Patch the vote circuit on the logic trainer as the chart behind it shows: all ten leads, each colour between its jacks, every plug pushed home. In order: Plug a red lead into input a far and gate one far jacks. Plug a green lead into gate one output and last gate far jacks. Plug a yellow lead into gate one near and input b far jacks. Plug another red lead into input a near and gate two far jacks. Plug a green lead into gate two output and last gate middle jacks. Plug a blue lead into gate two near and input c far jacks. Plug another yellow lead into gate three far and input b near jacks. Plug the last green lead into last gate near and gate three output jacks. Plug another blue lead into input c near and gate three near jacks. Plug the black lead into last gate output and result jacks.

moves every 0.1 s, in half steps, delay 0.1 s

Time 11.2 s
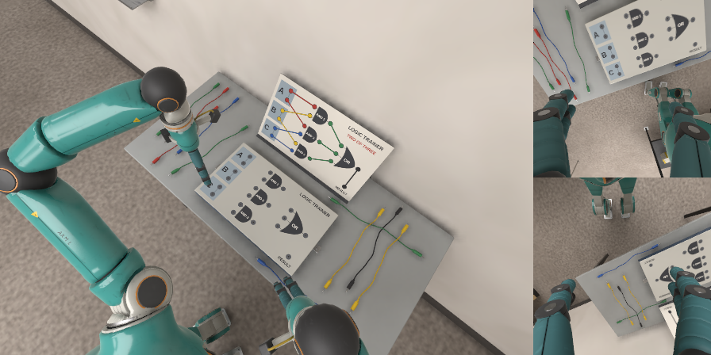C567 R520652238499600501456499590126t500425646i512574647m488574647e548610170 L460651327499600500544500410126t500575645i512426647m488426647e395616300

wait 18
Rt500501500i500499500m500499500 Lt500499500i500501500m500501500
R500498500t500509500i500491500m500491500 L500498500t500491500i500509500m500509500
R500494500t500512500i500488500m500488500 L500494500t500488500i500512500m500512500
Rt500511499i500489499m500489499 Lt500489500i500511500m500511500
Rt500508499i500490499m500490499 Lt500492500i500511500m500511500
Rt500506500i500489500m500489500 Lt500494500i500511500m500511500
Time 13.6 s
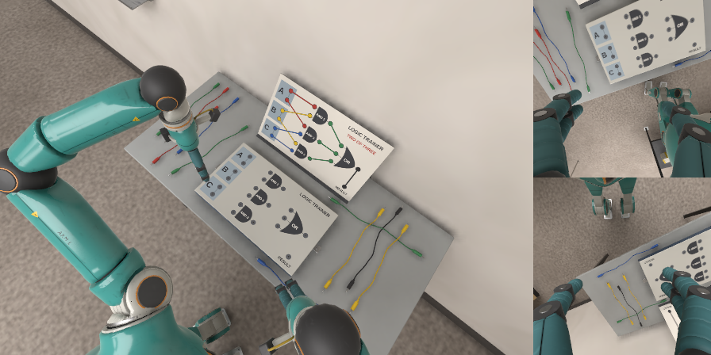C567 R520651238499600501456499590103t500439645i512559647m488559647e548609170 L460651327499600500544500410104t500561646i512440647m488440647e395616300

Rt500506500i500488500m500488500 Lt500494500i500511500m500511500
Rt500506500i500488499m500488499 Lt500494500i500511500m500511500
Rt500507500i500488495m500488495 Lt500493499i500511496m500511496
R500494500t500508500i500487489m500487489e506506506 L500494500t500492500i500511492m500511492
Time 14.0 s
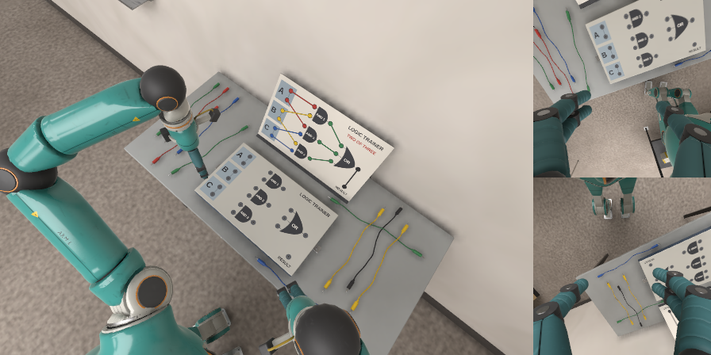C567 R520651238499600501456499590084t500445646i512546646m488546646e548609170 L460651327499600500544500410085t500555646i512453647m488453647e395616300

R498482500t500509500i500487486m500487486e512510514 L498482500t500492499i500513485m500513485e498490506
R498468500500500498500t500509496i500489489m500489489e512504518 L498468500500500498500t500491496i500512487m500512487e496482508
R498456500t500509492i500490494m500490494e506494518 L498456498t500491493i500511492m500511492e496472510
R496444498t500509489i500491498m500491498e500484516 L498444498t500491490i500510497m500510497e498464510
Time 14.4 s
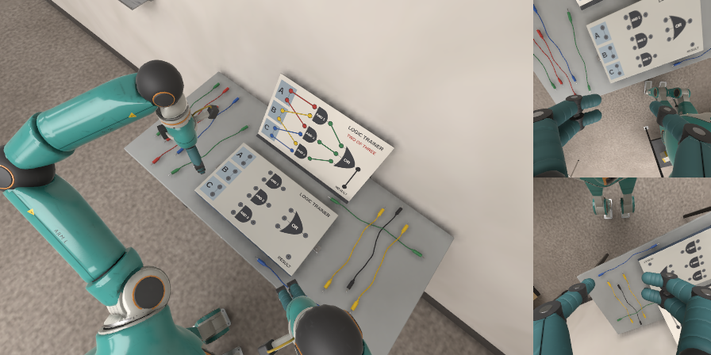C567 R519645238500600501456499590056t500456644i512530632m488530632e550610174 L459645327500600500544500410057t500544643i512469632m488469632e394612302

R496446498t500512488i500495500m500495500e496476510 L498446498502500500500t500488487i500506499m500506499e498462510
R498450500502500498500t500510491i500495500m500495500e494470506 L500450500502500498500t500490491i500505500m500505500e496464510
R498454500t500508495i500495500m500495500e492468502 L500454500t500492495i500505500m500505500e496464510
R498456500t500506499i500496500m500496500e490466500 L498456498t500494498e496464510
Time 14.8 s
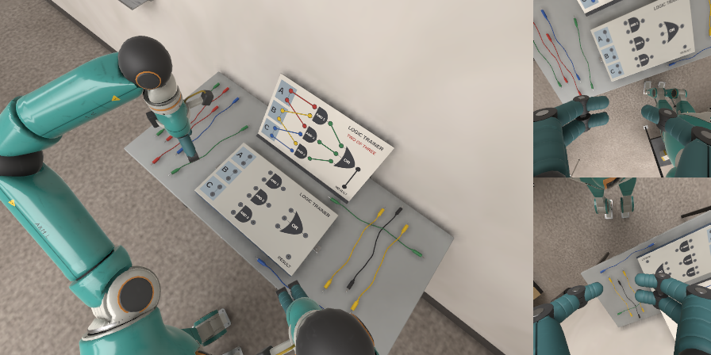C567 R519632238501600502456499590034t500471629i512521631m488521631e548603175 L459632327501600501544500410034t500529630i512478631m488478631e394604304

R500460498t500505500e490466500 L498460498t500495500e496464510
R498458498i500500499m500500499e486466498 L500458500t500493500e496466514
R498458500t500504499i500498499m500498499e484464498 L500458500t500496500e498470518
R500460500t500506497i500496498m500496498e480466496 L500460500t500494498i500504499m500504499e500478522
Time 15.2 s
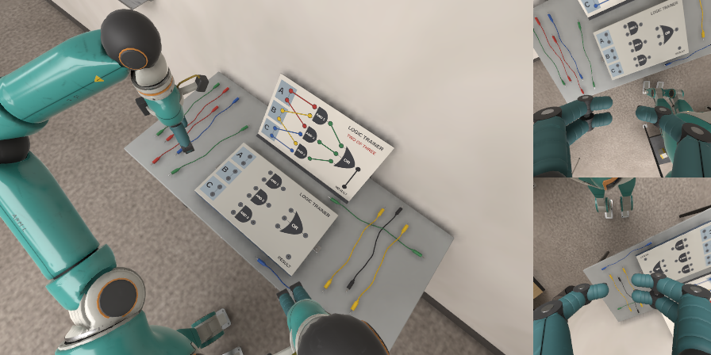C567 R518624237501600502456499590027t500476630i512519630m488519630e545596175 L459624327501600501544500410025t500523630i512481630m488481630e393596307

R502464500t500504500i500500501m500500501e478472496 L502460500500500498500t500498500i500501500m500501500e506484524
R504472502t500502500i500499500m500499500e476480496 L510426492506504484500t500498499i500502499m500502499e498480514
R506488504498500502500t500500501i500502501m500502501e478492498 L512446494506504488500t500500501i500499501m500499501e490452488
R506502502498500504500t500500501e490506502 L500524508496498512500e500456482
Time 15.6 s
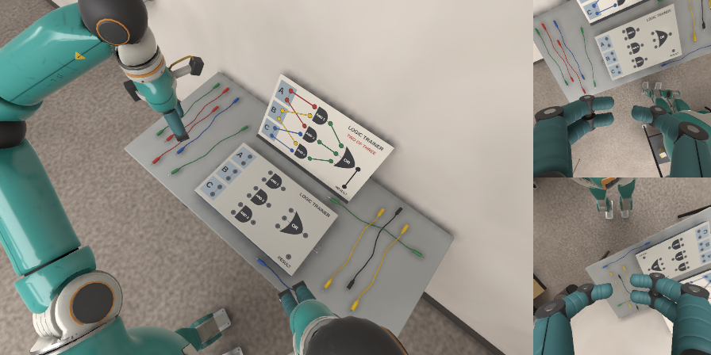C567 R519616238501600502456499590021t500480629i512518630m488518630e540591174 L460611326508600503542499409020t500520629i512483630m488483630e392590309

R506510502 L502558514490496520500e514480494
Li500499500m500499500
hold
L496496498
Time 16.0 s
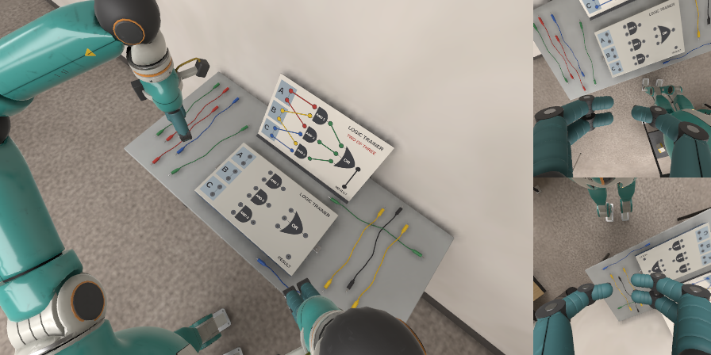C567 R520618238499600500457499590022t500480630i512519630m488519630e541593174 L460618328499600499544499410021t500520629i512481631m488481631e394587308

hold
B501503504
B503508510
B506514518
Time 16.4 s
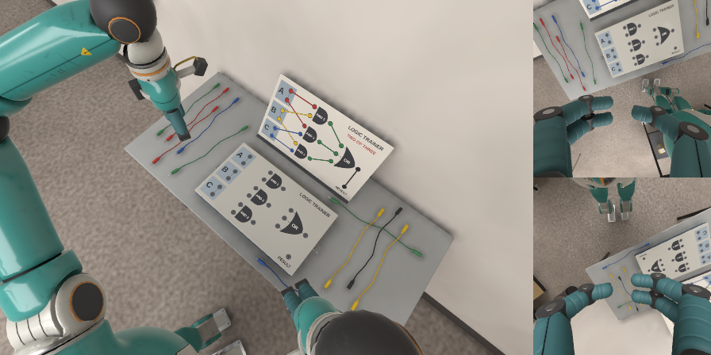C567 R519618239499600501456499590022t500480630i512519630m488519630e541593177 L459617328499600499545500410022t500520629i512481631m488481631e392587309

B508520525
B509526531
B510530536
B512532541
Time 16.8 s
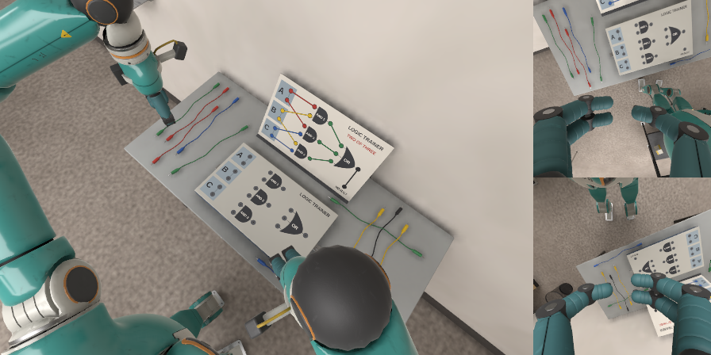C567 R514618255499600501449499586022t500480630i512519630m488519630e540593197 L446617339499600499552500414022t500520629i512481631m488481631e380588315

B513534544
B513536545
B512537545
B512536544
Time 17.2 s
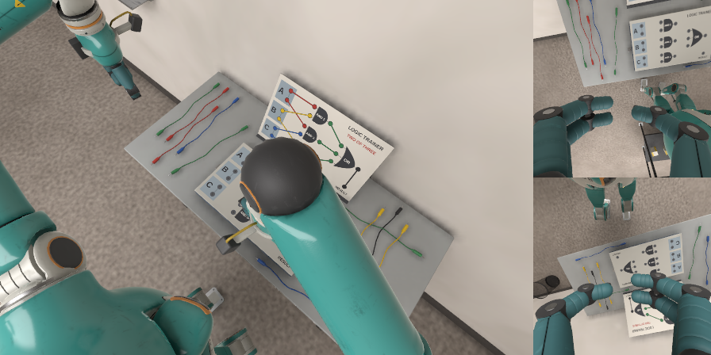C567 R502618280499600500438499578022t500480630i512519630m488519630e535593226 L424617354500600499562500422022t500520629i512481631m488481631e361588322

B512534542
B511531539
B510527534
B509522529
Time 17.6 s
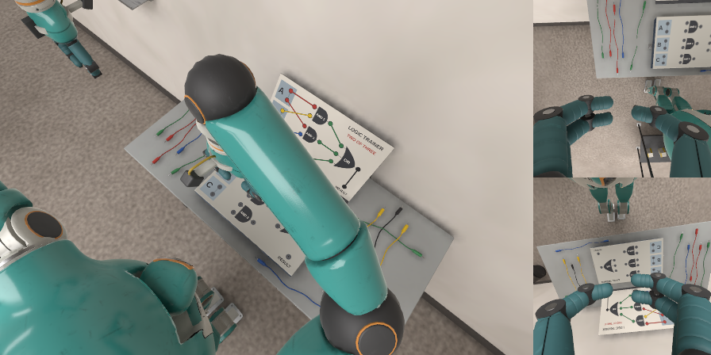C567 R487618302499600500429499570022t500480630i512519630m488519630e528593251 L401618366500600499572499430022t500520629i512481631m488481631e344588326

B507517522
B504512515
B502506508
hold
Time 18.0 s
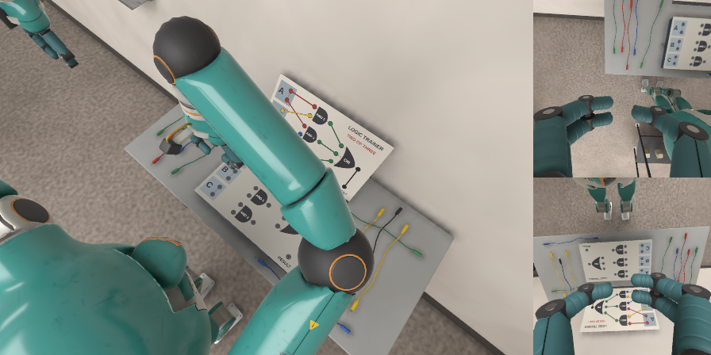C567 R480618312499600500425499566022t500480630i512519630m488519630e524593261 L390618371500600499576499435022t500520629i512481631m488481631e336588326

hold
hold
hold
hold
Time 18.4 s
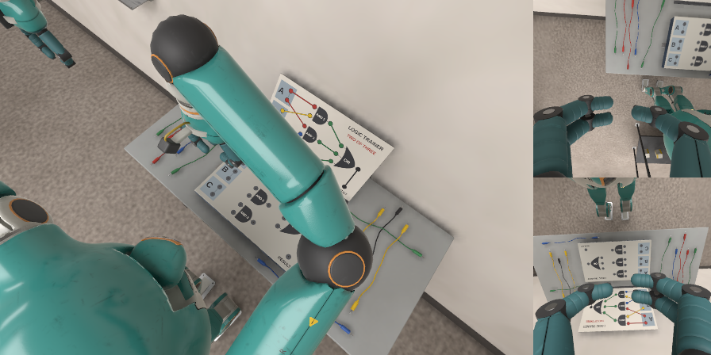C567 R480617311499600500425499566022t500480630i512519630m488519630e524593261 L390617370500600499576500435022t500520629i512481631m488481631e337588326

hold
hold
hold
R500502500
R500506504500502500500
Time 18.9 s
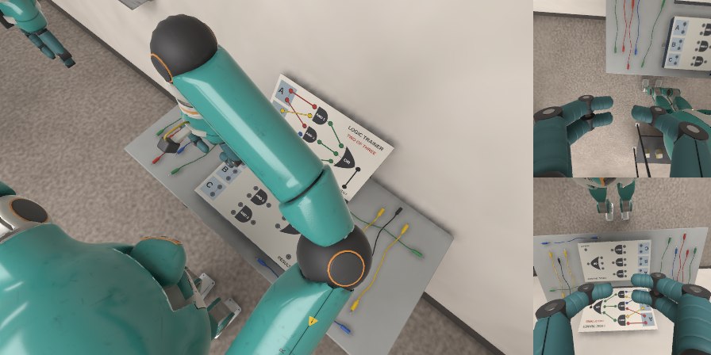C567 R480618312499600500424499566022t500480630i512519630m488519630e524593261 L390617370500600499576500435022t500520629i512481631m488481631e337588326

R502514508502504502500
R502524514504508504500
R502534518504510504500e510532506
R502542522506512506500e510542510
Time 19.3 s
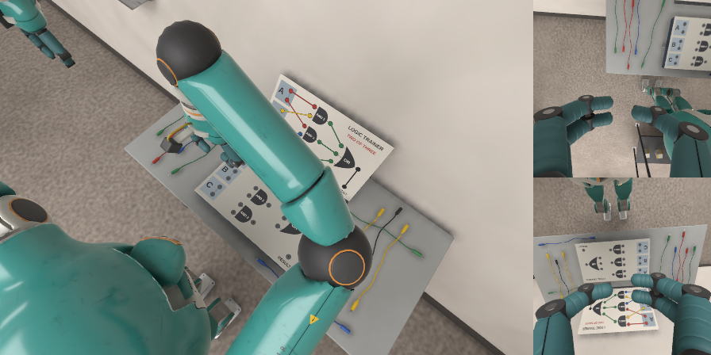C567 R480623314497600502428496569022t500480630i512519630m488519630e526597262 L389617370500600499576500435022t500520629i512481631m488481631e337588326

R502552526508516508500e514550508
R502560530508520508500e514554506
R500568532508520510500e516564506
R498574534512522512500e516572504
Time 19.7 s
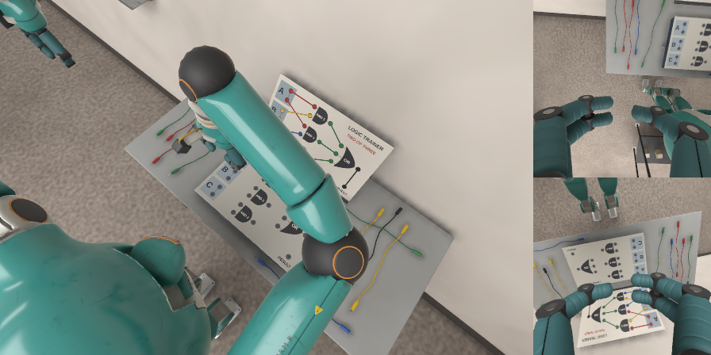C567 R480633320492599508437489577022t500480630i512519630m488519630e529609264 L389617370500600499576500435022t500520629i512481631m488481631e337588326

R496580534512526516500e516580500
R492582534514528518500e514586494
R490586532514530520500e512594492
R488586530514532522500e510598486
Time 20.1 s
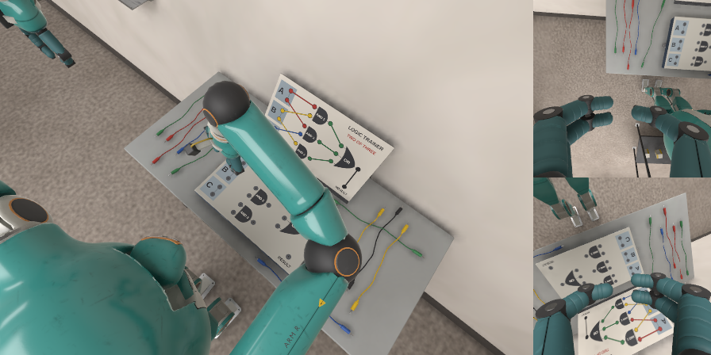C567 R479653328482596521459473587022t500480630i512519630m488519630e532627263 L389617370500600499576500435022t500520629i512481631m488481631e337587326

R486584528514534526500e506604480
R482580526516536528500e500606474
R480580522516536530500e496610466
R480574520516538532500e490610460
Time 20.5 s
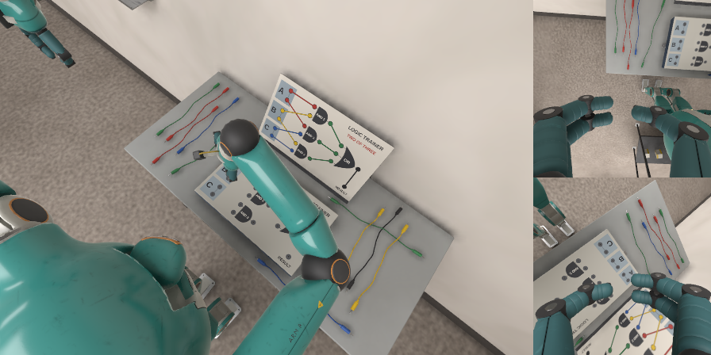C567 R475668334472589535486460590022t500480630i512519630m488519630e532650258 L390617370500600499576499435022t500520629i512481631m488481631e337588326

R482568518516540534500e484610452
R482564514516540538500e476608446
R484558510516540540500e470606440
R488554506516542540500
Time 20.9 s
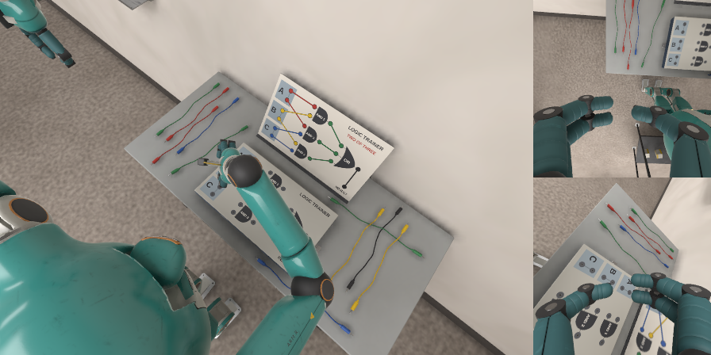C567 R472683338463575554524451584022t500480630i512519630m488519630e527673247 L389617370500600499576499435022t500520629i512481631m488481631e337587326

R490548502514542538500
R496542498514540538500
R500538492514540540500
R504534488512540538500
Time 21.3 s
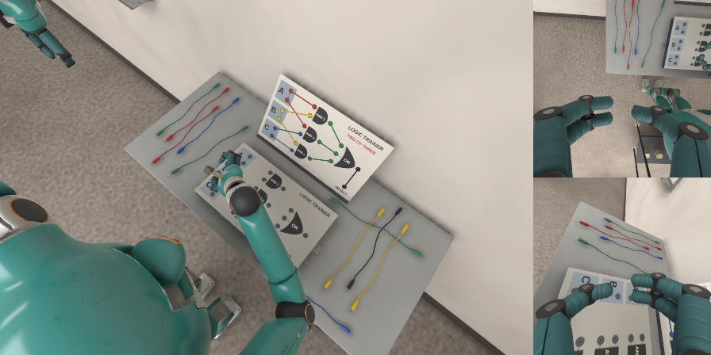C567 R471693339464555575566458562022t500480630i512519630m488519630e517692231 L389617370500600499576499435022t500520629i512481631m488481631e337588326

R506530484512538536500e440560426
R510524482512536534500e442550426
R514522478512534532500e440544428
R514518474512532528500e438538430
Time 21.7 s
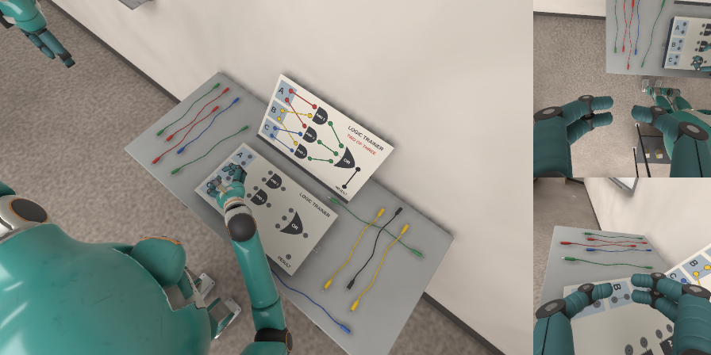C567 R473698335473542587587472541022t500480630i512519630m488519630e504703216 L389617370500600499576499435022t500520629i512481631m488481631e337587326

R516516472512530526500e440530434
R516512472512528524500e442522440
R516512470510526520500e446518444
R516508472508524518500e450512450
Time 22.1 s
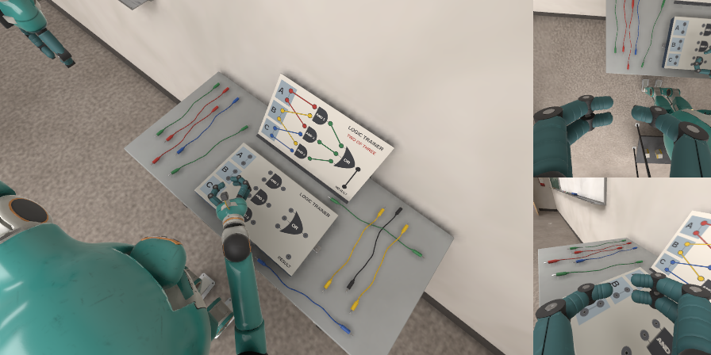C567 R477701329486530594597486519022t500480630i512519630m488519630e491708203 L389617370500600499576499435022t500520629i512481631m488481631e337588326

R514506474508520516500e454508458
R512504476508516512500e458504462
R512506478506514510500e464504468
R510502482504512508500e472502476
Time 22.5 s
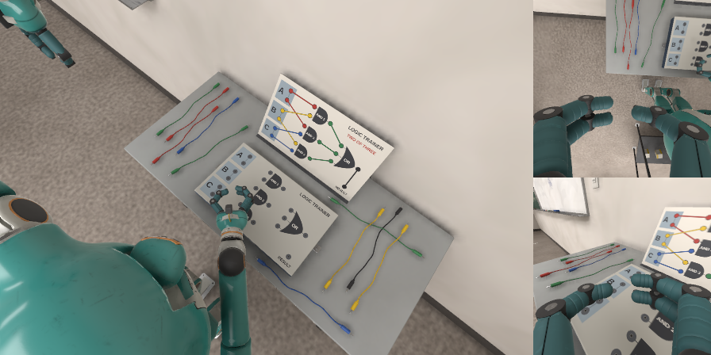C567 R480702324497524597600496504022t500480630i512519630m488519630e483710195 L389617370500600499576500435022t500520629i512481631m488481631e337587326

R506504486502508506500e478500482
R504500492504506504500e486500488
R502500496
hold
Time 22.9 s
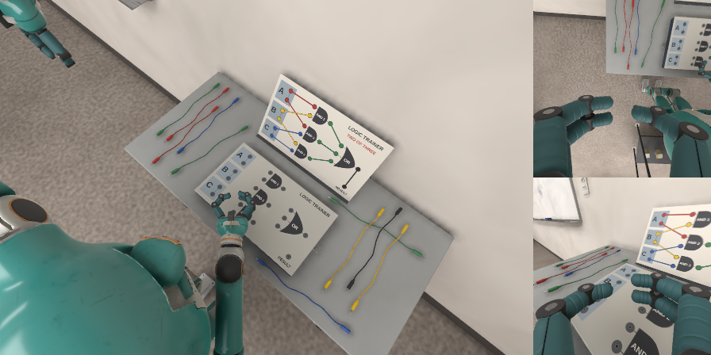C567 R481703321502521598600500498022t500480630i512519630m488519630e479710192 L389617370500600499576500435022t500520629i512481631m488481631e337588326

hold
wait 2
L500502500
L504506502498498498500
L508512502496494494500
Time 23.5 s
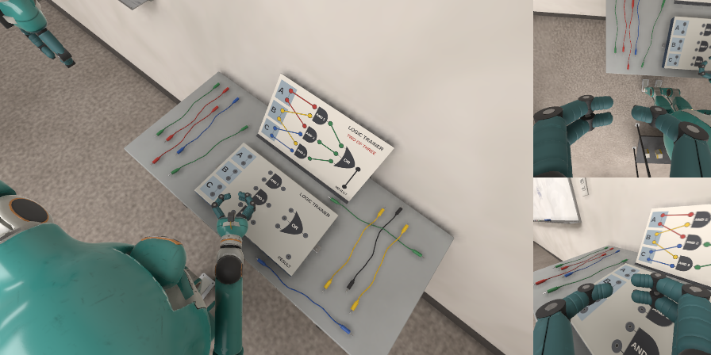C567 R481703321502521598600500498022t500480630i512519630m488519630e479710192 L390618370500600499576499435022t500520629i512481631m488481631e337588327

L514518502494490490500
L520524504490486486500
L524530504486482484500e498512508
L530536506484478482500
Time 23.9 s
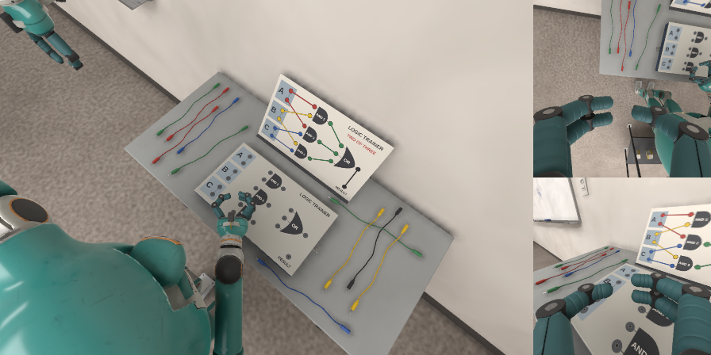C567 R481703321502521598600500498022t500480630i512519630m488519630e479710192 L393622371508599493581489442022t500520629i512481631m488481631e336591329

L536540506480472478500
L542546506476468476500
L546548506472464474500e494544522
R500500500 L552548506466458472500e494552524
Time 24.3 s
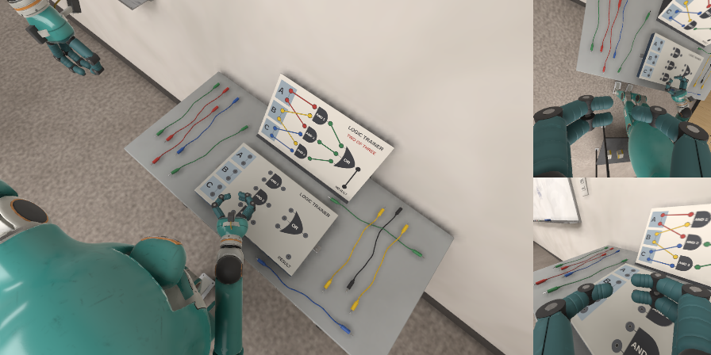C567 R481703321502521598600500498022t500480630i512519630m488519630e479710192 L403632371530593480588465468022t500520629i512481631m488481631e335597332

L558548508460454472500e496554524
L560548508454450474500e498552522
L564550512446444474500e498556520
L564550516438440476500e500556518
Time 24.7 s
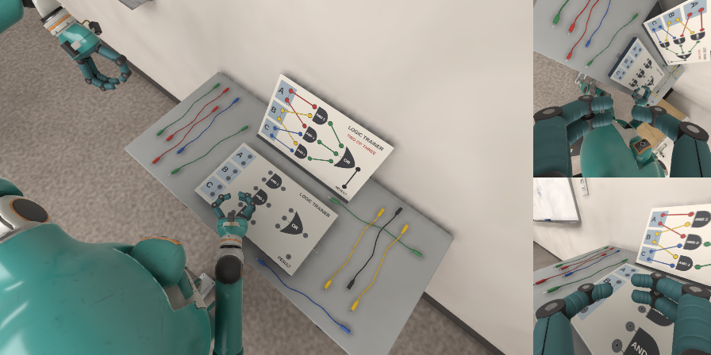C567 R482703321502521598600500498022t500480630i512519630m488519630e479710192 L415641373553578468584447510022t500520629i512481631m488481631e335609337

L564554520432438478500
L564556524424436480500
L562558530416434482500e504570512
L560568534408432485500e506570510
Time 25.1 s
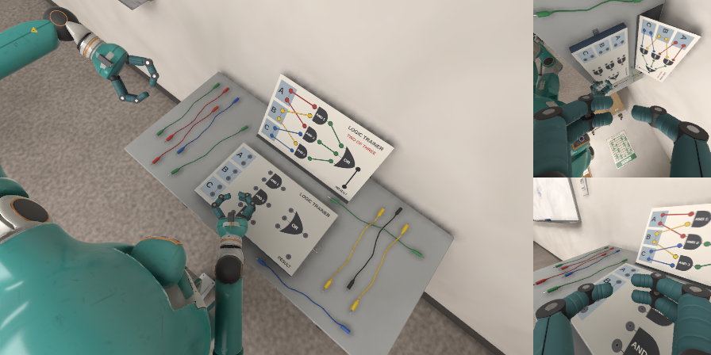C567 R481703321502521598600500498022t500480630i512519630m488519630e479710192 L430652377580549465557459571022t500520629i512481631m488481631e336624340

L556578538400434489500e508574506
L550596540392434493500e512580504
L544604542388434495500e514578500
L538620538384434497500e516578496
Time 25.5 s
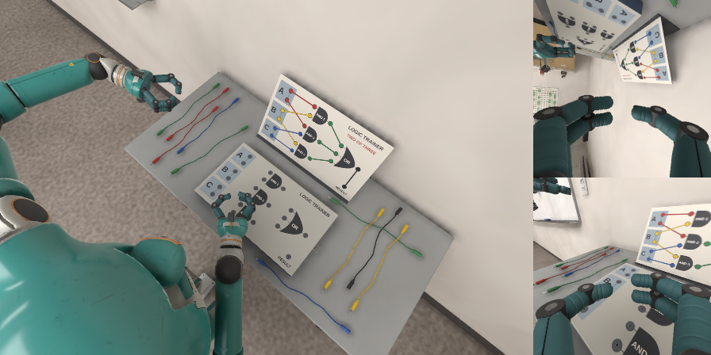C567 R481703321502521598600500498022t500480630i512519630m488519630e479710192 L442670386596522483511526596022t500520629i512481631m488481631e339641342

L532628536382434497500e518574494
L522620536386434499500e516560492
L512604540392434499500e512544492
L502574546406434499500e506524494
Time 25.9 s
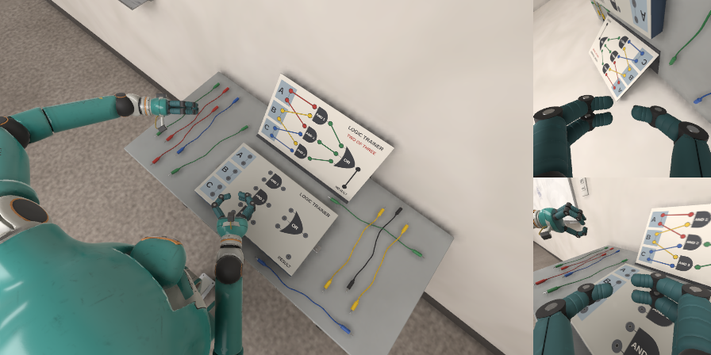C567 R481703321502521598600500498022t500480630i512519630m488519630e479710192 L448695395597519515477590538022t500520629i512481631m488481631e342654340

L490546550418434498500e500506498
L480526550426434498500e498494500
L472520546432434496500
L464516540436434494500
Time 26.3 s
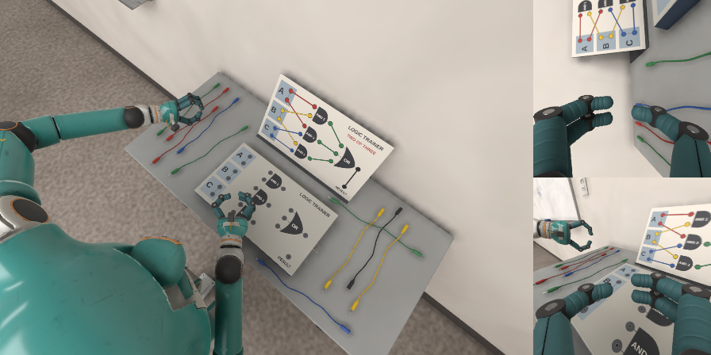C567 R481702321502521598600500498022t500480630i512519630m488519630e479709192 L445706408580537547481590461022t500520629i512481631m488481631e343654340

L456524530438432494500e498488504
L450524522442432496500
L440526518446432498500
L430532512450434502500
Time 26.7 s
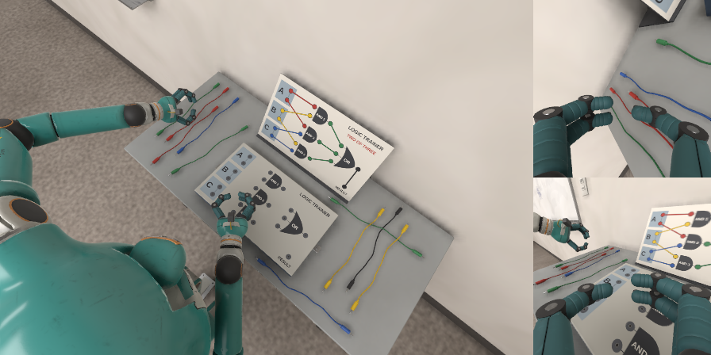C567 R481703321502521598600500498022t500480630i512519630m488519630e479709192 L433712414555559559514564424022t500520629i512481631m488481631e342652341

L420538506452436508500
L416540498452438514500
L416538486452444516500
L420536472452450516500e508502506
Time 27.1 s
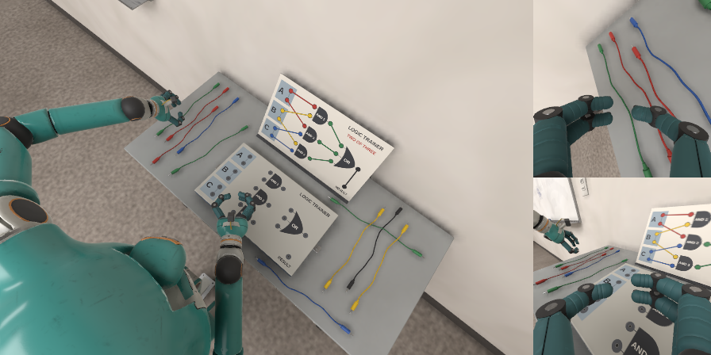C567 R481703321502521598600500498022t500480630i512519630m488519630e479709192 L417720414526580554543540419022t500520629i512481631m488481631e343651342

L428530460452452516500e508508504
L438526448450456516500e510506504
L446516444452460514500e512504506
L456510442454464512500e512506504
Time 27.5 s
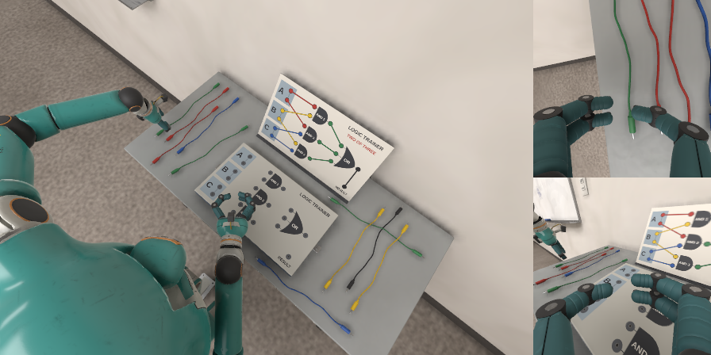C567 R481703321502521598600500498022t500480630i512519630m488519630e480710192 L402726404502596526567518428022t500520629i512481631m488481631e345652343

L468504442456468512500e514510506
L482492450462476510500e516510508
L496486458466482508500e520512508
L510478474474490508500e528512510
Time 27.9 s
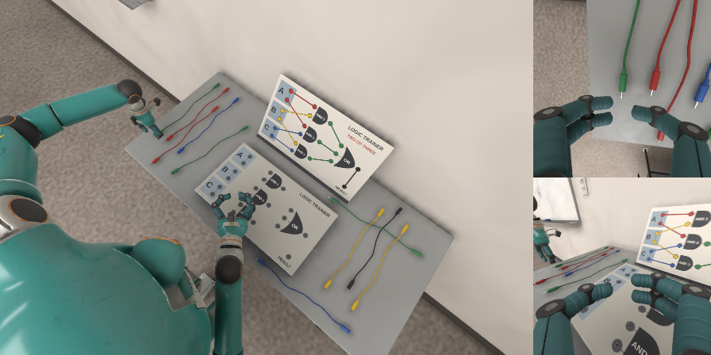C567 R481703321502521598600500498022t500480630i512519630m488519630e479710192 L395726391492600495580503440022t500520629i512481631m488481631e347654344

L524474488482498506500e536516512
L536472502490504502500e540518514
L542472512496508500500e542516514
L542476516500510500500e540512514
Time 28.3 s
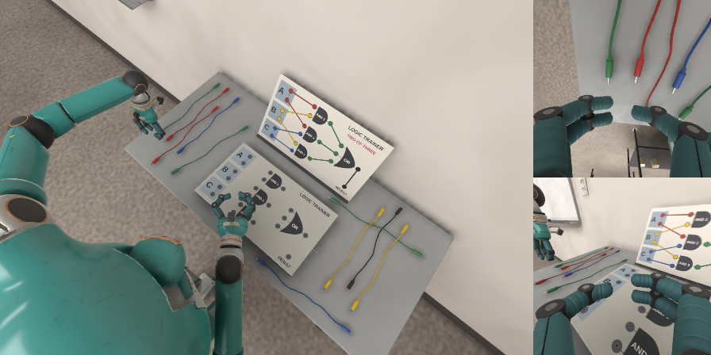C567 R481703321502521598600500498022t500480630i512519630m488519630e479710192 L401721389490598484581499441022t500520629i512481631m488481631e356657346

L536478516504508500500e534508512
L528484512504506500500e528506508
L522486510502506500500e520504506
L516492508502504500500e514504504
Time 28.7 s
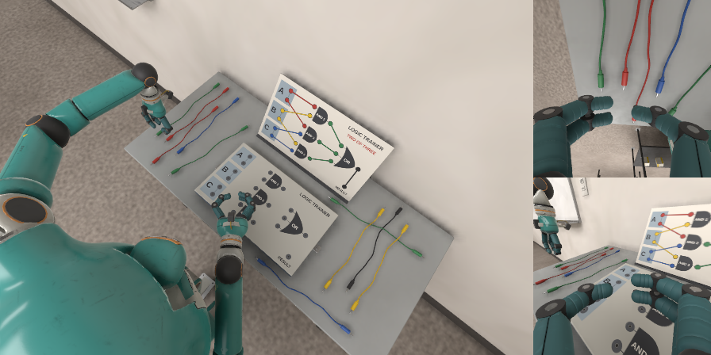C567 R481703321502521598600500498022t500480630i512519630m488519630e479710192 L409716392489598486577500436022t500520629i512481631m488481631e362658348

hold
L502496502
hold
hold
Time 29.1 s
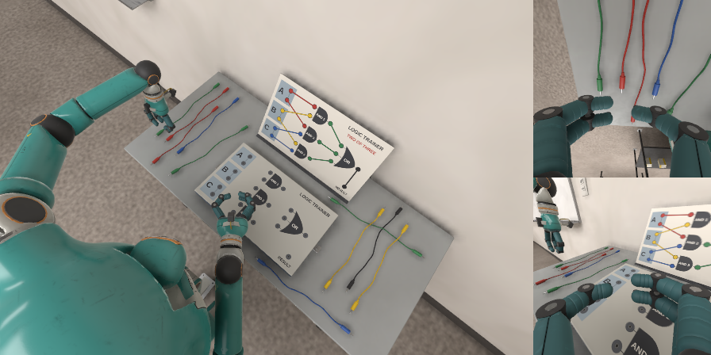C567 R481703321502521598600500498022t500480630i512519630m488519630e479710192 L410716393489598487577500436022t500520629i512481631m488481631e363659349

R504506506496498500500 L500504500
R508514514494494500500 L500510500
R514526522494490502500 L502516500
R518536526496490502500 L502522502
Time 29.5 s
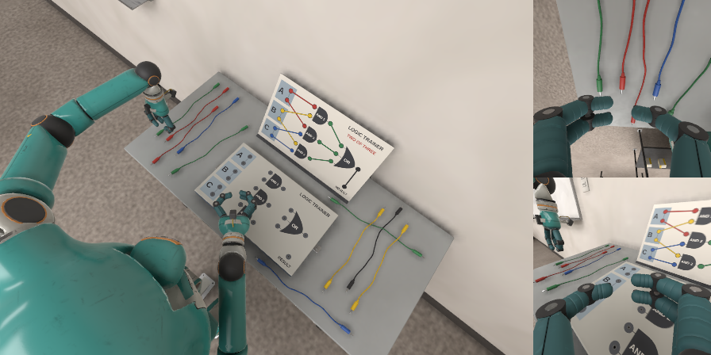C567 R483707324496524597600501503022t500480630i512519630m488519630e486709195 L410718393489598487577500436022t500520629i512481631m488481631e363660348

R518538524500492500500 L500524500500502500500
R510534520504494500500 L498528498
R504526514504498500500 L500534498
R502516508504500498500 L500538500
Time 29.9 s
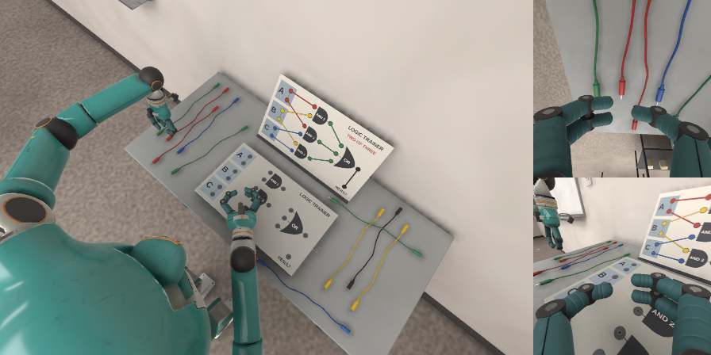C567 R485713328493523597600501507022t500480630i512519630m488519630e493708197 L410724393489598487576500435022t500520629i512481631m488481631e364662348

R500508504 L500532500
L500522500
L500512498
hold
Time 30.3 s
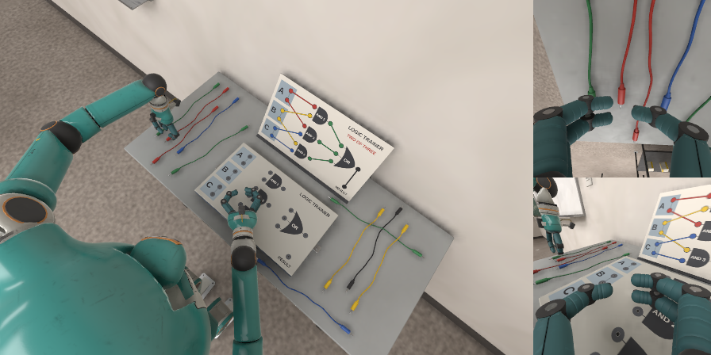C567 R485714329494522597600500507022t500480630i512519630m488519630e492708198 L410729393489598487576500435022t500520629i512481631m488481631e365664347

L500500500
hold
L500500502
L502510504
L504520506500502498500
L504526508
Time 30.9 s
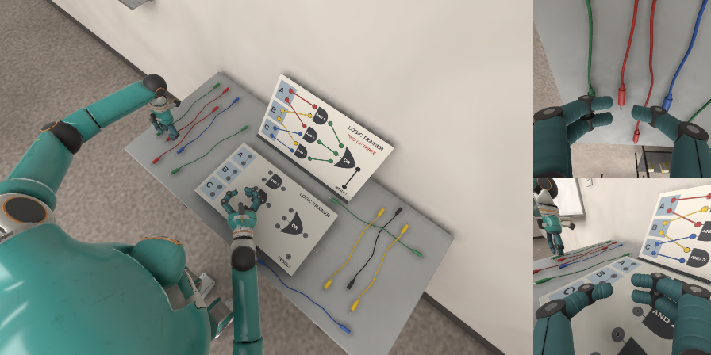C567 R485714329494522597600500506022t500480630i512519630m488519630e492708198 L410731393489599487576499435022t500520629i512481631m488481631e366665347

L502526506
L502524502
L500520500
L498514502
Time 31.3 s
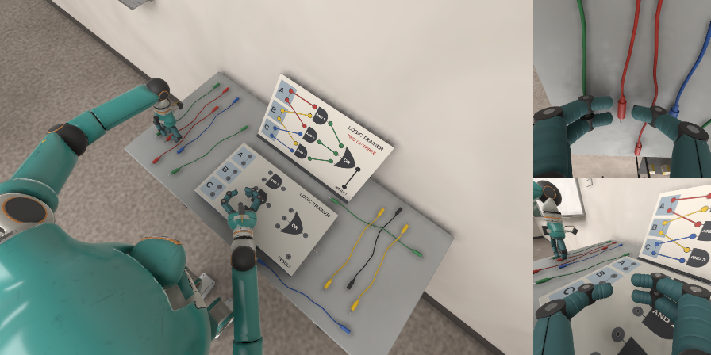C567 R485714329494522597600500506022t500480630i512519630m488519630e492708198 L410736394489599487576499434022t500520629i512481631m488481631e368667346

L500508500
hold
hold
L500502500
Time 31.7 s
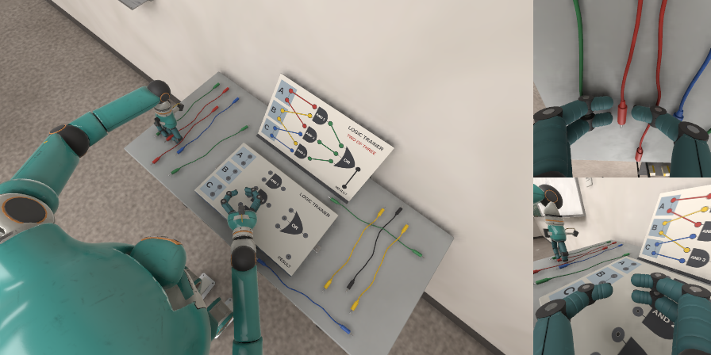C567 R485714329494522597600500507022t500480630i512519630m488519630e492708198 L410737394489599487576500435022t500520629i512481630m488481631e368667346

hold
hold
L500502500t500495500i500503501m500504500
Li500504501m500505500
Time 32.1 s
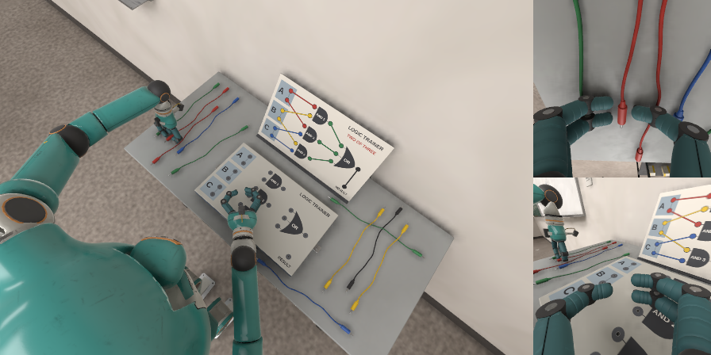C567 R485714329494522597600500506022t500480630i512519630m488519630e492708198 L410737394489599487576500435021t500520629i512481630m488481631e368667346

Lt500495500i500504501m500505500
Lt500497500i500504501m500505500
Lt500497500i500504501m500505500
Lt500497500i500504501m500505500
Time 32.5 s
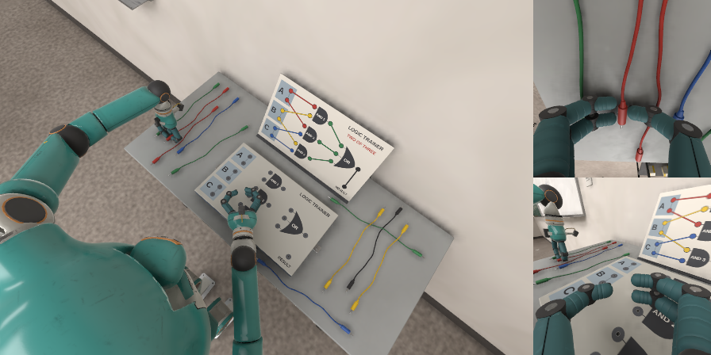C567 R485714329494522597600500506022t500480630i512519630m488519630e492708197 L410737394489599487576500435010t500514630i512487630m488487631e368667346

Lt500497500i500504501m500505500
Lt500501500i500504501m500500499
Lt500499499i500501500m500502499
Lt500495497i500503499m500505498
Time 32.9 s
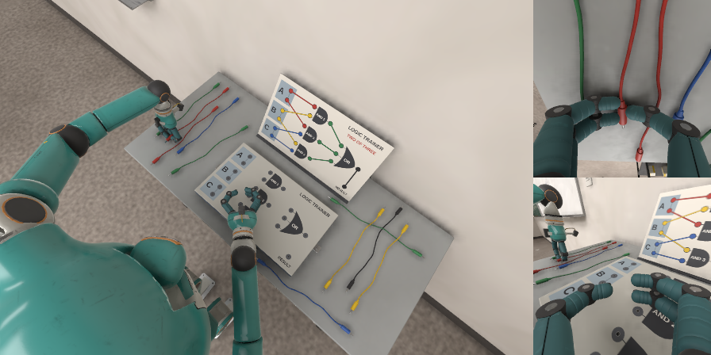C567 R485714329494522597600500506022t500480630i512519630m488519630e492708197 L410737394489599487576500435007t500514630i512491631m488490631e368667346

Lt500492495i500505497m500507497
Lt500492495m500507496
hold
hold
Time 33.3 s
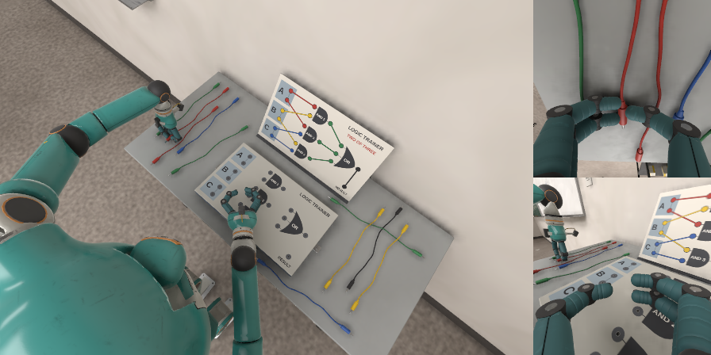C567 R485714329494522597600500506022t500480630i512519630m488519630e492708197 L410737394489599487576499435005t500513629i512491630m488490631e368667346

L500502500t500492496
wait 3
L500500500
L500490500
L500476500
R500500500 L500460502502500498500
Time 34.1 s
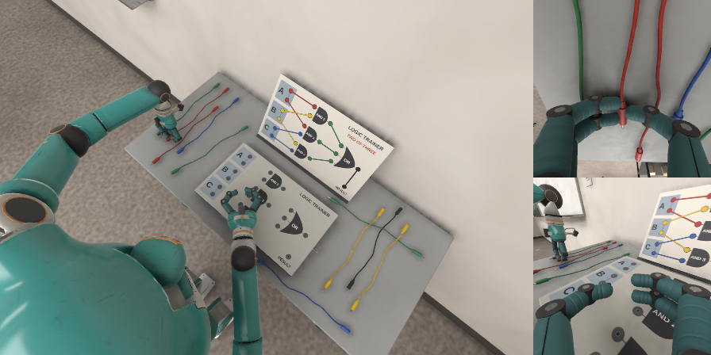C567 R485714329494522597600500506022t500480630i512519630m488519630e492708198 L411735394490599487576499434004t500512629i512491630m488490631e368667346

L500446502502502496500
L500432500502502490500
L500418500504504484500
R498502500 L504406500506506476500
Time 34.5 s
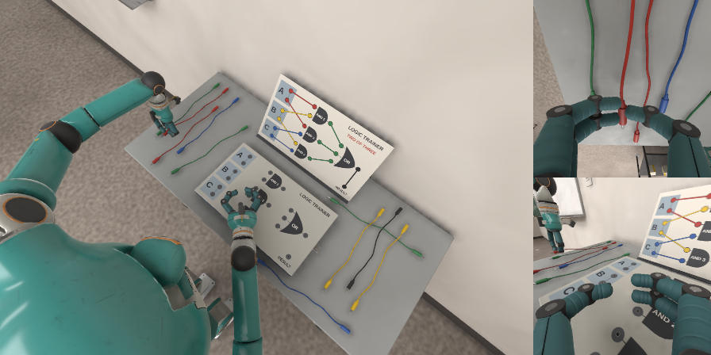C567 R485714329494522597600500507022t500480630i512519630m488519630e492708198 L411723394495599489575497433004t500512629i512491630m488490631e361662347

L506400498506508472500
L510398496508510470500e450462492
R500502500 L514400492510510468500e452464490
R498502500 L520404488510512468500
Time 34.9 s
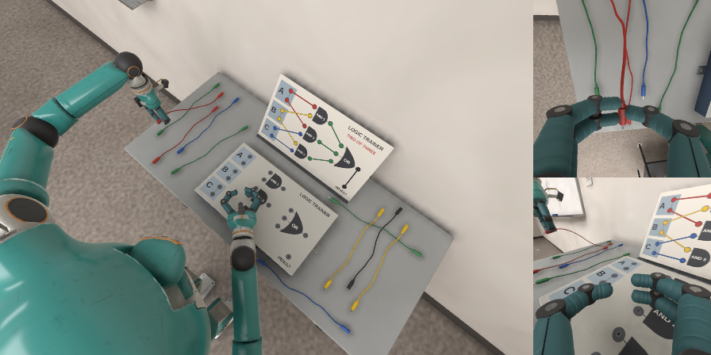C567 R485714329494522597600500507022t500480630i512519630m488519630e492708198 L413701394515599495568486428004t500512629i512491630m488490631e350654345

L522410486510512468500
R498500502 L526414484512514468500
L530420478512514468500
R500502502 L532426474512514470500
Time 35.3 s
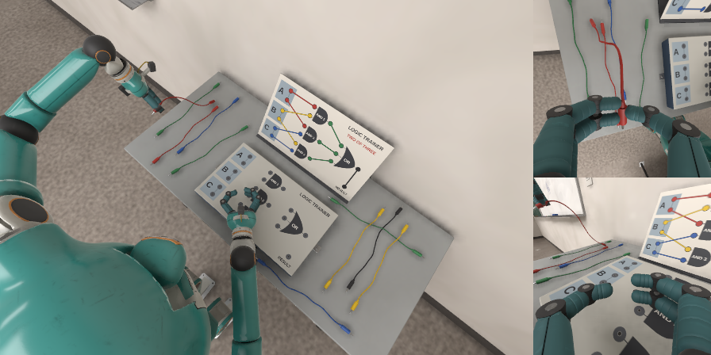C567 R485714329494522597600500507022t500480630i512519630m488519630e492709198 L420679390540591502555477419004t500512629i512491630m488490631e344651342

L536430472514514470500
R498502500 L542438468514514470500
L544442464514516470500
R498502502 L548448460514516470500
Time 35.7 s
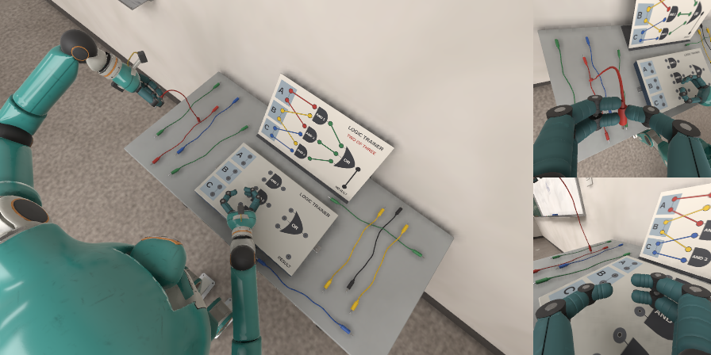C567 R484715329494522597600500507022t500480630i512519630m488519630e492709198 L429664382560580505540476411004t500512629i512491630m488490631e342654340

L552454456516516470500
R498502502 L556460450516516470500
L560464446516516470500
L564470442516516470500
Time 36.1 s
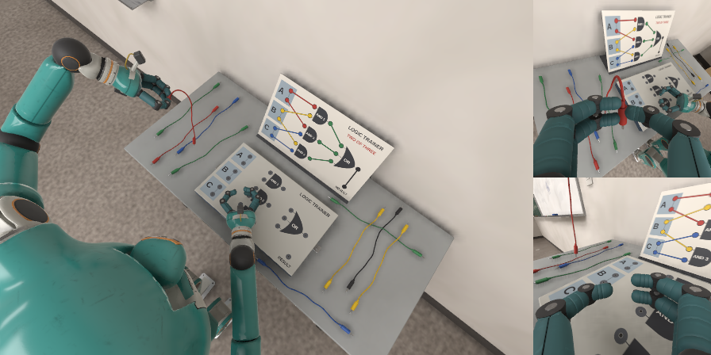C567 R484715329494522597600500507022t500480630i512519630m488519630e491709198 L440656373575566506526479406004t500512629i512491630m488490631e344661338

R498500500 L566478438516516470500
L568486436514514470500
R498502502 L566492436514514470500e536560480
R498502502 L564496436512514472500
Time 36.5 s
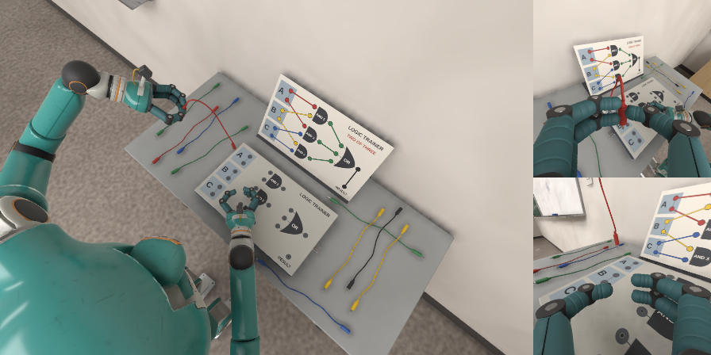C567 R484715329494522597600500506022t500480630i512519630m488519630e491709198 L454651360588548504512486402004t500512629i512491630m488490631e350672335

L558502440512512474500
R498500500 L550506448510510476500
L542506456508508478500
L534506464508506480500
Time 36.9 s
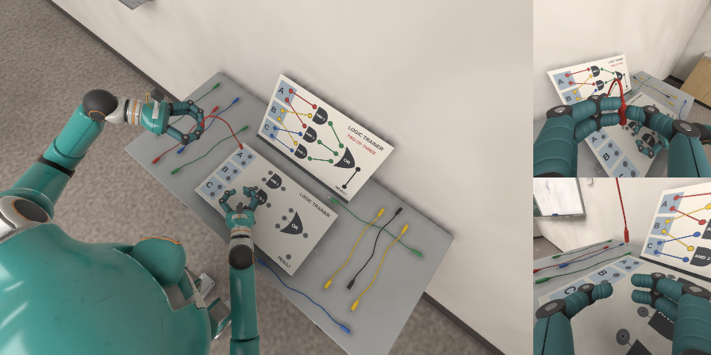C567 R483715330494522597600500506022t500480630i512519630m488519630e490709198 L467651346596529499501494400004t500512629i512491630m488490631e357683330

L526506472508504484500
L516506480506504488500
L510504488506502490500
L506504494504502492500
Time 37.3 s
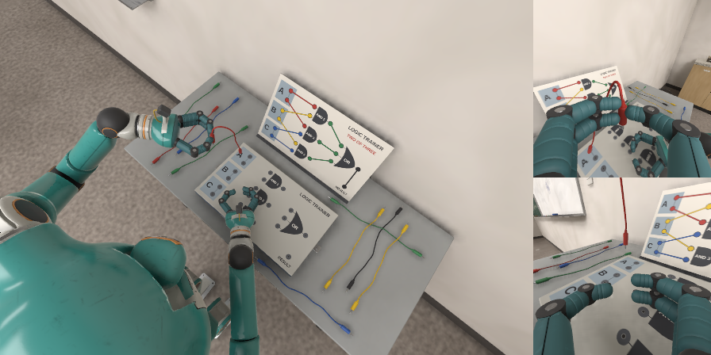C567 R483715330494522597600500506022t500480630i512519630m488519630e490709198 L471652342598520498498499400004t500512629i512491630m488490631e359688324

hold
L500500500500500498500
L500500500
hold
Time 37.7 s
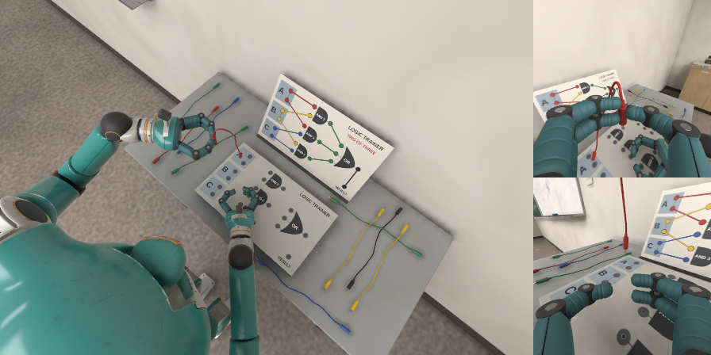C567 R483715330494522597600500506022t500480630i512519630m488519630e490709198 L472652341599517498497500400004t500512629i512491630m488490631e359689323

hold
hold
hold
hold
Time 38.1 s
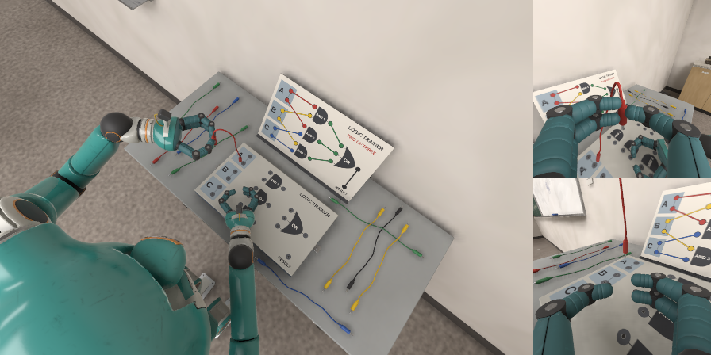C567 R483715330494522597600500506022t500480630i512519630m488519630e490709198 L472653341599517498498500400004t500512629i512491630m488490631e359689323

hold
hold
hold
hold
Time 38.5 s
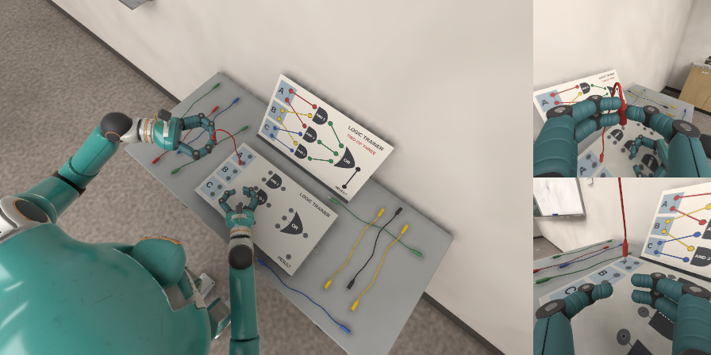C567 R483715330494522597600500506022t500480630i512519630m488519630e490709198 L472653341599517498498500400004t500512629i512491630m488490631e359689323

hold
hold
hold
hold
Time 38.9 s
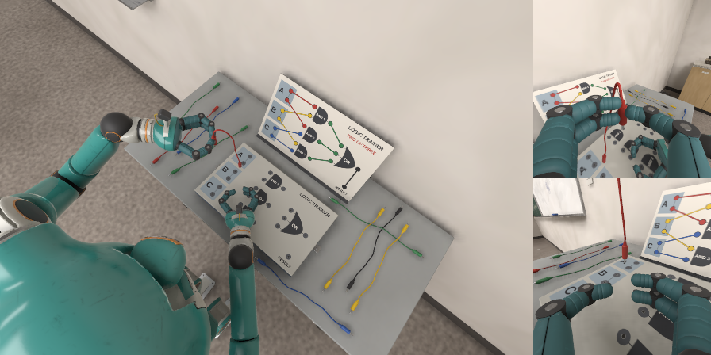C567 R483715330494522597600500506022t500480630i512519630m488519630e490709198 L472653341599517498498500400004t500512629i512491630m488490631e359689323

hold
hold
hold
hold
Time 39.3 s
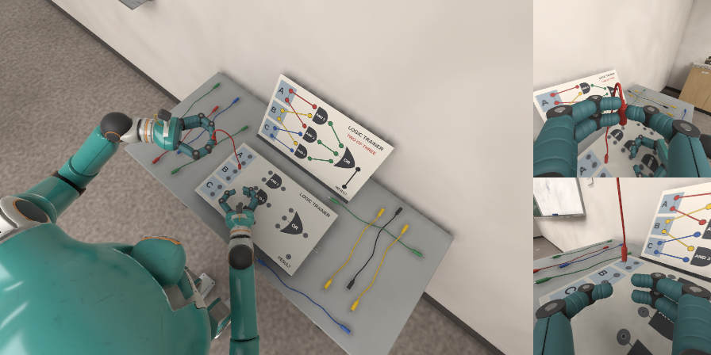C567 R483715330494522597600500506022t500480630i512519630m488519630e490709198 L472653341599517498498500400004t500512629i512491630m488490631e359689323

hold
hold
hold
hold
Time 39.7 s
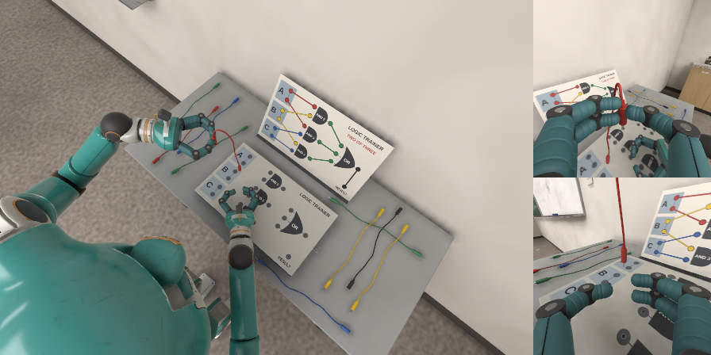C567 R483715330494522597600500506022t500480630i512519630m488519630e490709198 L472653341599517498498500400004t500512629i512491630m488490631e359689323

hold
hold
hold
hold
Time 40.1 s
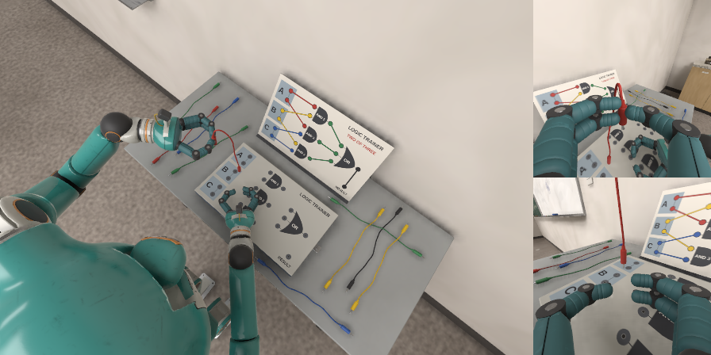C567 R483715330494522597600500506022t500480630i512519630m488519630e490709198 L472653341599517498498500400004t500512629i512491630m488490631e359689323

hold
hold
hold
hold
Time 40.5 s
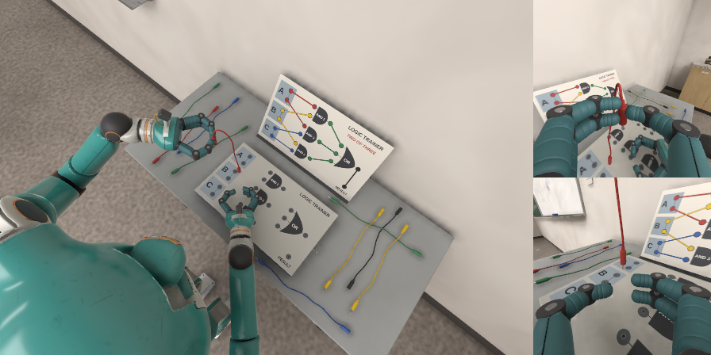C567 R483715330494522597600500506022t500480630i512519630m488519630e490709198 L472653341599517498498500400004t500512629i512491630m488490631e359689323

hold
hold
hold
hold
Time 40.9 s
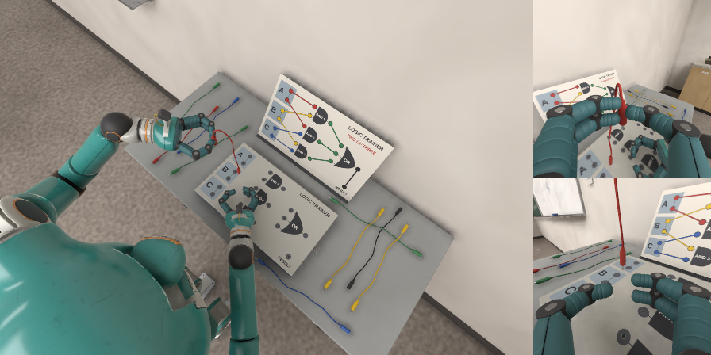C567 R483715330494522597600500506022t500480630i512519630m488519630e490709198 L472653341599517498498500400004t500512629i512491630m488490631e359689323

hold
hold
R498496506502500502500
R498490514504500502500
R500486524506500504500
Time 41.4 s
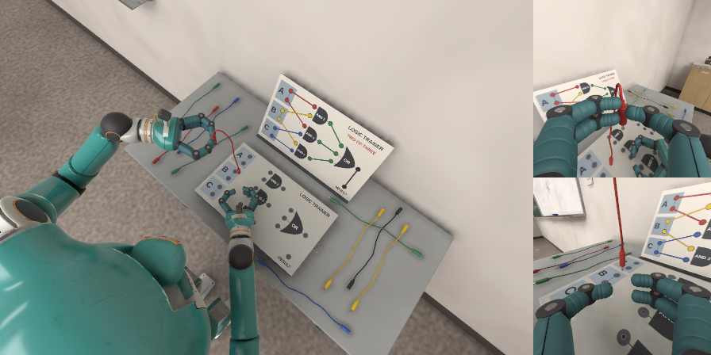C567 R483715331493521598600501507022t500480630i512519630m488519630e490709200 L472653341599517498498500400004t500512629i512491630m488490631e359689323

R500486534506500504500
R498490542506500504500
R496492546508500504500
R496496542
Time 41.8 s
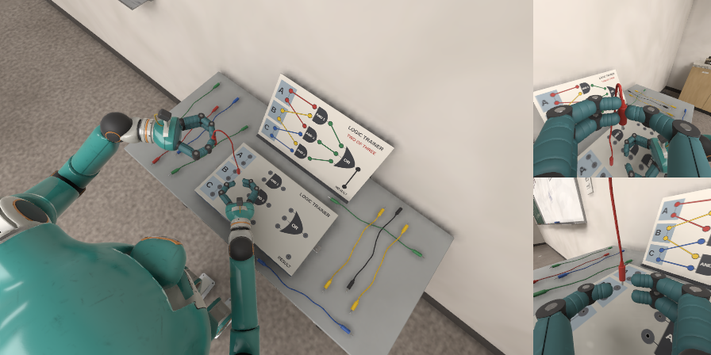C567 R483712338493516599600504507022t500480630i512519630m488519630e490708208 L472653341599517498498500400004t500512629i512491630m488490631e359689323

R496498536504500502500
R498498526
R498498516
hold
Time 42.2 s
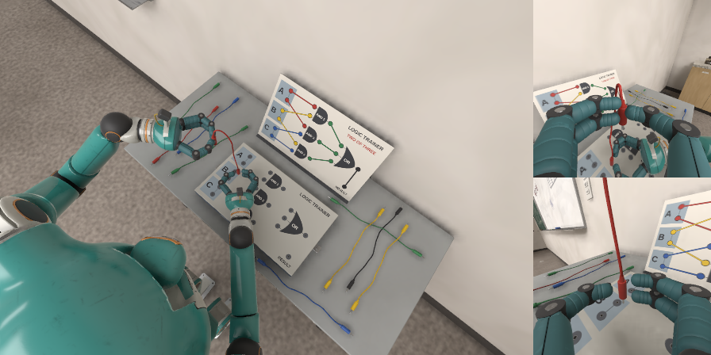C567 R482711345493513599600505507022t500480630i512519630m488519630e490707213 L472653341599517498498500400004t500512629i512491630m488490631e359689323

R500502502
hold
R500500500502500500500
hold
hold
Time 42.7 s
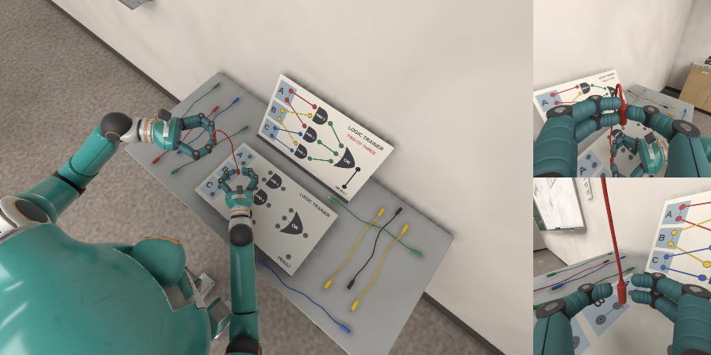C567 R482711346493512599600505507022t500480630i512519630m488519630e490707214 L472653341599517498498500400004t500512629i512491630m488490631e359689323

R500502500494500500500t500505500i500496500m500496500 Lt500491494i500507496m500509495
R500504498490500500500i500495500m500495500 Lt500486491i500511494m500513493
R500502500492500500500t500505500i500495500m500495500 Lt500485490m500514492
Rt500503500i500495500m500495500 Li500511494
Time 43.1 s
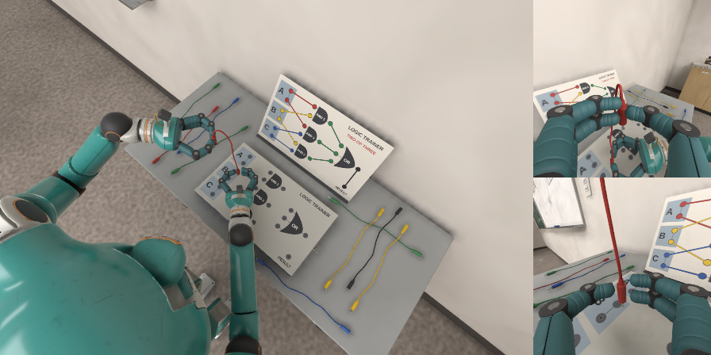C567 R482712346493517598600505507015t500484630i512515630m488515630e490707214 L472653341599517498498500400004t500512629i512492630m488490631e359689323

Rt500503500i500495500m500495500 Lt500487492i500509495m500512493
Rt500503500i500495500m500495500 Lt500488493i500508496m500511494
Rt500503500i500495500m500495500
Rt500499500i500495500m500498500
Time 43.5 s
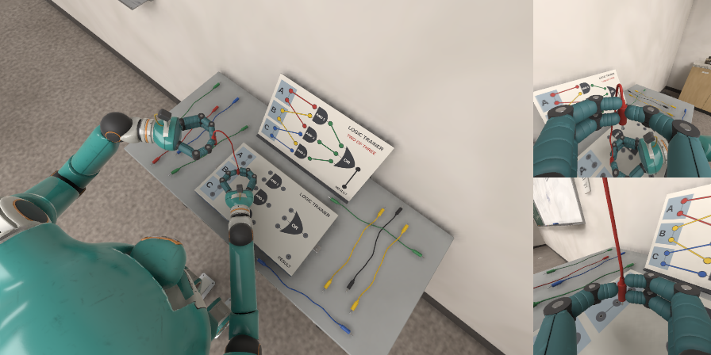C567 R482712346493517598600505507006t500487630i512510631m488510631e490707214 L472653341599517498498500400004t500512630i512492630m488490631e359689323

R500498500504500500500t500502498i500498499m500498498
R500498500508500500500t500508494i500495496m500493495 L500502500
R504500500t500514490i500492493m500489493 L502508504
R510498500t500516489i500490493m500487492 L506518510
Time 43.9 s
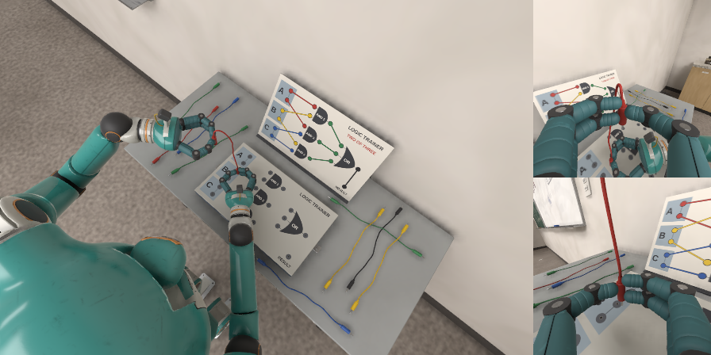C567 R482712346493514599600505507005t500487629i512508630m488510631e490707214 L472653341599517498498500400004t500512630i512492630m488490631e359690323

R518496502i500489493m500486492 L512534516502498500500
R524496502498502498500 L516550522
R532496504494502498500t500516489 L520564530500498500500
R536496504494500498500 L522576536500496500500
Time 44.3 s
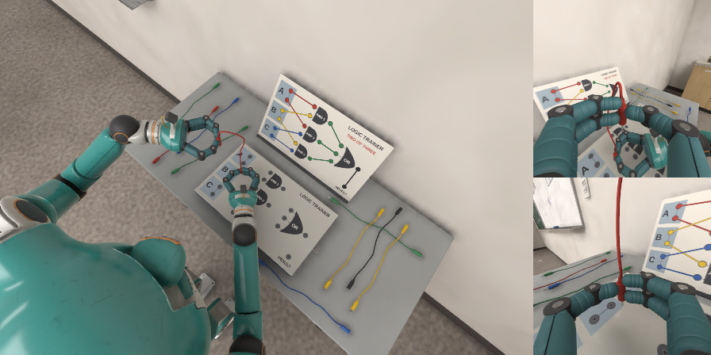C567 R487711346494515599600504506005t500487630i512508630m488510631e494706214 L475661346599517499499501400004t500512630i512492630m488490631e360692320

R542496504494500498500 L524586540e518524474
R546498504 L526594542500496500500
R548496504496500498500 L528594542500494502500
R548496504496500498500e550482504 L526594542
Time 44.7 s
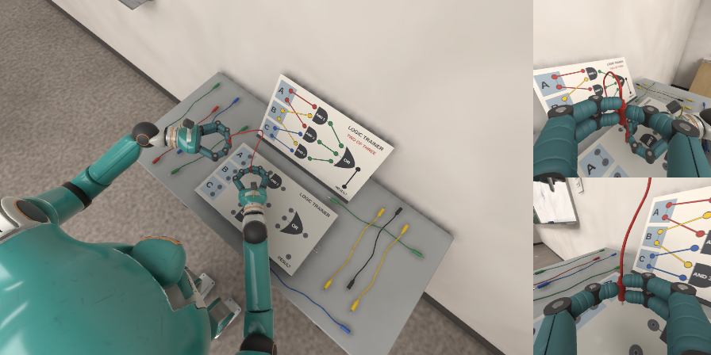C567 R496710347494519598600503506005t500487630i512508630m488510631e503704215 L480681355599517502502501400004t500512630i512492630m488490631e364697315

R548498504496500498500e548480504 L526592540500494502500t500487491i500510494m500513493
R546504504496500498500e544480504 L526592538500494502500t500488492i500509495m500512493
R540506504e538482506 L526584532500496502500
R532512506498500498500e530484506 L522576528500496502500
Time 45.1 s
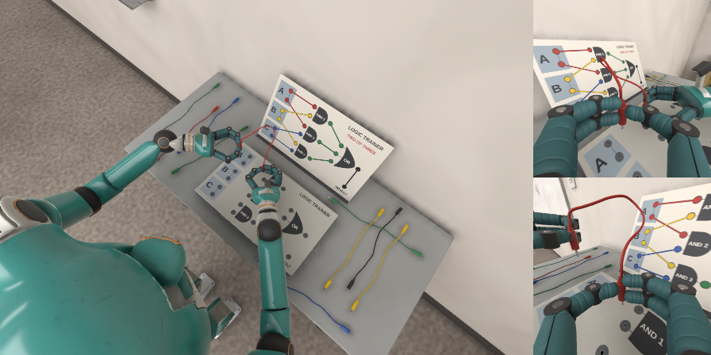C567 R507711348494522597600502506005t500488630i512508630m488510631e513699216 L486703364598518506506501400004t500512630i512492630m488490631e372700313

R522516510e520488510 L520562520t500487491m500513493
R514518512e512490512 L518548514500498500500t500488492i500508495m500512493
R506520510e504494510 L514534508
R504512508e502496510 L510520504
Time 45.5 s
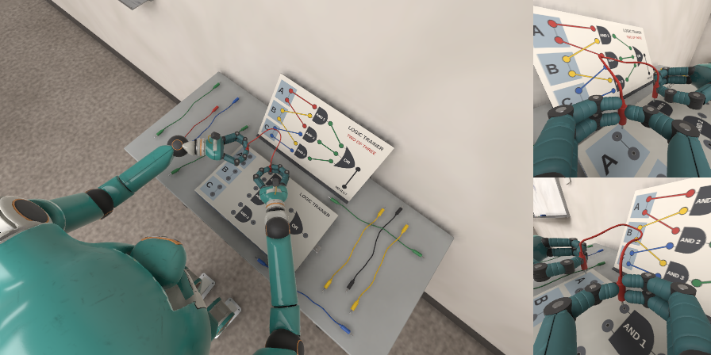C567 R510714350494522597600501506005t500488630i512508630m488510631e516697219 L490713367598518507507501400004t500512630i512492630m488490631e379701312

R500508504e500498506 L506510502
hold
hold
hold
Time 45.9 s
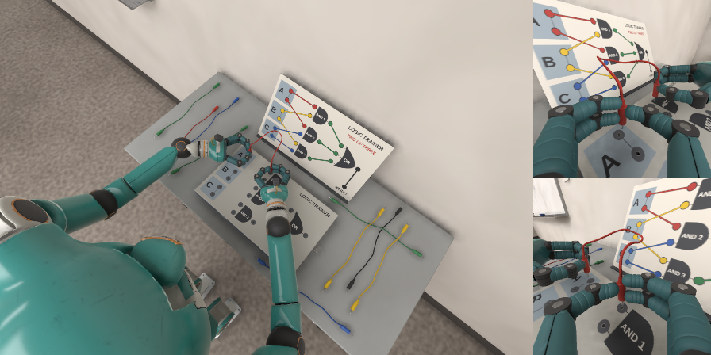C567 R511715351494522597600501506005t500488630i512508630m488510631e516697219 L491715368598518507507501400004t500512630i512492630m488490631e380701312

hold
hold
hold
hold
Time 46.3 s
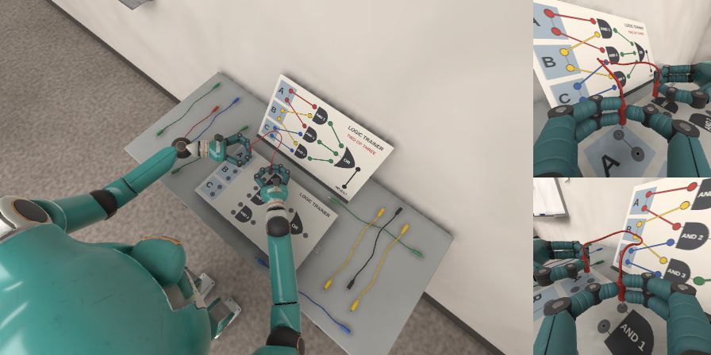C567 R511715351494522597600501506005t500488630i512508630m488510631e516697219 L491715368598519508508501400004t500512630i512492630m488490631e380701312

hold
hold
hold
R500502500502500500500 L498502502
R498508500508500500500 L498504502504500498500
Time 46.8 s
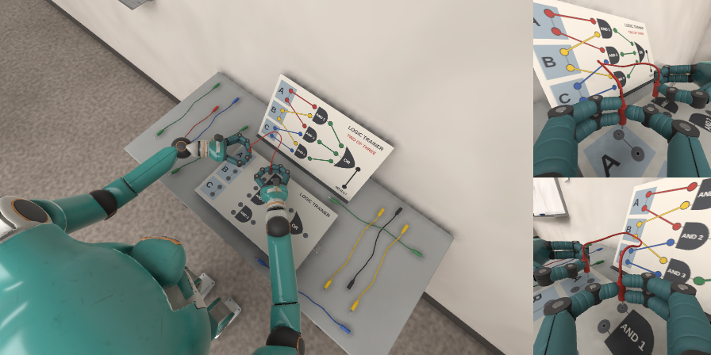C567 R510716351494521598600501506005t500488630i512508630m488510631e516697219 L490715368598518508508501400004t500512630i512492630m488490631e380701312

R498508500510500500500 L498506502506500496500
R500504500 L498508502506500494500
R500502500504500500500 L498508504
R500508500504500500500 L498508502
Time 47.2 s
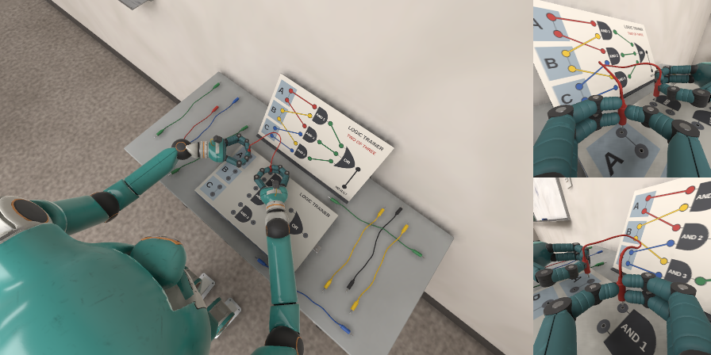C567 R510717351494517598600501506005t500488630i512508630m488510631e515697219 L490717369598515508508504400004t500512630i512492630m488490631e381702310

R500510500 L500506500
R500508502502500500500 L502506500
R500506502 L504508500
R500508502 L504508500
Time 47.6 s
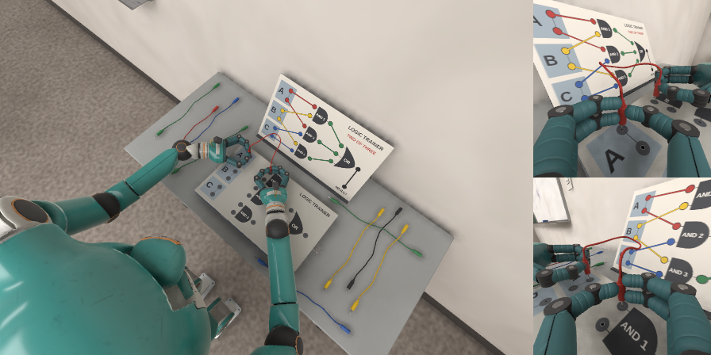C567 R510718351494515599600501506005t500488630i512508630m488510631e515697220 L490718369598515508508504400004t500512630i512492630m488490631e382703310

R500508502 L502508500
R500506502 L500506500
R500508500 L498506500
R500510498 L498508500
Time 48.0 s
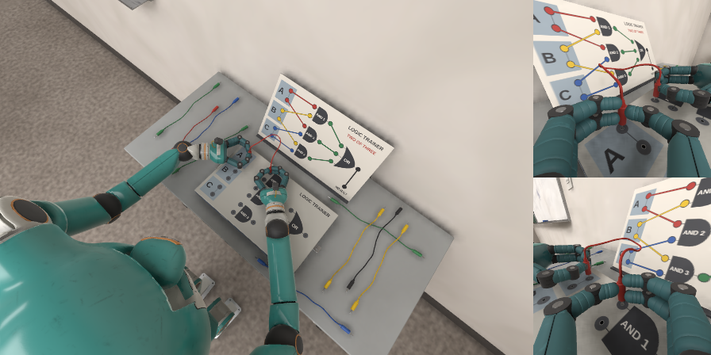C567 R510719351494515599600501506005t500488630i512508630m488510631e515697220 L491719369598515508508505400004t500512630i512492630m488490631e383703309

R500510498 L498508500
Lt500487491i500510495m500513493
Lt500485490i500511494m500514492
Lt500484489i500512493m500515491
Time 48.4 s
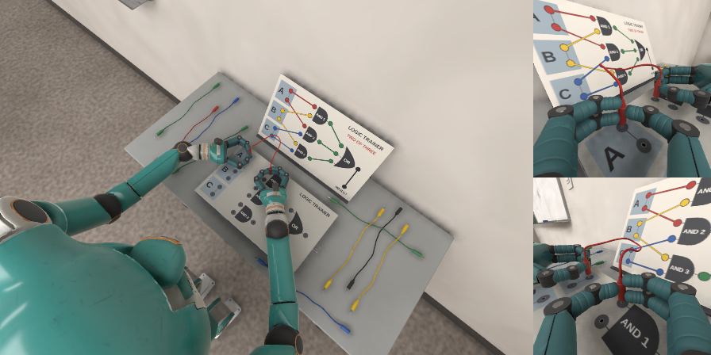C567 R510720351494515599600501506005t500488630i512508630m488510631e515697220 L490720369599515508508504400003t500512630i512492630m488490632e383703309

hold
Lm500516491
hold
R500508498 L498506500502500500500
R500516498 L498510500502500498500
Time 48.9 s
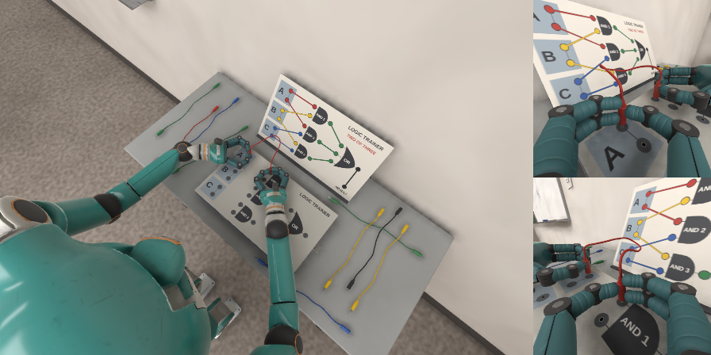C567 R510721351494515599600500506005t500488630i512508630m488510631e515697220 L490720369599515508508505400003t500512630i512492630m488490632e383703309

R500524496 L498514500500500498500
R500528496 L500516500
R502528496 L500520500
R502524498 L498526500
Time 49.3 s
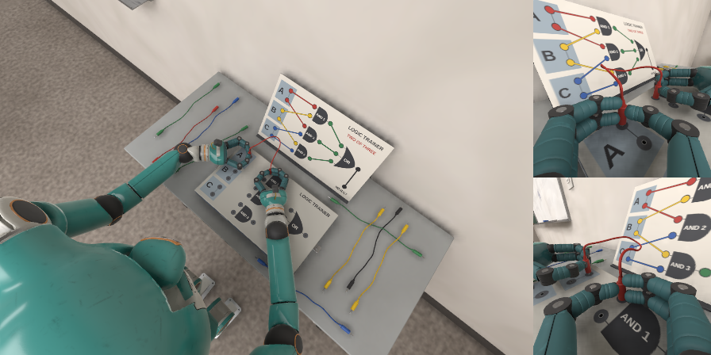C567 R510722351494513599600500506005t500488630i512508631m488510631e515697221 L490721369599513508508505400003t500512630i512492630m488490632e384703308

R502522498 L496528500
R502524498 L498524500
R502526496 L496526500
hold
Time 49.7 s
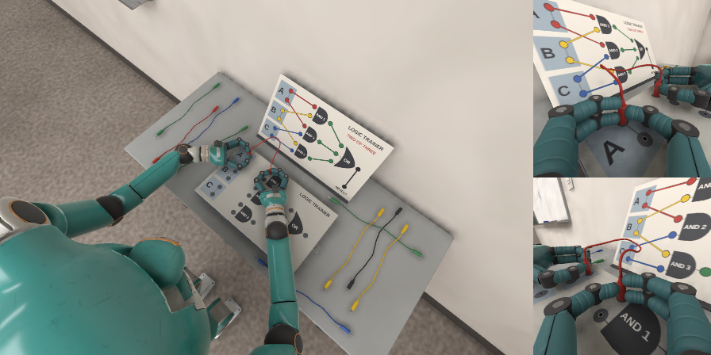C567 R510722351494513599600500506005t500488630i512508631m488510631e515697221 L490722369599512508508505400003t500511630i512492630m488490632e385703308

hold
R500514498t500511493i500491495m500490495 L498514500
R500506500t500503498i500497499m500497499 L500506500t500490493i500506496m500509494
R500504500t500499500i500501500m500501500 L500504500t500501497i500496499m500498497
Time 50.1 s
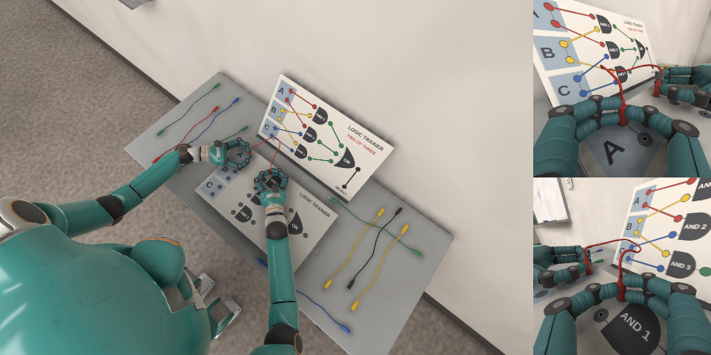C567 R510722351494515599600501506005t500488630i512508631m488510631e515697220 L490722369599514508508505400004t500512630i512492630m488490632e384703308

R500502498t500497500i500503500m500502500 L498502500t500508500i500490500m500491498
R502498488t500496500i500504500m500504500 L488498500t500510501i500489501m500491499
R502492478t500495500i500506500m500505500 L478490500t500508501i500490501m500492500
R502484474t500494500i500509500m500507500 L474482500t500503500i500496500m500497500
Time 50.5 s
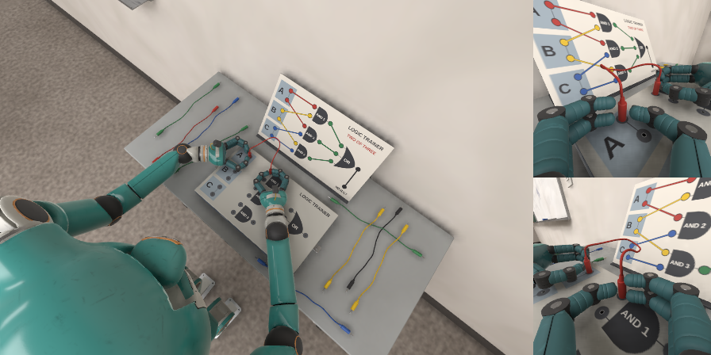C567 R510722348494515599600500506012t500484630i512512631m488514631e515698217 L488722369599514508508505400021t500520630i512481631m488482630e382704308

R502478476i500507500 L474480498
R502474476502500500500m500503499 L472474498496500504500i500501500
R500468474502502500500 L470468500494500510500
R500474472502502500500 L464474498492502516500
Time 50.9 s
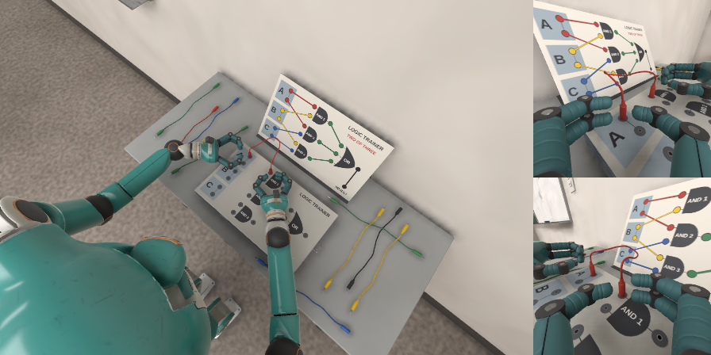C567 R511715343495514599600500505022t500480630i512519631m488519631e514700211 L482715368598517508508503400023t500521629i512480630m488481630e374702309

R500482472504502500500 L460484498490502520500
R500490472504504500500 L456492500486502526500
R500496468504506500500 L454496498484502530500
R500498468 L450502498482500532500
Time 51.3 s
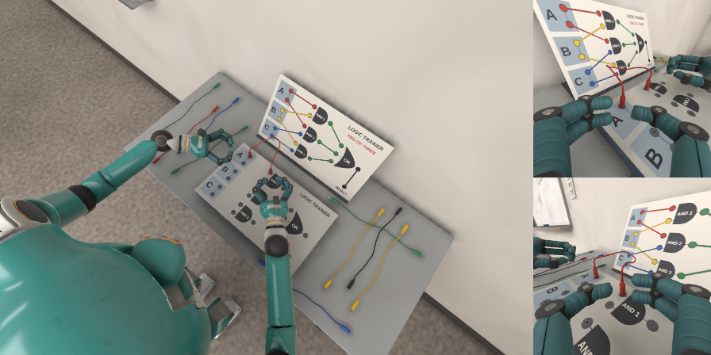C567 R511712337498512599600499502023t500480630i512519631m488519630e511702204 L473712368593535504506496400023t500521629i512481630m488481630e362695316

R500502468502504500500 L450506498482498534500
R500504470502506502500 L452508498482496534500
R500508470 L452508496484496534500
R500508470500504500500 L452510494484496536500
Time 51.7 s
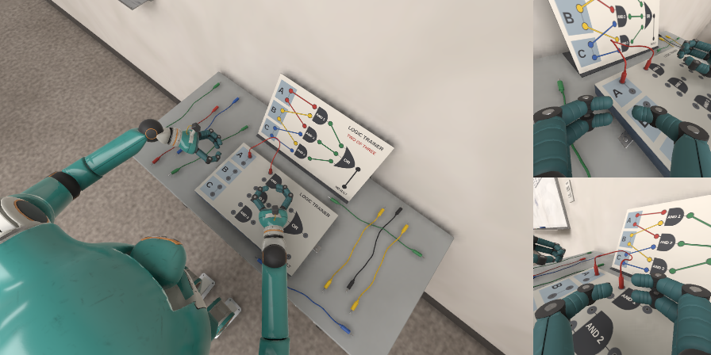C567 R511712329501510599600500499023t500480630i512519631m488519630e507704197 L461714367580560500512484402023t500521629i512481630m488481630e354687323

R500508470500504500500 L454510496484494536500
R500506470500504500500 L454510496486492536500
R502506470 L454510492488492534500
R500506470498502500500 L456510492488492534500
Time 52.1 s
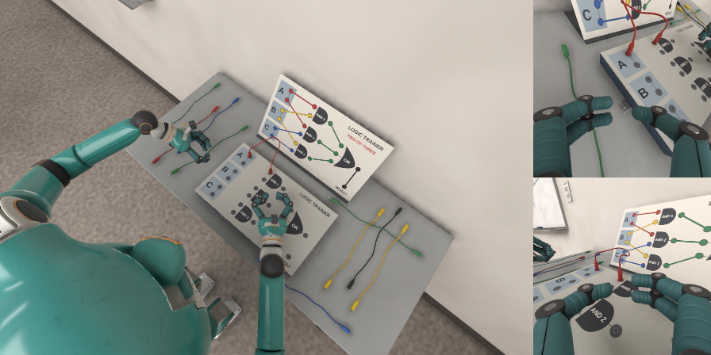C567 R511713323504511599600500496023t500480630i512519631m488519630e504705191 L452716366564577497521479405023t500521629i512481630m488481630e351680329

R500504472496502502500 L456508492488492536500
R500504472496504502500 L456508490488490536500
R502504472496504500500 L456508490490488536500
R500504470496502500500 L458508490492488536500
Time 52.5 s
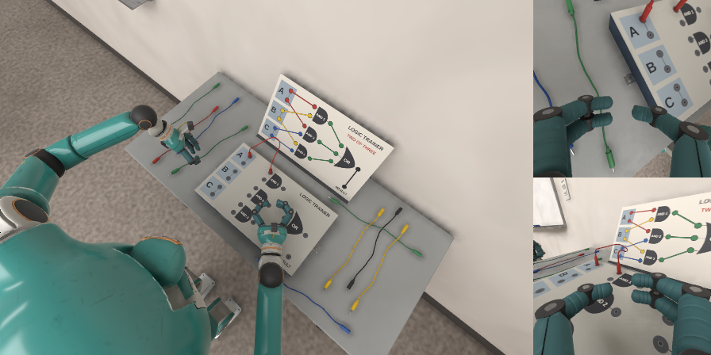C567 R511714317506514599600500494023t500480630i512519631m488519630e500705185 L442718364543590495534479408023t500521629i512481630m488481630e351674334

R502502472496500500500 L458508490492488536500
R502502472496500502500 L458510488492488536500
R502502472494502502500 L458510488494486536500
R502500472494502500500 L460510486494486536500
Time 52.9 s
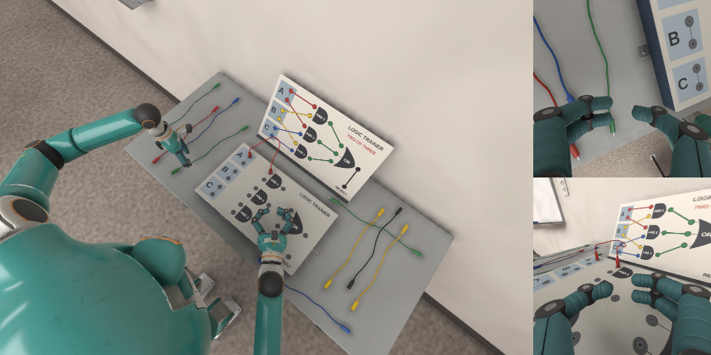C567 R512714311507517598600501493023t500480630i512519631m488519630e500704179 L432720361518598493548485413023t500521629i512481630m488481630e353671338

R502500472494500500500 L462512486494488534500
R502500476496500500500 L464514488496488532500
R500502478496502500500 L468516490498490528500
R500502482496502500500 L476520490498492522500e512496508
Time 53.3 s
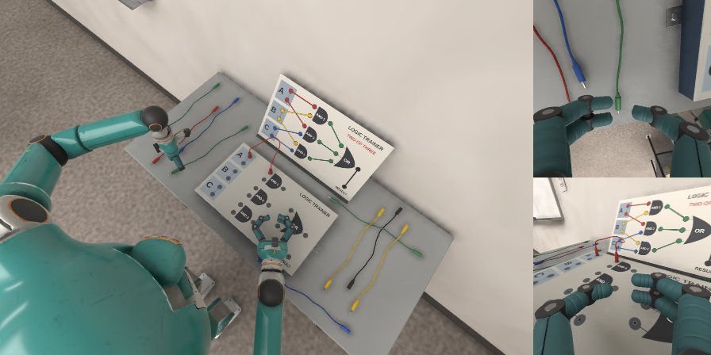C567 R512714305507521598600500492023t500480630i512519631m488519630e499703174 L423723359496599491558495419023t500521629i512481630m488481630e356670340

R502500488496500502500 L482524492498494518500e510490512
R502500492 L488522496498496512500e506490510
L494520498498498506500e502494506
Le500496502
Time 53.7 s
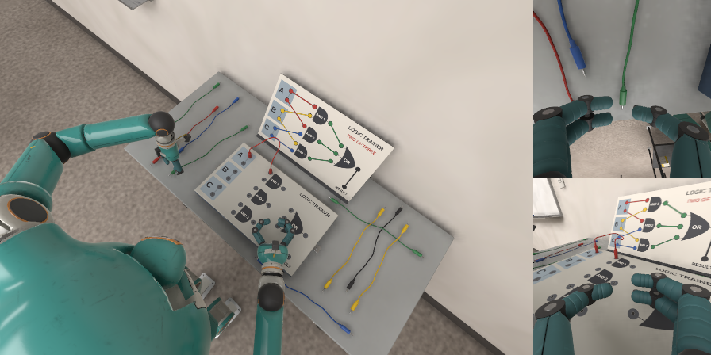C567 R512714303507523597600501492023t500480630i512519631m488519630e499703173 L420728358487598489561499421023t500521629i512481630m488481630e357668342

R500500500 L498504498
hold
hold
L502512500
L502522500
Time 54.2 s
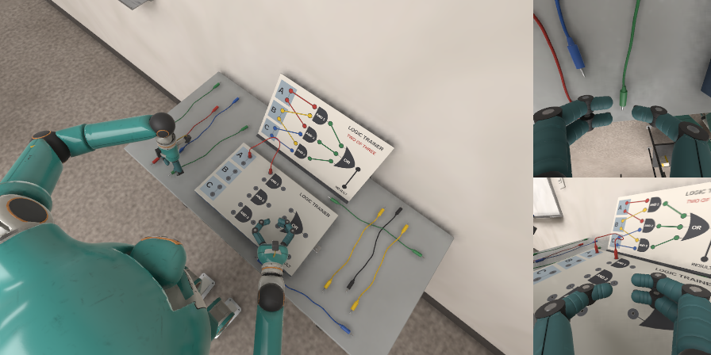C567 R512714303507522597600501492023t500480630i512519631m488519630e499703173 L420729357487598489561499421023t500521629i512481630m488481630e357668342

L502528500
L502528502
L502524500
L500520500
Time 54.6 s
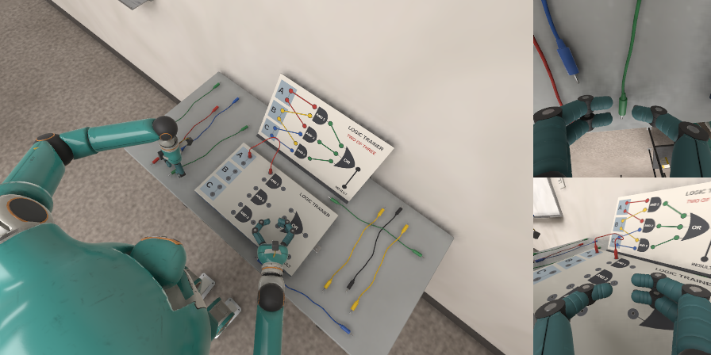C567 R512714303507523597600501492023t500480630i512519631m488519630e499703173 L421734358486598489561499421023t500521629i512481630m488481630e359671341

L500514500
L500508500
hold
hold
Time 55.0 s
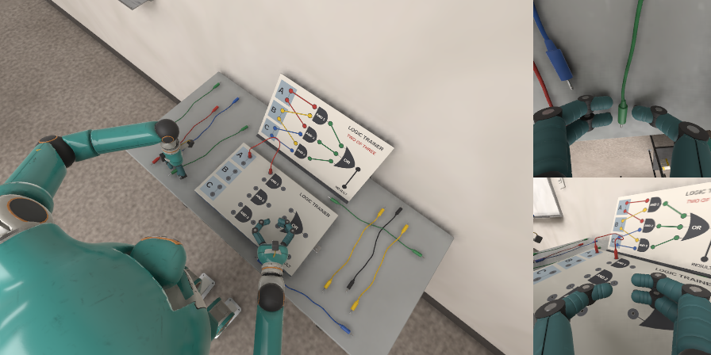C567 R512714303507522597600501492023t500480630i512519631m488519630e499703173 L421737358487598489561499421023t500521629i512481630m488481630e359671340

hold
L500502500t500495500i500505500m500504500
hold
Li500505500m500504500
Lt500497500i500505500m500504500
Lt500497500i500504500m500504500
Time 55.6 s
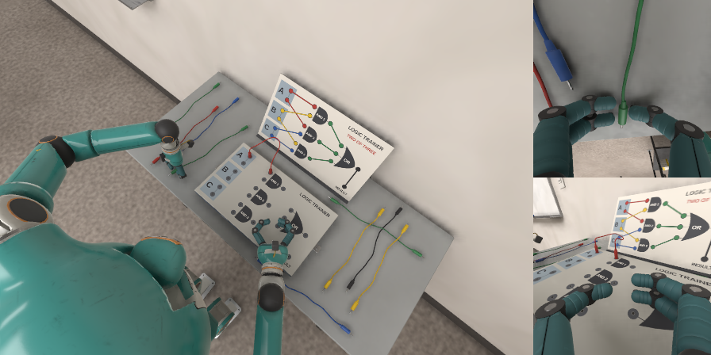C567 R512714303507522597600501492023t500480630i512519631m488519630e499703173 L421737358486598489561499421013t500516630i512486630m488485630e359671340

L500502500t500497500i500504501m500504501
Lt500496500i500504501m500504501
L500500500t500496500i500504501m500505500
R500500500498500500500 L500490498t500500499i500499500m500501499
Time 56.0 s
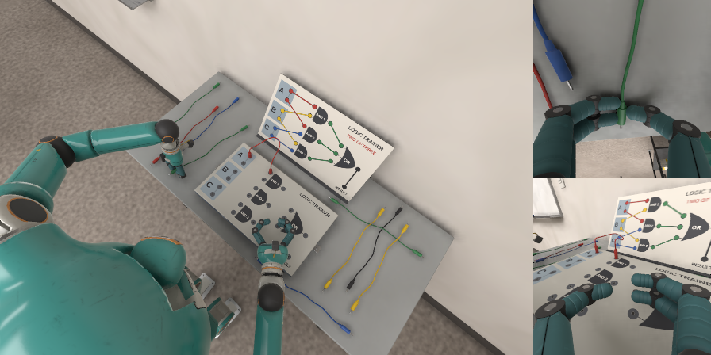C567 R512714303507522597600501492023t500480630i512519631m488519630e499703173 L421737358487598489561499421006t500513630i512490630m488489631e359671340

L500476498t500497498i500503499m500504498
R500498500498500500500 L500460502t500493496i500506497m500506497
L502446504t500491495i500508496m500507496
R502500500498500500500 L506430502500500494500t500492495
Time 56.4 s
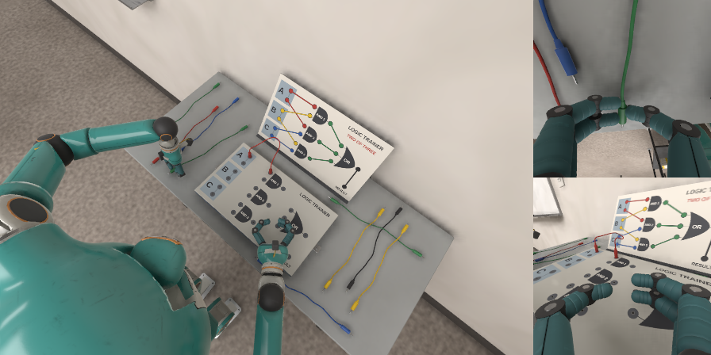C567 R512714303507524597600501492023t500480630i512519631m488519630e499703173 L421729358487598489561499421004t500512630i512492630m488490631e358669342

R502500500 L512416502500502488500t500492495e482460516
L516406502502506482500t500493496i500505497m500507497e476438522
R500500498 L520400500502506480500t500492495i500506497e476436520
R500498498 L522398498502508478500t500493496i500505498
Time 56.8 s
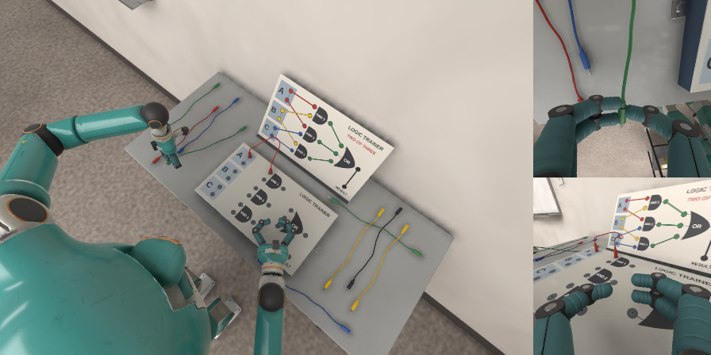C567 R512714303507525597600501492023t500480630i512519631m488519630e499703173 L424712358496599491558494419004t500512630i512492630m488490631e353657346

L526400496502508476500t500492495i500506497m500507496
R500498500498498500500 L528400492502510476500t500491495m500508496
L532402490504512474500
R500498498 L536404488504512474500
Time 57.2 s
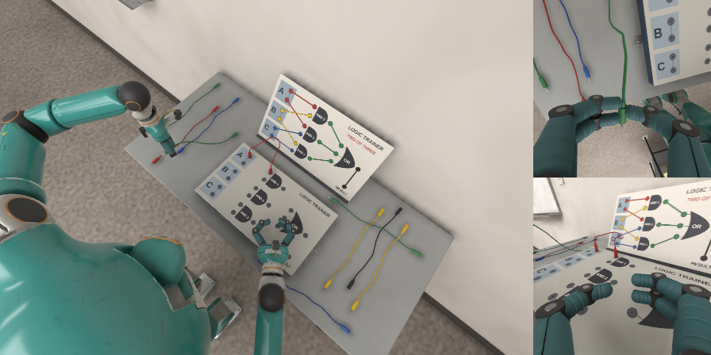C567 R512714303506525597600501493023t500480630i512519631m488519630e500703173 L430690356514599492551486415004t500512630i512492631m488490631e351649347

L538406486504512474500t500492495m500507496
R502500498 L542408482504514472500i500505497
R502500498 L548412480504516470500t500494496m500506497
R502498498500498502500 L552416474506516468500
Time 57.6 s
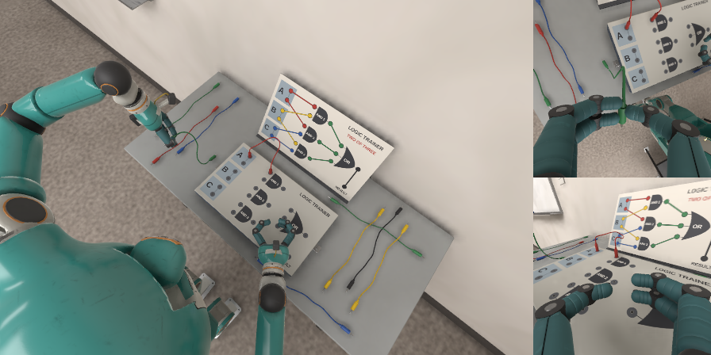C567 R513714303506525597600501493023t500480630i512519631m488519630e501702172 L439669353533594494539480410004t500512630i512492631m488490631e354645350

L556420470506516468500
R500498498 L558428468506518468500
R500500498 L562436466506518468500
L564446462506518468500
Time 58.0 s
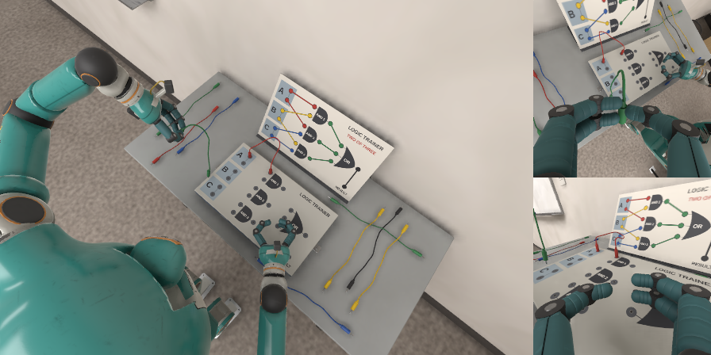C567 R513713302505525597600502494023t500480630i512519631m488519630e502702172 L452652346553584492521478405004t500512630i512492631m488490631e360645352

R502500498500498500500 L568452458508518468500
R502500496 L570462456508516468500e552530506
R500500496502500500500 L572472454508516466500e552538502
R500500498502500500500 L574484450506516466500
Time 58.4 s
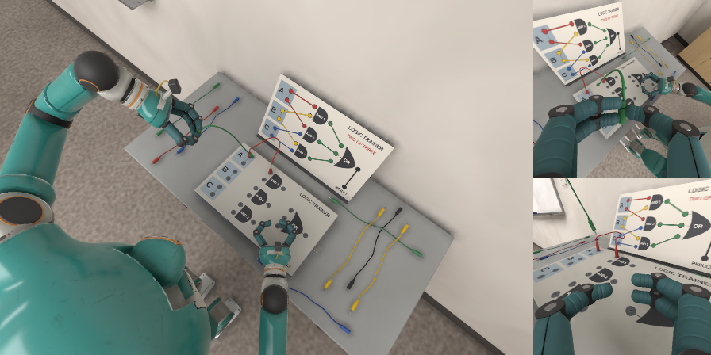C567 R513713302504525597600501495023t500480630i512519631m488519630e503701171 L467642337570570489504480402004t500512630i512492631m488490631e371651354

R500500498 L576496450506514466500t500493496
R500498498 L576504448508510464500t500492495m500507496e556572478
R500500496502500500500 L574516450506508464500i500506497m500508496e554582468
L568522454506508466500t500491495e540578462
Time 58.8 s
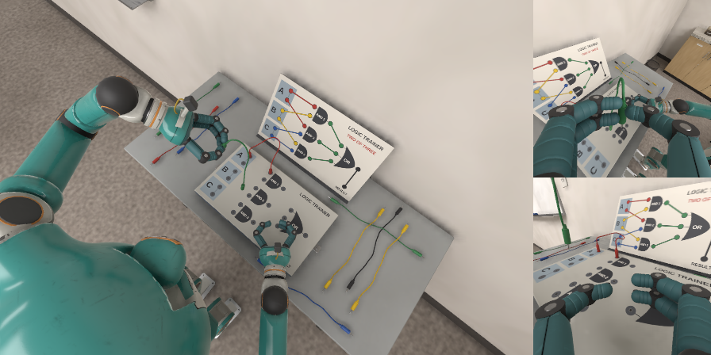C567 R513713301504524597600501495023t500480630i512519631m488519630e503701170 L484642325585551485490486401004t500512630i512492631m488490631e383664350

R498500498502500498500 L560528460506506470500
L550528466506502472500
R498502498 L540530472504500476500
L530524480504498478500t500492495m500507496
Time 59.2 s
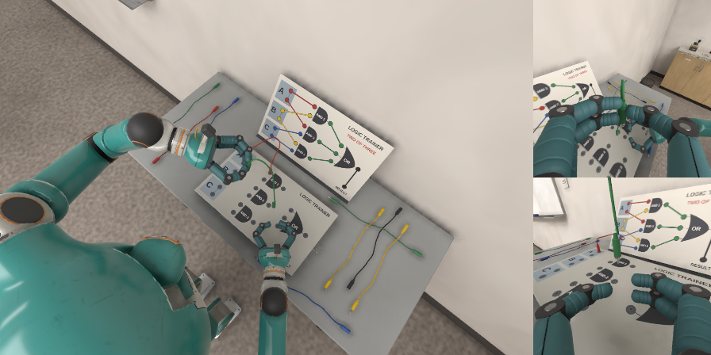C567 R513713301505523597600501495023t500480630i512519631m488519630e502701170 L496647317593532483485493401004t500512630i512492631m488490631e388679341

L522520486504498482500t500493496i500505498m500507497
L514514492504500486500
R500500500502502500500 L508510496504500488500i500505497
L504506498502498492500
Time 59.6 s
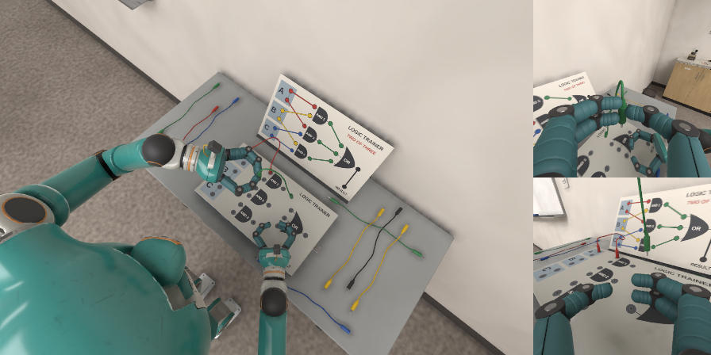C567 R513713301505523597600501495023t500480630i512519631m488519630e502701170 L501650315597521485485498401004t500512630i512492631m488490632e387685335

R500500500500500500500 L502502498502498494500
hold
hold
hold
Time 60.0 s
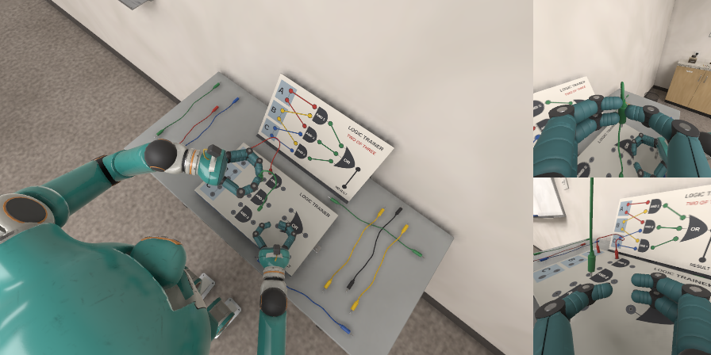C567 R513713301505522597600501495023t500480630i512519631m488519630e502701170 L501651314597518486486500401004t500512630i512492631m488490632e387687333

hold
hold
hold
hold
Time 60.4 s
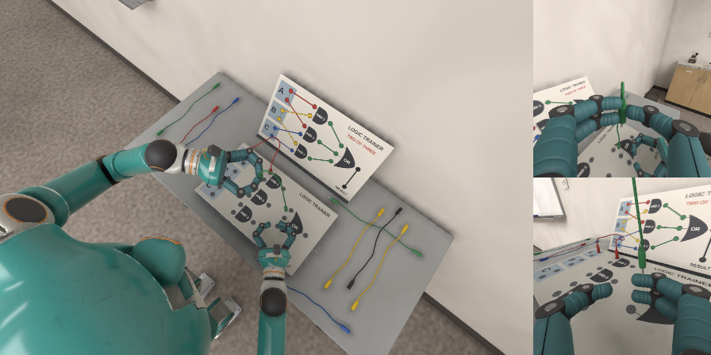C567 R513713301505522597600501495023t500480630i512519631m488519630e502701170 L501651314597518486486500401004t500512630i512492631m488490632e387687333

hold
hold
hold
hold
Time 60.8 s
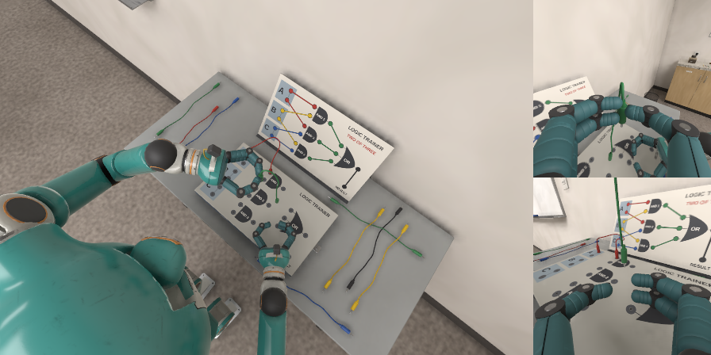C567 R513713301505522597600501495023t500480630i512519631m488519630e502701170 L501651314597518486486500401004t500512630i512492631m488490632e387687333

hold
hold
hold
hold
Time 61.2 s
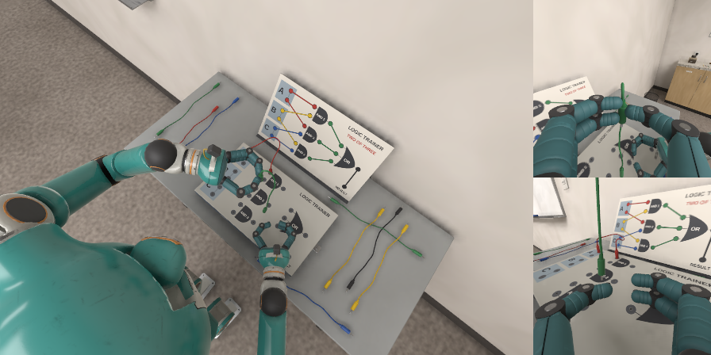C567 R513713301505522597600501495023t500480630i512519631m488519630e502701170 L501651314597518486486500401004t500512630i512492631m488490632e387687333

hold
hold
hold
hold
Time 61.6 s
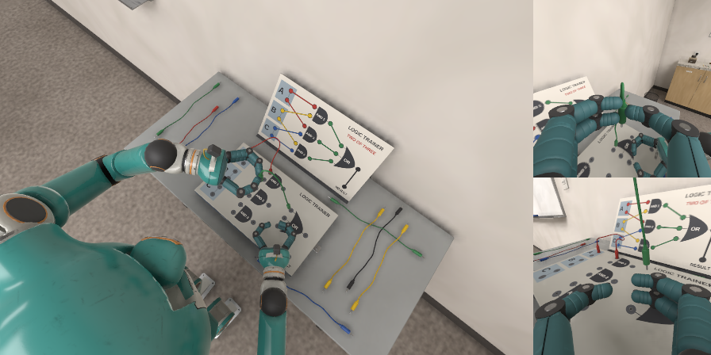C567 R513713301505522597600501495023t500480630i512519631m488519630e502701170 L501651314597518486486500401004t500512630i512492631m488490632e387687333

hold
hold
hold
hold
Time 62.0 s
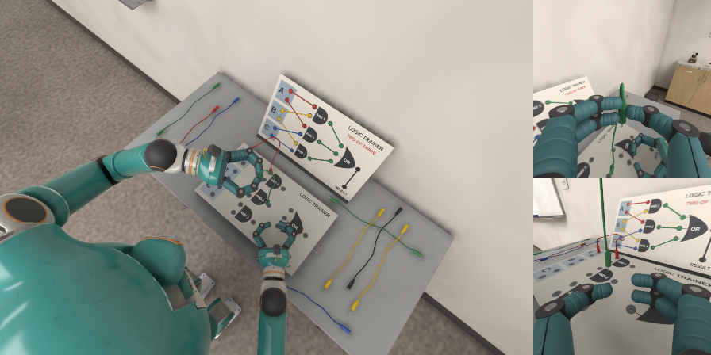C567 R513713301505522597600501495023t500480630i512519631m488519630e502701170 L501651314597518486486500401004t500512630i512492631m488490632e387687333

hold
hold
hold
hold
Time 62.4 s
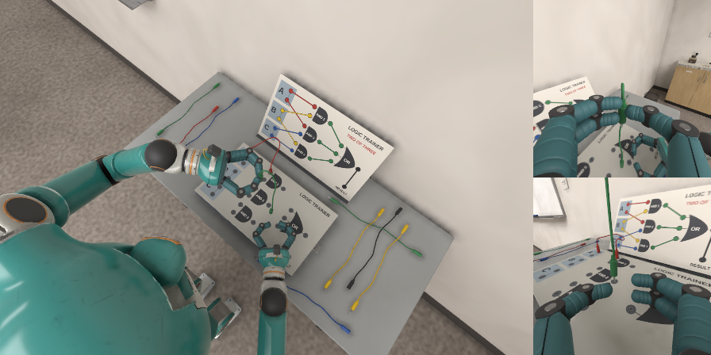C567 R513713301505522597600501495023t500480630i512519631m488519630e502701170 L501651314597518486486500401004t500512630i512492631m488490632e387687333

hold
hold
hold
hold
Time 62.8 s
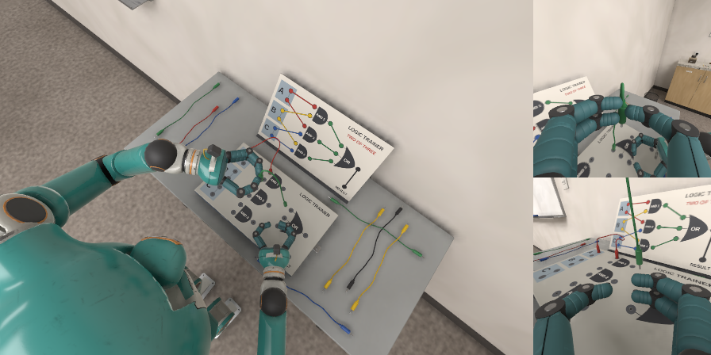C567 R513713301505522597600501495023t500480630i512519631m488519630e502701170 L501651314597518486486500401004t500512630i512492631m488490632e387687333

hold
hold
hold
hold
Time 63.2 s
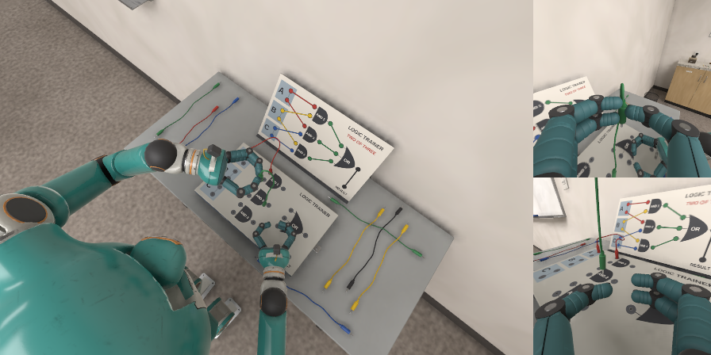C567 R513713301505522597600501495023t500480630i512519631m488519630e502701170 L501651314597518486486500401004t500512630i512492631m488490632e387687333

hold
hold
hold
hold
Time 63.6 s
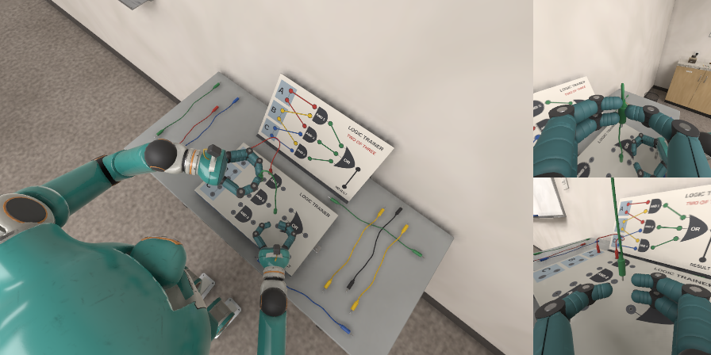C567 R513713301505522597600501495023t500480630i512519631m488519630e502701170 L501651314597518486486500401004t500512630i512492631m488490632e387687333

hold
hold
hold
hold
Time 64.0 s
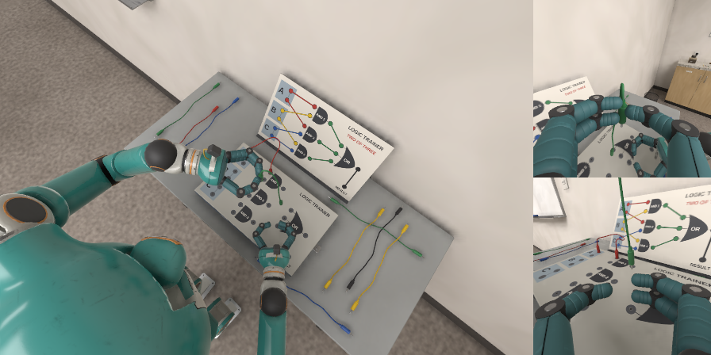C567 R513713301505522597600501495023t500480630i512519631m488519630e502701170 L501651314597518486486500401004t500512630i512492631m488490632e387687333

hold
hold
hold
hold
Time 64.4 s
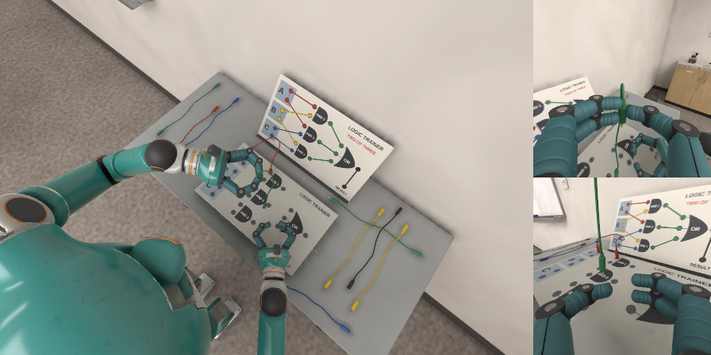C567 R513713301505522597600501495023t500480630i512519631m488519630e502701170 L501651314597518486486500401004t500512630i512492631m488490632e387687333

hold
hold
hold
hold
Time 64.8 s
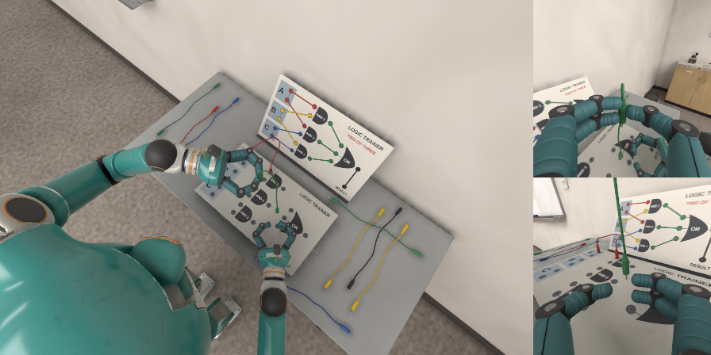C567 R513713301505522597600501495023t500480630i512519631m488519630e502701170 L501651314597518486486500401004t500512630i512492631m488490632e387687333

hold
hold
hold
hold
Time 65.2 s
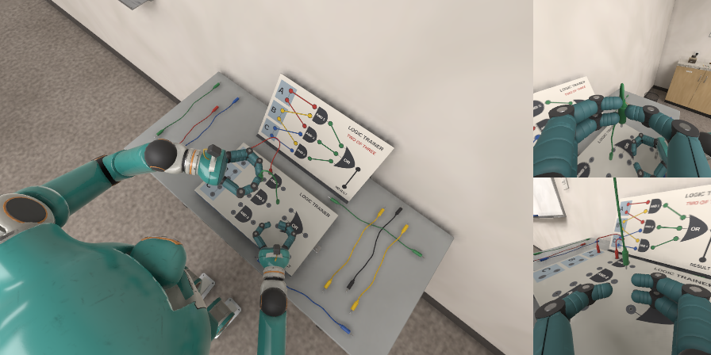C567 R513713301505522597600501495023t500480630i512519631m488519630e502701170 L501651314597518486486500401004t500512630i512492631m488490632e387687333

hold
hold
hold
hold
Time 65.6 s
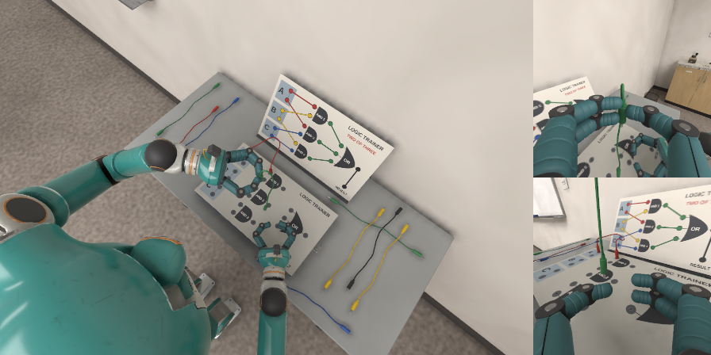C567 R513713301505522597600501495023t500480630i512519631m488519630e502701170 L501651314597518486486500401004t500512630i512492631m488490632e387687333

hold
hold
hold
hold
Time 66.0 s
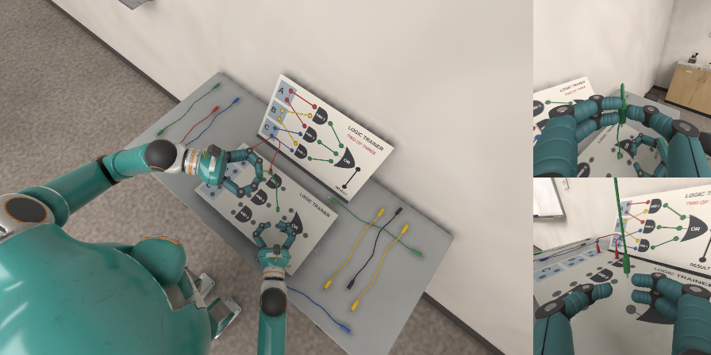C567 R513713301505522597600501495023t500480630i512519631m488519630e502701170 L501651314597518486486500401004t500512630i512492631m488490632e387687333

hold
hold
hold
hold
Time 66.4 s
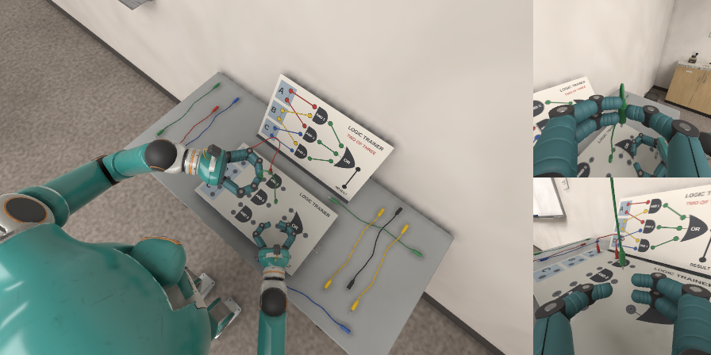C567 R513713301505522597600501495023t500480630i512519631m488519630e502701170 L501651314597518486486500401004t500512630i512492631m488490632e387687333

hold
hold
hold
R498496504498500500500
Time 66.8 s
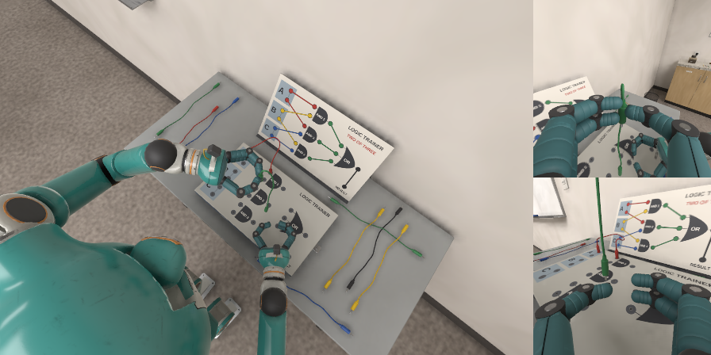C567 R513713301505522597600501495023t500480630i512519631m488519630e502701170 L501651314597518486486500401004t500512630i512492631m488490632e387687333

R498492510496500500500
R498488518496500500500e504506522
R498488526494500500500e504508530
R498490532494500500500e502510538
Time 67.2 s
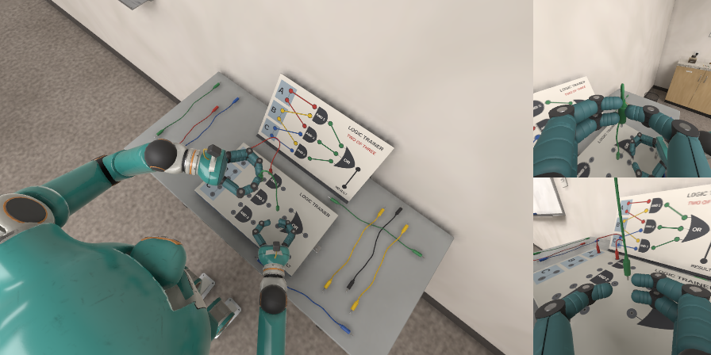C567 R512711303505525597600501495023t500480630i512519631m488519630e502702174 L501651314597518486486500401004t500512630i512492631m488490632e387687333

R500492536494500500500e502510542
R498498532494500500500e502508538
R500498526496500500500e502506530
R500500518e500504522
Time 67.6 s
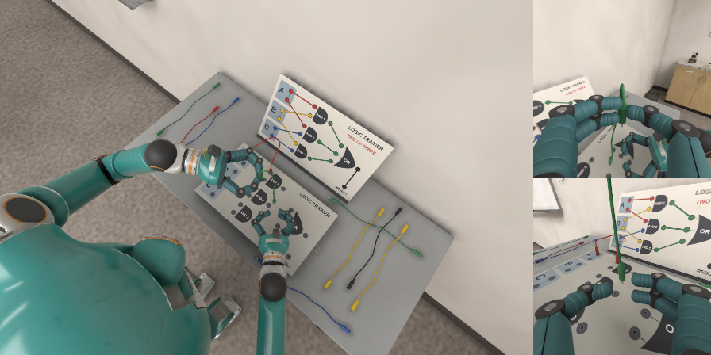C567 R512710310505529596600500495023t500480630i512519631m488519630e503704182 L501651314597518486486500401004t500512630i512492631m488490632e387687333

R500500512498502500500e500504514
R500498506e500502508
Re500500502
hold
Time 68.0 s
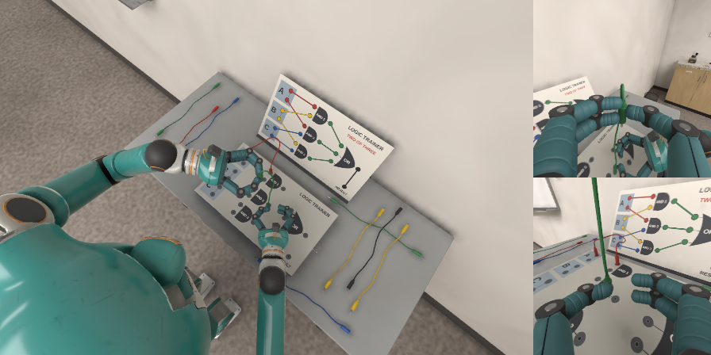C567 R512710313506530595600500494023t500480630i512519631m488519630e503704184 L501651314597518486486500401004t500512630i512492631m488490632e387687333

hold
hold
hold
hold
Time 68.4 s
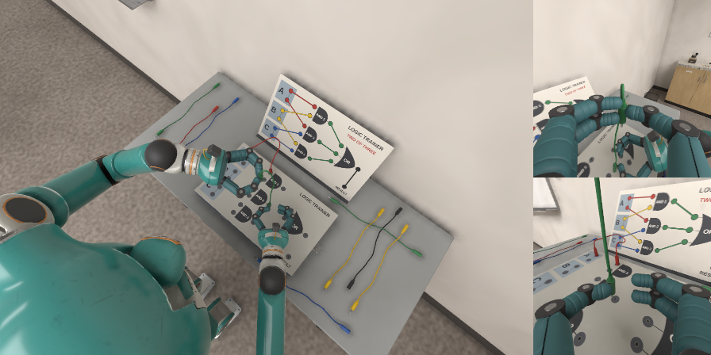C567 R512710313506530595600500494023t500480630i512519631m488519630e503704184 L501651314597518486486500401004t500512630i512492631m488490632e387687333

hold
hold
hold
hold
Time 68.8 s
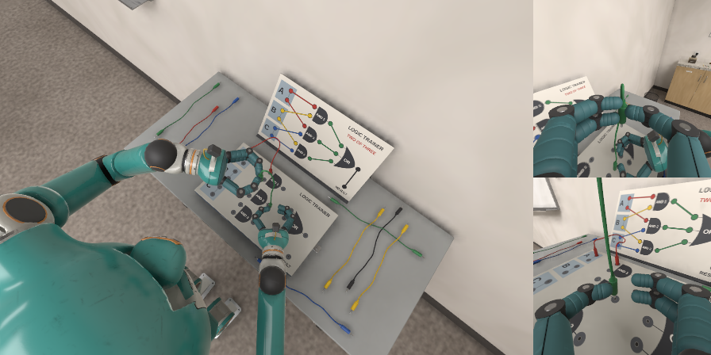C567 R512710313506530595600500494023t500480630i512519631m488519630e503704184 L501651314597518486486500401004t500512630i512492631m488490632e387687333

hold
hold
hold
hold
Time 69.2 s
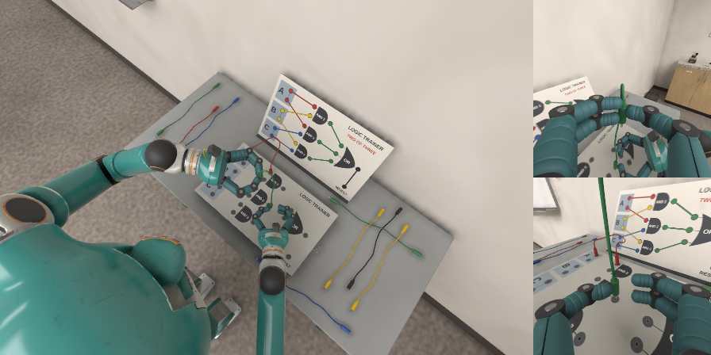C567 R512710313506530595600500494023t500480630i512519631m488519630e503704184 L501651314597518486486500401004t500512630i512492631m488490632e387687333

hold
hold
R496502506502500502500
R492502512506500502500
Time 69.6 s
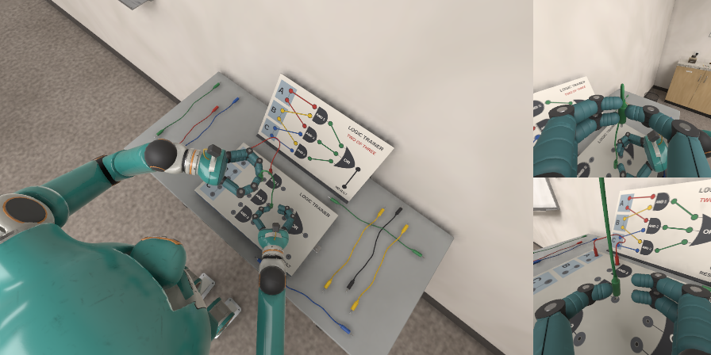C567 R512710313506530595600500494023t500480630i512519631m488519630e502705184 L501651314597518486486500401004t500512630i512492631m488490632e387687333

R492502514510500504500
R494504512512502506500
R494504506510502504500
R496502502506500502500
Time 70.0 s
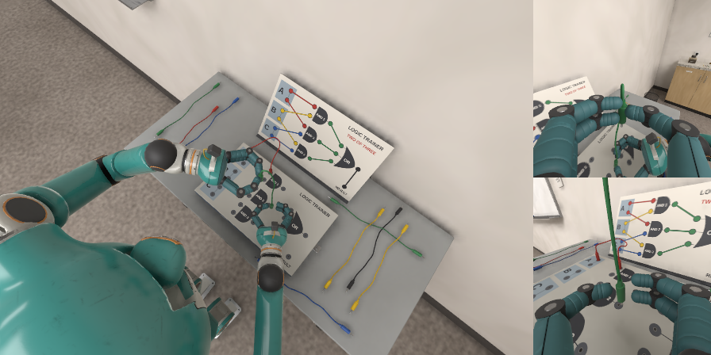C567 R511711315506523597600504493023t500480630i512519631m488519630e500706185 L501651314597518486486500401004t500512630i512492631m488490632e387687333

hold
hold
R502498498504500500500t500506500i500496500m500496500 Lt500492495i500506497m500508496
R504498494506500498500t500507500i500495500m500495500 Lt500488492i500509495m500510494
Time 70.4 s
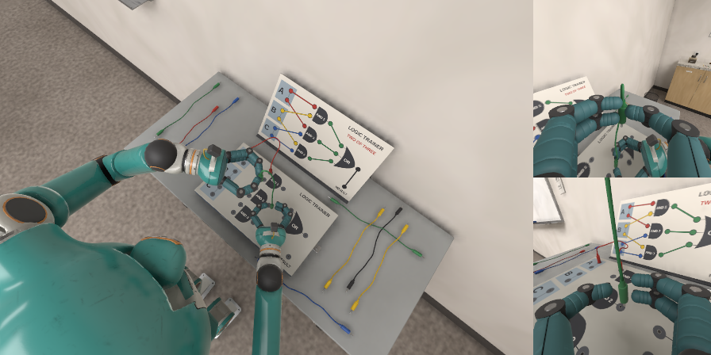C567 R510711316505521598600505493022t500480630i512519631m488519630e500705185 L501651314597518486486500401004t500512630i512492631m488490632e387687333

Ri500495500m500495500 Lm500511494
Rt500504500i500495500m500495500
R500500500i500495500m500495500 Lt500487492
Rt500503500i500495500m500495500
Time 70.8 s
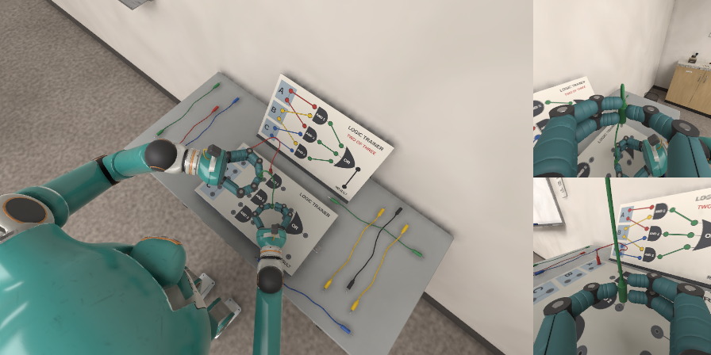C567 R511710315506519598600504494009t500487630i512513631m488513631e500705184 L501651314597518486486500401004t500512630i512492631m488490632e387687333

Rt500504499i500495500m500495500
Rt500499499i500497500m500500499
R500500502496500500500t500505496i500496497m500495497
R498502504494500500500t500512492i500490494m500489494 L500500500500500502500
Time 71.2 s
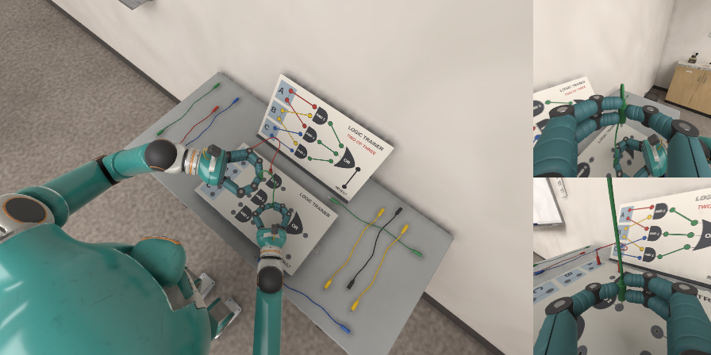C567 R511710315506519598600504494006t500487630i512510632m488510631e500705184 L501651314597518486486500401004t500512631i512492631m488490632e387687333

R498500504492498502500t500517489i500487491m500486492 L500504502500498502500
R502498504490496502500t500516489 L502508502500496502500
R508492504488494502500i500488493 L504520502498492502500
R514488504486490502500t500516488m500485492 L506530506500490500500
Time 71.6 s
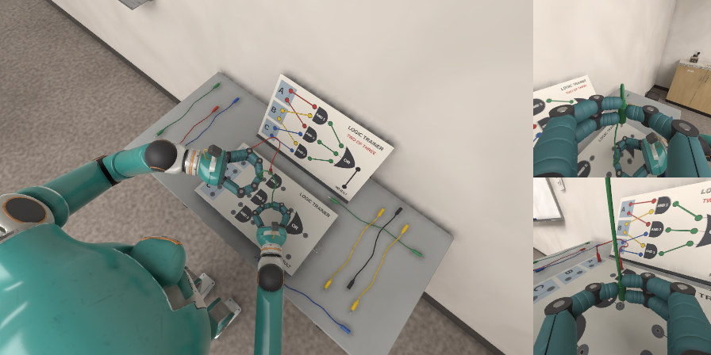C567 R511710316503526597600505495004t500488630i512507630m488511631e504704186 L501652315597519488488500401004t500512631i512492631m488490632e387688332

R522484504482486504500 L508546510500488500500
R530484502478484506500 L510562512500484500500
R538484500478482506500 L510580514500480500500
R542484496480478506500 L510594518500478500500
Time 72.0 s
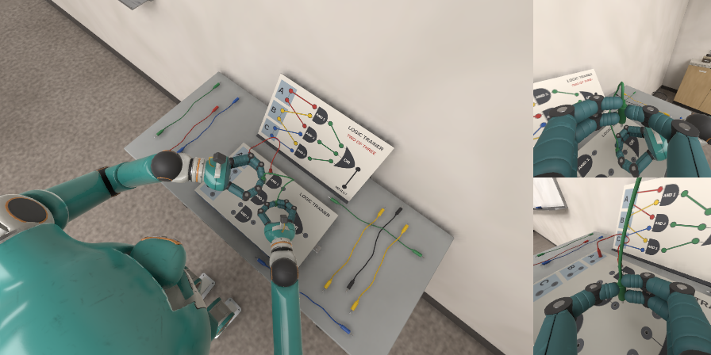C567 R516707316492539592600508505004t500488630i512507630m488510631e523695189 L503664317598519498498499400004t500512631i512492631m488490632e384696321

R544488492486476504500 L512598520500478500500
R542496490494476504500 L516598524500478500500
R536504490504478504500 L520596528500480500500
R530508490512480502500 L524594532500480500500t500487491i500510494m500512493e510522440
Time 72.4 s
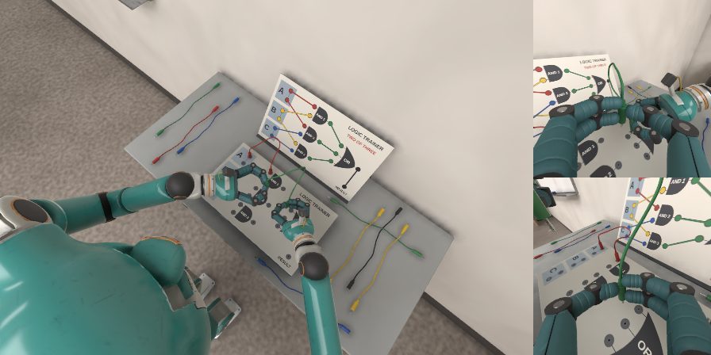C567 R524706315476545586597512521004t500488630i512507630m488510631e540679190 L506685322597519514514499401004t500512631i512492631m488490632e382705305

R522514492518482500500 L530590534500480502500e524518448
R514520496524484498500 L534584536500482502500
R506526500524486496500 L534574536500484500500t500485490i500512493m500514492
R502526504522490496500 L534562532500488500500t500484488i500513492m500515491
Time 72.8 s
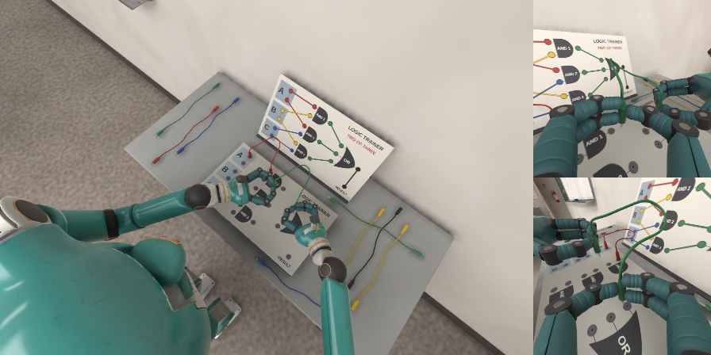C567 R528710313464531588593506536004t500488630i512507630m488510631e536684189 L514706331594519528529499404004t500512631i512492631m488490632e388708295

R498524508516494496500 L530550526500492502500t500483488
R496524510510496496500 L524540520502494502500t500484489
R494520508506498498500 L516528512t500486490i500511493m500513492
R494516506 L510518506500498500500t500487491i500510494m500512493
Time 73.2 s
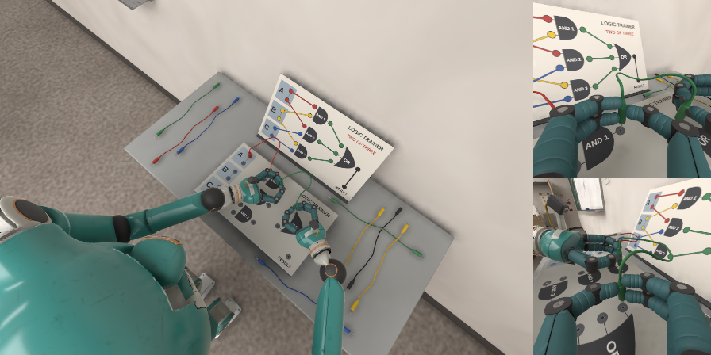C567 R528714315462525589592501539004t500488630i512507630m488510631e529691192 L519714336593520532533500406003t500512631i512493631m488490632e395708293

R498508504 L506508504
R500502502
L500500500
hold
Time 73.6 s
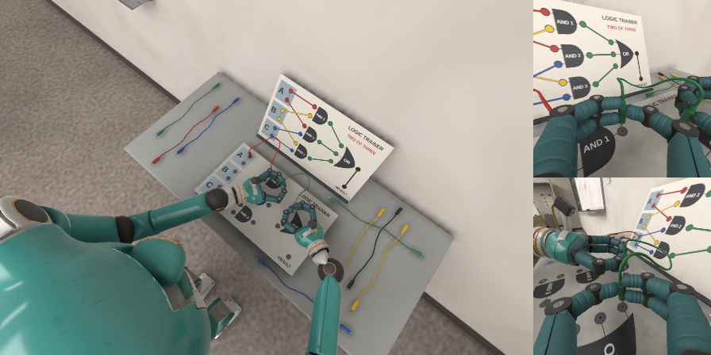C567 R527716315462524589592501539004t500488630i512507630m488510631e528692193 L520716336592520533533500406003t500512631i512492631m488490632e396707293

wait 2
R500502500 L500502498
R498504500494500498500 L500504498
R498506502492500496500 L500508496500500498500
R500506502494500496500 L500508496
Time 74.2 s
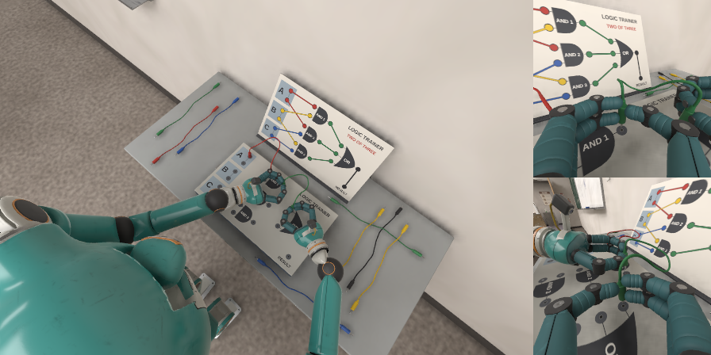C567 R527717316462528588592501539004t500488630i512507630m488510631e530690193 L520717336593519533533500406003t500512631i512492631m488490632e396708292

R500508500494500498500 L500510498
R500508500 L502508500
R500508502 L502508502
R498508502 L502508502
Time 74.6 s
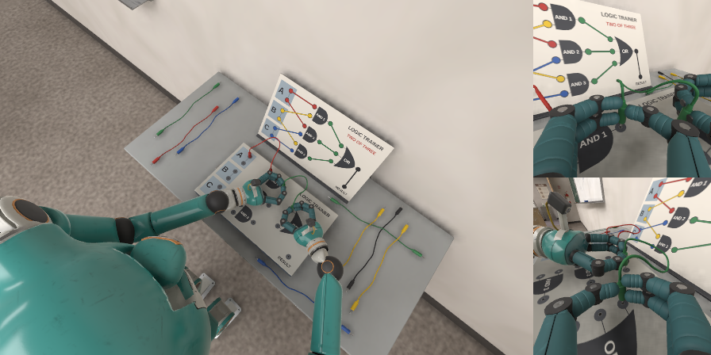C567 R527718316463530588592501539004t500488630i512507630m488510631e531690193 L520719336593519533533500406003t500512631i512492631m488490632e396708292

R498506504 L502508502
R498506502 L502506500
R500508500 L500508498
R500510500 L500510498t500486490i500511493m500513492
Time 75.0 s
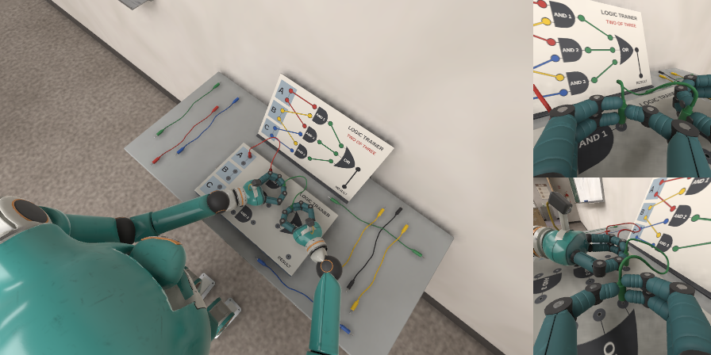C567 R527719316463530588592501539004t500488630i512507630m488510631e530690194 L520720336593518533533500406003t500512631i512492631m488490632e396708292

R500510500 L500510500t500485489i500512493m500514492
Lt500483488i500513492m500516491
hold
hold
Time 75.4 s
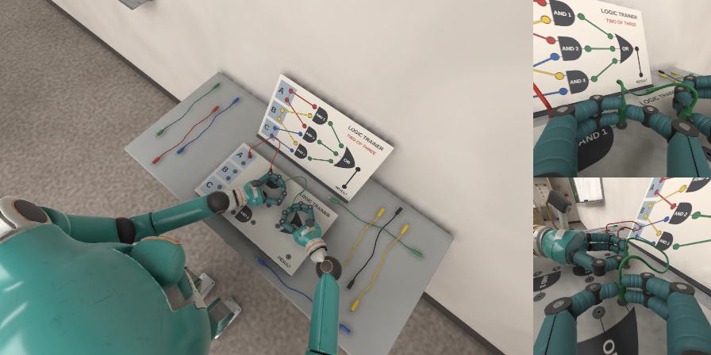C567 R527720316463530588592501539004t500488630i512507630m488510631e530691194 L520721336593519533533500406003t500512631i512492631m488489632e396708292

L500502498m500516490
R500504500 L500504498
R502514498502500500500 L500506500
R502520496 L500510500
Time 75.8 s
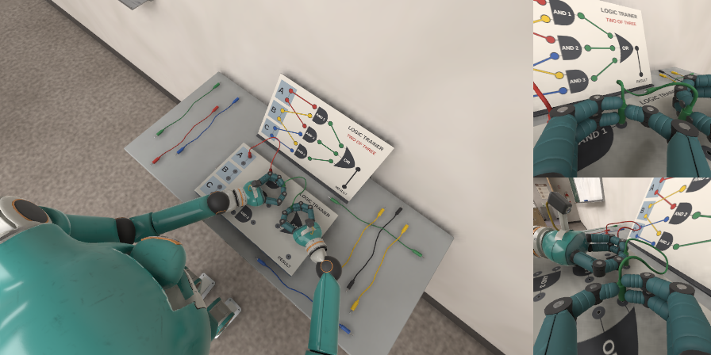C567 R527721316462529588592501539004t500488630i512507630m488510631e529691194 L520721336593518533533500406003t500512631i512492631m488489632e396708292

R502524496 L500516500
R502526498 L500522500
L500528500
R502518498 L498532498
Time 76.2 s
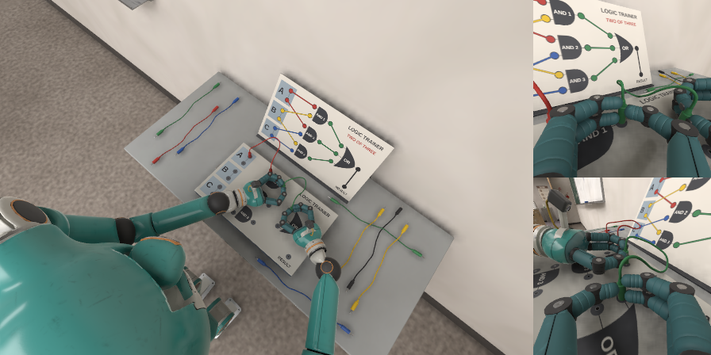C567 R527722316462528588592501539004t500488630i512507630m488510631e527692195 L520722336593517533533500406003t500511631i512492631m488489632e396707292

R502520498 L498530498
R502522498 L498532498
hold
hold
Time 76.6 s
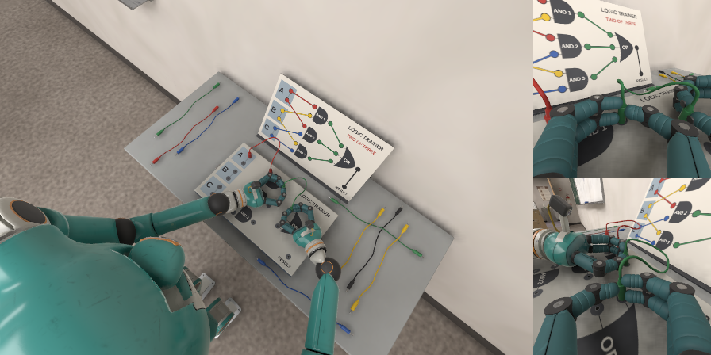C567 R527722316463528588592500539004t500488630i512507630m488510631e527692195 L520722336593516533533500406003t500511631i512492631m488489632e397707291

R500512500t500516489i500489493 L498518500t500484488m500515491
R500504500t500509493i500495496m500492495 L498506500t500491493i500506495m500509494
Rt500498499i500506499m500503498 L500504500t500502498i500495498m500498497
R500502498t500492499i500511500m500508499 L498502500t500508499i500489499m500492498
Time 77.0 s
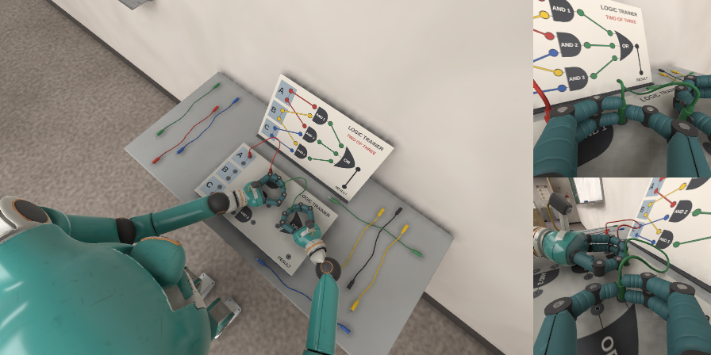C567 R527722316463529588592501539005t500488630i512508629m488511631e528692194 L520722336593518533533500406004t500512630i512491630m488489631e396708291

R504498490t500491500i500512501m500509500 L488498498t500510500i500488500m500491499
R508490482i500510502 L478492496i500489501
R510484478t500498500i500504500 L476484492t500503500i500496501m500497501
R510482476m500501500 L476482490
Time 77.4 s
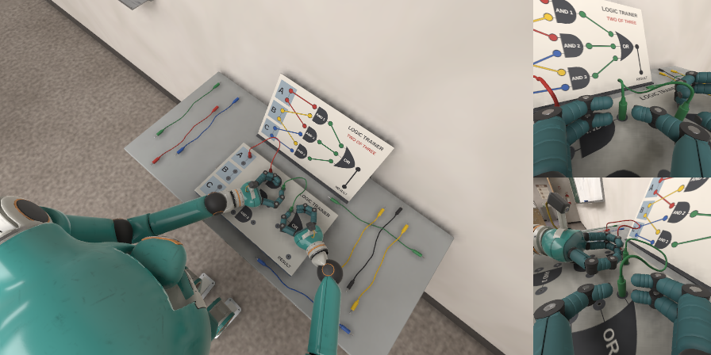C567 R528720313463530588592500539023t500479629i512520631m488519631e529691191 L517721335593519533533500406024t500521630i512479630m488480630e393708290

R510474474496502500500i500499500 L476474492i500501500
R512470472492502500500 L476466494m500501500
R514474470486502500500 L474468494500502502500i500501500
R516482466480504502500 L472474494498504502500
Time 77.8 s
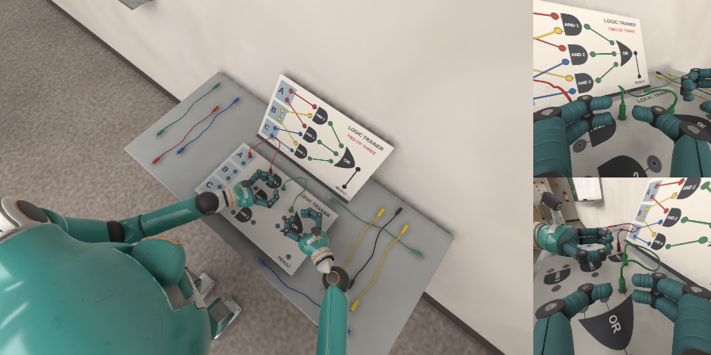C567 R531714307464535587593502538023t500480629i512519630m488519631e534685184 L512714333593519532533500406023t500521629i512480631m488481631e387709290

R518490462476508502500 L468480492498504502500
R518498458472508502500 L466486492498504504500
R520502458468510502500 L466492492498504504500
R522506458466512502500e538436484 L464496492498504502500
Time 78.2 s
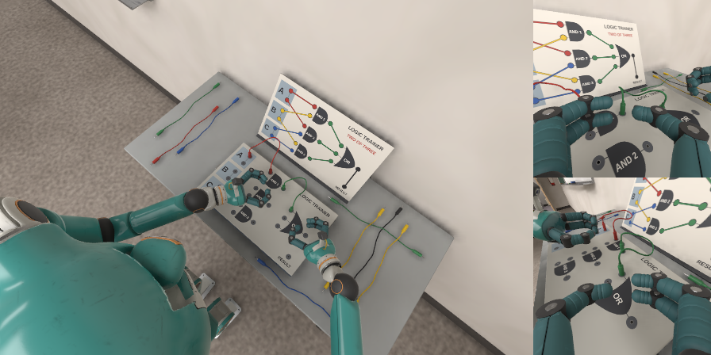C567 R536713297470553579595512529023t500480629i512519631m488519631e543673178 L503710331593522529530500405023t500521630i512481631m488481631e380708292

R520510458466514504500e532442488 L464498492498506502500
R520510458466514506500 L466500494500506502500
R520512460466516506500 L466502494500504502500e460488518
R520512462466516504500 L468502494500504502500e460488518
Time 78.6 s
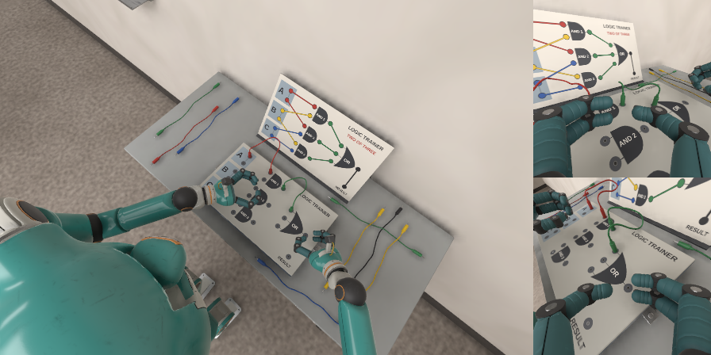C567 R540715289475569568597520516023t500480629i512519631m488519631e548662176 L497710330594523526527500404023t500521630i512481631m488481631e371706295

R518512464468518504500 L468502494498506502500e462488514
R520512464468520504500 L468506494e462488510
R520508464468520504500 L468504494500504500500e462486510
R518508466468518504500 L468504492500504500500
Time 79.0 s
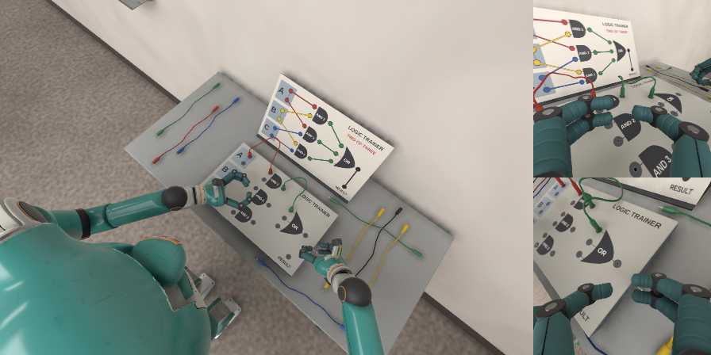C567 R544718280481584551597525494023t500480629i512519631m488519631e551656176 L489710328594524522523499403023t500521630i512481631m488481631e363704298

R518508468470520504500 L468506492500504502500
R518508468470520502500 L470504494500504500500
R516508468470520502500 L470504492500504500500
R516508470470522502500 L468506492500504500500
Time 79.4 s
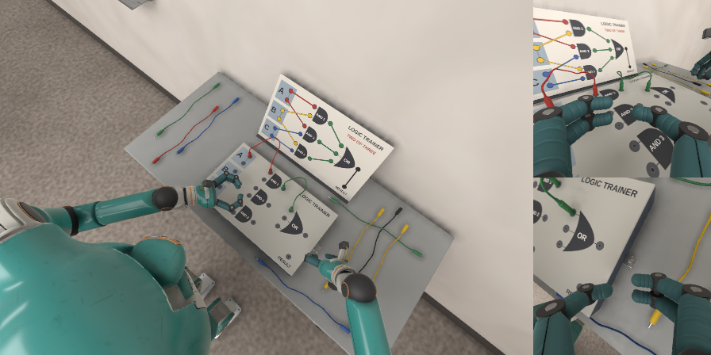C567 R547719273485592536594524477023t500480629i512519631m488519631e553653178 L483711327595525520521499402023t500521630i512481631m488481631e355701299

R518506470470522502500 L470506492500504500500
R516508470470520502500 L470506492500504500500
R516508472470520502500 L470504492500504498500
R514508474470520500500 L470506492500504498500
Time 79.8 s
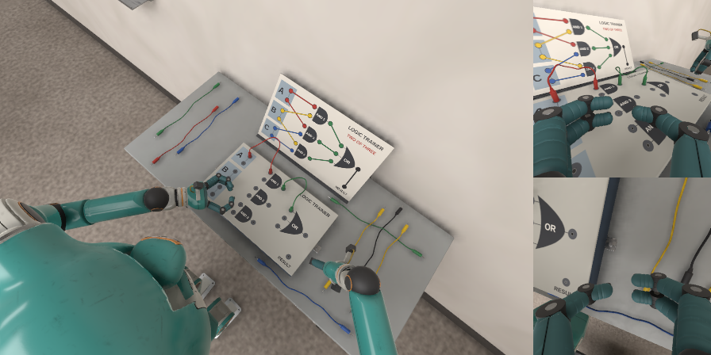C567 R552721266488598515588518455023t500480629i512519631m488519631e554651183 L476712325596524517518499402023t500521630i512481631m488481631e348697300

R514508474470520500500 L470504492502504498500
R514510476470520500500 L472504492
R512512478472516500500 L474504494500502500500
R512514480476514498500 L478504496500504500500
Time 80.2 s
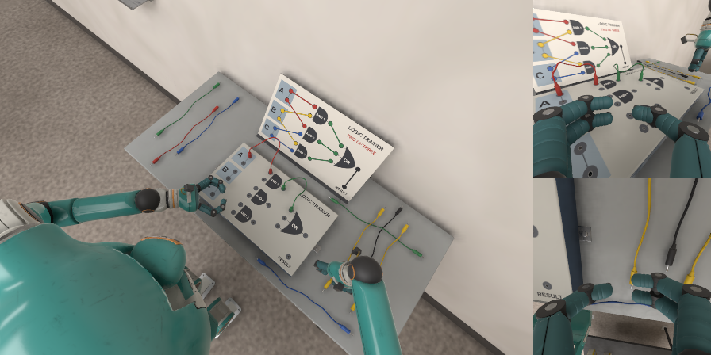C567 R554723261489599498581508442023t500480629i512519631m488519631e555652189 L470712324596523516516500401023t500521630i512481631m488481631e341693300

R510516484480510498500 L482504496
R506520488486508500500 L486504496
R502520494492506500500 L492500496
R502518496 L496500498502502498500
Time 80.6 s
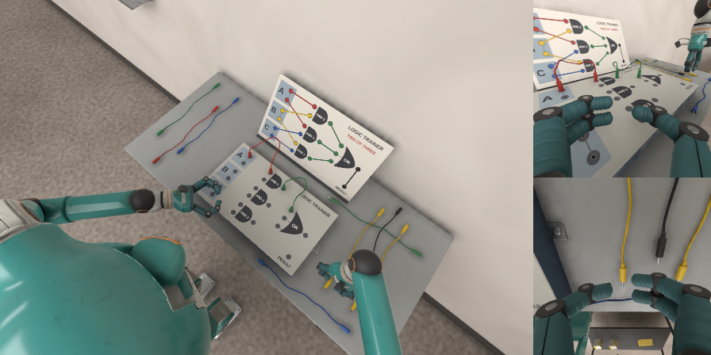C567 R555728258488599488577501436023t500480629i512519631m488519631e555654192 L467713323596523514514500401023t500521630i512481631m488481631e338690301

R502512498498500500500
R500506500498500500500 L500502502500500500500
hold
L500500500
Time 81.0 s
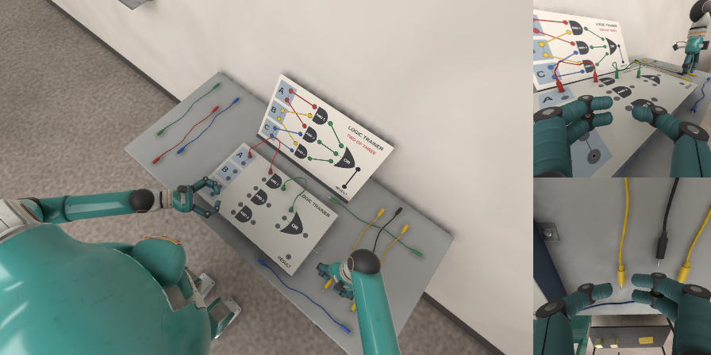C567 R556729257488598487577500436023t500480629i512519631m488519631e555655193 L467713323596523514514501401023t500521630i512481631m488481631e338690302

R500502500
R500510500500504500500
R500520500500506500500
R500526502500506500500
R500528502500506500500
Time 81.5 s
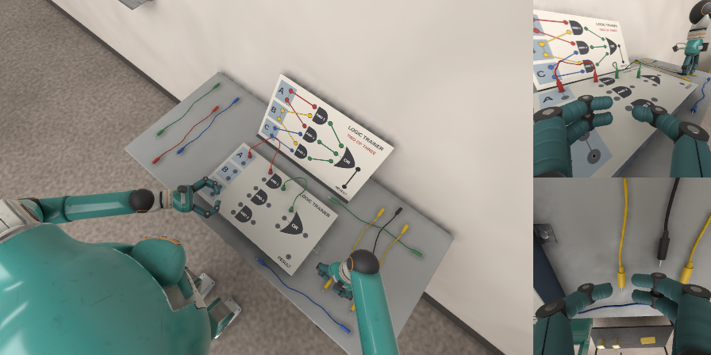C567 R556731258488598487575500434023t500480629i512519631m488519631e554657193 L467713323596523514514501401023t500521630i512481631m488481631e338690302

R500524500
R500520498500502500500
R500514500
R500508500
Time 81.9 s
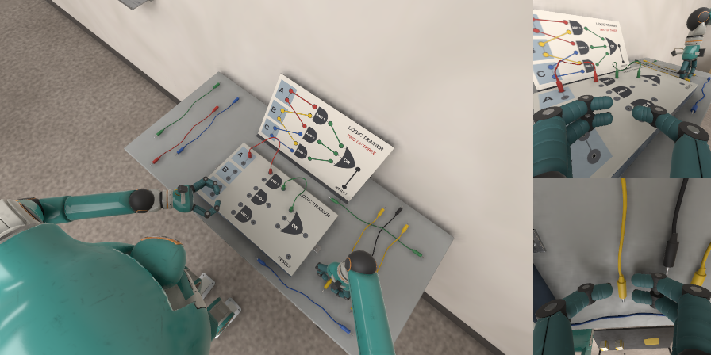C567 R555736258487598487573500432023t500480629i512519631m488519631e553659194 L467713323596523514514501401023t500521630i512481631m488481631e338690301

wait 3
R500502500
hold
R500504500
hold
R500500500
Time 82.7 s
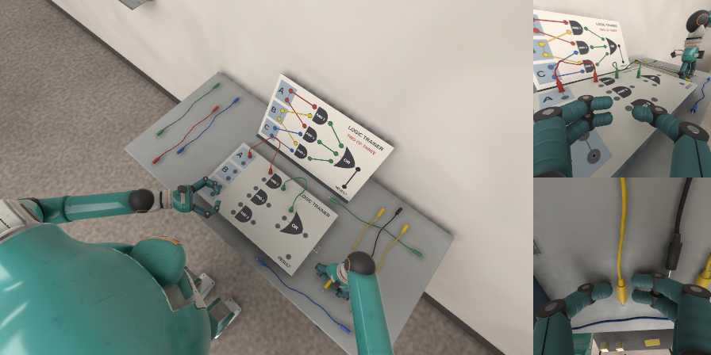C567 R556737258488598487573500432023t500480629i512519630m488519631e553659194 L467713323596523514514501401023t500521630i512481631m488481631e338690301

hold
Ri500501501
hold
Ri500501501
hold
Rt500501500i500499501m500498500
Rt500505500i500496501m500495500
R500502500i500495500m500495500
Rt500504500i500495500m500495500
Rt500503500i500495500m500495500
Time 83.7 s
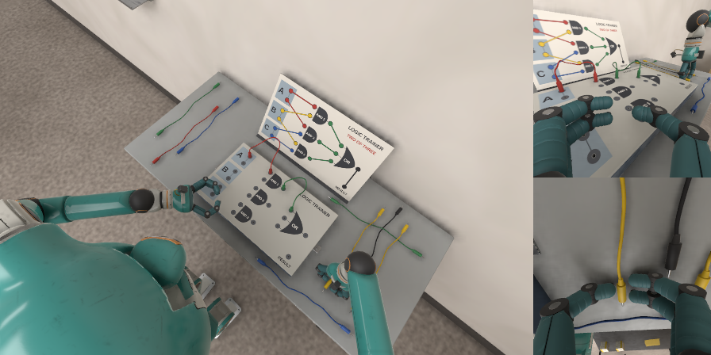C567 R556737258488598487573500432013t500484629i512514630m488514631e553659194 L467713323596523514514501401023t500521630i512481631m488481631e338690301

Rt500503500i500496500m500495500
Rt500503500i500496501m500495500
Rt500504500i500496501m500495500
Rt500498500i500496501m500500499
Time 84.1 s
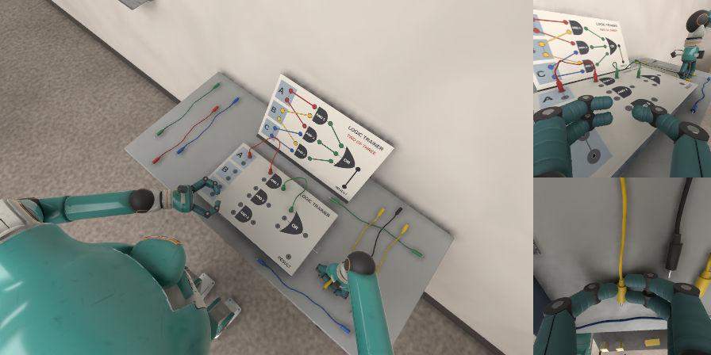C567 R556737258488598487573500432006t500487630i512510630m488510631e553659194 L467713323596523514514501401023t500521630i512481631m488481631e338690301

Rt500501498i500499499m500498498
Rt500505496i500498498m500496497
Rt500508495i500497497m500494497
Ri500496498
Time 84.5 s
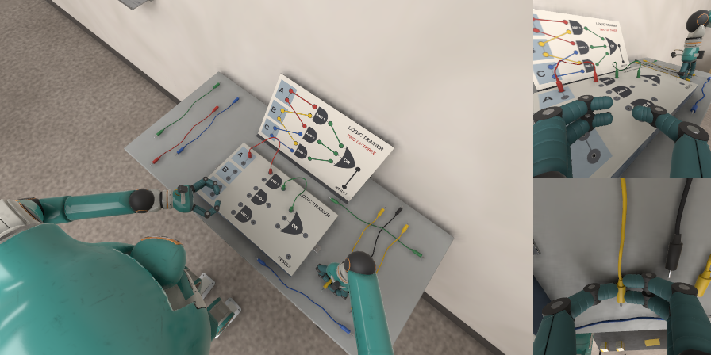C567 R556737258488598487573500432006t500487629i512509630m488510630e553659194 L467713323596523514514501401023t500521630i512481631m488481631e338690301

Rt500507496i500495498m500493497
hold
hold
Rt500508496
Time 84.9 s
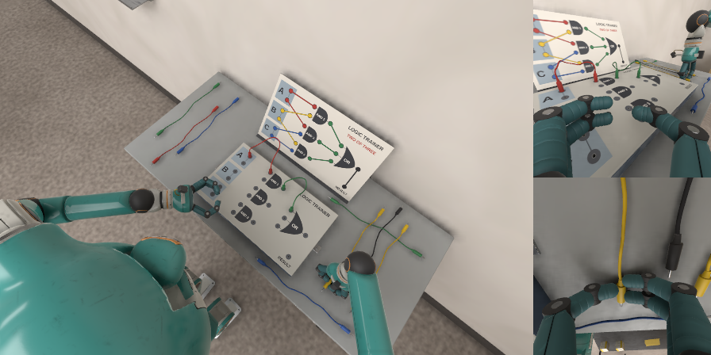C567 R556737258488598487573500432005t500487629i512508630m488510630e553659194 L467713323596523514514501401023t500521630i512481631m488481631e338690301

hold
hold
R500492500
R500480500 L500500500500500502500
R502462500 L500500500500500504500
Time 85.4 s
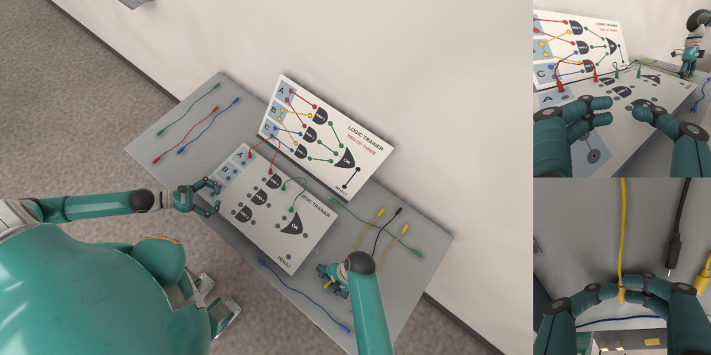C567 R556735258488598487574500432005t500487629i512508630m488510631e553658194 L467713323596523514514501401023t500521630i512481631m488481631e338690302

R500448500502500500500 L500500500498500504500
R498432500506498502500
R498416500510494502500
R496404502514492502500 L498500500
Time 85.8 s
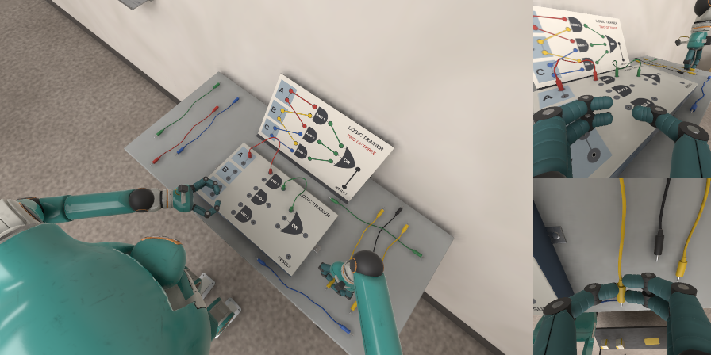C567 R555721258488599491575504434005t500487629i512508630m488510631e555651189 L467713323596525514514500401023t500521630i512481631m488481631e338690302

R492396504518490504500
R488394506522488504500
R484394508522486502500 L498502500
R480394512522484502500
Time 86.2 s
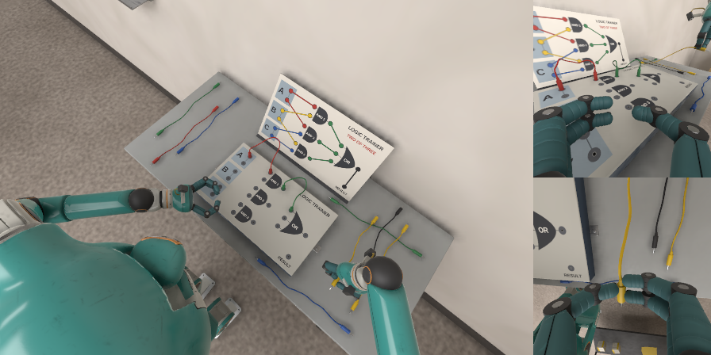C567 R553698259487599505580514442005t500487629i512508630m488510631e556640182 L467713323596525514514500401023t500521630i512481631m488481631e338690302

R478396514524484502500
R474398516526482502500e498450474 L498500500
R468400520528480502500
R462404524528478502500 L498500498
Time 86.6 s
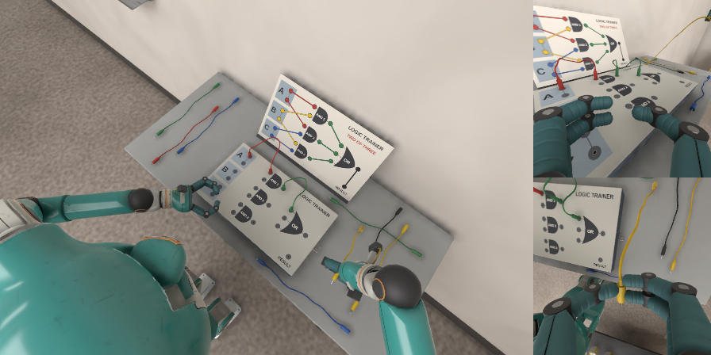C567 R547675263485596523587524457005t500487629i512508630m488510631e556630176 L466713323596525514514500401023t500521630i512481631m488481631e338690302

R458410526528476502500 L498500500
R454418530528474502500 L498500500
R452424532528474500500 L498500500
R448434536528476500500 L498502498500502498500
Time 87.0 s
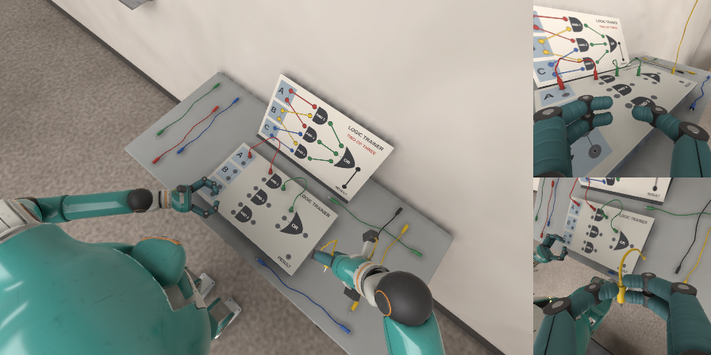C567 R537657270479590539593530480005t500487629i512508630m488510631e556626176 L466713323596525514514500401023t500521630i512481631m488481631e337689302

R444442538530476500500
R442450540530474500500 L498502500
R440458542530476500500 L496500500
R438466544530476502500
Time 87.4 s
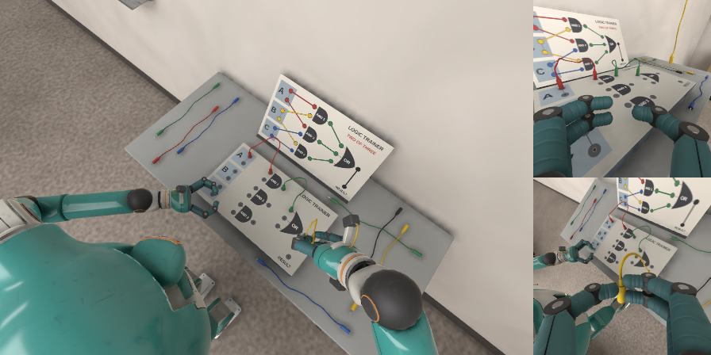C567 R525645279471580553595531504005t500487629i512508630m488510631e558629182 L465713323596524513513500401023t500521630i512481631m488481631e337688302

R436472546530476502500 L498500500
R432482548530478500500 L498500498
R430490550532478500500
R430498550534480502500 L498500500502500498500
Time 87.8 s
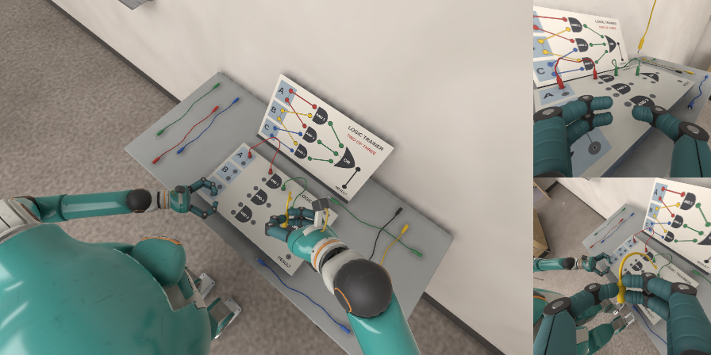C567 R510641290461567564592528527005t500487629i512508630m488510631e559636192 L465713322596524513513500401023t500521630i512481631m488481631e336688302

R430504552534482502500 L498502500
R430514554534484502500 L496502498
R430520554534486502500
R436526550534488504500 L498500500
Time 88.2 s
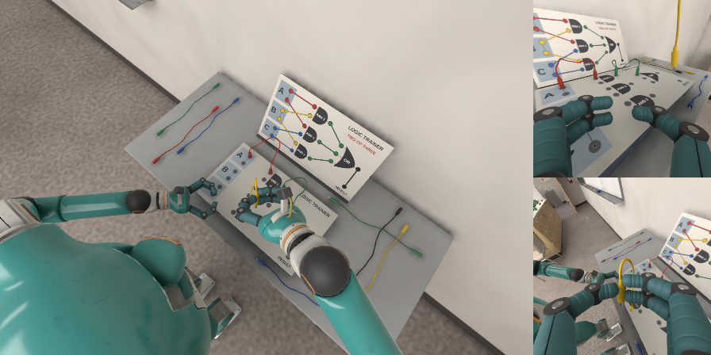C567 R495643302452549573588520544005t500487629i512508630m488510631e557648202 L464714322596523513513501401023t500521630i512481631m488481631e336688302

R444530546534492504500 L498500498
R454530538530496502500 L498502498
R464526532528498502500
R472522524524498502500 L498500500
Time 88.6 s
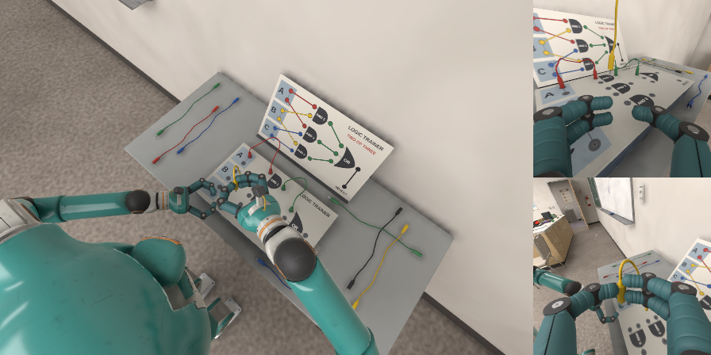C567 R484648311448531580585510552005t500487629i512508630m488510631e551663208 L464714322596523513513501401023t500521630i512481631m488481631e335688301

R480520518520500500500 L498500500
R488514512516502500500
R494508506514502500500
R496504504510500500500
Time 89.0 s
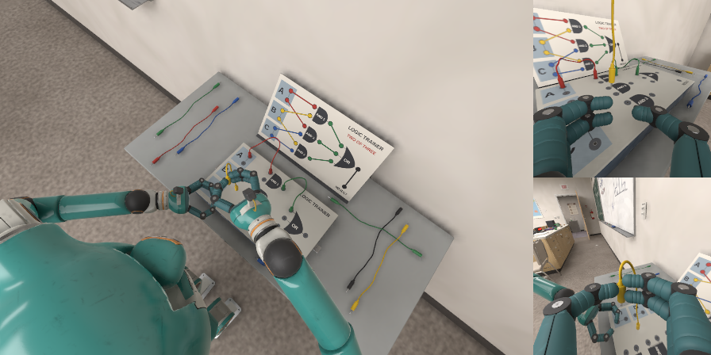C567 R482651314449520583585503552005t500487629i512508630m488510631e546672207 L464714322596523513513501401023t500521630i512481631m488481631e335688301

R498504502508500500500
R500502500504500498500 L500500500500500498500
hold
hold
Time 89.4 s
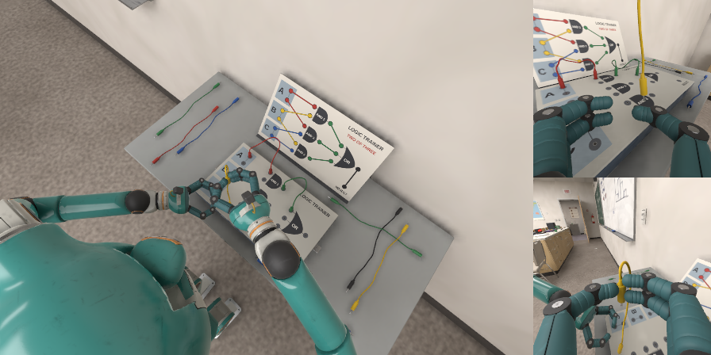C567 R481651314449518584585500552005t500487629i512508630m488510631e545673207 L464714322597522513513501401023t500521630i512481631m488481631e335688301

hold
hold
hold
hold
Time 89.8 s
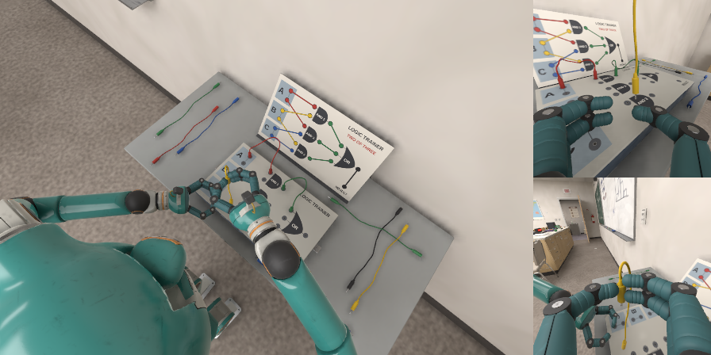C567 R481651314449518584585501552005t500487629i512508630m488510631e545673207 L464714322597522513513500401023t500521630i512481631m488481631e335688301

hold
hold
hold
hold
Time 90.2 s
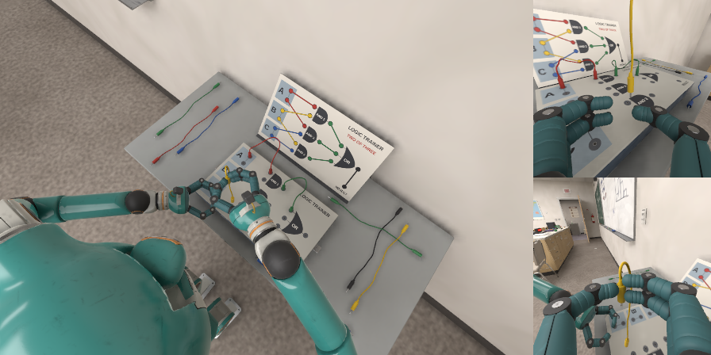C567 R481651314449518584585501552005t500487629i512508630m488510631e545673207 L464714322597522513513500401023t500521630i512481631m488481631e335688301

hold
hold
hold
hold
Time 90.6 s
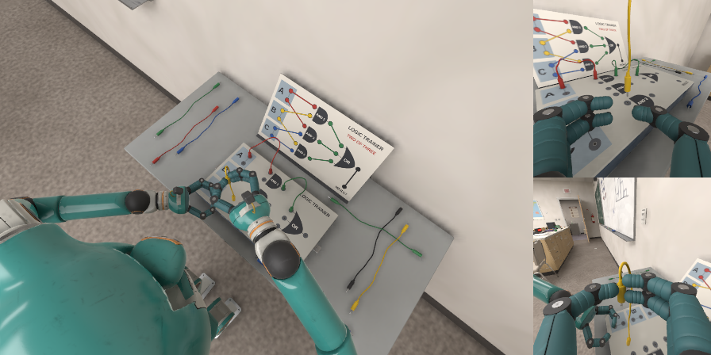C567 R481651314449518584585501552005t500487629i512508630m488510631e545673207 L464714322597522513513500401023t500521630i512481631m488481631e335688301

hold
hold
hold
hold
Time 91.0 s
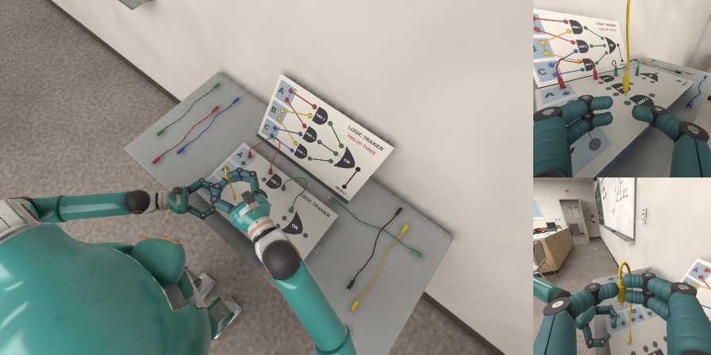C567 R481651314449518584585501552005t500487629i512508630m488510631e545673207 L464714322597522513513500401023t500521630i512481631m488481631e335688301

hold
hold
hold
hold
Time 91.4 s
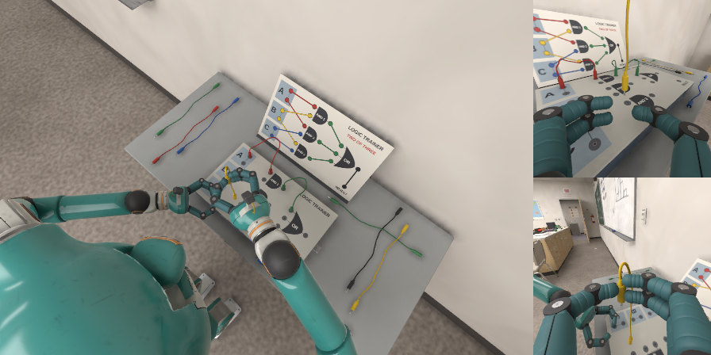C567 R481651314449518584585501552005t500487629i512508630m488510631e545673207 L464714322597522513513500401023t500521630i512481631m488481631e335688301

hold
hold
L506496498
L514492498
L524488500498500498500
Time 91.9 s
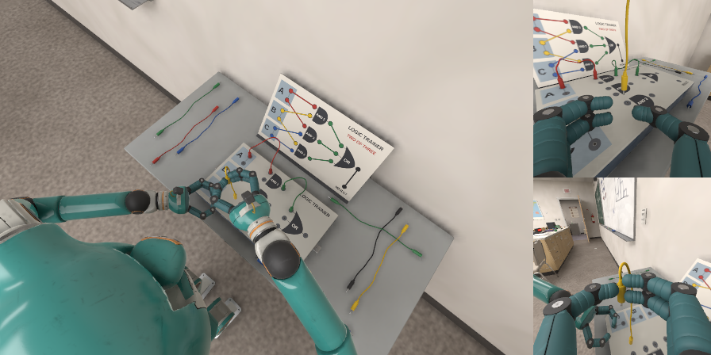C567 R481651314449518584585501552005t500487629i512508630m488510631e545673207 L465713322597522513513500401023t500521630i512481631m488481631e336689301

L532488502
L542490502498500498500
L546492504
L544496504500500498500
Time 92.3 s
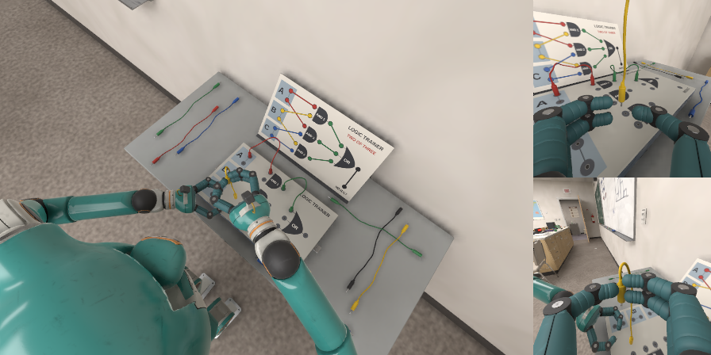C567 R481651314449518584585501552005t500487629i512508630m488510631e545673207 L472711322597521513513499401023t500521630i512481631m488481631e344694302

L536498504498500498500
L524498502
L514500502
hold
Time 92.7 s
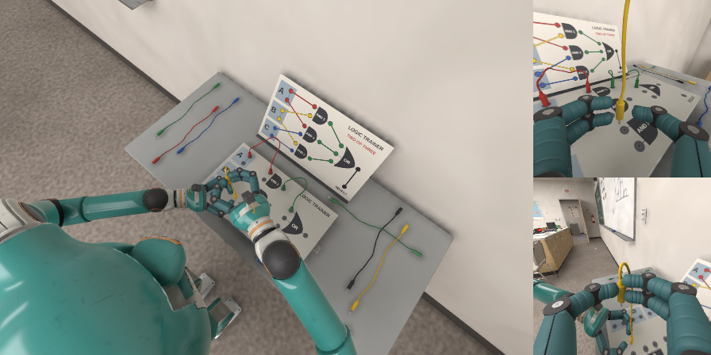C567 R481651314449518584585501552005t500487629i512508630m488510631e545673207 L479710323597520512513498401023t500521630i512481631m488481631e349696303

L502500500
hold
hold
Rt500510494i500493496m500491495 L504500504502500502500t500496500i500504500m500504500
Rt500514491i500490494m500487493 L506500508504500506500t500495500i500505500m500505500
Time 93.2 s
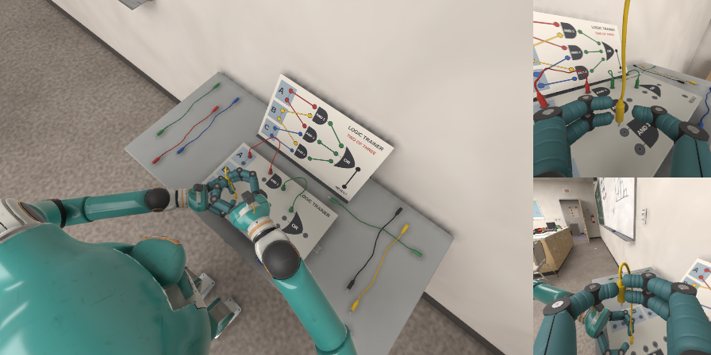C567 R481651314449518584585501552005t500488629i512508630m488510631e545673207 L480711323597521513513499401021t500520630i512481631m488482631e350697303

Rt500515490i500489493m500486492 Li500505500m500505500
Rt500514491i500490494m500487493 Lt500497500i500505500m500505500
Rt500512493i500492496m500489494 L500500500t500497500i500505500m500505500
Lt500497500i500505500m500505500
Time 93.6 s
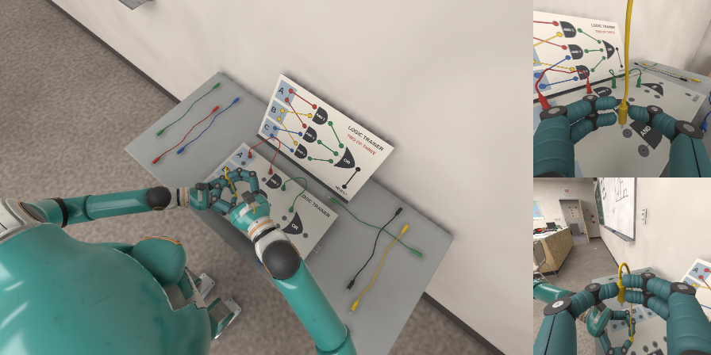C567 R481651314449518584585501552004t500488630i512508630m488510631e545673207 L480711324597523513513500401011t500516630i512487631m488487631e350697304

Lt500496500i500505500m500505500
Rm500488494 Lt500496500i500505500m500505500
L496500496498500500500t500501500i500505500m500501500
R500502502498504500500 L494500494496500500500t500497497i500502498m500504497
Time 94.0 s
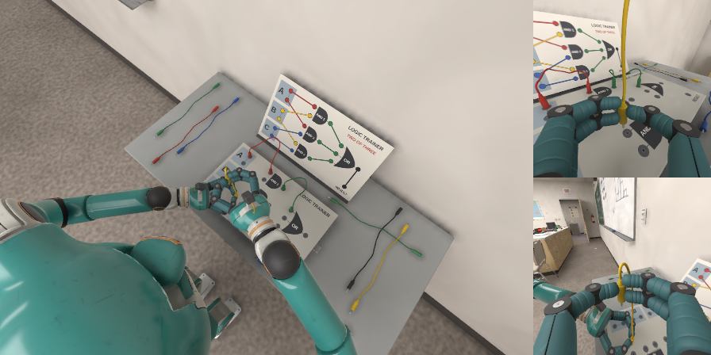C567 R481651314449518584585501552004t500488630i512508630m488510631e545673207 L480711324597522513513500401005t500513631i512492631m488491632e350697304

R502514508496510500500 L494500502496500500500t500491493i500506495m500508494
R504528514496514498500 L496500514498502500500t500485490i500509493m500512492
R506548524496520498500 L496502526t500484489i500510493m500513491
R508566530496526500500 L494502532502502500500t500483489i500511493m500515491
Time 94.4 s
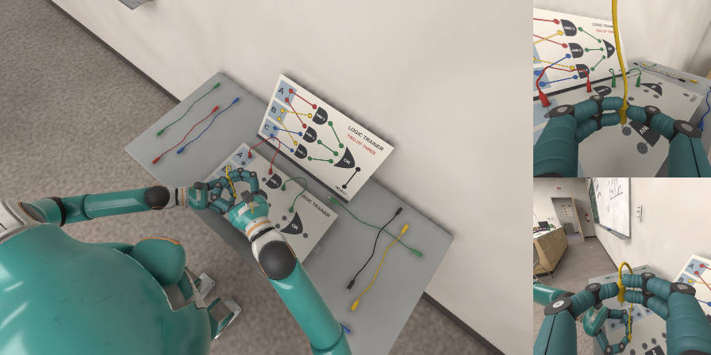C567 R482655316456520587589501545004t500488630i512508630m488510631e540680208 L479711325597523512512498401004t500513630i512493630m488491631e349695307

R508582534496530500500 L494500538502504500500
R508592534496532500500t500513492i500491495m500488493 L492500544
R512600536496534500500 L492500548500504500500i500512493
R516600534498536498500t500514490i500490494m500486492 L490500546502502502500
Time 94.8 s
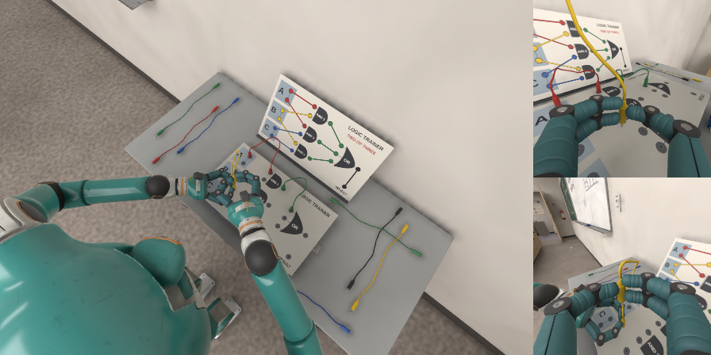C567 R485674324476523594597503524004t500488630i512508630m488510631e521696207 L478711334597523510511499401004t500513630i512493631m488491632e348687319

R522598534500536498500t500516489i500489493m500485491e392556487 L490498548502502502500
R528594536502534498500i500488493e398542491 L490500546
R538590540502532498500t500517488m500484491e406532501 L492502546
R546584542504530498500e414522510 L494504542502502502500
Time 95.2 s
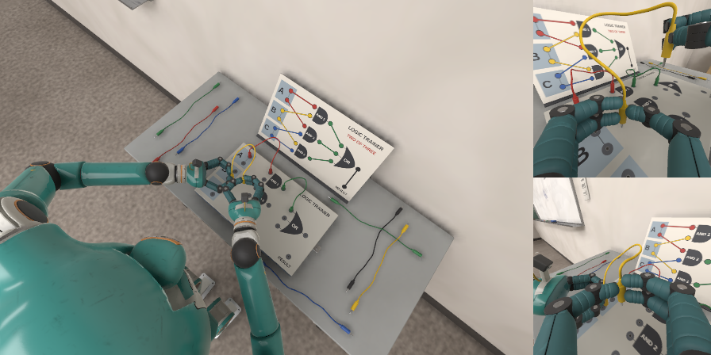C567 R491695331501523597600502499004t500488630i512507630m488510631e500706205 L476710344597523509509500400004t500513630i512493631m488491632e348678329

R548574542504524498500 L496508536
R546560540504518498500 L500510530
R538550534504514500500 L504516520
R530540526502510500500 L508516514500502500500
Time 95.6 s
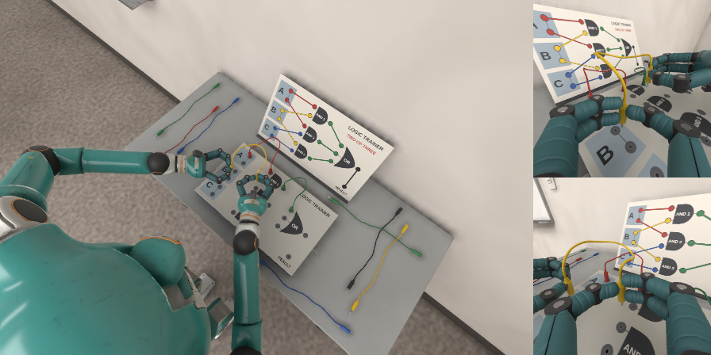C567 R501711340517521596599501483004t500488630i512507630m488510632e488708210 L475712352597524508508501400004t500513630i512493631m488491632e350673335

R518528518 L508516508
R510518514t500514490i500490494m500487492 L508516504
Rt500513492i500491495m500488493
R500502502
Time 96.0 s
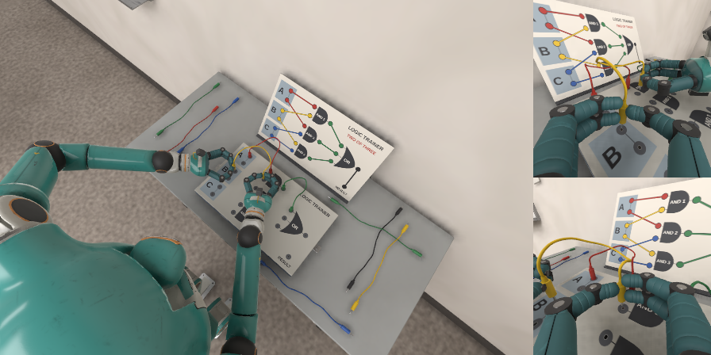C567 R505716344520520596598501480004t500488630i512507630m488510632e487707213 L477716353597524507508500400004t500513630i512493631m488491632e353673336

hold
hold
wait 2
R500502498502500498500 L498504500500500496500
R500506498502500496500 L494508500500500492500
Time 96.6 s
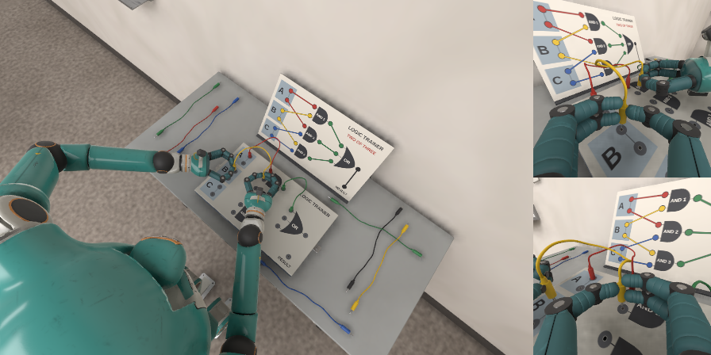C567 R505716344520520596598500480004t500488630i512507631m488510632e486708213 L477716353597523507508501400004t500513630i512493631m488491632e353673336

R500508500
R500506500502500498500
R500506502 L502502500
R500508502 L504508500
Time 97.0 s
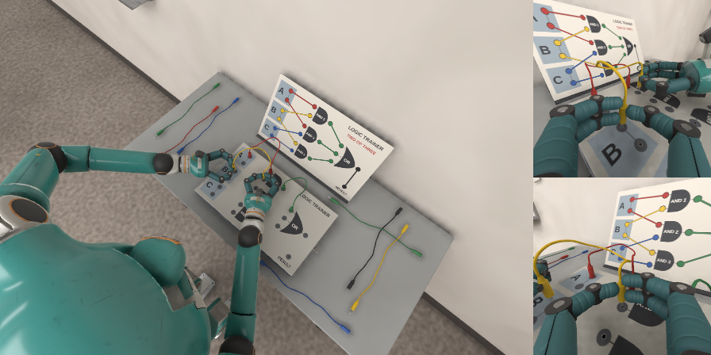C567 R505718344520519596598499480004t500488630i512507631m488510632e485708213 L476717353598521508508500400004t500513630i512493631m488491632e353673336

R502508504 L504508500
R502508502 L502508500
R500506502 L502508500
R500506500 L500508500
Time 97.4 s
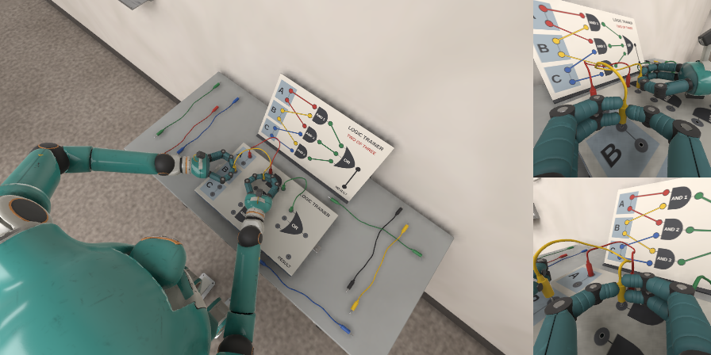C567 R505719344520518596598499480004t500488630i512507631m488510632e485708214 L477718353598520508508500400004t500513630i512493631m488491632e354674336

R500508500 L498508500
R500510500 L498510500
Rt500514490i500490493m500486492
Rt500516489i500489493m500485491
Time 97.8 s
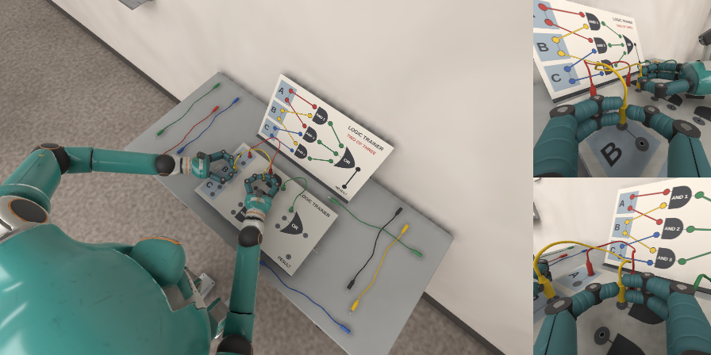C567 R505720344520518596598499480004t500488630i512507631m488510632e484708214 L477719353598520508508500400004t500513630i512493631m488491632e355674336

Rt500517488i500488492m500484491
R500502500
hold
R500502500m500484490 L500504500
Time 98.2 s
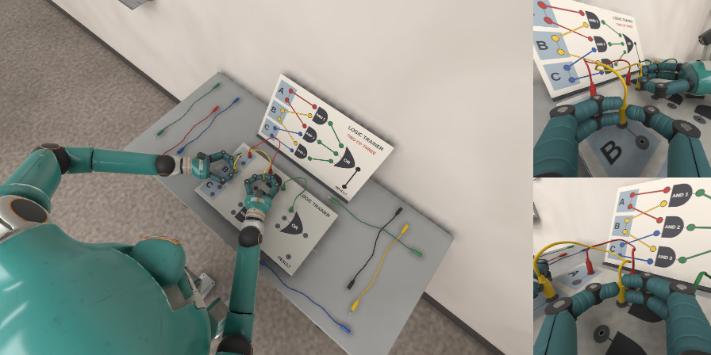C567 R505721344520518596598499480004t500488630i512507631m488510632e484708214 L477720353598520508508500400004t500513630i512493631m488490632e355675336

R500504500 L498512500500500498500
R500508500 L496522500500500496500
R500514502 L496526500
R500520502 L496528500
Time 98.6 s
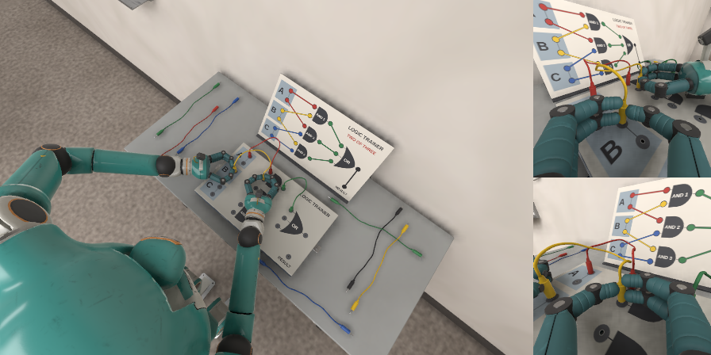C567 R505721344520518596598499480004t500488630i512507631m488510632e484707214 L477720353598517507507501400004t500513630i512493631m488491632e355675335

R500526500
R500532498 L498518500
R500532498 L498522500
R500528498
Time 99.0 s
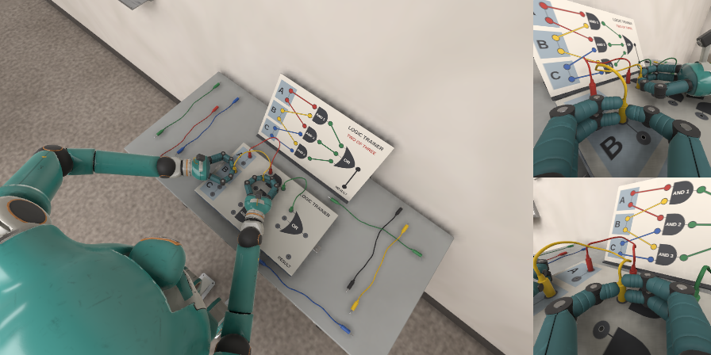C567 R504723344520517597598499480004t500488630i512507631m488510632e483707214 L476722353598517507507501400004t500513630i512492631m488491632e356676335

R502530498 L498522500
hold
hold
R500516498m500484490 L500512500t500488492i500509494m500511494
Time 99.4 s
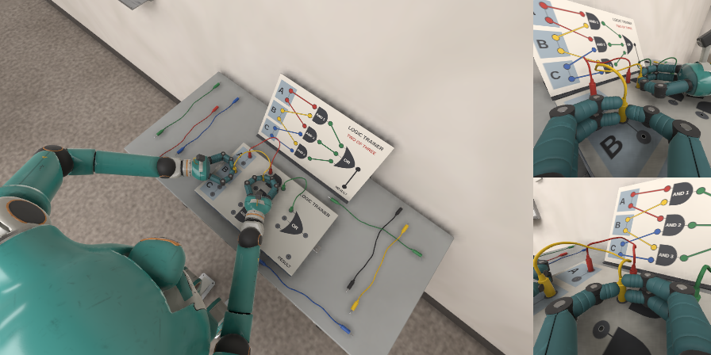C567 R504723344520516597598499480004t500488630i512508631m488510632e483708214 L476722353598517507507501400004t500513630i512492631m488490632e356676335

R500506500t500510492i500494495m500490493 L500504500t500496498i500503499m500503499
R500504500t500499498i500504498m500501497 L500502500t500501500i500499500m500499500
R500502498t500492499i500511500m500508498 L498502500t500503500i500497500m500498500
R498498488t500491500i500511501m500509499 L490498500t500504500i500496500m500496500
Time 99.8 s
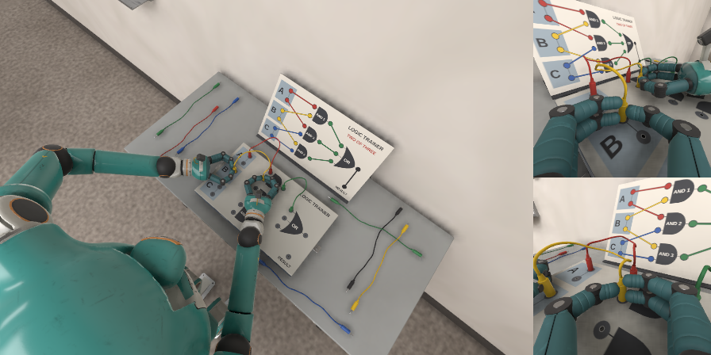C567 R504723344520518596598499480008t500487629i512511629m488512630e483708214 L476722353598518507507500400006t500514630i512492631m488490632e355676335

R498492480i500511501 L480492500t500505500i500494500m500494500
R496482476i500504500 L474484498t500506499i500489499m500491499
R494480474t500499500m500501500 L474480498500498502500t500504499i500492499m500494499
R494472476498500500500i500499500 L474474500498496504500
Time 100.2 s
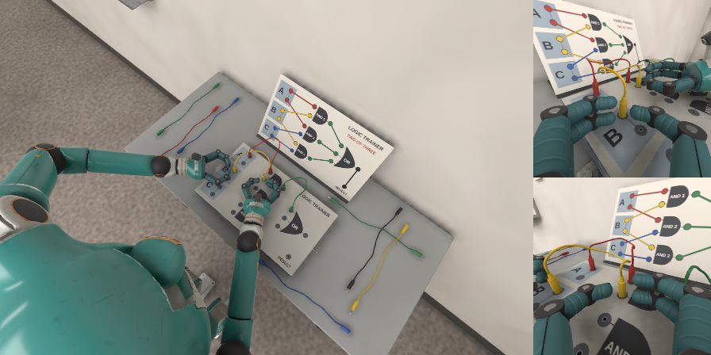C567 R503719338520519596598499480024t500479629i512520630m488520630e483709209 L471718353598520509509500400021t500520630i512482630m488482631e350673335

R492464478496500500500 L472470500496496508500
R490462478494500500500 L468474500494494514500
R492468476492498500500 L464482502492492520500
R492474474490496500500e530498482 L460490504490488524500
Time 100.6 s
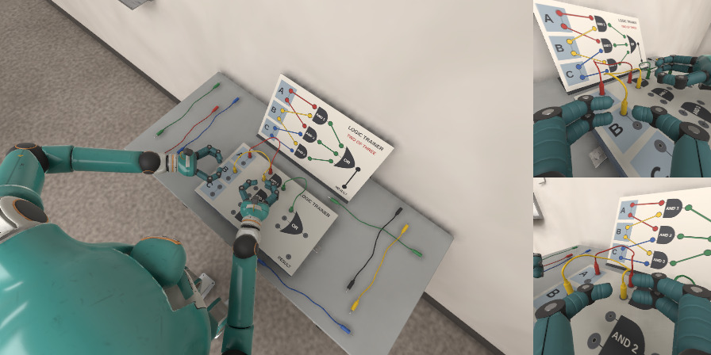C567 R502711334519523595598498481023t500479629i512519630m488520630e485709205 L464713354594531512514497401022t500521629i512481630m488481631e342668332

R492478474488496502500e534498484 L458496504488486528500
R492482472490494502500 L454502506486486530500
R490488472490494502500 L454506508484484530500
R492490474490492502500 L454508508484484530500
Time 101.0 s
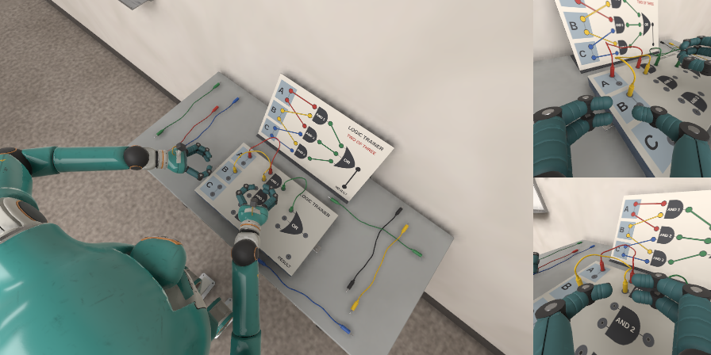C567 R500707328516530594599497484023t500479629i512519630m488520630e492708201 L455713355585550517525492403023t500521629i512481630m488481631e335667328

R494494474492492502500 L454510508482484530500
R496496474494490502500 L454510510482484530500
R494498472494490504500 L454512510482484530500
R494498472494490504500 L454510510482486528500
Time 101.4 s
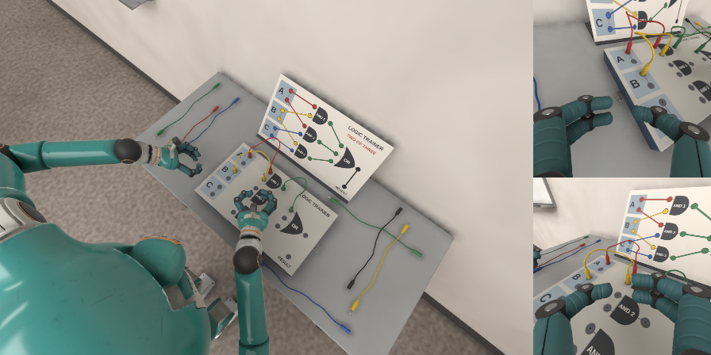C567 R498706323509535593600499491023t500479629i512519630m488520630e499707197 L445716357569570519538486409023t500521629i512481630m488481631e333661329

R494500472496490504500 L454510512480486528500
R496502472498488502500 L452510514480484530500
R496504472500488502500 L452510514482484530500
R496504470500488502500 L450510512482486530500
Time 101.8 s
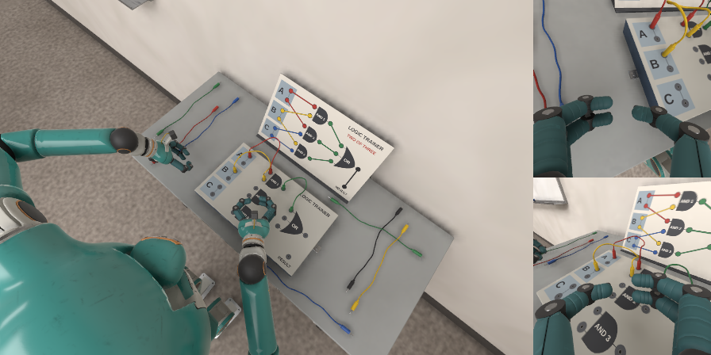C567 R497706317500536593600500499023t500479629i512519630m488520630e505704191 L434718360551585515552484416023t500521629i512481630m488481631e333654333

R494504470500488502500e536480466 L450510514482486530500e512468522
R494504470502488502500e536480464 L450508516482486530500
R494506468504490504500e530480462 L448508516482486532500
R492510466506490502500e524480458 L446510514480486532500
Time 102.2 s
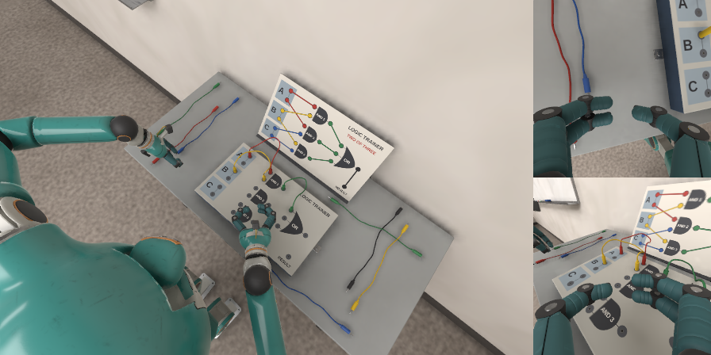C567 R495707309491534594600502508023t500479629i512519630m488520630e512700183 L421720363526596505565486425023t500521629i512481630m488481631e336648338

R492506466508488502500e522478460 L446506516482488532500
R492510466508488502500e520478460 L446510518484490532500
R492510466508490500500e518480462 L446512518484490532500
R492510468508492500500e514480466 L450512518484490528500
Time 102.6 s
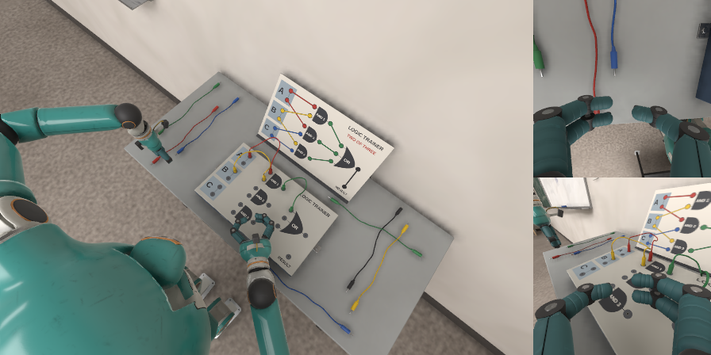C567 R493708302484529594599501516023t500479629i512519630m488520630e516696174 L409722367504600494574494433023t500521629i512481630m488481631e340646341

R492510472510492500500 L456516514486492526500
R492508478508494500500 L464520512490494522500
R494508482506496500500 L474524508492496516500
R496504490504496500500 L484522506496498510500
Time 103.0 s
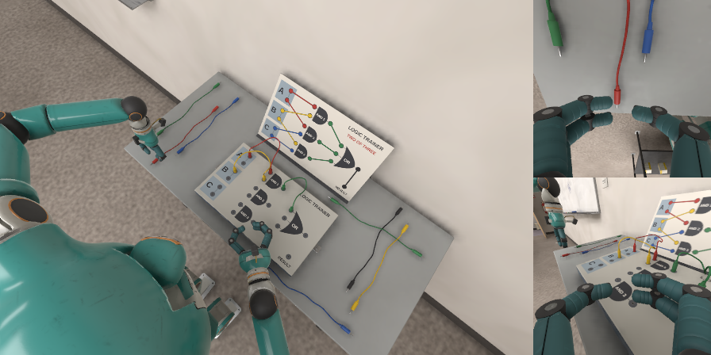C567 R491709297480524595598500520023t500479629i512519630m488520630e518693169 L402726369491599487577499436023t500521629i512481630m488481631e343649343

R498504494 L492520502498500506500
L496512500
hold
hold
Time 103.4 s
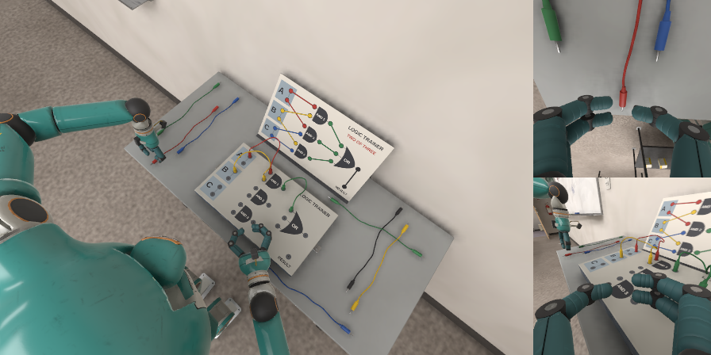C567 R491710297479523595598500521023t500479629i512519630m488520630e518692168 L400728369488598486577500436023t500521629i512481630m488481631e344650343

hold
L502510500
L502522500
L502528500500502500500
L502528500
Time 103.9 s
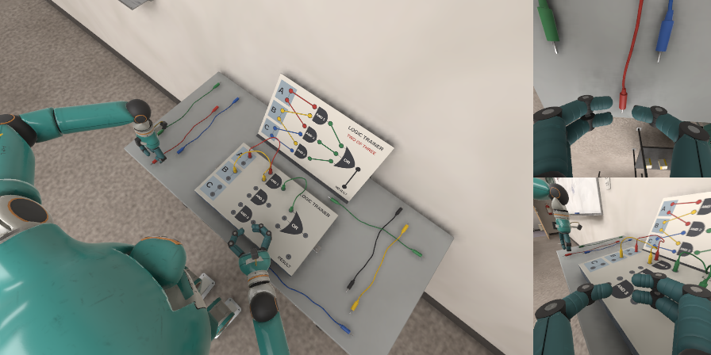C567 R491710297479523595598500521023t500479629i512519630m488520630e518692168 L401731369488598486577500436023t500521629i512481630m488481631e345653343

L500526500
L500520500
L500514500
L500508500
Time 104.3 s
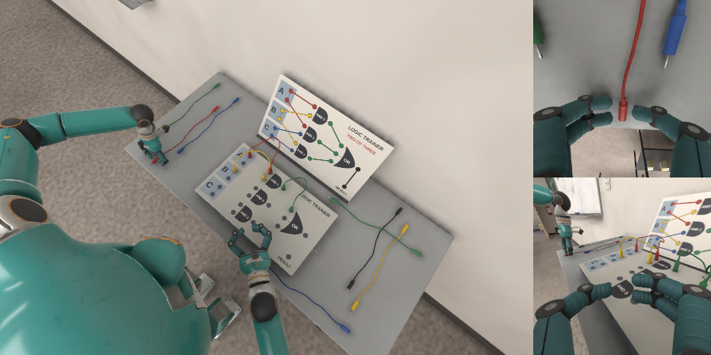C567 R491710297479523595598500521023t500479629i512519630m488520630e518692168 L401736369488598486576500435023t500521629i512481630m488481631e346655342

L500504500
hold
Li500500501
hold
Lt500495500i500503501m500504500
Li500504501m500505500
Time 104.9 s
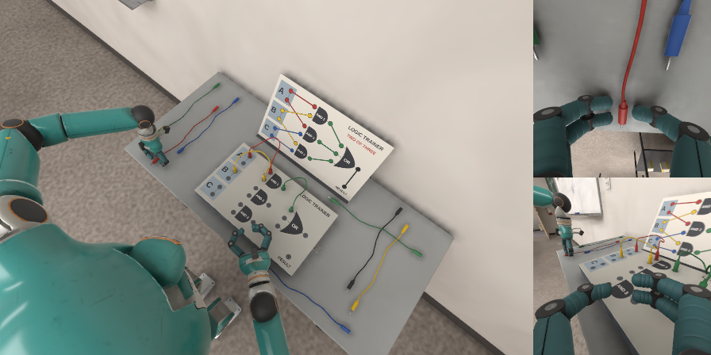C567 R491710297479523595598500521023t500479629i512519630m488520630e518692168 L401737369488598487576500435019t500518629i512482630m488483631e346656342

Lt500495500i500504501m500505500
Lt500497500i500504501m500505500
Lt500497500i500504501m500505500
Lt500497500i500505501m500505500
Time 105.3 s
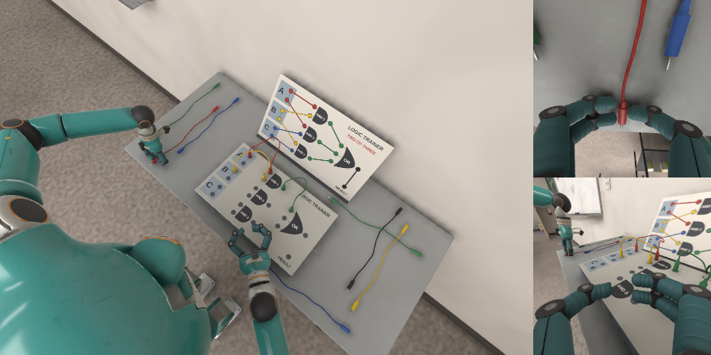C567 R491710297479523595598500521023t500479629i512519630m488520630e518692168 L401737369488598487576500435010t500514630i512487630m488488631e346656342

Lt500497500i500505501m500505500
Lt500501500i500505501m500501500
Lt500500499i500499500m500501499
Lt500496498i500502499m500504498
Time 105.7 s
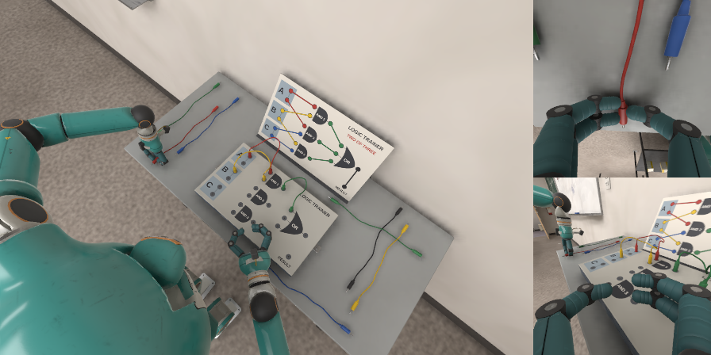C567 R491710297479523595598500521023t500479629i512519630m488520630e518692168 L401737369488598487576500435007t500514630i512491631m488490631e346655342

Lt500492496i500504497m500506497
Lt500491495i500506497m500507496
hold
hold
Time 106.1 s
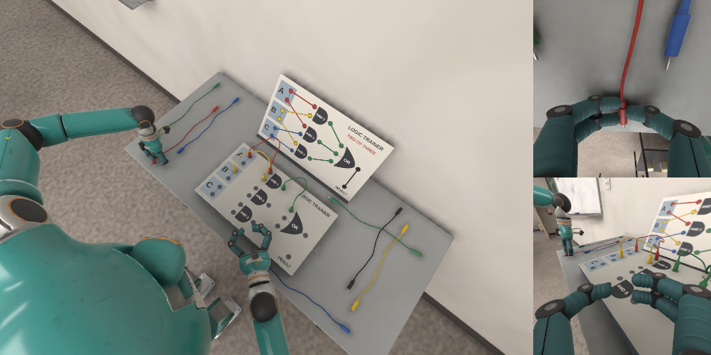C567 R491710297479523595598500521023t500479629i512519630m488520630e518692168 L401737369488598486576500435005t500513629i512491630m488491631e346656342

hold
Lm500508496
Lt500495497i500503498m500506497
hold
L500500500
R500500500498500498500 L500490500
L500474502498500502500
R500498500498500500500 L500456504
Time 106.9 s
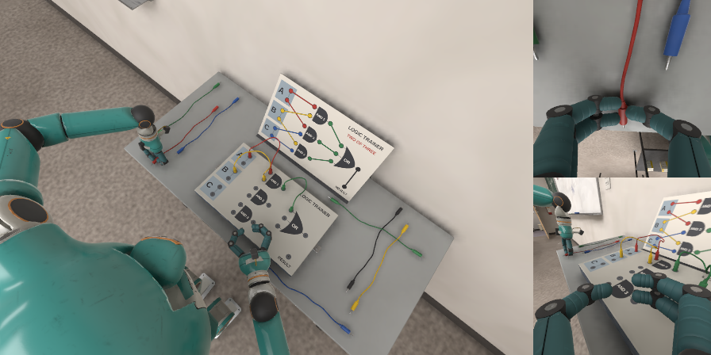C567 R491710297480524595598500521023t500479629i512519630m488520630e518692168 L401736369488598486576500435005t500513629i512491630m488491631e346654343

R500500500498500500500 L502442506498502498500
L504428508496506494500
R500502500 L508414512494512488500
R498502498 L512404512492516482500
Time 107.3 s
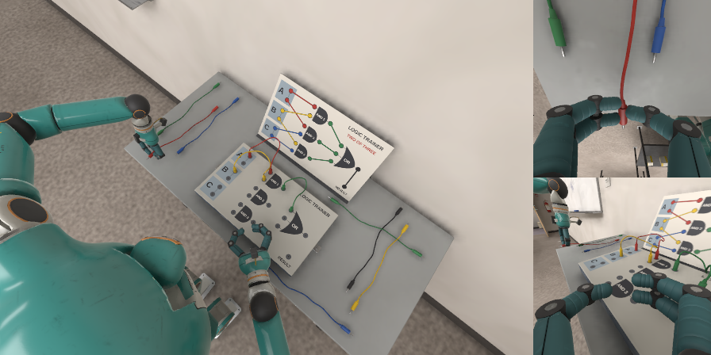C567 R491710297480525595598500521023t500479629i512519630m488520630e519692168 L402722371490598484574497433005t500513629i512491630m488491631e344646344

R498502498 L514396508492520478500t500494497i500504498
R498504498 L516396500492522476500t500493496m500507497
L518398494492524476500i500505498
R500504498500498500500 L522404486494526474500t500492495m500508496
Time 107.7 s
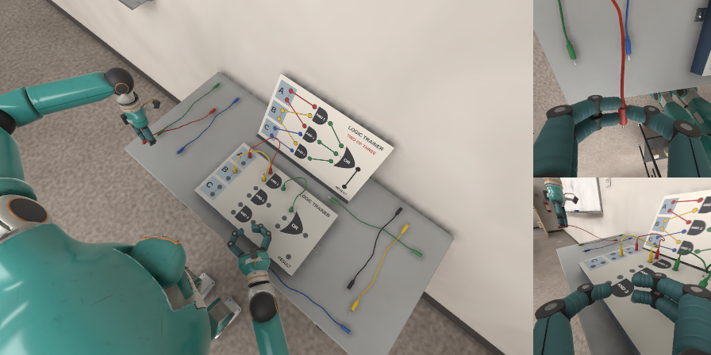C567 R491710296480525595598500521023t500479629i512519630m488520630e518692168 L406697371505598479559480422005t500513629i512491630m488491631e340635343

R500502498 L526408480494526472500
R498502498 L526416474494526472500i500506497
R498502498 L528422470496526472500
R498502498 L530428464496526472500
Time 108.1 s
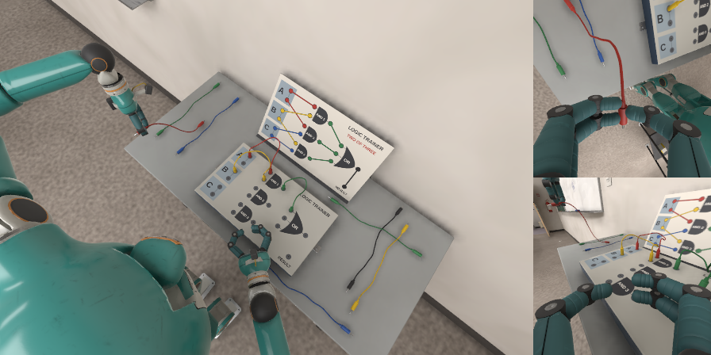C567 R491711296479525595598500522023t500479629i512519630m488520630e519692168 L412678365521594474537468413004t500513629i512492630m488491631e337627341

R498504498 L532432460496524472500
R498504498 L534438456498524472500
R498502498 L538442454498524470500t500494497i500503498m500506497
R498502498500498500500 L542448450498524470500i500504498
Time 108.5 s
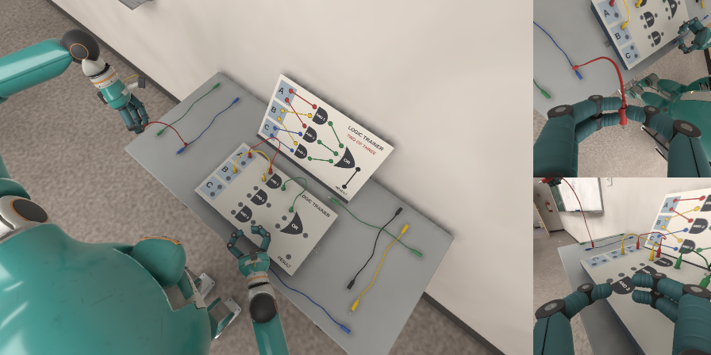C567 R490711296479525595598500522023t500479629i512519630m488520630e518692168 L419665357533589468515462409004t500513629i512492630m488491631e335624340

R498502498 L544454446498522470500
R500504498 L548460444498522468500i500504498
R498502498502500502500 L550464442500520468500
R498502498 L554468442500518466500
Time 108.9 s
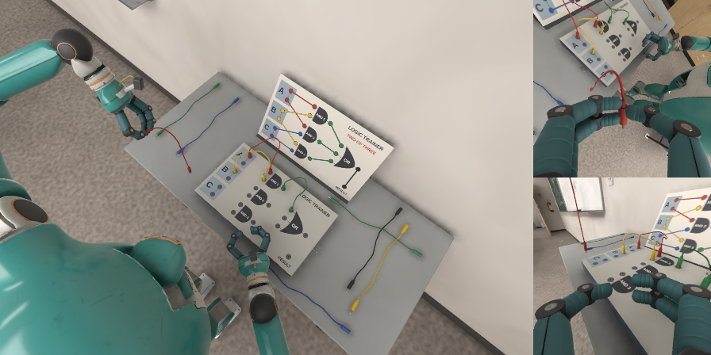C567 R490712295478525594597500523023t500479629i512519630m488520630e519691167 L429655345546580461491461409004t500513630i512491630m488491631e336630341

R498502498 L556472440500518466500
R498504498 L560478440500518466500t500493496m500507496
R498502498 L564484440500514464500i500505498
R498502498 L568490442500512462500t500492495i500505497m500508496
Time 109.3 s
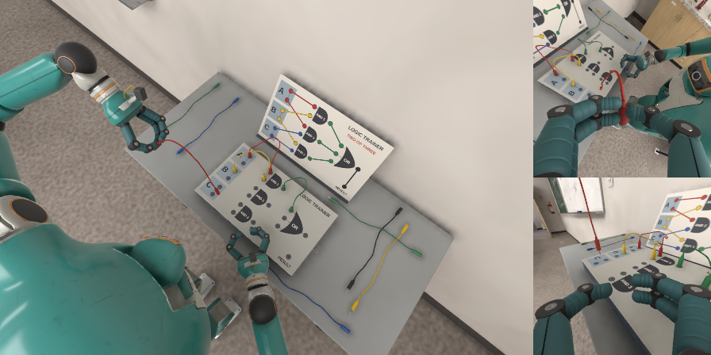C567 R489713295478524595597500523023t500479629i512519630m488520630e518692167 L442649332559567454470466411004t500513630i512491630m488491631e340639343

R498502498 L570494442502510462500
L572500446502508462500
R500502498 L572504450502506464500
R498502498502500500500 L568506458500504466500
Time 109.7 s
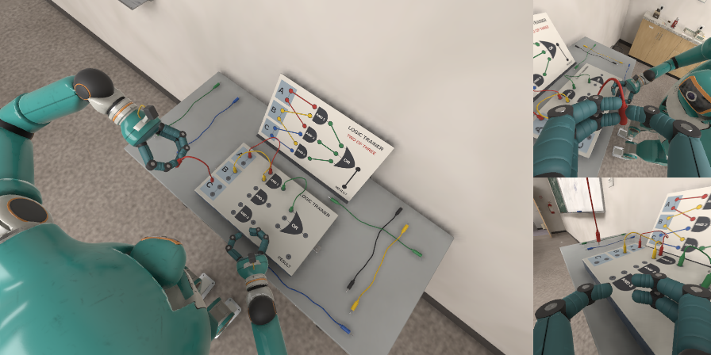C567 R489713294478524595597500523023t500479629i512519630m488520630e518692166 L459648318573547450454479414004t500513630i512492630m488491631e349652345

R498502498 L562510464500502466500
R498502498 L554512474502500470500
L546512480502498474500
L538510486502498476500t500493496i500504498m500507496
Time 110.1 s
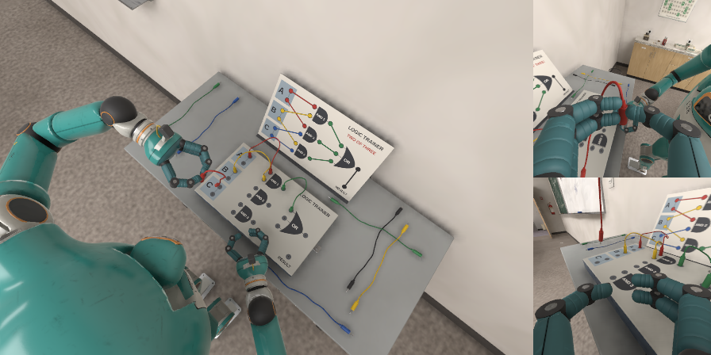C567 R489713294478523595597500523023t500479629i512519630m488520630e517692166 L470650312580532450450489414004t500513630i512492630m488491631e357665343

R500502500 L528508490502498480500t500494497m500506497
L520506494502498484500
L512504496502498488500
R498500498 L506504498502498492500
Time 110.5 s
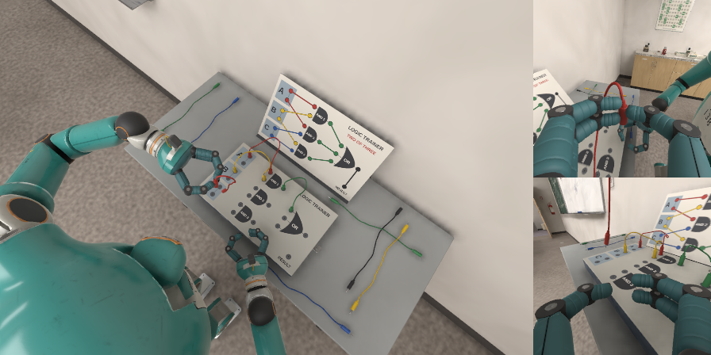C567 R489714294478523595597500523023t500479629i512519630m488520630e517692166 L476651310585521451450498413004t500513630i512492630m488491631e360672340

L502502498502500494500
R500500500
hold
hold
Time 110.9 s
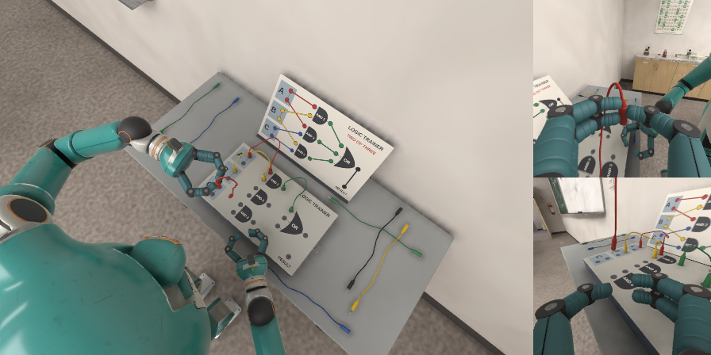C567 R489714294478523595597500523023t500479629i512519630m488520630e517692166 L477651310586518452451500413004t500513630i512492630m488491631e360673339

hold
hold
hold
hold
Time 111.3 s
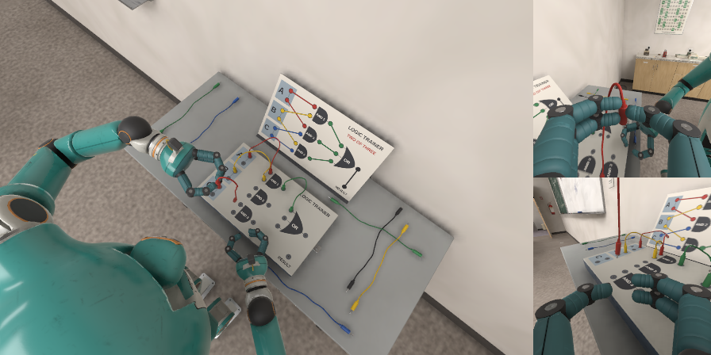C567 R489714294478523595597500523023t500479629i512519630m488520630e517692166 L477651310586519452451500413004t500513630i512492630m488491631e360673339

hold
hold
hold
hold
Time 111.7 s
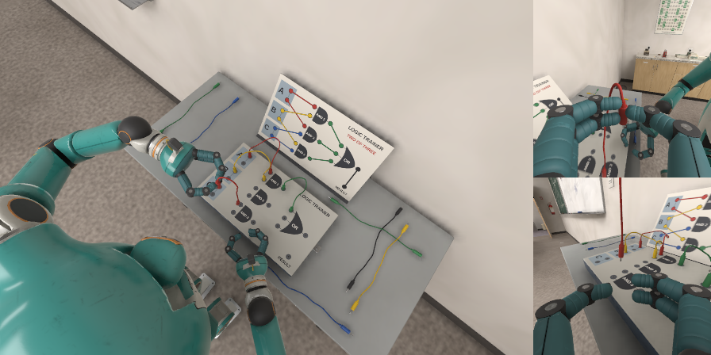C567 R489714294478523595597500523023t500479629i512519630m488520630e517692166 L477651310586519452451500413004t500513630i512492630m488491631e360673339

hold
hold
hold
hold
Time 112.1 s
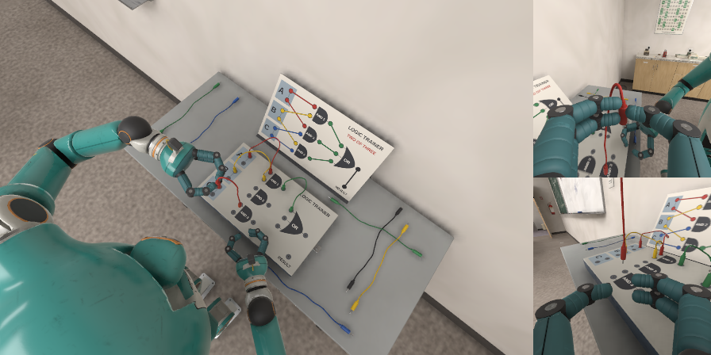C567 R489714294478523595597500523023t500479629i512519630m488520630e517692166 L477651310586519452451500413004t500513630i512492630m488491631e360673339

hold
hold
hold
hold
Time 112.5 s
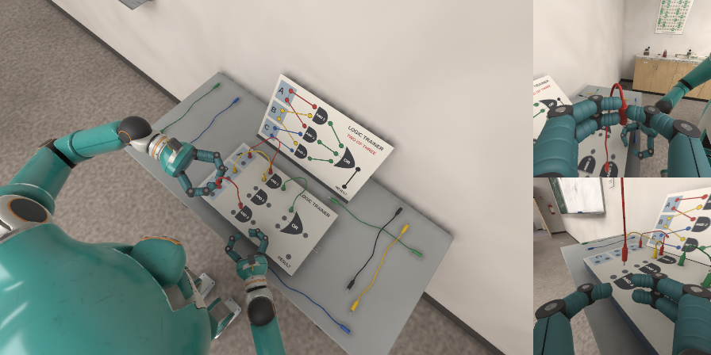C567 R489714294478523595597500523023t500479629i512519630m488520630e517692166 L477651310586519452451500413004t500513630i512492630m488491631e360673339

hold
hold
hold
hold
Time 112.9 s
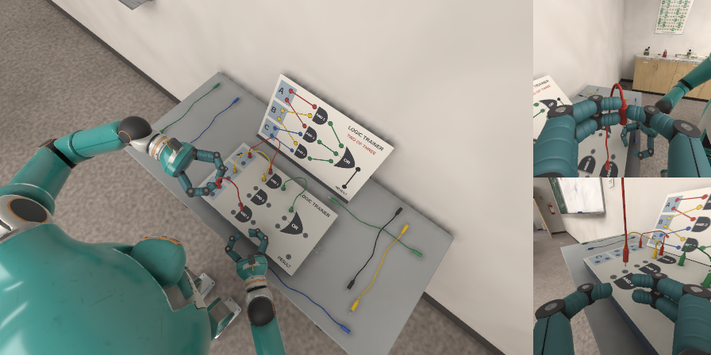C567 R489714294478523595597500523023t500479629i512519630m488520630e517692166 L477651310586519452451500413004t500513630i512492630m488491631e360673339

hold
hold
hold
hold
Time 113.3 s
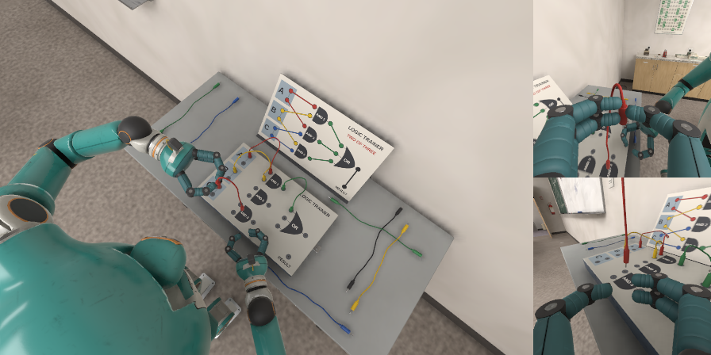C567 R489714294478523595597500523023t500479629i512519630m488520630e517692166 L477651310586519452451500413004t500513630i512492630m488491631e360673339

hold
hold
hold
hold
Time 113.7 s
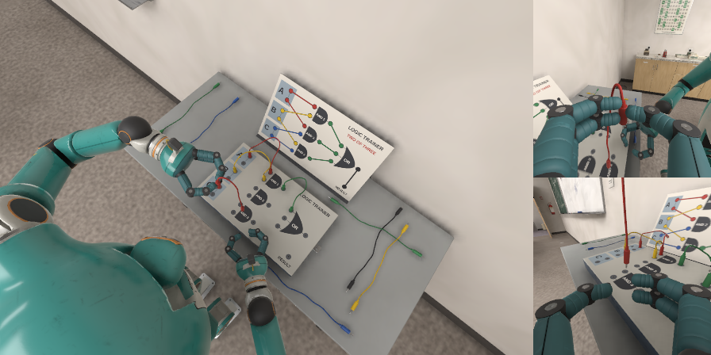C567 R489714294478523595597500523023t500479629i512519630m488520630e517692166 L477651310586519452451500413004t500513630i512492630m488491631e360673339

hold
R500496506502500500500
R502492512502500502500
R502490520504500504500
R500490528506502504500
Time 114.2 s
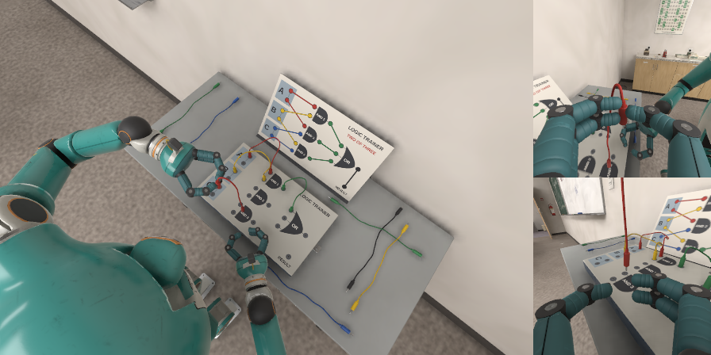C567 R489712295478522595597501523023t500479629i512519630m488520630e518693168 L476651310586519452451500413004t500513630i512492630m488491631e360673339

R496490538506502504500
R494490544506500506500
R492494546504500506500
R492496544504500504500
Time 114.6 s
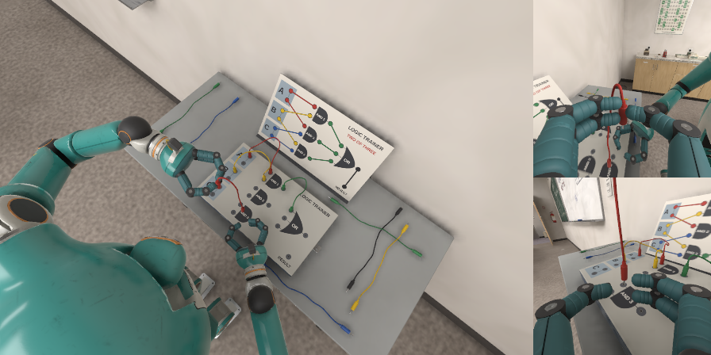C567 R488710304477516596597504522023t500479629i512519630m488520630e516696176 L476651310586519452451500413004t500513630i512492630m488491631e360673339

R490498536504500502500
R492498528
R496500520502500502500
R498500514
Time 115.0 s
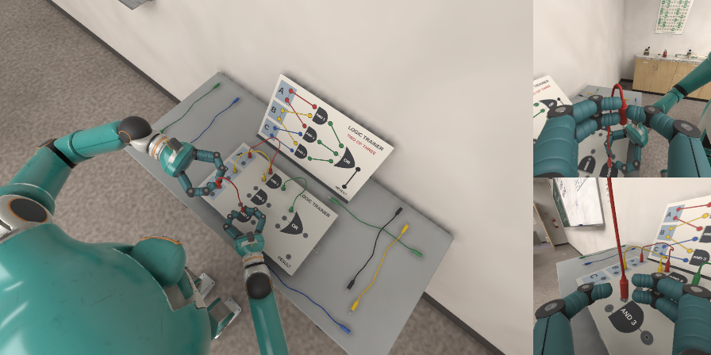C567 R486710311477514596597505522023t500479629i512519630m488520630e515699182 L476651310586519452451500413004t500513630i512492630m488491631e360673339

R498500506
hold
R500500500
hold
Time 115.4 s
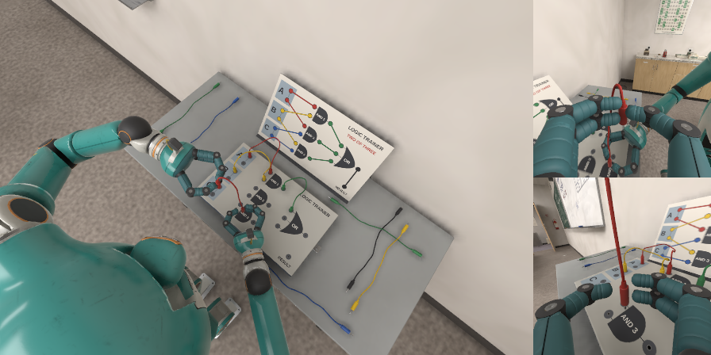C567 R486710313477513596597505522023t500479629i512519630m488520630e515699183 L476651310586519452451500413004t500513630i512492630m488491631e360673339

R500500500498500500500t500504500i500496500m500496500 Lt500493496i500505498m500507496
R504500498492500498500t500505500m500495500 Lt500489493i500507496m500510494
R508500496486500496500i500495500m500495500 Lt500488493i500508496m500511494
R506502496488500498500t500503500i500495500m500495500
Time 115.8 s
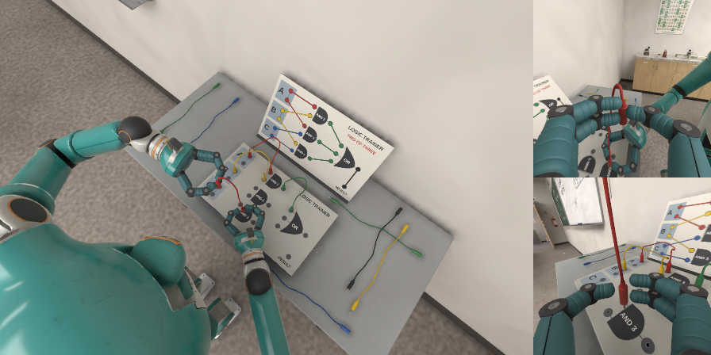C567 R487710312477520595597505522014t500484629i512515630m488515630e516699183 L477651310586519452451500413004t500512630i512492630m488491631e360673339

Rt500503500i500495500m500495500
Rt500503500i500495500m500495500 Li500508495
Rt500503500i500495500m500495500
Rt500504500i500495500m500495500
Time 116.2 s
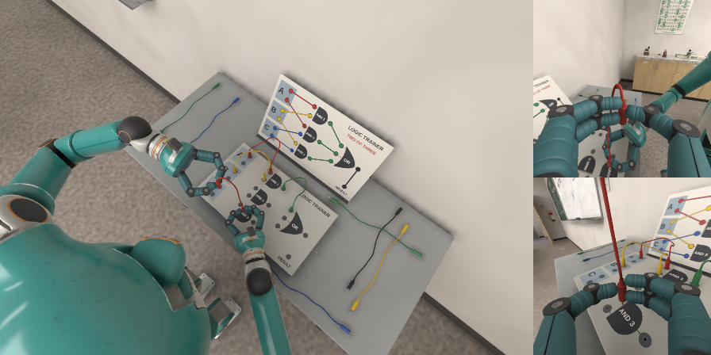C567 R487710312477521595597506522007t500487630i512510630m488510631e516698183 L477651310586519452451500413004t500512630i512492630m488490632e360673339

Rt500499500i500495500m500499500
R496498502504500500500t500502498i500498499m500497498 L500500500500500502500
R494498504508502500500t500508494i500495496m500493495 L500500502
R496500504508502500500t500514491i500492494m500489493 L498506506502498502500
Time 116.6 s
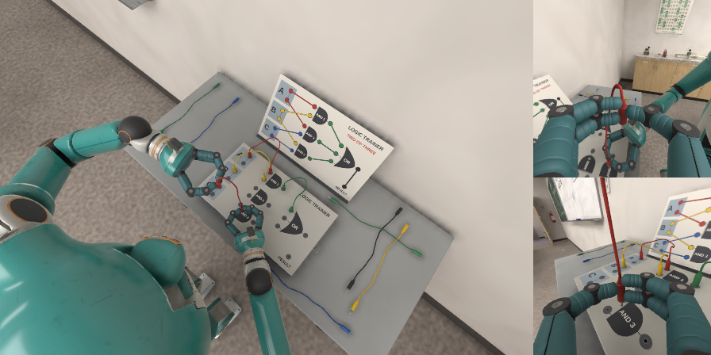C567 R487710312478518596597505522005t500487630i512507631m488509631e515699183 L477651310585519452451500413004t500512630i512492630m488490632e360673339

R498500506506502500500t500516489i500490493m500487492 L496512514502500502500
R500498510502502500500t500517489i500489493m500486492 L496524526
R504500514500504498500i500488493 L494536540500502502500
R508502518500506498500 L490548554
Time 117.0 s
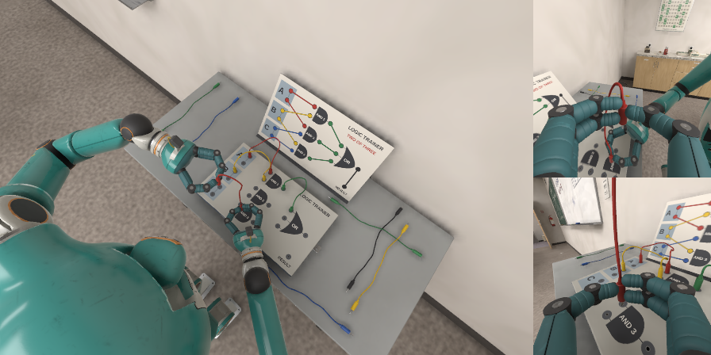C567 R487710315480516597598504519005t500487630i512508631m488510631e512701185 L475658317585521451450500413004t500512630i512492630m488490632e358674338

R510502520498506498500i500488492m500485491 L488558564500500502500
R512502522498506498500 L488566570500500502500
R512500524498506498500 L488572574
R514502526498506498500 L488576576502500502500
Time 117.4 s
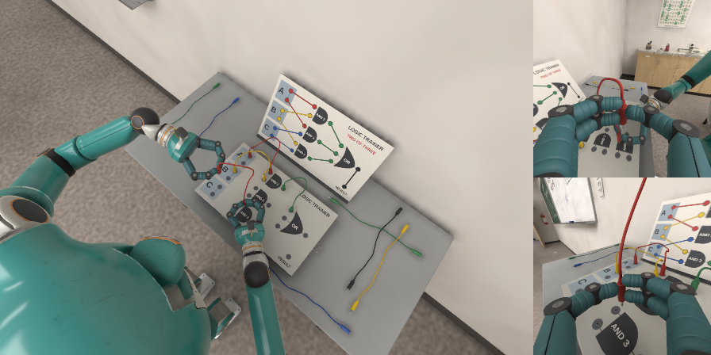C567 R489710319484518597599503515005t500487630i512508631m488510632e509703188 L473670331585522452450500413004t500512630i512492630m488490632e357679333

R514500526498506498500 L488576576502500504500
R514500526498506498500e496504524 L490576574t500487492i500509495m500512493
R514500526498506498500 L494578572t500488492
R514500526496506498500 L500582570t500487492
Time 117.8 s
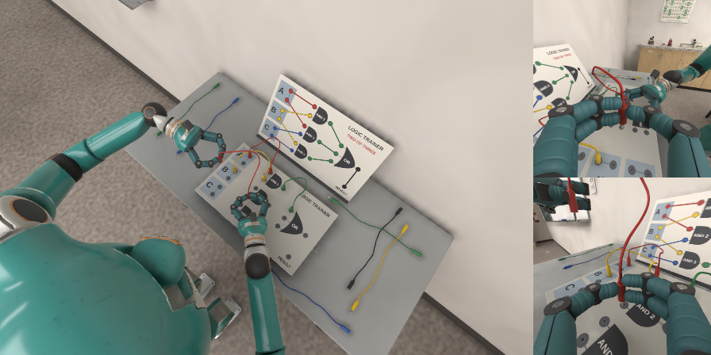C567 R493711325489519597599502511005t500487630i512508631m488510632e508704194 L471687347584523452450500413004t500512630i512492630m488490632e361683332

R514500526496506498500 L504582568500498500500
R514502526496506498500 L512584560500498498500t500486491i500510494m500514492
R512506526496504498500 L520580552t500484489i500512493m500515491
R512510526496504498500 L530570538500500500500
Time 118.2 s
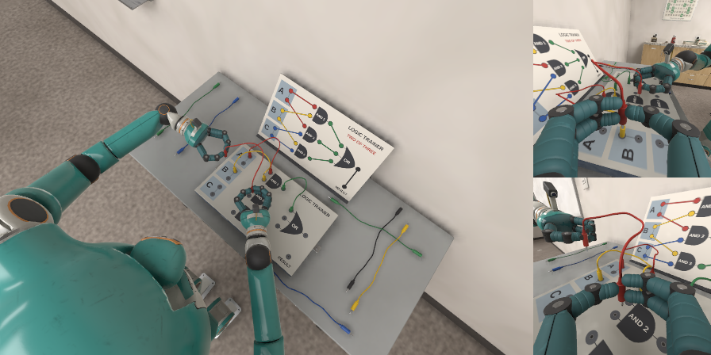C567 R496712331493523597600501507005t500487630i512508631m488510632e506704199 L474707362585522452451500413004t500512630i512492630m488490632e373685333

R510512524496504500500 L536558522500500500500m500516491
R506516520 L540544506
R502518516498502500500 L540530496
R500514512 L532516492500500500500i500511493m500515491
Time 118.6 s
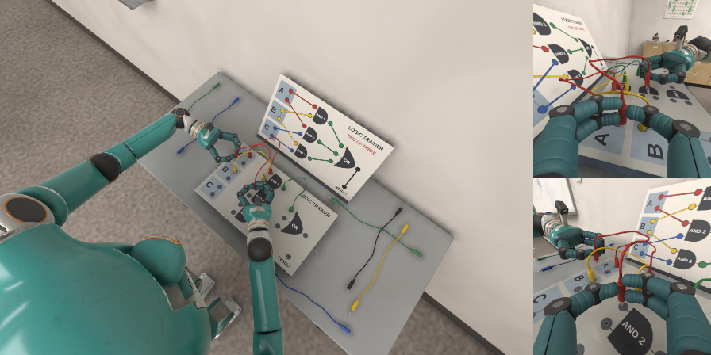C567 R497715335495525597600501505005t500487630i512508631m488510632e505705204 L482715362585521452451500413003t500512630i512492630m488491632e386686334

R500510508 L520508492t500488492i500509495m500512493
L510504496
L504502498
hold
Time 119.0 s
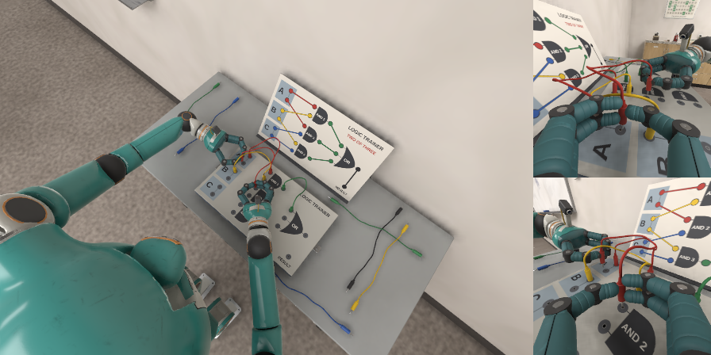C567 R497716336495525597600501505005t500487630i512508631m488510632e505705205 L484716362585521452451500413004t500512630i512492631m488491632e388686334

hold
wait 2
R500502500
R500506498508500498500 L500502500502500496500
R500508496516500498500 L500506500502498492500
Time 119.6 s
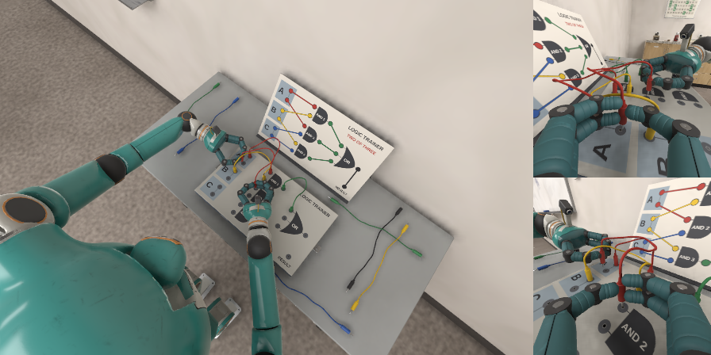C567 R497716336495523597600500505005t500487630i512508631m488510632e504705204 L484716362585520452451501413004t500512630i512492631m488491632e388687334

R500508496 L502508500502500492500
R500502500504502500500 L502506500500500494500
R500504502 L502506500
R500508502500500500500 L502508498
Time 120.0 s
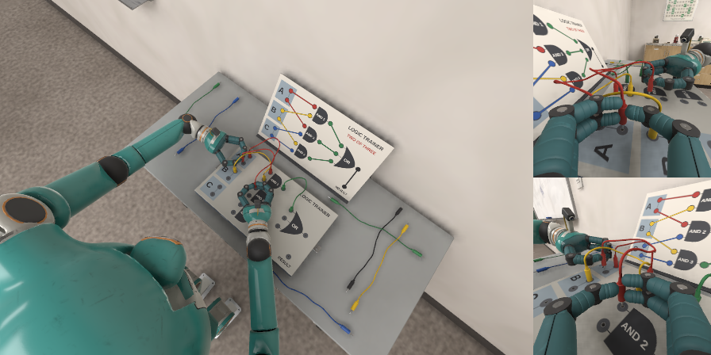C567 R497717336496518598600499504005t500487630i512508631m488510632e502706204 L484718362586517452451504413004t500512630i512492631m488491632e390687333

R500508502 L504506498
R500506502 L504508498
R500506502 L500510498
R500508500 L500508498t500486491i500510494m500514492
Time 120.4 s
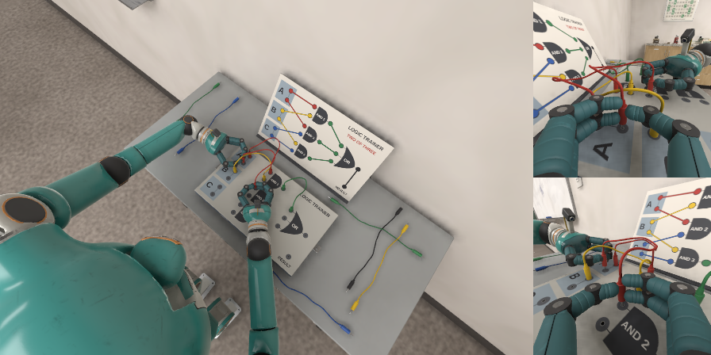C567 R497719336496517598600499504005t500488630i512508631m488510631e502705204 L485719362586517452451503413004t500512630i512492631m488490632e391687333

R500508498 L498508500t500485490i500511493m500515491
R500510496 L498508500t500483488i500512492m500516490
L498508500
hold
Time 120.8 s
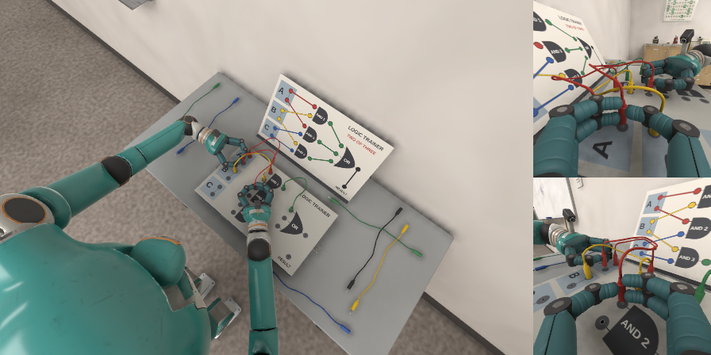C567 R497720336496517598600499505005t500488630i512508631m488510632e502705204 L485720362586517452451503413003t500512630i512492631m488490632e392687333

Li500513492
hold
R500508498 L498508500502500500500
R500512498500500500500 L498510500
R500522498 L500512500
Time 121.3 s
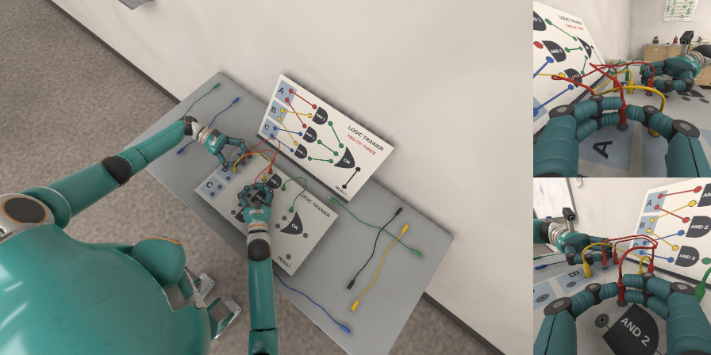C567 R497720336496517598600499505005t500488630i512508631m488510632e502706204 L485720362586516452451504413003t500512630i512492631m488490632e392687333

R500526498500500500500 L500516500
R502530496 L500520500
L498526500502498500500
R500518498 L498524498
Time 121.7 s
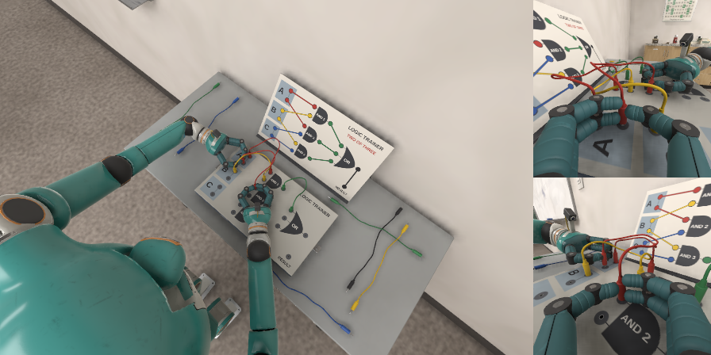C567 R497722335496515599600499505005t500488630i512508631m488510632e502706204 L485721362586516452451504413003t500512630i512492631m488491632e394687333

R500520498 L498526500
R500522498 L498528500
R500524498 L498522500
hold
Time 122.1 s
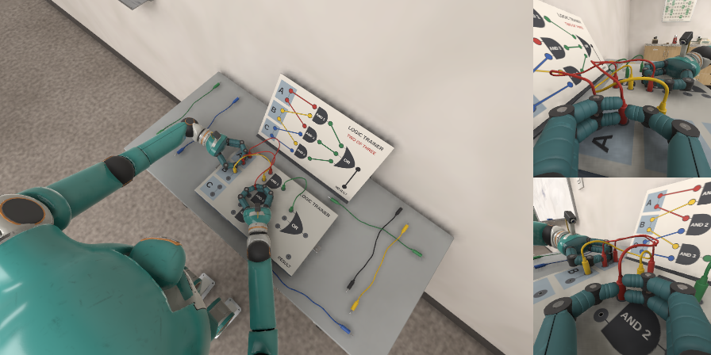C567 R497722335496514599600499505005t500488630i512508631m488510632e502706204 L485722362586515452451504413003t500512630i512492631m488491632e395686333

hold
R502514498t500508495i500493496m500492496 L500512504t500485489i500511493m500514491
R502504498t500499500i500499500m500499500 L504504506t500494495i500502497m500505495
Rt500498500i500501500m500502500 L504504508t500504498i500492499m500494497
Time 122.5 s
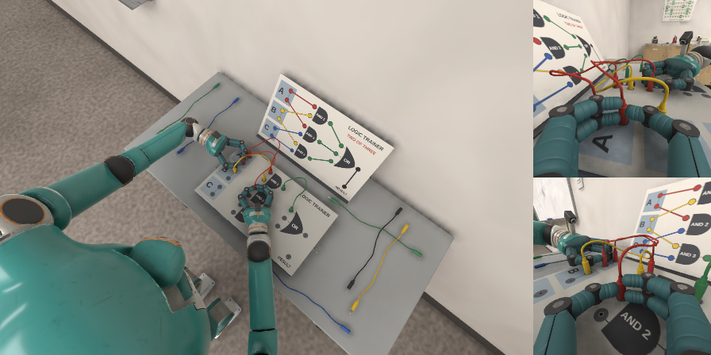C567 R497722335496516599600499505005t500487630i512508631m488510632e502706204 L485722362586516452450504413004t500512630i512492630m488491632e395687333

R500502498t500497500i500503500m500503500 L502502508t500508500i500489500m500490499
R500498490t500496500i500505500m500505500 L492500510t500508500i500488501m500489500
R502492480t500493500i500510500m500508500 L482496512t500507501i500493501m500494501
R502484474i500510499m500507499 L476494512i500498500
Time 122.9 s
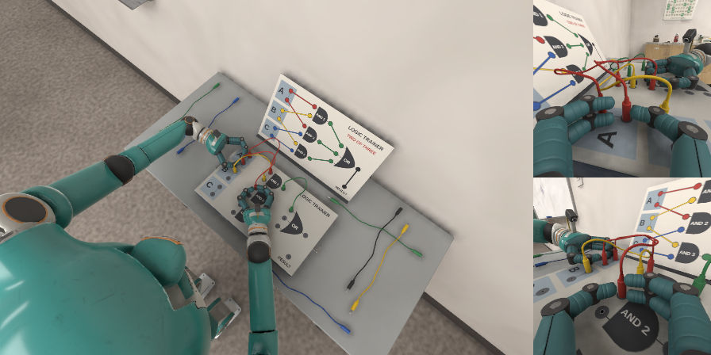C567 R497722333496517599600499505014t500483630i512513631m488515632e502706201 L483722364586517452451504413022t500521630i512481630m488481630e393686334

R502480474i500506500 L474492510t500501499
R502474476t500499499m500502499 L466490510498500504500t500498499
R500468480 L456486510496500510500
R498470480500498502500 L450486512496498518500
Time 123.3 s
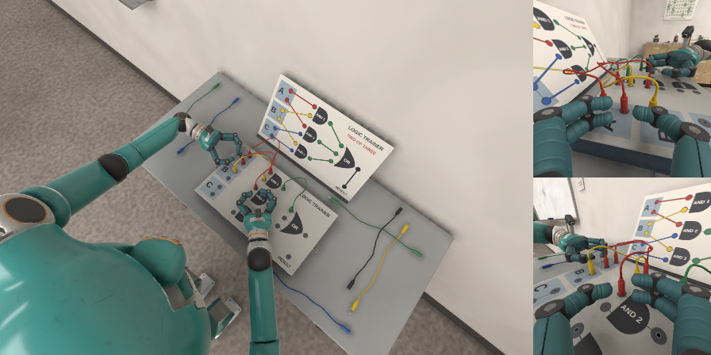C567 R498715327496516599600499505023t500480629i512519631m488519631e503706196 L475719367586520453451501413022t500520629i512481630m488481631e387686334

R496476478 L448490516496498524500
R496482476498496500500 L446496522494496530500
R496488476 L444500524492494532500
R496492476498496500500 L446500524492494534500
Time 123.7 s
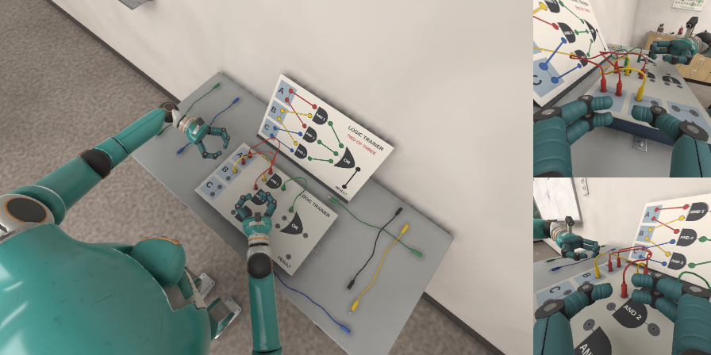C567 R497711323494517598600499507023t500480629i512519631m488519631e505705191 L464717371582534454455489411022t500520629i512481630m488481631e376682337

R496496478 L446502524492494536500
R496498480498496502500 L450502524492492536500e468462522
R496500480 L452504524492490534500
R496500480498498500500 L452504524492488534500
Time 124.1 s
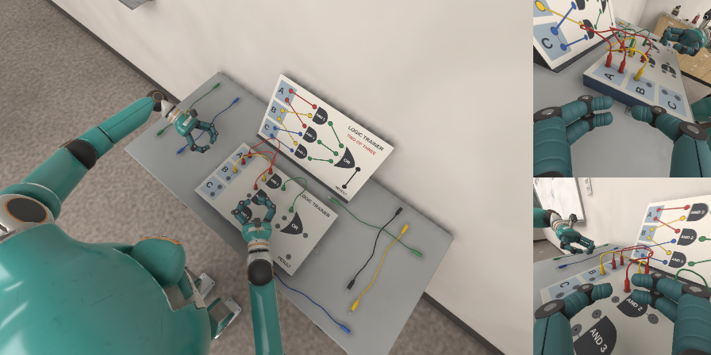C567 R496709318491518598600500509023t500480629i512519631m488519631e507703187 L453718376573552456466473410022t500520629i512481630m488481631e369675341

R494504480498496500500 L452504522492488534500
R496502480 L454502524494488534500
R496502480498496500500 L456504522496486534500
R496504480 L456504522496484534500
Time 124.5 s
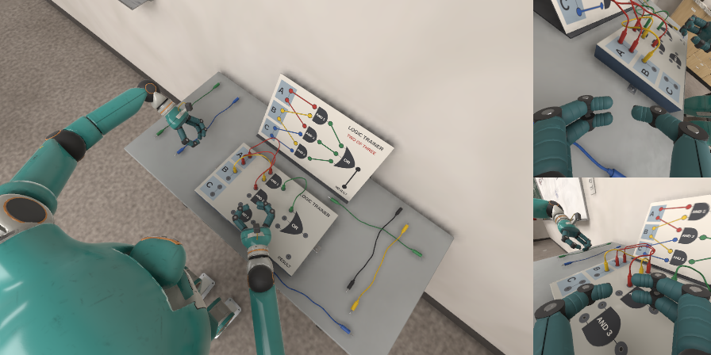C567 R495710314489520597599500511023t500480629i512519631m488519631e509702183 L443719381562567460483462409022t500520629i512481630m488481631e364668344

R496504482 L454504522496484532500
R496504482500496500500 L456502522496484532500
R496504480498496500500 L456504520498482532500
R496502482 L458504520498482532500
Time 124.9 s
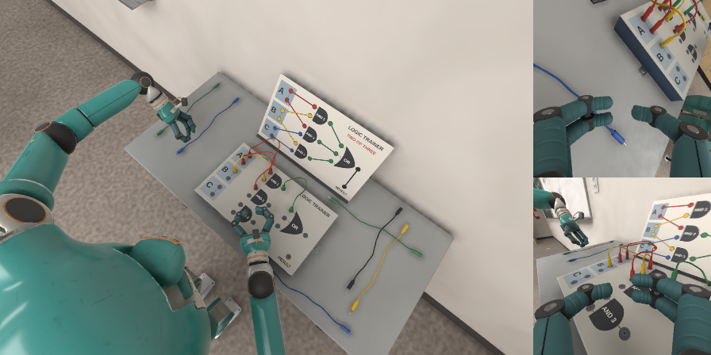C567 R494710310487520597599500514023t500480629i512519631m488519631e511700179 L433719386550580466505458409022t500520629i512481630m488481631e361662346

R494502480498498502500 L458504518498480532500
R496502482500496500500 L458502518500480530500
R496504482500496500500 L458502518502480530500
R496504480498496500500 L460502518502478530500
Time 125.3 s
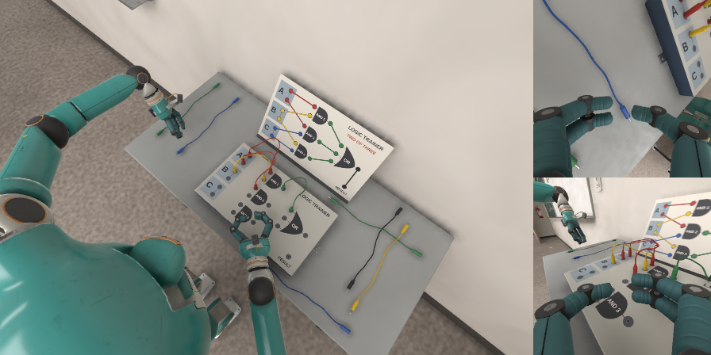C567 R493711306485521597599500516023t500480629i512519631m488519631e512698176 L424720390535589472527461412022t500520629i512481630m488481631e359658348

R494502480 L460502518502478530500
R496504482500498500500 L460504518502478528500
R496502482500498500500 L460504518504478528500
R496502480498496500500 L460504518504478530500
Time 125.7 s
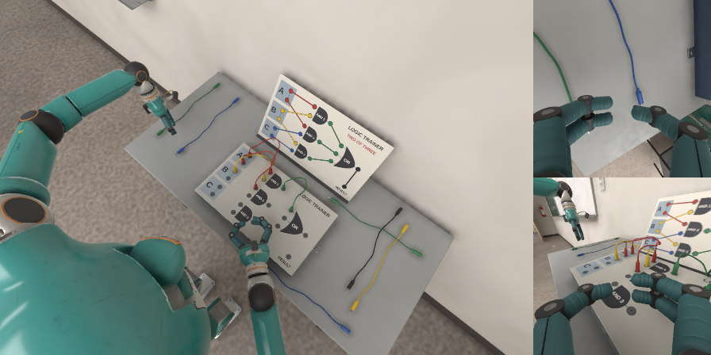C567 R492711301483522596598500518023t500480629i512519631m488519631e513697172 L414721395517596479552473419022t500520629i512481630m488481631e358654349

R494502480 L462504516504478528500e502480508
R496504482500498500500 L462508516506476528500
R496502482500496500500 L462510516508478528500
R496502482 L468510514506480524500
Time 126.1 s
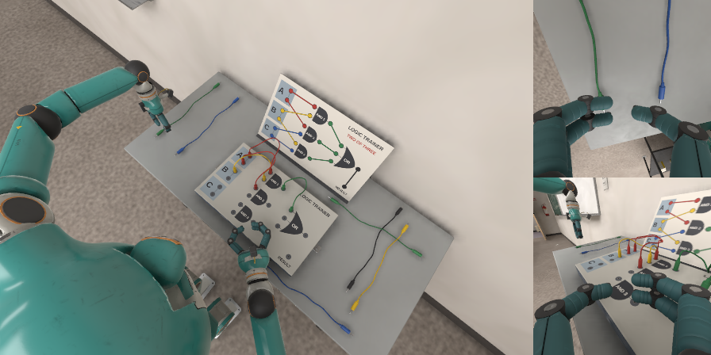C567 R491712298481522595598500520023t500480629i512519631m488519631e515694169 L406723398502599484567487427022t500520629i512481630m488481631e359651350

R498502486 L472514512504484520500
R498502488500498500500 L478518508504488518500
R498502492 L482518506504490514500
R498502494500498502500 L490518504504492510500
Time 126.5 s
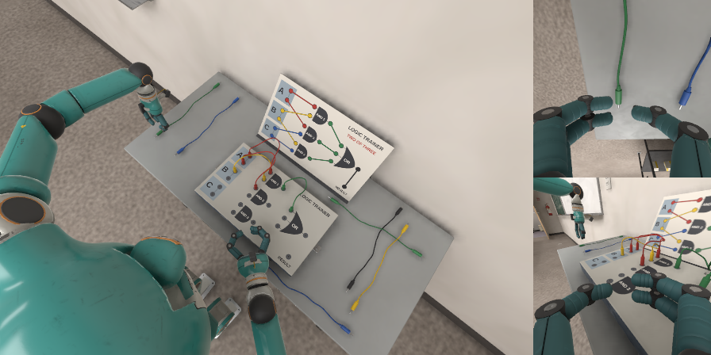C567 R490712295479522595598500521023t500480629i512519631m488519631e516693166 L400726400491599487575498434022t500520629i512481630m488481631e361652351

L494520502
hold
R500500500
hold
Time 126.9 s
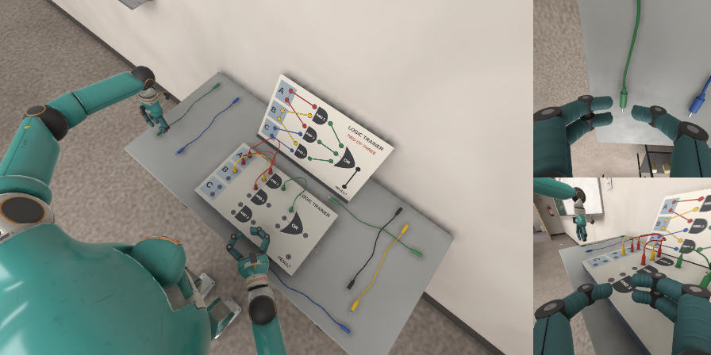C567 R490712295478522595598501522023t500480629i512519631m488519631e517692166 L400728401489599487577500436022t500520629i512481630m488481631e362653351

hold
L500512500
L500522500500502500500
L502528498
L502526500500502500500
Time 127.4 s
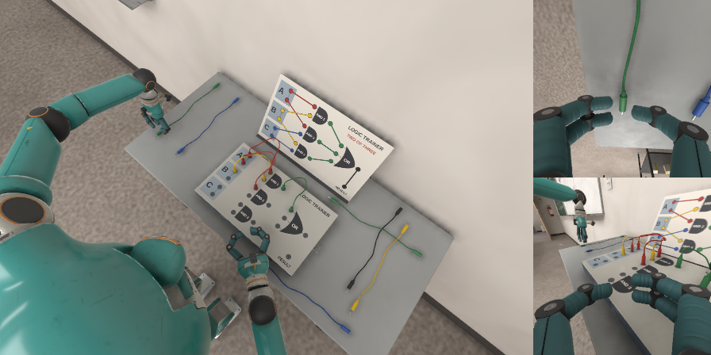C567 R490712295478522595598501522023t500480629i512519631m488519631e517692166 L400733401489599487576500435022t500520629i512481630m488481631e363655350

L500526500
L500520500
L500514500
L500508500
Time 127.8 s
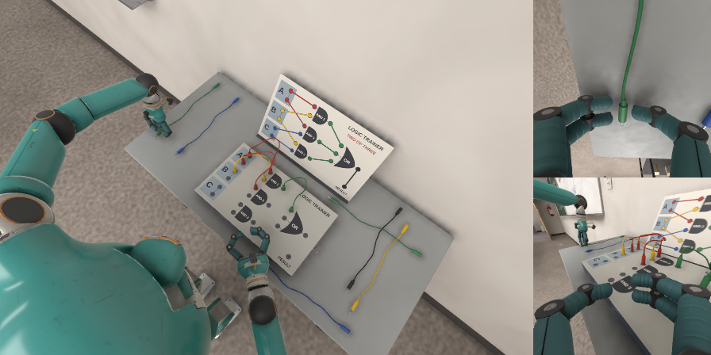C567 R490712295478522595598501522023t500480629i512519631m488519631e517692166 L400736401489599487576500435022t500520629i512481630m488481631e365657350

L500504500
Li500500501
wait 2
Lt500495500i500504501m500505500
hold
Li500505500m500505500
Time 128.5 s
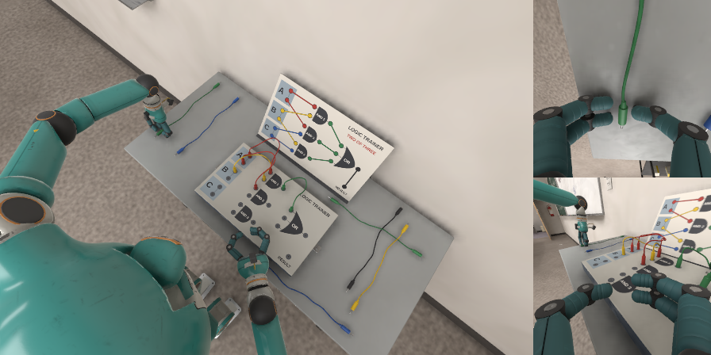C567 R490712295478522595598501522023t500480629i512519631m488519631e517692166 L400737401489599488576500435017t500518629i512483630m488483631e365657350

Lt500497500i500505500m500505500
Lt500497500i500505500m500505500
Lt500497500i500504501m500505500
Lt500496500i500504501m500505500
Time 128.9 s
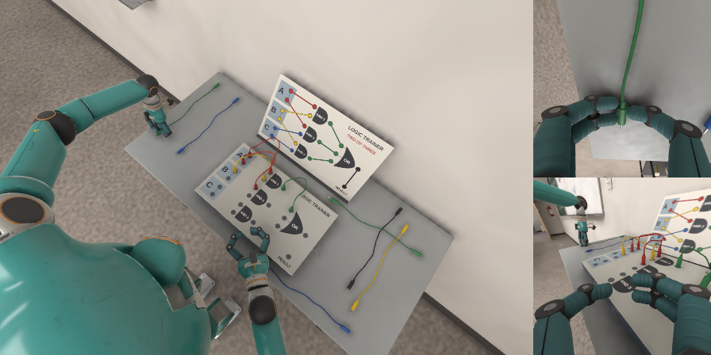C567 R490712295478522595598501522023t500480629i512519631m488519631e517692166 L400737401489599488576500435008t500514630i512489630m488489631e365657350

Lt500502500i500504501m500500499
Lt500499499i500501500m500502499
Lt500495496i500503498m500505497
Lt500491495i500505497m500507497
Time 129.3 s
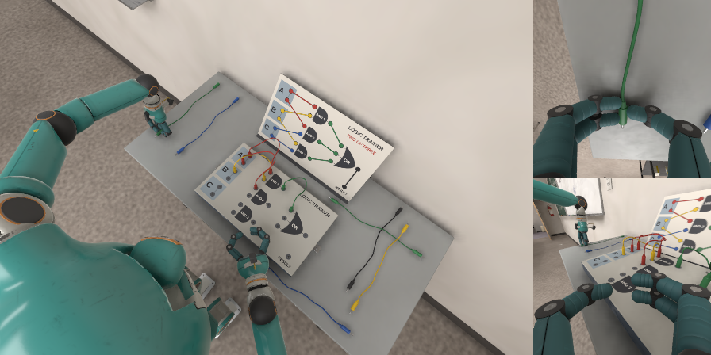C567 R490712295478522595598501522023t500480629i512519631m488519631e517692166 L400737401489599488576500435006t500514630i512491630m488490631e365657350

Lm500507496
Lt500492496
hold
hold
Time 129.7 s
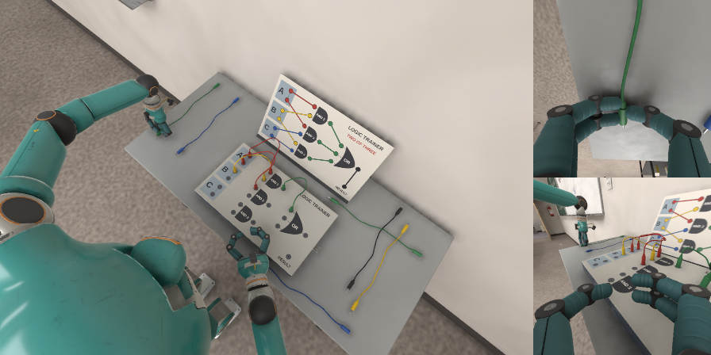C567 R490712295478522595598501522023t500480629i512519631m488519631e517692166 L400737401489599487576500435004t500513629i512492630m488490631e365657350

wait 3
R500500500498500500500 L500494500
L500484500500500502500
R502498500498500500500 L500466502
L500450504498502498500
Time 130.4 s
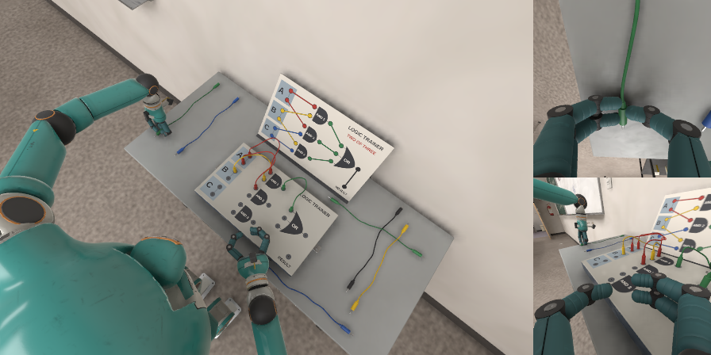C567 R490712295478523595598501522023t500480629i512519631m488519631e517692166 L400735401488599487576501435004t500513629i512492630m488491631e364655350

R500500500498500500500 L498432504498504494500
L500418502498508490500
R500500498 L502406498498512484500
R500502498500498500500 L506398492496516480500
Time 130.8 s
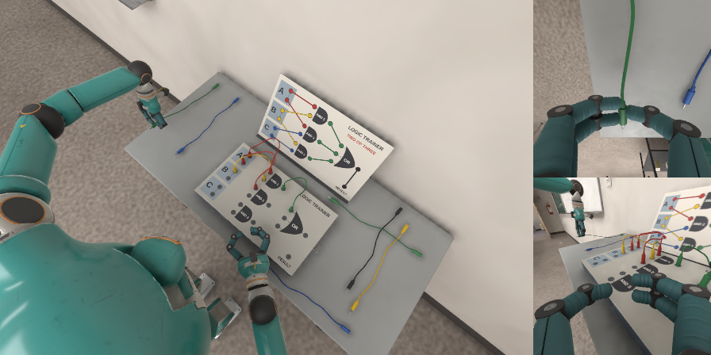C567 R490712295478524595598502522023t500480629i512519631m488519631e517692166 L400719401493599487572496431004t500513629i512491630m488491631e358647351

L510396484496518478500e460444494
L514396476498522476500
L518400466498524474500
L522406458498526474500
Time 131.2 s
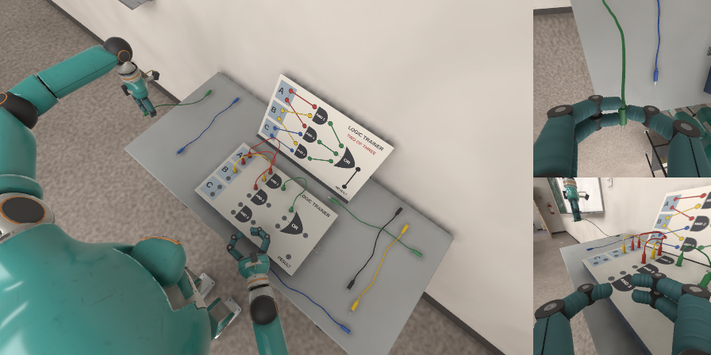C567 R490712294478524594597502523023t500480629i512519631m488519631e518692166 L404694396510598485557482420004t500512629i512492630m488491631e348636349

R498502498 L528410450498528474500
R500502498502498500500 L532416444498528474500
L534422438498528474500
R500500500 L536428434498528474500
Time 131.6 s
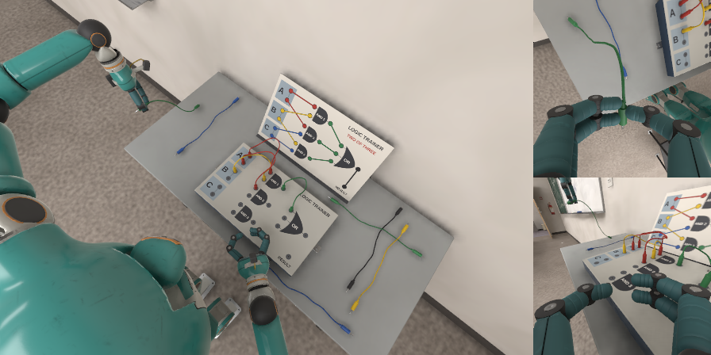C567 R490713294477523594597501524023t500480629i512519631m488519631e519691166 L411675384525595482535473410004t500512629i512492630m488491631e341627345

L540434430498528474500
L544440426500528474500
R500502498 L548446422500528472500
L552452420498526472500
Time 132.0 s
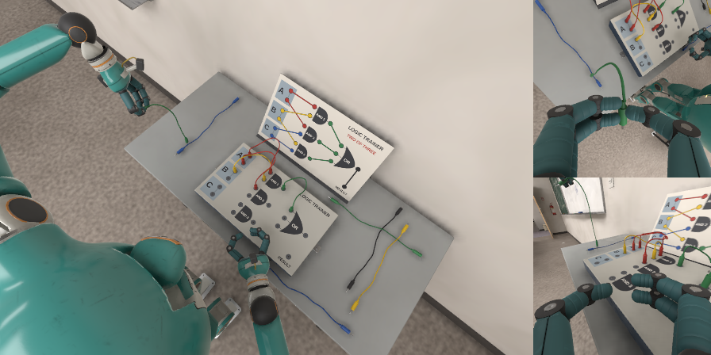C567 R490713294477523594597501524023t500480629i512519631m488519631e519691166 L419663369536590476513470405004t500512629i512492630m488491631e337621341

L554458420498526472500
R500500500500498498500 L556462420498524470500
L560468420498524470500
R500502500 L564472418498522470500e510530510
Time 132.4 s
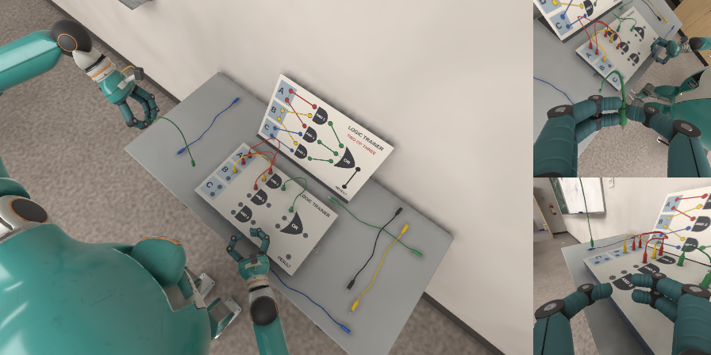C567 R490713294476523594597500524023t500480629i512519631m488519631e519691166 L433653349550580466485470406004t500512629i512492630m488490631e336624341

L566478418498520468500
R500502498 L568484420498518466500
R498502498 L572490424498516464500
R498500498500498500500 L574492426498514464500
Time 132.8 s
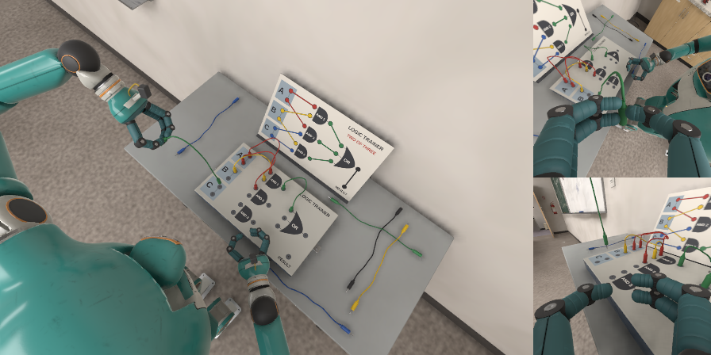C567 R489713294476523594597501524023t500480629i512519631m488519631e519690166 L448649331563565458466475410004t500512629i512492630m488490631e341633344

L574498430496512464500
L574502436496510462500
R500502500 L570506444496506462500
L564508454498504464500
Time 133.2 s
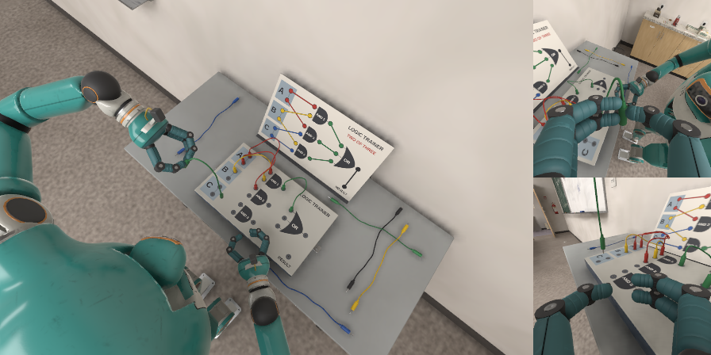C567 R489713293475523594597501525023t500480629i512519631m488519631e520690166 L462648318573548452454482413004t500512629i512492630m488490631e350648347

L554510464498502468500
R500500498 L546510474498498472500
R500500498502498500500 L538512482500498476500
L530510486500498478500
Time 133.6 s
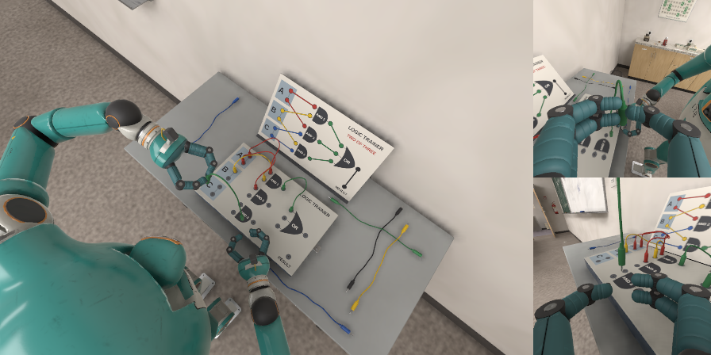C567 R489713293475523594597501525023t500480629i512519631m488519631e521689166 L473650311582530451450492413004t500512629i512492630m488491630e357661345

L522508492500498482500
L512506496500498486500
R500500500 L506504498500498490500
L504502500502500492500
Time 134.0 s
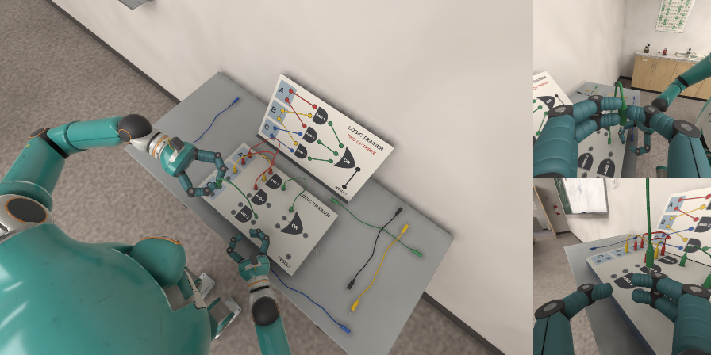C567 R489713293474523594597500526023t500480629i512519631m488519631e521689166 L477651310585520452451498413004t500512629i512492630m488491630e358668342

L502500500
L500500500500500498500
hold
hold
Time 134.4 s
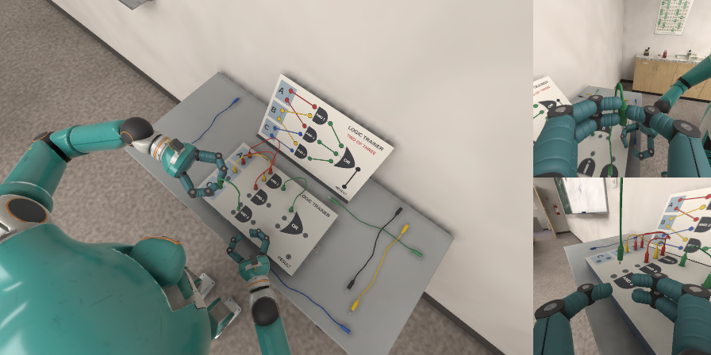C567 R489713293475523594597500526023t500480629i512519631m488519631e521689166 L478651309586518452451500413004t500512629i512492630m488490630e358669341

hold
hold
hold
hold
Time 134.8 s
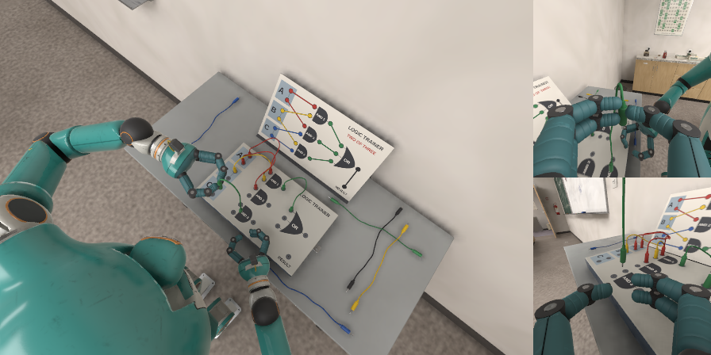C567 R489713293475523594597500526023t500480629i512519631m488519631e521689166 L478651309586518452451500413004t500512629i512492630m488490631e358669341

hold
hold
hold
hold
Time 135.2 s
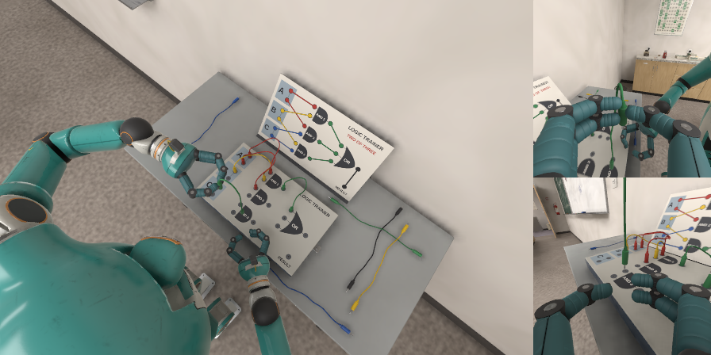C567 R489713293475523594597500526023t500480629i512519631m488519631e521689166 L478651309586518452451500413004t500512629i512492630m488490630e358669341

hold
hold
hold
hold
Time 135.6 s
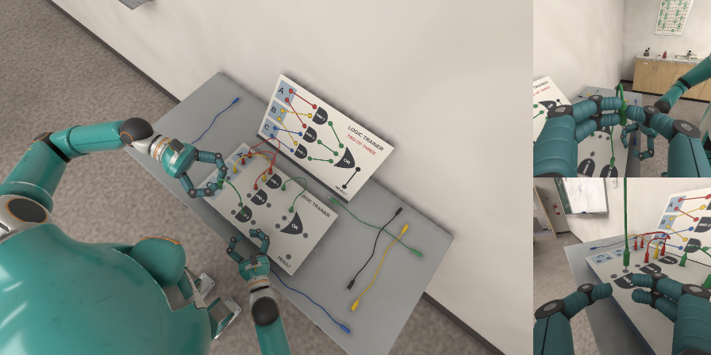C567 R489713293475523594597500526023t500480629i512519631m488519631e521689166 L478651309586518452451500413004t500512629i512492630m488490630e358669341

hold
hold
hold
hold
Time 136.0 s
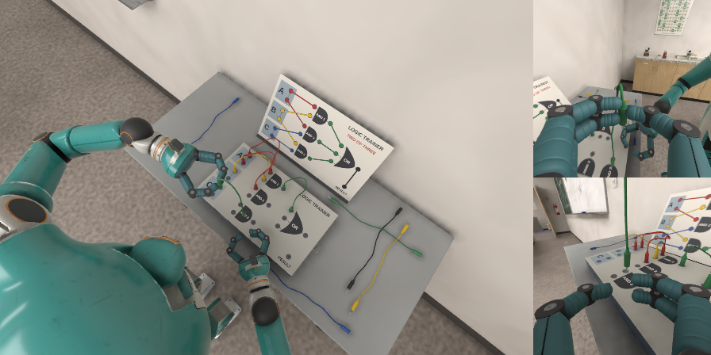C567 R489713293475523594597500526023t500480629i512519631m488519631e521689166 L478651309586518452451500413004t500512629i512492630m488490630e358669341

hold
hold
hold
R502496506502500502500
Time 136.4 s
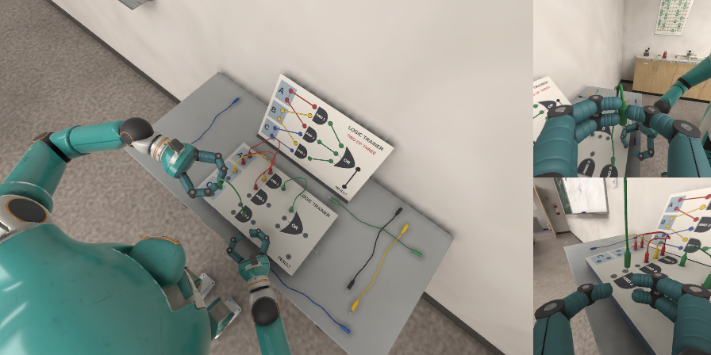C567 R489713293475523594597500526023t500480629i512519631m488519631e521689166 L478651309586518452451500413004t500512629i512492630m488490630e358669341

R502490514502500504500
R500488524504500504500
R500486532506500504500
R496488540506500506500
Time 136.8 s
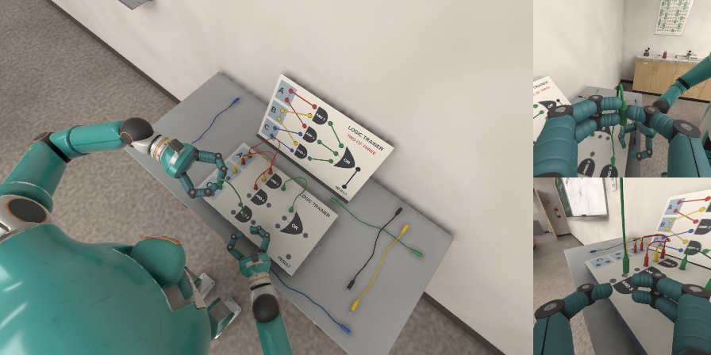C567 R490711297474520595597502526023t500480629i512519631m488519631e522691171 L478651309586518452451500413004t500512629i512492630m488490630e358669341

R492492544506500506500
R490496540506500504500
R492498534504500502500
R494500524502500502500
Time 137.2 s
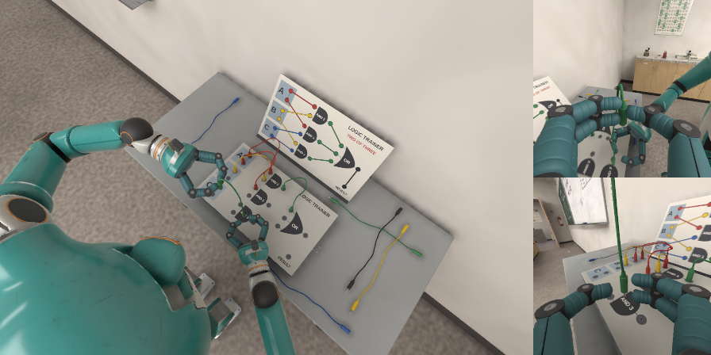C567 R488710306473514595596504526023t500480629i512519631m488519631e521694179 L478651309586518452451500413004t500512629i512492630m488490630e358669341

R496500514
R498500506
hold
hold
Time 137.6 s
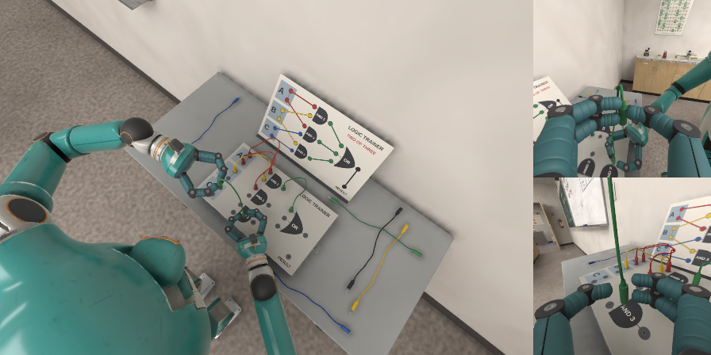C567 R487710309473514595596505526023t500480629i512519631m488519631e520695181 L478651309586518452451500413004t500512629i512492630m488490630e358669341

R504500500498500500500t500505501i500495500m500496500 Lt500490495i500507497m500509496
R506500498496500500500t500506501m500495500 Lt500486491i500510494m500513493
R506500498t500505500i500494500m500495500 Lt500484489i500511493m500514492
Rt500504500i500494500m500495500 Li500512493m500515492
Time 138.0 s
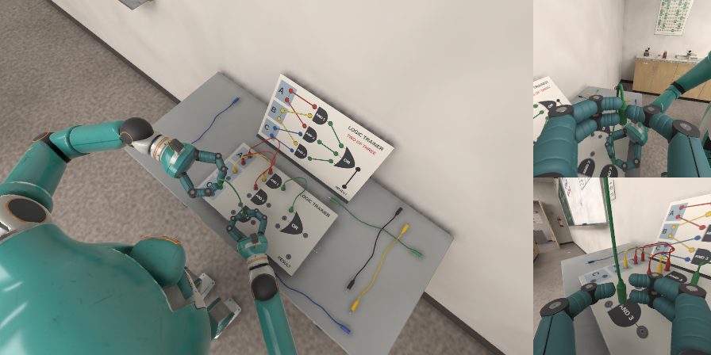C567 R488710308473515595596505526013t500485630i512515631m488515631e521694180 L478651309586518452451500413004t500512630i512492630m488490631e358669341

Ri500494500m500495500
Rt500503500i500494500m500495500
Rt500504500i500494500m500495500
Ri500495500m500495500
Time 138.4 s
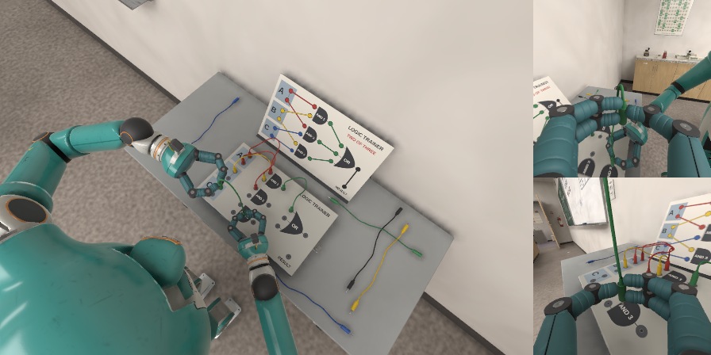C567 R488710308473515595596505526005t500487630i512508631m488510631e521694180 L478651309586518452451500413003t500512630i512493630m488490631e358669341

R498500500t500502497i500498498m500497498 L502502500500498502500
Rt500508493i500493495m500493495 L504506502500494502500t500486491i500509495m500513493
R506500500500498498500t500514489i500489492m500489492 L512520506500488502500t500488492i500508495m500512494
R520502498t500516489i500488492m500488492 L522538508500484504500
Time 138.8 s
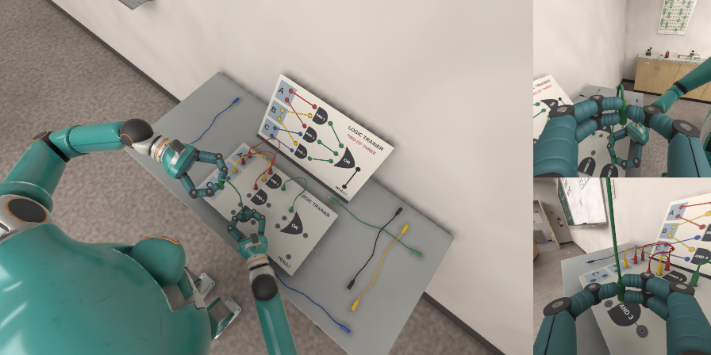C567 R489710308473515595596505527005t500487630i512507631m488509631e522694181 L479653310588519456455500411004t500512630i512492630m488490631e358668342

R536504496t500517489i500487492m500486492 L528556510500480504500
R546504494500498498500t500517488 L532568508500476504500
R556504492 L532582506498470504500t500487491i500509495m500512493
R564502490500498498500m500486491 L530592504500464502500t500485490i500510494m500514492
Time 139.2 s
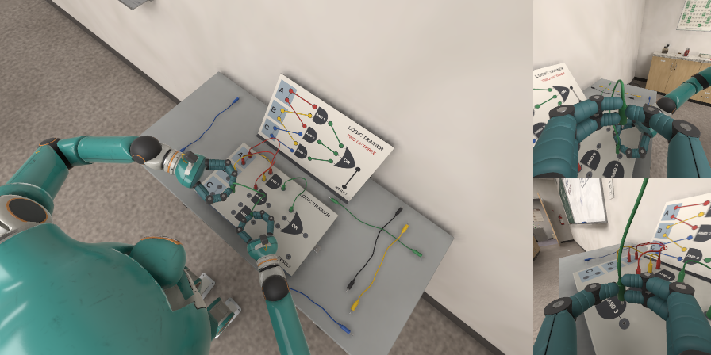C567 R498710307472516595596504528004t500487631i512507631m488509631e531686181 L486668312593521471471498404004t500512630i512493630m488491632e360677336

R564502490498498498500 L528594502502462502500t500484489i500511493m500515491
R560500492498498496500 L526590502502462502500t500483489i500512493
R554500494498498496500 L526586504502462502500t500483488
R550500498496498496500 L528584508502460500500
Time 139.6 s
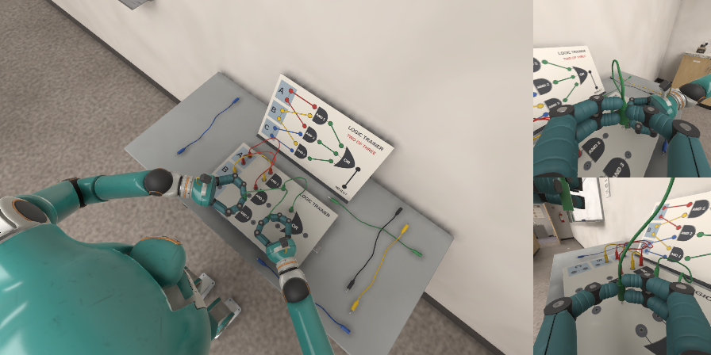C567 R511711305471517594596502530004t500487631i512507631m488509631e542674182 L492688313597522497497498400003t500512630i512493630m488490632e364699311

R546500502494498496500e534456514 L536584514502462500500
R540502504494498498500e528462516 L542584518504464498500
R532506508494498498500e522470520 L542578522504468498500
R524508512496498498500 L540566522502474498500
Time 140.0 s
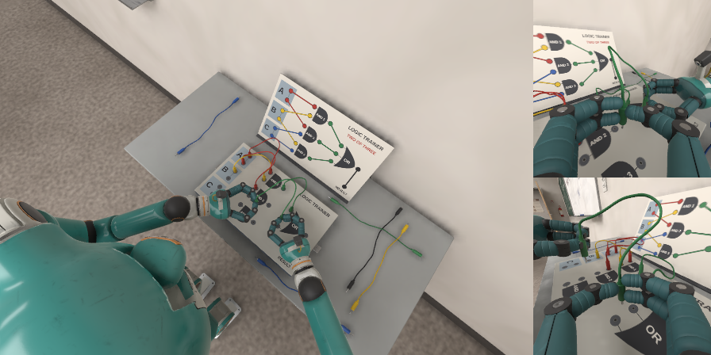C567 R519711306469522593595501531004t500487631i512507631m488509631e549666186 L500705317595521523523500403003t500512630i512493630m488490632e374709284

R512514512 L536554518502482500500
R504516512498498498500 L530542514502488500500
R500516510 L520530510t500484489i500511493
R500512510 L512520506500498500500t500487492i500509495m500512494
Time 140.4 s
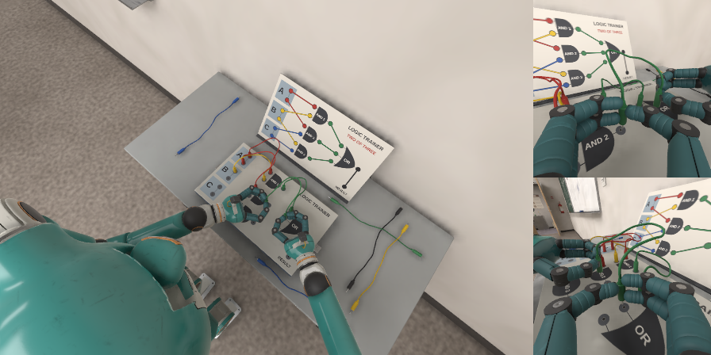C567 R521714308469524592595501532004t500487631i512507631m488509631e550665190 L506715320593520532532501405003t500512630i512493630m488490632e382710275

R498508506 L506510504500498500500
hold
Lm500512493
hold
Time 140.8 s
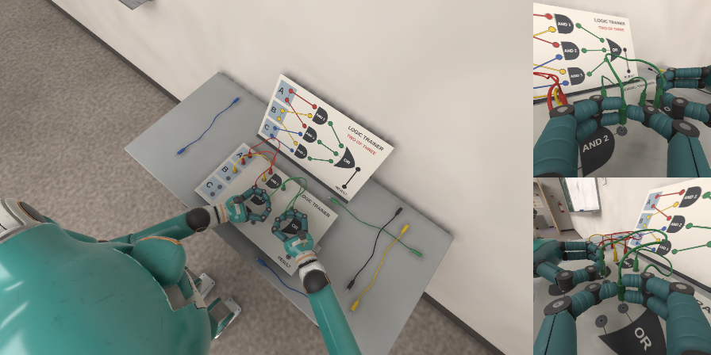C567 R521715309469524592595501532004t500487631i512507631m488509631e549666191 L507716321592520533533501406003t500512631i512493631m488490632e384710275

hold
hold
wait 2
R500500498
R500504496504500500500 L500504500502500498500
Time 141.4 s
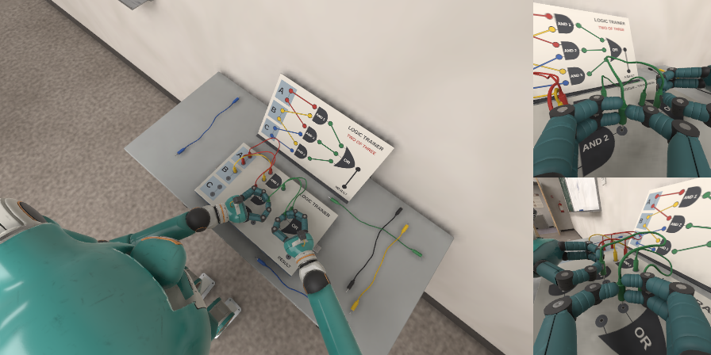C567 R521715309469524592595501532004t500487631i512507631m488509631e549666190 L507716321592520533533501406003t500512631i512493631m488490632e384710275

R500506496508500500500 L500506498504500498500
R500506496506500500500 L500508498504498498500
R500504498504500500500 L500504500
R500506502 L502506500
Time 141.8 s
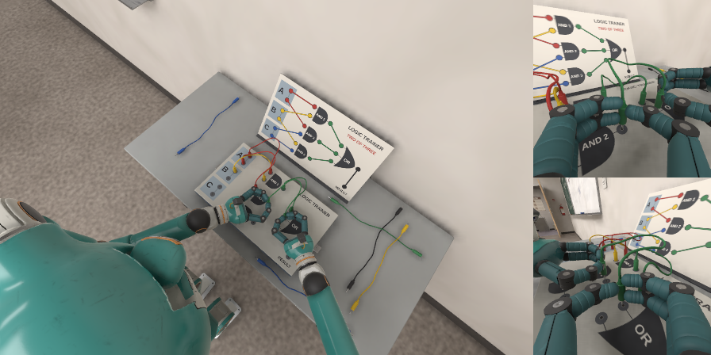C567 R521716308469520593595499532004t500487631i512507631m488509631e548668189 L507718321592518534534502406003t500512631i512493631m488490632e384710274

R500508504 L504508500
R500508504 L504508502
R498508502 L502508502
R498506500 L500508500
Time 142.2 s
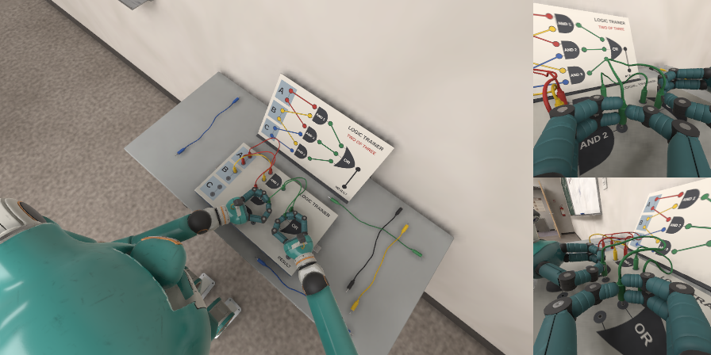C567 R521718309469520593595499532004t500487631i512507631m488509631e548669190 L507719321592517534534502406003t500512631i512493631m488490632e384710274

R500508500 L500508500
R500510498 L500508498
R500510498 L500510498t500486490i500510494m500514492
Rt500517487m500487493 Lt500484489i500511493m500515491
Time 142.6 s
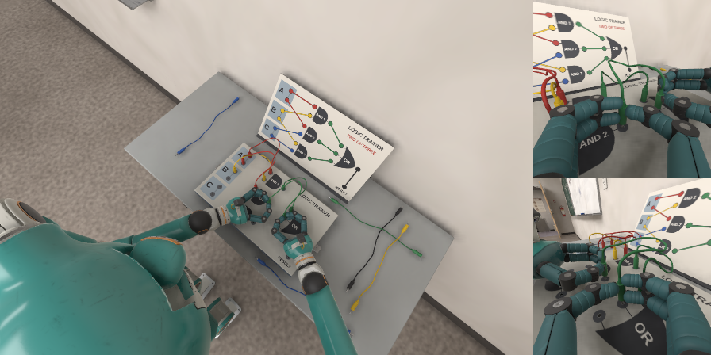C567 R521719309469519593595499532004t500487631i512507631m488509630e547669191 L507720321592517534534502406003t500512631i512493631m488490632e384710274

Lt500483488i500512492m500516490
Rt500516488i500484490m500492497
L500502500
Rt500509495i500490494m500494498
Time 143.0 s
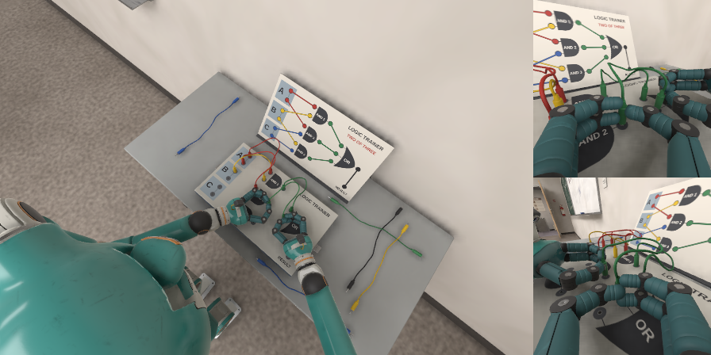C567 R521720308469520593595499532000t500496625i512501628m488500625e547670191 L507721321592517534534502406003t500512631i512493631m488490632e384710274

Ri500491495m500494498
Rt500509495
Rt500510494m500493498
hold
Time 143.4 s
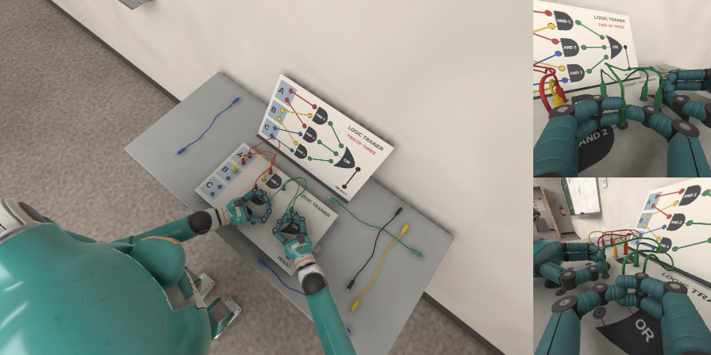C567 R521720309469520593595499532000t500497626i512500629m488500626e547670191 L507721321592517534534502406003t500512631i512493631m488490632e384710274

Rt500509494i500492494
Rt500502498i500500497m500501500
Rt500490503i500511501m500513503
Rt500484503i500517502m500513503
Rt500485503i500515502m500514504
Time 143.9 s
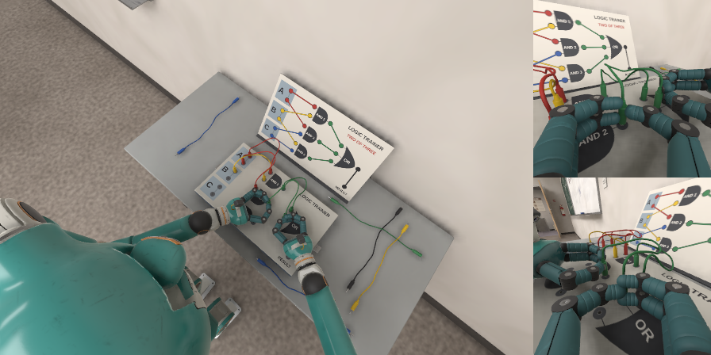C567 R521720309469520593595499532000t500492627i512506629m488506628e547670191 L507721321592517534534502406003t500512631i512493631m488490632e384710274

Rt500490501m500510502
Rt500496500i500504500
Rt500499500
Rt500501500m500501500
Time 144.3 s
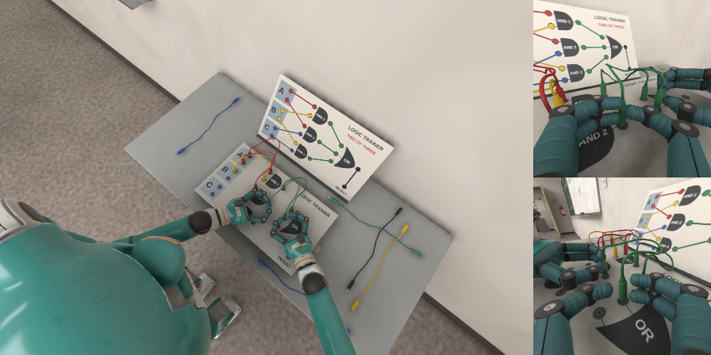C567 R521720309469520593595499532021t500480629i512518631m488518631e547670191 L507721321592517534534502406003t500512631i512493631m488490632e384710274

hold
hold
R498500504t500502500i500498500m500498500
R498500508t500505500i500495500m500495500
Ri500495500m500495500
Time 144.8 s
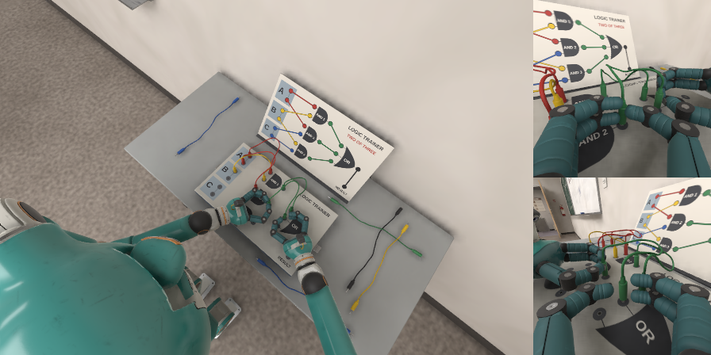C567 R520720309469520593595499532017t500483629i512517631m488517631e547670191 L507721321592517534534502406003t500512631i512493631m488490632e384710274

R500502502t500504500i500495500m500495500
Rt500503500i500495500m500495500
R500500500t500503500i500495500m500495500
Rt500503500i500495500m500495500
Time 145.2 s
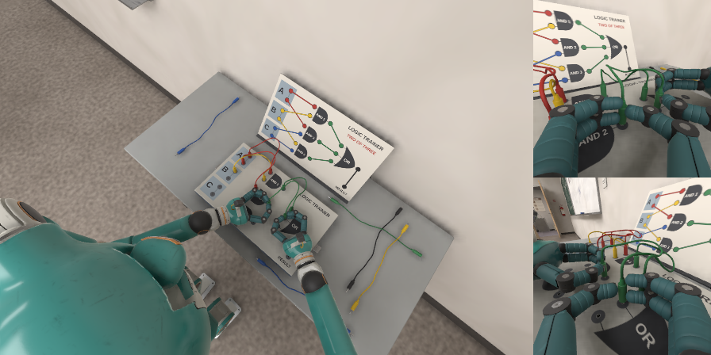C567 R520720310469520593595499532007t500487629i512511631m488511631e547670192 L507721321592517534534502406003t500512631i512493631m488490632e384710274

Rt500499500i500495500m500500499
Ri500497500m500499499
Rt500503498i500498498m500496498
Rt500504498
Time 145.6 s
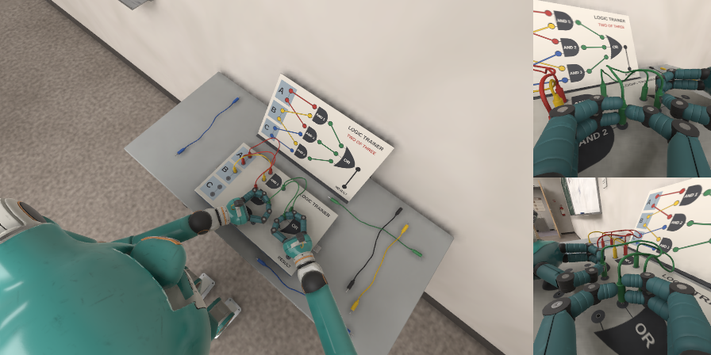C567 R521720310469520593595499532005t500486629i512507631m488510631e547670192 L507721321592517534534502406003t500512631i512493631m488490632e384710274

Rt500505498
Ri500498499m500495498
L500504500
R500504498504500502500t500505497i500497498m500494497 L498512500
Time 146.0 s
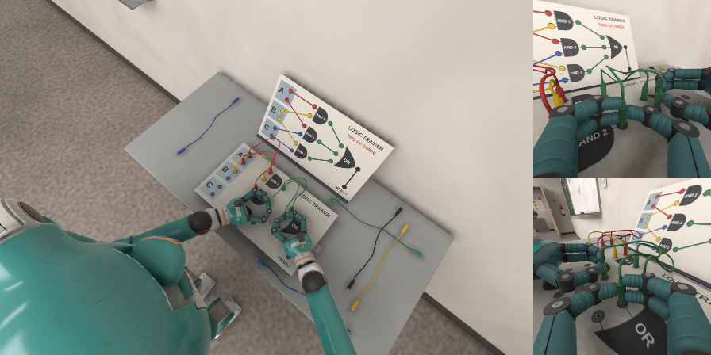C567 R521720310469520593595499532005t500487630i512508631m488510631e547670192 L507721321592517534534502406003t500512631i512493631m488490632e384710274

R502508496t500506497i500496498m500493497 L498520500
R502512496502500502500 L498526498
R502520498500500500500t500507496i500495497m500492496 L498530498500500502500
R502526500
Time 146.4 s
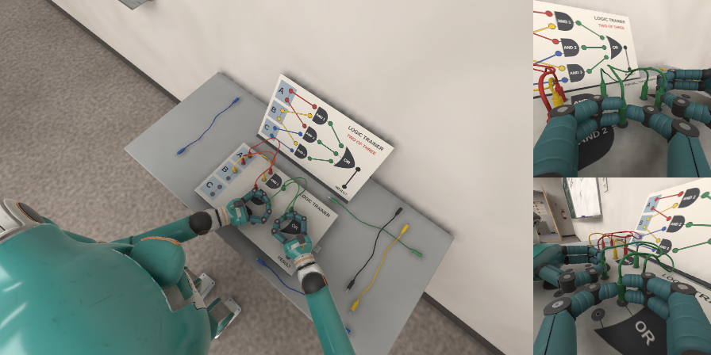C567 R521721309468516593595499532005t500487630i512508631m488510631e546671192 L507723321593516534534503406003t500512631i512493631m488490632e384710274

R502530498 L498522500
R502534496t500509495i500493496
R502536494 L498524500
Rt500509494i500492495m500491495
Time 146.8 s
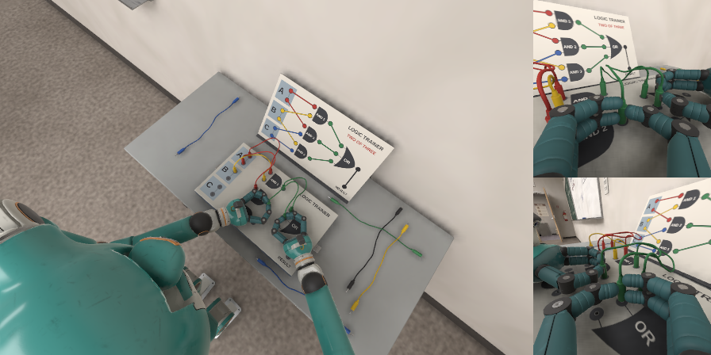C567 R521721309468515594595498533005t500487630i512508631m488510631e546672193 L507723321593515534534503406003t500512630i512493631m488490632e384710274

hold
Rt500510494m500490495
hold
Rt500508495i500493497m500492496
R500516498t500503499i500497499m500497499 L498514500t500489492i500507495m500511493
R500506498t500499500i500501500m500501500 L500506500t500499496i500497498m500500496
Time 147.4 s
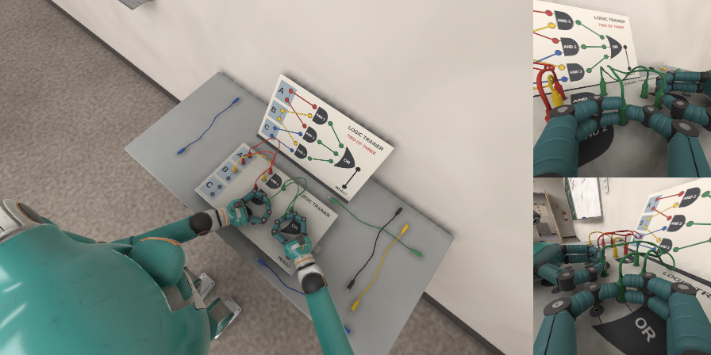C567 R521722309468516593595499532005t500488630i512509630m488510631e546672192 L507723321593516534534503406003t500512631i512493631m488490632e384710274

R500504498t500498500i500502500m500502500 L500504500t500507500i500489500m500492498
R500502498t500496500i500504500m500504500 L498502500t500509501i500488501m500491499
R504498490t500495500i500505500m500505500 L488498498t500509501i500489501m500491500
R508492482t500494500i500510501m500507500 L482486494t500504499i500495500m500496500
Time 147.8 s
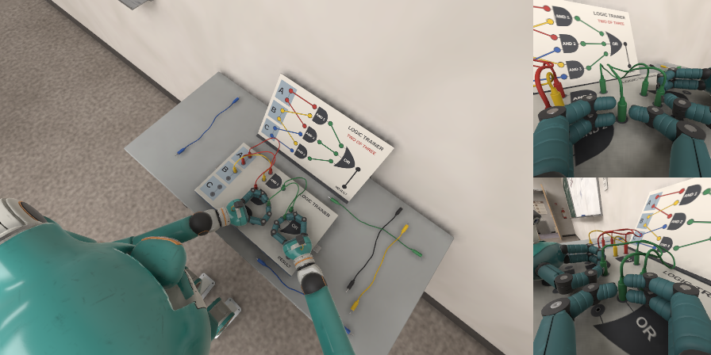C567 R521722308468517593595499532012t500484630i512512630m488514631e546671191 L506723321592517534534503406021t500520630i512481631m488482630e383710273

R510486476i500509500 L476484490t500501499i500499500m500499500
R508482474i500505500m500503499 L474482492i500501500
R508476470498502496500 L474474496
R510470466496506492500 L474466498498502502500
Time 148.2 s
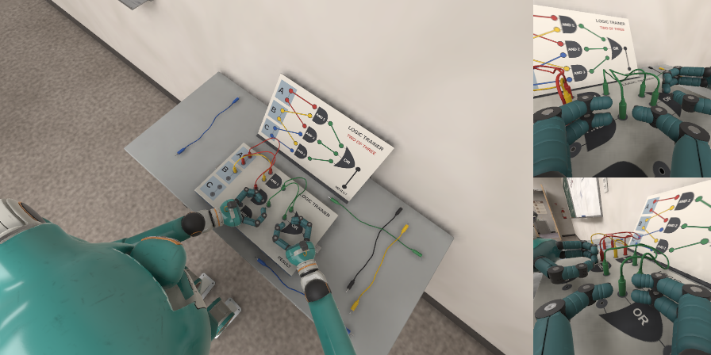C567 R523717303469518593595498532022t500480630i512519631m488518631e548667185 L501718319592517534534503406023t500521629i512481630m488481630e378710272

R510472458492508488500 L470468502
R510482450488508482500 L464476508498504502500
R514488444486510478500 L460482512498504502500
R516494440482512476500 L458488514498504504500
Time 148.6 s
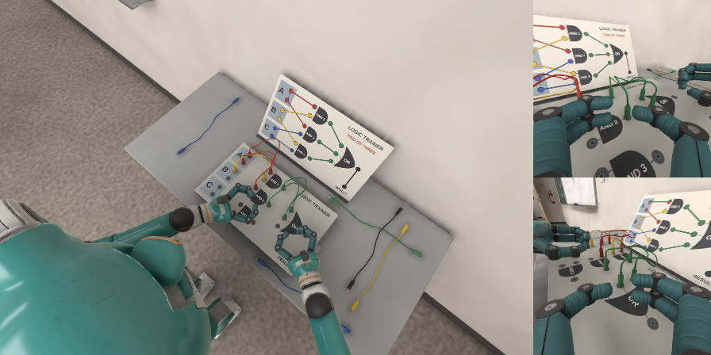C567 R526712292479529593596488526023t500480630i512519631m488519630e546663171 L494711320593519531532502405023t500521629i512481630m488481630e370709276

R516500436478512474500 L456494514498504504500
R518504436476510474500 L456496516498504504500
R520506438476510476500 L458498518498504502500
R522506440474508476500 L458502518498506502500e448478544
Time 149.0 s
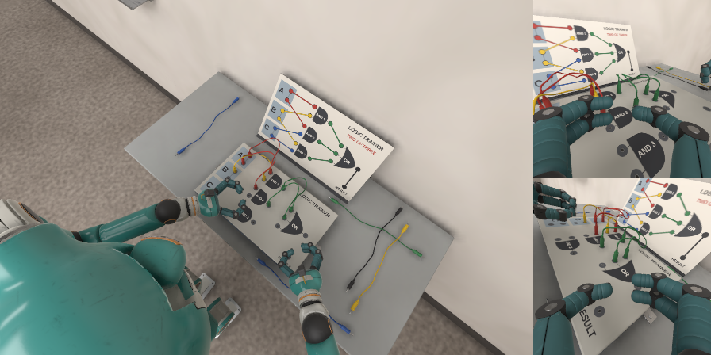C567 R531713277495550586594472521023t500480630i512519631m488519630e540660157 L484710324594522528528502404023t500521629i512481630m488481630e360706283

R522506442472506476500 L458504516498506502500e448474544
R522508444470506478500 L458504516498504502500e450474538
R524510444468504480500 L458504516498502502500
R526508444468500482500 L458506516498504502500
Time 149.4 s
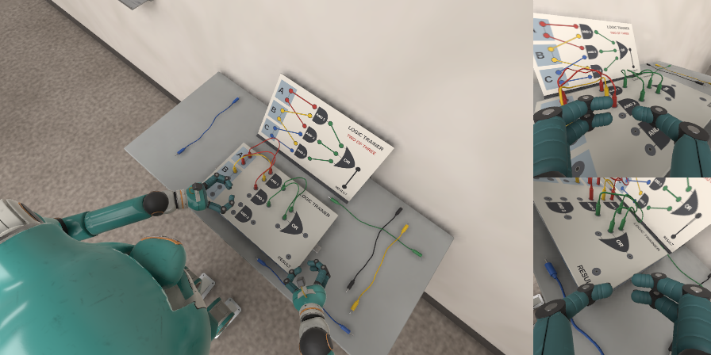C567 R535715265506566575590463525023t500480630i512519631m488519630e540651152 L475710327594524525526501403023t500521629i512481630m488481630e349700291

R528504446468498484500 L460504518
R528508448466498486500 L458506518500504502500
R530510450464496486500 L458506516
R530508452464494488500 L458506514498502500500
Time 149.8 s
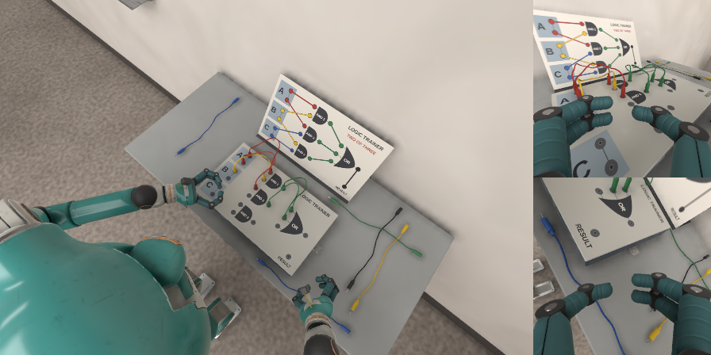C567 R542717252514583554584461538023t500480630i512519631m488519630e544638153 L465711332594525522523501403023t500521629i512481630m488481630e340693298

R530508452464494490500 L460506514498502500500
R532508454464492492500 L460506514500502500500
R532508456464490494500 L458506514500502500500
R534508456464488494500 L458504514500502498500
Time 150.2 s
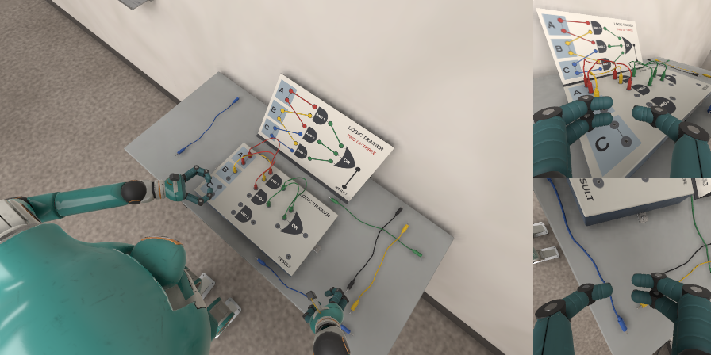C567 R548718243516592534580467551023t500480630i512519631m488519630e547631156 L458712334595525521522500402023t500521629i512481630m488481630e332684302

R534510458464486494500 L460504512
R536512460466486496500 L460506512502502498500
R534514462466486498500 L460506512
R534514464466486498500 L462506512500502500500
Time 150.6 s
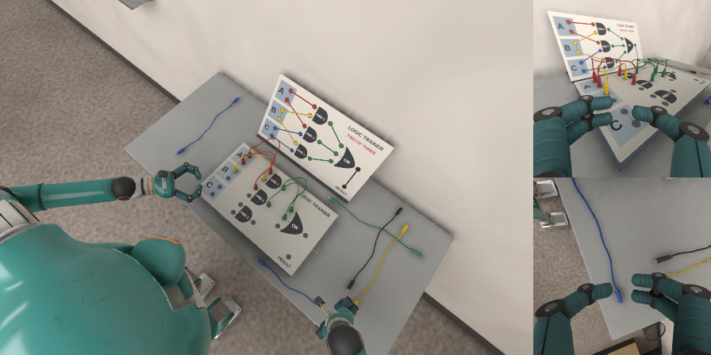C567 R556721234517598511573480566023t500480630i512519631m488519630e549631160 L449713337595523520520501402023t500521629i512481630m488481630e325675306

R532516468470486500500 L466504510500502498500
R528520472474486502500 L468504508
R524522478478488500500 L474504506
R520524482482492500500 L480502506
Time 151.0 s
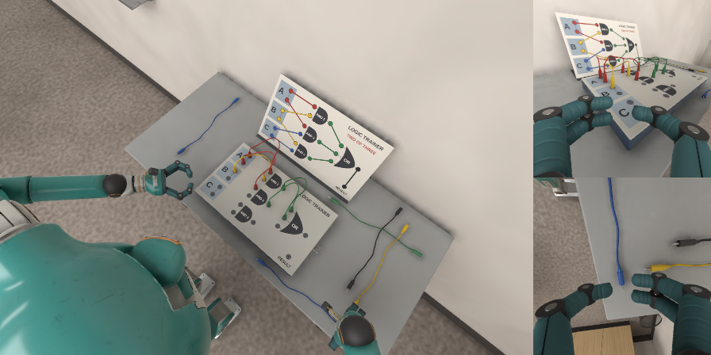C567 R562725227516599494565494575023t500480630i512519631m488519630e550635163 L442713339596523519520501402023t500521629i512481630m488481630e322668309

R512524488490494500500 L488502504
R506520496496496500500 L494502502500502498500
R502512498
hold
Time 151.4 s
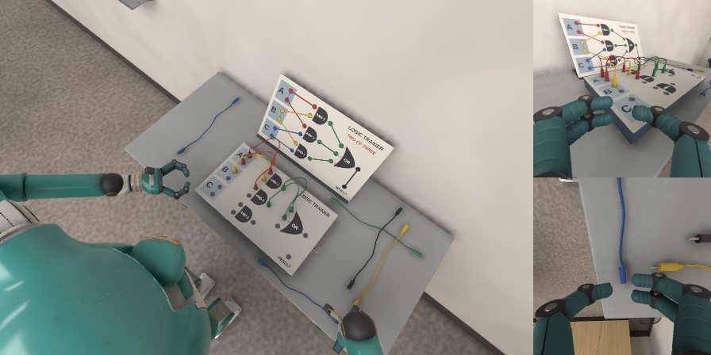C567 R564729225516598489563498577023t500480630i512519631m488519630e551638165 L440713340596522518519501402023t500521629i512481630m488481630e321666310

hold
hold
R500510502
R500520502500498500500e502510508
R500528502500496500500e502514510
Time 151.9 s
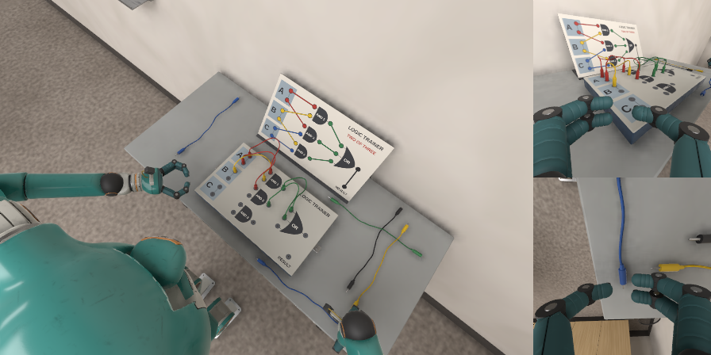C567 R563730226516598489563498578023t500480630i512519631m488519630e551640165 L440713340596522518519500402023t500521629i512481630m488481630e321666310

R502528502
R500524502
R498520500
R500514500
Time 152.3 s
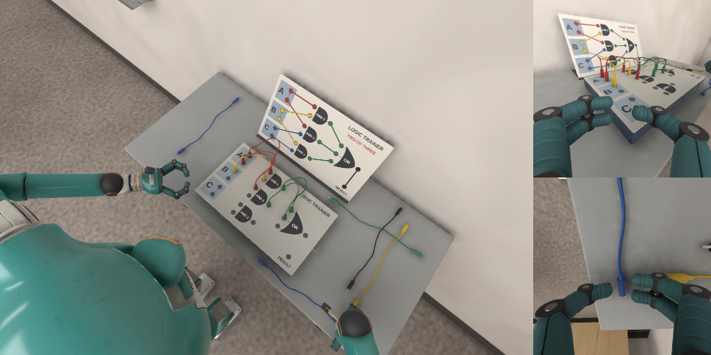C567 R564736226516598489562498579023t500480630i512519631m488519630e551643166 L440713340596522518519500402023t500521629i512481630m488481630e321666310

R500508500
R500504500
hold
Ri500500501
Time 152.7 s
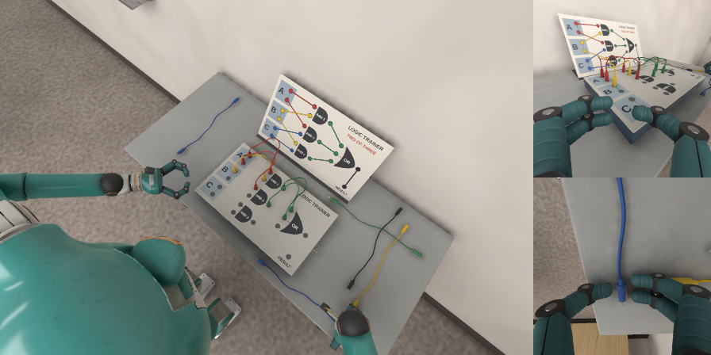C567 R564737226516598490562498579022t500480630i512519630m488519630e551644167 L440713340596522518519500402023t500521629i512481630m488481630e321666310

hold
Rt500505500i500497501m500496500
Ri500496501m500495500
Rt500505500i500496501m500495500
Rt500503500i500496501m500495500
Rt500503500i500496501m500495500
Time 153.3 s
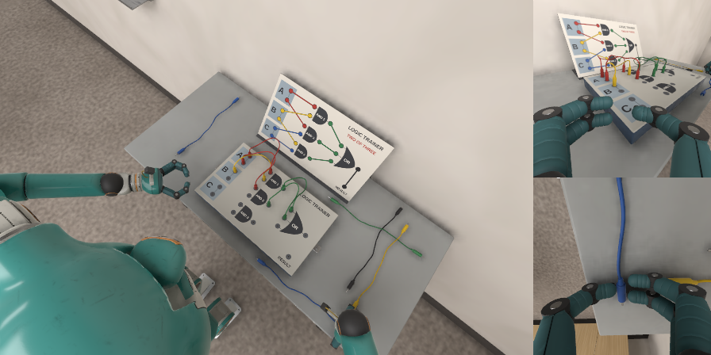C567 R564737226516598490562498579012t500485630i512514630m488513631e551644167 L440713340596522518519500402023t500521629i512481630m488481630e321666310

Rt500503500i500496501m500495500
Rt500504500i500496501m500495500
Rt500499500i500496501m500501500
Rt500500499i500501500m500499499
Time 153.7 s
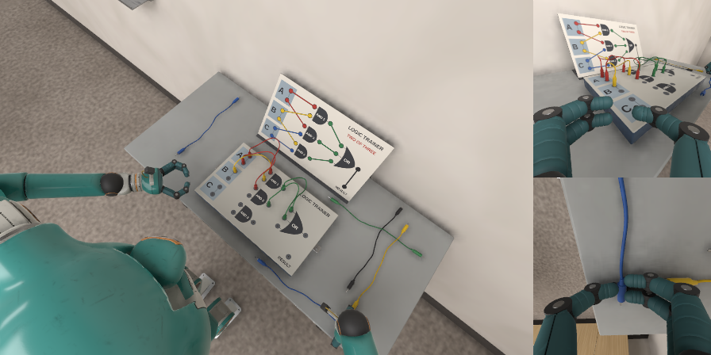C567 R564737226516598490562498579007t500487630i512510630m488510631e551644167 L440713340596522518519500402023t500521629i512481630m488481630e321666310

Rt500503497i500499499m500497498
Rt500507496i500497498m500494497
Rt500508496i500495498m500493497
hold
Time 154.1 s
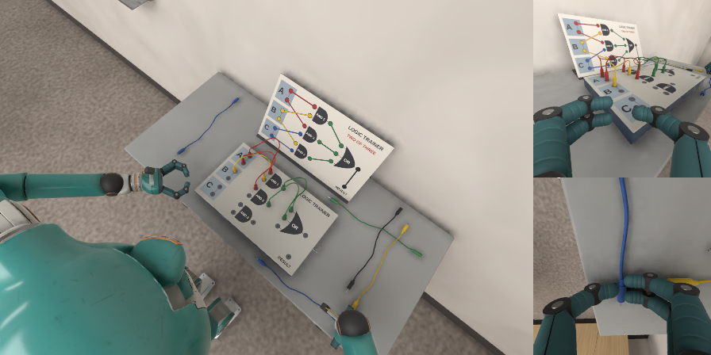C567 R564737226516598490562498579005t500488629i512510629m488510631e551644167 L440713340596522518519500402023t500521629i512481630m488481630e321666310

Rt500507496i500495498
hold
Rm500493496
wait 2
R500498500
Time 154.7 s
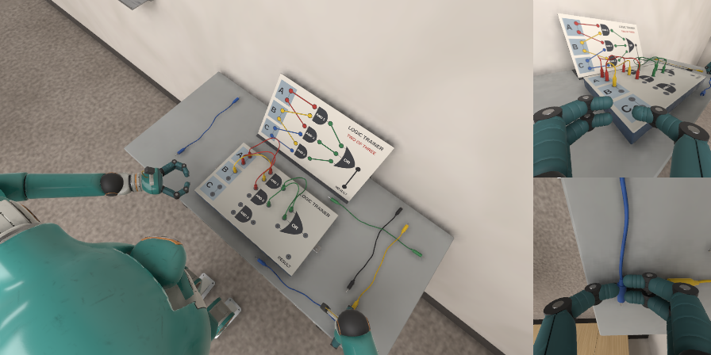C567 R564737226516598490562498578005t500488629i512509629m488510631e551644167 L440713340596522518519500402023t500521629i512481630m488481630e321666310

R500490500 L500500500500500502500
R500476500498500498500
R500466504 L500500500500500502500
R496462506500500498500 L500500500498502502500
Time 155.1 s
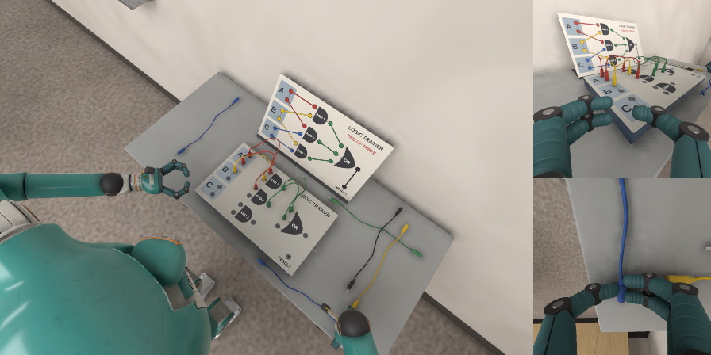C567 R563734226517598489562498579005t500488629i512509629m488510631e551641166 L440713340596523518519501402023t500521629i512481630m488481630e321666310

R484460514502500502500
R472458524504500506500 L500500502
R460452536506498512500 L498502502
R448448546508496514500
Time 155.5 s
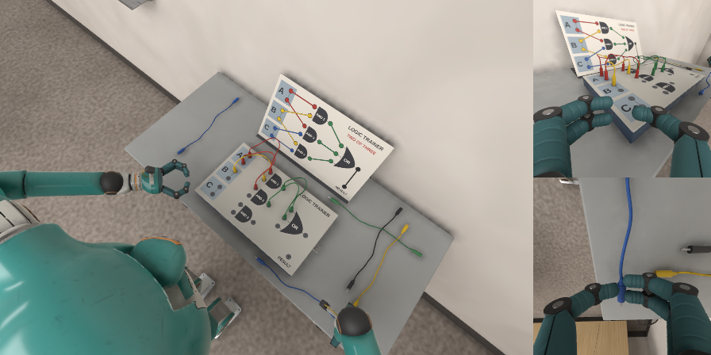C567 R559725230514599491562498579005t500488629i512509629m488510631e552637167 L440713340596523517518500402023t500521629i512481630m488481630e321665312

R438446552510496516500 L498500500
R432444554510498520500 L496500500
R430444554512498520500
R430444552512496520500 L498500502
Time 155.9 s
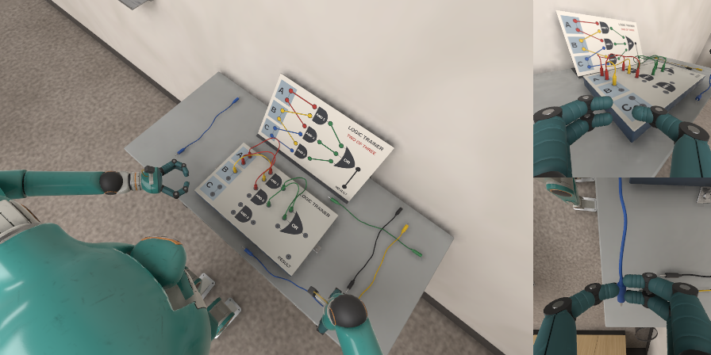C567 R545713241502600499560500580005t500488629i512509629m488510631e554637171 L440713340596523517518500402023t500521629i512481630m488481630e321664312

R430446552512498520500 L498500502
R428446554514498520500
R428446552514498522500e508502532 L496502500
R428446552514498522500
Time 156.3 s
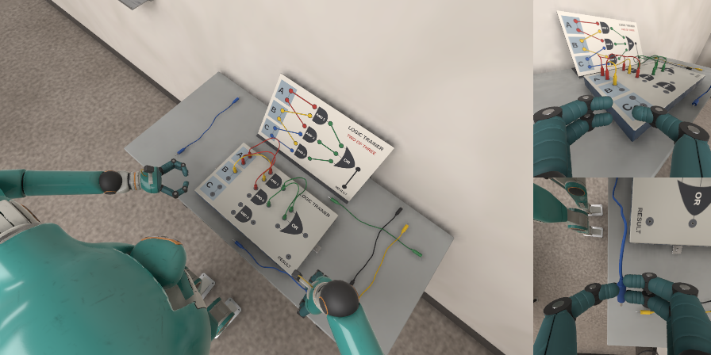C567 R529701253488599509558500581005t500488629i512509629m488510631e556638177 L439713340596523517518500402023t500521629i512481630m488481630e321664312

R428444552514500522500 L496500500
R428446552514500522500 L496502502
R428446554514500522500
R428448554516502522500 L498500502
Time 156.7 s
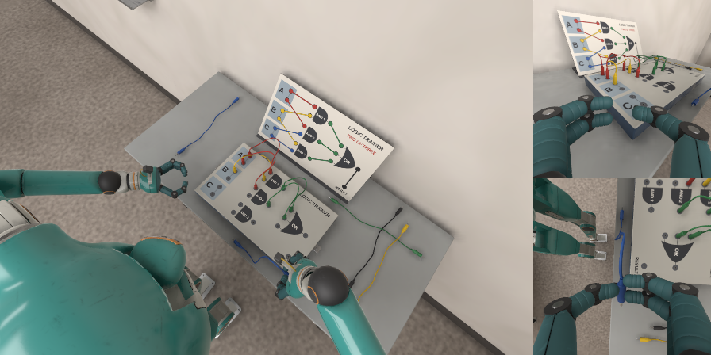C567 R514689265472594519558501582005t500488629i512509629m488510631e557641186 L438714340596523517518500402023t500521629i512481630m488481630e321663312

R428448554516502522500 L496500500
R428448554516502524500 L496500500502500500500
R430448556516504524500
R430450558516506522500 L498500502
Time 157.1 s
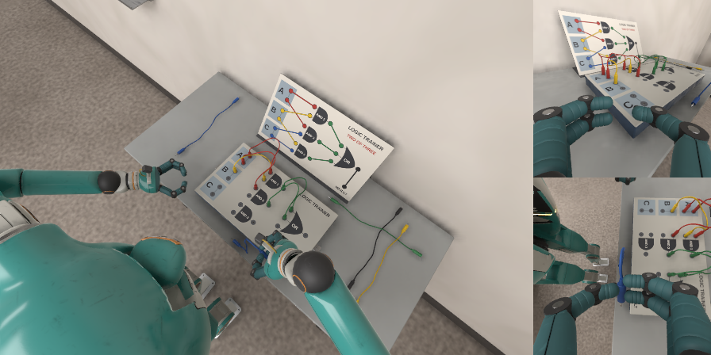C567 R498677277458585530559501581005t500488629i512509630m488510631e558645198 L438714341596523518518501402023t500521629i512481630m488481630e320663312

R432452560518506522500 L496500502
R432454560518506524500
R432456564518506524500 L496500500500500498500
R432458566518508522500 L496500500
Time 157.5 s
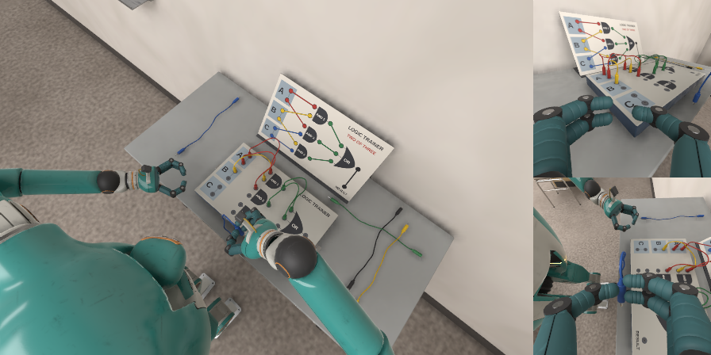C567 R481665292445571544563501578005t500488629i512509629m488510631e555650212 L437714341596523518518501402023t500521629i512481630m488481630e320662312

R434460570520510522500 L496500500
R436462574522512522500 L496500502
R440468576522512522500
R442472576522514522500 L496500500
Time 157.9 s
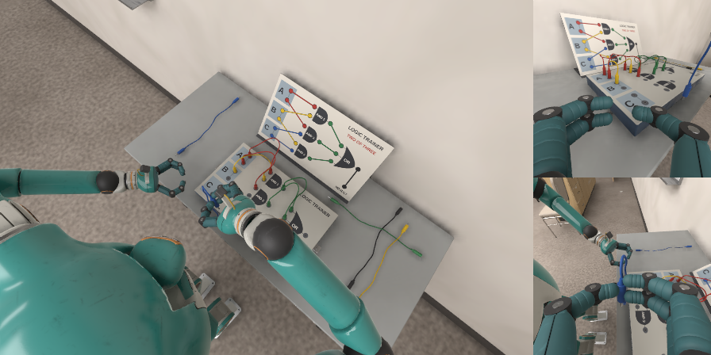C567 R468657307439556556568501573005t500488629i512509629m488510631e549657226 L436714341596523518518501402023t500521629i512481630m488481630e320661312

R448478576522514522500
R454484574520514520500 L496500500
R464488568520514516500
R470494560518512514500 L498500502
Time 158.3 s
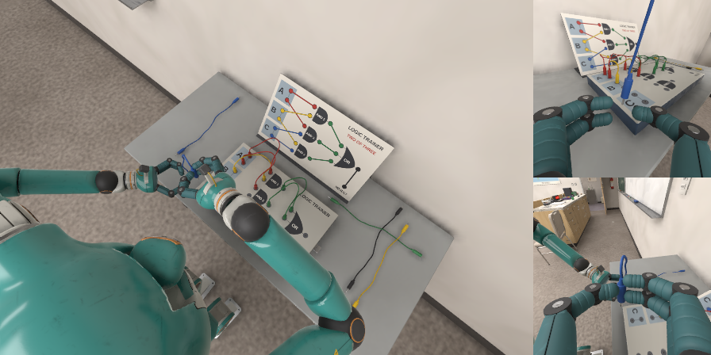C567 R458652323438537569575501567005t500488629i512509629m488510631e539667237 L436714341596522518518501402023t500521629i512481630m488481630e319661312

R478498548516510512500 L498500502
R484500540514510512500 L498500500
R488502528510508510500
R492502518508504508500
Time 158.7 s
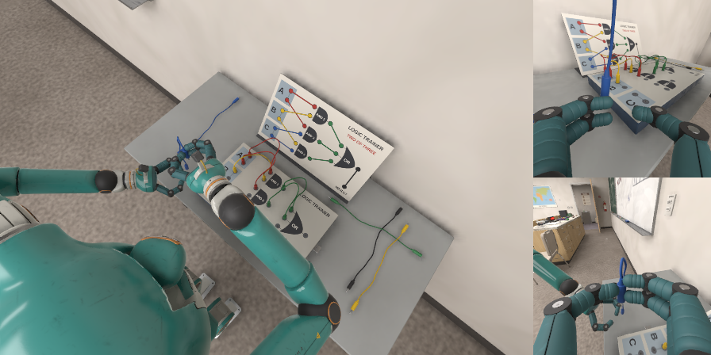C567 R453651334441524577579501561005t500488629i512509629m488510631e531674240 L435714341596522518518501402023t500521629i512481630m488481630e319661312

R496500510506502506500
R500502506504502504500
hold
hold
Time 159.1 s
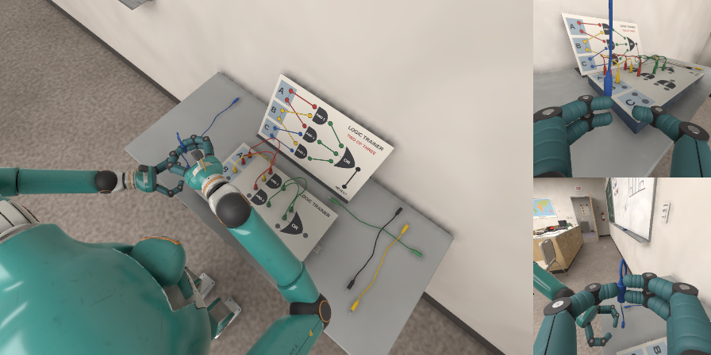C567 R453651336441519579580502560005t500488629i512509629m488510631e529677240 L435714341596522518518501402023t500521629i512481630m488481630e319661312

hold
hold
hold
hold
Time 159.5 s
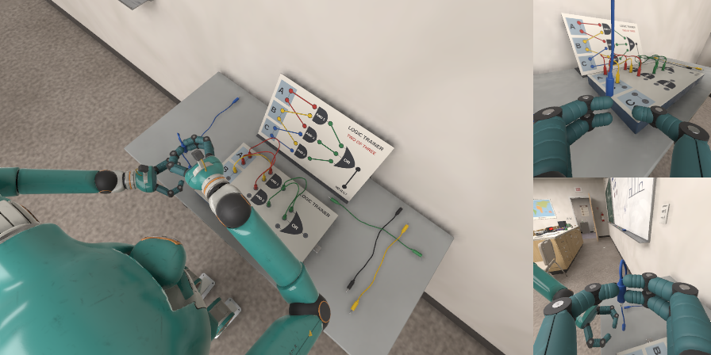C567 R453651336441519579580502560005t500488629i512509629m488510631e529677240 L435714341596522518518501402023t500521629i512481630m488481630e319661312

hold
hold
hold
hold
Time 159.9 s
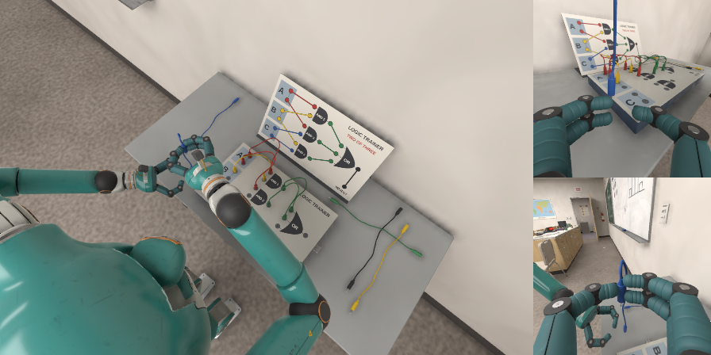C567 R453651336441519579580502560005t500488629i512509629m488510631e529677240 L435714341596522518518501402023t500521629i512481630m488481630e319661312

hold
hold
hold
hold
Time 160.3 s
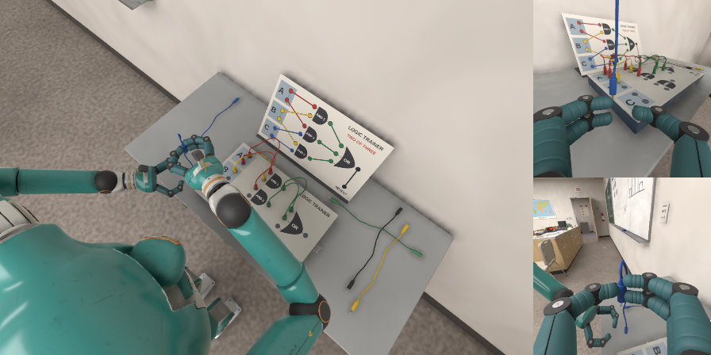C567 R453651336441519579580502560005t500488629i512509629m488510631e529677240 L435714341596522518518501402023t500521629i512481630m488481630e319661312

hold
hold
hold
hold
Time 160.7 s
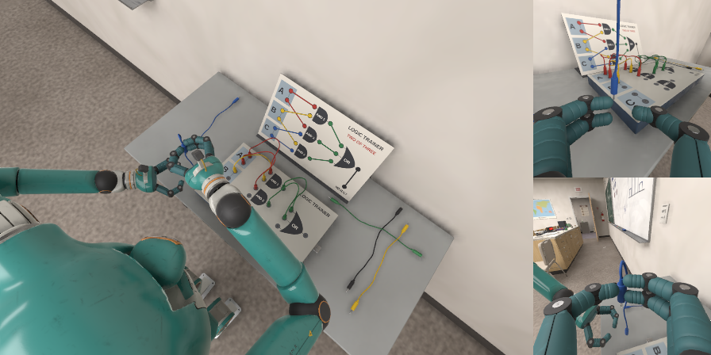C567 R453651336441519579580502560005t500488629i512509629m488510631e529677240 L435714341596522518518501402023t500521629i512481630m488481630e319661312

hold
hold
hold
hold
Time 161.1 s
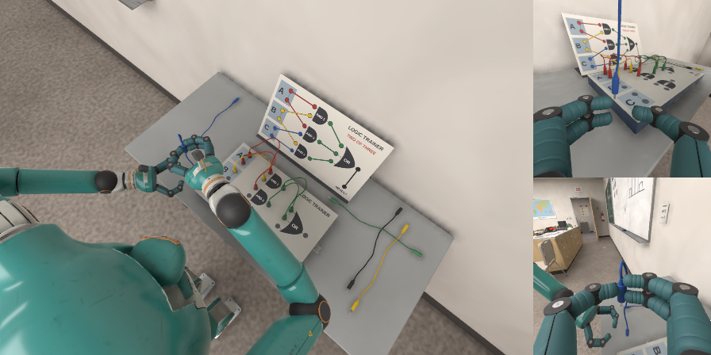C567 R453651336441519579580502560005t500488629i512509629m488510631e529677240 L435714341596522518518501402023t500521629i512481630m488481630e319661312

hold
hold
hold
hold
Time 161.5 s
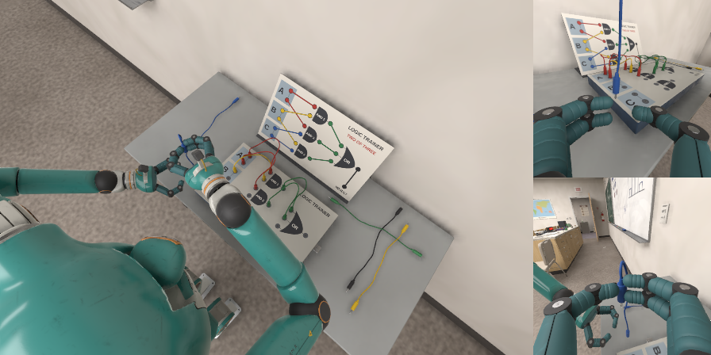C567 R453651336441519579580502560005t500488629i512509629m488510631e529677240 L435714341596522518518501402023t500521629i512481630m488481630e319661312

hold
hold
hold
hold
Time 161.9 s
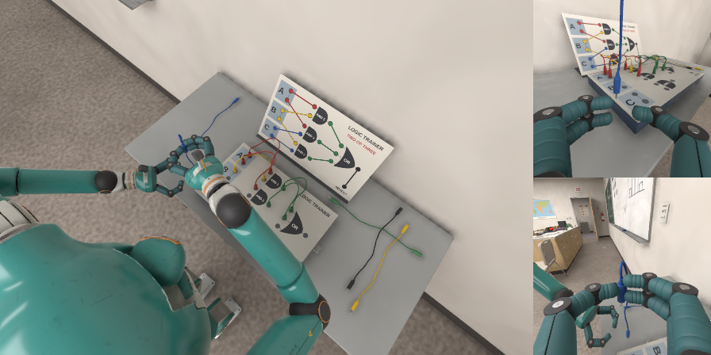C567 R453651336441519579580502560005t500488629i512509629m488510631e529677240 L435714341596522518518501402023t500521629i512481630m488481630e319661312

hold
L504496504
L508490508502500500500
L516486510
L524486512502500502500
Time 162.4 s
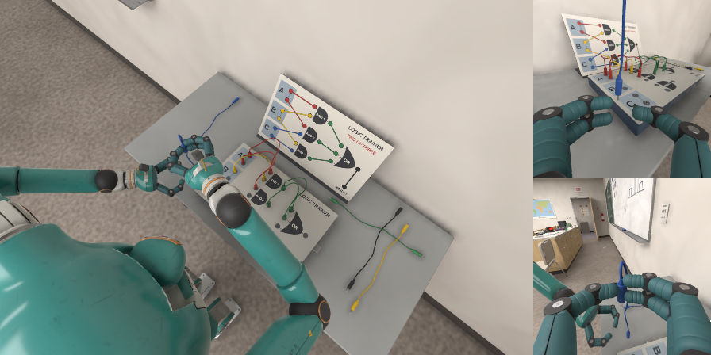C567 R453651336441519579580502560005t500488629i512509629m488510631e529677240 L436712342596522518518502402023t500521629i512481630m488481630e320661313

L534488512502500502500
L538492512502500502500
L534496510502500502500
L528496508
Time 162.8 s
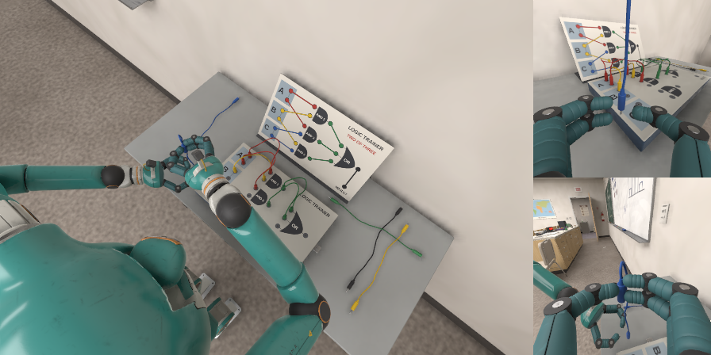C567 R453651336441519579580502560005t500488629i512509629m488510631e529677240 L444710345596523518518503402023t500521629i512481630m488481630e324665315

L520498504
L512500502
L506500502
hold
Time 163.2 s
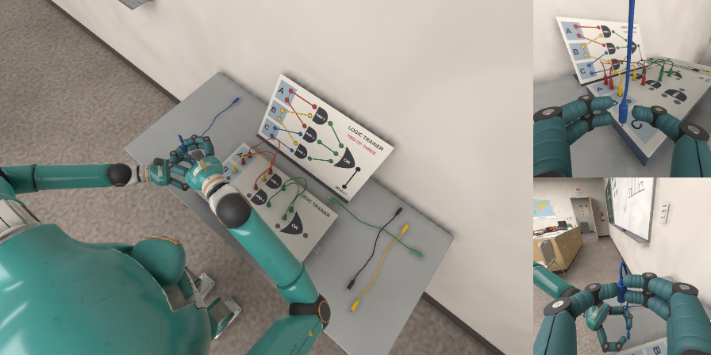C567 R453651336441519579580502560005t500488629i512509629m488510631e529677240 L448710346595524518518504402023t500521629i512481630m488481630e326667316

hold
hold
Rt500511493i500492496m500489494 L502502498t500495500i500505500m500505500
Rt500515490i500489494m500486492 L504502498
Li500505500m500505500
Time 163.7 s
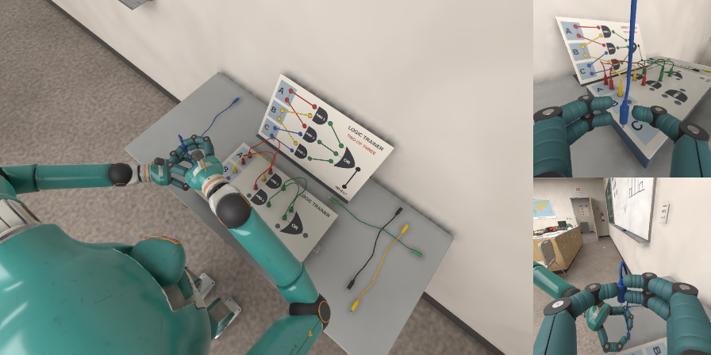C567 R453651336441519579580502560005t500488629i512509629m488510631e529677240 L448710345595524518518504402018t500518629i512483631m488483630e326668316

Rt500514491i500491495m500487493 Lt500497500i500505500m500505500
Rt500511493i500493496m500489494 Lt500497500i500505500m500505500
Lt500497500i500505500m500505500
Lt500496500i500505500m500505500
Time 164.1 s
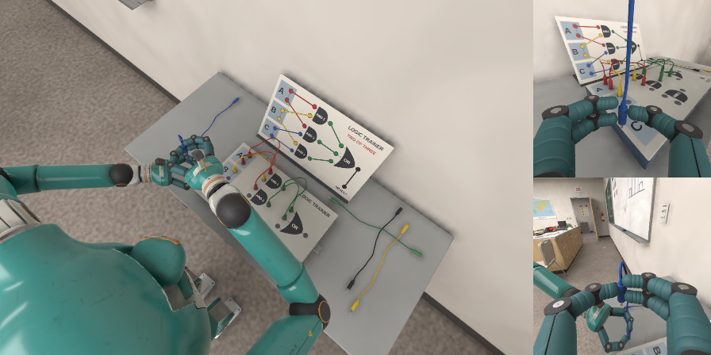C567 R453651336441519579580502560004t500488629i512508629m488510631e529677240 L448710345595524518518504402008t500514629i512489631m488489630e326668316

L500500500500502502500t500499500i500505500m500505500
R500500500498500500500 L498498502t500498499i500502499m500502499
R500502500496502498500 L498498502500500502500t500492494i500506495m500506495
R504508498496508498500 L500498500500500502500t500486490i500509493m500510492
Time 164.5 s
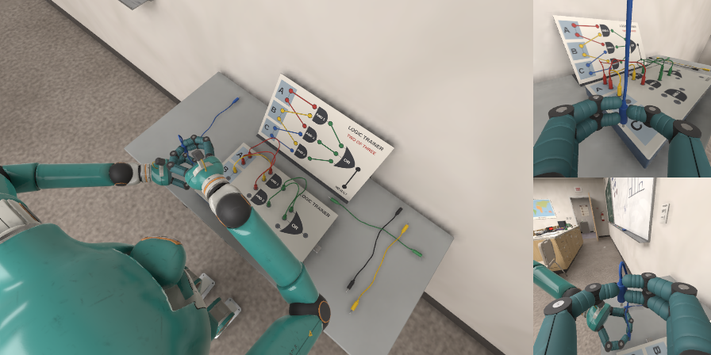C567 R453651336441520579580502559004t500488629i512508629m488510631e529677240 L448710346595525517517504402005t500514630i512492631m488491631e326667317

R508518496498514500500 L504500498t500484489i500512492m500513491
R516536494500520500500 L508500496498502500500
R522550490500524500500e472550460 L512500494i500511494m500514493
R528566488498528500500e464560446 L516500492500504500500
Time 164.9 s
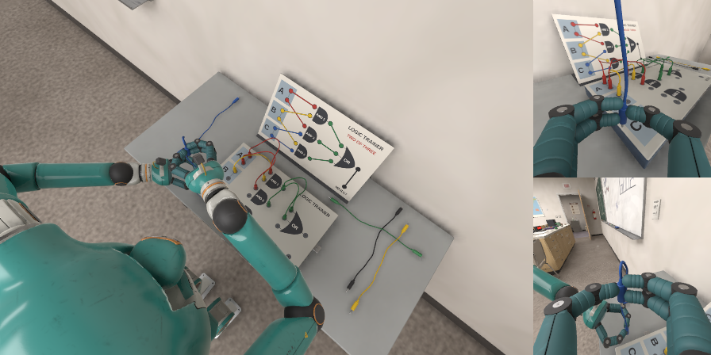C567 R456657335451521585587503550004t500488629i512508629m488510631e524685235 L449710345595525516516503401004t500513630i512493629m488490630e327667318

R532578486498532498500 L518500490500504500500t500484489m500514492
R536584484500534498500 L518500490498504500500
R538586482500534500500t500512492i500492496m500488494 L518500488498504498500
R540588482500534500500t500511493m500489494 L518500488500504498500
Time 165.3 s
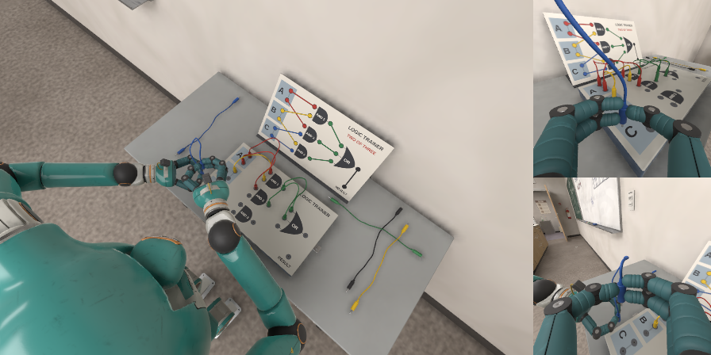C567 R464674332472522593596502528004t500488629i512508629m488510631e511699219 L453710343596525514513502401004t500513630i512493630m488490631e329669319

R544586482500534498500e430544422 L520500488500504498500
R548582484500534498500t500512493 L518500490498504500500
R552580488500532500500 L518502490498504500500
R556578492502530500500 L518504490500504498500
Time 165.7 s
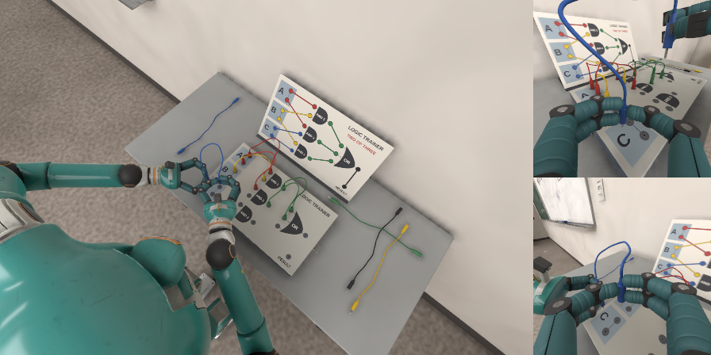C567 R474693328496523597600502503004t500488630i512508630m488510631e495707203 L457710340596525511511501401004t500513630i512493630m488490631e332671321

R556574494502526500500 L518506490500504498500
R552566498502522498500e450508474 L518508492500504500500
R546558502502518498500e460504486 L518512494500504500500
R536548506500514500500e466504496 L516516496
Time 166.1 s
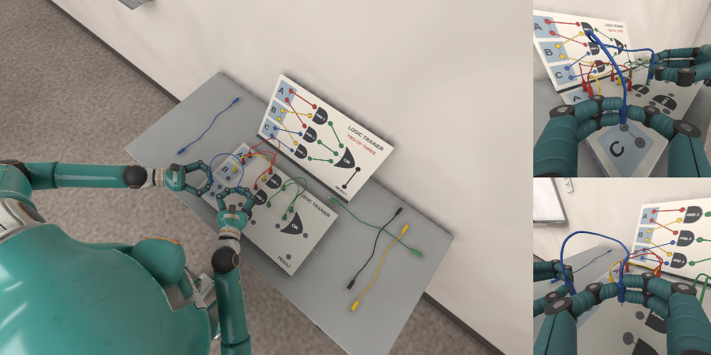C567 R486708327514522597599501485004t500488630i512508630m488510631e484709197 L461712338597524508508501400004t500513630i512493630m488490631e336673323

R526540508500510500500e474502502 L514518498
R516528508e484502506 L512516498
R508518506500502500500e490500506 L508512500
R502510504 L504508500
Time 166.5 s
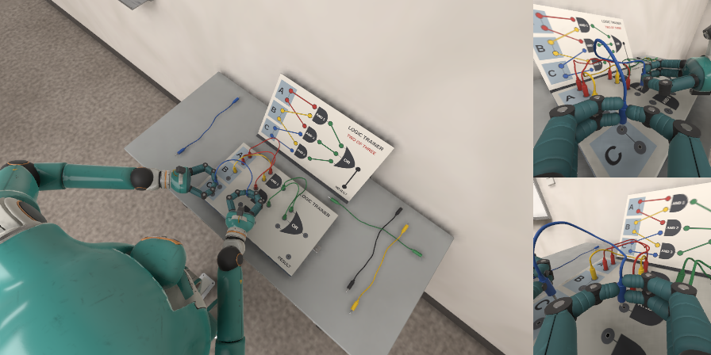C567 R491716328520521596598501480004t500488630i512508630m488510631e480710198 L464715338597524507507501400004t500513630i512493630m488490631e338676323

hold
R500500500 L500502500
hold
hold
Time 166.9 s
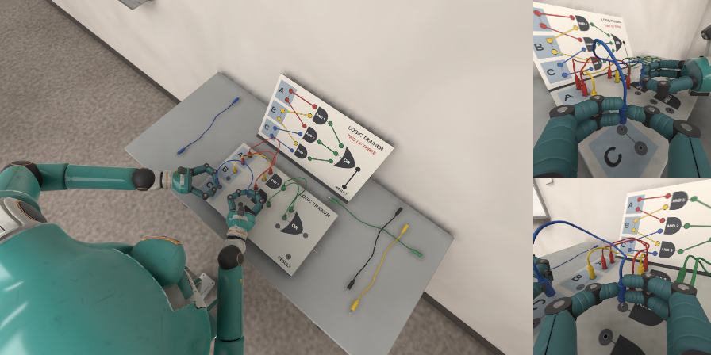C567 R491717328520522596598501479004t500488630i512508630m488510631e480710198 L464716338597524507507501400004t500513630i512493630m488490631e339676323

R500502502502500496500 L500502500500500504500
R500506502502500494500 L498506500500502506500
R500508502502502494500
R500506502 L500502502500500502500
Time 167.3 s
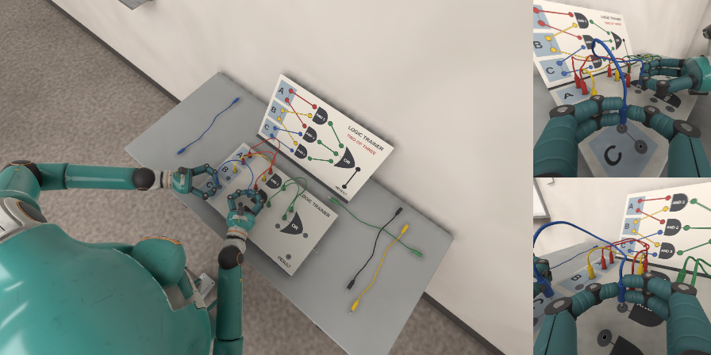C567 R492718329521520596598498479004t500488630i512508630m488510631e478710198 L464717338596526506506502400004t500513630i512493630m488490631e339675324

R500506502 L500504500
R502508502 L502506500
R500508502 L504508500
R500508502 L504508500
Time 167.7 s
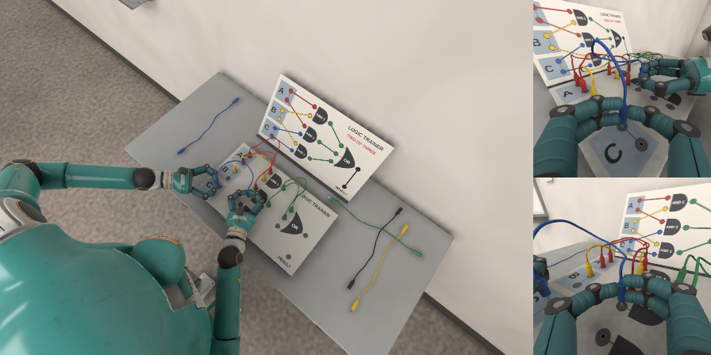C567 R492719329522519596598498478004t500488630i512508630m488510631e476710199 L464718338596527507507502400004t500513630i512493630m488490631e339676324

R500508502 L502508500
R500508500 L500508500
R500508500 L498508500
R500508498t500513491i500491495m500487493 L498508500
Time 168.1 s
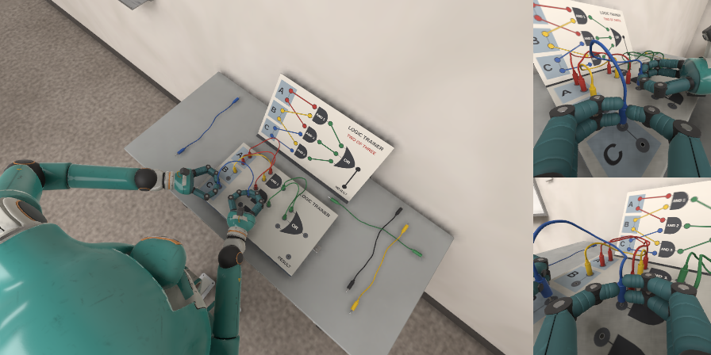C567 R492720329522519596598498478004t500488630i512508630m488510631e476710199 L465719338596526507507502400004t500513630i512493630m488490631e340676324

R498508498t500515490i500490494m500486492
Rt500516489i500488493m500485491
hold
hold
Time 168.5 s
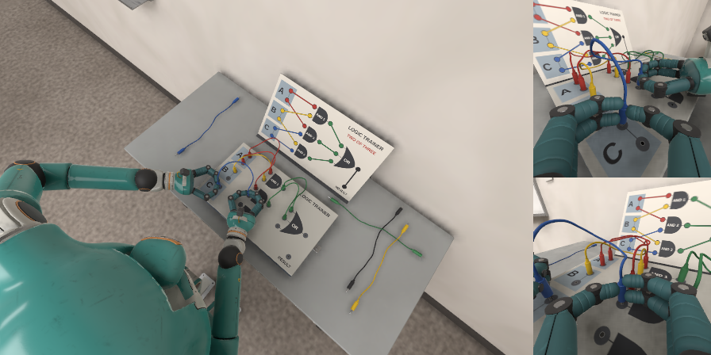C567 R492721329522519596598498478004t500488630i512508630m488510632e475710199 L464719338596526507506502400004t500513630i512493630m488490631e340676324

R500502500m500484491
hold
R500504500 L498506500
R500512498 L498508500500500500500
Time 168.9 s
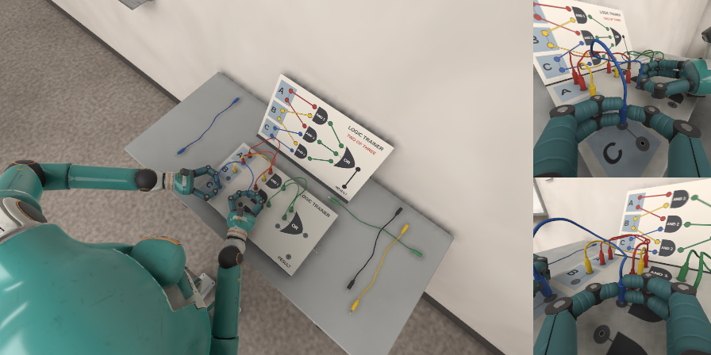C567 R492721329522519596598498478004t500488630i512508630m488510632e475710199 L464719338596526507506502400004t500513630i512493630m488490631e340676324

R498520498498500498500 L500512502
R498526496 L500516502
R500526496 L500516502t500483489i500512493m500515492
R502526496 L498524500
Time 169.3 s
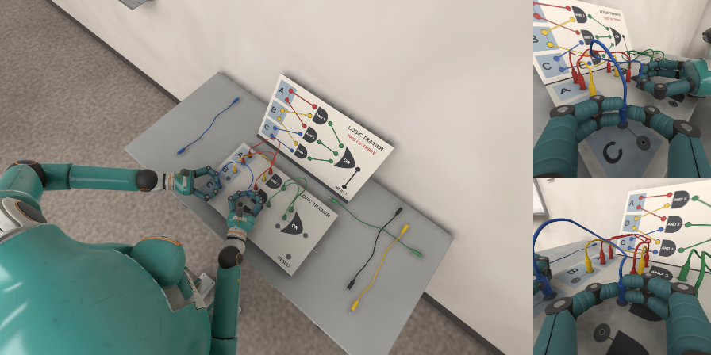C567 R491723329522519596598497479004t500489630i512508630m488510632e474710199 L465721338596525507506502400004t500513630i512493630m488490631e341677324

R500520496 L496528500
R500522498 L496530500498500502500
L496524502
R502524498
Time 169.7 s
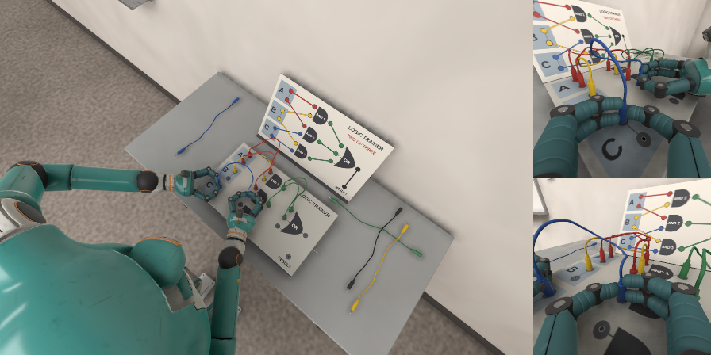C567 R491723329522518596598496479004t500489630i512508630m488510632e474710199 L464722338597524506506501400004t500513630i512493630m488490631e341677324

hold
hold
R500514498i500488493 L498514500t500484489
R500506500t500510493i500494496m500490493 L498506500t500490493i500506496m500509495
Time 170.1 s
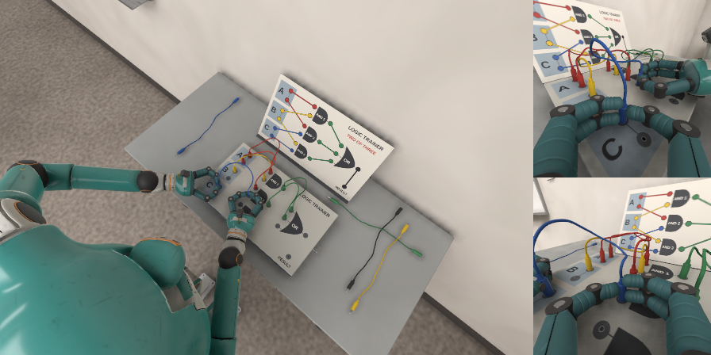C567 R491723329522519596598497479004t500489630i512508630m488510632e474710199 L464722338597525506506501400004t500513630i512493630m488490631e341677324

R500504500t500498499i500504499m500501497 L500504500t500500497i500495499m500498498
R500502498t500492499i500510500m500508498 L498502500t500507500i500488500m500491499
R498498488t500490500i500511501m500509499 L488498500t500509501i500487501m500490499
R496492480i500510501m500508500 L480490500t500508501i500489501
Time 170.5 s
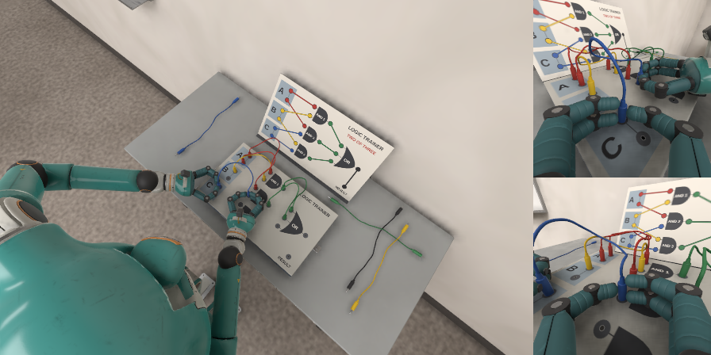C567 R491723328522520596598497478017t500482629i512516630m488516630e474710198 L463722338596526506506501400016t500518630i512484630m488484630e340676324

R496484476t500497500i500504501m500504500 L476484498t500503500i500496501m500497501
R496482474m500501500 L474482496
R504478472498500504500i500499500 L480476492t500499500i500501500
R514474470494498506500 L486472486500498498500
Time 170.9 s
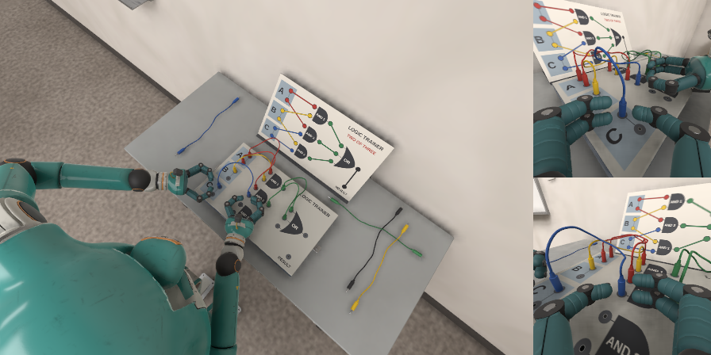C567 R491719323522520595598497478024t500479629i512520631m488519630e476710192 L458717337596526506506501400023t500521629i512480631m488481631e335672323

R526476460488498508500 L492476474502498494500
R540484448482498512500e590488464 L496482462502500492500
R554494438476498514500e606478459 L502488454502498492500
R564500434472498516500e608468459 L510496446502498492500
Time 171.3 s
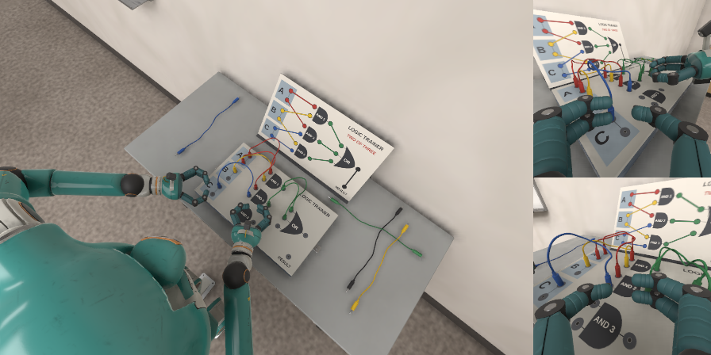C567 R499715312518534592598503480023t500479629i512520630m488519630e494707185 L458713330597521508508502400022t500520630i512480631m488481631e331676314

R570506432468500518500e602460461 L518502442502498492500
R572512434466502518500e596454465 L524506442502500492500
R572514436466502518500e590450470 L530506444
R572512438468504516500e582446472 L534508444500500496500
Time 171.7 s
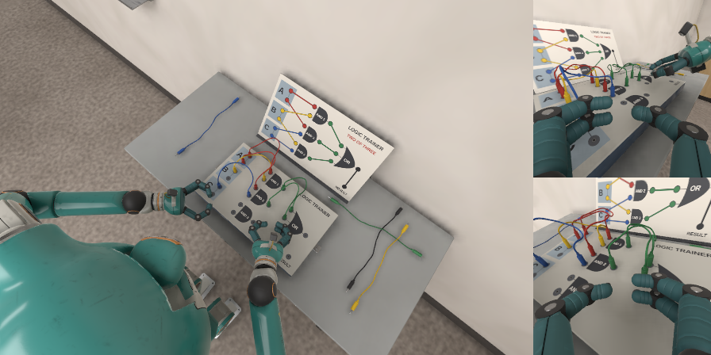C567 R514717297512556582597511478023t500479629i512519630m488519630e515697177 L462713317598516509508503400022t500520630i512480631m488481631e333686302

R570512440466506516500 L538506446
R568510442466506514500 L540504448502502498500
R568512442466508514500 L544504450502504500500
R568512444466510514500 L546504454
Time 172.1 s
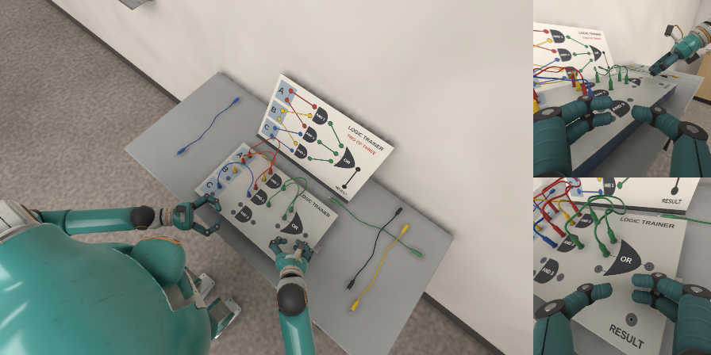C567 R528719284509575565594515470023t500479629i512519630m488519630e528686172 L471714306599514508508504400022t500520630i512480631m488481631e340695292

R568510446466510514500e550448494 L548502456500504502500
R566508446466510512500e546448498 L548502456500504502500
R566506446466512512500e540454502 L550500458500506504500
R564506446466512512500 L550500458498506504500
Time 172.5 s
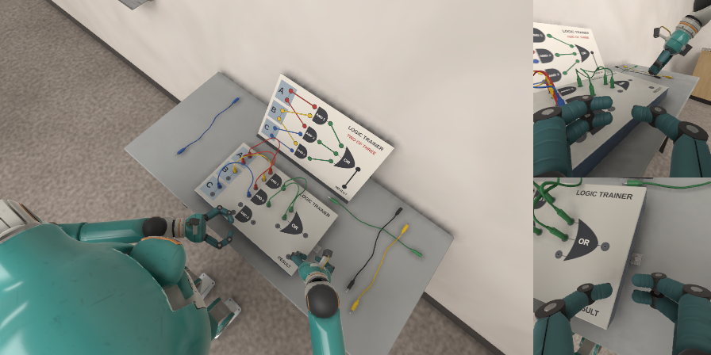C567 R543721271505589544590516459023t500479629i512519630m488519630e538675171 L482714296599515505504504400022t500520630i512480631m488481631e350702285

R564506448466512510500 L552500460498508504500
R564504450468512510500 L552496462498508504500
R562504448468514510500 L552496466500508504500
R562504448466514510500 L552498464498510506500
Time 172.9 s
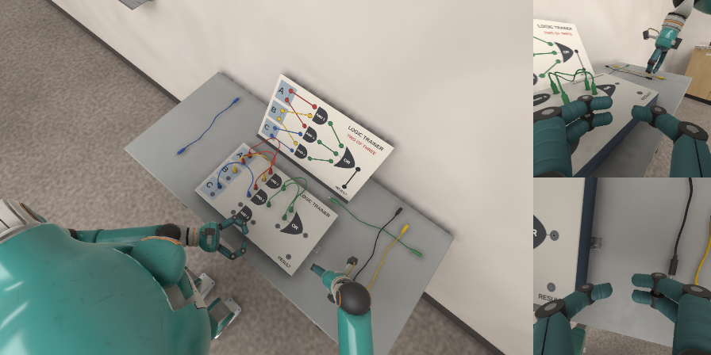C567 R556722259500598522584512447023t500479629i512519630m488519630e544668173 L493714288598518499499503400022t500520630i512480631m488481631e361706282

R560504448466512510500 L550496466498510506500
R560506450468512510500 L548496468498510504500
R554510454470512510500 L544496472498510504500
R546514460474510508500 L538498476498510504500e542504526
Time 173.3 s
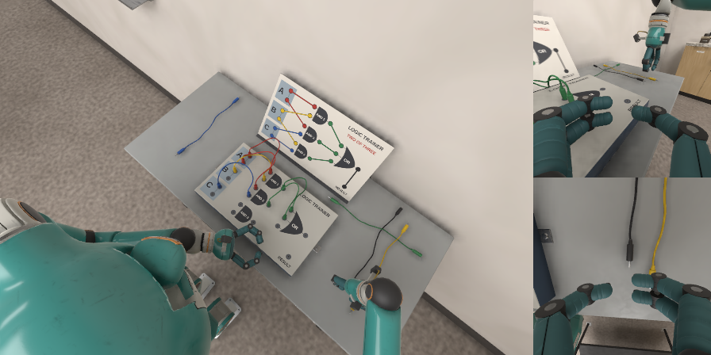C567 R570724247491600496577504437023t500479629i512519630m488519630e548664179 L505713280597522491490502400022t500520630i512480631m488481631e373709283

R538518466478508506500 L530498480498510502500e532500528
R530520474484506504500 L522500486498508502500
R518520484490502502500 L514498492
R508520492 L506500496500504500500
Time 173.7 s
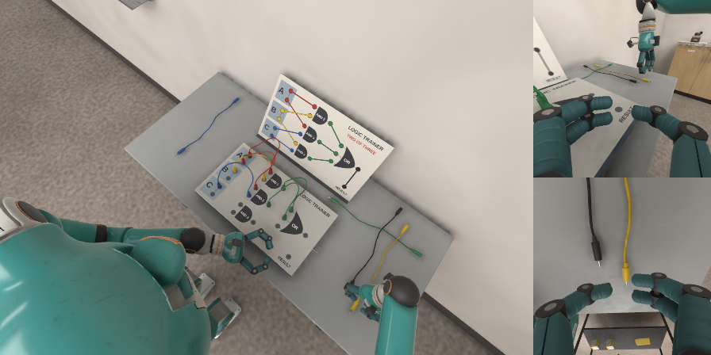C567 R575728242488598487575500434023t500479629i512519630m488519630e549664183 L509713277596523487486501401022t500520630i512480631m488481631e378709287

R504510498498500500500 L502500498500502500500
hold
hold
hold
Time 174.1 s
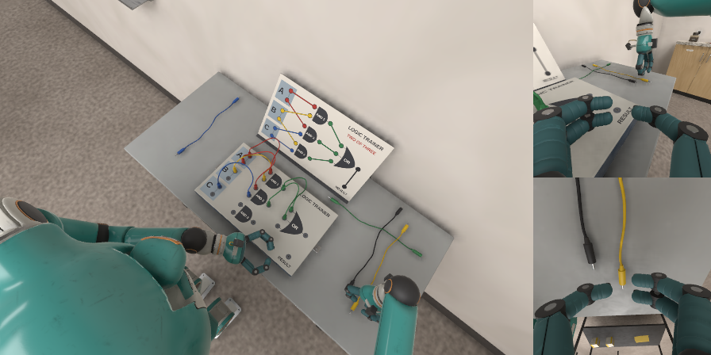C567 R575729242488598486575500434023t500479629i512519630m488519630e549664184 L509713277596523486485501401022t500520630i512480631m488481631e379709288

R500510498
R500522498
R500528500
R502528502
R502524500
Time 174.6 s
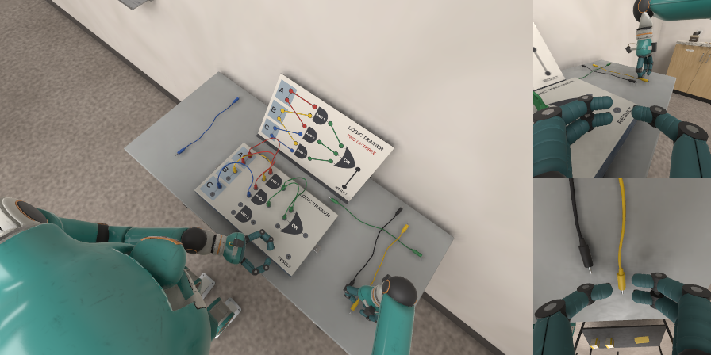C567 R575733241488598486575500434023t500479629i512519630m488519630e548666184 L509713277596523486485501401022t500520630i512480631m488481631e379709288

R500520500
R500514500
R500508500
R500504500
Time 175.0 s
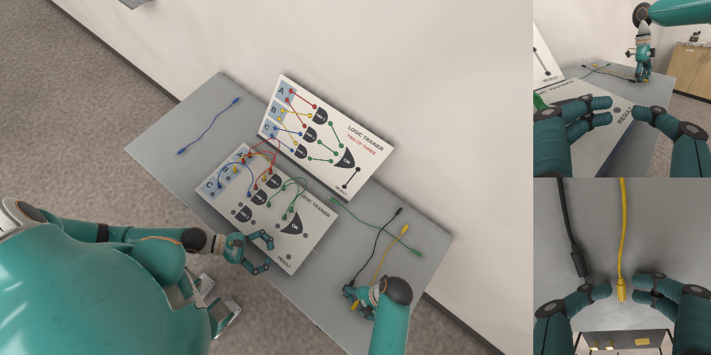C567 R575737241488598486575500434023t500479629i512519630m488519630e547668185 L509713277596523486485501401022t500520630i512480631m488481631e379709288

hold
Ri500500501 L500500500
hold
Rt500504500i500497501m500496500
Rt500505500i500496501m500495500
Ri500496501
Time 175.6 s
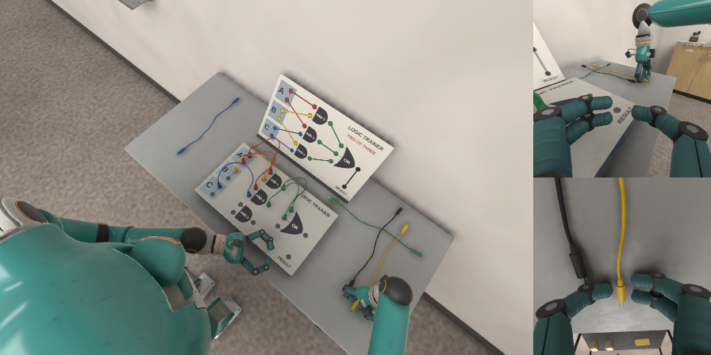C567 R575737241488598486575500434018t500482629i512517630m488517630e547668185 L509713277596523486485501401022t500520630i512480631m488481631e379709288

Rt500503500i500496501m500495500
Rt500503500i500496501m500495500
Rt500503500i500496501m500495500
Rt500503500i500496501m500495500
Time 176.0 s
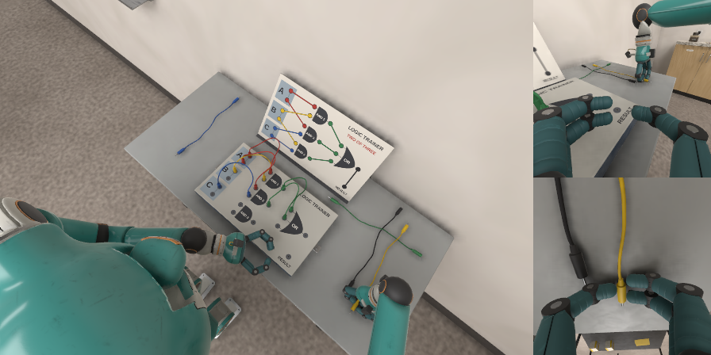C567 R575737241488598486575500434009t500486629i512512630m488511630e547668185 L509713277596523486485501401022t500520630i512480631m488481631e379709288

Rt500504500i500496501m500495500
Rt500499500i500496501m500501500
Rt500501499i500499500m500499499
Rt500505496i500497498m500495497
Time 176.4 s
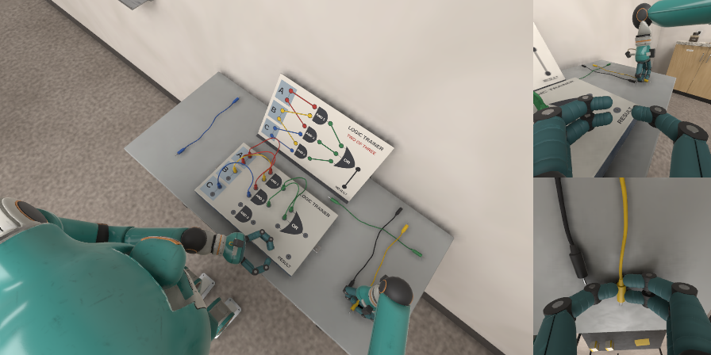C567 R576737241488598486575500434007t500486630i512509630m488510631e547668185 L509713277596523486485501401022t500520630i512480631m488481631e379709288

Rt500509495i500495497m500492496
hold
hold
hold
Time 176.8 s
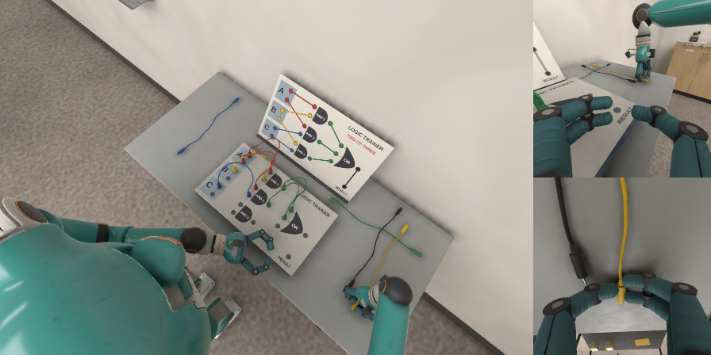C567 R575737241488598486575500434005t500487629i512508630m488510630e547668185 L509713277596523486485501401022t500520630i512480631m488481631e379709288

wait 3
R500500500
R500490500
R500476500498500502500 L500500500500500502500
R502458498500500502500 L500498500500500504500
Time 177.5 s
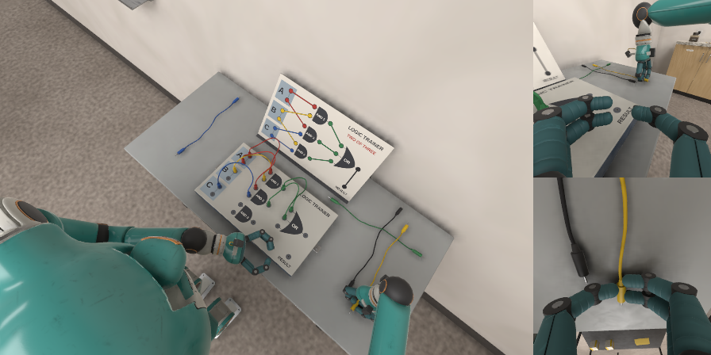C567 R575735241487598486575500434005t500487629i512508630m488510631e548667185 L509713277596523486485500401022t500520630i512480631m488481631e379709288

R502446498504498502500
R502436494514494502500 L502500500500500504500
R500430492522490502500
R500426490528488502500e500458438 L504498498
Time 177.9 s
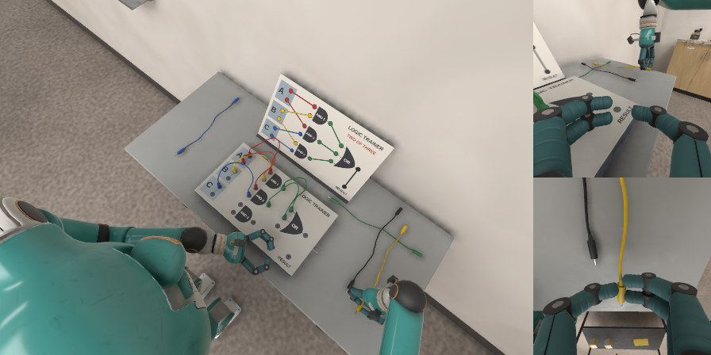C567 R576722241487599494578507437005t500487629i512508630m488510631e549661178 L509713277596525486485500401022t500520630i512480631m488481631e380709287

R498428492532486502500 L504500498500502502500
R496430492534484502500 L504498500
R494432494534484502500 L504500502500502502500
R494434496534484500500 L504500500500502502500
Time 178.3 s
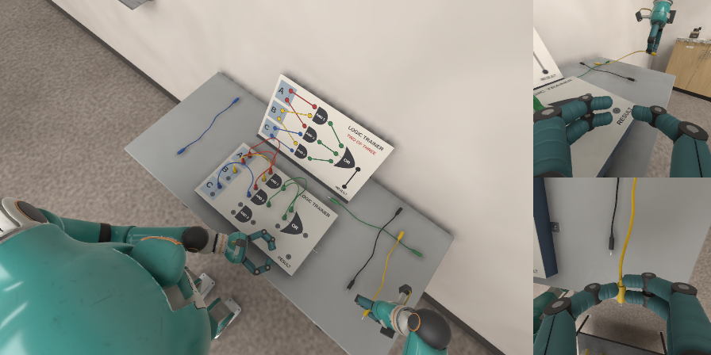C567 R575706240486598517584521450005t500487629i512508630m488510631e547653164 L510713277595526484484500401022t500520630i512480631m488481631e381709288

R492436498532482500500 L504500500500502502500
R488438500532482500500 L504500500
R484438504534484498500 L504500500500502500500
R482438504534484496500 L504500500
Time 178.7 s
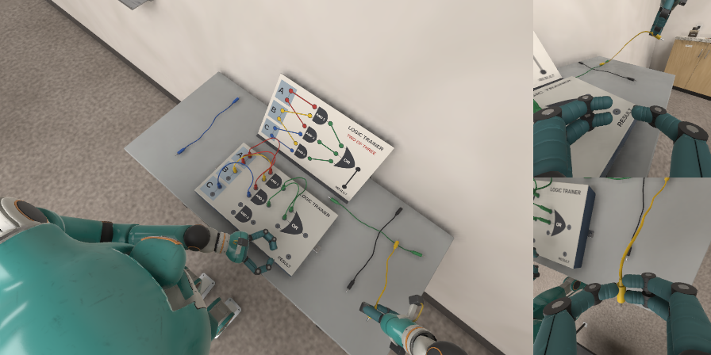C567 R572692240484591539590529468005t500487629i512508630m488510631e543650155 L511713277595527483482500402022t500520630i512480631m488481631e382708290

R478440506532484496500 L504500500500502500500
R476442510532484496500 L504500498
R472442512532484496500 L504502498500502500500
R468444514534484494500 L504502498
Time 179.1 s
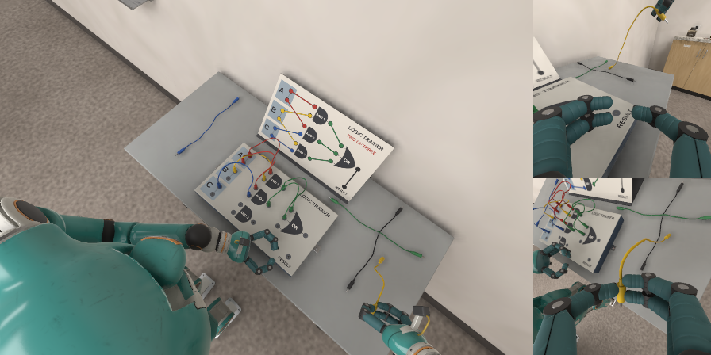C567 R567678242482580557594531486005t500487629i512508630m488510631e538653150 L512713277595527482481500402022t500520630i512480631m488481631e383708291

R464446516534484494500 L504500500500502498500
R458448520532484494500e480542500 L504500500
R454448522532484494500 L504502500500502498500
R450452526534484492500 L506502498
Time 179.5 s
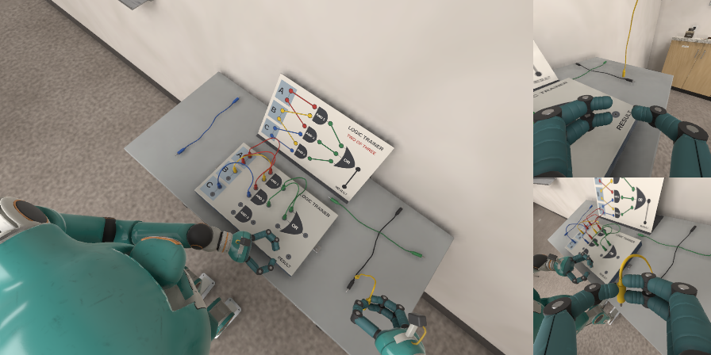C567 R558666247479565573596527505005t500487629i512508630m488510631e533661149 L513713277595526481480500402022t500520630i512480631m488481631e384708293

R446454528534486492500 L506502498500500498500
R442458530534488494500 L504502498
R440462532534488494500 L504502498500500498500
R440470532532488494500 L504502498500500498500
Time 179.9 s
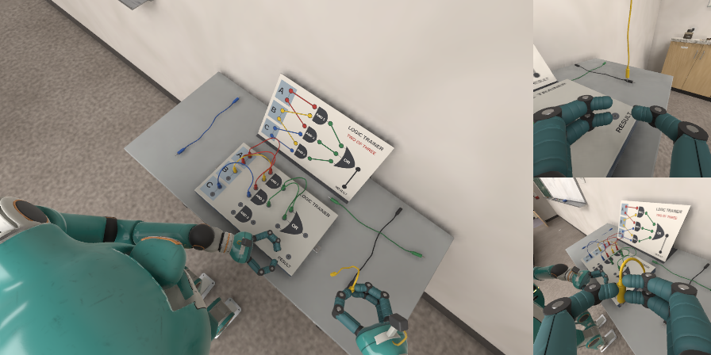C567 R544656255474544586596516521005t500487629i512508630m488510631e529671151 L514713276595524480480500402022t500520630i512480631m488481631e385708293

R444476530528488494500 L504502498500500498500
R448480528526490494500 L502502498500500498500
R454486524524494496500 L502502498
R464490520522496496500 L502502498500500498500
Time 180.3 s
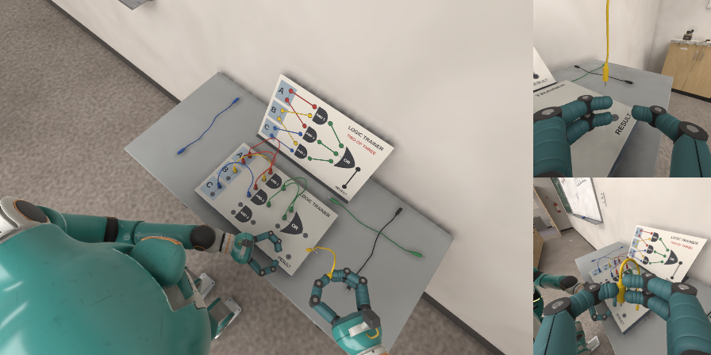C567 R535652260470531591596508528005t500487629i512508630m488510631e524679155 L514714276595523481480500402022t500520630i512480631m488481631e385708293

R472494514518496496500
R480496510514496496500
R488500506512498498500
R494500504508498498500
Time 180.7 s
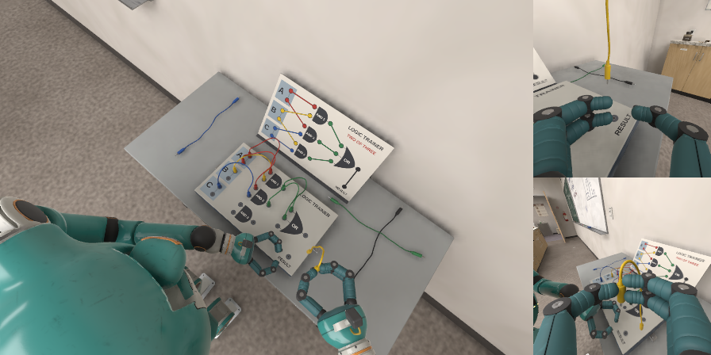C567 R530651262469521593595502531005t500487629i512508630m488510631e520685157 L515714276595523481480501402022t500520630i512480631m488481631e385708293

R498500502506500498500
hold
R500500500500500500500
hold
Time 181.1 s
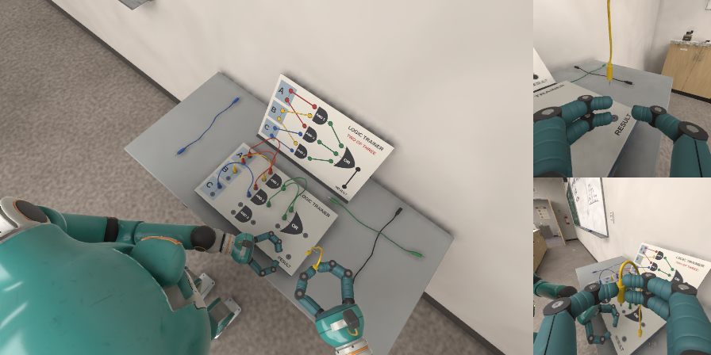C567 R530651263469519593595501531005t500487629i512508630m488510631e519686158 L515714276595523481480501402022t500520630i512480631m488481631e385708293

hold
hold
hold
hold
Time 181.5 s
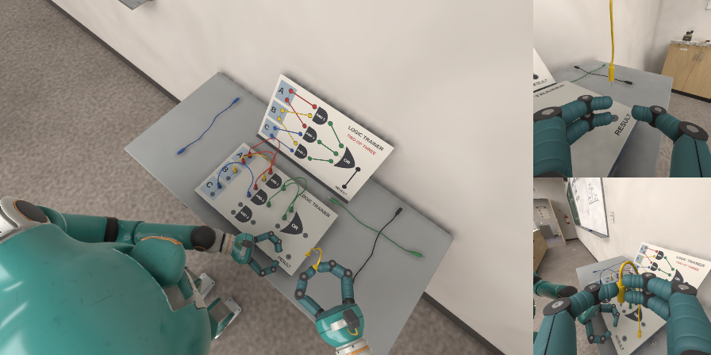C567 R530651263469519593595501531005t500487629i512508630m488510631e519686158 L515714276595523481480501402022t500520630i512480631m488481631e385708293

hold
hold
hold
hold
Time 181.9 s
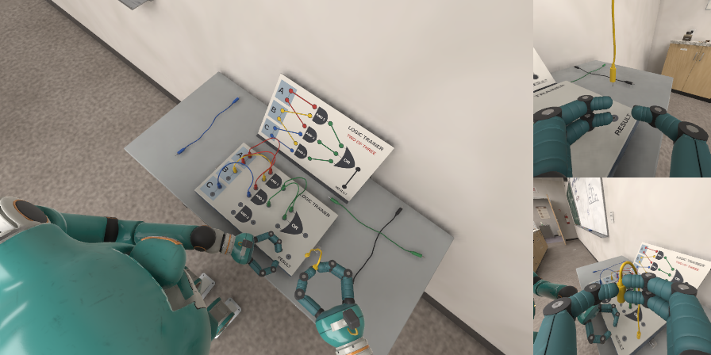C567 R530651263469519593595501531005t500487629i512508630m488510631e519686158 L515714276595523481480501402022t500520630i512480631m488481631e385708293

hold
hold
hold
hold
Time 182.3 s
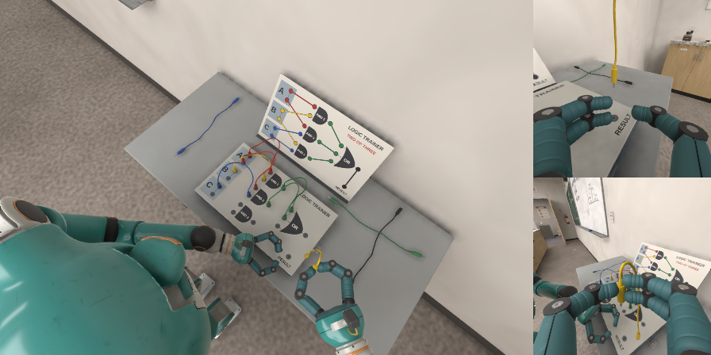C567 R530651263469519593595501531005t500487629i512508630m488510631e519686158 L515714276595523481480501402022t500520630i512480631m488481631e385708293

hold
hold
hold
hold
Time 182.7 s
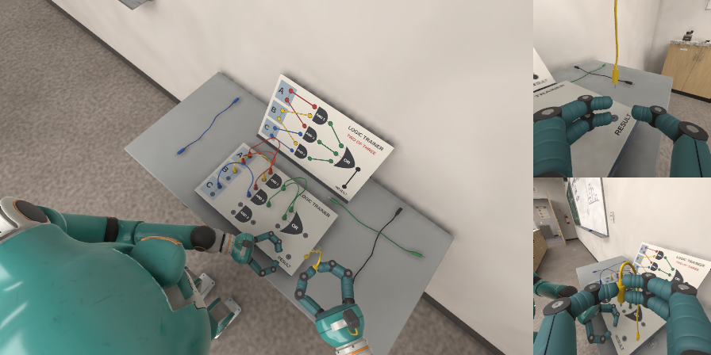C567 R530651263469519593595501531005t500487629i512508630m488510631e519686158 L515714276595523481480501402022t500520630i512480631m488481631e385708293

hold
hold
hold
hold
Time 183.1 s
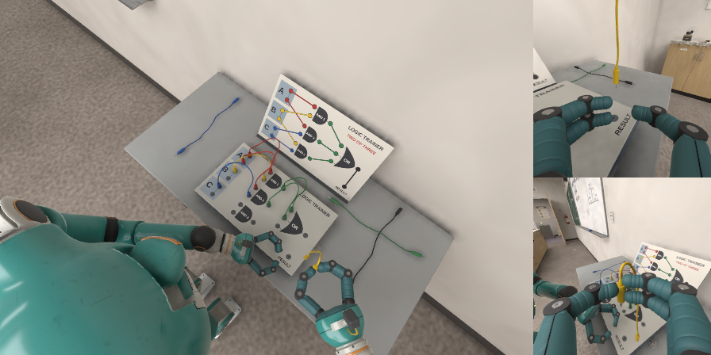C567 R530651263469519593595501531005t500487629i512508630m488510631e519686158 L515714276595523481480501402022t500520630i512480631m488481631e385708293

hold
hold
L506496500500498498500
L512492502500500494500
L520488504500500492500
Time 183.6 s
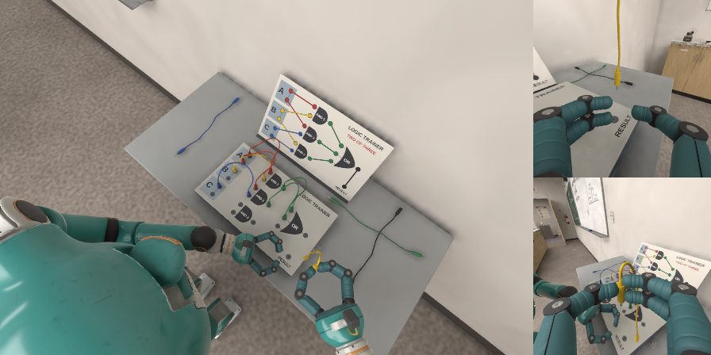C567 R530651263469519593595501531005t500487629i512508630m488510631e519686158 L516713276596521481480501402022t500520630i512480631m488481631e386708293

L528486504500500492500
L538486500500500490500
L546488496500500490500
L548492494500500490500
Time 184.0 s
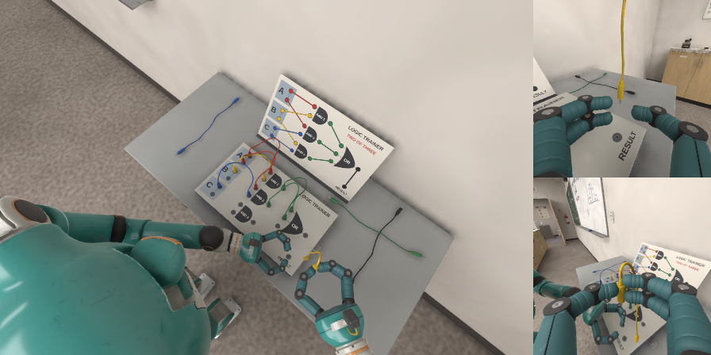C567 R530651263469519593595501531005t500487629i512508630m488510631e519686158 L524710276597514481480502402022t500520630i512480631m488481631e393707294

L544494494500500492500
L536498494500500494500
L530498494500500496500
L522500496500500498500
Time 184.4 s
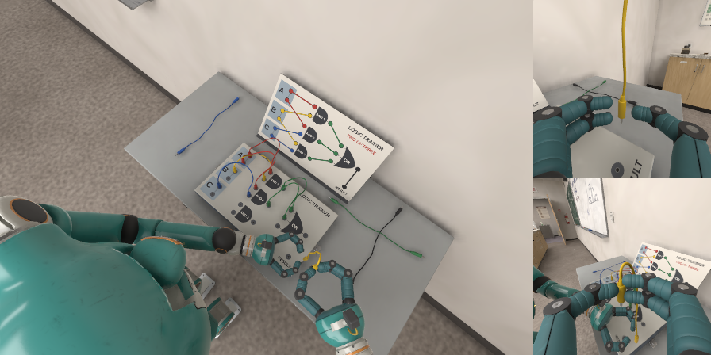C567 R530651263469519593595501531005t500487629i512508630m488510631e519686158 L532709275598509481481503402022t500520630i512480631m488481631e401706294

L514498498500500498500
L506502500
hold
L500500500
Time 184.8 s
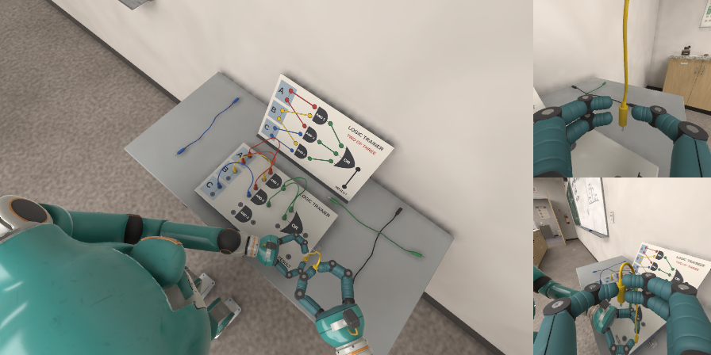C567 R530651263469519593595501531005t500487629i512508630m488510631e519686158 L534709274598509481481503402022t500520630i512480631m488481631e403706294

hold
Rt500510495i500494497m500491496 L500500500500500502500t500496500i500504500m500505500
Rt500514491i500490494m500487493 L500500500500500512500t500495500i500505500
Rt500515490i500489494m500486492 L502500500500498522500i500505500m500506500
Rt500514490m500486492 L502500500500498516500t500497500i500505500m500506500
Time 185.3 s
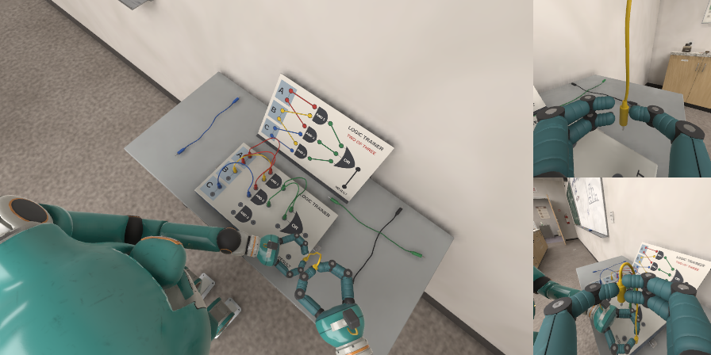C567 R530651263469519593595501531004t500488630i512508630m488510631e519686158 L534709274597517481481502402014t500516630i512485631m488485631e404706291

Rt500512493i500492496m500489494 L500502500t500497500i500505500m500506500
Lt500497500i500505500m500506500
Lt500496500i500505500m500506500
Lt500499500i500505500m500503500
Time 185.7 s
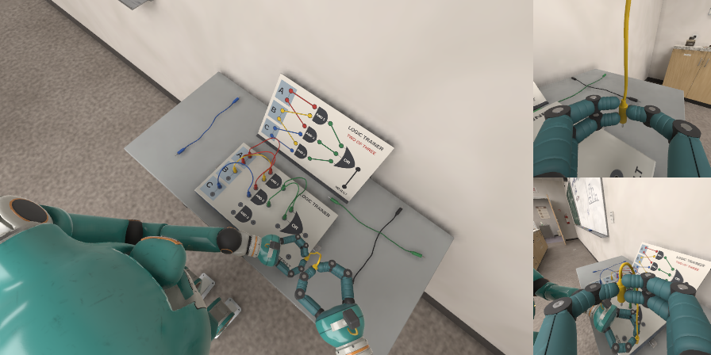C567 R530651263469519593595501531004t500488630i512508630m488510631e519686158 L534710274596519482481501402005t500513630i512490631m488491632e404706290

Lt500501499i500505500m500501498
L500500500500500496500t500497498i500502499m500505497
R500500500498500500500 L498500500500500492500t500490494i500505496m500509495
L498500500500500490500t500484490i500509493m500512493
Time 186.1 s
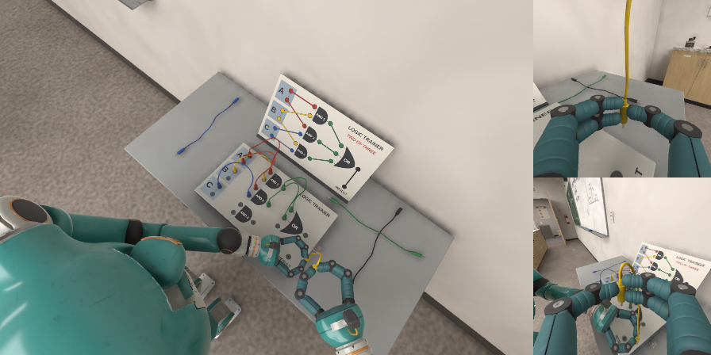C567 R530651263469520593595501531004t500488630i512508630m488510631e519686158 L534710274597516482481502402003t500513630i512494630m488491632e403706291

R500500500498500500500 L496496502500502488500t500483488i500509493m500514491
R498506506498502500500 L488490506500504496500t500487491i500507496m500515491
R496512512496502500500 L476484508502508506500t500491496i500507498
R494520518496500502500 L462474512502508512500t500492496i500507498m500509496
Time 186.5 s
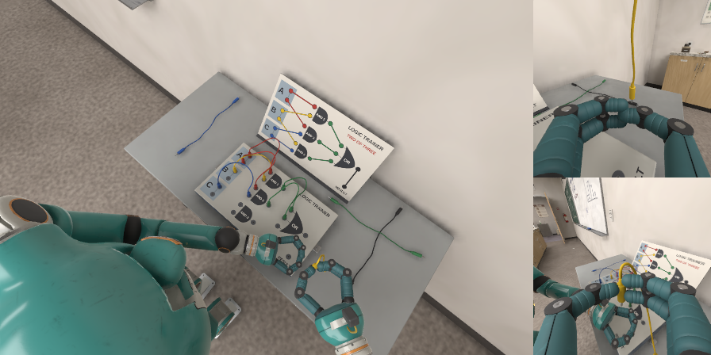C567 R530652264470521593595502530004t500488630i512508630m488510631e519685158 L531707275597514479478503402000t500504625i512499626m488500627e401706295

R494516514 L470480510500506510500t500491495i500507497
R498506506 Lt500490494i500508496
Li500508496
Lt500491495m500507495
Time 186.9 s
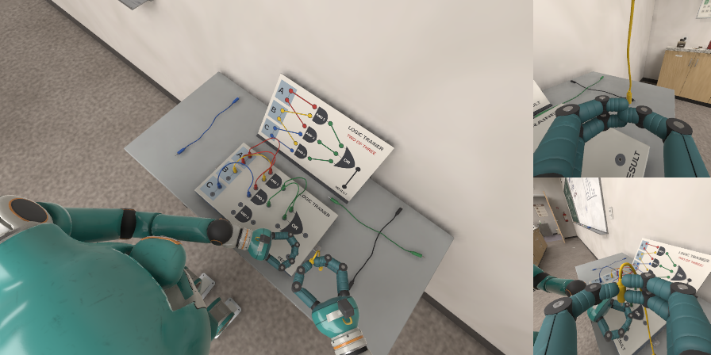C567 R529654266469522593595503531004t500488630i512508630m488510631e520686159 L528705276595518476475502403000t500503626i512499627m488500629e399705298

Lt500496498i500503499m500503498
Lt500499500i500500501m500500499
Lt500502501i500498501m500498500
Lt500504502i500497502m500497501
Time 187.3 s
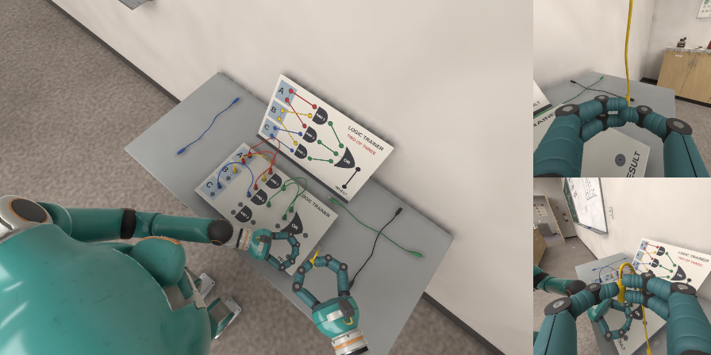C567 R529654266470522593595503531004t500488630i512508630m488510631e520686159 L528705276595518476475502403000t500504627i512498629m488498630e399705298

Lt500503501i500498501
Lm500499500
hold
Lt500498499i500502499m500503499
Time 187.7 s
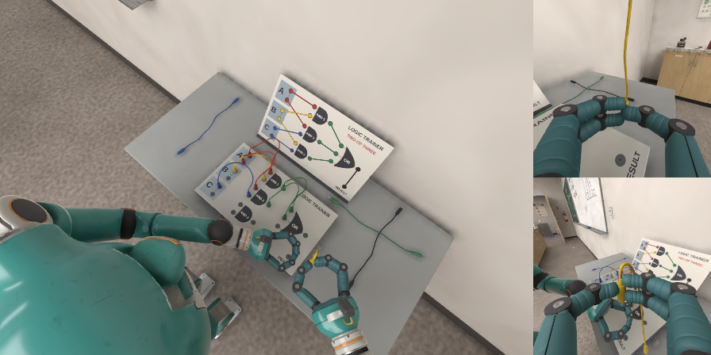C567 R529654266470522593595503531004t500488630i512508630m488510631e520686159 L528705276595518476475502403000t500507628i512496630m488496630e399705298

Lt500492495i500507496m500507496
Lt500487491i500511493m500511493
Lt500491494i500508495m500508495
Lt500496498i500503498m500503498
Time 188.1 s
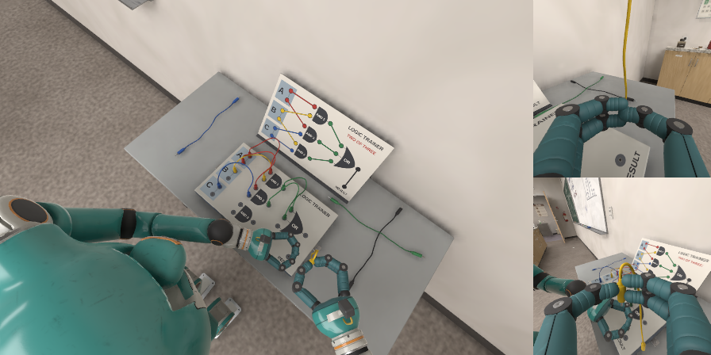C567 R529654266470522593595503531004t500488630i512508630m488510631e520686159 L528705276595518476475502403000t500503626i512499628m488499628e399705298

Lt500501501i500499501m500499501
Lt500504502i500497502m500497502
Li500498501m500498501
hold
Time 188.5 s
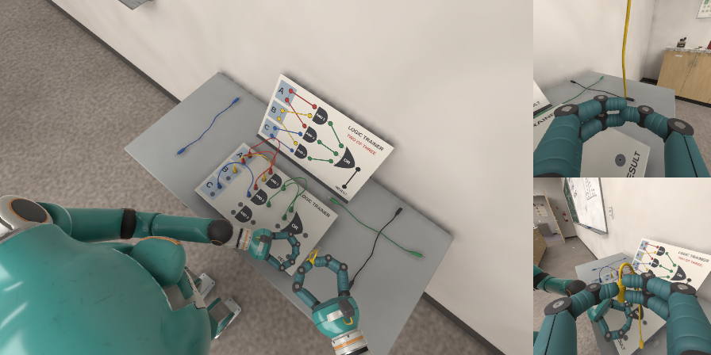C567 R529654266470522593595503531004t500488630i512508630m488510631e520686159 L528705276595518476475502403000t500507628i512496630m488496630e399705298

hold
hold
Lt500495497i500504497m500505497
Lt500489493i500509494m500509494
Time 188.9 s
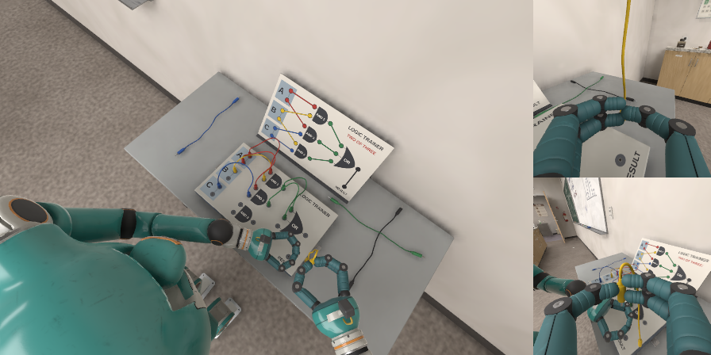C567 R529654266470522593595503531004t500488630i512508630m488510631e520686159 L528705276595518476475502403000t500506628i512497630m488497630e399705298

Lt500487491i500511493m500511493
Lt500492495i500507496m500507496
Lt500497498i500503498m500503498
Lt500502501i500499501m500499501
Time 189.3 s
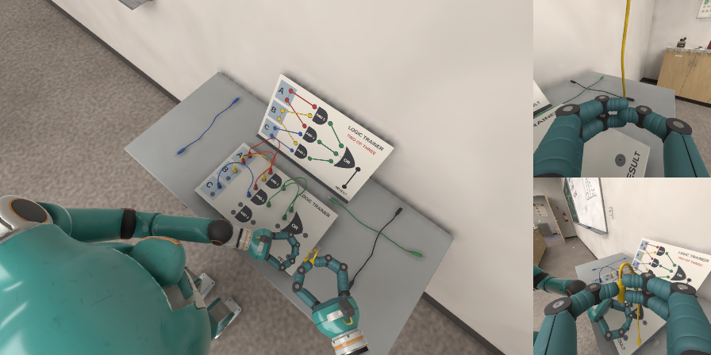C567 R529654266470522593595503531004t500488630i512508630m488510631e520686159 L528705276595518476475502403000t500503626i512499628m488499629e399705298

Lt500504502i500497502m500497501
hold
hold
hold
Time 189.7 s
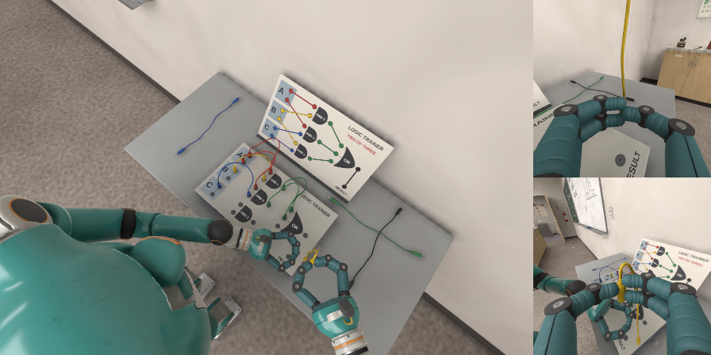C567 R529654266470522593595503531004t500488630i512508630m488510631e520686159 L528705276595518476475502403000t500507628i512496630m488496630e399705298

hold
Lt500495497i500504497m500504497
Lt500490493i500509494m500509494
Lt500488491i500511493m500511493
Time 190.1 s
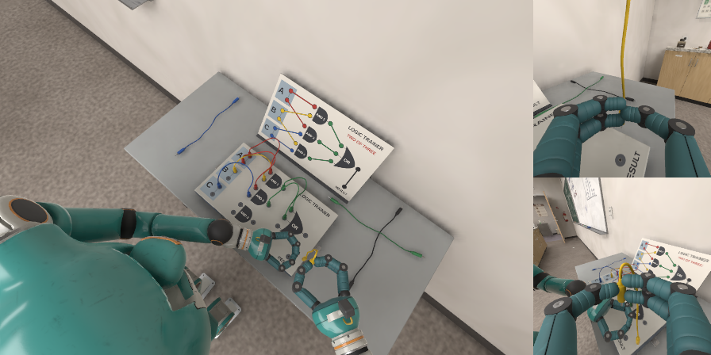C567 R529654266470522593595503531004t500488630i512508630m488510631e520686159 L528705276595518476475502403000t500504626i512498629m488498628e399705298

Lt500493495i500507496m500507496
Lt500497499i500502499m500503499
Lt500501501i500499501m500499501
Lt500504503i500497502m500497502
L500502500t500505502i500495502m500495502
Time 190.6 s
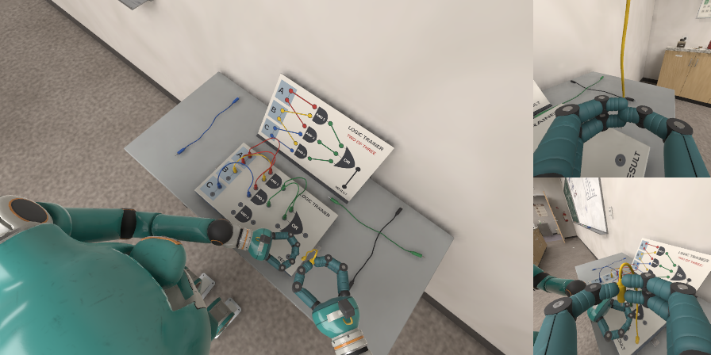C567 R529654266470522593595503531004t500488630i512508630m488510631e520686159 L528705276595518476475502403000t500505627i512498629m488498629e399705298

L498504500t500510502i500490502m500490502
L498508500t500514502i500486501m500486501
L496512500t500512501i500486500m500486500
L496514500m500491500
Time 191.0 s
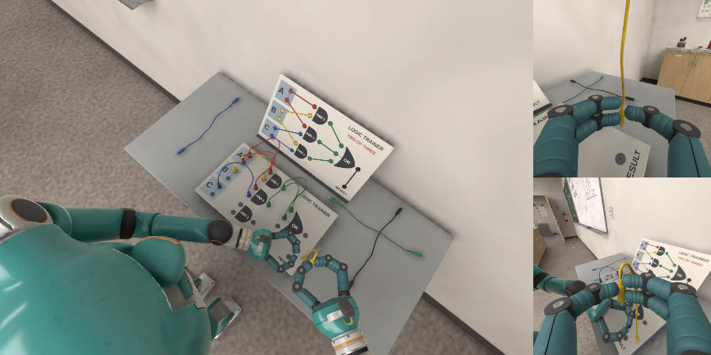C567 R529654266470522593595503531004t500488630i512508630m488510631e520686159 L527707276595518476476502403017t500518629i512484631m488484631e398705299

L498512500i500496500
L498510500
L498508500
Lt500499500
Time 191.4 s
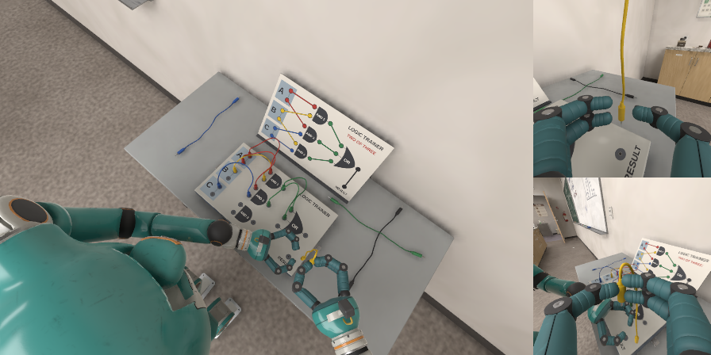C567 R529654266470522593595503531004t500488630i512508630m488510631e520686159 L527709276595518476476502403024t500522629i512480631m488480631e397705299

Li500501500m500501500
hold
hold
L502506500
L504514498500500502500
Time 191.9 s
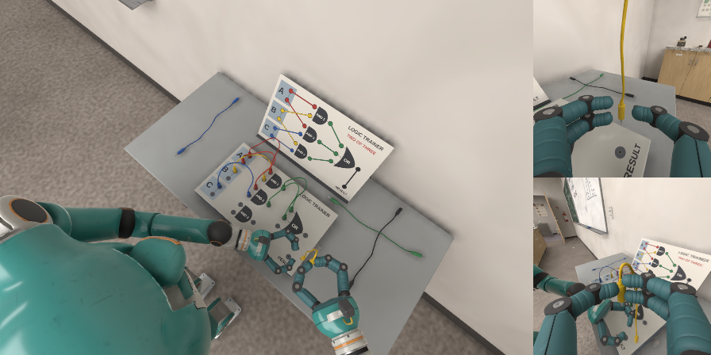C567 R529654266470522593595503531004t500488630i512508630m488510631e520686159 L527710276595518476476502403022t500521629i512481631m488481631e397705299

L512520494
L518520494498500502500
L524516492
L524510492500500502500
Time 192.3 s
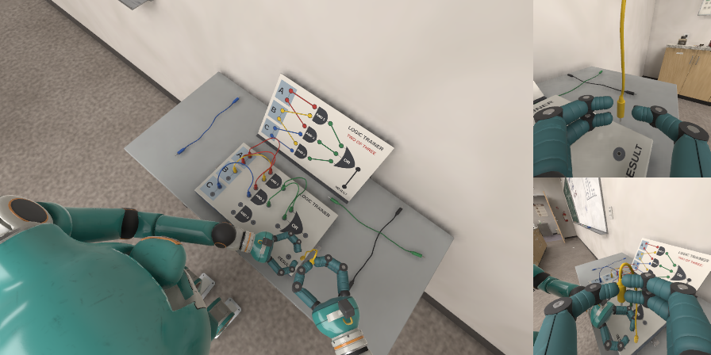C567 R529654266470522593595503531004t500488630i512508630m488510631e520686159 L530714275595519476476500403022t500520629i512481631m488481631e401705298

L520504494
L514500496500500502500
hold
L502500500
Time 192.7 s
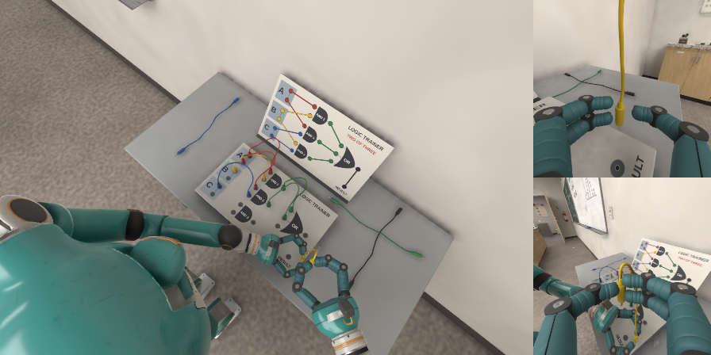C567 R529654266470522593595503531004t500488630i512508630m488510631e520686159 L533714274595520476475500403022t500520629i512481631m488481631e404705297

hold
hold
L500500504500500502500t500496500i500504500m500504500
L500498506i500505500m500505500
L500498504500500502500t500496500i500505500m500505500
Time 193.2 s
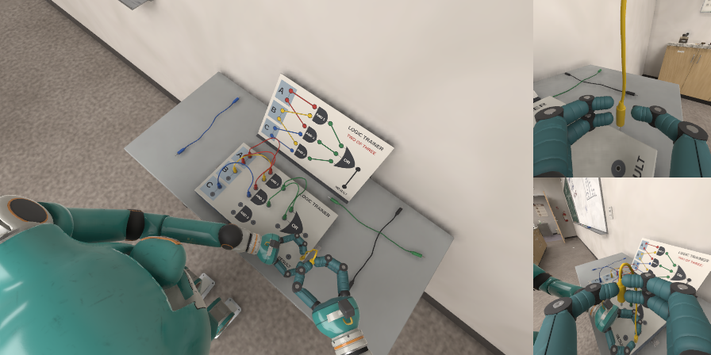C567 R529654266470522593595503531004t500488630i512508630m488510631e520686159 L533714275595521476475500403017t500518629i512484631m488484631e404704298

L500500502t500497500i500505500m500505500
Lt500497500i500505500m500505500
Lt500497500i500505500m500505500
Lt500496500i500505500m500505500
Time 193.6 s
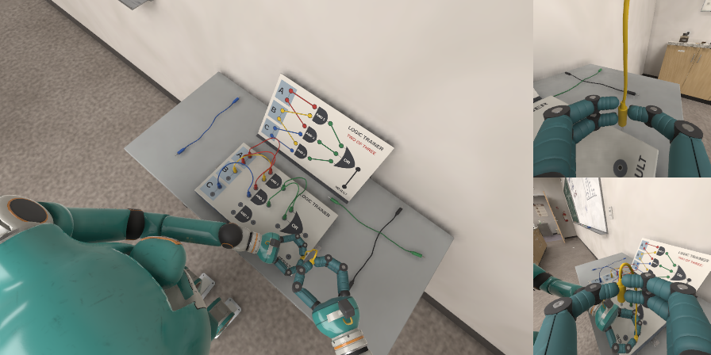C567 R529654266470522593595503531004t500488630i512508630m488510631e520686159 L533714275595522476475500403008t500514630i512489631m488489631e404704298

L498500500t500501500i500505500m500503500
R500502502 L496498498t500498498i500502498m500503498
R498504504 L490496496500502500500t500491494i500506495m500507495
R496510508 L478486500500506502500t500485490i500509493m500511493
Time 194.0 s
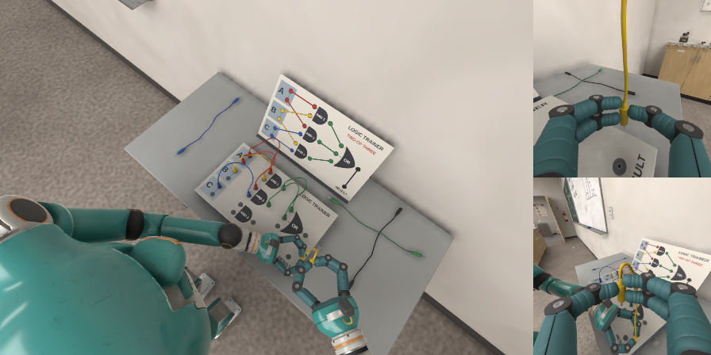C567 R529655266470522593595503531004t500488630i512508630m488510631e520686159 L532713275594522475474500403004t500513629i512492630m488491630e403705298

R494516514498500502500 L464476510502508506500t500484490i500512492m500513492
R492524522496500504500 L452464518502508510500i500512493
R490528524 L440458522502510514500
R486534526496500504500 L428452526502510516500
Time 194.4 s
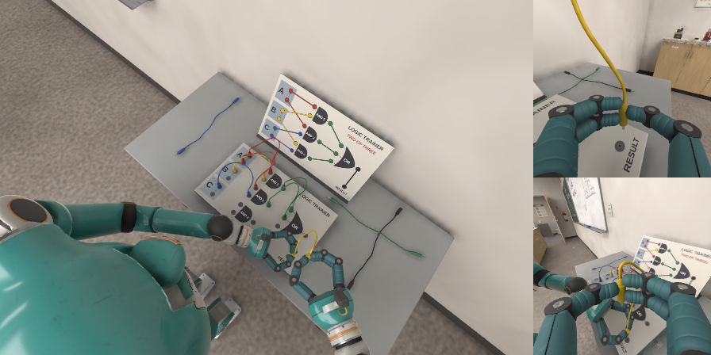C567 R527659270469523592595505531004t500488630i512508630m488510631e519688161 L522707278591529470469499405004t500513629i512493630m488491630e397703306

R482538530496502504500 L422446532502510516500e454474570
R480538530496502504500 L418446536502510514500e450464576
R478538530496502502500 L416448540502510514500
R476540530496502502500 L416450544502510514500
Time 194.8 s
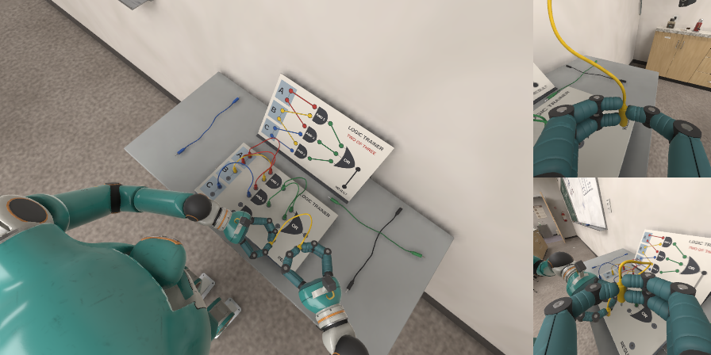C567 R523668277469525592595508530004t500488630i512508630m488510631e517691164 L505695285585539465463497407004t500513629i512493630m488491630e386697320

R472542530496502502500 L416452546502510512500
R470542528496504502500 L418456550502508510500
R466542530496506500500 L418460554502508508500
R462544530496506500500 L418466560500510506500
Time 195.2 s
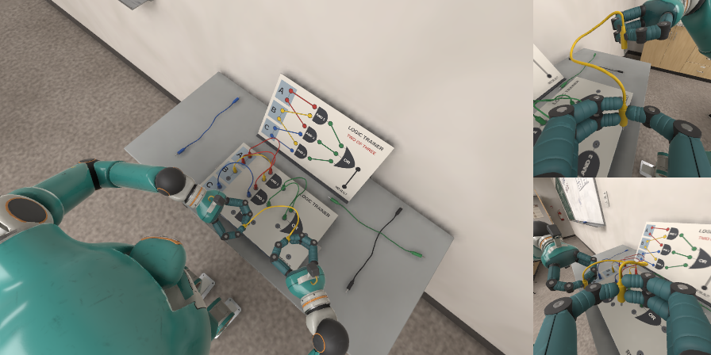C567 R517677283472527592596510527004t500488630i512508630m488510631e512695167 L487686296579546461457496410004t500513629i512493630m488491630e372684334

R460544532498506500500 L420470564500510506500
R458546534498506500500 L424480570500508504500
R454546536500508498500e444532526 L428488574498508500500
R452550538500510498500e434534526 L434502580498508496500
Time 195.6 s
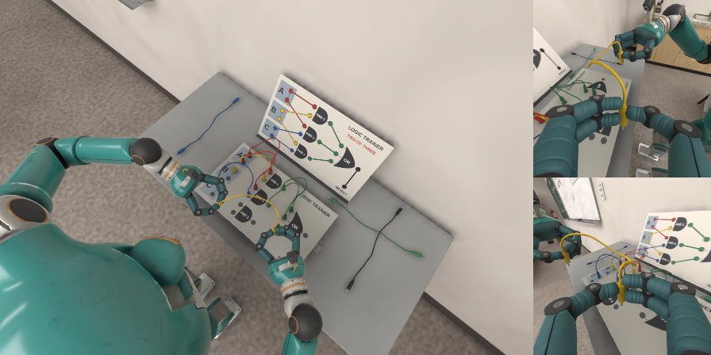C567 R508687291476528593597510522004t500488630i512508630m488510631e503701171 L470681311576548456452495412004t500513629i512493630m488491630e353669339

R450550540500510498500e428530526 L442512584496510494500e448492474
R448548542502510496500 L454528586496510490500
R448546546504510494500 L466542584496510488500
R450550548504510496500 L482558580494510486500
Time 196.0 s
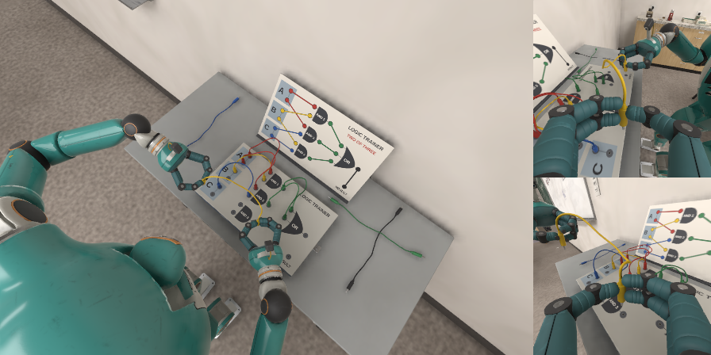C567 R497698300484527595599507514004t500488630i512508630m488510631e487707177 L459687329576542450446496416003t500513629i512493630m488491630e345670333

R454546550506510496500t500513491i500491495m500488493 L496568578494510484500
R458546550506508494500t500512492i500492495m500488494 L512578570494510484500
R462544550506508494500 L522582560494510484500
R470542546506506496500 L532578544496510486500
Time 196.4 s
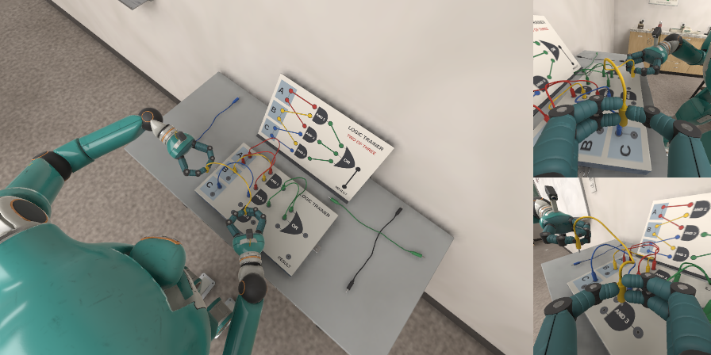C567 R488708312491523597600503508004t500488630i512508630m488510631e475709184 L461702345576530442440499420003t500513629i512493630m488491630e358681332

R476538540506504496500 L538570526496508490500
R484532532504504498500 L540556510496504492500
R490526526504502500500 L536540498498502496500
R494518516 L526524492500502498500
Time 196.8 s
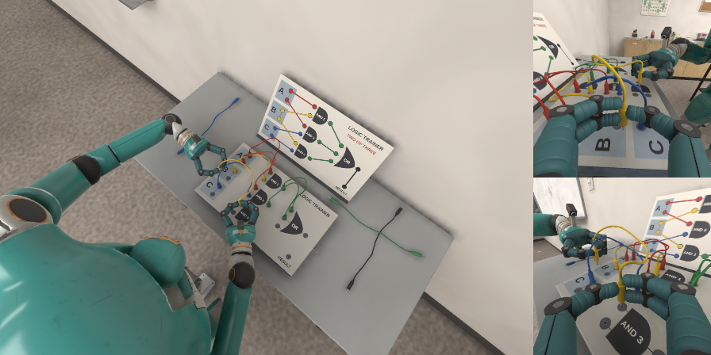C567 R484715320494519598600501506004t500488630i512508630m488510632e473709189 L469715347575522438436501423003t500513629i512493630m488491630e373686332

R498512508 L518512492
L510504496
R500502502
L500500500
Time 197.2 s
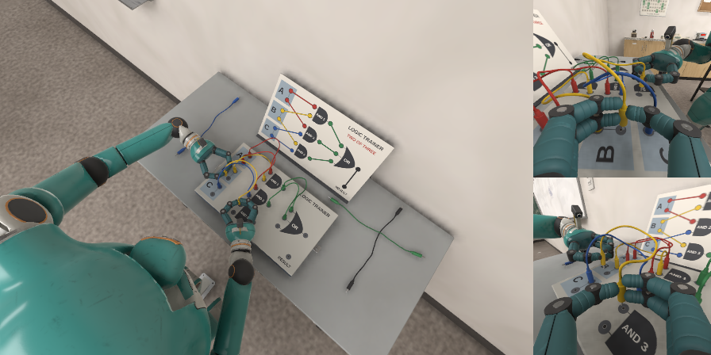C567 R484716320494519598600501506004t500488630i512508630m488510632e473709190 L471716346575522438436501423003t500513629i512493630m488491630e375687332

hold
R500500500500500498500
R500502500502500496500 L502502500500500494500
R500506500502500496500 L504506498500500490500
R502508500502500496500 L504508498500500490500
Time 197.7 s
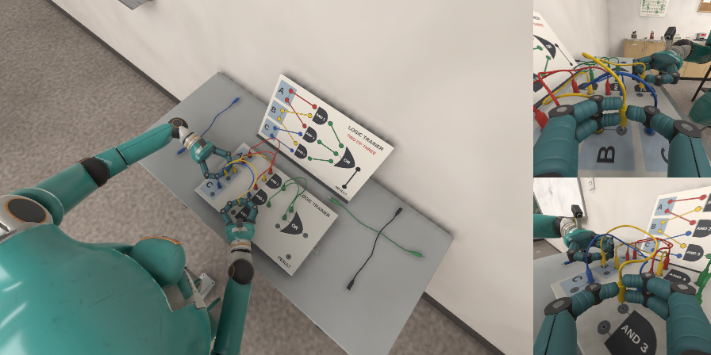C567 R484717320494519598600499506004t500488630i512508630m488510632e474709190 L472716346576520438436503423003t500513629i512493630m488491630e376688331

R502508500 L502506500500500494500
R500508500 L502506498
R498508502 L502506498
R498508504 L502510498500500500500
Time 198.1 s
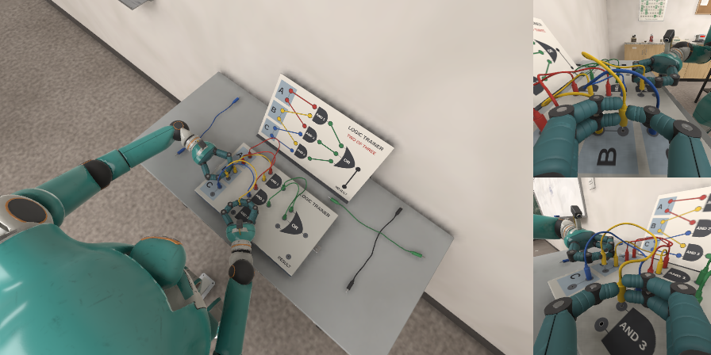C567 R484719321495518598600498506004t500488630i512508630m488510632e476709190 L472717346576517438436505423003t500513629i512493630m488491630e377689330

R500508504 L502510498
R502508502 L502508498
R500508500t500513491i500491495 L502508498
R500508500t500514490i500490494m500486492 L502510498
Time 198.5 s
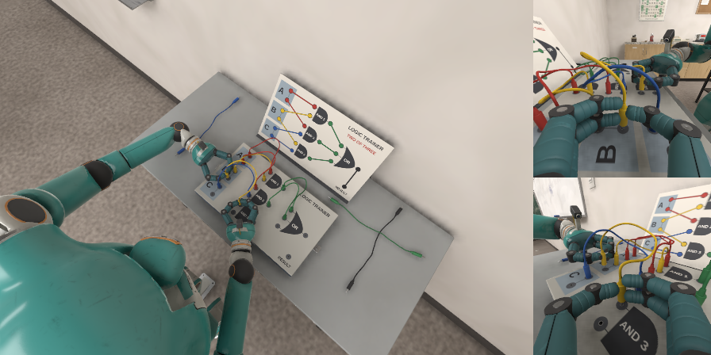C567 R484720321495518598600498506004t500488630i512508630m488510632e476709190 L472719346577517438437506423003t500513629i512493630m488491631e378689330

R500510498t500516489i500489493m500485491 L502512498
Ri500488493
hold
Rm500484491
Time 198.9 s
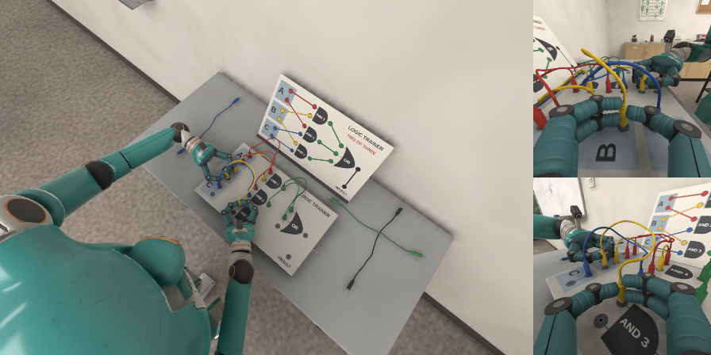C567 R484721321495518598600498506004t500488630i512508630m488510632e477709190 L472720346577517438437506423003t500513629i512493630m488491631e378689330

hold
R500504500
R500512500 L500508498502502502500
R500520498 L500510498502502504500
R500524496498500498500 L500514498
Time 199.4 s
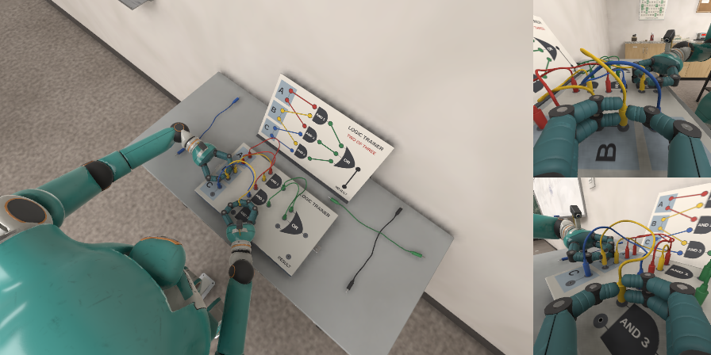C567 R484722321495517598600498506004t500488630i512507630m488510632e478709190 L472720346577519439437506423003t500513629i512493630m488491631e378689330

R500526496 L502516498
R500526496 L500522498
L500526498
R500522498t500517488m500484490 L500528500
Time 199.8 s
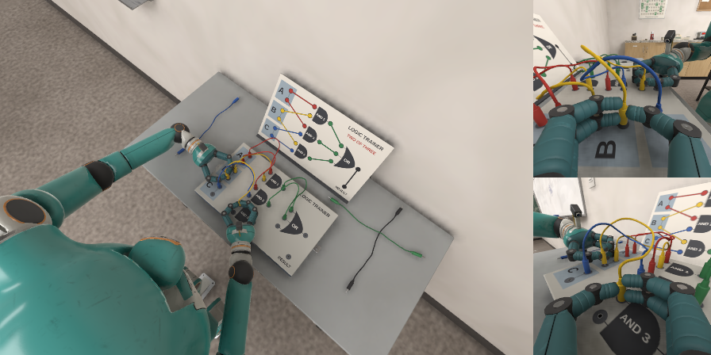C567 R484723321495517598600497505004t500488630i512507630m488510632e479709189 L472721346577518438437507423004t500513629i512493630m488491631e379689330

L500528500
hold
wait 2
L498526500500500506500
L498526500502502506500
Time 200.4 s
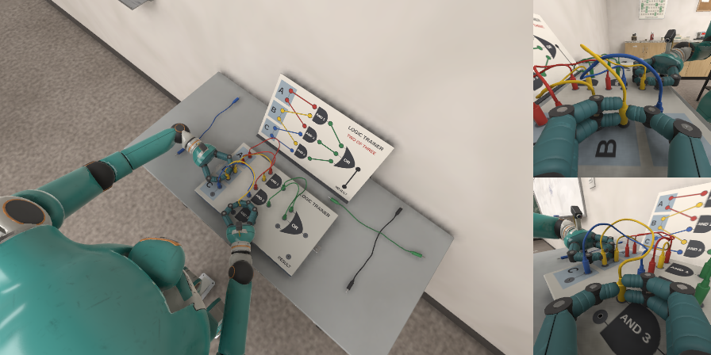C567 R484723321495516599600497505004t500488630i512508630m488510632e479709190 L472721346577518438437507423004t500513629i512493630m488491631e379689330

hold
L498518502500502504500
L498520502
L498522502
L498524502
hold
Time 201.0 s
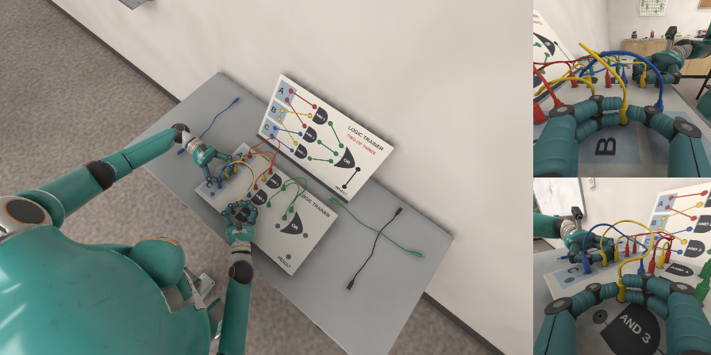C567 R484723321495517599600497505004t500488630i512508630m488510632e479709190 L472722346576520439436506423004t500513629i512493630m488491631e380689330

hold
R500514498t500515489i500490493m500486491 L498514500t500486491i500510494m500512493
R500506500t500506494i500498497m500495495 L500506500t500494495i500502497m500503496
R500504500t500496499i500508500m500505498 L500504500t500504499i500492500m500493499
R500502496t500492501i500511501m500509499 L498502502t500507501i500489501m500490500
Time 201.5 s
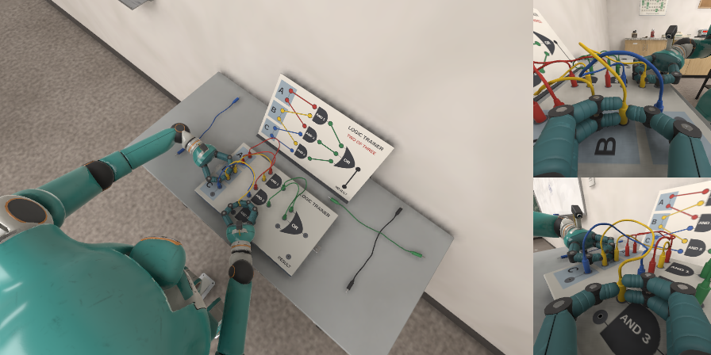C567 R484723321495518598600497506006t500488629i512509629m488511631e477709190 L472723346576521439436505423006t500514629i512491629m488490630e379689330

R502498488t500490502i500512501m500510500 L492496508t500508501i500489501m500489501
R502490480t500494500i500507500m500506500 L486490514t500505501i500490502m500494501
R502486474t500498499i500502500m500502500 L478490516i500496501
R504482472 L474488518i500499500
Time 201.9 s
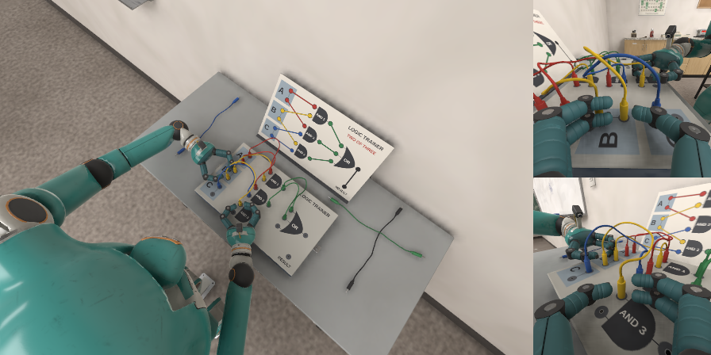C567 R485721317495518598600497506023t500479630i512520630m488519630e477709186 L469720349576521438436506423023t500521630i512479631m488481631e377688331

R512476472496498498500 L472484520500498500500i500502500
R524472470492496496500 L470480520t500499500
R542470464488494490500 L468478514498496502500
R560472458482492486500 L468476510498492502500
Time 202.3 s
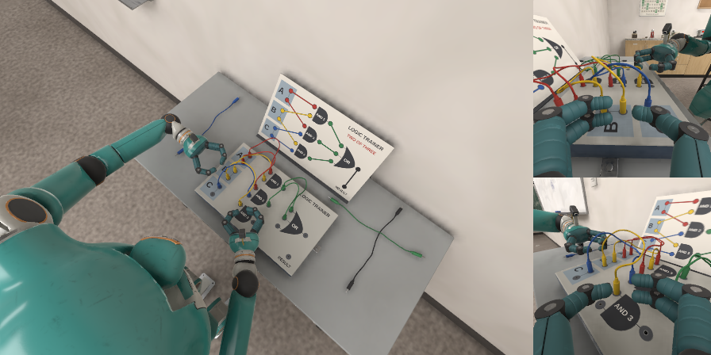C567 R491713309493525596599492509023t500479629i512519631m488519630e479708181 L462715353577521440438505422022t500520630i512481631m488481631e372686332

R574476452478490480500 L472474506498490500500
R584480450476488476500 L474474500500490500500
R590486454476488476500 L476476496500492500500
R590488458478488474500 L478476494498490502500
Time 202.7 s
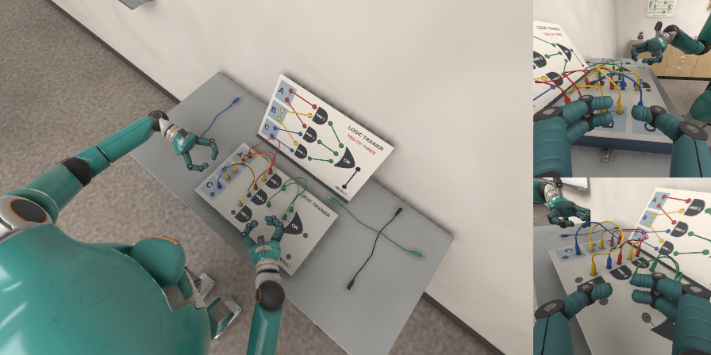C567 R507709300491541591596479519023t500479629i512519631m488519630e498704176 L457709354581521445443505418022t500520630i512481631m488481631e362685330

R590488460478490472500 L482478492498490502500
R590488464476490472500 L484480492498490500500
R590488468476490472500 L484480490498490500500
R592488469478490472500 L484480490498490500500e460492486
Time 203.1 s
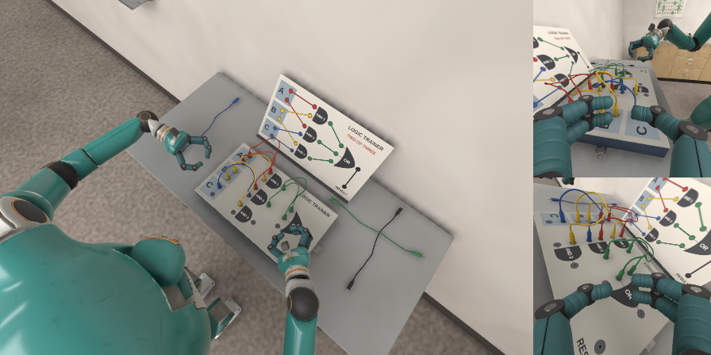C567 R526707291494557582588464531023t500479629i512519631m488519630e519694173 L454704352585521451449504414022t500520630i512481631m488481631e354684326

R594484469478490472500 L484478490498490500500
R594482471476492472500 L486478488498490500500
R598478475476492472500 L486476488500490500500
R600480475476492474500 L486480488498490500500
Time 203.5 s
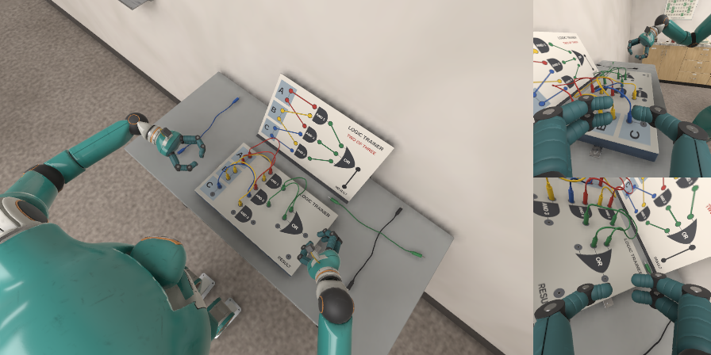C567 R550702284503572569575453546023t500479629i512519631m488519630e534681173 L450698349588521459457503410022t500520630i512481631m488481631e345682323

R600476477476492476500 L486480490498490500500
R600474479476492476500 L486478488498490500500
R600472479474492476500 L484478488500490500500
R600472479474492478500 L484478488498490500500
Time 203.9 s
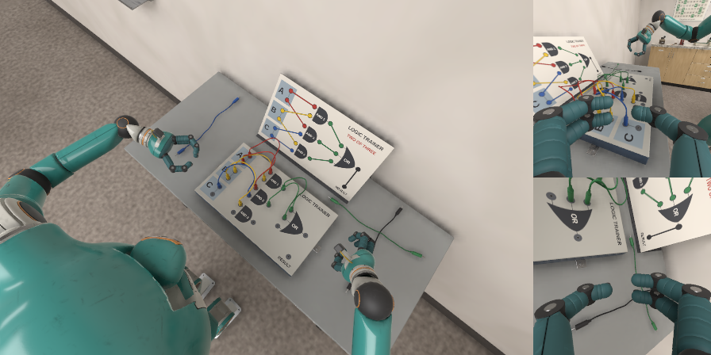C567 R569697280512581557565450558023t500479629i512519631m488519630e545667176 L448694347591521464463502407022t500520630i512481631m488481631e339680318

R600470481474492482500 L486478488498490500500
R600470483474492484500 L486478488498490500500
R600468481474492484500 L486478490498490500500
R598468481474492486500 L486480490498490500500
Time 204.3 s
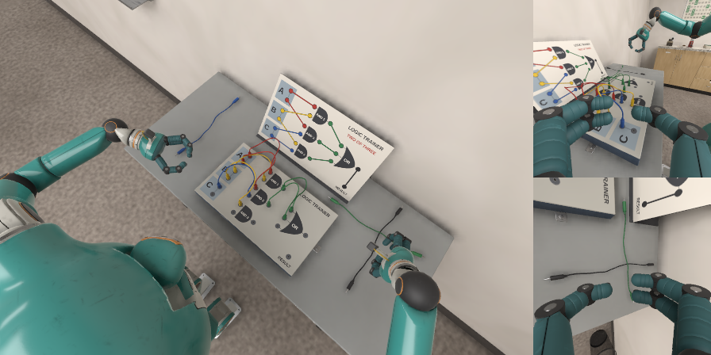C567 R591691275519589541554455571023t500479629i512519631m488519630e553656184 L445689345593521471470501404022t500520630i512481631m488481631e332677314

R598466481474492488500 L488480488500490500500
R598466481474492488500 L488480488500490500500
R590470482474492490500 L490482490498492500500
R576474484476492492500 L490484492498492500500
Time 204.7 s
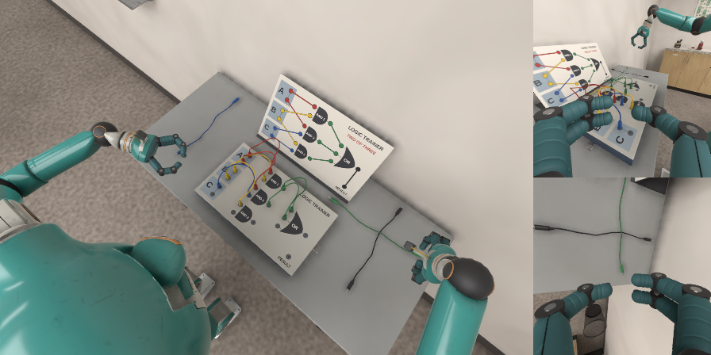C567 R611684271524594525546466582023t500479629i512519631m488519630e557646196 L442684343595521478477500403022t500520630i512481631m488481631e327675310

R556480490478492494500 L492488494498494500500
R538486492482494496500 L496492494500494500500
R522494496488496496500 L498496496
R510498498492496496500 L498498498500498500500
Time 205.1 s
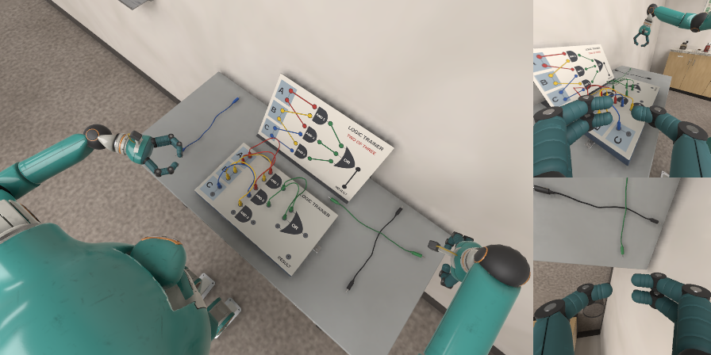C567 R621680269525596514541476588023t500479629i512519631m488519630e559640205 L441682342596521482481500402022t500520630i512481631m488481631e325673308

hold
L500502500
hold
hold
R500504500 L500502500
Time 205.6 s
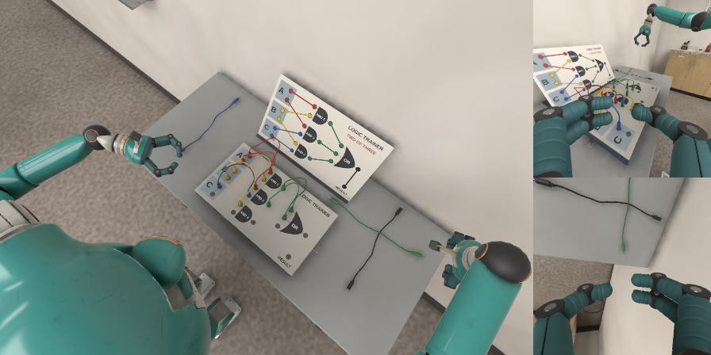C567 R621680269526596513540477589023t500479629i512519631m488519630e559640205 L441682342596521482482500402022t500520630i512481631m488481631e324673308

R500518500498500502500e502516504 L500514500498500502500e502508496
R500540500e508538504 L500532500e506528492
R498558500496500504500e516560498 L500546500498498502500e510546486
R500558500e520568494 L500550500498498502500e510558484
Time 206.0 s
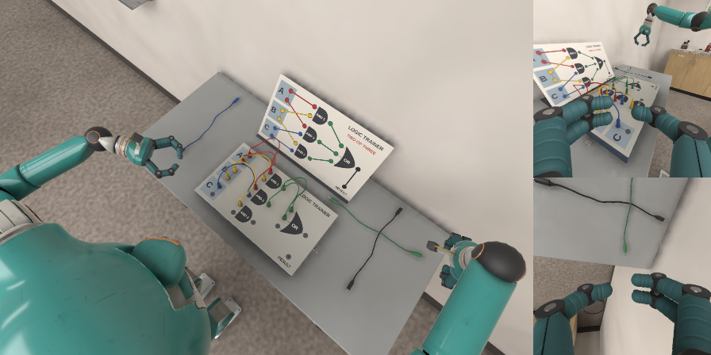C567 R621687268525596511540479589023t500479629i512519631m488519630e560647206 L441688342596522482482498402022t500520630i512481631m488481631e326678306

R500554500e518570492 L500554498e512564484
R502540500e514562490 L500544500e510556490
R500536500e512556492 L500540500e508552492
R500532500e512550494 L500538502e506550494
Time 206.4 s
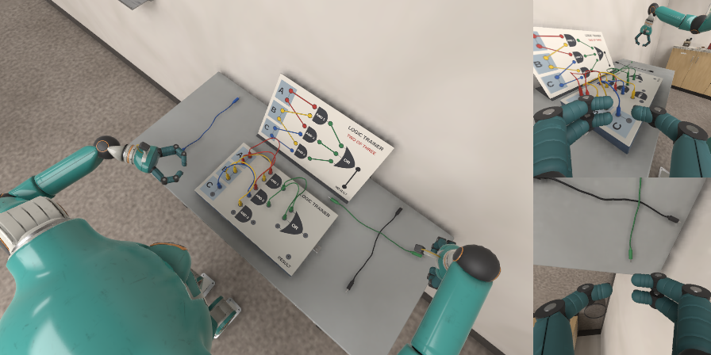C567 R621699268524596511540480589023t500479629i512519631m488519630e563662204 L441699341596523482482497402022t500520630i512481631m488481631e328691303

R500536500502500500500e510552494 L500538502502500498500e506550494
R500532502e508550496 L500534500e504548496
R502532500502500498500e508548498 L500536500e506550496
R502532500e506548498 L500538500500500498500e508550494
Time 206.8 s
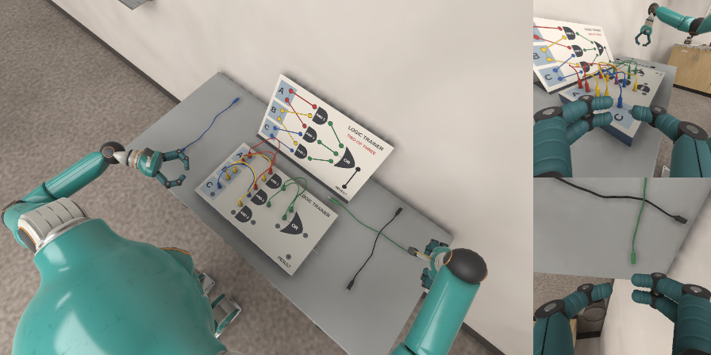C567 R621706268525596512540479589023t500479629i512519631m488519630e565673203 L441707341596523482482498402022t500520630i512481631m488481631e329701302

R500532502e506546500 L502536502502500498500e508550494
R500524502e506540502 L502526500e506546498
Re504526502 L500512500e504534500
R500500500502500498500 L500502500500500498500
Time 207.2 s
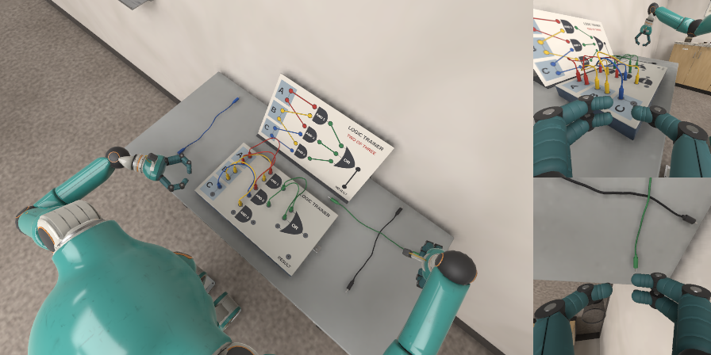C567 R621712269525596512540478589023t500479629i512519631m488519630e567681203 L441714342596522482482499402022t500520630i512481631m488481631e330711302

hold
hold
L500504500
hold
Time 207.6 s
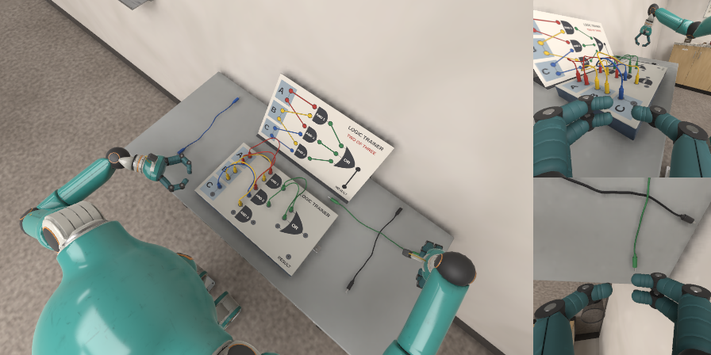C567 R621711269526596513540477589023t500479629i512519631m488519630e567681203 L441713342596521482482500402022t500520630i512481631m488481631e330711301

R504506504
R510510512500500502500
R518518522
R528526530
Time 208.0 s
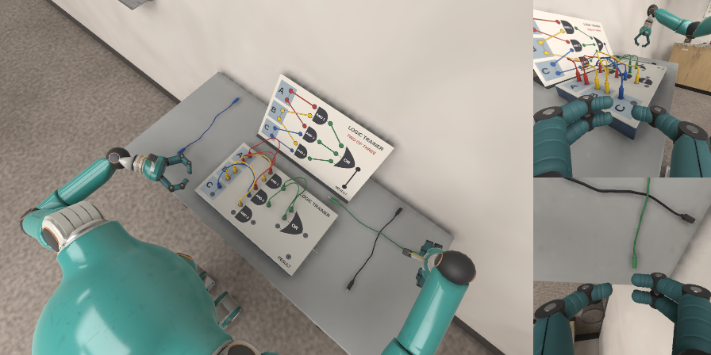C567 R622713270525596513540477589023t500479629i512519631m488519630e567681206 L441714342596521482482500402022t500520630i512481631m488481631e330712301

R532534536500500502500
R534540538
R528546532502498500500
R518548520
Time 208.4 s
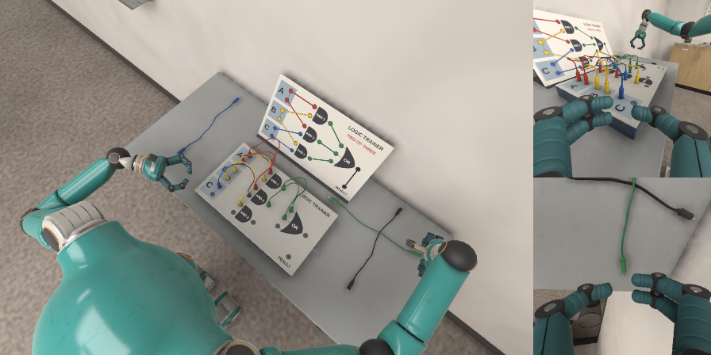C567 R629721278524596513540478589023t500479629i512519631m488519630e567682217 L441714342596521482482500402022t500520630i512481631m488481631e330712301

R510542510
R504530504
R500518502
hold
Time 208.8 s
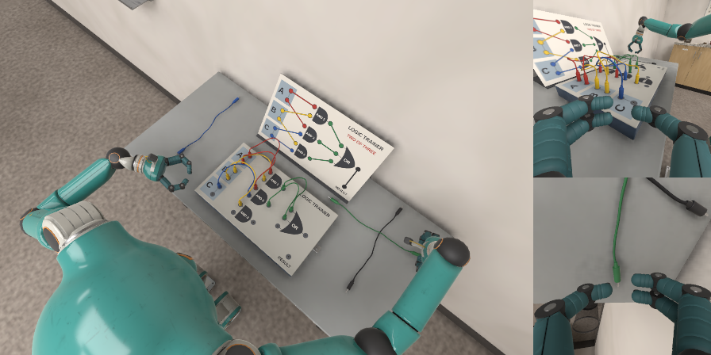C567 R631729280524596514540477589023t500479629i512519631m488519630e566685219 L441714342596521482482500402022t500520630i512481631m488481631e330712301

hold
hold
R500512500490500504500
R498522502480500508500
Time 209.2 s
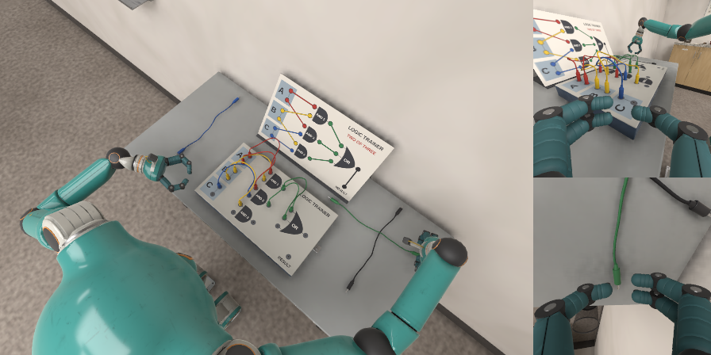C567 R631730280523597511540480589023t500479629i512519631m488519630e566685221 L441714342596521482482500402022t500520630i512481631m488481631e330712301

R498526504480500508500
R498528502484500506500
R498526500490500504500
R500522500
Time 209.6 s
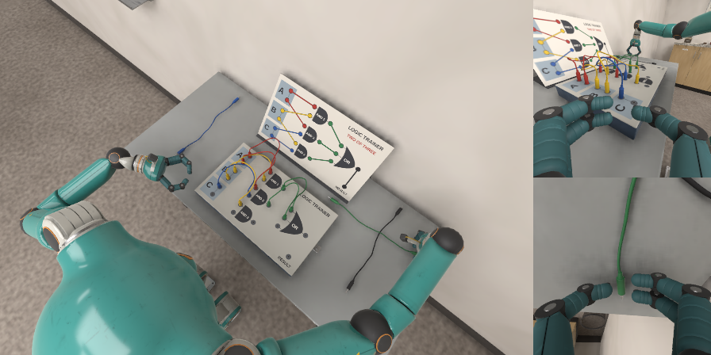C567 R630736280518598500541493591023t500479629i512519631m488519630e565683230 L441714342596521482482500402022t500520630i512481631m488481631e330712301

R500516502
R500510500
hold
hold
Rt500506500i500495500m500495500
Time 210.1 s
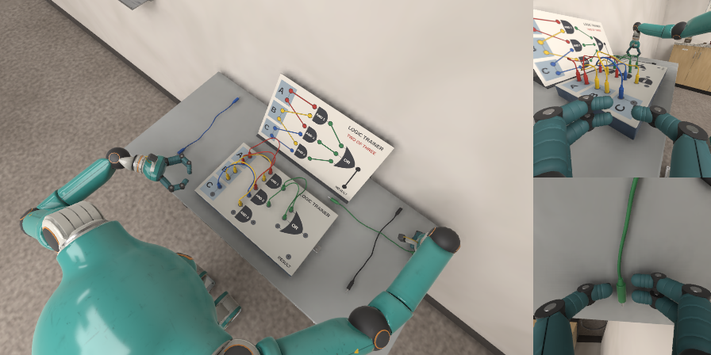C567 R630738280518598500541493591023t500480629i512519630m488519630e564684231 L441714342596521482482500402022t500520630i512481631m488481631e330712301

hold
Rm500495500
Rt500503500i500496500m500495500
Ri500496501m500495500
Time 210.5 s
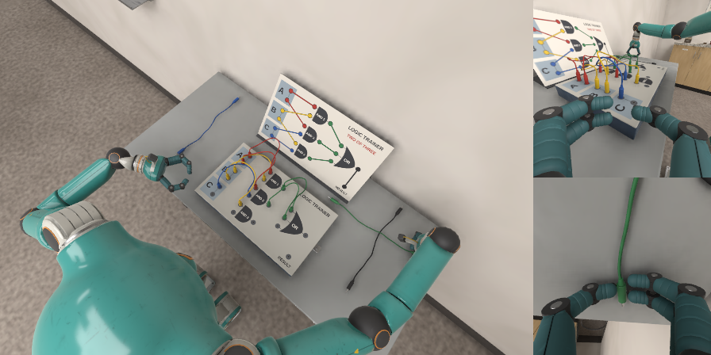C567 R630738280518598500541493591011t500485629i512514630m488513631e564684231 L441714342596521482482500402022t500520630i512481631m488481631e330712301

Rt500503500i500496501m500495500
Rt500503500i500496501m500495500
Rt500498500i500496501m500501500
Rt500500499i500499500m500499499
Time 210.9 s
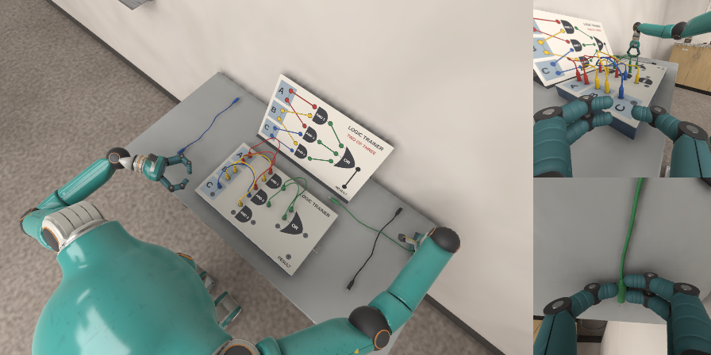C567 R630738280518598500541493591007t500486630i512510630m488510631e564684231 L441714342596521482482500402022t500520630i512481631m488481631e330712301

Rt500504497i500498498m500496497
Rt500508496i500497498m500494497
Rm500494497
Rt500507497i500495498m500494497
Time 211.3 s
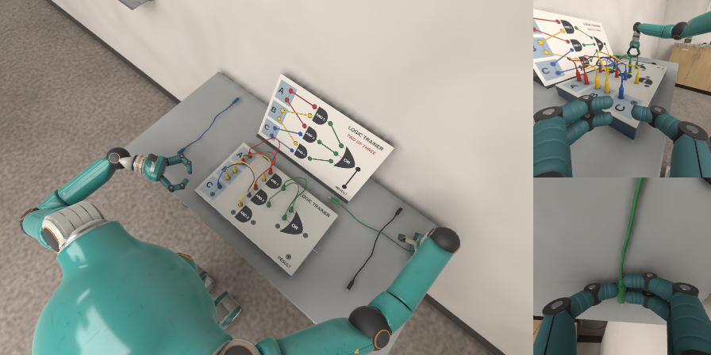C567 R630738280518598500541493591005t500488629i512509629m488510630e564684231 L441714342596521482482500402022t500520630i512481631m488481631e330712301

Rm500493497
hold
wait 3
R500496500
R500486500
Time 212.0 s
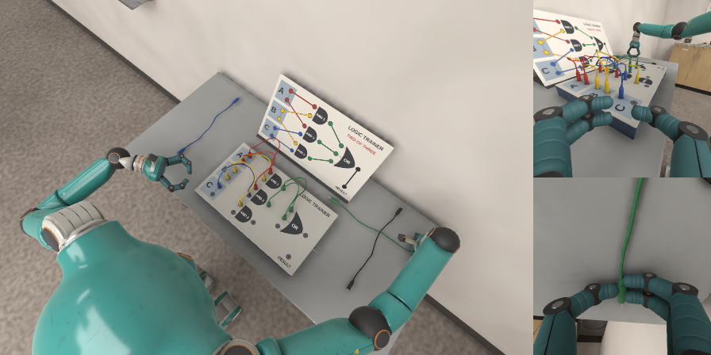C567 R630738280518598499541493591005t500488629i512509629m488510631e564684231 L441714342596521482482500402022t500520630i512481631m488481631e330712301

R500470500
R500456500
R494448494504500500500
R486444482506500498500
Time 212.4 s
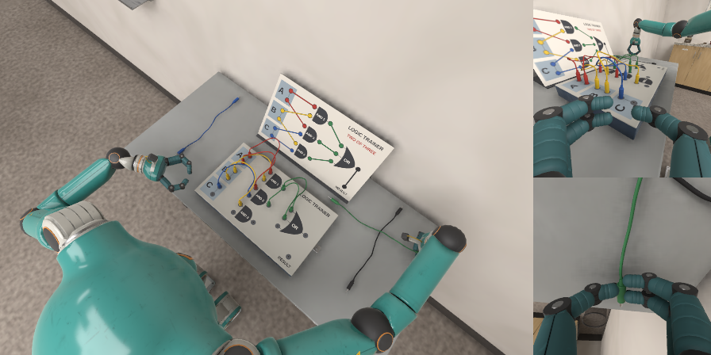C567 R630729280518598501541492591005t500488629i512509630m488509631e565681228 L441714342596521482482500402022t500520630i512481631m488481631e330712301

R482446472508500496500
R478450468512500496500
R476458468512500496500
R478464472510500496500
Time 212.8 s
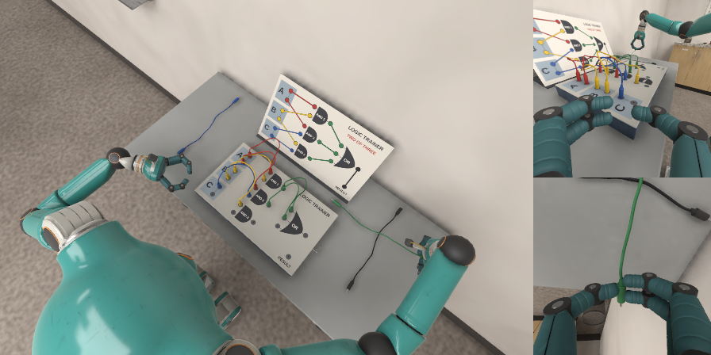C567 R625718273522597508540483590005t500488629i512509630m488509631e567682213 L441714342596521482482500402022t500520630i512481631m488481631e330712301

R480470478506500498500
R484476482506500500500
R488484486506500500500
R492490490
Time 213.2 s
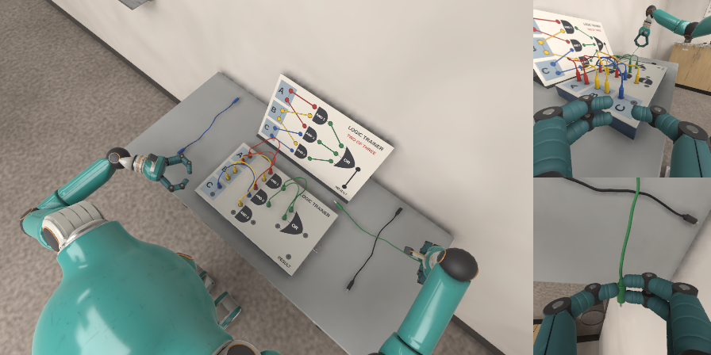C567 R622713269524596513540478589005t500488629i512509630m488509631e567682205 L441714342596521482482500402022t500520630i512481631m488481631e330712301

R494494494502500500500
hold
hold
hold
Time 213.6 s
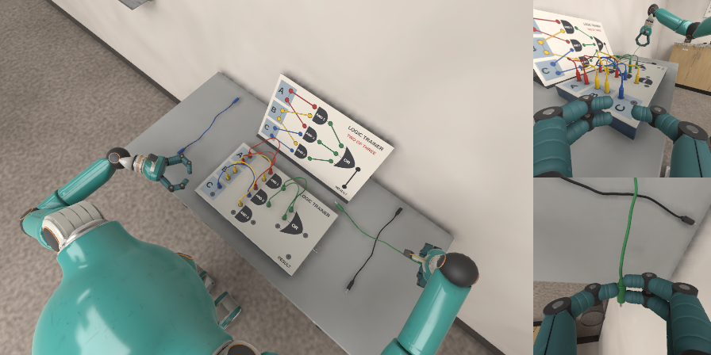C567 R621712269524596514540477589005t500488629i512509630m488509631e566682204 L441714342596521482482500402022t500520630i512481631m488481631e330712301

R500496502 L500496500
R500482502e498482500 L500484500e504492500
R500466500502500498500e496466500 L500468502502500500500e506480498
R502448500e494454500 L502454502e506470498
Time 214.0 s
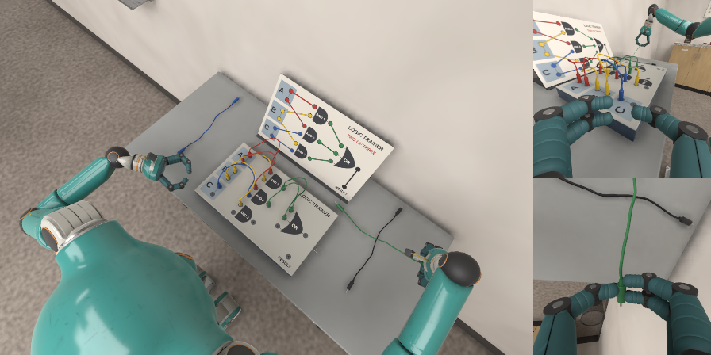C567 R621707269525596515540476589005t500488629i512509630m488509631e566678204 L441710342596521483482500402022t500520630i512481631m488481631e331709301

R500442500e494450506 L502446500e504464502
R500440500500500500500e494448506 L500444500500500498500e502460502
R500448502e492450504 L500450500502500498500e502462500
R500456500500500498500e492454502 L500456500e502464500
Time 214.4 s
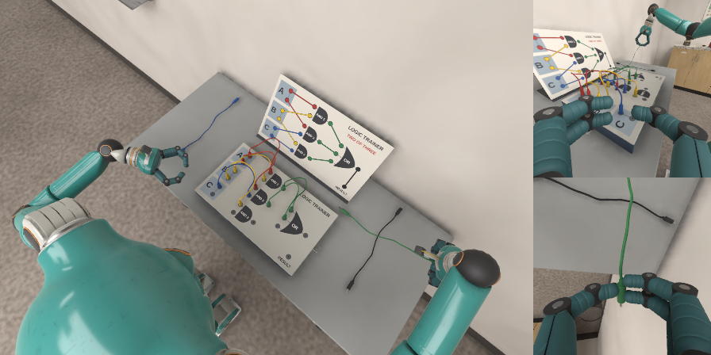C567 R621695269525596515540476589005t500488629i512509630m488509631e565667205 L441698342596520483482502402022t500520630i512481631m488481631e332701301

R500458500e490456502 L500458500e502466500
R500458500e488456504 L500460500e502466500
R500458500e486454504 L500462500e504466498
R500462500e484452506 L498464500e504466496
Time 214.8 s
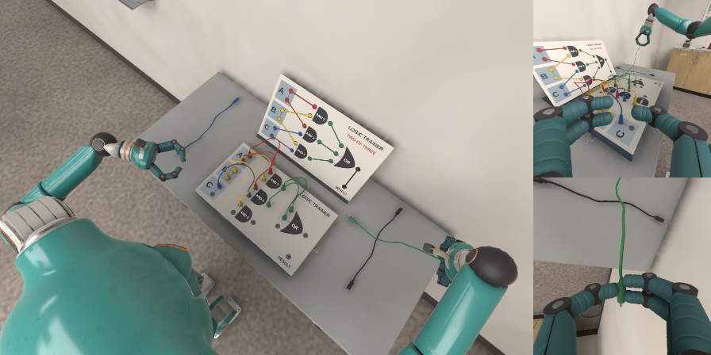C567 R621684269526595515539475588005t500488629i512509630m488509631e563657206 L441688342596520483482502402022t500520630i512481631m488481631e332694301

R500464498500500500500e482452508 L498462500e502466498
R500470498e478454510 L500466498e502468498
R500486500498500502500e474458514 L500480498498500502500e504472496
R500504500e480476516 L500498498496500504500e504482496
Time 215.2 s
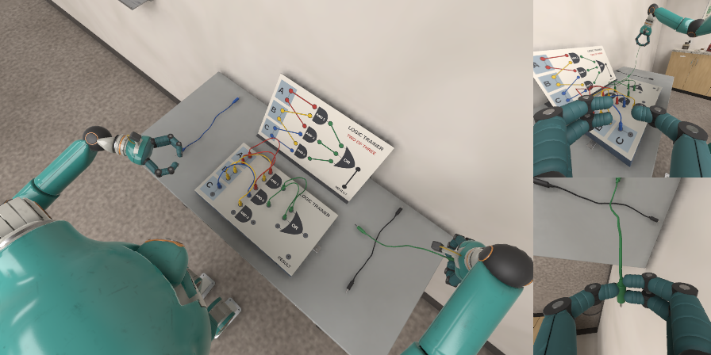C567 R621679269525596515540475588005t500488629i512509630m488509631e558646208 L441682342596520483482501402022t500520630i512481631m488481631e333687300

R498516500496500502500 L500508500
hold
hold
hold
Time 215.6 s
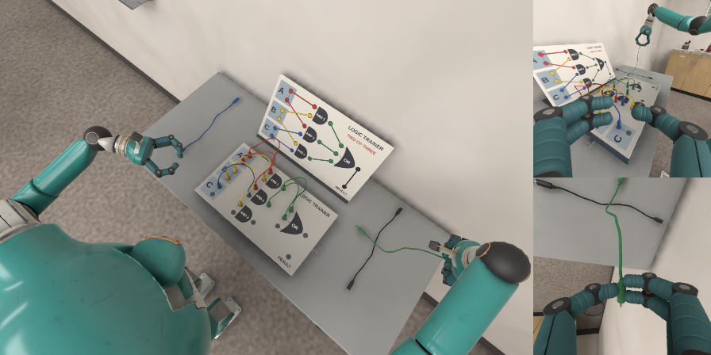C567 R621682269524596513540478589005t500488629i512509630m488509631e557646210 L441683342596522483482500402022t500520630i512481631m488481631e333687300

R500494500
L500498500
hold
hold
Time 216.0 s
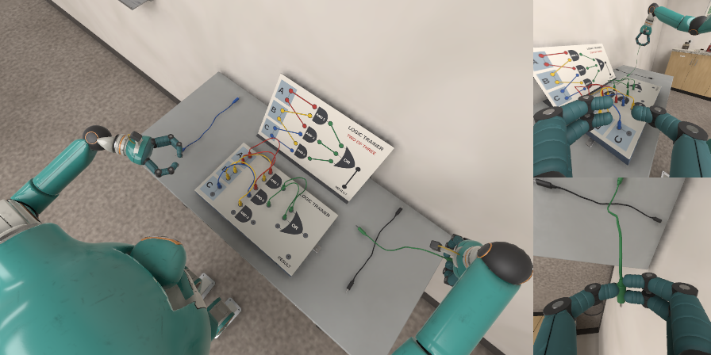C567 R621681269524596513540478589005t500488629i512509630m488509631e557646210 L441683342596522483482500402022t500520630i512481631m488481631e333687300

hold
Le488484510
Le470460522
L498498500e460444530
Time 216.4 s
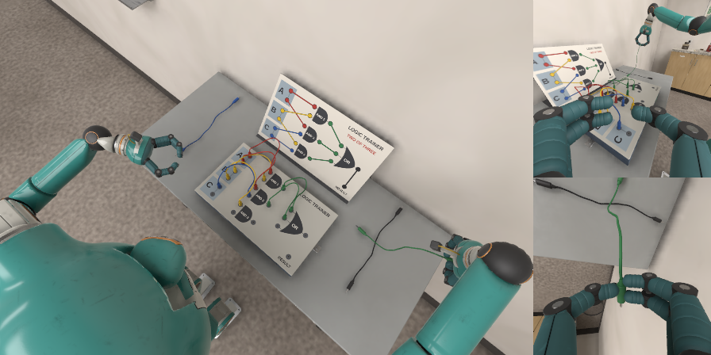C567 R621681269524596513540478589005t500488629i512509630m488509631e557646210 L441683342596522483482500402022t500520630i512481631m488481631e330683302

Le464440532
Le470442532
L500496500500500498500e476442532
L500500498e480444530
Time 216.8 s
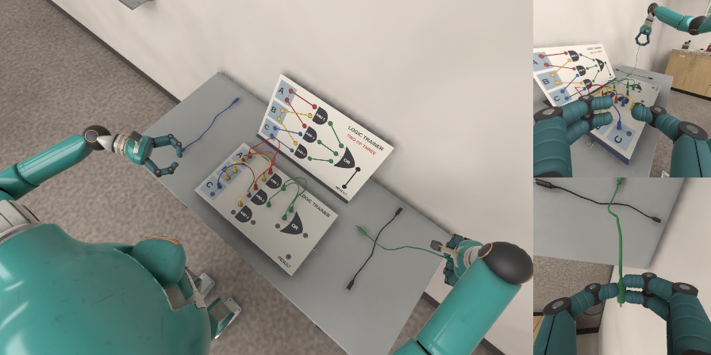C567 R621681269524596513540478589005t500488629i512509630m488509631e557646210 L441683342596521483482500402022t500520630i512481631m488481631e323670309

Le486446530
Le488448528
R498492500502500500500 L502500498
R498480500506500500500 L506502492
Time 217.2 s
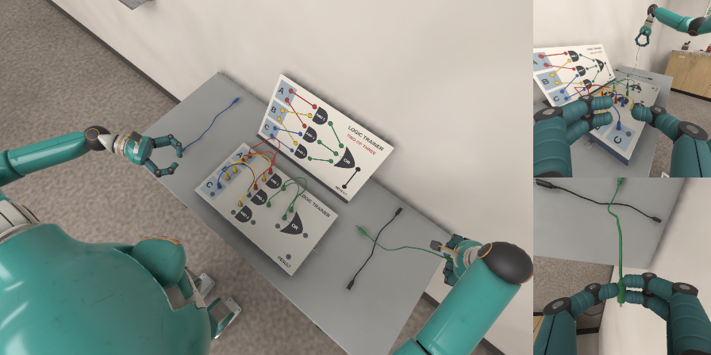C567 R621681269524596514540477589005t500488629i512509630m488509631e557646210 L441683342596522483482500402022t500520630i512481631m488481631e321660315

R494472500510502502500 L512504482500498498500
R488474500516504504500 L518508470
R482478502522506504500 L526512460500498496500
R478480502526506506500 L536514450502498496500
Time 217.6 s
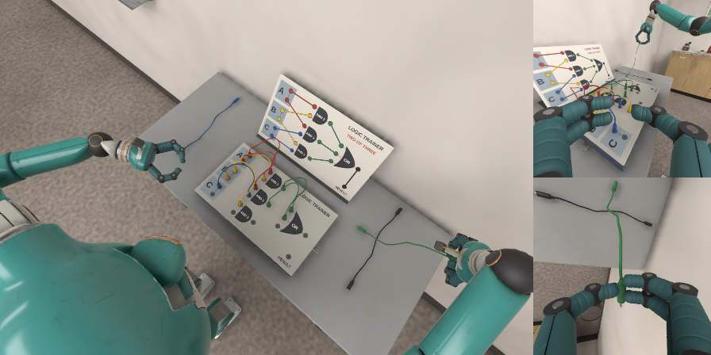C567 R619675269523594524543468585005t500488629i512509630m488509631e557647205 L445685336597520484484500401022t500520630i512481631m488481631e321663314

R472480502530506508500 L544518444502496496500
R468480502534508510500 L548520438500496498500
R464484502534510512500 L550522436
R462484504534508514500 L552520436500498498500
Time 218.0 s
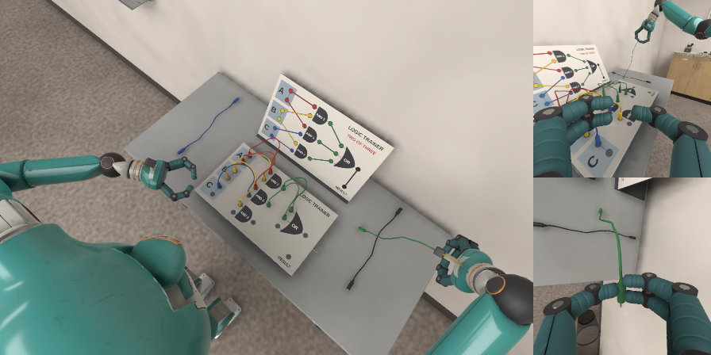C567 R612671270519587545550452572005t500488629i512509630m488509631e555654196 L455689323597518486486500401022t500520630i512481631m488481631e326666317

R462486504532508516500 L554520440500498498500
R462488504530508516500 L552518444498498498500e564480584
R462488504530508516500 L550518448498498498500e576488580
R456488504530508520500 L554522448498496500500e584510562
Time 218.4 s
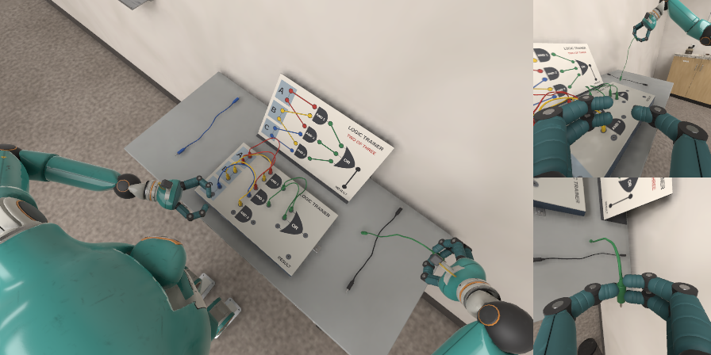C567 R603668271514577563560443556005t500488629i512509630m488509631e551663190 L466693311598516488488500401022t500520630i512481631m488481631e339664333

R452486502530508522500 L560522446e590530544
R448482504530508524500 L564522446500498502500e592542527
R444486504528506526500 L566524450500498502500e592550515
R442482504526506526500 L570524454500496502500e592550505
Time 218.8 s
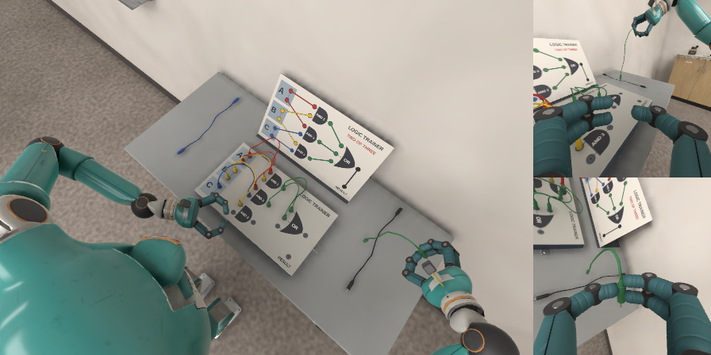C567 R592664272506563578573444539005t500488629i512509630m488509631e545673187 L480699299598517491491500400022t500520630i512481631m488481631e359673339

R440482504524508528500 L572522456e594548495
R438480502524508528500 L574520460500496502500e592544489
R434484502522508530500 L576524464e592540483
R432480502520508532500 L580522468500496502500e592534479
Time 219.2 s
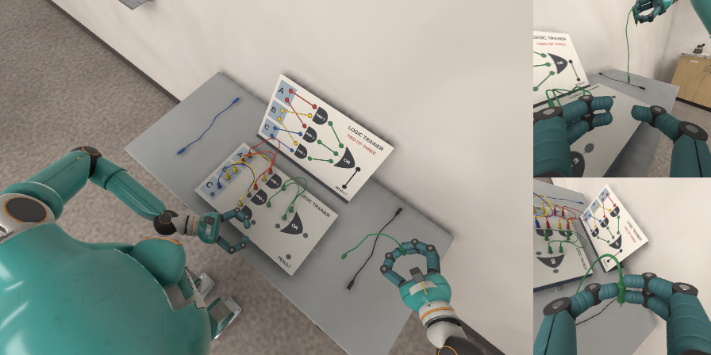C567 R578660273500549587586455525005t500488629i512509630m488509631e538682187 L496704291598518494494500400022t500520630i512481631m488481631e379683337

R428480504520506532500 L584522472500496502500e590530474
R426480504518506532500 L584524476500496504500
R428480502518508532500 L582522482500494504500
R432482500516508530500 L576520486500494502500
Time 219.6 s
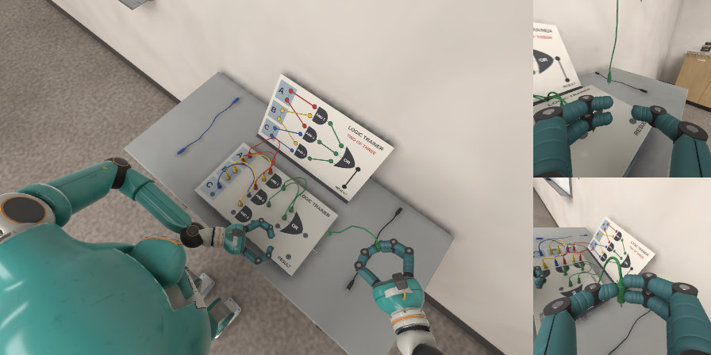C567 R563655274496535594595474514005t500488629i512509630m488509631e529691187 L514709286598519497497500400022t500520630i512481631m488481631e397689330

R436484500514506526500 L570520490500494502500
R444486500512506524500e460530510 L562518494
R454490500512506522500 L552514496502496500500
R464492500510504518500 L540510498502496500500
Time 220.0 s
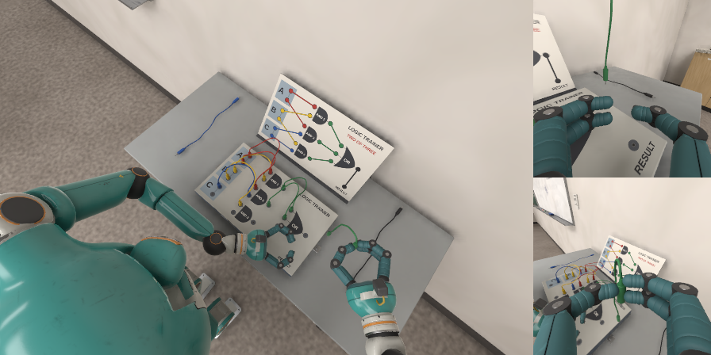C567 R551652274495525597599491507005t500488629i512509630m488509631e520697189 L528713284598520501501500400022t500520630i512481631m488481631e409691324

R474494500508502514500 L528508498
R484496500508500512500 L520506500500498500500
R490498500508500510500 L512504500
R494500500506500506500
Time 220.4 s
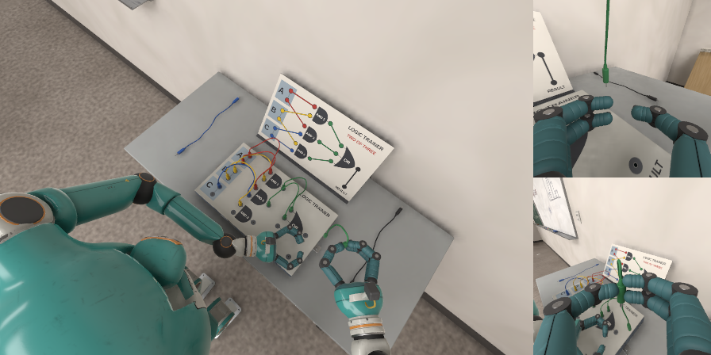C567 R546651274494518598600500506005t500488629i512509630m488509631e515700190 L533714284598520502502500400022t500520630i512481631m488481631e413691321

L502500500
hold
hold
hold
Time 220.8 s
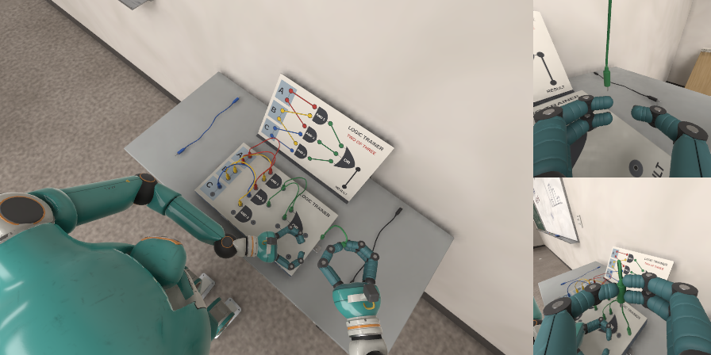C567 R546651274494517598600501506005t500488629i512509630m488509631e514700190 L533714284598520502502500400022t500520630i512481631m488481631e413691321

hold
hold
hold
hold
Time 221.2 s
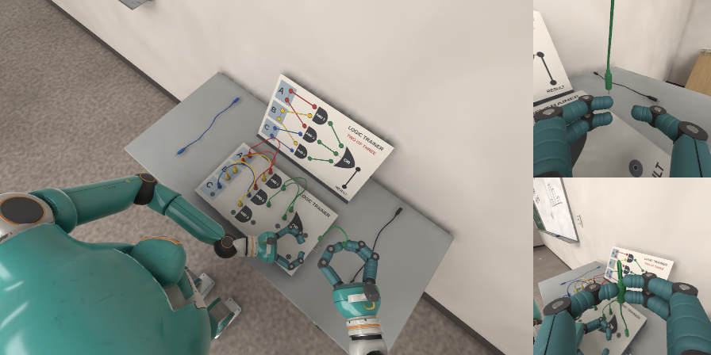C567 R546651274494517598600501506005t500488629i512509630m488509631e514700190 L533714284598520502502500400022t500520630i512481631m488481631e413691321

hold
hold
hold
hold
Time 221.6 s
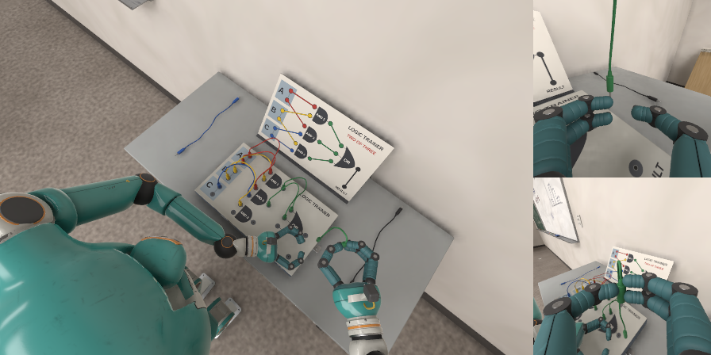C567 R546651274494517598600501506005t500488629i512509630m488509631e514700190 L533714284598520502502500400022t500520630i512481631m488481631e413691321

hold
hold
hold
hold
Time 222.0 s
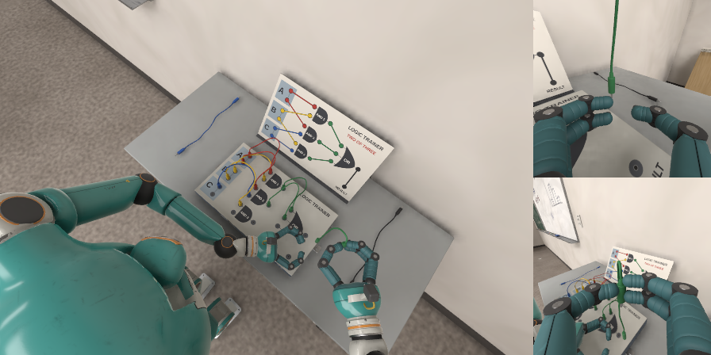C567 R546651274494517598600501506005t500488629i512509630m488509631e514700190 L533714284598520502502500400022t500520630i512481631m488481631e413691321

hold
hold
hold
hold
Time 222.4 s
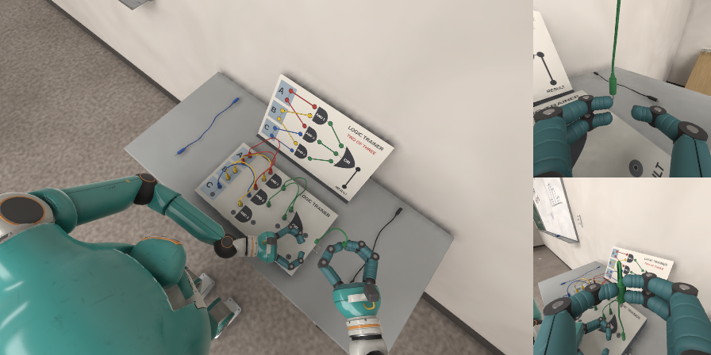C567 R546651274494517598600501506005t500488629i512509630m488509631e514700190 L533714284598520502502500400022t500520630i512481631m488481631e413691321

hold
hold
hold
hold
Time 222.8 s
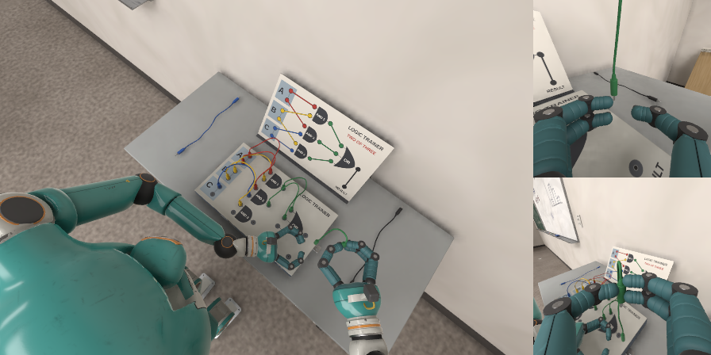C567 R546651274494517598600501506005t500488629i512509630m488509631e514700190 L533714284598520502502500400022t500520630i512481631m488481631e413691321

hold
hold
hold
hold
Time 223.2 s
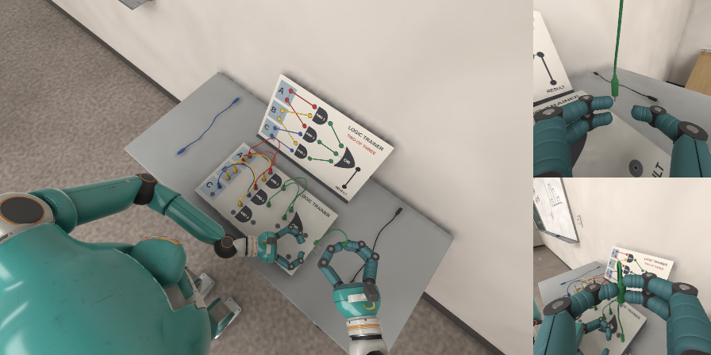C567 R546651274494517598600501506005t500488629i512509630m488509631e514700190 L533714284598520502502500400022t500520630i512481631m488481631e413691321

hold
hold
L502496504
L506490506
L512486508500500498500
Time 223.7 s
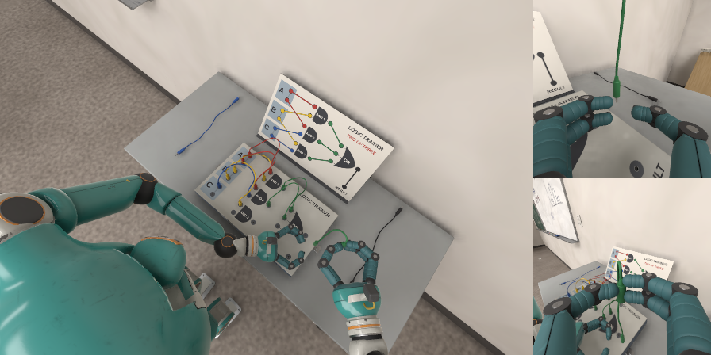C567 R546651274494517598600501506005t500488629i512509630m488509631e514700190 L534713285598519502502500400022t500520630i512481631m488481631e414691322

L518484508
L526486508500500496500
L532488506
L530494504500500498500
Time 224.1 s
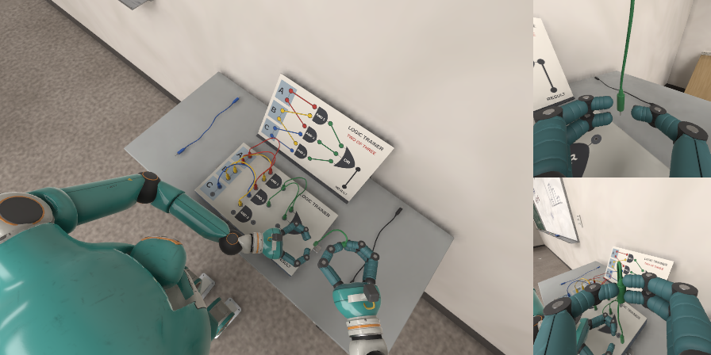C567 R546651274494517598600501506005t500488629i512509630m488509631e514700190 L540710286598517502502500400022t500520630i512481631m488481631e417689321

L526494502500500498500
L518498502
L512500502
hold
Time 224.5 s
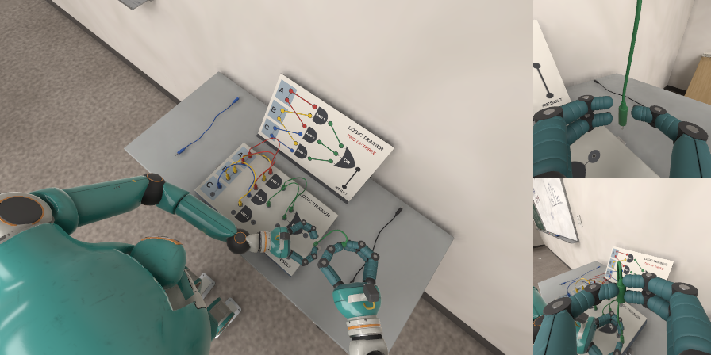C567 R546651274494517598600501506005t500488629i512509630m488509631e514700190 L543710286599517502502500400022t500520630i512481631m488481631e421689319

hold
hold
Rt500512493i500492496m500490494 L498500500498500500500t500496500i500505500m500505500
Rt500515490i500489494m500487492 L496500498496502502500
Ri500489494m500486492 Lt500496500i500505500m500505500
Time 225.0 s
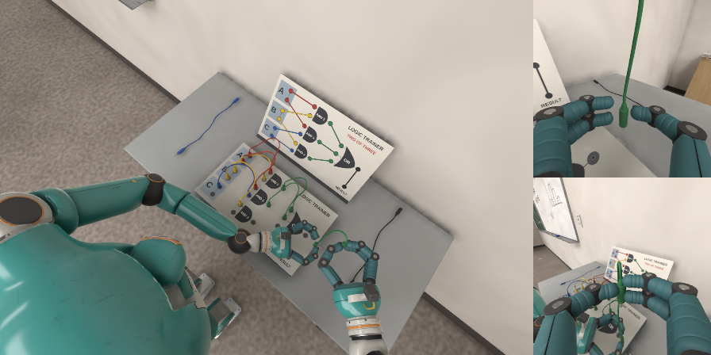C567 R546651274494517598600501506004t500488629i512508629m488510631e514700190 L543710286598517501502499400015t500517630i512485631m488485631e421689320

Rt500514491i500490495m500487493 Lt500497500i500506500m500505500
Rt500511493i500493496m500489494 Lt500497500i500505500m500505500
Lt500497500i500506500m500505500
Ri500492496 Lt500496500i500506500m500505500
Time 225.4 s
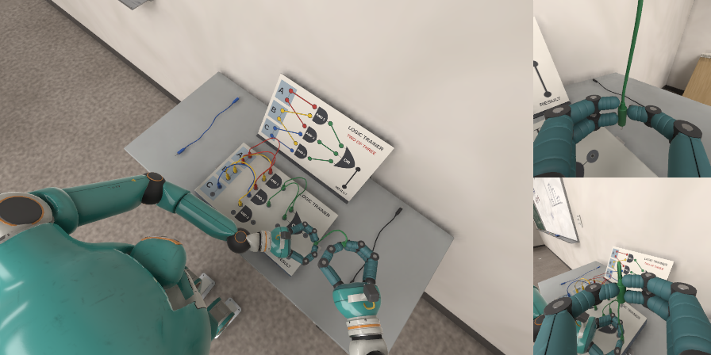C567 R546651274494517598600501506004t500488629i512508630m488510631e514700190 L543710286598517501501498400006t500514630i512491631m488490631e421688320

Lt500499500i500506500m500505500
R500498500 L502498500502498498500t500498498i500502498m500503498
R498496504498502500500 L500498500504498498500t500490494i500508495m500509495
R494504512496502500500 L488502500502496498500t500484490i500512492m500513492
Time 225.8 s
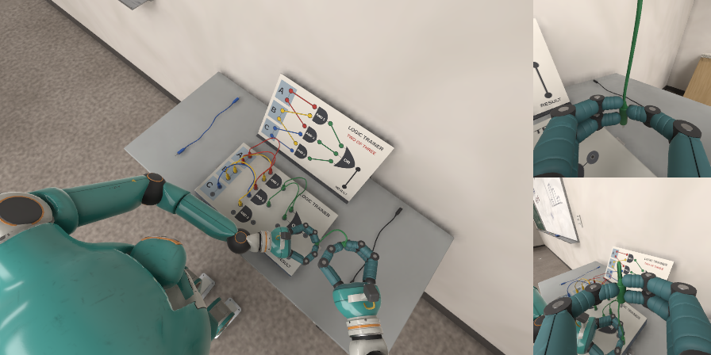C567 R546650274495518598600501505004t500488629i512508630m488510631e515700190 L543710286599517502502500400004t500514630i512493631m488491631e421689320

R488518522492500500500 L474504500500494498500t500483489i500513492m500514491
R480530534490500500500 L460508498500492496500t500483488
R474538540488502500500 L448510500500490496500i500513492m500515491
R470552546486504500500e474514520 L436514504498488496500t500483488
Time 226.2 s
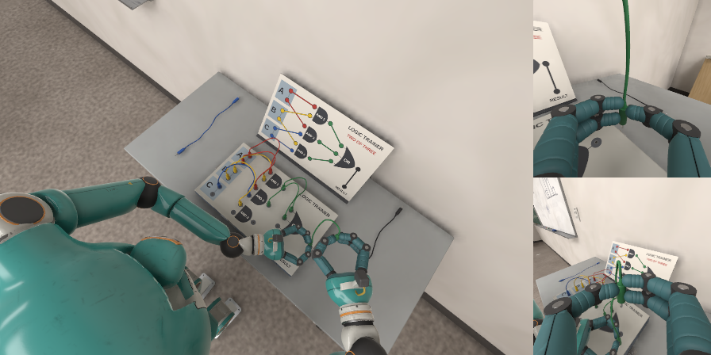C567 R542656281495525597600501504004t500488629i512508630m488510631e514701192 L535711286599515508508500400003t500513631i512494631m488491632e413693318

R464562548486504498500e462518520 L426512508498488496500
R460570546490504498500 L418512514500486498500
R458576542492502498500 L416510518500486500500
R458584534496500498500 L418508524500488502500
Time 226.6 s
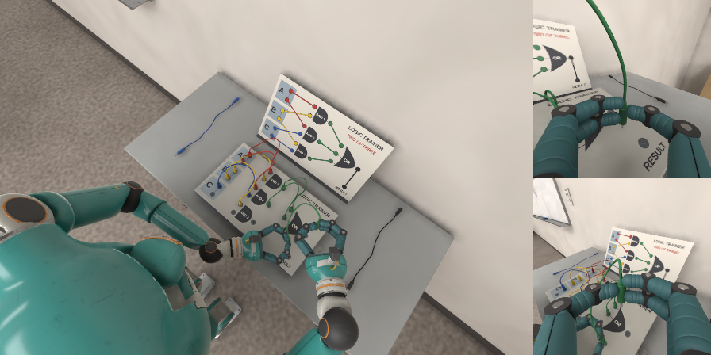C567 R534672291498532595600500502004t500488629i512508630m488510631e503705195 L517714289598514517518499402003t500513631i512494631m488491632e397698317

R458586528500498498500 L422504530500488504500
R456588522504496500500 L428502534500488506500e438494516
R458590518508494500500 L436498538500488506500e446490518
R460590514510492502500 L444496540500488506500e452488518
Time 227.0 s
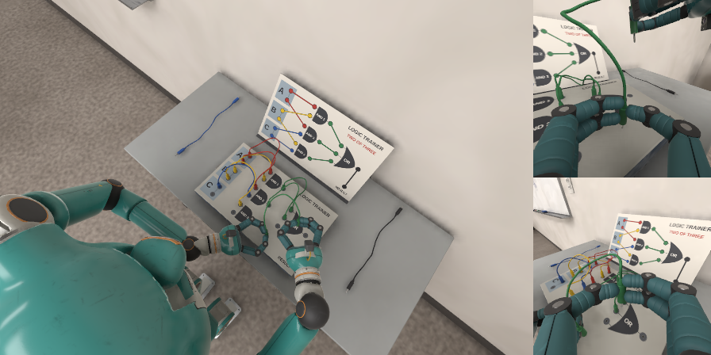C567 R525691297496530595600499505004t500488629i512508630m488510631e487709190 L501714297595518526526500403003t500513631i512494631m488491632e383697320

R462588510512492502500 L454496538500488506500
R466580510512492502500 L466500534500490506500
R472570510510492502500e474498490 L476504530500494506500
R482556510506492502500e486500500 L488508524500496504500
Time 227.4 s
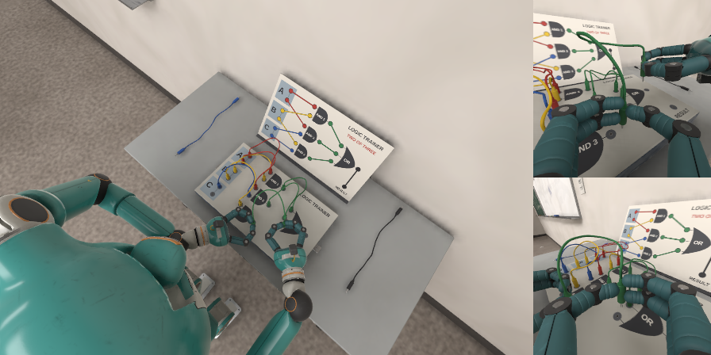C567 R518708299490522597599500511004t500488629i512508630m488510631e478709185 L493714304592522532532501405003t500513631i512494631m488491632e376695323

R486546510504494502500 L498512516500496502500
R492534510 L502514510
R496518508 L504510506
R498508504 L502508502
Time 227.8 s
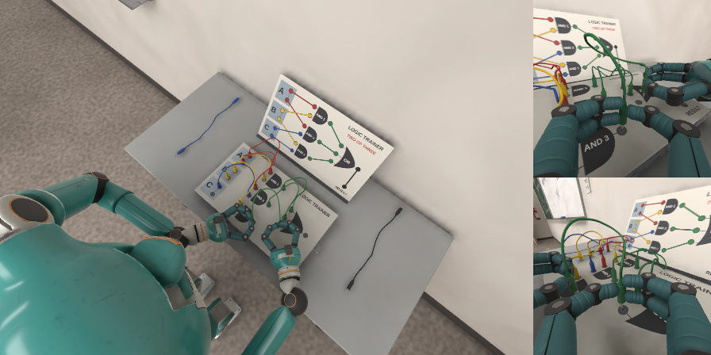C567 R516715301487520597599501513004t500488629i512508630m488510631e477709186 L493716307591523533534502406003t500513631i512494631m488491632e375695323

L502504500500500502500
hold
hold
hold
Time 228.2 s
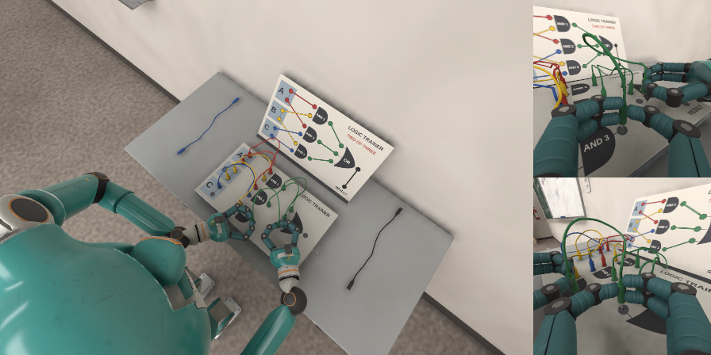C567 R516716301487520597599501513004t500488629i512508630m488510631e477709186 L493717307591524533534502406003t500513631i512494631m488491632e376695323

R500500502502500500500
R500504504506500498500 L500504500500500498500
R500508504508502494500 L498508500502500496500
R500510504506502494500 L498506498
R498508502 L500502498500502498500
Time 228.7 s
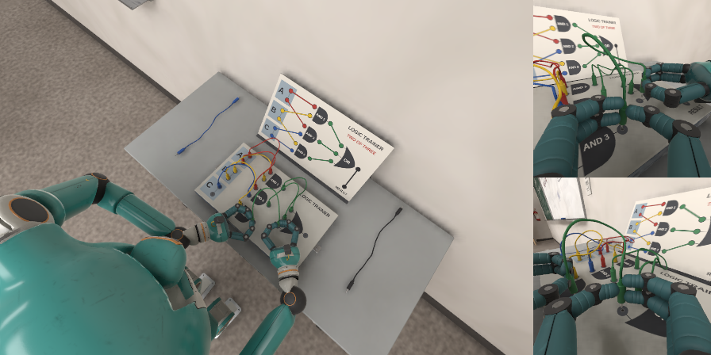C567 R516717302488517598599498512004t500488629i512508630m488510631e476709187 L493718307592522534534502406003t500513631i512494631m488491632e375695322

R498508502 L502502500
R500510502502500500500 L502506502500500500500
R500508504 L504508502
R500508502500500500500 L504508502
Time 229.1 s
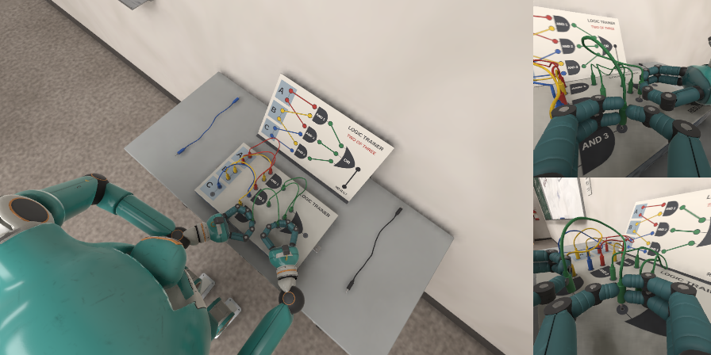C567 R515719302488515598599497512004t500488629i512508630m488510631e476709187 L494719307592521533534502406003t500513631i512494631m488491632e375695322

R500506502 L502506500
R500506500 L500506500
R500508498 L498508500
R500510496t500512493 L498510500
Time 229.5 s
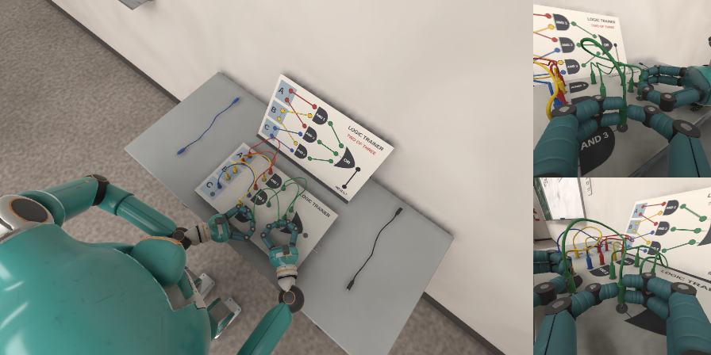C567 R515720303488515598599497512004t500488629i512508630m488510631e476709187 L494720307592521533534502406003t500513631i512494631m488491632e375696321

Rt500513491i500490494m500487493
Rt500515490i500489493m500486492
L500502500
Rm500485492
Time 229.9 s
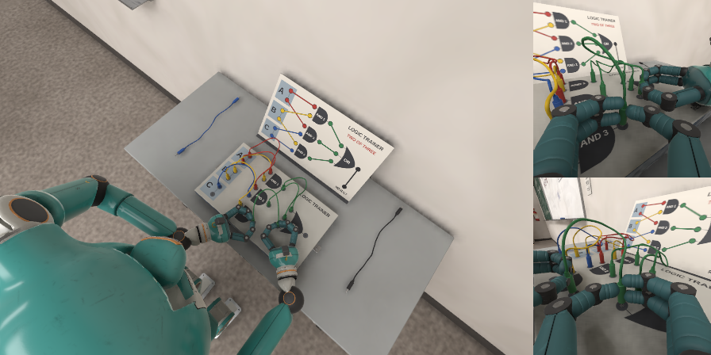C567 R515720302488515598599497512004t500488629i512508630m488510631e476709187 L494721307592521533534502406003t500513631i512494631m488491632e375696321

hold
hold
R500504500 L500504500
R500508500 L498512500
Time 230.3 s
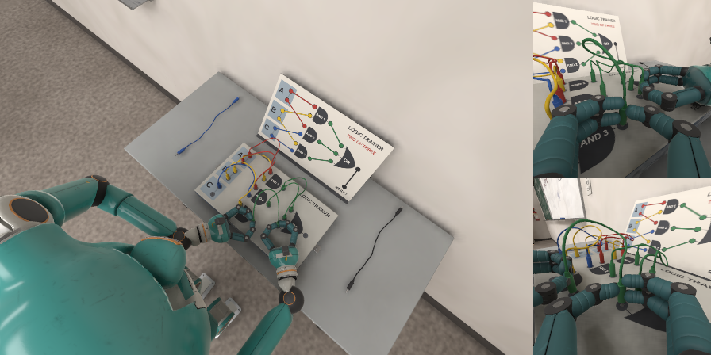C567 R516720302488515598599497512004t500488629i512508630m488510631e476709187 L494721307592521533534502406003t500513631i512494631m488491632e375696321

R500510500 L498520500498500502500
R500514500 L496524500
R500516500 L496524498
R500522500
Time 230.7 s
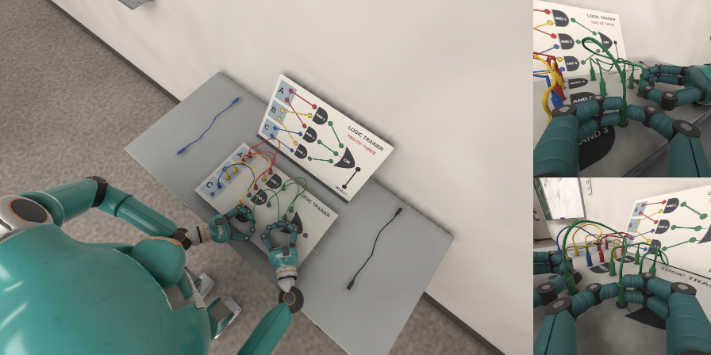C567 R515722302488515598599497512004t500488629i512508630m488510631e476709187 L494723307592521533534501406003t500513631i512494631m488491632e375696320

R500526498 L496518498
R500528498 L498520500
R500522498
hold
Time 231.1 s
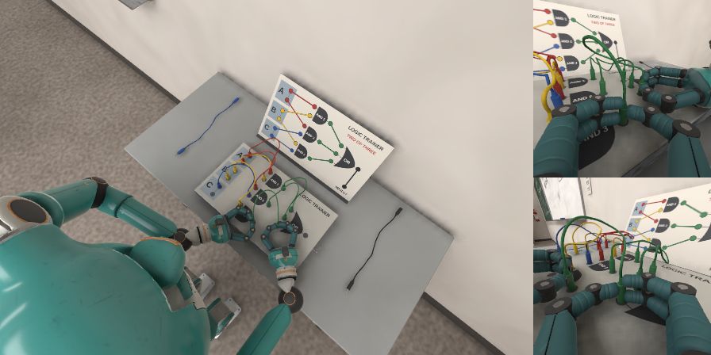C567 R515723302488514598599496512004t500488629i512508630m488510631e476709188 L494723307592521533534501406003t500513631i512494631m488491632e375696320

hold
R500514500i500489494m500486492 L498512500
R500506500t500508494i500495497m500493495 L500506500t500490493i500505495m500508494
R500504500t500498498i500505500m500503498 L500504500t500501498i500494498m500497497
R500502498t500492501i500511501m500509499 L498502498t500507499i500489500m500491499
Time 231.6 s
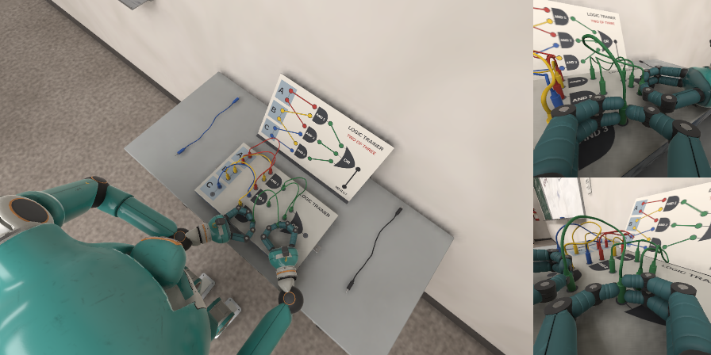C567 R515723302488515598599497512005t500488629i512509629m488510631e476710187 L494723307592522533533501406004t500513630i512492630m488490631e375696321

R502498490t500491502i500511501m500510500 L490498496t500508500i500487501m500490499
R504488482t500493501i500509501 L482488494i500490501
R504484476t500497500i500503501m500503501 L476484492i500496500m500497500
R504480474 L474482494
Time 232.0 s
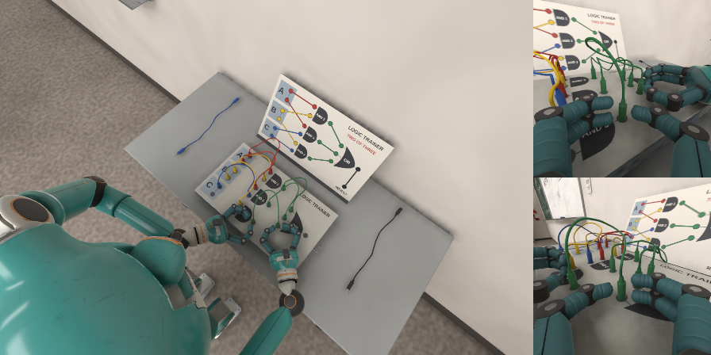C567 R516721299488515598599497512023t500479630i512520631m488519631e475709184 L490721306592522533534501406022t500520630i512481631m488481630e372696321

R502470478500498500500i500499500 L470478502498502500500
R502460482500496500500t500501500 L462476512496506500500
R502454482500494502500 L448482526494510500500t500499500
R500450482502492502500 L436492536490512502500
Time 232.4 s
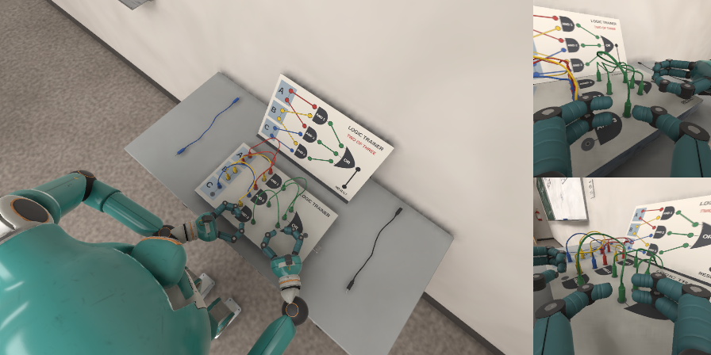C567 R517713294486515598599497515023t500480630i512519631m488519631e478708180 L482716308593523529530499405023t500521630i512481631m488481630e363689326

R498450484500490502500 L426500548486516504500
R496448486500490504500 L418506560484518506500
R496450490500488504500 L414510566482520510500
R492452492500488502500 L414510566480520514500
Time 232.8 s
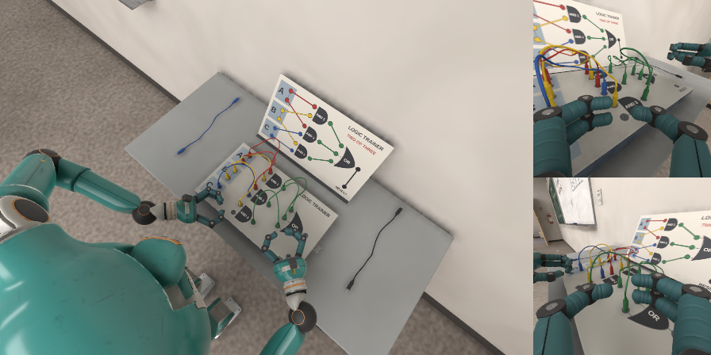C567 R516701291478515596597499522022t500480630i512519631m488519631e484707178 L465716320594530514518489402022t500520630i512481630m488481630e345670333

R490454496500488502500e526498504 L420508566478516518500
R490458498498490502500e526498508 L426508566478514520500
R488460502498490502500e528498510 L430506566478514526500
R484462504498490502500e528498512 L430506566480512530500e466460486
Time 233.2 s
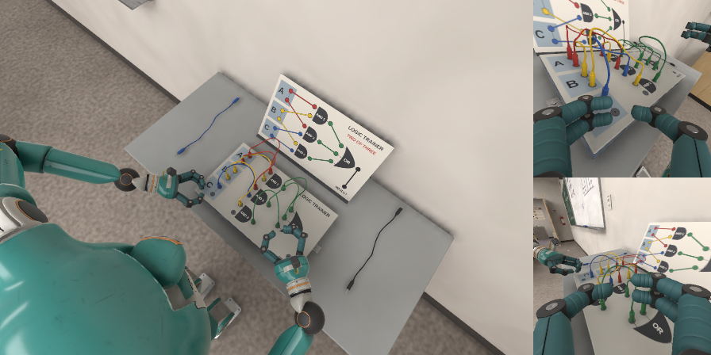C567 R513691291470515594595500530022t500480630i512519631m488519631e490707179 L449718334589545497509475404022t500520630i512481630m488481630e332655332

R482464506498490502500e526498514 L440500564482508532500e484454502
R480466510498492502500 L446502558482506534500e502444522
R480470512498492500500 L458498556484504534500
R478474512496492500500 L462498552486500536500
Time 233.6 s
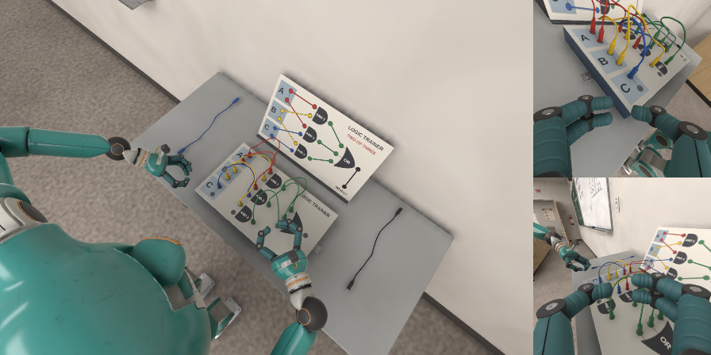C567 R509684293464516592593502536022t500480630i512519631m488519631e495707182 L437718347576563486512465407022t500520630i512481630m488481630e331643335

R476474514 L468496550488498536500
R476476514498496500500 L472498546490496536500
R474480516498496500500 L476500544492494538500
R474480516498496500500 L478498544492492538500
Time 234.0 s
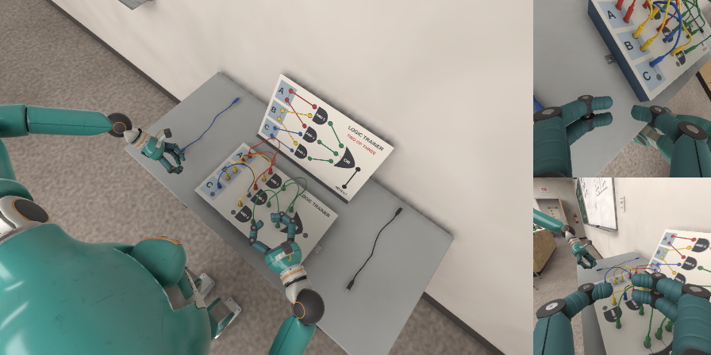C567 R503678297461518590592503540022t500480630i512519631m488519631e498706187 L430717358554582482527463411022t500520630i512481630m488481630e337635341

R474482516498498500500 L482498542494492538500
R474484518498498500500 L486502538496492536500
R474486518498498498500 L490504538498488536500
R472488518 L492506536498486536500
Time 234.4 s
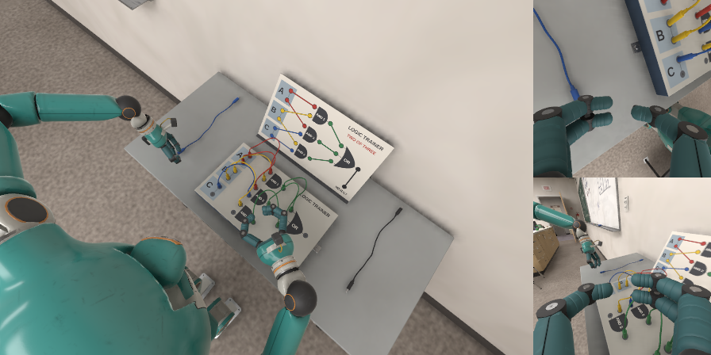C567 R497675301460520589591502541022t500480630i512519631m488519631e499707192 L426718366532593482543469415022t500520630i512481630m488481630e344636346

R472488518 L494506534498486536500
R472490518498498500500 L496510534500486536500
R472490518 L496514534502486536500
R472492518500500498500 L498516532502484534500
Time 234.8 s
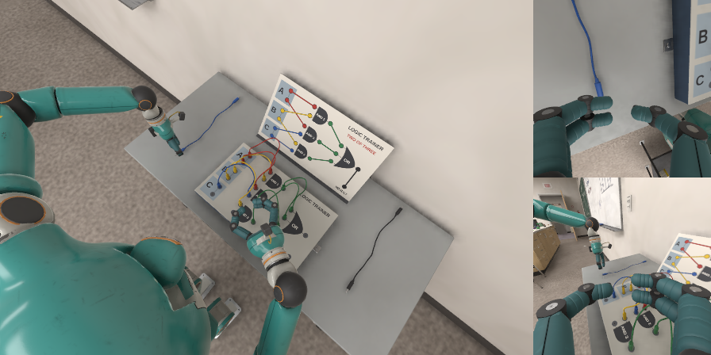C567 R491672305459521589591503542022t500480630i512519631m488519631e499707197 L425720374509598484558482421022t500520630i512481630m488481630e355639351

R474494516500500498500e484504522 L498518528504484530500
R478494514 L498522524504486528500
R480496512500498500500 L500524520504488522500
R484500510 L502526516504490518500
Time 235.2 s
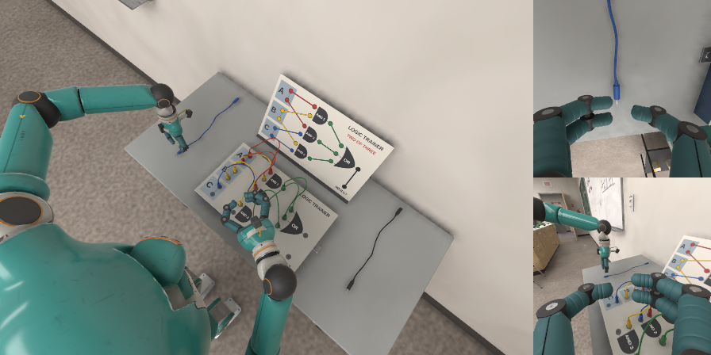C567 R487671307459521589591502542022t500480630i512519631m488519631e496708201 L424724378494599486568494427022t500520630i512481630m488481630e365644354

R490500506 L500524512504494512500
R494500504 L500522506502496506500
R498500502500498498500 L500514502
R500500500
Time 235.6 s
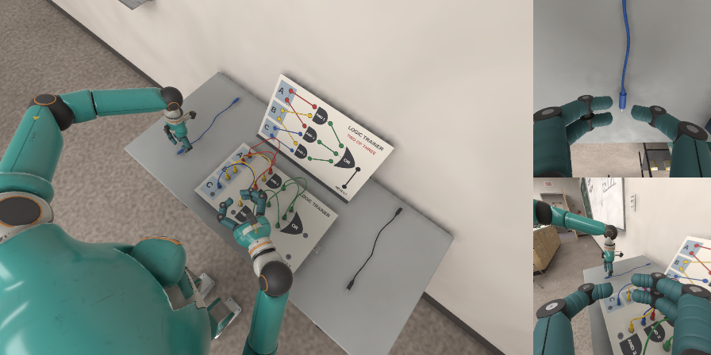C567 R485671309458521588590501543022t500480630i512519631m488519631e496708202 L424729380488598487571499429022t500520630i512481630m488481630e369647355

hold
hold
L498510498
L498520496
L498528494
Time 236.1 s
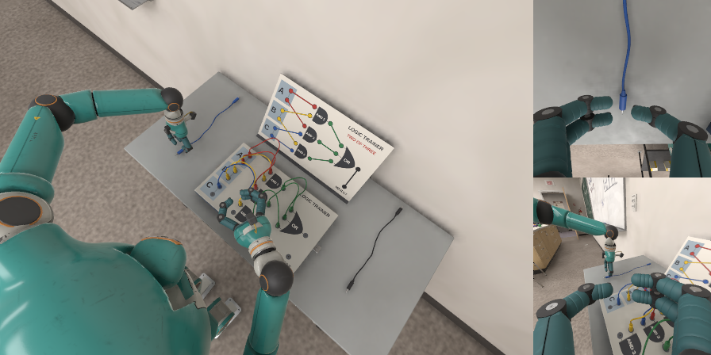C567 R485671308458521588590501543022t500480630i512519631m488519631e496708202 L424730380489599487571499429022t500520630i512481630m488481630e369648354

L498528494500502500500
L498524498
L500520500
L500514500
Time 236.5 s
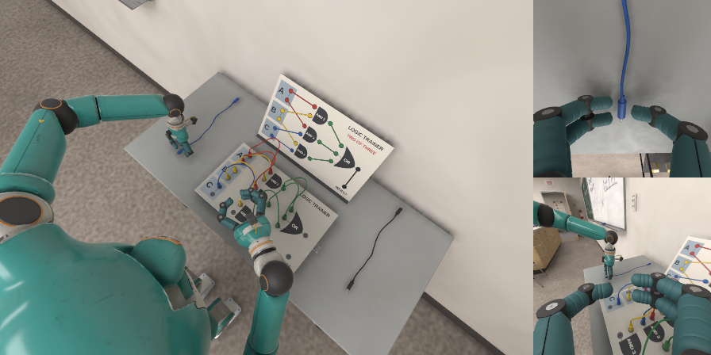C567 R485671308458522588590501543022t500480630i512519631m488519631e496708202 L424736379488599487570499429022t500520630i512481630m488481630e370651354

L500510500
hold
hold
Li500499502
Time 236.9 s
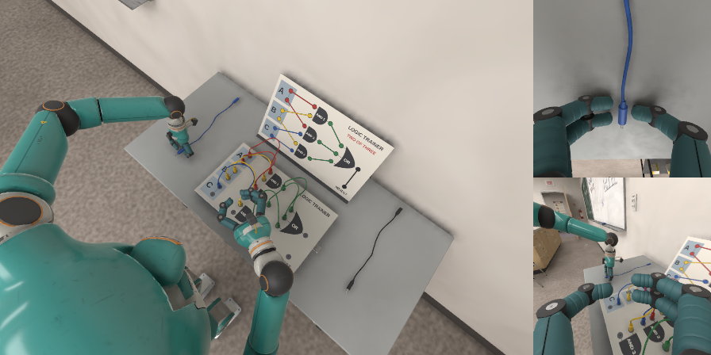C567 R485671308458521588590501543022t500480630i512519631m488519631e496708202 L423737379488599488570499429021t500520630i512482629m488481630e370651354

hold
Lt500496500i500503502m500504501
Lt500495499i500504501m500505500
L502502498t500495500i500504501m500505500
Li500504501m500505500
Lt500497500i500504501m500505500
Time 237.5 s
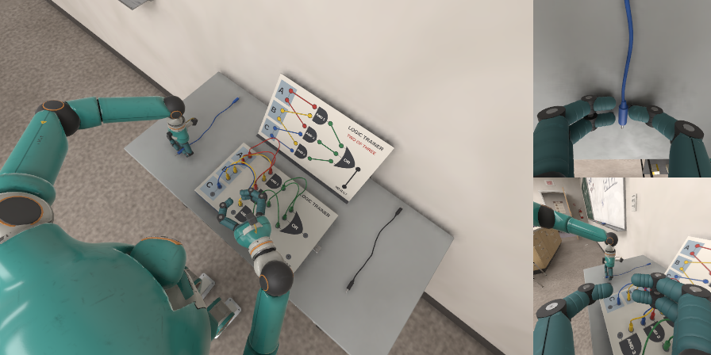C567 R485671308458522588590501543022t500480630i512519631m488519631e496708202 L424737379488599488570499429012t500515630i512486630m488486631e370651354

Lt500497500i500504501m500505500
Lt500496500i500504501m500505500
Lt500501500i500504501m500500499
L500502498t500498498i500501500m500502498
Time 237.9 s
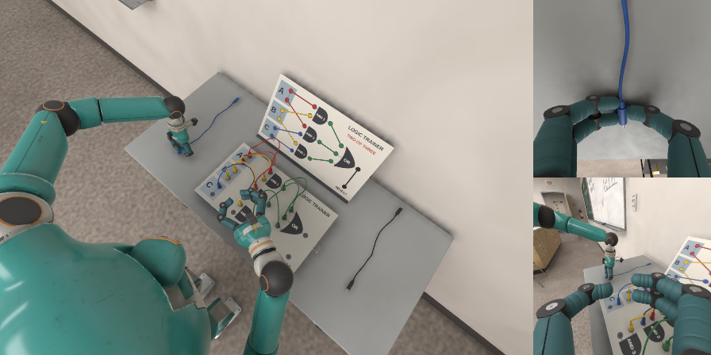C567 R485671308458521588590501543022t500480630i512519631m488519631e496708202 L424737379488599488570499429006t500513630i512489630m488490631e370651354

Lt500495496i500503498m500505497
Lt500491495i500505498m500508497
Li500505498
hold
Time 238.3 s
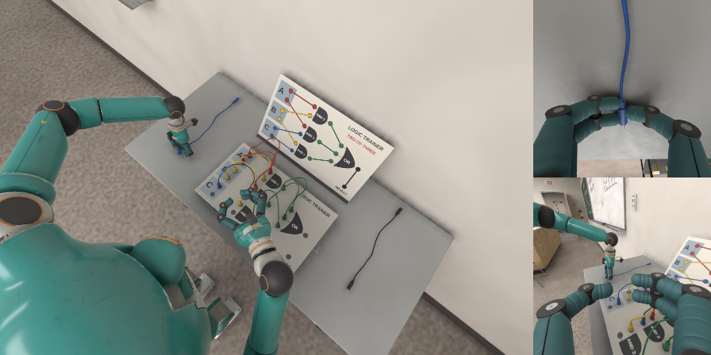C567 R485671308458521588590501543022t500480630i512519631m488519631e496708202 L424737379488599488570499429005t500512629i512491630m488490631e370651354

hold
hold
Li500505498
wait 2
L500500500
L500490500
R500500500498500500500 L500474500498500502500
L502454502498502500500
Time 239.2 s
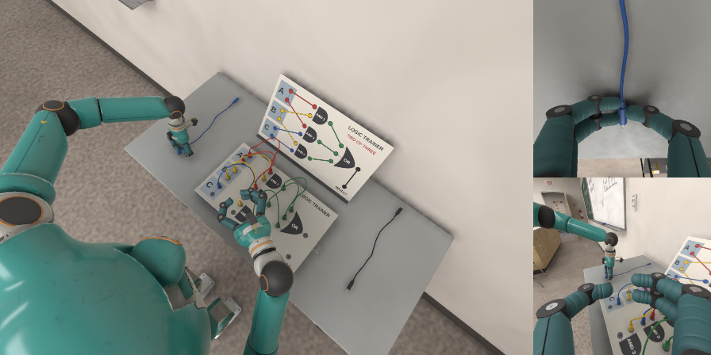C567 R485671308458522588590501543022t500480630i512519631m488519631e496708203 L424735379488598487570499429004t500512629i512491630m488490631e370650354

R500500500 L504442504498502496500e488464506
R498500502498500500500 L506426504496504490500
R496500504 L510412504494506484500
R494500504498500500500 L516402502494510478500
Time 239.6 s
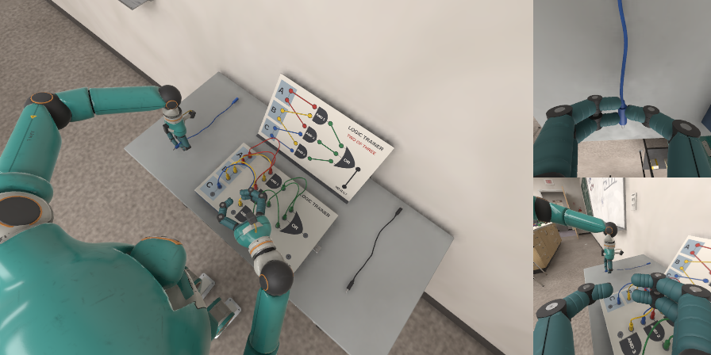C567 R485671309458523588590502543022t500480630i512519631m488519631e497707204 L425722379493599485568494427004t500512629i512491630m488490631e365641355

R494500504 L522396500494512476500
R494500504498500500500 L524394498494512474500
R494502506 L526396496494512472500
R492502506498500500500 L526396494494514472500
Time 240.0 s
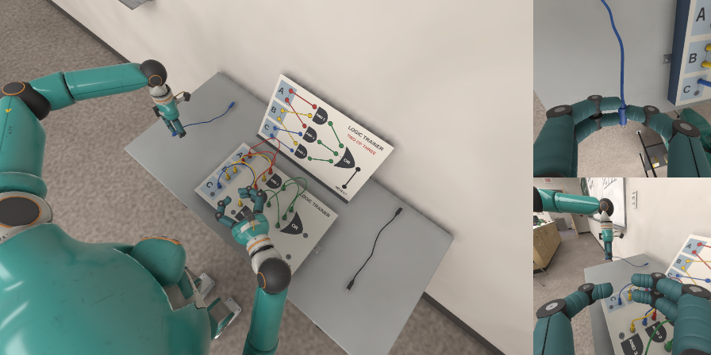C567 R484671310458524587590502543022t500480630i512519631m488519631e496707205 L430699379510598482559479422004t500512629i512491630m488490631e359632354

R492500504 L528396490496516470500
R492500504498500500500 L530398488498516470500e484462494
R492500504 L532400484498516470500
R492500506 L532400480500518468500
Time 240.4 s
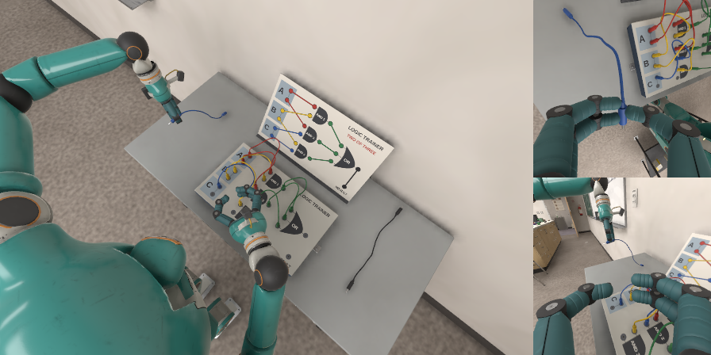C567 R482671311458525587590503543022t500480630i512519631m488519631e496707206 L438673376531592477541465416004t500512629i512491630m488490631e356625353

R492502504498502498500 L532402478502518466500
R492502504 L532404474502518466500
R492502504 L532408470504518468500
R492502504 L532412466504518466500
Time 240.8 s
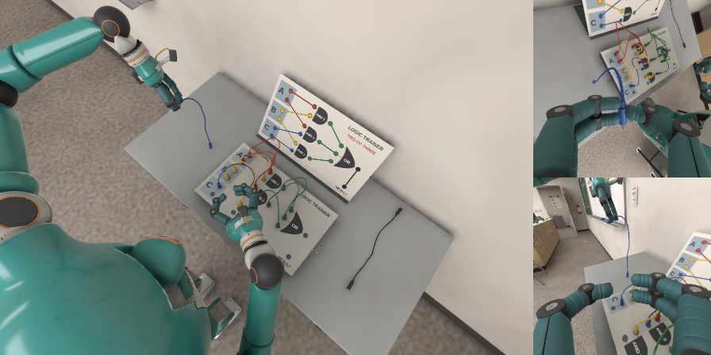C567 R480672312459526587591502542022t500480630i512519631m488519631e495707208 L445652370549583474520460410004t500512629i512491630m488490631e353620351

R492502502 L534416464504518466500
R490502502 L530422460506518466500
R490504502502502500500 L528426456508518466500
R492504502 L526432452508516466500e484488490
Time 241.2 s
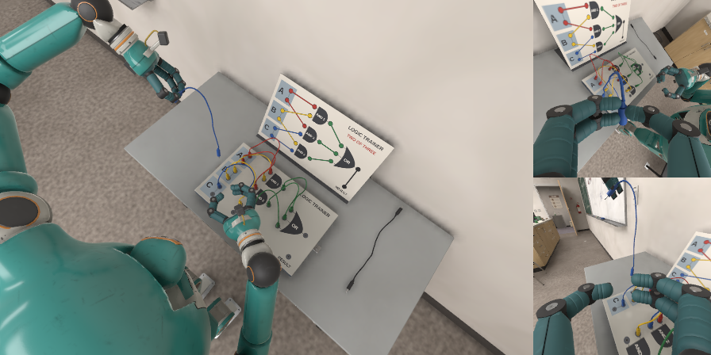C567 R478672312459526587591503542022t500480630i512519631m488519631e493708207 L451636363563572470500462408004t500512629i512491630m488490631e351619350

R492504502 L526438448508516466500
R492504502 L524442444508516466500
R492504502502500502500 L520448442508514464500
R492506500 L516454440510514464500
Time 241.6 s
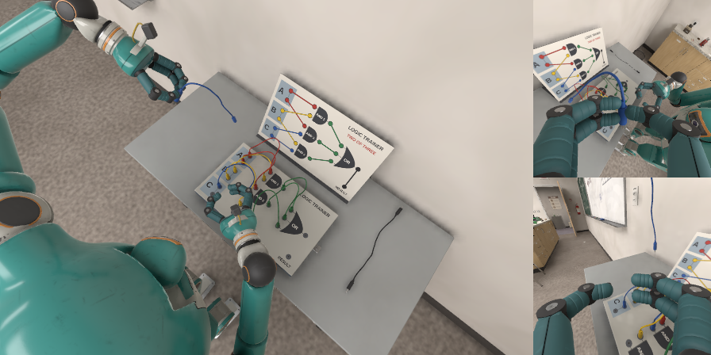C567 R477673313459525588591502541022t500480630i512519631m488519631e491708207 L457622351575556466480471406004t500512629i512491630m488490631e347617347

R492506500502502500500 L514460438510512464500
R494504500 L512468440508510466500
R496504500504500500500 L508478446508510470500e482528492
R496504500 L504484452506508472500e490546498
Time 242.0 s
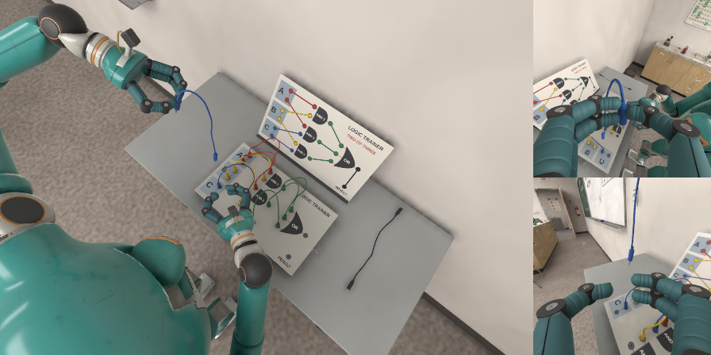C567 R475674313460524589591502541022t500480630i512519631m488519631e489709205 L460614338585539464467484407004t500512629i512491630m488490631e342620345

R496504500 L502488458506506474500e492548498
R496502500 L500492468506504478500
R496500500502500500500 L500494474504504480500
L500500482502504484500
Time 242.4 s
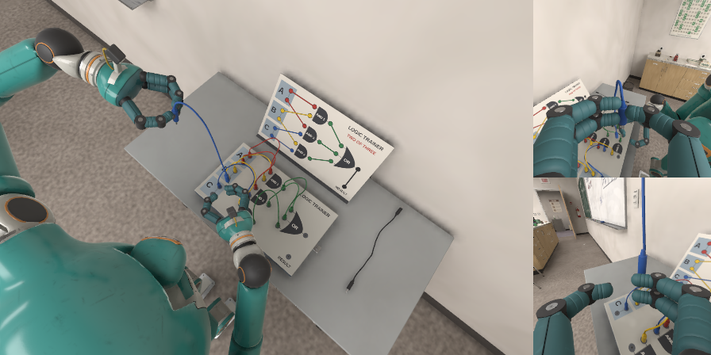C567 R474675313460522589591501541022t500480630i512519631m488519631e488709204 L460611329589525462461495408004t500512629i512491630m488490631e341629344

R500502500 L500500488504502488500
L500500494504500492500
L500500496502500494500
R500500500
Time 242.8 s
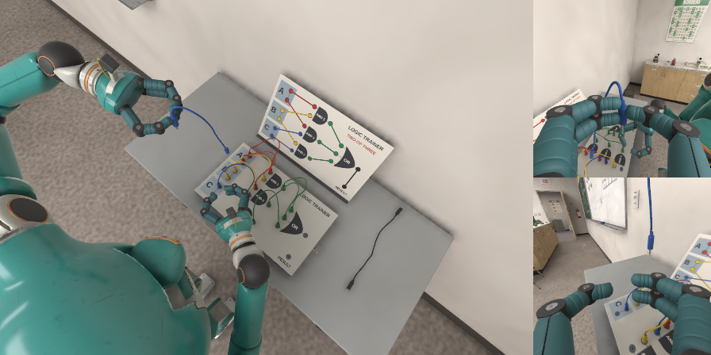C567 R474675313460522589591501541022t500480630i512519631m488519631e488709204 L460611327590519461460501408004t500512629i512491630m488490631e340633344

hold
hold
hold
hold
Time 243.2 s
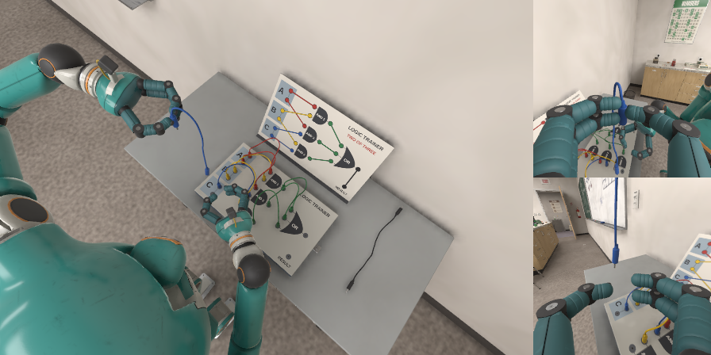C567 R474675313460522589591501541022t500480630i512519631m488519631e488709204 L460611327590518461460501408004t500512629i512491630m488490631e340633344

hold
hold
hold
hold
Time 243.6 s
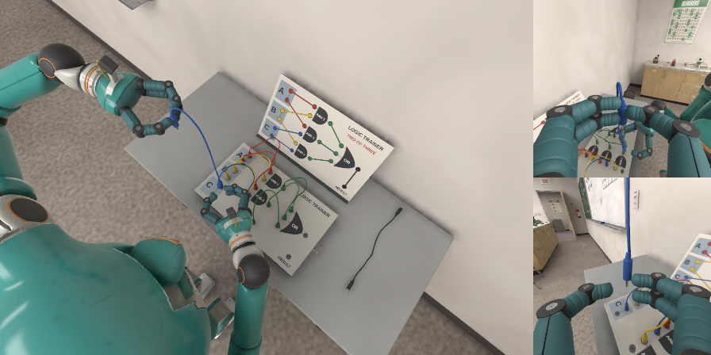C567 R474675313460522589591501541022t500480630i512519631m488519631e488709204 L460611327590518461460501408004t500512629i512491630m488490631e340633344

hold
hold
hold
hold
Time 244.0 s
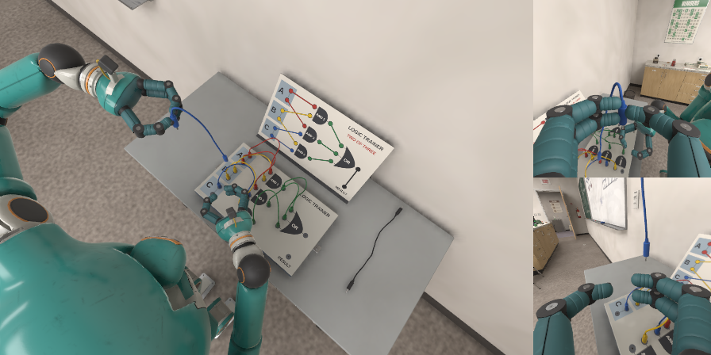C567 R474675313460522589591501541022t500480630i512519631m488519631e488709204 L460611327590518461460501408004t500512629i512491630m488490631e340633344

hold
hold
hold
hold
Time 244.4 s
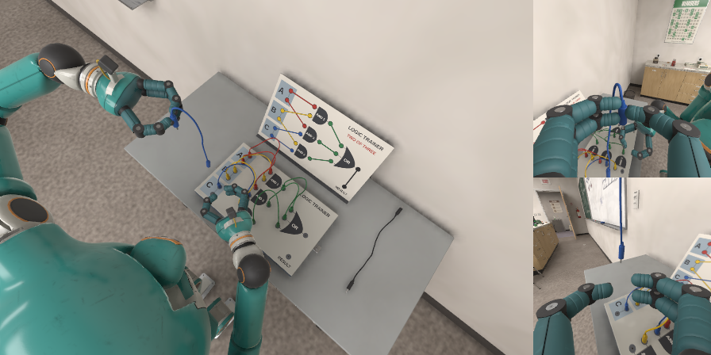C567 R474675313460522589591501541022t500480630i512519631m488519631e488709204 L460611327590518461460501408004t500512629i512491630m488490631e340633344

hold
hold
hold
hold
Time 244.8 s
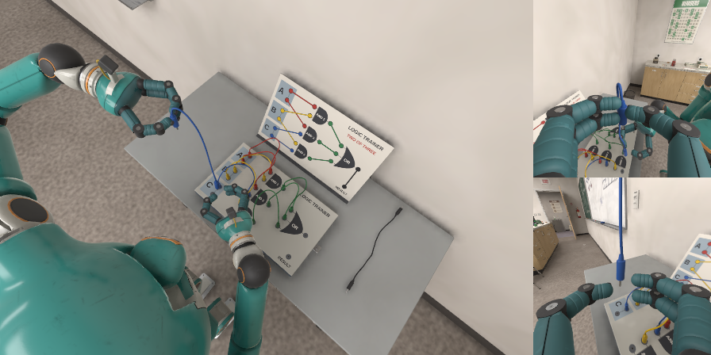C567 R474675313460522589591501541022t500480630i512519631m488519631e488709204 L460611327590518461460501408004t500512629i512491630m488490631e340633344

hold
hold
hold
hold
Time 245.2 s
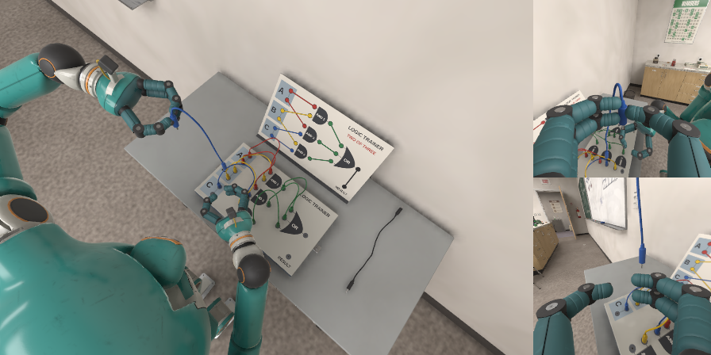C567 R474675313460522589591501541022t500480630i512519631m488519631e488709204 L460611327590518461460501408004t500512629i512491630m488490631e340633344

hold
hold
hold
hold
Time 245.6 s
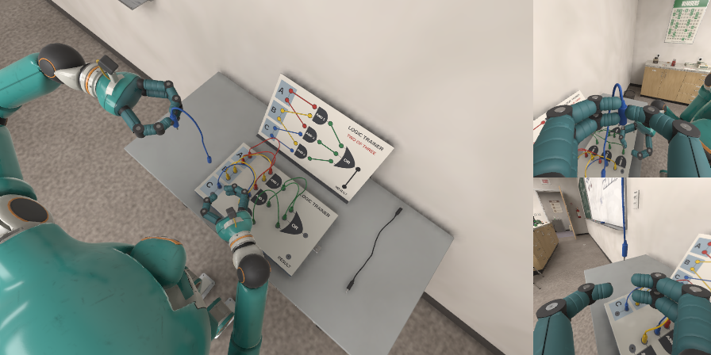C567 R474675313460522589591501541022t500480630i512519631m488519631e488709204 L460611327590518461460501408004t500512629i512491630m488490631e340633344

hold
hold
hold
hold
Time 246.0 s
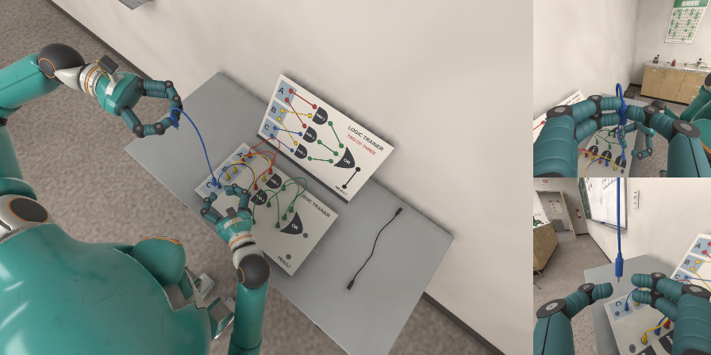C567 R474675313460522589591501541022t500480630i512519631m488519631e488709204 L460611327590518461460501408004t500512629i512491630m488490631e340633344

hold
hold
hold
hold
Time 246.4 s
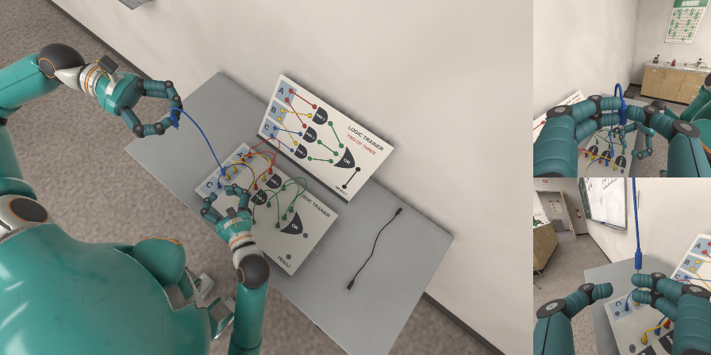C567 R474675313460522589591501541022t500480630i512519631m488519631e488709204 L460611327590518461460501408004t500512629i512491630m488490631e340633344

hold
hold
hold
hold
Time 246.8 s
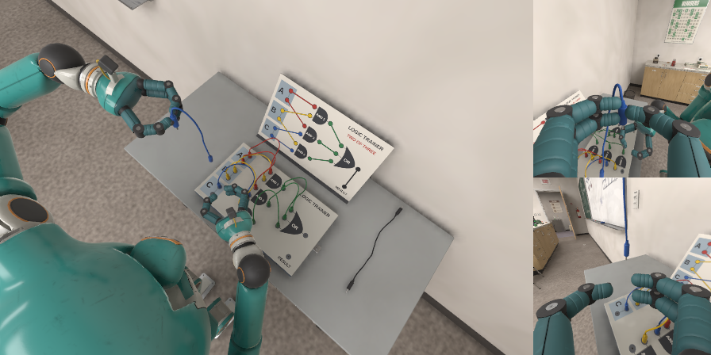C567 R474675313460522589591501541022t500480630i512519631m488519631e488709204 L460611327590518461460501408004t500512629i512491630m488490631e340633344

hold
hold
hold
hold
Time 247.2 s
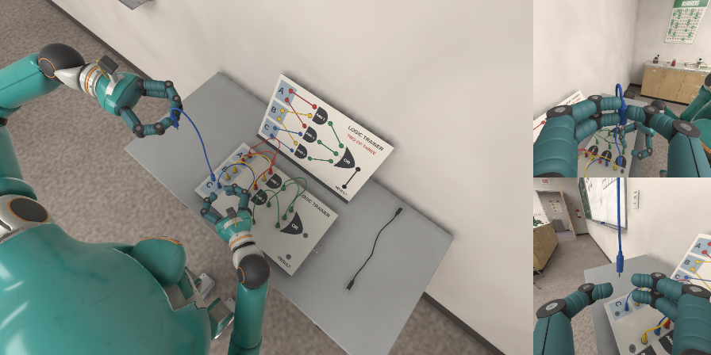C567 R474675313460522589591501541022t500480630i512519631m488519631e488709204 L460611327590518461460501408004t500512629i512491630m488490631e340633344

hold
hold
hold
hold
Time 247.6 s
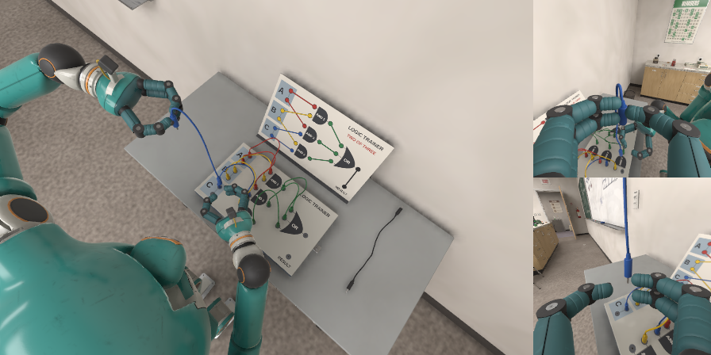C567 R474675313460522589591501541022t500480630i512519631m488519631e488709204 L460611327590518461460501408004t500512629i512491630m488490631e340633344

hold
hold
hold
hold
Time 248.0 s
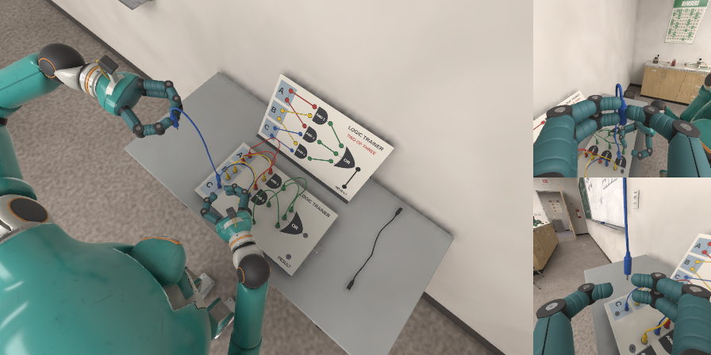C567 R474675313460522589591501541022t500480630i512519631m488519631e488709204 L460611327590518461460501408004t500512629i512491630m488490631e340633344

hold
hold
hold
hold
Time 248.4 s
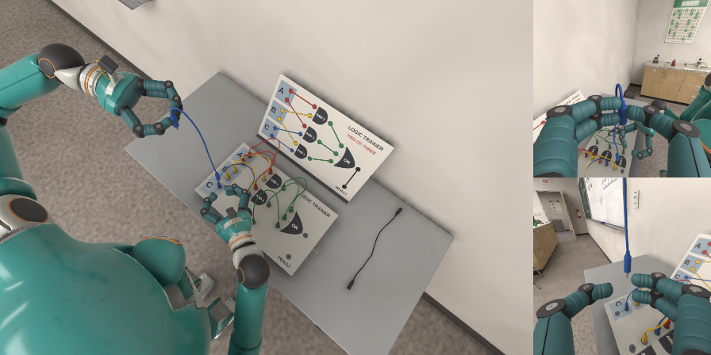C567 R474675313460522589591501541022t500480630i512519631m488519631e488709204 L460611327590518461460501408004t500512629i512491630m488490631e340633344

hold
hold
hold
hold
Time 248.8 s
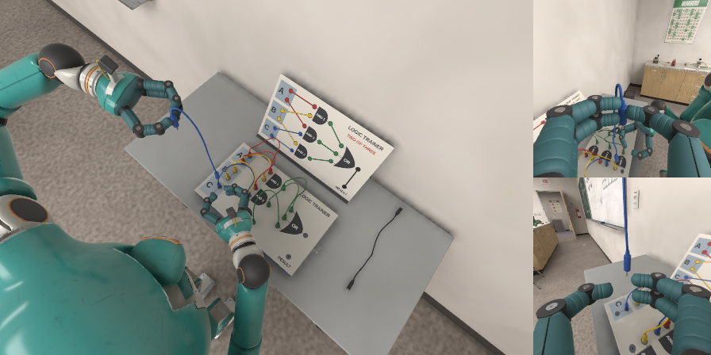C567 R474675313460522589591501541022t500480630i512519631m488519631e488709204 L460611327590518461460501408004t500512629i512491630m488490631e340633344

hold
hold
hold
hold
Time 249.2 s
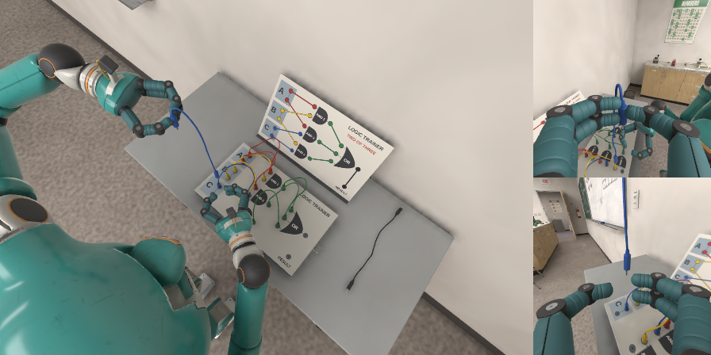C567 R474675313460522589591501541022t500480630i512519631m488519631e488709204 L460611327590518461460501408004t500512629i512491630m488490631e340633344

hold
R502494504500500502500
R502490508502500502500
R500486514502500502500
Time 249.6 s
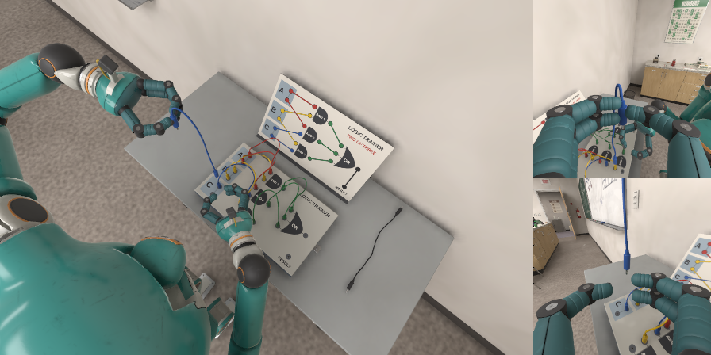C567 R474674313460521589591502541022t500480630i512519631m488519631e488709205 L460611327590518461460501408004t500512629i512491630m488490631e340633344

R498486520502500504500
R496488528502500504500
R492490532502500504500
R490492528502500504500
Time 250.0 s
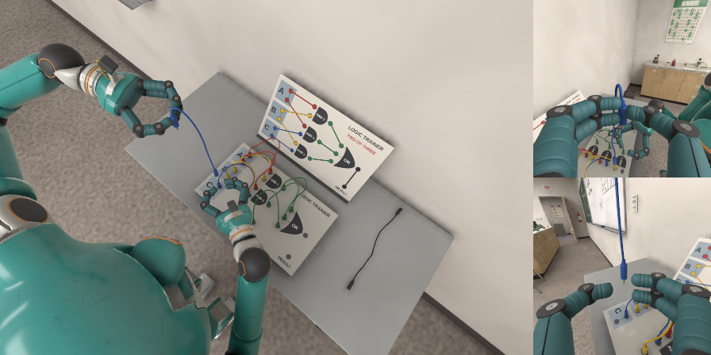C567 R474671318459519589591503541022t500480630i512519631m488519631e488708211 L460611327590518461460501408004t500512629i512491630m488490631e340633344

R490496522
R494498516500500502500
R496500510
hold
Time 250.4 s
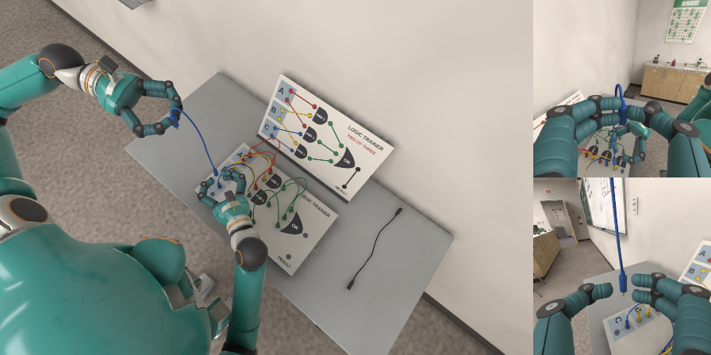C567 R472671323459518589591505541022t500480630i512519631m488519631e487708214 L460611327590518461460501408004t500512629i512491630m488490631e340633344

hold
R500500500
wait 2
R500500502502500502500
R500500506
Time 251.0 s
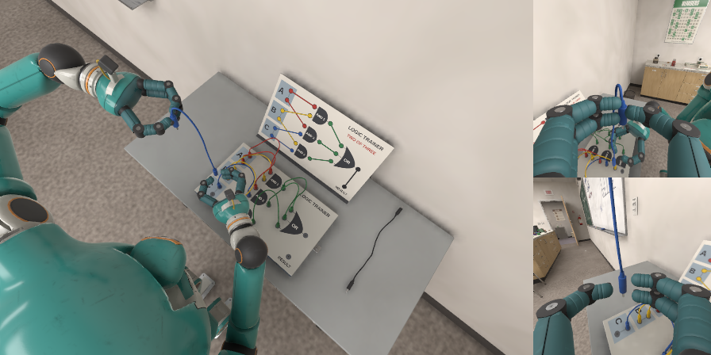C567 R472671323459517589591505541022t500480630i512519631m488519631e487708214 L460611327590518461460501408004t500512629i512491630m488490631e340633344

R498500512
R494500518500500502500
R492500516
R494500512
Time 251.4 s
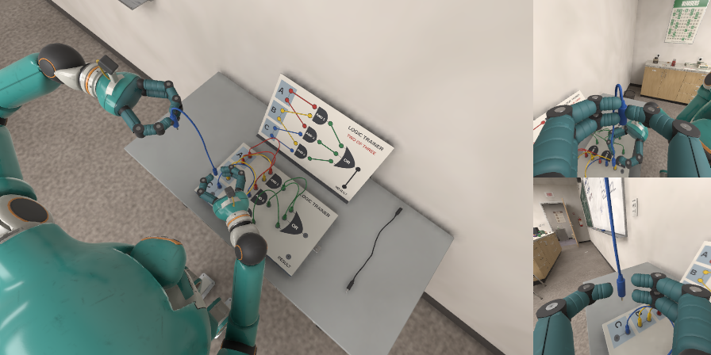C567 R471671326458516589591506541022t500480630i512519631m488519631e486707216 L460611327590518461460501408004t500512629i512491630m488490631e340633344

hold
hold
hold
Re518498496 Lt500488493i500508496m500511494
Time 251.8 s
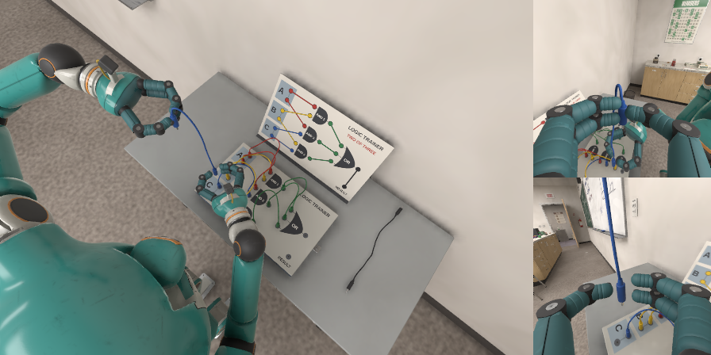C567 R471671327458516589591506541022t500480630i512519631m488519631e486707217 L460611327590518461460501408004t500512629i512491630m488490631e340633344

Re554494490 Lt500485490i500511494m500514492
Re582488488 Lt500484489i500511493
Re590482488 Lt500486490i500510494
R500502500e588476492 Lt500488493i500508496m500511494
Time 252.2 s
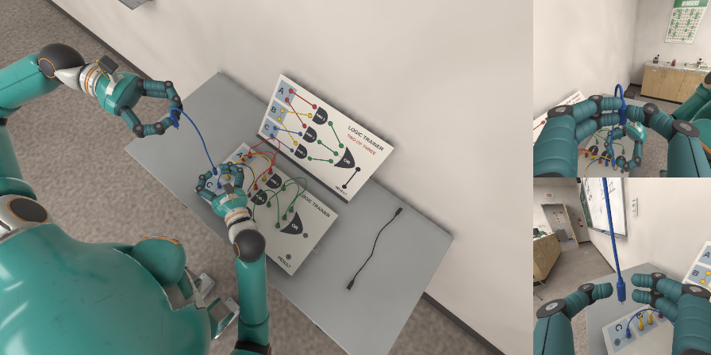C567 R471671327458516590591506541022t500480630i512519631m488519631e500705215 L460611327590518461460501408004t500512630i512492630m488490631e340633344

Re584470494
Re580466496
R502500498e576460500 L500500500
Re570458502
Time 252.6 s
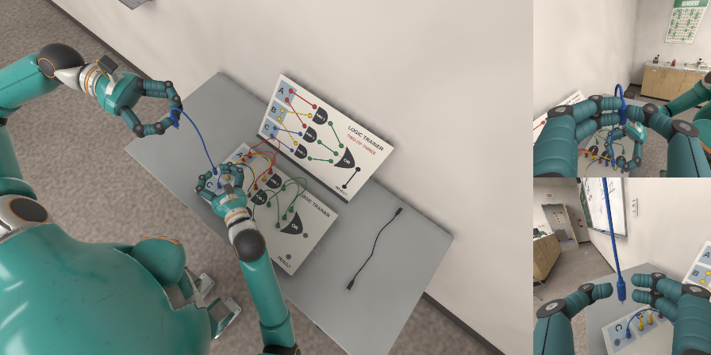C567 R471671327458516589591506541022t500480630i512519631m488519631e518698214 L460611327590518461460501408004t500512630i512491630m488490631e340633344

Re564456504
Re560454508
R502502500e554454508
Re550454510
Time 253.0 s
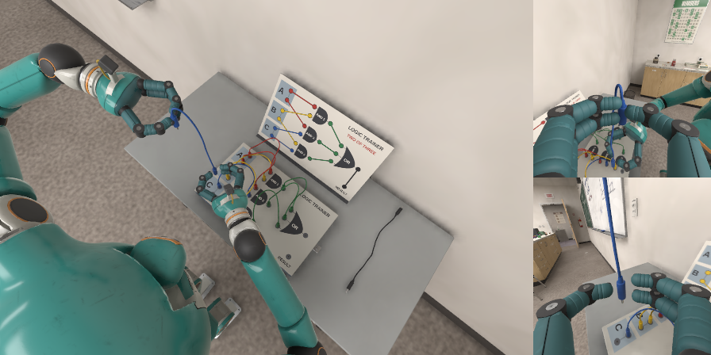C567 R471671327458516589591506541022t500480630i512519631m488519631e530688215 L460611327590518461460501408004t500512630i512491630m488490632e340633344

Rt500505500i500495500m500494500e540458512
R498502504496500498500
R496502506i500495500m500494500
Rt500503500i500495500m500494500
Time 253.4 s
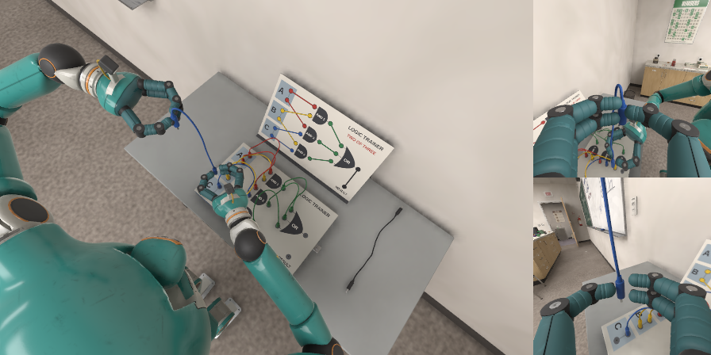C567 R470671328458517589591506541013t500485630i512515631m488514631e536683217 L460611327590518461460501408004t500512630i512491630m488490632e340633344

Rt500503500i500495500m500494500
Rt500503500i500495500m500494500
Rt500504500i500495500m500494500
Rt500499500i500495500m500499499
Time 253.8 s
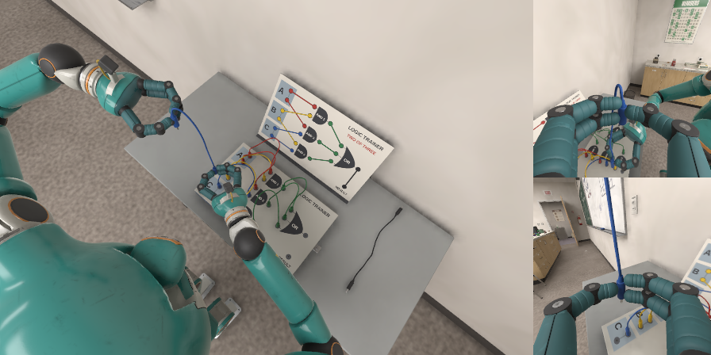C567 R470671328458517589591506541006t500487631i512510631m488509632e536683217 L460611327590518461460501408004t500512630i512491630m488490632e340633344

R500500498t500504497i500497498m500496497
R502500492t500510492i500493494m500491493 L500502500502500502500
R502504482504502500500t500516489i500489492m500488493 L500506502502498502500
R498510468510500500500t500516489i500488492m500489493 L500514506
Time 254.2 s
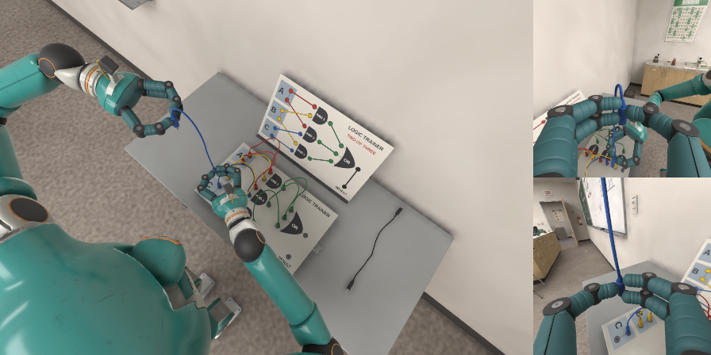C567 R471671326459517590591506541001t500489629i512511632m488502627e535684215 L460612327590519462461502408004t500512630i512491630m488490632e340633344

R490518454516498500500t500514491i500483490m500493497 L498522508
R488522444522496500500t500512493 L498532512
R486524436528492500500t500510495m500495498 L500540514500498500500
R486524432532488502500t500509496i500491496m500493498 L500550516
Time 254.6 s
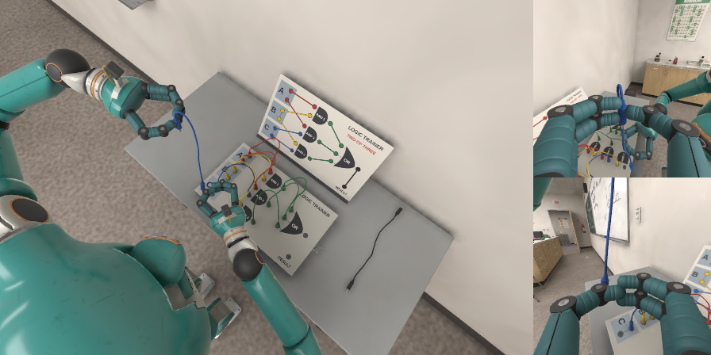C567 R468675315456503590590498544000t500496625i512501627m488500626e531690199 L460618330591519463462501408004t500512630i512491630m488490632e339638343

R484520432534486504500m500492497 L498556516500498500500
R490512454524490504500t500509495i500492496 L498544512
R496504482t500510494i500491495
R500500498502498500500t500509495i500492495m500494497 L500504502
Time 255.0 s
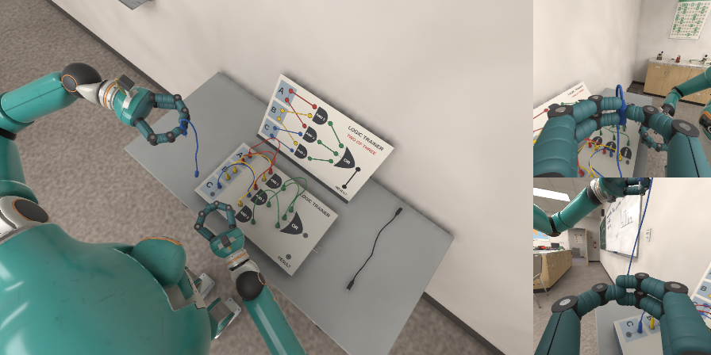C567 R466678305450487586587492549000t500496626i512501629m488500627e529690188 L460627332591519463463501407004t500512630i512491630m488490632e338644341

Rt500508496i500494496m500495498
Rt500503498i500497498m500499500 L500500500
R500500500t500501499i500500499m500501500
Rt500498500i500502500m500503501 L500500500
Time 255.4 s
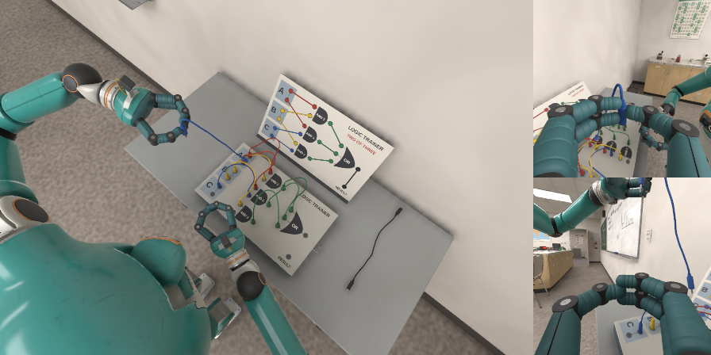C567 R466678305450487586586492550000t500496627i512502630m488501628e530690189 L460627332591519463463501407004t500512630i512491630m488490632e338644341

Rt500497501i500502500m500503502
Rt500498501
hold
hold
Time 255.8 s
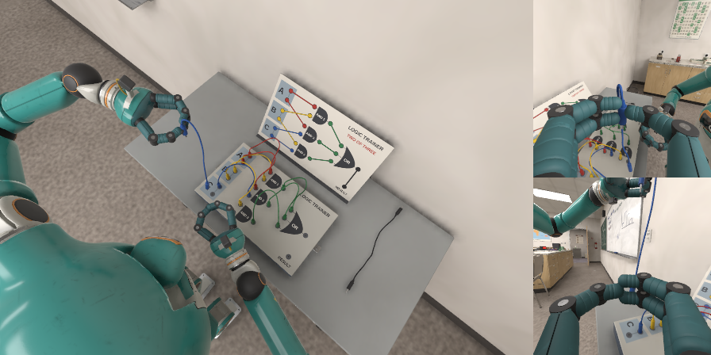C567 R466678305450487586586492550000t500493628i512504630m488504630e530690189 L460627332591519463463501407004t500512630i512491630m488490632e338644341

hold
hold
Ri500499500
Rt500501500m500499500
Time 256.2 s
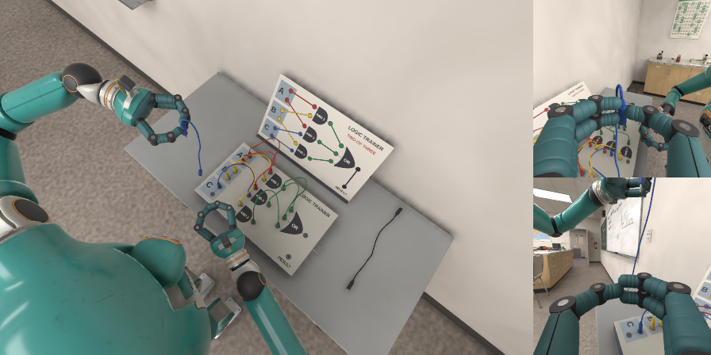C567 R466678305450487586587492550000t500493628i512504630m488504630e530690189 L460627332591519463463501407004t500512630i512491630m488490632e338644341

hold
hold
hold
Rt500501500
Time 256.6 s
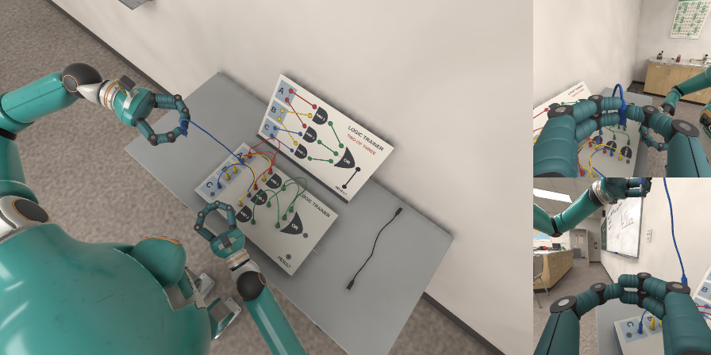C567 R466678305450487586587492550000t500494628i512503630m488503630e530690189 L460627332591519463463501407004t500512630i512491630m488490632e338644341

hold
hold
Rt500501500
hold
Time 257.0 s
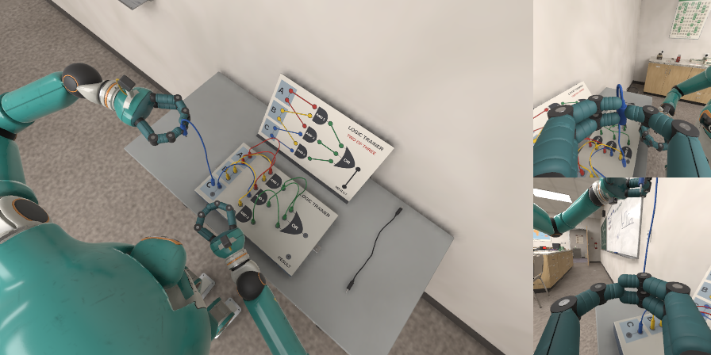C567 R466678305450487586587492550000t500494629i512504630m488503630e530690189 L460627332591519463463501407004t500512630i512491630m488490632e338644341

hold
hold
hold
hold
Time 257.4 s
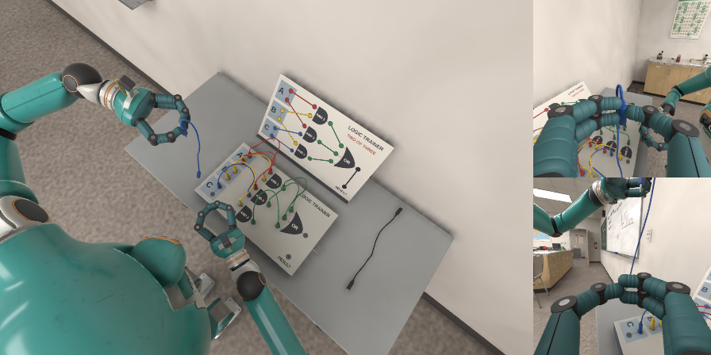C567 R466678305450487586587492550000t500494629i512504630m488503630e530690189 L460627332591519463463501407004t500512630i512491630m488490632e338644341

hold
hold
hold
hold
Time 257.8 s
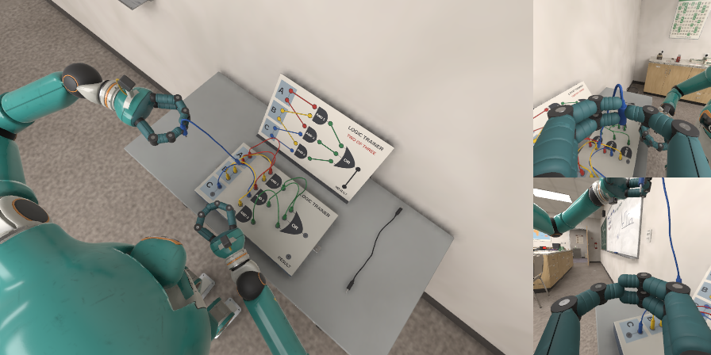C567 R466678305450487586587492550000t500494629i512504630m488503630e530690189 L460627332591519463463501407004t500512630i512491630m488490632e338644341

hold
hold
hold
hold
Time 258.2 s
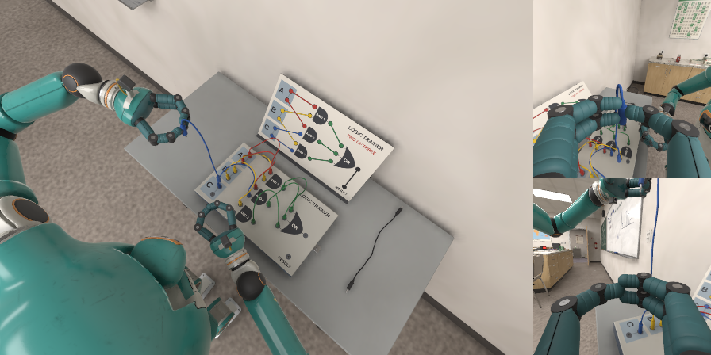C567 R466678305450487586587492550000t500494629i512504630m488503630e530690189 L460627332591519463463501407004t500512630i512491630m488490632e338644341

hold
hold
hold
hold
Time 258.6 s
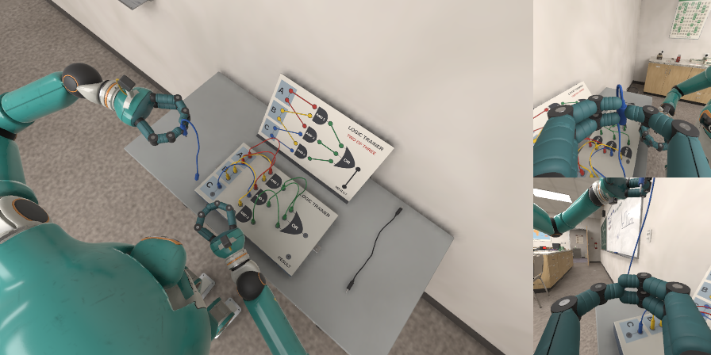C567 R466678305450487586587492550000t500494629i512504630m488503630e530690189 L460627332591519463463501407004t500512630i512491630m488490632e338644341

hold
hold
hold
hold
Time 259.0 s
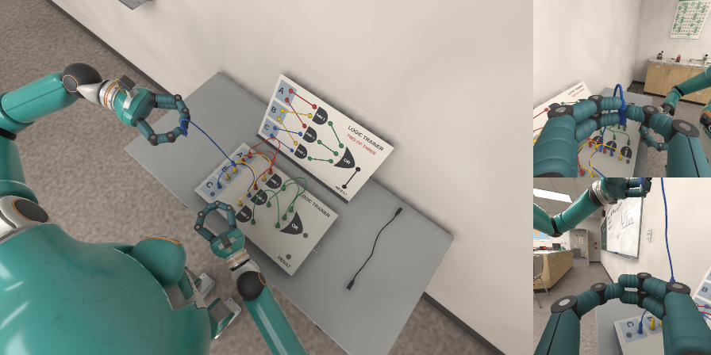C567 R466678305450487586587492550000t500494629i512504630m488503630e530690189 L460627332591519463463501407004t500512630i512491630m488490632e338644341

hold
hold
hold
hold
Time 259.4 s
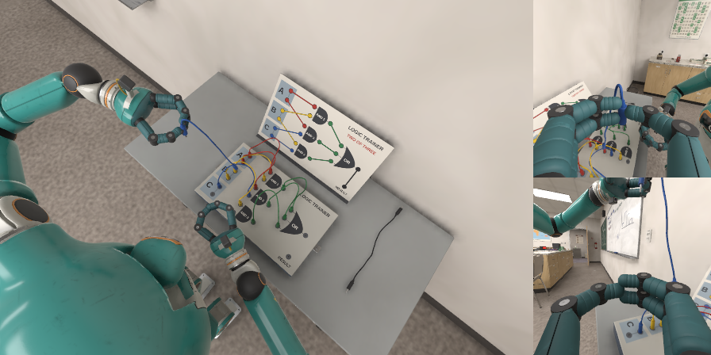C567 R466678305450487586587492550000t500494629i512504630m488503630e530690189 L460627332591519463463501407004t500512630i512491630m488490632e338644341

hold
hold
hold
hold
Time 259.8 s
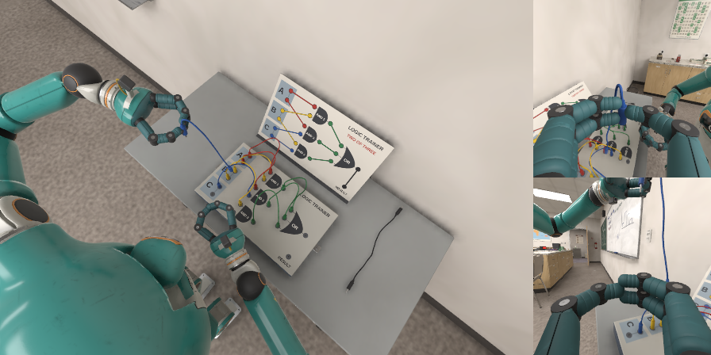C567 R466678305450487586587492550000t500494629i512504630m488503630e530690189 L460627332591519463463501407004t500512630i512491630m488490632e338644341

hold
hold
hold
hold
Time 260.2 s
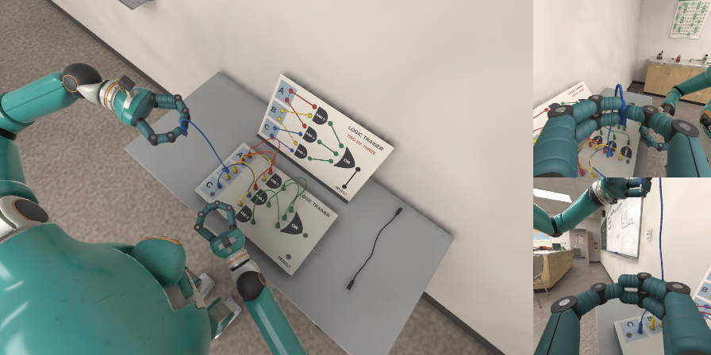C567 R466678305450487586587492550000t500494629i512504630m488503630e530690189 L460627332591519463463501407004t500512630i512491630m488490632e338644341

hold
hold
hold
hold
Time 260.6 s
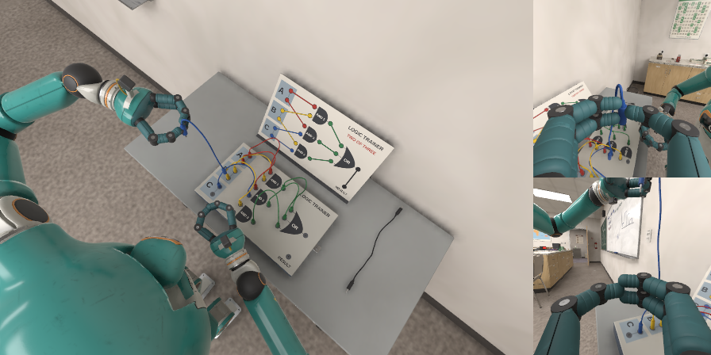C567 R466678305450487586587492550000t500494629i512504630m488503630e530690189 L460627332591519463463501407004t500512630i512492630m488490632e338644341

hold
hold
hold
hold
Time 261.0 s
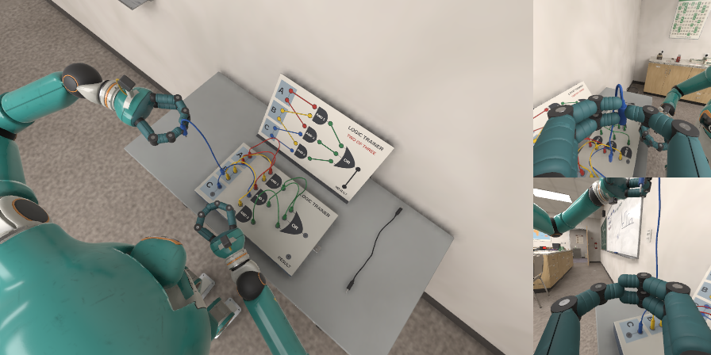C567 R466678305450487586587492550000t500494629i512504630m488503630e530690189 L460627332591519463463501407004t500512630i512492630m488490632e338644341

hold
hold
hold
hold
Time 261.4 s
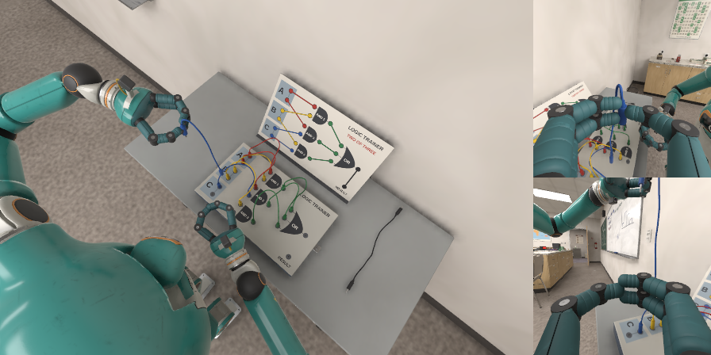C567 R466678305450487586587492550000t500494629i512504630m488503630e530690189 L460627332591519463463501407004t500512630i512492630m488490632e338644341

hold
hold
hold
hold
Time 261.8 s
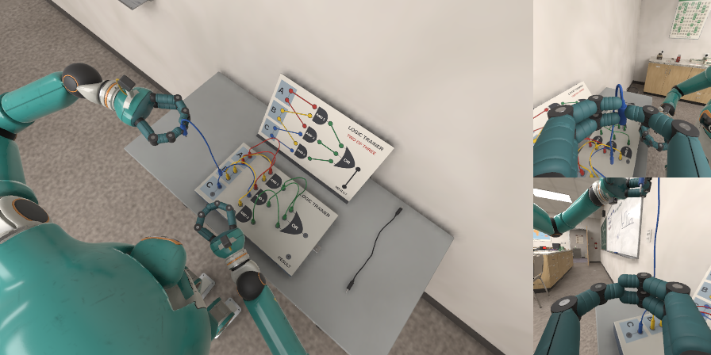C567 R466678305450487586587492550000t500494629i512504630m488503630e530690189 L460627332591519463463501407004t500512630i512492630m488490632e338644341

hold
hold
hold
hold
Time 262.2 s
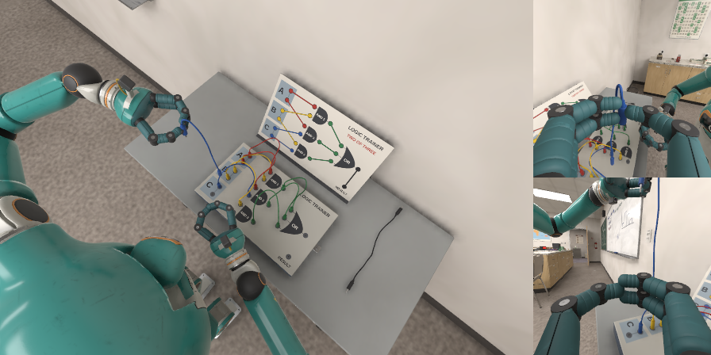C567 R466678305450487586587492550000t500494629i512504630m488503630e530690189 L460627332591519463463501407004t500512630i512492630m488490632e338644341

hold
hold
hold
hold
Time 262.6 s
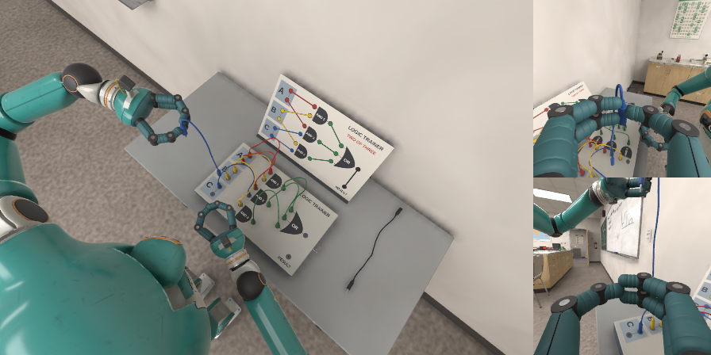C567 R466678305450487586587492550000t500494629i512504630m488503630e530690189 L460627332591519463463501407004t500512630i512492630m488490632e338644341

hold
hold
hold
hold
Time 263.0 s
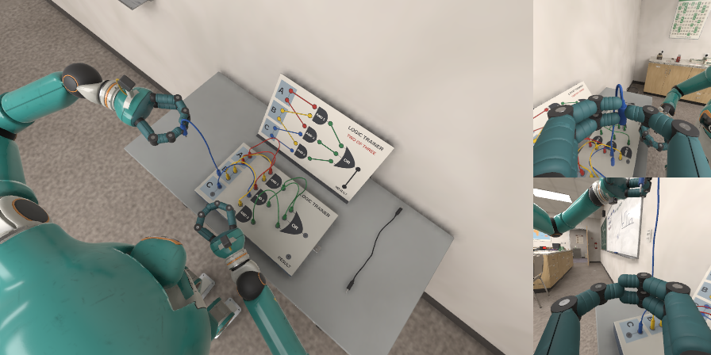C567 R466678305450487586587492550000t500494629i512504630m488503630e530690189 L460627332591519463463501407004t500512630i512492630m488490632e338644341

hold
hold
hold
hold
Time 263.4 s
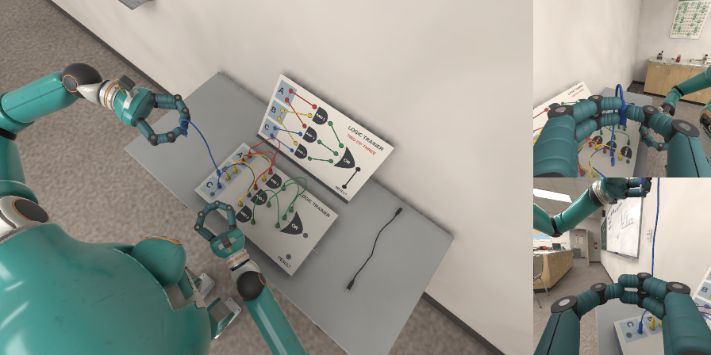C567 R466678305450487586587492550000t500494629i512504630m488503630e530690189 L460627332591519463463501407004t500512630i512492630m488490632e338644341

hold
hold
hold
hold
hold
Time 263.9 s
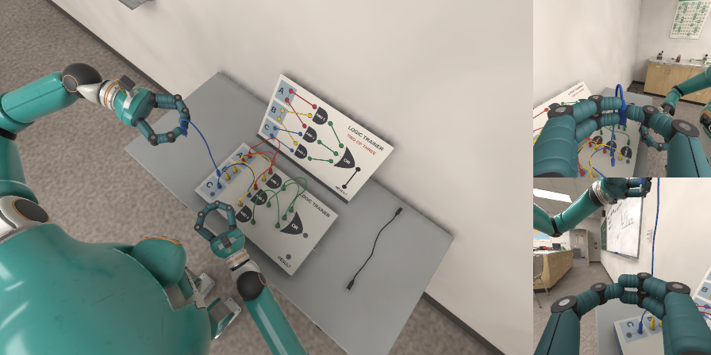C567 R466678305450487586587492550000t500494629i512504630m488503630e530690189 L460627332591519463463501407004t500512630i512492630m488490632e338644341

hold
hold
hold
hold
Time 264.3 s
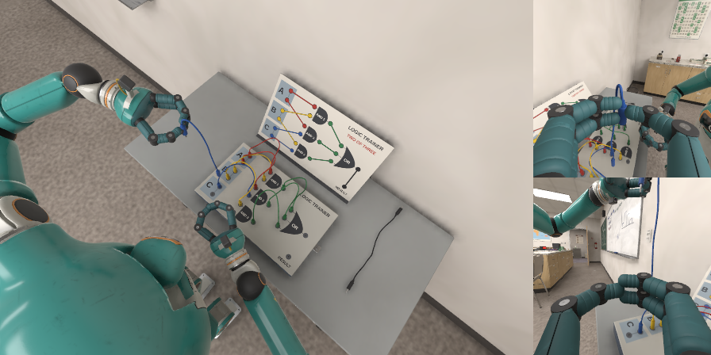C567 R466678305450487586587492550000t500494629i512504630m488503630e530690189 L460627332591519463463501407004t500512630i512492630m488490632e338644341

hold
hold
hold
hold
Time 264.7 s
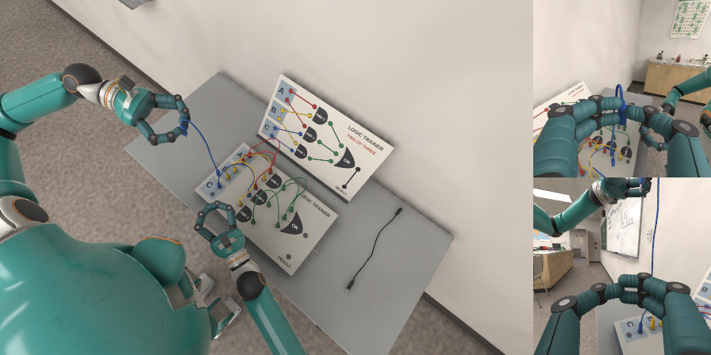C567 R466678305450487586587492550000t500494629i512504630m488503630e530690189 L460627332591519463463501407004t500512630i512492630m488490632e338644341

hold
hold
hold
hold
hold
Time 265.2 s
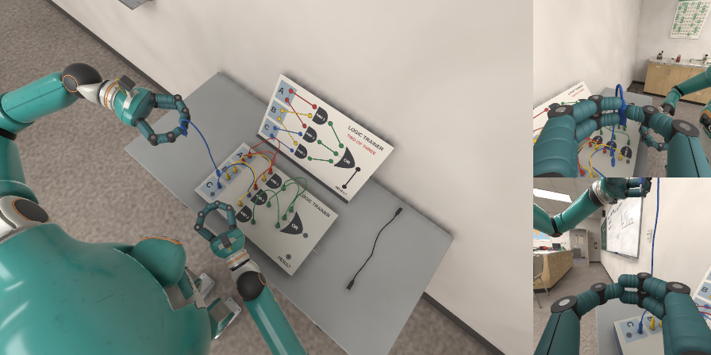C567 R466678305450487586587492550000t500494629i512504630m488503630e530690189 L460627332591519463463501407004t500512630i512492630m488490632e338644341

hold
hold
hold
hold
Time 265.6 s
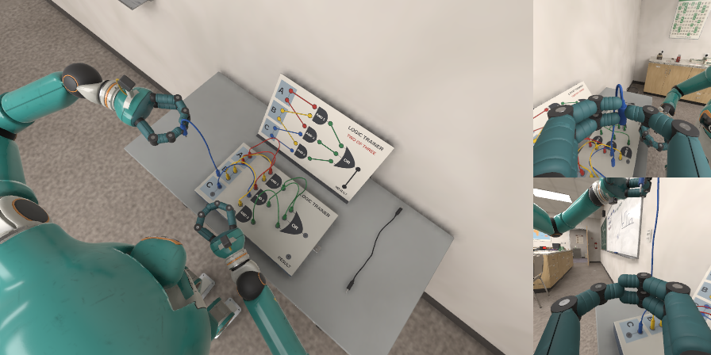C567 R466678305450487586587492550000t500494629i512504630m488503630e530690189 L460627332591519463463501407004t500512630i512492630m488490632e338644341

hold
hold
hold
hold
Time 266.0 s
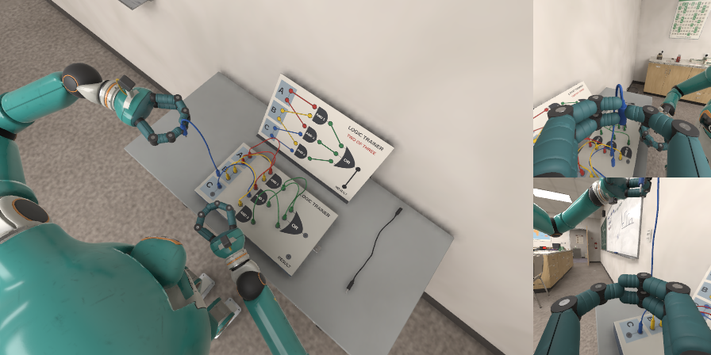C567 R466678305450487586587492550000t500494629i512504630m488503630e530690189 L460627332591519463463501407004t500512630i512492630m488490632e338644341

hold
hold
hold
hold
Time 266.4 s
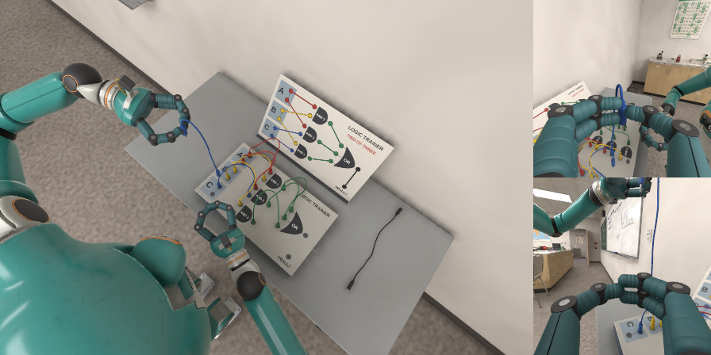C567 R466678305450487586587492550000t500494629i512504630m488503630e530690189 L460627332591519463463501407004t500512630i512492630m488490632e338644341

hold
hold
hold
hold
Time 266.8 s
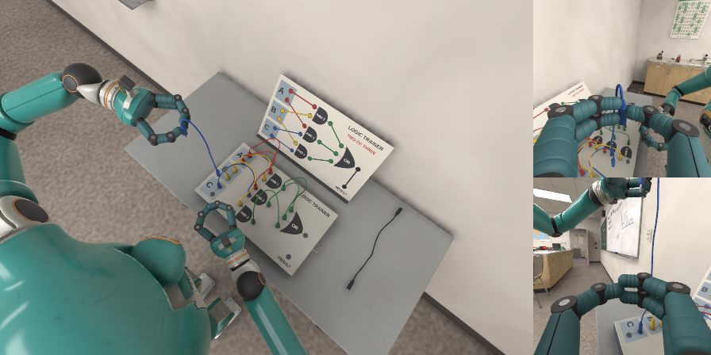C567 R466678305450487586587492550000t500494629i512504630m488503630e530690189 L460627332591519463463501407004t500512630i512492630m488490632e338644341

hold
hold
hold
R500502506498502500500
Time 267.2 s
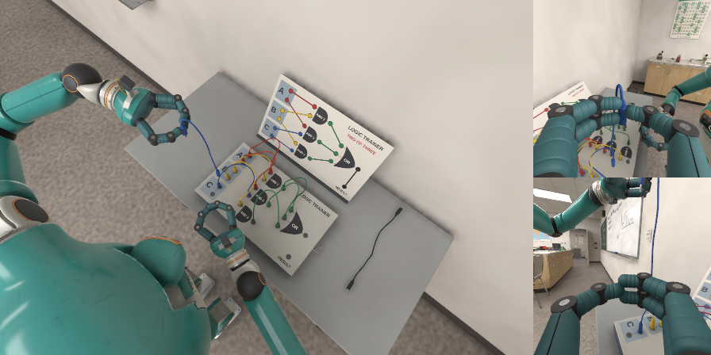C567 R466678305450487586587492550000t500494629i512504630m488503630e530690189 L460627332591519463463501407004t500512630i512492630m488490632e338644341

R502504512494506500500t500498500i500502500m500502500
R502508520492510498500t500492501i500509500m500509500
R502510528490512498500t500487502i500514500m500514500
R504514536486514498500t500488501i500513500m500513500
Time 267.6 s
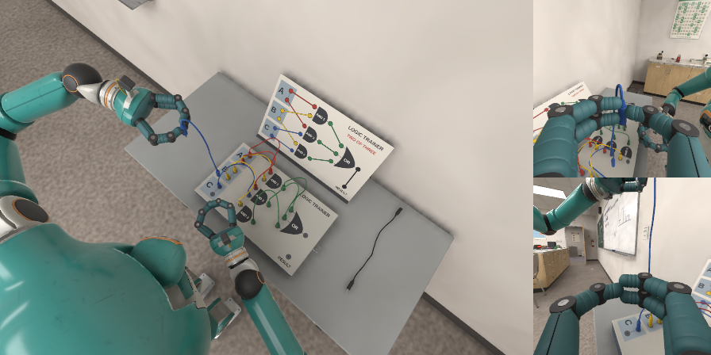C567 R466679308454491588589493545002t500490629i512508630m488508630e526694191 L460627332591519463463501407004t500512630i512492630m488490632e338644341

R506516542482518498500
R504518548478522498500
R504518550478522498500
R506516548480520496500
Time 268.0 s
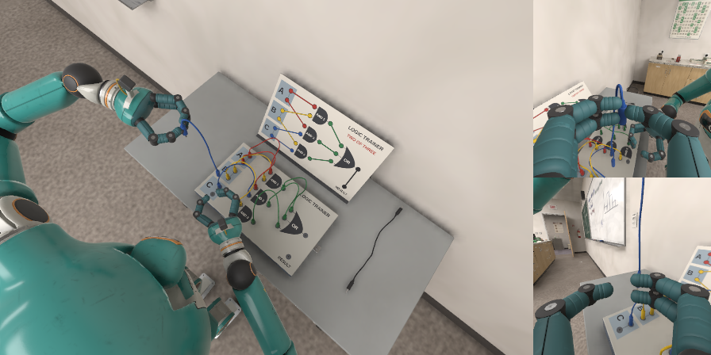C567 R468684319469507595595499532022t500480630i512519630m488519630e515701198 L460627332591519463463501407004t500512630i512492630m488490632e338644341

R506514542482518496500
R504512534486516498500
R502510528490512500500
R502506518492508500500e484504522
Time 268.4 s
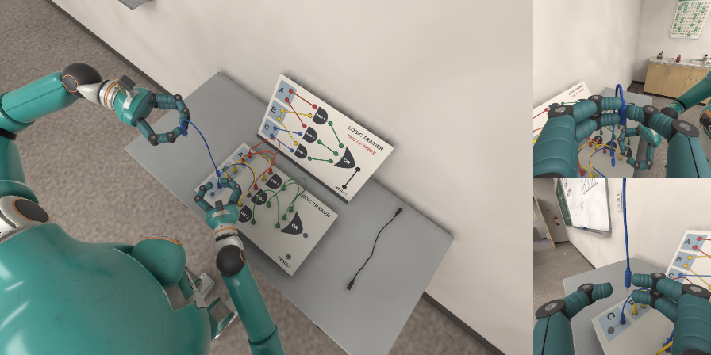C567 R469686326479516596598500522022t500480630i512519631m488519630e506704206 L460627332591519463463501407004t500512630i512492630m488490632e338644341

R502504512494506498500e494500516
hold
hold
hold
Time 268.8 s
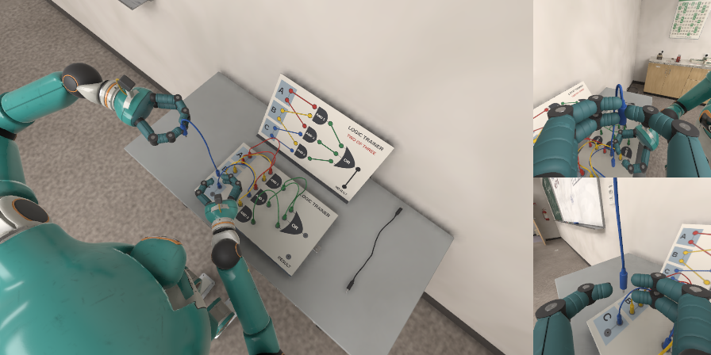C567 R470687328482520596598500518022t500480630i512519631m488519630e506704208 L460627332591519463463501407004t500512630i512492630m488490632e338644341

hold
L500488500
L500472500
L500456500
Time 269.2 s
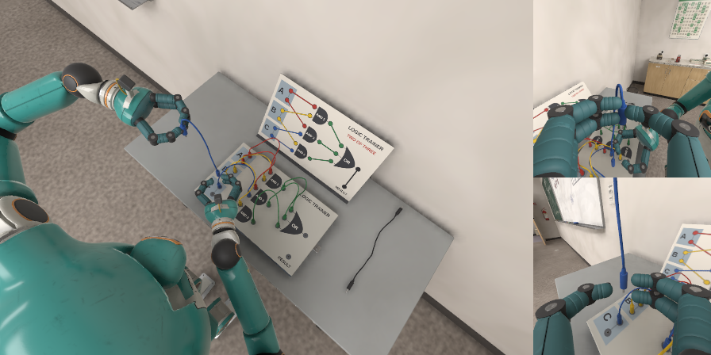C567 R470687328482520596598500518022t500480630i512519631m488519630e506704208 L460625332591519463463501407004t500512630i512492630m488490632e339642341

L500446500
R500500498 L500444500
R502500498 L500448500
R506492496502498500500 L500458500
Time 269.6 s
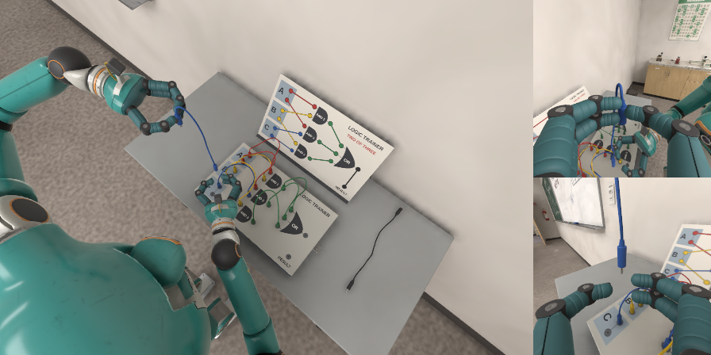C567 R470687328482520596598500518022t500480630i512519631m488519630e506704208 L460614332591519463462501407004t500512630i512492630m488490632e340635344

R510480492 L500468500
R518466486504496498500 L500476500
R522452480506494498500 L500482498
R530442474508492498500 L500488498
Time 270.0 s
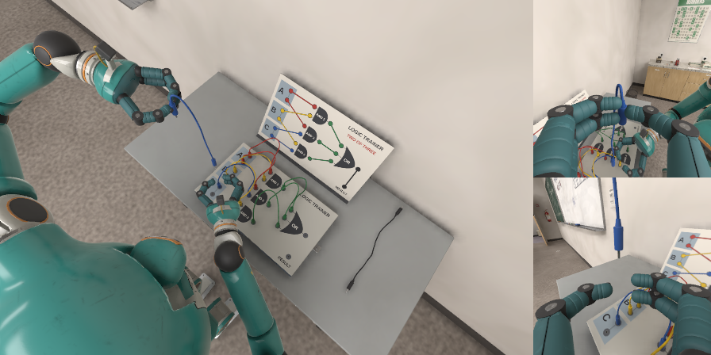C567 R472682326480518596598499520022t500480630i512519631m488519630e512702207 L460607332591519463462501407004t500512630i512492630m488490632e341632345

R532438470510492498500 L500494496500498498500
R530444470510490498500 L500498494
R526456472510490500500e562462478 L500504492498500498500
R518474476508490500500e552464476 L500508490
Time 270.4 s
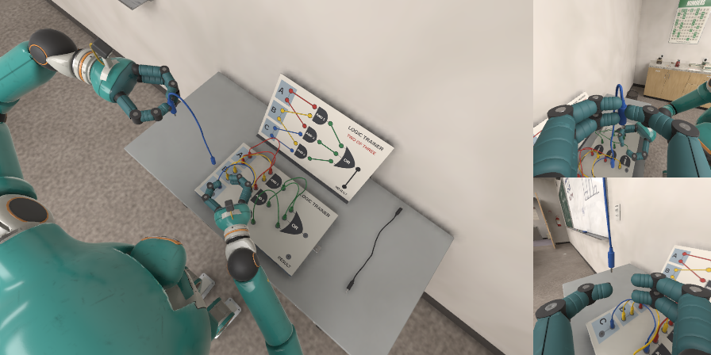C567 R479669319474511596596496527022t500480630i512519631m488519630e525694203 L460606331592518464463502407004t500512630i512492630m488490632e341632344

R510494480504488500500e540472476 L500512488
R502514484500488500500e530476476 L500514484e494500496
R494532486496488502500e526478478 L502520482500502500500e494502496
R486542484494486502500 L504520480
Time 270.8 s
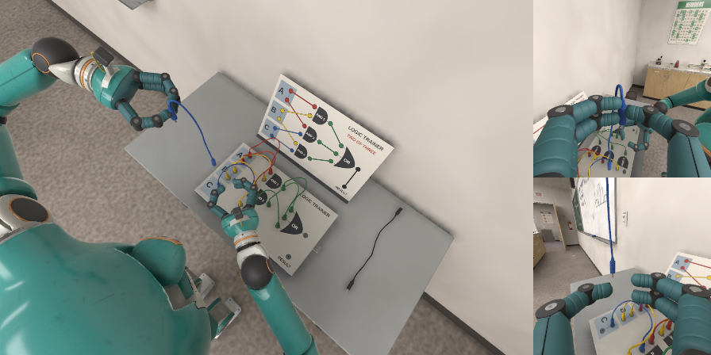C567 R479670315465510593593496536022t500480630i512519631m488519630e532689198 L460610328591517463463501407004t500512630i512492630m488490632e340633343

R482548482490486502500 L504522480498502500500
R486534480486486500500 L502516482
R492516480486488498500 L502512486500502498500
R496504484490492498500 L502510490
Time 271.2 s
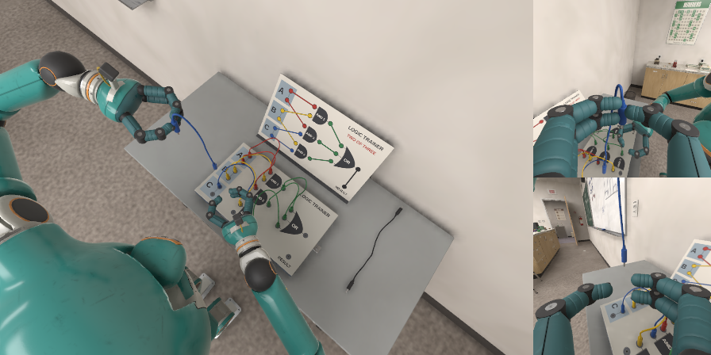C567 R476677311456517588589499545022t500480630i512519631m488519630e538683196 L461613324591517462461501408004t500512630i512492630m488490632e339634343

R500500488494494500500 L500506494
hold
R500498498 L500500500
hold
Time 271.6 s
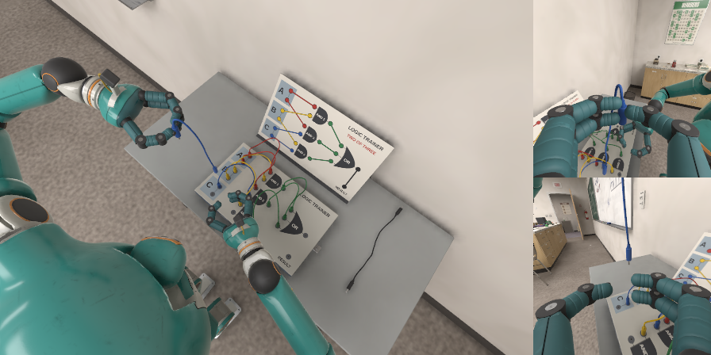C567 R476677309454520586588501547022t500480630i512519631m488519630e541680195 L461614323591516462461501408004t500512630i512492630m488490632e339635343

L500500500
hold
hold
hold
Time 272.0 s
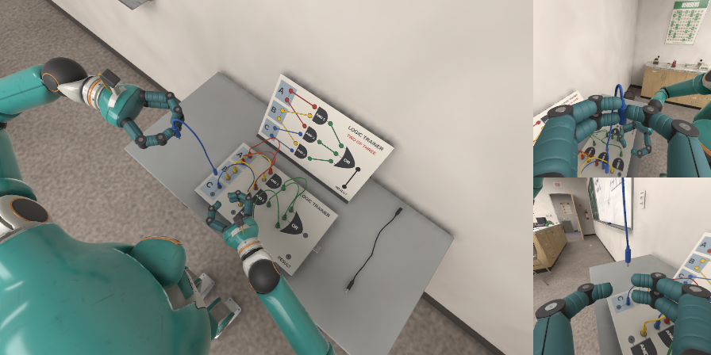C567 R476677309454520586588501547022t500480630i512519631m488519630e541680196 L461614323591516462461501408004t500512630i512492630m488490632e339635343

hold
hold
hold
hold
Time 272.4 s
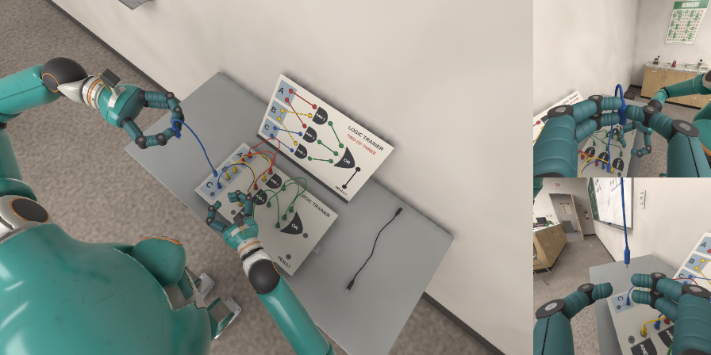C567 R476677309454520586588501547022t500480630i512519631m488519630e541680196 L461614323591516462461501408004t500512630i512492630m488490632e339635343

hold
hold
hold
hold
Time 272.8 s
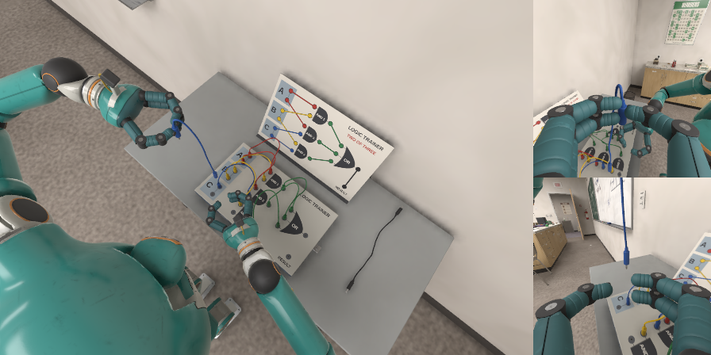C567 R476677309454520586588501547022t500480630i512519631m488519630e541680196 L461614323591516462461501408004t500512630i512492630m488490632e339635343

hold
hold
hold
hold
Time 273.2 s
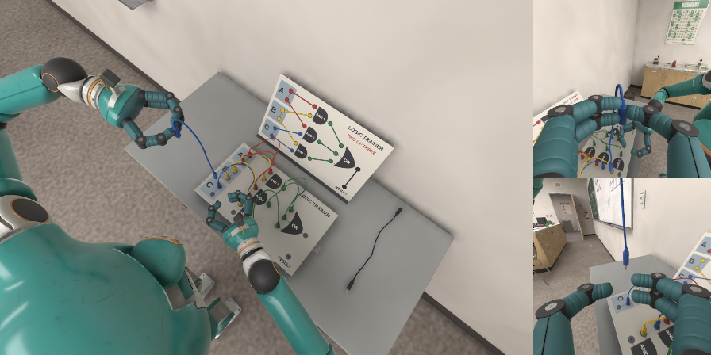C567 R476677309454520586588501547022t500480630i512519631m488519630e541680196 L461614323591516462461501408004t500512630i512492630m488490632e339635343

hold
hold
hold
R500496506
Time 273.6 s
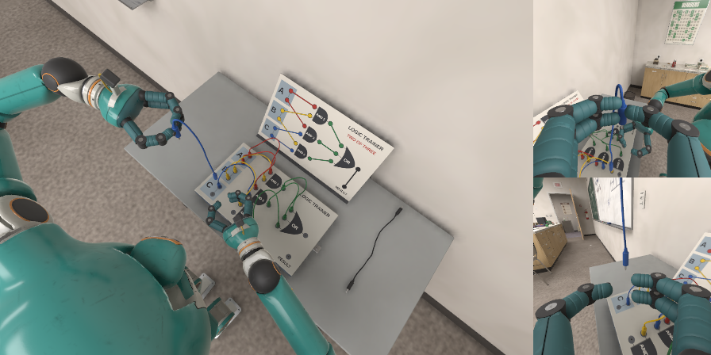C567 R476677309454520586588501547022t500480630i512519631m488519630e541680196 L461614323591516462461501408004t500512630i512492630m488490632e339635343

R498492512502500502500
R494490520502500504500
R490492526502500504500
R486492534502500504500
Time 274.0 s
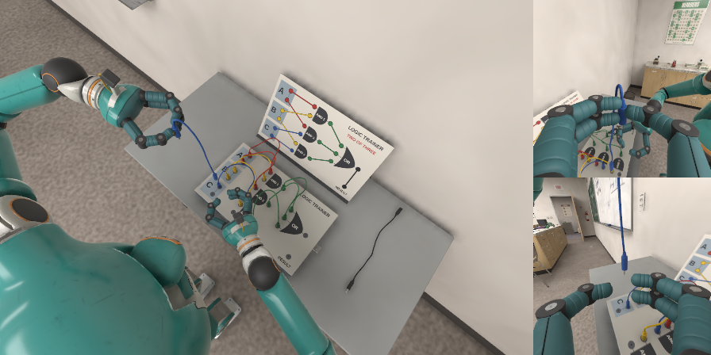C567 R475676312453518587588502547022t500480630i512519631m488519630e540681200 L461614323591516462461501408004t500512630i512492630m488490632e339635343

R482494540504500504500
R480494540
R480496538502500502500
R482498532502500502500
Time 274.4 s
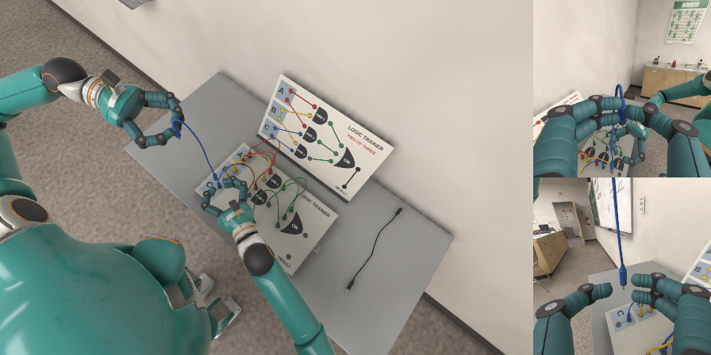C567 R471674320453515587588503548022t500480630i512519631m488519630e536684209 L461614323591516462461501408004t500512630i512492630m488490632e339635343

R486500524502500502500
R490500516
R494500512
hold
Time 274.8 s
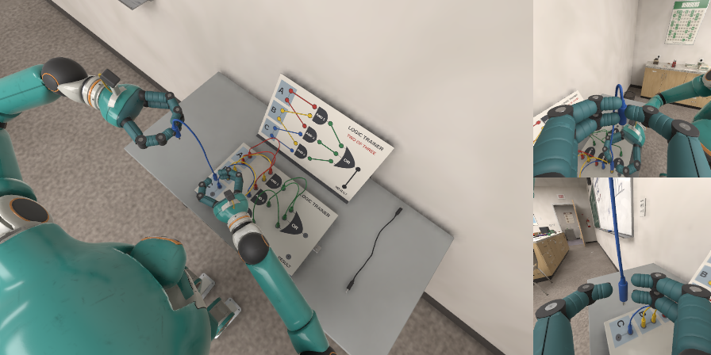C567 R469674325452513587588503548022t500480630i512519631m488519630e533686213 L461614323591516462461501408004t500512630i512492630m488490632e339635343

hold
R500500500
hold
hold
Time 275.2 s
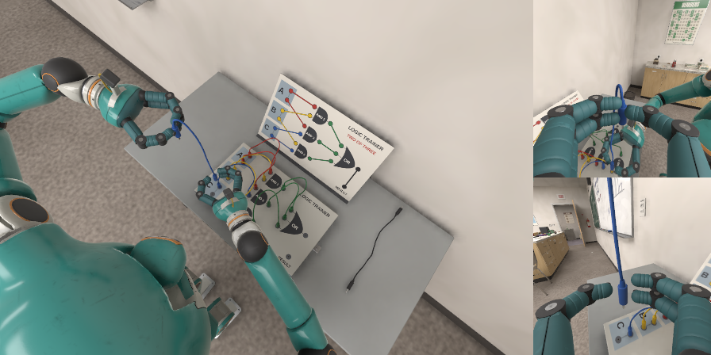C567 R469674326452513587588503548022t500480630i512519631m488519630e533686213 L461614323591516462461501408004t500512630i512492630m488490632e339635343

R502498496498500500500t500506499i500495500m500495500
R506498494494500500500e516484502
R506498496t500505500i500495500e516484504
Rt500503500i500495500m500495500e506492502
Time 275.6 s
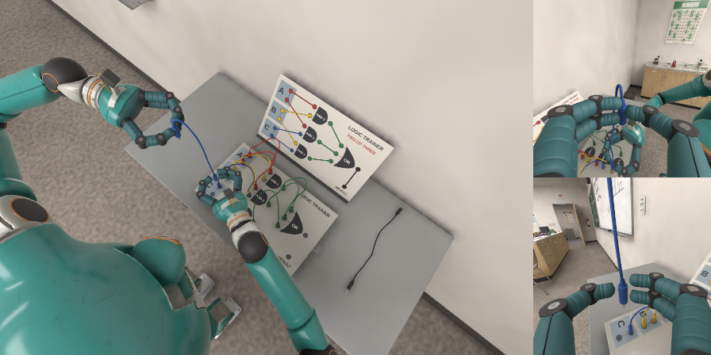C567 R469674325452516587588505547013t500485629i512515631m488515630e536684214 L461614323591516462461501408004t500512630i512492630m488490632e339635343

Rt500502500i500495500m500495500
Rt500503500i500495500m500495500
Rt500503500i500495500m500495500
Rt500499500i500499500m500499500
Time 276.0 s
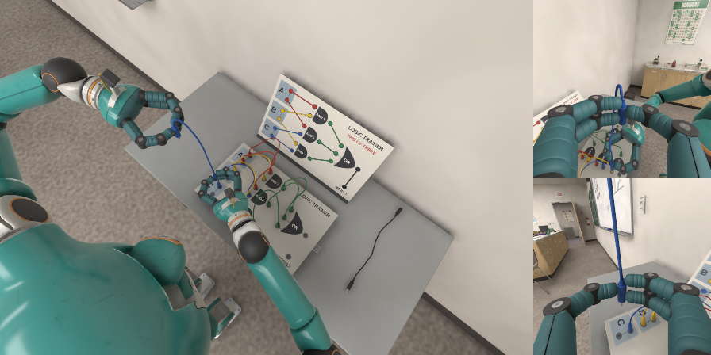C567 R469674325452516587588505548007t500487630i512510631m488510631e536684214 L461614323591516462461501408004t500512630i512492630m488490632e339635343

R496502502502500500500t500505496i500496497m500496497
R494502502504500500500t500511492i500492494m500492494 L500502500
R494500498500504498500t500515490i500489493m500489493 L500512504500498500500
R496498492492506498500t500515490i500488493m500487493 L498526508500496500500
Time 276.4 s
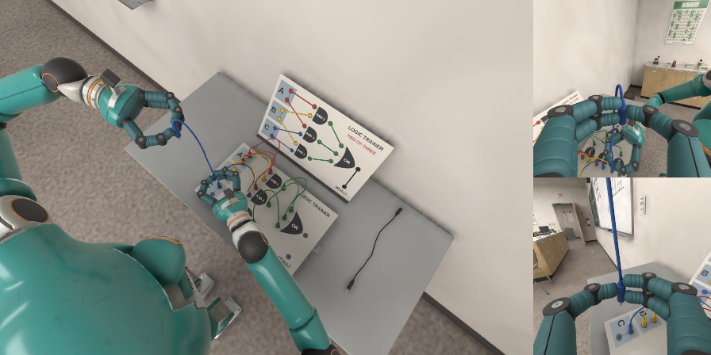C567 R468674325453515587588504547005t500487629i512508629m488510630e534686213 L461615323591516462462501408004t500512630i512492630m488490632e339635342

R496498484486506498500t500515490 L498544512500496500500
R496498482480508496500 L498560516500496500500
R494502480474508494500t500516490i500489494 L498578518498494500500
R492506478472508494500m500486492 L496592520498492500500
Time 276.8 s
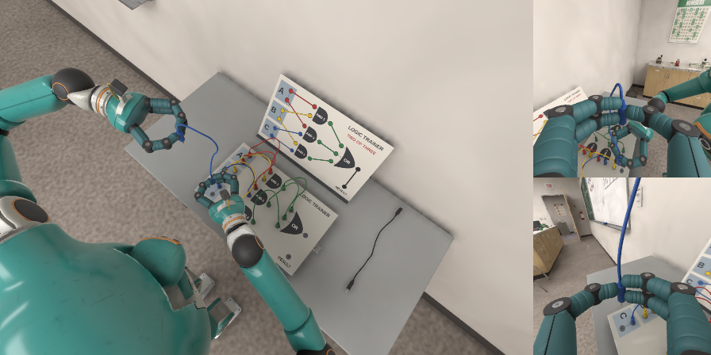C567 R468674322458526587591507542004t500488629i512507629m488510631e532687215 L460625326592516465464501407004t500512630i512492630m488490632e336644339

R492512480474508494500 L494600520500492500500e480558466
R492518482476510494500 L492604516500490500500e478556460
R492524486480512492500 L492604512500488500500e480556456
R492530488484514492500 L492604510500488500500e484554454
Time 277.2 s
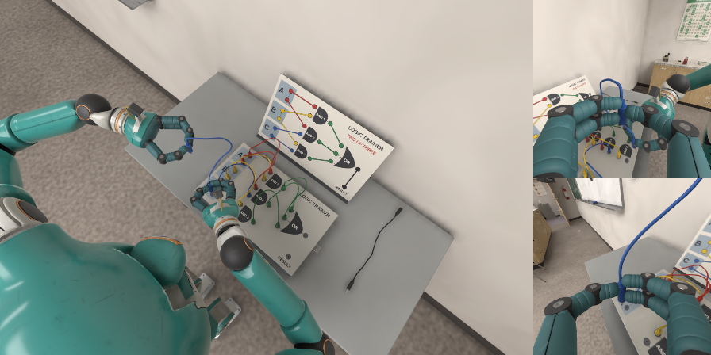C567 R466678318465544583594511534004t500488630i512508630m488510631e530687220 L459647330595515471471500404004t500512630i512492630m488490632e332657331

R496538490490516492500 L492606508500486500500e484550452
R500544490496518494500 L492606504500484502500
R506552490500520494500 L492606502500484502500
R508552492506522494500 L492604500500482502500
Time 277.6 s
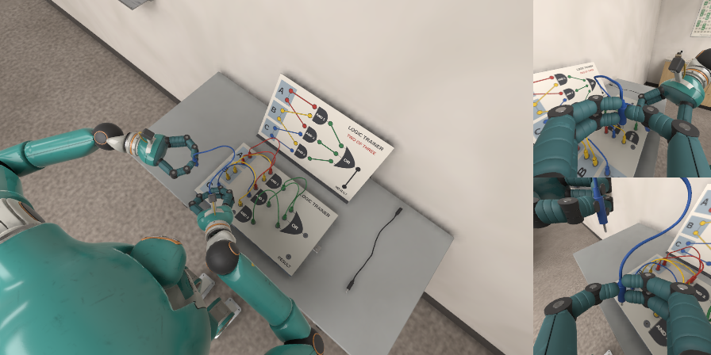C567 R466687316478550584597508521004t500488630i512508630m488510631e523693218 L457670332597516482481500402004t500512630i512492630m488490632e329669319

R514560492512526494500 L492606498500480502500
R518562492518528494500e442546424 L494602498500480502500
R522562492522528496500e438540418 L496598496500482504500
R526560494524528496500e432534418 L498590496502484504500
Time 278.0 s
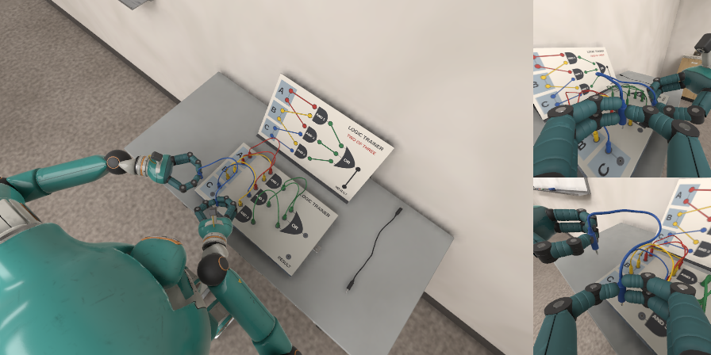C567 R470699314497543590600502502004t500488630i512508630m488510631e511703203 L456693332599517496496500400004t500512630i512492630m488490632e329680306

R526556494522526496500e428526426 L500578496502486502500
R522550496522522496500e430520440 L504568496500488502500
R520544500518518498500 L506558498500490502500
R516540502514512498500 L508550498500492502500
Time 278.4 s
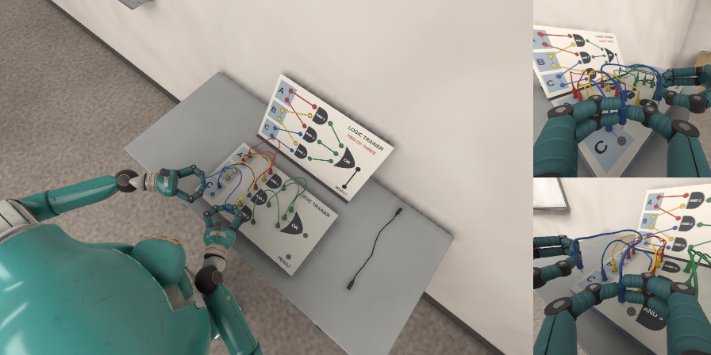C567 R476711313514528595599501485004t500488630i512508630m488510631e496707190 L456710332598518505505501400004t500512630i512492630m488490632e333688296

R510530504508508498500 L508534500
R506522504504504500500 L506522500500498502500
R504510504 L504510502
hold
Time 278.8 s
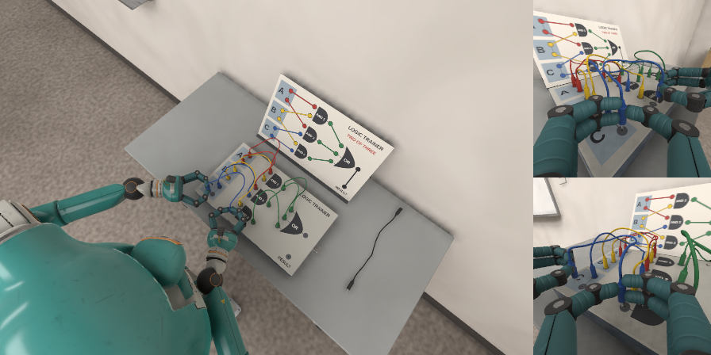C567 R478717314519522596598501480004t500488630i512508630m488510631e491708187 L457717332598519509509501400004t500512630i512492630m488490632e335691293

hold
hold
R500502500504500496500 L500502498502500498500
R502504502512500492500 L502506498506500496500
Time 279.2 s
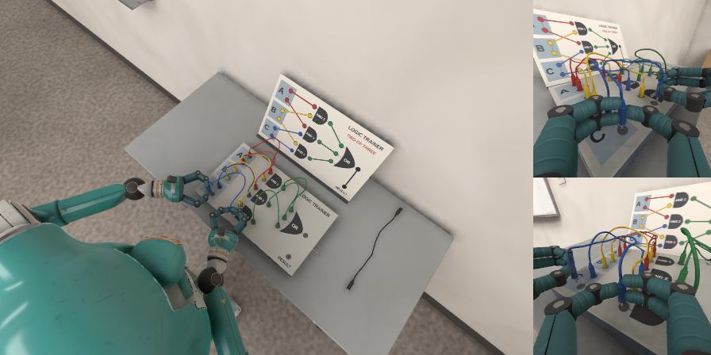C567 R478717314520521596598500480004t500488630i512508630m488510631e490708187 L458717332598519509509501400004t500512630i512492630m488490632e336691293

R502508502512500492500e456504484 L502508498506500496500
R500510502e460504488 L504508498504500496500
R500510502e474502494 L504508500
R500508502e488500500 L504508500
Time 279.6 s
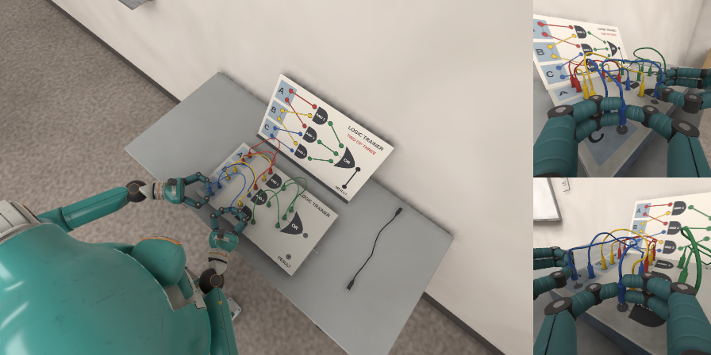C567 R478719314520516597598498480004t500488630i512508630m488510631e482709185 L458719331598516509509504400004t500512630i512492630m488490632e338695288

R502506502 L502506500
R500508500 L500508500
R500510500t500516489i500487493 L500508500
R498510500 L500506500
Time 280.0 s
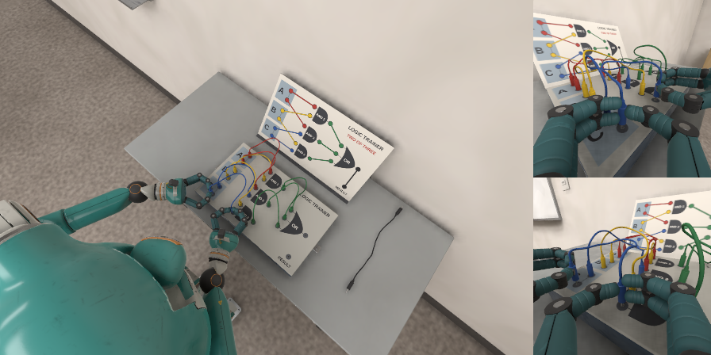C567 R478720314520515597598498480004t500488630i512508630m488510631e481709185 L459720331598516509509504400004t500512630i512492630m488490632e339695287

L498506500t500487491i500509495m500513493
Lt500485490i500511494m500514492
Lt500484489i500512493m500515491
hold
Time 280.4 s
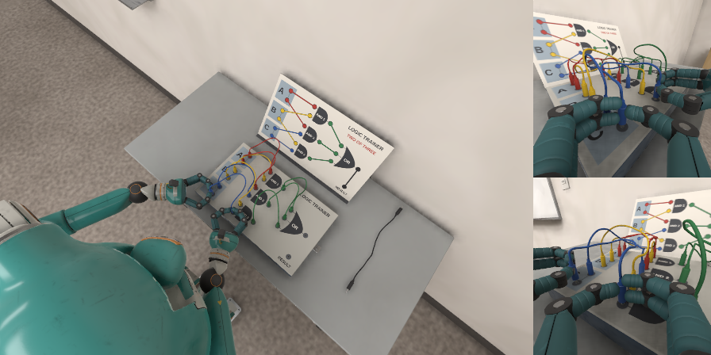C567 R478721314520515597598498480004t500488630i512508631m488510631e481709185 L458720331598516509509504400003t500511630i512492630m488490632e340696287

Lm500516491
R500508498 L500506500
R500518496 L500508500
R500524496500500502500 L498512500
R500526496 L498510500
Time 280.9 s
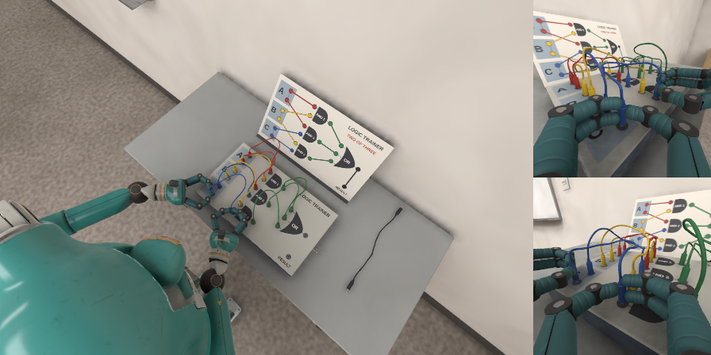C567 R478721314520514597598498480004t500488630i512508631m488510631e479709184 L458721331598516509509504400003t500511630i512492630m488490632e340696286

R500524496 L500516500
R500518496 L498522500
R500520496 L498526500
L498522500
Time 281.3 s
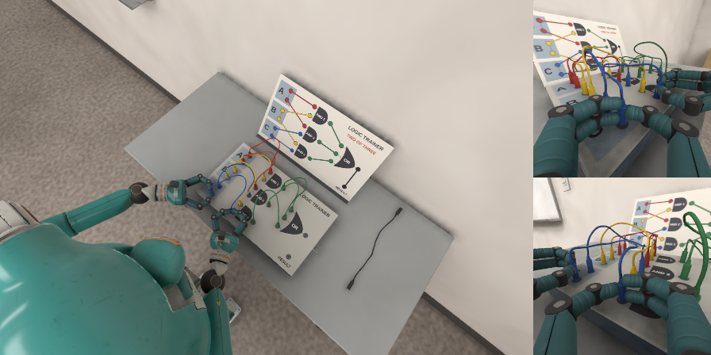C567 R478723314520514597598499480004t500488630i512508631m488511632e478709184 L458723331598515509509504400003t500511630i512492630m488490632e342697284

R500522496 L496522500
hold
hold
R500512498i500487492m500484491 L498512500
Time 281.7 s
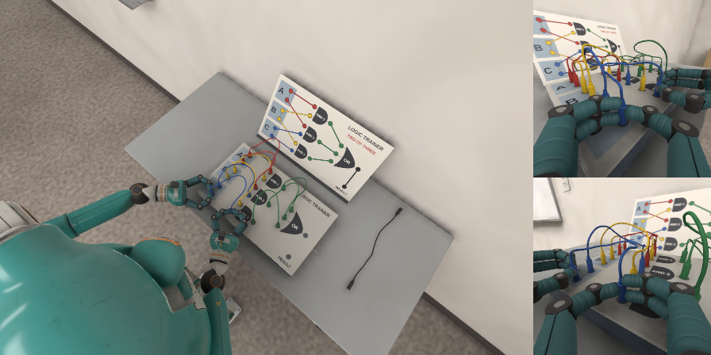C567 R478723314520514597598499480004t500489630i512508631m488511632e477709184 L458723331598515509509505400003t500511630i512492630m488490632e342697284

R500506500t500510492i500492494m500490493 L500504500t500489492i500507495m500510493
R500504500t500500497i500503498m500500497 Lt500500498i500497499m500499497
R500502498t500492501i500510500m500508499 L498502500t500508499i500490500m500492498
R498498488t500491501i500511500m500509499e486496486 L488498500t500509500i500489501m500491499
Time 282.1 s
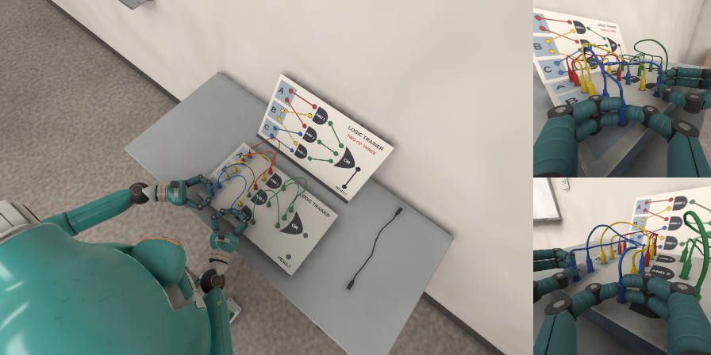C567 R478723314520515597598499480006t500488629i512509630m488511631e479709184 L459723331598516509508504400005t500512629i512490629m488489631e341697285

R496492478t500492501i500511501e476494474 L478492500t500508501i500490502m500491501
R496482476i500505500m500503500e486494474 L476484496i500496501m500496501
R498480474t500499499i500501500 L476480496t500501500
R510476476496500500500 L478472494498498500500
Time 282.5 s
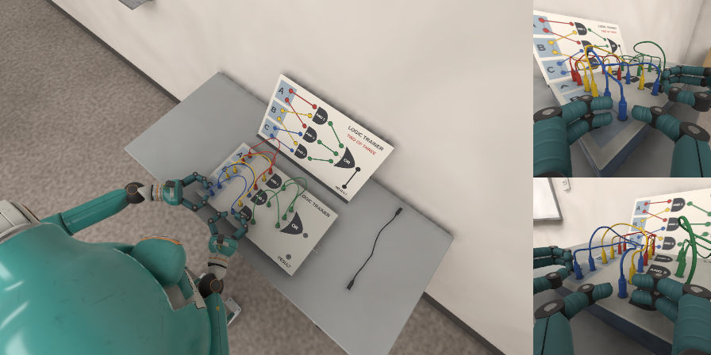C567 R477720310520515597598498480023t500479630i512520630m488519630e476708179 L454720331598516509509504400023t500521630i512480631m488480631e337694284

R524476476490498502500 L482470490496496502500i500501500
R542482474484496504500 L486474484494494502500
R558490472478496504500e622476495 L492480478492492502500
R572498468472496506500 L498486470490492502500
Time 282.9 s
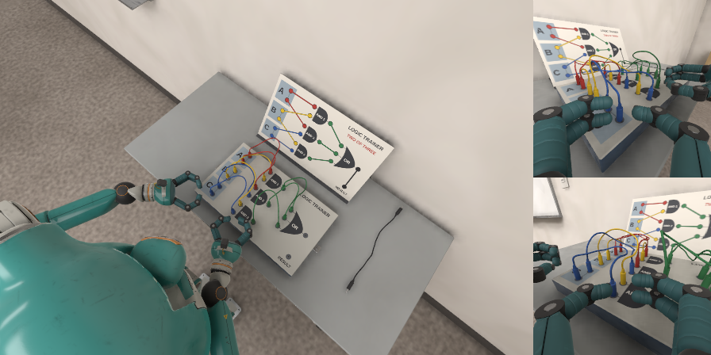C567 R486715303518526595598498482023t500479629i512519630m488519630e496705176 L450714328598518513513500401023t500521629i512481631m488480631e330688284

R582504466466498508500 L504494464490492500500e478476518
R584508464464502508500 L512500462490494498500e486482526
R582510464462504508500 L520502460492496498500
R576512466462508510500 L526504460494498496500e504484564
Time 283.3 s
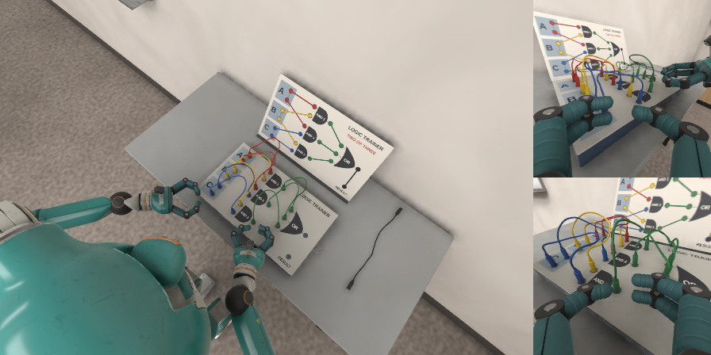C567 R501716296516547587598500482023t500479629i512519630m488519630e521694176 L452713321597518516517494402022t500521629i512481631m488480631e326684292

R574512466464510510500 L530506458494500496500e516496554
R570510466464512510500 L536508458494500496500e524512534
R568510466464514510500 L542510458496502496500e534526518
R564506468466516510500 L548508458498504494500
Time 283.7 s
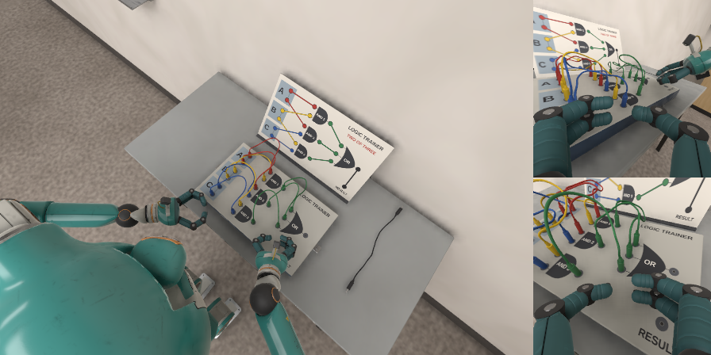C567 R517719289517569570597502475023t500479629i512519630m488519630e534683178 L459714312597516516518490402022t500521629i512481631m488480631e332686300

R562506468468518510500e540458516 L552506458500504494500
R562506468468518512500 L554508458500504496500
R562506466468518512500 L558508458500504496500
R560506466468518514500 L562508458502504498500
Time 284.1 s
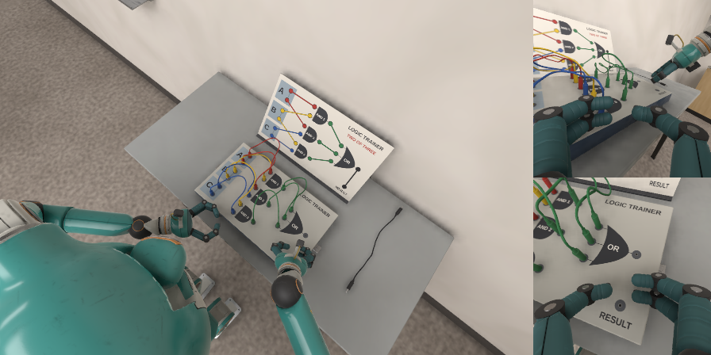C567 R532720280518587547592502461023t500479629i512519630m488519630e542675181 L472716302598512513515489402022t500521629i512481631m488480631e342694300

R560502468470520514500 L566506458502504498500
R564500468470520514500 L572506460504504498500
R564502466470518516500 L576506458504504500500
R566504466470516516500 L580504458504504502500
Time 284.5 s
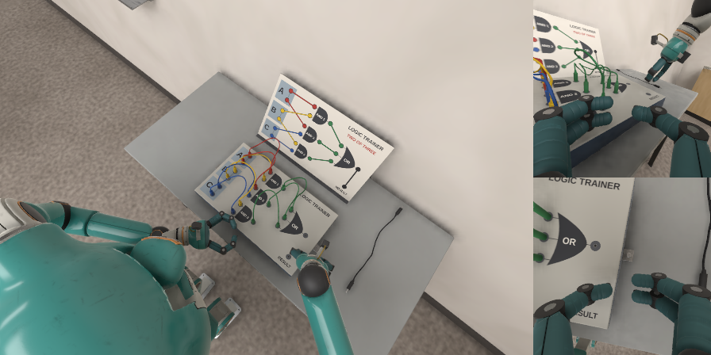C567 R543721273513595527586502449023t500479629i512519630m488519630e547669184 L486717294599510512512491401022t500521629i512481631m488480631e358701302

R568504466470516516500 L582504458504504504500
R572506464470516518500e522466524 L588504456506502506500
R576508464470514520500e524464526 L590504456506500510500
R574512468474508518500e516476532 L586502460506498512500
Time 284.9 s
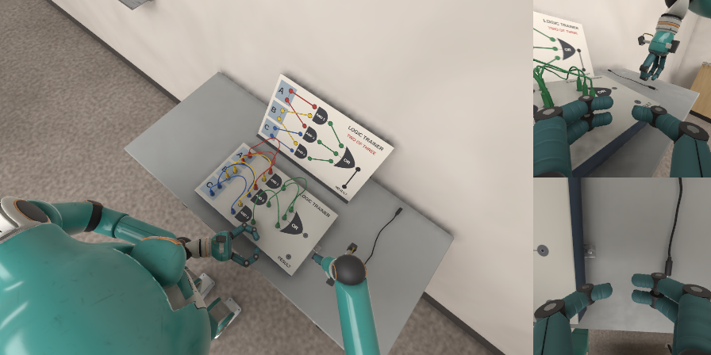C567 R558722265502600505579501439023t500479629i512519630m488519630e551662189 L504718284599513510511495401022t500521629i512481631m488480631e380705304

R568516472476504516500e510488536 L578502466504496512500
R556518478482502512500 L564498474504496512500
R542526482486502510500 L546502480502496512500
R526524490492500506500 L528500488
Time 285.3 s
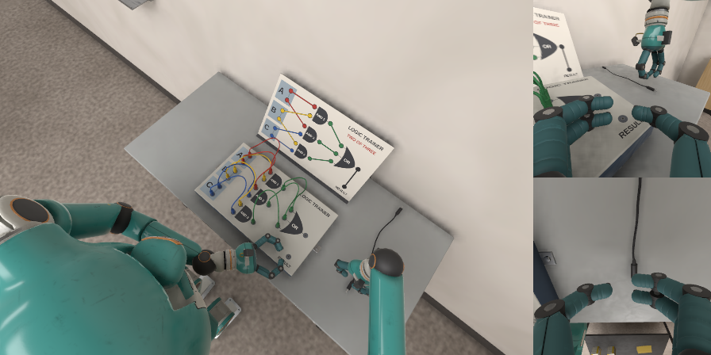C567 R571726259490599489577501436023t500479629i512519630m488519630e553661196 L520719278597521513514500401022t500521629i512481631m488480631e398705302

R512520496496500502500 L512500496500498504500
R504510500 L502500500
R502504500
hold
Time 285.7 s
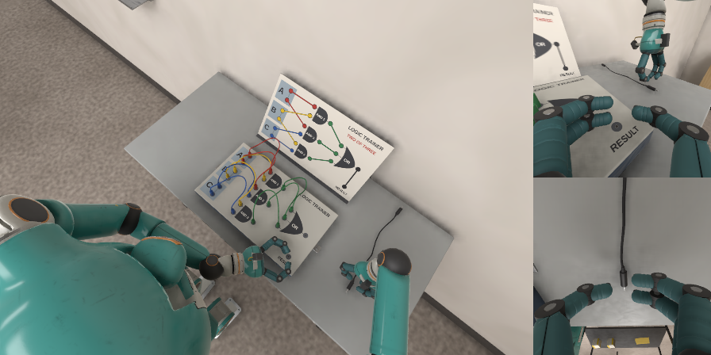C567 R574729258488598486577501436023t500479629i512519630m488519630e552662197 L522719277596523515515501401022t500521629i512481631m488480631e400705302

hold
R500510496
R500520494
R498526494500498500500
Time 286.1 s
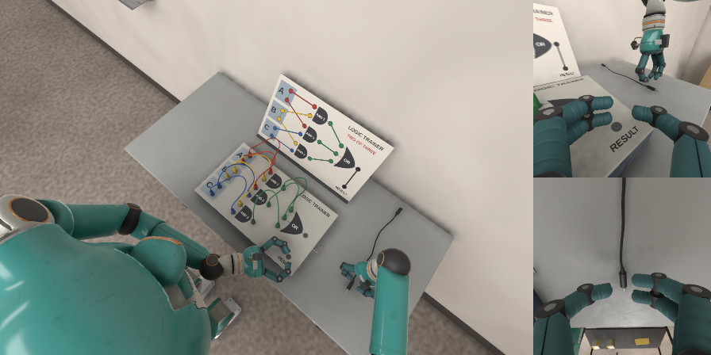C567 R574731257488598486577501436023t500479629i512519630m488519630e552662197 L522719277596523515515501401022t500521629i512481631m488480631e400705302

R498528496
R500526496
R500522498
R500514500
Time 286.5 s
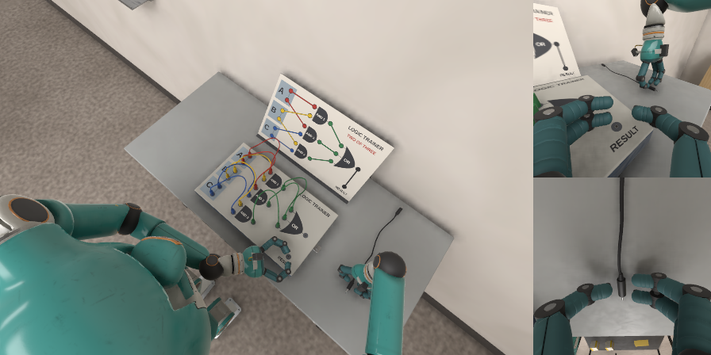C567 R574736256488598486577501437023t500479629i512519630m488519630e551665197 L522719277596523515515501401022t500521629i512481631m488480631e400705302

R500508500
Ri500500501
hold
Ri500501502
hold
Rt500504500i500498502m500496500
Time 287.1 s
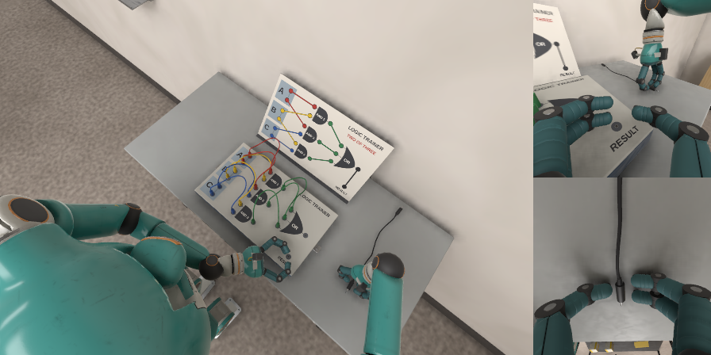C567 R574738256488598486577500437023t500479629i512518629m488519630e551665197 L522719277596523515515501401022t500521629i512481631m488480631e400705302

Rt500505500i500497501m500495500
R498502502i500496501m500495500
Rt500503500i500496501m500495500
Rt500503500m500495500
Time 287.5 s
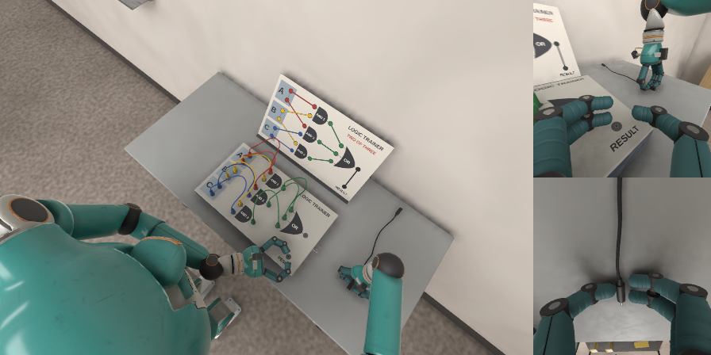C567 R574738256488598486577500437013t500484629i512514629m488514630e551665198 L522719277596523515515500401022t500521629i512481631m488480631e400705302

Ri500497501m500495500
Rt500503500i500497501m500495500
Rt500499500i500497501m500499500
Ri500497501m500501500
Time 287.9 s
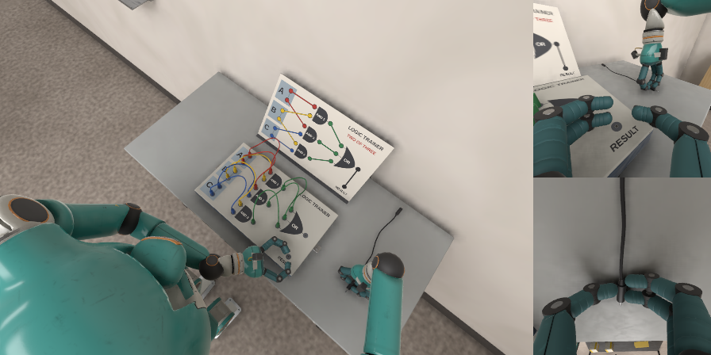C567 R574737256488598486577500437008t500486629i512511629m488510631e551665198 L522719277596523515515501401022t500521629i512481631m488480631e400705302

Ri500496501
hold
Ri500499501
Rt500504499m500497499
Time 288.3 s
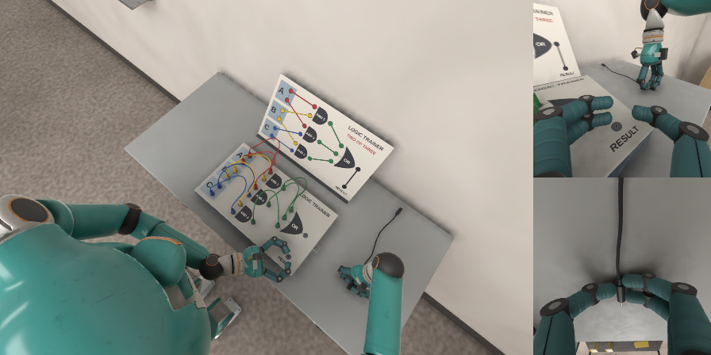C567 R574737256488598486577500437008t500484629i512508630m488511631e551665198 L522719277596523515515501401022t500521629i512481631m488480631e400705302

Rt500507497i500498499m500495497
Rt500509496i500496498m500493497
Rt500507496
Rt500507496i500495498m500493497
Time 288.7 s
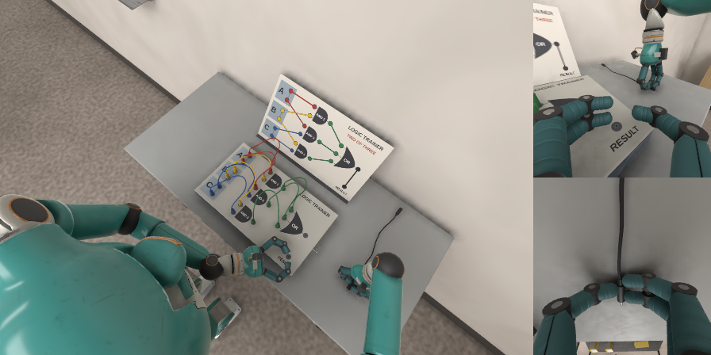C567 R574737256488598486577500437005t500487629i512508630m488510630e551665198 L522719277596523515515501401022t500521629i512481631m488480631e400705302

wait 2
Rt500508496
R500500500
R500490500
R500476498498500502500
R500458498500500502500t500505497i500496498m500494497 L500500500498500502500
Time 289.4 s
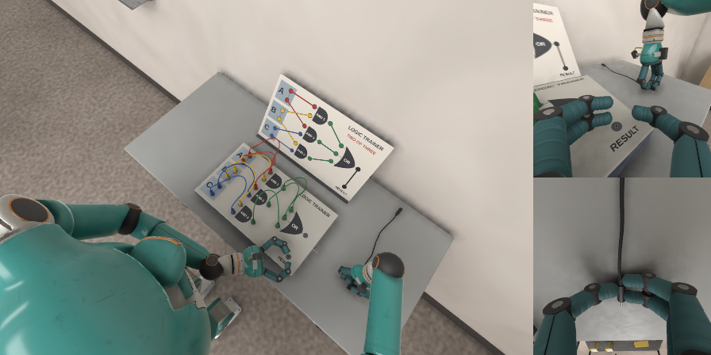C567 R574736256488598486577501437005t500487629i512509630m488510631e551664197 L522719277596523515515500401022t500521629i512481631m488480631e400705302

R500446498506498500500 L500500500
R500434498514494500500 L502498500
R500426498524492500500t500506497i500495498 L504498500
R500424498532490500500 L504498500
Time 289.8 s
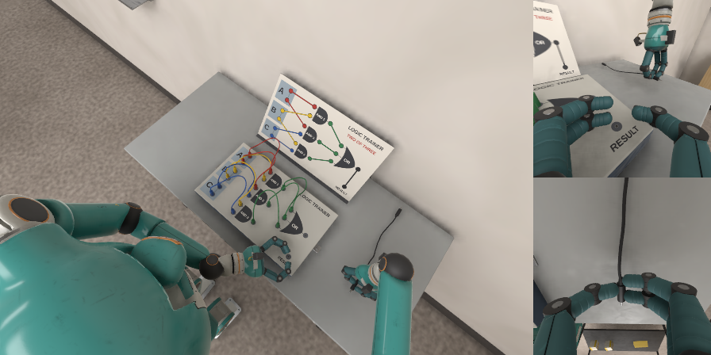C567 R574723256488599493579505439005t500487629i512509630m488510631e553658189 L522719277596524515515500401022t500521629i512481631m488480631e401704302

R498428496534490500500 L504498500
R496430498534488500500t500507496i500495497m500493497e496464434 L506498502500498500500
R496432500534488500500t500508496i500494497e494464436 L506498502
R496434500536488498500t500508495m500492496 L504498502
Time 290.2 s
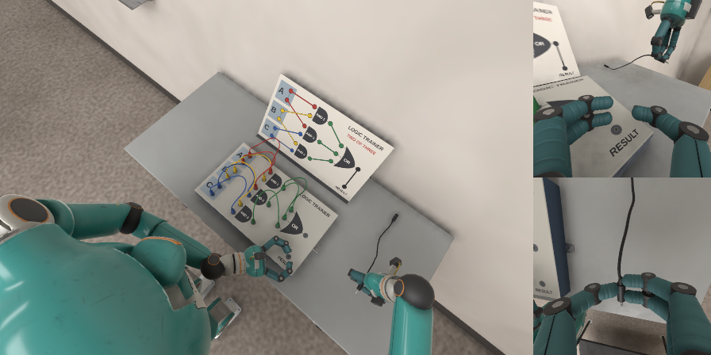C567 R573707256489598517584518449005t500487629i512508630m488510631e552651175 L524718277596524515516500401022t500521629i512481631m488480631e402704302

R492438500536488496500 L504500502
R490434502536488494500 L506496502
R488438504534488494500t500507496m500493496 L506498500502500500500
R484440506534488492500t500508496m500492496 L504498502
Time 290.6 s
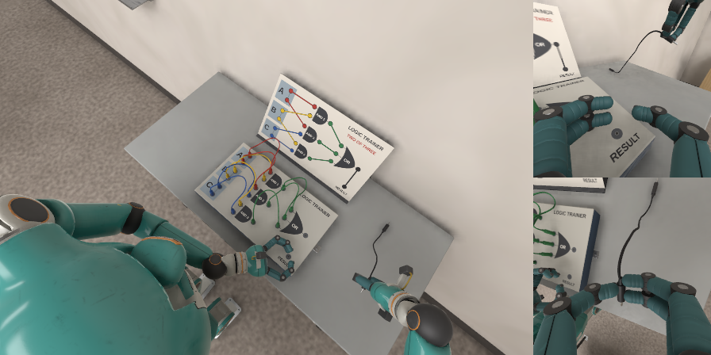C567 R572693257491591541589526463005t500487630i512508631m488509631e549645163 L525718277596524515516500401022t500521629i512481631m488480631e403704302

R482442506534488492500t500507496m500493496 L504498502
R480442506534488490500t500506497i500495498m500494497 L506498502
R476442508534488490500t500507496i500495497 L506498500
R472444510534488490500t500506496 L506498502
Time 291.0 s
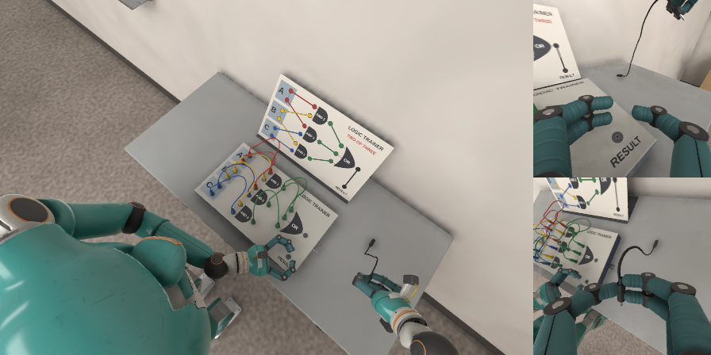C567 R568679259493578562594526478005t500487630i512508631m488509631e543645154 L526717278596524516516501401022t500521629i512481631m488480631e404704303

R468446512534488488500i500495497 L506498502
R464448514534490488500t500507496 L506498502500500498500
R462450514534490488500 L504498502
R458452516534490488500 L504498502
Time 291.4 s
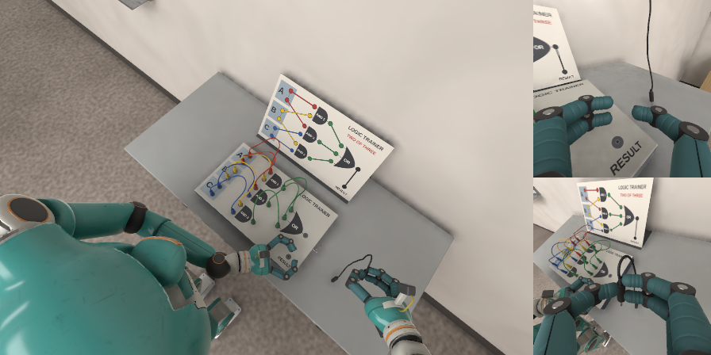C567 R560667262494561579597521492005t500487630i512508631m488509631e537653149 L527717278596523516516501401022t500521629i512481631m488480631e405704303

R454456516534490488500 L506498502
R456460516532490488500 L506498502
R458466516530492488500
R462472514526494490500 L502498500
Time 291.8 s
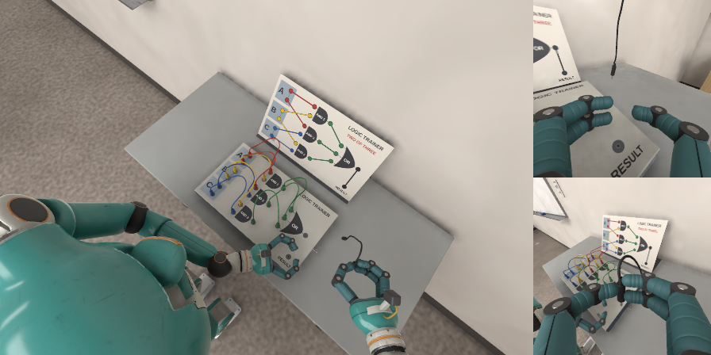C567 R551657266493541591599512503005t500487630i512508631m488509631e531663148 L528716278596523516516500401022t500521629i512481631m488480631e406703303

R466478512524496492500 L504498500
R472484510520496492500 L504498502
R478490508518496494500
R484492506516496494500
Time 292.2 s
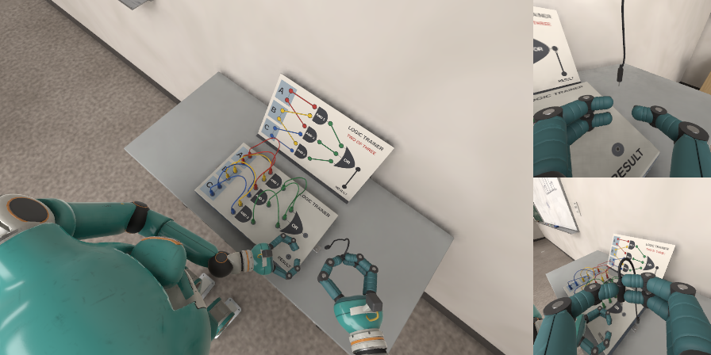C567 R544653268492526596600504507005t500487630i512508631m488509631e527671149 L529716279596523516516500401022t500521629i512481631m488480631e406703303

R488496504512498496500
R494498502508500498500
R498500500504500498500
hold
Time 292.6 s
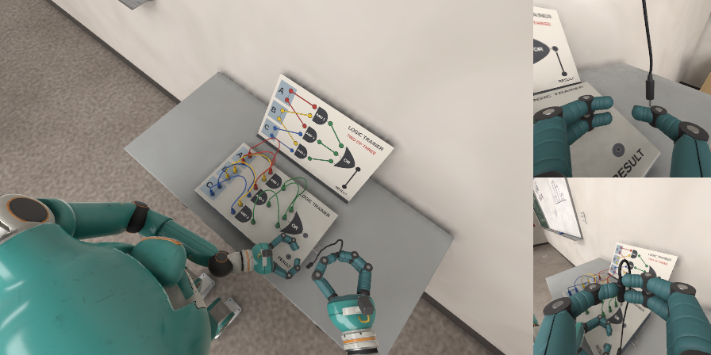C567 R542652269492519598600501508005t500487630i512508631m488509631e524674149 L529716279596523516516500401022t500521629i512481631m488480631e406703303

hold
hold
hold
hold
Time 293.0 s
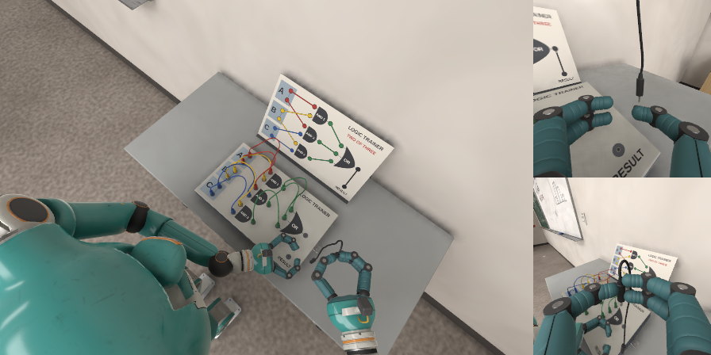C567 R542652269492519598600500508005t500487630i512508631m488509631e524674149 L529716279596523516516500401022t500521629i512481631m488480631e406703303

hold
hold
hold
hold
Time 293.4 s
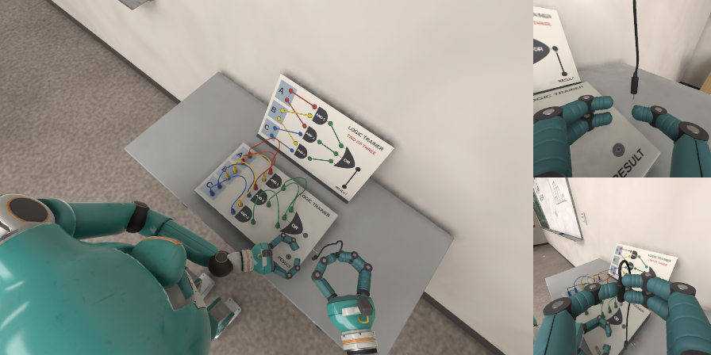C567 R542652269492519598600500508005t500487630i512508631m488509631e524674149 L529716279596523516516500401022t500521629i512481631m488480631e406703303

hold
hold
hold
hold
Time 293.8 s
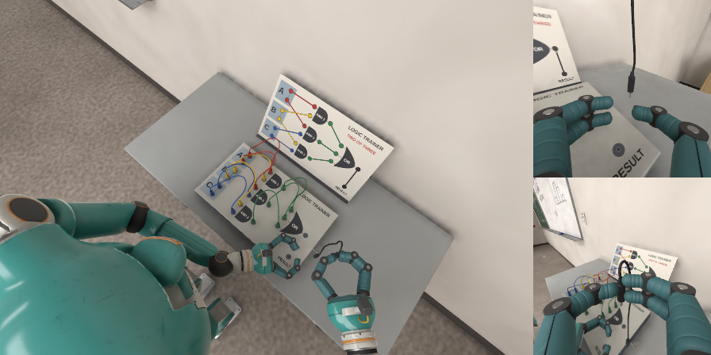C567 R542652269492519598600500508005t500487630i512508631m488509631e524674149 L529716279596523516516500401022t500521629i512481631m488480631e406703303

hold
hold
hold
hold
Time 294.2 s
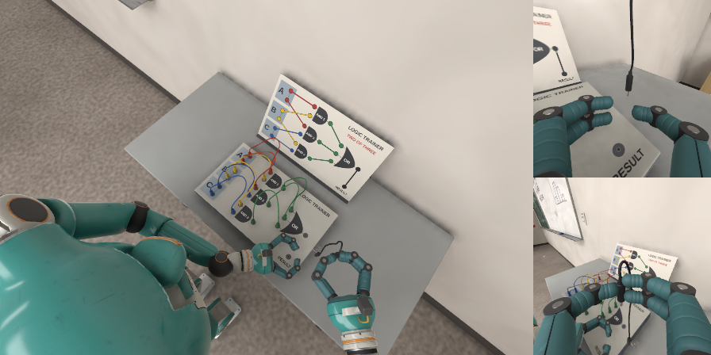C567 R542652269492519598600500508005t500487630i512508631m488509631e524674149 L529716279596523516516500401022t500521629i512481631m488480631e406703303

hold
hold
hold
hold
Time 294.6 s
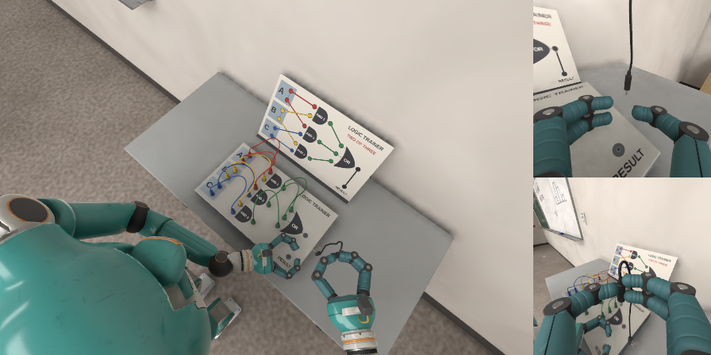C567 R542652269492519598600500508005t500487630i512508631m488509631e524674149 L529716279596523516516500401022t500521629i512481631m488480631e406703303

hold
hold
hold
hold
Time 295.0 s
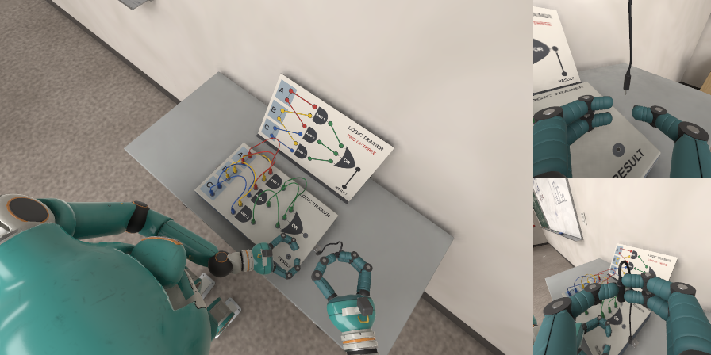C567 R542652269492519598600500508005t500487630i512508631m488509631e524674149 L529716279596523516516500401022t500521629i512481631m488480631e406703303

hold
hold
hold
L506494498
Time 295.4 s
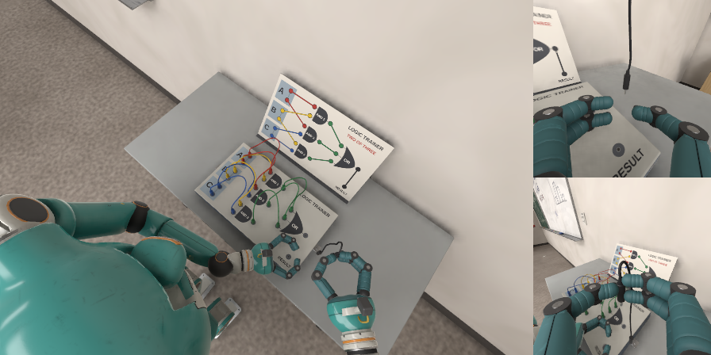C567 R542652269492519598600500508005t500487630i512508631m488509631e524674149 L529716279596523516516500401022t500521629i512481631m488480631e406703303

L514490496502500502500
L524488496
L532488496502500502500
L542488498502500504500
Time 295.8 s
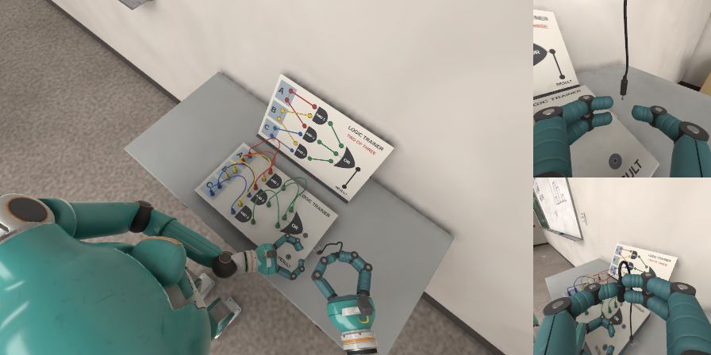C567 R542652269492519598600500508005t500487630i512508631m488509631e524674149 L534714278596524516516502401022t500521629i512481631m488480631e412701303

L546490502502500504500
L544494504502500502500
L534498504502500502500
L524500502
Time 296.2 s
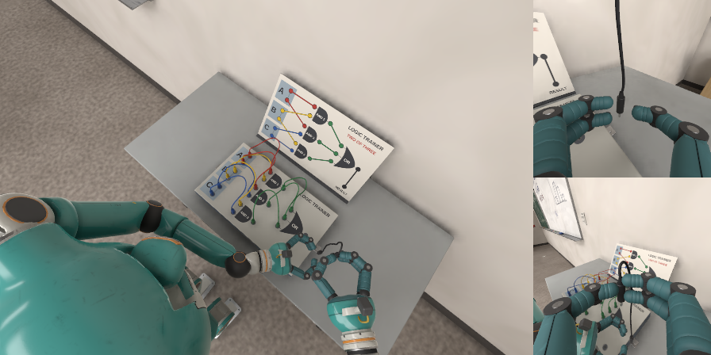C567 R542652269492519598600500508005t500487630i512508631m488509631e524674149 L543712279595526516516504401022t500521629i512481631m488480631e420698302

L516498502
hold
L502500500
hold
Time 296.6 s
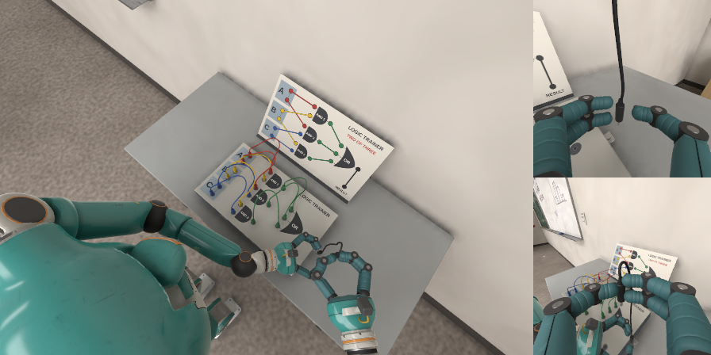C567 R542652269492519598600500508005t500487630i512508631m488509631e524674149 L545712279595526516516504401022t500521629i512481631m488480631e422697302

hold
Rm500493497 L504500504502500500500t500496500i500504500m500504500
Rt500511493i500492495m500490494 L510502508504500500500t500495500i500505500m500505500
Rt500512493i500491495m500489494 Li500505500m500505500
L502500502t500497500i500505500m500505500
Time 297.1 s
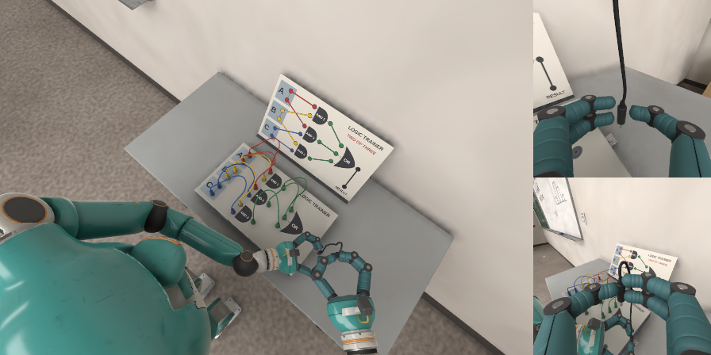C567 R542652269492519598600500508005t500487630i512508630m488509631e524674149 L546712280595526517516506401014t500516629i512485631m488485631e423697302

Lt500497500i500505500m500505500
Rt500512492i500491495 Lt500497500i500505500m500505500
Lt500496500i500505500m500505500
Lt500501500i500505500m500503500
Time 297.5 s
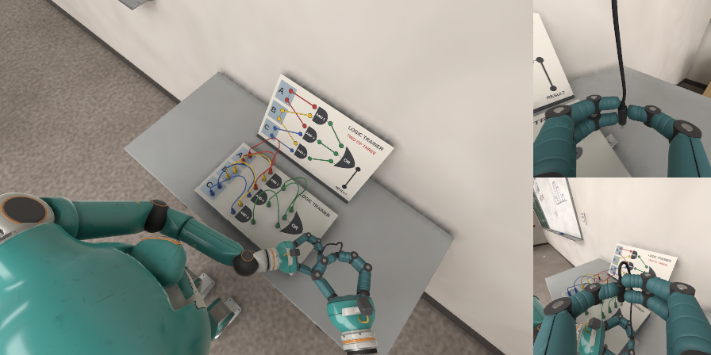C567 R542652269492519598600500508004t500487630i512507630m488509631e524674149 L546712280595526517516506401006t500514630i512491631m488490632e423697302

R500500500498500500500 L496500496498500500500t500495496i500504497m500504497
R500502500496500498500 L490498492494500502500t500489492i500508494m500508494
R500510504498496498500 L488498494t500483489i500513491m500513491
R500522510498490500500 L488500498m500513493
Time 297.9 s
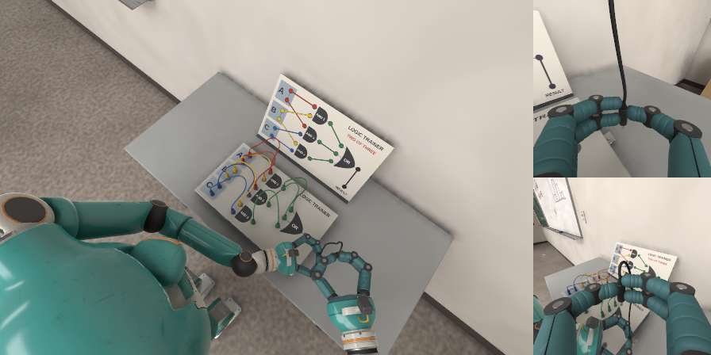C567 R542652269491520597600500509004t500487630i512507630m488509631e525674149 L544712279595527516516503401004t500513629i512492630m488491630e422697302

R502538516498484500500 L482502498500502500500t500485491i500512493
R502552522500482500500 L476502498
R500570528500480500500 L468502496498504498500i500513493
R500582534498478500500 L462502496
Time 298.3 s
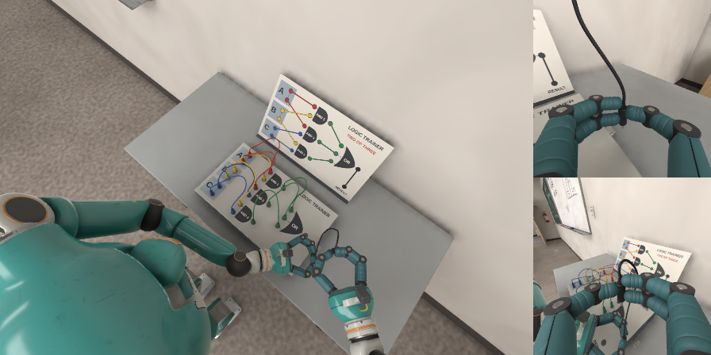C567 R542664274478521595597500522004t500487630i512507630m488509631e525680156 L539712278595527514514502401004t500512629i512492630m488491631e418699304

R500590538498476500500 L458500496498504498500
R500596538498474500500t500513492m500488494 L456502496
R498598538498474500500t500514491i500489494m500487493 L458502496498502498500
R498596538500474500500t500516489i500488493m500486491 L458500496498504498500
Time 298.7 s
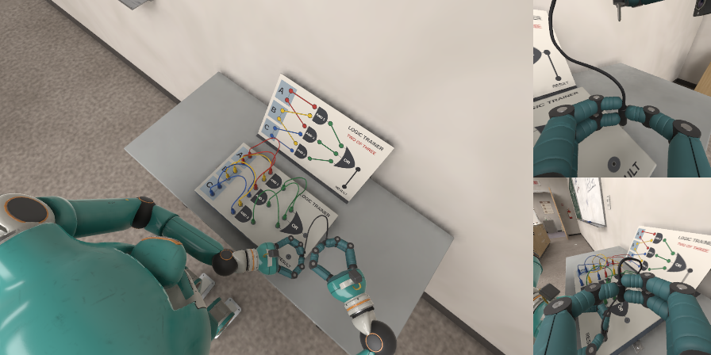C567 R542684282460521589592501540004t500487630i512507630m488509632e525687168 L530713277596526512512501401004t500512629i512492631m488491631e409701306

R496596536500476500500t500517488m500485490 L460500500500504498500
R494594534500476498500i500488492m500485491 L464504504500502498500
R492586532500478498500 L474506504500502498500
R490574528500482500500 L484510504500502500500
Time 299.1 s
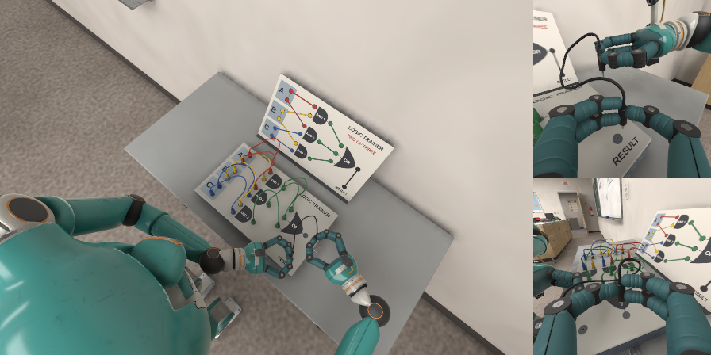C567 R540706290443520580582500558004t500488630i512507630m488509632e526692183 L522714278596525509510501400004t500512629i512492631m488491631e401702308

R490562524500488500500 L494514504500502500500
R492548518500494500500t500516489i500489493m500486491 L500518504
R494532512t500513492i500491495m500488494 L504518502
R494522508498498500500 L506514500
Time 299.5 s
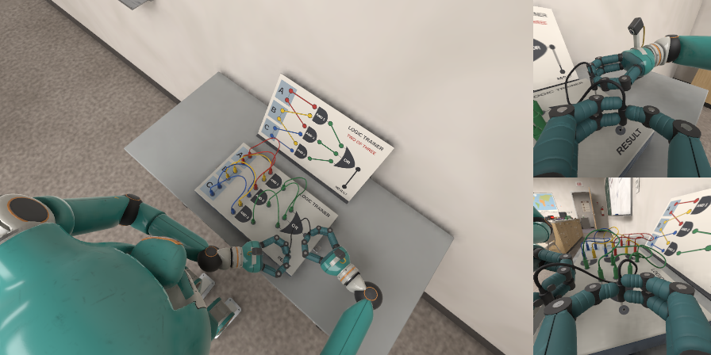C567 R538715293440519578579501561004t500488630i512507630m488509632e526694191 L522717278596525509509501400004t500512629i512492631m488491631e400703308

hold
R498502502m500488493
R500500500
hold
L500502502
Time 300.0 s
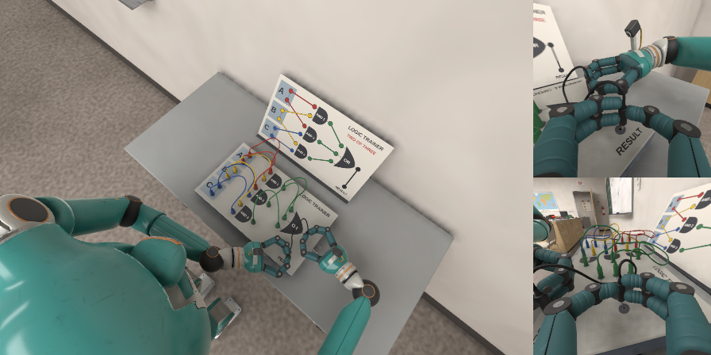C567 R538716294439520577579501562004t500488630i512507631m488509632e526694192 L522718278596525509509500400004t500512629i512492631m488491631e400703307

R502502500504500500500 L502504502502500500500
R502506502506500500500 L504506502506500498500
R500508502506500500500 L504506500
R500508500 L502506500502500498500
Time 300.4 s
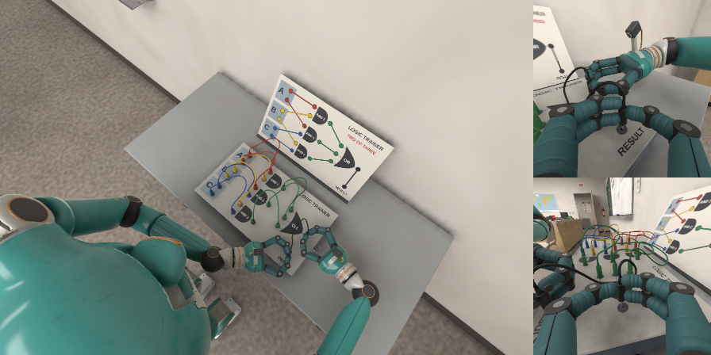C567 R538717294439518578579499562004t500488630i512507631m488509632e525695194 L523719278597524509509503400004t500512629i512492631m488491631e400703307

R500508500 L502508502
R500508502 L502508502
R498508502 L504506500
R498508502 L504506498
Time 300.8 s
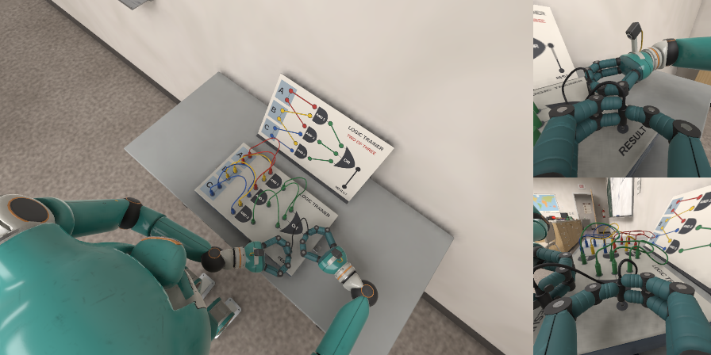C567 R538719294439517578579498562004t500488630i512507631m488509632e525695194 L524720279597523510509503400004t500512629i512492631m488491631e400703306

R498508502 L502508498
R500508500 L500508500
R500510498t500514490i500489493m500487492 L498508500
R500510498t500516489i500488492m500486491 L498508500
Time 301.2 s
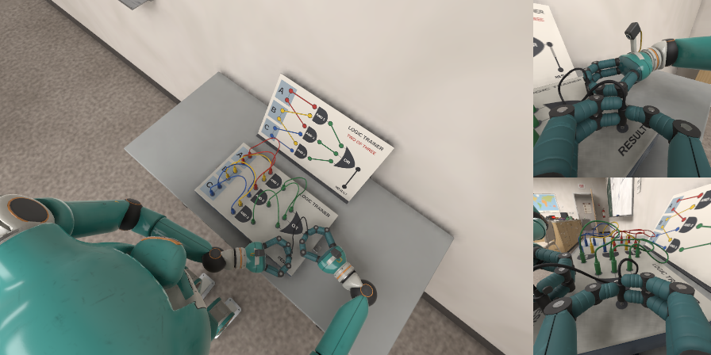C567 R538720294439517578579498562004t500488630i512507631m488509632e524695195 L524721279597523510509503400003t500512629i512492631m488490631e400704305

Rt500517488i500487492m500485490 L498508500
hold
hold
R500508498502500502500 L500506498t500485490i500513492m500514491
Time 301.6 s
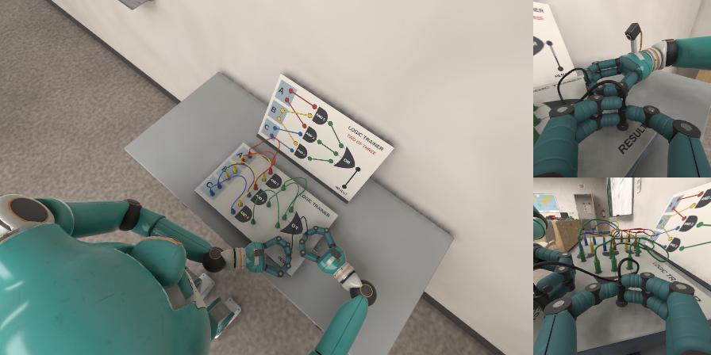C567 R538721294439517578579498562004t500488630i512507631m488509632e524695195 L524722279597523510509503400003t500512629i512492631m488490631e400704305

R502516496504500504500 L500508498502500500500
R502520496 L500512500
R502522496 L500516500
R502522496 L498522500
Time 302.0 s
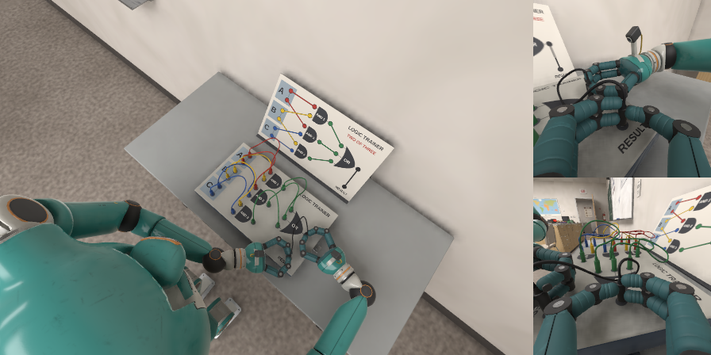C567 R538722294439514578579498562004t500488630i512507631m488509632e524696197 L524723279597522510509504400003t500512629i512492631m488490631e400704304

R502516496 L498526500
R502518496 L498530500
R502520496 L498526500
L496528500
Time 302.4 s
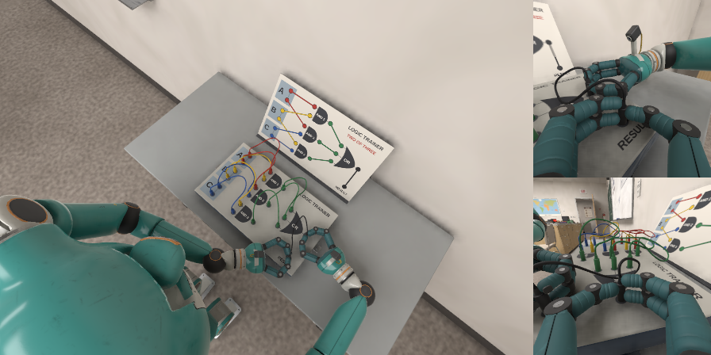C567 R538722294439514578579498562004t500488630i512507631m488509632e524695197 L524724278597521510509504400003t500512629i512492631m488490631e399704302

hold
hold
R502512498t500515490i500489493m500487492 L498514502t500487491i500511493m500513492
R500504500t500506495i500498496m500496495 L500506502t500495497i500503497m500504496
Rt500496500i500508499m500506498 L500504500t500505501i500493500m500495499
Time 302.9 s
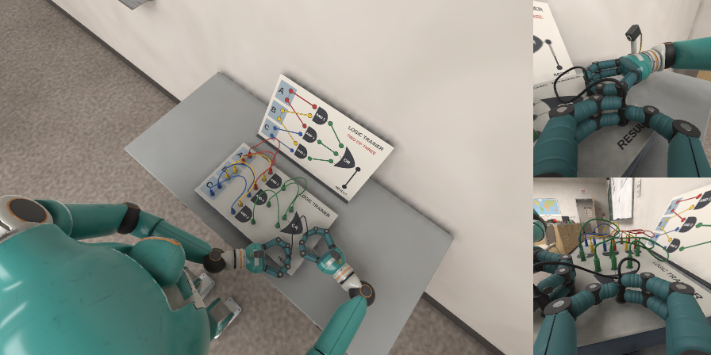C567 R538722294439514578579498562004t500488630i512507631m488509632e524696197 L524724278597522509509504400004t500512629i512492631m488490631e400704303

R502502498t500492499i500512500m500509499 L498504500t500509502i500490500m500491499
R506500492t500491500i500512501m500510500 L490500502t500510502i500489500m500491500
R512492490m500506501 L478492500t500506500m500494500
R514488486t500498500i500503500 L466488498t500501499i500497500m500498500
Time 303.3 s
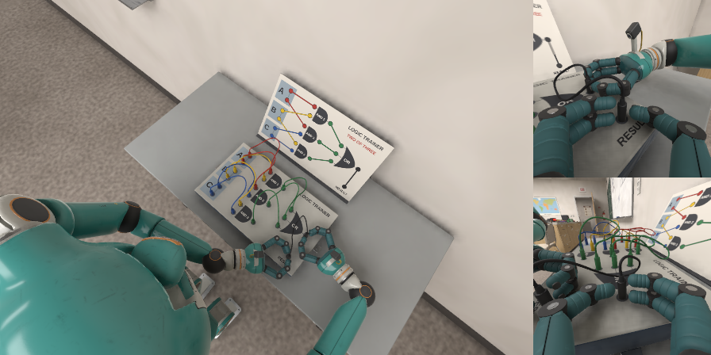C567 R539722293439515578579499562021t500480629i512518630m488518630e524696195 L522724279597523510509504401021t500520630i512482630m488482630e398705304

R514488482i500500501 L462488496i500501500
R512484482t500501500i500499500 L468482498500500498500i500501500
R510476484 L474474498
R508464486500502502500 L472462496500504494500
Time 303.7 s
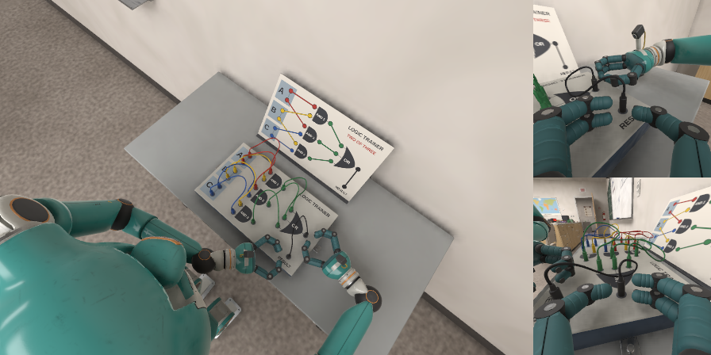C567 R541719290439515578579498562023t500480629i512520631m488519631e525694192 L515720278597522510509504401022t500520629i512481630m488481630e392704306

R506456484498504502500 L462454498500506488500
R506448480498508500500 L448444500500512484500
R506444476498510500500 L436436504500516480500
R502442476496512502500 L430432512500522476500
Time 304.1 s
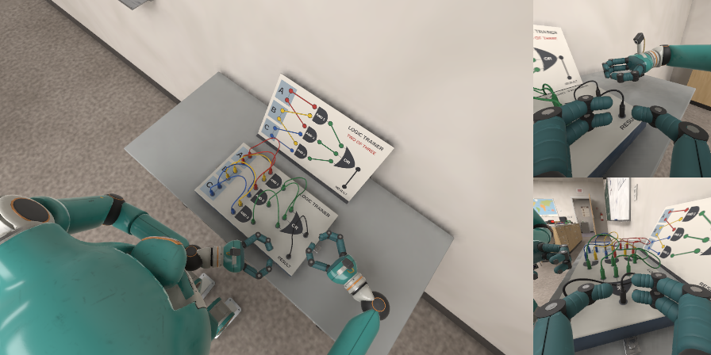C567 R543708286443516580581499558023t500480629i512519631m488519631e525693184 L506709278599513503503504400022t500520629i512481630m488481630e380702312

R500442478496514502500 L430432518500526476500
R498442480498516500500 L436430530500530478500
R494440480498516500500 L442428542500532484500
R488440482496518502500 L452428556502530492500
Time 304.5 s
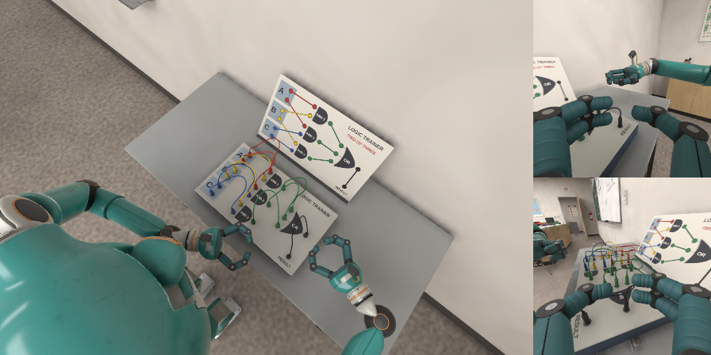C567 R543695281452518586587501549023t500480629i512519631m488519631e524691173 L491693283599497483484505401022t500520629i512481630m488481630e363692322

R482440488496520502500 L464430566502526498500
R476440492498520502500e494480450 L476434576500518506500
R470440494498520500500e496476452 L486438582500508514500
R466444496498522500500 L494446582502498520500
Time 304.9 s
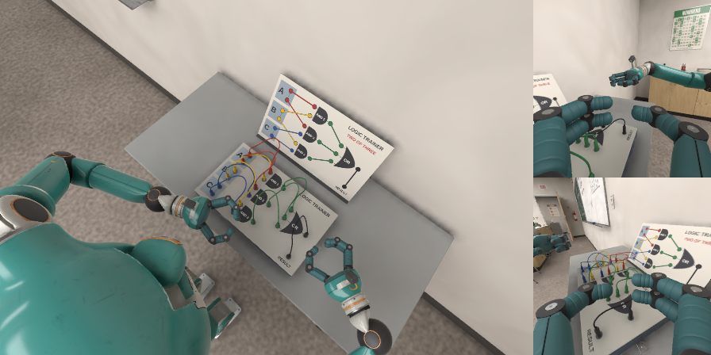C567 R539681279465520591593503536023t500480629i512519631m488519631e523686162 L484677297595499468468505406022t500520629i512481630m488481630e358671341

R464448498500522500500 L498458576502490524500
R464456498500518500500 L500468564500484524500
R468462500500516500500 L502474552502482520500e518376540
R474474502500514500500 L500484538502482514500e518402526
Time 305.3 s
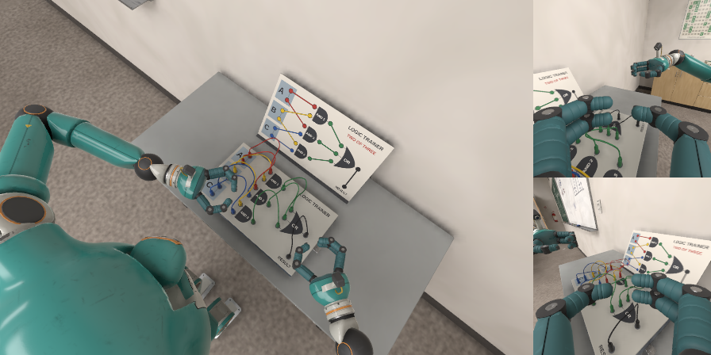C567 R532670279479521595598502521023t500480629i512519631m488519631e523682156 L484669313596515475475501403022t500520629i512481630m488481630e360641353

R480482502500512500500 L498490528502484512500
R486486500500508500500 L498496518500490508500
R492490500500506498500 L498496510502494504500
R496498500
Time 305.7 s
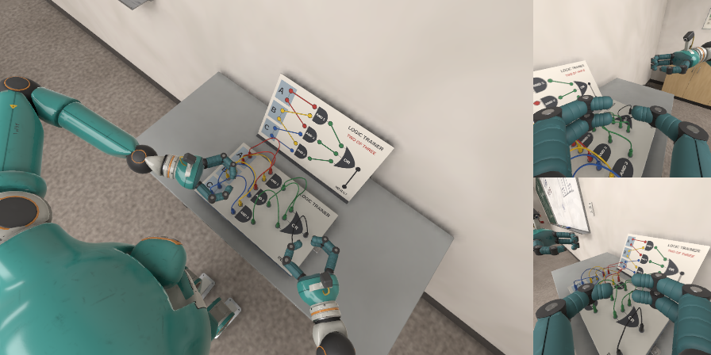C567 R528666279487521597599501513023t500480629i512519631m488519631e522681155 L483666319597522486485501401022t500520629i512481630m488481630e362631355

hold
R500500500
hold
hold
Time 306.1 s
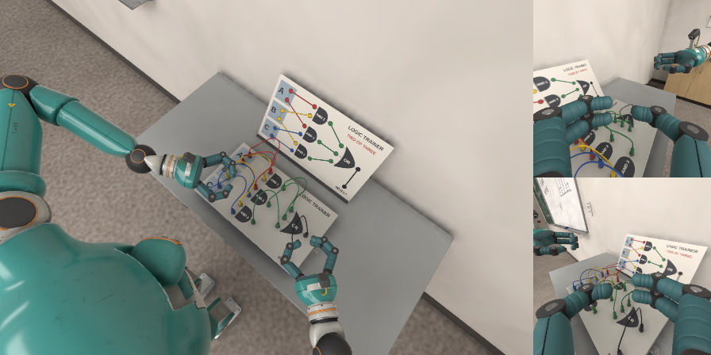C567 R528666279488521597599501512023t500480629i512519631m488519631e522681155 L483666319597522486485501401022t500520629i512481630m488481630e362631355

hold
hold
hold
hold
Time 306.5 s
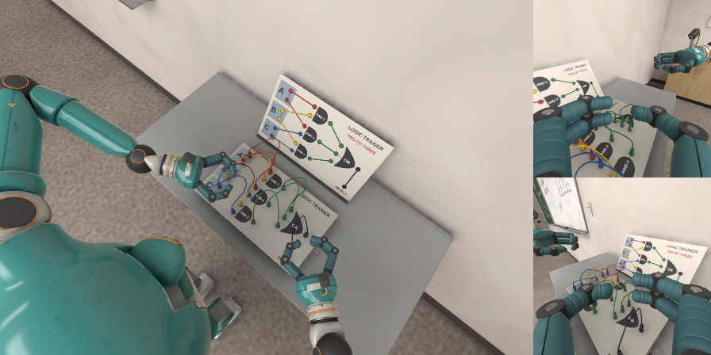C567 R528666279487521597599501513023t500480629i512519631m488519631e522681155 L483666319597522486485501401022t500520629i512481630m488481630e362631355

hold
hold
hold
hold
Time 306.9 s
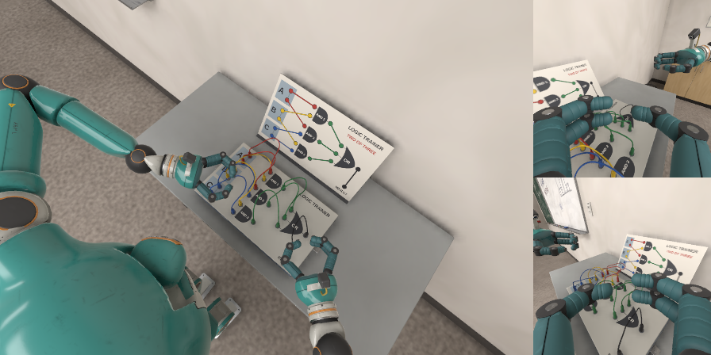C567 R528666279487521597599501513023t500480629i512519631m488519631e522681155 L483666319597522486485501401022t500520629i512481630m488481630e362631355

done
